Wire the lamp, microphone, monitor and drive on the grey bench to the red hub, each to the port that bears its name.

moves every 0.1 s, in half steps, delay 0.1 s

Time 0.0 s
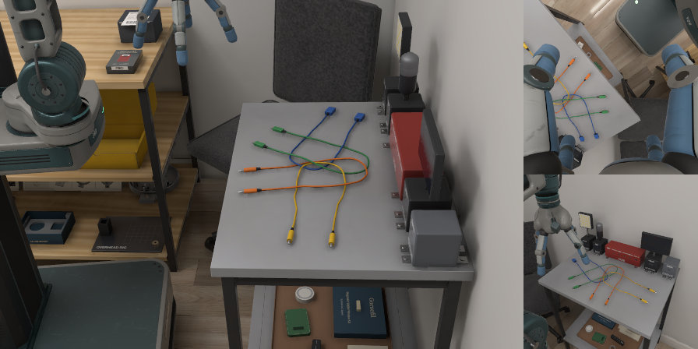C535 R455617543500600500496500600160t500407658i593500658m500593658r407500658e389561526

hold
B505500500
B517500500
B532500500
B544500500
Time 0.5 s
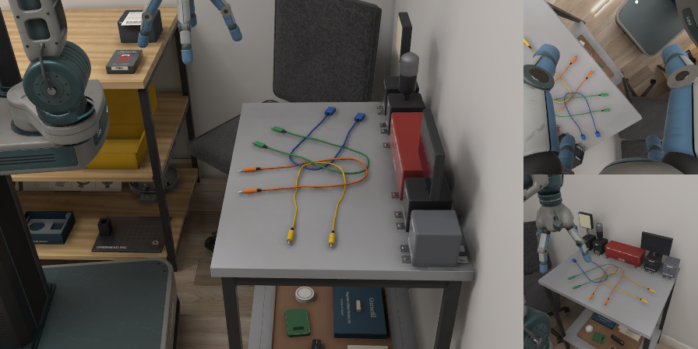C535 R465617543500600500496500600160t500407658i593500658m500593658r407500658e396561527

B551500500
B552500500
B549500501
B540500501
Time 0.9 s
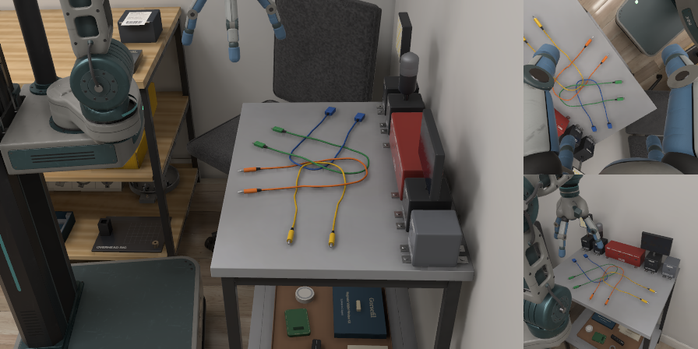C535 R487617544500600500496500600160t500407658i593500658m500593658r407500658e418561528

B526500500
hold
hold
hold
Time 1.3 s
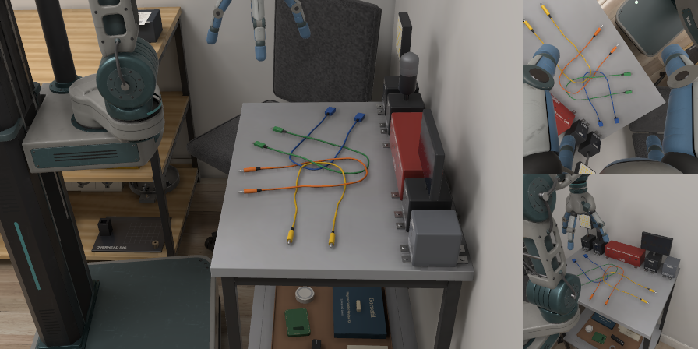C535 R491617544500600500496500600160t500407658i593500658m500593658r407500658e425561528

hold
hold
hold
R510506492501502498500e490504530
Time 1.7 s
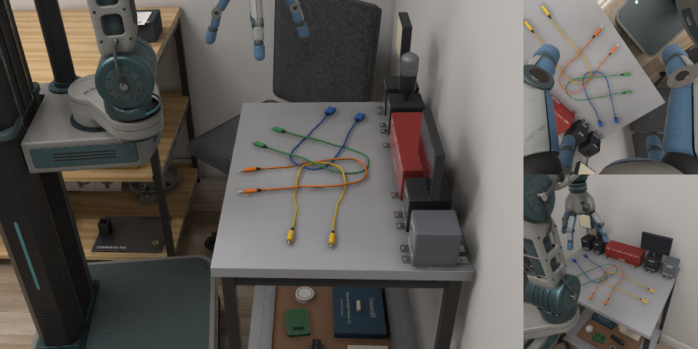C535 R491617544500600500496500600160t500407658i593500658m500593658r407500658e425561528

R515514488501504498500e481508559
R514520490501504498500e484508554
R510514488501504498500e494504532
R512510482502504497500e501502517
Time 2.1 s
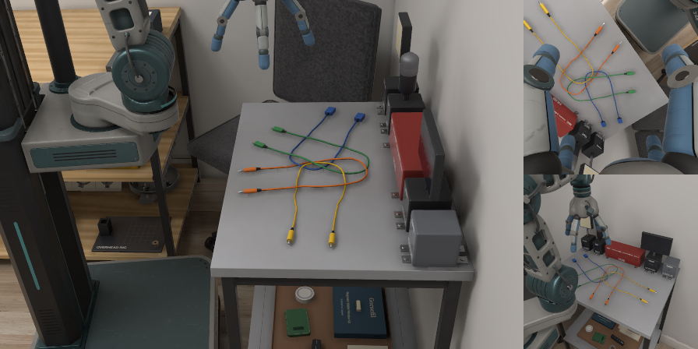C535 R494621542501600502499498600160t500407658i593500658m500593658r407500658e423562537

R515512484500504496500e502500508
R517516485499504497500
R528532471503510495500
R544552454505514492500
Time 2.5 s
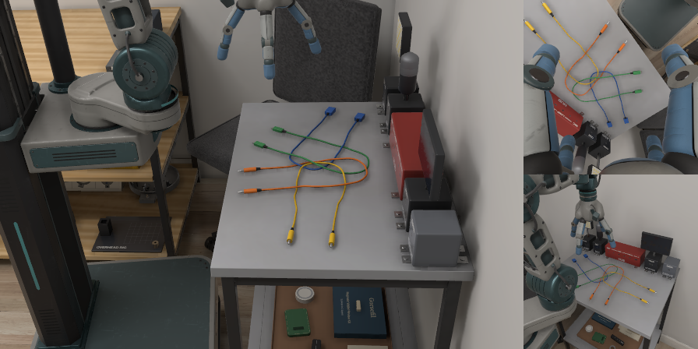C535 R499626538503600504503496600160t500407658i593500658m500593658r407500658e425561537

R552564445507516490500
R555566445507516490500
R556566446508518488500
R555566445506518487500
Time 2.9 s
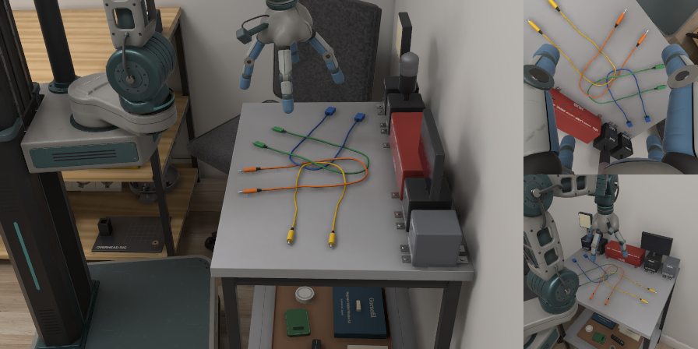C535 R512641525511599509516489598160t500407658i593500658m500593658r407500658e434561534

R555566445505518489500
R553562448505516489500
R534542465503510492500
R514516485
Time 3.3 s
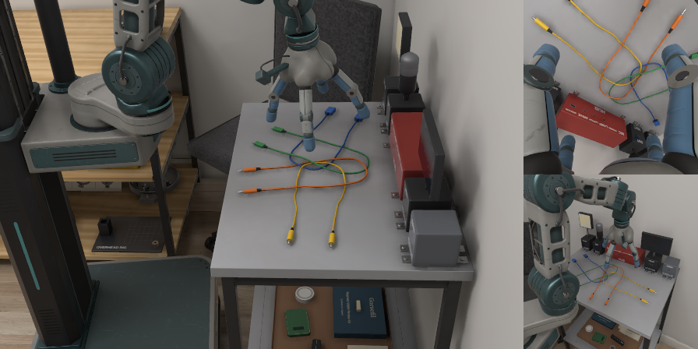C535 R521652516517598511524485596160t500407658i593500658m500593658r407500658e445562528

R503500499499502497500
hold
hold
R501500520500514500500
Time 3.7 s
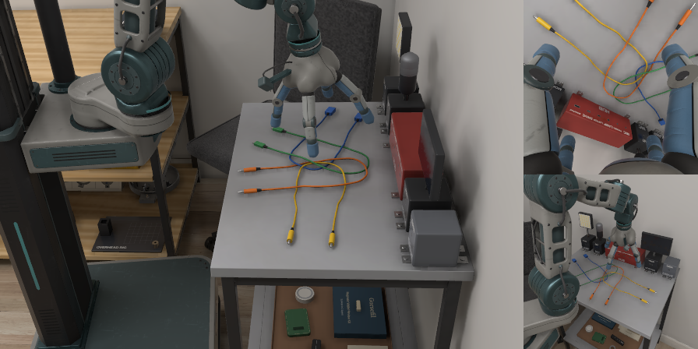C535 R521652516518598510524485596160t500407658i593500658m500593658r407500658e445562528

R503500540500530500500
R503500550500536500500
R503500550500538500500
R503500547500538500500
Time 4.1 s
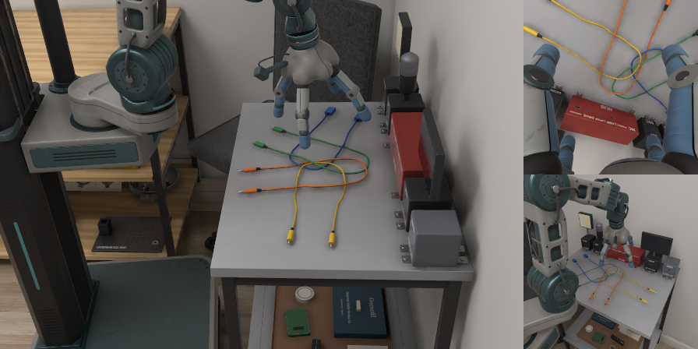C535 R521652525520598506546485587160t500407658i593500658m500593658r407500658e443561534

R504500545500536500500
R504500545500536500500
R504500545500536500500
R505500548500536500500
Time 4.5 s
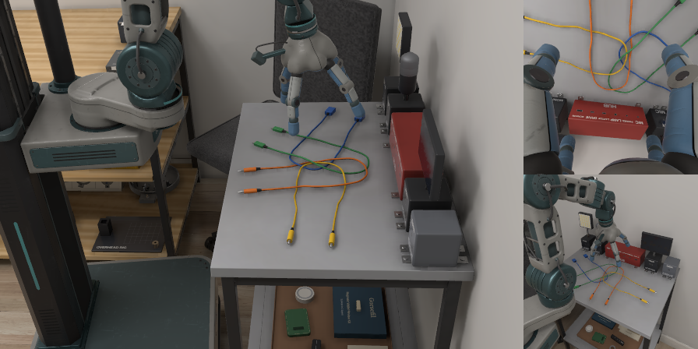C535 R522652535521598500568485572160t500407658i593500658m500593658r407500658e442561540

R505498548500536500500
R506500547500536500500
R504500545500536500500
R504500545500536500500
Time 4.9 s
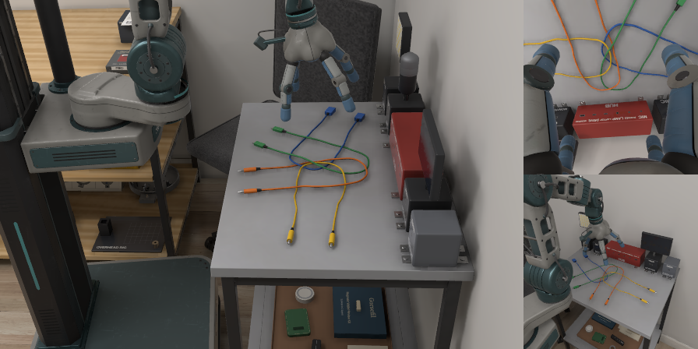C535 R523652544520598495585485551160t500407658i593500658m500593658r407500658e443561546

R504500545500536500500
R506500547500536500500
R505500548500536500500
R505500548499536502500
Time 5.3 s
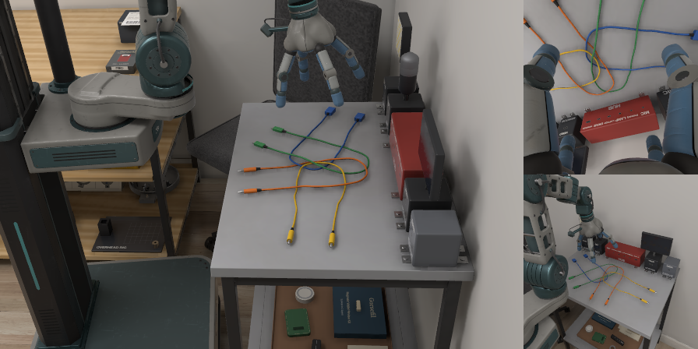C535 R524652554518598490595485526160t500407658i593500658m500593658r407500658e445561552

R504500545499534502500
R503500528500522500500
hold
hold
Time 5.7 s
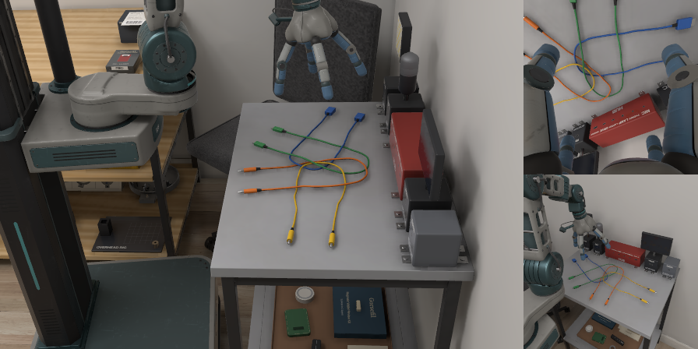C535 R524652560516598486598485510160t500407658i593500658m500593658r407500658e448561557

hold
hold
Ri499500499m500499499r501500499
Ri480500506m500480506r520500506
hold
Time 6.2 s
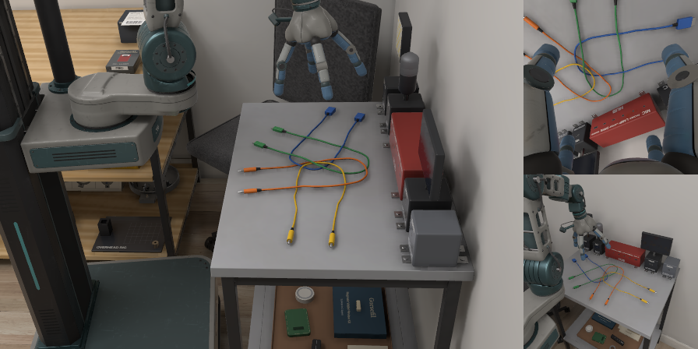C535 R524652560516598487598485510160t500407658i592500658m500592658r408500658e448561557

Ri480500505m500480505r520500505
Ri480500503m500480503r520500503
Ri480500502m500480502r520500502
Ri480500501m500480501r520500501
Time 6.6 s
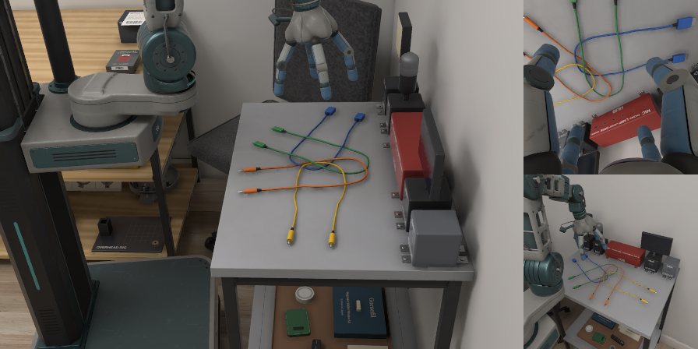C535 R524652560516598487598485510137t500407658i563500664m500563664r437500664e448561557

Ri482500500m500480500r518500500
Ri486500499m500480499r514500499
Ri490500498m500480497r510500498
Ri493500498m500480496r507500498
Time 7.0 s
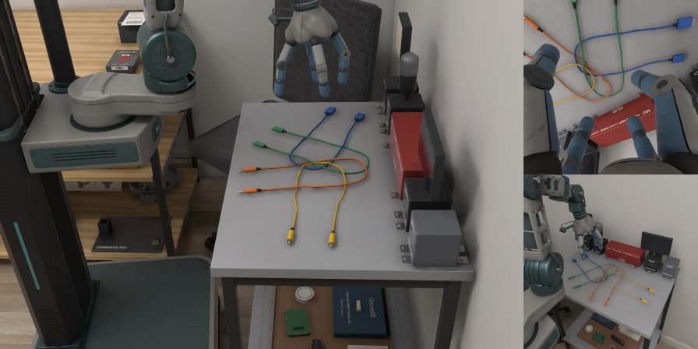C535 R524652560516598487598485510117t500407658i546500664m500542664r454500664e448561557

Ri493500498m500481495r506500498
Ri494500498m500481494r506500498
R499516521502500501500i494500497m500482493r506500497
R493544555506500506500i495500497m500482492r506500497
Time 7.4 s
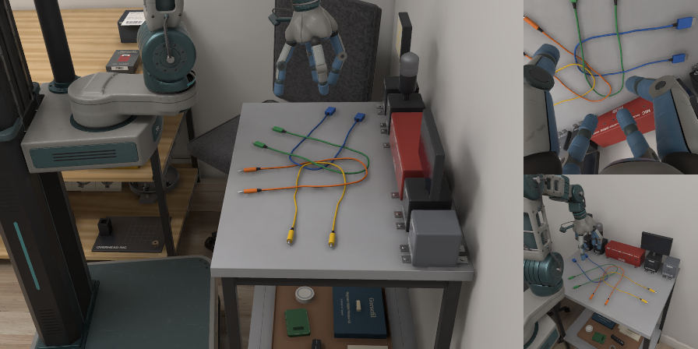C535 R524652560516598487598485510094t500407658i538500662m500519658r462500662e449561557

R491566584508498510500i495500497m500483491r505500497
R490572593510496511500i495500497m500484490r505500497
R489568595510496511500m500484489
R486562598510498511500m500485488
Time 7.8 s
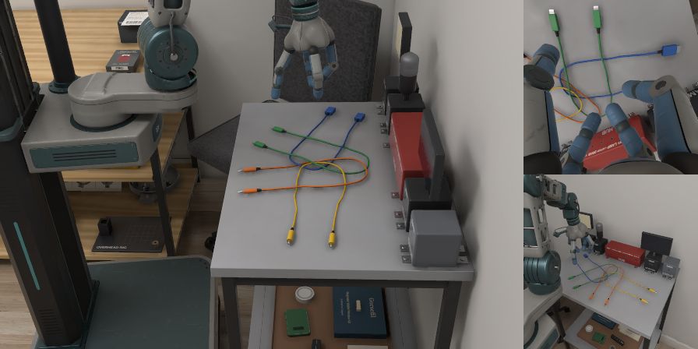C535 R522665577509599492599492511073t500407658i532500658m500499648r468500658e459563566

R487562597510498511500m500486487
R490568586511498509500m500487487
R494572565509498508500m500491489
R495570544m500494491
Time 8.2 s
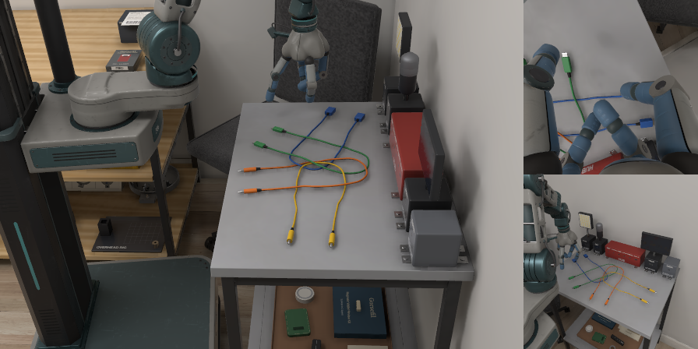C535 R519681597501600498599499512055t500407658i530500657m500481631r470500657e470567576

R496554524503498502500m500497493
R499526509m500498493
R500506500m500498493
Rm500498493
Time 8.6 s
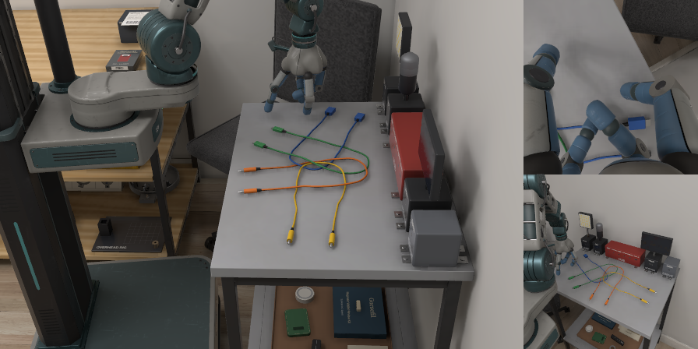C535 R518688601500600499599500513052t500407658i530500657m500477623r470500657e474570579

Rm500499493
Rm500499493
Rm500499493
Rm500499493
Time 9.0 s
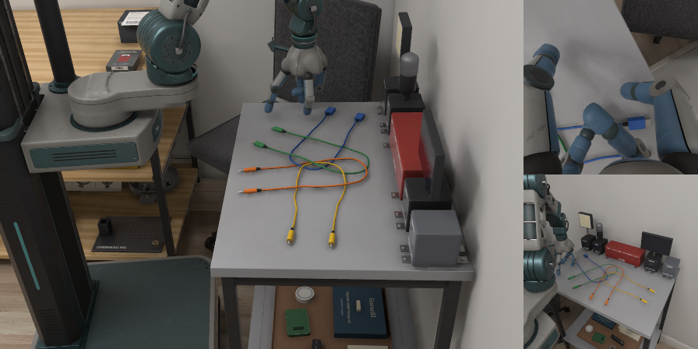C535 R518688601500600500599500513050t500407658i530500657m500476614r470500657e474570579

Rm500500493
Rm500500494
Rm500500494
Rm500501494
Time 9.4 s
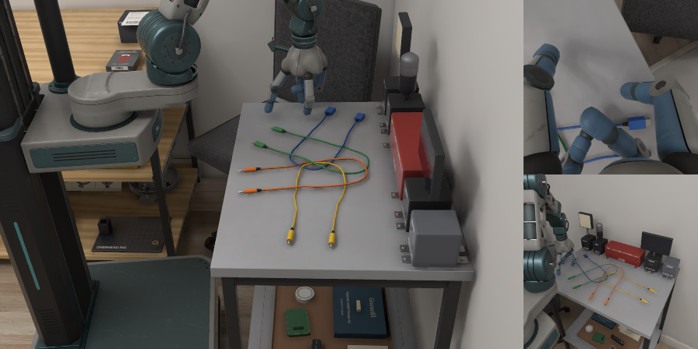C535 R518688601500600500599500513050t500407658i530500657m500475607r470500657e474570579

Rm500501494
Rt500505499i494500500m500501493r506500500
Rt500516503m500500496
Rt500536506
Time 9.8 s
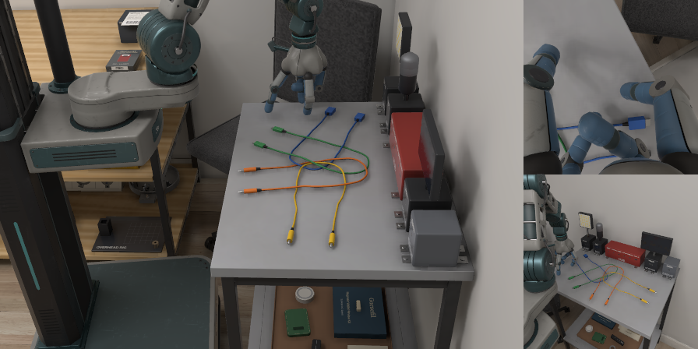C535 R518688601500600500599500513044t500413658i526500657m500476599r473500657e474570579

Rt500535504m500500499
Rt500535500
Rt500533496
Rt500528495
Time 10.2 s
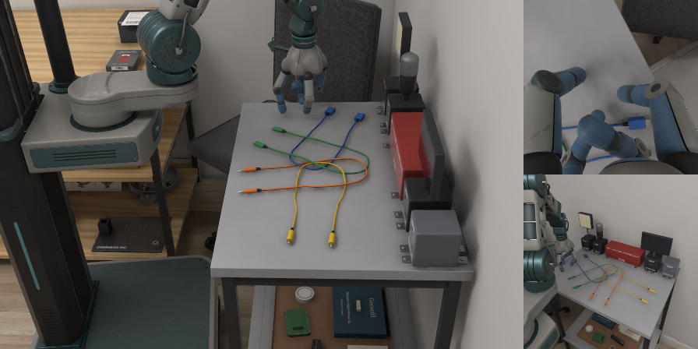C535 R518688601500600500599500513004t500454662i524500657m500476598r476500657e474570579

Rt500519496
hold
hold
hold
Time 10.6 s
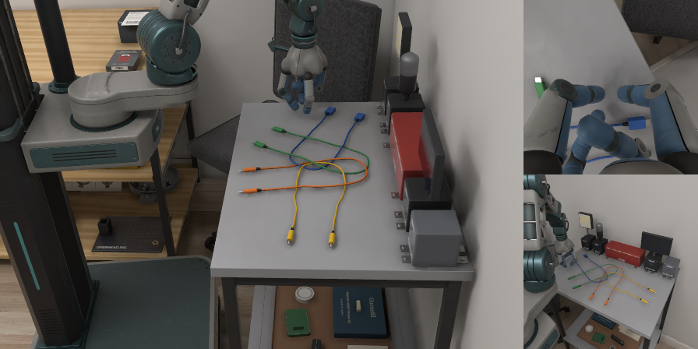C535 R518688601500600500599500513000t500478657i524500657m500476598r476500657e474570579

R500508500
R500516500
R502518501
R502514501
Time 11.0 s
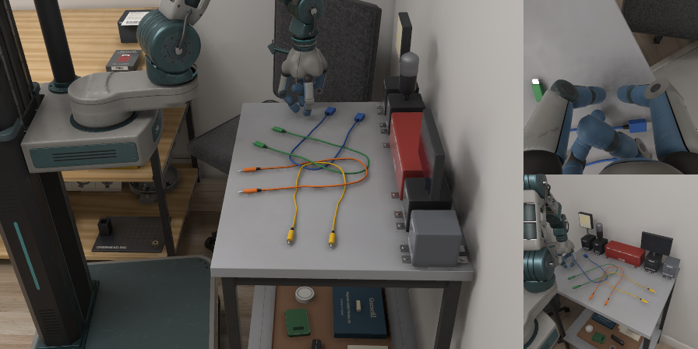C535 R518691601500600500599500513000t500478657i524500657m500476598r476500657e476571580

R500510500
R498510499
R498510499
R500510500
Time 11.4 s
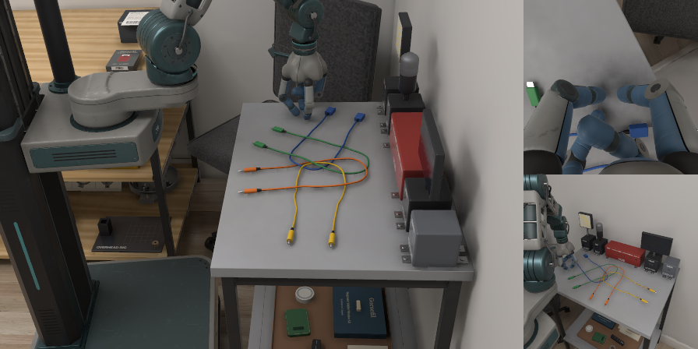C535 R518693601500600500599500513000t500478657i524500657m500476598r476500657e477572581

hold
Rt500499501i500500501r500500501
hold
Rr501500501
Rt500498501i500500501r501500501
R503492499
R504460498
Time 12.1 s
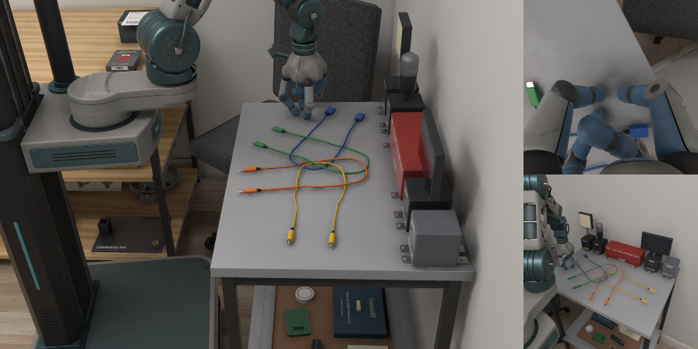C535 R518692601500600500599500513000t500477658i524500658m500476598r476500658e477572581

R516438494502500494500t500501499i500500499r500500499
R534444484502500482500i500500499
R555464474502500475500
R569478471502500471500r499500500
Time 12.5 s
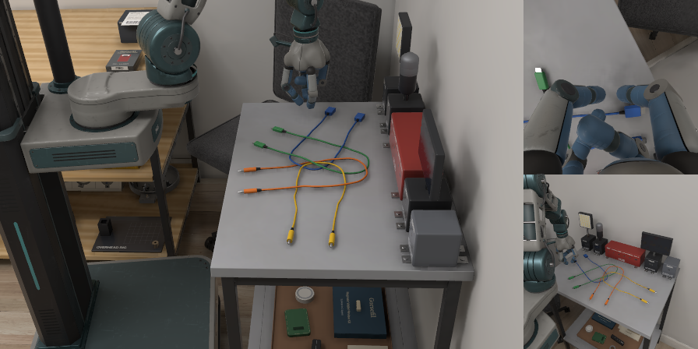C535 R524682598508600501599492513000t500478657i524500657m500476598r477500657e470568576

R576484468505500467500
R577486466506500466500
R577488466504500464500
R574488467504502464500
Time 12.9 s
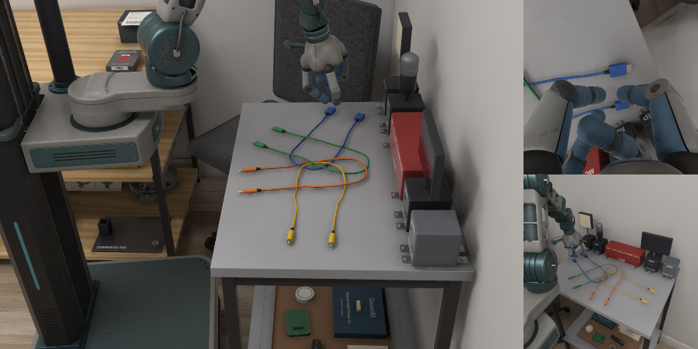C535 R540679592530595504595470512000t500478657i524500657m500476598r476500657e471568571

R568500472504500472500
R556516479502500482500
R547530490501500491500
R538536496500500496500
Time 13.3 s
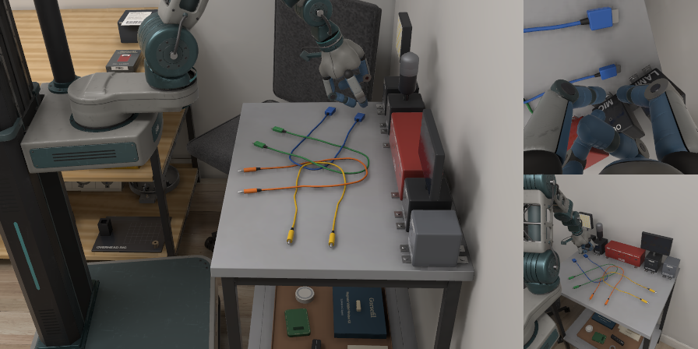C535 R554680587545589506588454511000t500478657i524500657m500476598r476500657e477571570

R525530497
R511516498
hold
hold
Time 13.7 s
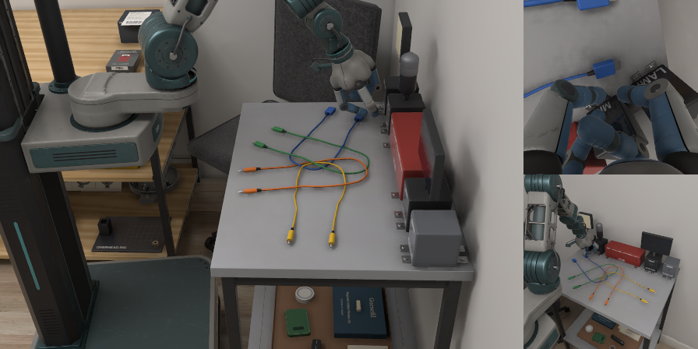C535 R558685587546588506588453511000t500478657i524500657m500476598r476500657e481574570

hold
R503514499
R504526498
R504526498
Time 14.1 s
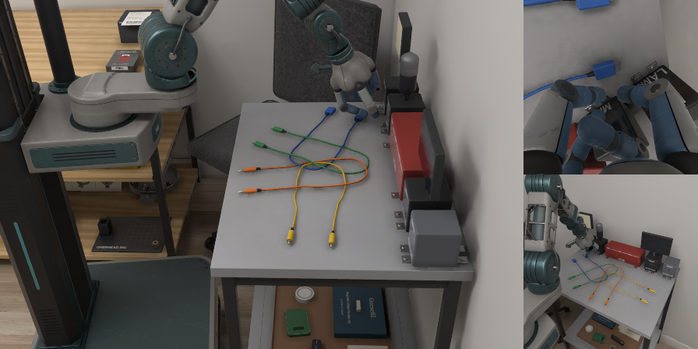C535 R558688586546589506588453511000t500478657i524500657m500476598r476500657e483575571

R500518500
R493510503
R490506505
R485502509
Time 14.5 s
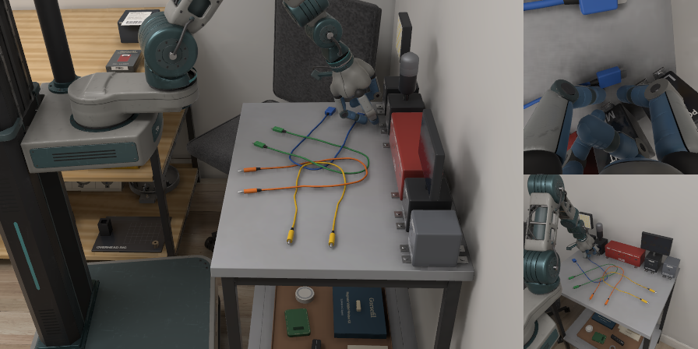C535 R558690587546588506588453511000t500478657i524500657m500476598r476500657e484576571

R482500510
R479500510
R482498510
R487482508
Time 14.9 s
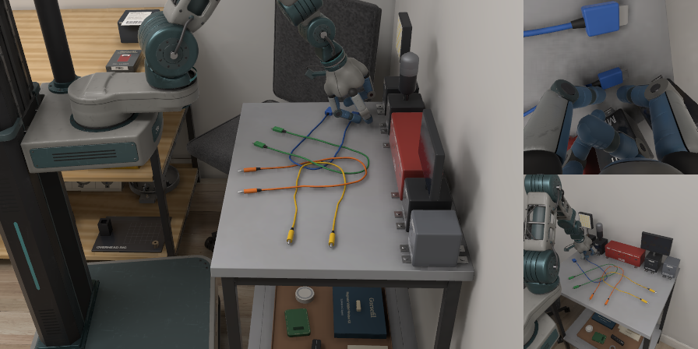C535 R554690589546588506588453511000t500478657i524500657m500476598r476500657e482575573

R495464504
R498462503497492505500
R501472506493482510500
R502484508490476515500
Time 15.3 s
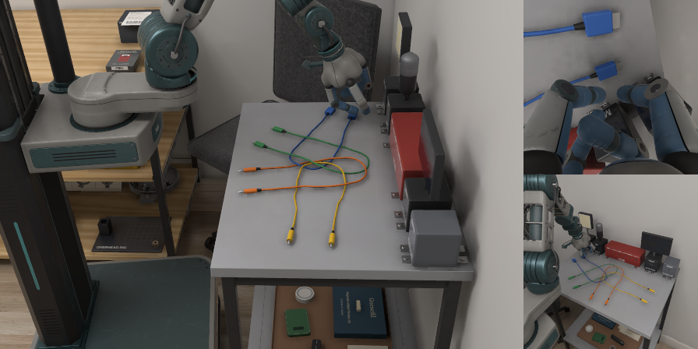C535 R553684590543590506588456518000t500478657i524500657m500476598r476500657e478572571

R501490510491472518500
R501492510491470518500
R501492510489470517500
R501492510489472517500
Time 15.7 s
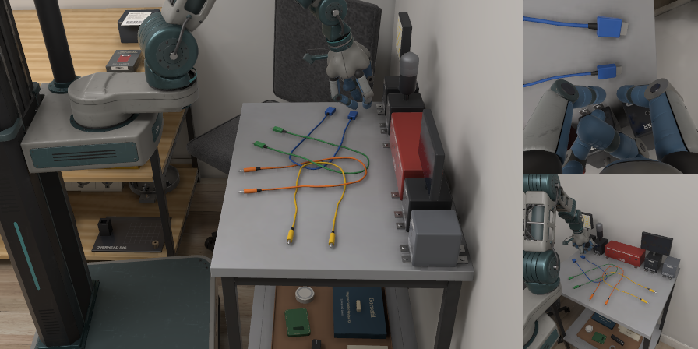C535 R553682592530595507587469539000t500478657i524500657m500476598r476500657e480573571

R500494512489472517500
R500494512491470518500
R499494513490470520500
R500494512488470518500
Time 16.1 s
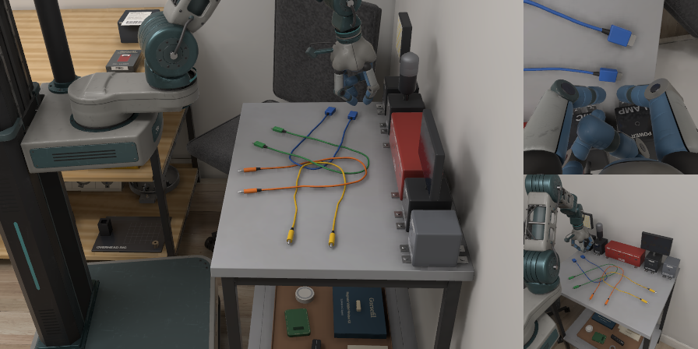C535 R552680594516599505579484559000t500478657i524500657m500476598r476500657e484576573

R500494512489472517500
R500494512489472517500
R500494512489472517500
R500494512489470517500
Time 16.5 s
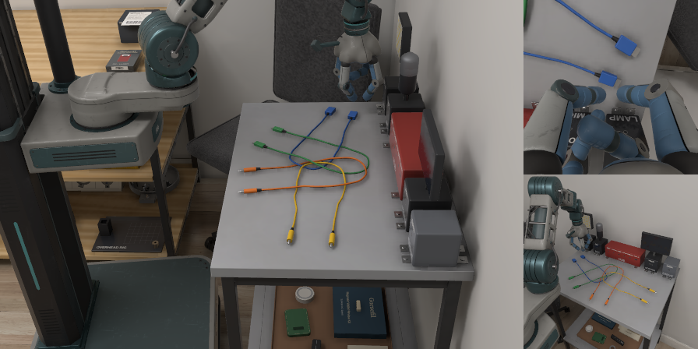C535 R551679597502600498564500577000t500478657i524500657m500476598r476500657e488581577

R500496512489472517500
R499498509493482510500
hold
R500498500500500500500
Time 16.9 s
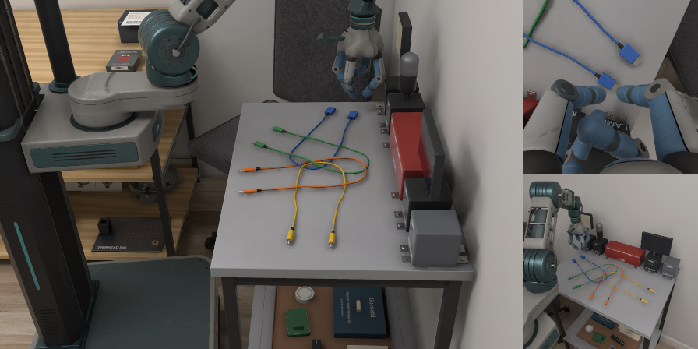C535 R551678598496600494555507583000t500478657i524500657m500476598r476500657e491584580

hold
hold
R492520490500486500500
R485540483500472500500
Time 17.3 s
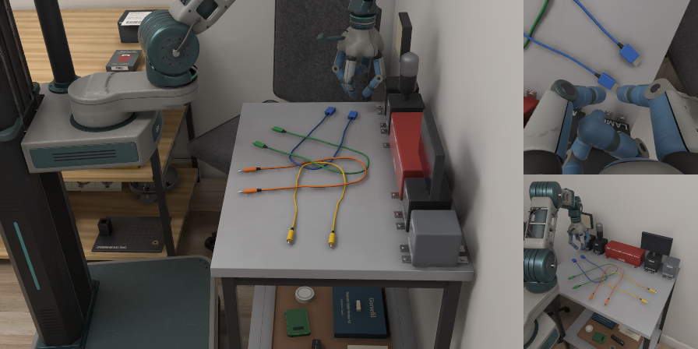C535 R551680598497600494553507585000t500478657i524500657m500476598r476500657e491584580

R484548480500470500500
R488544485500476500500
R491536492500486500500
R496528495
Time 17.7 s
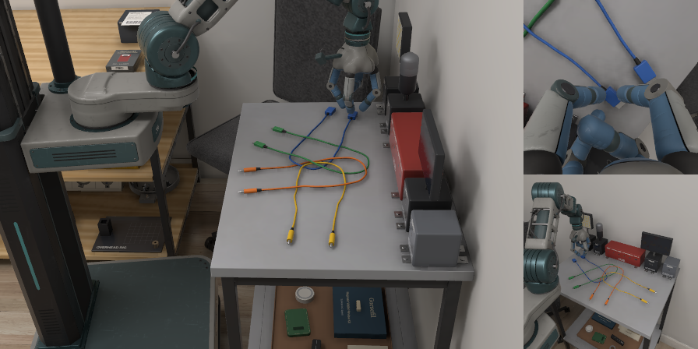C535 R548689594497600493537507593000t500478657i524500657m500476598r476500657e492586578

R498520499
R502512501
R502508501
R500508500
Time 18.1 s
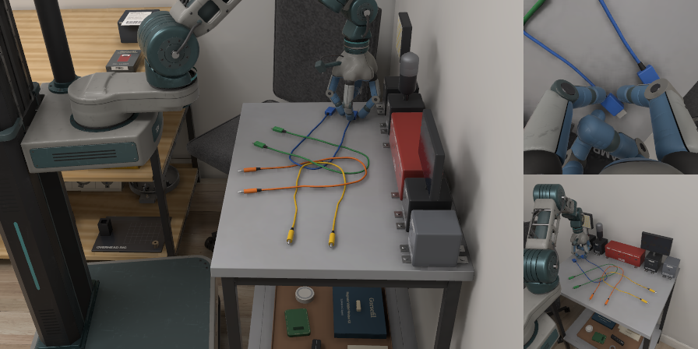C535 R548692594497600493537507593000t500478657i524500657m500476598r476500657e493587579

Rt500500501
hold
Rt500499502
hold
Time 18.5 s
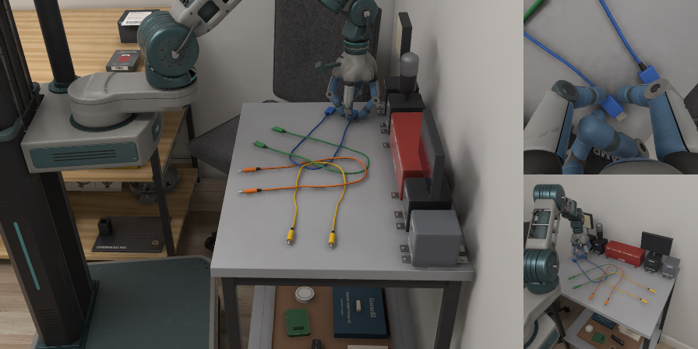C535 R548692594498600493537507593000t500479658i524500657m500476598r476500657e493587579

Rt500497501
Ri492500500r508500500
Rt500497500
Rt500497499i493500500
Rr504500500
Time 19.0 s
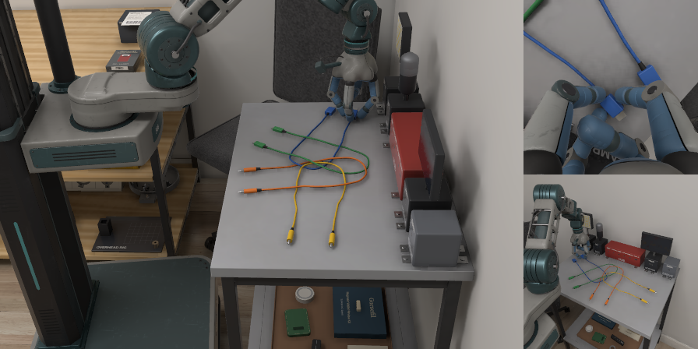C535 R548692594498600493537507593000t500477658i518500658m500476598r481500658e493587579

Ri496500500r506500499
Rt500499501i494500499r508500498
R498504499t500501502i492500498r509500497
Rt500502503i490500496r511500495
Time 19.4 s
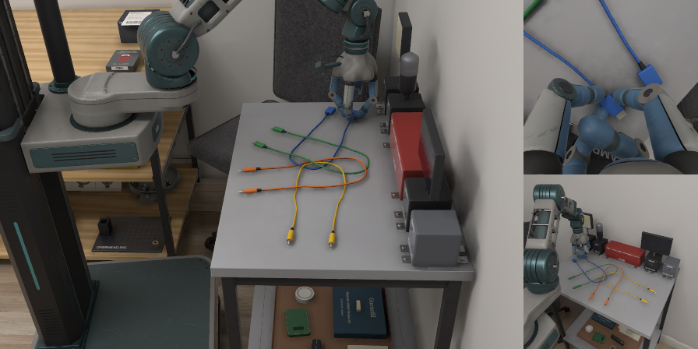C535 R548692595498600493537507593000t500477657i518500659m500476598r482500659e493587579

Rt500503503i489500495r512500494
Ri489500494
hold
hold
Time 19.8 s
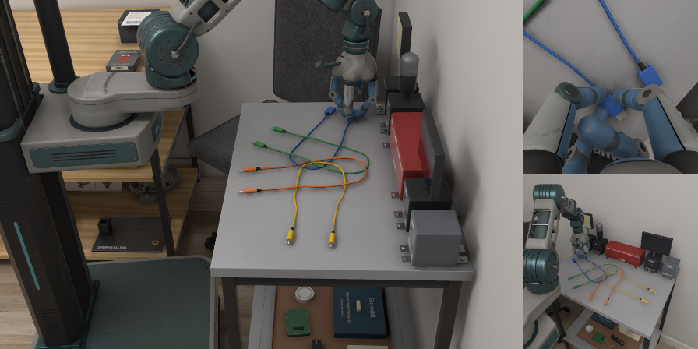C535 R548692594498600493537507593000t500479660i517500659m500476598r483500659e493587579

R499502502
R500494500
R500480500
R500466500
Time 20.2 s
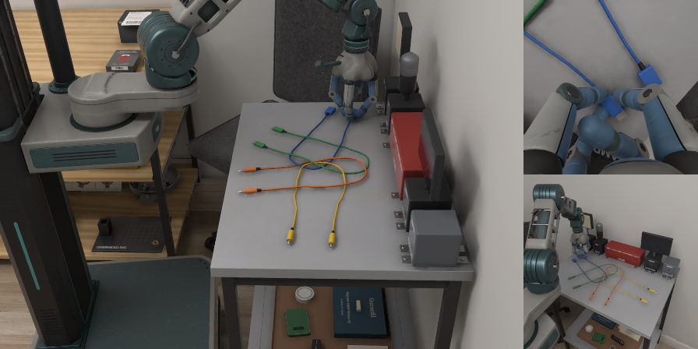C535 R548691594497600493537507593000t500479660i517500658m500476598r483500659e492586579

R500460500t500498496i498500499r502500498
R500462500t500492497i497500498r503500497
R500476500t500489497i495500497r504500496
R500490500t500497498i493500496r507500496
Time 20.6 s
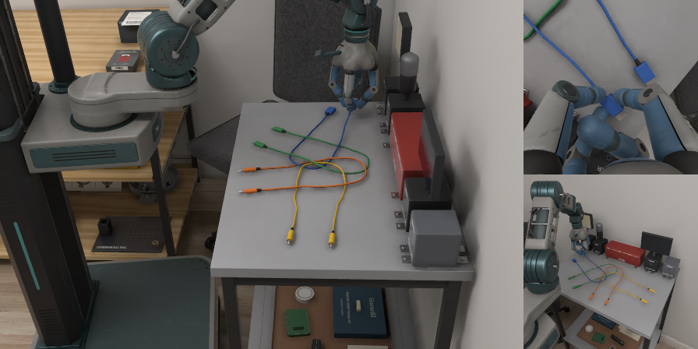C535 R548683594498600494537507593000t500474657i518500658m500476598r482500658e490583578

Rt500504500i492500495r508500496
Rt500507501i491500495r510500496
hold
hold
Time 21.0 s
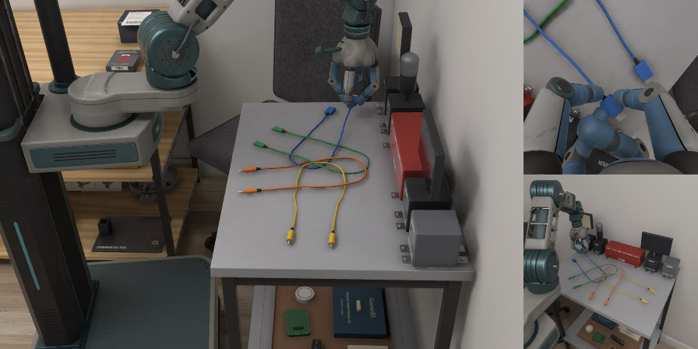C535 R548683594497600493537507593000t500476657i517500657m500476598r482500657e490583578

hold
Rt500483500i485500493r516500493
Rt500473504r516500492
Rt500465505
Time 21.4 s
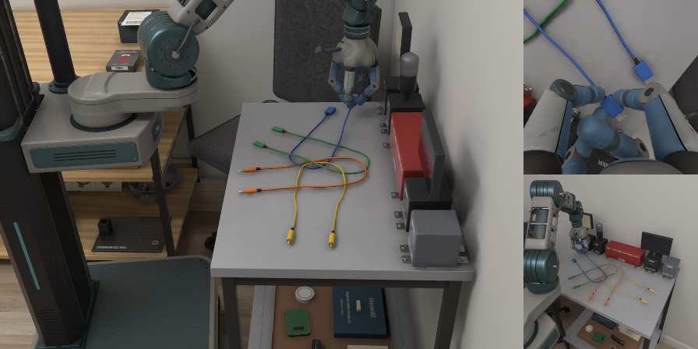C535 R548683594497600493537507593000t500462659i517500657m500476598r483500658e490583578

Rt500465501i484500492
Rt500465497
Rt500465492
Rt500466488
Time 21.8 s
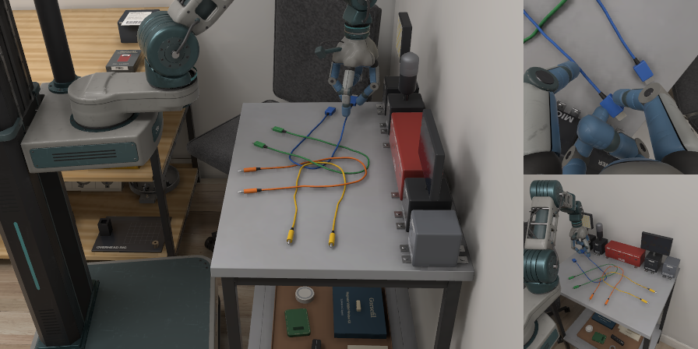C535 R548683594497600493537507593035t500422660i517500657m500476598r483500658e490583578

Rt500467484
Rt500476487
Rt500483490
Rt500488492
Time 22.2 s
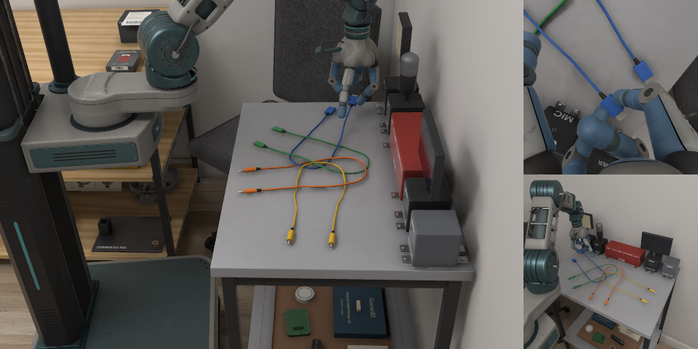C535 R548683594497600493537507593074t500384643i517500657m500476598r483500658e490583578

hold
hold
R470474480505510496500
R441448462510522495500
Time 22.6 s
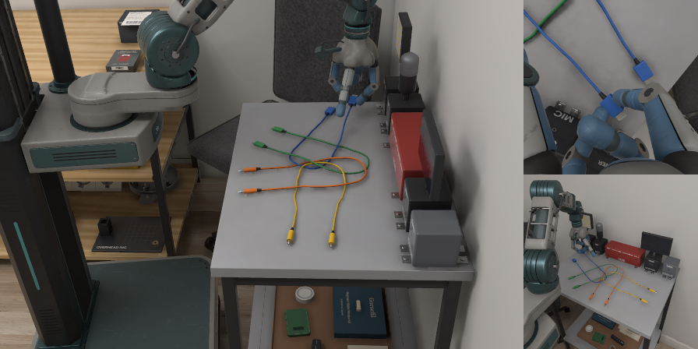C535 R548683594498600494538507592083t500374637i517500657m500476598r483500658e488580576

R426432449514528493500
R431438448514530493500e414440427
R443452449514532493500
R456464443514534493500
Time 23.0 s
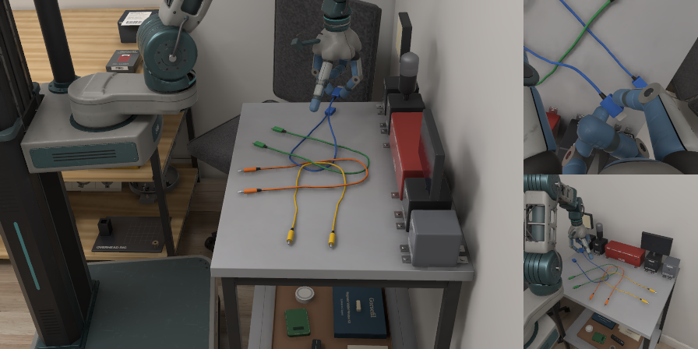C535 R534670584504600503555495583083t500374637i517500657m500476598r483500658e470567562

R470478443514534490500
R483490441512534489500
R493496441512534489500
R503498440512534489500
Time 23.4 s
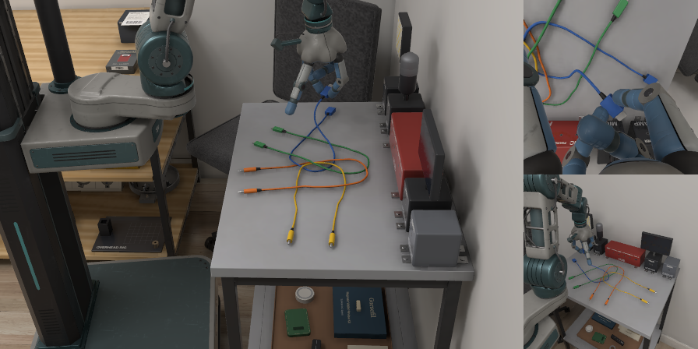C535 R529666573514598510573483566083t500374637i517500657m500476598r483500658e459563552

R516498439510532488500
R525498435509532487500
R536498437508532484500
R546496437506534483500
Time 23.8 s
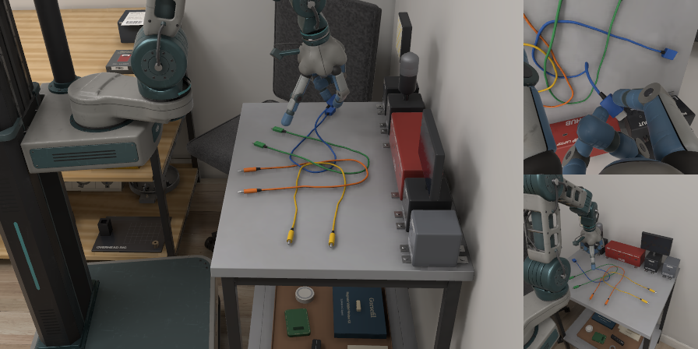C535 R533666560526596513584471545083t500374637i517500657m500476598r483500658e457563547

R553496437506534483500
R559496438506534483500
R561494439505532484500
R562490440504530483500
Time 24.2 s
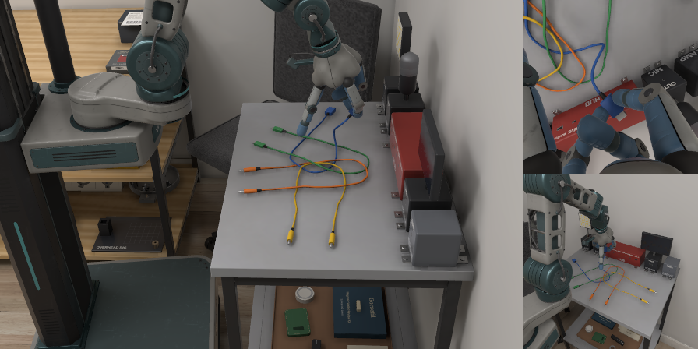C535 R545665547540591510588459522083t500374637i517500657m500476598r483500658e461564543

R564486441501530484500
R566486443501530484500
R568488446499530483500
R566492450498528484500
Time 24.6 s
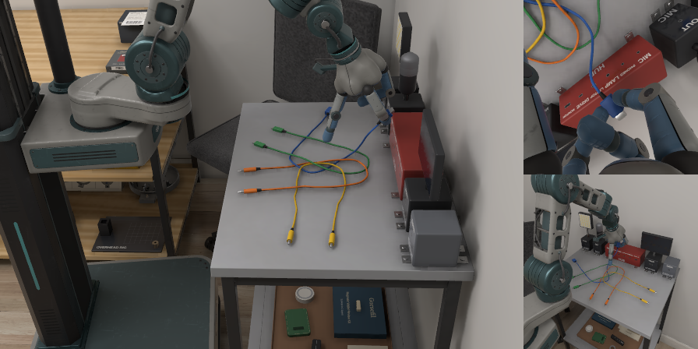C535 R559662534551586501586449502083t500374637i517500657m500476598r483500658e467567541

R552506467499518490500
R536522485
R525532495
R520532499
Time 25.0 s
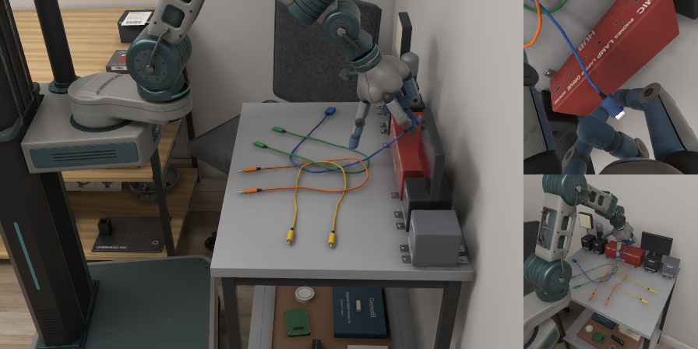C535 R570665528555583496583445493083t500374637i517500657m500476598r483500658e475571540

R512526500
R504518500
R500514500
R499514502
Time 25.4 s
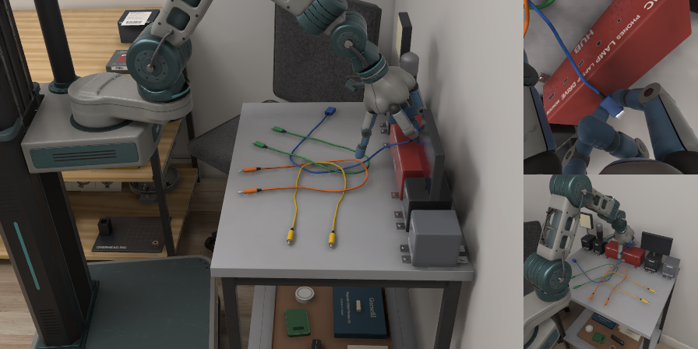C535 R571669528556583495583444493083t500374637i517500657m500476598r483500658e478573540

R499516502
R499514502
R500510500
hold
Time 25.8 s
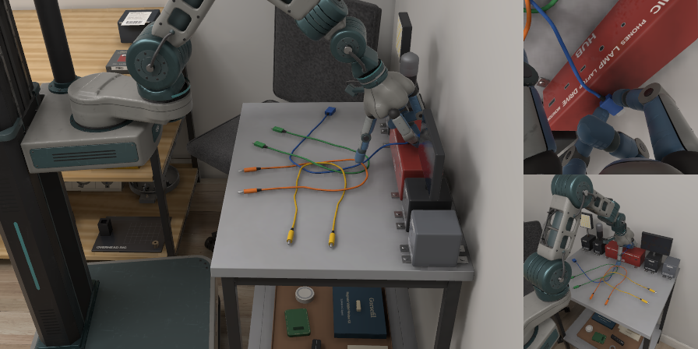C535 R571672528555583495583444493083t500374637i517500657m500476598r483500658e479573540

hold
hold
hold
hold
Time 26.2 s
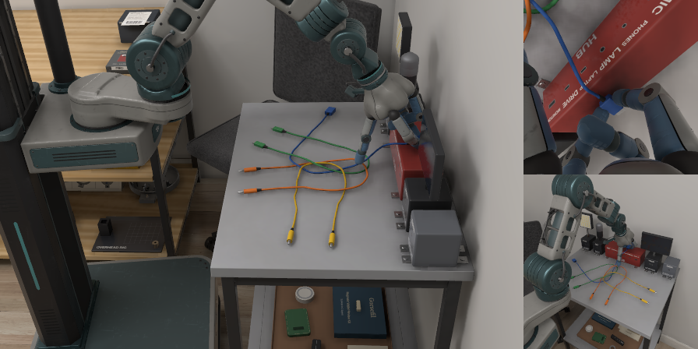C535 R571672528556583495583444493083t500374637i517500657m500476598r483500657e479573540

hold
R490490501
R480480501
R475474503
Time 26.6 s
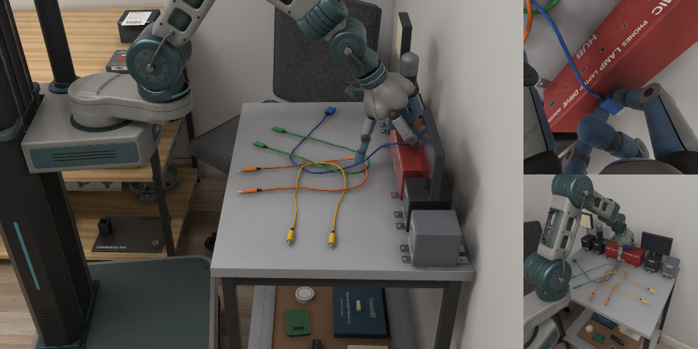C535 R570671528555583495583444493083t500374637i517500657m500476598r483500658e477572540

R477474502
R487484501
hold
hold
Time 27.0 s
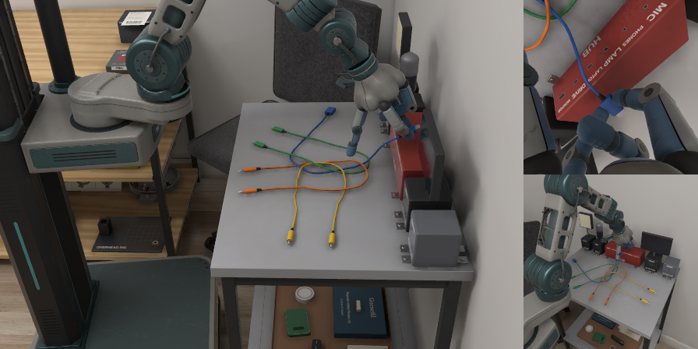C535 R566667528556583495583444493083t500374637i517500657m500476598r483500658e473569540

R500500500
hold
hold
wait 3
R513504499498500492500
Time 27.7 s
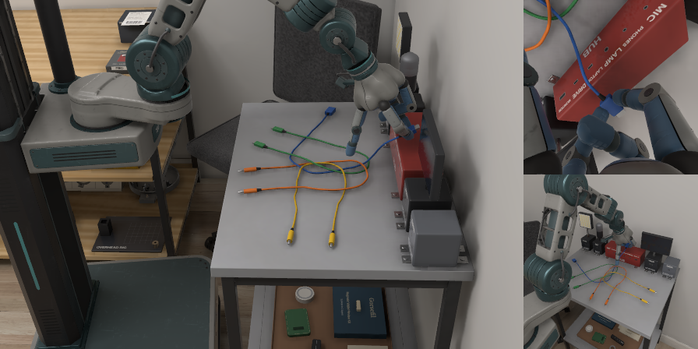C535 R566667528556583495583444493083t500374637i517500657m500476598r483500658e473569540

R524508499498500484500
R524512499498500484500
R516510498500500488500
R506510499
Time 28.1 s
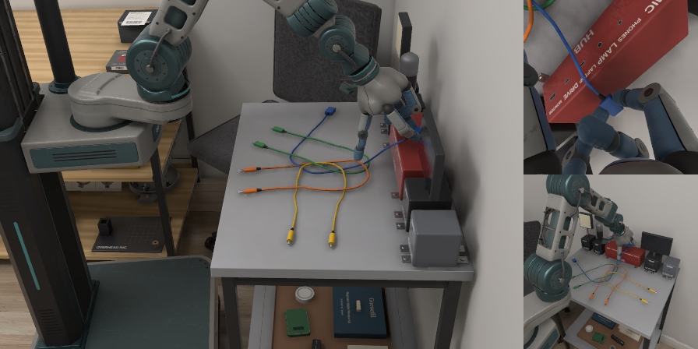C535 R571669528563577495577437494083t500374637i517500657m500476598r483500658e476571540

R503510499499500497500
R500512500
R500512500
R500512500
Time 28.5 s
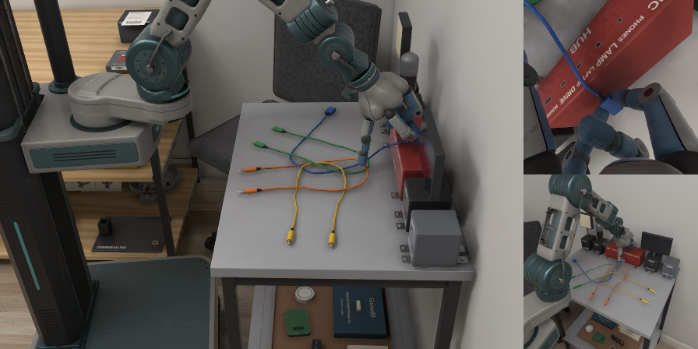C535 R571671528564577495576436494083t500374637i517500657m500476598r483500658e477572540

R500512500
hold
hold
hold
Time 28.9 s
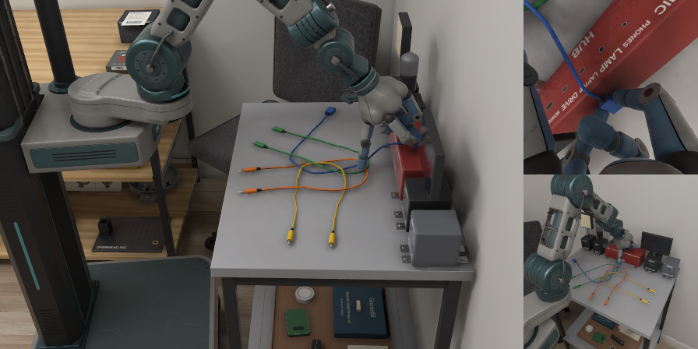C535 R571673528564577495576436494083t500374637i517500657m500476598r483500657e478573540

hold
hold
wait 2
R490490501
R480480501
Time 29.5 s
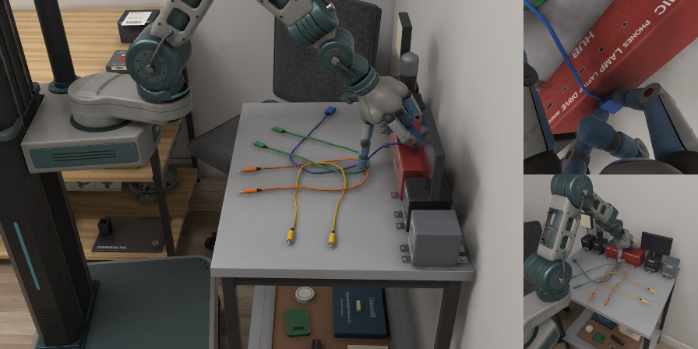C535 R571672528564577495576436494083t500374637i517500657m500476598r483500657e477572540

R475472503
R477476502
R487486501
R496494500
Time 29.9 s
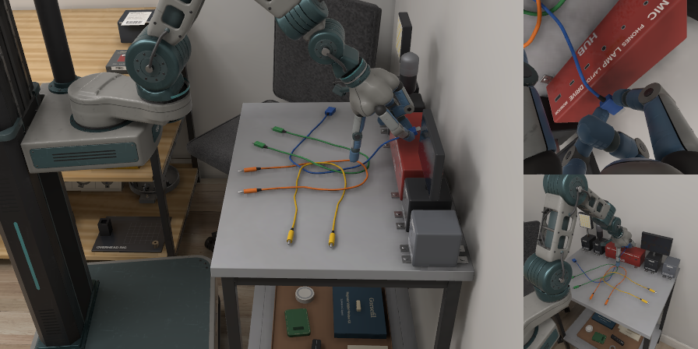C535 R566667529564576495576436494083t500374637i517500657m500476598r483500657e472569540

hold
hold
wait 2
R462502497501500503500
R422504492501500506500
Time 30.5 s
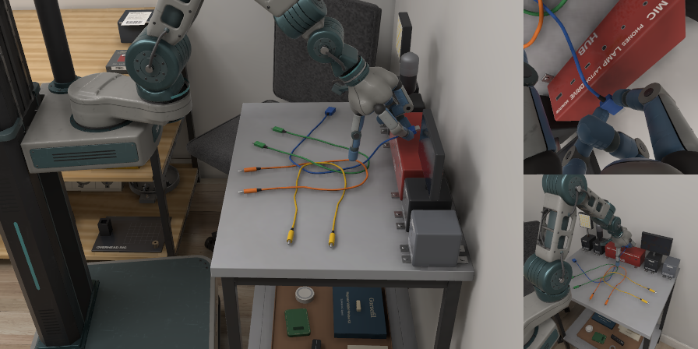C535 R561668528563577495577437494083t500374637i517500657m500476598r483500657e470568540

R399504490
R399506490501498506500
R404506490500498507500
R405506489500500507500
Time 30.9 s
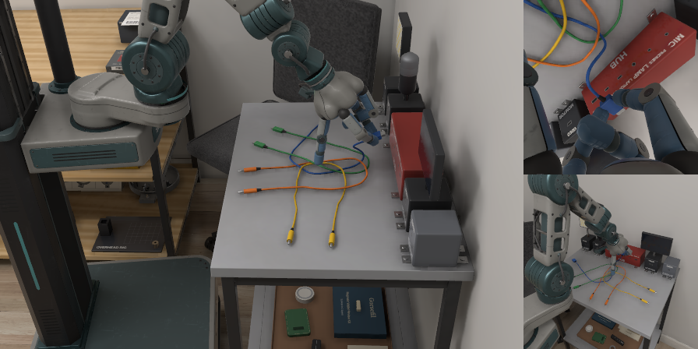C535 R543668526561579495579439494083t500374637i517500657m500476598r483500657e456563539

R420508487500500507500
R439508484502500508500
R448508481502500508500e462496473
R457510463501500513500e471500453
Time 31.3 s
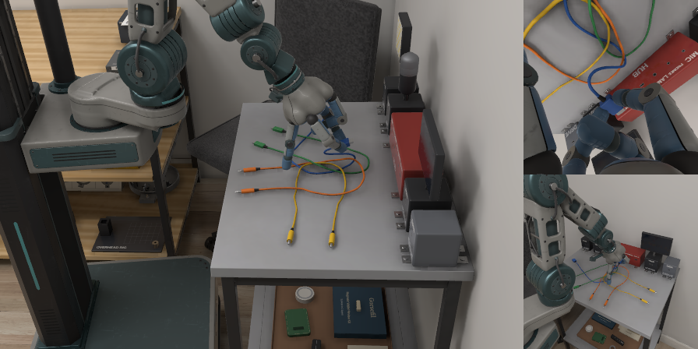C535 R529670523557582495582443493083t500374637i517500657m500476598r483500657e446561536

R470518435503498521500e499506442
R493526415504498527500
R514528409504498527500
R522526407503500525500
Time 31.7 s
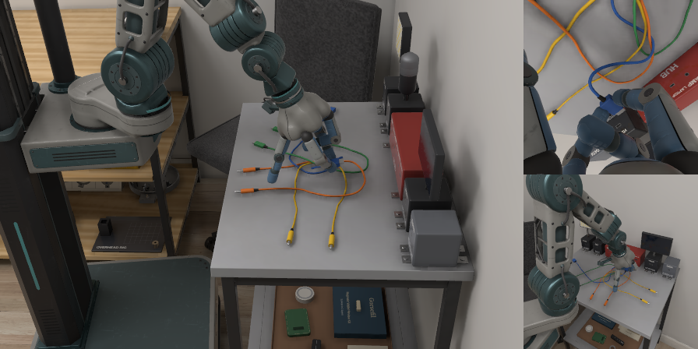C535 R526676505541591498591459493083t500374636i517500657m500476598r483500657e451564524

R520526406501500527500
R513522428501500520500
R507510464501500510500
R501500491
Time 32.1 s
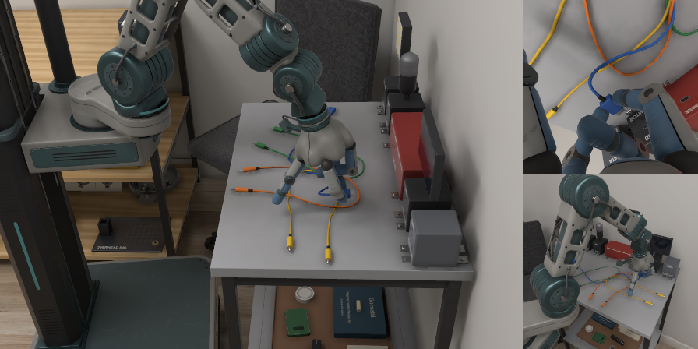C535 R529679492529596499595471493083t500374637i517500657m500476598r483500657e460570516

hold
hold
hold
R500500500
hold
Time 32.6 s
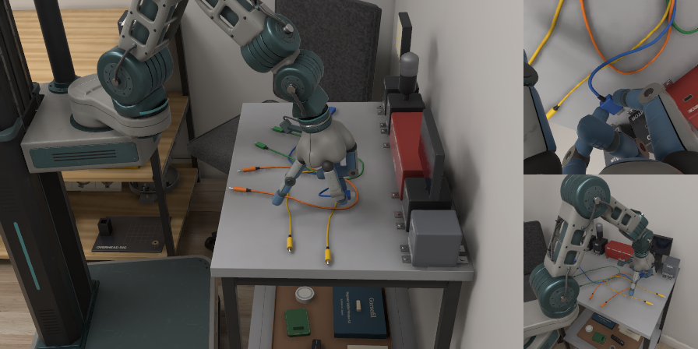C535 R529679493529596499595471493083t500374637i517500657m500476598r483500657e460569516

hold
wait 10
R525504497501500503500
R551508495501498503500
R564512496500498504500
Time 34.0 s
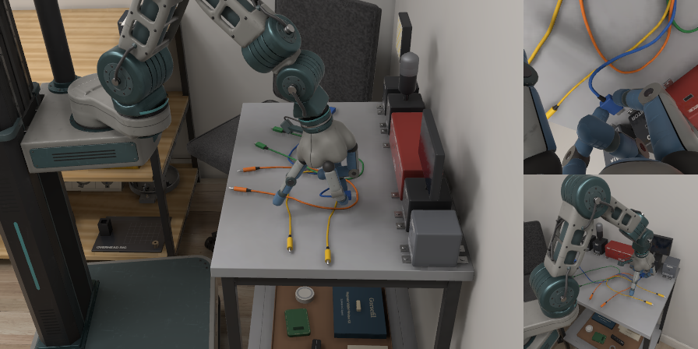C535 R534680492528596499596472493083t500374637i517500657m500476598r483500657e464572515

R563510495500498504500
R554508494
R545508496
R538504496
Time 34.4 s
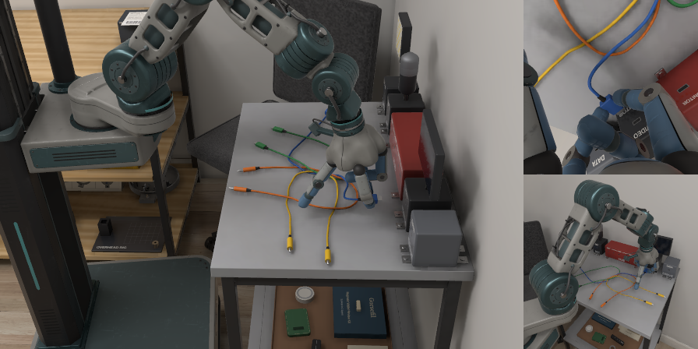C535 R544682491526597500596474494083t500374637i517500657m500476598r483500657e474578515

R533502497
R520502499
R507502500500500500500
hold
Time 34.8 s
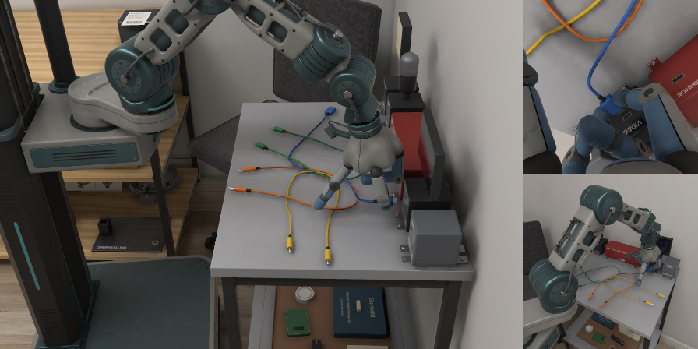C535 R550683491526597499596474494083t500374637i517500657m500476598r483500657e477581515

hold
hold
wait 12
R503500499
R506498499
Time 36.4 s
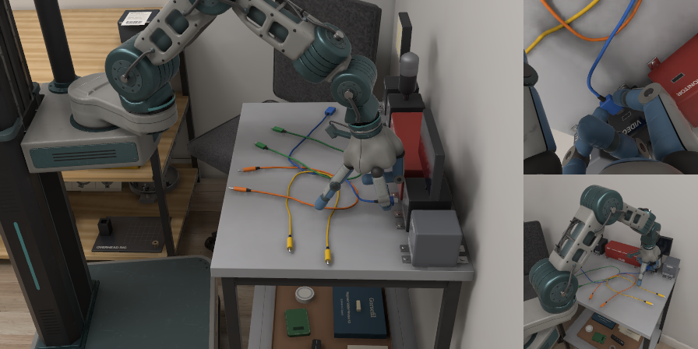C535 R550683491526597499596474494083t500374637i517500657m500476598r483500657e477581515

R508498498
R511500498
hold
hold
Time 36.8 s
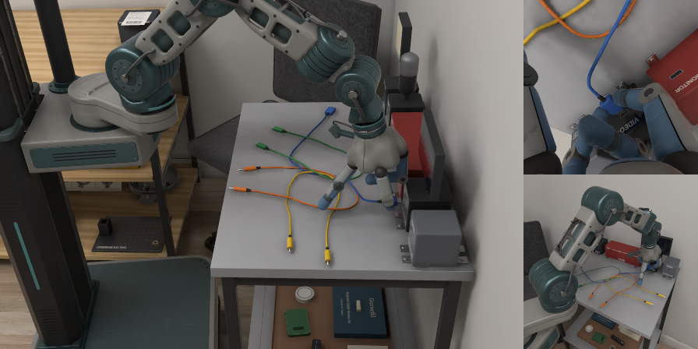C535 R552683491526597500596474494083t500374637i517500657m500476598r483500657e478582514

hold
R500498500
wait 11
R503500499
R506500499
R506500499
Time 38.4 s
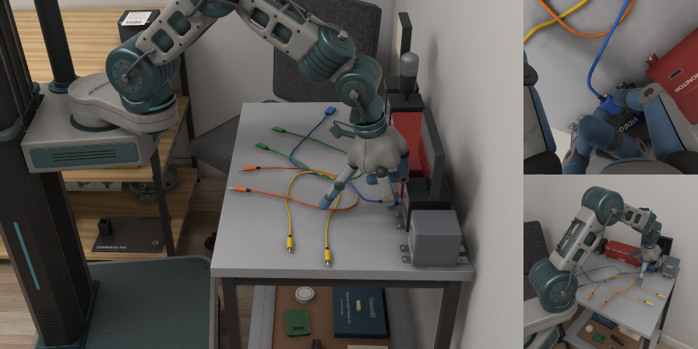C535 R552683491526597499596474494083t500374637i517500657m500476598r483500657e478582514

R506500499
R506500499
R507500500
hold
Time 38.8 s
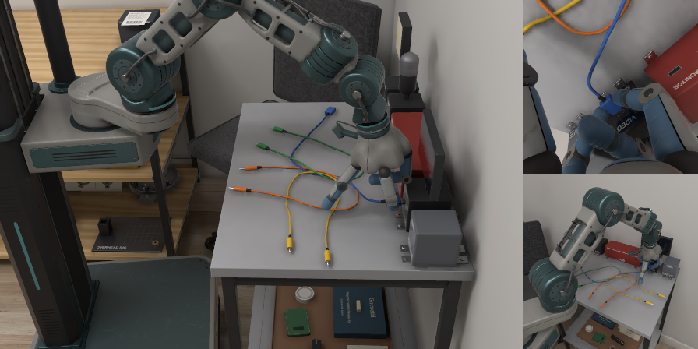C535 R553683490526597500596474494083t500374637i517500657m500476598r483500657e479583514

hold
hold
R504500500500500500500
R507500500
hold
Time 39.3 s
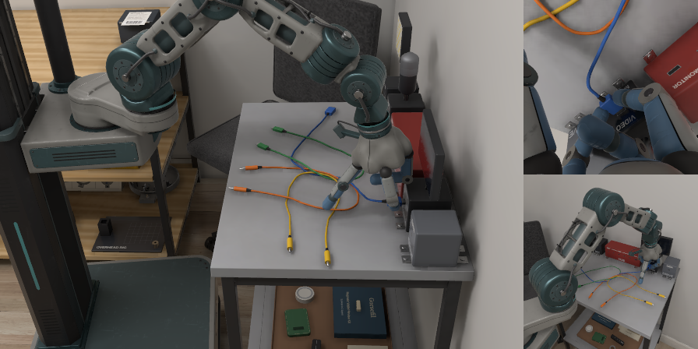C535 R554683490525597500597475494083t500374637i517500657m500476598r483500657e480583514

hold
hold
R507498500
R510498499
R512498500
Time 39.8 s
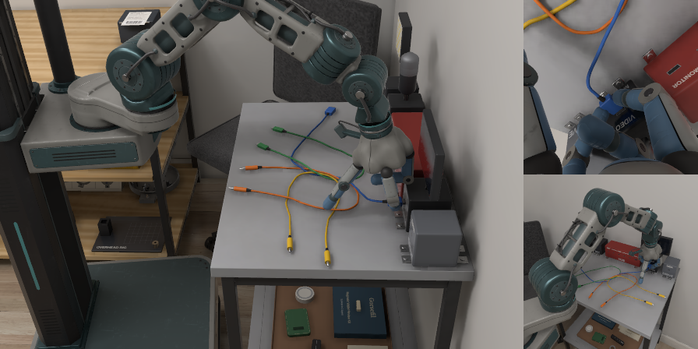C535 R554682490525597500597475494083t500374637i517500657m500476598r483500657e480584514

R513500501
R512500500
hold
hold
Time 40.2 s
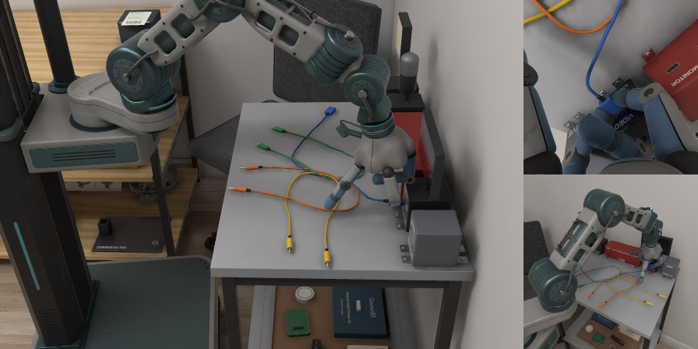C535 R554682490525597500597475494083t500374637i517500657m500476598r483500657e480584514

hold
R506500502
R503500502
R502500501
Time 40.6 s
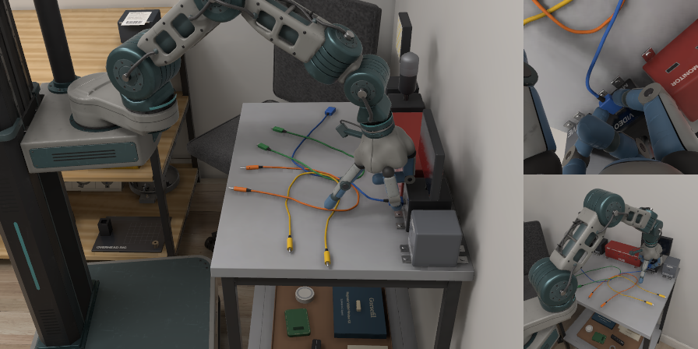C535 R554682490525597500597475494083t500374637i517500657m500476598r483500657e480584514

R499500502
hold
hold
Ri505500500r494500500
Ri508500499r492500499
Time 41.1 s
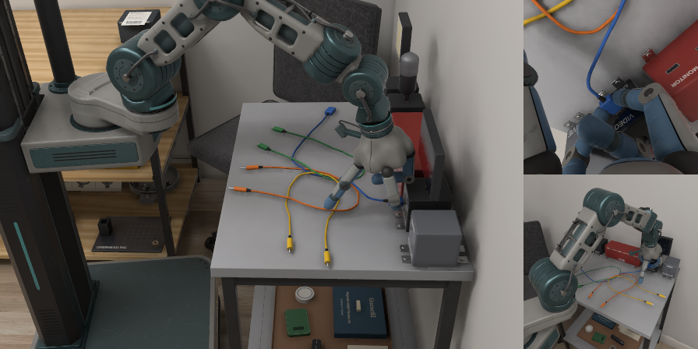C535 R554682490526597499596474494083t500374637i517500657m500476598r483500657e480583515

Rr492500499
Ri508500500r493500500
Rt500500499i503500500r498500500
Ri500500501r501500501
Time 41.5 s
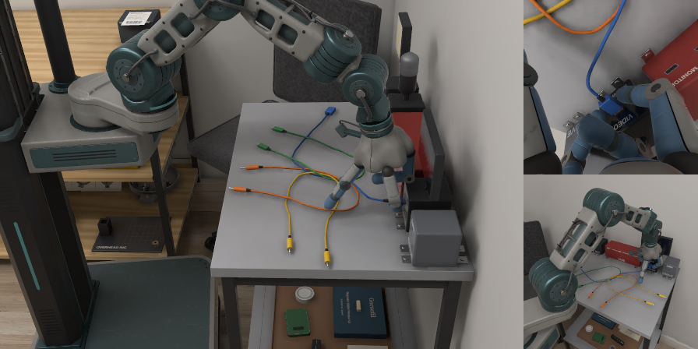C535 R554682491526597500596474494083t500374637i526500657m500476598r474500657e480583515

hold
hold
Rt500497497
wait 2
R493502500
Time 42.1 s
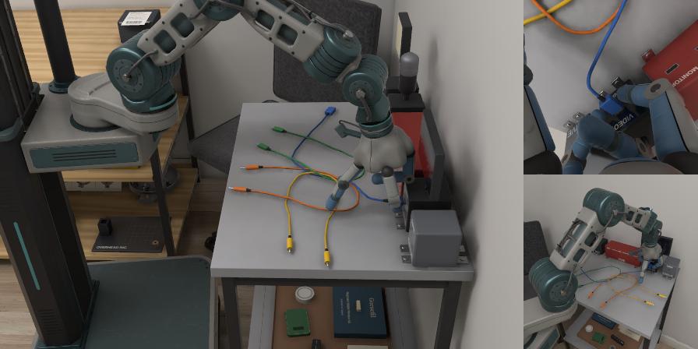C535 R554682490526597500596474494080t500377638i525500657m500476598r476500658e480583515

R486504500499502502500
R483506501
R484506502499502502500
R482506502499502502500
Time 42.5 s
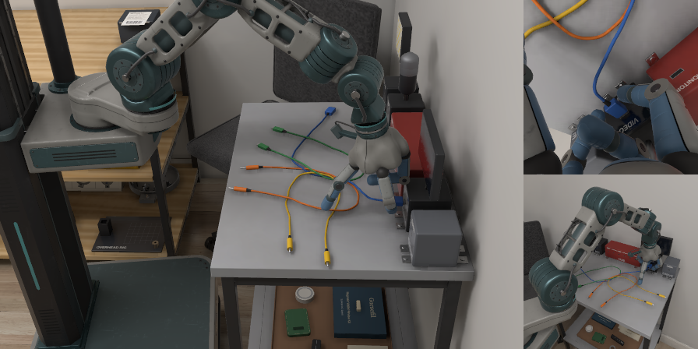C535 R551684491525597499597475493080t500377638i525500657m500476598r476500658e479582515

R484504502499502502500
R490502501
hold
hold
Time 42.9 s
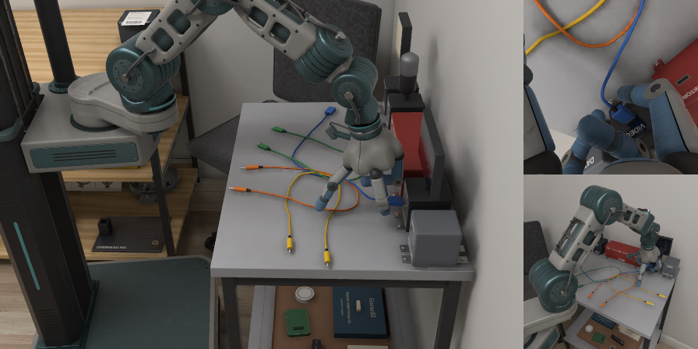C535 R549684491524597498597476493080t500377638i525500657m500476598r476500658e478581515

hold
Ri492500500r508500500
hold
Ri492500500r508500500
Ri491500499r510500498
Ri490500498r511500497
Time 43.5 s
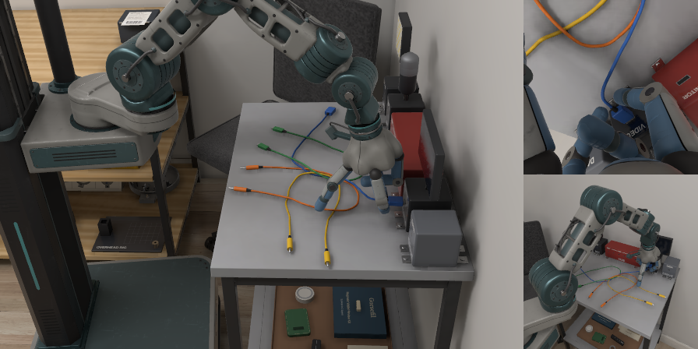C535 R549684491524597498597476493080t500377638i515500658m500476598r485500657e478581515

Ri490500497r509500497
Ri491500497
Ri487500494r508500497
Ri486500493r512500495
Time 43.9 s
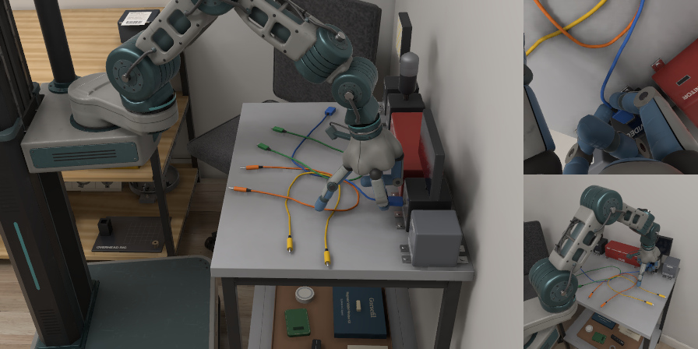C535 R549684491524597498597476493080t500377638i510500657m500476598r490500656e478581515

Ri485500491
Ri483500490r514500493
Rr516500490
Rr517500490
R502500501
R507500500
hold
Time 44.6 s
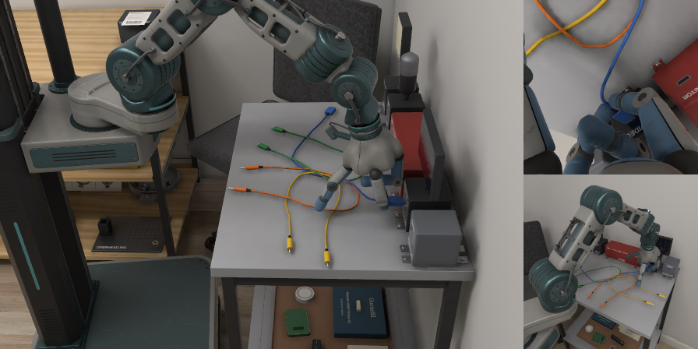C535 R549684491524597498597476492080t500377638i510500657m500476598r491500657e478581515

hold
R507498500
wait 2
R510498499
R513498499
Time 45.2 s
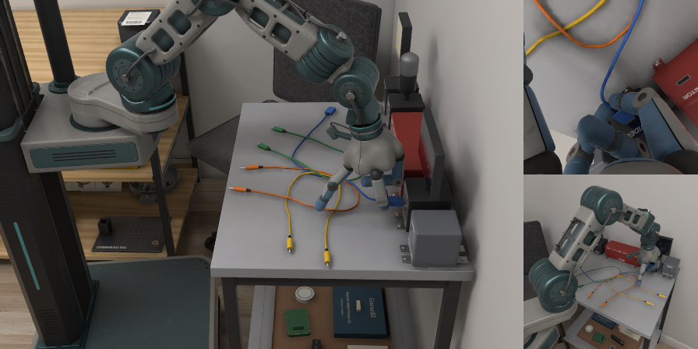C535 R549684491523597498597477492080t500377638i510500657m500476598r491500657e478582515

R514498500
hold
Ri492500495r506500496
Ri489500493r508500494
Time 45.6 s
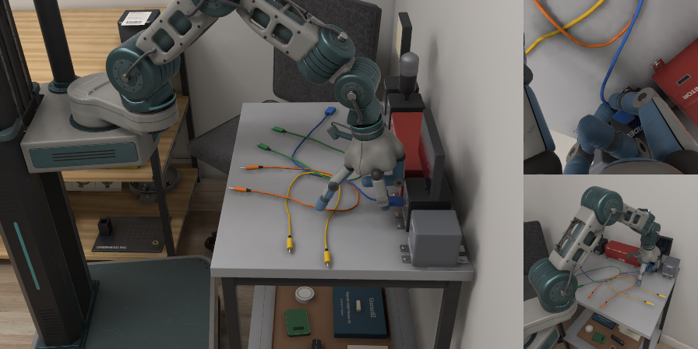C535 R549684491523597498597477492080t500377638i510500657m500476598r491500657e479582515

Ri487500492r510500493
R513498499i484500490r513500492
R517498499i483500490r516500491
R518498498r515500491
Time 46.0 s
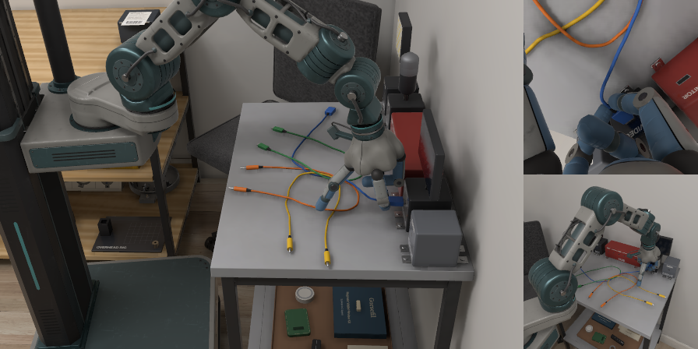C535 R550684491523597498597477492080t500377638i509500656m500476598r491500656e479582515

hold
hold
hold
R507498500
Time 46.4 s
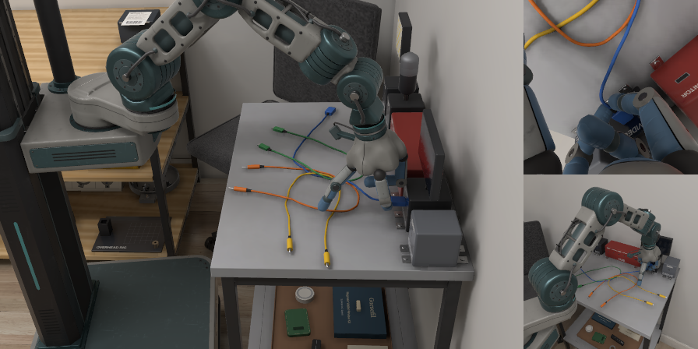C535 R550684491523597498597477492080t500377638i509500656m500476598r491500656e479582515

R504498500
R500496500
R497496501
R497498501
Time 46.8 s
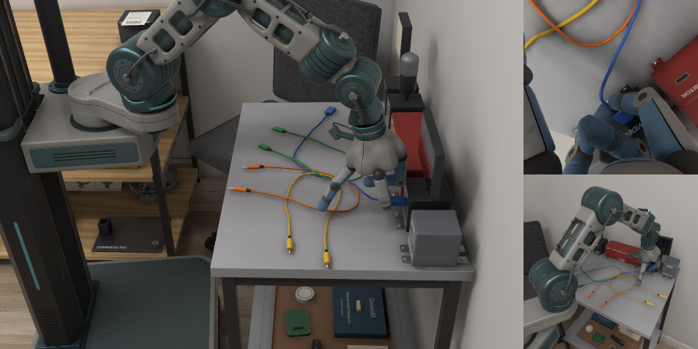C535 R550684491524597498597476493080t500377638i509500656m500476598r491500656e479582515

R497498501
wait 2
Ri508500500r492500500
hold
Ri508500500r492500500
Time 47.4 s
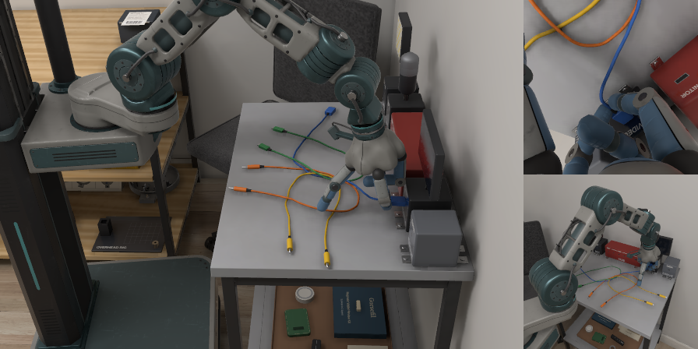C535 R550684491524597498597476493080t500377639i511500656m500476598r488500656e478581515

Ri508500499r492500499
Ri508500500r491500500
Ri511500501r489500501
Ri509500502r492500502
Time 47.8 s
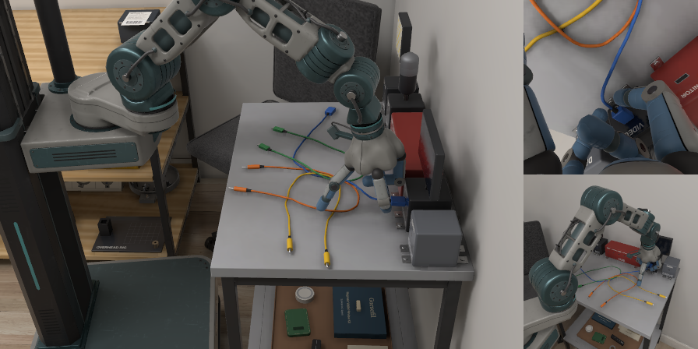C535 R550684491524597498597476493080t500377639i523500656m500476598r476500656e478581515

hold
hold
R492488502
R480476501
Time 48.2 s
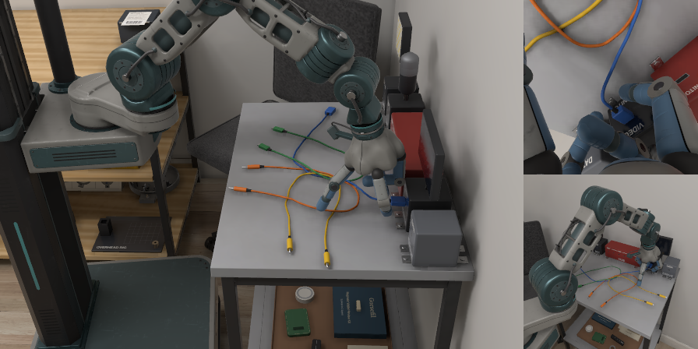C535 R550684491524597498597476493080t500377639i528500657m500476598r472500657e478581515

R465470503
R452472505
R436474506
R419474507
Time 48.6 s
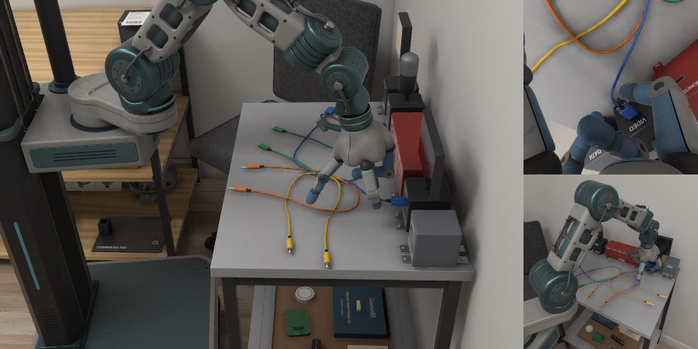C535 R542678491525597498597475493080t500377639i528500657m500476598r472500657e469574517

R412474507
R416478508
R447486504
hold
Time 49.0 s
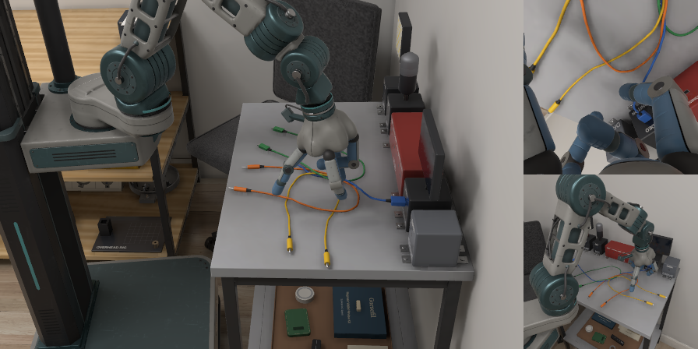C535 R524673493525597498597475493080t500377639i528500657m500476598r472500657e456566519

R499502502
hold
hold
Rt500498498i505500502m500502507r495500502
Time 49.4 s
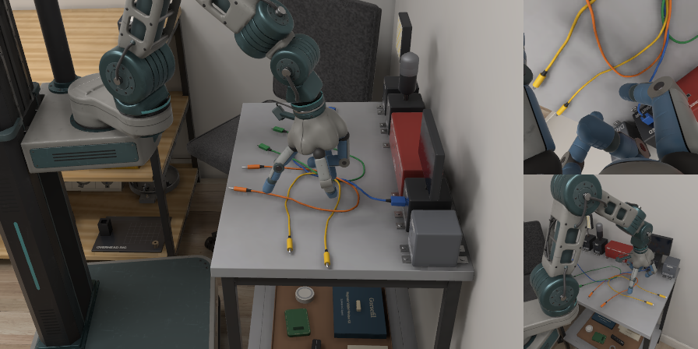C535 R524673493524597498597476493080t500377639i528500657m500476598r472500657e456567519

Rt500505505i522500506m500517537r476500506
Rt500517513i564500499m500554561r446500503
Rt500526517i575500489m500597553r421500487
Rt500523514i564500481m500595528r436500482
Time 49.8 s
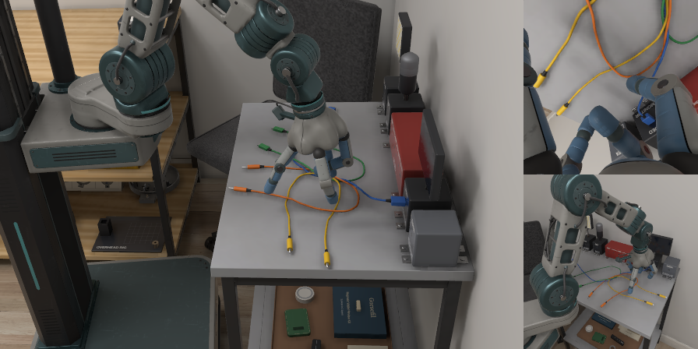C535 R524673493524597498597476493109t500393651i581500661m500521656r423500662e456567519

Ri536500483m500572502r462500483
Ri518500489m500537493
Rt500502500i510500493r489500491
Ri508500494r491500493
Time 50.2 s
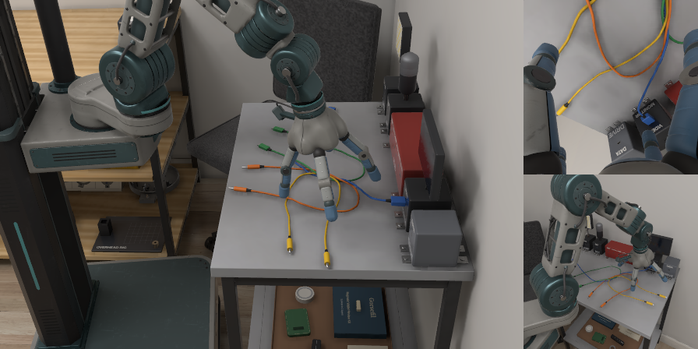C535 R524673493524597498597476493160t500406658i617500644m500590659r386500646e456567519

Rt500506500i508500493m500498500r516500510
Rt500528506m500480506r517500511
Rt500536507i504500496r518500511
Rt500536503i503500497m500480505r519500509
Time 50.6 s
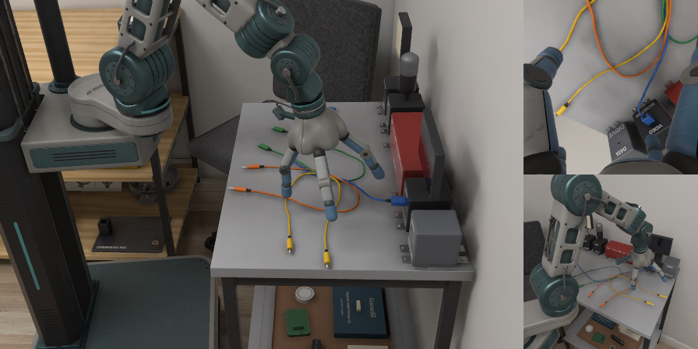C535 R524673493524597498597476493140t500424662i625500637m500583661r395500651e456567519

Rt500535498m500480503r519500508
Rt500532495m500480502r519500507
Rt500527495i501500499m500480501r520500506
Rt500518496m500480499r520500505
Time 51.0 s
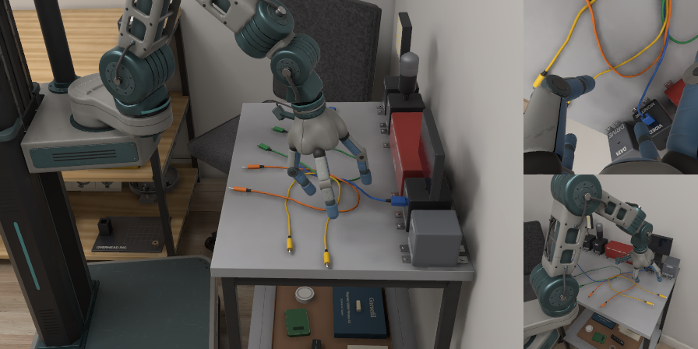C535 R524673493524597498597476493071t500469660i627500635m500559665r416500660e456567519

Rm500480498r520500503
Rm500480497r520500502
Rm500480496r519500501
Rm500481495r516500500
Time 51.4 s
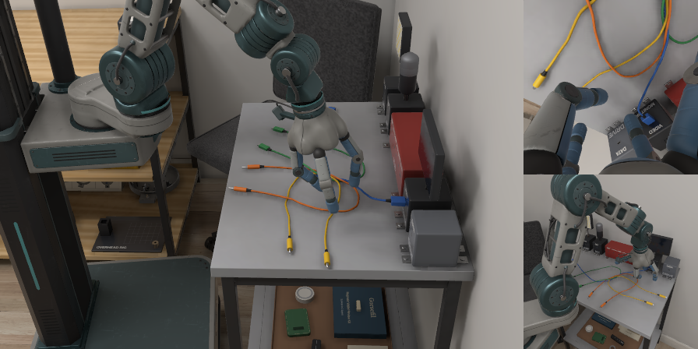C535 R524673493524597498597476493035t500482657i628500634m500535663r440500665e456567519

Rm500485495r512500499
R500500493499500502500r508500498
R494506458499498509500m500496498r506500498
R486512419498498518500r506500498
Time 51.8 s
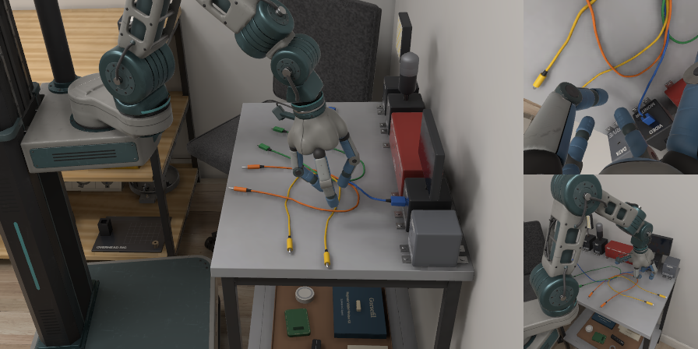C535 R523673490522598498597478493017t500482657i628500634m500518658r455500663e457567518

R484514396498498522500r506500498
R487512394498498522500r506500497
R491514396498498522500r506500497
R490518405499498521500r506500497
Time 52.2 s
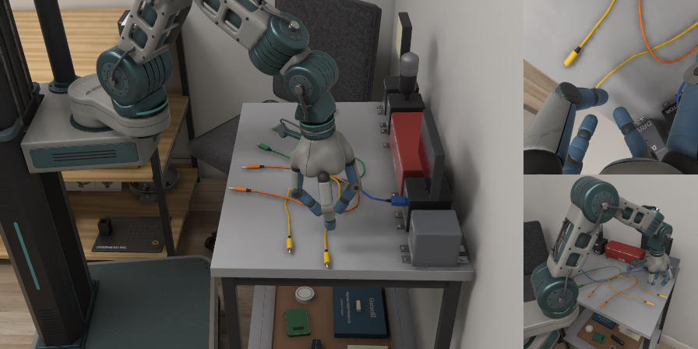C535 R520676471508600497600492495017t500482657i628500634m500518657r462500661e465576506

R493514441499498513500r505500497
R497506479
Rr502500499
hold
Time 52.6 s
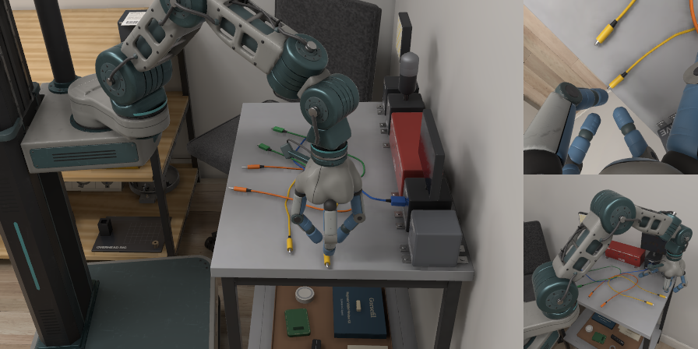C535 R519678460500600497600500496017t500482657i628500634m500518657r467500657e468581502

hold
hold
hold
R503498499
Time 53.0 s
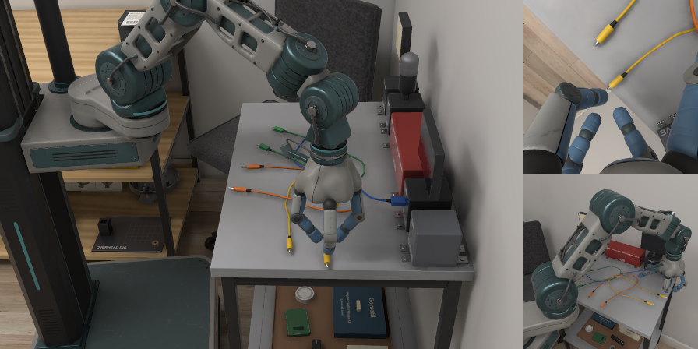C535 R519678460500600496600500496017t500482657i628500634m500518657r467500657e468581502

hold
hold
hold
R499520513
R500540526
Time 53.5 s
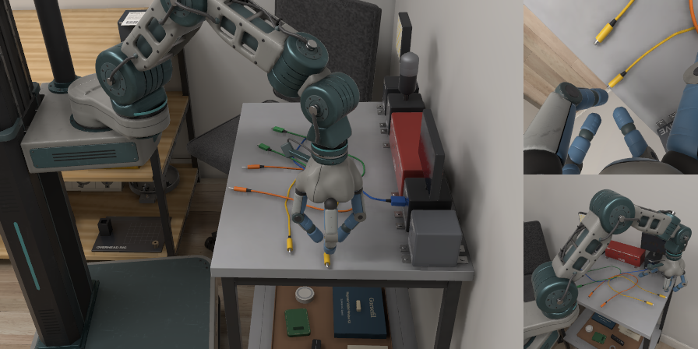C535 R519678460500600496600500496017t500482657i628500634m500518657r467500657e468581502

R502548530500502500500
R501544524
R499536516
R500528507
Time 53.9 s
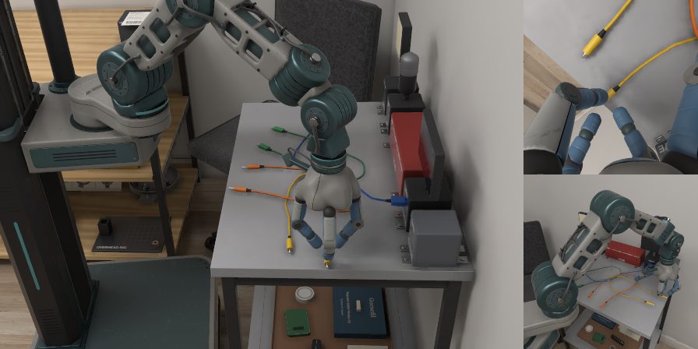C535 R519688466500600496600500495017t500482657i628500634m500518657r467500657e471582503

R502520501
R500514500
R498508499
R498508499
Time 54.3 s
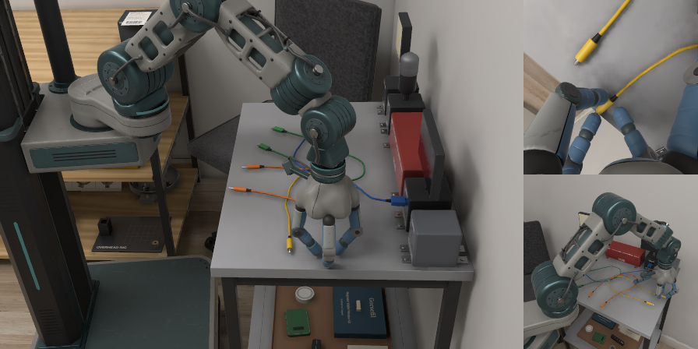C535 R519692466500600496600500495017t500482657i628500634m500518657r467500657e472584503

R500506500
hold
hold
Rr499500501
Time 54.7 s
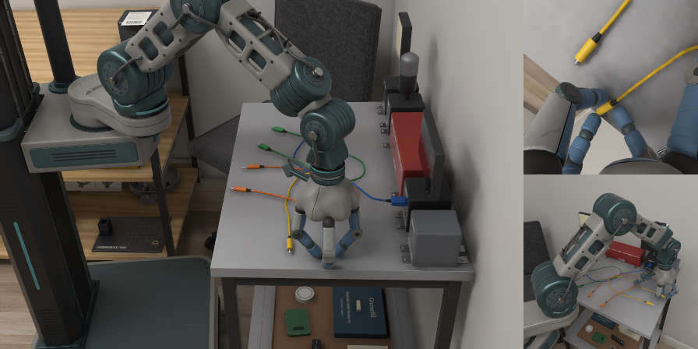C535 R519692466500600496600500495017t500482657i628500634m500518657r468500657e472584503

hold
Rt500506500m500494500
hold
Rt500505500r501500500
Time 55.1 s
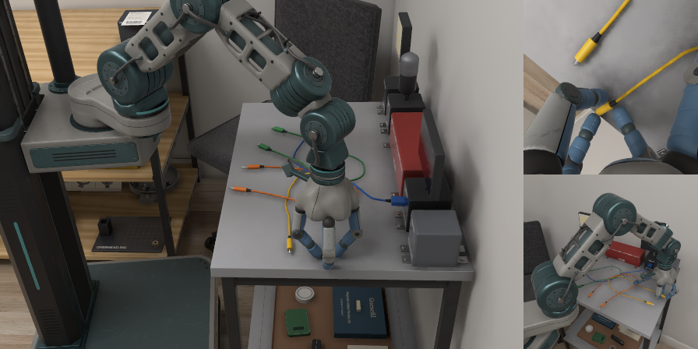C535 R519692466500600496600500495012t500485658i628500634m500515658r466500658e472584503

Rt500504500m500497500r502500499
Rt500505499m500495499r503500499
Rt500506498m500493498r504500498
Rt500506497m500490497r505500498
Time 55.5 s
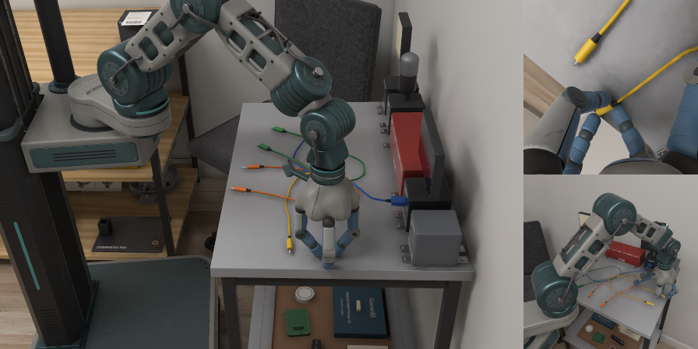C535 R519692466500600496600500495007t500488658i628500634m500514659r467500657e472584503

Rt500506496m500489495
Rm500487493r504500499
hold
hold
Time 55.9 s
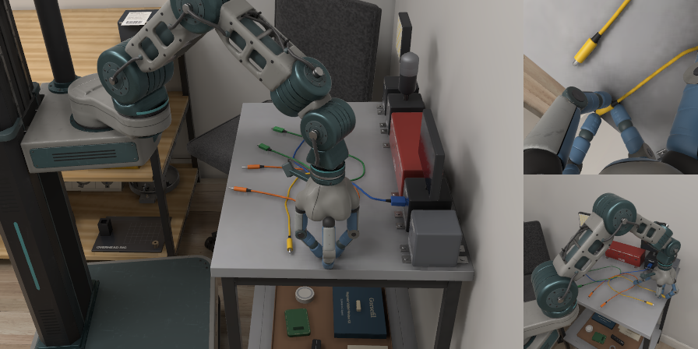C535 R519692466500600496600500495006t500488658i628500634m500513659r468500657e472584503

hold
R499496502e492500497
R499488502
R498474499
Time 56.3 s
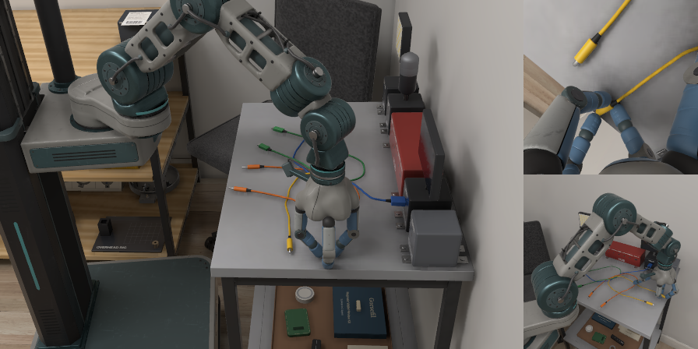C535 R519691466500600496600500495006t500487658i628500634m500512658r469500657e471584502

R501462498t500502499m500499498r498500501
R501458498t500503499m500498497r495500502
R501462498t500504499m500497497r493500503
R500476500t500505498m500494496r493500502
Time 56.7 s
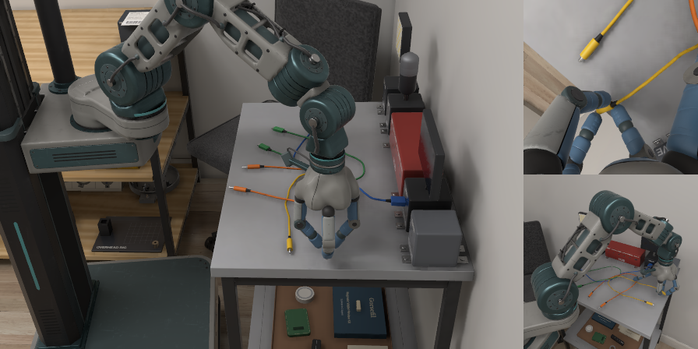C535 R519683466500600496600500495008t500488658i628500634m500514658r466500658e469581504

Rt500505498m500492496r498500501
Rm500489496r502500499
hold
hold
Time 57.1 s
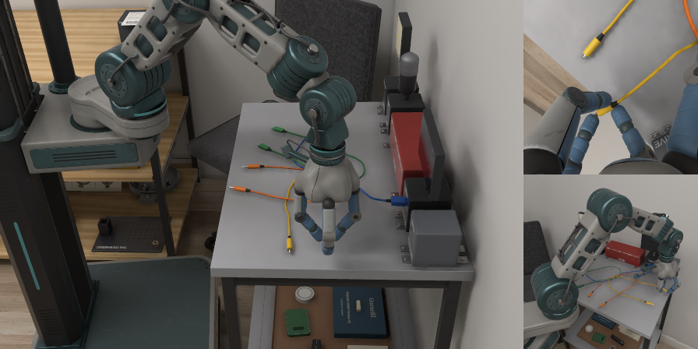C535 R519682466500600496600500495007t500488658i628500634m500513658r464500659e468580504

R500490500t500508495i495500505m500490494r431500494
R500482500t500516491i493500507m500480487r419500486
R500486500t500521487i493500507m500471480r438500487
Ri493500506m500471480r480500492
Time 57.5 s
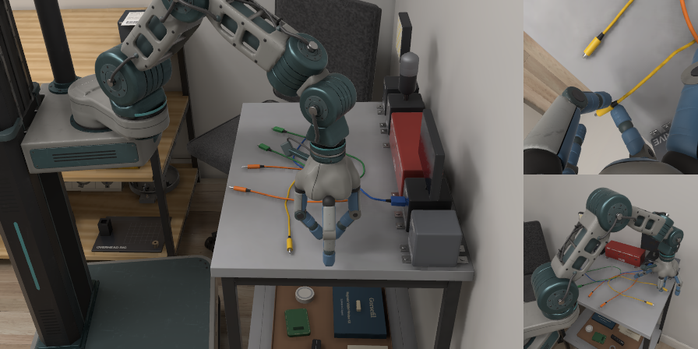C535 R519680466500600496600500495005t500489657i623500639m500513657r402500656e468579505

Ri493500506r503500502
Ri493500505
Ri493500505
Ri493500505r504500502
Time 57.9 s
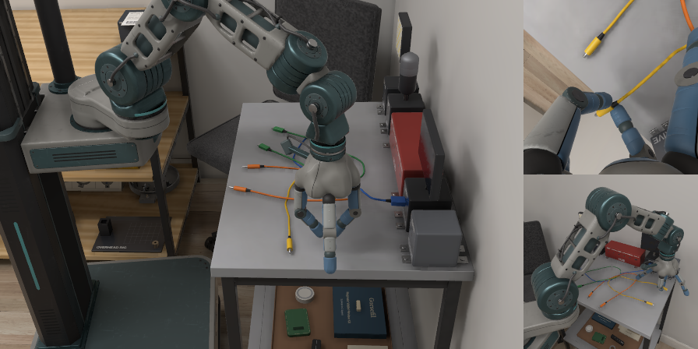C535 R519680466500600496600500495004t500489657i615500646m500513657r397500653e468579505

Rt500518490i506500495r492500495
Ri507500495r489500493
R500498500r489500493
Ri505500495r490500493
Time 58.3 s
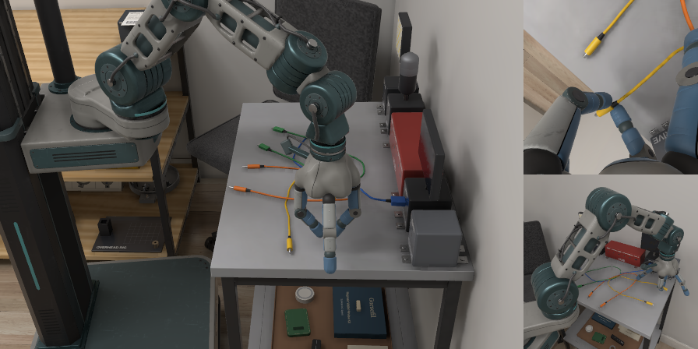C535 R519680466500600496600500495005t500489657i617500644m500513657r391500649e468579505

Rr491500493
Ri504500497r492500493
Ri504500496r492500493
hold
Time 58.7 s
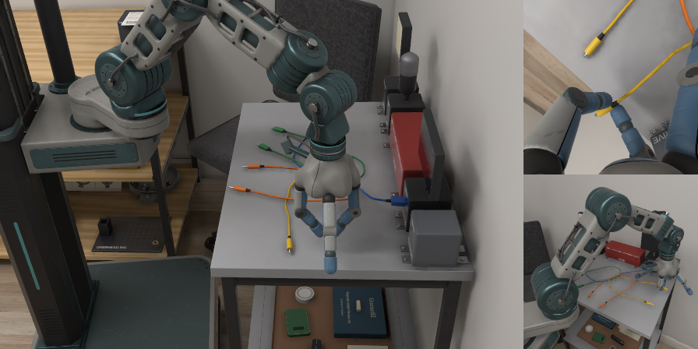C535 R519680466500600496600500495004t500489657i622500640m500513657r380500641e468579505

hold
hold
R503496525497486501500
R508492550496472500500
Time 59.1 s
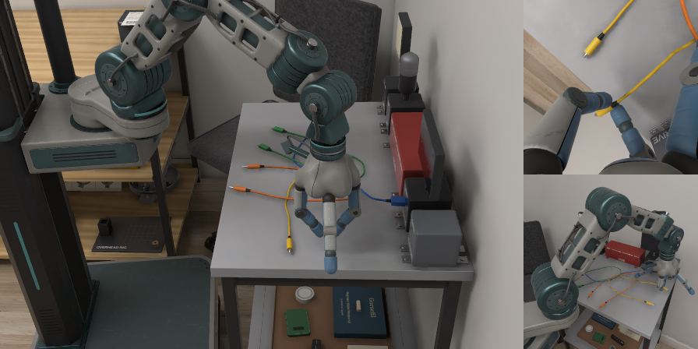C535 R519680466500600496600500496004t500489657i624500638m500513657r376500638e468579506

R511488564494464498500
R511488564496464500500
R509492563496464500500
R506494564496464500500
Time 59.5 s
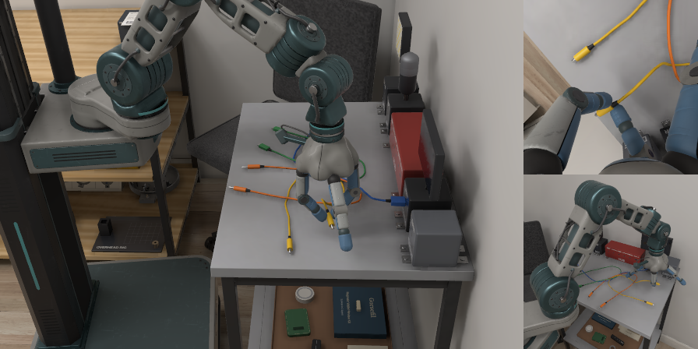C535 R521678479502600492598499521004t500489657i624500638m500513657r376500638e466574514

R504496560496466500500
R505498558496466500500
R507500559497466498500
R506500561497464498500
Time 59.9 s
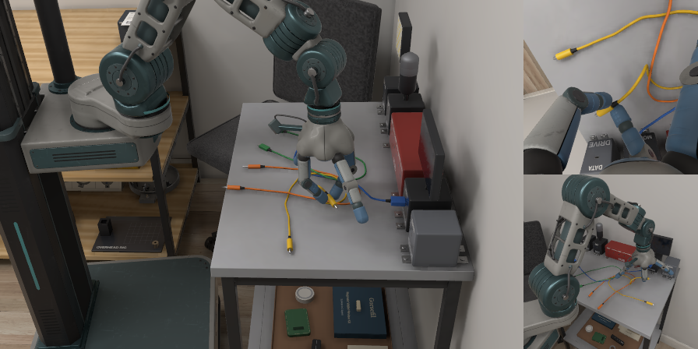C535 R523677493506599490588500548004t500489657i624500638m500513657r376500638e464570521

R507500559497464498500
R509500560497466498500
R510498561497466498500
R509500560498464496500
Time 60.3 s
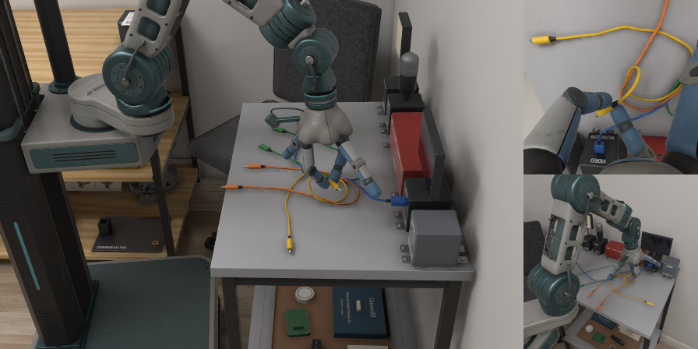C535 R524677506511599489572500569004t500489657i624500638m500513657r376500638e462568527

R510500559498464496500
R511500560498466496500
R514500559498466496500
R512500558498464496500
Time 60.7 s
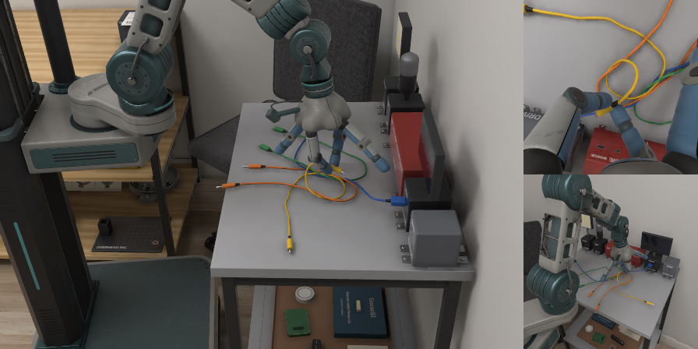C535 R526677517515598490555500584004t500489657i624500638m500513657r376500638e461567532

R512502555498464496500
R511504557498466496500
R512506563499466494500
R511508564499464494500
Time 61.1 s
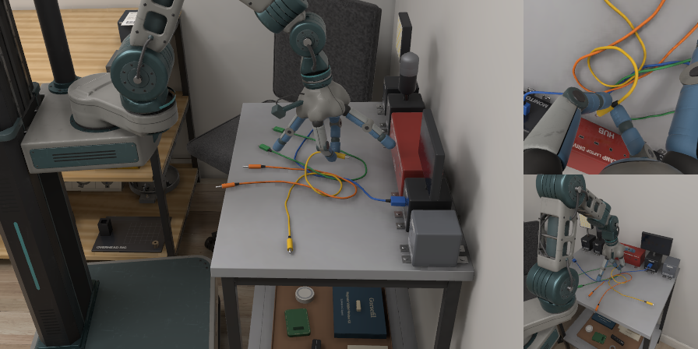C535 R529678529520598493532500595004t500489657i624500638m500513657r376500638e461567536

R510510561499464494500
R509510556499468494500
R506506535499480497500
R501502513
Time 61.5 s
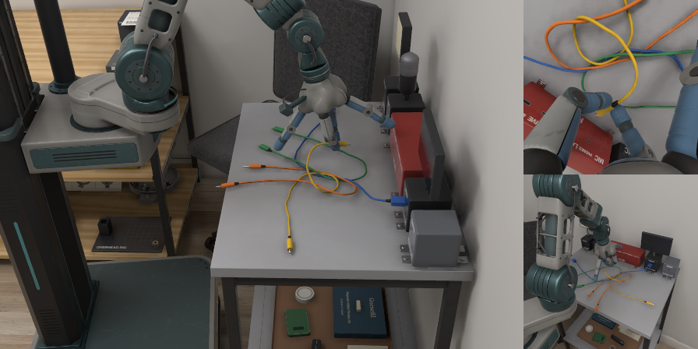C535 R531680542525597497508501600004t500489657i624500638m500513657r376500638e462567539

hold
hold
hold
hold
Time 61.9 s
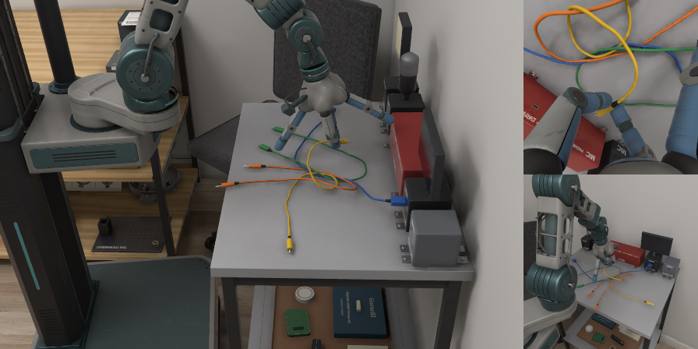C535 R531680542525597498507500600004t500489657i624500638m500513657r376500638e462567539

R498500499
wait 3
R525506497
R551510495
R564512494
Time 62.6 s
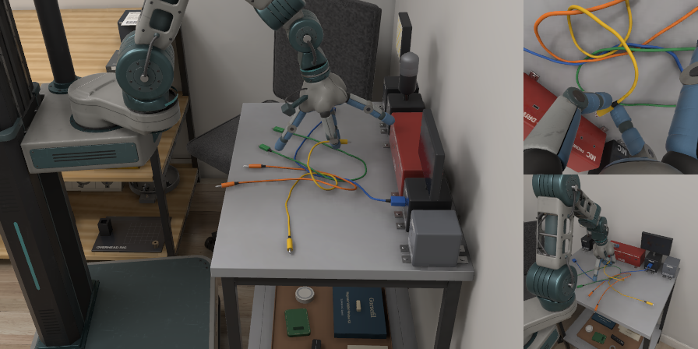C535 R534680542525597498507500600004t500489657i624500638m500513657r376500638e467569539

R561510494
R553508496499500497500
R545508496
R537506498
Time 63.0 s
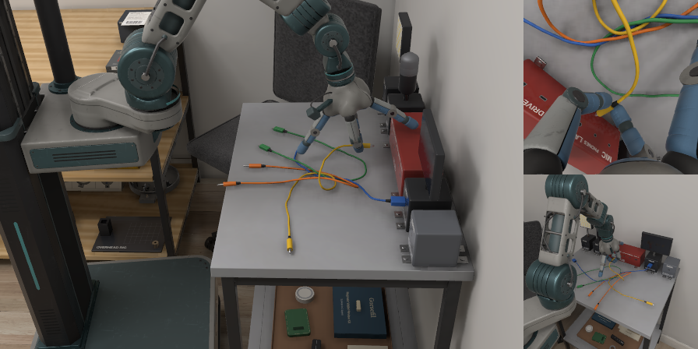C535 R546683541525597498507500600004t500489657i624500638m500513657r376500638e475573540

R533504497
R520502499
hold
hold
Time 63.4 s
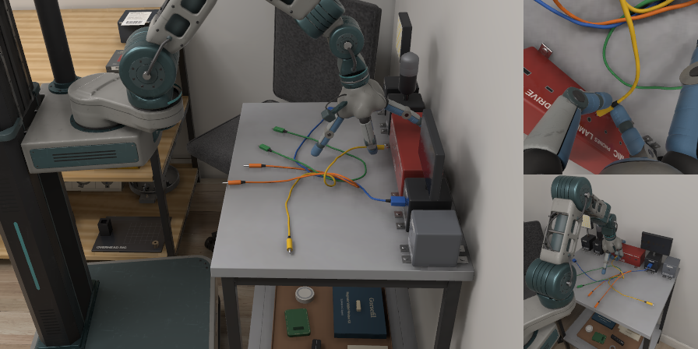C535 R552684540526597498507500600004t500489657i624500638m500513657r376500638e478576540

hold
hold
hold
R503498499501500498500
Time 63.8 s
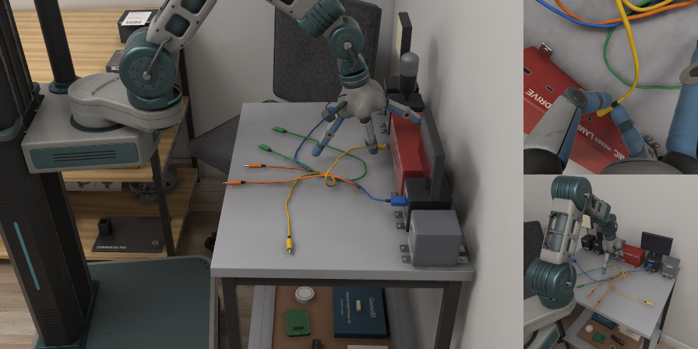C535 R551684540526597498507501600004t500489657i624500638m500513657r376500638e478575540

R508500498
R511500498499500497500
R508500498499502497500
R504500500
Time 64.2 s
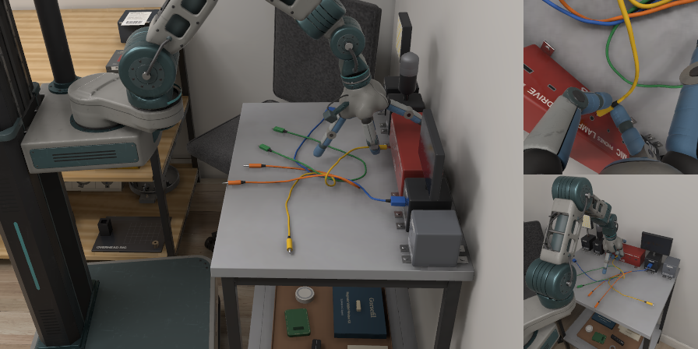C535 R553683540527596498507500600004t500489657i624500638m500513657r376500638e479576540

hold
hold
hold
R503498499
R504498500
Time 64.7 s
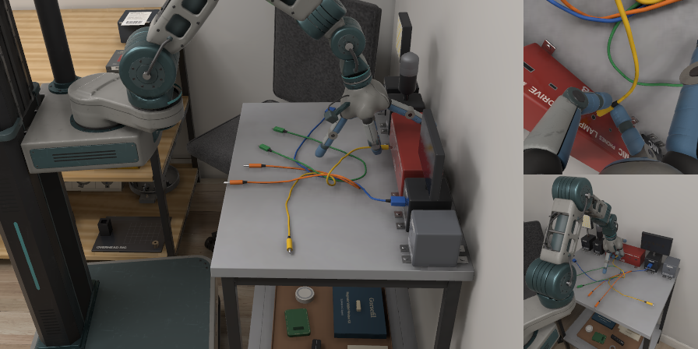C535 R553684540528596498508500600004t500489657i624500638m500513657r376500638e479576540

R506500502
R506500502
R507500500
R507500500
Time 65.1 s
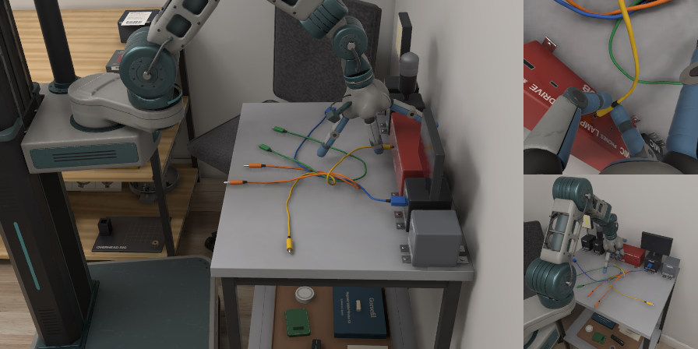C535 R555683540528596498508500600004t500489657i624500638m500513657r376500638e480577540

hold
hold
hold
R506498499
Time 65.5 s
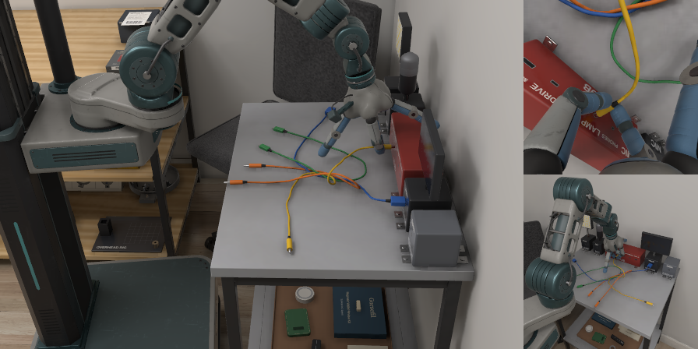C535 R555683540527596498508500600004t500489657i624500638m500513657r376500638e480577540

R507498500
R507500500
hold
hold
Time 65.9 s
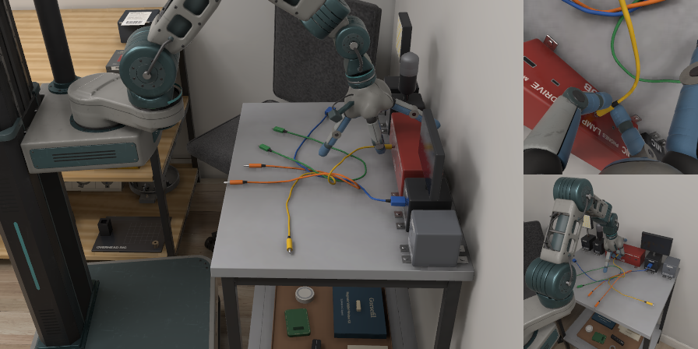C535 R555683540527596498508500600004t500489657i624500638m500513657r376500638e480577540

hold
R507500500
R510500499
hold
hold
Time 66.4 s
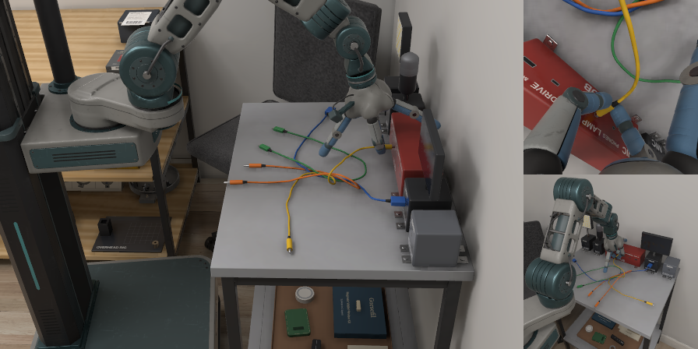C535 R556684540527596498508500600004t500489657i624500638m500513657r376500638e481577540

hold
R510498499i504500496r498500498
hold
R513500499
R516500498
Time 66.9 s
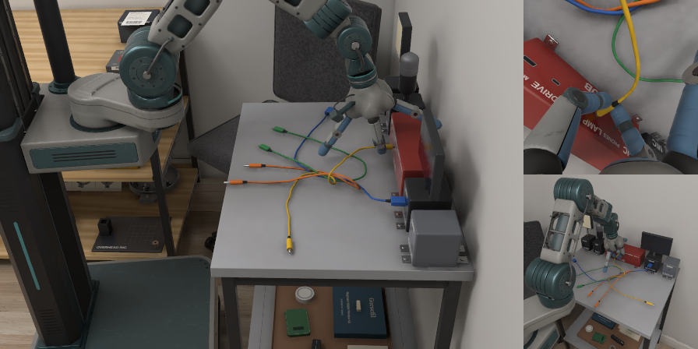C535 R556684540527596498508500600004t500489657i628500635m500513657r375500636e481578540

hold
hold
hold
R514496500
R517496499
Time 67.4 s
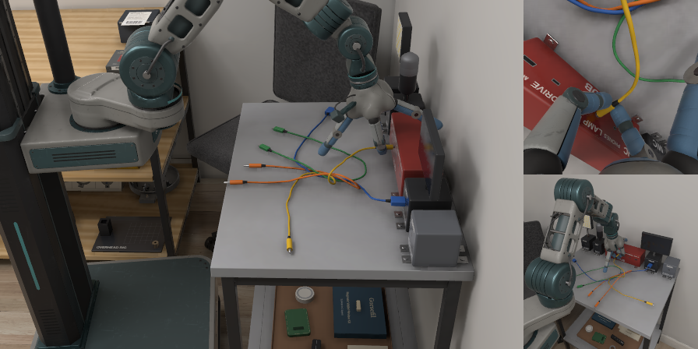C535 R556684540526596498508500600004t500489657i628500634m500513657r374500636e481578540

hold
R518498498
hold
hold
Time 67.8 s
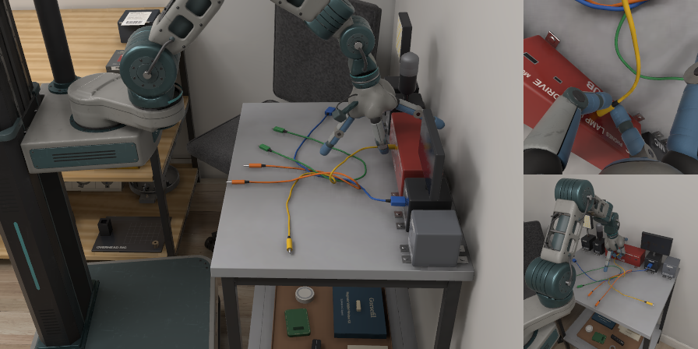C535 R557683540527596498508500600004t500489657i628500634m500513657r374500636e482578540

hold
R507498500
R504498500
R500498500
R497498501
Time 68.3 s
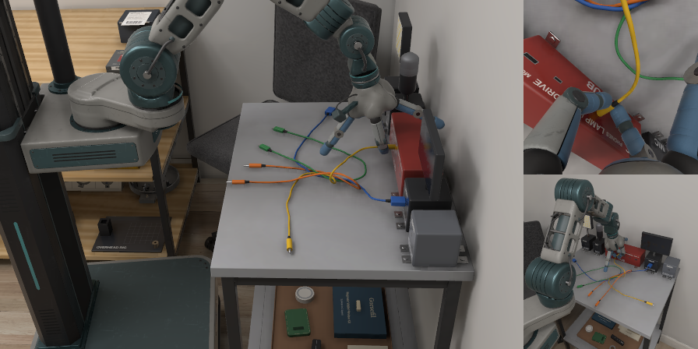C535 R557683540527596498508500600004t500489657i628500634m500513657r374500636e481578540

hold
R497500501
hold
hold
Rt500490498m500507500
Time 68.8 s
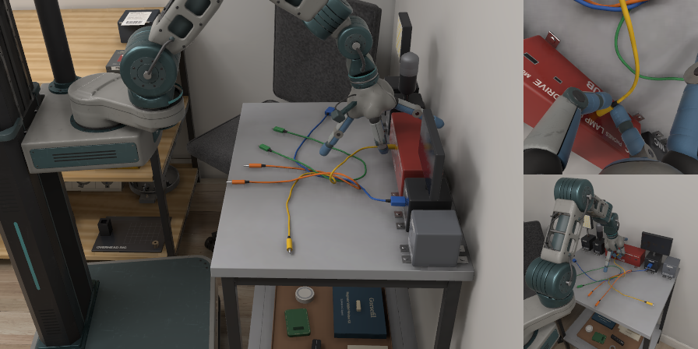C535 R557683540528596498508500600004t500489658i628500634m500513657r374500636e481577540

hold
Rt500490498m500507500
Rt500486500m500507500
Rt500490502m500508500
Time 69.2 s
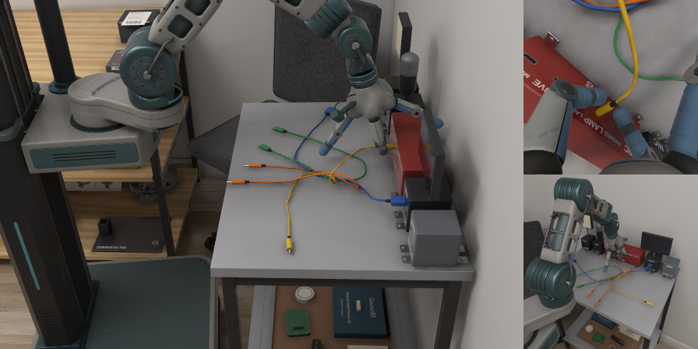C535 R557683540528596498508500600024t500477655i628500634m500520657r374500636e481577540

Rt500495502m500509500
Rm500507501
hold
hold
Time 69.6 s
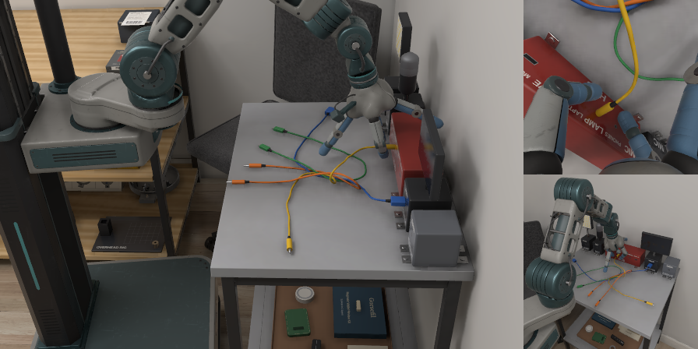C535 R557683540528596498508500600038t500471657i628500634m500528657r374500636e481577540

R492486502
R480474501
R465470503e460476491
R452472505
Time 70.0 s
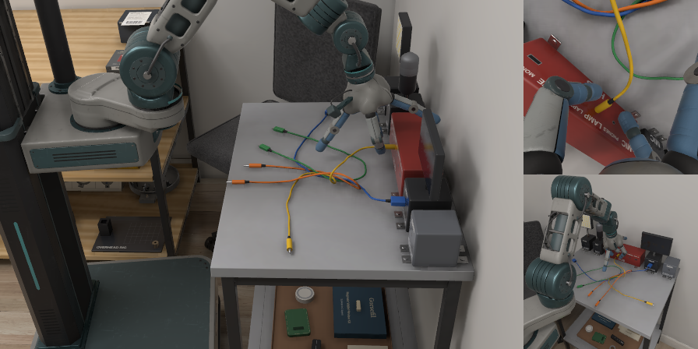C535 R553679540528596498508500600038t500471657i628500634m500528658r374500636e476574540

R435474505
R421474508
R414476508
R417478506
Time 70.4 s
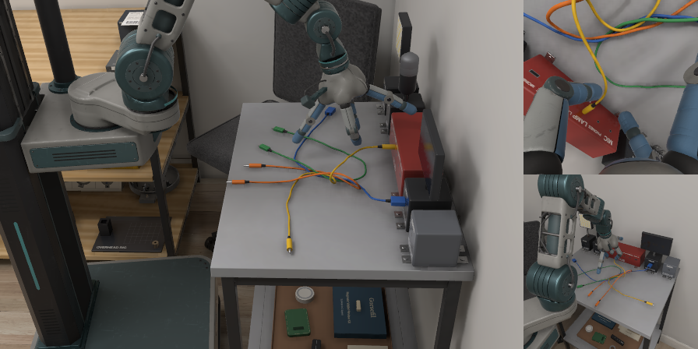C535 R537674541529596497508500600038t500471657i628500634m500528658r374500636e462567538

R447486504
R480494501
hold
R500502500
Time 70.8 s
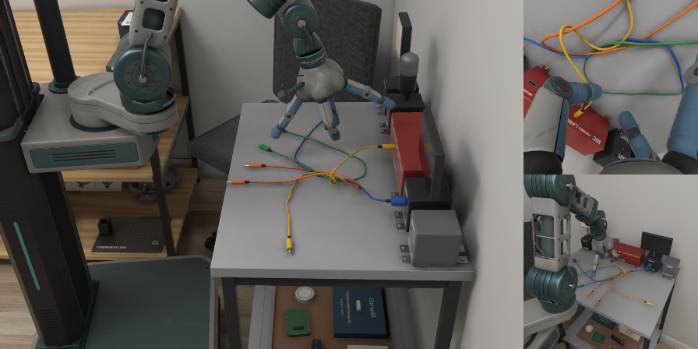C535 R531672542528596498508500600038t500471657i628500634m500528658r374500636e456564538

hold
Rt500511500m500492500r512500510
Rr516500513
Rt500508500m500491500r517500512
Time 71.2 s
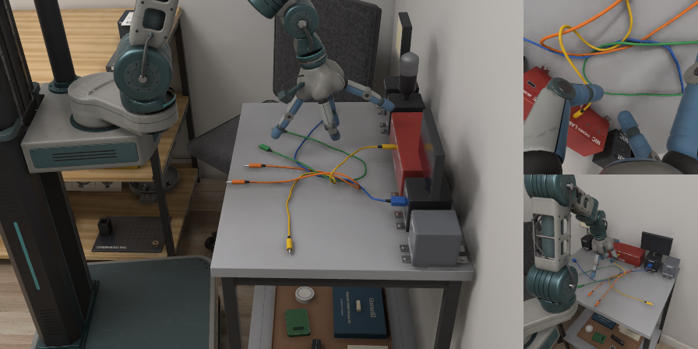C535 R530672542528596498508500600025t500480657i628500634m500523658r383500643e456564538

Rr518500511
Rr518500510
Rr519500509
Rr519500508
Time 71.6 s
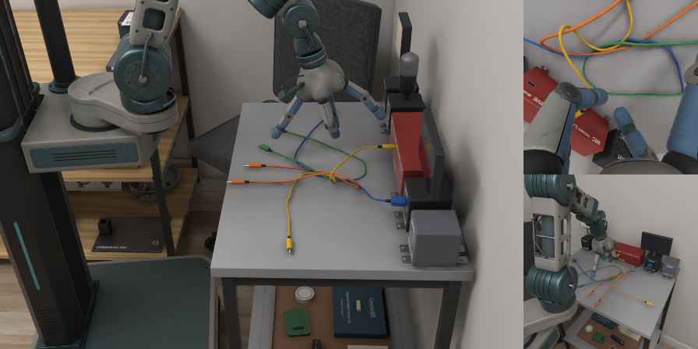C535 R530672542528596498508500600018t500482657i628500634m500518658r404500656e456564538

Rr520500507
Rr520500505
Rr520500504
Rr520500503
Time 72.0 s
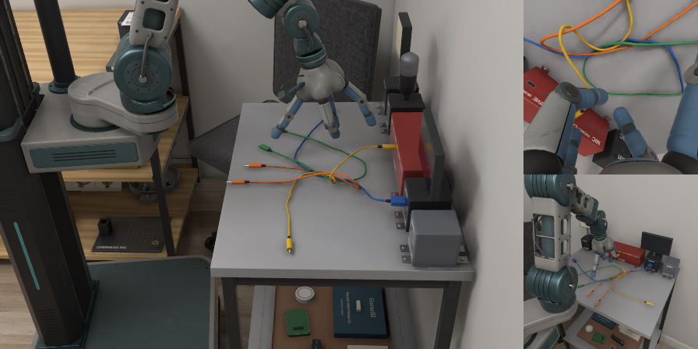C535 R530672542528596498508500600018t500482657i628500634m500518658r430500664e456564538

Rr519500502
Rr515500500
R500500500500502500500r510500499
R491500499500514500500r507500499
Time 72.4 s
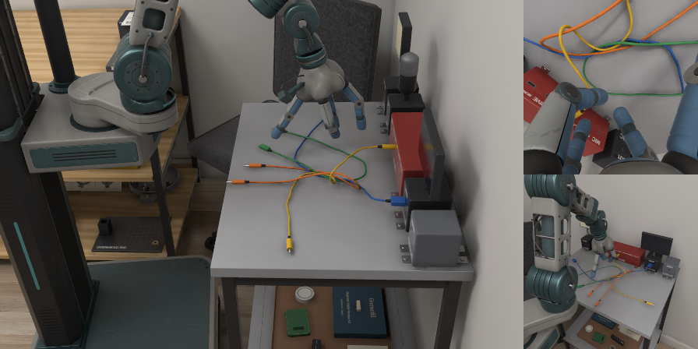C535 R530672542528596497509500600018t500482657i628500634m500518658r448500664e456564538

R481502497502528501500r507500498
R476502496501536503500r507500498
R477502495501538503500r507500498
R476502496501538503500r506500498
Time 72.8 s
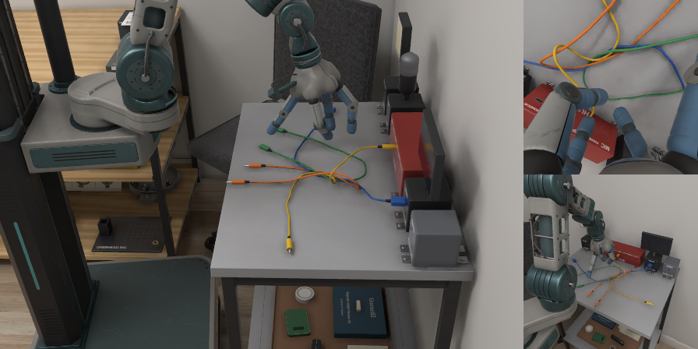C535 R526672541525596492531500595018t500482657i628500634m500518658r455500662e454564540

R477502495501538503500r506500497
R477502495502538504500r506500497
R476504496502536504500r506500497
R473504494501536503500r505500498
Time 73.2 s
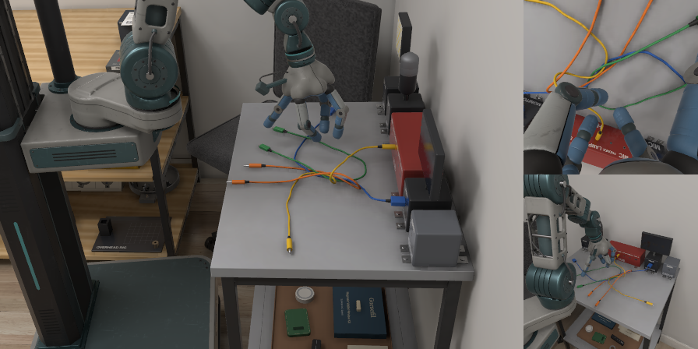C535 R521673540520597487556499583018t500482657i628500634m500518658r462500659e453563541

R474502495501538503500
R477502495503538502500
R480502494503536502500
R479502496502536501500
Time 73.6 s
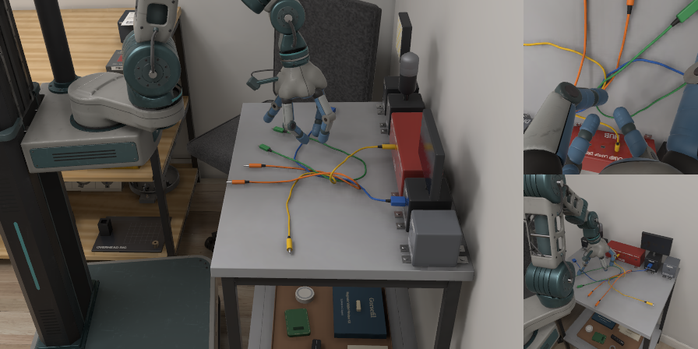C535 R515673538514598483578499562018t500482657i628500634m500518658r465500658e452562542

R479502496502538501500
R479502496503538502500
R480502494503536502500
R477504495503536502500
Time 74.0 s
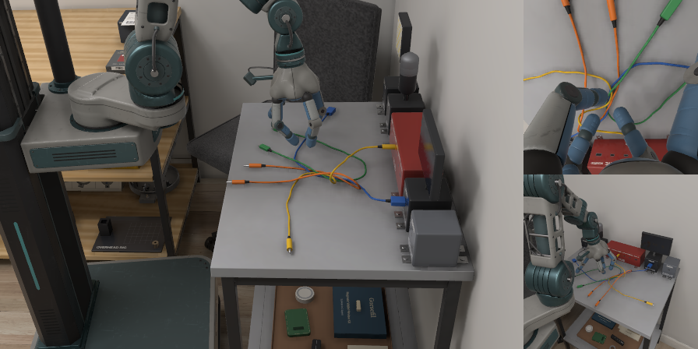C535 R511674537509598482591499542018t500482657i628500634m500518658r465500658e452562543

R477504495502538501500
R477502495503538502500
R477502495503536502500
R477502495503536502500
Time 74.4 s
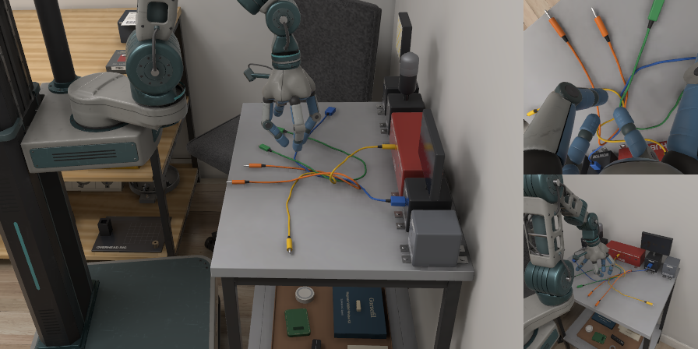C535 R506675536503598482599499512018t500482657i628500634m500518658r465500658e451562544

R477502495502536501500
R477502495502536501500
R476502494503538499500
R477502495503538499500
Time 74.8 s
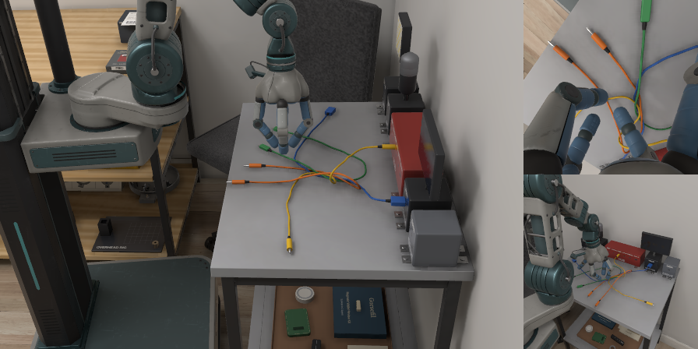C535 R501675535499599484599499488018t500482657i628500634m500518658r465500658e450562543

R477502495503536499500
R477502495503536499500e488500490
R477500492503538499500
R477500492503538499500
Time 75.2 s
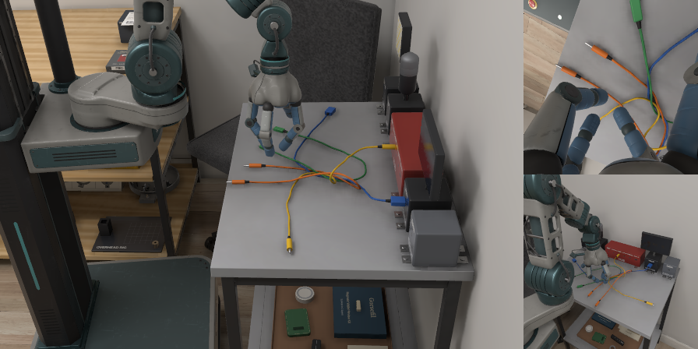C535 R496675534495599486592499462018t500482657i628500634m500518658r465500658e447561542

R477502495504536498500
R476502496504536498500
R476500494503538499500
R478500493503538499500
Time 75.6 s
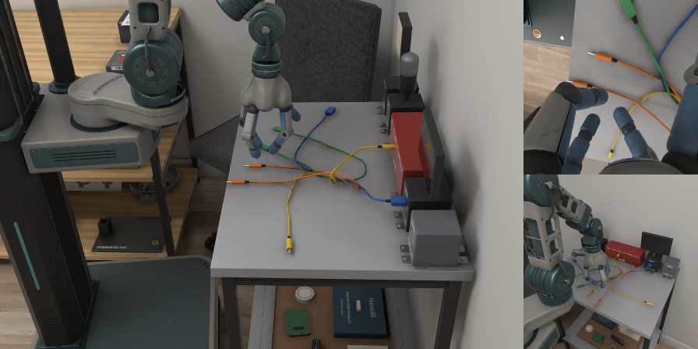C535 R491675533493599491576499435018t500482657i628500634m500518658r465500658e444561541

R480502494503536499500
R478502493503536499500
R477502495503538499500e483500482
R477502495501538498500e477500466
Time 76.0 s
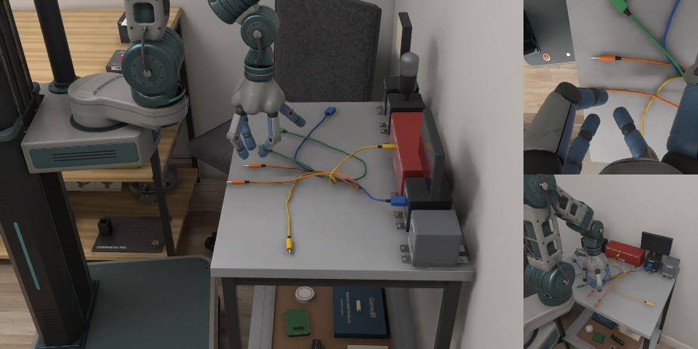C535 R487676532492599494559500419018t500482657i628500634m500518658r465500658e440561540

R476502494502536497500e474500459
R474502495502536497500e473500464
R473504494502538497500e474500467
R474504493501538498500e475500469
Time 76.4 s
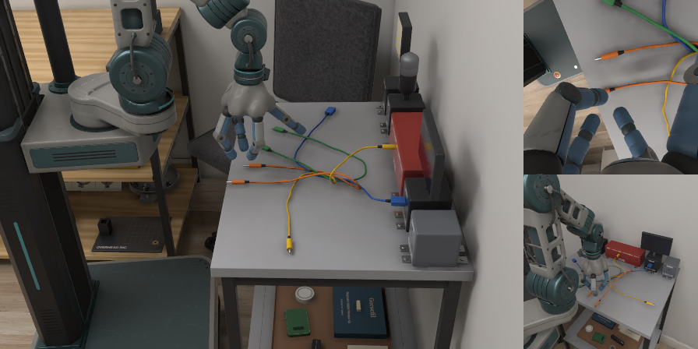C535 R482677530493600497535499406018t500482657i628500634m500518658r465500658e435561532

R477504492501534498500e477500473
R486502496501522498500
hold
hold
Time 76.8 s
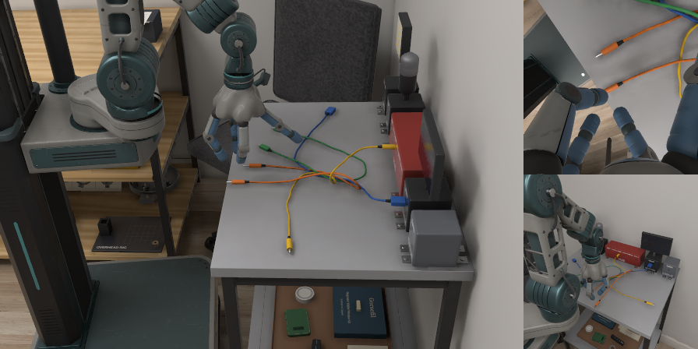C535 R478677530494600498519499402018t500482657i628500634m500518658r465500658e432561529

hold
hold
R491502499501514498500
R482504495501530498500
R476504494501538498500
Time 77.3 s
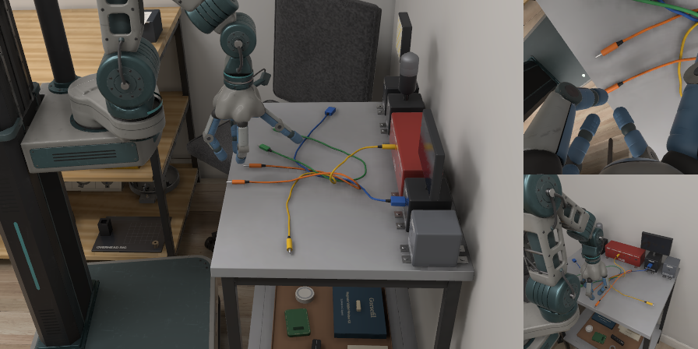C535 R477677529494600499512500401018t500482657i628500634m500518658r465500658e430561528

R477504495501536498500
R485502497501522498500
hold
hold
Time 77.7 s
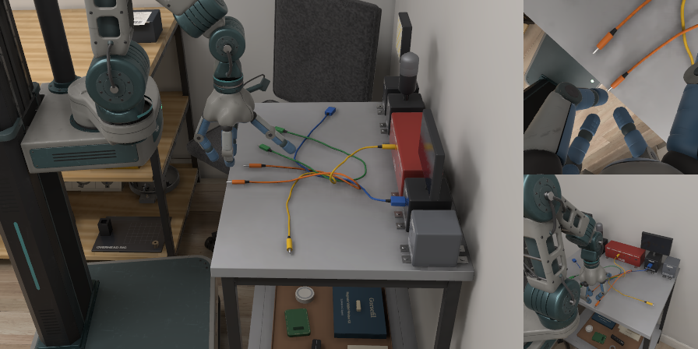C535 R473678528495600501492500400018t500482657i628500634m500518658r465500658e427561526

R500500500500500500500
hold
hold
R514520497500498500500e528504494
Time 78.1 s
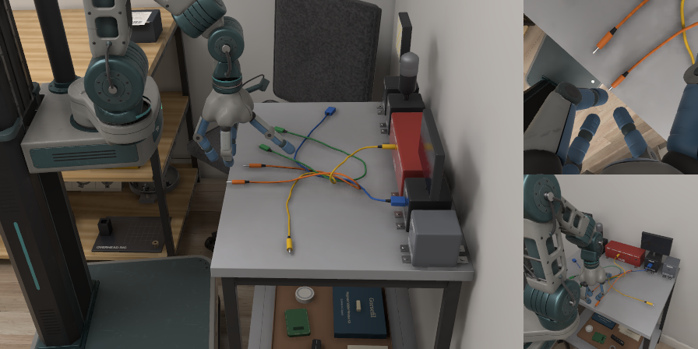C535 R473678528495600501492500400018t500482657i628500634m500518658r465500658e426561525

R527538496500496500500e558510492
R532546495500494500500e565516495
R527544496e554518497
R516536498e539516499
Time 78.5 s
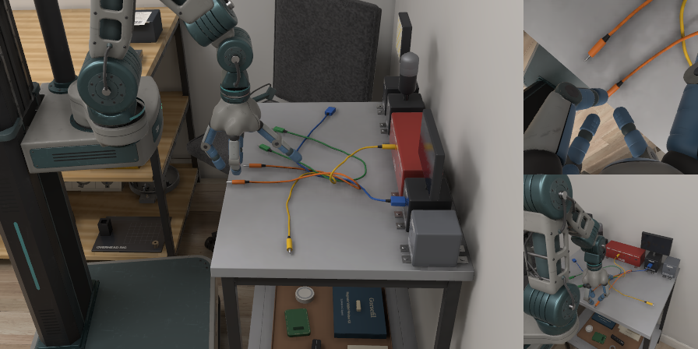C535 R478686528495600500495500400018t500482657i628500634m500518658r465500658e439564524

R506528499e524512499
R500520500e511506498
R500514500e507506497
R500508500e504506498
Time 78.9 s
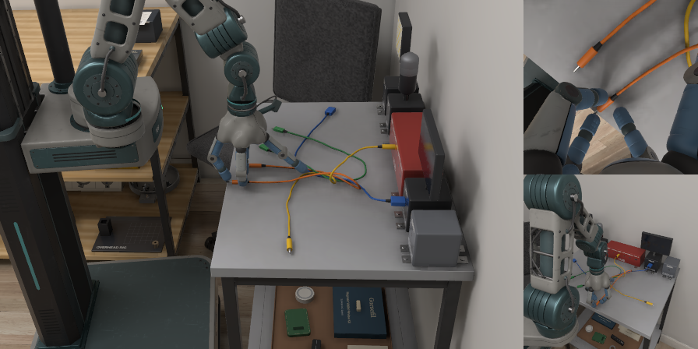C535 R480691527495600500495500400018t500482657i628500634m500518658r465500658e443566524

R500508500r500500499e501506498
hold
Rr500500499
hold
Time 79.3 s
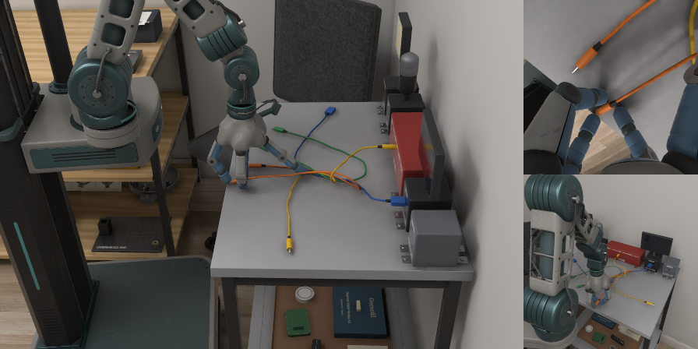C535 R480692527495600500495500400018t500482657i628500634m500518658r465500657e443567524

hold
Rt500507500m500493500r500500501
Rr500500502
Rt500505500
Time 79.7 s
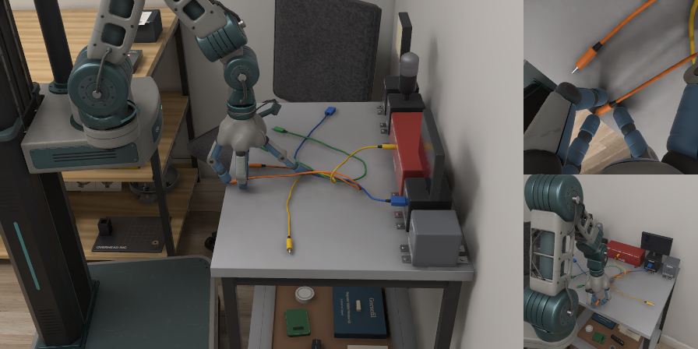C535 R480692527495600500495500400011t500485658i628500634m500515658r465500657e443567524

Rt500502500r500500502
Rt500503499m500496498
Rt500504498m500494497
Rt500505498m500493496r500500499
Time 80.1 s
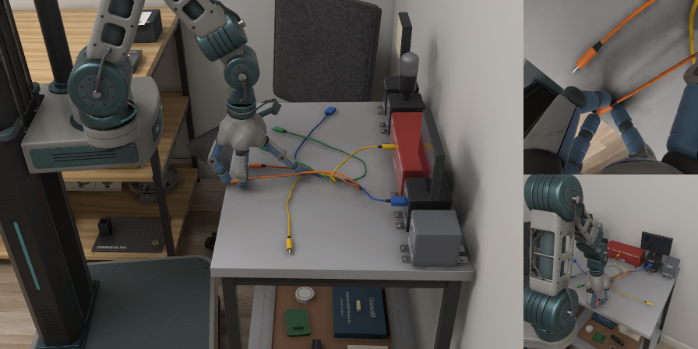C535 R479692527495600500495500400007t500488658i628500634m500513658r465500659e443567524

Rm500492496r501500498
Rt500505497m500491495r502500497
Rt500506497m500490495r503500497
hold
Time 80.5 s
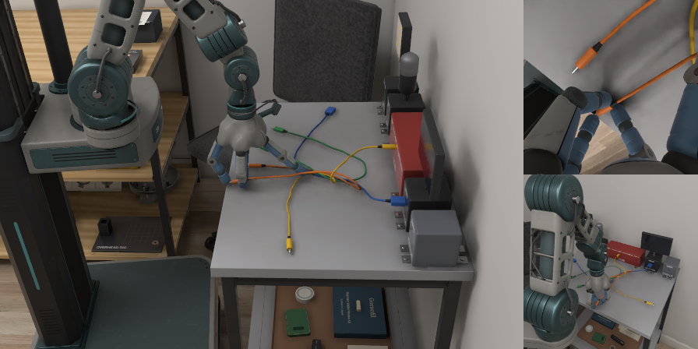C535 R480692527495600500495500400005t500488658i628500634m500512658r464500657e443567524

hold
R500494500t500501500m500499500r499500502
R500486500m500498500r499500503
R500476500m500497499r499500502
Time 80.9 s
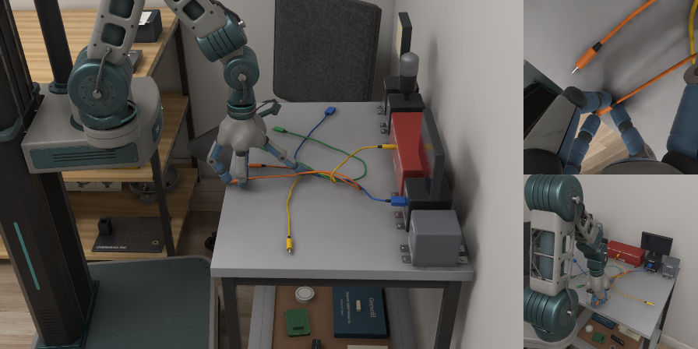C535 R480692527495600500495500400007t500488658i628500634m500513658r466500657e442566524

R500466500t500502498m500494498
R500460500t500503497m500493496
R500462500t500504497m500492496
R500476500
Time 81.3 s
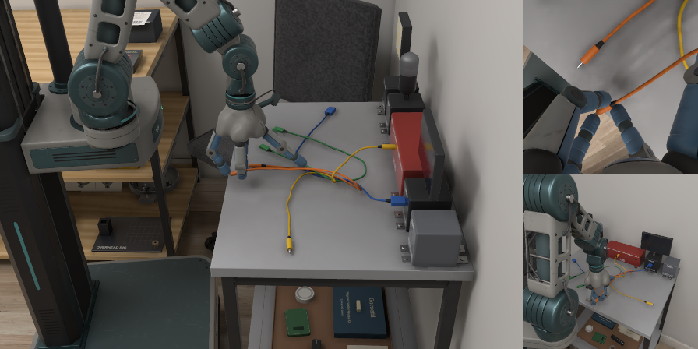C535 R480684527496600500495500400006t500487657i628500634m500512658r465500658e435564523

hold
hold
hold
R502490501t500506497i495500505m500489494r431500494
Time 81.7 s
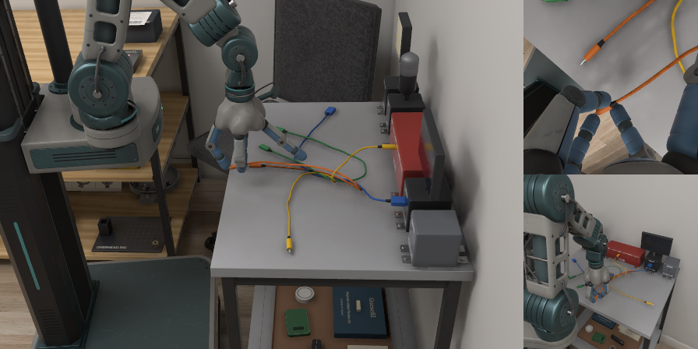C535 R480683527495600500495500400006t500487657i628500634m500512658r465500658e434564523

R502482501t500513493i493500507m500478487r419500486
R500486500t500519488i493500507m500470479r438500488
Ri493500506m500471480r480500492
Ri493500506r503500502
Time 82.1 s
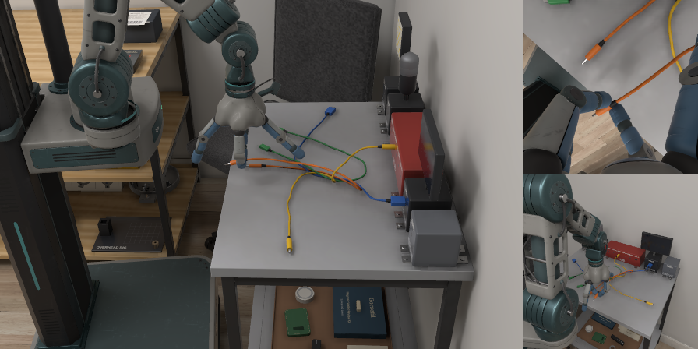C535 R480680527495600500495500400004t500488656i621500640m500511657r392500650e432563523

Ri493500505r508500504
Ri493500505
Rt500516491i504500497r489500493
Ri507500494r489500493
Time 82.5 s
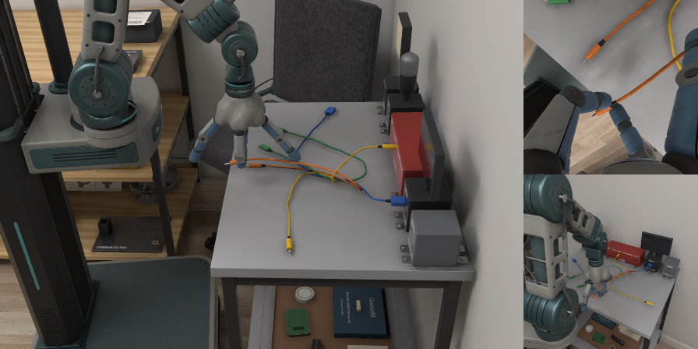C535 R480680527495600500495500400003t500488656i613500647m500511657r399500654e433563523

Ri506500495r489500493
Ri504500497r489500492
Ri504500496r489500492
Rr490500492
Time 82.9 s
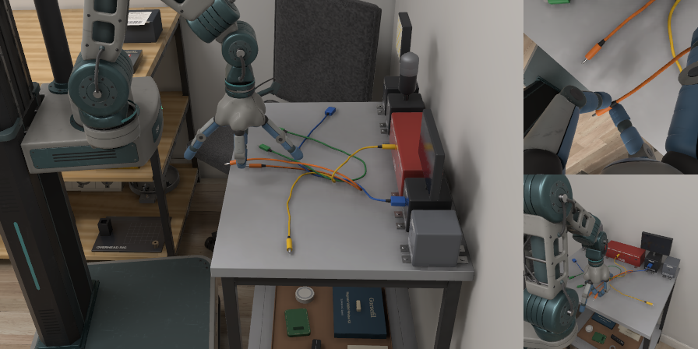C535 R480680527495600500495500400004t500488656i621500641m500511657r384500644e433563523

Ri504500496r492500493
hold
hold
hold
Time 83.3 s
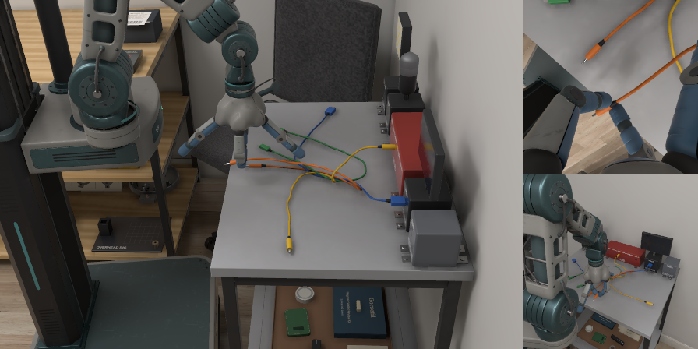C535 R480680527495600500495500400004t500488656i625500637m500511657r374500636e433563523

R511496509497484501500
R519494519494470501500
R523494524493464500500
R521494523493464500500
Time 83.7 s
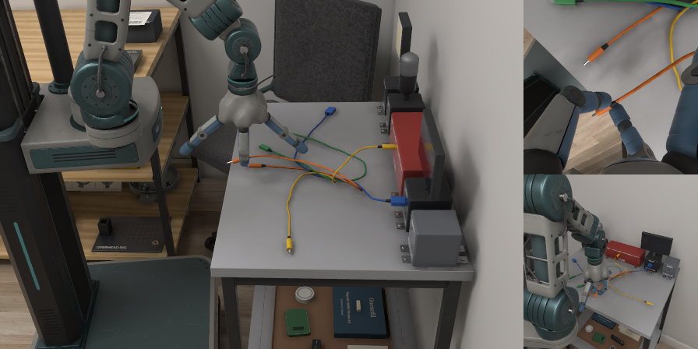C535 R482679530495600497508498400004t500488656i626500637m500511657r374500636e435563525

R521494523493464500500
R524494525492464502500
R524496525492464502500
R524496525493464500500
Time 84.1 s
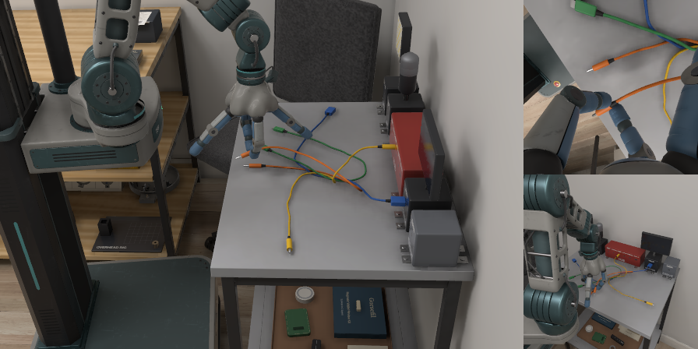C535 R487678535496599490537492408004t500488656i626500637m500511657r374500636e439564529

R524496525493464500500
R523496524494464498500
R521498523494464498500
R519498522495464497500
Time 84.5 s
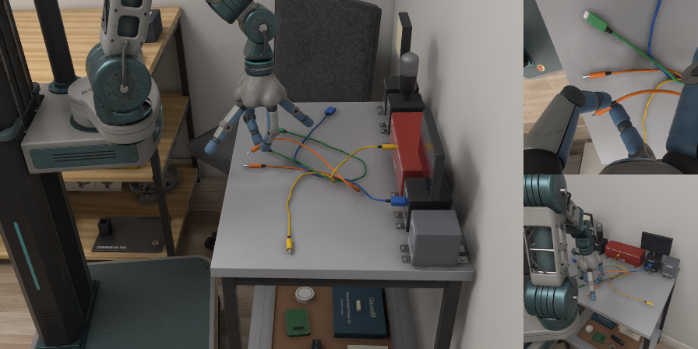C535 R492677540500599486558489419004t500488656i626500637m500511657r374500636e442564533

R520498520493464496500
R519500522494462494500
R519500522494464494500
R520500520493464496500
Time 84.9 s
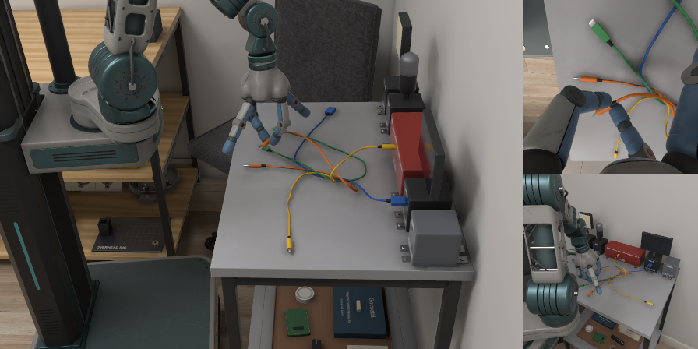C535 R496677544507598482577484438004t500488656i626500637m500511657r374500636e443564536

R520500520493464496500
R521500523495464497500
R519498522495464497500
R521498523494464494500
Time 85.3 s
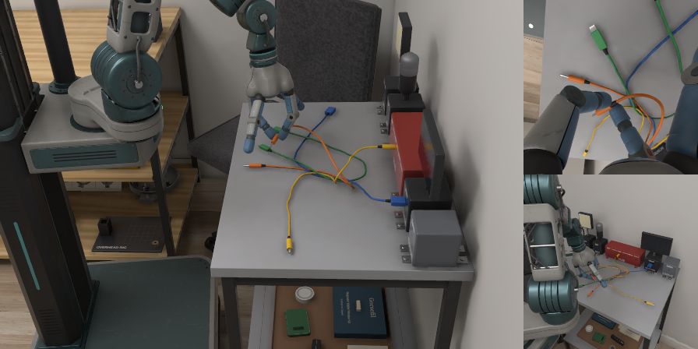C535 R501677549515597481591479464004t500488656i626500637m500511657r374500636e445564539

R521500523494464494500
R522500521494464494500
R522500521496464495500
R520500520496464495500
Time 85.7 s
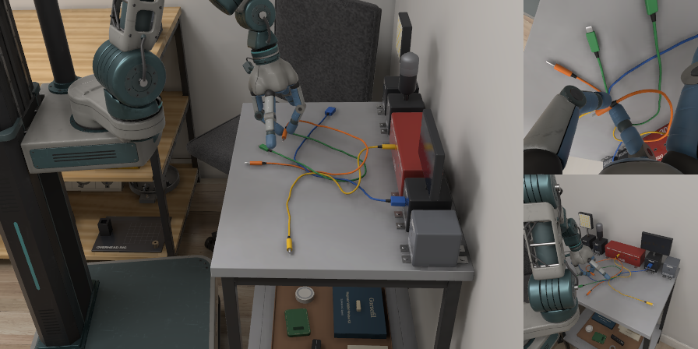C535 R505677553523596482596475487004t500488656i626500637m500511657r374500636e446564541

R519500522497464493500
R519500522500464493500
R520500520500464493500
R521500519500464493500
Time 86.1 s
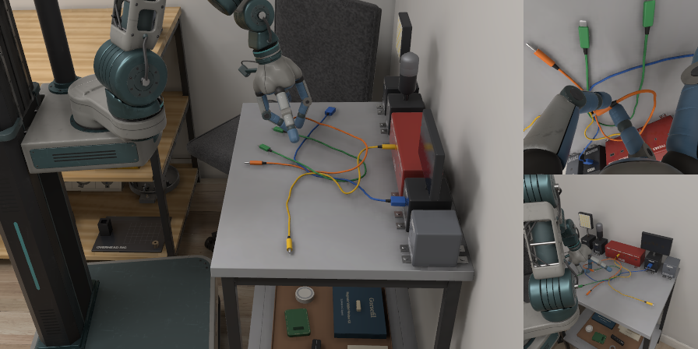C535 R510677558531594488595471513004t500488656i626500637m500511657r374500636e446565541

R522500521500464493500
R522500521502464494500
R521500519501464491500
R521500519501464491500
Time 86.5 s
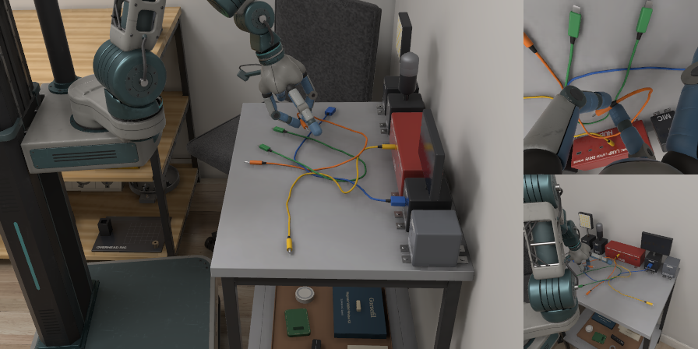C535 R514677563537593497587466537004t500488656i626500637m500511657r374500636e446565541

R519500519500464493500
R520500520500464493500
R520500517500464493500
R520500517502464494500e506508487
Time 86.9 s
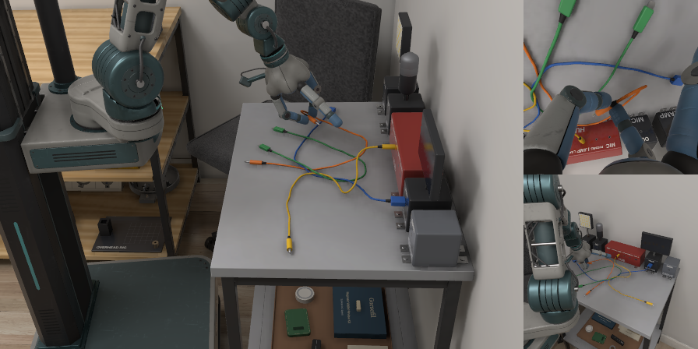C535 R519677567542591508572462558004t500488656i626500637m500511657r374500636e448566540

R521502519502464494500e509514487
R520504520504464493500e515512488
R524504522504464493500
R525504524506464494500
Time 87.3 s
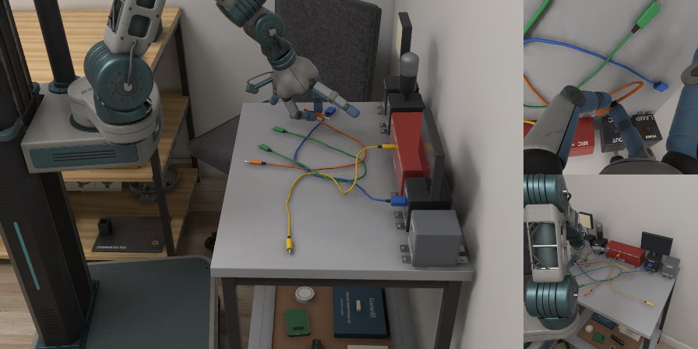C535 R523678571542588520552458574004t500488656i626500637m500511657r374500636e451568538

R525504521506464494500
R523504520506464494500
R525506521505464496500
R523506520505466496500
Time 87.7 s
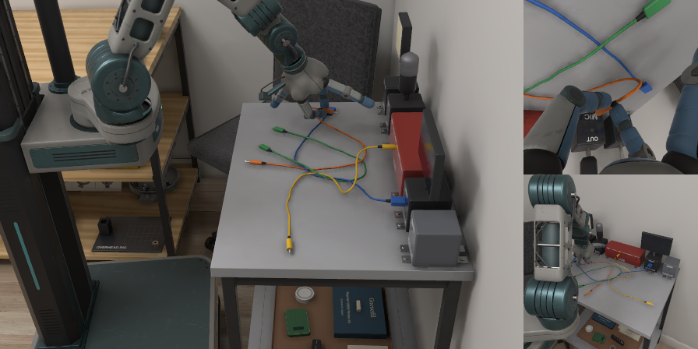C535 R528679576538586534530454584004t500488656i626500637m500511657r374500636e458572536

R514504511504478498500
hold
R500498500501500498500
hold
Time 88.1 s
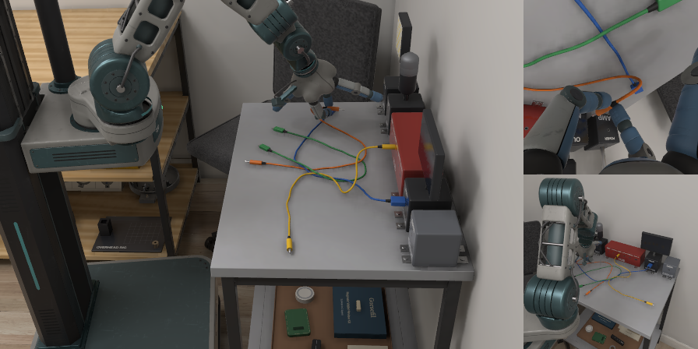C535 R530679579534585540518452586004t500488656i626500637m500511657r374500636e461573535

hold
R509504508501486498500
R516506515504472498500
R514504511504478498500
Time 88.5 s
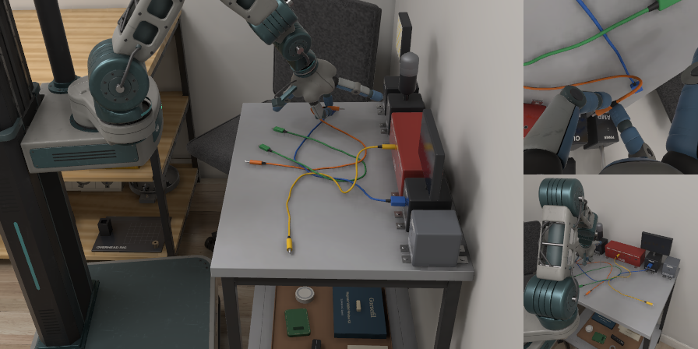C535 R532680580533584543512451587003t500488656i626500637m500511657r374500636e464575534

hold
R499498502
R500500500500500500500
hold
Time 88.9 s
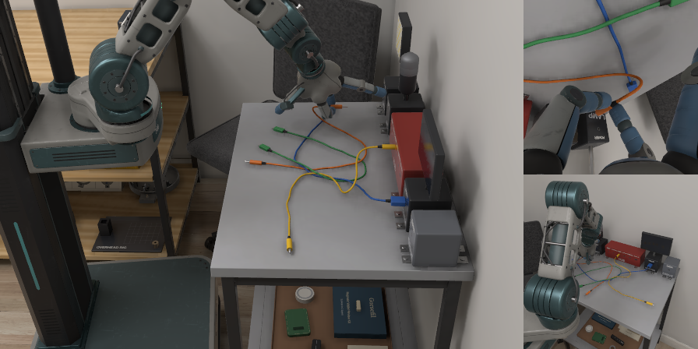C535 R533680581531583546506450587003t500488656i626500637m500511657r374500636e465576534

R513502499
R537506498
R558512495
R563512495
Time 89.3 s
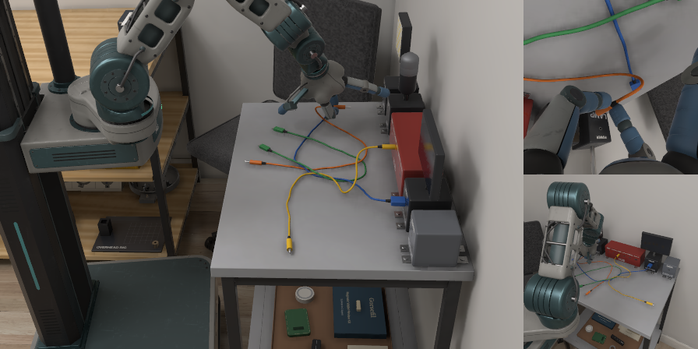C535 R538681581530584546506450587003t500488656i626500637m500511657r374500636e470579534

R556510494
R548508495
R541506496
R535504497
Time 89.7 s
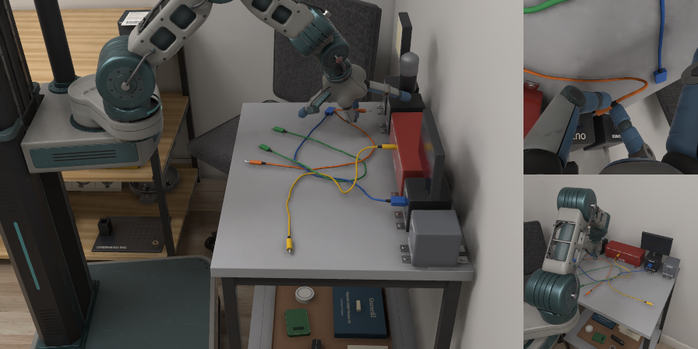C535 R550683580530584546506450587003t500488656i626500637m500511657r374500636e478584535

R525502497
R513502499
hold
hold
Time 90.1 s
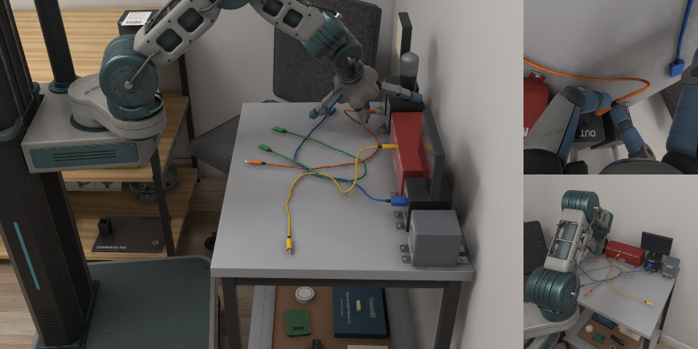C535 R554684579530583546506450587003t500488656i626500637m500511657r374500636e480586535

R503500499
R507500500
R510498499
R510498499
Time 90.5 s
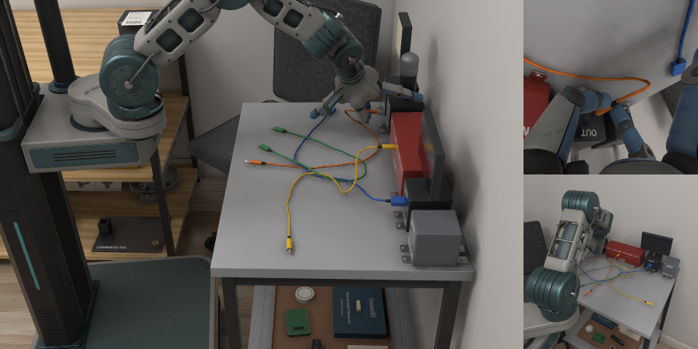C535 R554684579530583546506450587003t500488656i626500637m500511657r374500636e481586535

hold
hold
hold
R503500499
R506500499
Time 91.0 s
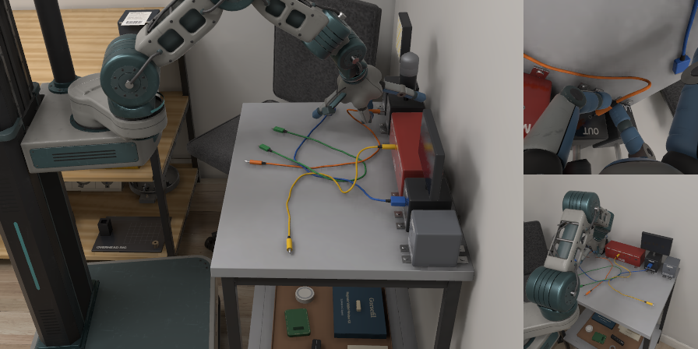C535 R555683579530583546506450587003t500488656i626500637m500511657r374500636e481586535

R507500500
R506500499
R506500499
R504500500
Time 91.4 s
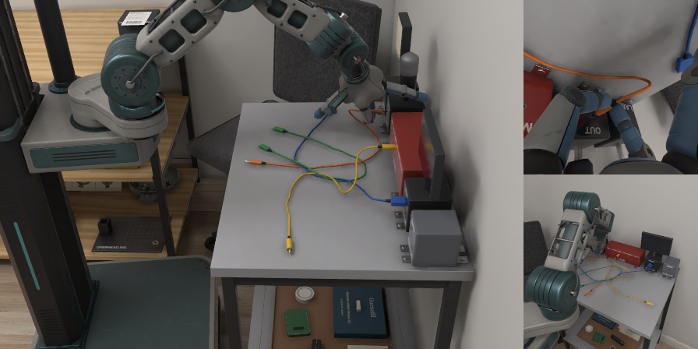C535 R557683579530583546506450587003t500488656i626500637m500511657r374500636e482587535

R503500502
R502500501
hold
hold
R502500501
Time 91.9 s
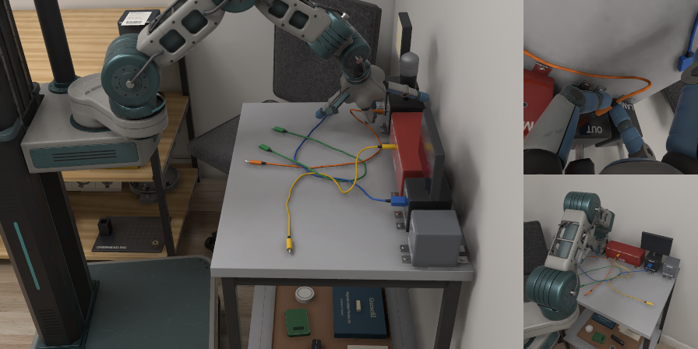C535 R557683579530583546506450587003t500488656i626500637m500511657r374500636e482587535

R504500500
R506500499
R507500500
hold
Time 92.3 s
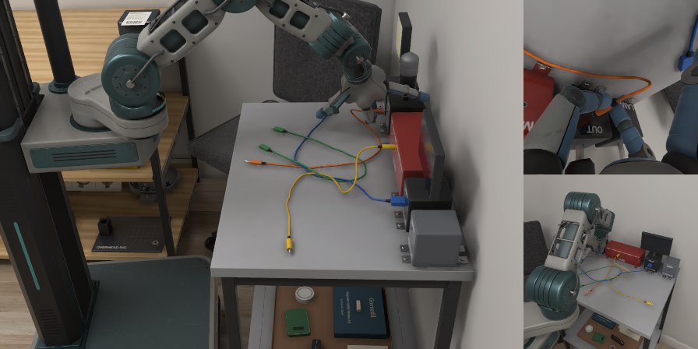C535 R558683579530584546506450587003t500488656i626500637m500511657r374500636e483588535

hold
hold
R506500499i502500497
R508500498
R511500498i500500499
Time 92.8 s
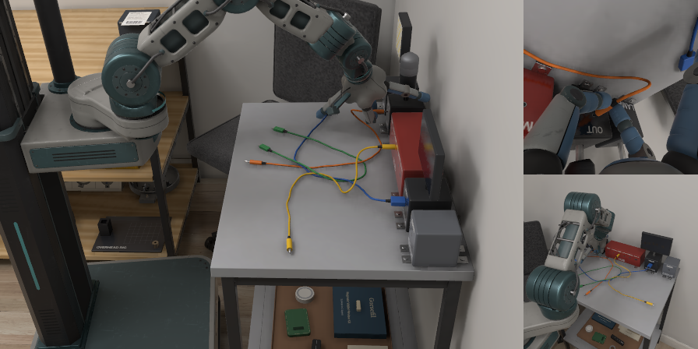C535 R558684579530584546506450587003t500488656i626500635m500511657r374500636e483588535

R511500498
R508500498
hold
hold
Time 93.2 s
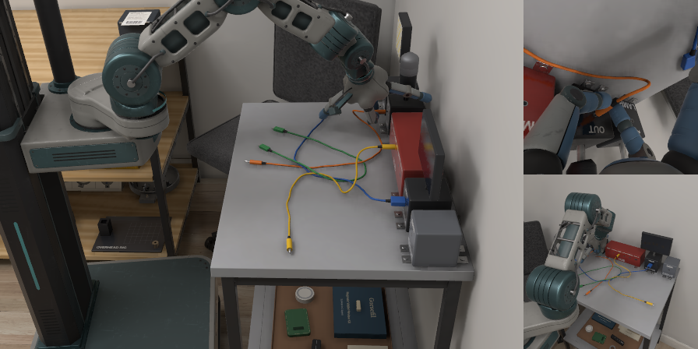C535 R559684579530584546506450587003t500488656i623500638m500511657r374500636e484588535

R508498498
R511498498
R514498497
R514498497
hold
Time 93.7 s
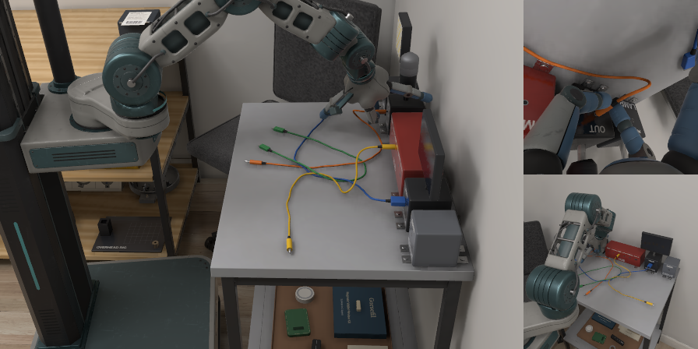C535 R559684579529584546506450587003t500488656i623500638m500511657r374500636e484589535

hold
R514498497
R517498496
R518498495
R518498495
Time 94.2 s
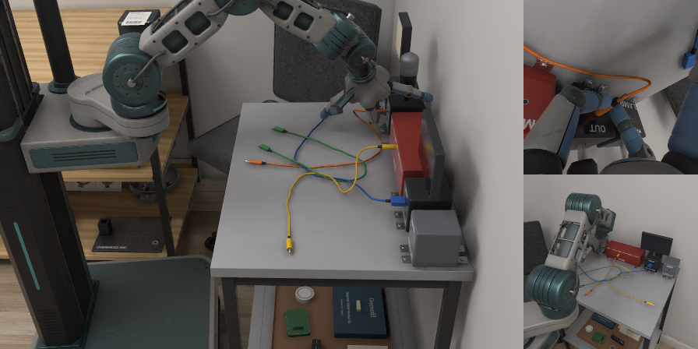C535 R560683579529584546505450587003t500488656i623500638m500511657r374500636e485589535

hold
hold
R511498498
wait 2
R508498498
R503498499
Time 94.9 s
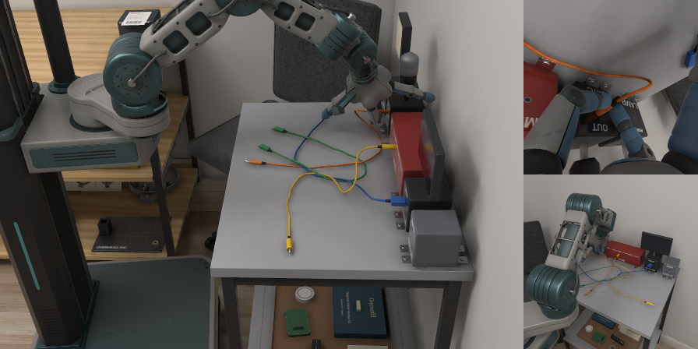C535 R560684579529584546506450587003t500488656i623500638m500510657r374500636e485589535

R498498499
R496498500
hold
hold
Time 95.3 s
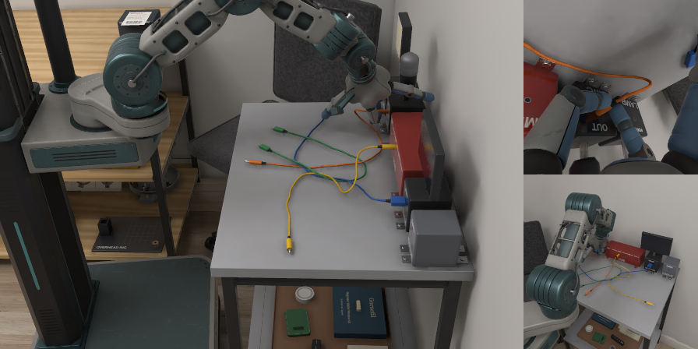C535 R560683579531583546506450587004t500488657i623500638m500511657r374500636e484588535

Rt500500497m500492494
Rt500490498m500507500
Rt500490498
Rt500490497m500507500
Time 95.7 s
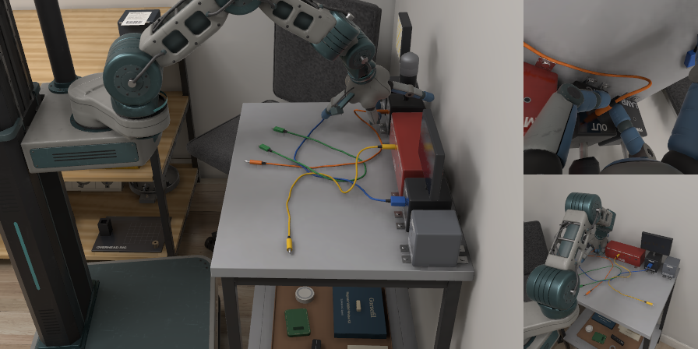C535 R560683579530583546506450587011t500483655i623500638m500513656r374500636e484588535

Rt500489501m500507499
Rt500493503m500507499
Rt500497504m500510501
hold
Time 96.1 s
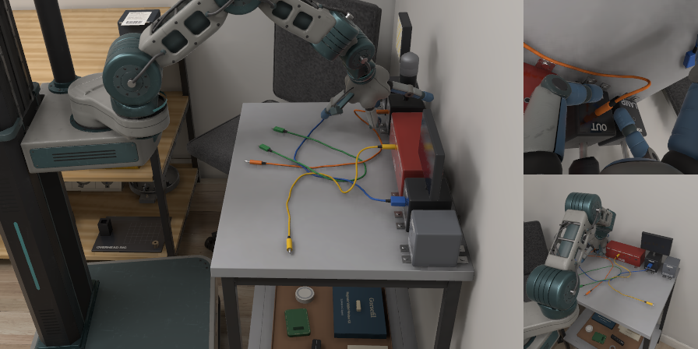C535 R560683579530583546506450587032t500471656i623500638m500521656r374500636e484588535

hold
hold
R490488501
R480476501m500501500
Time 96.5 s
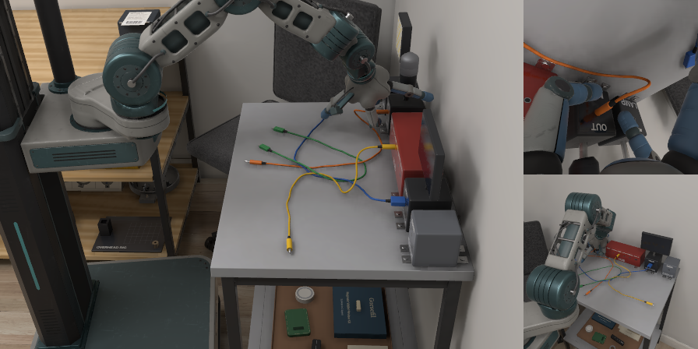C535 R560683579530583546506450587037t500471657i623500638m500527657r374500636e483588535

R466470502
R453472503
R435472508e442464494
R419474507
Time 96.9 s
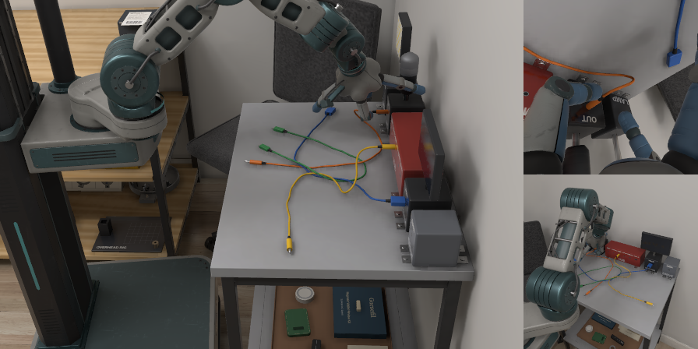C535 R550677579531583546506450587038t500471657i623500638m500528657r373500635e474581534

R411474509r501500501
R418478509
R449488505
R480496501
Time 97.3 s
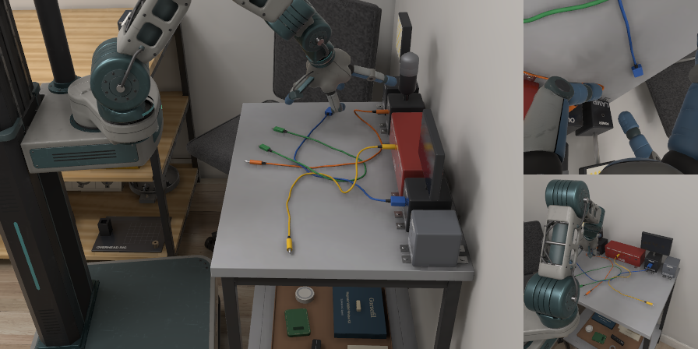C535 R535672581531583546506450587038t500471657i623500638m500528657r374500636e461573533

hold
Rr500500499
hold
Rt500511500m500492501r509500508
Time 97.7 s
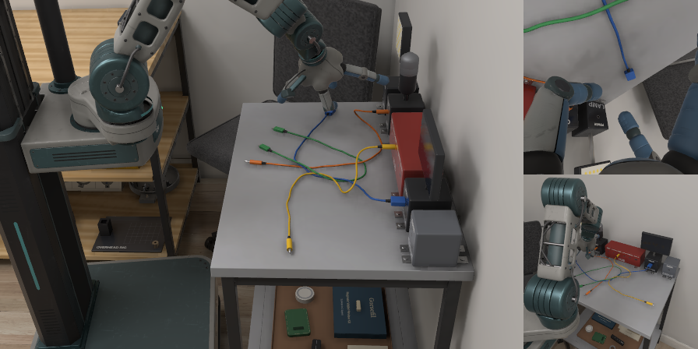C535 R534672581531583546506450587038t500471657i623500638m500528657r377500638e461573533

Rr515500511
Rt500508500m500491500r517500512
Rr518500511
Rr518500510
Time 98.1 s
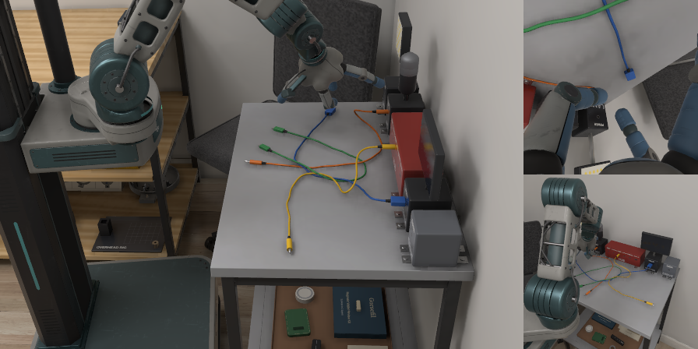C535 R534672581530583546506450587019t500482658i623500638m500520658r391500649e461573533

Rr519500509
Rr519500508
Rr520500506
Rr520500505
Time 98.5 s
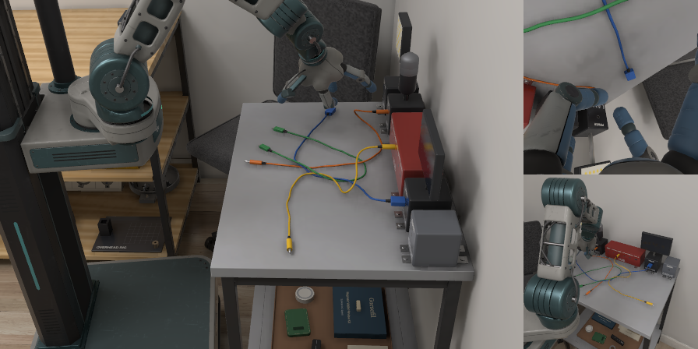C535 R534672581530583546506450587017t500482658i623500638m500518658r413500659e461573533

Rr520500504
Rr520500503
Rr520500501
Rr519500500
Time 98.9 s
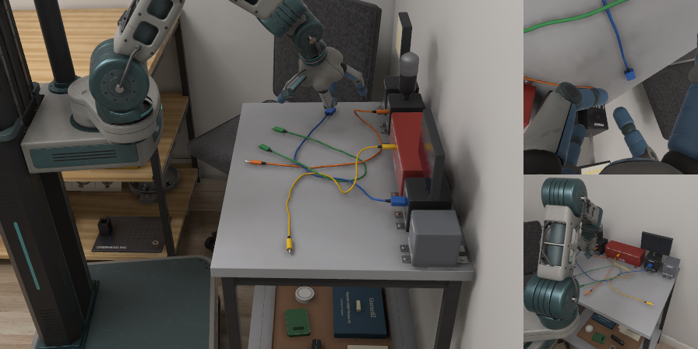C535 R534672581530583546506450587017t500482658i623500638m500518658r437500664e461573533

R500500500500502500500r515500499
R494500498499516502500r512500498
R485500497498530503500r509500498
R481500497497536505500r507500498
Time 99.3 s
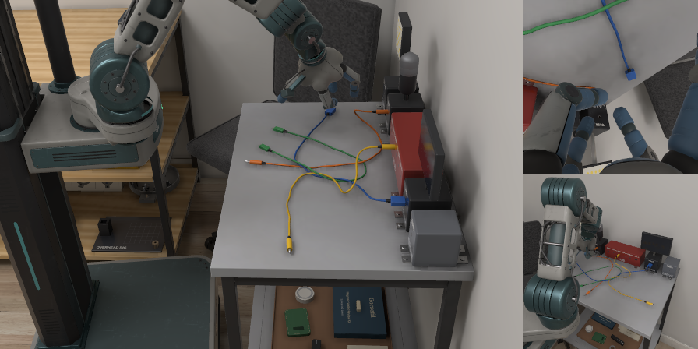C535 R533672580533584543513451586017t500482658i623500638m500518658r455500663e459571534

R483502496497538505500r507500497
R486502496496538507500r506500497
R483502496496538507500r506500497
R482502498497538505500r505500497
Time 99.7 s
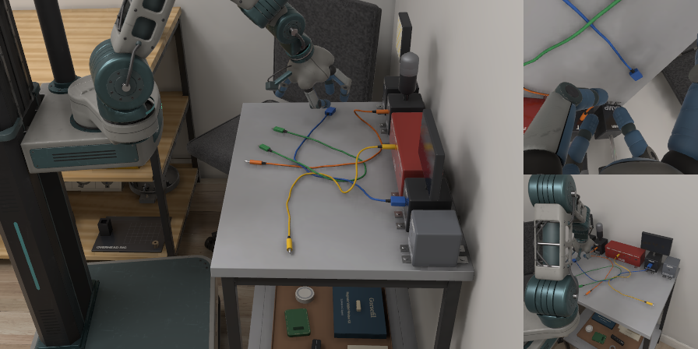C535 R529673579540587530540454579017t500482658i623500638m500518658r464500659e454568538

R482502495497538505500
R483502496496538507500r502500499
R483502496496538507500
R482504495497538505500
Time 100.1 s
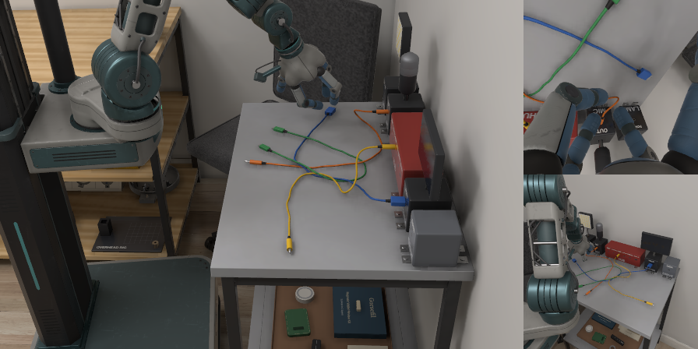C535 R525673578543589516563458566017t500482658i623500638m500518658r467500657e451566542

R483502496500536504500
R485502497498536506500
R487502499500538507500
R486502496501538506500
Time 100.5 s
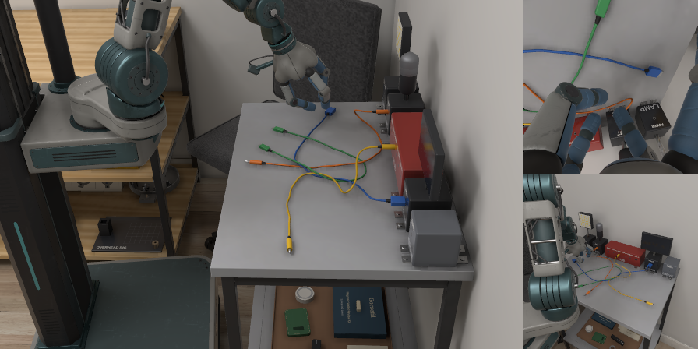C535 R523674577543590505578460549017t500482658i623500638m500518658r467500657e450566546

R484502495501538506500
R486502496503538507500
R488502497503538507500
R486502496501538506500e502508511
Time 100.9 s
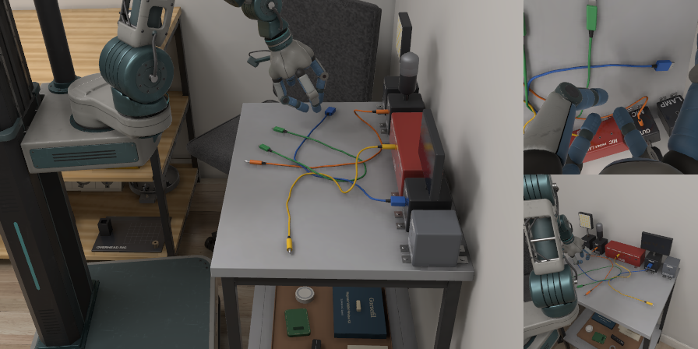C535 R519674575539592496590463525017t500482658i623500638m500518658r467500657e451566549

R486502496501536506500
R484502495503536507500
R486502496503538507500
R486502496500538507500
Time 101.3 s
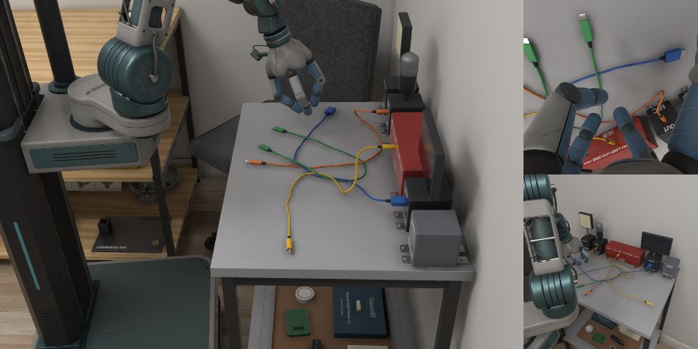C535 R516674574533594488594467499017t500482658i623500638m500518658r467500657e451567551

R484502495501538506500
R486502496503536507500
R486502496503536507500
R486502496503538507500
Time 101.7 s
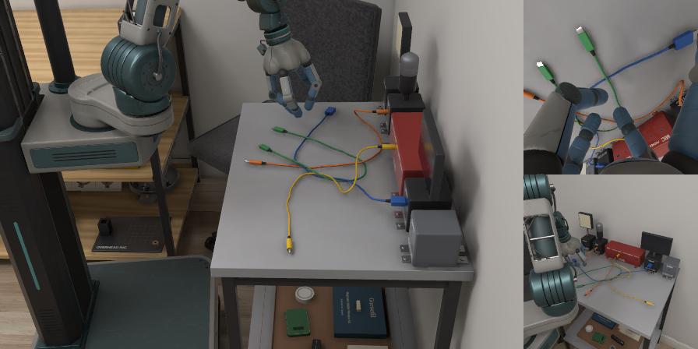C535 R513675573524595481592472473017t500482658i623500638m500518658r467500657e453568553

R484502495504538505500
R485500493506538502500
R485500493506538502500
R485502493506538502500
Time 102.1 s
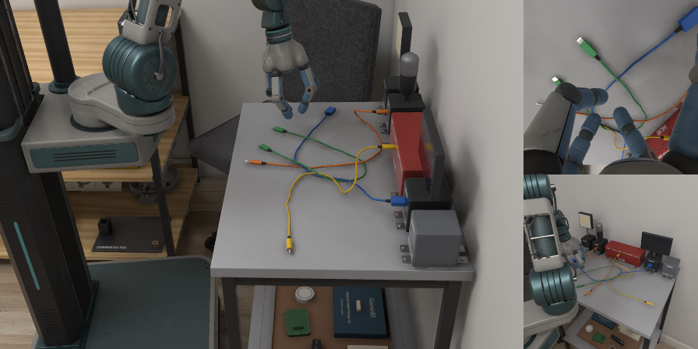C535 R509675572515597479579476444017t500482658i623500638m500518658r467500657e454568553

R486502496506536502500
R485500493506536502500
R485500493506536502500
R485502493506538502500
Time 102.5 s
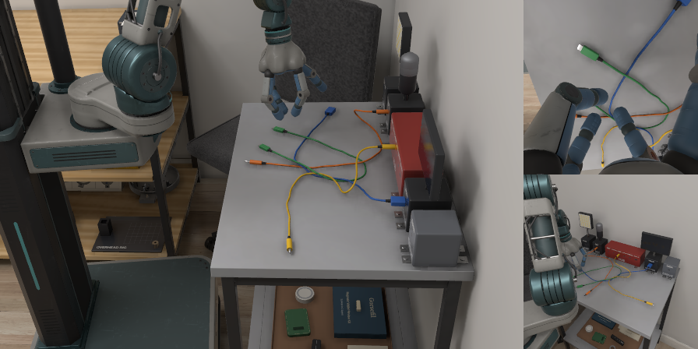C535 R506675570509598480562479424017t500482658i623500638m500518658r467500657e454567551

R484502495507538500500
R484500495507538500500
R485500493506536502500
R485500493506536502500
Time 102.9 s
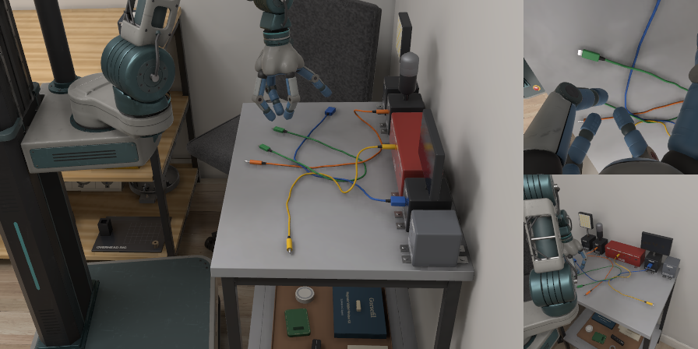C535 R503676569504598483541483411017t500482658i623500638m500518658r467500657e454567549

R487500494506538502500
R487500494506538502500
R487502494506534502500
R491502496504522500500
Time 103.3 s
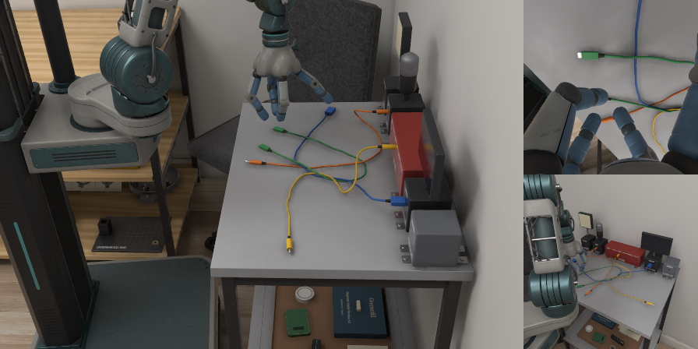C535 R500676568499599486516487402017t500482658i623500638m500518658r467500657e453567547

hold
hold
hold
hold
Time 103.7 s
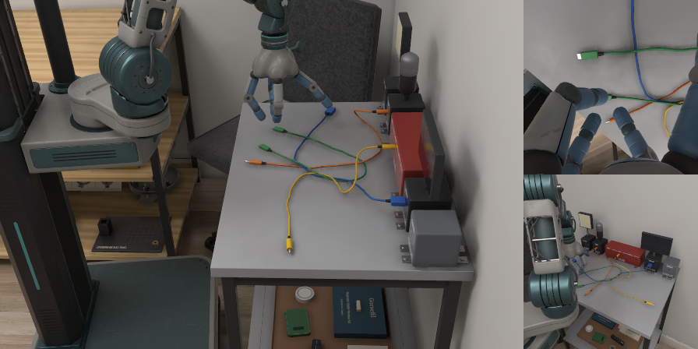C535 R499676568498599488509488401017t500482658i623500638m500518658r467500657e453566546

R494500498503516499500
R489502495504530498500
R484502492505538496500
R481502492505538496500
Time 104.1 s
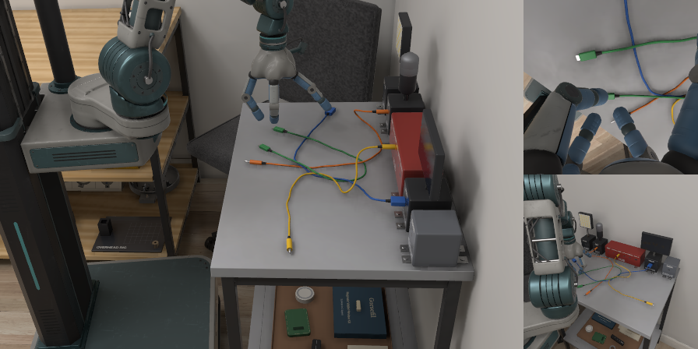C535 R497676567497600490492490401017t500482658i623500638m500518658r467500657e451566544

R481504492505538496500
R481504492505538496500
R483504494505536496500
R485504493505536496500e484500485
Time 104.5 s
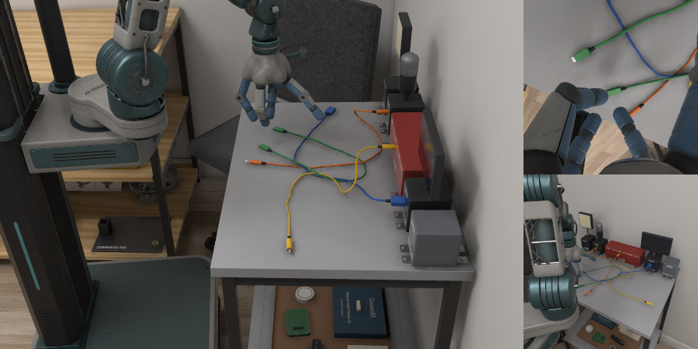C535 R494677566499600495465494407017t500482658i623500638m500518658r467500657e448565541

R485504493505538496500e482502484
R483504494505538496500
R483504494505538496500
R486504496504534498500
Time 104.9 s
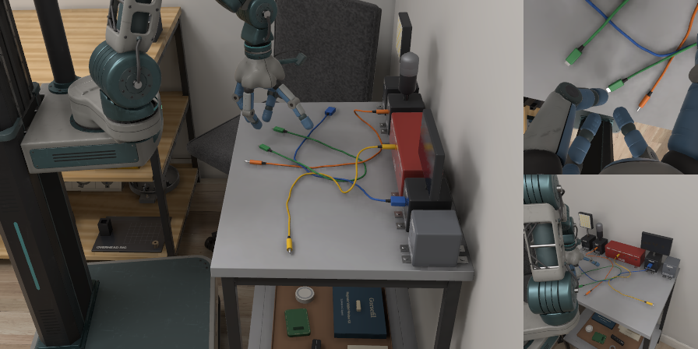C535 R490678565501600498440499420017t500482658i623500638m500518658r467500657e444564538

R491502496501522498500
hold
hold
hold
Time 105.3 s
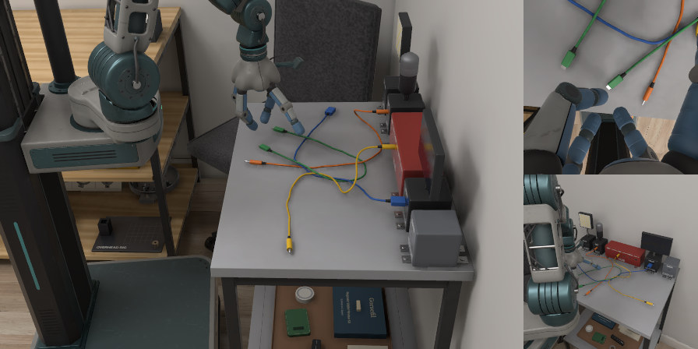C535 R489678564501600498433500426017t500482658i623500638m500518658r467500657e443564538

R509520489500504500500
R519540481500506500500
R523548479500508500500
R518542483500508500500
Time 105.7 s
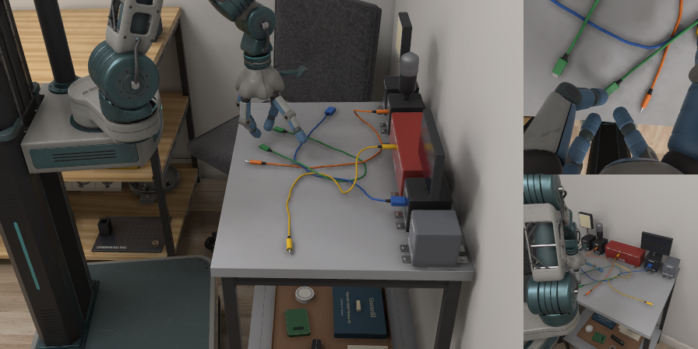C535 R493686561501600498429499429017t500482658i623500638m500518658r467500657e449566539

R509534489
R503528495
R500520500
R500512500501500498500
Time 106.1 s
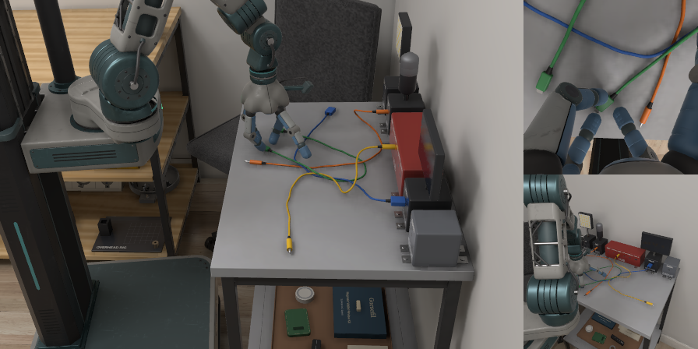C535 R493691560501600498428499430017t500482658i623500638m500518658r467500657e453569541

R500510500
R500508500
R500506500
hold
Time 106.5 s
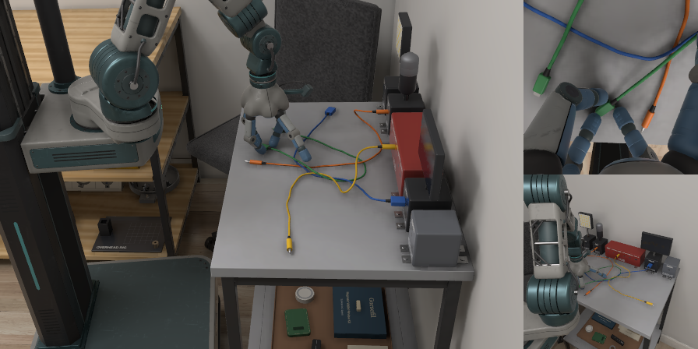C535 R493693560501600499428500430017t500482658i623500638m500518658r468500657e454569541

hold
Rt500507500m500494500
Rm500492500r500500501
Rt500508500m500492500
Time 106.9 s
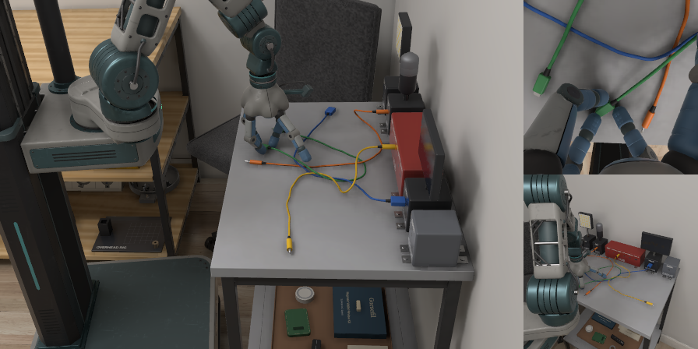C535 R493692560501600499428500430010t500486658i623500639m500515658r467500657e454569541

Rt500508499m500492500r500500501
Rt500510497m500491498
Rt500511495m500488496
Rt500512492m500487493r501500499
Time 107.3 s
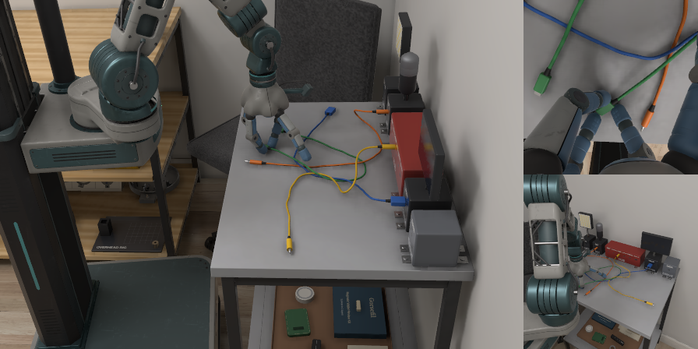C535 R493692560501600499428500430008t500487660i623500639m500514660r467500658e454569541

Rt500510492m500489494r501500498
hold
hold
hold
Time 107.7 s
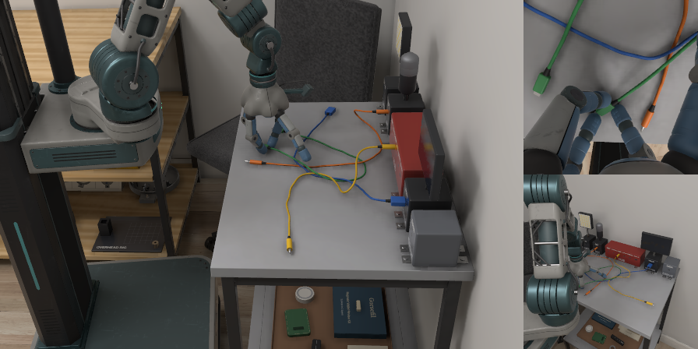C535 R493692560501600499428500430008t500487657i623500639m500514659r467500657e454569541

hold
R500498500
R500492500
R500478500t500501501m500496497r500500501
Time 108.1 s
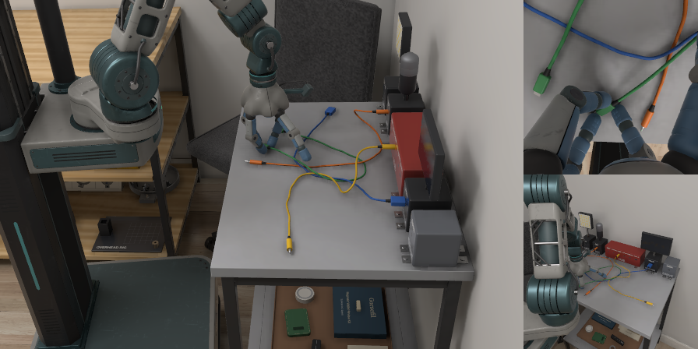C535 R493692560501600499428500430008t500488657i623500639m500515660r467500657e454569541

R500464500m500494496r500500502
R500458500t500502502
R500462500t500505500m500491495
R500476500t500507498m500489494r500500499
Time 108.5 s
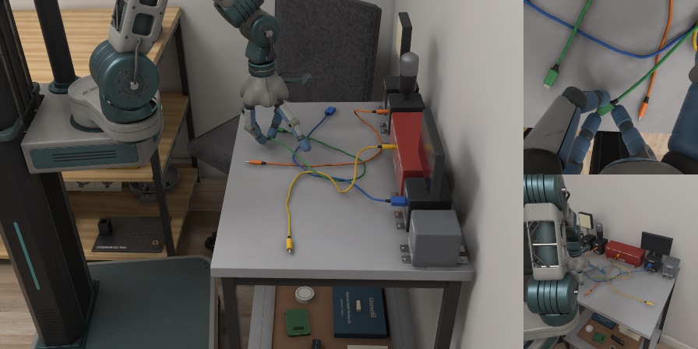C535 R493684560502600499428500430009t500486660i623500639m500514658r467500658e448566538

Rt500509494m500487493
hold
hold
Rt500503497m500496499
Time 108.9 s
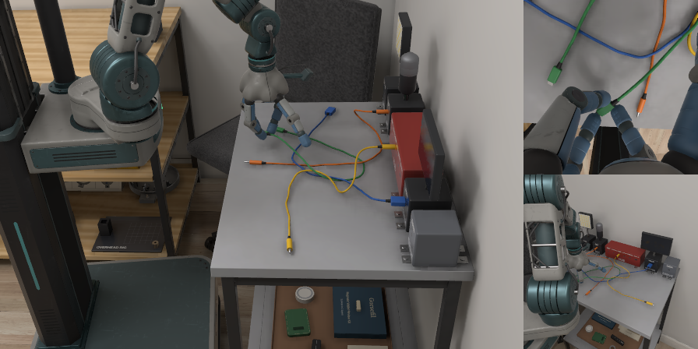C535 R493683560501600499428500430008t500487659i623500639m500514658r467500657e448566538

Rt500504496m500495498
Rt500506496m500492498
Rt500508496m500489496
Rt500509497m500486494
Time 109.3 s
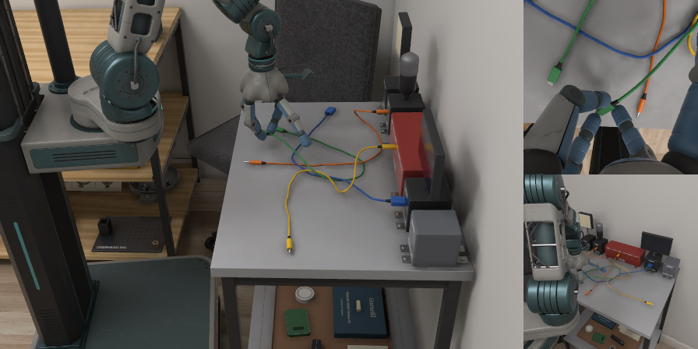C535 R493683560501600499428500430008t500487657i623500639m500515660r467500657e448566538

Rt500510498m500484492
hold
Rt500501499i502500499m500494497r486500504
R500494500t500507495i501500500m500486493r416500487
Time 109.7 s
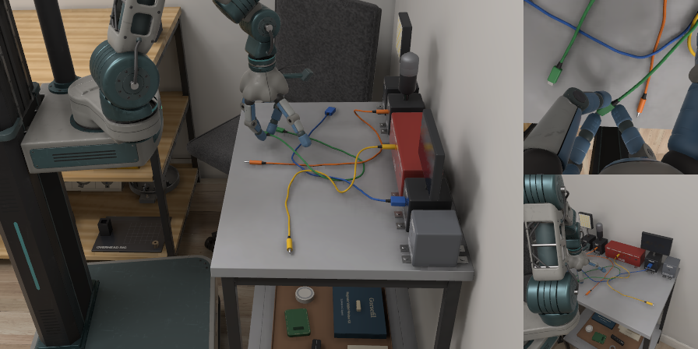C535 R493683560501600499428500430009t500487659i624500637m500515660r459500660e448566538

R500484500t500513492i497500503m500478488r420500487
R500484500t500517490i493500506m500474484r447500487
R500492500t500516491r490500495
Ri493500505r506500503
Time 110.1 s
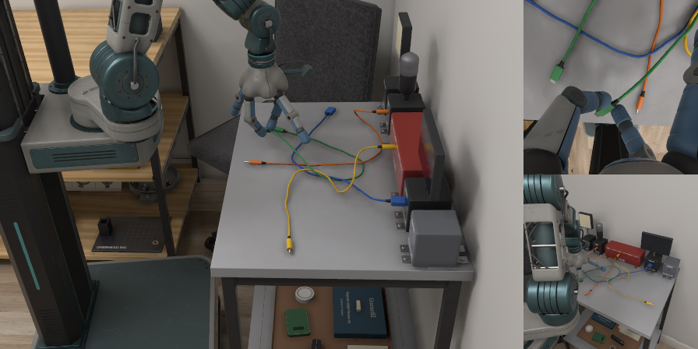C535 R493680560501600499428500430007t500488657i619500642m500514659r392500650e446565537

Rt500515492i493500505r507500504
Ri493500505r507500504
Ri493500505
Rt500514493i508500494m500475485r493500496
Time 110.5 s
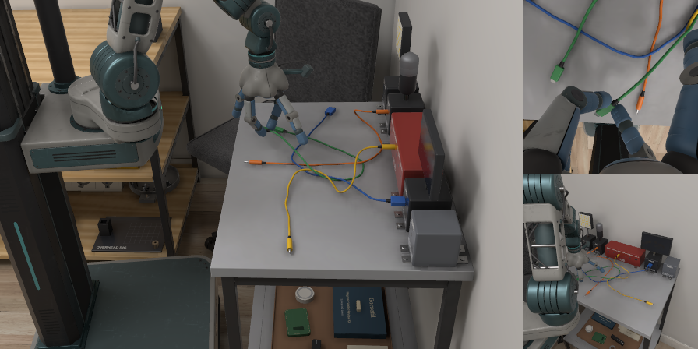C535 R493680560501600499428500430007t500488658i611500648m500514659r400500655e446565537

Ri508500494
Ri508500494r491500495
Ri507500494r492500495
Ri507500494r492500494
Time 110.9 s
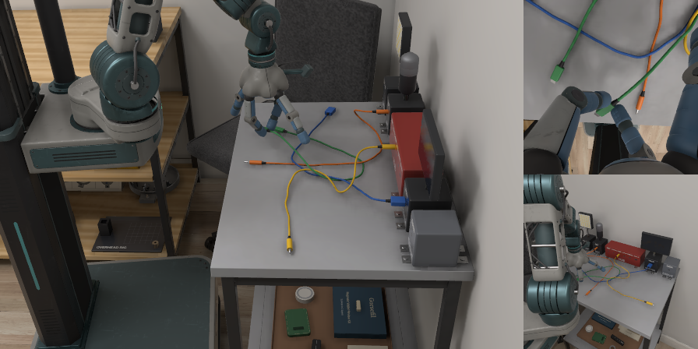C535 R493680560501600499428500430007t500488658i620500641m500514659r390500649e446565537

Rr493500495
Ri504500497r493500495
Rt500515492r493500494
hold
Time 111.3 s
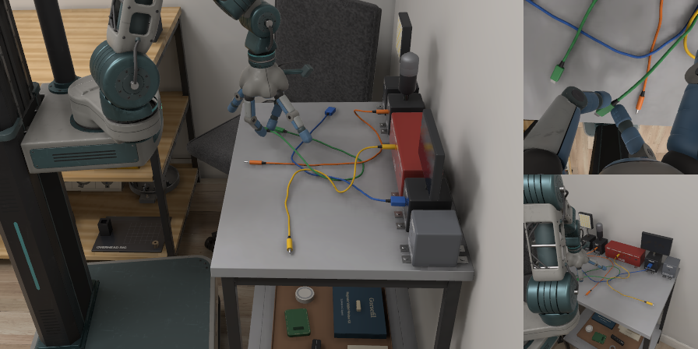C535 R493680560501600499428500430007t500488658i626500636m500514659r381500642e446565537

hold
R504498486500484500500
R509496475501470503500
R512494467501462503500
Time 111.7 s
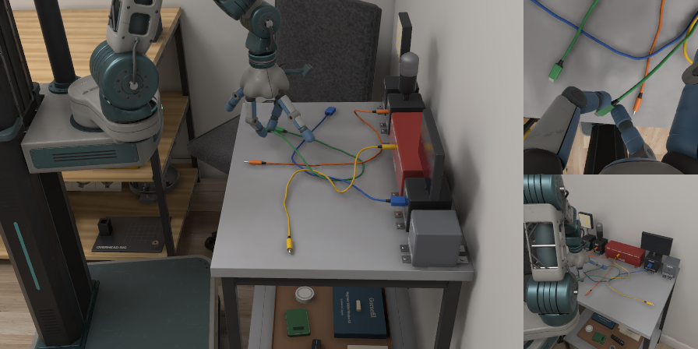C535 R494680557501600499436500423007t500488658i627500636m500514659r379500640e446565536

R511494469501462503500
R511494469502462501500
R512494467500464500500
R510494466499464502500
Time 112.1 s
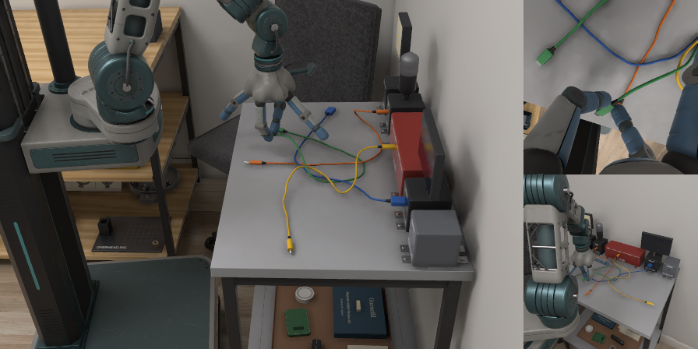C535 R497679551500600500460500408007t500488658i627500636m500514659r379500640e446565533

R510496466501464503500
R513496465501462503500
R513496465499462502500
R512496467499464502500
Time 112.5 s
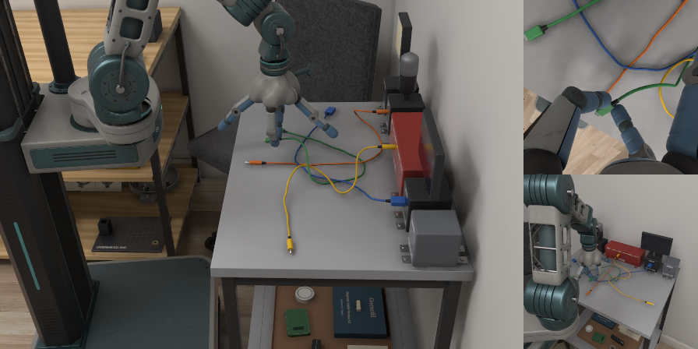C535 R499678544498600500486499401007t500488658i627500636m500514659r379500640e447566531

R512498467499464502500
R510498466499462502500
R510498470499462502500
R508498472499464502500
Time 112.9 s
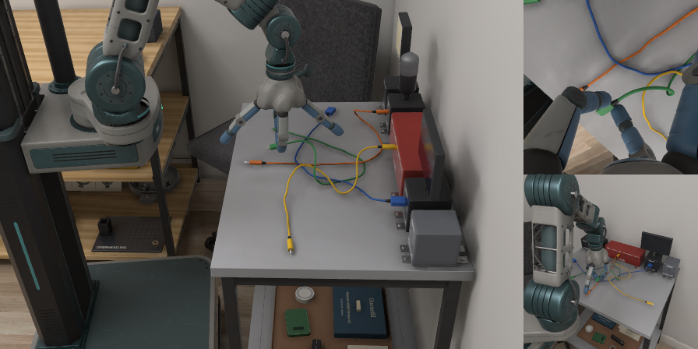C535 R501677537497600499514499401007t500488658i627500636m500514659r379500640e448566529

R510500473499464502500e505510489
R511500472499462502500
R510500470499462502500
R512500470497464501500
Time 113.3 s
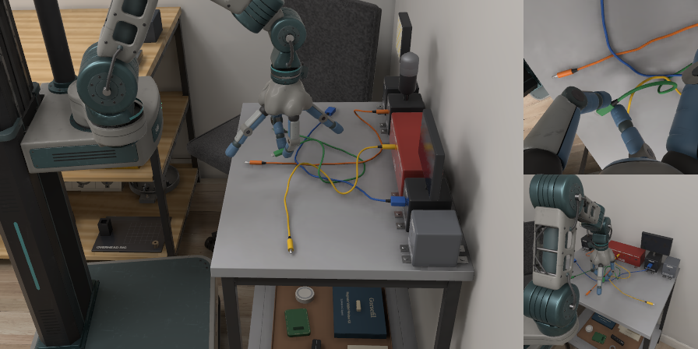C535 R504677531496600497540499408007t500488658i627500636m500514659r379500640e449568527

R511500469496464502500
R511498469498462503500
R511500469499462502500
R511500469499464502500
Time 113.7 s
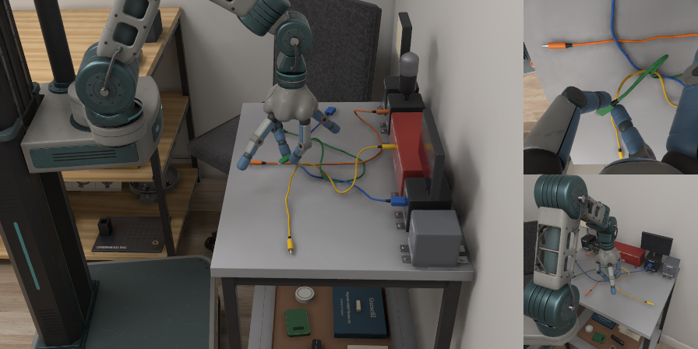C535 R506677524496600495564499423007t500488658i627500636m500514659r379500640e451569525

R510500470497464501500
R510500470497462501500
R511500469497462501500
R511500469499464502500
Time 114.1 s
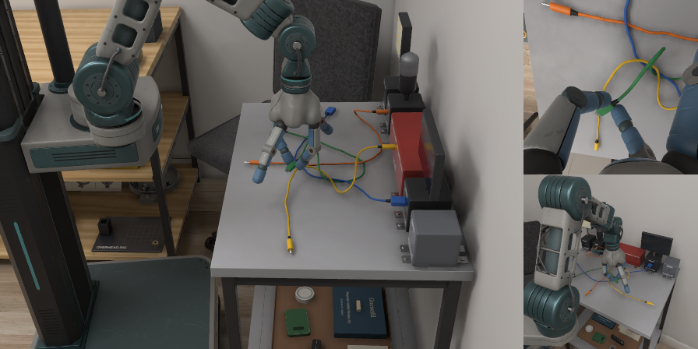C535 R508677518497600493582499443007t500488658i627500636m500514659r379500640e452570524

R511500469498464503500
R511500469497462501500
R511500469497462501500
R509500468497464501500
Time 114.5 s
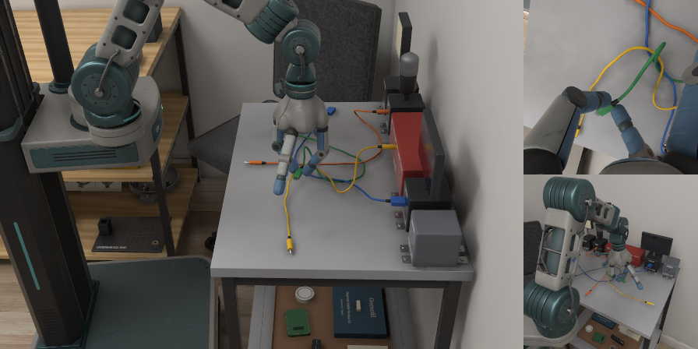C535 R510677511498600491595499468007t500488658i627500636m500514659r379500640e453571522

R511500469497464498500
R511500469497462498500
R510498470496462500500
R511500469497464501500
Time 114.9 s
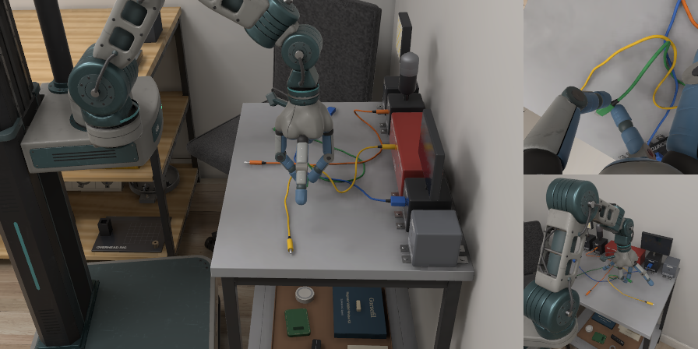C535 R513677504501599488600498495007t500488658i627500636m500514659r379500640e453572520

R511500469498464499500
R509500468498462499500
R508500469496462500500e493512486
R510500470496462500500e494510487
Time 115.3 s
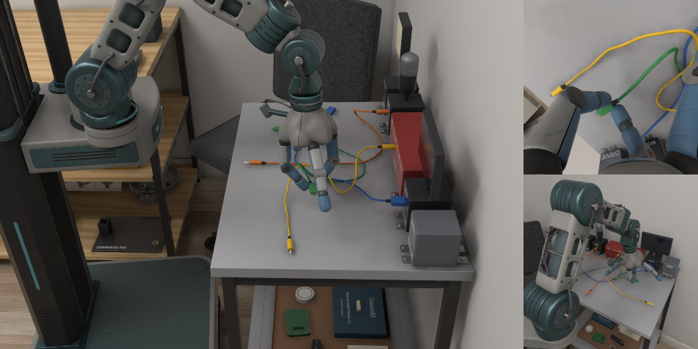C535 R515677498504599488598499522007t500488658i627500636m500514659r379500640e453573517

R510500470498464499500
R511500472498464499500
R508500472498466499500
R504498483498478499500
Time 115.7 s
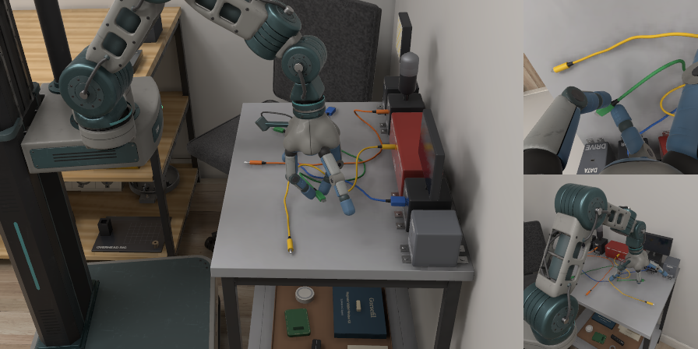C535 R517677492508599488588499547007t500488658i627500636m500514659r379500640e452574514

hold
R502500501
hold
R500500500500500500500
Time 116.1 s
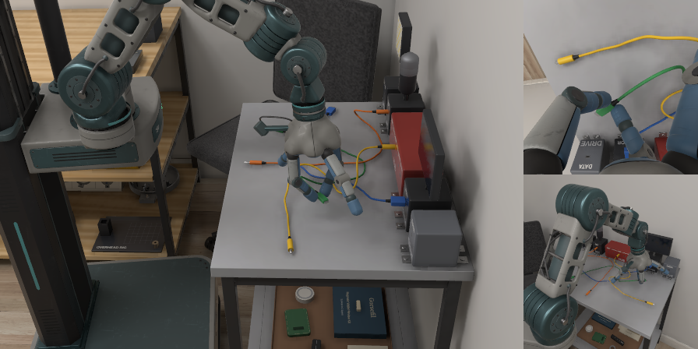C535 R517677491509599488586499550007t500488658i626500636m500514659r379500640e452574513

hold
hold
R503500488500484500500
R508502477498470499500
R509502468498464499500
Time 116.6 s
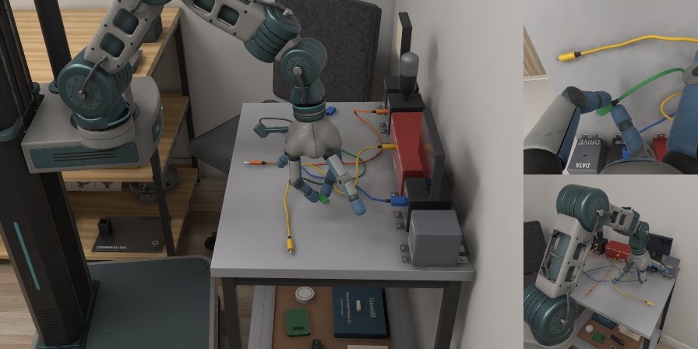C535 R518678488511599489579499562007t500488658i626500636m500514659r379500640e452575512

R510502466498462499500
R510500466498462499500
R511502464497462498500
R511502464498462496500
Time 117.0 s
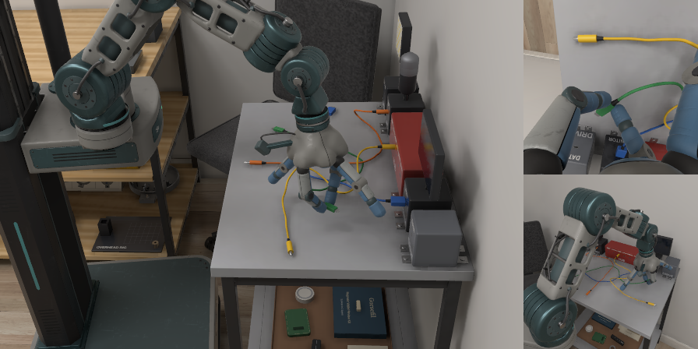C535 R521678482514599491561499579007t500488658i626500636m500514659r379500640e453577508

R510502466499464497500
R510504466499464497500
R510504466499462497500
R509504468499462497500
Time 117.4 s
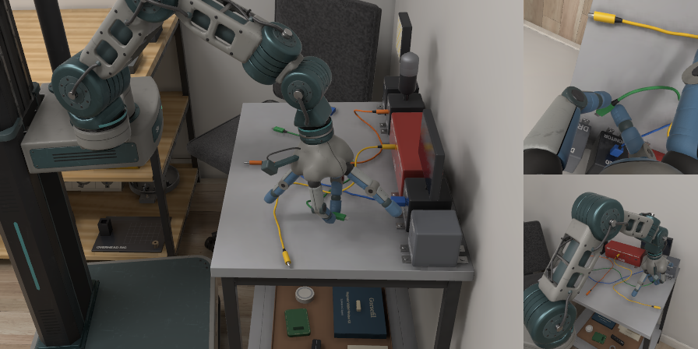C535 R523679474518598495534498594007t500488658i626500636m500514659r379500640e453579503

R511502469499464497500
R511504469499464497500
R510504470499466497500
R505502482498478499500
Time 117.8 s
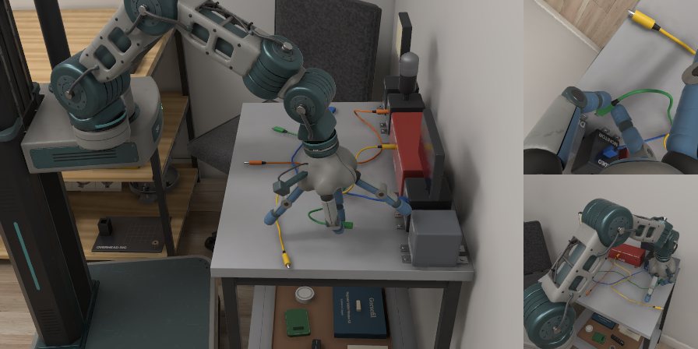C535 R525679468520598499512498599007t500488658i626500636m500514659r379500640e454583497

R503500492498492499500
hold
hold
hold
hold
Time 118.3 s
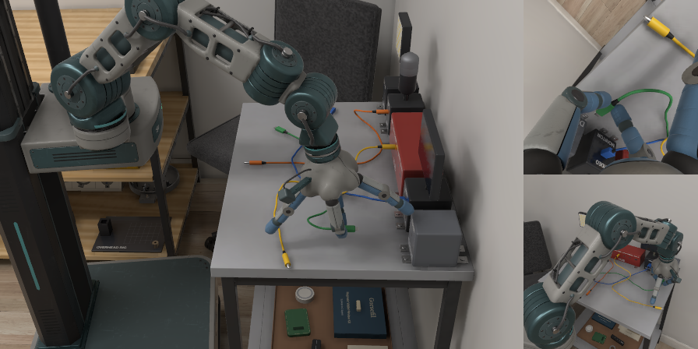C535 R526679467520598499508499600007t500488658i626500636m500514659r379500640e455583497

hold
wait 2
R524504499
R550508497
R564512496e547542494
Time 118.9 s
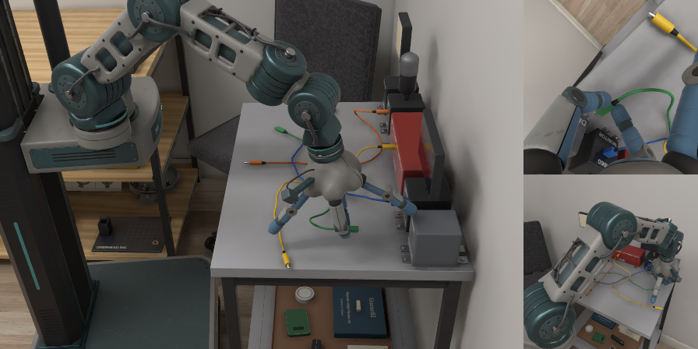C535 R530680467520598500508499600007t500488658i627500636m500514659r379500640e459586496

R561512494501500498500e543542492
R551508495
R545508496
R538506496
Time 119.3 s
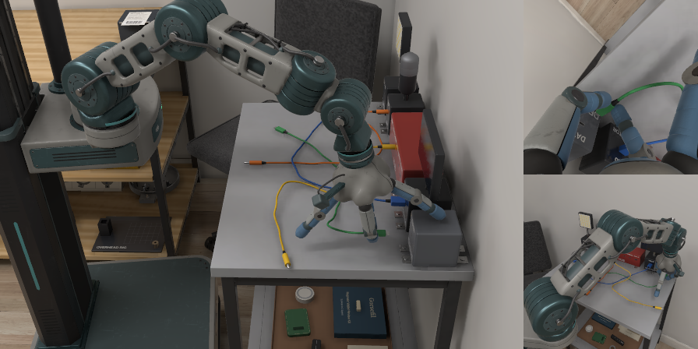C535 R542682466520598500508498600007t500488658i626500636m500514659r379500640e467594495

R531504496
R520502499
hold
hold
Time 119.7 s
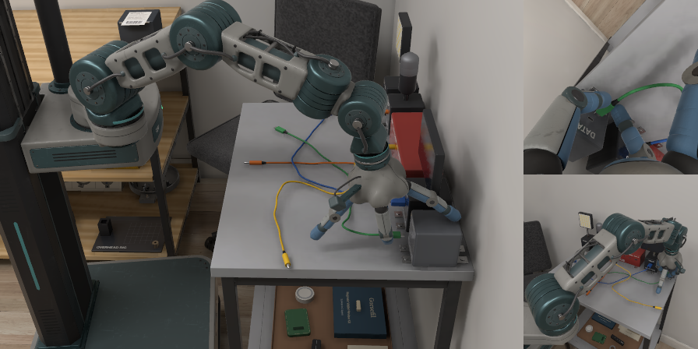C535 R546683466520598500508498600007t500488658i626500636m500514659r379500640e471597495

hold
hold
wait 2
R503498499
R508498498
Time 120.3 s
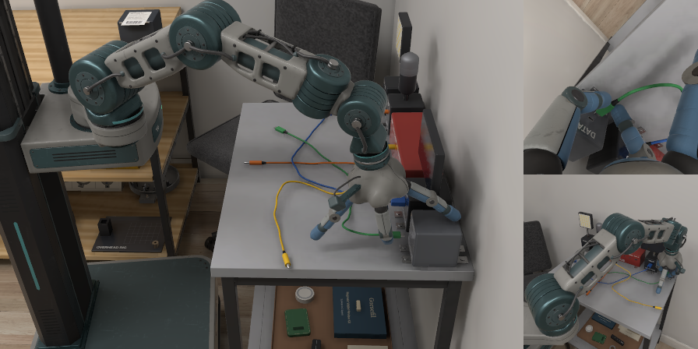C535 R546683466521598500508498600007t500488658i626500636m500514659r379500640e471597495

R510500499498498499500
R510500499
hold
hold
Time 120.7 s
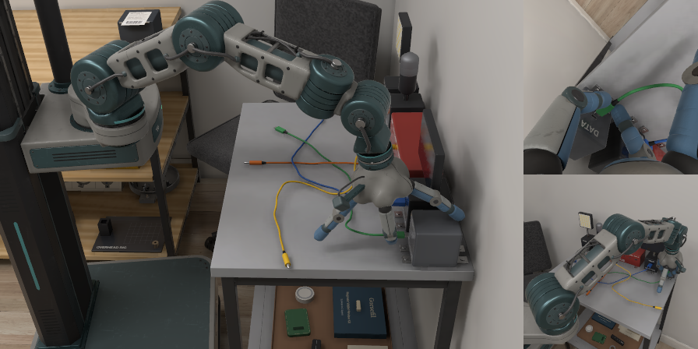C535 R548683466521598500507499600007t500488658i626500636m500514659r379500640e472598496

hold
R502500501
R504500500
R507500500
R506500499
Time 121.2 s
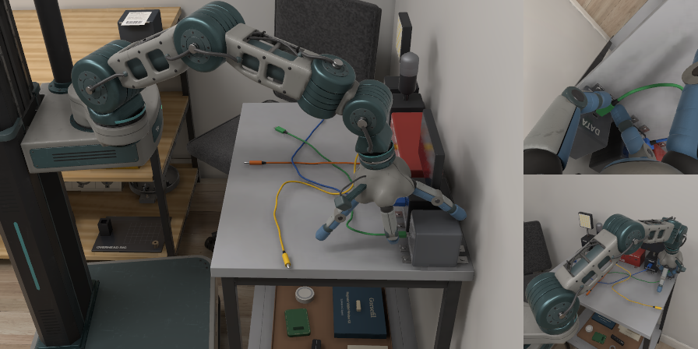C535 R549683466521598500507499600007t500488658i626500636m500514659r379500640e473598496

R506500499
R506500499
hold
hold
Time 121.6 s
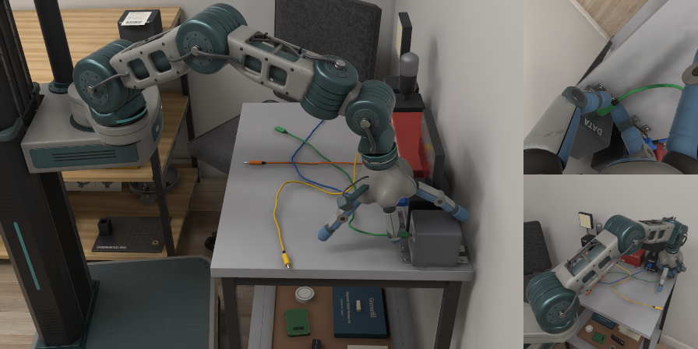C535 R550683465521598500507499600007t500488658i626500636m500514659r379500640e474599496

R503498502
hold
hold
hold
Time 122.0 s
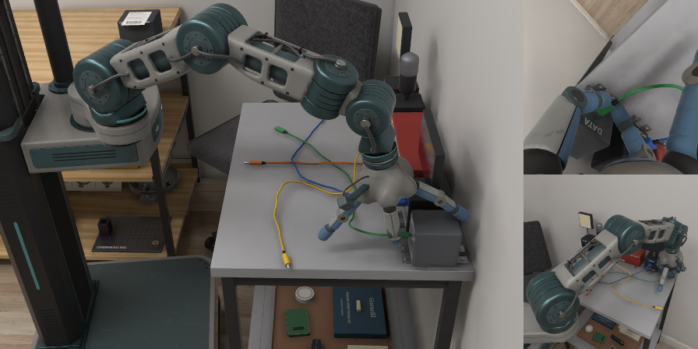C535 R550683465521598500507499600007t500488658i626500636m500514659r379500640e474599496

R506500502
hold
R506498502
hold
hold
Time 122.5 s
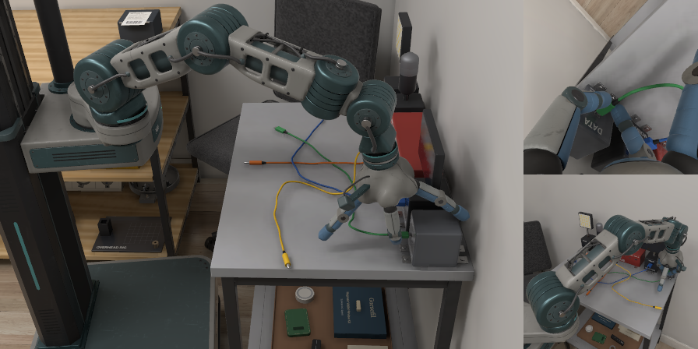C535 R550683466521598500507499600007t500488658i626500636m500514659r379500640e474599496

hold
R509500501i503500497r495500496
R512500500
hold
hold
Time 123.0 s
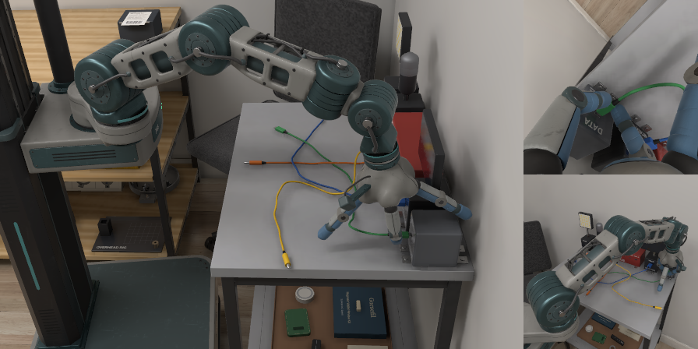C535 R550683466520598500507499600007t500488658i629500633m500514659r374500636e475600496

R504498500
R499500502r499500499
R494500501
R492500502
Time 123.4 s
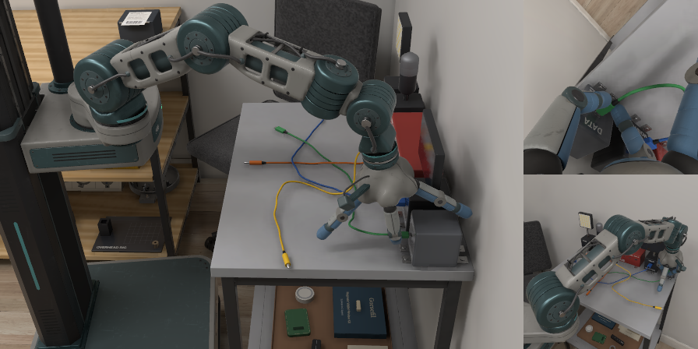C535 R550683466521598499507499600007t500488658i629500633m500514659r373500635e473598496

R492500502
hold
hold
hold
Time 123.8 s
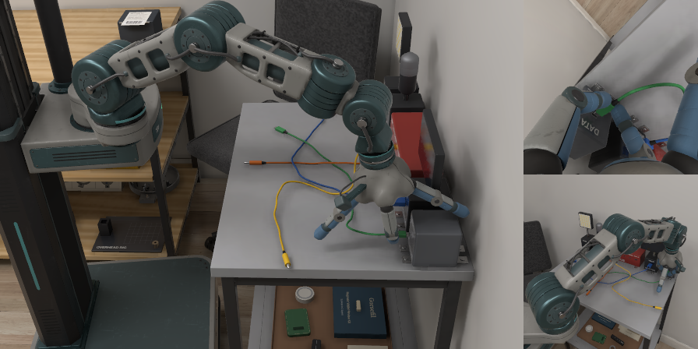C535 R549683466521598499507499600007t500488658i629500633m500514659r373500635e473598496

R503500499
R507502500
R510502499
R509502501
hold
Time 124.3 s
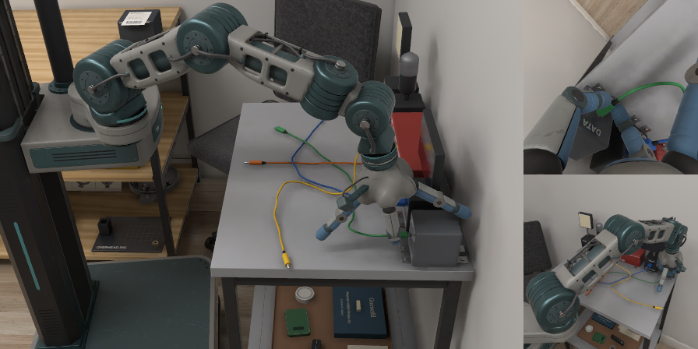C535 R550683466521598500507499600007t500488658i629500633m500514659r373500635e474599496

hold
hold
R506498502
R509498501
hold
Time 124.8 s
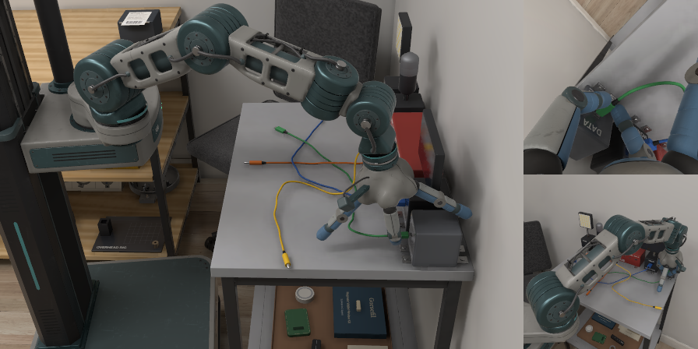C535 R550683466521598500507499600007t500488658i629500633m500514659r373500635e474599496

R506498502
hold
hold
hold
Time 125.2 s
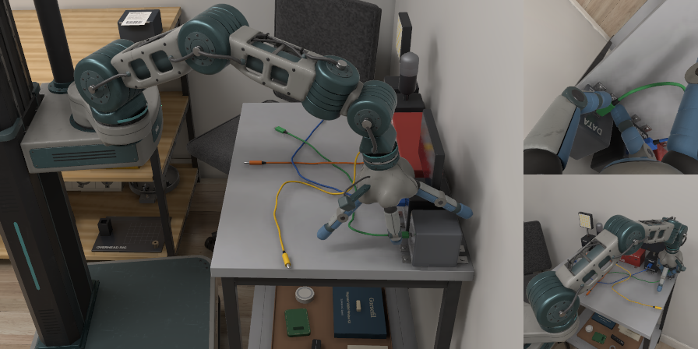C535 R550683466521598500507499600007t500488658i629500633m500514659r373500635e474599496

R509498501
R512498500
hold
R511498502
hold
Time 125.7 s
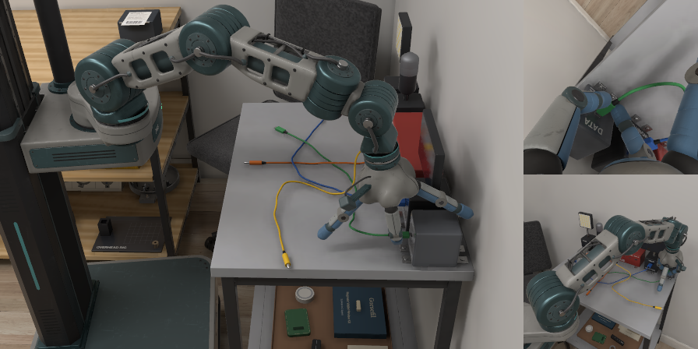C535 R550683466520598500508499600007t500488658i629500633m500514659r373500635e475600496

hold
hold
R513498501i499500501r501500500
hold
R516498501
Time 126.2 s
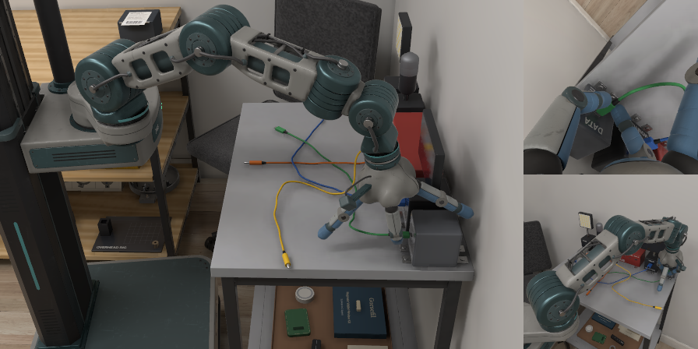C535 R551683466520598500508499600007t500488658i629500633m500514659r374500636e475600496

R518498502i498500502
hold
hold
hold
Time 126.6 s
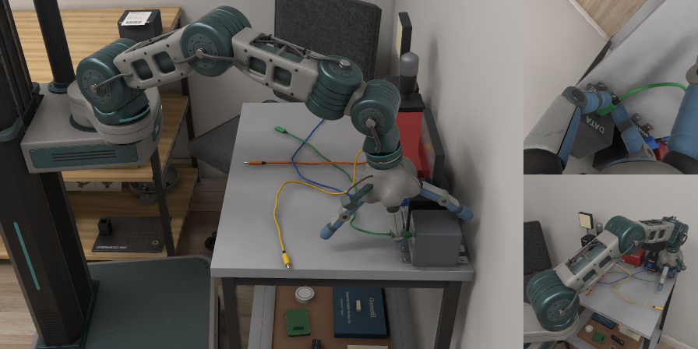C535 R551683466520598500508499600007t500488658i627500635m500514659r377500638e476600496

R516498501
R519498500
R519500500
Rr495500496
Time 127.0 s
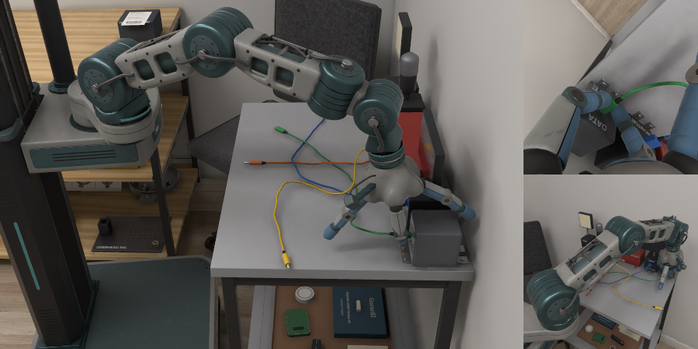C535 R552683466521598500507499600007t500488658i627500635m500514659r378500639e476601496

R511500502r495500496
hold
Rr493500493
R513500501r492500493
R516500501
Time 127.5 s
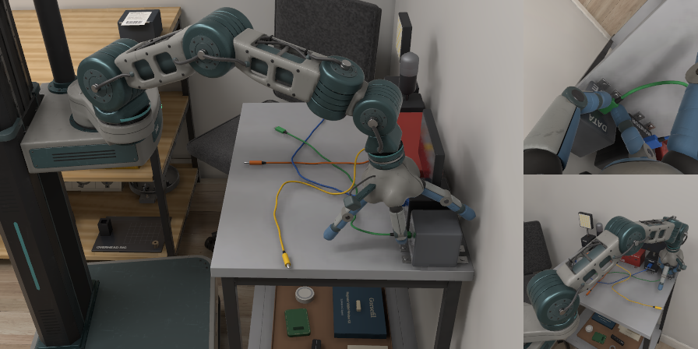C535 R552683465521598500507499600007t500488658i627500635m500514659r378500640e476601496

hold
hold
R513500501
R509500501
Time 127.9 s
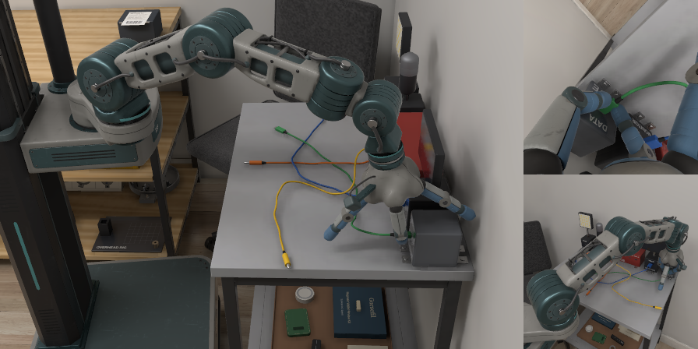C535 R552683465521598500507499600007t500488658i627500635m500514659r378500640e476601496

R505500503
R502498504
R499498502
R496498502r497500497
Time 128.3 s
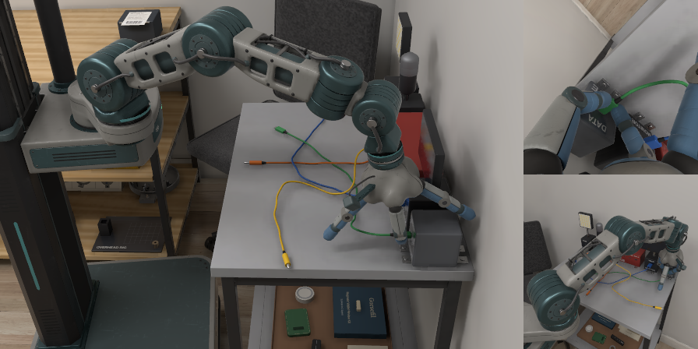C535 R552683466521598499507499600007t500488658i627500635m500514659r377500639e476600496

Rr497500497
R498500503500500500500
Rr499500498
Rr499500499
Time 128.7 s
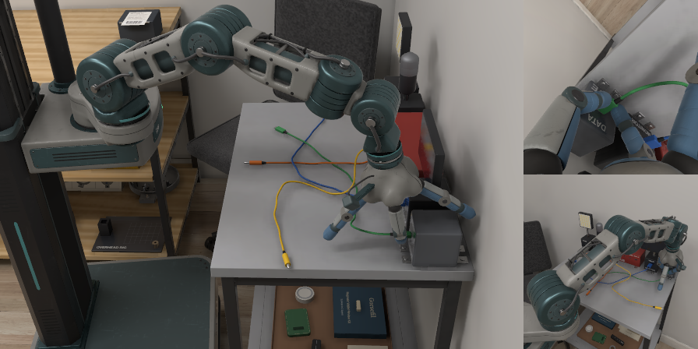C535 R552683466522598499508499600007t500488658i627500635m500514659r376500638e475600496

Rr501500500
Rt500490498m500507500
Rr500500499
Rt500490498r497500498
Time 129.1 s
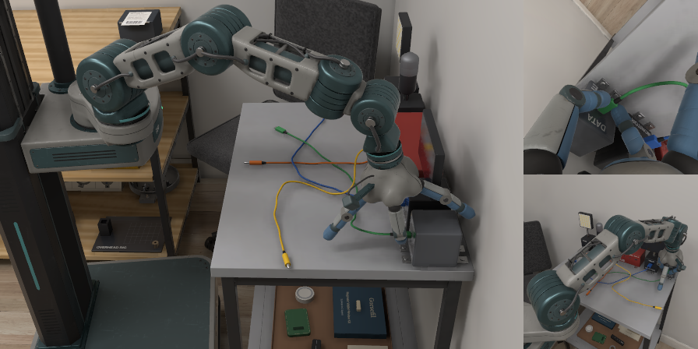C535 R552683466522598499507499600016t500482656i627500635m500517659r378500639e475600496

Rt500486500m500507500r496500497
Rt500491501m500507499r497500497
Rt500496502m500507499
Rm500506499r499500499
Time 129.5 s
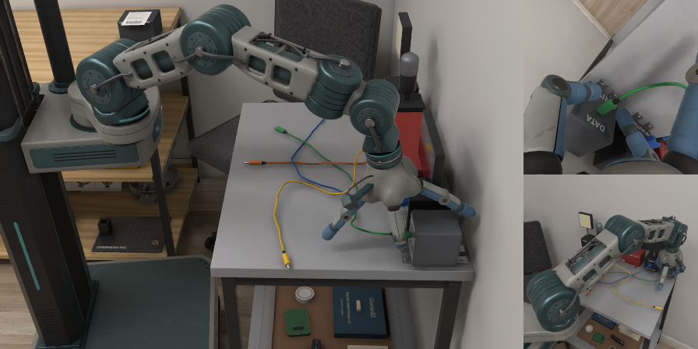C535 R552683466521598499507499600036t500470657i627500635m500525658r376500637e475600496

hold
Rt500501500
hold
hold
R493486500
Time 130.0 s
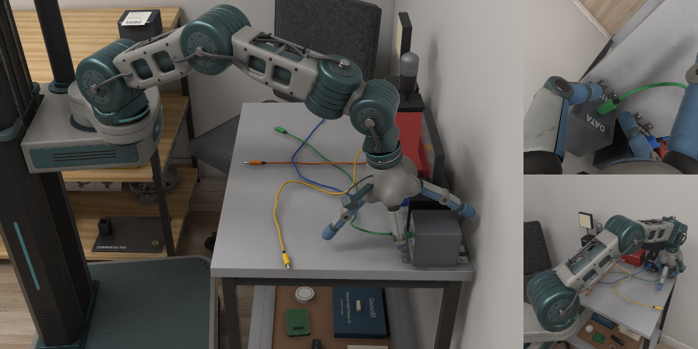C535 R552683466521598499508499600038t500471657i627500635m500529658r374500636e475600496

R480474501r499500499
R465470503
R450472503
R435472505e438456500
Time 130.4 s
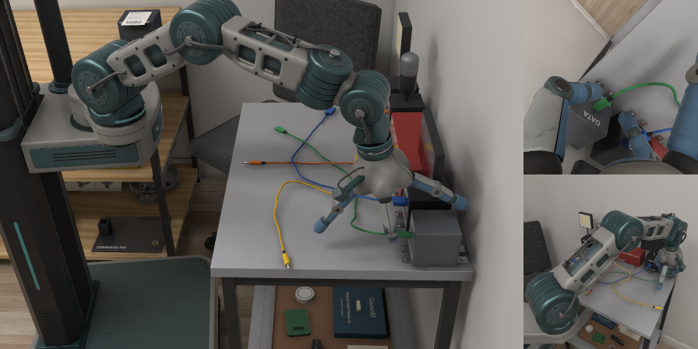C535 R545677466522598499508499600038t500471657i627500635m500529658r374500636e469592497

R419474507
R412474507
R418478509
R448486507
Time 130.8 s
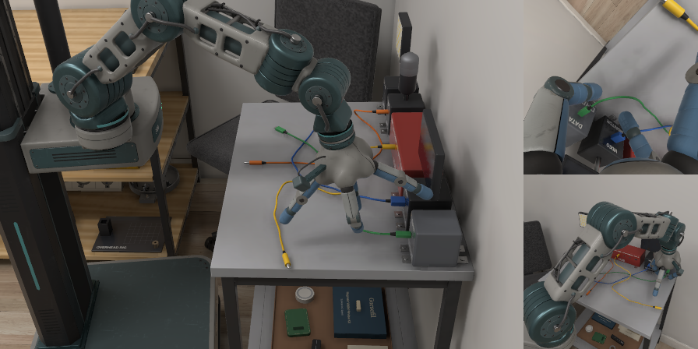C535 R528672468522598499508500600038t500471657i627500635m500529658r374500636e453582498

R480494501
hold
hold
hold
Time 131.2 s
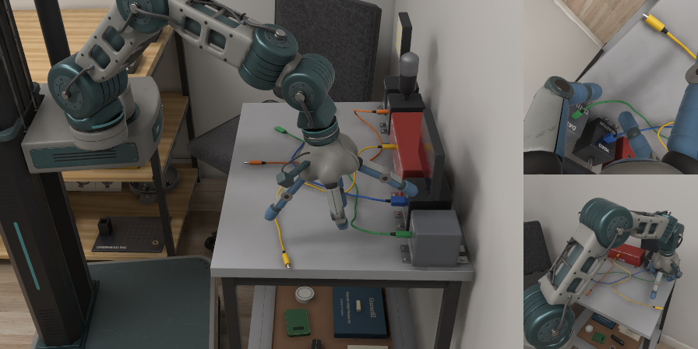C535 R526671468522598499507499600038t500471657i627500635m500529658r374500636e451581498

R528512497499500497500
R558522495499500494500
R574528493499502494500
R572526492497502493500
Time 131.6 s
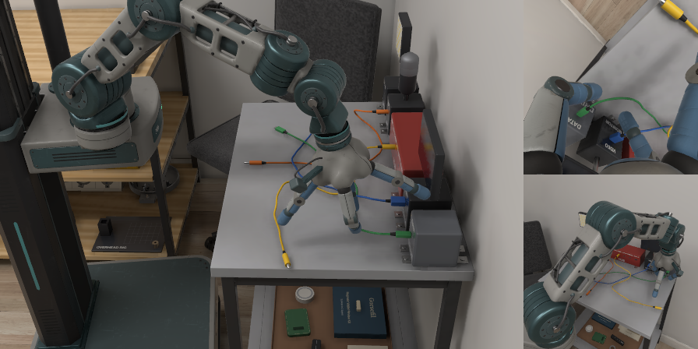C535 R535675467524597499508499600038t500471657i627500635m500529658r374500636e459586497

R559524493
R545524496499500494500
R530522498
R518520498
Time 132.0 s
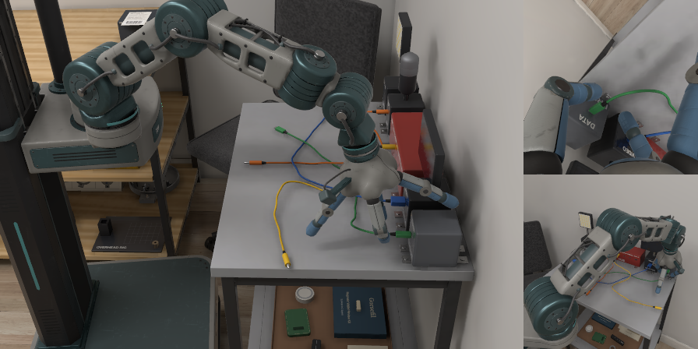C535 R545680466527596498508499600038t500471657i627500635m500529658r374500636e467592496

R513520499
R510520499
R506512499
R503504499
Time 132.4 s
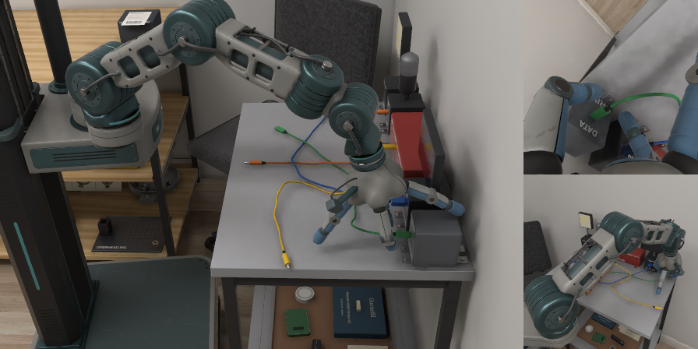C535 R548684466527596498508500600038t500471657i627500635m500529658r374500636e469595496

hold
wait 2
Rt500512502m500492501
hold
Rt500515500m500492501
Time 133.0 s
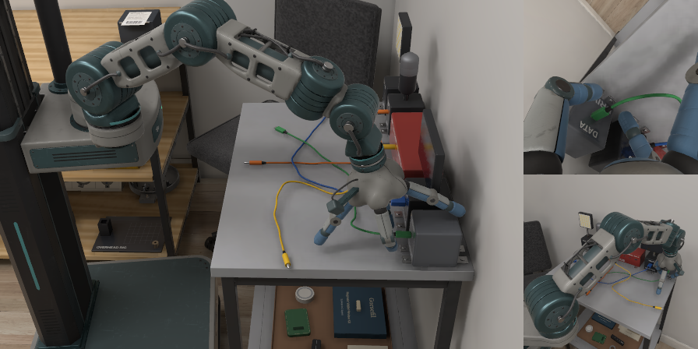C535 R548684466527596498508500600025t500480659i627500635m500524659r374500636e469595496

Rt500514496m500491499
Rm500489498
Rm500488497
Rm500490497
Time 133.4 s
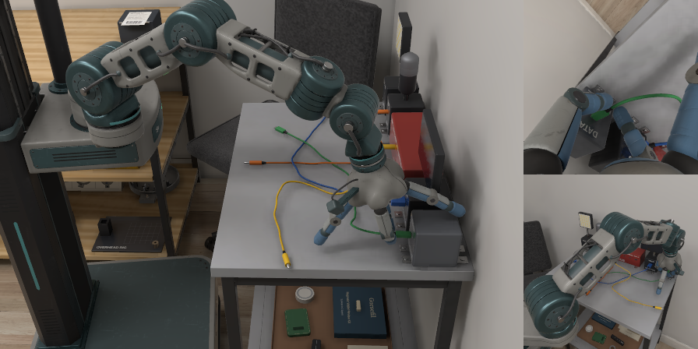C535 R548684466527596498508500600003t500493656i627500635m500515658r374500636e469595496

Rt500502499m500487495
Rt500504498m500487494
Rt500506497
Rt500508496
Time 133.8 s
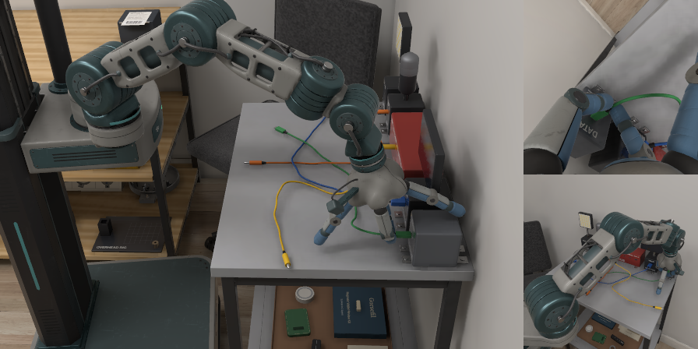C535 R548684466527596498508500600001t500492657i627500635m500512658r374500636e469595496

Rt500510495
Rt500512494
R502500501
R504500500
R507500500
R510500499
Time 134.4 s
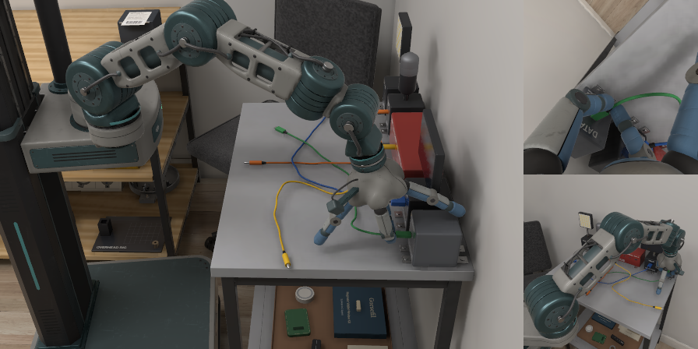C535 R548684466527596498508500600001t500493657i627500635m500513658r374500636e469595496

R510498499
hold
hold
hold
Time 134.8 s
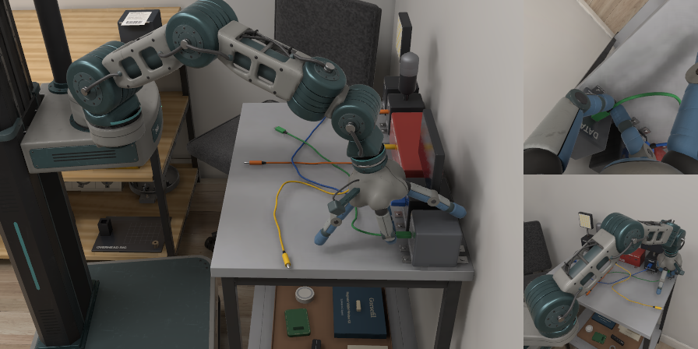C535 R548684466527596498508499600001t500493657i627500635m500513658r374500636e470596496

R512498500
R514498500
R514498500
R513498501
hold
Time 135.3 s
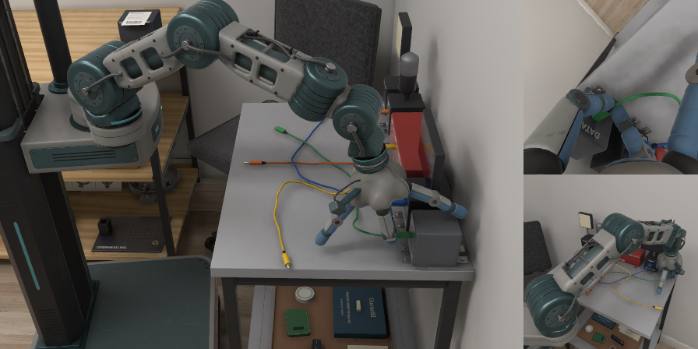C535 R548684465526596498509499600001t500493657i627500635m500513658r374500636e470596495

hold
hold
R508498503
R503498502
R501498503
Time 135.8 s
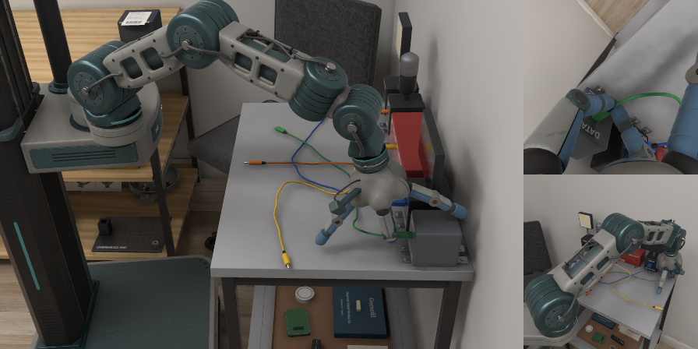C535 R548684465527596498508500600001t500493657i627500635m500513658r374500636e470596496

R498500503
R498500503
hold
hold
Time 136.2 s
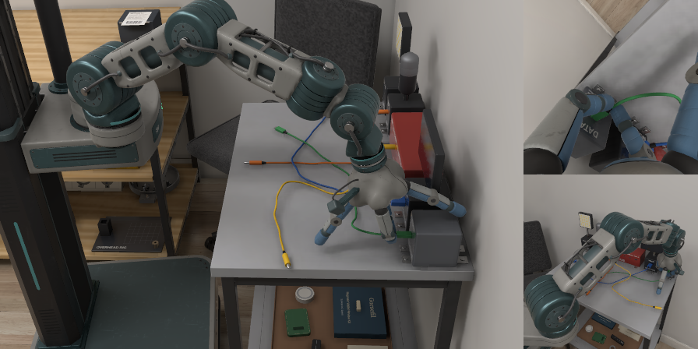C535 R548684466527596498508500600001t500493657i627500635m500513658r374500636e469595496

R504500500
R510500499
R512498500
R514498500
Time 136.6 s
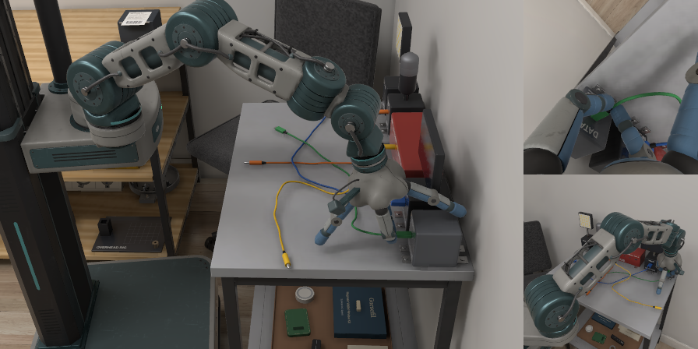C535 R548684466527596498508499600001t500493657i627500635m500513658r374500636e470596496

R516498501
R516498501
R516498501
Rt500501498
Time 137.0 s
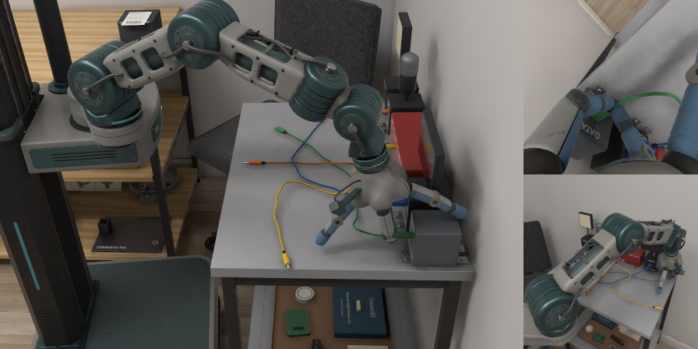C535 R548684465526597498509499600001t500493657i627500635m500513658r374500636e471596495

Rt500502498
R517496504t500503497
R512496500t500506496
Rt500509495
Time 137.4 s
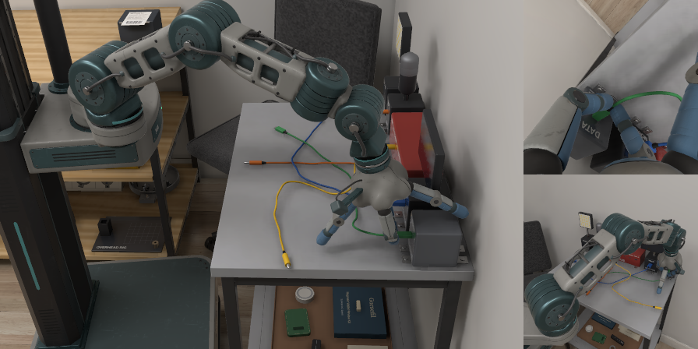C535 R549684466526597498508499600001t500491656i627500635m500511658r374500636e471596496

R513498499t500511495
R510498499
R506498502
R502498504
R498498503
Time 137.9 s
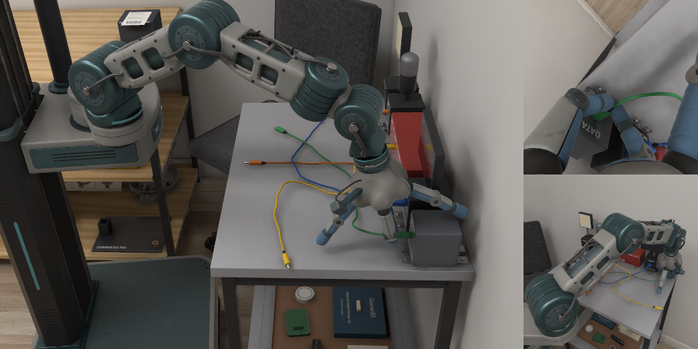C535 R549684465527596498508500600001t500492656i627500635m500512658r374500636e470596496

R496498502
hold
hold
hold
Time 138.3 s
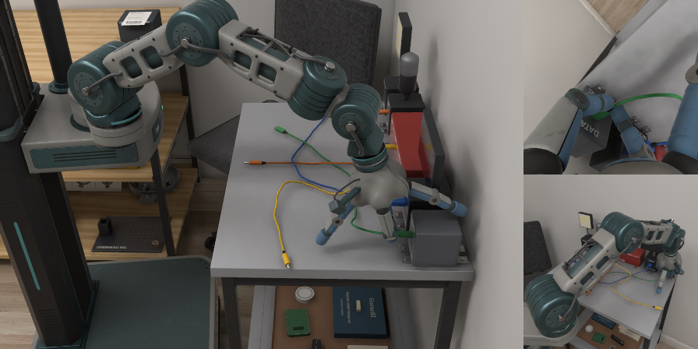C535 R549684466527596498508500600000t500493656i627500635m500512658r374500636e470595496

Rt500488502m500507500
Rt500489498m500508500
Rt500489498m500508500
Rt500487499m500508500
Rt500487502m500508499
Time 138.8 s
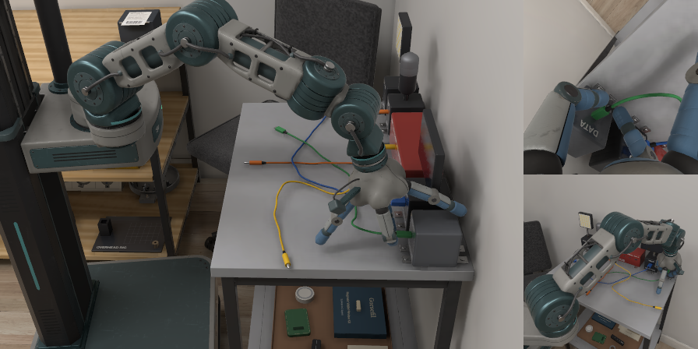C535 R548684466527596498508500600022t500479655i627500635m500520658r374500636e470595496

R500500500t500492503m500508500
hold
Rm500503500
Rt500501500
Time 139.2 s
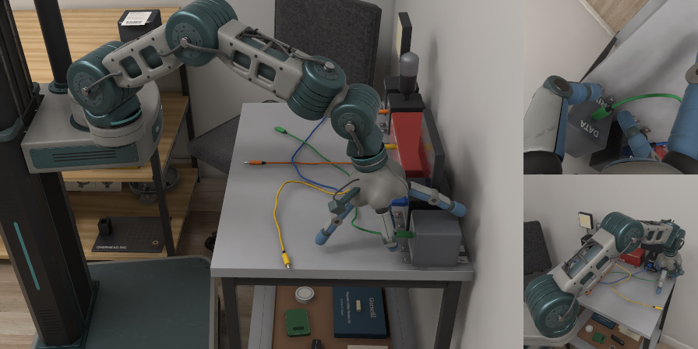C535 R548684466527596498508500600038t500471658i627500635m500528658r374500636e469595496

hold
hold
R492488502
R482476502e478484500
R465470503e464474500
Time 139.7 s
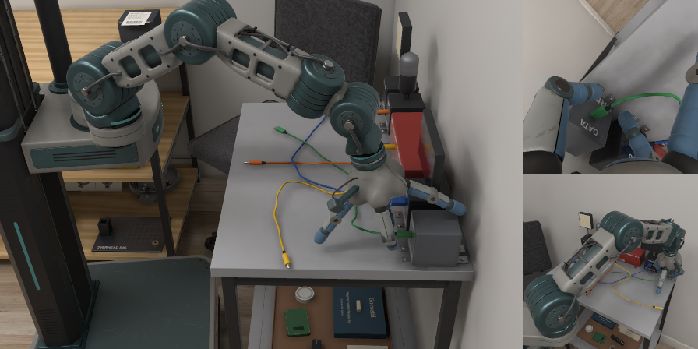C535 R546682466527596498508500600038t500471658i627500635m500528657r374500636e467593496

R452470505
R435472505
R419474507
R412476507
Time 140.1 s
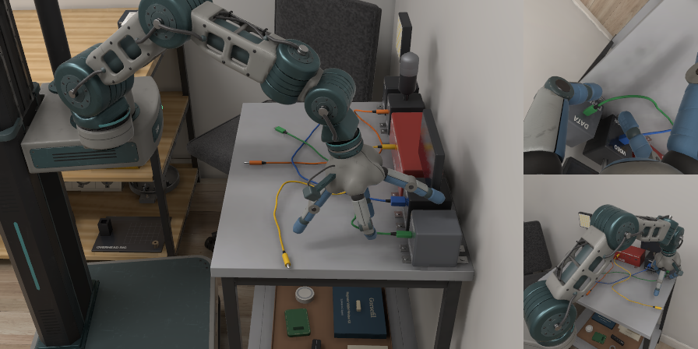C535 R531675467528596498508500600038t500472658i627500635m500528657r374500636e456584497

R418478509
R448486507
R480494501
hold
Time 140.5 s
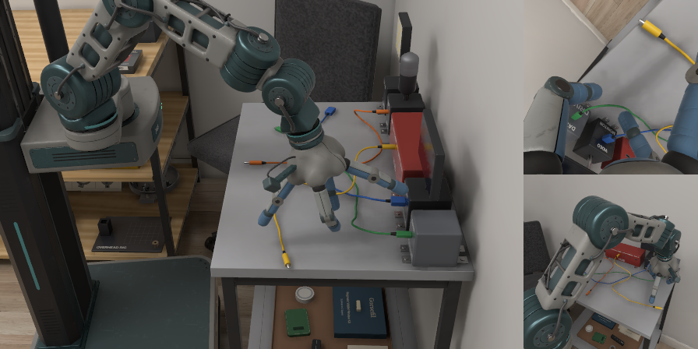C535 R522672468528596498508500600038t500472658i627500635m500528657r374500636e446578498

hold
hold
Rt500511500m500492501r509500508
Rr516500513
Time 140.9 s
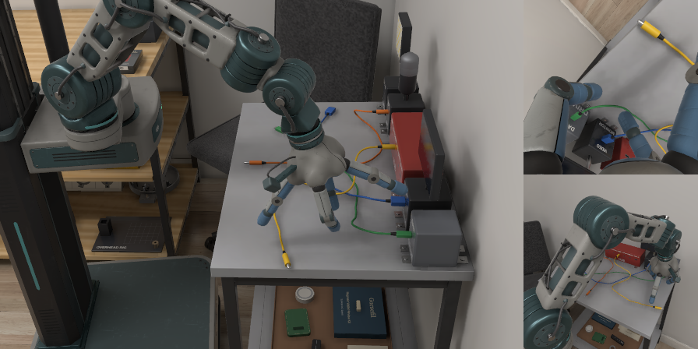C535 R522673468527596498508500600029t500477658i627500635m500525658r378500639e446578498

Rt500508500m500491500r517500513
Rr517500512
Rr518500510
Rr519500509
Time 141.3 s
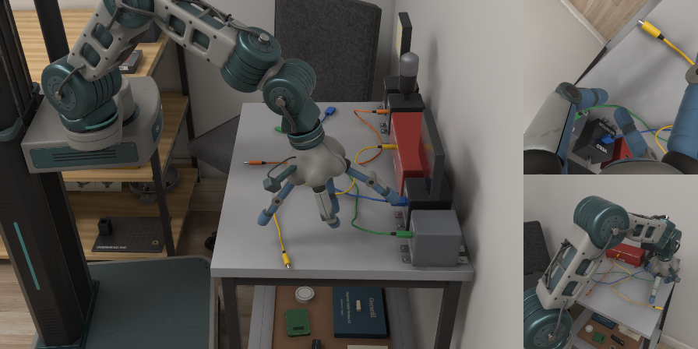C535 R522673468527596498508500600018t500482658i627500635m500518658r396500653e446578498

Rr519500508
Rr520500507
Rr520500506
Rr520500505
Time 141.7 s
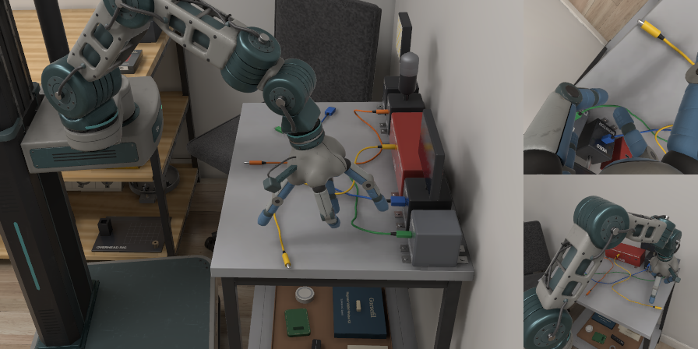C535 R522673468527596498508500600017t500482658i627500635m500518658r420500662e446578498

Rr520500503
Rr520500502
Rr518500501
R496500500499508502500r514500500
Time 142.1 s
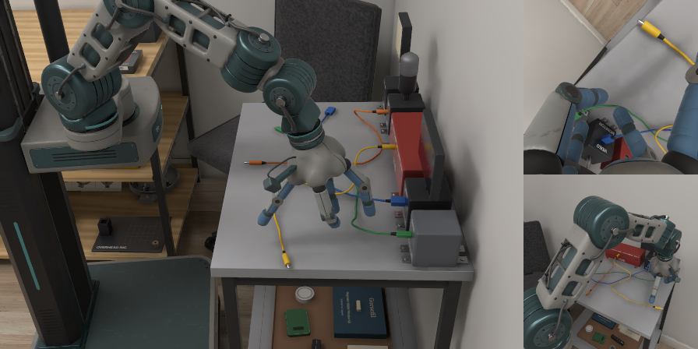C535 R522673468527596498508500600017t500482658i627500635m500518658r443500665e446578498

R487504499500522504500r510500499
R479506499501534506500r507500498
R476506496503538507500r506500498
R476504496503536507500r506500498
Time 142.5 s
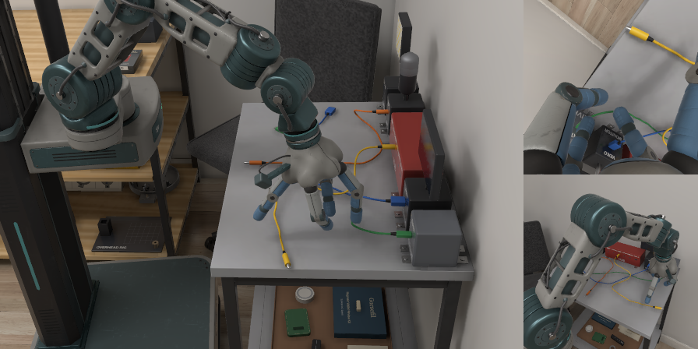C535 R518674467523597494529500596017t500482658i627500635m500518658r454500664e446577500

R478504498502536508500r506500498
R478506498503536507500r506500497
R479506496503536507500r506500497
R477504495505536508500r506500497e500504500
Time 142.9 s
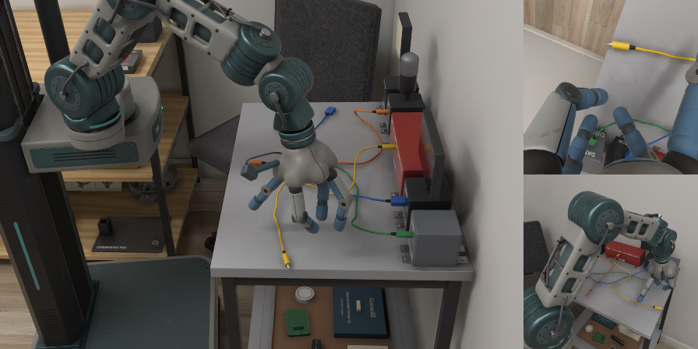C535 R513675466516598490553500585017t500482658i627500635m500518658r461500661e446576501

R478504498505536508500r506500497
R477504495506536506500
R479504496506536506500
R479502496506536506500
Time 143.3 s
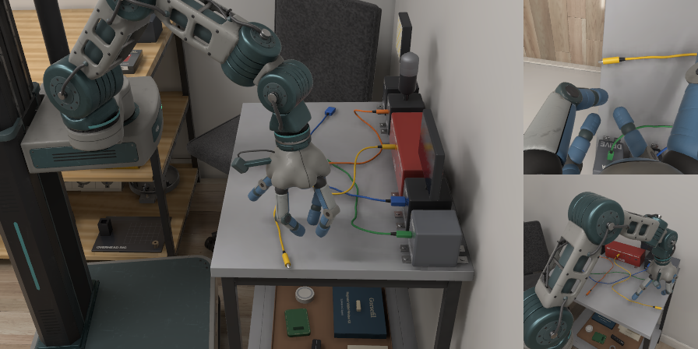C535 R508676465508599491575500566017t500482658i627500635m500518658r467500658e446576501

R479502496504536505500
R479504496505536503500
R476506496507536504500
R474508495507536504500
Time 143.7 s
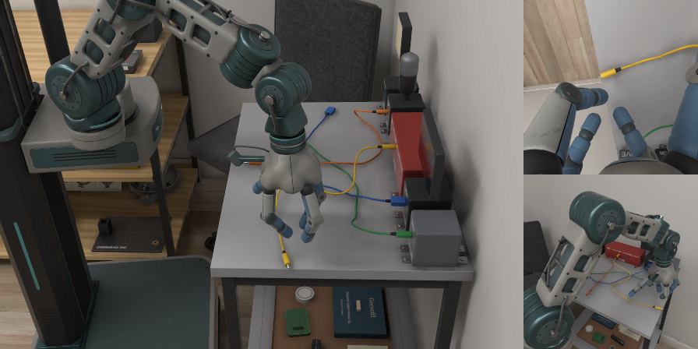C535 R504676464504600493589500546017t500482658i627500635m500518658r467500658e446576500

R477510495508536503500
R483508496506528502500
R491504496502514501500
hold
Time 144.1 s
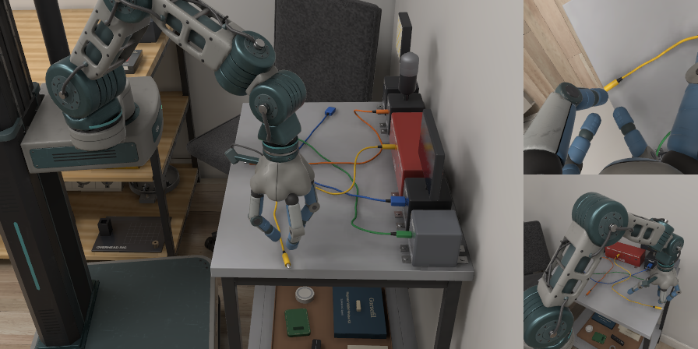C535 R500678464501600496596500528017t500482658i627500635m500518658r467500658e446576499

R500500500500500500500
hold
R501504503500502500500
R500522507500508500500
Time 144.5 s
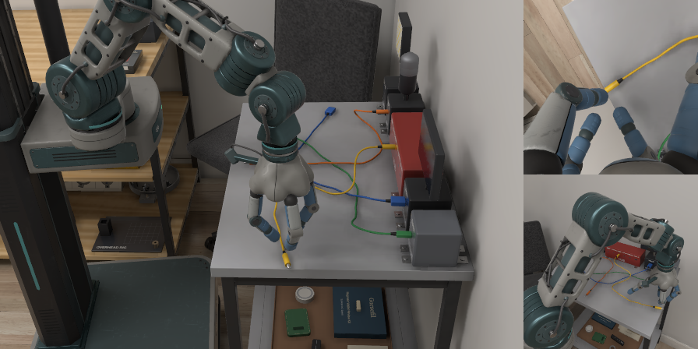C535 R500678464501600496596500527017t500482658i627500635m500518658r467500658e446576499

R500540512500514500500
R499548513500516500500
R498544511500514500500
R498536506500508500500
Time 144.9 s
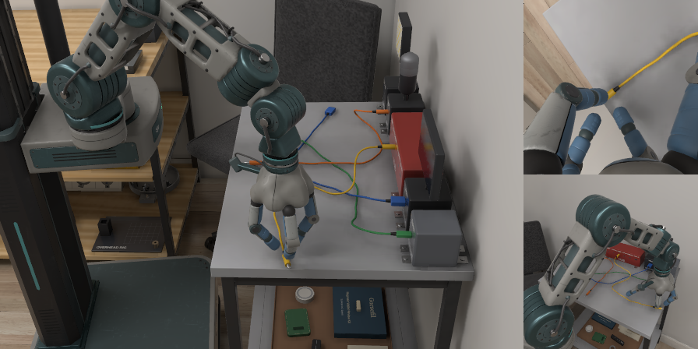C535 R500687466500600496598500517017t500482658i627500635m500518658r467500658e449579498

R499526502
R500516500
R500512500
R502510501
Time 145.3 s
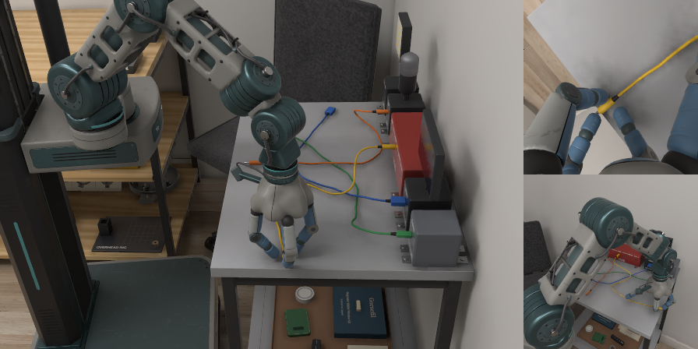C535 R500691466500600496599500516017t500482658i627500635m500518658r467500658e451581497

R502508501
hold
Rr501500500
hold
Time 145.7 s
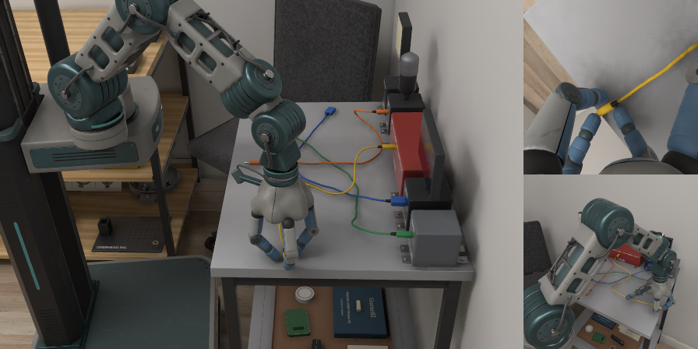C535 R500692466501600495599500516017t500482658i627500635m500518658r467500657e451581497

Rr502500500
hold
Rt500506500m500494500
Rr502500500
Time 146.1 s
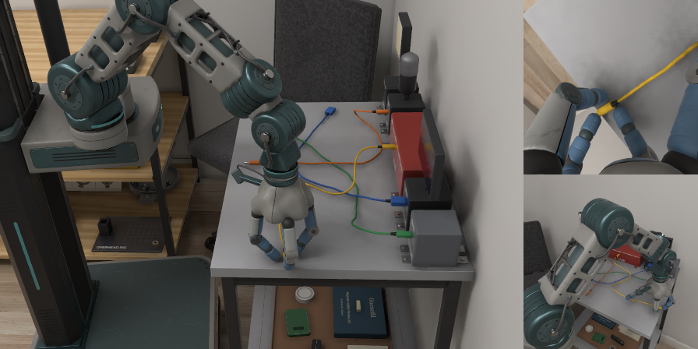C535 R500692466501600495599500516015t500483658i627500635m500517658r467500658e451581497

Rt500505500
Rm500497500
Rt500504499m500495499
Rt500505498m500493497r501500500
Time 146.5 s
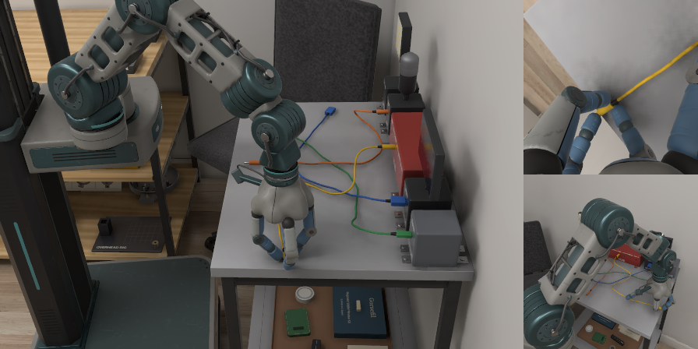C535 R500692466501600495599500516008t500487658i627500635m500514659r468500658e451581497

Rt500506497m500491496
Rt500506497m500490495r500500499
Rt500506496m500489493r499500500
Rt500506496m500488493
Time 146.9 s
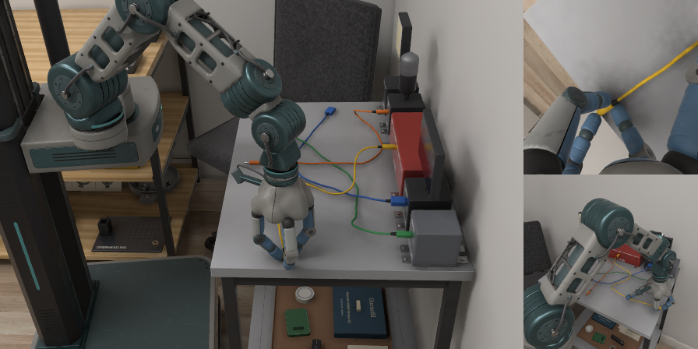C535 R500692466501600495599500516006t500488658i627500635m500513658r467500657e451581497

hold
hold
R500496500
R500488500e490500501
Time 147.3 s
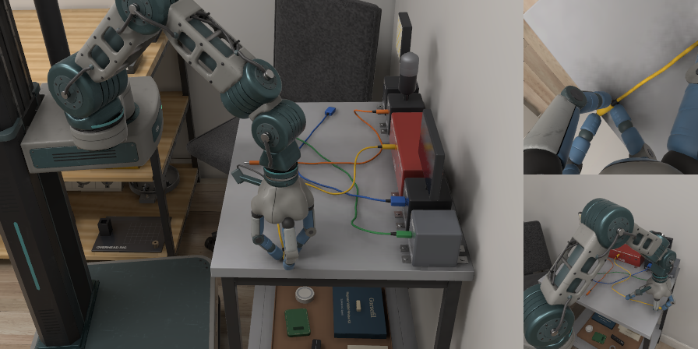C535 R500692466501600496599500516006t500488657i627500635m500512658r467500657e451581497

R500476500t500501501m500499500r501500500
R498464499m500498500
R500460500t500503500m500497499
R500462500t500504499m500495498
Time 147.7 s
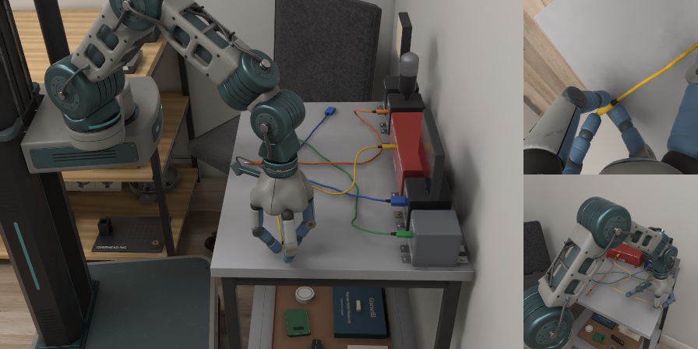C535 R500685466501600496599500516007t500487659i627500635m500514659r467500657e448579498

R500476500t500505498m500493497
Rt500506496m500492495
hold
R500500500
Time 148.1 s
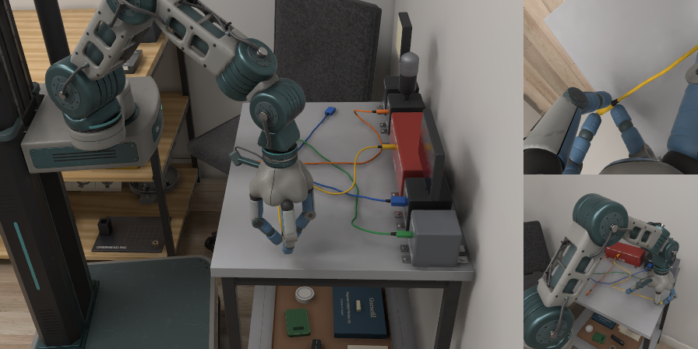C535 R500683466501600496599500516006t500488658i627500635m500513658r468500657e447577499

Rt500500499m500498499
Rm500496499
R500494500t500507496i495500504m500489494r428500495
R500484500t500515492i494500506m500478487r416500487
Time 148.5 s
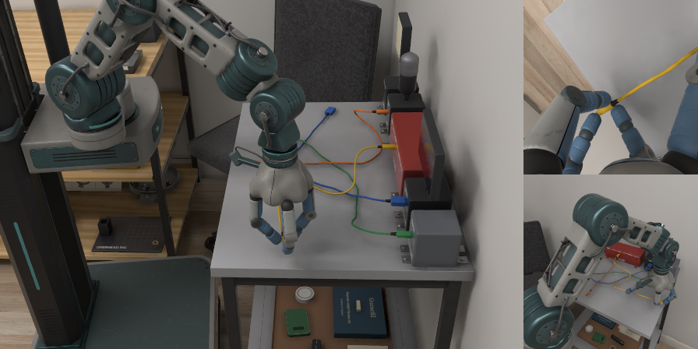C535 R500682466501600496599500516006t500488657i624500638m500513658r434500663e447577499

R500482500t500521488i494500506m500471480r436500488
Ri493500506r479500492
Ri493500505r503500501
Rt500518489i493500505m500471480r506500503
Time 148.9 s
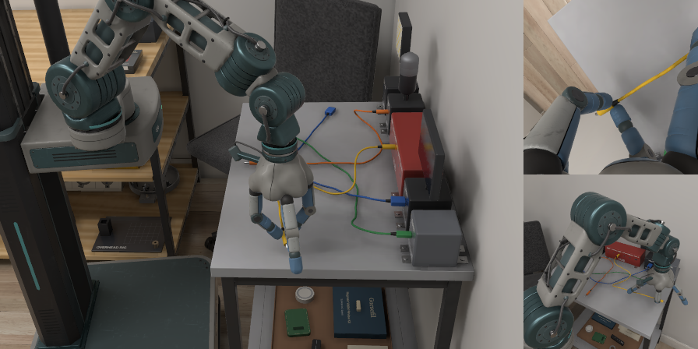C535 R500680466501600496599500516004t500490656i617500644m500512657r394500652e446576500

Ri493500505r505500503
Rt500517491i507500494r492500495
Rr489500493
Rt500517490r489500493
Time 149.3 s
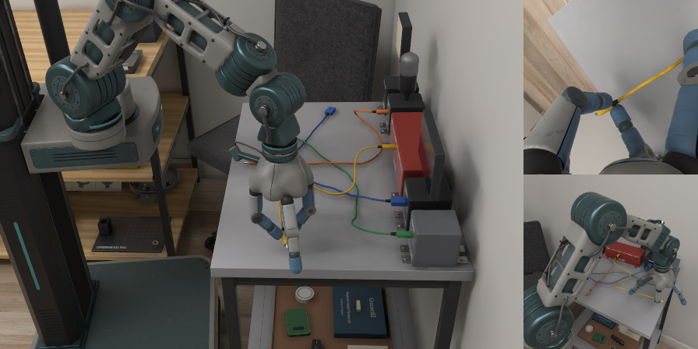C535 R500680466501600496599500516004t500490657i618500643m500512657r392500650e446576500

Ri508500493r489500492
Rr489500492
Rr491500492
Rr493500494
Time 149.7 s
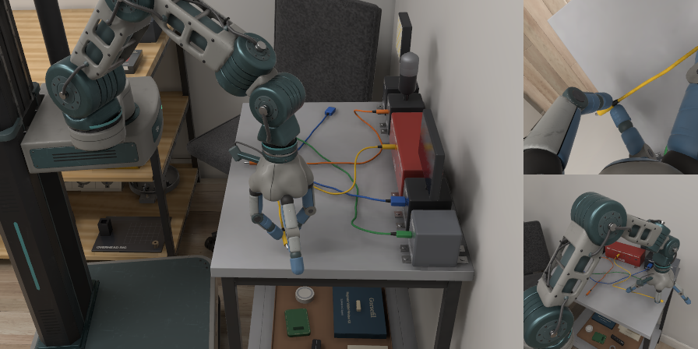C535 R500680466501600496599500516004t500490657i626500636m500512657r379500641e446576499

Rr495500495
hold
hold
R512496541499490497500
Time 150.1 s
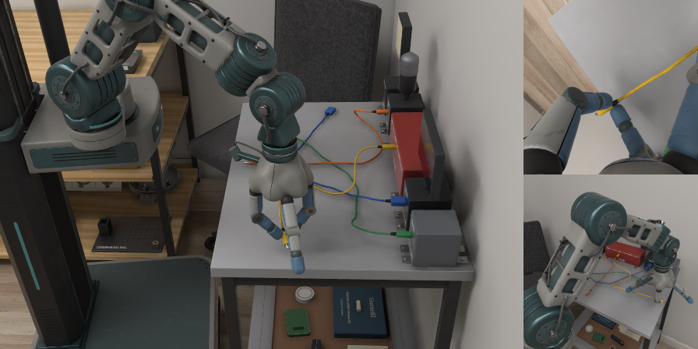C535 R500680466501600496599500516004t500490657i626500636m500512657r374500636e446576499

R522492583497478493500
R527488606497472491500
R526488603498472492500
R526492600500474493500
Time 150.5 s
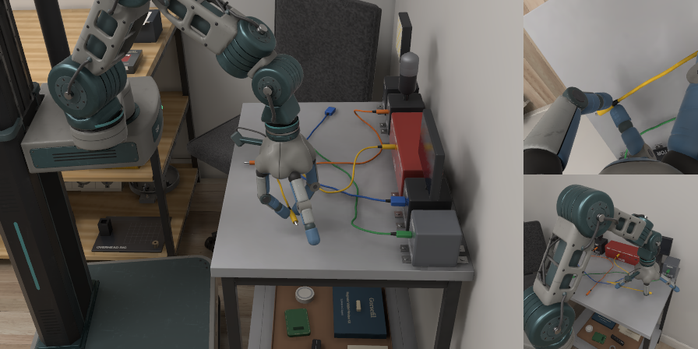C535 R505678485507600494594495533004t500490657i626500636m500512657r374500636e444572509

R526494603500474493500
R526496603499472490500
R526498600499472490500e497496534
R526500600501472491500
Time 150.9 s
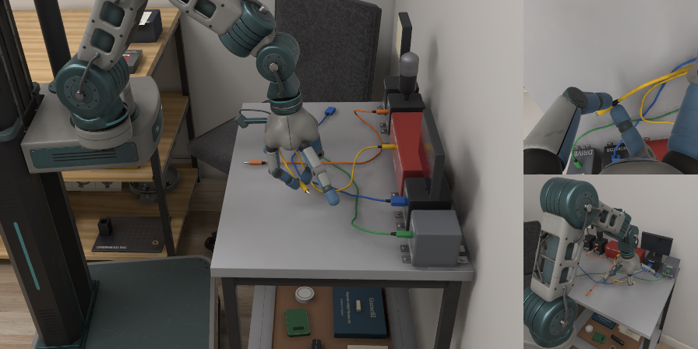C535 R511677509515599496584489553004t500490657i626500636m500512657r374500636e444569517

R526498600501472491500
R527500601501472491500
R527500601501474491500
R526500600503474492500
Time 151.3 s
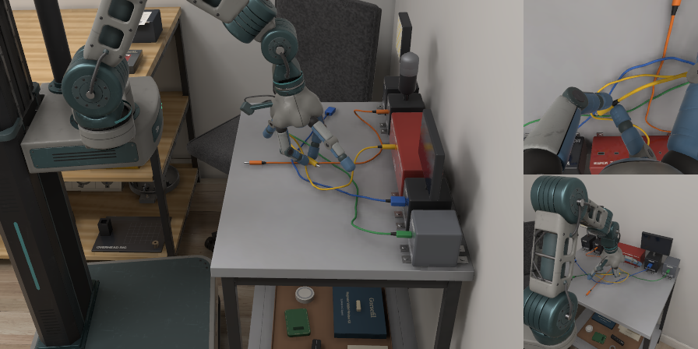C535 R516677528521598499573485567004t500490657i626500636m500512657r374500636e446569524

R526500600503472492500
R527500601503472492500
R527500601504474491500
R527500601505472492500
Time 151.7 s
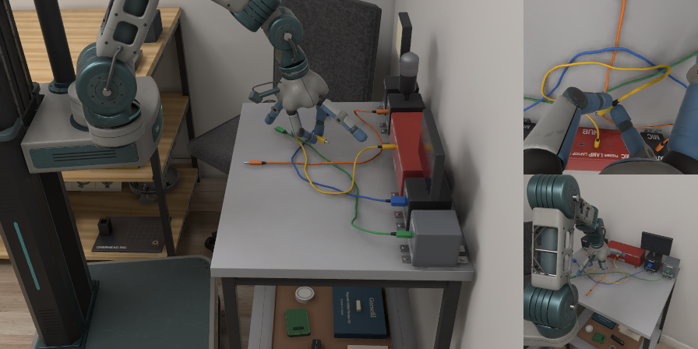C535 R521677549526596506557480579004t500490657i626500636m500512657r374500636e450569531

R526500600505472492500e521514530
R529500599504472491500
R527502598504474491500
R527502601505474492500
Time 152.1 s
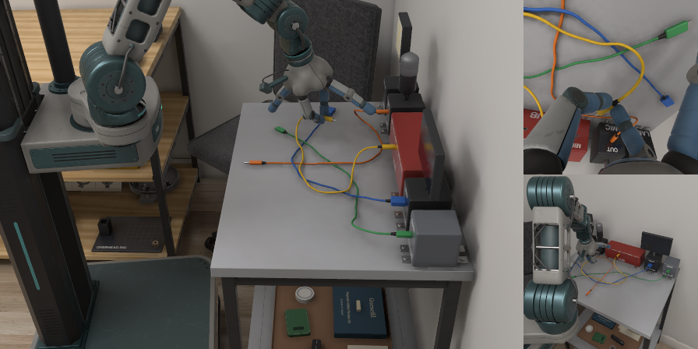C535 R527677570530594514539474588004t500490657i626500636m500512657r374500636e455572539

R527504598507472493500
R525506597507472493500
R527508598507474493500
R529508599507474493500
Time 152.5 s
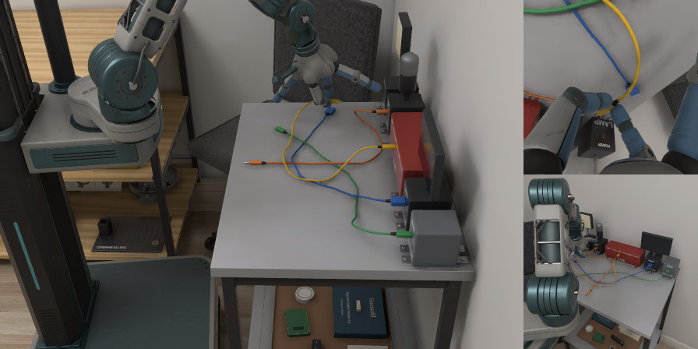C535 R533679594530592526517468593004t500490657i626500636m500512657r374500636e462575547

R526508593504474493500
R517506559503484495500
hold
hold
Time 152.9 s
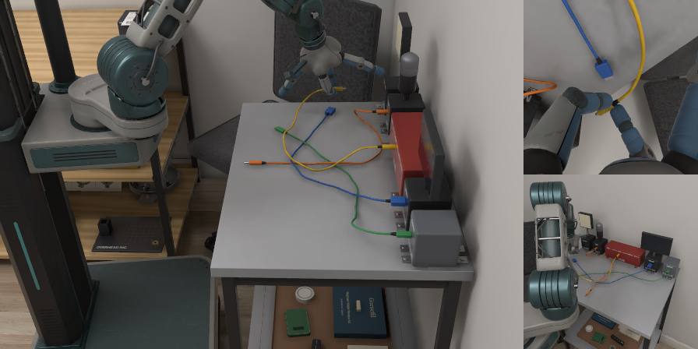C535 R536680605530590530507466594004t500490657i626500636m500512657r374500636e468578553

R499498497
hold
hold
hold
R525504497
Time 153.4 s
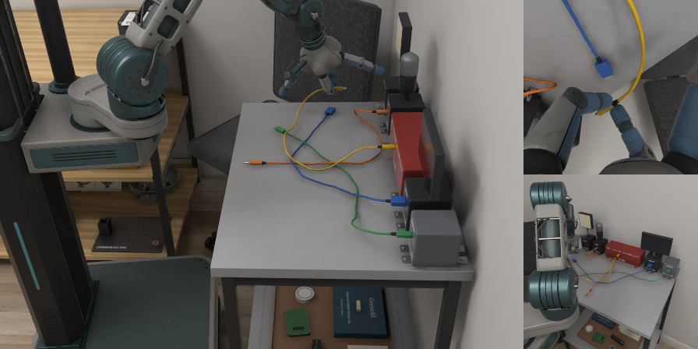C535 R536680605530590530507466594004t500490657i626500636m500512657r374500636e467578553

R551510495e532528502
R563514495
R559512493
R553508496501500498500
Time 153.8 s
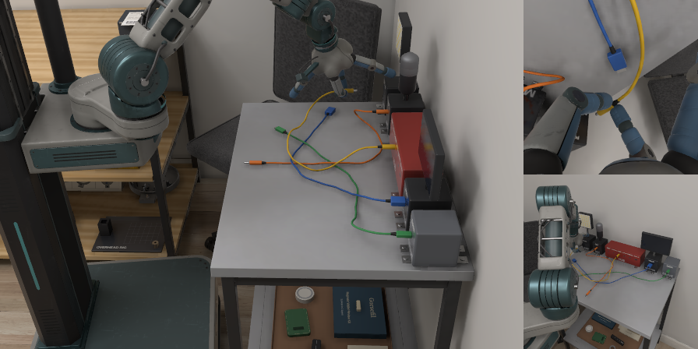C535 R546682604530590530507466594004t500490657i626500636m500512657r374500636e475584554

R545506496
R538504496
R531504496
R520502499
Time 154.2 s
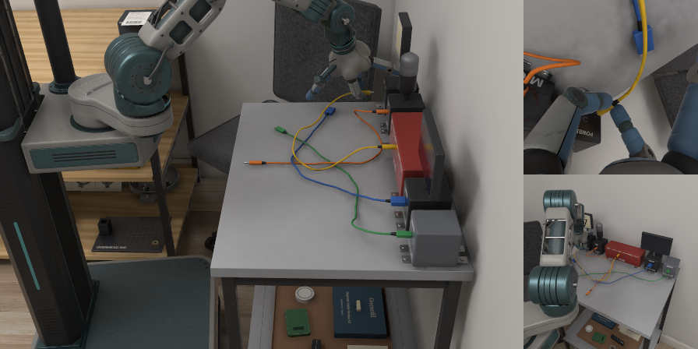C535 R556683603530590531507466594004t500490657i626500636m500512657r374500636e481588554

hold
hold
hold
hold
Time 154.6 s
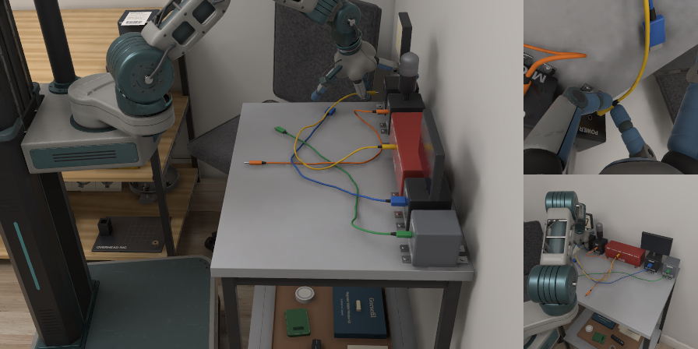C535 R557683603530590531507466594004t500490657i626500636m500512657r374500636e481588555

R504500498
R508500498501500503500
R510498499500500504500
R510498499500500504500
R506498499
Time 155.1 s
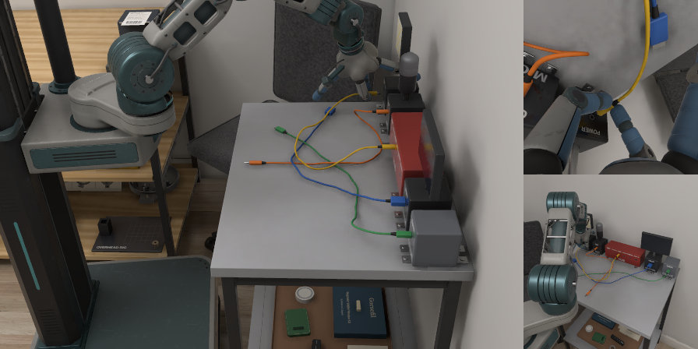C535 R558683603528591530508466594004t500490657i626500636m500512657r374500636e483589555

R503500499
hold
hold
hold
R503500499
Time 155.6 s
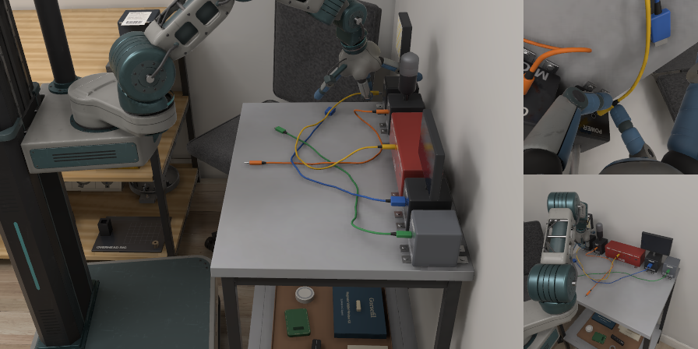C535 R559683603528591531508466594004t500490657i626500636m500512657r374500636e484589555

R506500499
R507500500
R507500500
R506500499
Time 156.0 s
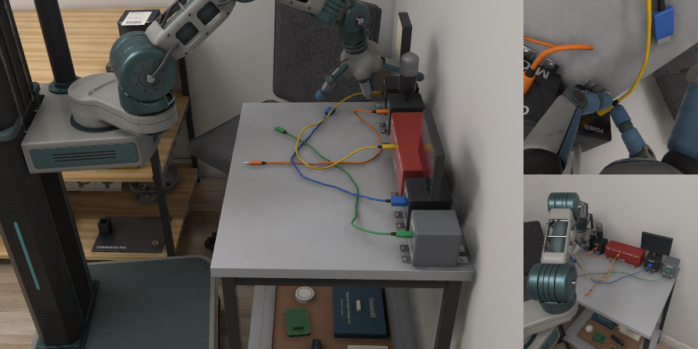C535 R560683603528591531508466594004t500490657i626500636m500512657r374500636e484590555

R506500499
hold
hold
hold
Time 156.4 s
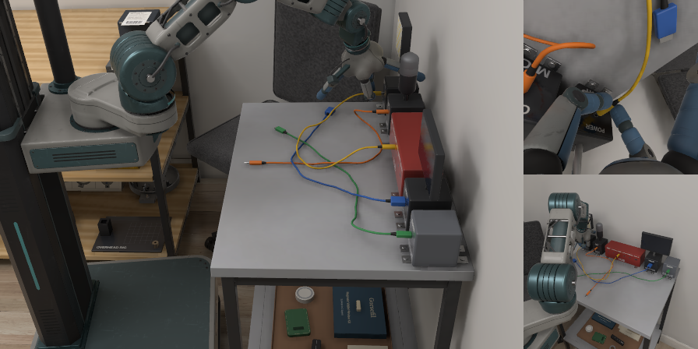C535 R560683603528591531508466594003t500490657i626500636m500512657r374500636e485590555

R506500499
R507500500
R507500500
hold
hold
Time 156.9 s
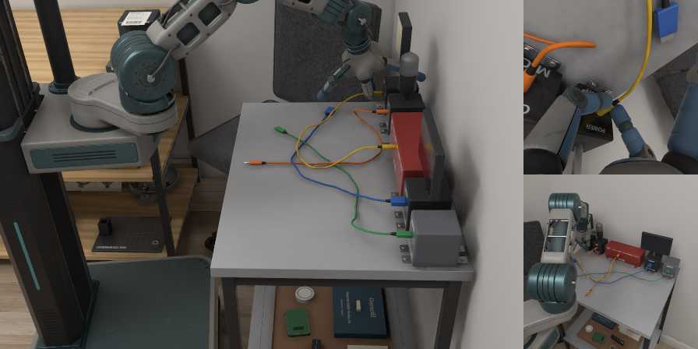C535 R561683603528591531508466594003t500490657i626500636m500512657r374500636e485591555

R507498500
R510498499
hold
hold
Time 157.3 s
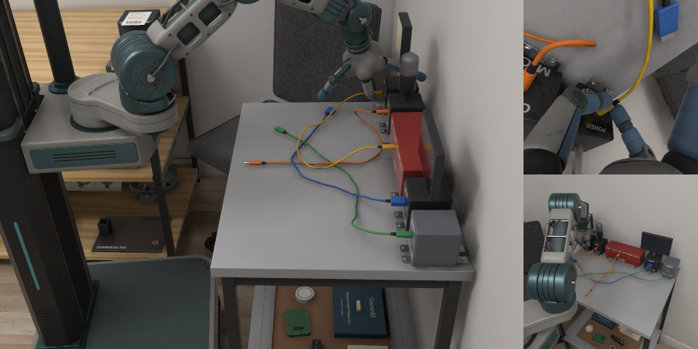C535 R561683603527591531508466594003t500490657i626500636m500512657r374500636e486591555

hold
R510500499
R513500499
R514500497
R514500497
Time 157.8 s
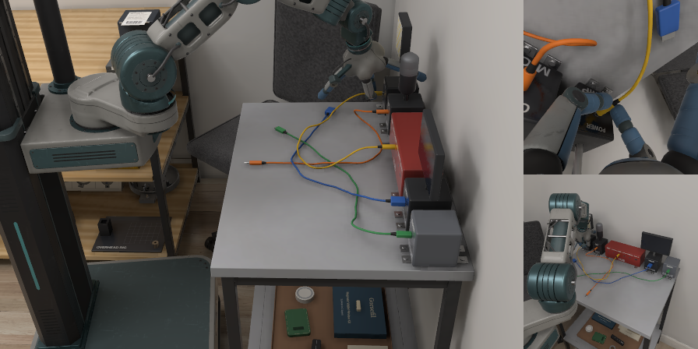C535 R561683603527591531508466594003t500490657i626500636m500512657r374500636e486591555

R514498497
R514498497
hold
hold
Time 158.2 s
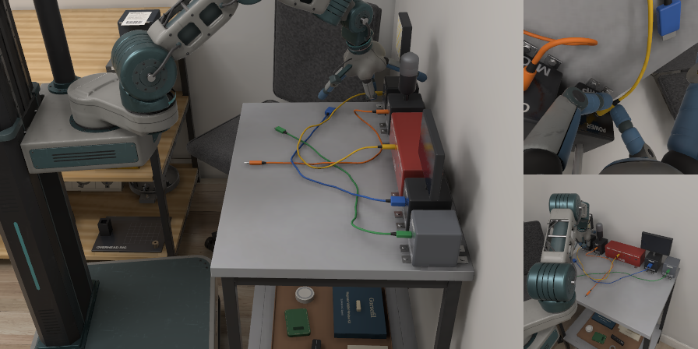C535 R561683603527591531508466594003t500490657i626500636m500512657r374500636e486591555

R517498496
hold
R519498496
hold
R519498496
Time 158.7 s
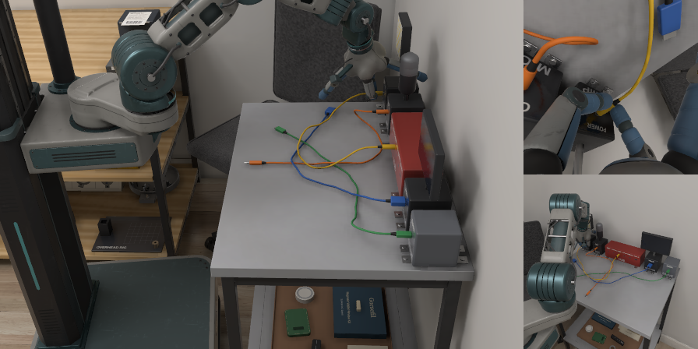C535 R562683603527591531508466594003t500490657i626500636m500512657r374500636e487592556

hold
Rm500475484
Rr499500499
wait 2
R519498496
R520498494
R523498494
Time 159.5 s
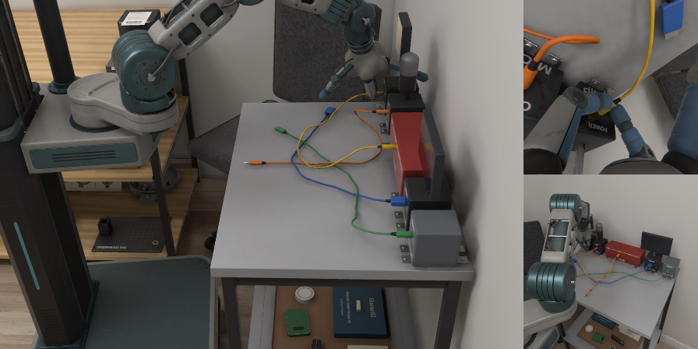C535 R562683603526591531507466594003t500491656i626500636m500512657r374500636e487592556

hold
hold
hold
R523498494
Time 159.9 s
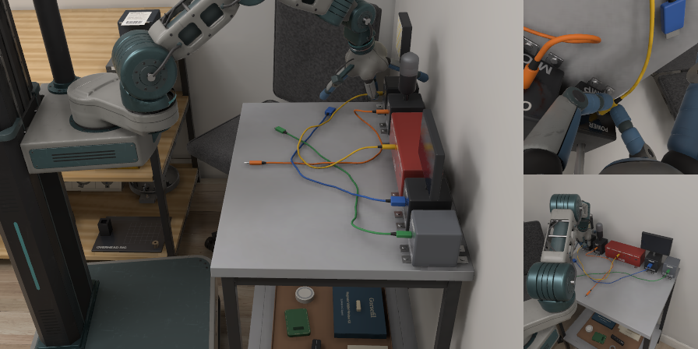C535 R562683603527591531507466594002t500491656i626500636m500512657r374500636e487592556

R525498495
hold
R528496494m500479488
hold
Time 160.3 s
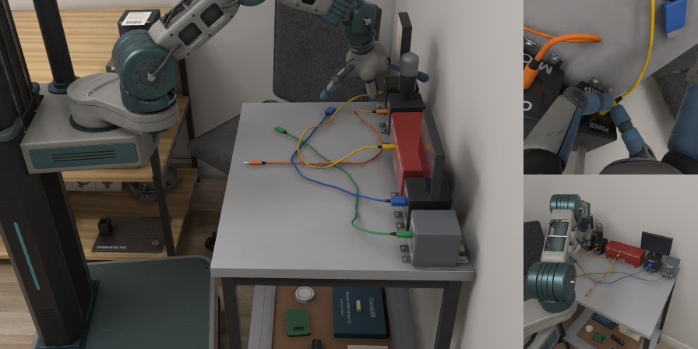C535 R563684602527591531508466594000t500495654i626500636m500510657r376500638e488592555

hold
hold
R524494496
hold
R528492497
hold
R531492496
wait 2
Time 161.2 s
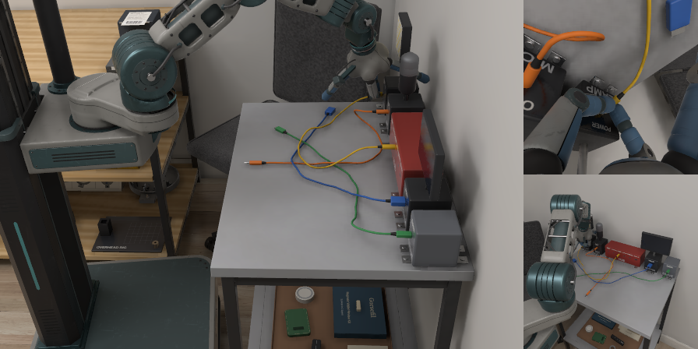C535 R564684602527591531508466594000t500495654i626500636m500510656r377500639e488593556

R523492498
R516494498
R511494498
R506496499
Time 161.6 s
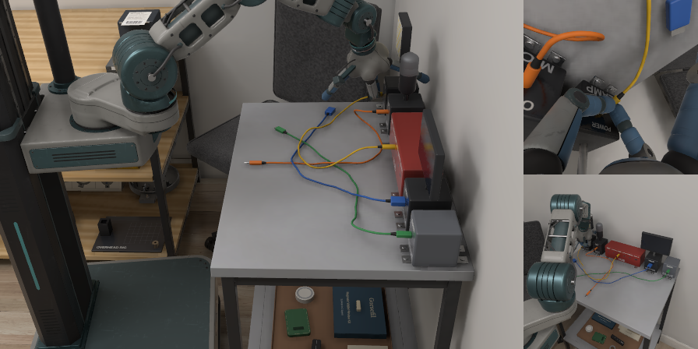C535 R563684602527591531508466594000t500495654i626500636m500510656r377500639e487592555

R500498500
R496498500r497500497
R496498500
hold
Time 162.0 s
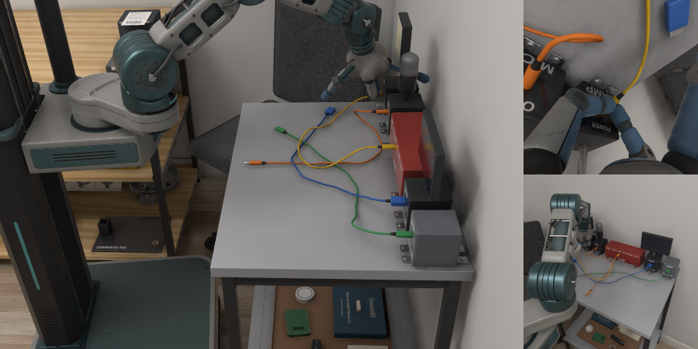C535 R563684602528591531508466594000t500495654i626500636m500511657r376500638e487591555

hold
R497500501t500483504m500507500r497500497
Rt500487501
Rt500488500r497500497
Rt500483502m500507500r498500498
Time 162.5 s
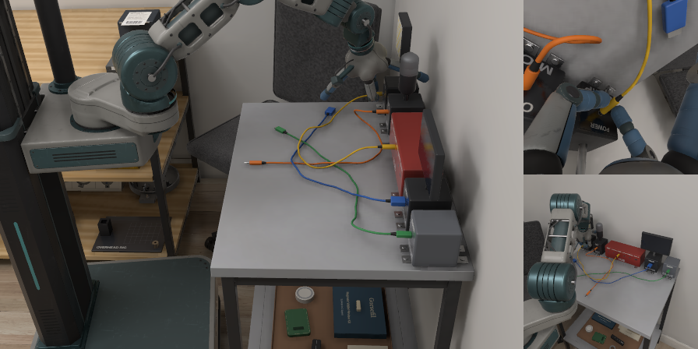C535 R563684602528591531508466594016t500482654i626500636m500517657r374500636e486591555

Rt500486504m500507500r498500498
Rt500491504m500504500
Rt500499502r498500498
hold
Rr498500498
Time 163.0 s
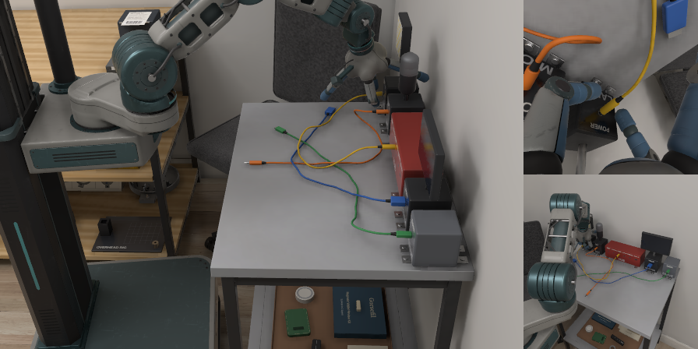C535 R563684602528591531508466594031t500471659i626500636m500522656r373500635e486591555

hold
Rr499500499
hold
Rr501500500
R494500501r501500501
R486504503
R481506504499500497500t500502500
R479508503t500504499m500500501
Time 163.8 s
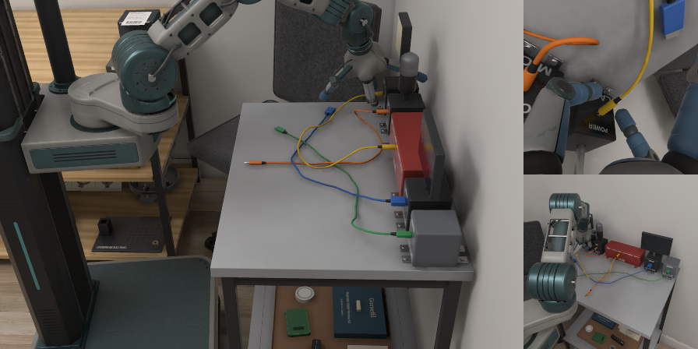C535 R561684603528591531508466594031t500471659i626500636m500522656r374500636e485590555

R483504504t500505499
R492502502t500504499
hold
hold
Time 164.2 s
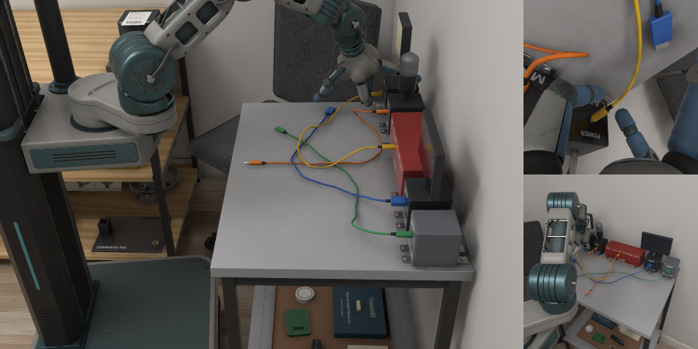C535 R558685603529591530508466594026t500476658i626500636m500522657r374500636e483589555

Rt500501500
Rt500512500m500492500
Rt500517497m500487496
Rt500519494m500486494
Rt500513495m500485493
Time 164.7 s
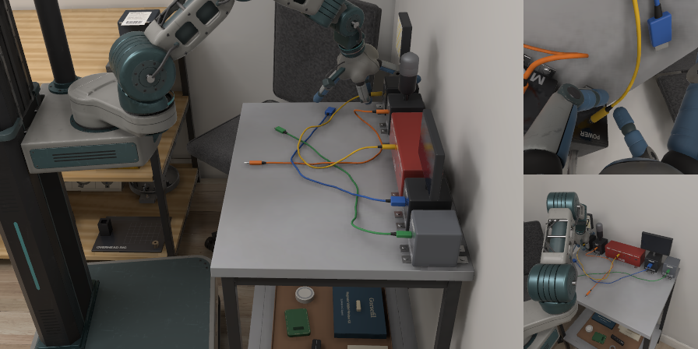C535 R558685603529591530508466594004t500490656i626500636m500513656r374500636e484589555

Rt500513493m500485492
Rt500518490
hold
hold
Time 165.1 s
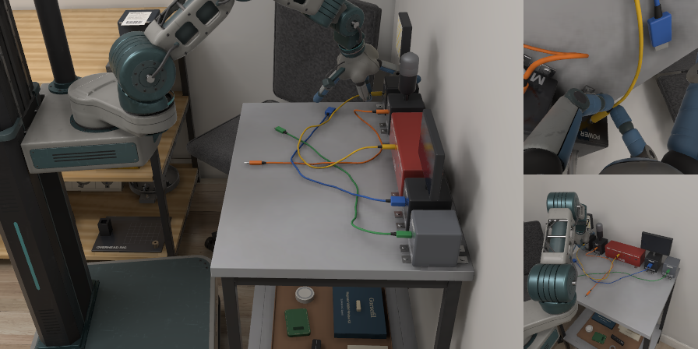C535 R558685603529591530508466594001t500493656i626500636m500513656r374500636e484589555

Rm500484491
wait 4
R502500501
hold
hold
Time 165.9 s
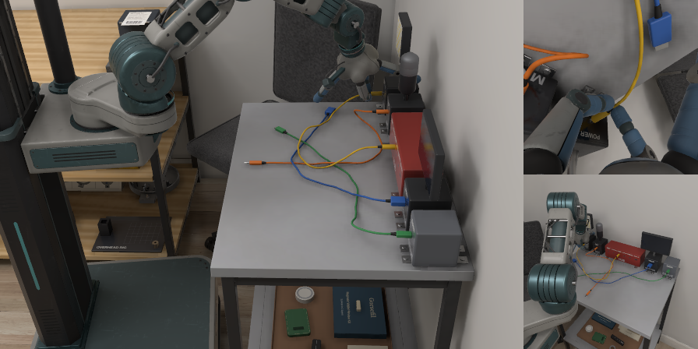C535 R558685603529591530508466594001t500493656i626500636m500513656r374500636e484590556

hold
R503498502
R506496502
R507494500501500498500
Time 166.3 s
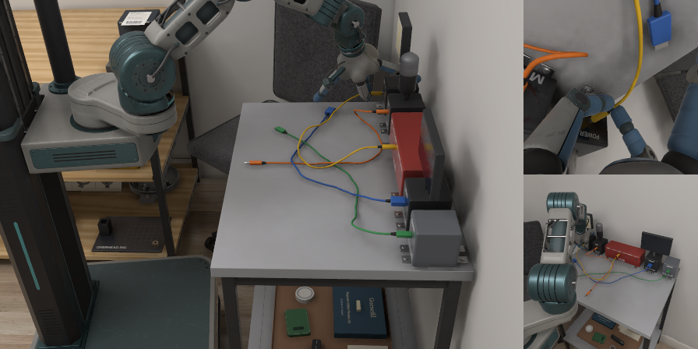C535 R558685604529591530508466594001t500493656i626500636m500513656r374500636e484590556

R511494498
hold
hold
hold
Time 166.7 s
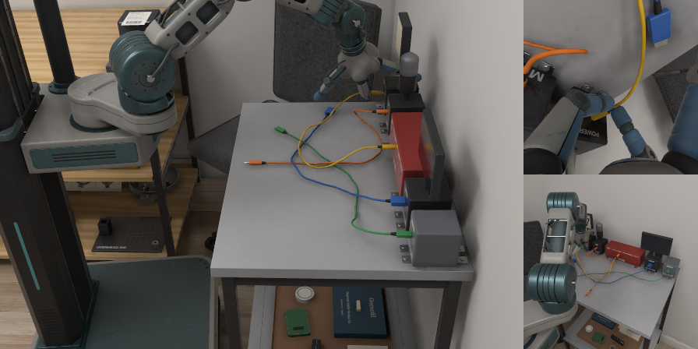C535 R559684604529591531507466594001t500494656i626500636m500514656r374500636e484590556

R512498496
R517498496
hold
hold
hold
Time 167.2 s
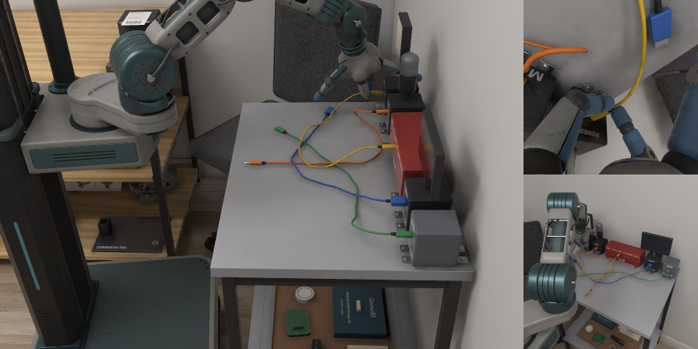C535 R559684604528591531507466594001t500494656i626500636m500514656r374500636e484590556

R518496495
R520496494
R522496495
hold
hold
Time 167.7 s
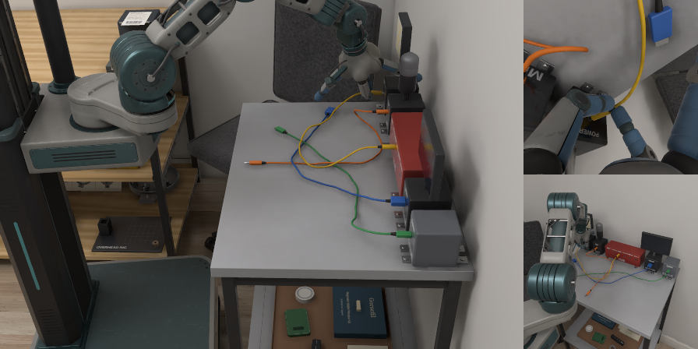C535 R559685604528591531507466594001t500494656i626500636m500514656r374500636e485590556

hold
R524496492
R527496491
hold
R527494491
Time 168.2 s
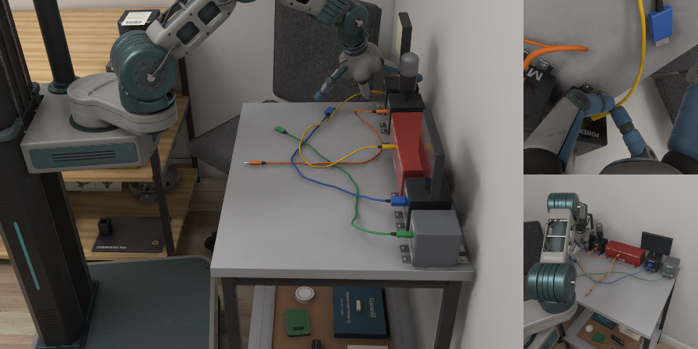C535 R559685604527591531506466594001t500494656i626500636m500514656r374500636e485591556

hold
hold
R522494488
R518496488
R511496486
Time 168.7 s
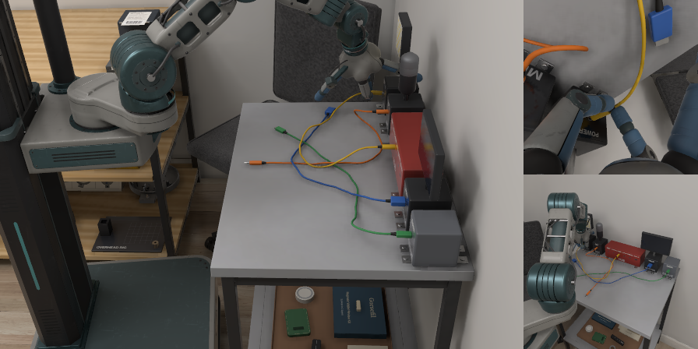C535 R559685604528591531507466594001t500494656i626500636m500514656r374500636e485590556

R509496487
hold
hold
hold
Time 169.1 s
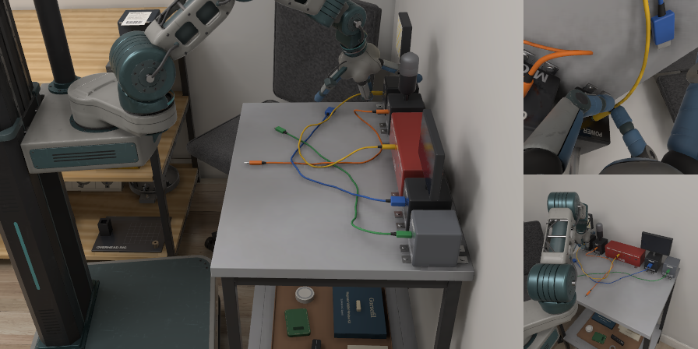C535 R559684603529591531507466594001t500494656i626500636m500514656r374500636e484590555

hold
R514500493
hold
R515498491
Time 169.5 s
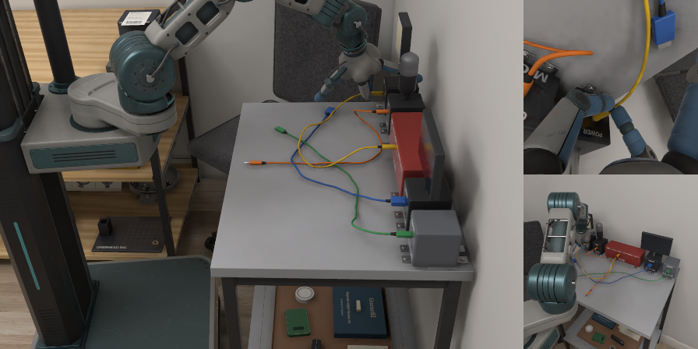C535 R559685602528591531507466594001t500494656i626500636m500514656r374500636e484590555

hold
hold
hold
R516498494
R519496493
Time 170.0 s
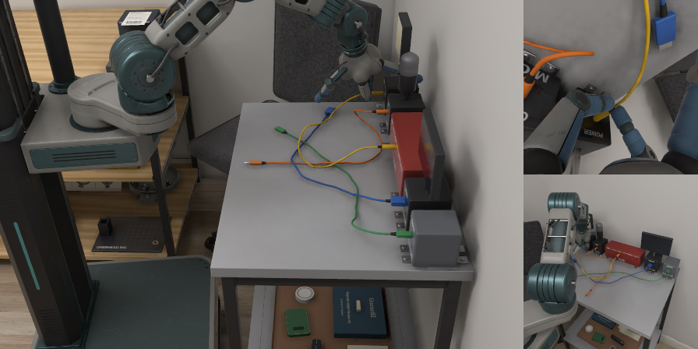C535 R559685602528591531507466594001t500494656i626500636m500514656r374500636e484590555

R519496493
R519496493
hold
hold
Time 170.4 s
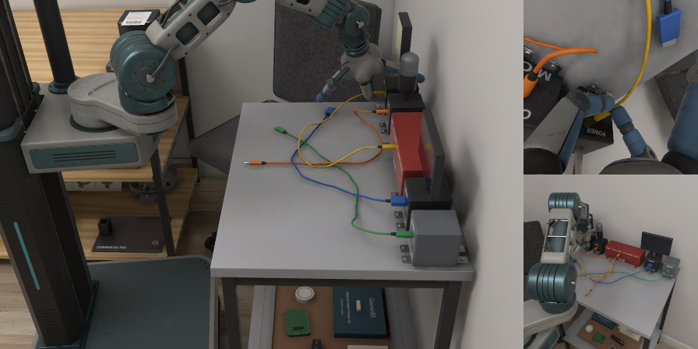C535 R560684602528591531507466594001t500494656i626500636m500514656r374500636e485590555

R509498497
R504498498
R501498498e493504496
R498498499
R498500499
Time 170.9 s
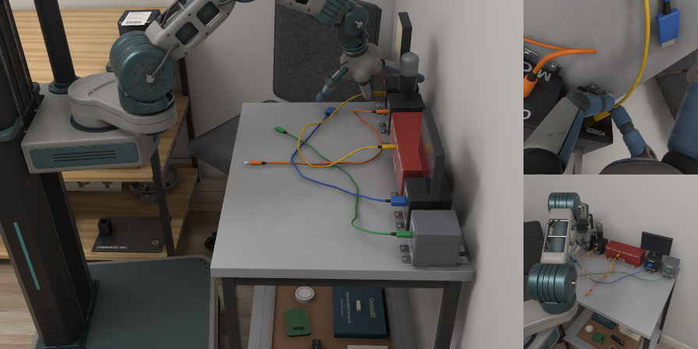C535 R560684602529590531507466594001t500494656i626500636m500514656r374500636e484590554

hold
hold
hold
Rt500489499m500508500
hold
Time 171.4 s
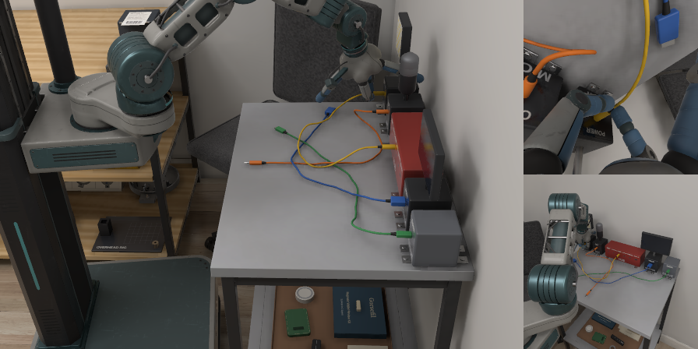C535 R560684602530590531507466594002t500493655i626500636m500514656r374500636e484590554

Rt500489498m500508499
Rt500485501m500508499
Rt500487502m500509501
Rt500491503m500507502
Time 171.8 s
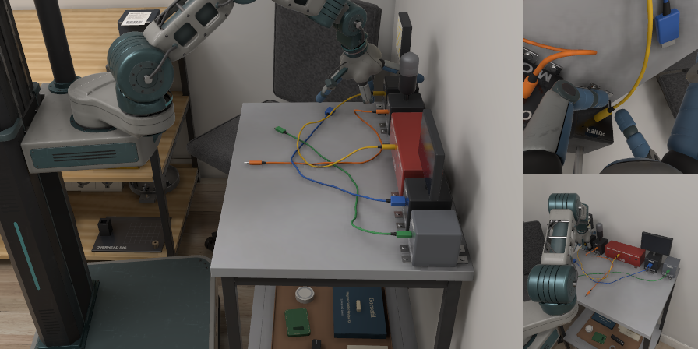C535 R560684602530590531507466594027t500477655i626500636m500523655r374500636e484590554

Rm500504502
hold
Rm500500501
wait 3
R490486501
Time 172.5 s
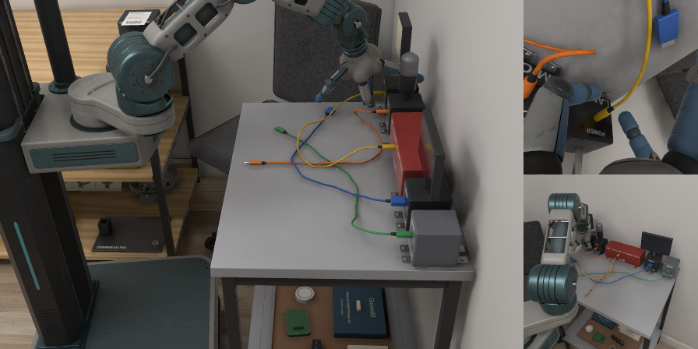C535 R560684602530590531507466594038t500471657i626500636m500528658r374500636e484590554

R480474501
R465468503
R452472505
R434474507
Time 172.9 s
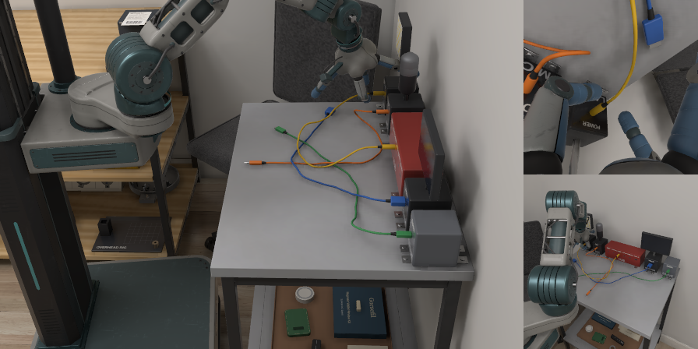C535 R554679602530590531507465594038t500471657i626500636m500528658r374500636e477585553

R421474508
R414476508
R419478507
R446486506
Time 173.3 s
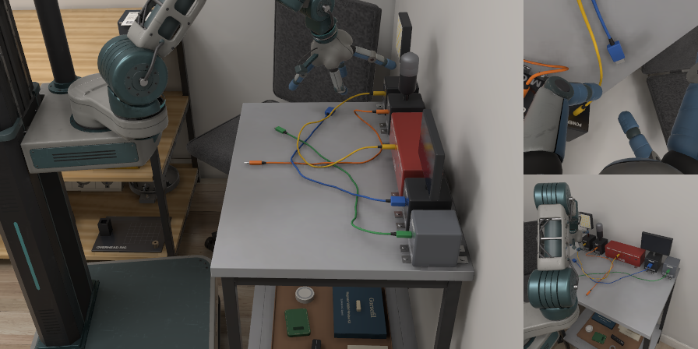C535 R538674604530590531507465594038t500471657i626500636m500528658r374500636e465576551

hold
hold
hold
hold
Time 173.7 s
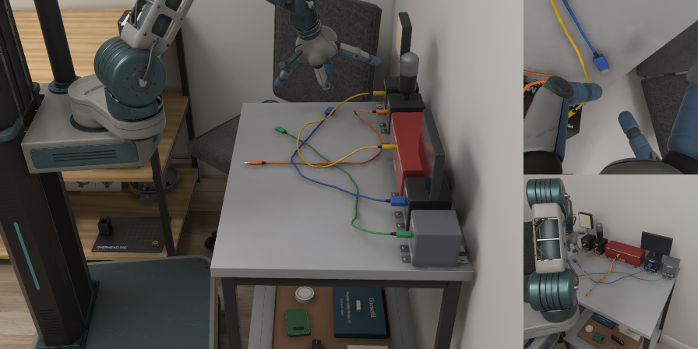C535 R533673604530590531507466594038t500471657i626500636m500528658r374500636e463575550

Rt500511500m500492500r511500509
Rr516500513
Rm500491500r517500513
Rr518500511
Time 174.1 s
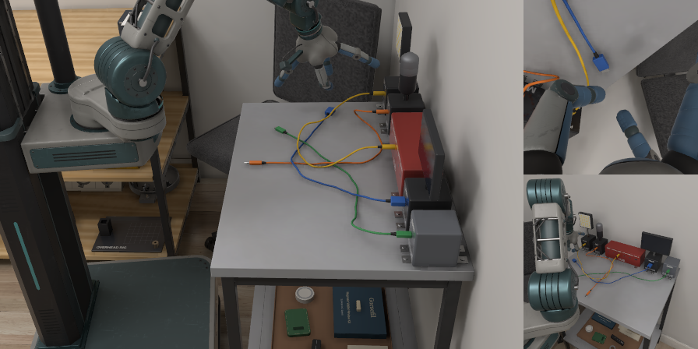C535 R533673604530590531507466594022t500481657i626500636m500522658r385500645e463575550

Rr518500510
Rr519500509
Rr519500508
Rr520500507
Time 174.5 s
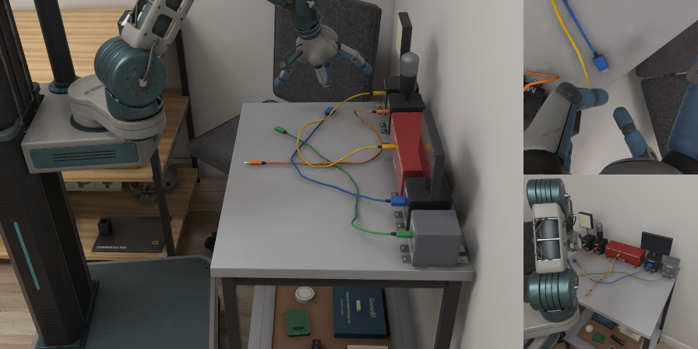C535 R533673604530590531507466594017t500482657i626500636m500518658r406500657e463575550

Rr520500505
Rr520500504
Rr520500503
Rr520500502
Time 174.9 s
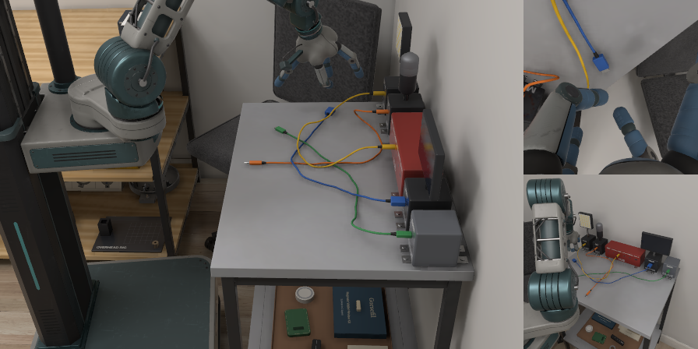C535 R533673604530590531507466594017t500482657i626500636m500518658r433500664e463575550

Rr517500500
R497500498499508502500r513500499
R491500496498522503500r509500499
R488500497498534503500r508500498
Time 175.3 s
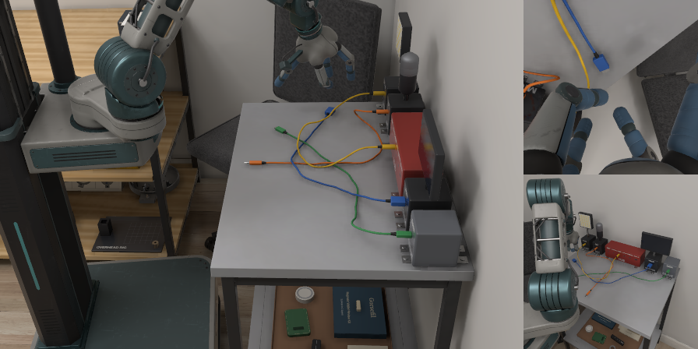C535 R533673604530591529512466593017t500482657i626500636m500518658r450500664e462575551

R486502496500538504500r507500498
R486502496500538504500r507500498
R487502494498538503500r506500498
R486502496497538505500r506500497
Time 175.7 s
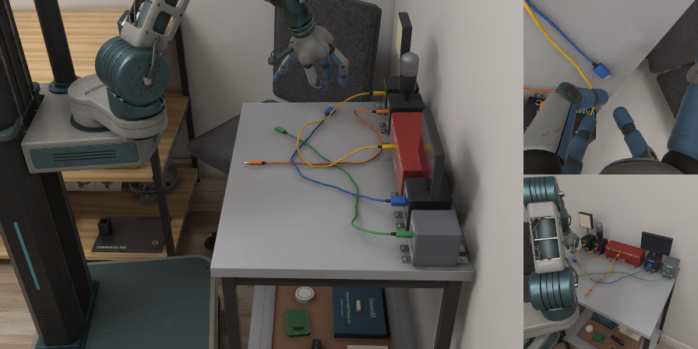C535 R530673602534592520537467587017t500482657i626500636m500518658r458500662e460573554

R486502496497538505500r506500497
R487502494497538505500r506500497
R487502494498538503500
R487502494500538504500r503500498
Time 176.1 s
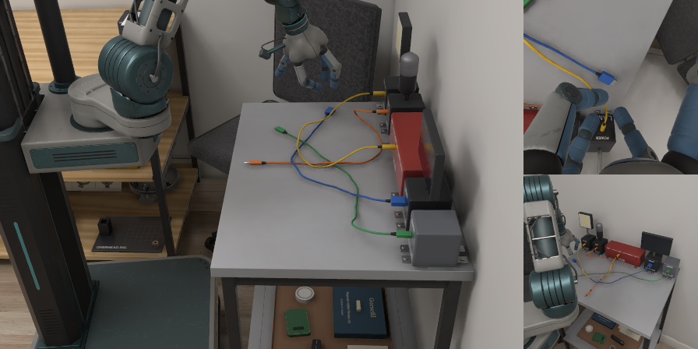C535 R528674601535593508561470574017t500482657i626500636m500518658r465500659e459573558

R486502496500538504500e499506513
R487502494500538504500e496506514
R489502495501538506500e500508514
R489502495502536504500
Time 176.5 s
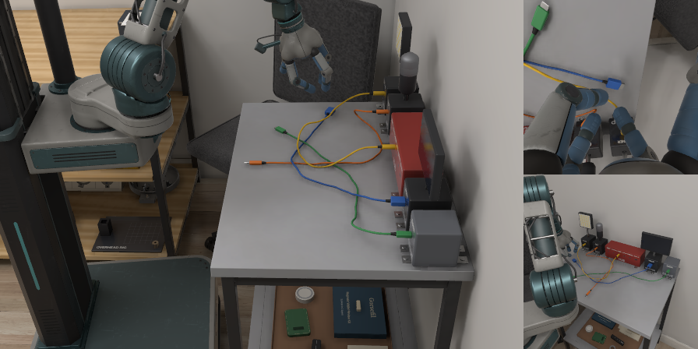C535 R525674599533595498582473551017t500482657i626500636m500518658r467500657e458574561

R490502493502536504500
R489502495502536504500
R489502495501538506500
R489502495501538506500
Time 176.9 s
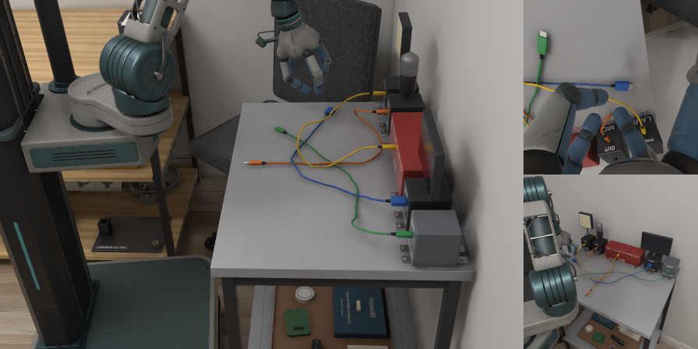C535 R522674598529595492592474530017t500482657i626500636m500518658r467500657e459574563

R489502495502538504500
R488502492502538504500
R488502492502538504500
R489502495502538504500
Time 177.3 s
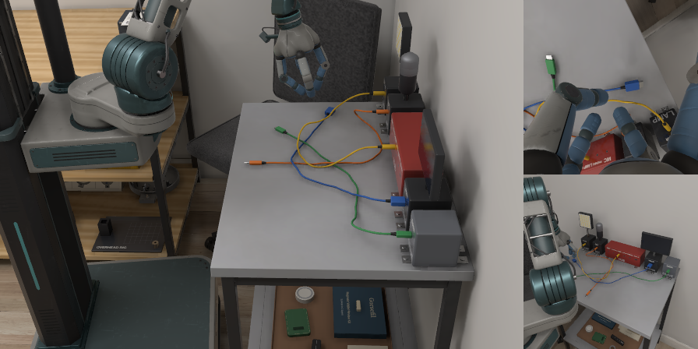C535 R520675597523596486597477503017t500482657i626500636m500518658r467500657e460575565

R489500495502536504500
R489500495504536505500
R488502492504538505500
R488502492502538504500
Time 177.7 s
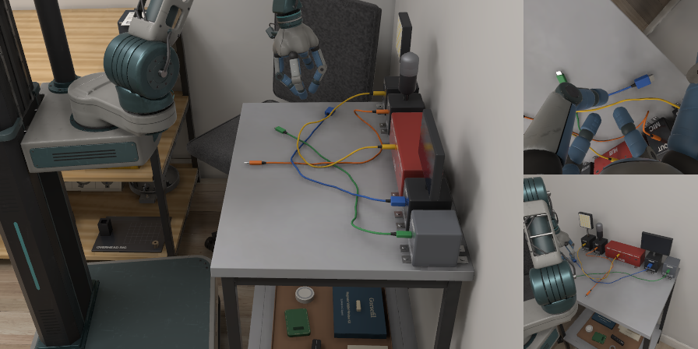C535 R517675595516597483595480476017t500482657i626500636m500518658r467500657e461575565

R488502492502538504500
R488500492503538502500
R488500492504538500500
R488500492504536500500
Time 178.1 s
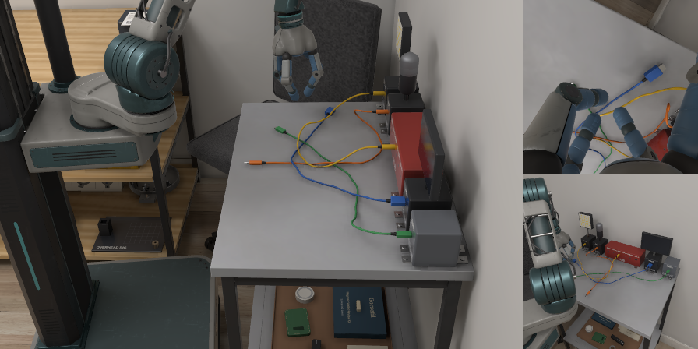C535 R514675594509598482583483447017t500482657i626500636m500518658r467500657e462576565

R487502494504536500500e497506486
R488500492506538499500
R488500492506538499500
R488500492506538502500
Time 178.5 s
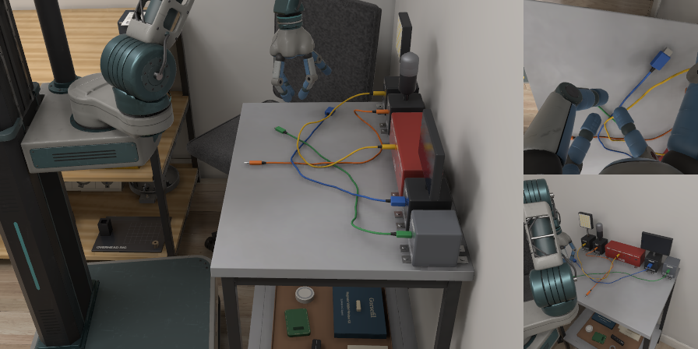C535 R512676592505598483568484428017t500482657i626500636m500518658r467500657e461576562

R489500495506538502500
R488500492506538499500
R488500492506536499500
R488500492504536500500
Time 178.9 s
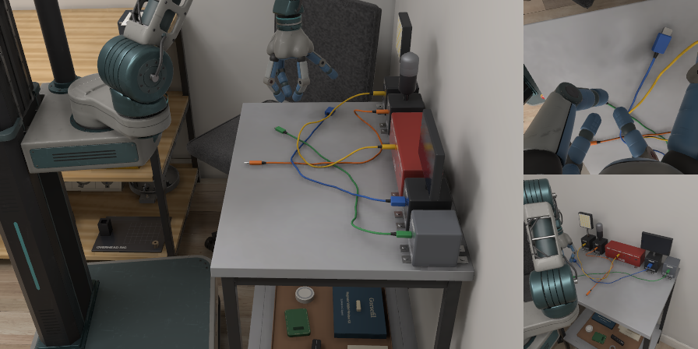C535 R509676591501599486545487412017t500482657i626500636m500518658r467500657e461576559

R488500492504538500500
R488502492504538500500
R490502493506538499500
R493500496504528500500
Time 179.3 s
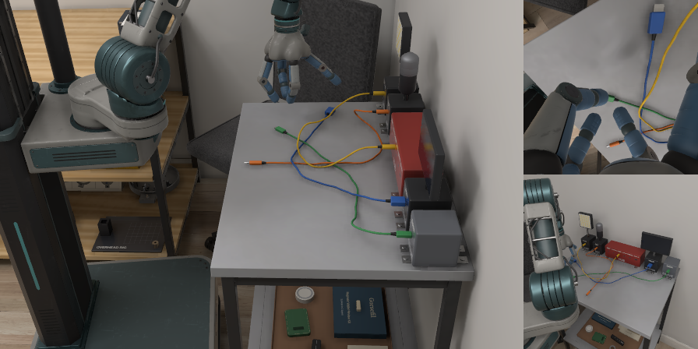C535 R507676590498599489519490402017t500482657i626500636m500518658r467500657e460575556

R497500498502514501500
R498500499502504501500
hold
hold
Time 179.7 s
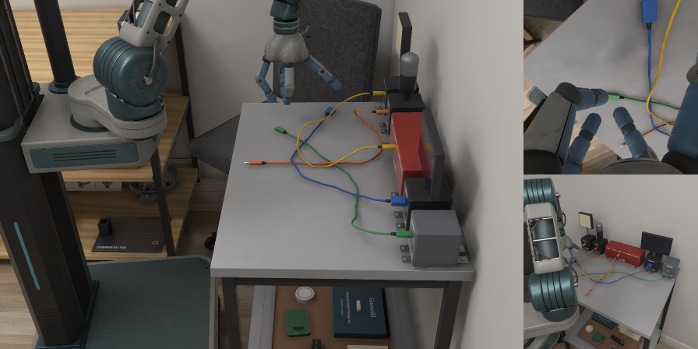C535 R506676589497600491509492401017t500482657i626500636m500518658r467500657e460575555

R495500497501514498500
R492502495504530498500
R485502493504538498500
R487502491502538497500
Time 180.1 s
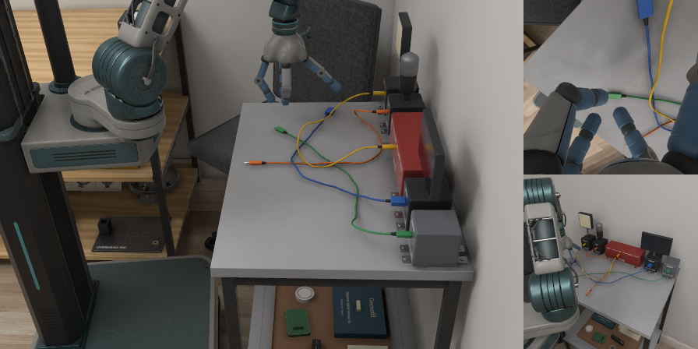C535 R505676588497600494496493400017t500482657i626500636m500518658r467500657e458574554

R485504493502538497500
R485504493503538495500e481498485
R487504491502538497500e483500486
R487502491502538497500
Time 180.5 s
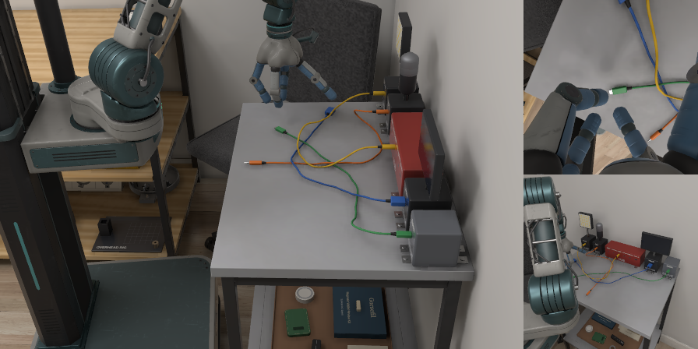C535 R502677587499600496468496405017t500482657i626500636m500518658r467500657e455573551

R487504494502538497500
R487504494502538497500
R488504492503536495500
R488504492503534495500
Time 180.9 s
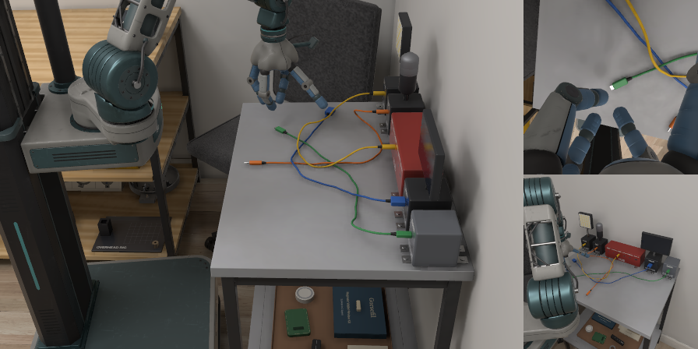C535 R499678586500600498443498418017t500482657i626500636m500518658r467500657e452572549

R492502495501522498500
hold
hold
hold
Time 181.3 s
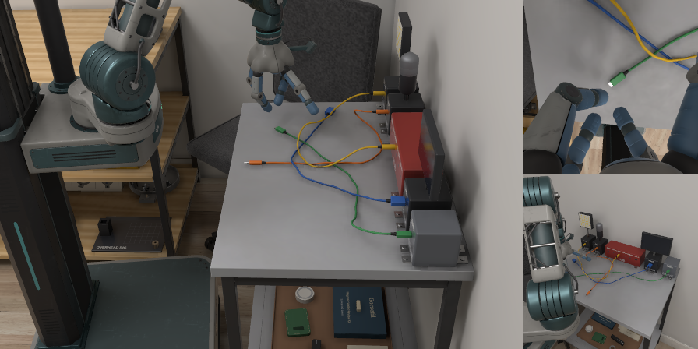C535 R498678585501600498433500426017t500482657i626500636m500518658r467500657e451572548

R511516490500506500500
R521532483500512500500
R524540477500514500500
R521536478500512500500
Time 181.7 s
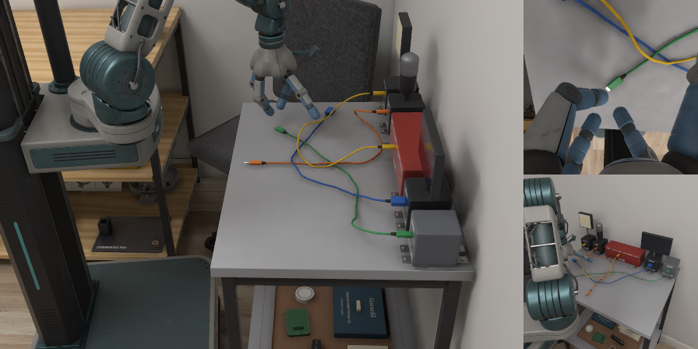C535 R501682582501600498429499430017t500482657i626500636m500518658r467500657e455574549

R517532485501508498500
R511530490501506498500e509520501
R505524496
R499518497
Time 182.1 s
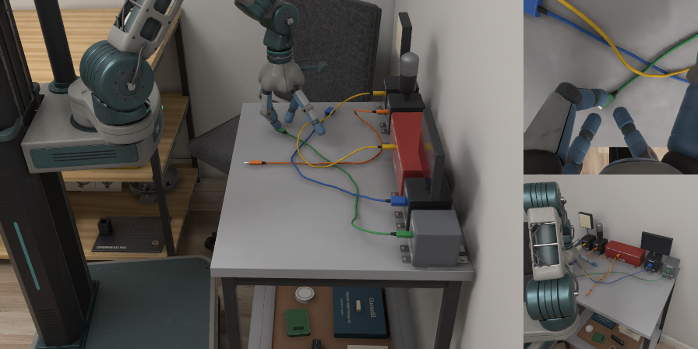C535 R504689580501600498425500434017t500482657i626500636m500518658r467500657e457578550

R500514500
R500510500
R500508500
R500506500
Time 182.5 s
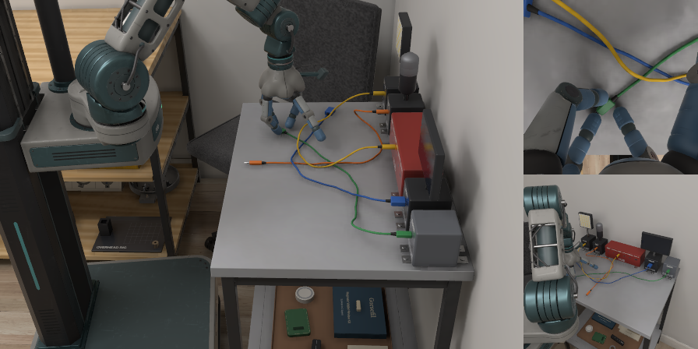C535 R504692579501600499425500434017t500482657i626500636m500518658r467500657e458579550

R500504500
Rr500500501
hold
Rr499500502
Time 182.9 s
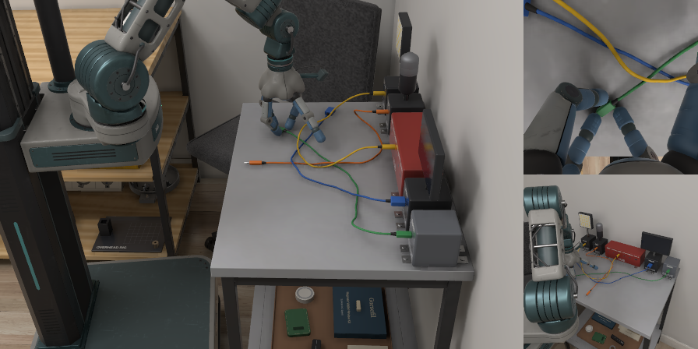C535 R504692580501600499425500434017t500482657i626500636m500518658r468500657e458579550

hold
Rt500506500m500494500
Rr499500500
Rr500500499
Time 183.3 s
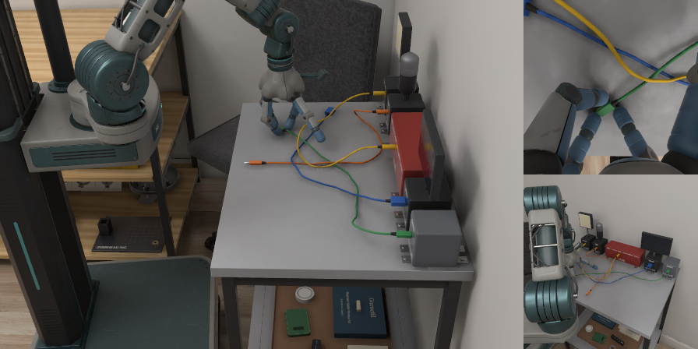C535 R504692580501600499425500434012t500485657i626500636m500516658r467500658e458579550

Rt500504500m500493499r500500498
Rt500505499m500490497
Rt500507498m500488496r501500498
Rt500509496m500485493r502500499
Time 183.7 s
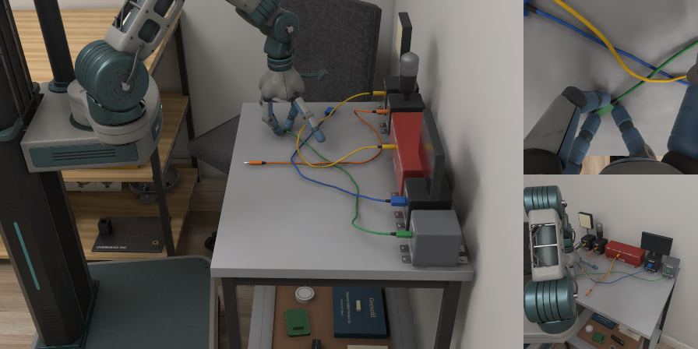C535 R504692579501600499425500434009t500486659i626500636m500514659r467500657e458579550

Rt500510494m500484491r501500501
Rt500512493m500484492
Rt500512492m500485492r500500502
Rt500513491r499500502
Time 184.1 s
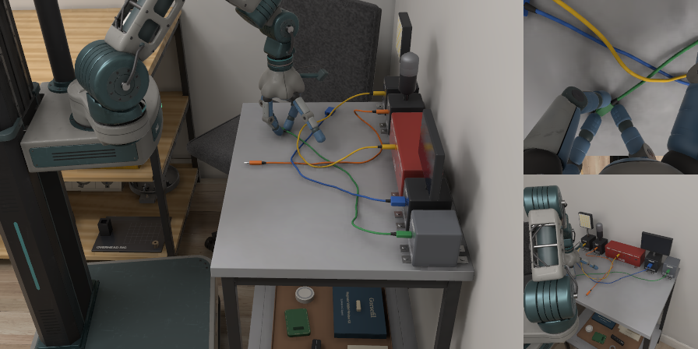C535 R504692579501600499425500434007t500487658i626500636m500514659r468500657e458579550

Rt500514491
Rt500514491
Rt500514492m500484491
R500498500
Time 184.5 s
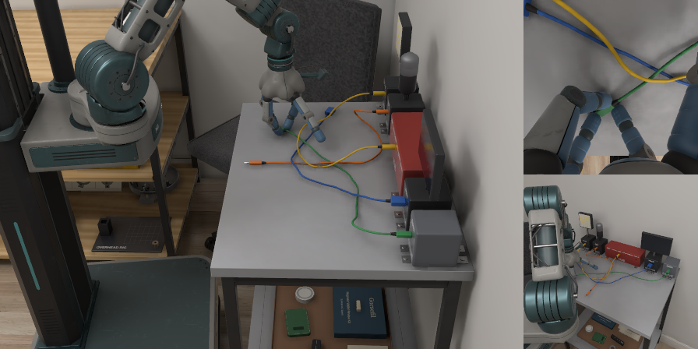C535 R504692580501600499425500434007t500489656i626500636m500515659r467500658e458579550

R500492500
R500478500
R500464500t500497503m500492496r502500498
R500458500t500495505m500488494r501500497
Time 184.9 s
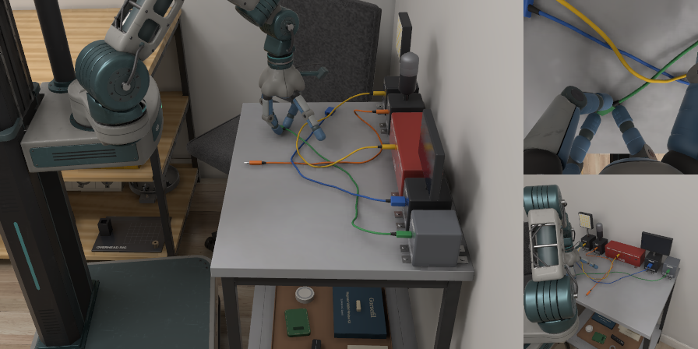C535 R504689580502600499425500434007t500490656i626500636m500516660r467500659e457577549

R500462500t500495505m500485492r500500497
R500476500t500500502m500484491r500500497
Rt500507498r501500500
Rt500514492m500492496r501500502
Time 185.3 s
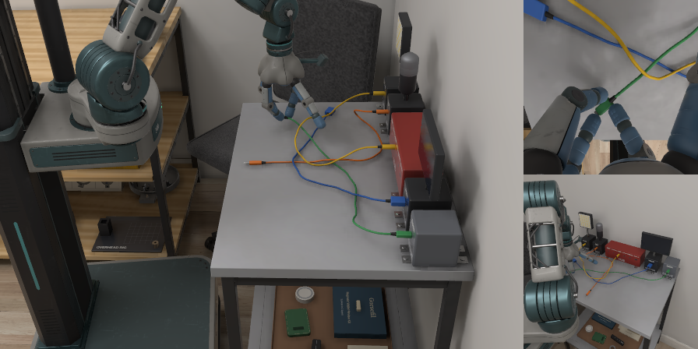C535 R504683579502600499425500434000t500485661i626500636m500502652r467500655e455574548

Rt500504496m500510505r500500502
Rm500511506
hold
hold
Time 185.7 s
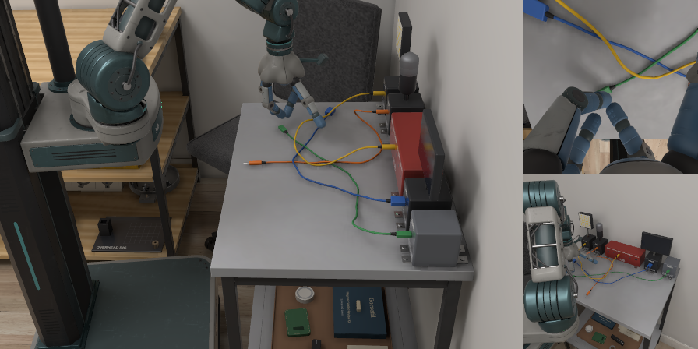C535 R504683579502600499425500434001t500489657i626500636m500509656r467500657e455575548

hold
hold
Rt500493500m500507500
hold
hold
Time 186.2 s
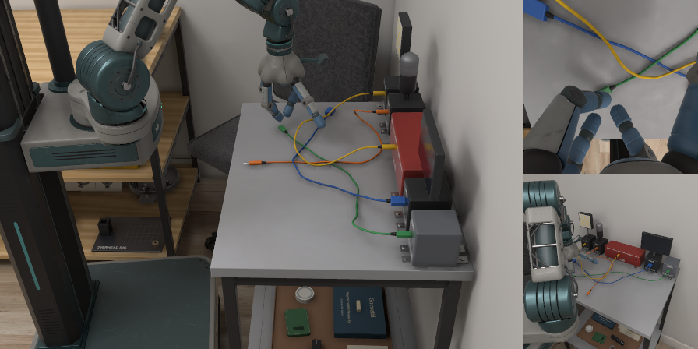C535 R504683579502600499425500434013t500484657i626500636m500516657r467500657e455575548

hold
hold
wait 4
R491488511e470526495
R479476525e446546499
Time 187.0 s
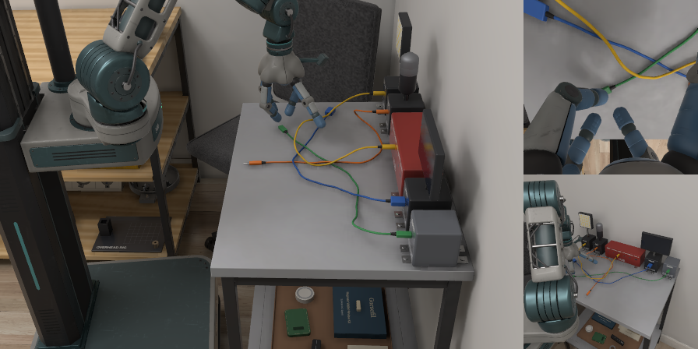C535 R503682580501600498425500434017t500482657i626500636m500518657r467500657e453576547

R474470526e450536503
R486482517e473516504
hold
R500502500
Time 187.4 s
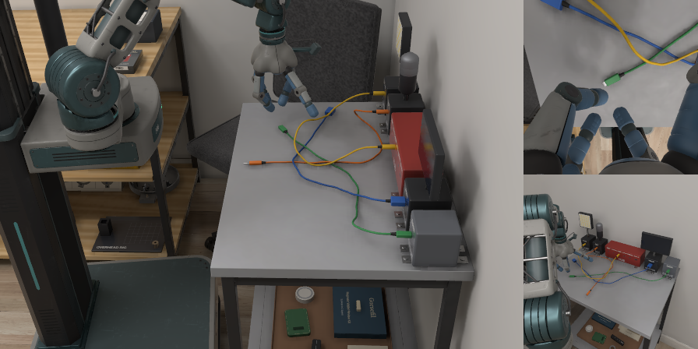C535 R500678584502600498425500434017t500482657i626500636m500518657r467500657e446581548

hold
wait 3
R501500498
hold
hold
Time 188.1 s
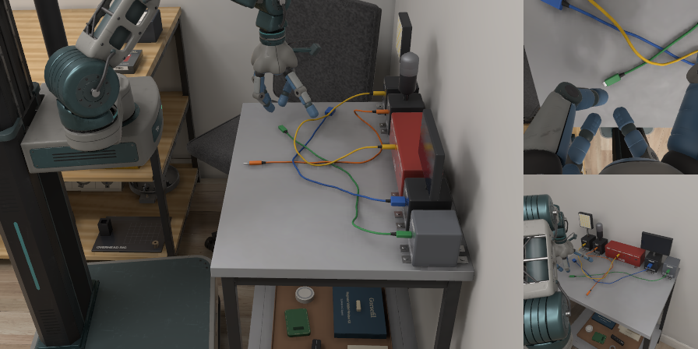C535 R500678584502600499425500434017t500482657i626500636m500518657r467500657e446581548

hold
R506510494500510500500e480546506
R512522489500520500500e470584514
R508524488500520500500e474580514
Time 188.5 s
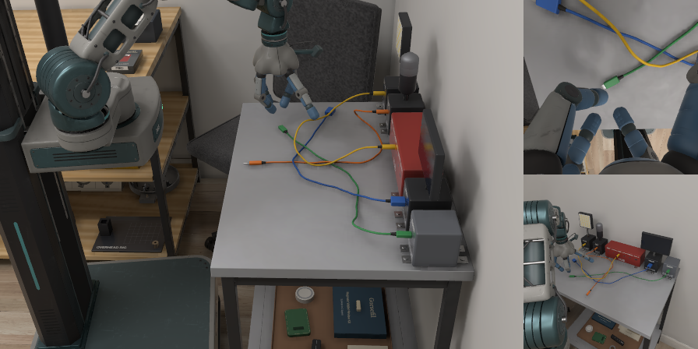C535 R501681582501600498419500441017t500482657i626500636m500518657r467500657e443590549

R505514496500510500500
hold
hold
hold
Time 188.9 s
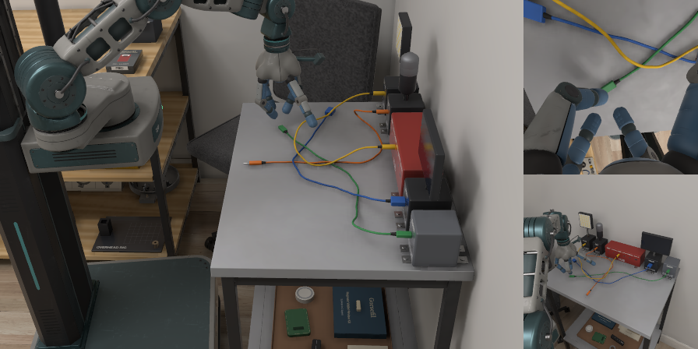C535 R502682582501600498418500443017t500482657i626500636m500518657r467500657e441595550

hold
R502508504505490503500
R505518508512480508500
R507524507512478510500
R507526507511480509500e539506484
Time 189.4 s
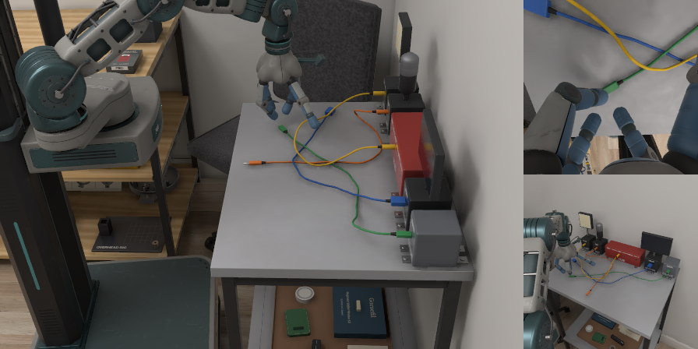C535 R502685583496600504424500435017t500482657i626500636m500518657r467500657e445597548

R504528505508488505500e534496488
R501530503e524492496
R500524500e514496500
R500516500500500500500e509496501
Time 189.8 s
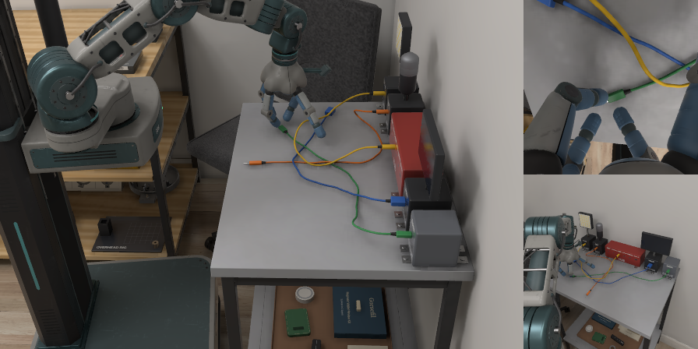C535 R503690584493600507428500430017t500482657i626500636m500518657r467500657e451596547

R500512500e504498500
R500508500e504496500
hold
R500502500
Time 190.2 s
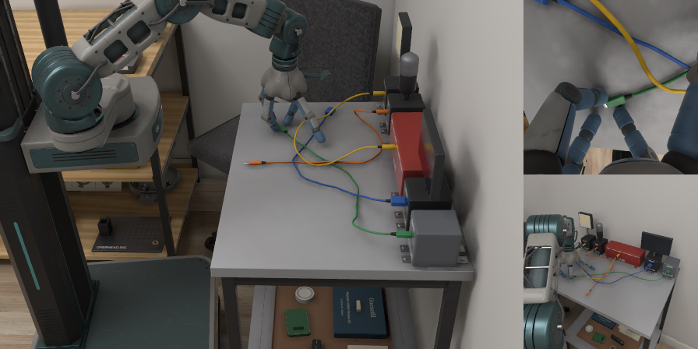C535 R503693584493600507428500431017t500482657i626500636m500518657r467500657e452596547

Rm500500501
Rt500500501
hold
Rt500511501m500492500
hold
Rt500511500m500492500
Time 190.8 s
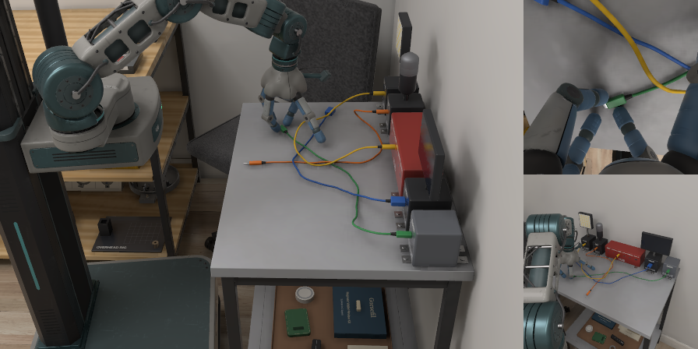C535 R503692584494600507428500430010t500487659i626500636m500515658r467500657e452595547

Rt500512497m500491499
Rt500511494m500487496
Rt500504494m500484492
Rt500494498m500487493
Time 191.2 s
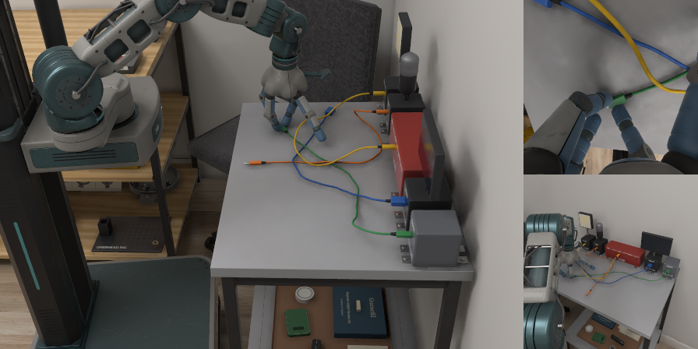C535 R503692584494600507428501431006t500490660i626500636m500515661r467500657e452595547

Rt500490498m500490494
Rt500495497
Rt500502496m500495496
hold
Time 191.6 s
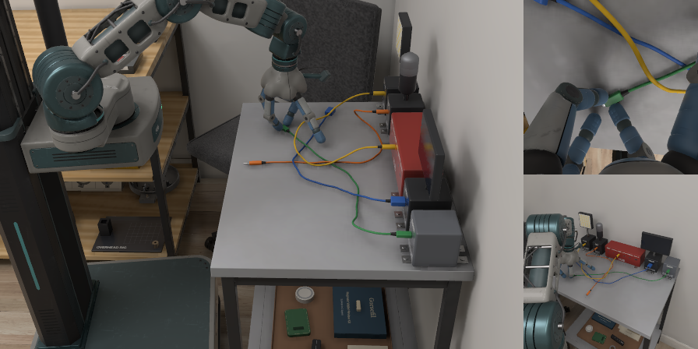C535 R503693584493600507428500431009t500481657i626500636m500509657r467500657e452596547

hold
hold
R485500497500486500500
R470500495500474500500
R464500493500468500500e484474499
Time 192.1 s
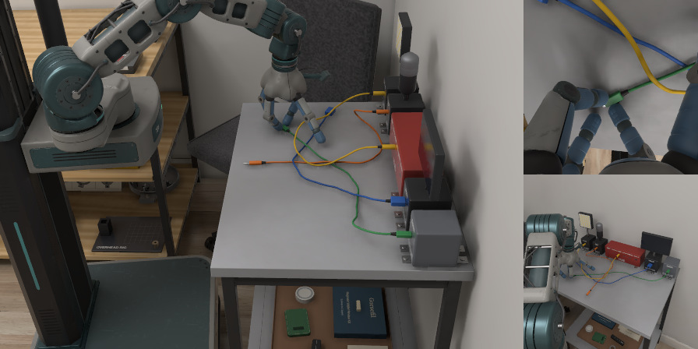C535 R501693584493600506433500426008t500482656i626500636m500509656r467500657e450594547

R466500494500468500500e491466499
R466500494500468500500e493466500
R466500494499470502500e493472500
R479500496499482502500
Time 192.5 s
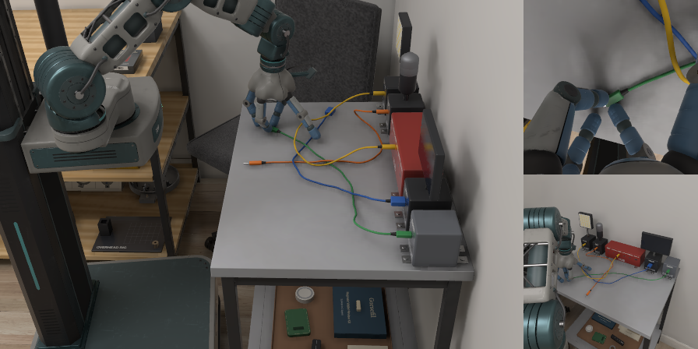C535 R493693582492600505454500411006t500483655i626500636m500508656r467500657e448588547

R494502498500494500500
hold
hold
hold
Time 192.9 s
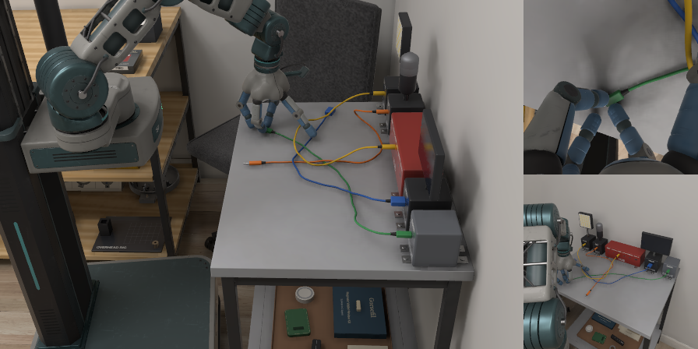C535 R492693582492600504456500410005t500484655i626500636m500508655r467500657e447587547

Rt500497505m500508500
Rt500496506
Rm500508500
Rt500495504m500506500
Rt500494502m500502500
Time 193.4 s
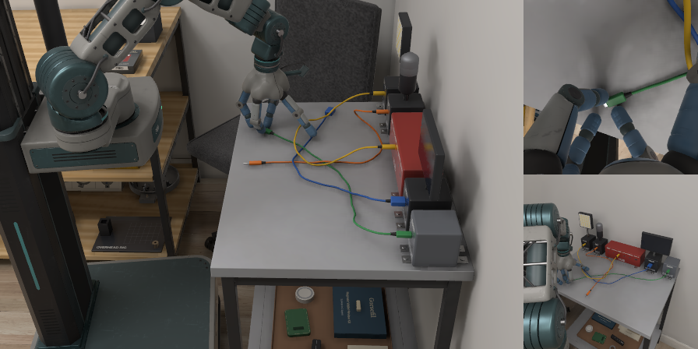C535 R492692582492600505456501410014t500483660i626500636m500516655r467500657e447587546

Rt500494500
Rt500493497m500499500
Rt500492497
Rt500496495
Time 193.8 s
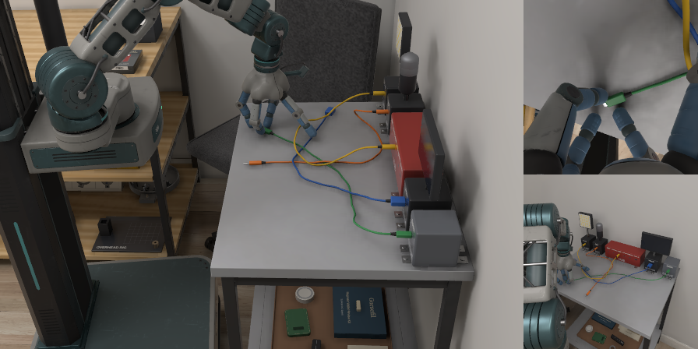C535 R492693582492600505456501410019t500479657i626500636m500517655r467500657e447587546

Rt500502497
Rt500506501m500500501
Rt500505503
Rm500501502
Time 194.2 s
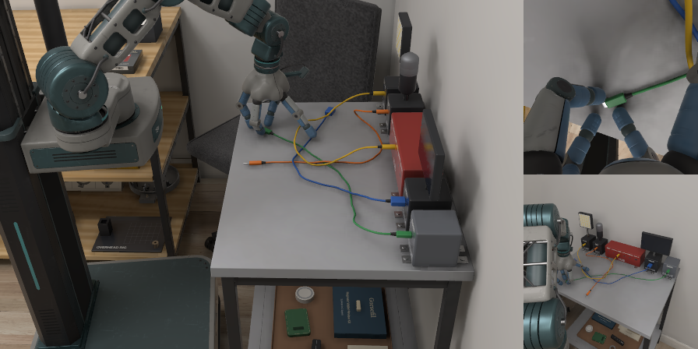C535 R492693582492600504456500410017t500481656i626500636m500517656r467500657e447587547

R500486500
R498464499t500502501
R496442502495500492500t500501501
R490430505489500484500e456448502
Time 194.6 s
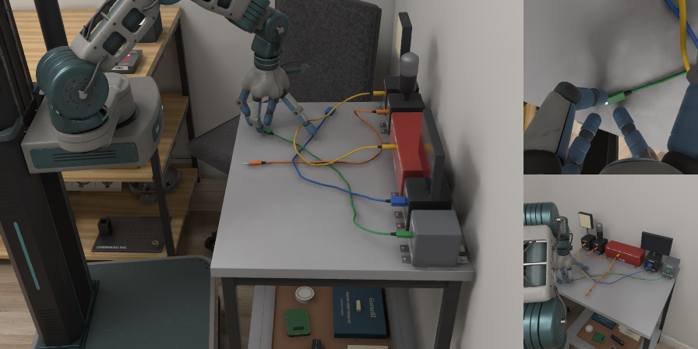C535 R492688582492600504456500410017t500482658i626500636m500518657r467500657e444583546

R488440507490500482500e461448501
R493468503
hold
hold
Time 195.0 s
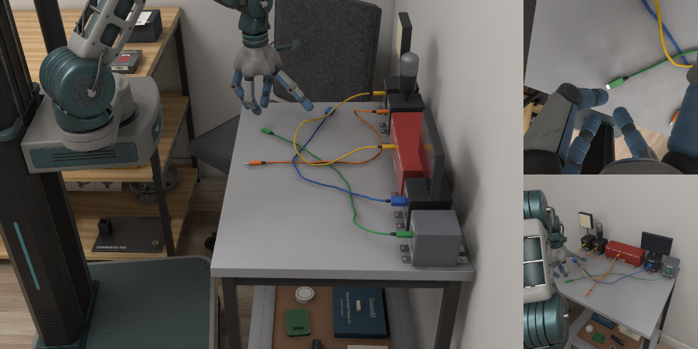C535 R490678582502600500456501410016t500483658i626500636m500518657r467500657e439577546

hold
hold
R502500501500512500500
R503500502500524500500e509494501
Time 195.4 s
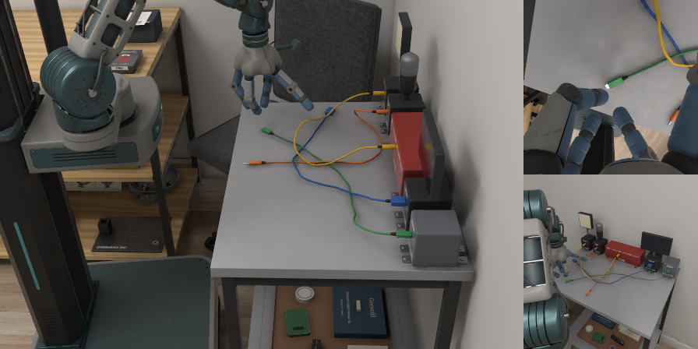C535 R491678583502600499453500412016t500483658i626500636m500518657r467500657e439577546

R503500502500528500500
R504502500500528500500
R502500501500530500500
R502500501500528500500
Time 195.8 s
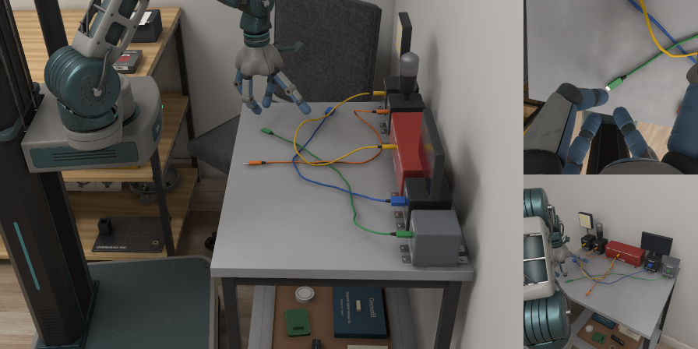C535 R491678583502600499438500421016t500483658i626500636m500518657r467500657e441576546

R502500501500518500500
hold
hold
R508520491
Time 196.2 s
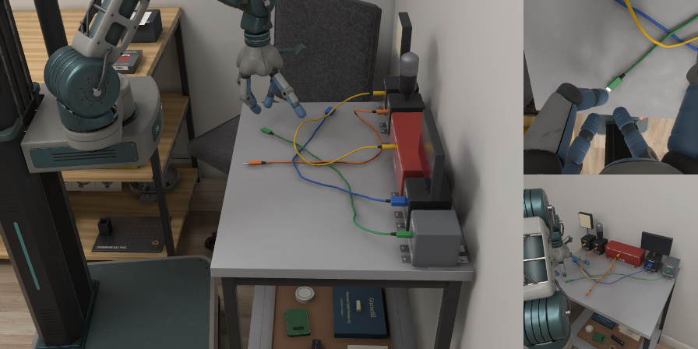C535 R491678583502600499430500429016t500483658i626500636m500518657r467500657e441576546

R518540483
R519548481500498500500
R517544485
R508536491
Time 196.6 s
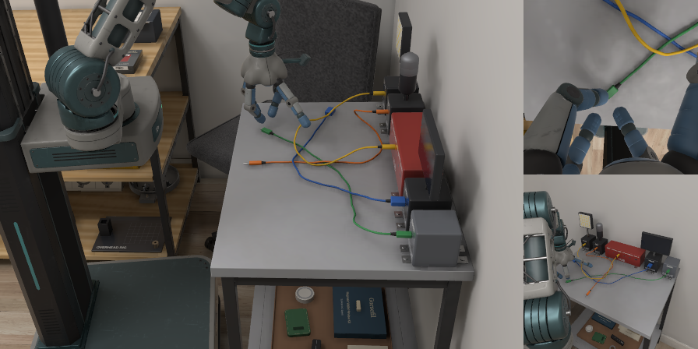C535 R495687580501600499431500428016t500483658i626500636m500518657r467500657e446580547

R505528496
R500520500
R500512500
R500508500
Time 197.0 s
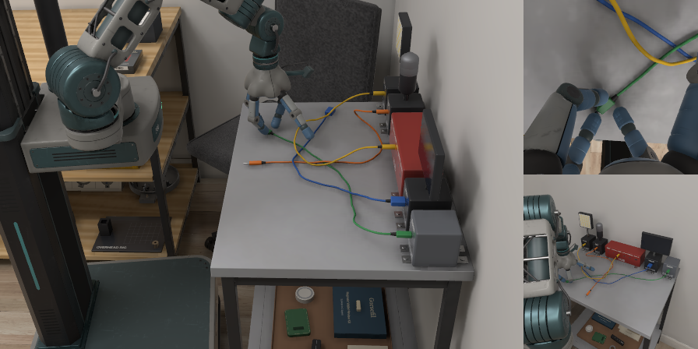C535 R495692579502600499431500428016t500483658i626500636m500518657r467500657e447582548

R500508500
hold
Rr500500501
hold
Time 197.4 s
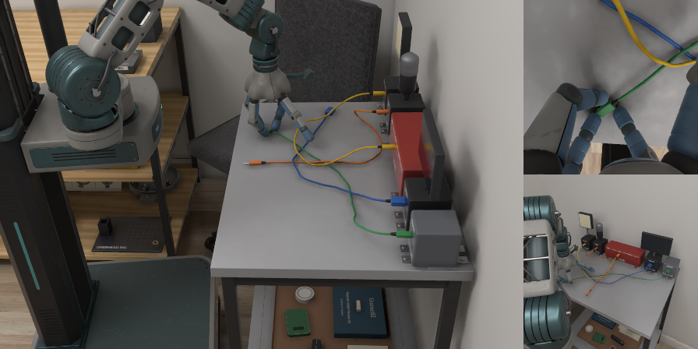C535 R495692579502600499431500428016t500483658i626500636m500518657r468500657e448582548

hold
Rr499500501
hold
hold
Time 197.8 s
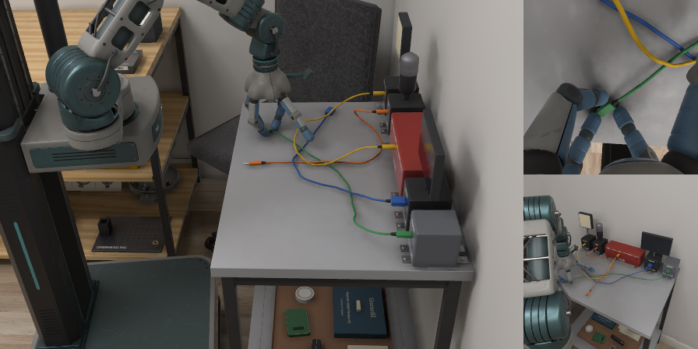C535 R495692579502600499431500428016t500483658i626500636m500518657r467500658e448582548

hold
Rt500502499m500498500
Rt500506499m500494500r501500500
hold
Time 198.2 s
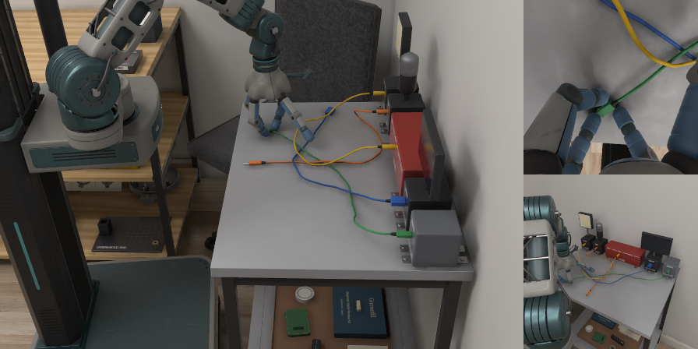C535 R495692579502600499431500428013t500485657i626500636m500516658r467500658e448582548

Rm500494500r501500499
Rt500504500m500491499
R500504500t500506499m500490498
Rt500508498m500488496r502500499
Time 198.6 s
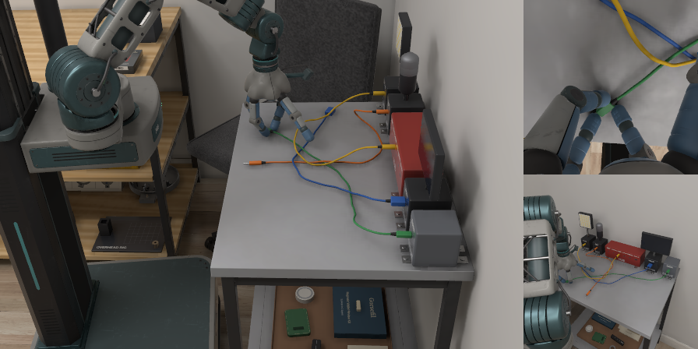C535 R495692579501600499430500428009t500486659i626500636m500514660r467500657e448582548

Rt500510496m500487493
Rt500512494r502500500
hold
hold
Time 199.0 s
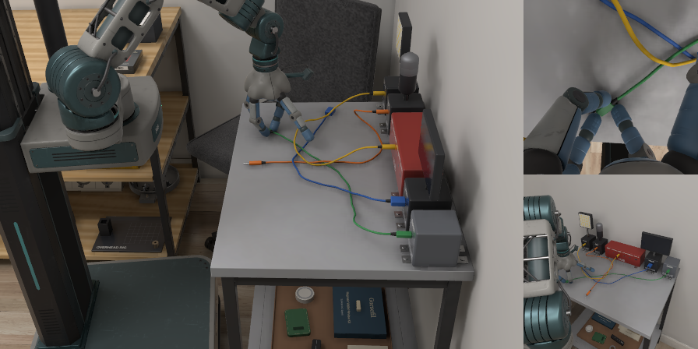C535 R495692579501600499430500428008t500488659i626500636m500514659r468500657e448582548

Rt500501498m500496497r499500501
Rt500501497m500494496
Rt500502496m500493495r498500501
Rt500505496m500490494
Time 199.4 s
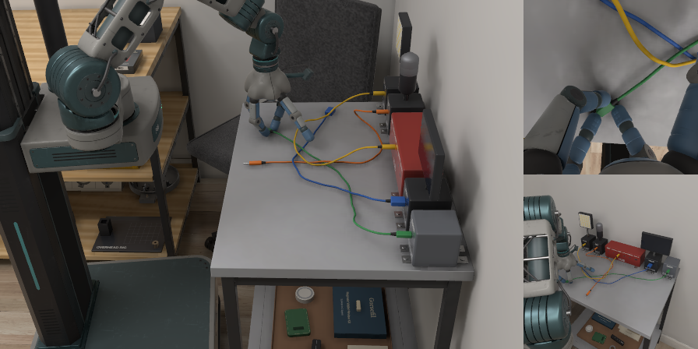C535 R495692579501600499431500428009t500486657i626500636m500514658r467500658e448582548

Rt500507496m500488493
Rt500509497m500486494
R500500500
R500494500
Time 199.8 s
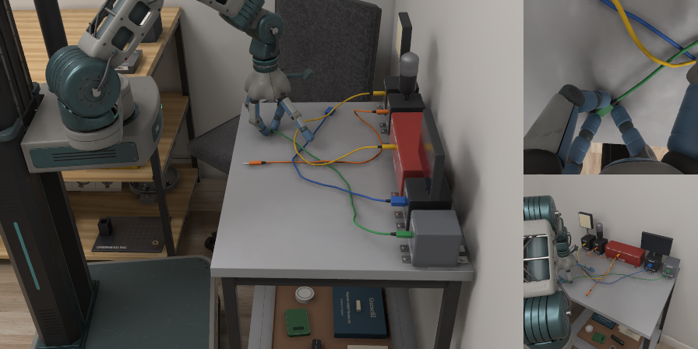C535 R495692579502600499431500428008t500487658i626500636m500514658r467500658e448582548

R500484500t500502500m500497499r501500500
R500470500t500504500m500495498r502500499
R500462500t500506499m500493497r501500499
R500460500t500508498m500490496
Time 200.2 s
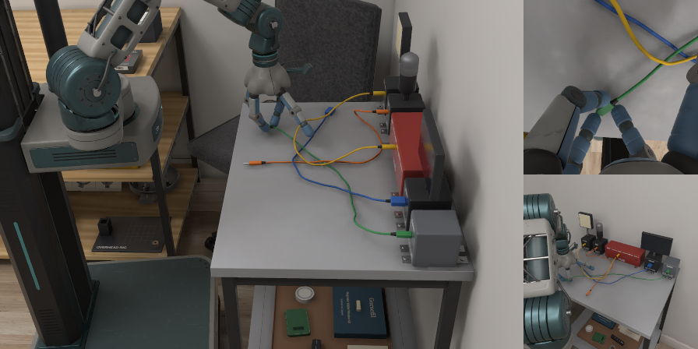C535 R495687579502600499431501428009t500487659i626500636m500515659r467500658e446580547

R500468500t500509496m500488494
R500484500t500510494m500485492
hold
R500500500
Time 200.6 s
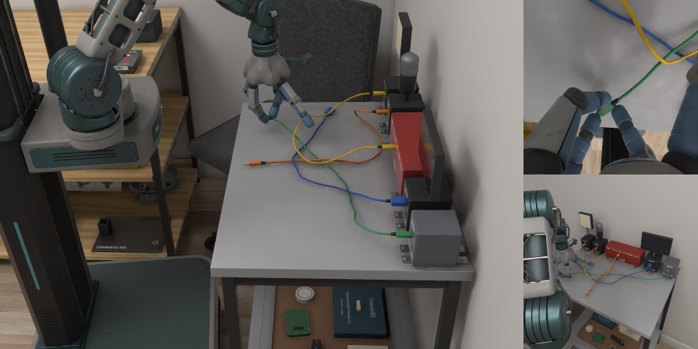C535 R495683579502600499431500428008t500488658i626500636m500515659r467500657e445578546

Rt500500499m500496498
R500498500t500503499i498500502m500493497r464500505
R500490500t500509495i496500504m500485492r413500484
R500482500t500515492i494500506m500478487r425500487
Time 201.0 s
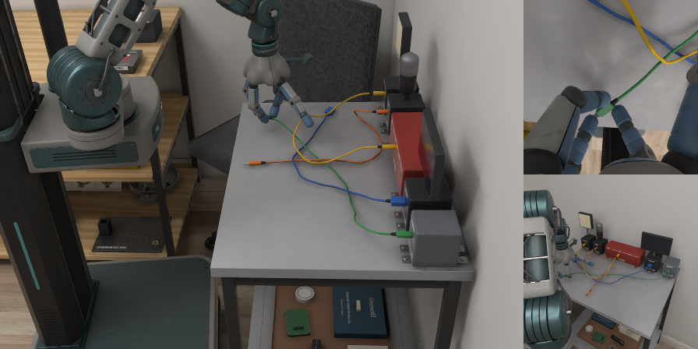C535 R495682579502600499431500428009t500487658i625500637m500515659r433500662e444578546

Rt500517490i493500506m500475485r460500488
Rt500516491i493500506r497500499
R500500500i493500505r507500504
Rt500515492i493500505r507500504
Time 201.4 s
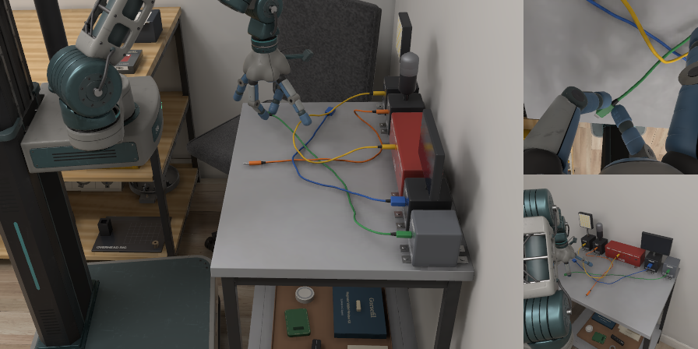C535 R495681579502600499431500428007t500488657i617500644m500514659r395500652e444577545

Ri493500505r506500503
Rt500514493i506500495r492500495
Ri507500495r491500495
hold
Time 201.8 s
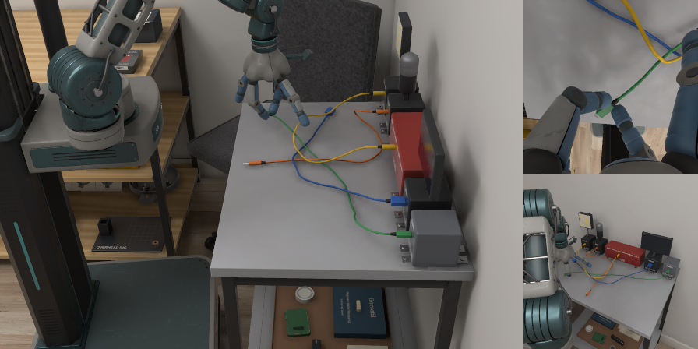C535 R495680579502600499431500428007t500488658i618500643m500514659r392500650e444577545

Ri505500496r492500495
Rr492500494
Rr493500495
Ri503500497r494500495
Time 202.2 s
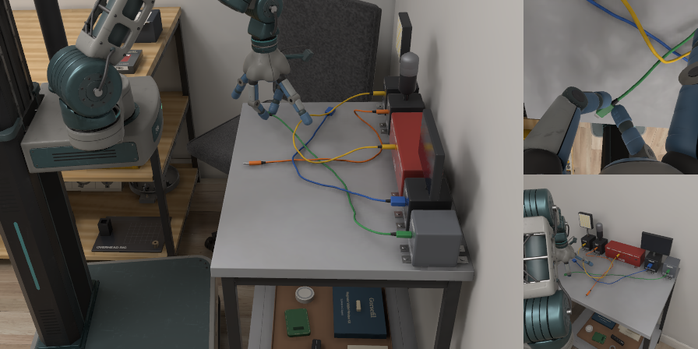C535 R495680579502600499431500428007t500488658i622500640m500514659r384500645e444577545

hold
hold
hold
R505498492500484500500
R510494485499470502500e500504493
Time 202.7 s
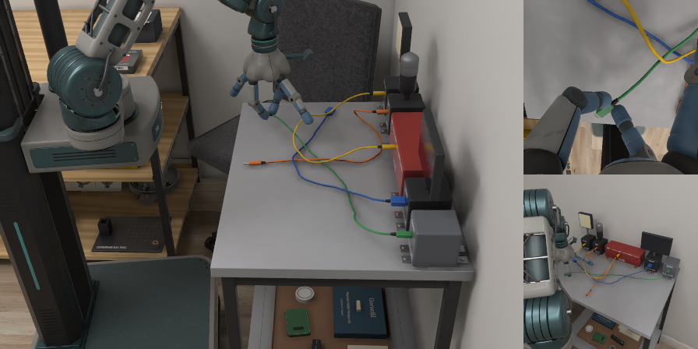C535 R495680579502600499431500427007t500488658i624500638m500514659r381500642e444577545

R513494480501464503500
R512494482501464503500
R512494482502462501500
R512494482502462501500
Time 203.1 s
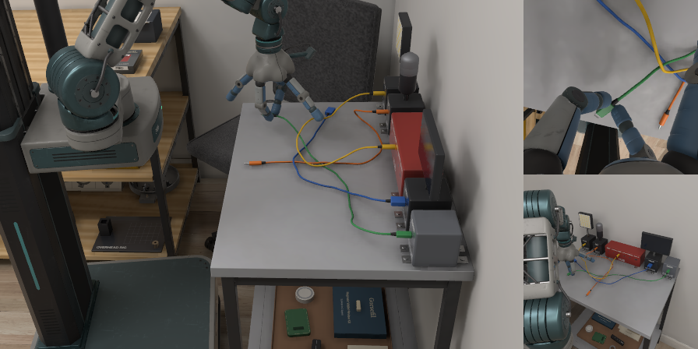C535 R498679575500600499453500412007t500488658i624500638m500514659r381500642e445577543

R513494480501464503500
R513496480499464502500
R513498480499464502500
R512496477502464501500
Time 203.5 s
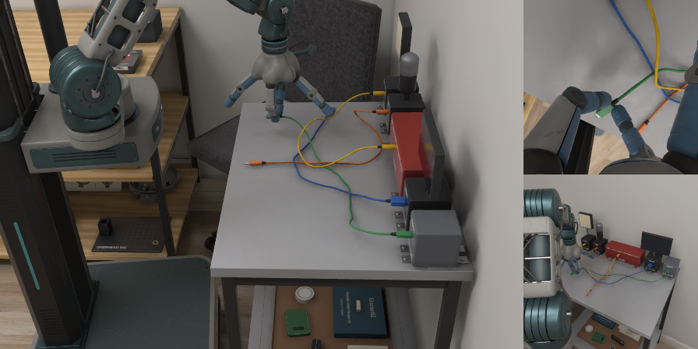C535 R501678571499600500481499402007t500488658i624500638m500514659r381500642e447577541

R514496478502462501500
R513498480499462502500
R511498483499464502500
R511498483499464502500
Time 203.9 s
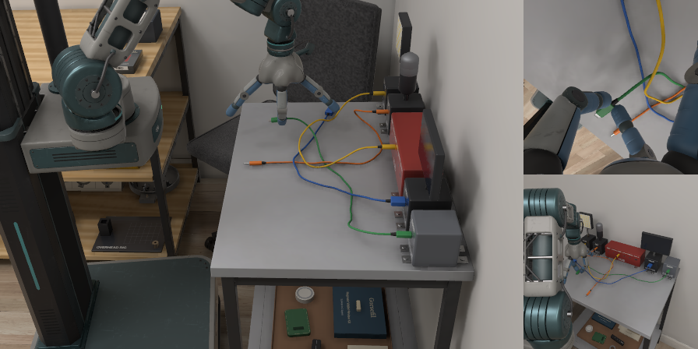C535 R503678567498600500506500400007t500488658i624500638m500514659r381500642e448577539

R512498482499464502500
R511500483499464502500
R511500483497464501500e507508500
R511498483497462501500e503510499
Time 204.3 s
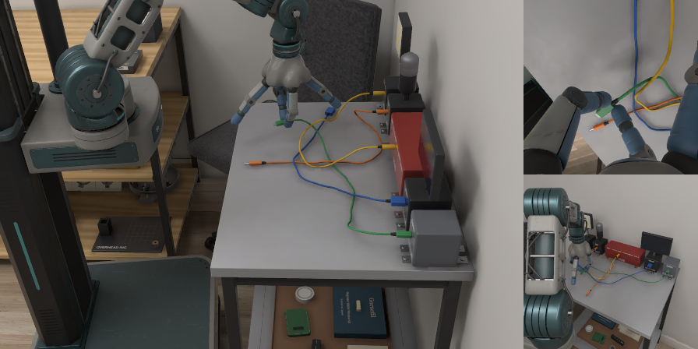C535 R506677563497600499532500405007t500488658i624500638m500514659r381500642e450577538

R511498483499462502500e507506497
R512500482499464502500
R513502480499464502500
R512500482497464501500
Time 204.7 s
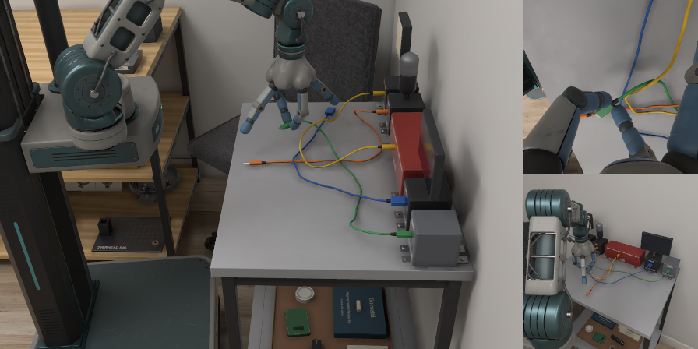C535 R508677559496600497556499417007t500488658i624500638m500514659r381500642e451578537

R512498482497464501500
R511500483498462503500
R512500482498462503500
R512500482499464502500
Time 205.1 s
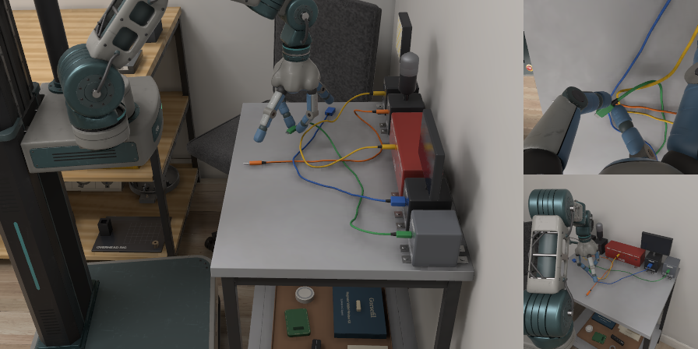C535 R510677555496600494577499436007t500488658i624500638m500514659r381500642e453578537

R512500482499464502500
R512500482497464501500
R512500482497464501500
R512500482498462499500
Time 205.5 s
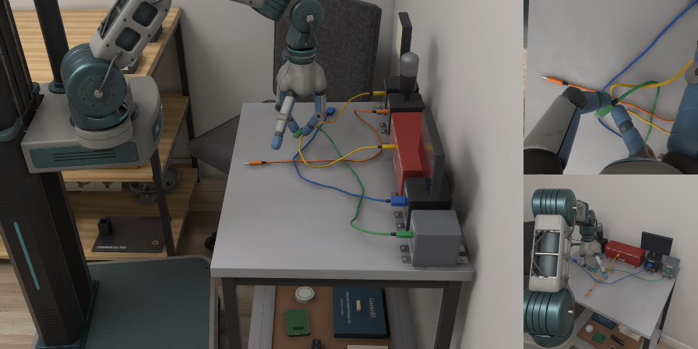C535 R513677551497600492592500461007t500488658i624500638m500514659r381500642e455578536

R512500482498462499500
R510500480497464501500
R512500482496464500500e498506499
R512500482497464498500
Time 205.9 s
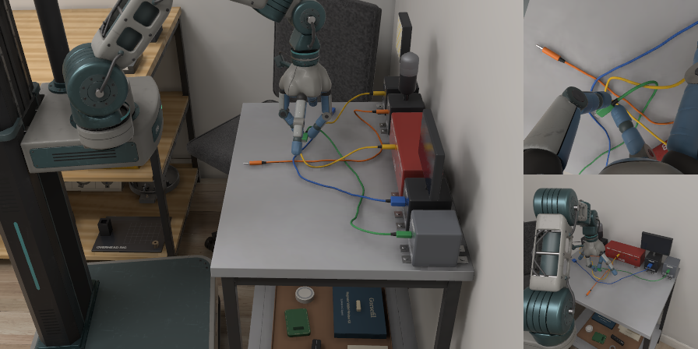C535 R516677548499600491599500485007t500488658i624500638m500514659r381500642e455579536

R509498482498464499500
R512498482498462499500
R512500482497462501500
R510500480497464501500
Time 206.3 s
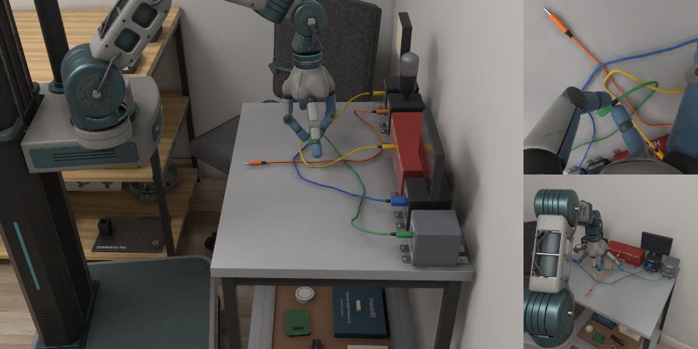C535 R518677544503599489599499512007t500488658i624500638m500514659r381500642e455579534

R512500482498464499500
R512500482497464498500
R509502482496464500500
R510502485497466501500
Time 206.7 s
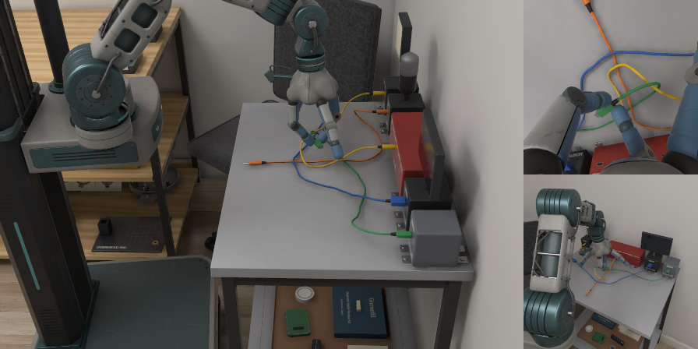C535 R521677539506599488591499541007t500488658i624500638m500514659r381500642e455578533

R507500490500478500500
hold
hold
hold
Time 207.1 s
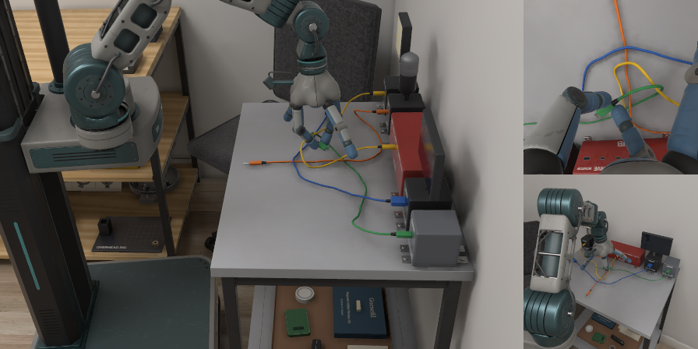C535 R522677538507599489587499550007t500488658i624500638m500514659r381500642e455578532

hold
R503500495498484499500
R509500487498468499500
R510502480498462499500
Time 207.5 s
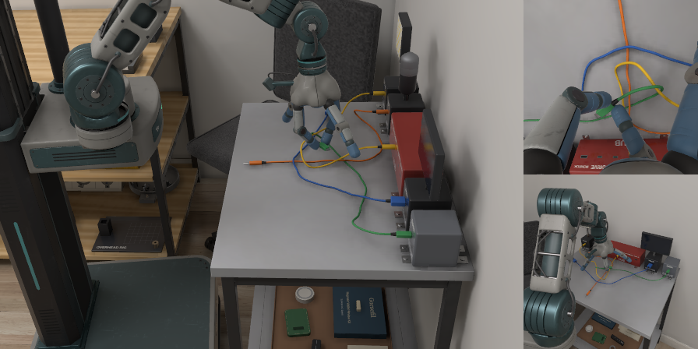C535 R523677537509599489581499559007t500488658i624500638m500514659r381500642e455578532

R511502479498464499500
R511502479498464499500e497506486
R511504479498464499500e497508486
R511504479499462497500
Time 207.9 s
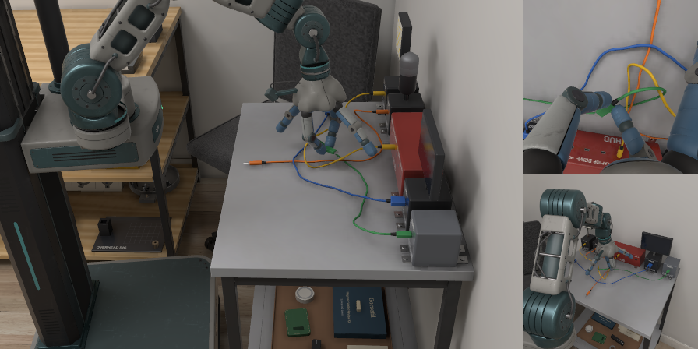C535 R525678533512599491562500579007t500488658i624500638m500514659r381500642e455579529

R513504480499462497500
R513504480499464497500
R512504482499464497500
R511504479499464497500
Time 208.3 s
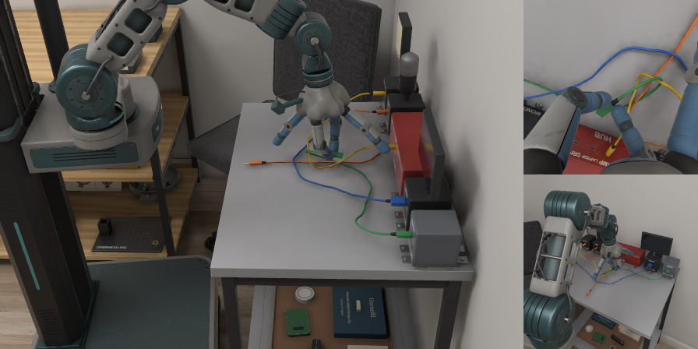C535 R528679528516599495538499592007t500488658i624500638m500514659r381500642e455579526

R510504480499464497500
R511504479499464497500
R512504482498466499500
R508504488498478499500
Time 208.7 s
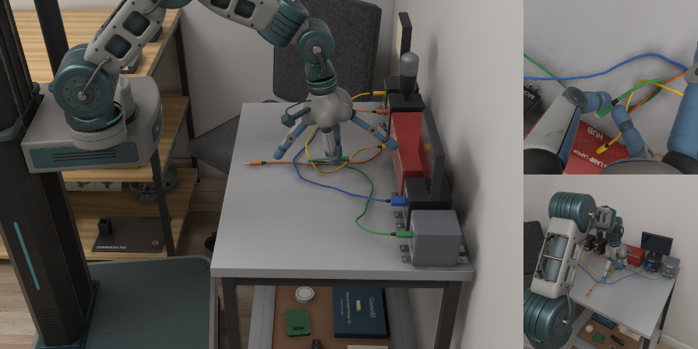C535 R531680524518598499511499599007t500488658i624500638m500514659r381500642e456580523

hold
hold
hold
hold
R500500500500500500500i502500498r493500494
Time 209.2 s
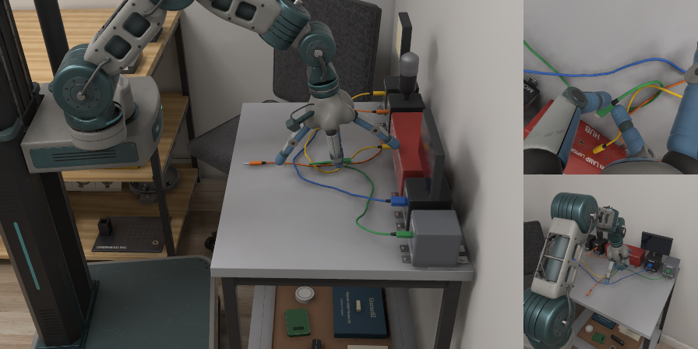C535 R531680524518598499509500600007t500488658i624500638m500514659r381500642e456580522

hold
hold
hold
hold
Rr499500499
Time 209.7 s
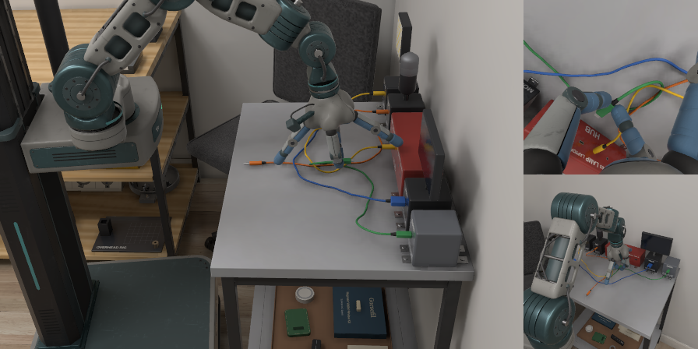C535 R531680524518598499509500600007t500488658i626500636m500514659r373500635e456580522

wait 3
R525504497
R550508497
R563512495
R561510494e548538500
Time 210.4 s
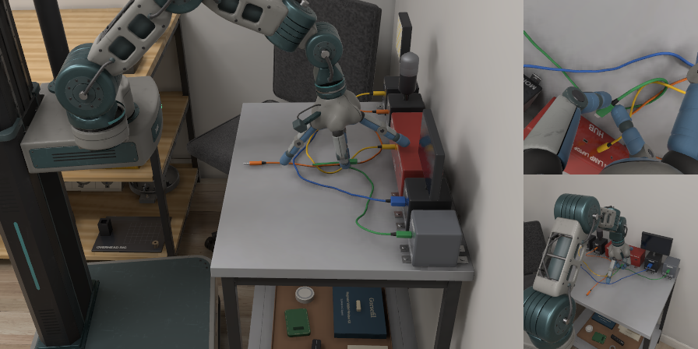C535 R538681524518598499509499600007t500488658i626500636m500514659r373500635e463584523

R554508494500500500500
R545506496
R537506498
R530504498
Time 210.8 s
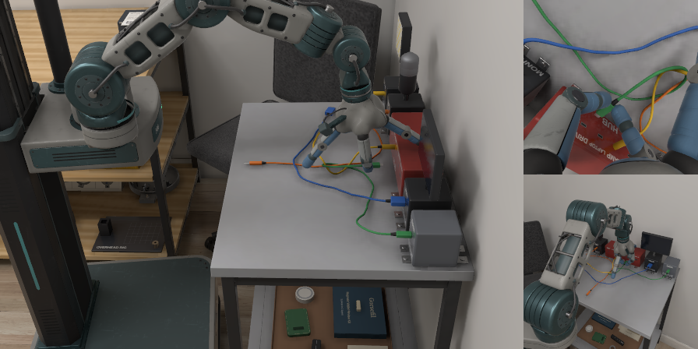C535 R548683523517599499509499600007t500488658i626500636m500514659r373500635e471590523

R518502498
hold
hold
R500498500
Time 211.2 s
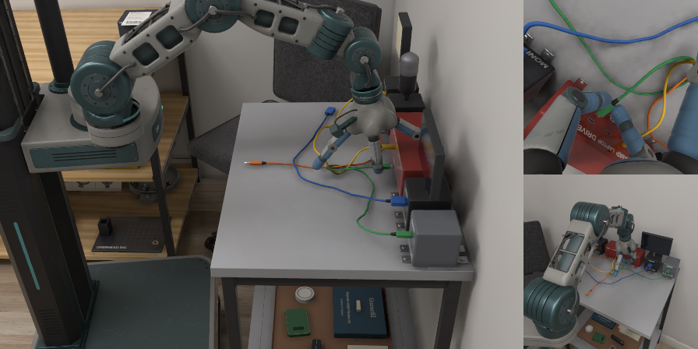C535 R551684522518598499509499600007t500488658i626500636m500514659r373500635e473591523

hold
hold
hold
hold
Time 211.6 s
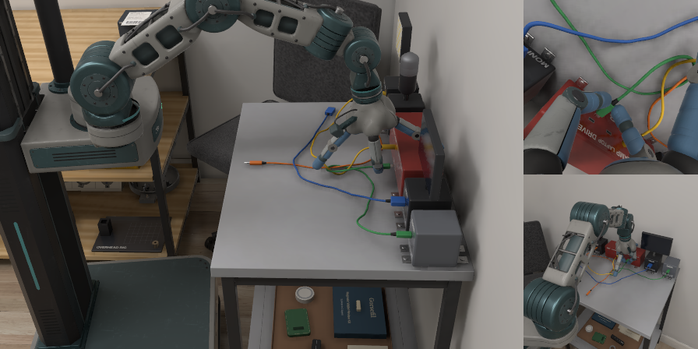C535 R551683522518598499509499600007t500488658i626500636m500514659r373500635e473591523

hold
R504500500
R507498500
R510498499
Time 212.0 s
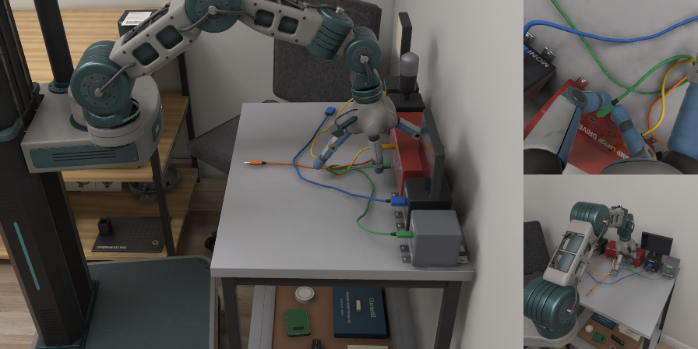C535 R552683522518598499509499600007t500488658i626500636m500514659r373500635e474592523

R508498498
R506500499
R503500499
hold
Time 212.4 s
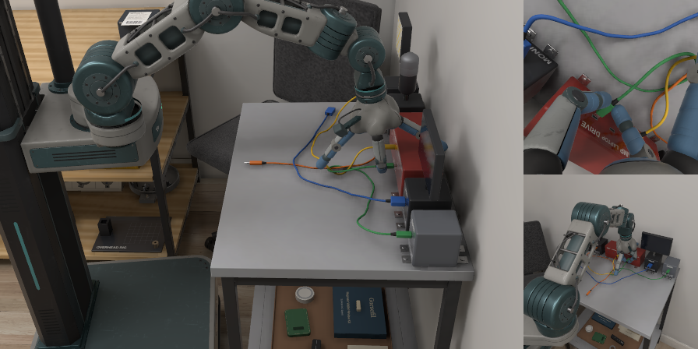C535 R553683522518598499509499600007t500488658i626500636m500514659r373500635e475592523

hold
R503500499
R507500500
R509500501
R509500501
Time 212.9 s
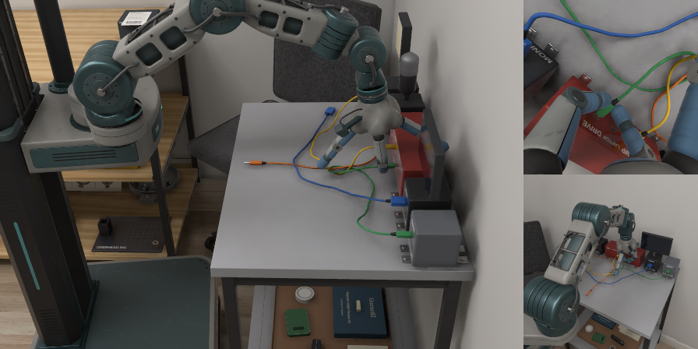C535 R554683522517598499509499600007t500488658i626500636m500514659r373500635e476593523

R507498500500500500500
R506498499
hold
hold
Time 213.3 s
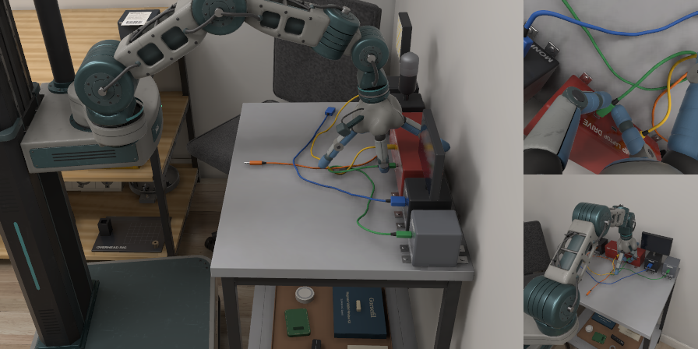C535 R554683522517599499509499600007t500488658i626500636m500514659r373500635e476593523

R507498500
R510498499
hold
R510498499
hold
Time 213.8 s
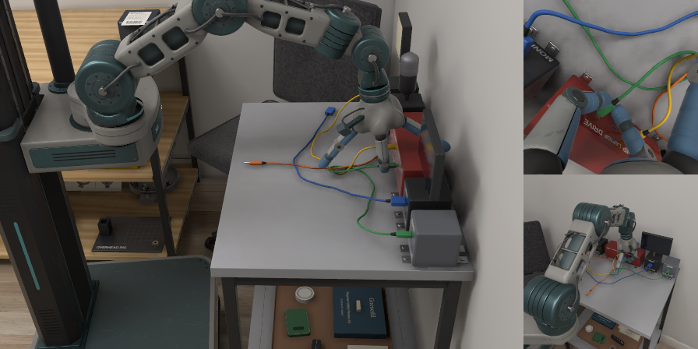C535 R555683522517599499509499600007t500488658i626500636m500514659r373500635e477593523

hold
hold
R512498500r501500500
R514498500
hold
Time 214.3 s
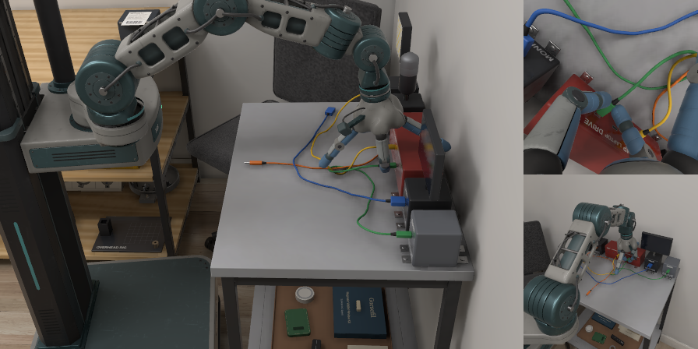C535 R555683522516599499509499600007t500488658i626500636m500514659r376500638e477593523

hold
R512498500
hold
hold
R514498500r496500497
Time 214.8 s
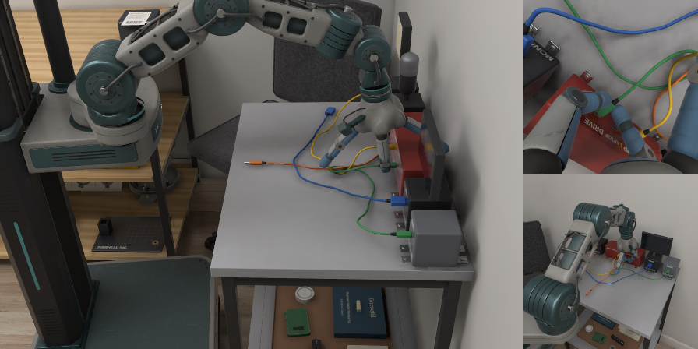C535 R555683522516599499509499600007t500488658i626500636m500514659r378500639e477593523

R517496499
R517496499
R513500499
Rr498500498
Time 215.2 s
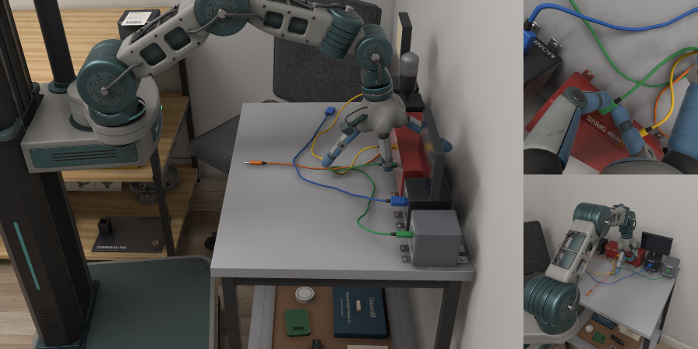C535 R556682522517599499509499600007t500488658i626500636m500514659r377500639e478594523

Rr498500498
R510500499
hold
Rr497500497
R512500500
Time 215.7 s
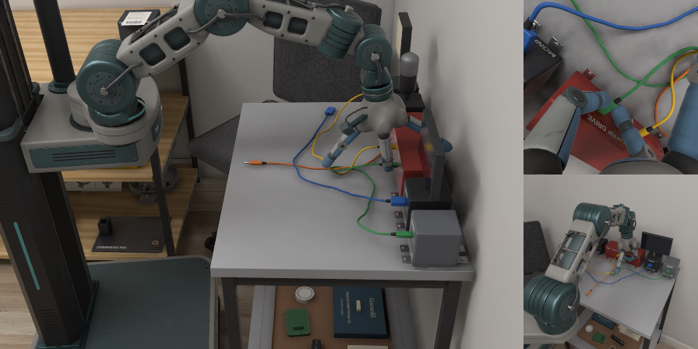C535 R556682522517598499509499600007t500488658i626500636m500514659r377500639e478594523

R513502499r496500496
R514502500r495500496
R516502498r494500494
R517502499r493500493
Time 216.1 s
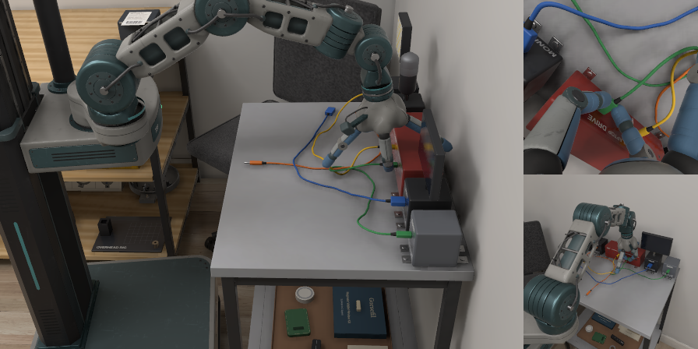C535 R557682522518598499509499600007t500488658i626500636m500514659r378500640e478594523

hold
hold
R516502498500500496500
R513502499499500490500
R514500500
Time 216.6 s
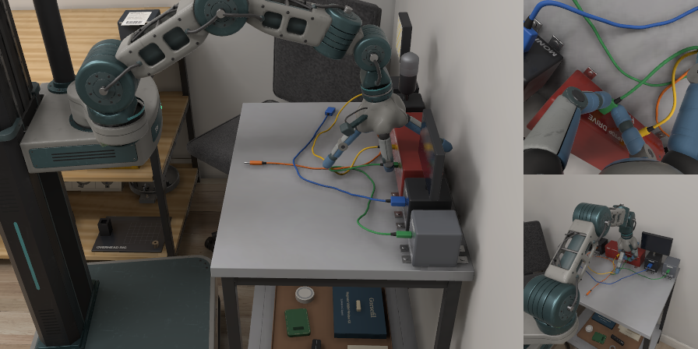C535 R557683522521598499509499600007t500488658i626500636m500514658r378500640e476593523

R517498499r497500496
Rr497500497
Rr499500498
Rr500500499
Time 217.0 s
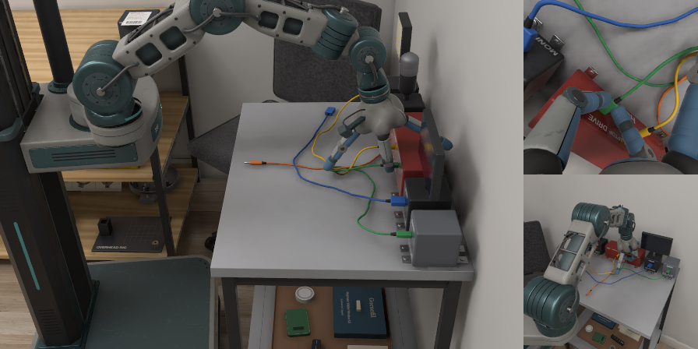C535 R557683522522597499509499600007t500488658i626500636m500514658r378500639e476593523

Rr499500499
Rr497500497
R512500500
R507500500
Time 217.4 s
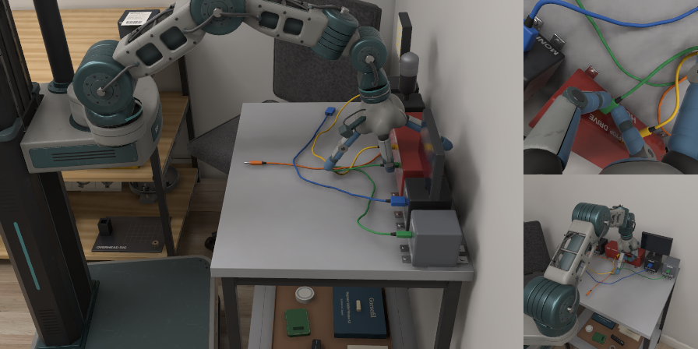C535 R557683522522597499509499600007t500488658i626500636m500514658r379500640e476593523

R503500499
R500500500r495500496
R497500501
Rr495500496
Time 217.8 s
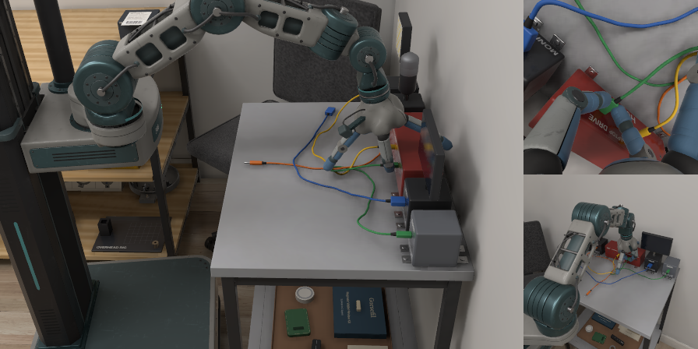C535 R557683522523597499509499600007t500488658i626500636m500514658r377500639e475592523

Rr494500495
Rr494500494
Rr493500493
Rt500499498m500497497r495500495
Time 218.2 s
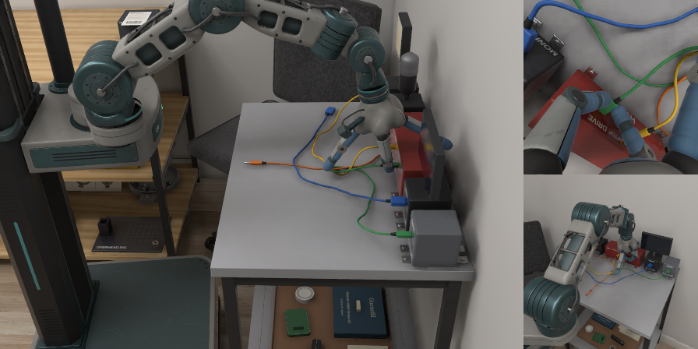C535 R557683522523597499509499600007t500488658i626500636m500514658r377500639e475592523

Rt500490498m500507500r498500498
Rt500490498m500507500
Rt500490497m500507499r499500499
Rt500488501m500508500
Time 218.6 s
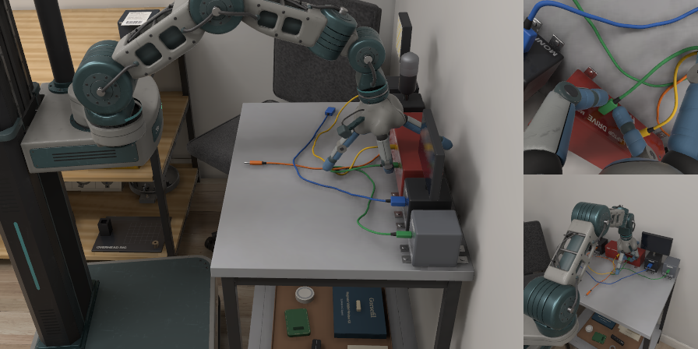C535 R557683522523597499509499600024t500478655i626500636m500520658r376500638e475592523

Rt500492502m500507501
Rt500496503r500500499
Rt500500501m500502501
Rr501500500
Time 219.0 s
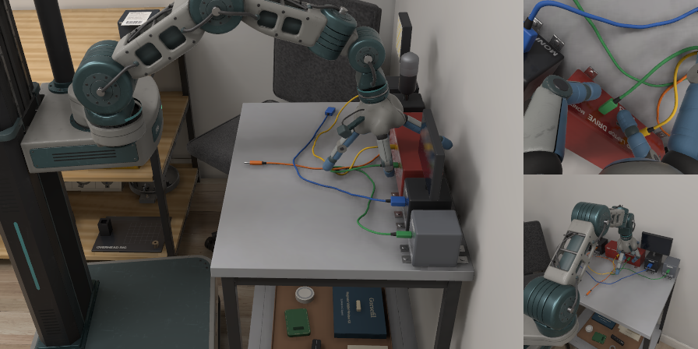C535 R557683522523597499509499600038t500470658i626500636m500526659r377500638e475592523

Rt500501500m500501500r499500499
Rt500501500m500501499r497500497
Rr496500497
Rm500501499
hold
R497492501r496500497
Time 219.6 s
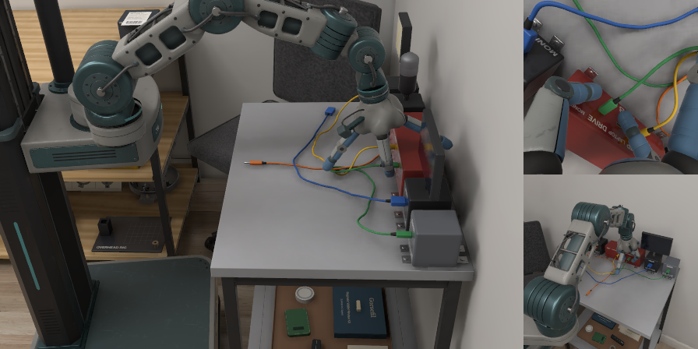C535 R557683522523597499509499600038t500471658i626500636m500528658r376500638e475592523

R490482501
R475472503r498500498
R457470503r501500500
R442472505r501500500
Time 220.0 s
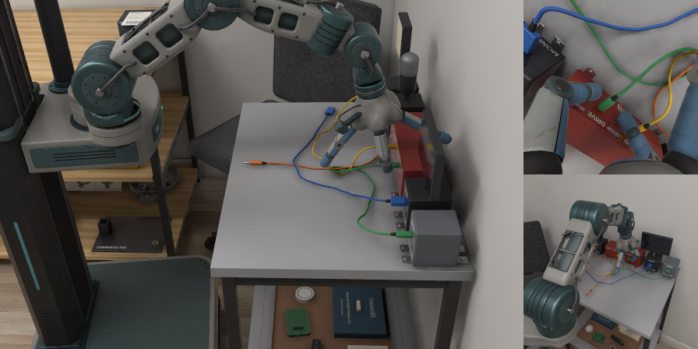C535 R553679522523597499509499600038t500471658i626500636m500528658r373500635e470588523

R426474507r501500500e433462497
R416476508r499500499e421462497
R410474506
R430480505
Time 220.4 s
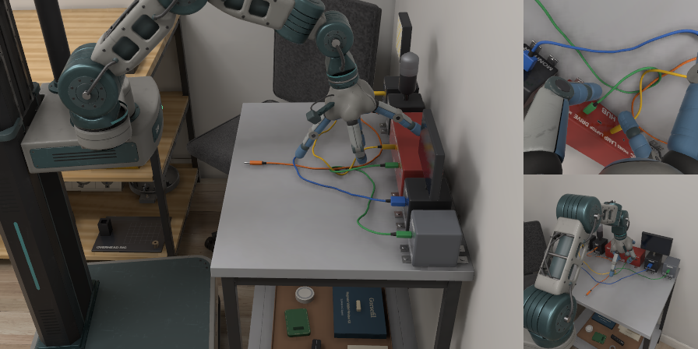C535 R537673523524597498509499600038t500471658i626500636m500528658r377500638e454579522

R465492503
hold
hold
hold
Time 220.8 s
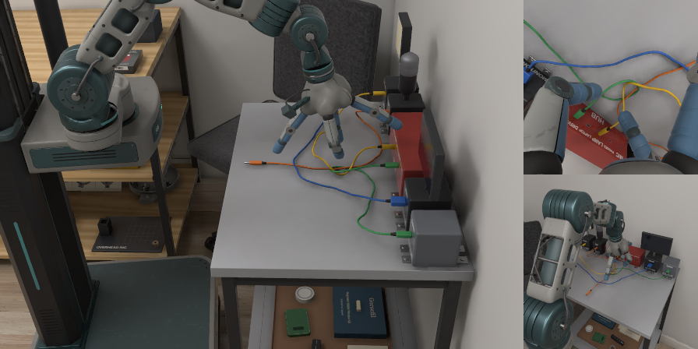C535 R531672524523597499509499600038t500471658i626500636m500528658r375500637e450577522

R489498502
R479500503
R483500501
R493500500
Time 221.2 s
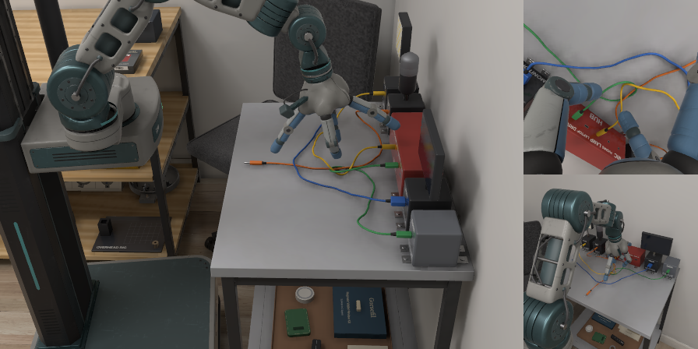C535 R528672524523597499509499600038t500471658i626500636m500528658r375500637e448576522

R500500500
hold
hold
Rt500511500m500491500r513500511
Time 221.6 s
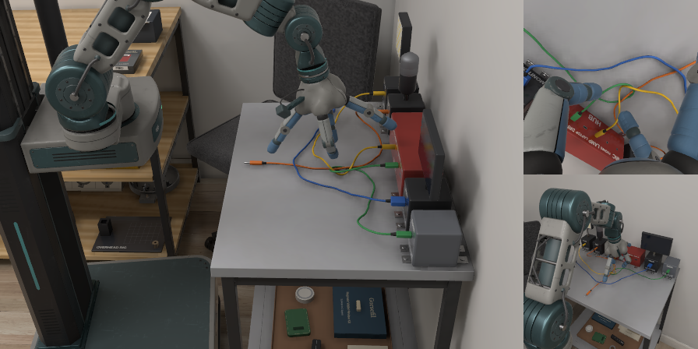C535 R528671524523597499509499600038t500471658i626500636m500528658r375500637e448576522

Rr517500513
Rm500491500r517500512
Rr518500511
Rr518500510
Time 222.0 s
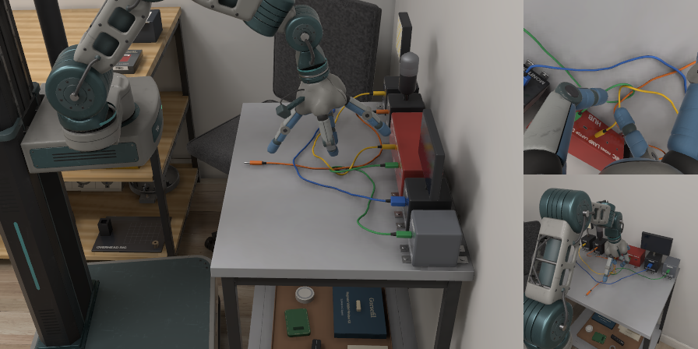C535 R528671524523597499509499600018t500482658i626500636m500519658r394500651e448576522

Rr519500509
Rr519500507
Rr520500506
Rr520500505
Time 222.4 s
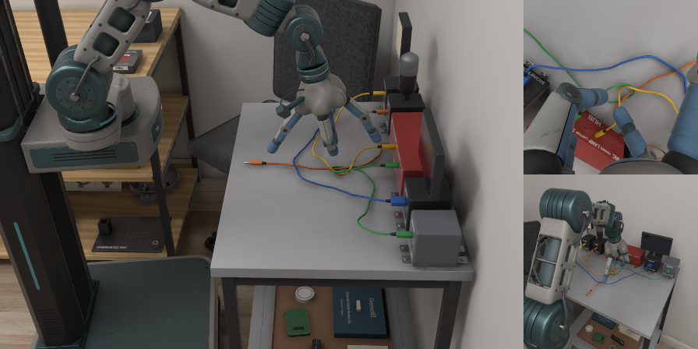C535 R528671524523597499509499600017t500482658i626500636m500518658r417500661e448576522

Rr520500504
Rr520500503
Rr518500501
Rr513500500
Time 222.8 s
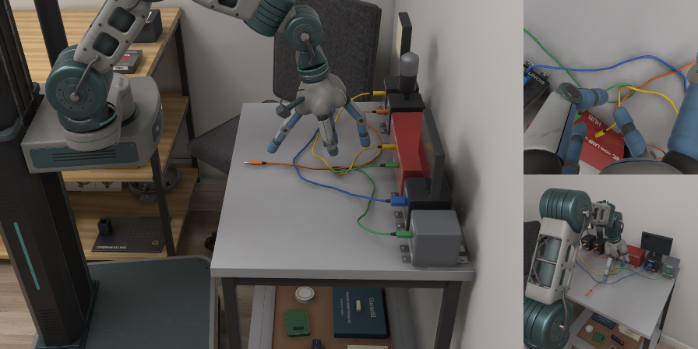C535 R528671524523597499509499600017t500482658i626500636m500518658r443500665e448576522

R496500502500508500500r509500499
R488502507500524500500r508500499
R484502511502534501500r507500498
R480502513501538503500r506500498
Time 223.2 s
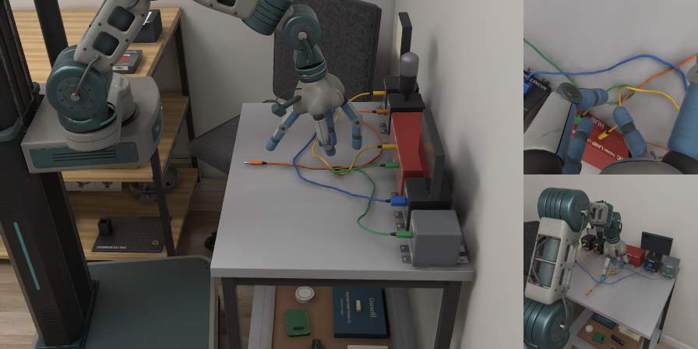C535 R526672525522597496523499597017t500482658i626500636m500518658r451500664e447575524

R481502511501538503500r506500498
R481502511501536503500r506500498
R481504511501536503500r506500497
R480504513501538503500r506500497
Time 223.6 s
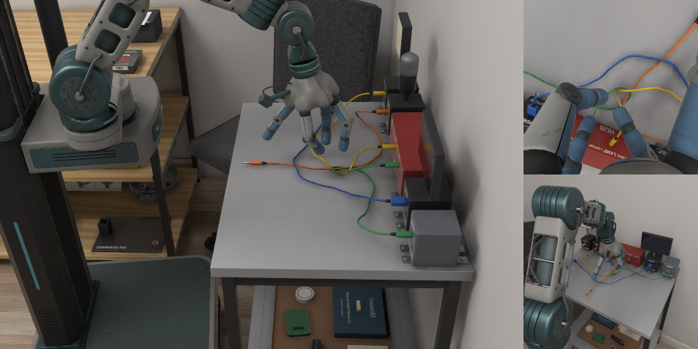C535 R521672527519598491549499587017t500482658i626500636m500518658r458500661e446574526

R481502514501538503500r506500497
R480502513501536503500r505500498
R481504511502536501500e498508511
R482502510502538501500r502500499
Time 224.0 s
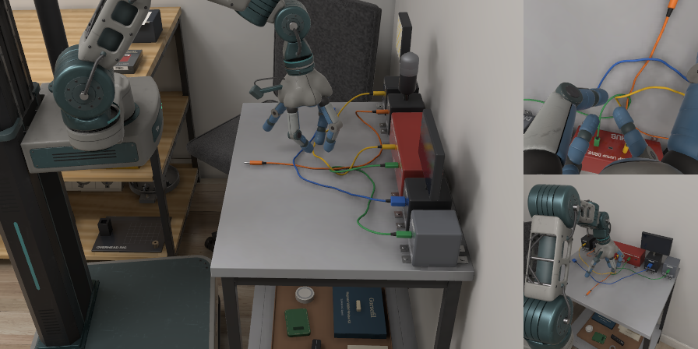C535 R517673530514598487570499571017t500482658i626500636m500518658r464500658e446574529

R483502508503538502500
R486504510503536502500
R484504511502536501500
R481502511502536501500
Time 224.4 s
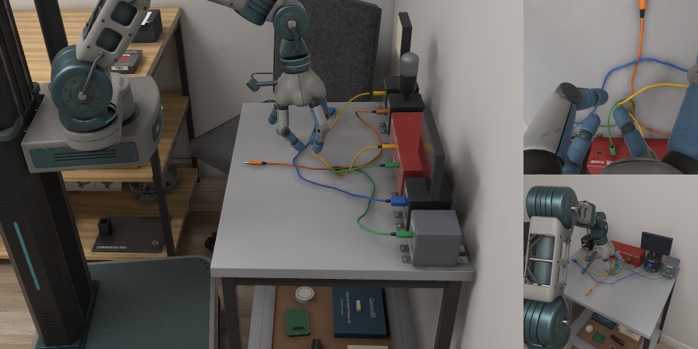C535 R514674532510598485587499549017t500482658i626500636m500518658r466500658e446574530

R482502510502538501500
R482502510503538502500
R481502511503536502500
R481502511502536501500
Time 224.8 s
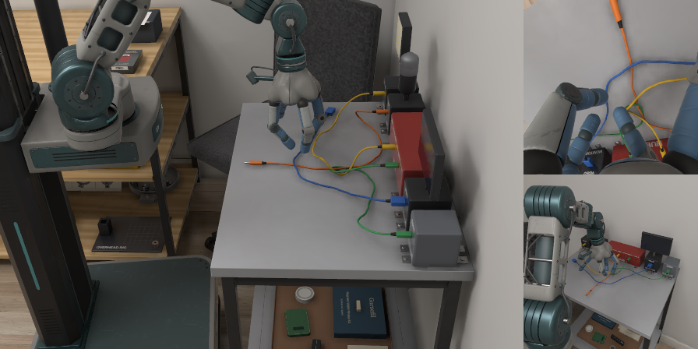C535 R510674534505599485597499524017t500482658i626500636m500518658r466500658e445574531

R482504510502536501500
R484504511502538501500
R482502510503538502500
R482502510504536500500
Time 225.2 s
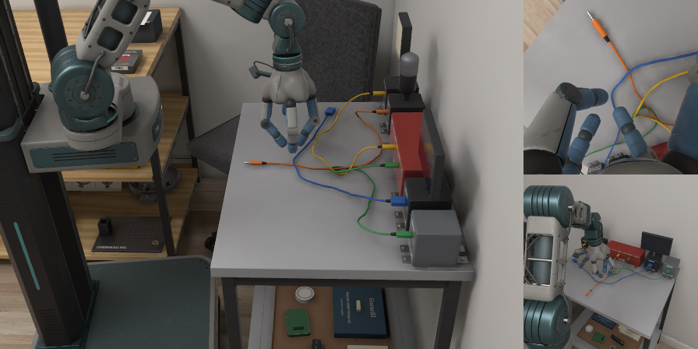C535 R506675536500599486600499496017t500482658i626500636m500518658r466500658e445574532

R482502510503536499500e488506500
R482502510503538499500
R481500511503538499500
R482500510503536499500
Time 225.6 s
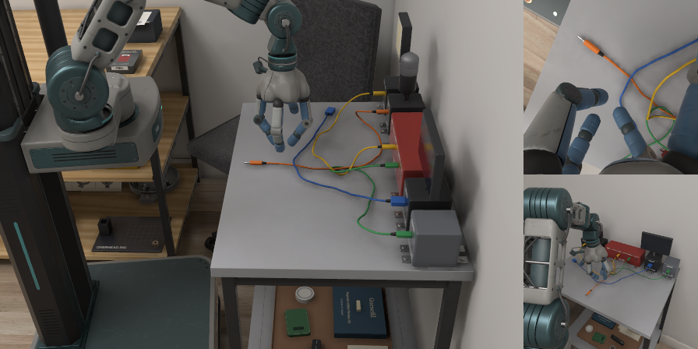C535 R501675539497599488594499466017t500482658i626500636m500518658r466500658e443575531

R482502510503536499500
R482502510503536499500
R481502511503536499500
R482502510503538499500
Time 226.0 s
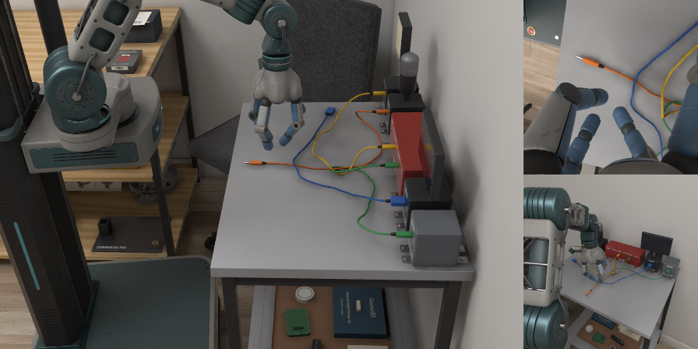C535 R498675541495599490584499445017t500482658i626500636m500518658r466500658e441574531

R482502510503538499500
R482502510503538499500
R482502510503536499500
R483502508501536498500
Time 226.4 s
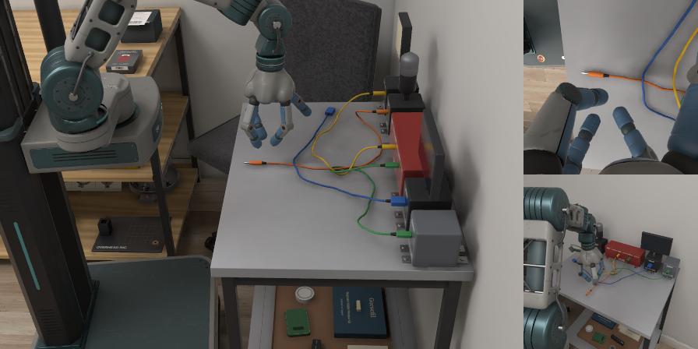C535 R493676543493600494563499422017t500482658i626500636m500518658r466500658e438573531

R483502508501536498500
R482502510503538499500e482502498
R481502511503538499500
R478502512501536498500
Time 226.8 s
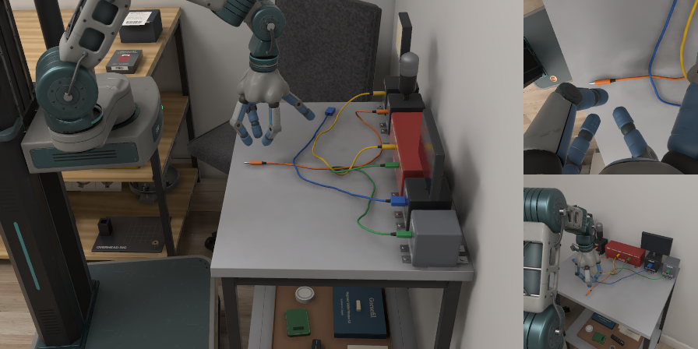C535 R490676545493600497542500409017t500482658i626500636m500518658r466500658e435573530

R478504512501536498500
R481504511502536497500
R486502507501530498500
R492500505
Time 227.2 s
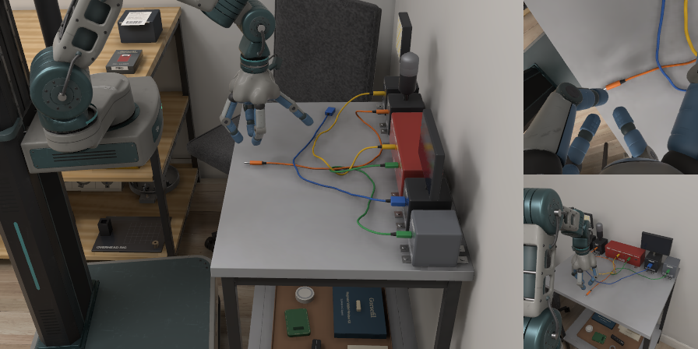C535 R486677547494600499519500402017t500482658i626500636m500518658r466500658e432572531

R497502501500504500500
hold
hold
R493500503500514500500
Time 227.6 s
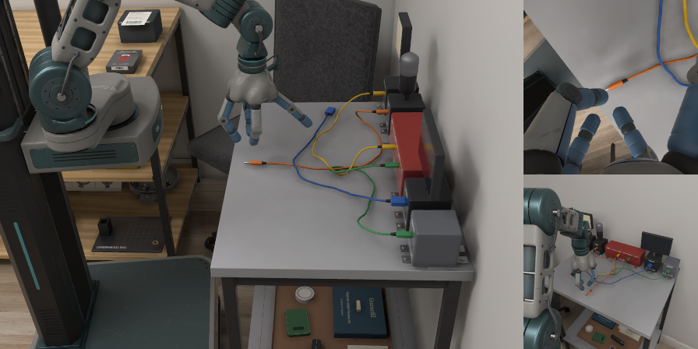C535 R485677547494600499517500401017t500482658i626500636m500518658r466500658e432572531

R486502507501530498500
R481504511501536498500
R481504511501534498500
R488502507501522498500
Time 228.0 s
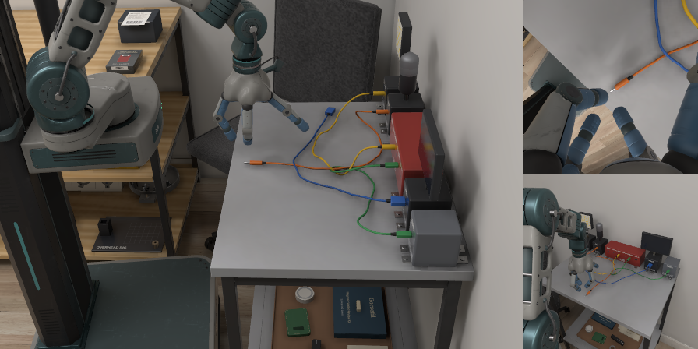C535 R482678549495600500494500400017t500482658i626500636m500518658r466500658e429571531

hold
R500500500500502500500
hold
hold
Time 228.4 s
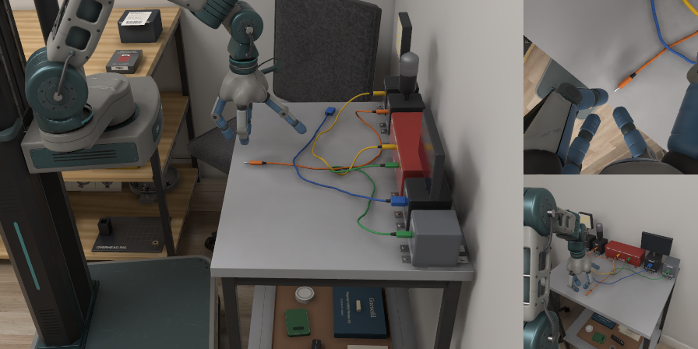C535 R481678549496600501489500401017t500482658i626500636m500518658r466500658e428571531

R513514494
R528530487
R534538484
R530536484
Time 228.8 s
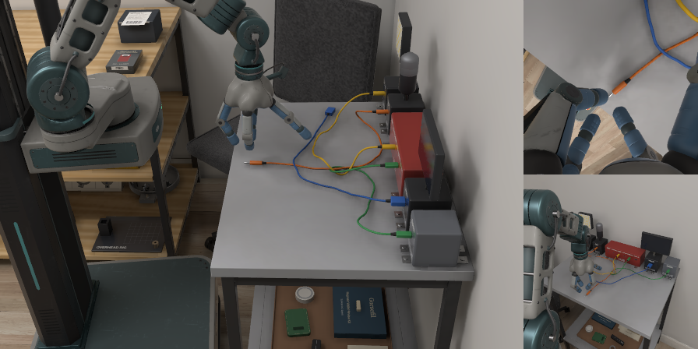C535 R487684547495600501490500401017t500482658i626500636m500518658r466500658e434574531

R522532488
R516530494
R507526497
R503520499
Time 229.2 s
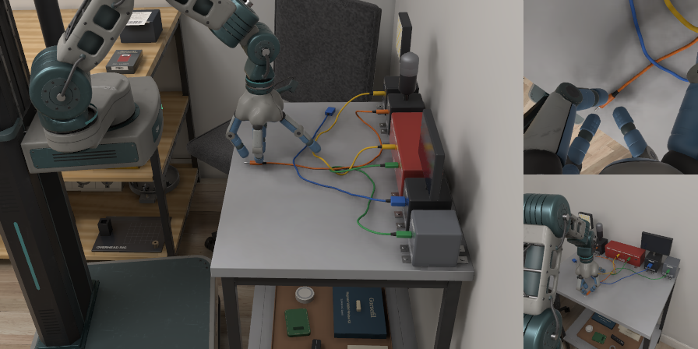C535 R489689545495600501490500401017t500482658i626500636m500518658r466500658e439577531

R500514500
R500510500
R500508500
R500508500
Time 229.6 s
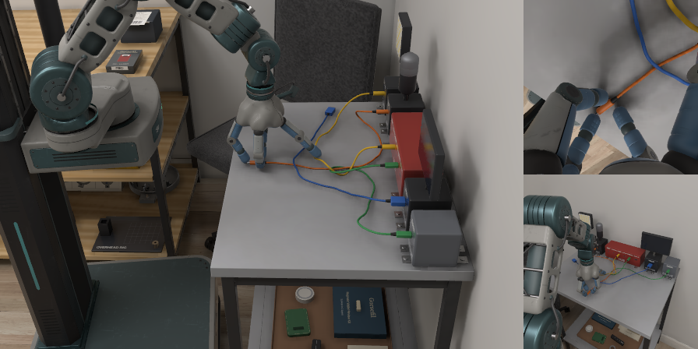C535 R489692545496600501490500401017t500482658i626500636m500518658r465500658e440578531

hold
Rr499500500
hold
Rr499500501
Rr499500501
hold
Rr500500501
Rr501500501
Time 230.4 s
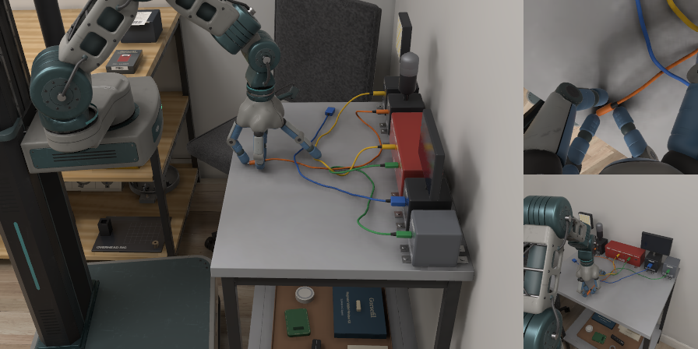C535 R489692545495600501490500401017t500482658i626500636m500518658r465500658e441579531

hold
Rt500506500m500494500r502500500
hold
Rr502500499
Rm500495499r502500498
Rt500502499m500494498
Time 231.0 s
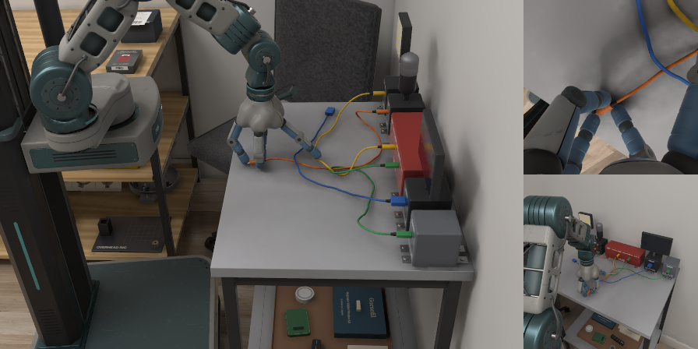C535 R489692545495600501490500401007t500487658i626500636m500513658r465500657e441579531

Rt500504499m500493497r502500498
Rt500505498m500492496
Rt500506497r501500500
Rt500506497m500491495r500500502
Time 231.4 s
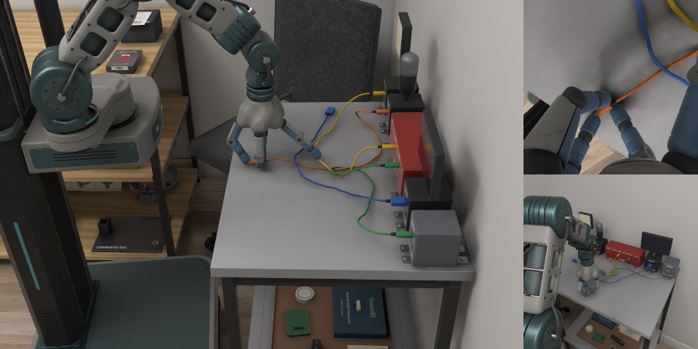C535 R490692545496600501490500401006t500488658i626500636m500512658r466500656e441579531

hold
hold
Rt500501500m500499500r499500501
Rt500501499m500499499r498500500
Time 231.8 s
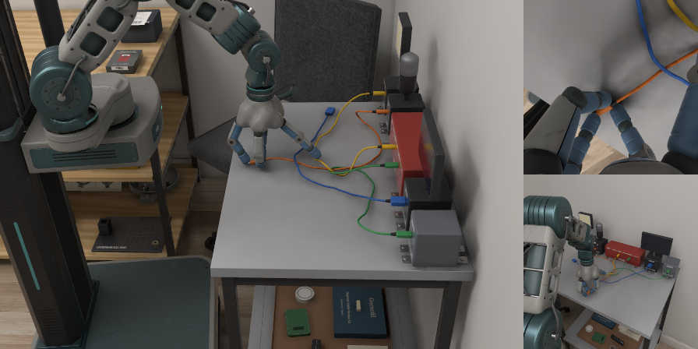C535 R489692545495600501490500401007t500487658i626500636m500513658r466500657e441579531

Rm500498499r497500500
R500498500t500503498m500496497r496500500
R500492500t500503498m500494497r497500501
R500480500t500504498m500493496r499500501
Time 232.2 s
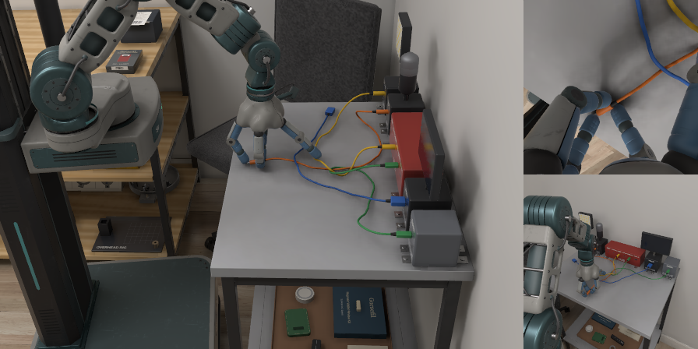C535 R490692545496600501490500401006t500488657i626500636m500513658r463500658e440578531

R500468500m500492496r502500500
R500460500
R500460500
R500472500
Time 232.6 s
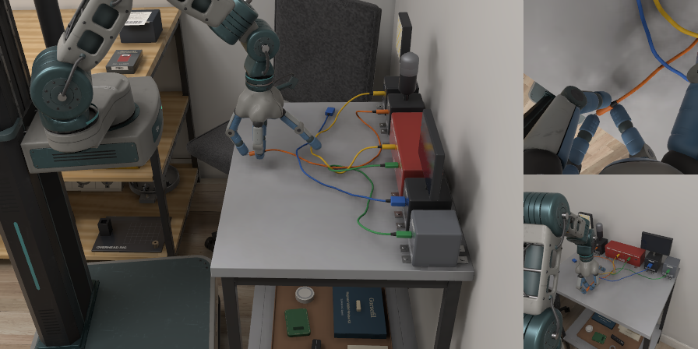C535 R489684545496600501490500401006t500488657i626500636m500512658r464500658e437575530

R500488500
hold
R500500500
hold
R500496500i498500502r452500502
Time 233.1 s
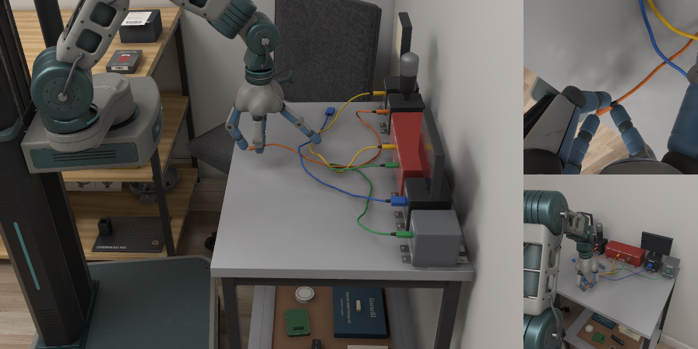C535 R489683545496600501490500401006t500488657i626500636m500512657r464500658e436574530

R500488500t500511494i496500504m500482490r417500485
R500482500t500518489i494500506m500472482r432500487
Rt500519488i493500506m500471480r469500490
Ri493500506r499500500
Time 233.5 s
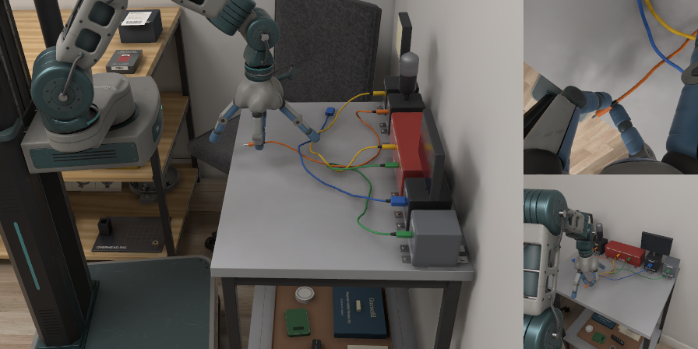C535 R489680545496600501490500401003t500489657i621500641m500511657r392500650e435573530

R500500500i493500505r507500504
Ri493500505
Rt500517491i500500499r496500497
Ri508500494r489500493
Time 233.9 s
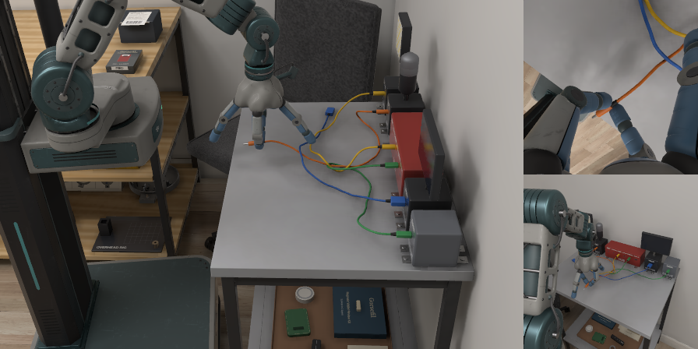C535 R489680545496600501490500401003t500489657i613500647m500511657r397500653e435573530

Ri509500493r489500493
Rt500517490i508500493r489500492
Rr490500492
Ri504500496r490500492
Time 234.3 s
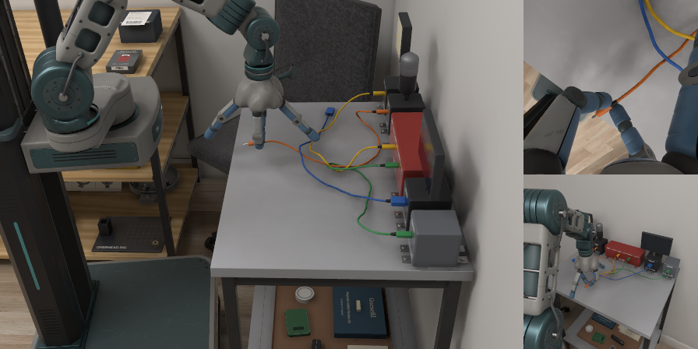C535 R489680545496600501490500401003t500489657i623500639m500511657r383500644e435573530

Ri504500496m500472481r491500492
hold
hold
hold
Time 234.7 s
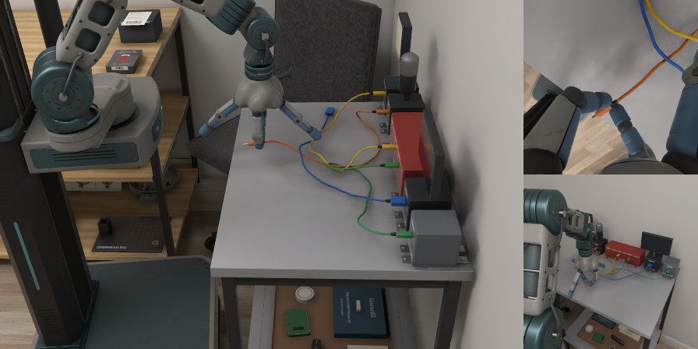C535 R489680545496600501490500401003t500489657i627500635m500511657r375500637e435573530

R508498503500486500500e501506503
R516494505499470502500
R517494506499462502500
R519494508499462502500
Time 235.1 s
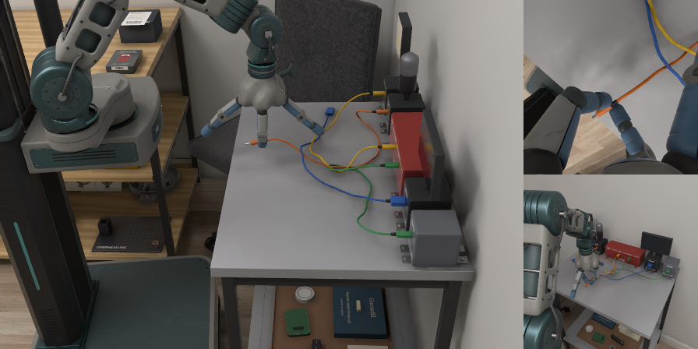C535 R492679546495600500507500400003t500489657i627500635m500511657r375500637e437574530

R517494506499464502500
R519494508499462502500
R519496508499462502500
R519496508500464500500
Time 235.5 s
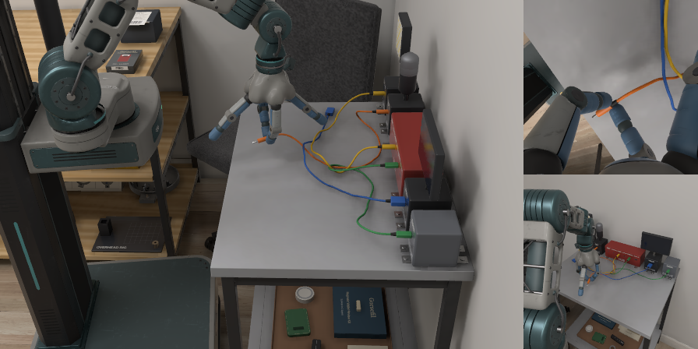C535 R496678548494600497534500406003t500489657i627500635m500511657r375500637e441575531

R519496508500464500500
R519496508499462502500
R517498506499462502500
R516498505499462502500
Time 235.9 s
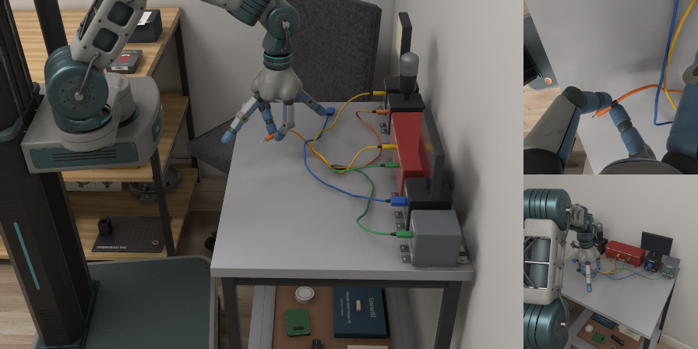C535 R499677549494600496558500419003t500489657i627500635m500511657r375500637e444576533

R516498505497464501500e508508510
R517500506497464501500
R516500505497462501500
R516500505499462502500
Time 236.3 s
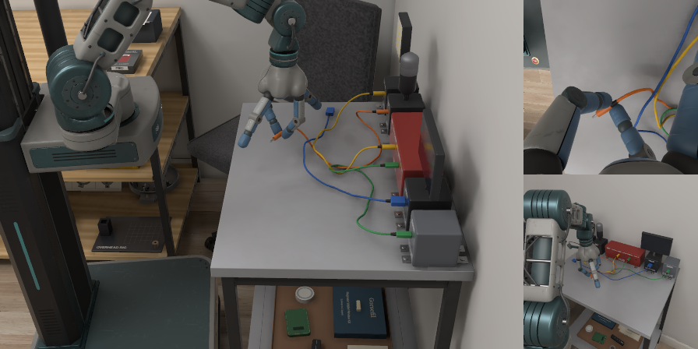C535 R503677550495600493578500438003t500489657i627500635m500511657r375500637e447577535

R517500506498462499500
R517500506498462499500
R517500506497464501500
R517498506499464502500
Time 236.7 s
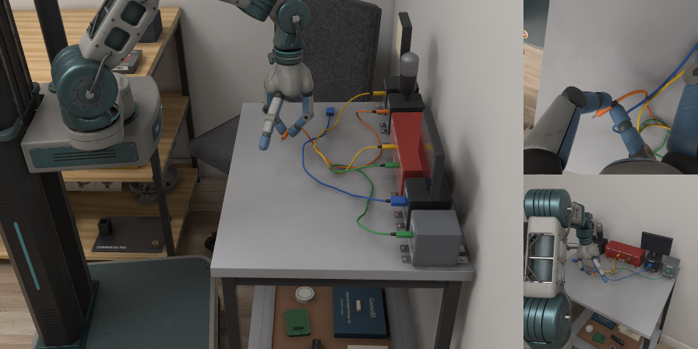C535 R507677551497599490593500464003t500489657i627500635m500511657r375500637e449577536

R516498508499462502500
R517500506497462501500
R517500506497464501500
R517500506498464499500
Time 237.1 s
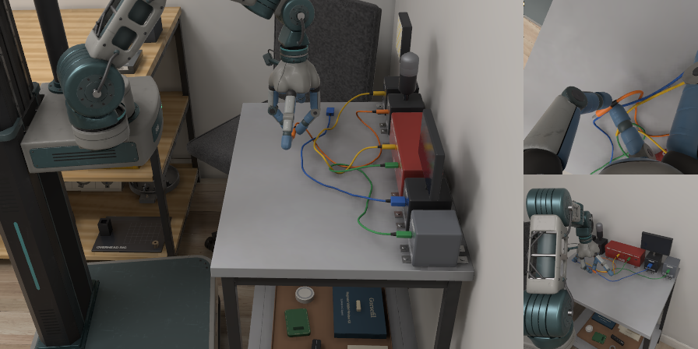C535 R510677553498599489599500488003t500489657i627500635m500511657r375500637e452578538

R517500506498462499500
R516500505498462499500e501508506
R517500506498462499500
R516500505498464499500
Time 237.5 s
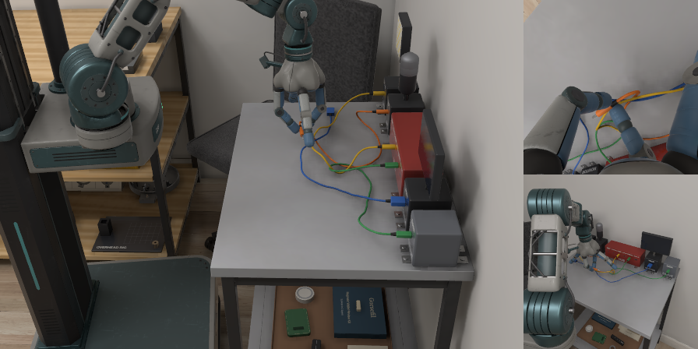C535 R514677554503599488598500519003t500489657i627500635m500511657r375500637e453579539

R517500506498464499500
R517500506498462499500
R517498506498462499500
R516500505498464499500
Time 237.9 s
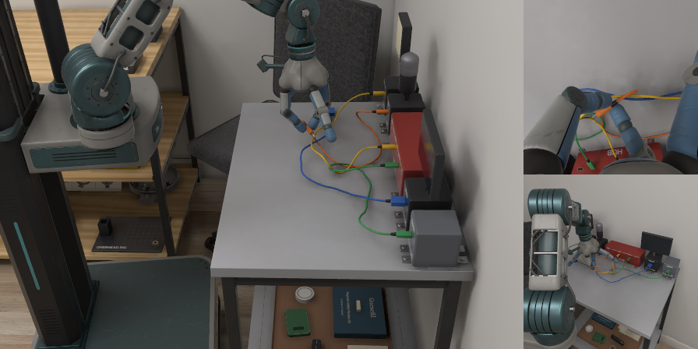C535 R517677555506599488591500542003t500489657i627500635m500511657r375500637e455579540

R516500505498464499500
R516500505498462499500
R516502505498462499500
R516502505498462499500
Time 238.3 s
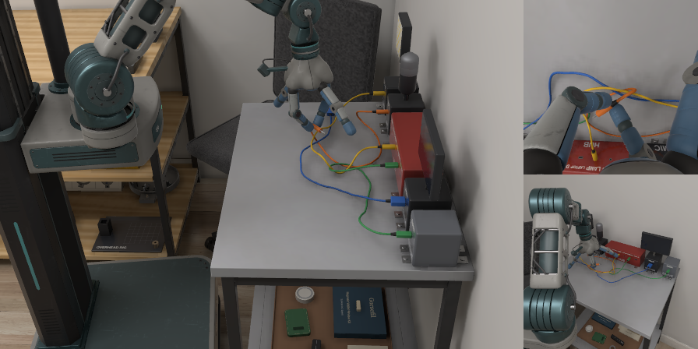C535 R521677556509599489576500565003t500489657i627500635m500511657r375500637e456579541

R516502505498462499500
R517502506499464497500
R517504506499464497500
R519504508499462497500
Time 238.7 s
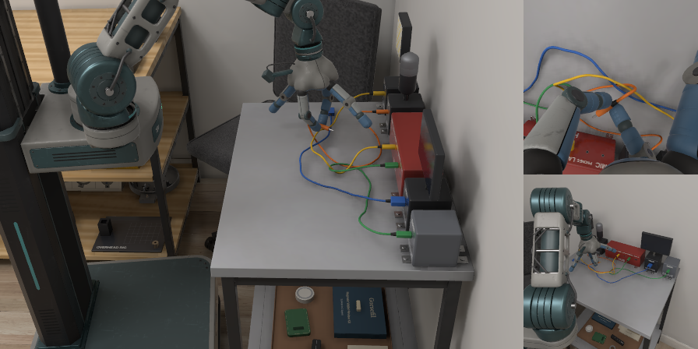C535 R525678558514599492552500585003t500489657i627500635m500511657r375500637e457579541

R520504506499462497500
R518504505499466497500e502508497
R509502504498478499500
hold
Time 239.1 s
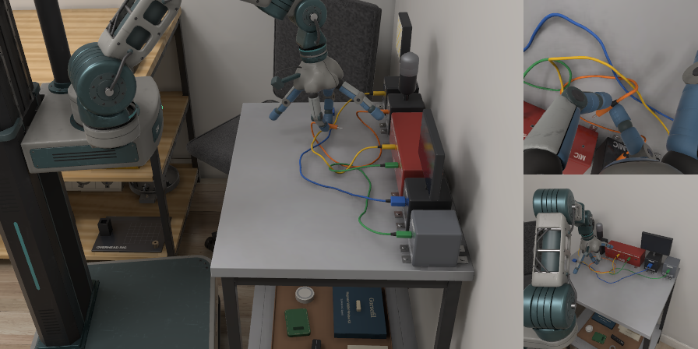C535 R528679559516599494535500594003t500489657i627500635m500511657r375500637e458580540

R500500500
hold
hold
R506502502500486500500
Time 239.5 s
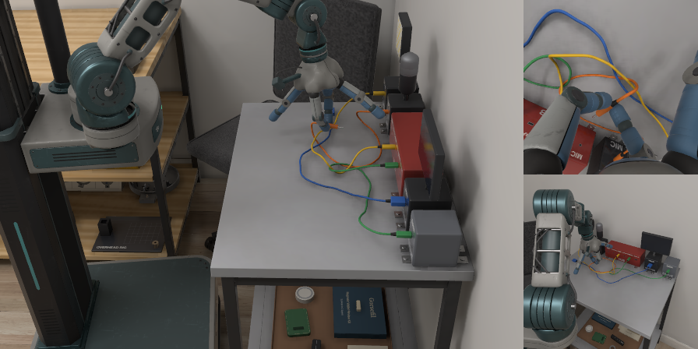C535 R528679559516598494534500594003t500489657i627500635m500511657r375500637e458580541

R514504504501470498500
R518506505499462497500
R516506505499464497500
R509504504500478500500
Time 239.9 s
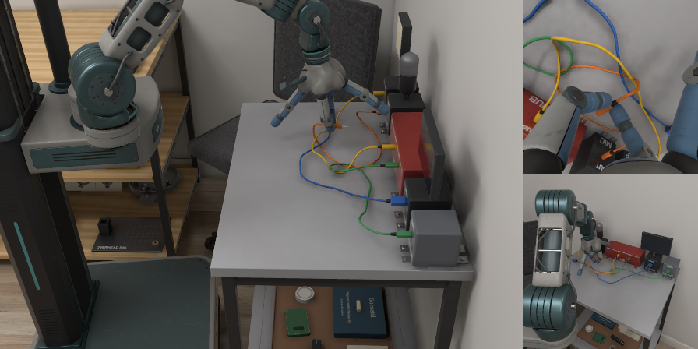C535 R531680560518598498511500599003t500489657i627500635m500511657r375500637e460581540

R504500500500492500500
hold
hold
hold
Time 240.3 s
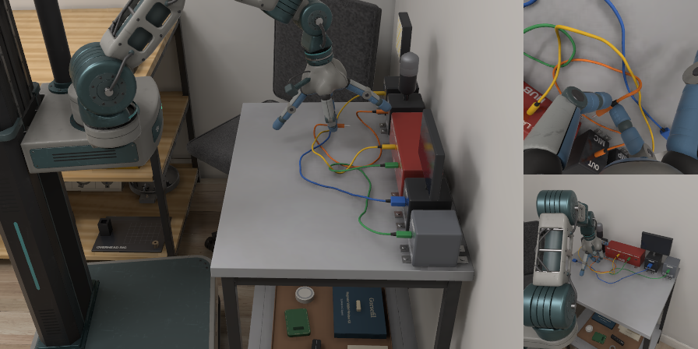C535 R532680560518598498507500600003t500489657i627500635m500511657r375500637e460581540

R525504497
R550510497
R563512495499498497500
R561510494
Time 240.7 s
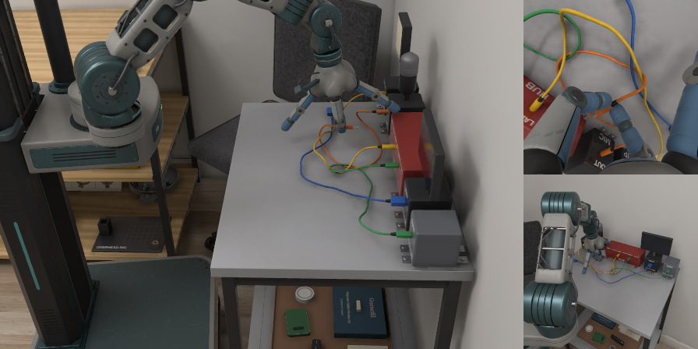C535 R540682560518598498507500600003t500489657i627500635m500511657r375500637e467584541

R554506494
R547508497e531528503
R537506498
R531504496
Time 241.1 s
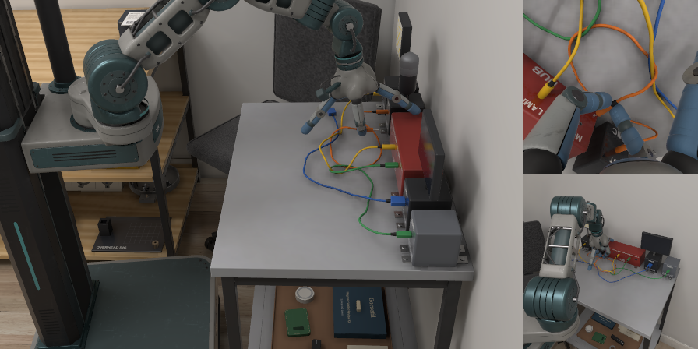C535 R550683559519598498507500600003t500489657i627500635m500511657r375500637e474590541

R518502498
R507502500
hold
hold
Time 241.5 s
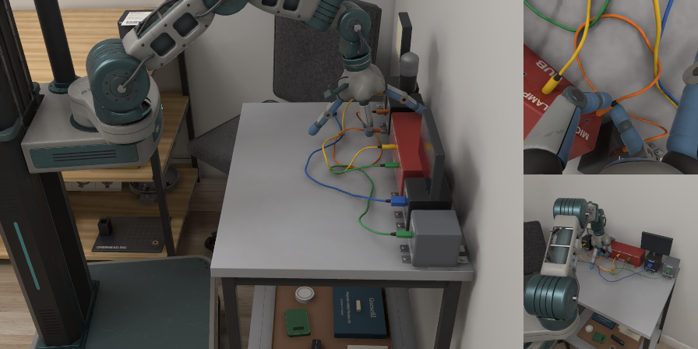C535 R552683559520598498506500600003t500489657i627500635m500511657r375500637e476591542

R503500499
R508498498499500497500
R511500498
R508500498
R506500499
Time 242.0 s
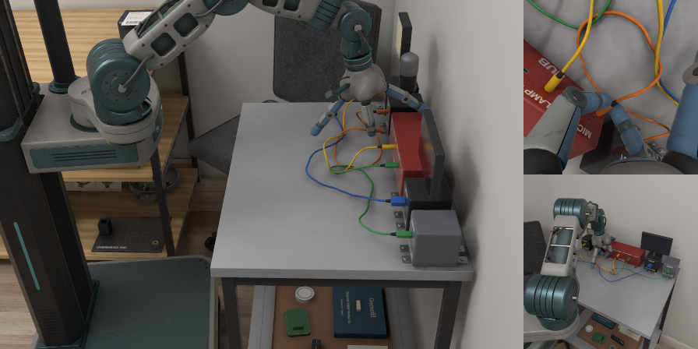C535 R554683558521598498506500600003t500489657i627500635m500511657r375500637e477591542

hold
hold
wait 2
R502500501
R504500500
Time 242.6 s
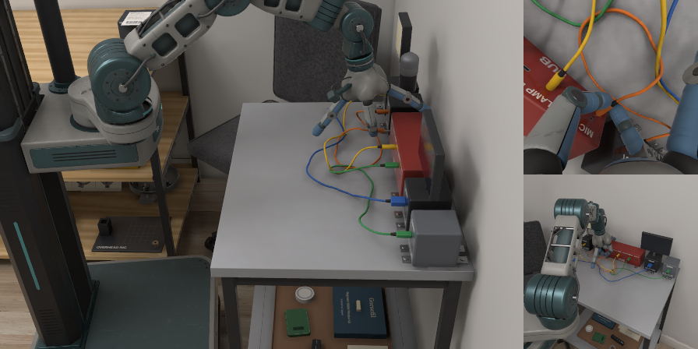C535 R554683558521598498506501600003t500489657i627500635m500511657r375500637e477591542

R507500500
R507498500
hold
hold
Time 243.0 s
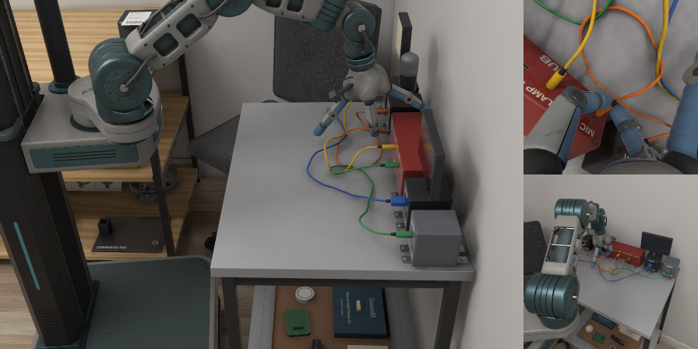C535 R555683558520598498506501600003t500489657i627500635m500511657r375500637e478592542

hold
R506500499
R507500497
R508500498
R511500498
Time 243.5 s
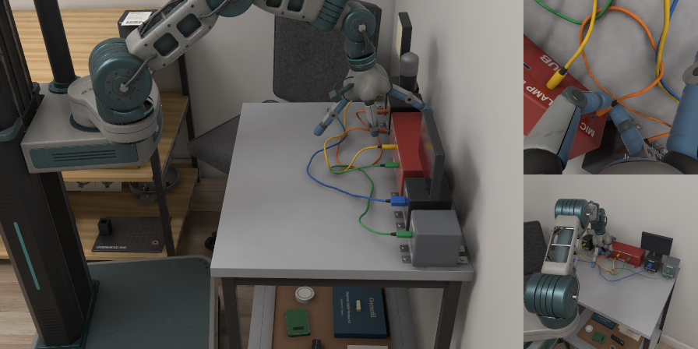C535 R556683558520598498506501600003t500489657i627500635m500511657r375500637e478592542

hold
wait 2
R504500500i501500499
R507500500
R510500499
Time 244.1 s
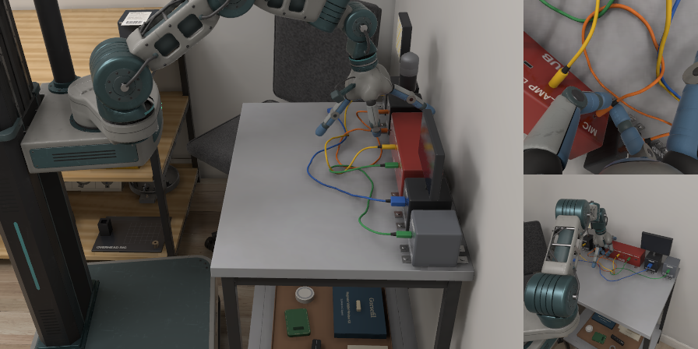C535 R556683558520598498506501600003t500489657i628500635m500511657r375500637e479592542

R510500499
R507500500
hold
R506500499
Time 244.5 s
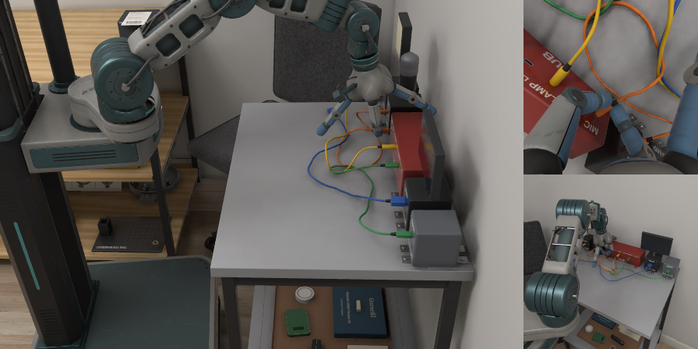C535 R557683558520598498506501600003t500489657i628500634m500511657r375500637e479593542

hold
hold
R508500498
R510500499
R511500498
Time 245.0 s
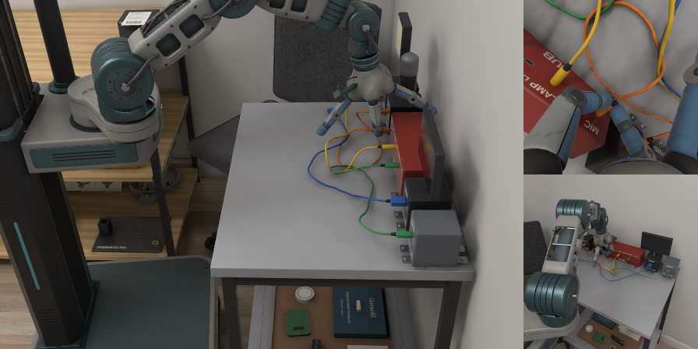C535 R557683558520598498506501600003t500489657i628500634m500511657r375500637e480593542

R513500499
hold
hold
hold
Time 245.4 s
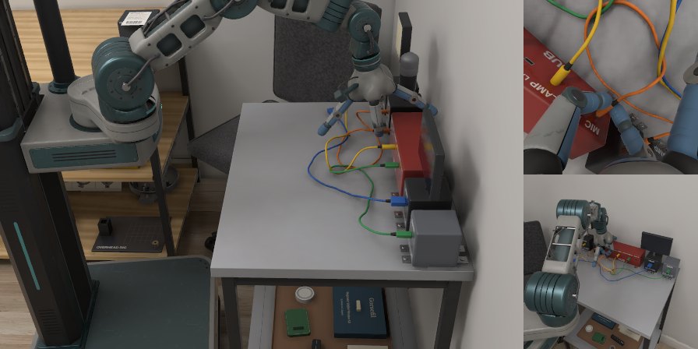C535 R558684558520598498506501600003t500489657i628500634m500511657r375500637e480593543

R513500499
R514498497
R516498498
R517498499
hold
R511500498
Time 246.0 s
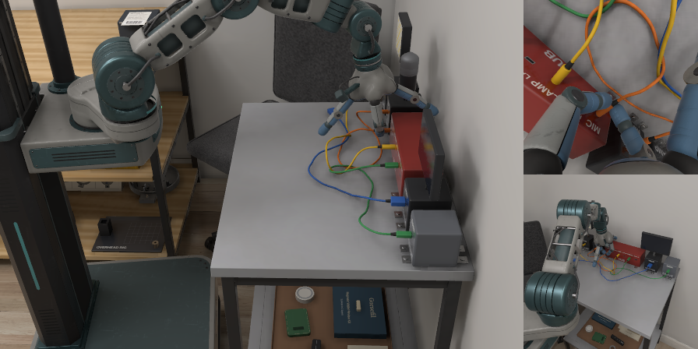C535 R559683558520598498506501600003t500489657i628500634m500511657r375500637e481594543

hold
hold
R513500499
R514500497
hold
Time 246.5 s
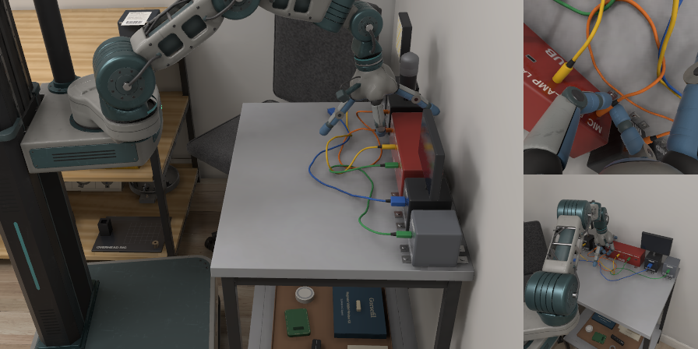C535 R559683558519598498506501600003t500489657i628500634m500511657r375500637e481594543

R514500497
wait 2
R510500499
R506500499
R503500499
R498500499
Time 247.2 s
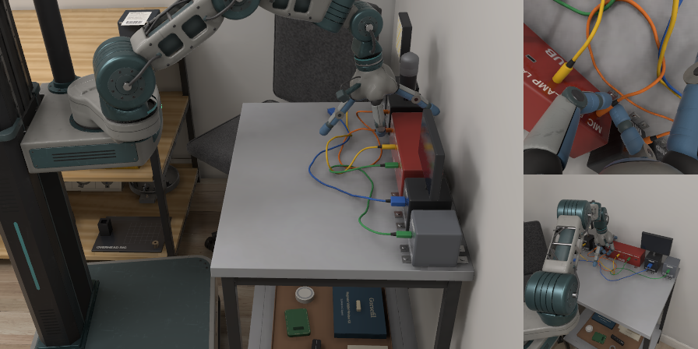C535 R559683558520598498506501600003t500489657i628500634m500511657r375500637e480593543

hold
hold
Rt500501497m500492494
Rt500490498m500507500
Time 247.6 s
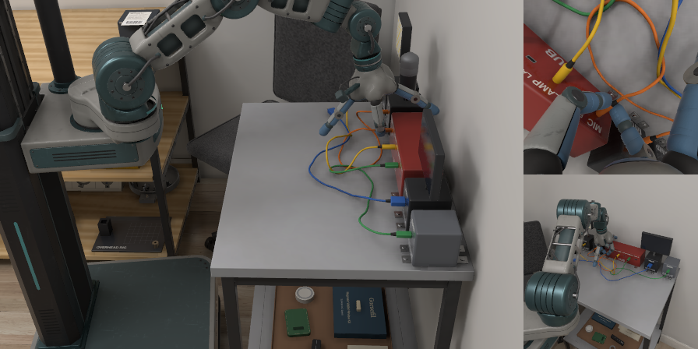C535 R559683558521598498506500600004t500488657i628500634m500511657r375500637e480593542

Rt500490498
Rt500490497m500507500
Rt500487501m500507500
R499500502t500492503m500508500
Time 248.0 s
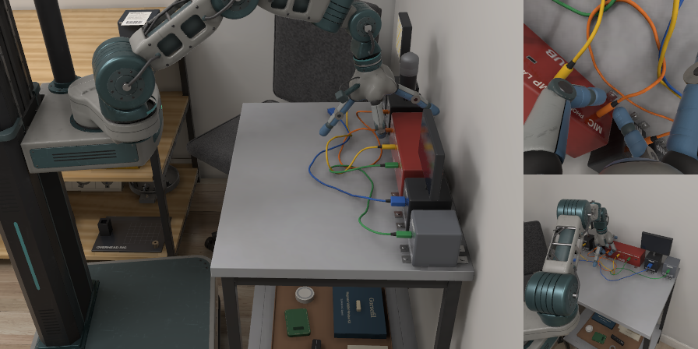C535 R559683558521598498507501600028t500473655i628500634m500520657r375500637e480593542

Rm500510501
Rt500500502m500507501
hold
hold
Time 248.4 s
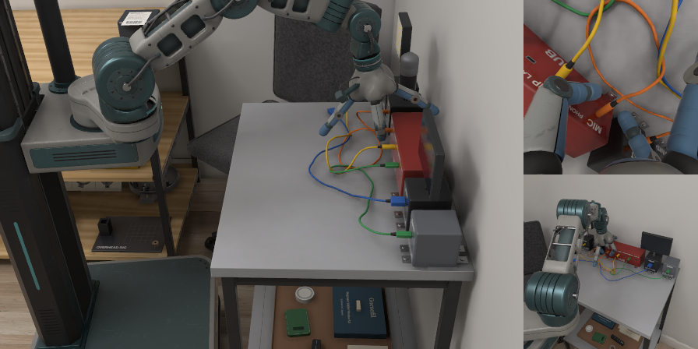C535 R559683558521598498507501600038t500471658i628500634m500528657r375500637e480593542

R492488502
R482476502
R466470502
R451470502
R434472507
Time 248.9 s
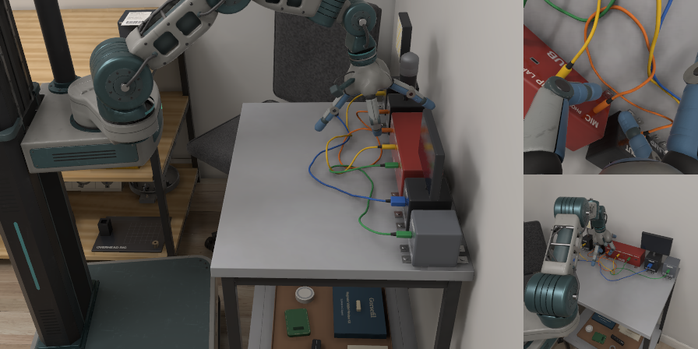C535 R552678558521598498506500600038t500471658i628500634m500528658r375500637e474587541

R421474508e431464489
R414476508
R416478508
R446486506
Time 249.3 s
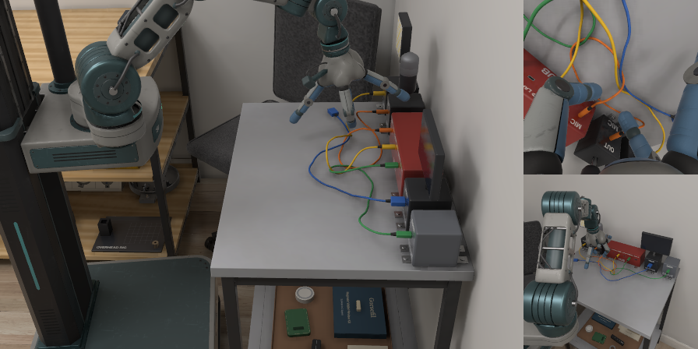C535 R535673560522598498507501600038t500471658i628500634m500528658r375500637e459579539

hold
hold
hold
hold
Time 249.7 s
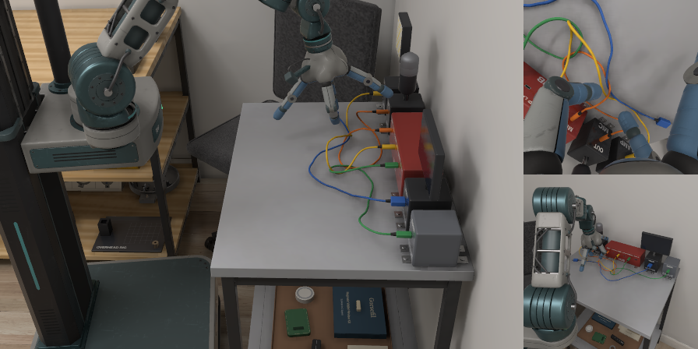C535 R532672560521598498507501600038t500471658i628500634m500528658r375500637e457578539

Rt500480500i494500505m500492501r513500511
R500500500t500467504i484500514m500483492r517500513
Rt500465503i484500513m500482492r517500512
Rt500472500i483500512m500483491r518500511
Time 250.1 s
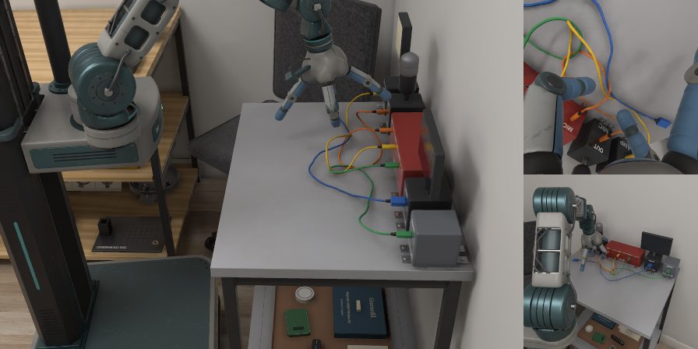C535 R532672560521598498506501600055t500441661i616500645m500514653r389500648e457578539

Rt500477499i482500511m500484490r518500510
Rt500482498i482500510m500485489r519500509
Rt500486499i481500509m500485489r519500508
Rt500487498i481500508m500486488r520500506
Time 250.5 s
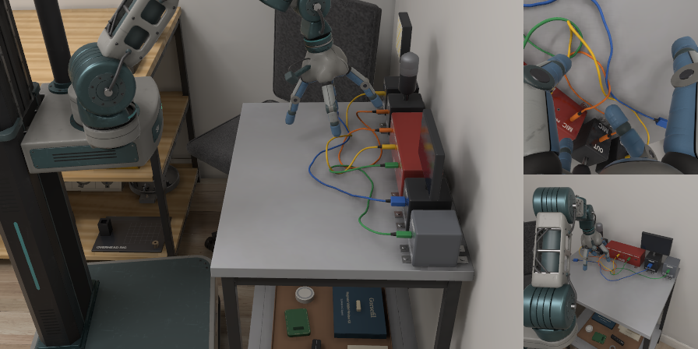C535 R532672560521598498506501600062t500417660i598500656m500498643r408500658e457578539

Rt500491498i480500507m500487487r520500505
Ri480500505m500488486r520500504
Ri480500504m500489486r520500503
Ri480500503m500491487r520500501
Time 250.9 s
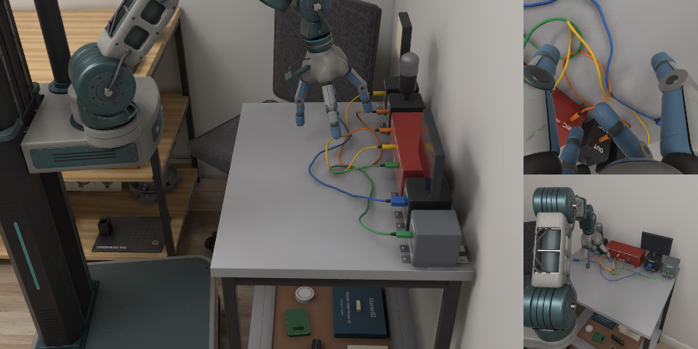C535 R532672560521598498506501600057t500406658i575500664m500483628r431500664e457578539

Ri481500502m500495489r518500500
R495502523499494502500i485500500m500497491r514500499
R485508564497484508500i490500499m500499493r512500498
R484514599496476514500i493500499m500499493r509500498
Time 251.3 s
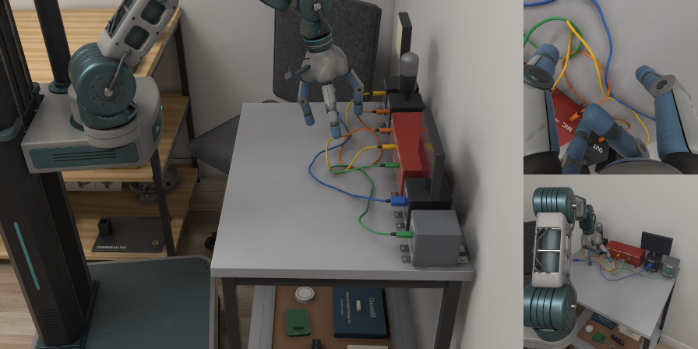C535 R531672563520598498504501600051t500406657i553500666m500476614r452500664e458579541

R495514611495474516500i493500498m500500493r508500498
R507512611495472516500i493500498m500500493r507500497e550530566
R511510612493472515500i493500498m500500493r506500497e552536574
R518512609491472513500i493500498m500501493r506500497e557542582
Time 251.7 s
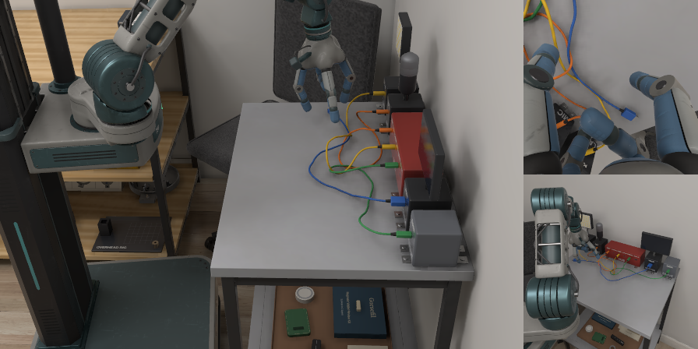C535 R530675586509600497484504599050t500406657i545500664m500476606r462500661e468584556

R526518607492474512500i493500498m500501493r506500497
R523518582495480508500i494500497r505500497
R513510539498490503500i494500497
Ri495500497
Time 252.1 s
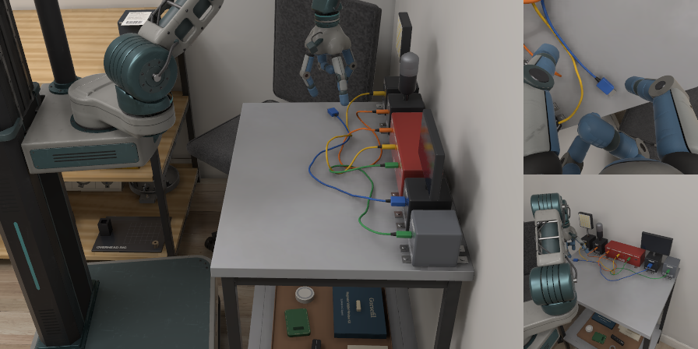C535 R534679605502600493467507594051t500406657i537500661m500476599r468500658e477591569

R501498498i494500497
hold
Rt500505500i491500499r506500500
R498500499t500516503
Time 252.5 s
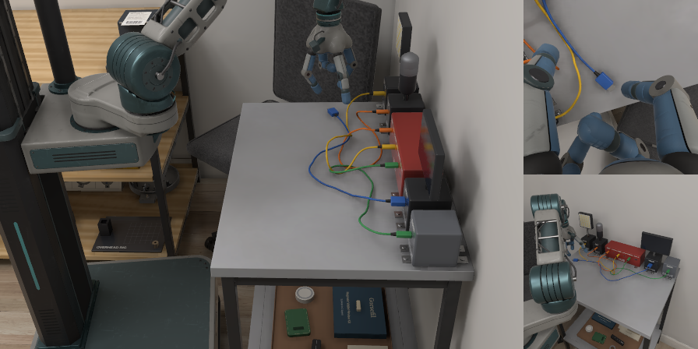C535 R535678605502600493467507594051t500406657i531500658m500477598r470500657e477591569

Rt500536507
Rt500536504
Rt500535500
Rt500535495
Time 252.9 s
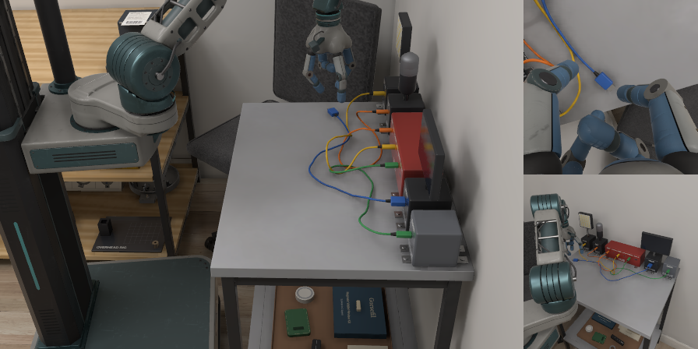C535 R534678605502600493467507594014t500444663i524500658m500477598r475500657e477591569

Rt500529495
hold
hold
hold
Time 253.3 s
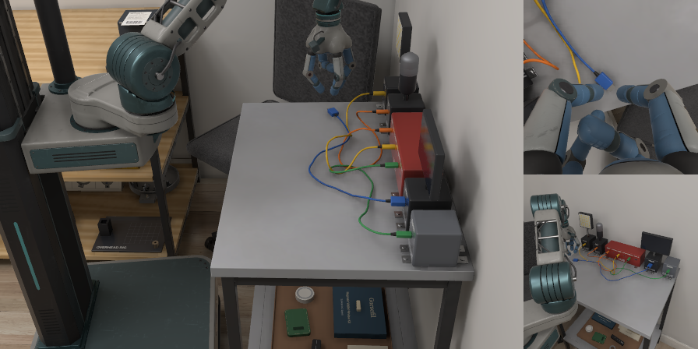C535 R534678605503600493467507594000t500477658i524500658m500477598r475500657e477591569

hold
R506520487
R511540476
R513548473
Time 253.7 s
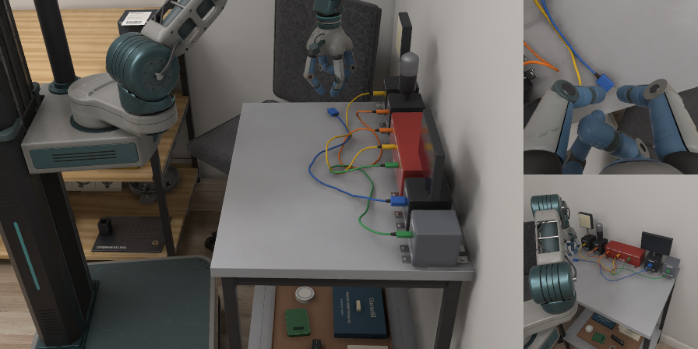C535 R536682603502600493467507594000t500478658i524500658m500477598r475500657e478593568

R510542478
R504536486
R503530495
R500520500
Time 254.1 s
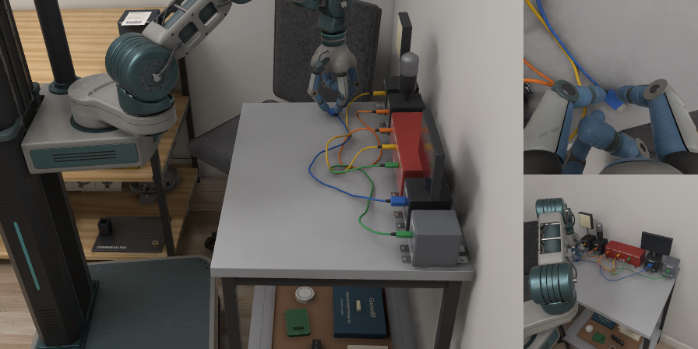C535 R537690600502600493467507594000t500478658i524500658m500477598r475500657e481596568

R499512502
R500508500
R500508500
R500506500
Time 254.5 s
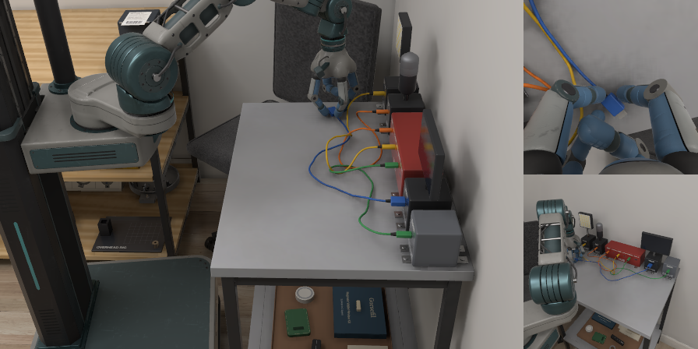C535 R537692600503600493467507594000t500478658i524500658m500477598r475500657e481597568

Rt500500499
hold
hold
Rt500500501
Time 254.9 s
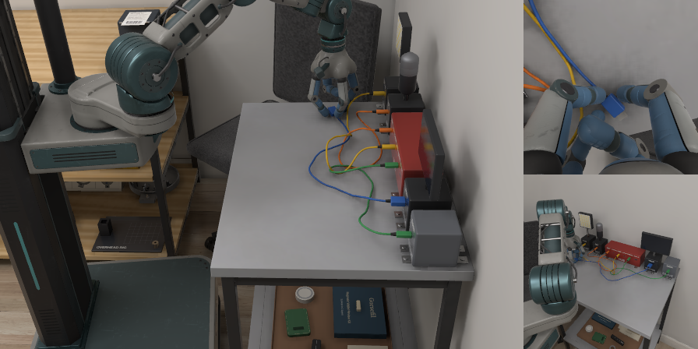C535 R537692600503600493467507594000t500478657i524500658m500477598r475500657e481597568

Rt500500502i492500500r508500501
Rt500500502
Rt500500502i492500500r507500500
Rt500499501i493500499
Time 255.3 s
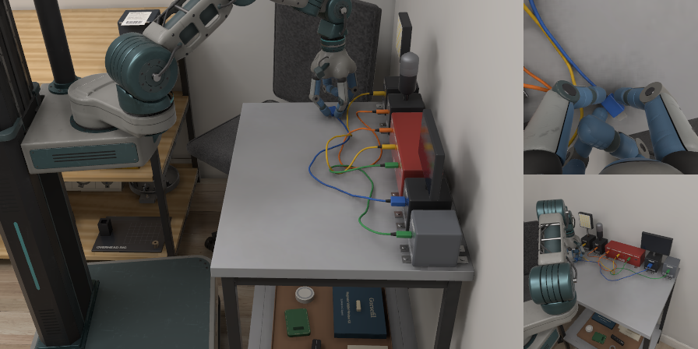C535 R537692600503600493468507594000t500478658i519500659m500477598r482500658e481597568

Ri492500498r504500499
Rt500498499i490500496r506500498
Rt500498498i489500494r508500497
Rt500498498i490500494r510500496
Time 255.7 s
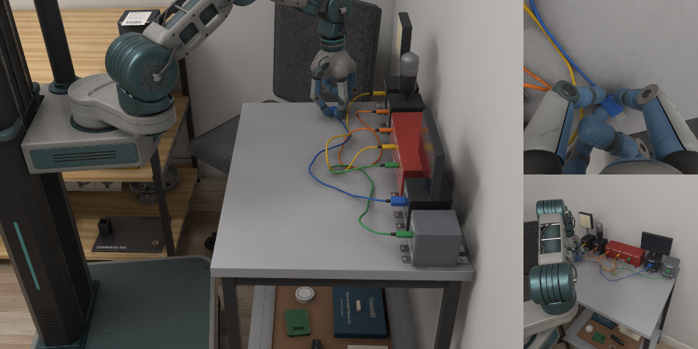C535 R537692600503600493467507594000t500477657i517500658m500477598r482500659e481597568

Ri491500495r511500495
R500504500
Rt500501502i498500499r502500499
Rt500503503i497500499r504500498
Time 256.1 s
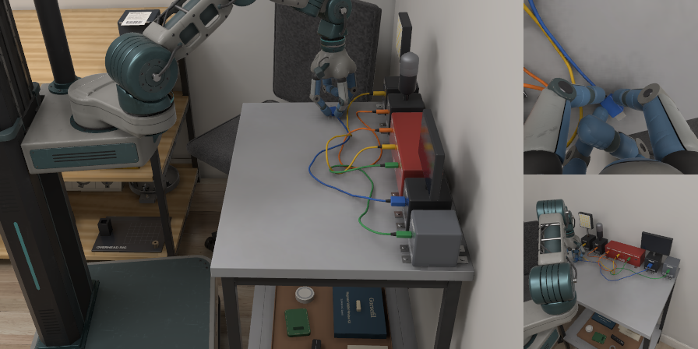C535 R537692600503600493467507594000t500477656i517500658m500477598r483500658e481597568

Rt500503504i496500498r505500497
Rt500503503i494500497r507500496
Rt500501501i492500496r508500496
Rt500499498i490500495r510500496
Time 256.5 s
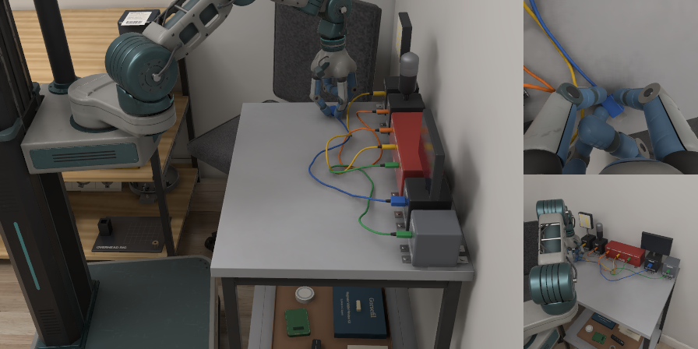C535 R537692599503600493468508594000t500480660i518500658m500477598r483500658e481596568

hold
R499500502
R499492502t500498498i497500499r502500499
R500478500i495500498r503500499e496498495
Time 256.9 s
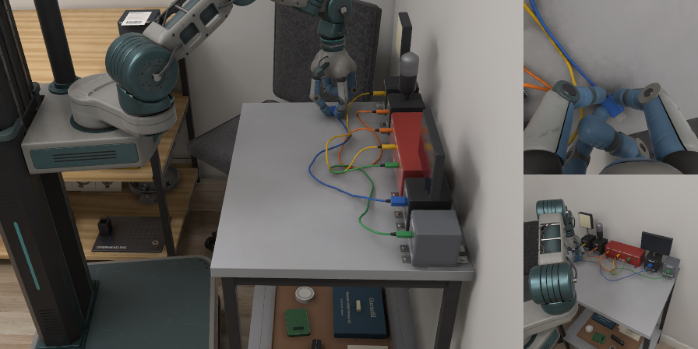C535 R537692600503600493467508594000t500478658i518500658m500477598r483500658e481596568

R500464500i493500498r504500498
R500458500i491500497r507500497
R500462500t500501501i490500496r508500496
R500476500i489500495r510500495
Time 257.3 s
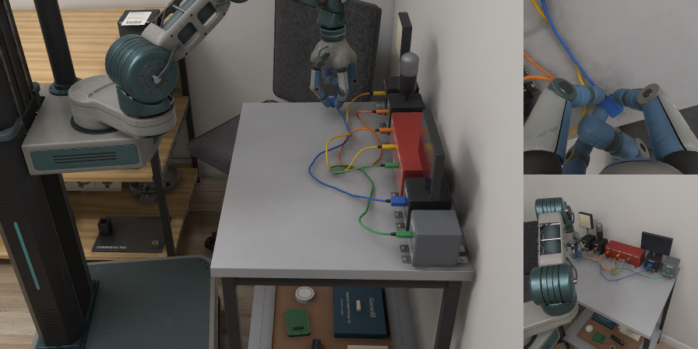C535 R537684600503600493467507594000t500477657i517500659m500477598r482500658e479594567

hold
hold
hold
Rt500483500i483500491r517500491
Rt500474504
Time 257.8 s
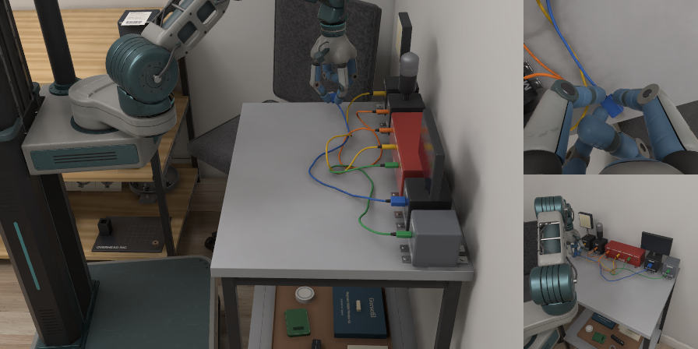C535 R537683600502600493467507594000t500474658i517500658m500477598r483500658e479593567

Rt500465505
Rt500465502i483500491
Rt500465497
Rt500465493
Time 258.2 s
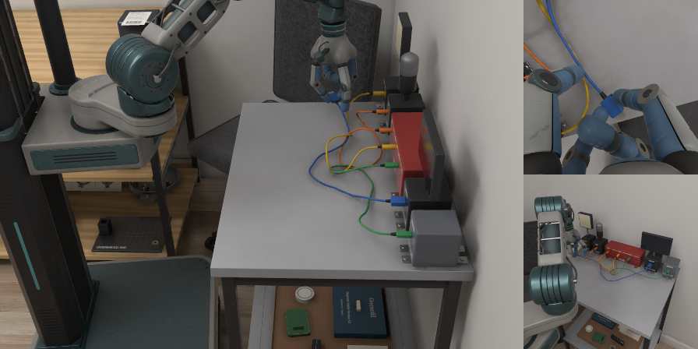C535 R537683600503600493467507594028t500429661i517500658m500477598r483500658e479593567

Rt500466489
Rt500467485
Rt500472484
Rt500480487
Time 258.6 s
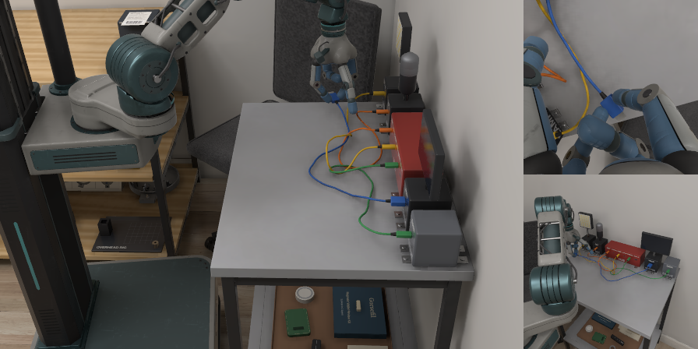C535 R537683600503600493467507594071t500386645i517500658m500477598r483500658e479593567

Rt500488491
hold
hold
R492478483506514502500
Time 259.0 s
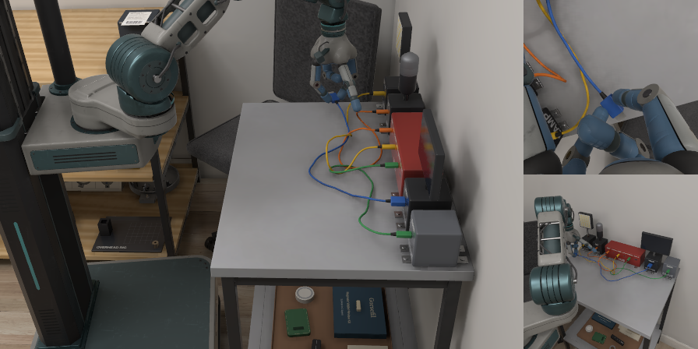C535 R537683600503600493467507594083t500375636i517500658m500477598r483500658e479593567

R482456465511530502500
R478444453512536503500
R477448454512536503500
R481456452512536503500
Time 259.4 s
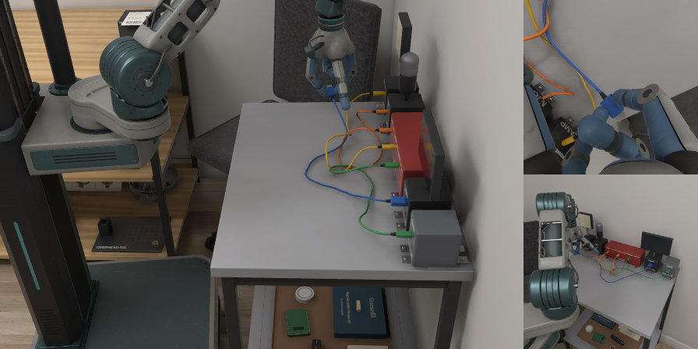C535 R533673592501600501490499599083t500374636i517500658m500477598r483500658e473586556

R483460449513536501500
R485470452513536501500
R488482459513536499500
R493490460511536498500
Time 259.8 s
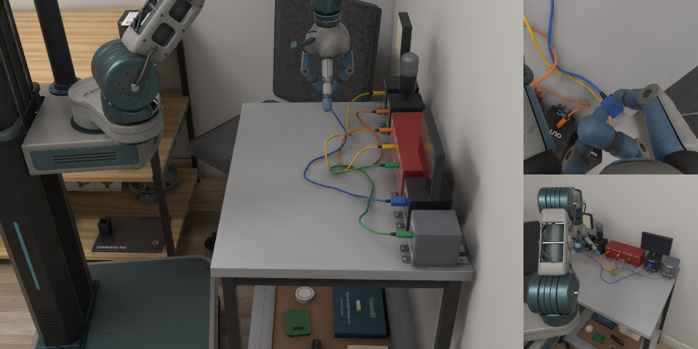C535 R530667583503600509516490598083t500374636i517500658m500477598r483500658e467581546

R494494458512536496500
R495496456512536496500
R496498455512536496500
R500498455512536496500
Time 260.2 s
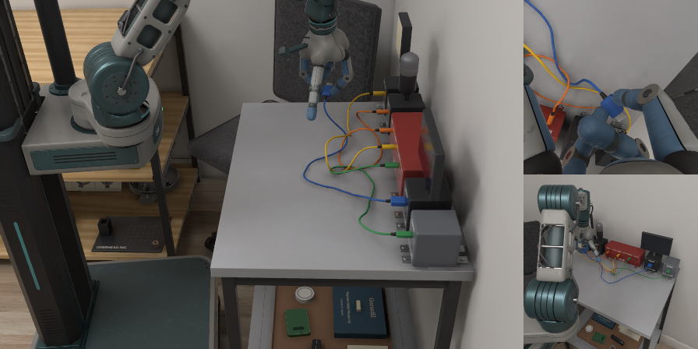C535 R529666574509598516541482589083t500374636i517500658m500477598r483500658e461577538

R506498454512536496500
R512500453510536495500e479502470
R519500453509536494500
R523498453508536491500
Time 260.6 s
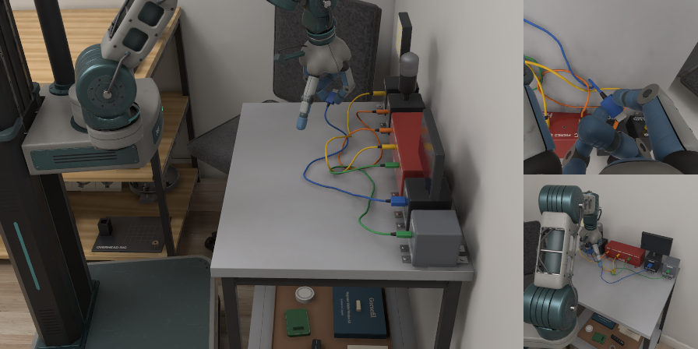C535 R533666563519596520564472572083t500374636i517500658m500477598r483500658e457577532

R528498454508536491500
R532498451507536490500
R536498452507536490500
R539498454507536490500
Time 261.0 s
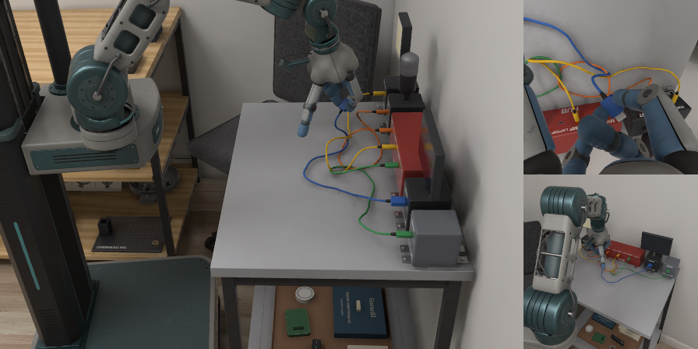C535 R539665554529594519577465554083t500374636i517500658m500477598r483500658e455577528

R541496455507536490500
R540494457508536488500
R540494457506536487500
R545492453503536488500
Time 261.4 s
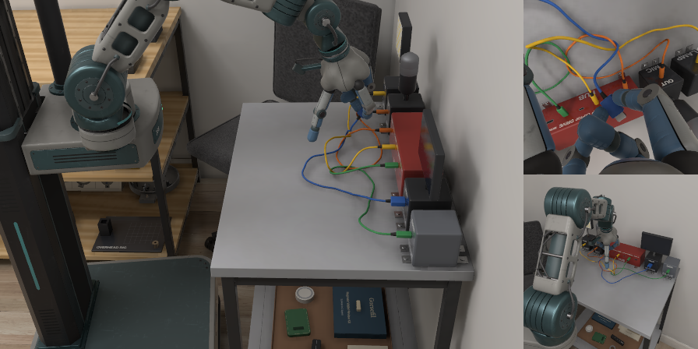C535 R548664545541590515585457530083t500374636i517500658m500477598r483500658e456577526

R553490448503536488500
R557488449501536487500
R555488452500536488500
R553488455499536487500
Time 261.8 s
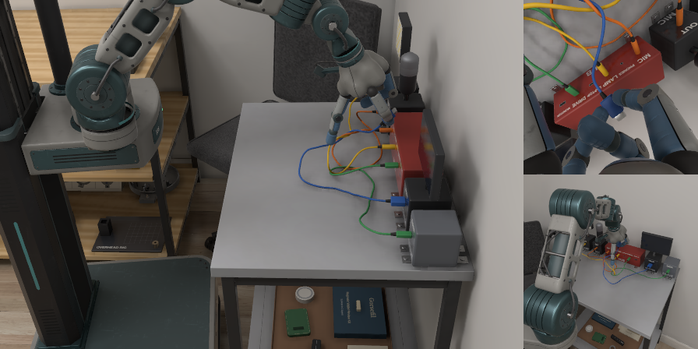C535 R560662534551586504586449507083t500374636i517500658m500477598r483500658e460579526

R550494459500534488500
R542510472501522491500e524524504
R533522486
R523532494498502499500
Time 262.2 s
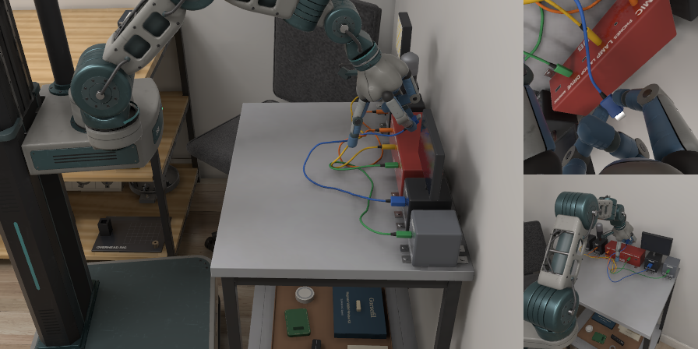C535 R569664528555583496583444493083t500374636i517500658m500477598r483500658e465584526

R521532497
R513528499
R506518499
R500514500
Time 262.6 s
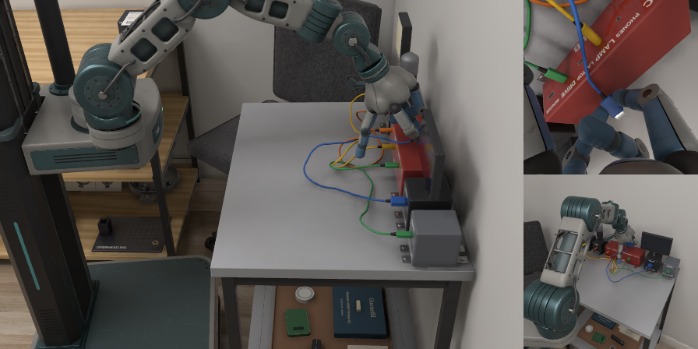C535 R572669528555583496583444493083t500374636i516500658m500477598r483500658e469587527

R499516502
R500516500
R500514500
R500510500
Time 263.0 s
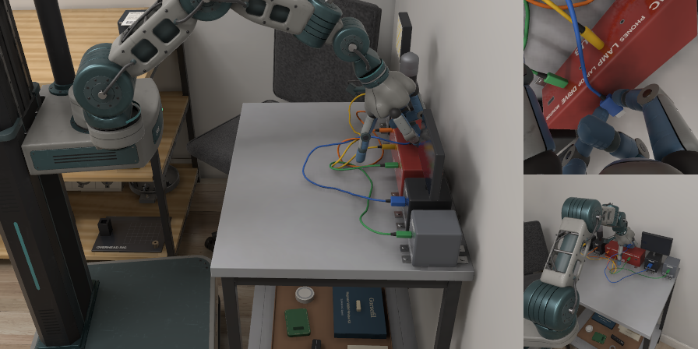C535 R572672528555583496583444493083t500374636i516500658m500477598r483500658e470588527

hold
hold
R490490501
R480480501
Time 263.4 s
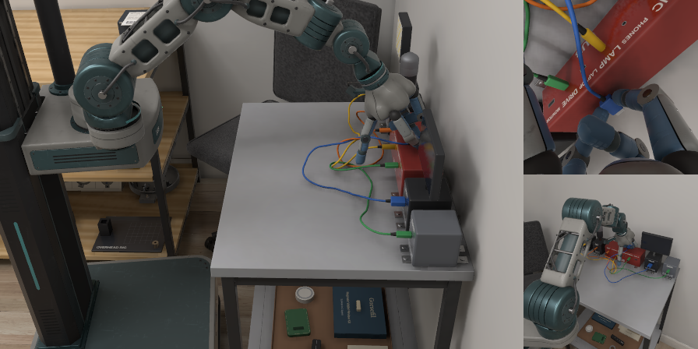C535 R571672528555583496583444493083t500374636i516500658m500477598r483500658e469587527

R475472503
R477474502
R486486500
R496494500
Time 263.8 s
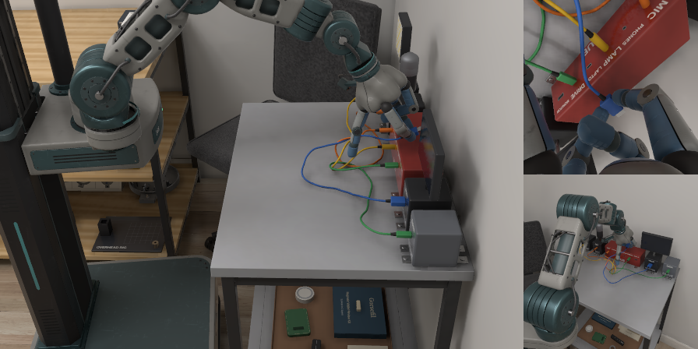C535 R567667528556583496583444493083t500374636i516500658m500477598r483500658e465584527

hold
hold
hold
hold
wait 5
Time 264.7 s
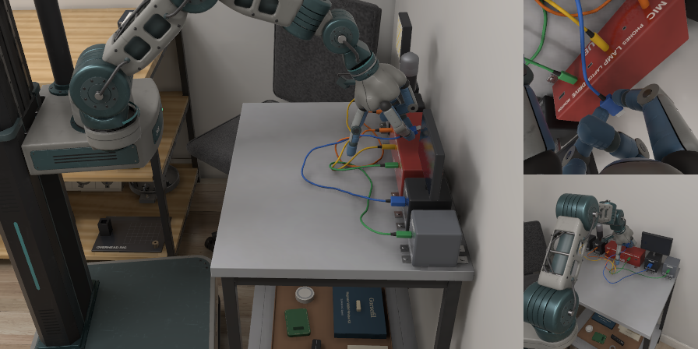C535 R567667528555583496583444493083t500374636i516500658m500477598r483500658e465583527

R458502502499500502500
R418504502500500504500
R397502500501500506500
R400506500501500506500
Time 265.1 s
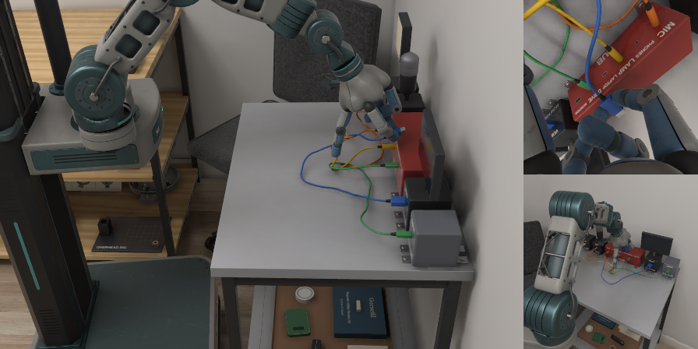C535 R553667528554584496584446493083t500374636i516500658m500477598r483500658e455578526

R402508501501498506500
R400508500500498507500
R402512494501500513500e438482493
R414518485502500518500e453490488
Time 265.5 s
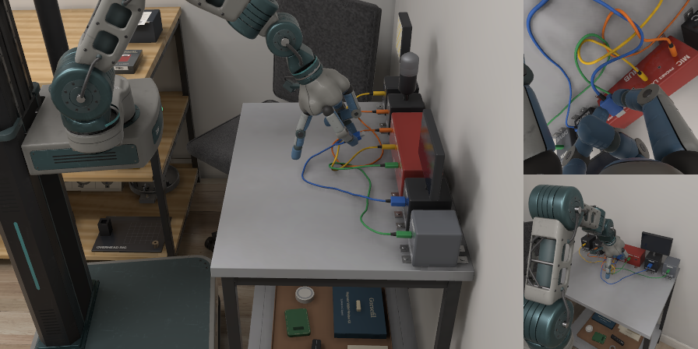C535 R530670527548587496587451493083t500374636i516500658m500477598r483500658e441572524

R454526468503498525500e499506483
R498534451503496533500
R530540443505496537500
R533536445504498534500
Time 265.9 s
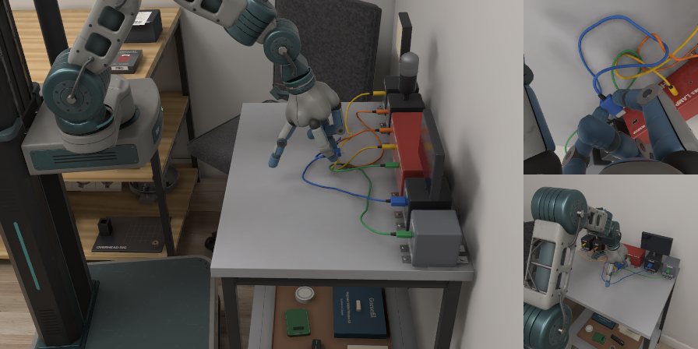C535 R530677518528596499596472494083t500374636i516500658m500477598r483500658e447576520

R523522465502498523500
hold
hold
hold
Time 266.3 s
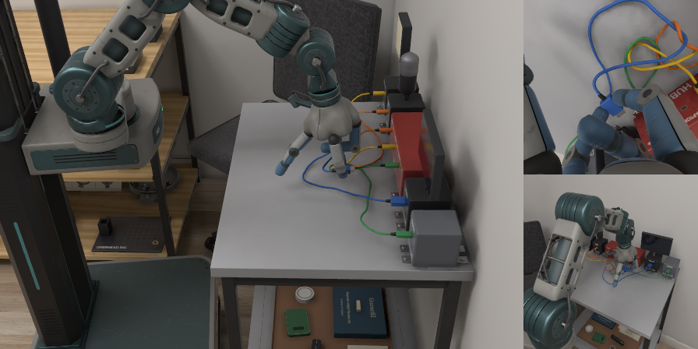C535 R531679515521598500598479495083t500374636i516500658m500477598r483500658e455580518

R500502500
R513504499
R538508496
R558510495499502502500
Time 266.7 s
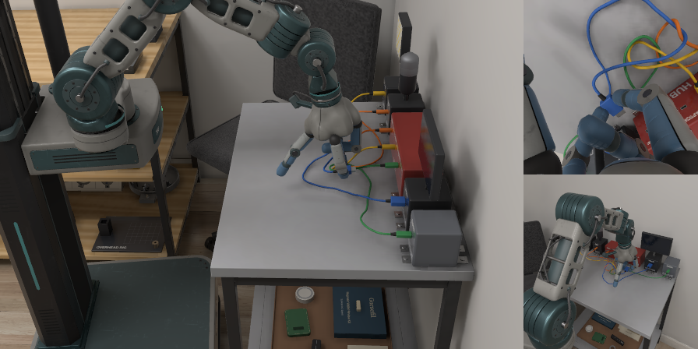C535 R535680514521598500598479495083t500374636i516500658m500477598r483500658e458581518

R563512495
R557510496497500501500
R550508497
R543508497
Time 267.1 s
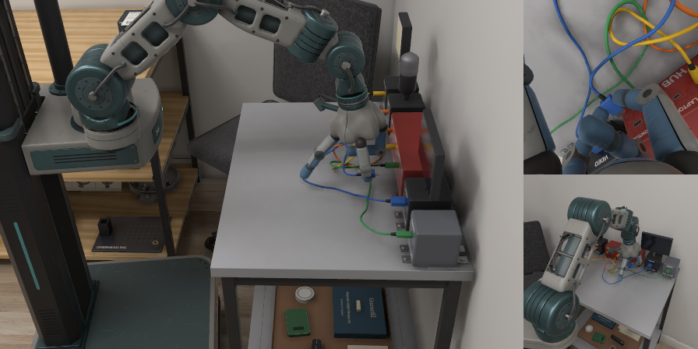C535 R547682514519598499598480495083t500374636i516500658m500477598r483500658e469587519

R537506495500500500500
R525502497
R513500499
hold
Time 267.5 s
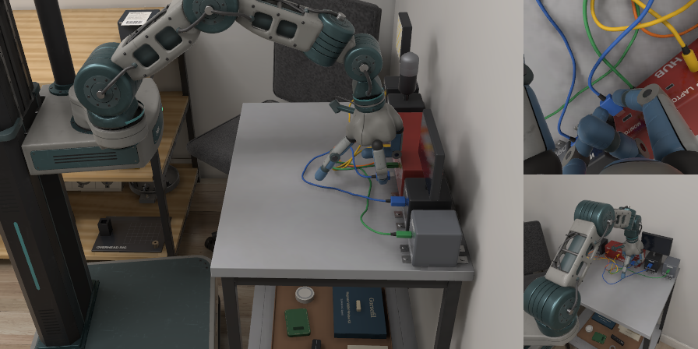C535 R552683513519598499598481495083t500374636i516500658m500477598r483500658e473590519

hold
hold
hold
hold
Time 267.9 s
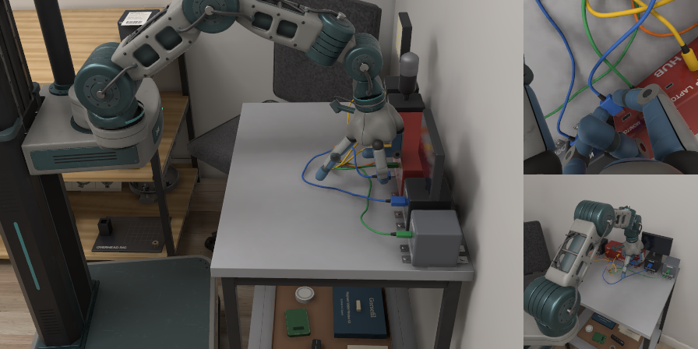C535 R552683513519598499598480495083t500374636i516500658m500477598r483500658e473590519

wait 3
R503500499
R508500498500502500500
R510500499
R508500498502500501500
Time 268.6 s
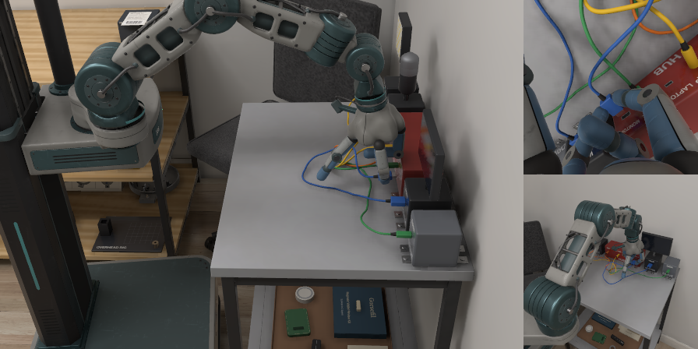C535 R554683513519598499598481494083t500374636i516500658m500477598r483500658e474591519

hold
hold
hold
hold
hold
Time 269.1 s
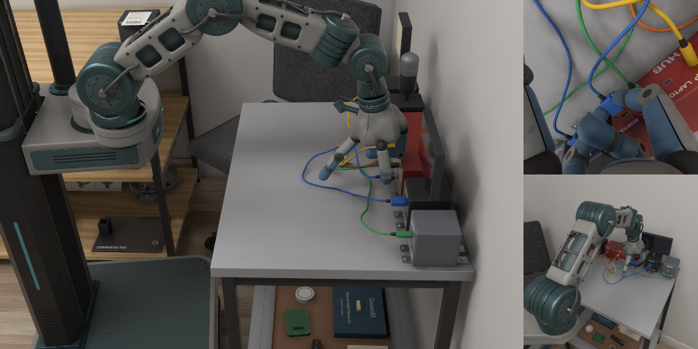C535 R554683513519598500598481494083t500374636i516500658m500477598r483500658e475591519

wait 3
R504500500
R507498500
R507498500
R504500500
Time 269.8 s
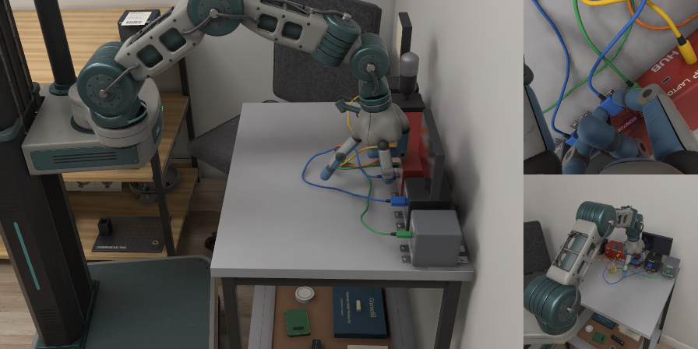C535 R555682512519598500598481494083t500374636i516500658m500477598r483500658e476592519

R504500500
R506500502
hold
hold
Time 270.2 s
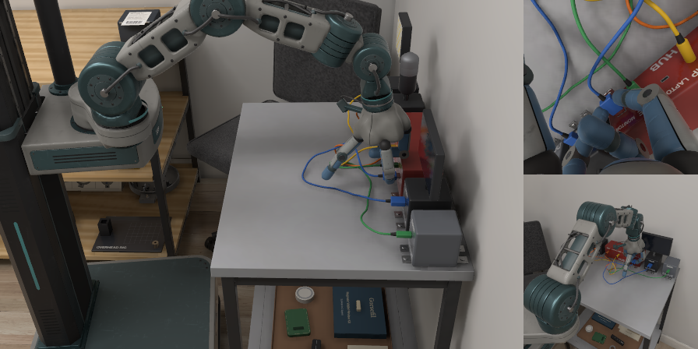C535 R555683513519598500598481494083t500374636i516500658m500477598r483500658e476592519

hold
R506500499
Re501508498
R508500498
R508498498
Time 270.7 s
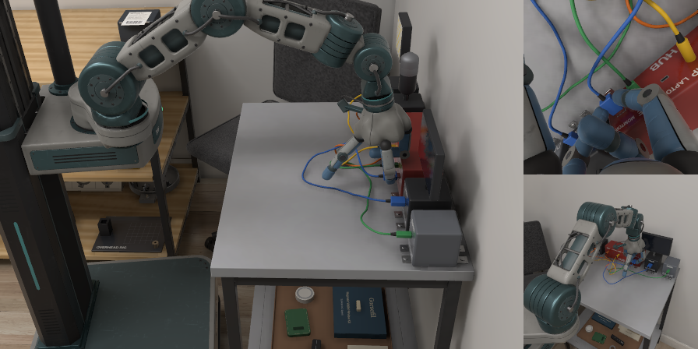C535 R556683512518598500598482494083t500374636i516500658m500477598r483500658e477593519

hold
hold
R508500498
hold
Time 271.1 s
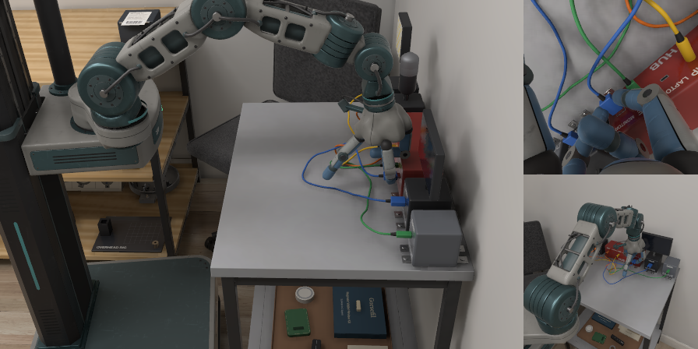C535 R556683512518598500598482494083t500374636i516500658m500477598r483500658e477593519

hold
hold
R510498499
R513498499
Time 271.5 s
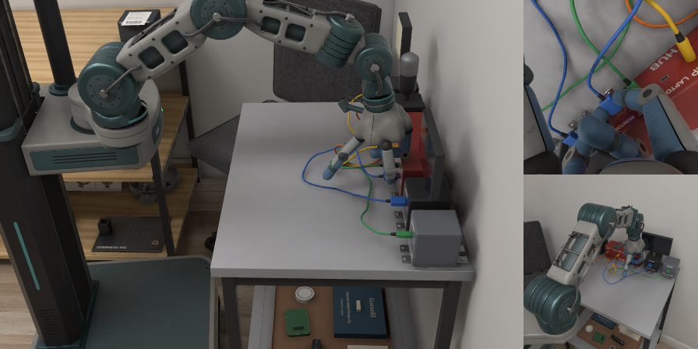C535 R556683512518598500598482494083t500374636i516500658m500477598r483500658e477593519

R516498498
hold
R507502500
hold
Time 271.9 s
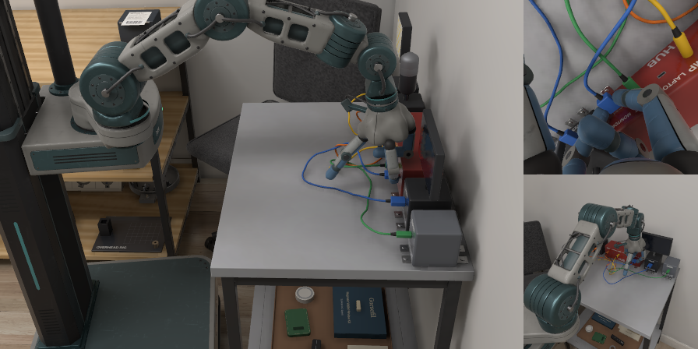C535 R557682512519598500598481494083t500374636i516500658m500477598r483500658e478594519

hold
hold
hold
hold
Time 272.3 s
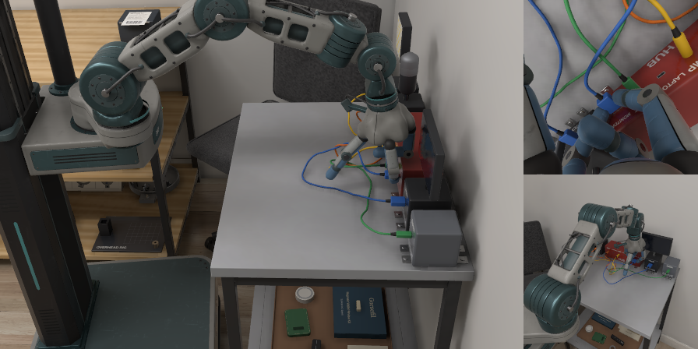C535 R558682512519598500598481494083t500374636i516500658m500477598r483500657e478594519

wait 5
R503500499
R501500498
hold
hold
Ri508500500r492500499
hold
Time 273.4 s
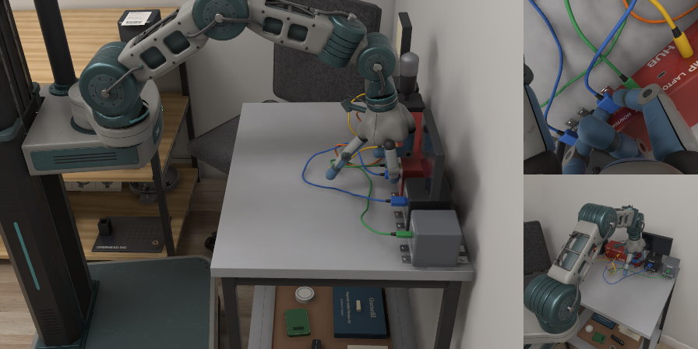C535 R557682512519598500598481494083t500374636i518500658m500477598r482500657e478594519

Ri508500499r492500499
Ri504500500r494500501
Rr499500501
Ri501500502r501500501
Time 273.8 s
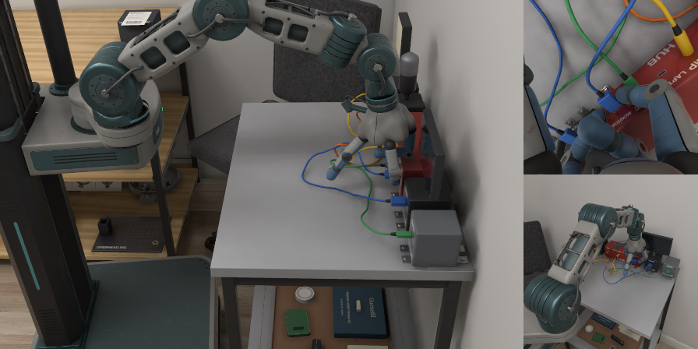C535 R558682512519598500598481494083t500374636i523500657m500477598r474500657e478594519

Ri496500502
Ri493500501r502500500
Ri493500500
Ri498500500
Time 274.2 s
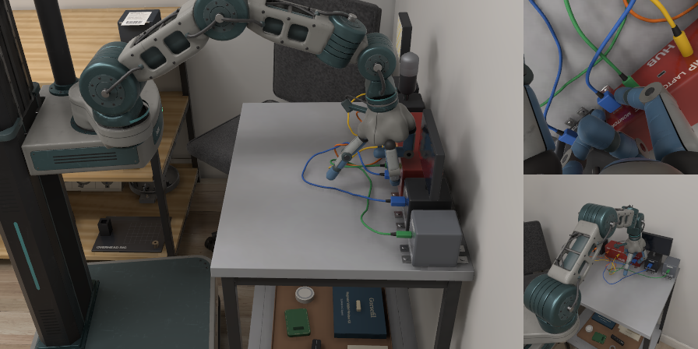C535 R558682512519598500598481494083t500374636i518500659m500477598r477500657e478594519

Ri502500499
Ri507500499
R500500500i508500499
Ri504500499
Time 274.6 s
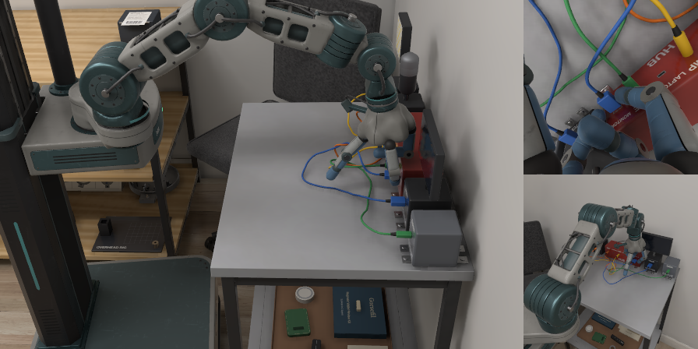C535 R558682512519598500598481494083t500374636i522500657m500477598r477500657e478594519

Ri502500500
R501498503i500500502
R500494504i497500502
R497488505i495500501
R495486504i496500501
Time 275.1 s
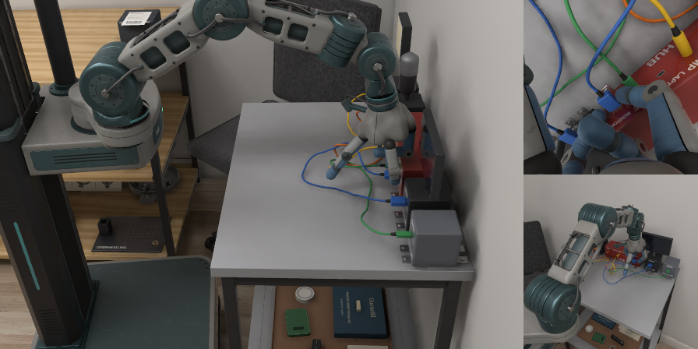C535 R557681513519598500598481494083t500374636i520500659m500477598r477500657e477593519

R489486502498502499500i500500499
R480494501499502497500i503500499r499500500
R473498501500504493500
R471502500500504493500
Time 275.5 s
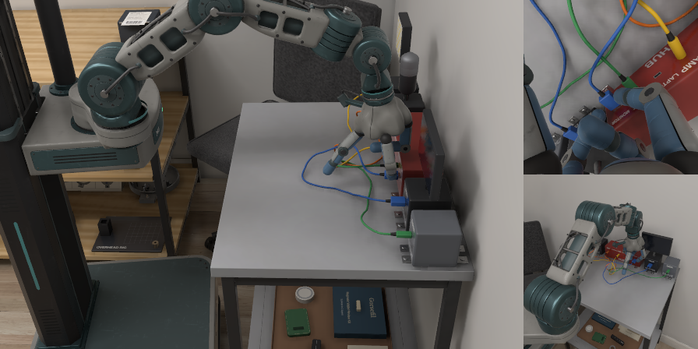C535 R554680513521598499597478493083t500374636i521500658m500477598r476500657e473590519

R477502502499502494500
R487502501i501500500
hold
hold
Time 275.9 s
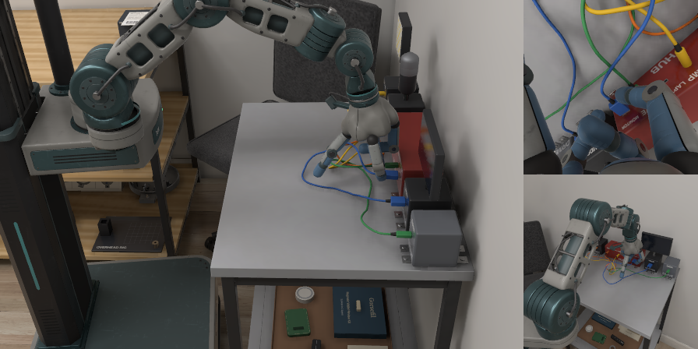C535 R551680513524597498597476492083t500374636i522500658m500477598r476500657e469587519

hold
R500504500
R500510500
R500514500
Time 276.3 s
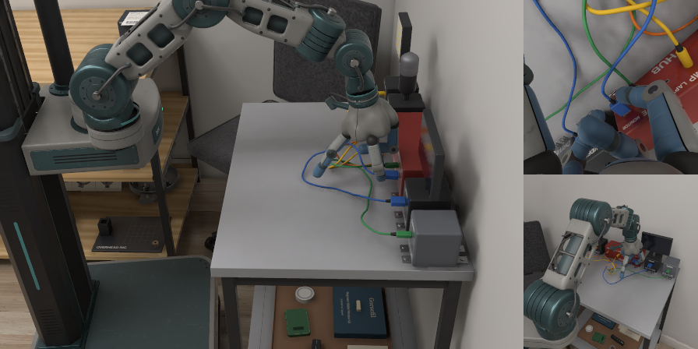C535 R551681513524597498597476492083t500374636i522500658m500477598r476500657e469588519

R500512500
R500506500
hold
hold
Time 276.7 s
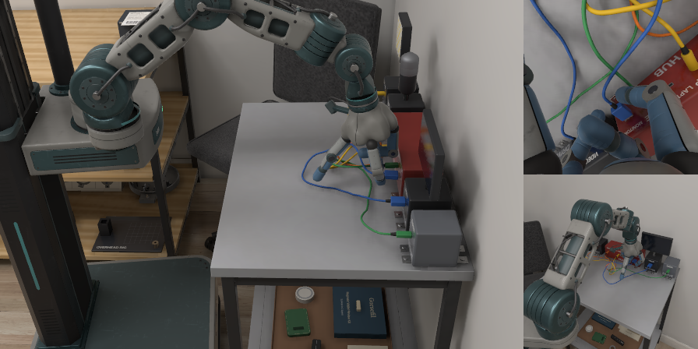C535 R551683513524597498597476492083t500374636i522500658m500477598r476500657e470588519

Ri492500500r508500501
hold
Ri491500499r508500500
Ri489500497r511500498
Ri491500497r512500496
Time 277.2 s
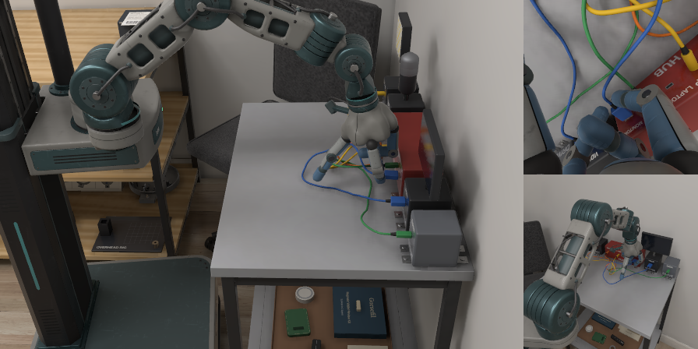C535 R551683513524597498597476492083t500374636i512500657m500477598r486500658e470588519

Rr509500497
Ri491500497r508500497
Ri488500495r512500494
Ri486500493r515500492
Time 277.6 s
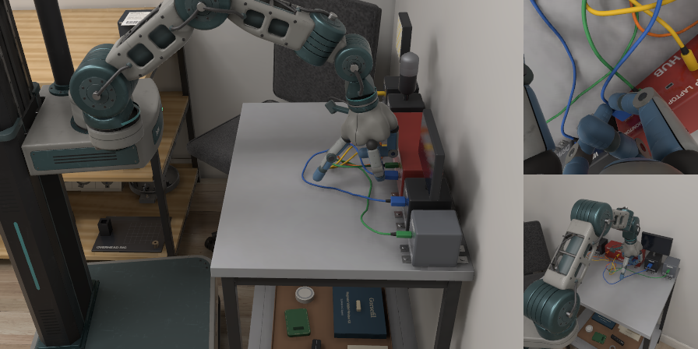C535 R551683513524597498597476492083t500374636i509500657m500477598r490500657e470588519

Ri484500491r517500490
Ri484500490
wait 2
R503502499
R504504498
R506506499
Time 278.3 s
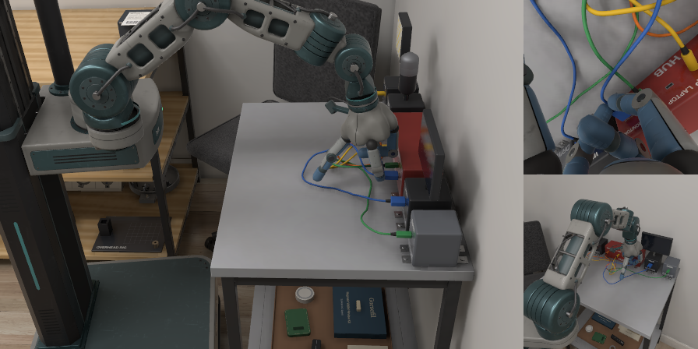C535 R551683513524597498597476492083t500374636i508500657m500477598r490500657e470589519

R507504500
R507502500
hold
hold
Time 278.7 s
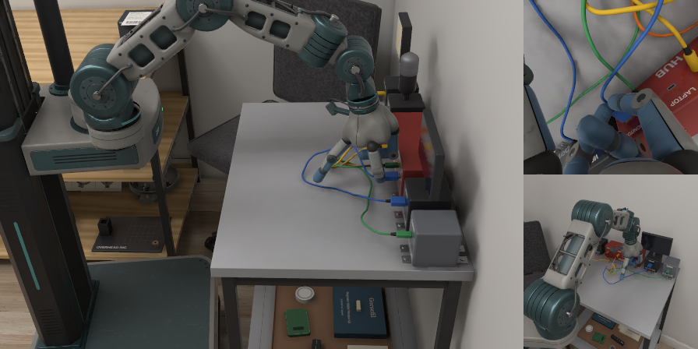C535 R551684513523597498597477492083t500374636i508500657m500477598r490500657e471589519

R508500498
R511500498
hold
R513500499
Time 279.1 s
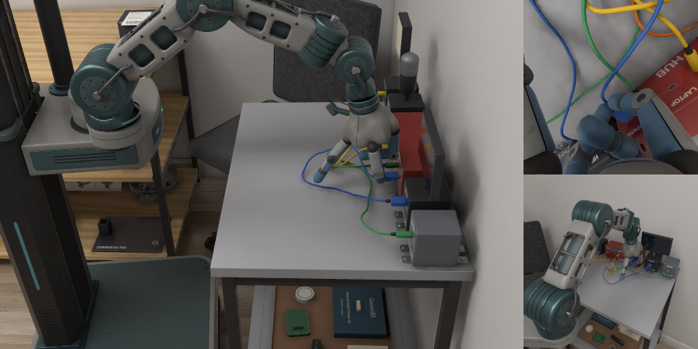C535 R551684513523597498597477492083t500374636i508500657m500477598r490500657e471589519

hold
Ri496500497r506500497
Ri494500495r510500494
Ri493500495r514500492
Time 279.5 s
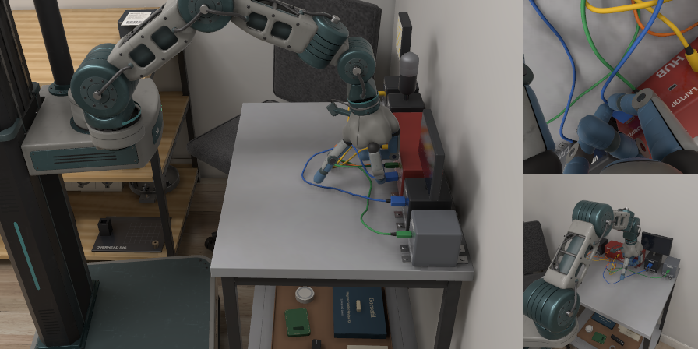C535 R551684513523597498597477492083t500374636i509500657m500477598r490500657e472590519

Ri490500493r516500490
R513498499i486500491r517500490
R517498499i484500491r517500490
R517496499
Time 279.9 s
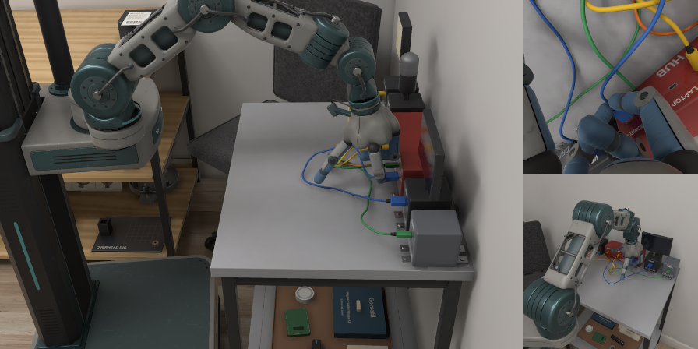C535 R551684513523597498597477492083t500374636i510500656m500477598r492500656e472590519

hold
R512498500
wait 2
R514498500
R517496499
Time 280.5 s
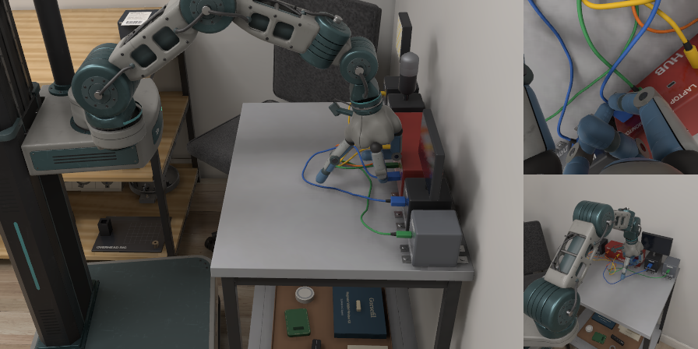C535 R552684513523597498597477492083t500374636i509500656m500477598r492500656e473590519

hold
hold
hold
R512498500
R507500500
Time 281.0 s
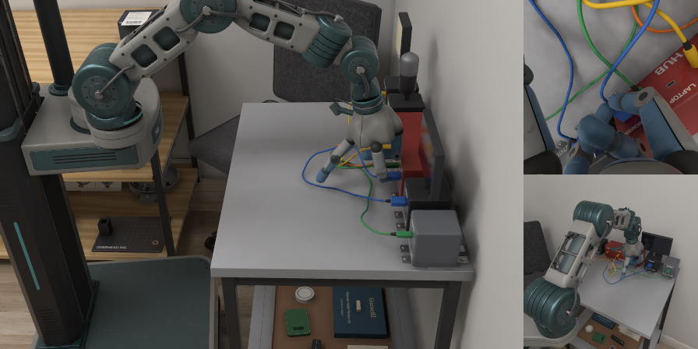C535 R552684513522597498597478492083t500374636i509500656m500477598r492500656e473590519

R503500499
R500500500
R500500500
R500500500
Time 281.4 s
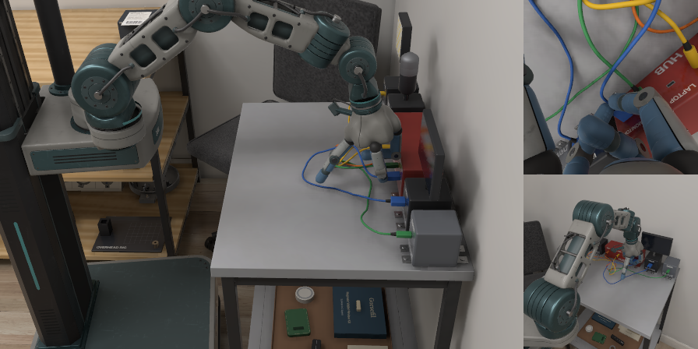C535 R552684513524597498597476492083t500374636i509500656m500477598r492500656e472589519

hold
hold
Ri508500500r492500500
hold
Ri508500500r492500500
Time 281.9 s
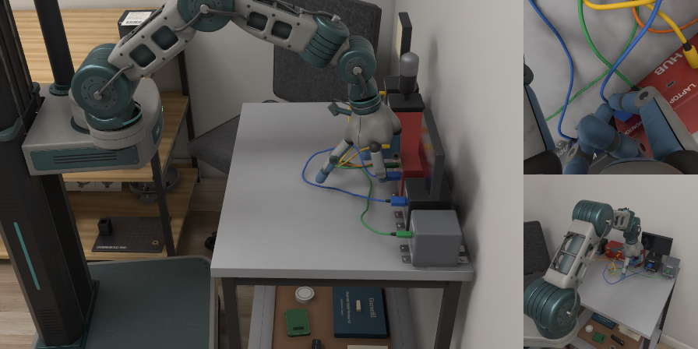C535 R552684513524597498597476492083t500374636i515500656m500477598r486500656e471589519

Ri508500500r492500500
Ri504500500r492500499
Ri501500501r490500501
hold
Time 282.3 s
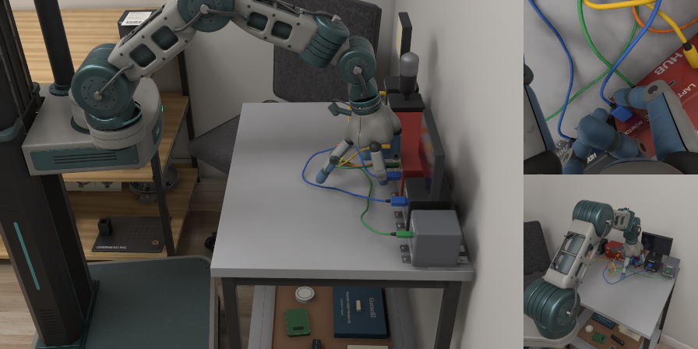C535 R552684513524597498597476492083t500374636i520500656m500477598r478500656e471589519

Ri498500501
Rr498500501
hold
hold
R497488501
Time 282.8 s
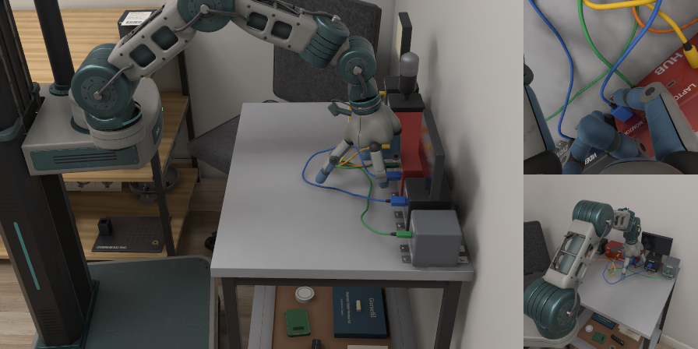C535 R552683513524597498597476492083t500374636i518500657m500477598r473500657e471589519

R493476500e485496497
R487466501e475488498
R480464501
R466458504
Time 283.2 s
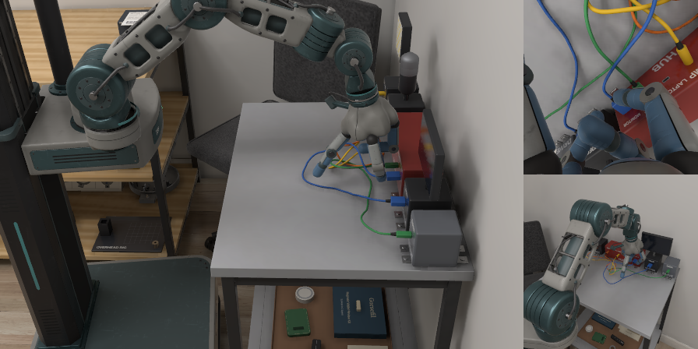C535 R550677513524597498597476492083t500374636i518500657m500477598r473500657e467587518

R449454505
R432454506
R421462508
R414470508
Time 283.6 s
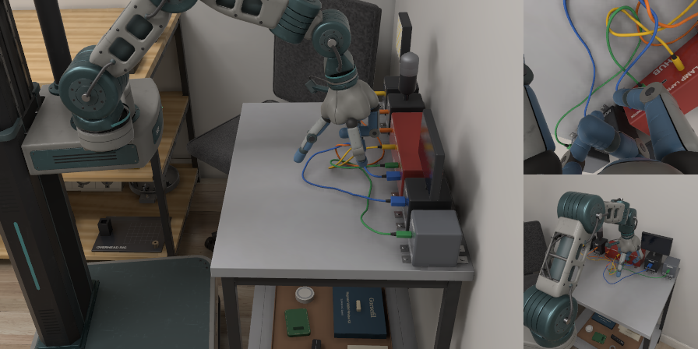C535 R537668514524597498597475492083t500374636i518500657m500477598r473500657e454578519

R414474508
R445484505
R477494502
hold
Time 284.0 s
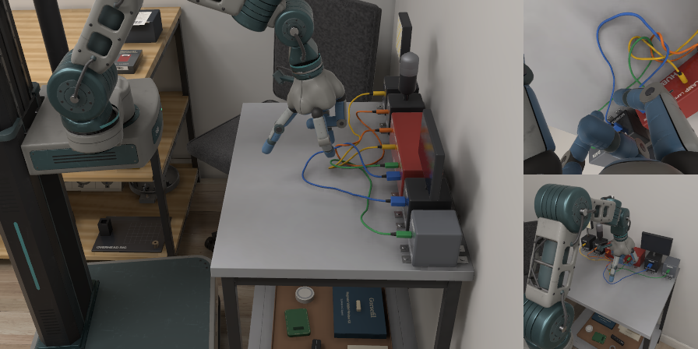C535 R524665515524597498597476492083t500374636i518500657m500477598r473500657e443572519

hold
hold
R477472502
R453442506
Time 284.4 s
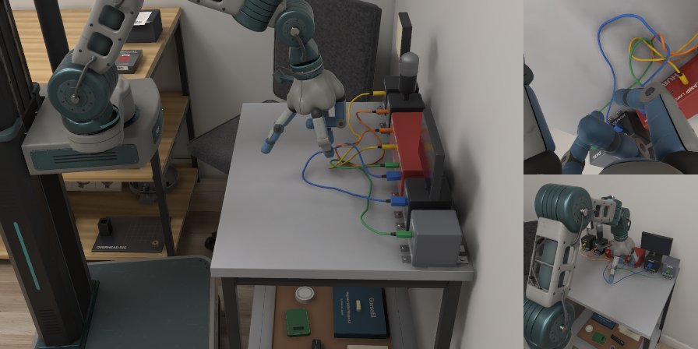C535 R522661515524597498597476492083t500374636i518500657m500477598r473500657e441571519

R439426506
R445432505
R465458503
hold
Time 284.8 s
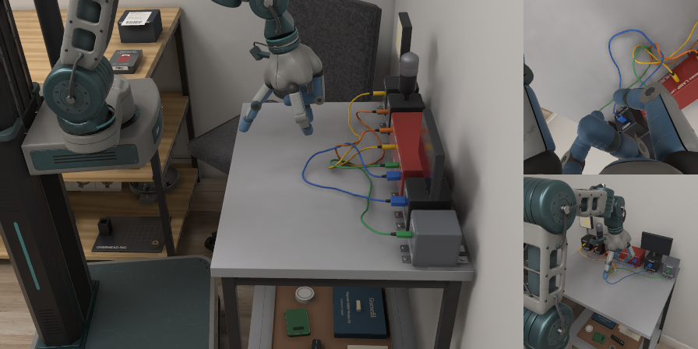C535 R512650516525597498597475492083t500374636i518500657m500477598r473500657e427566519

hold
hold
hold
Rt500501501i504500502m500501507r497500502
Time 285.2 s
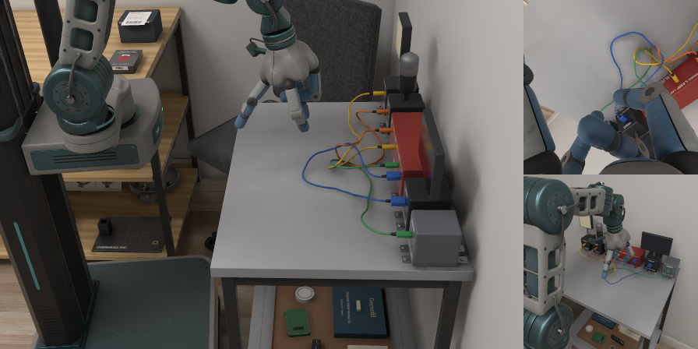C535 R512650516524597498597476492083t500374636i518500657m500477598r473500657e427566519

Rt500508507i522500507m500517536r481500506
Rt500519514i545500507m500554560r463500505
Rt500522515i556500503m500597554r446500501
Rt500521513i545500498m500601526r453500496
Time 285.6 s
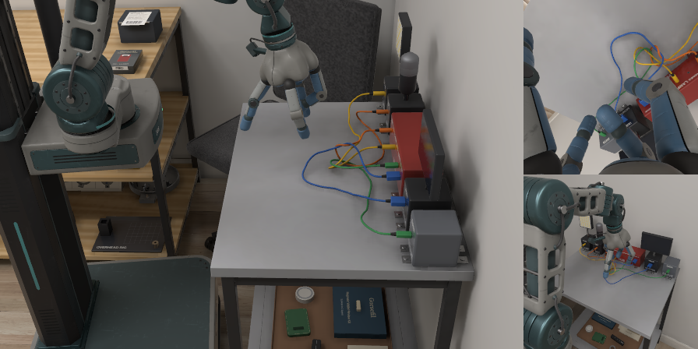C535 R512650516524597498597476492110t500391649i556500665m500521656r440500664e427566519

Rt500515508i537500492r467500494
Rm500536493
Rt500504502
hold
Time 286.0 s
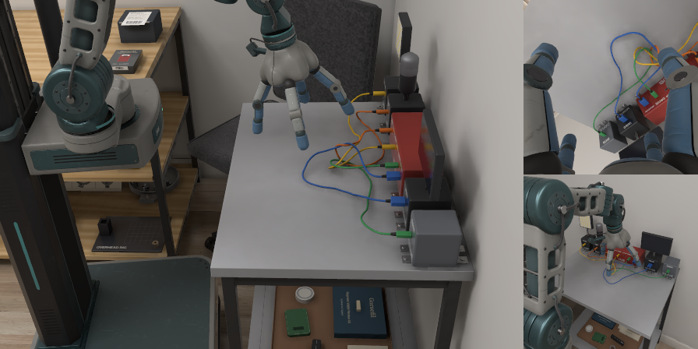C535 R512650516524597498597476492160t500406657i591500658m500592658r408500658e427566519

hold
Ri501500500
hold
hold
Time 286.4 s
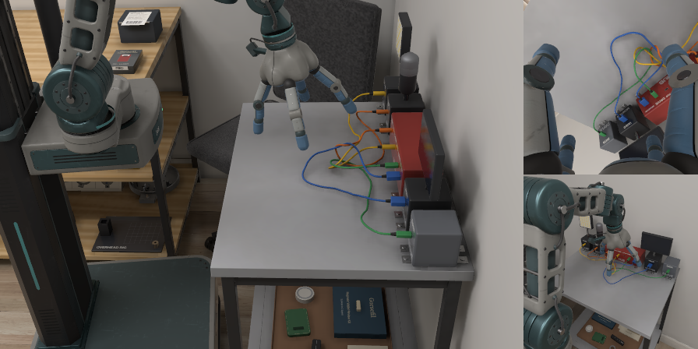C535 R512650516524597498597476492160t500407658i593500657m500593658r407500658e427566519

hold
hold
hold
hold
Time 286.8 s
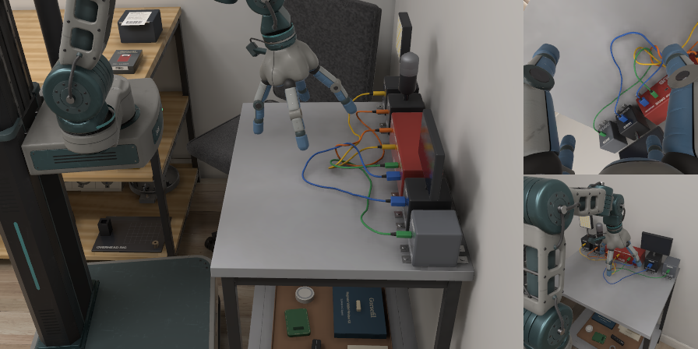C535 R512650516524597498597476492160t500407658i593500657m500593658r407500658e427566519

done
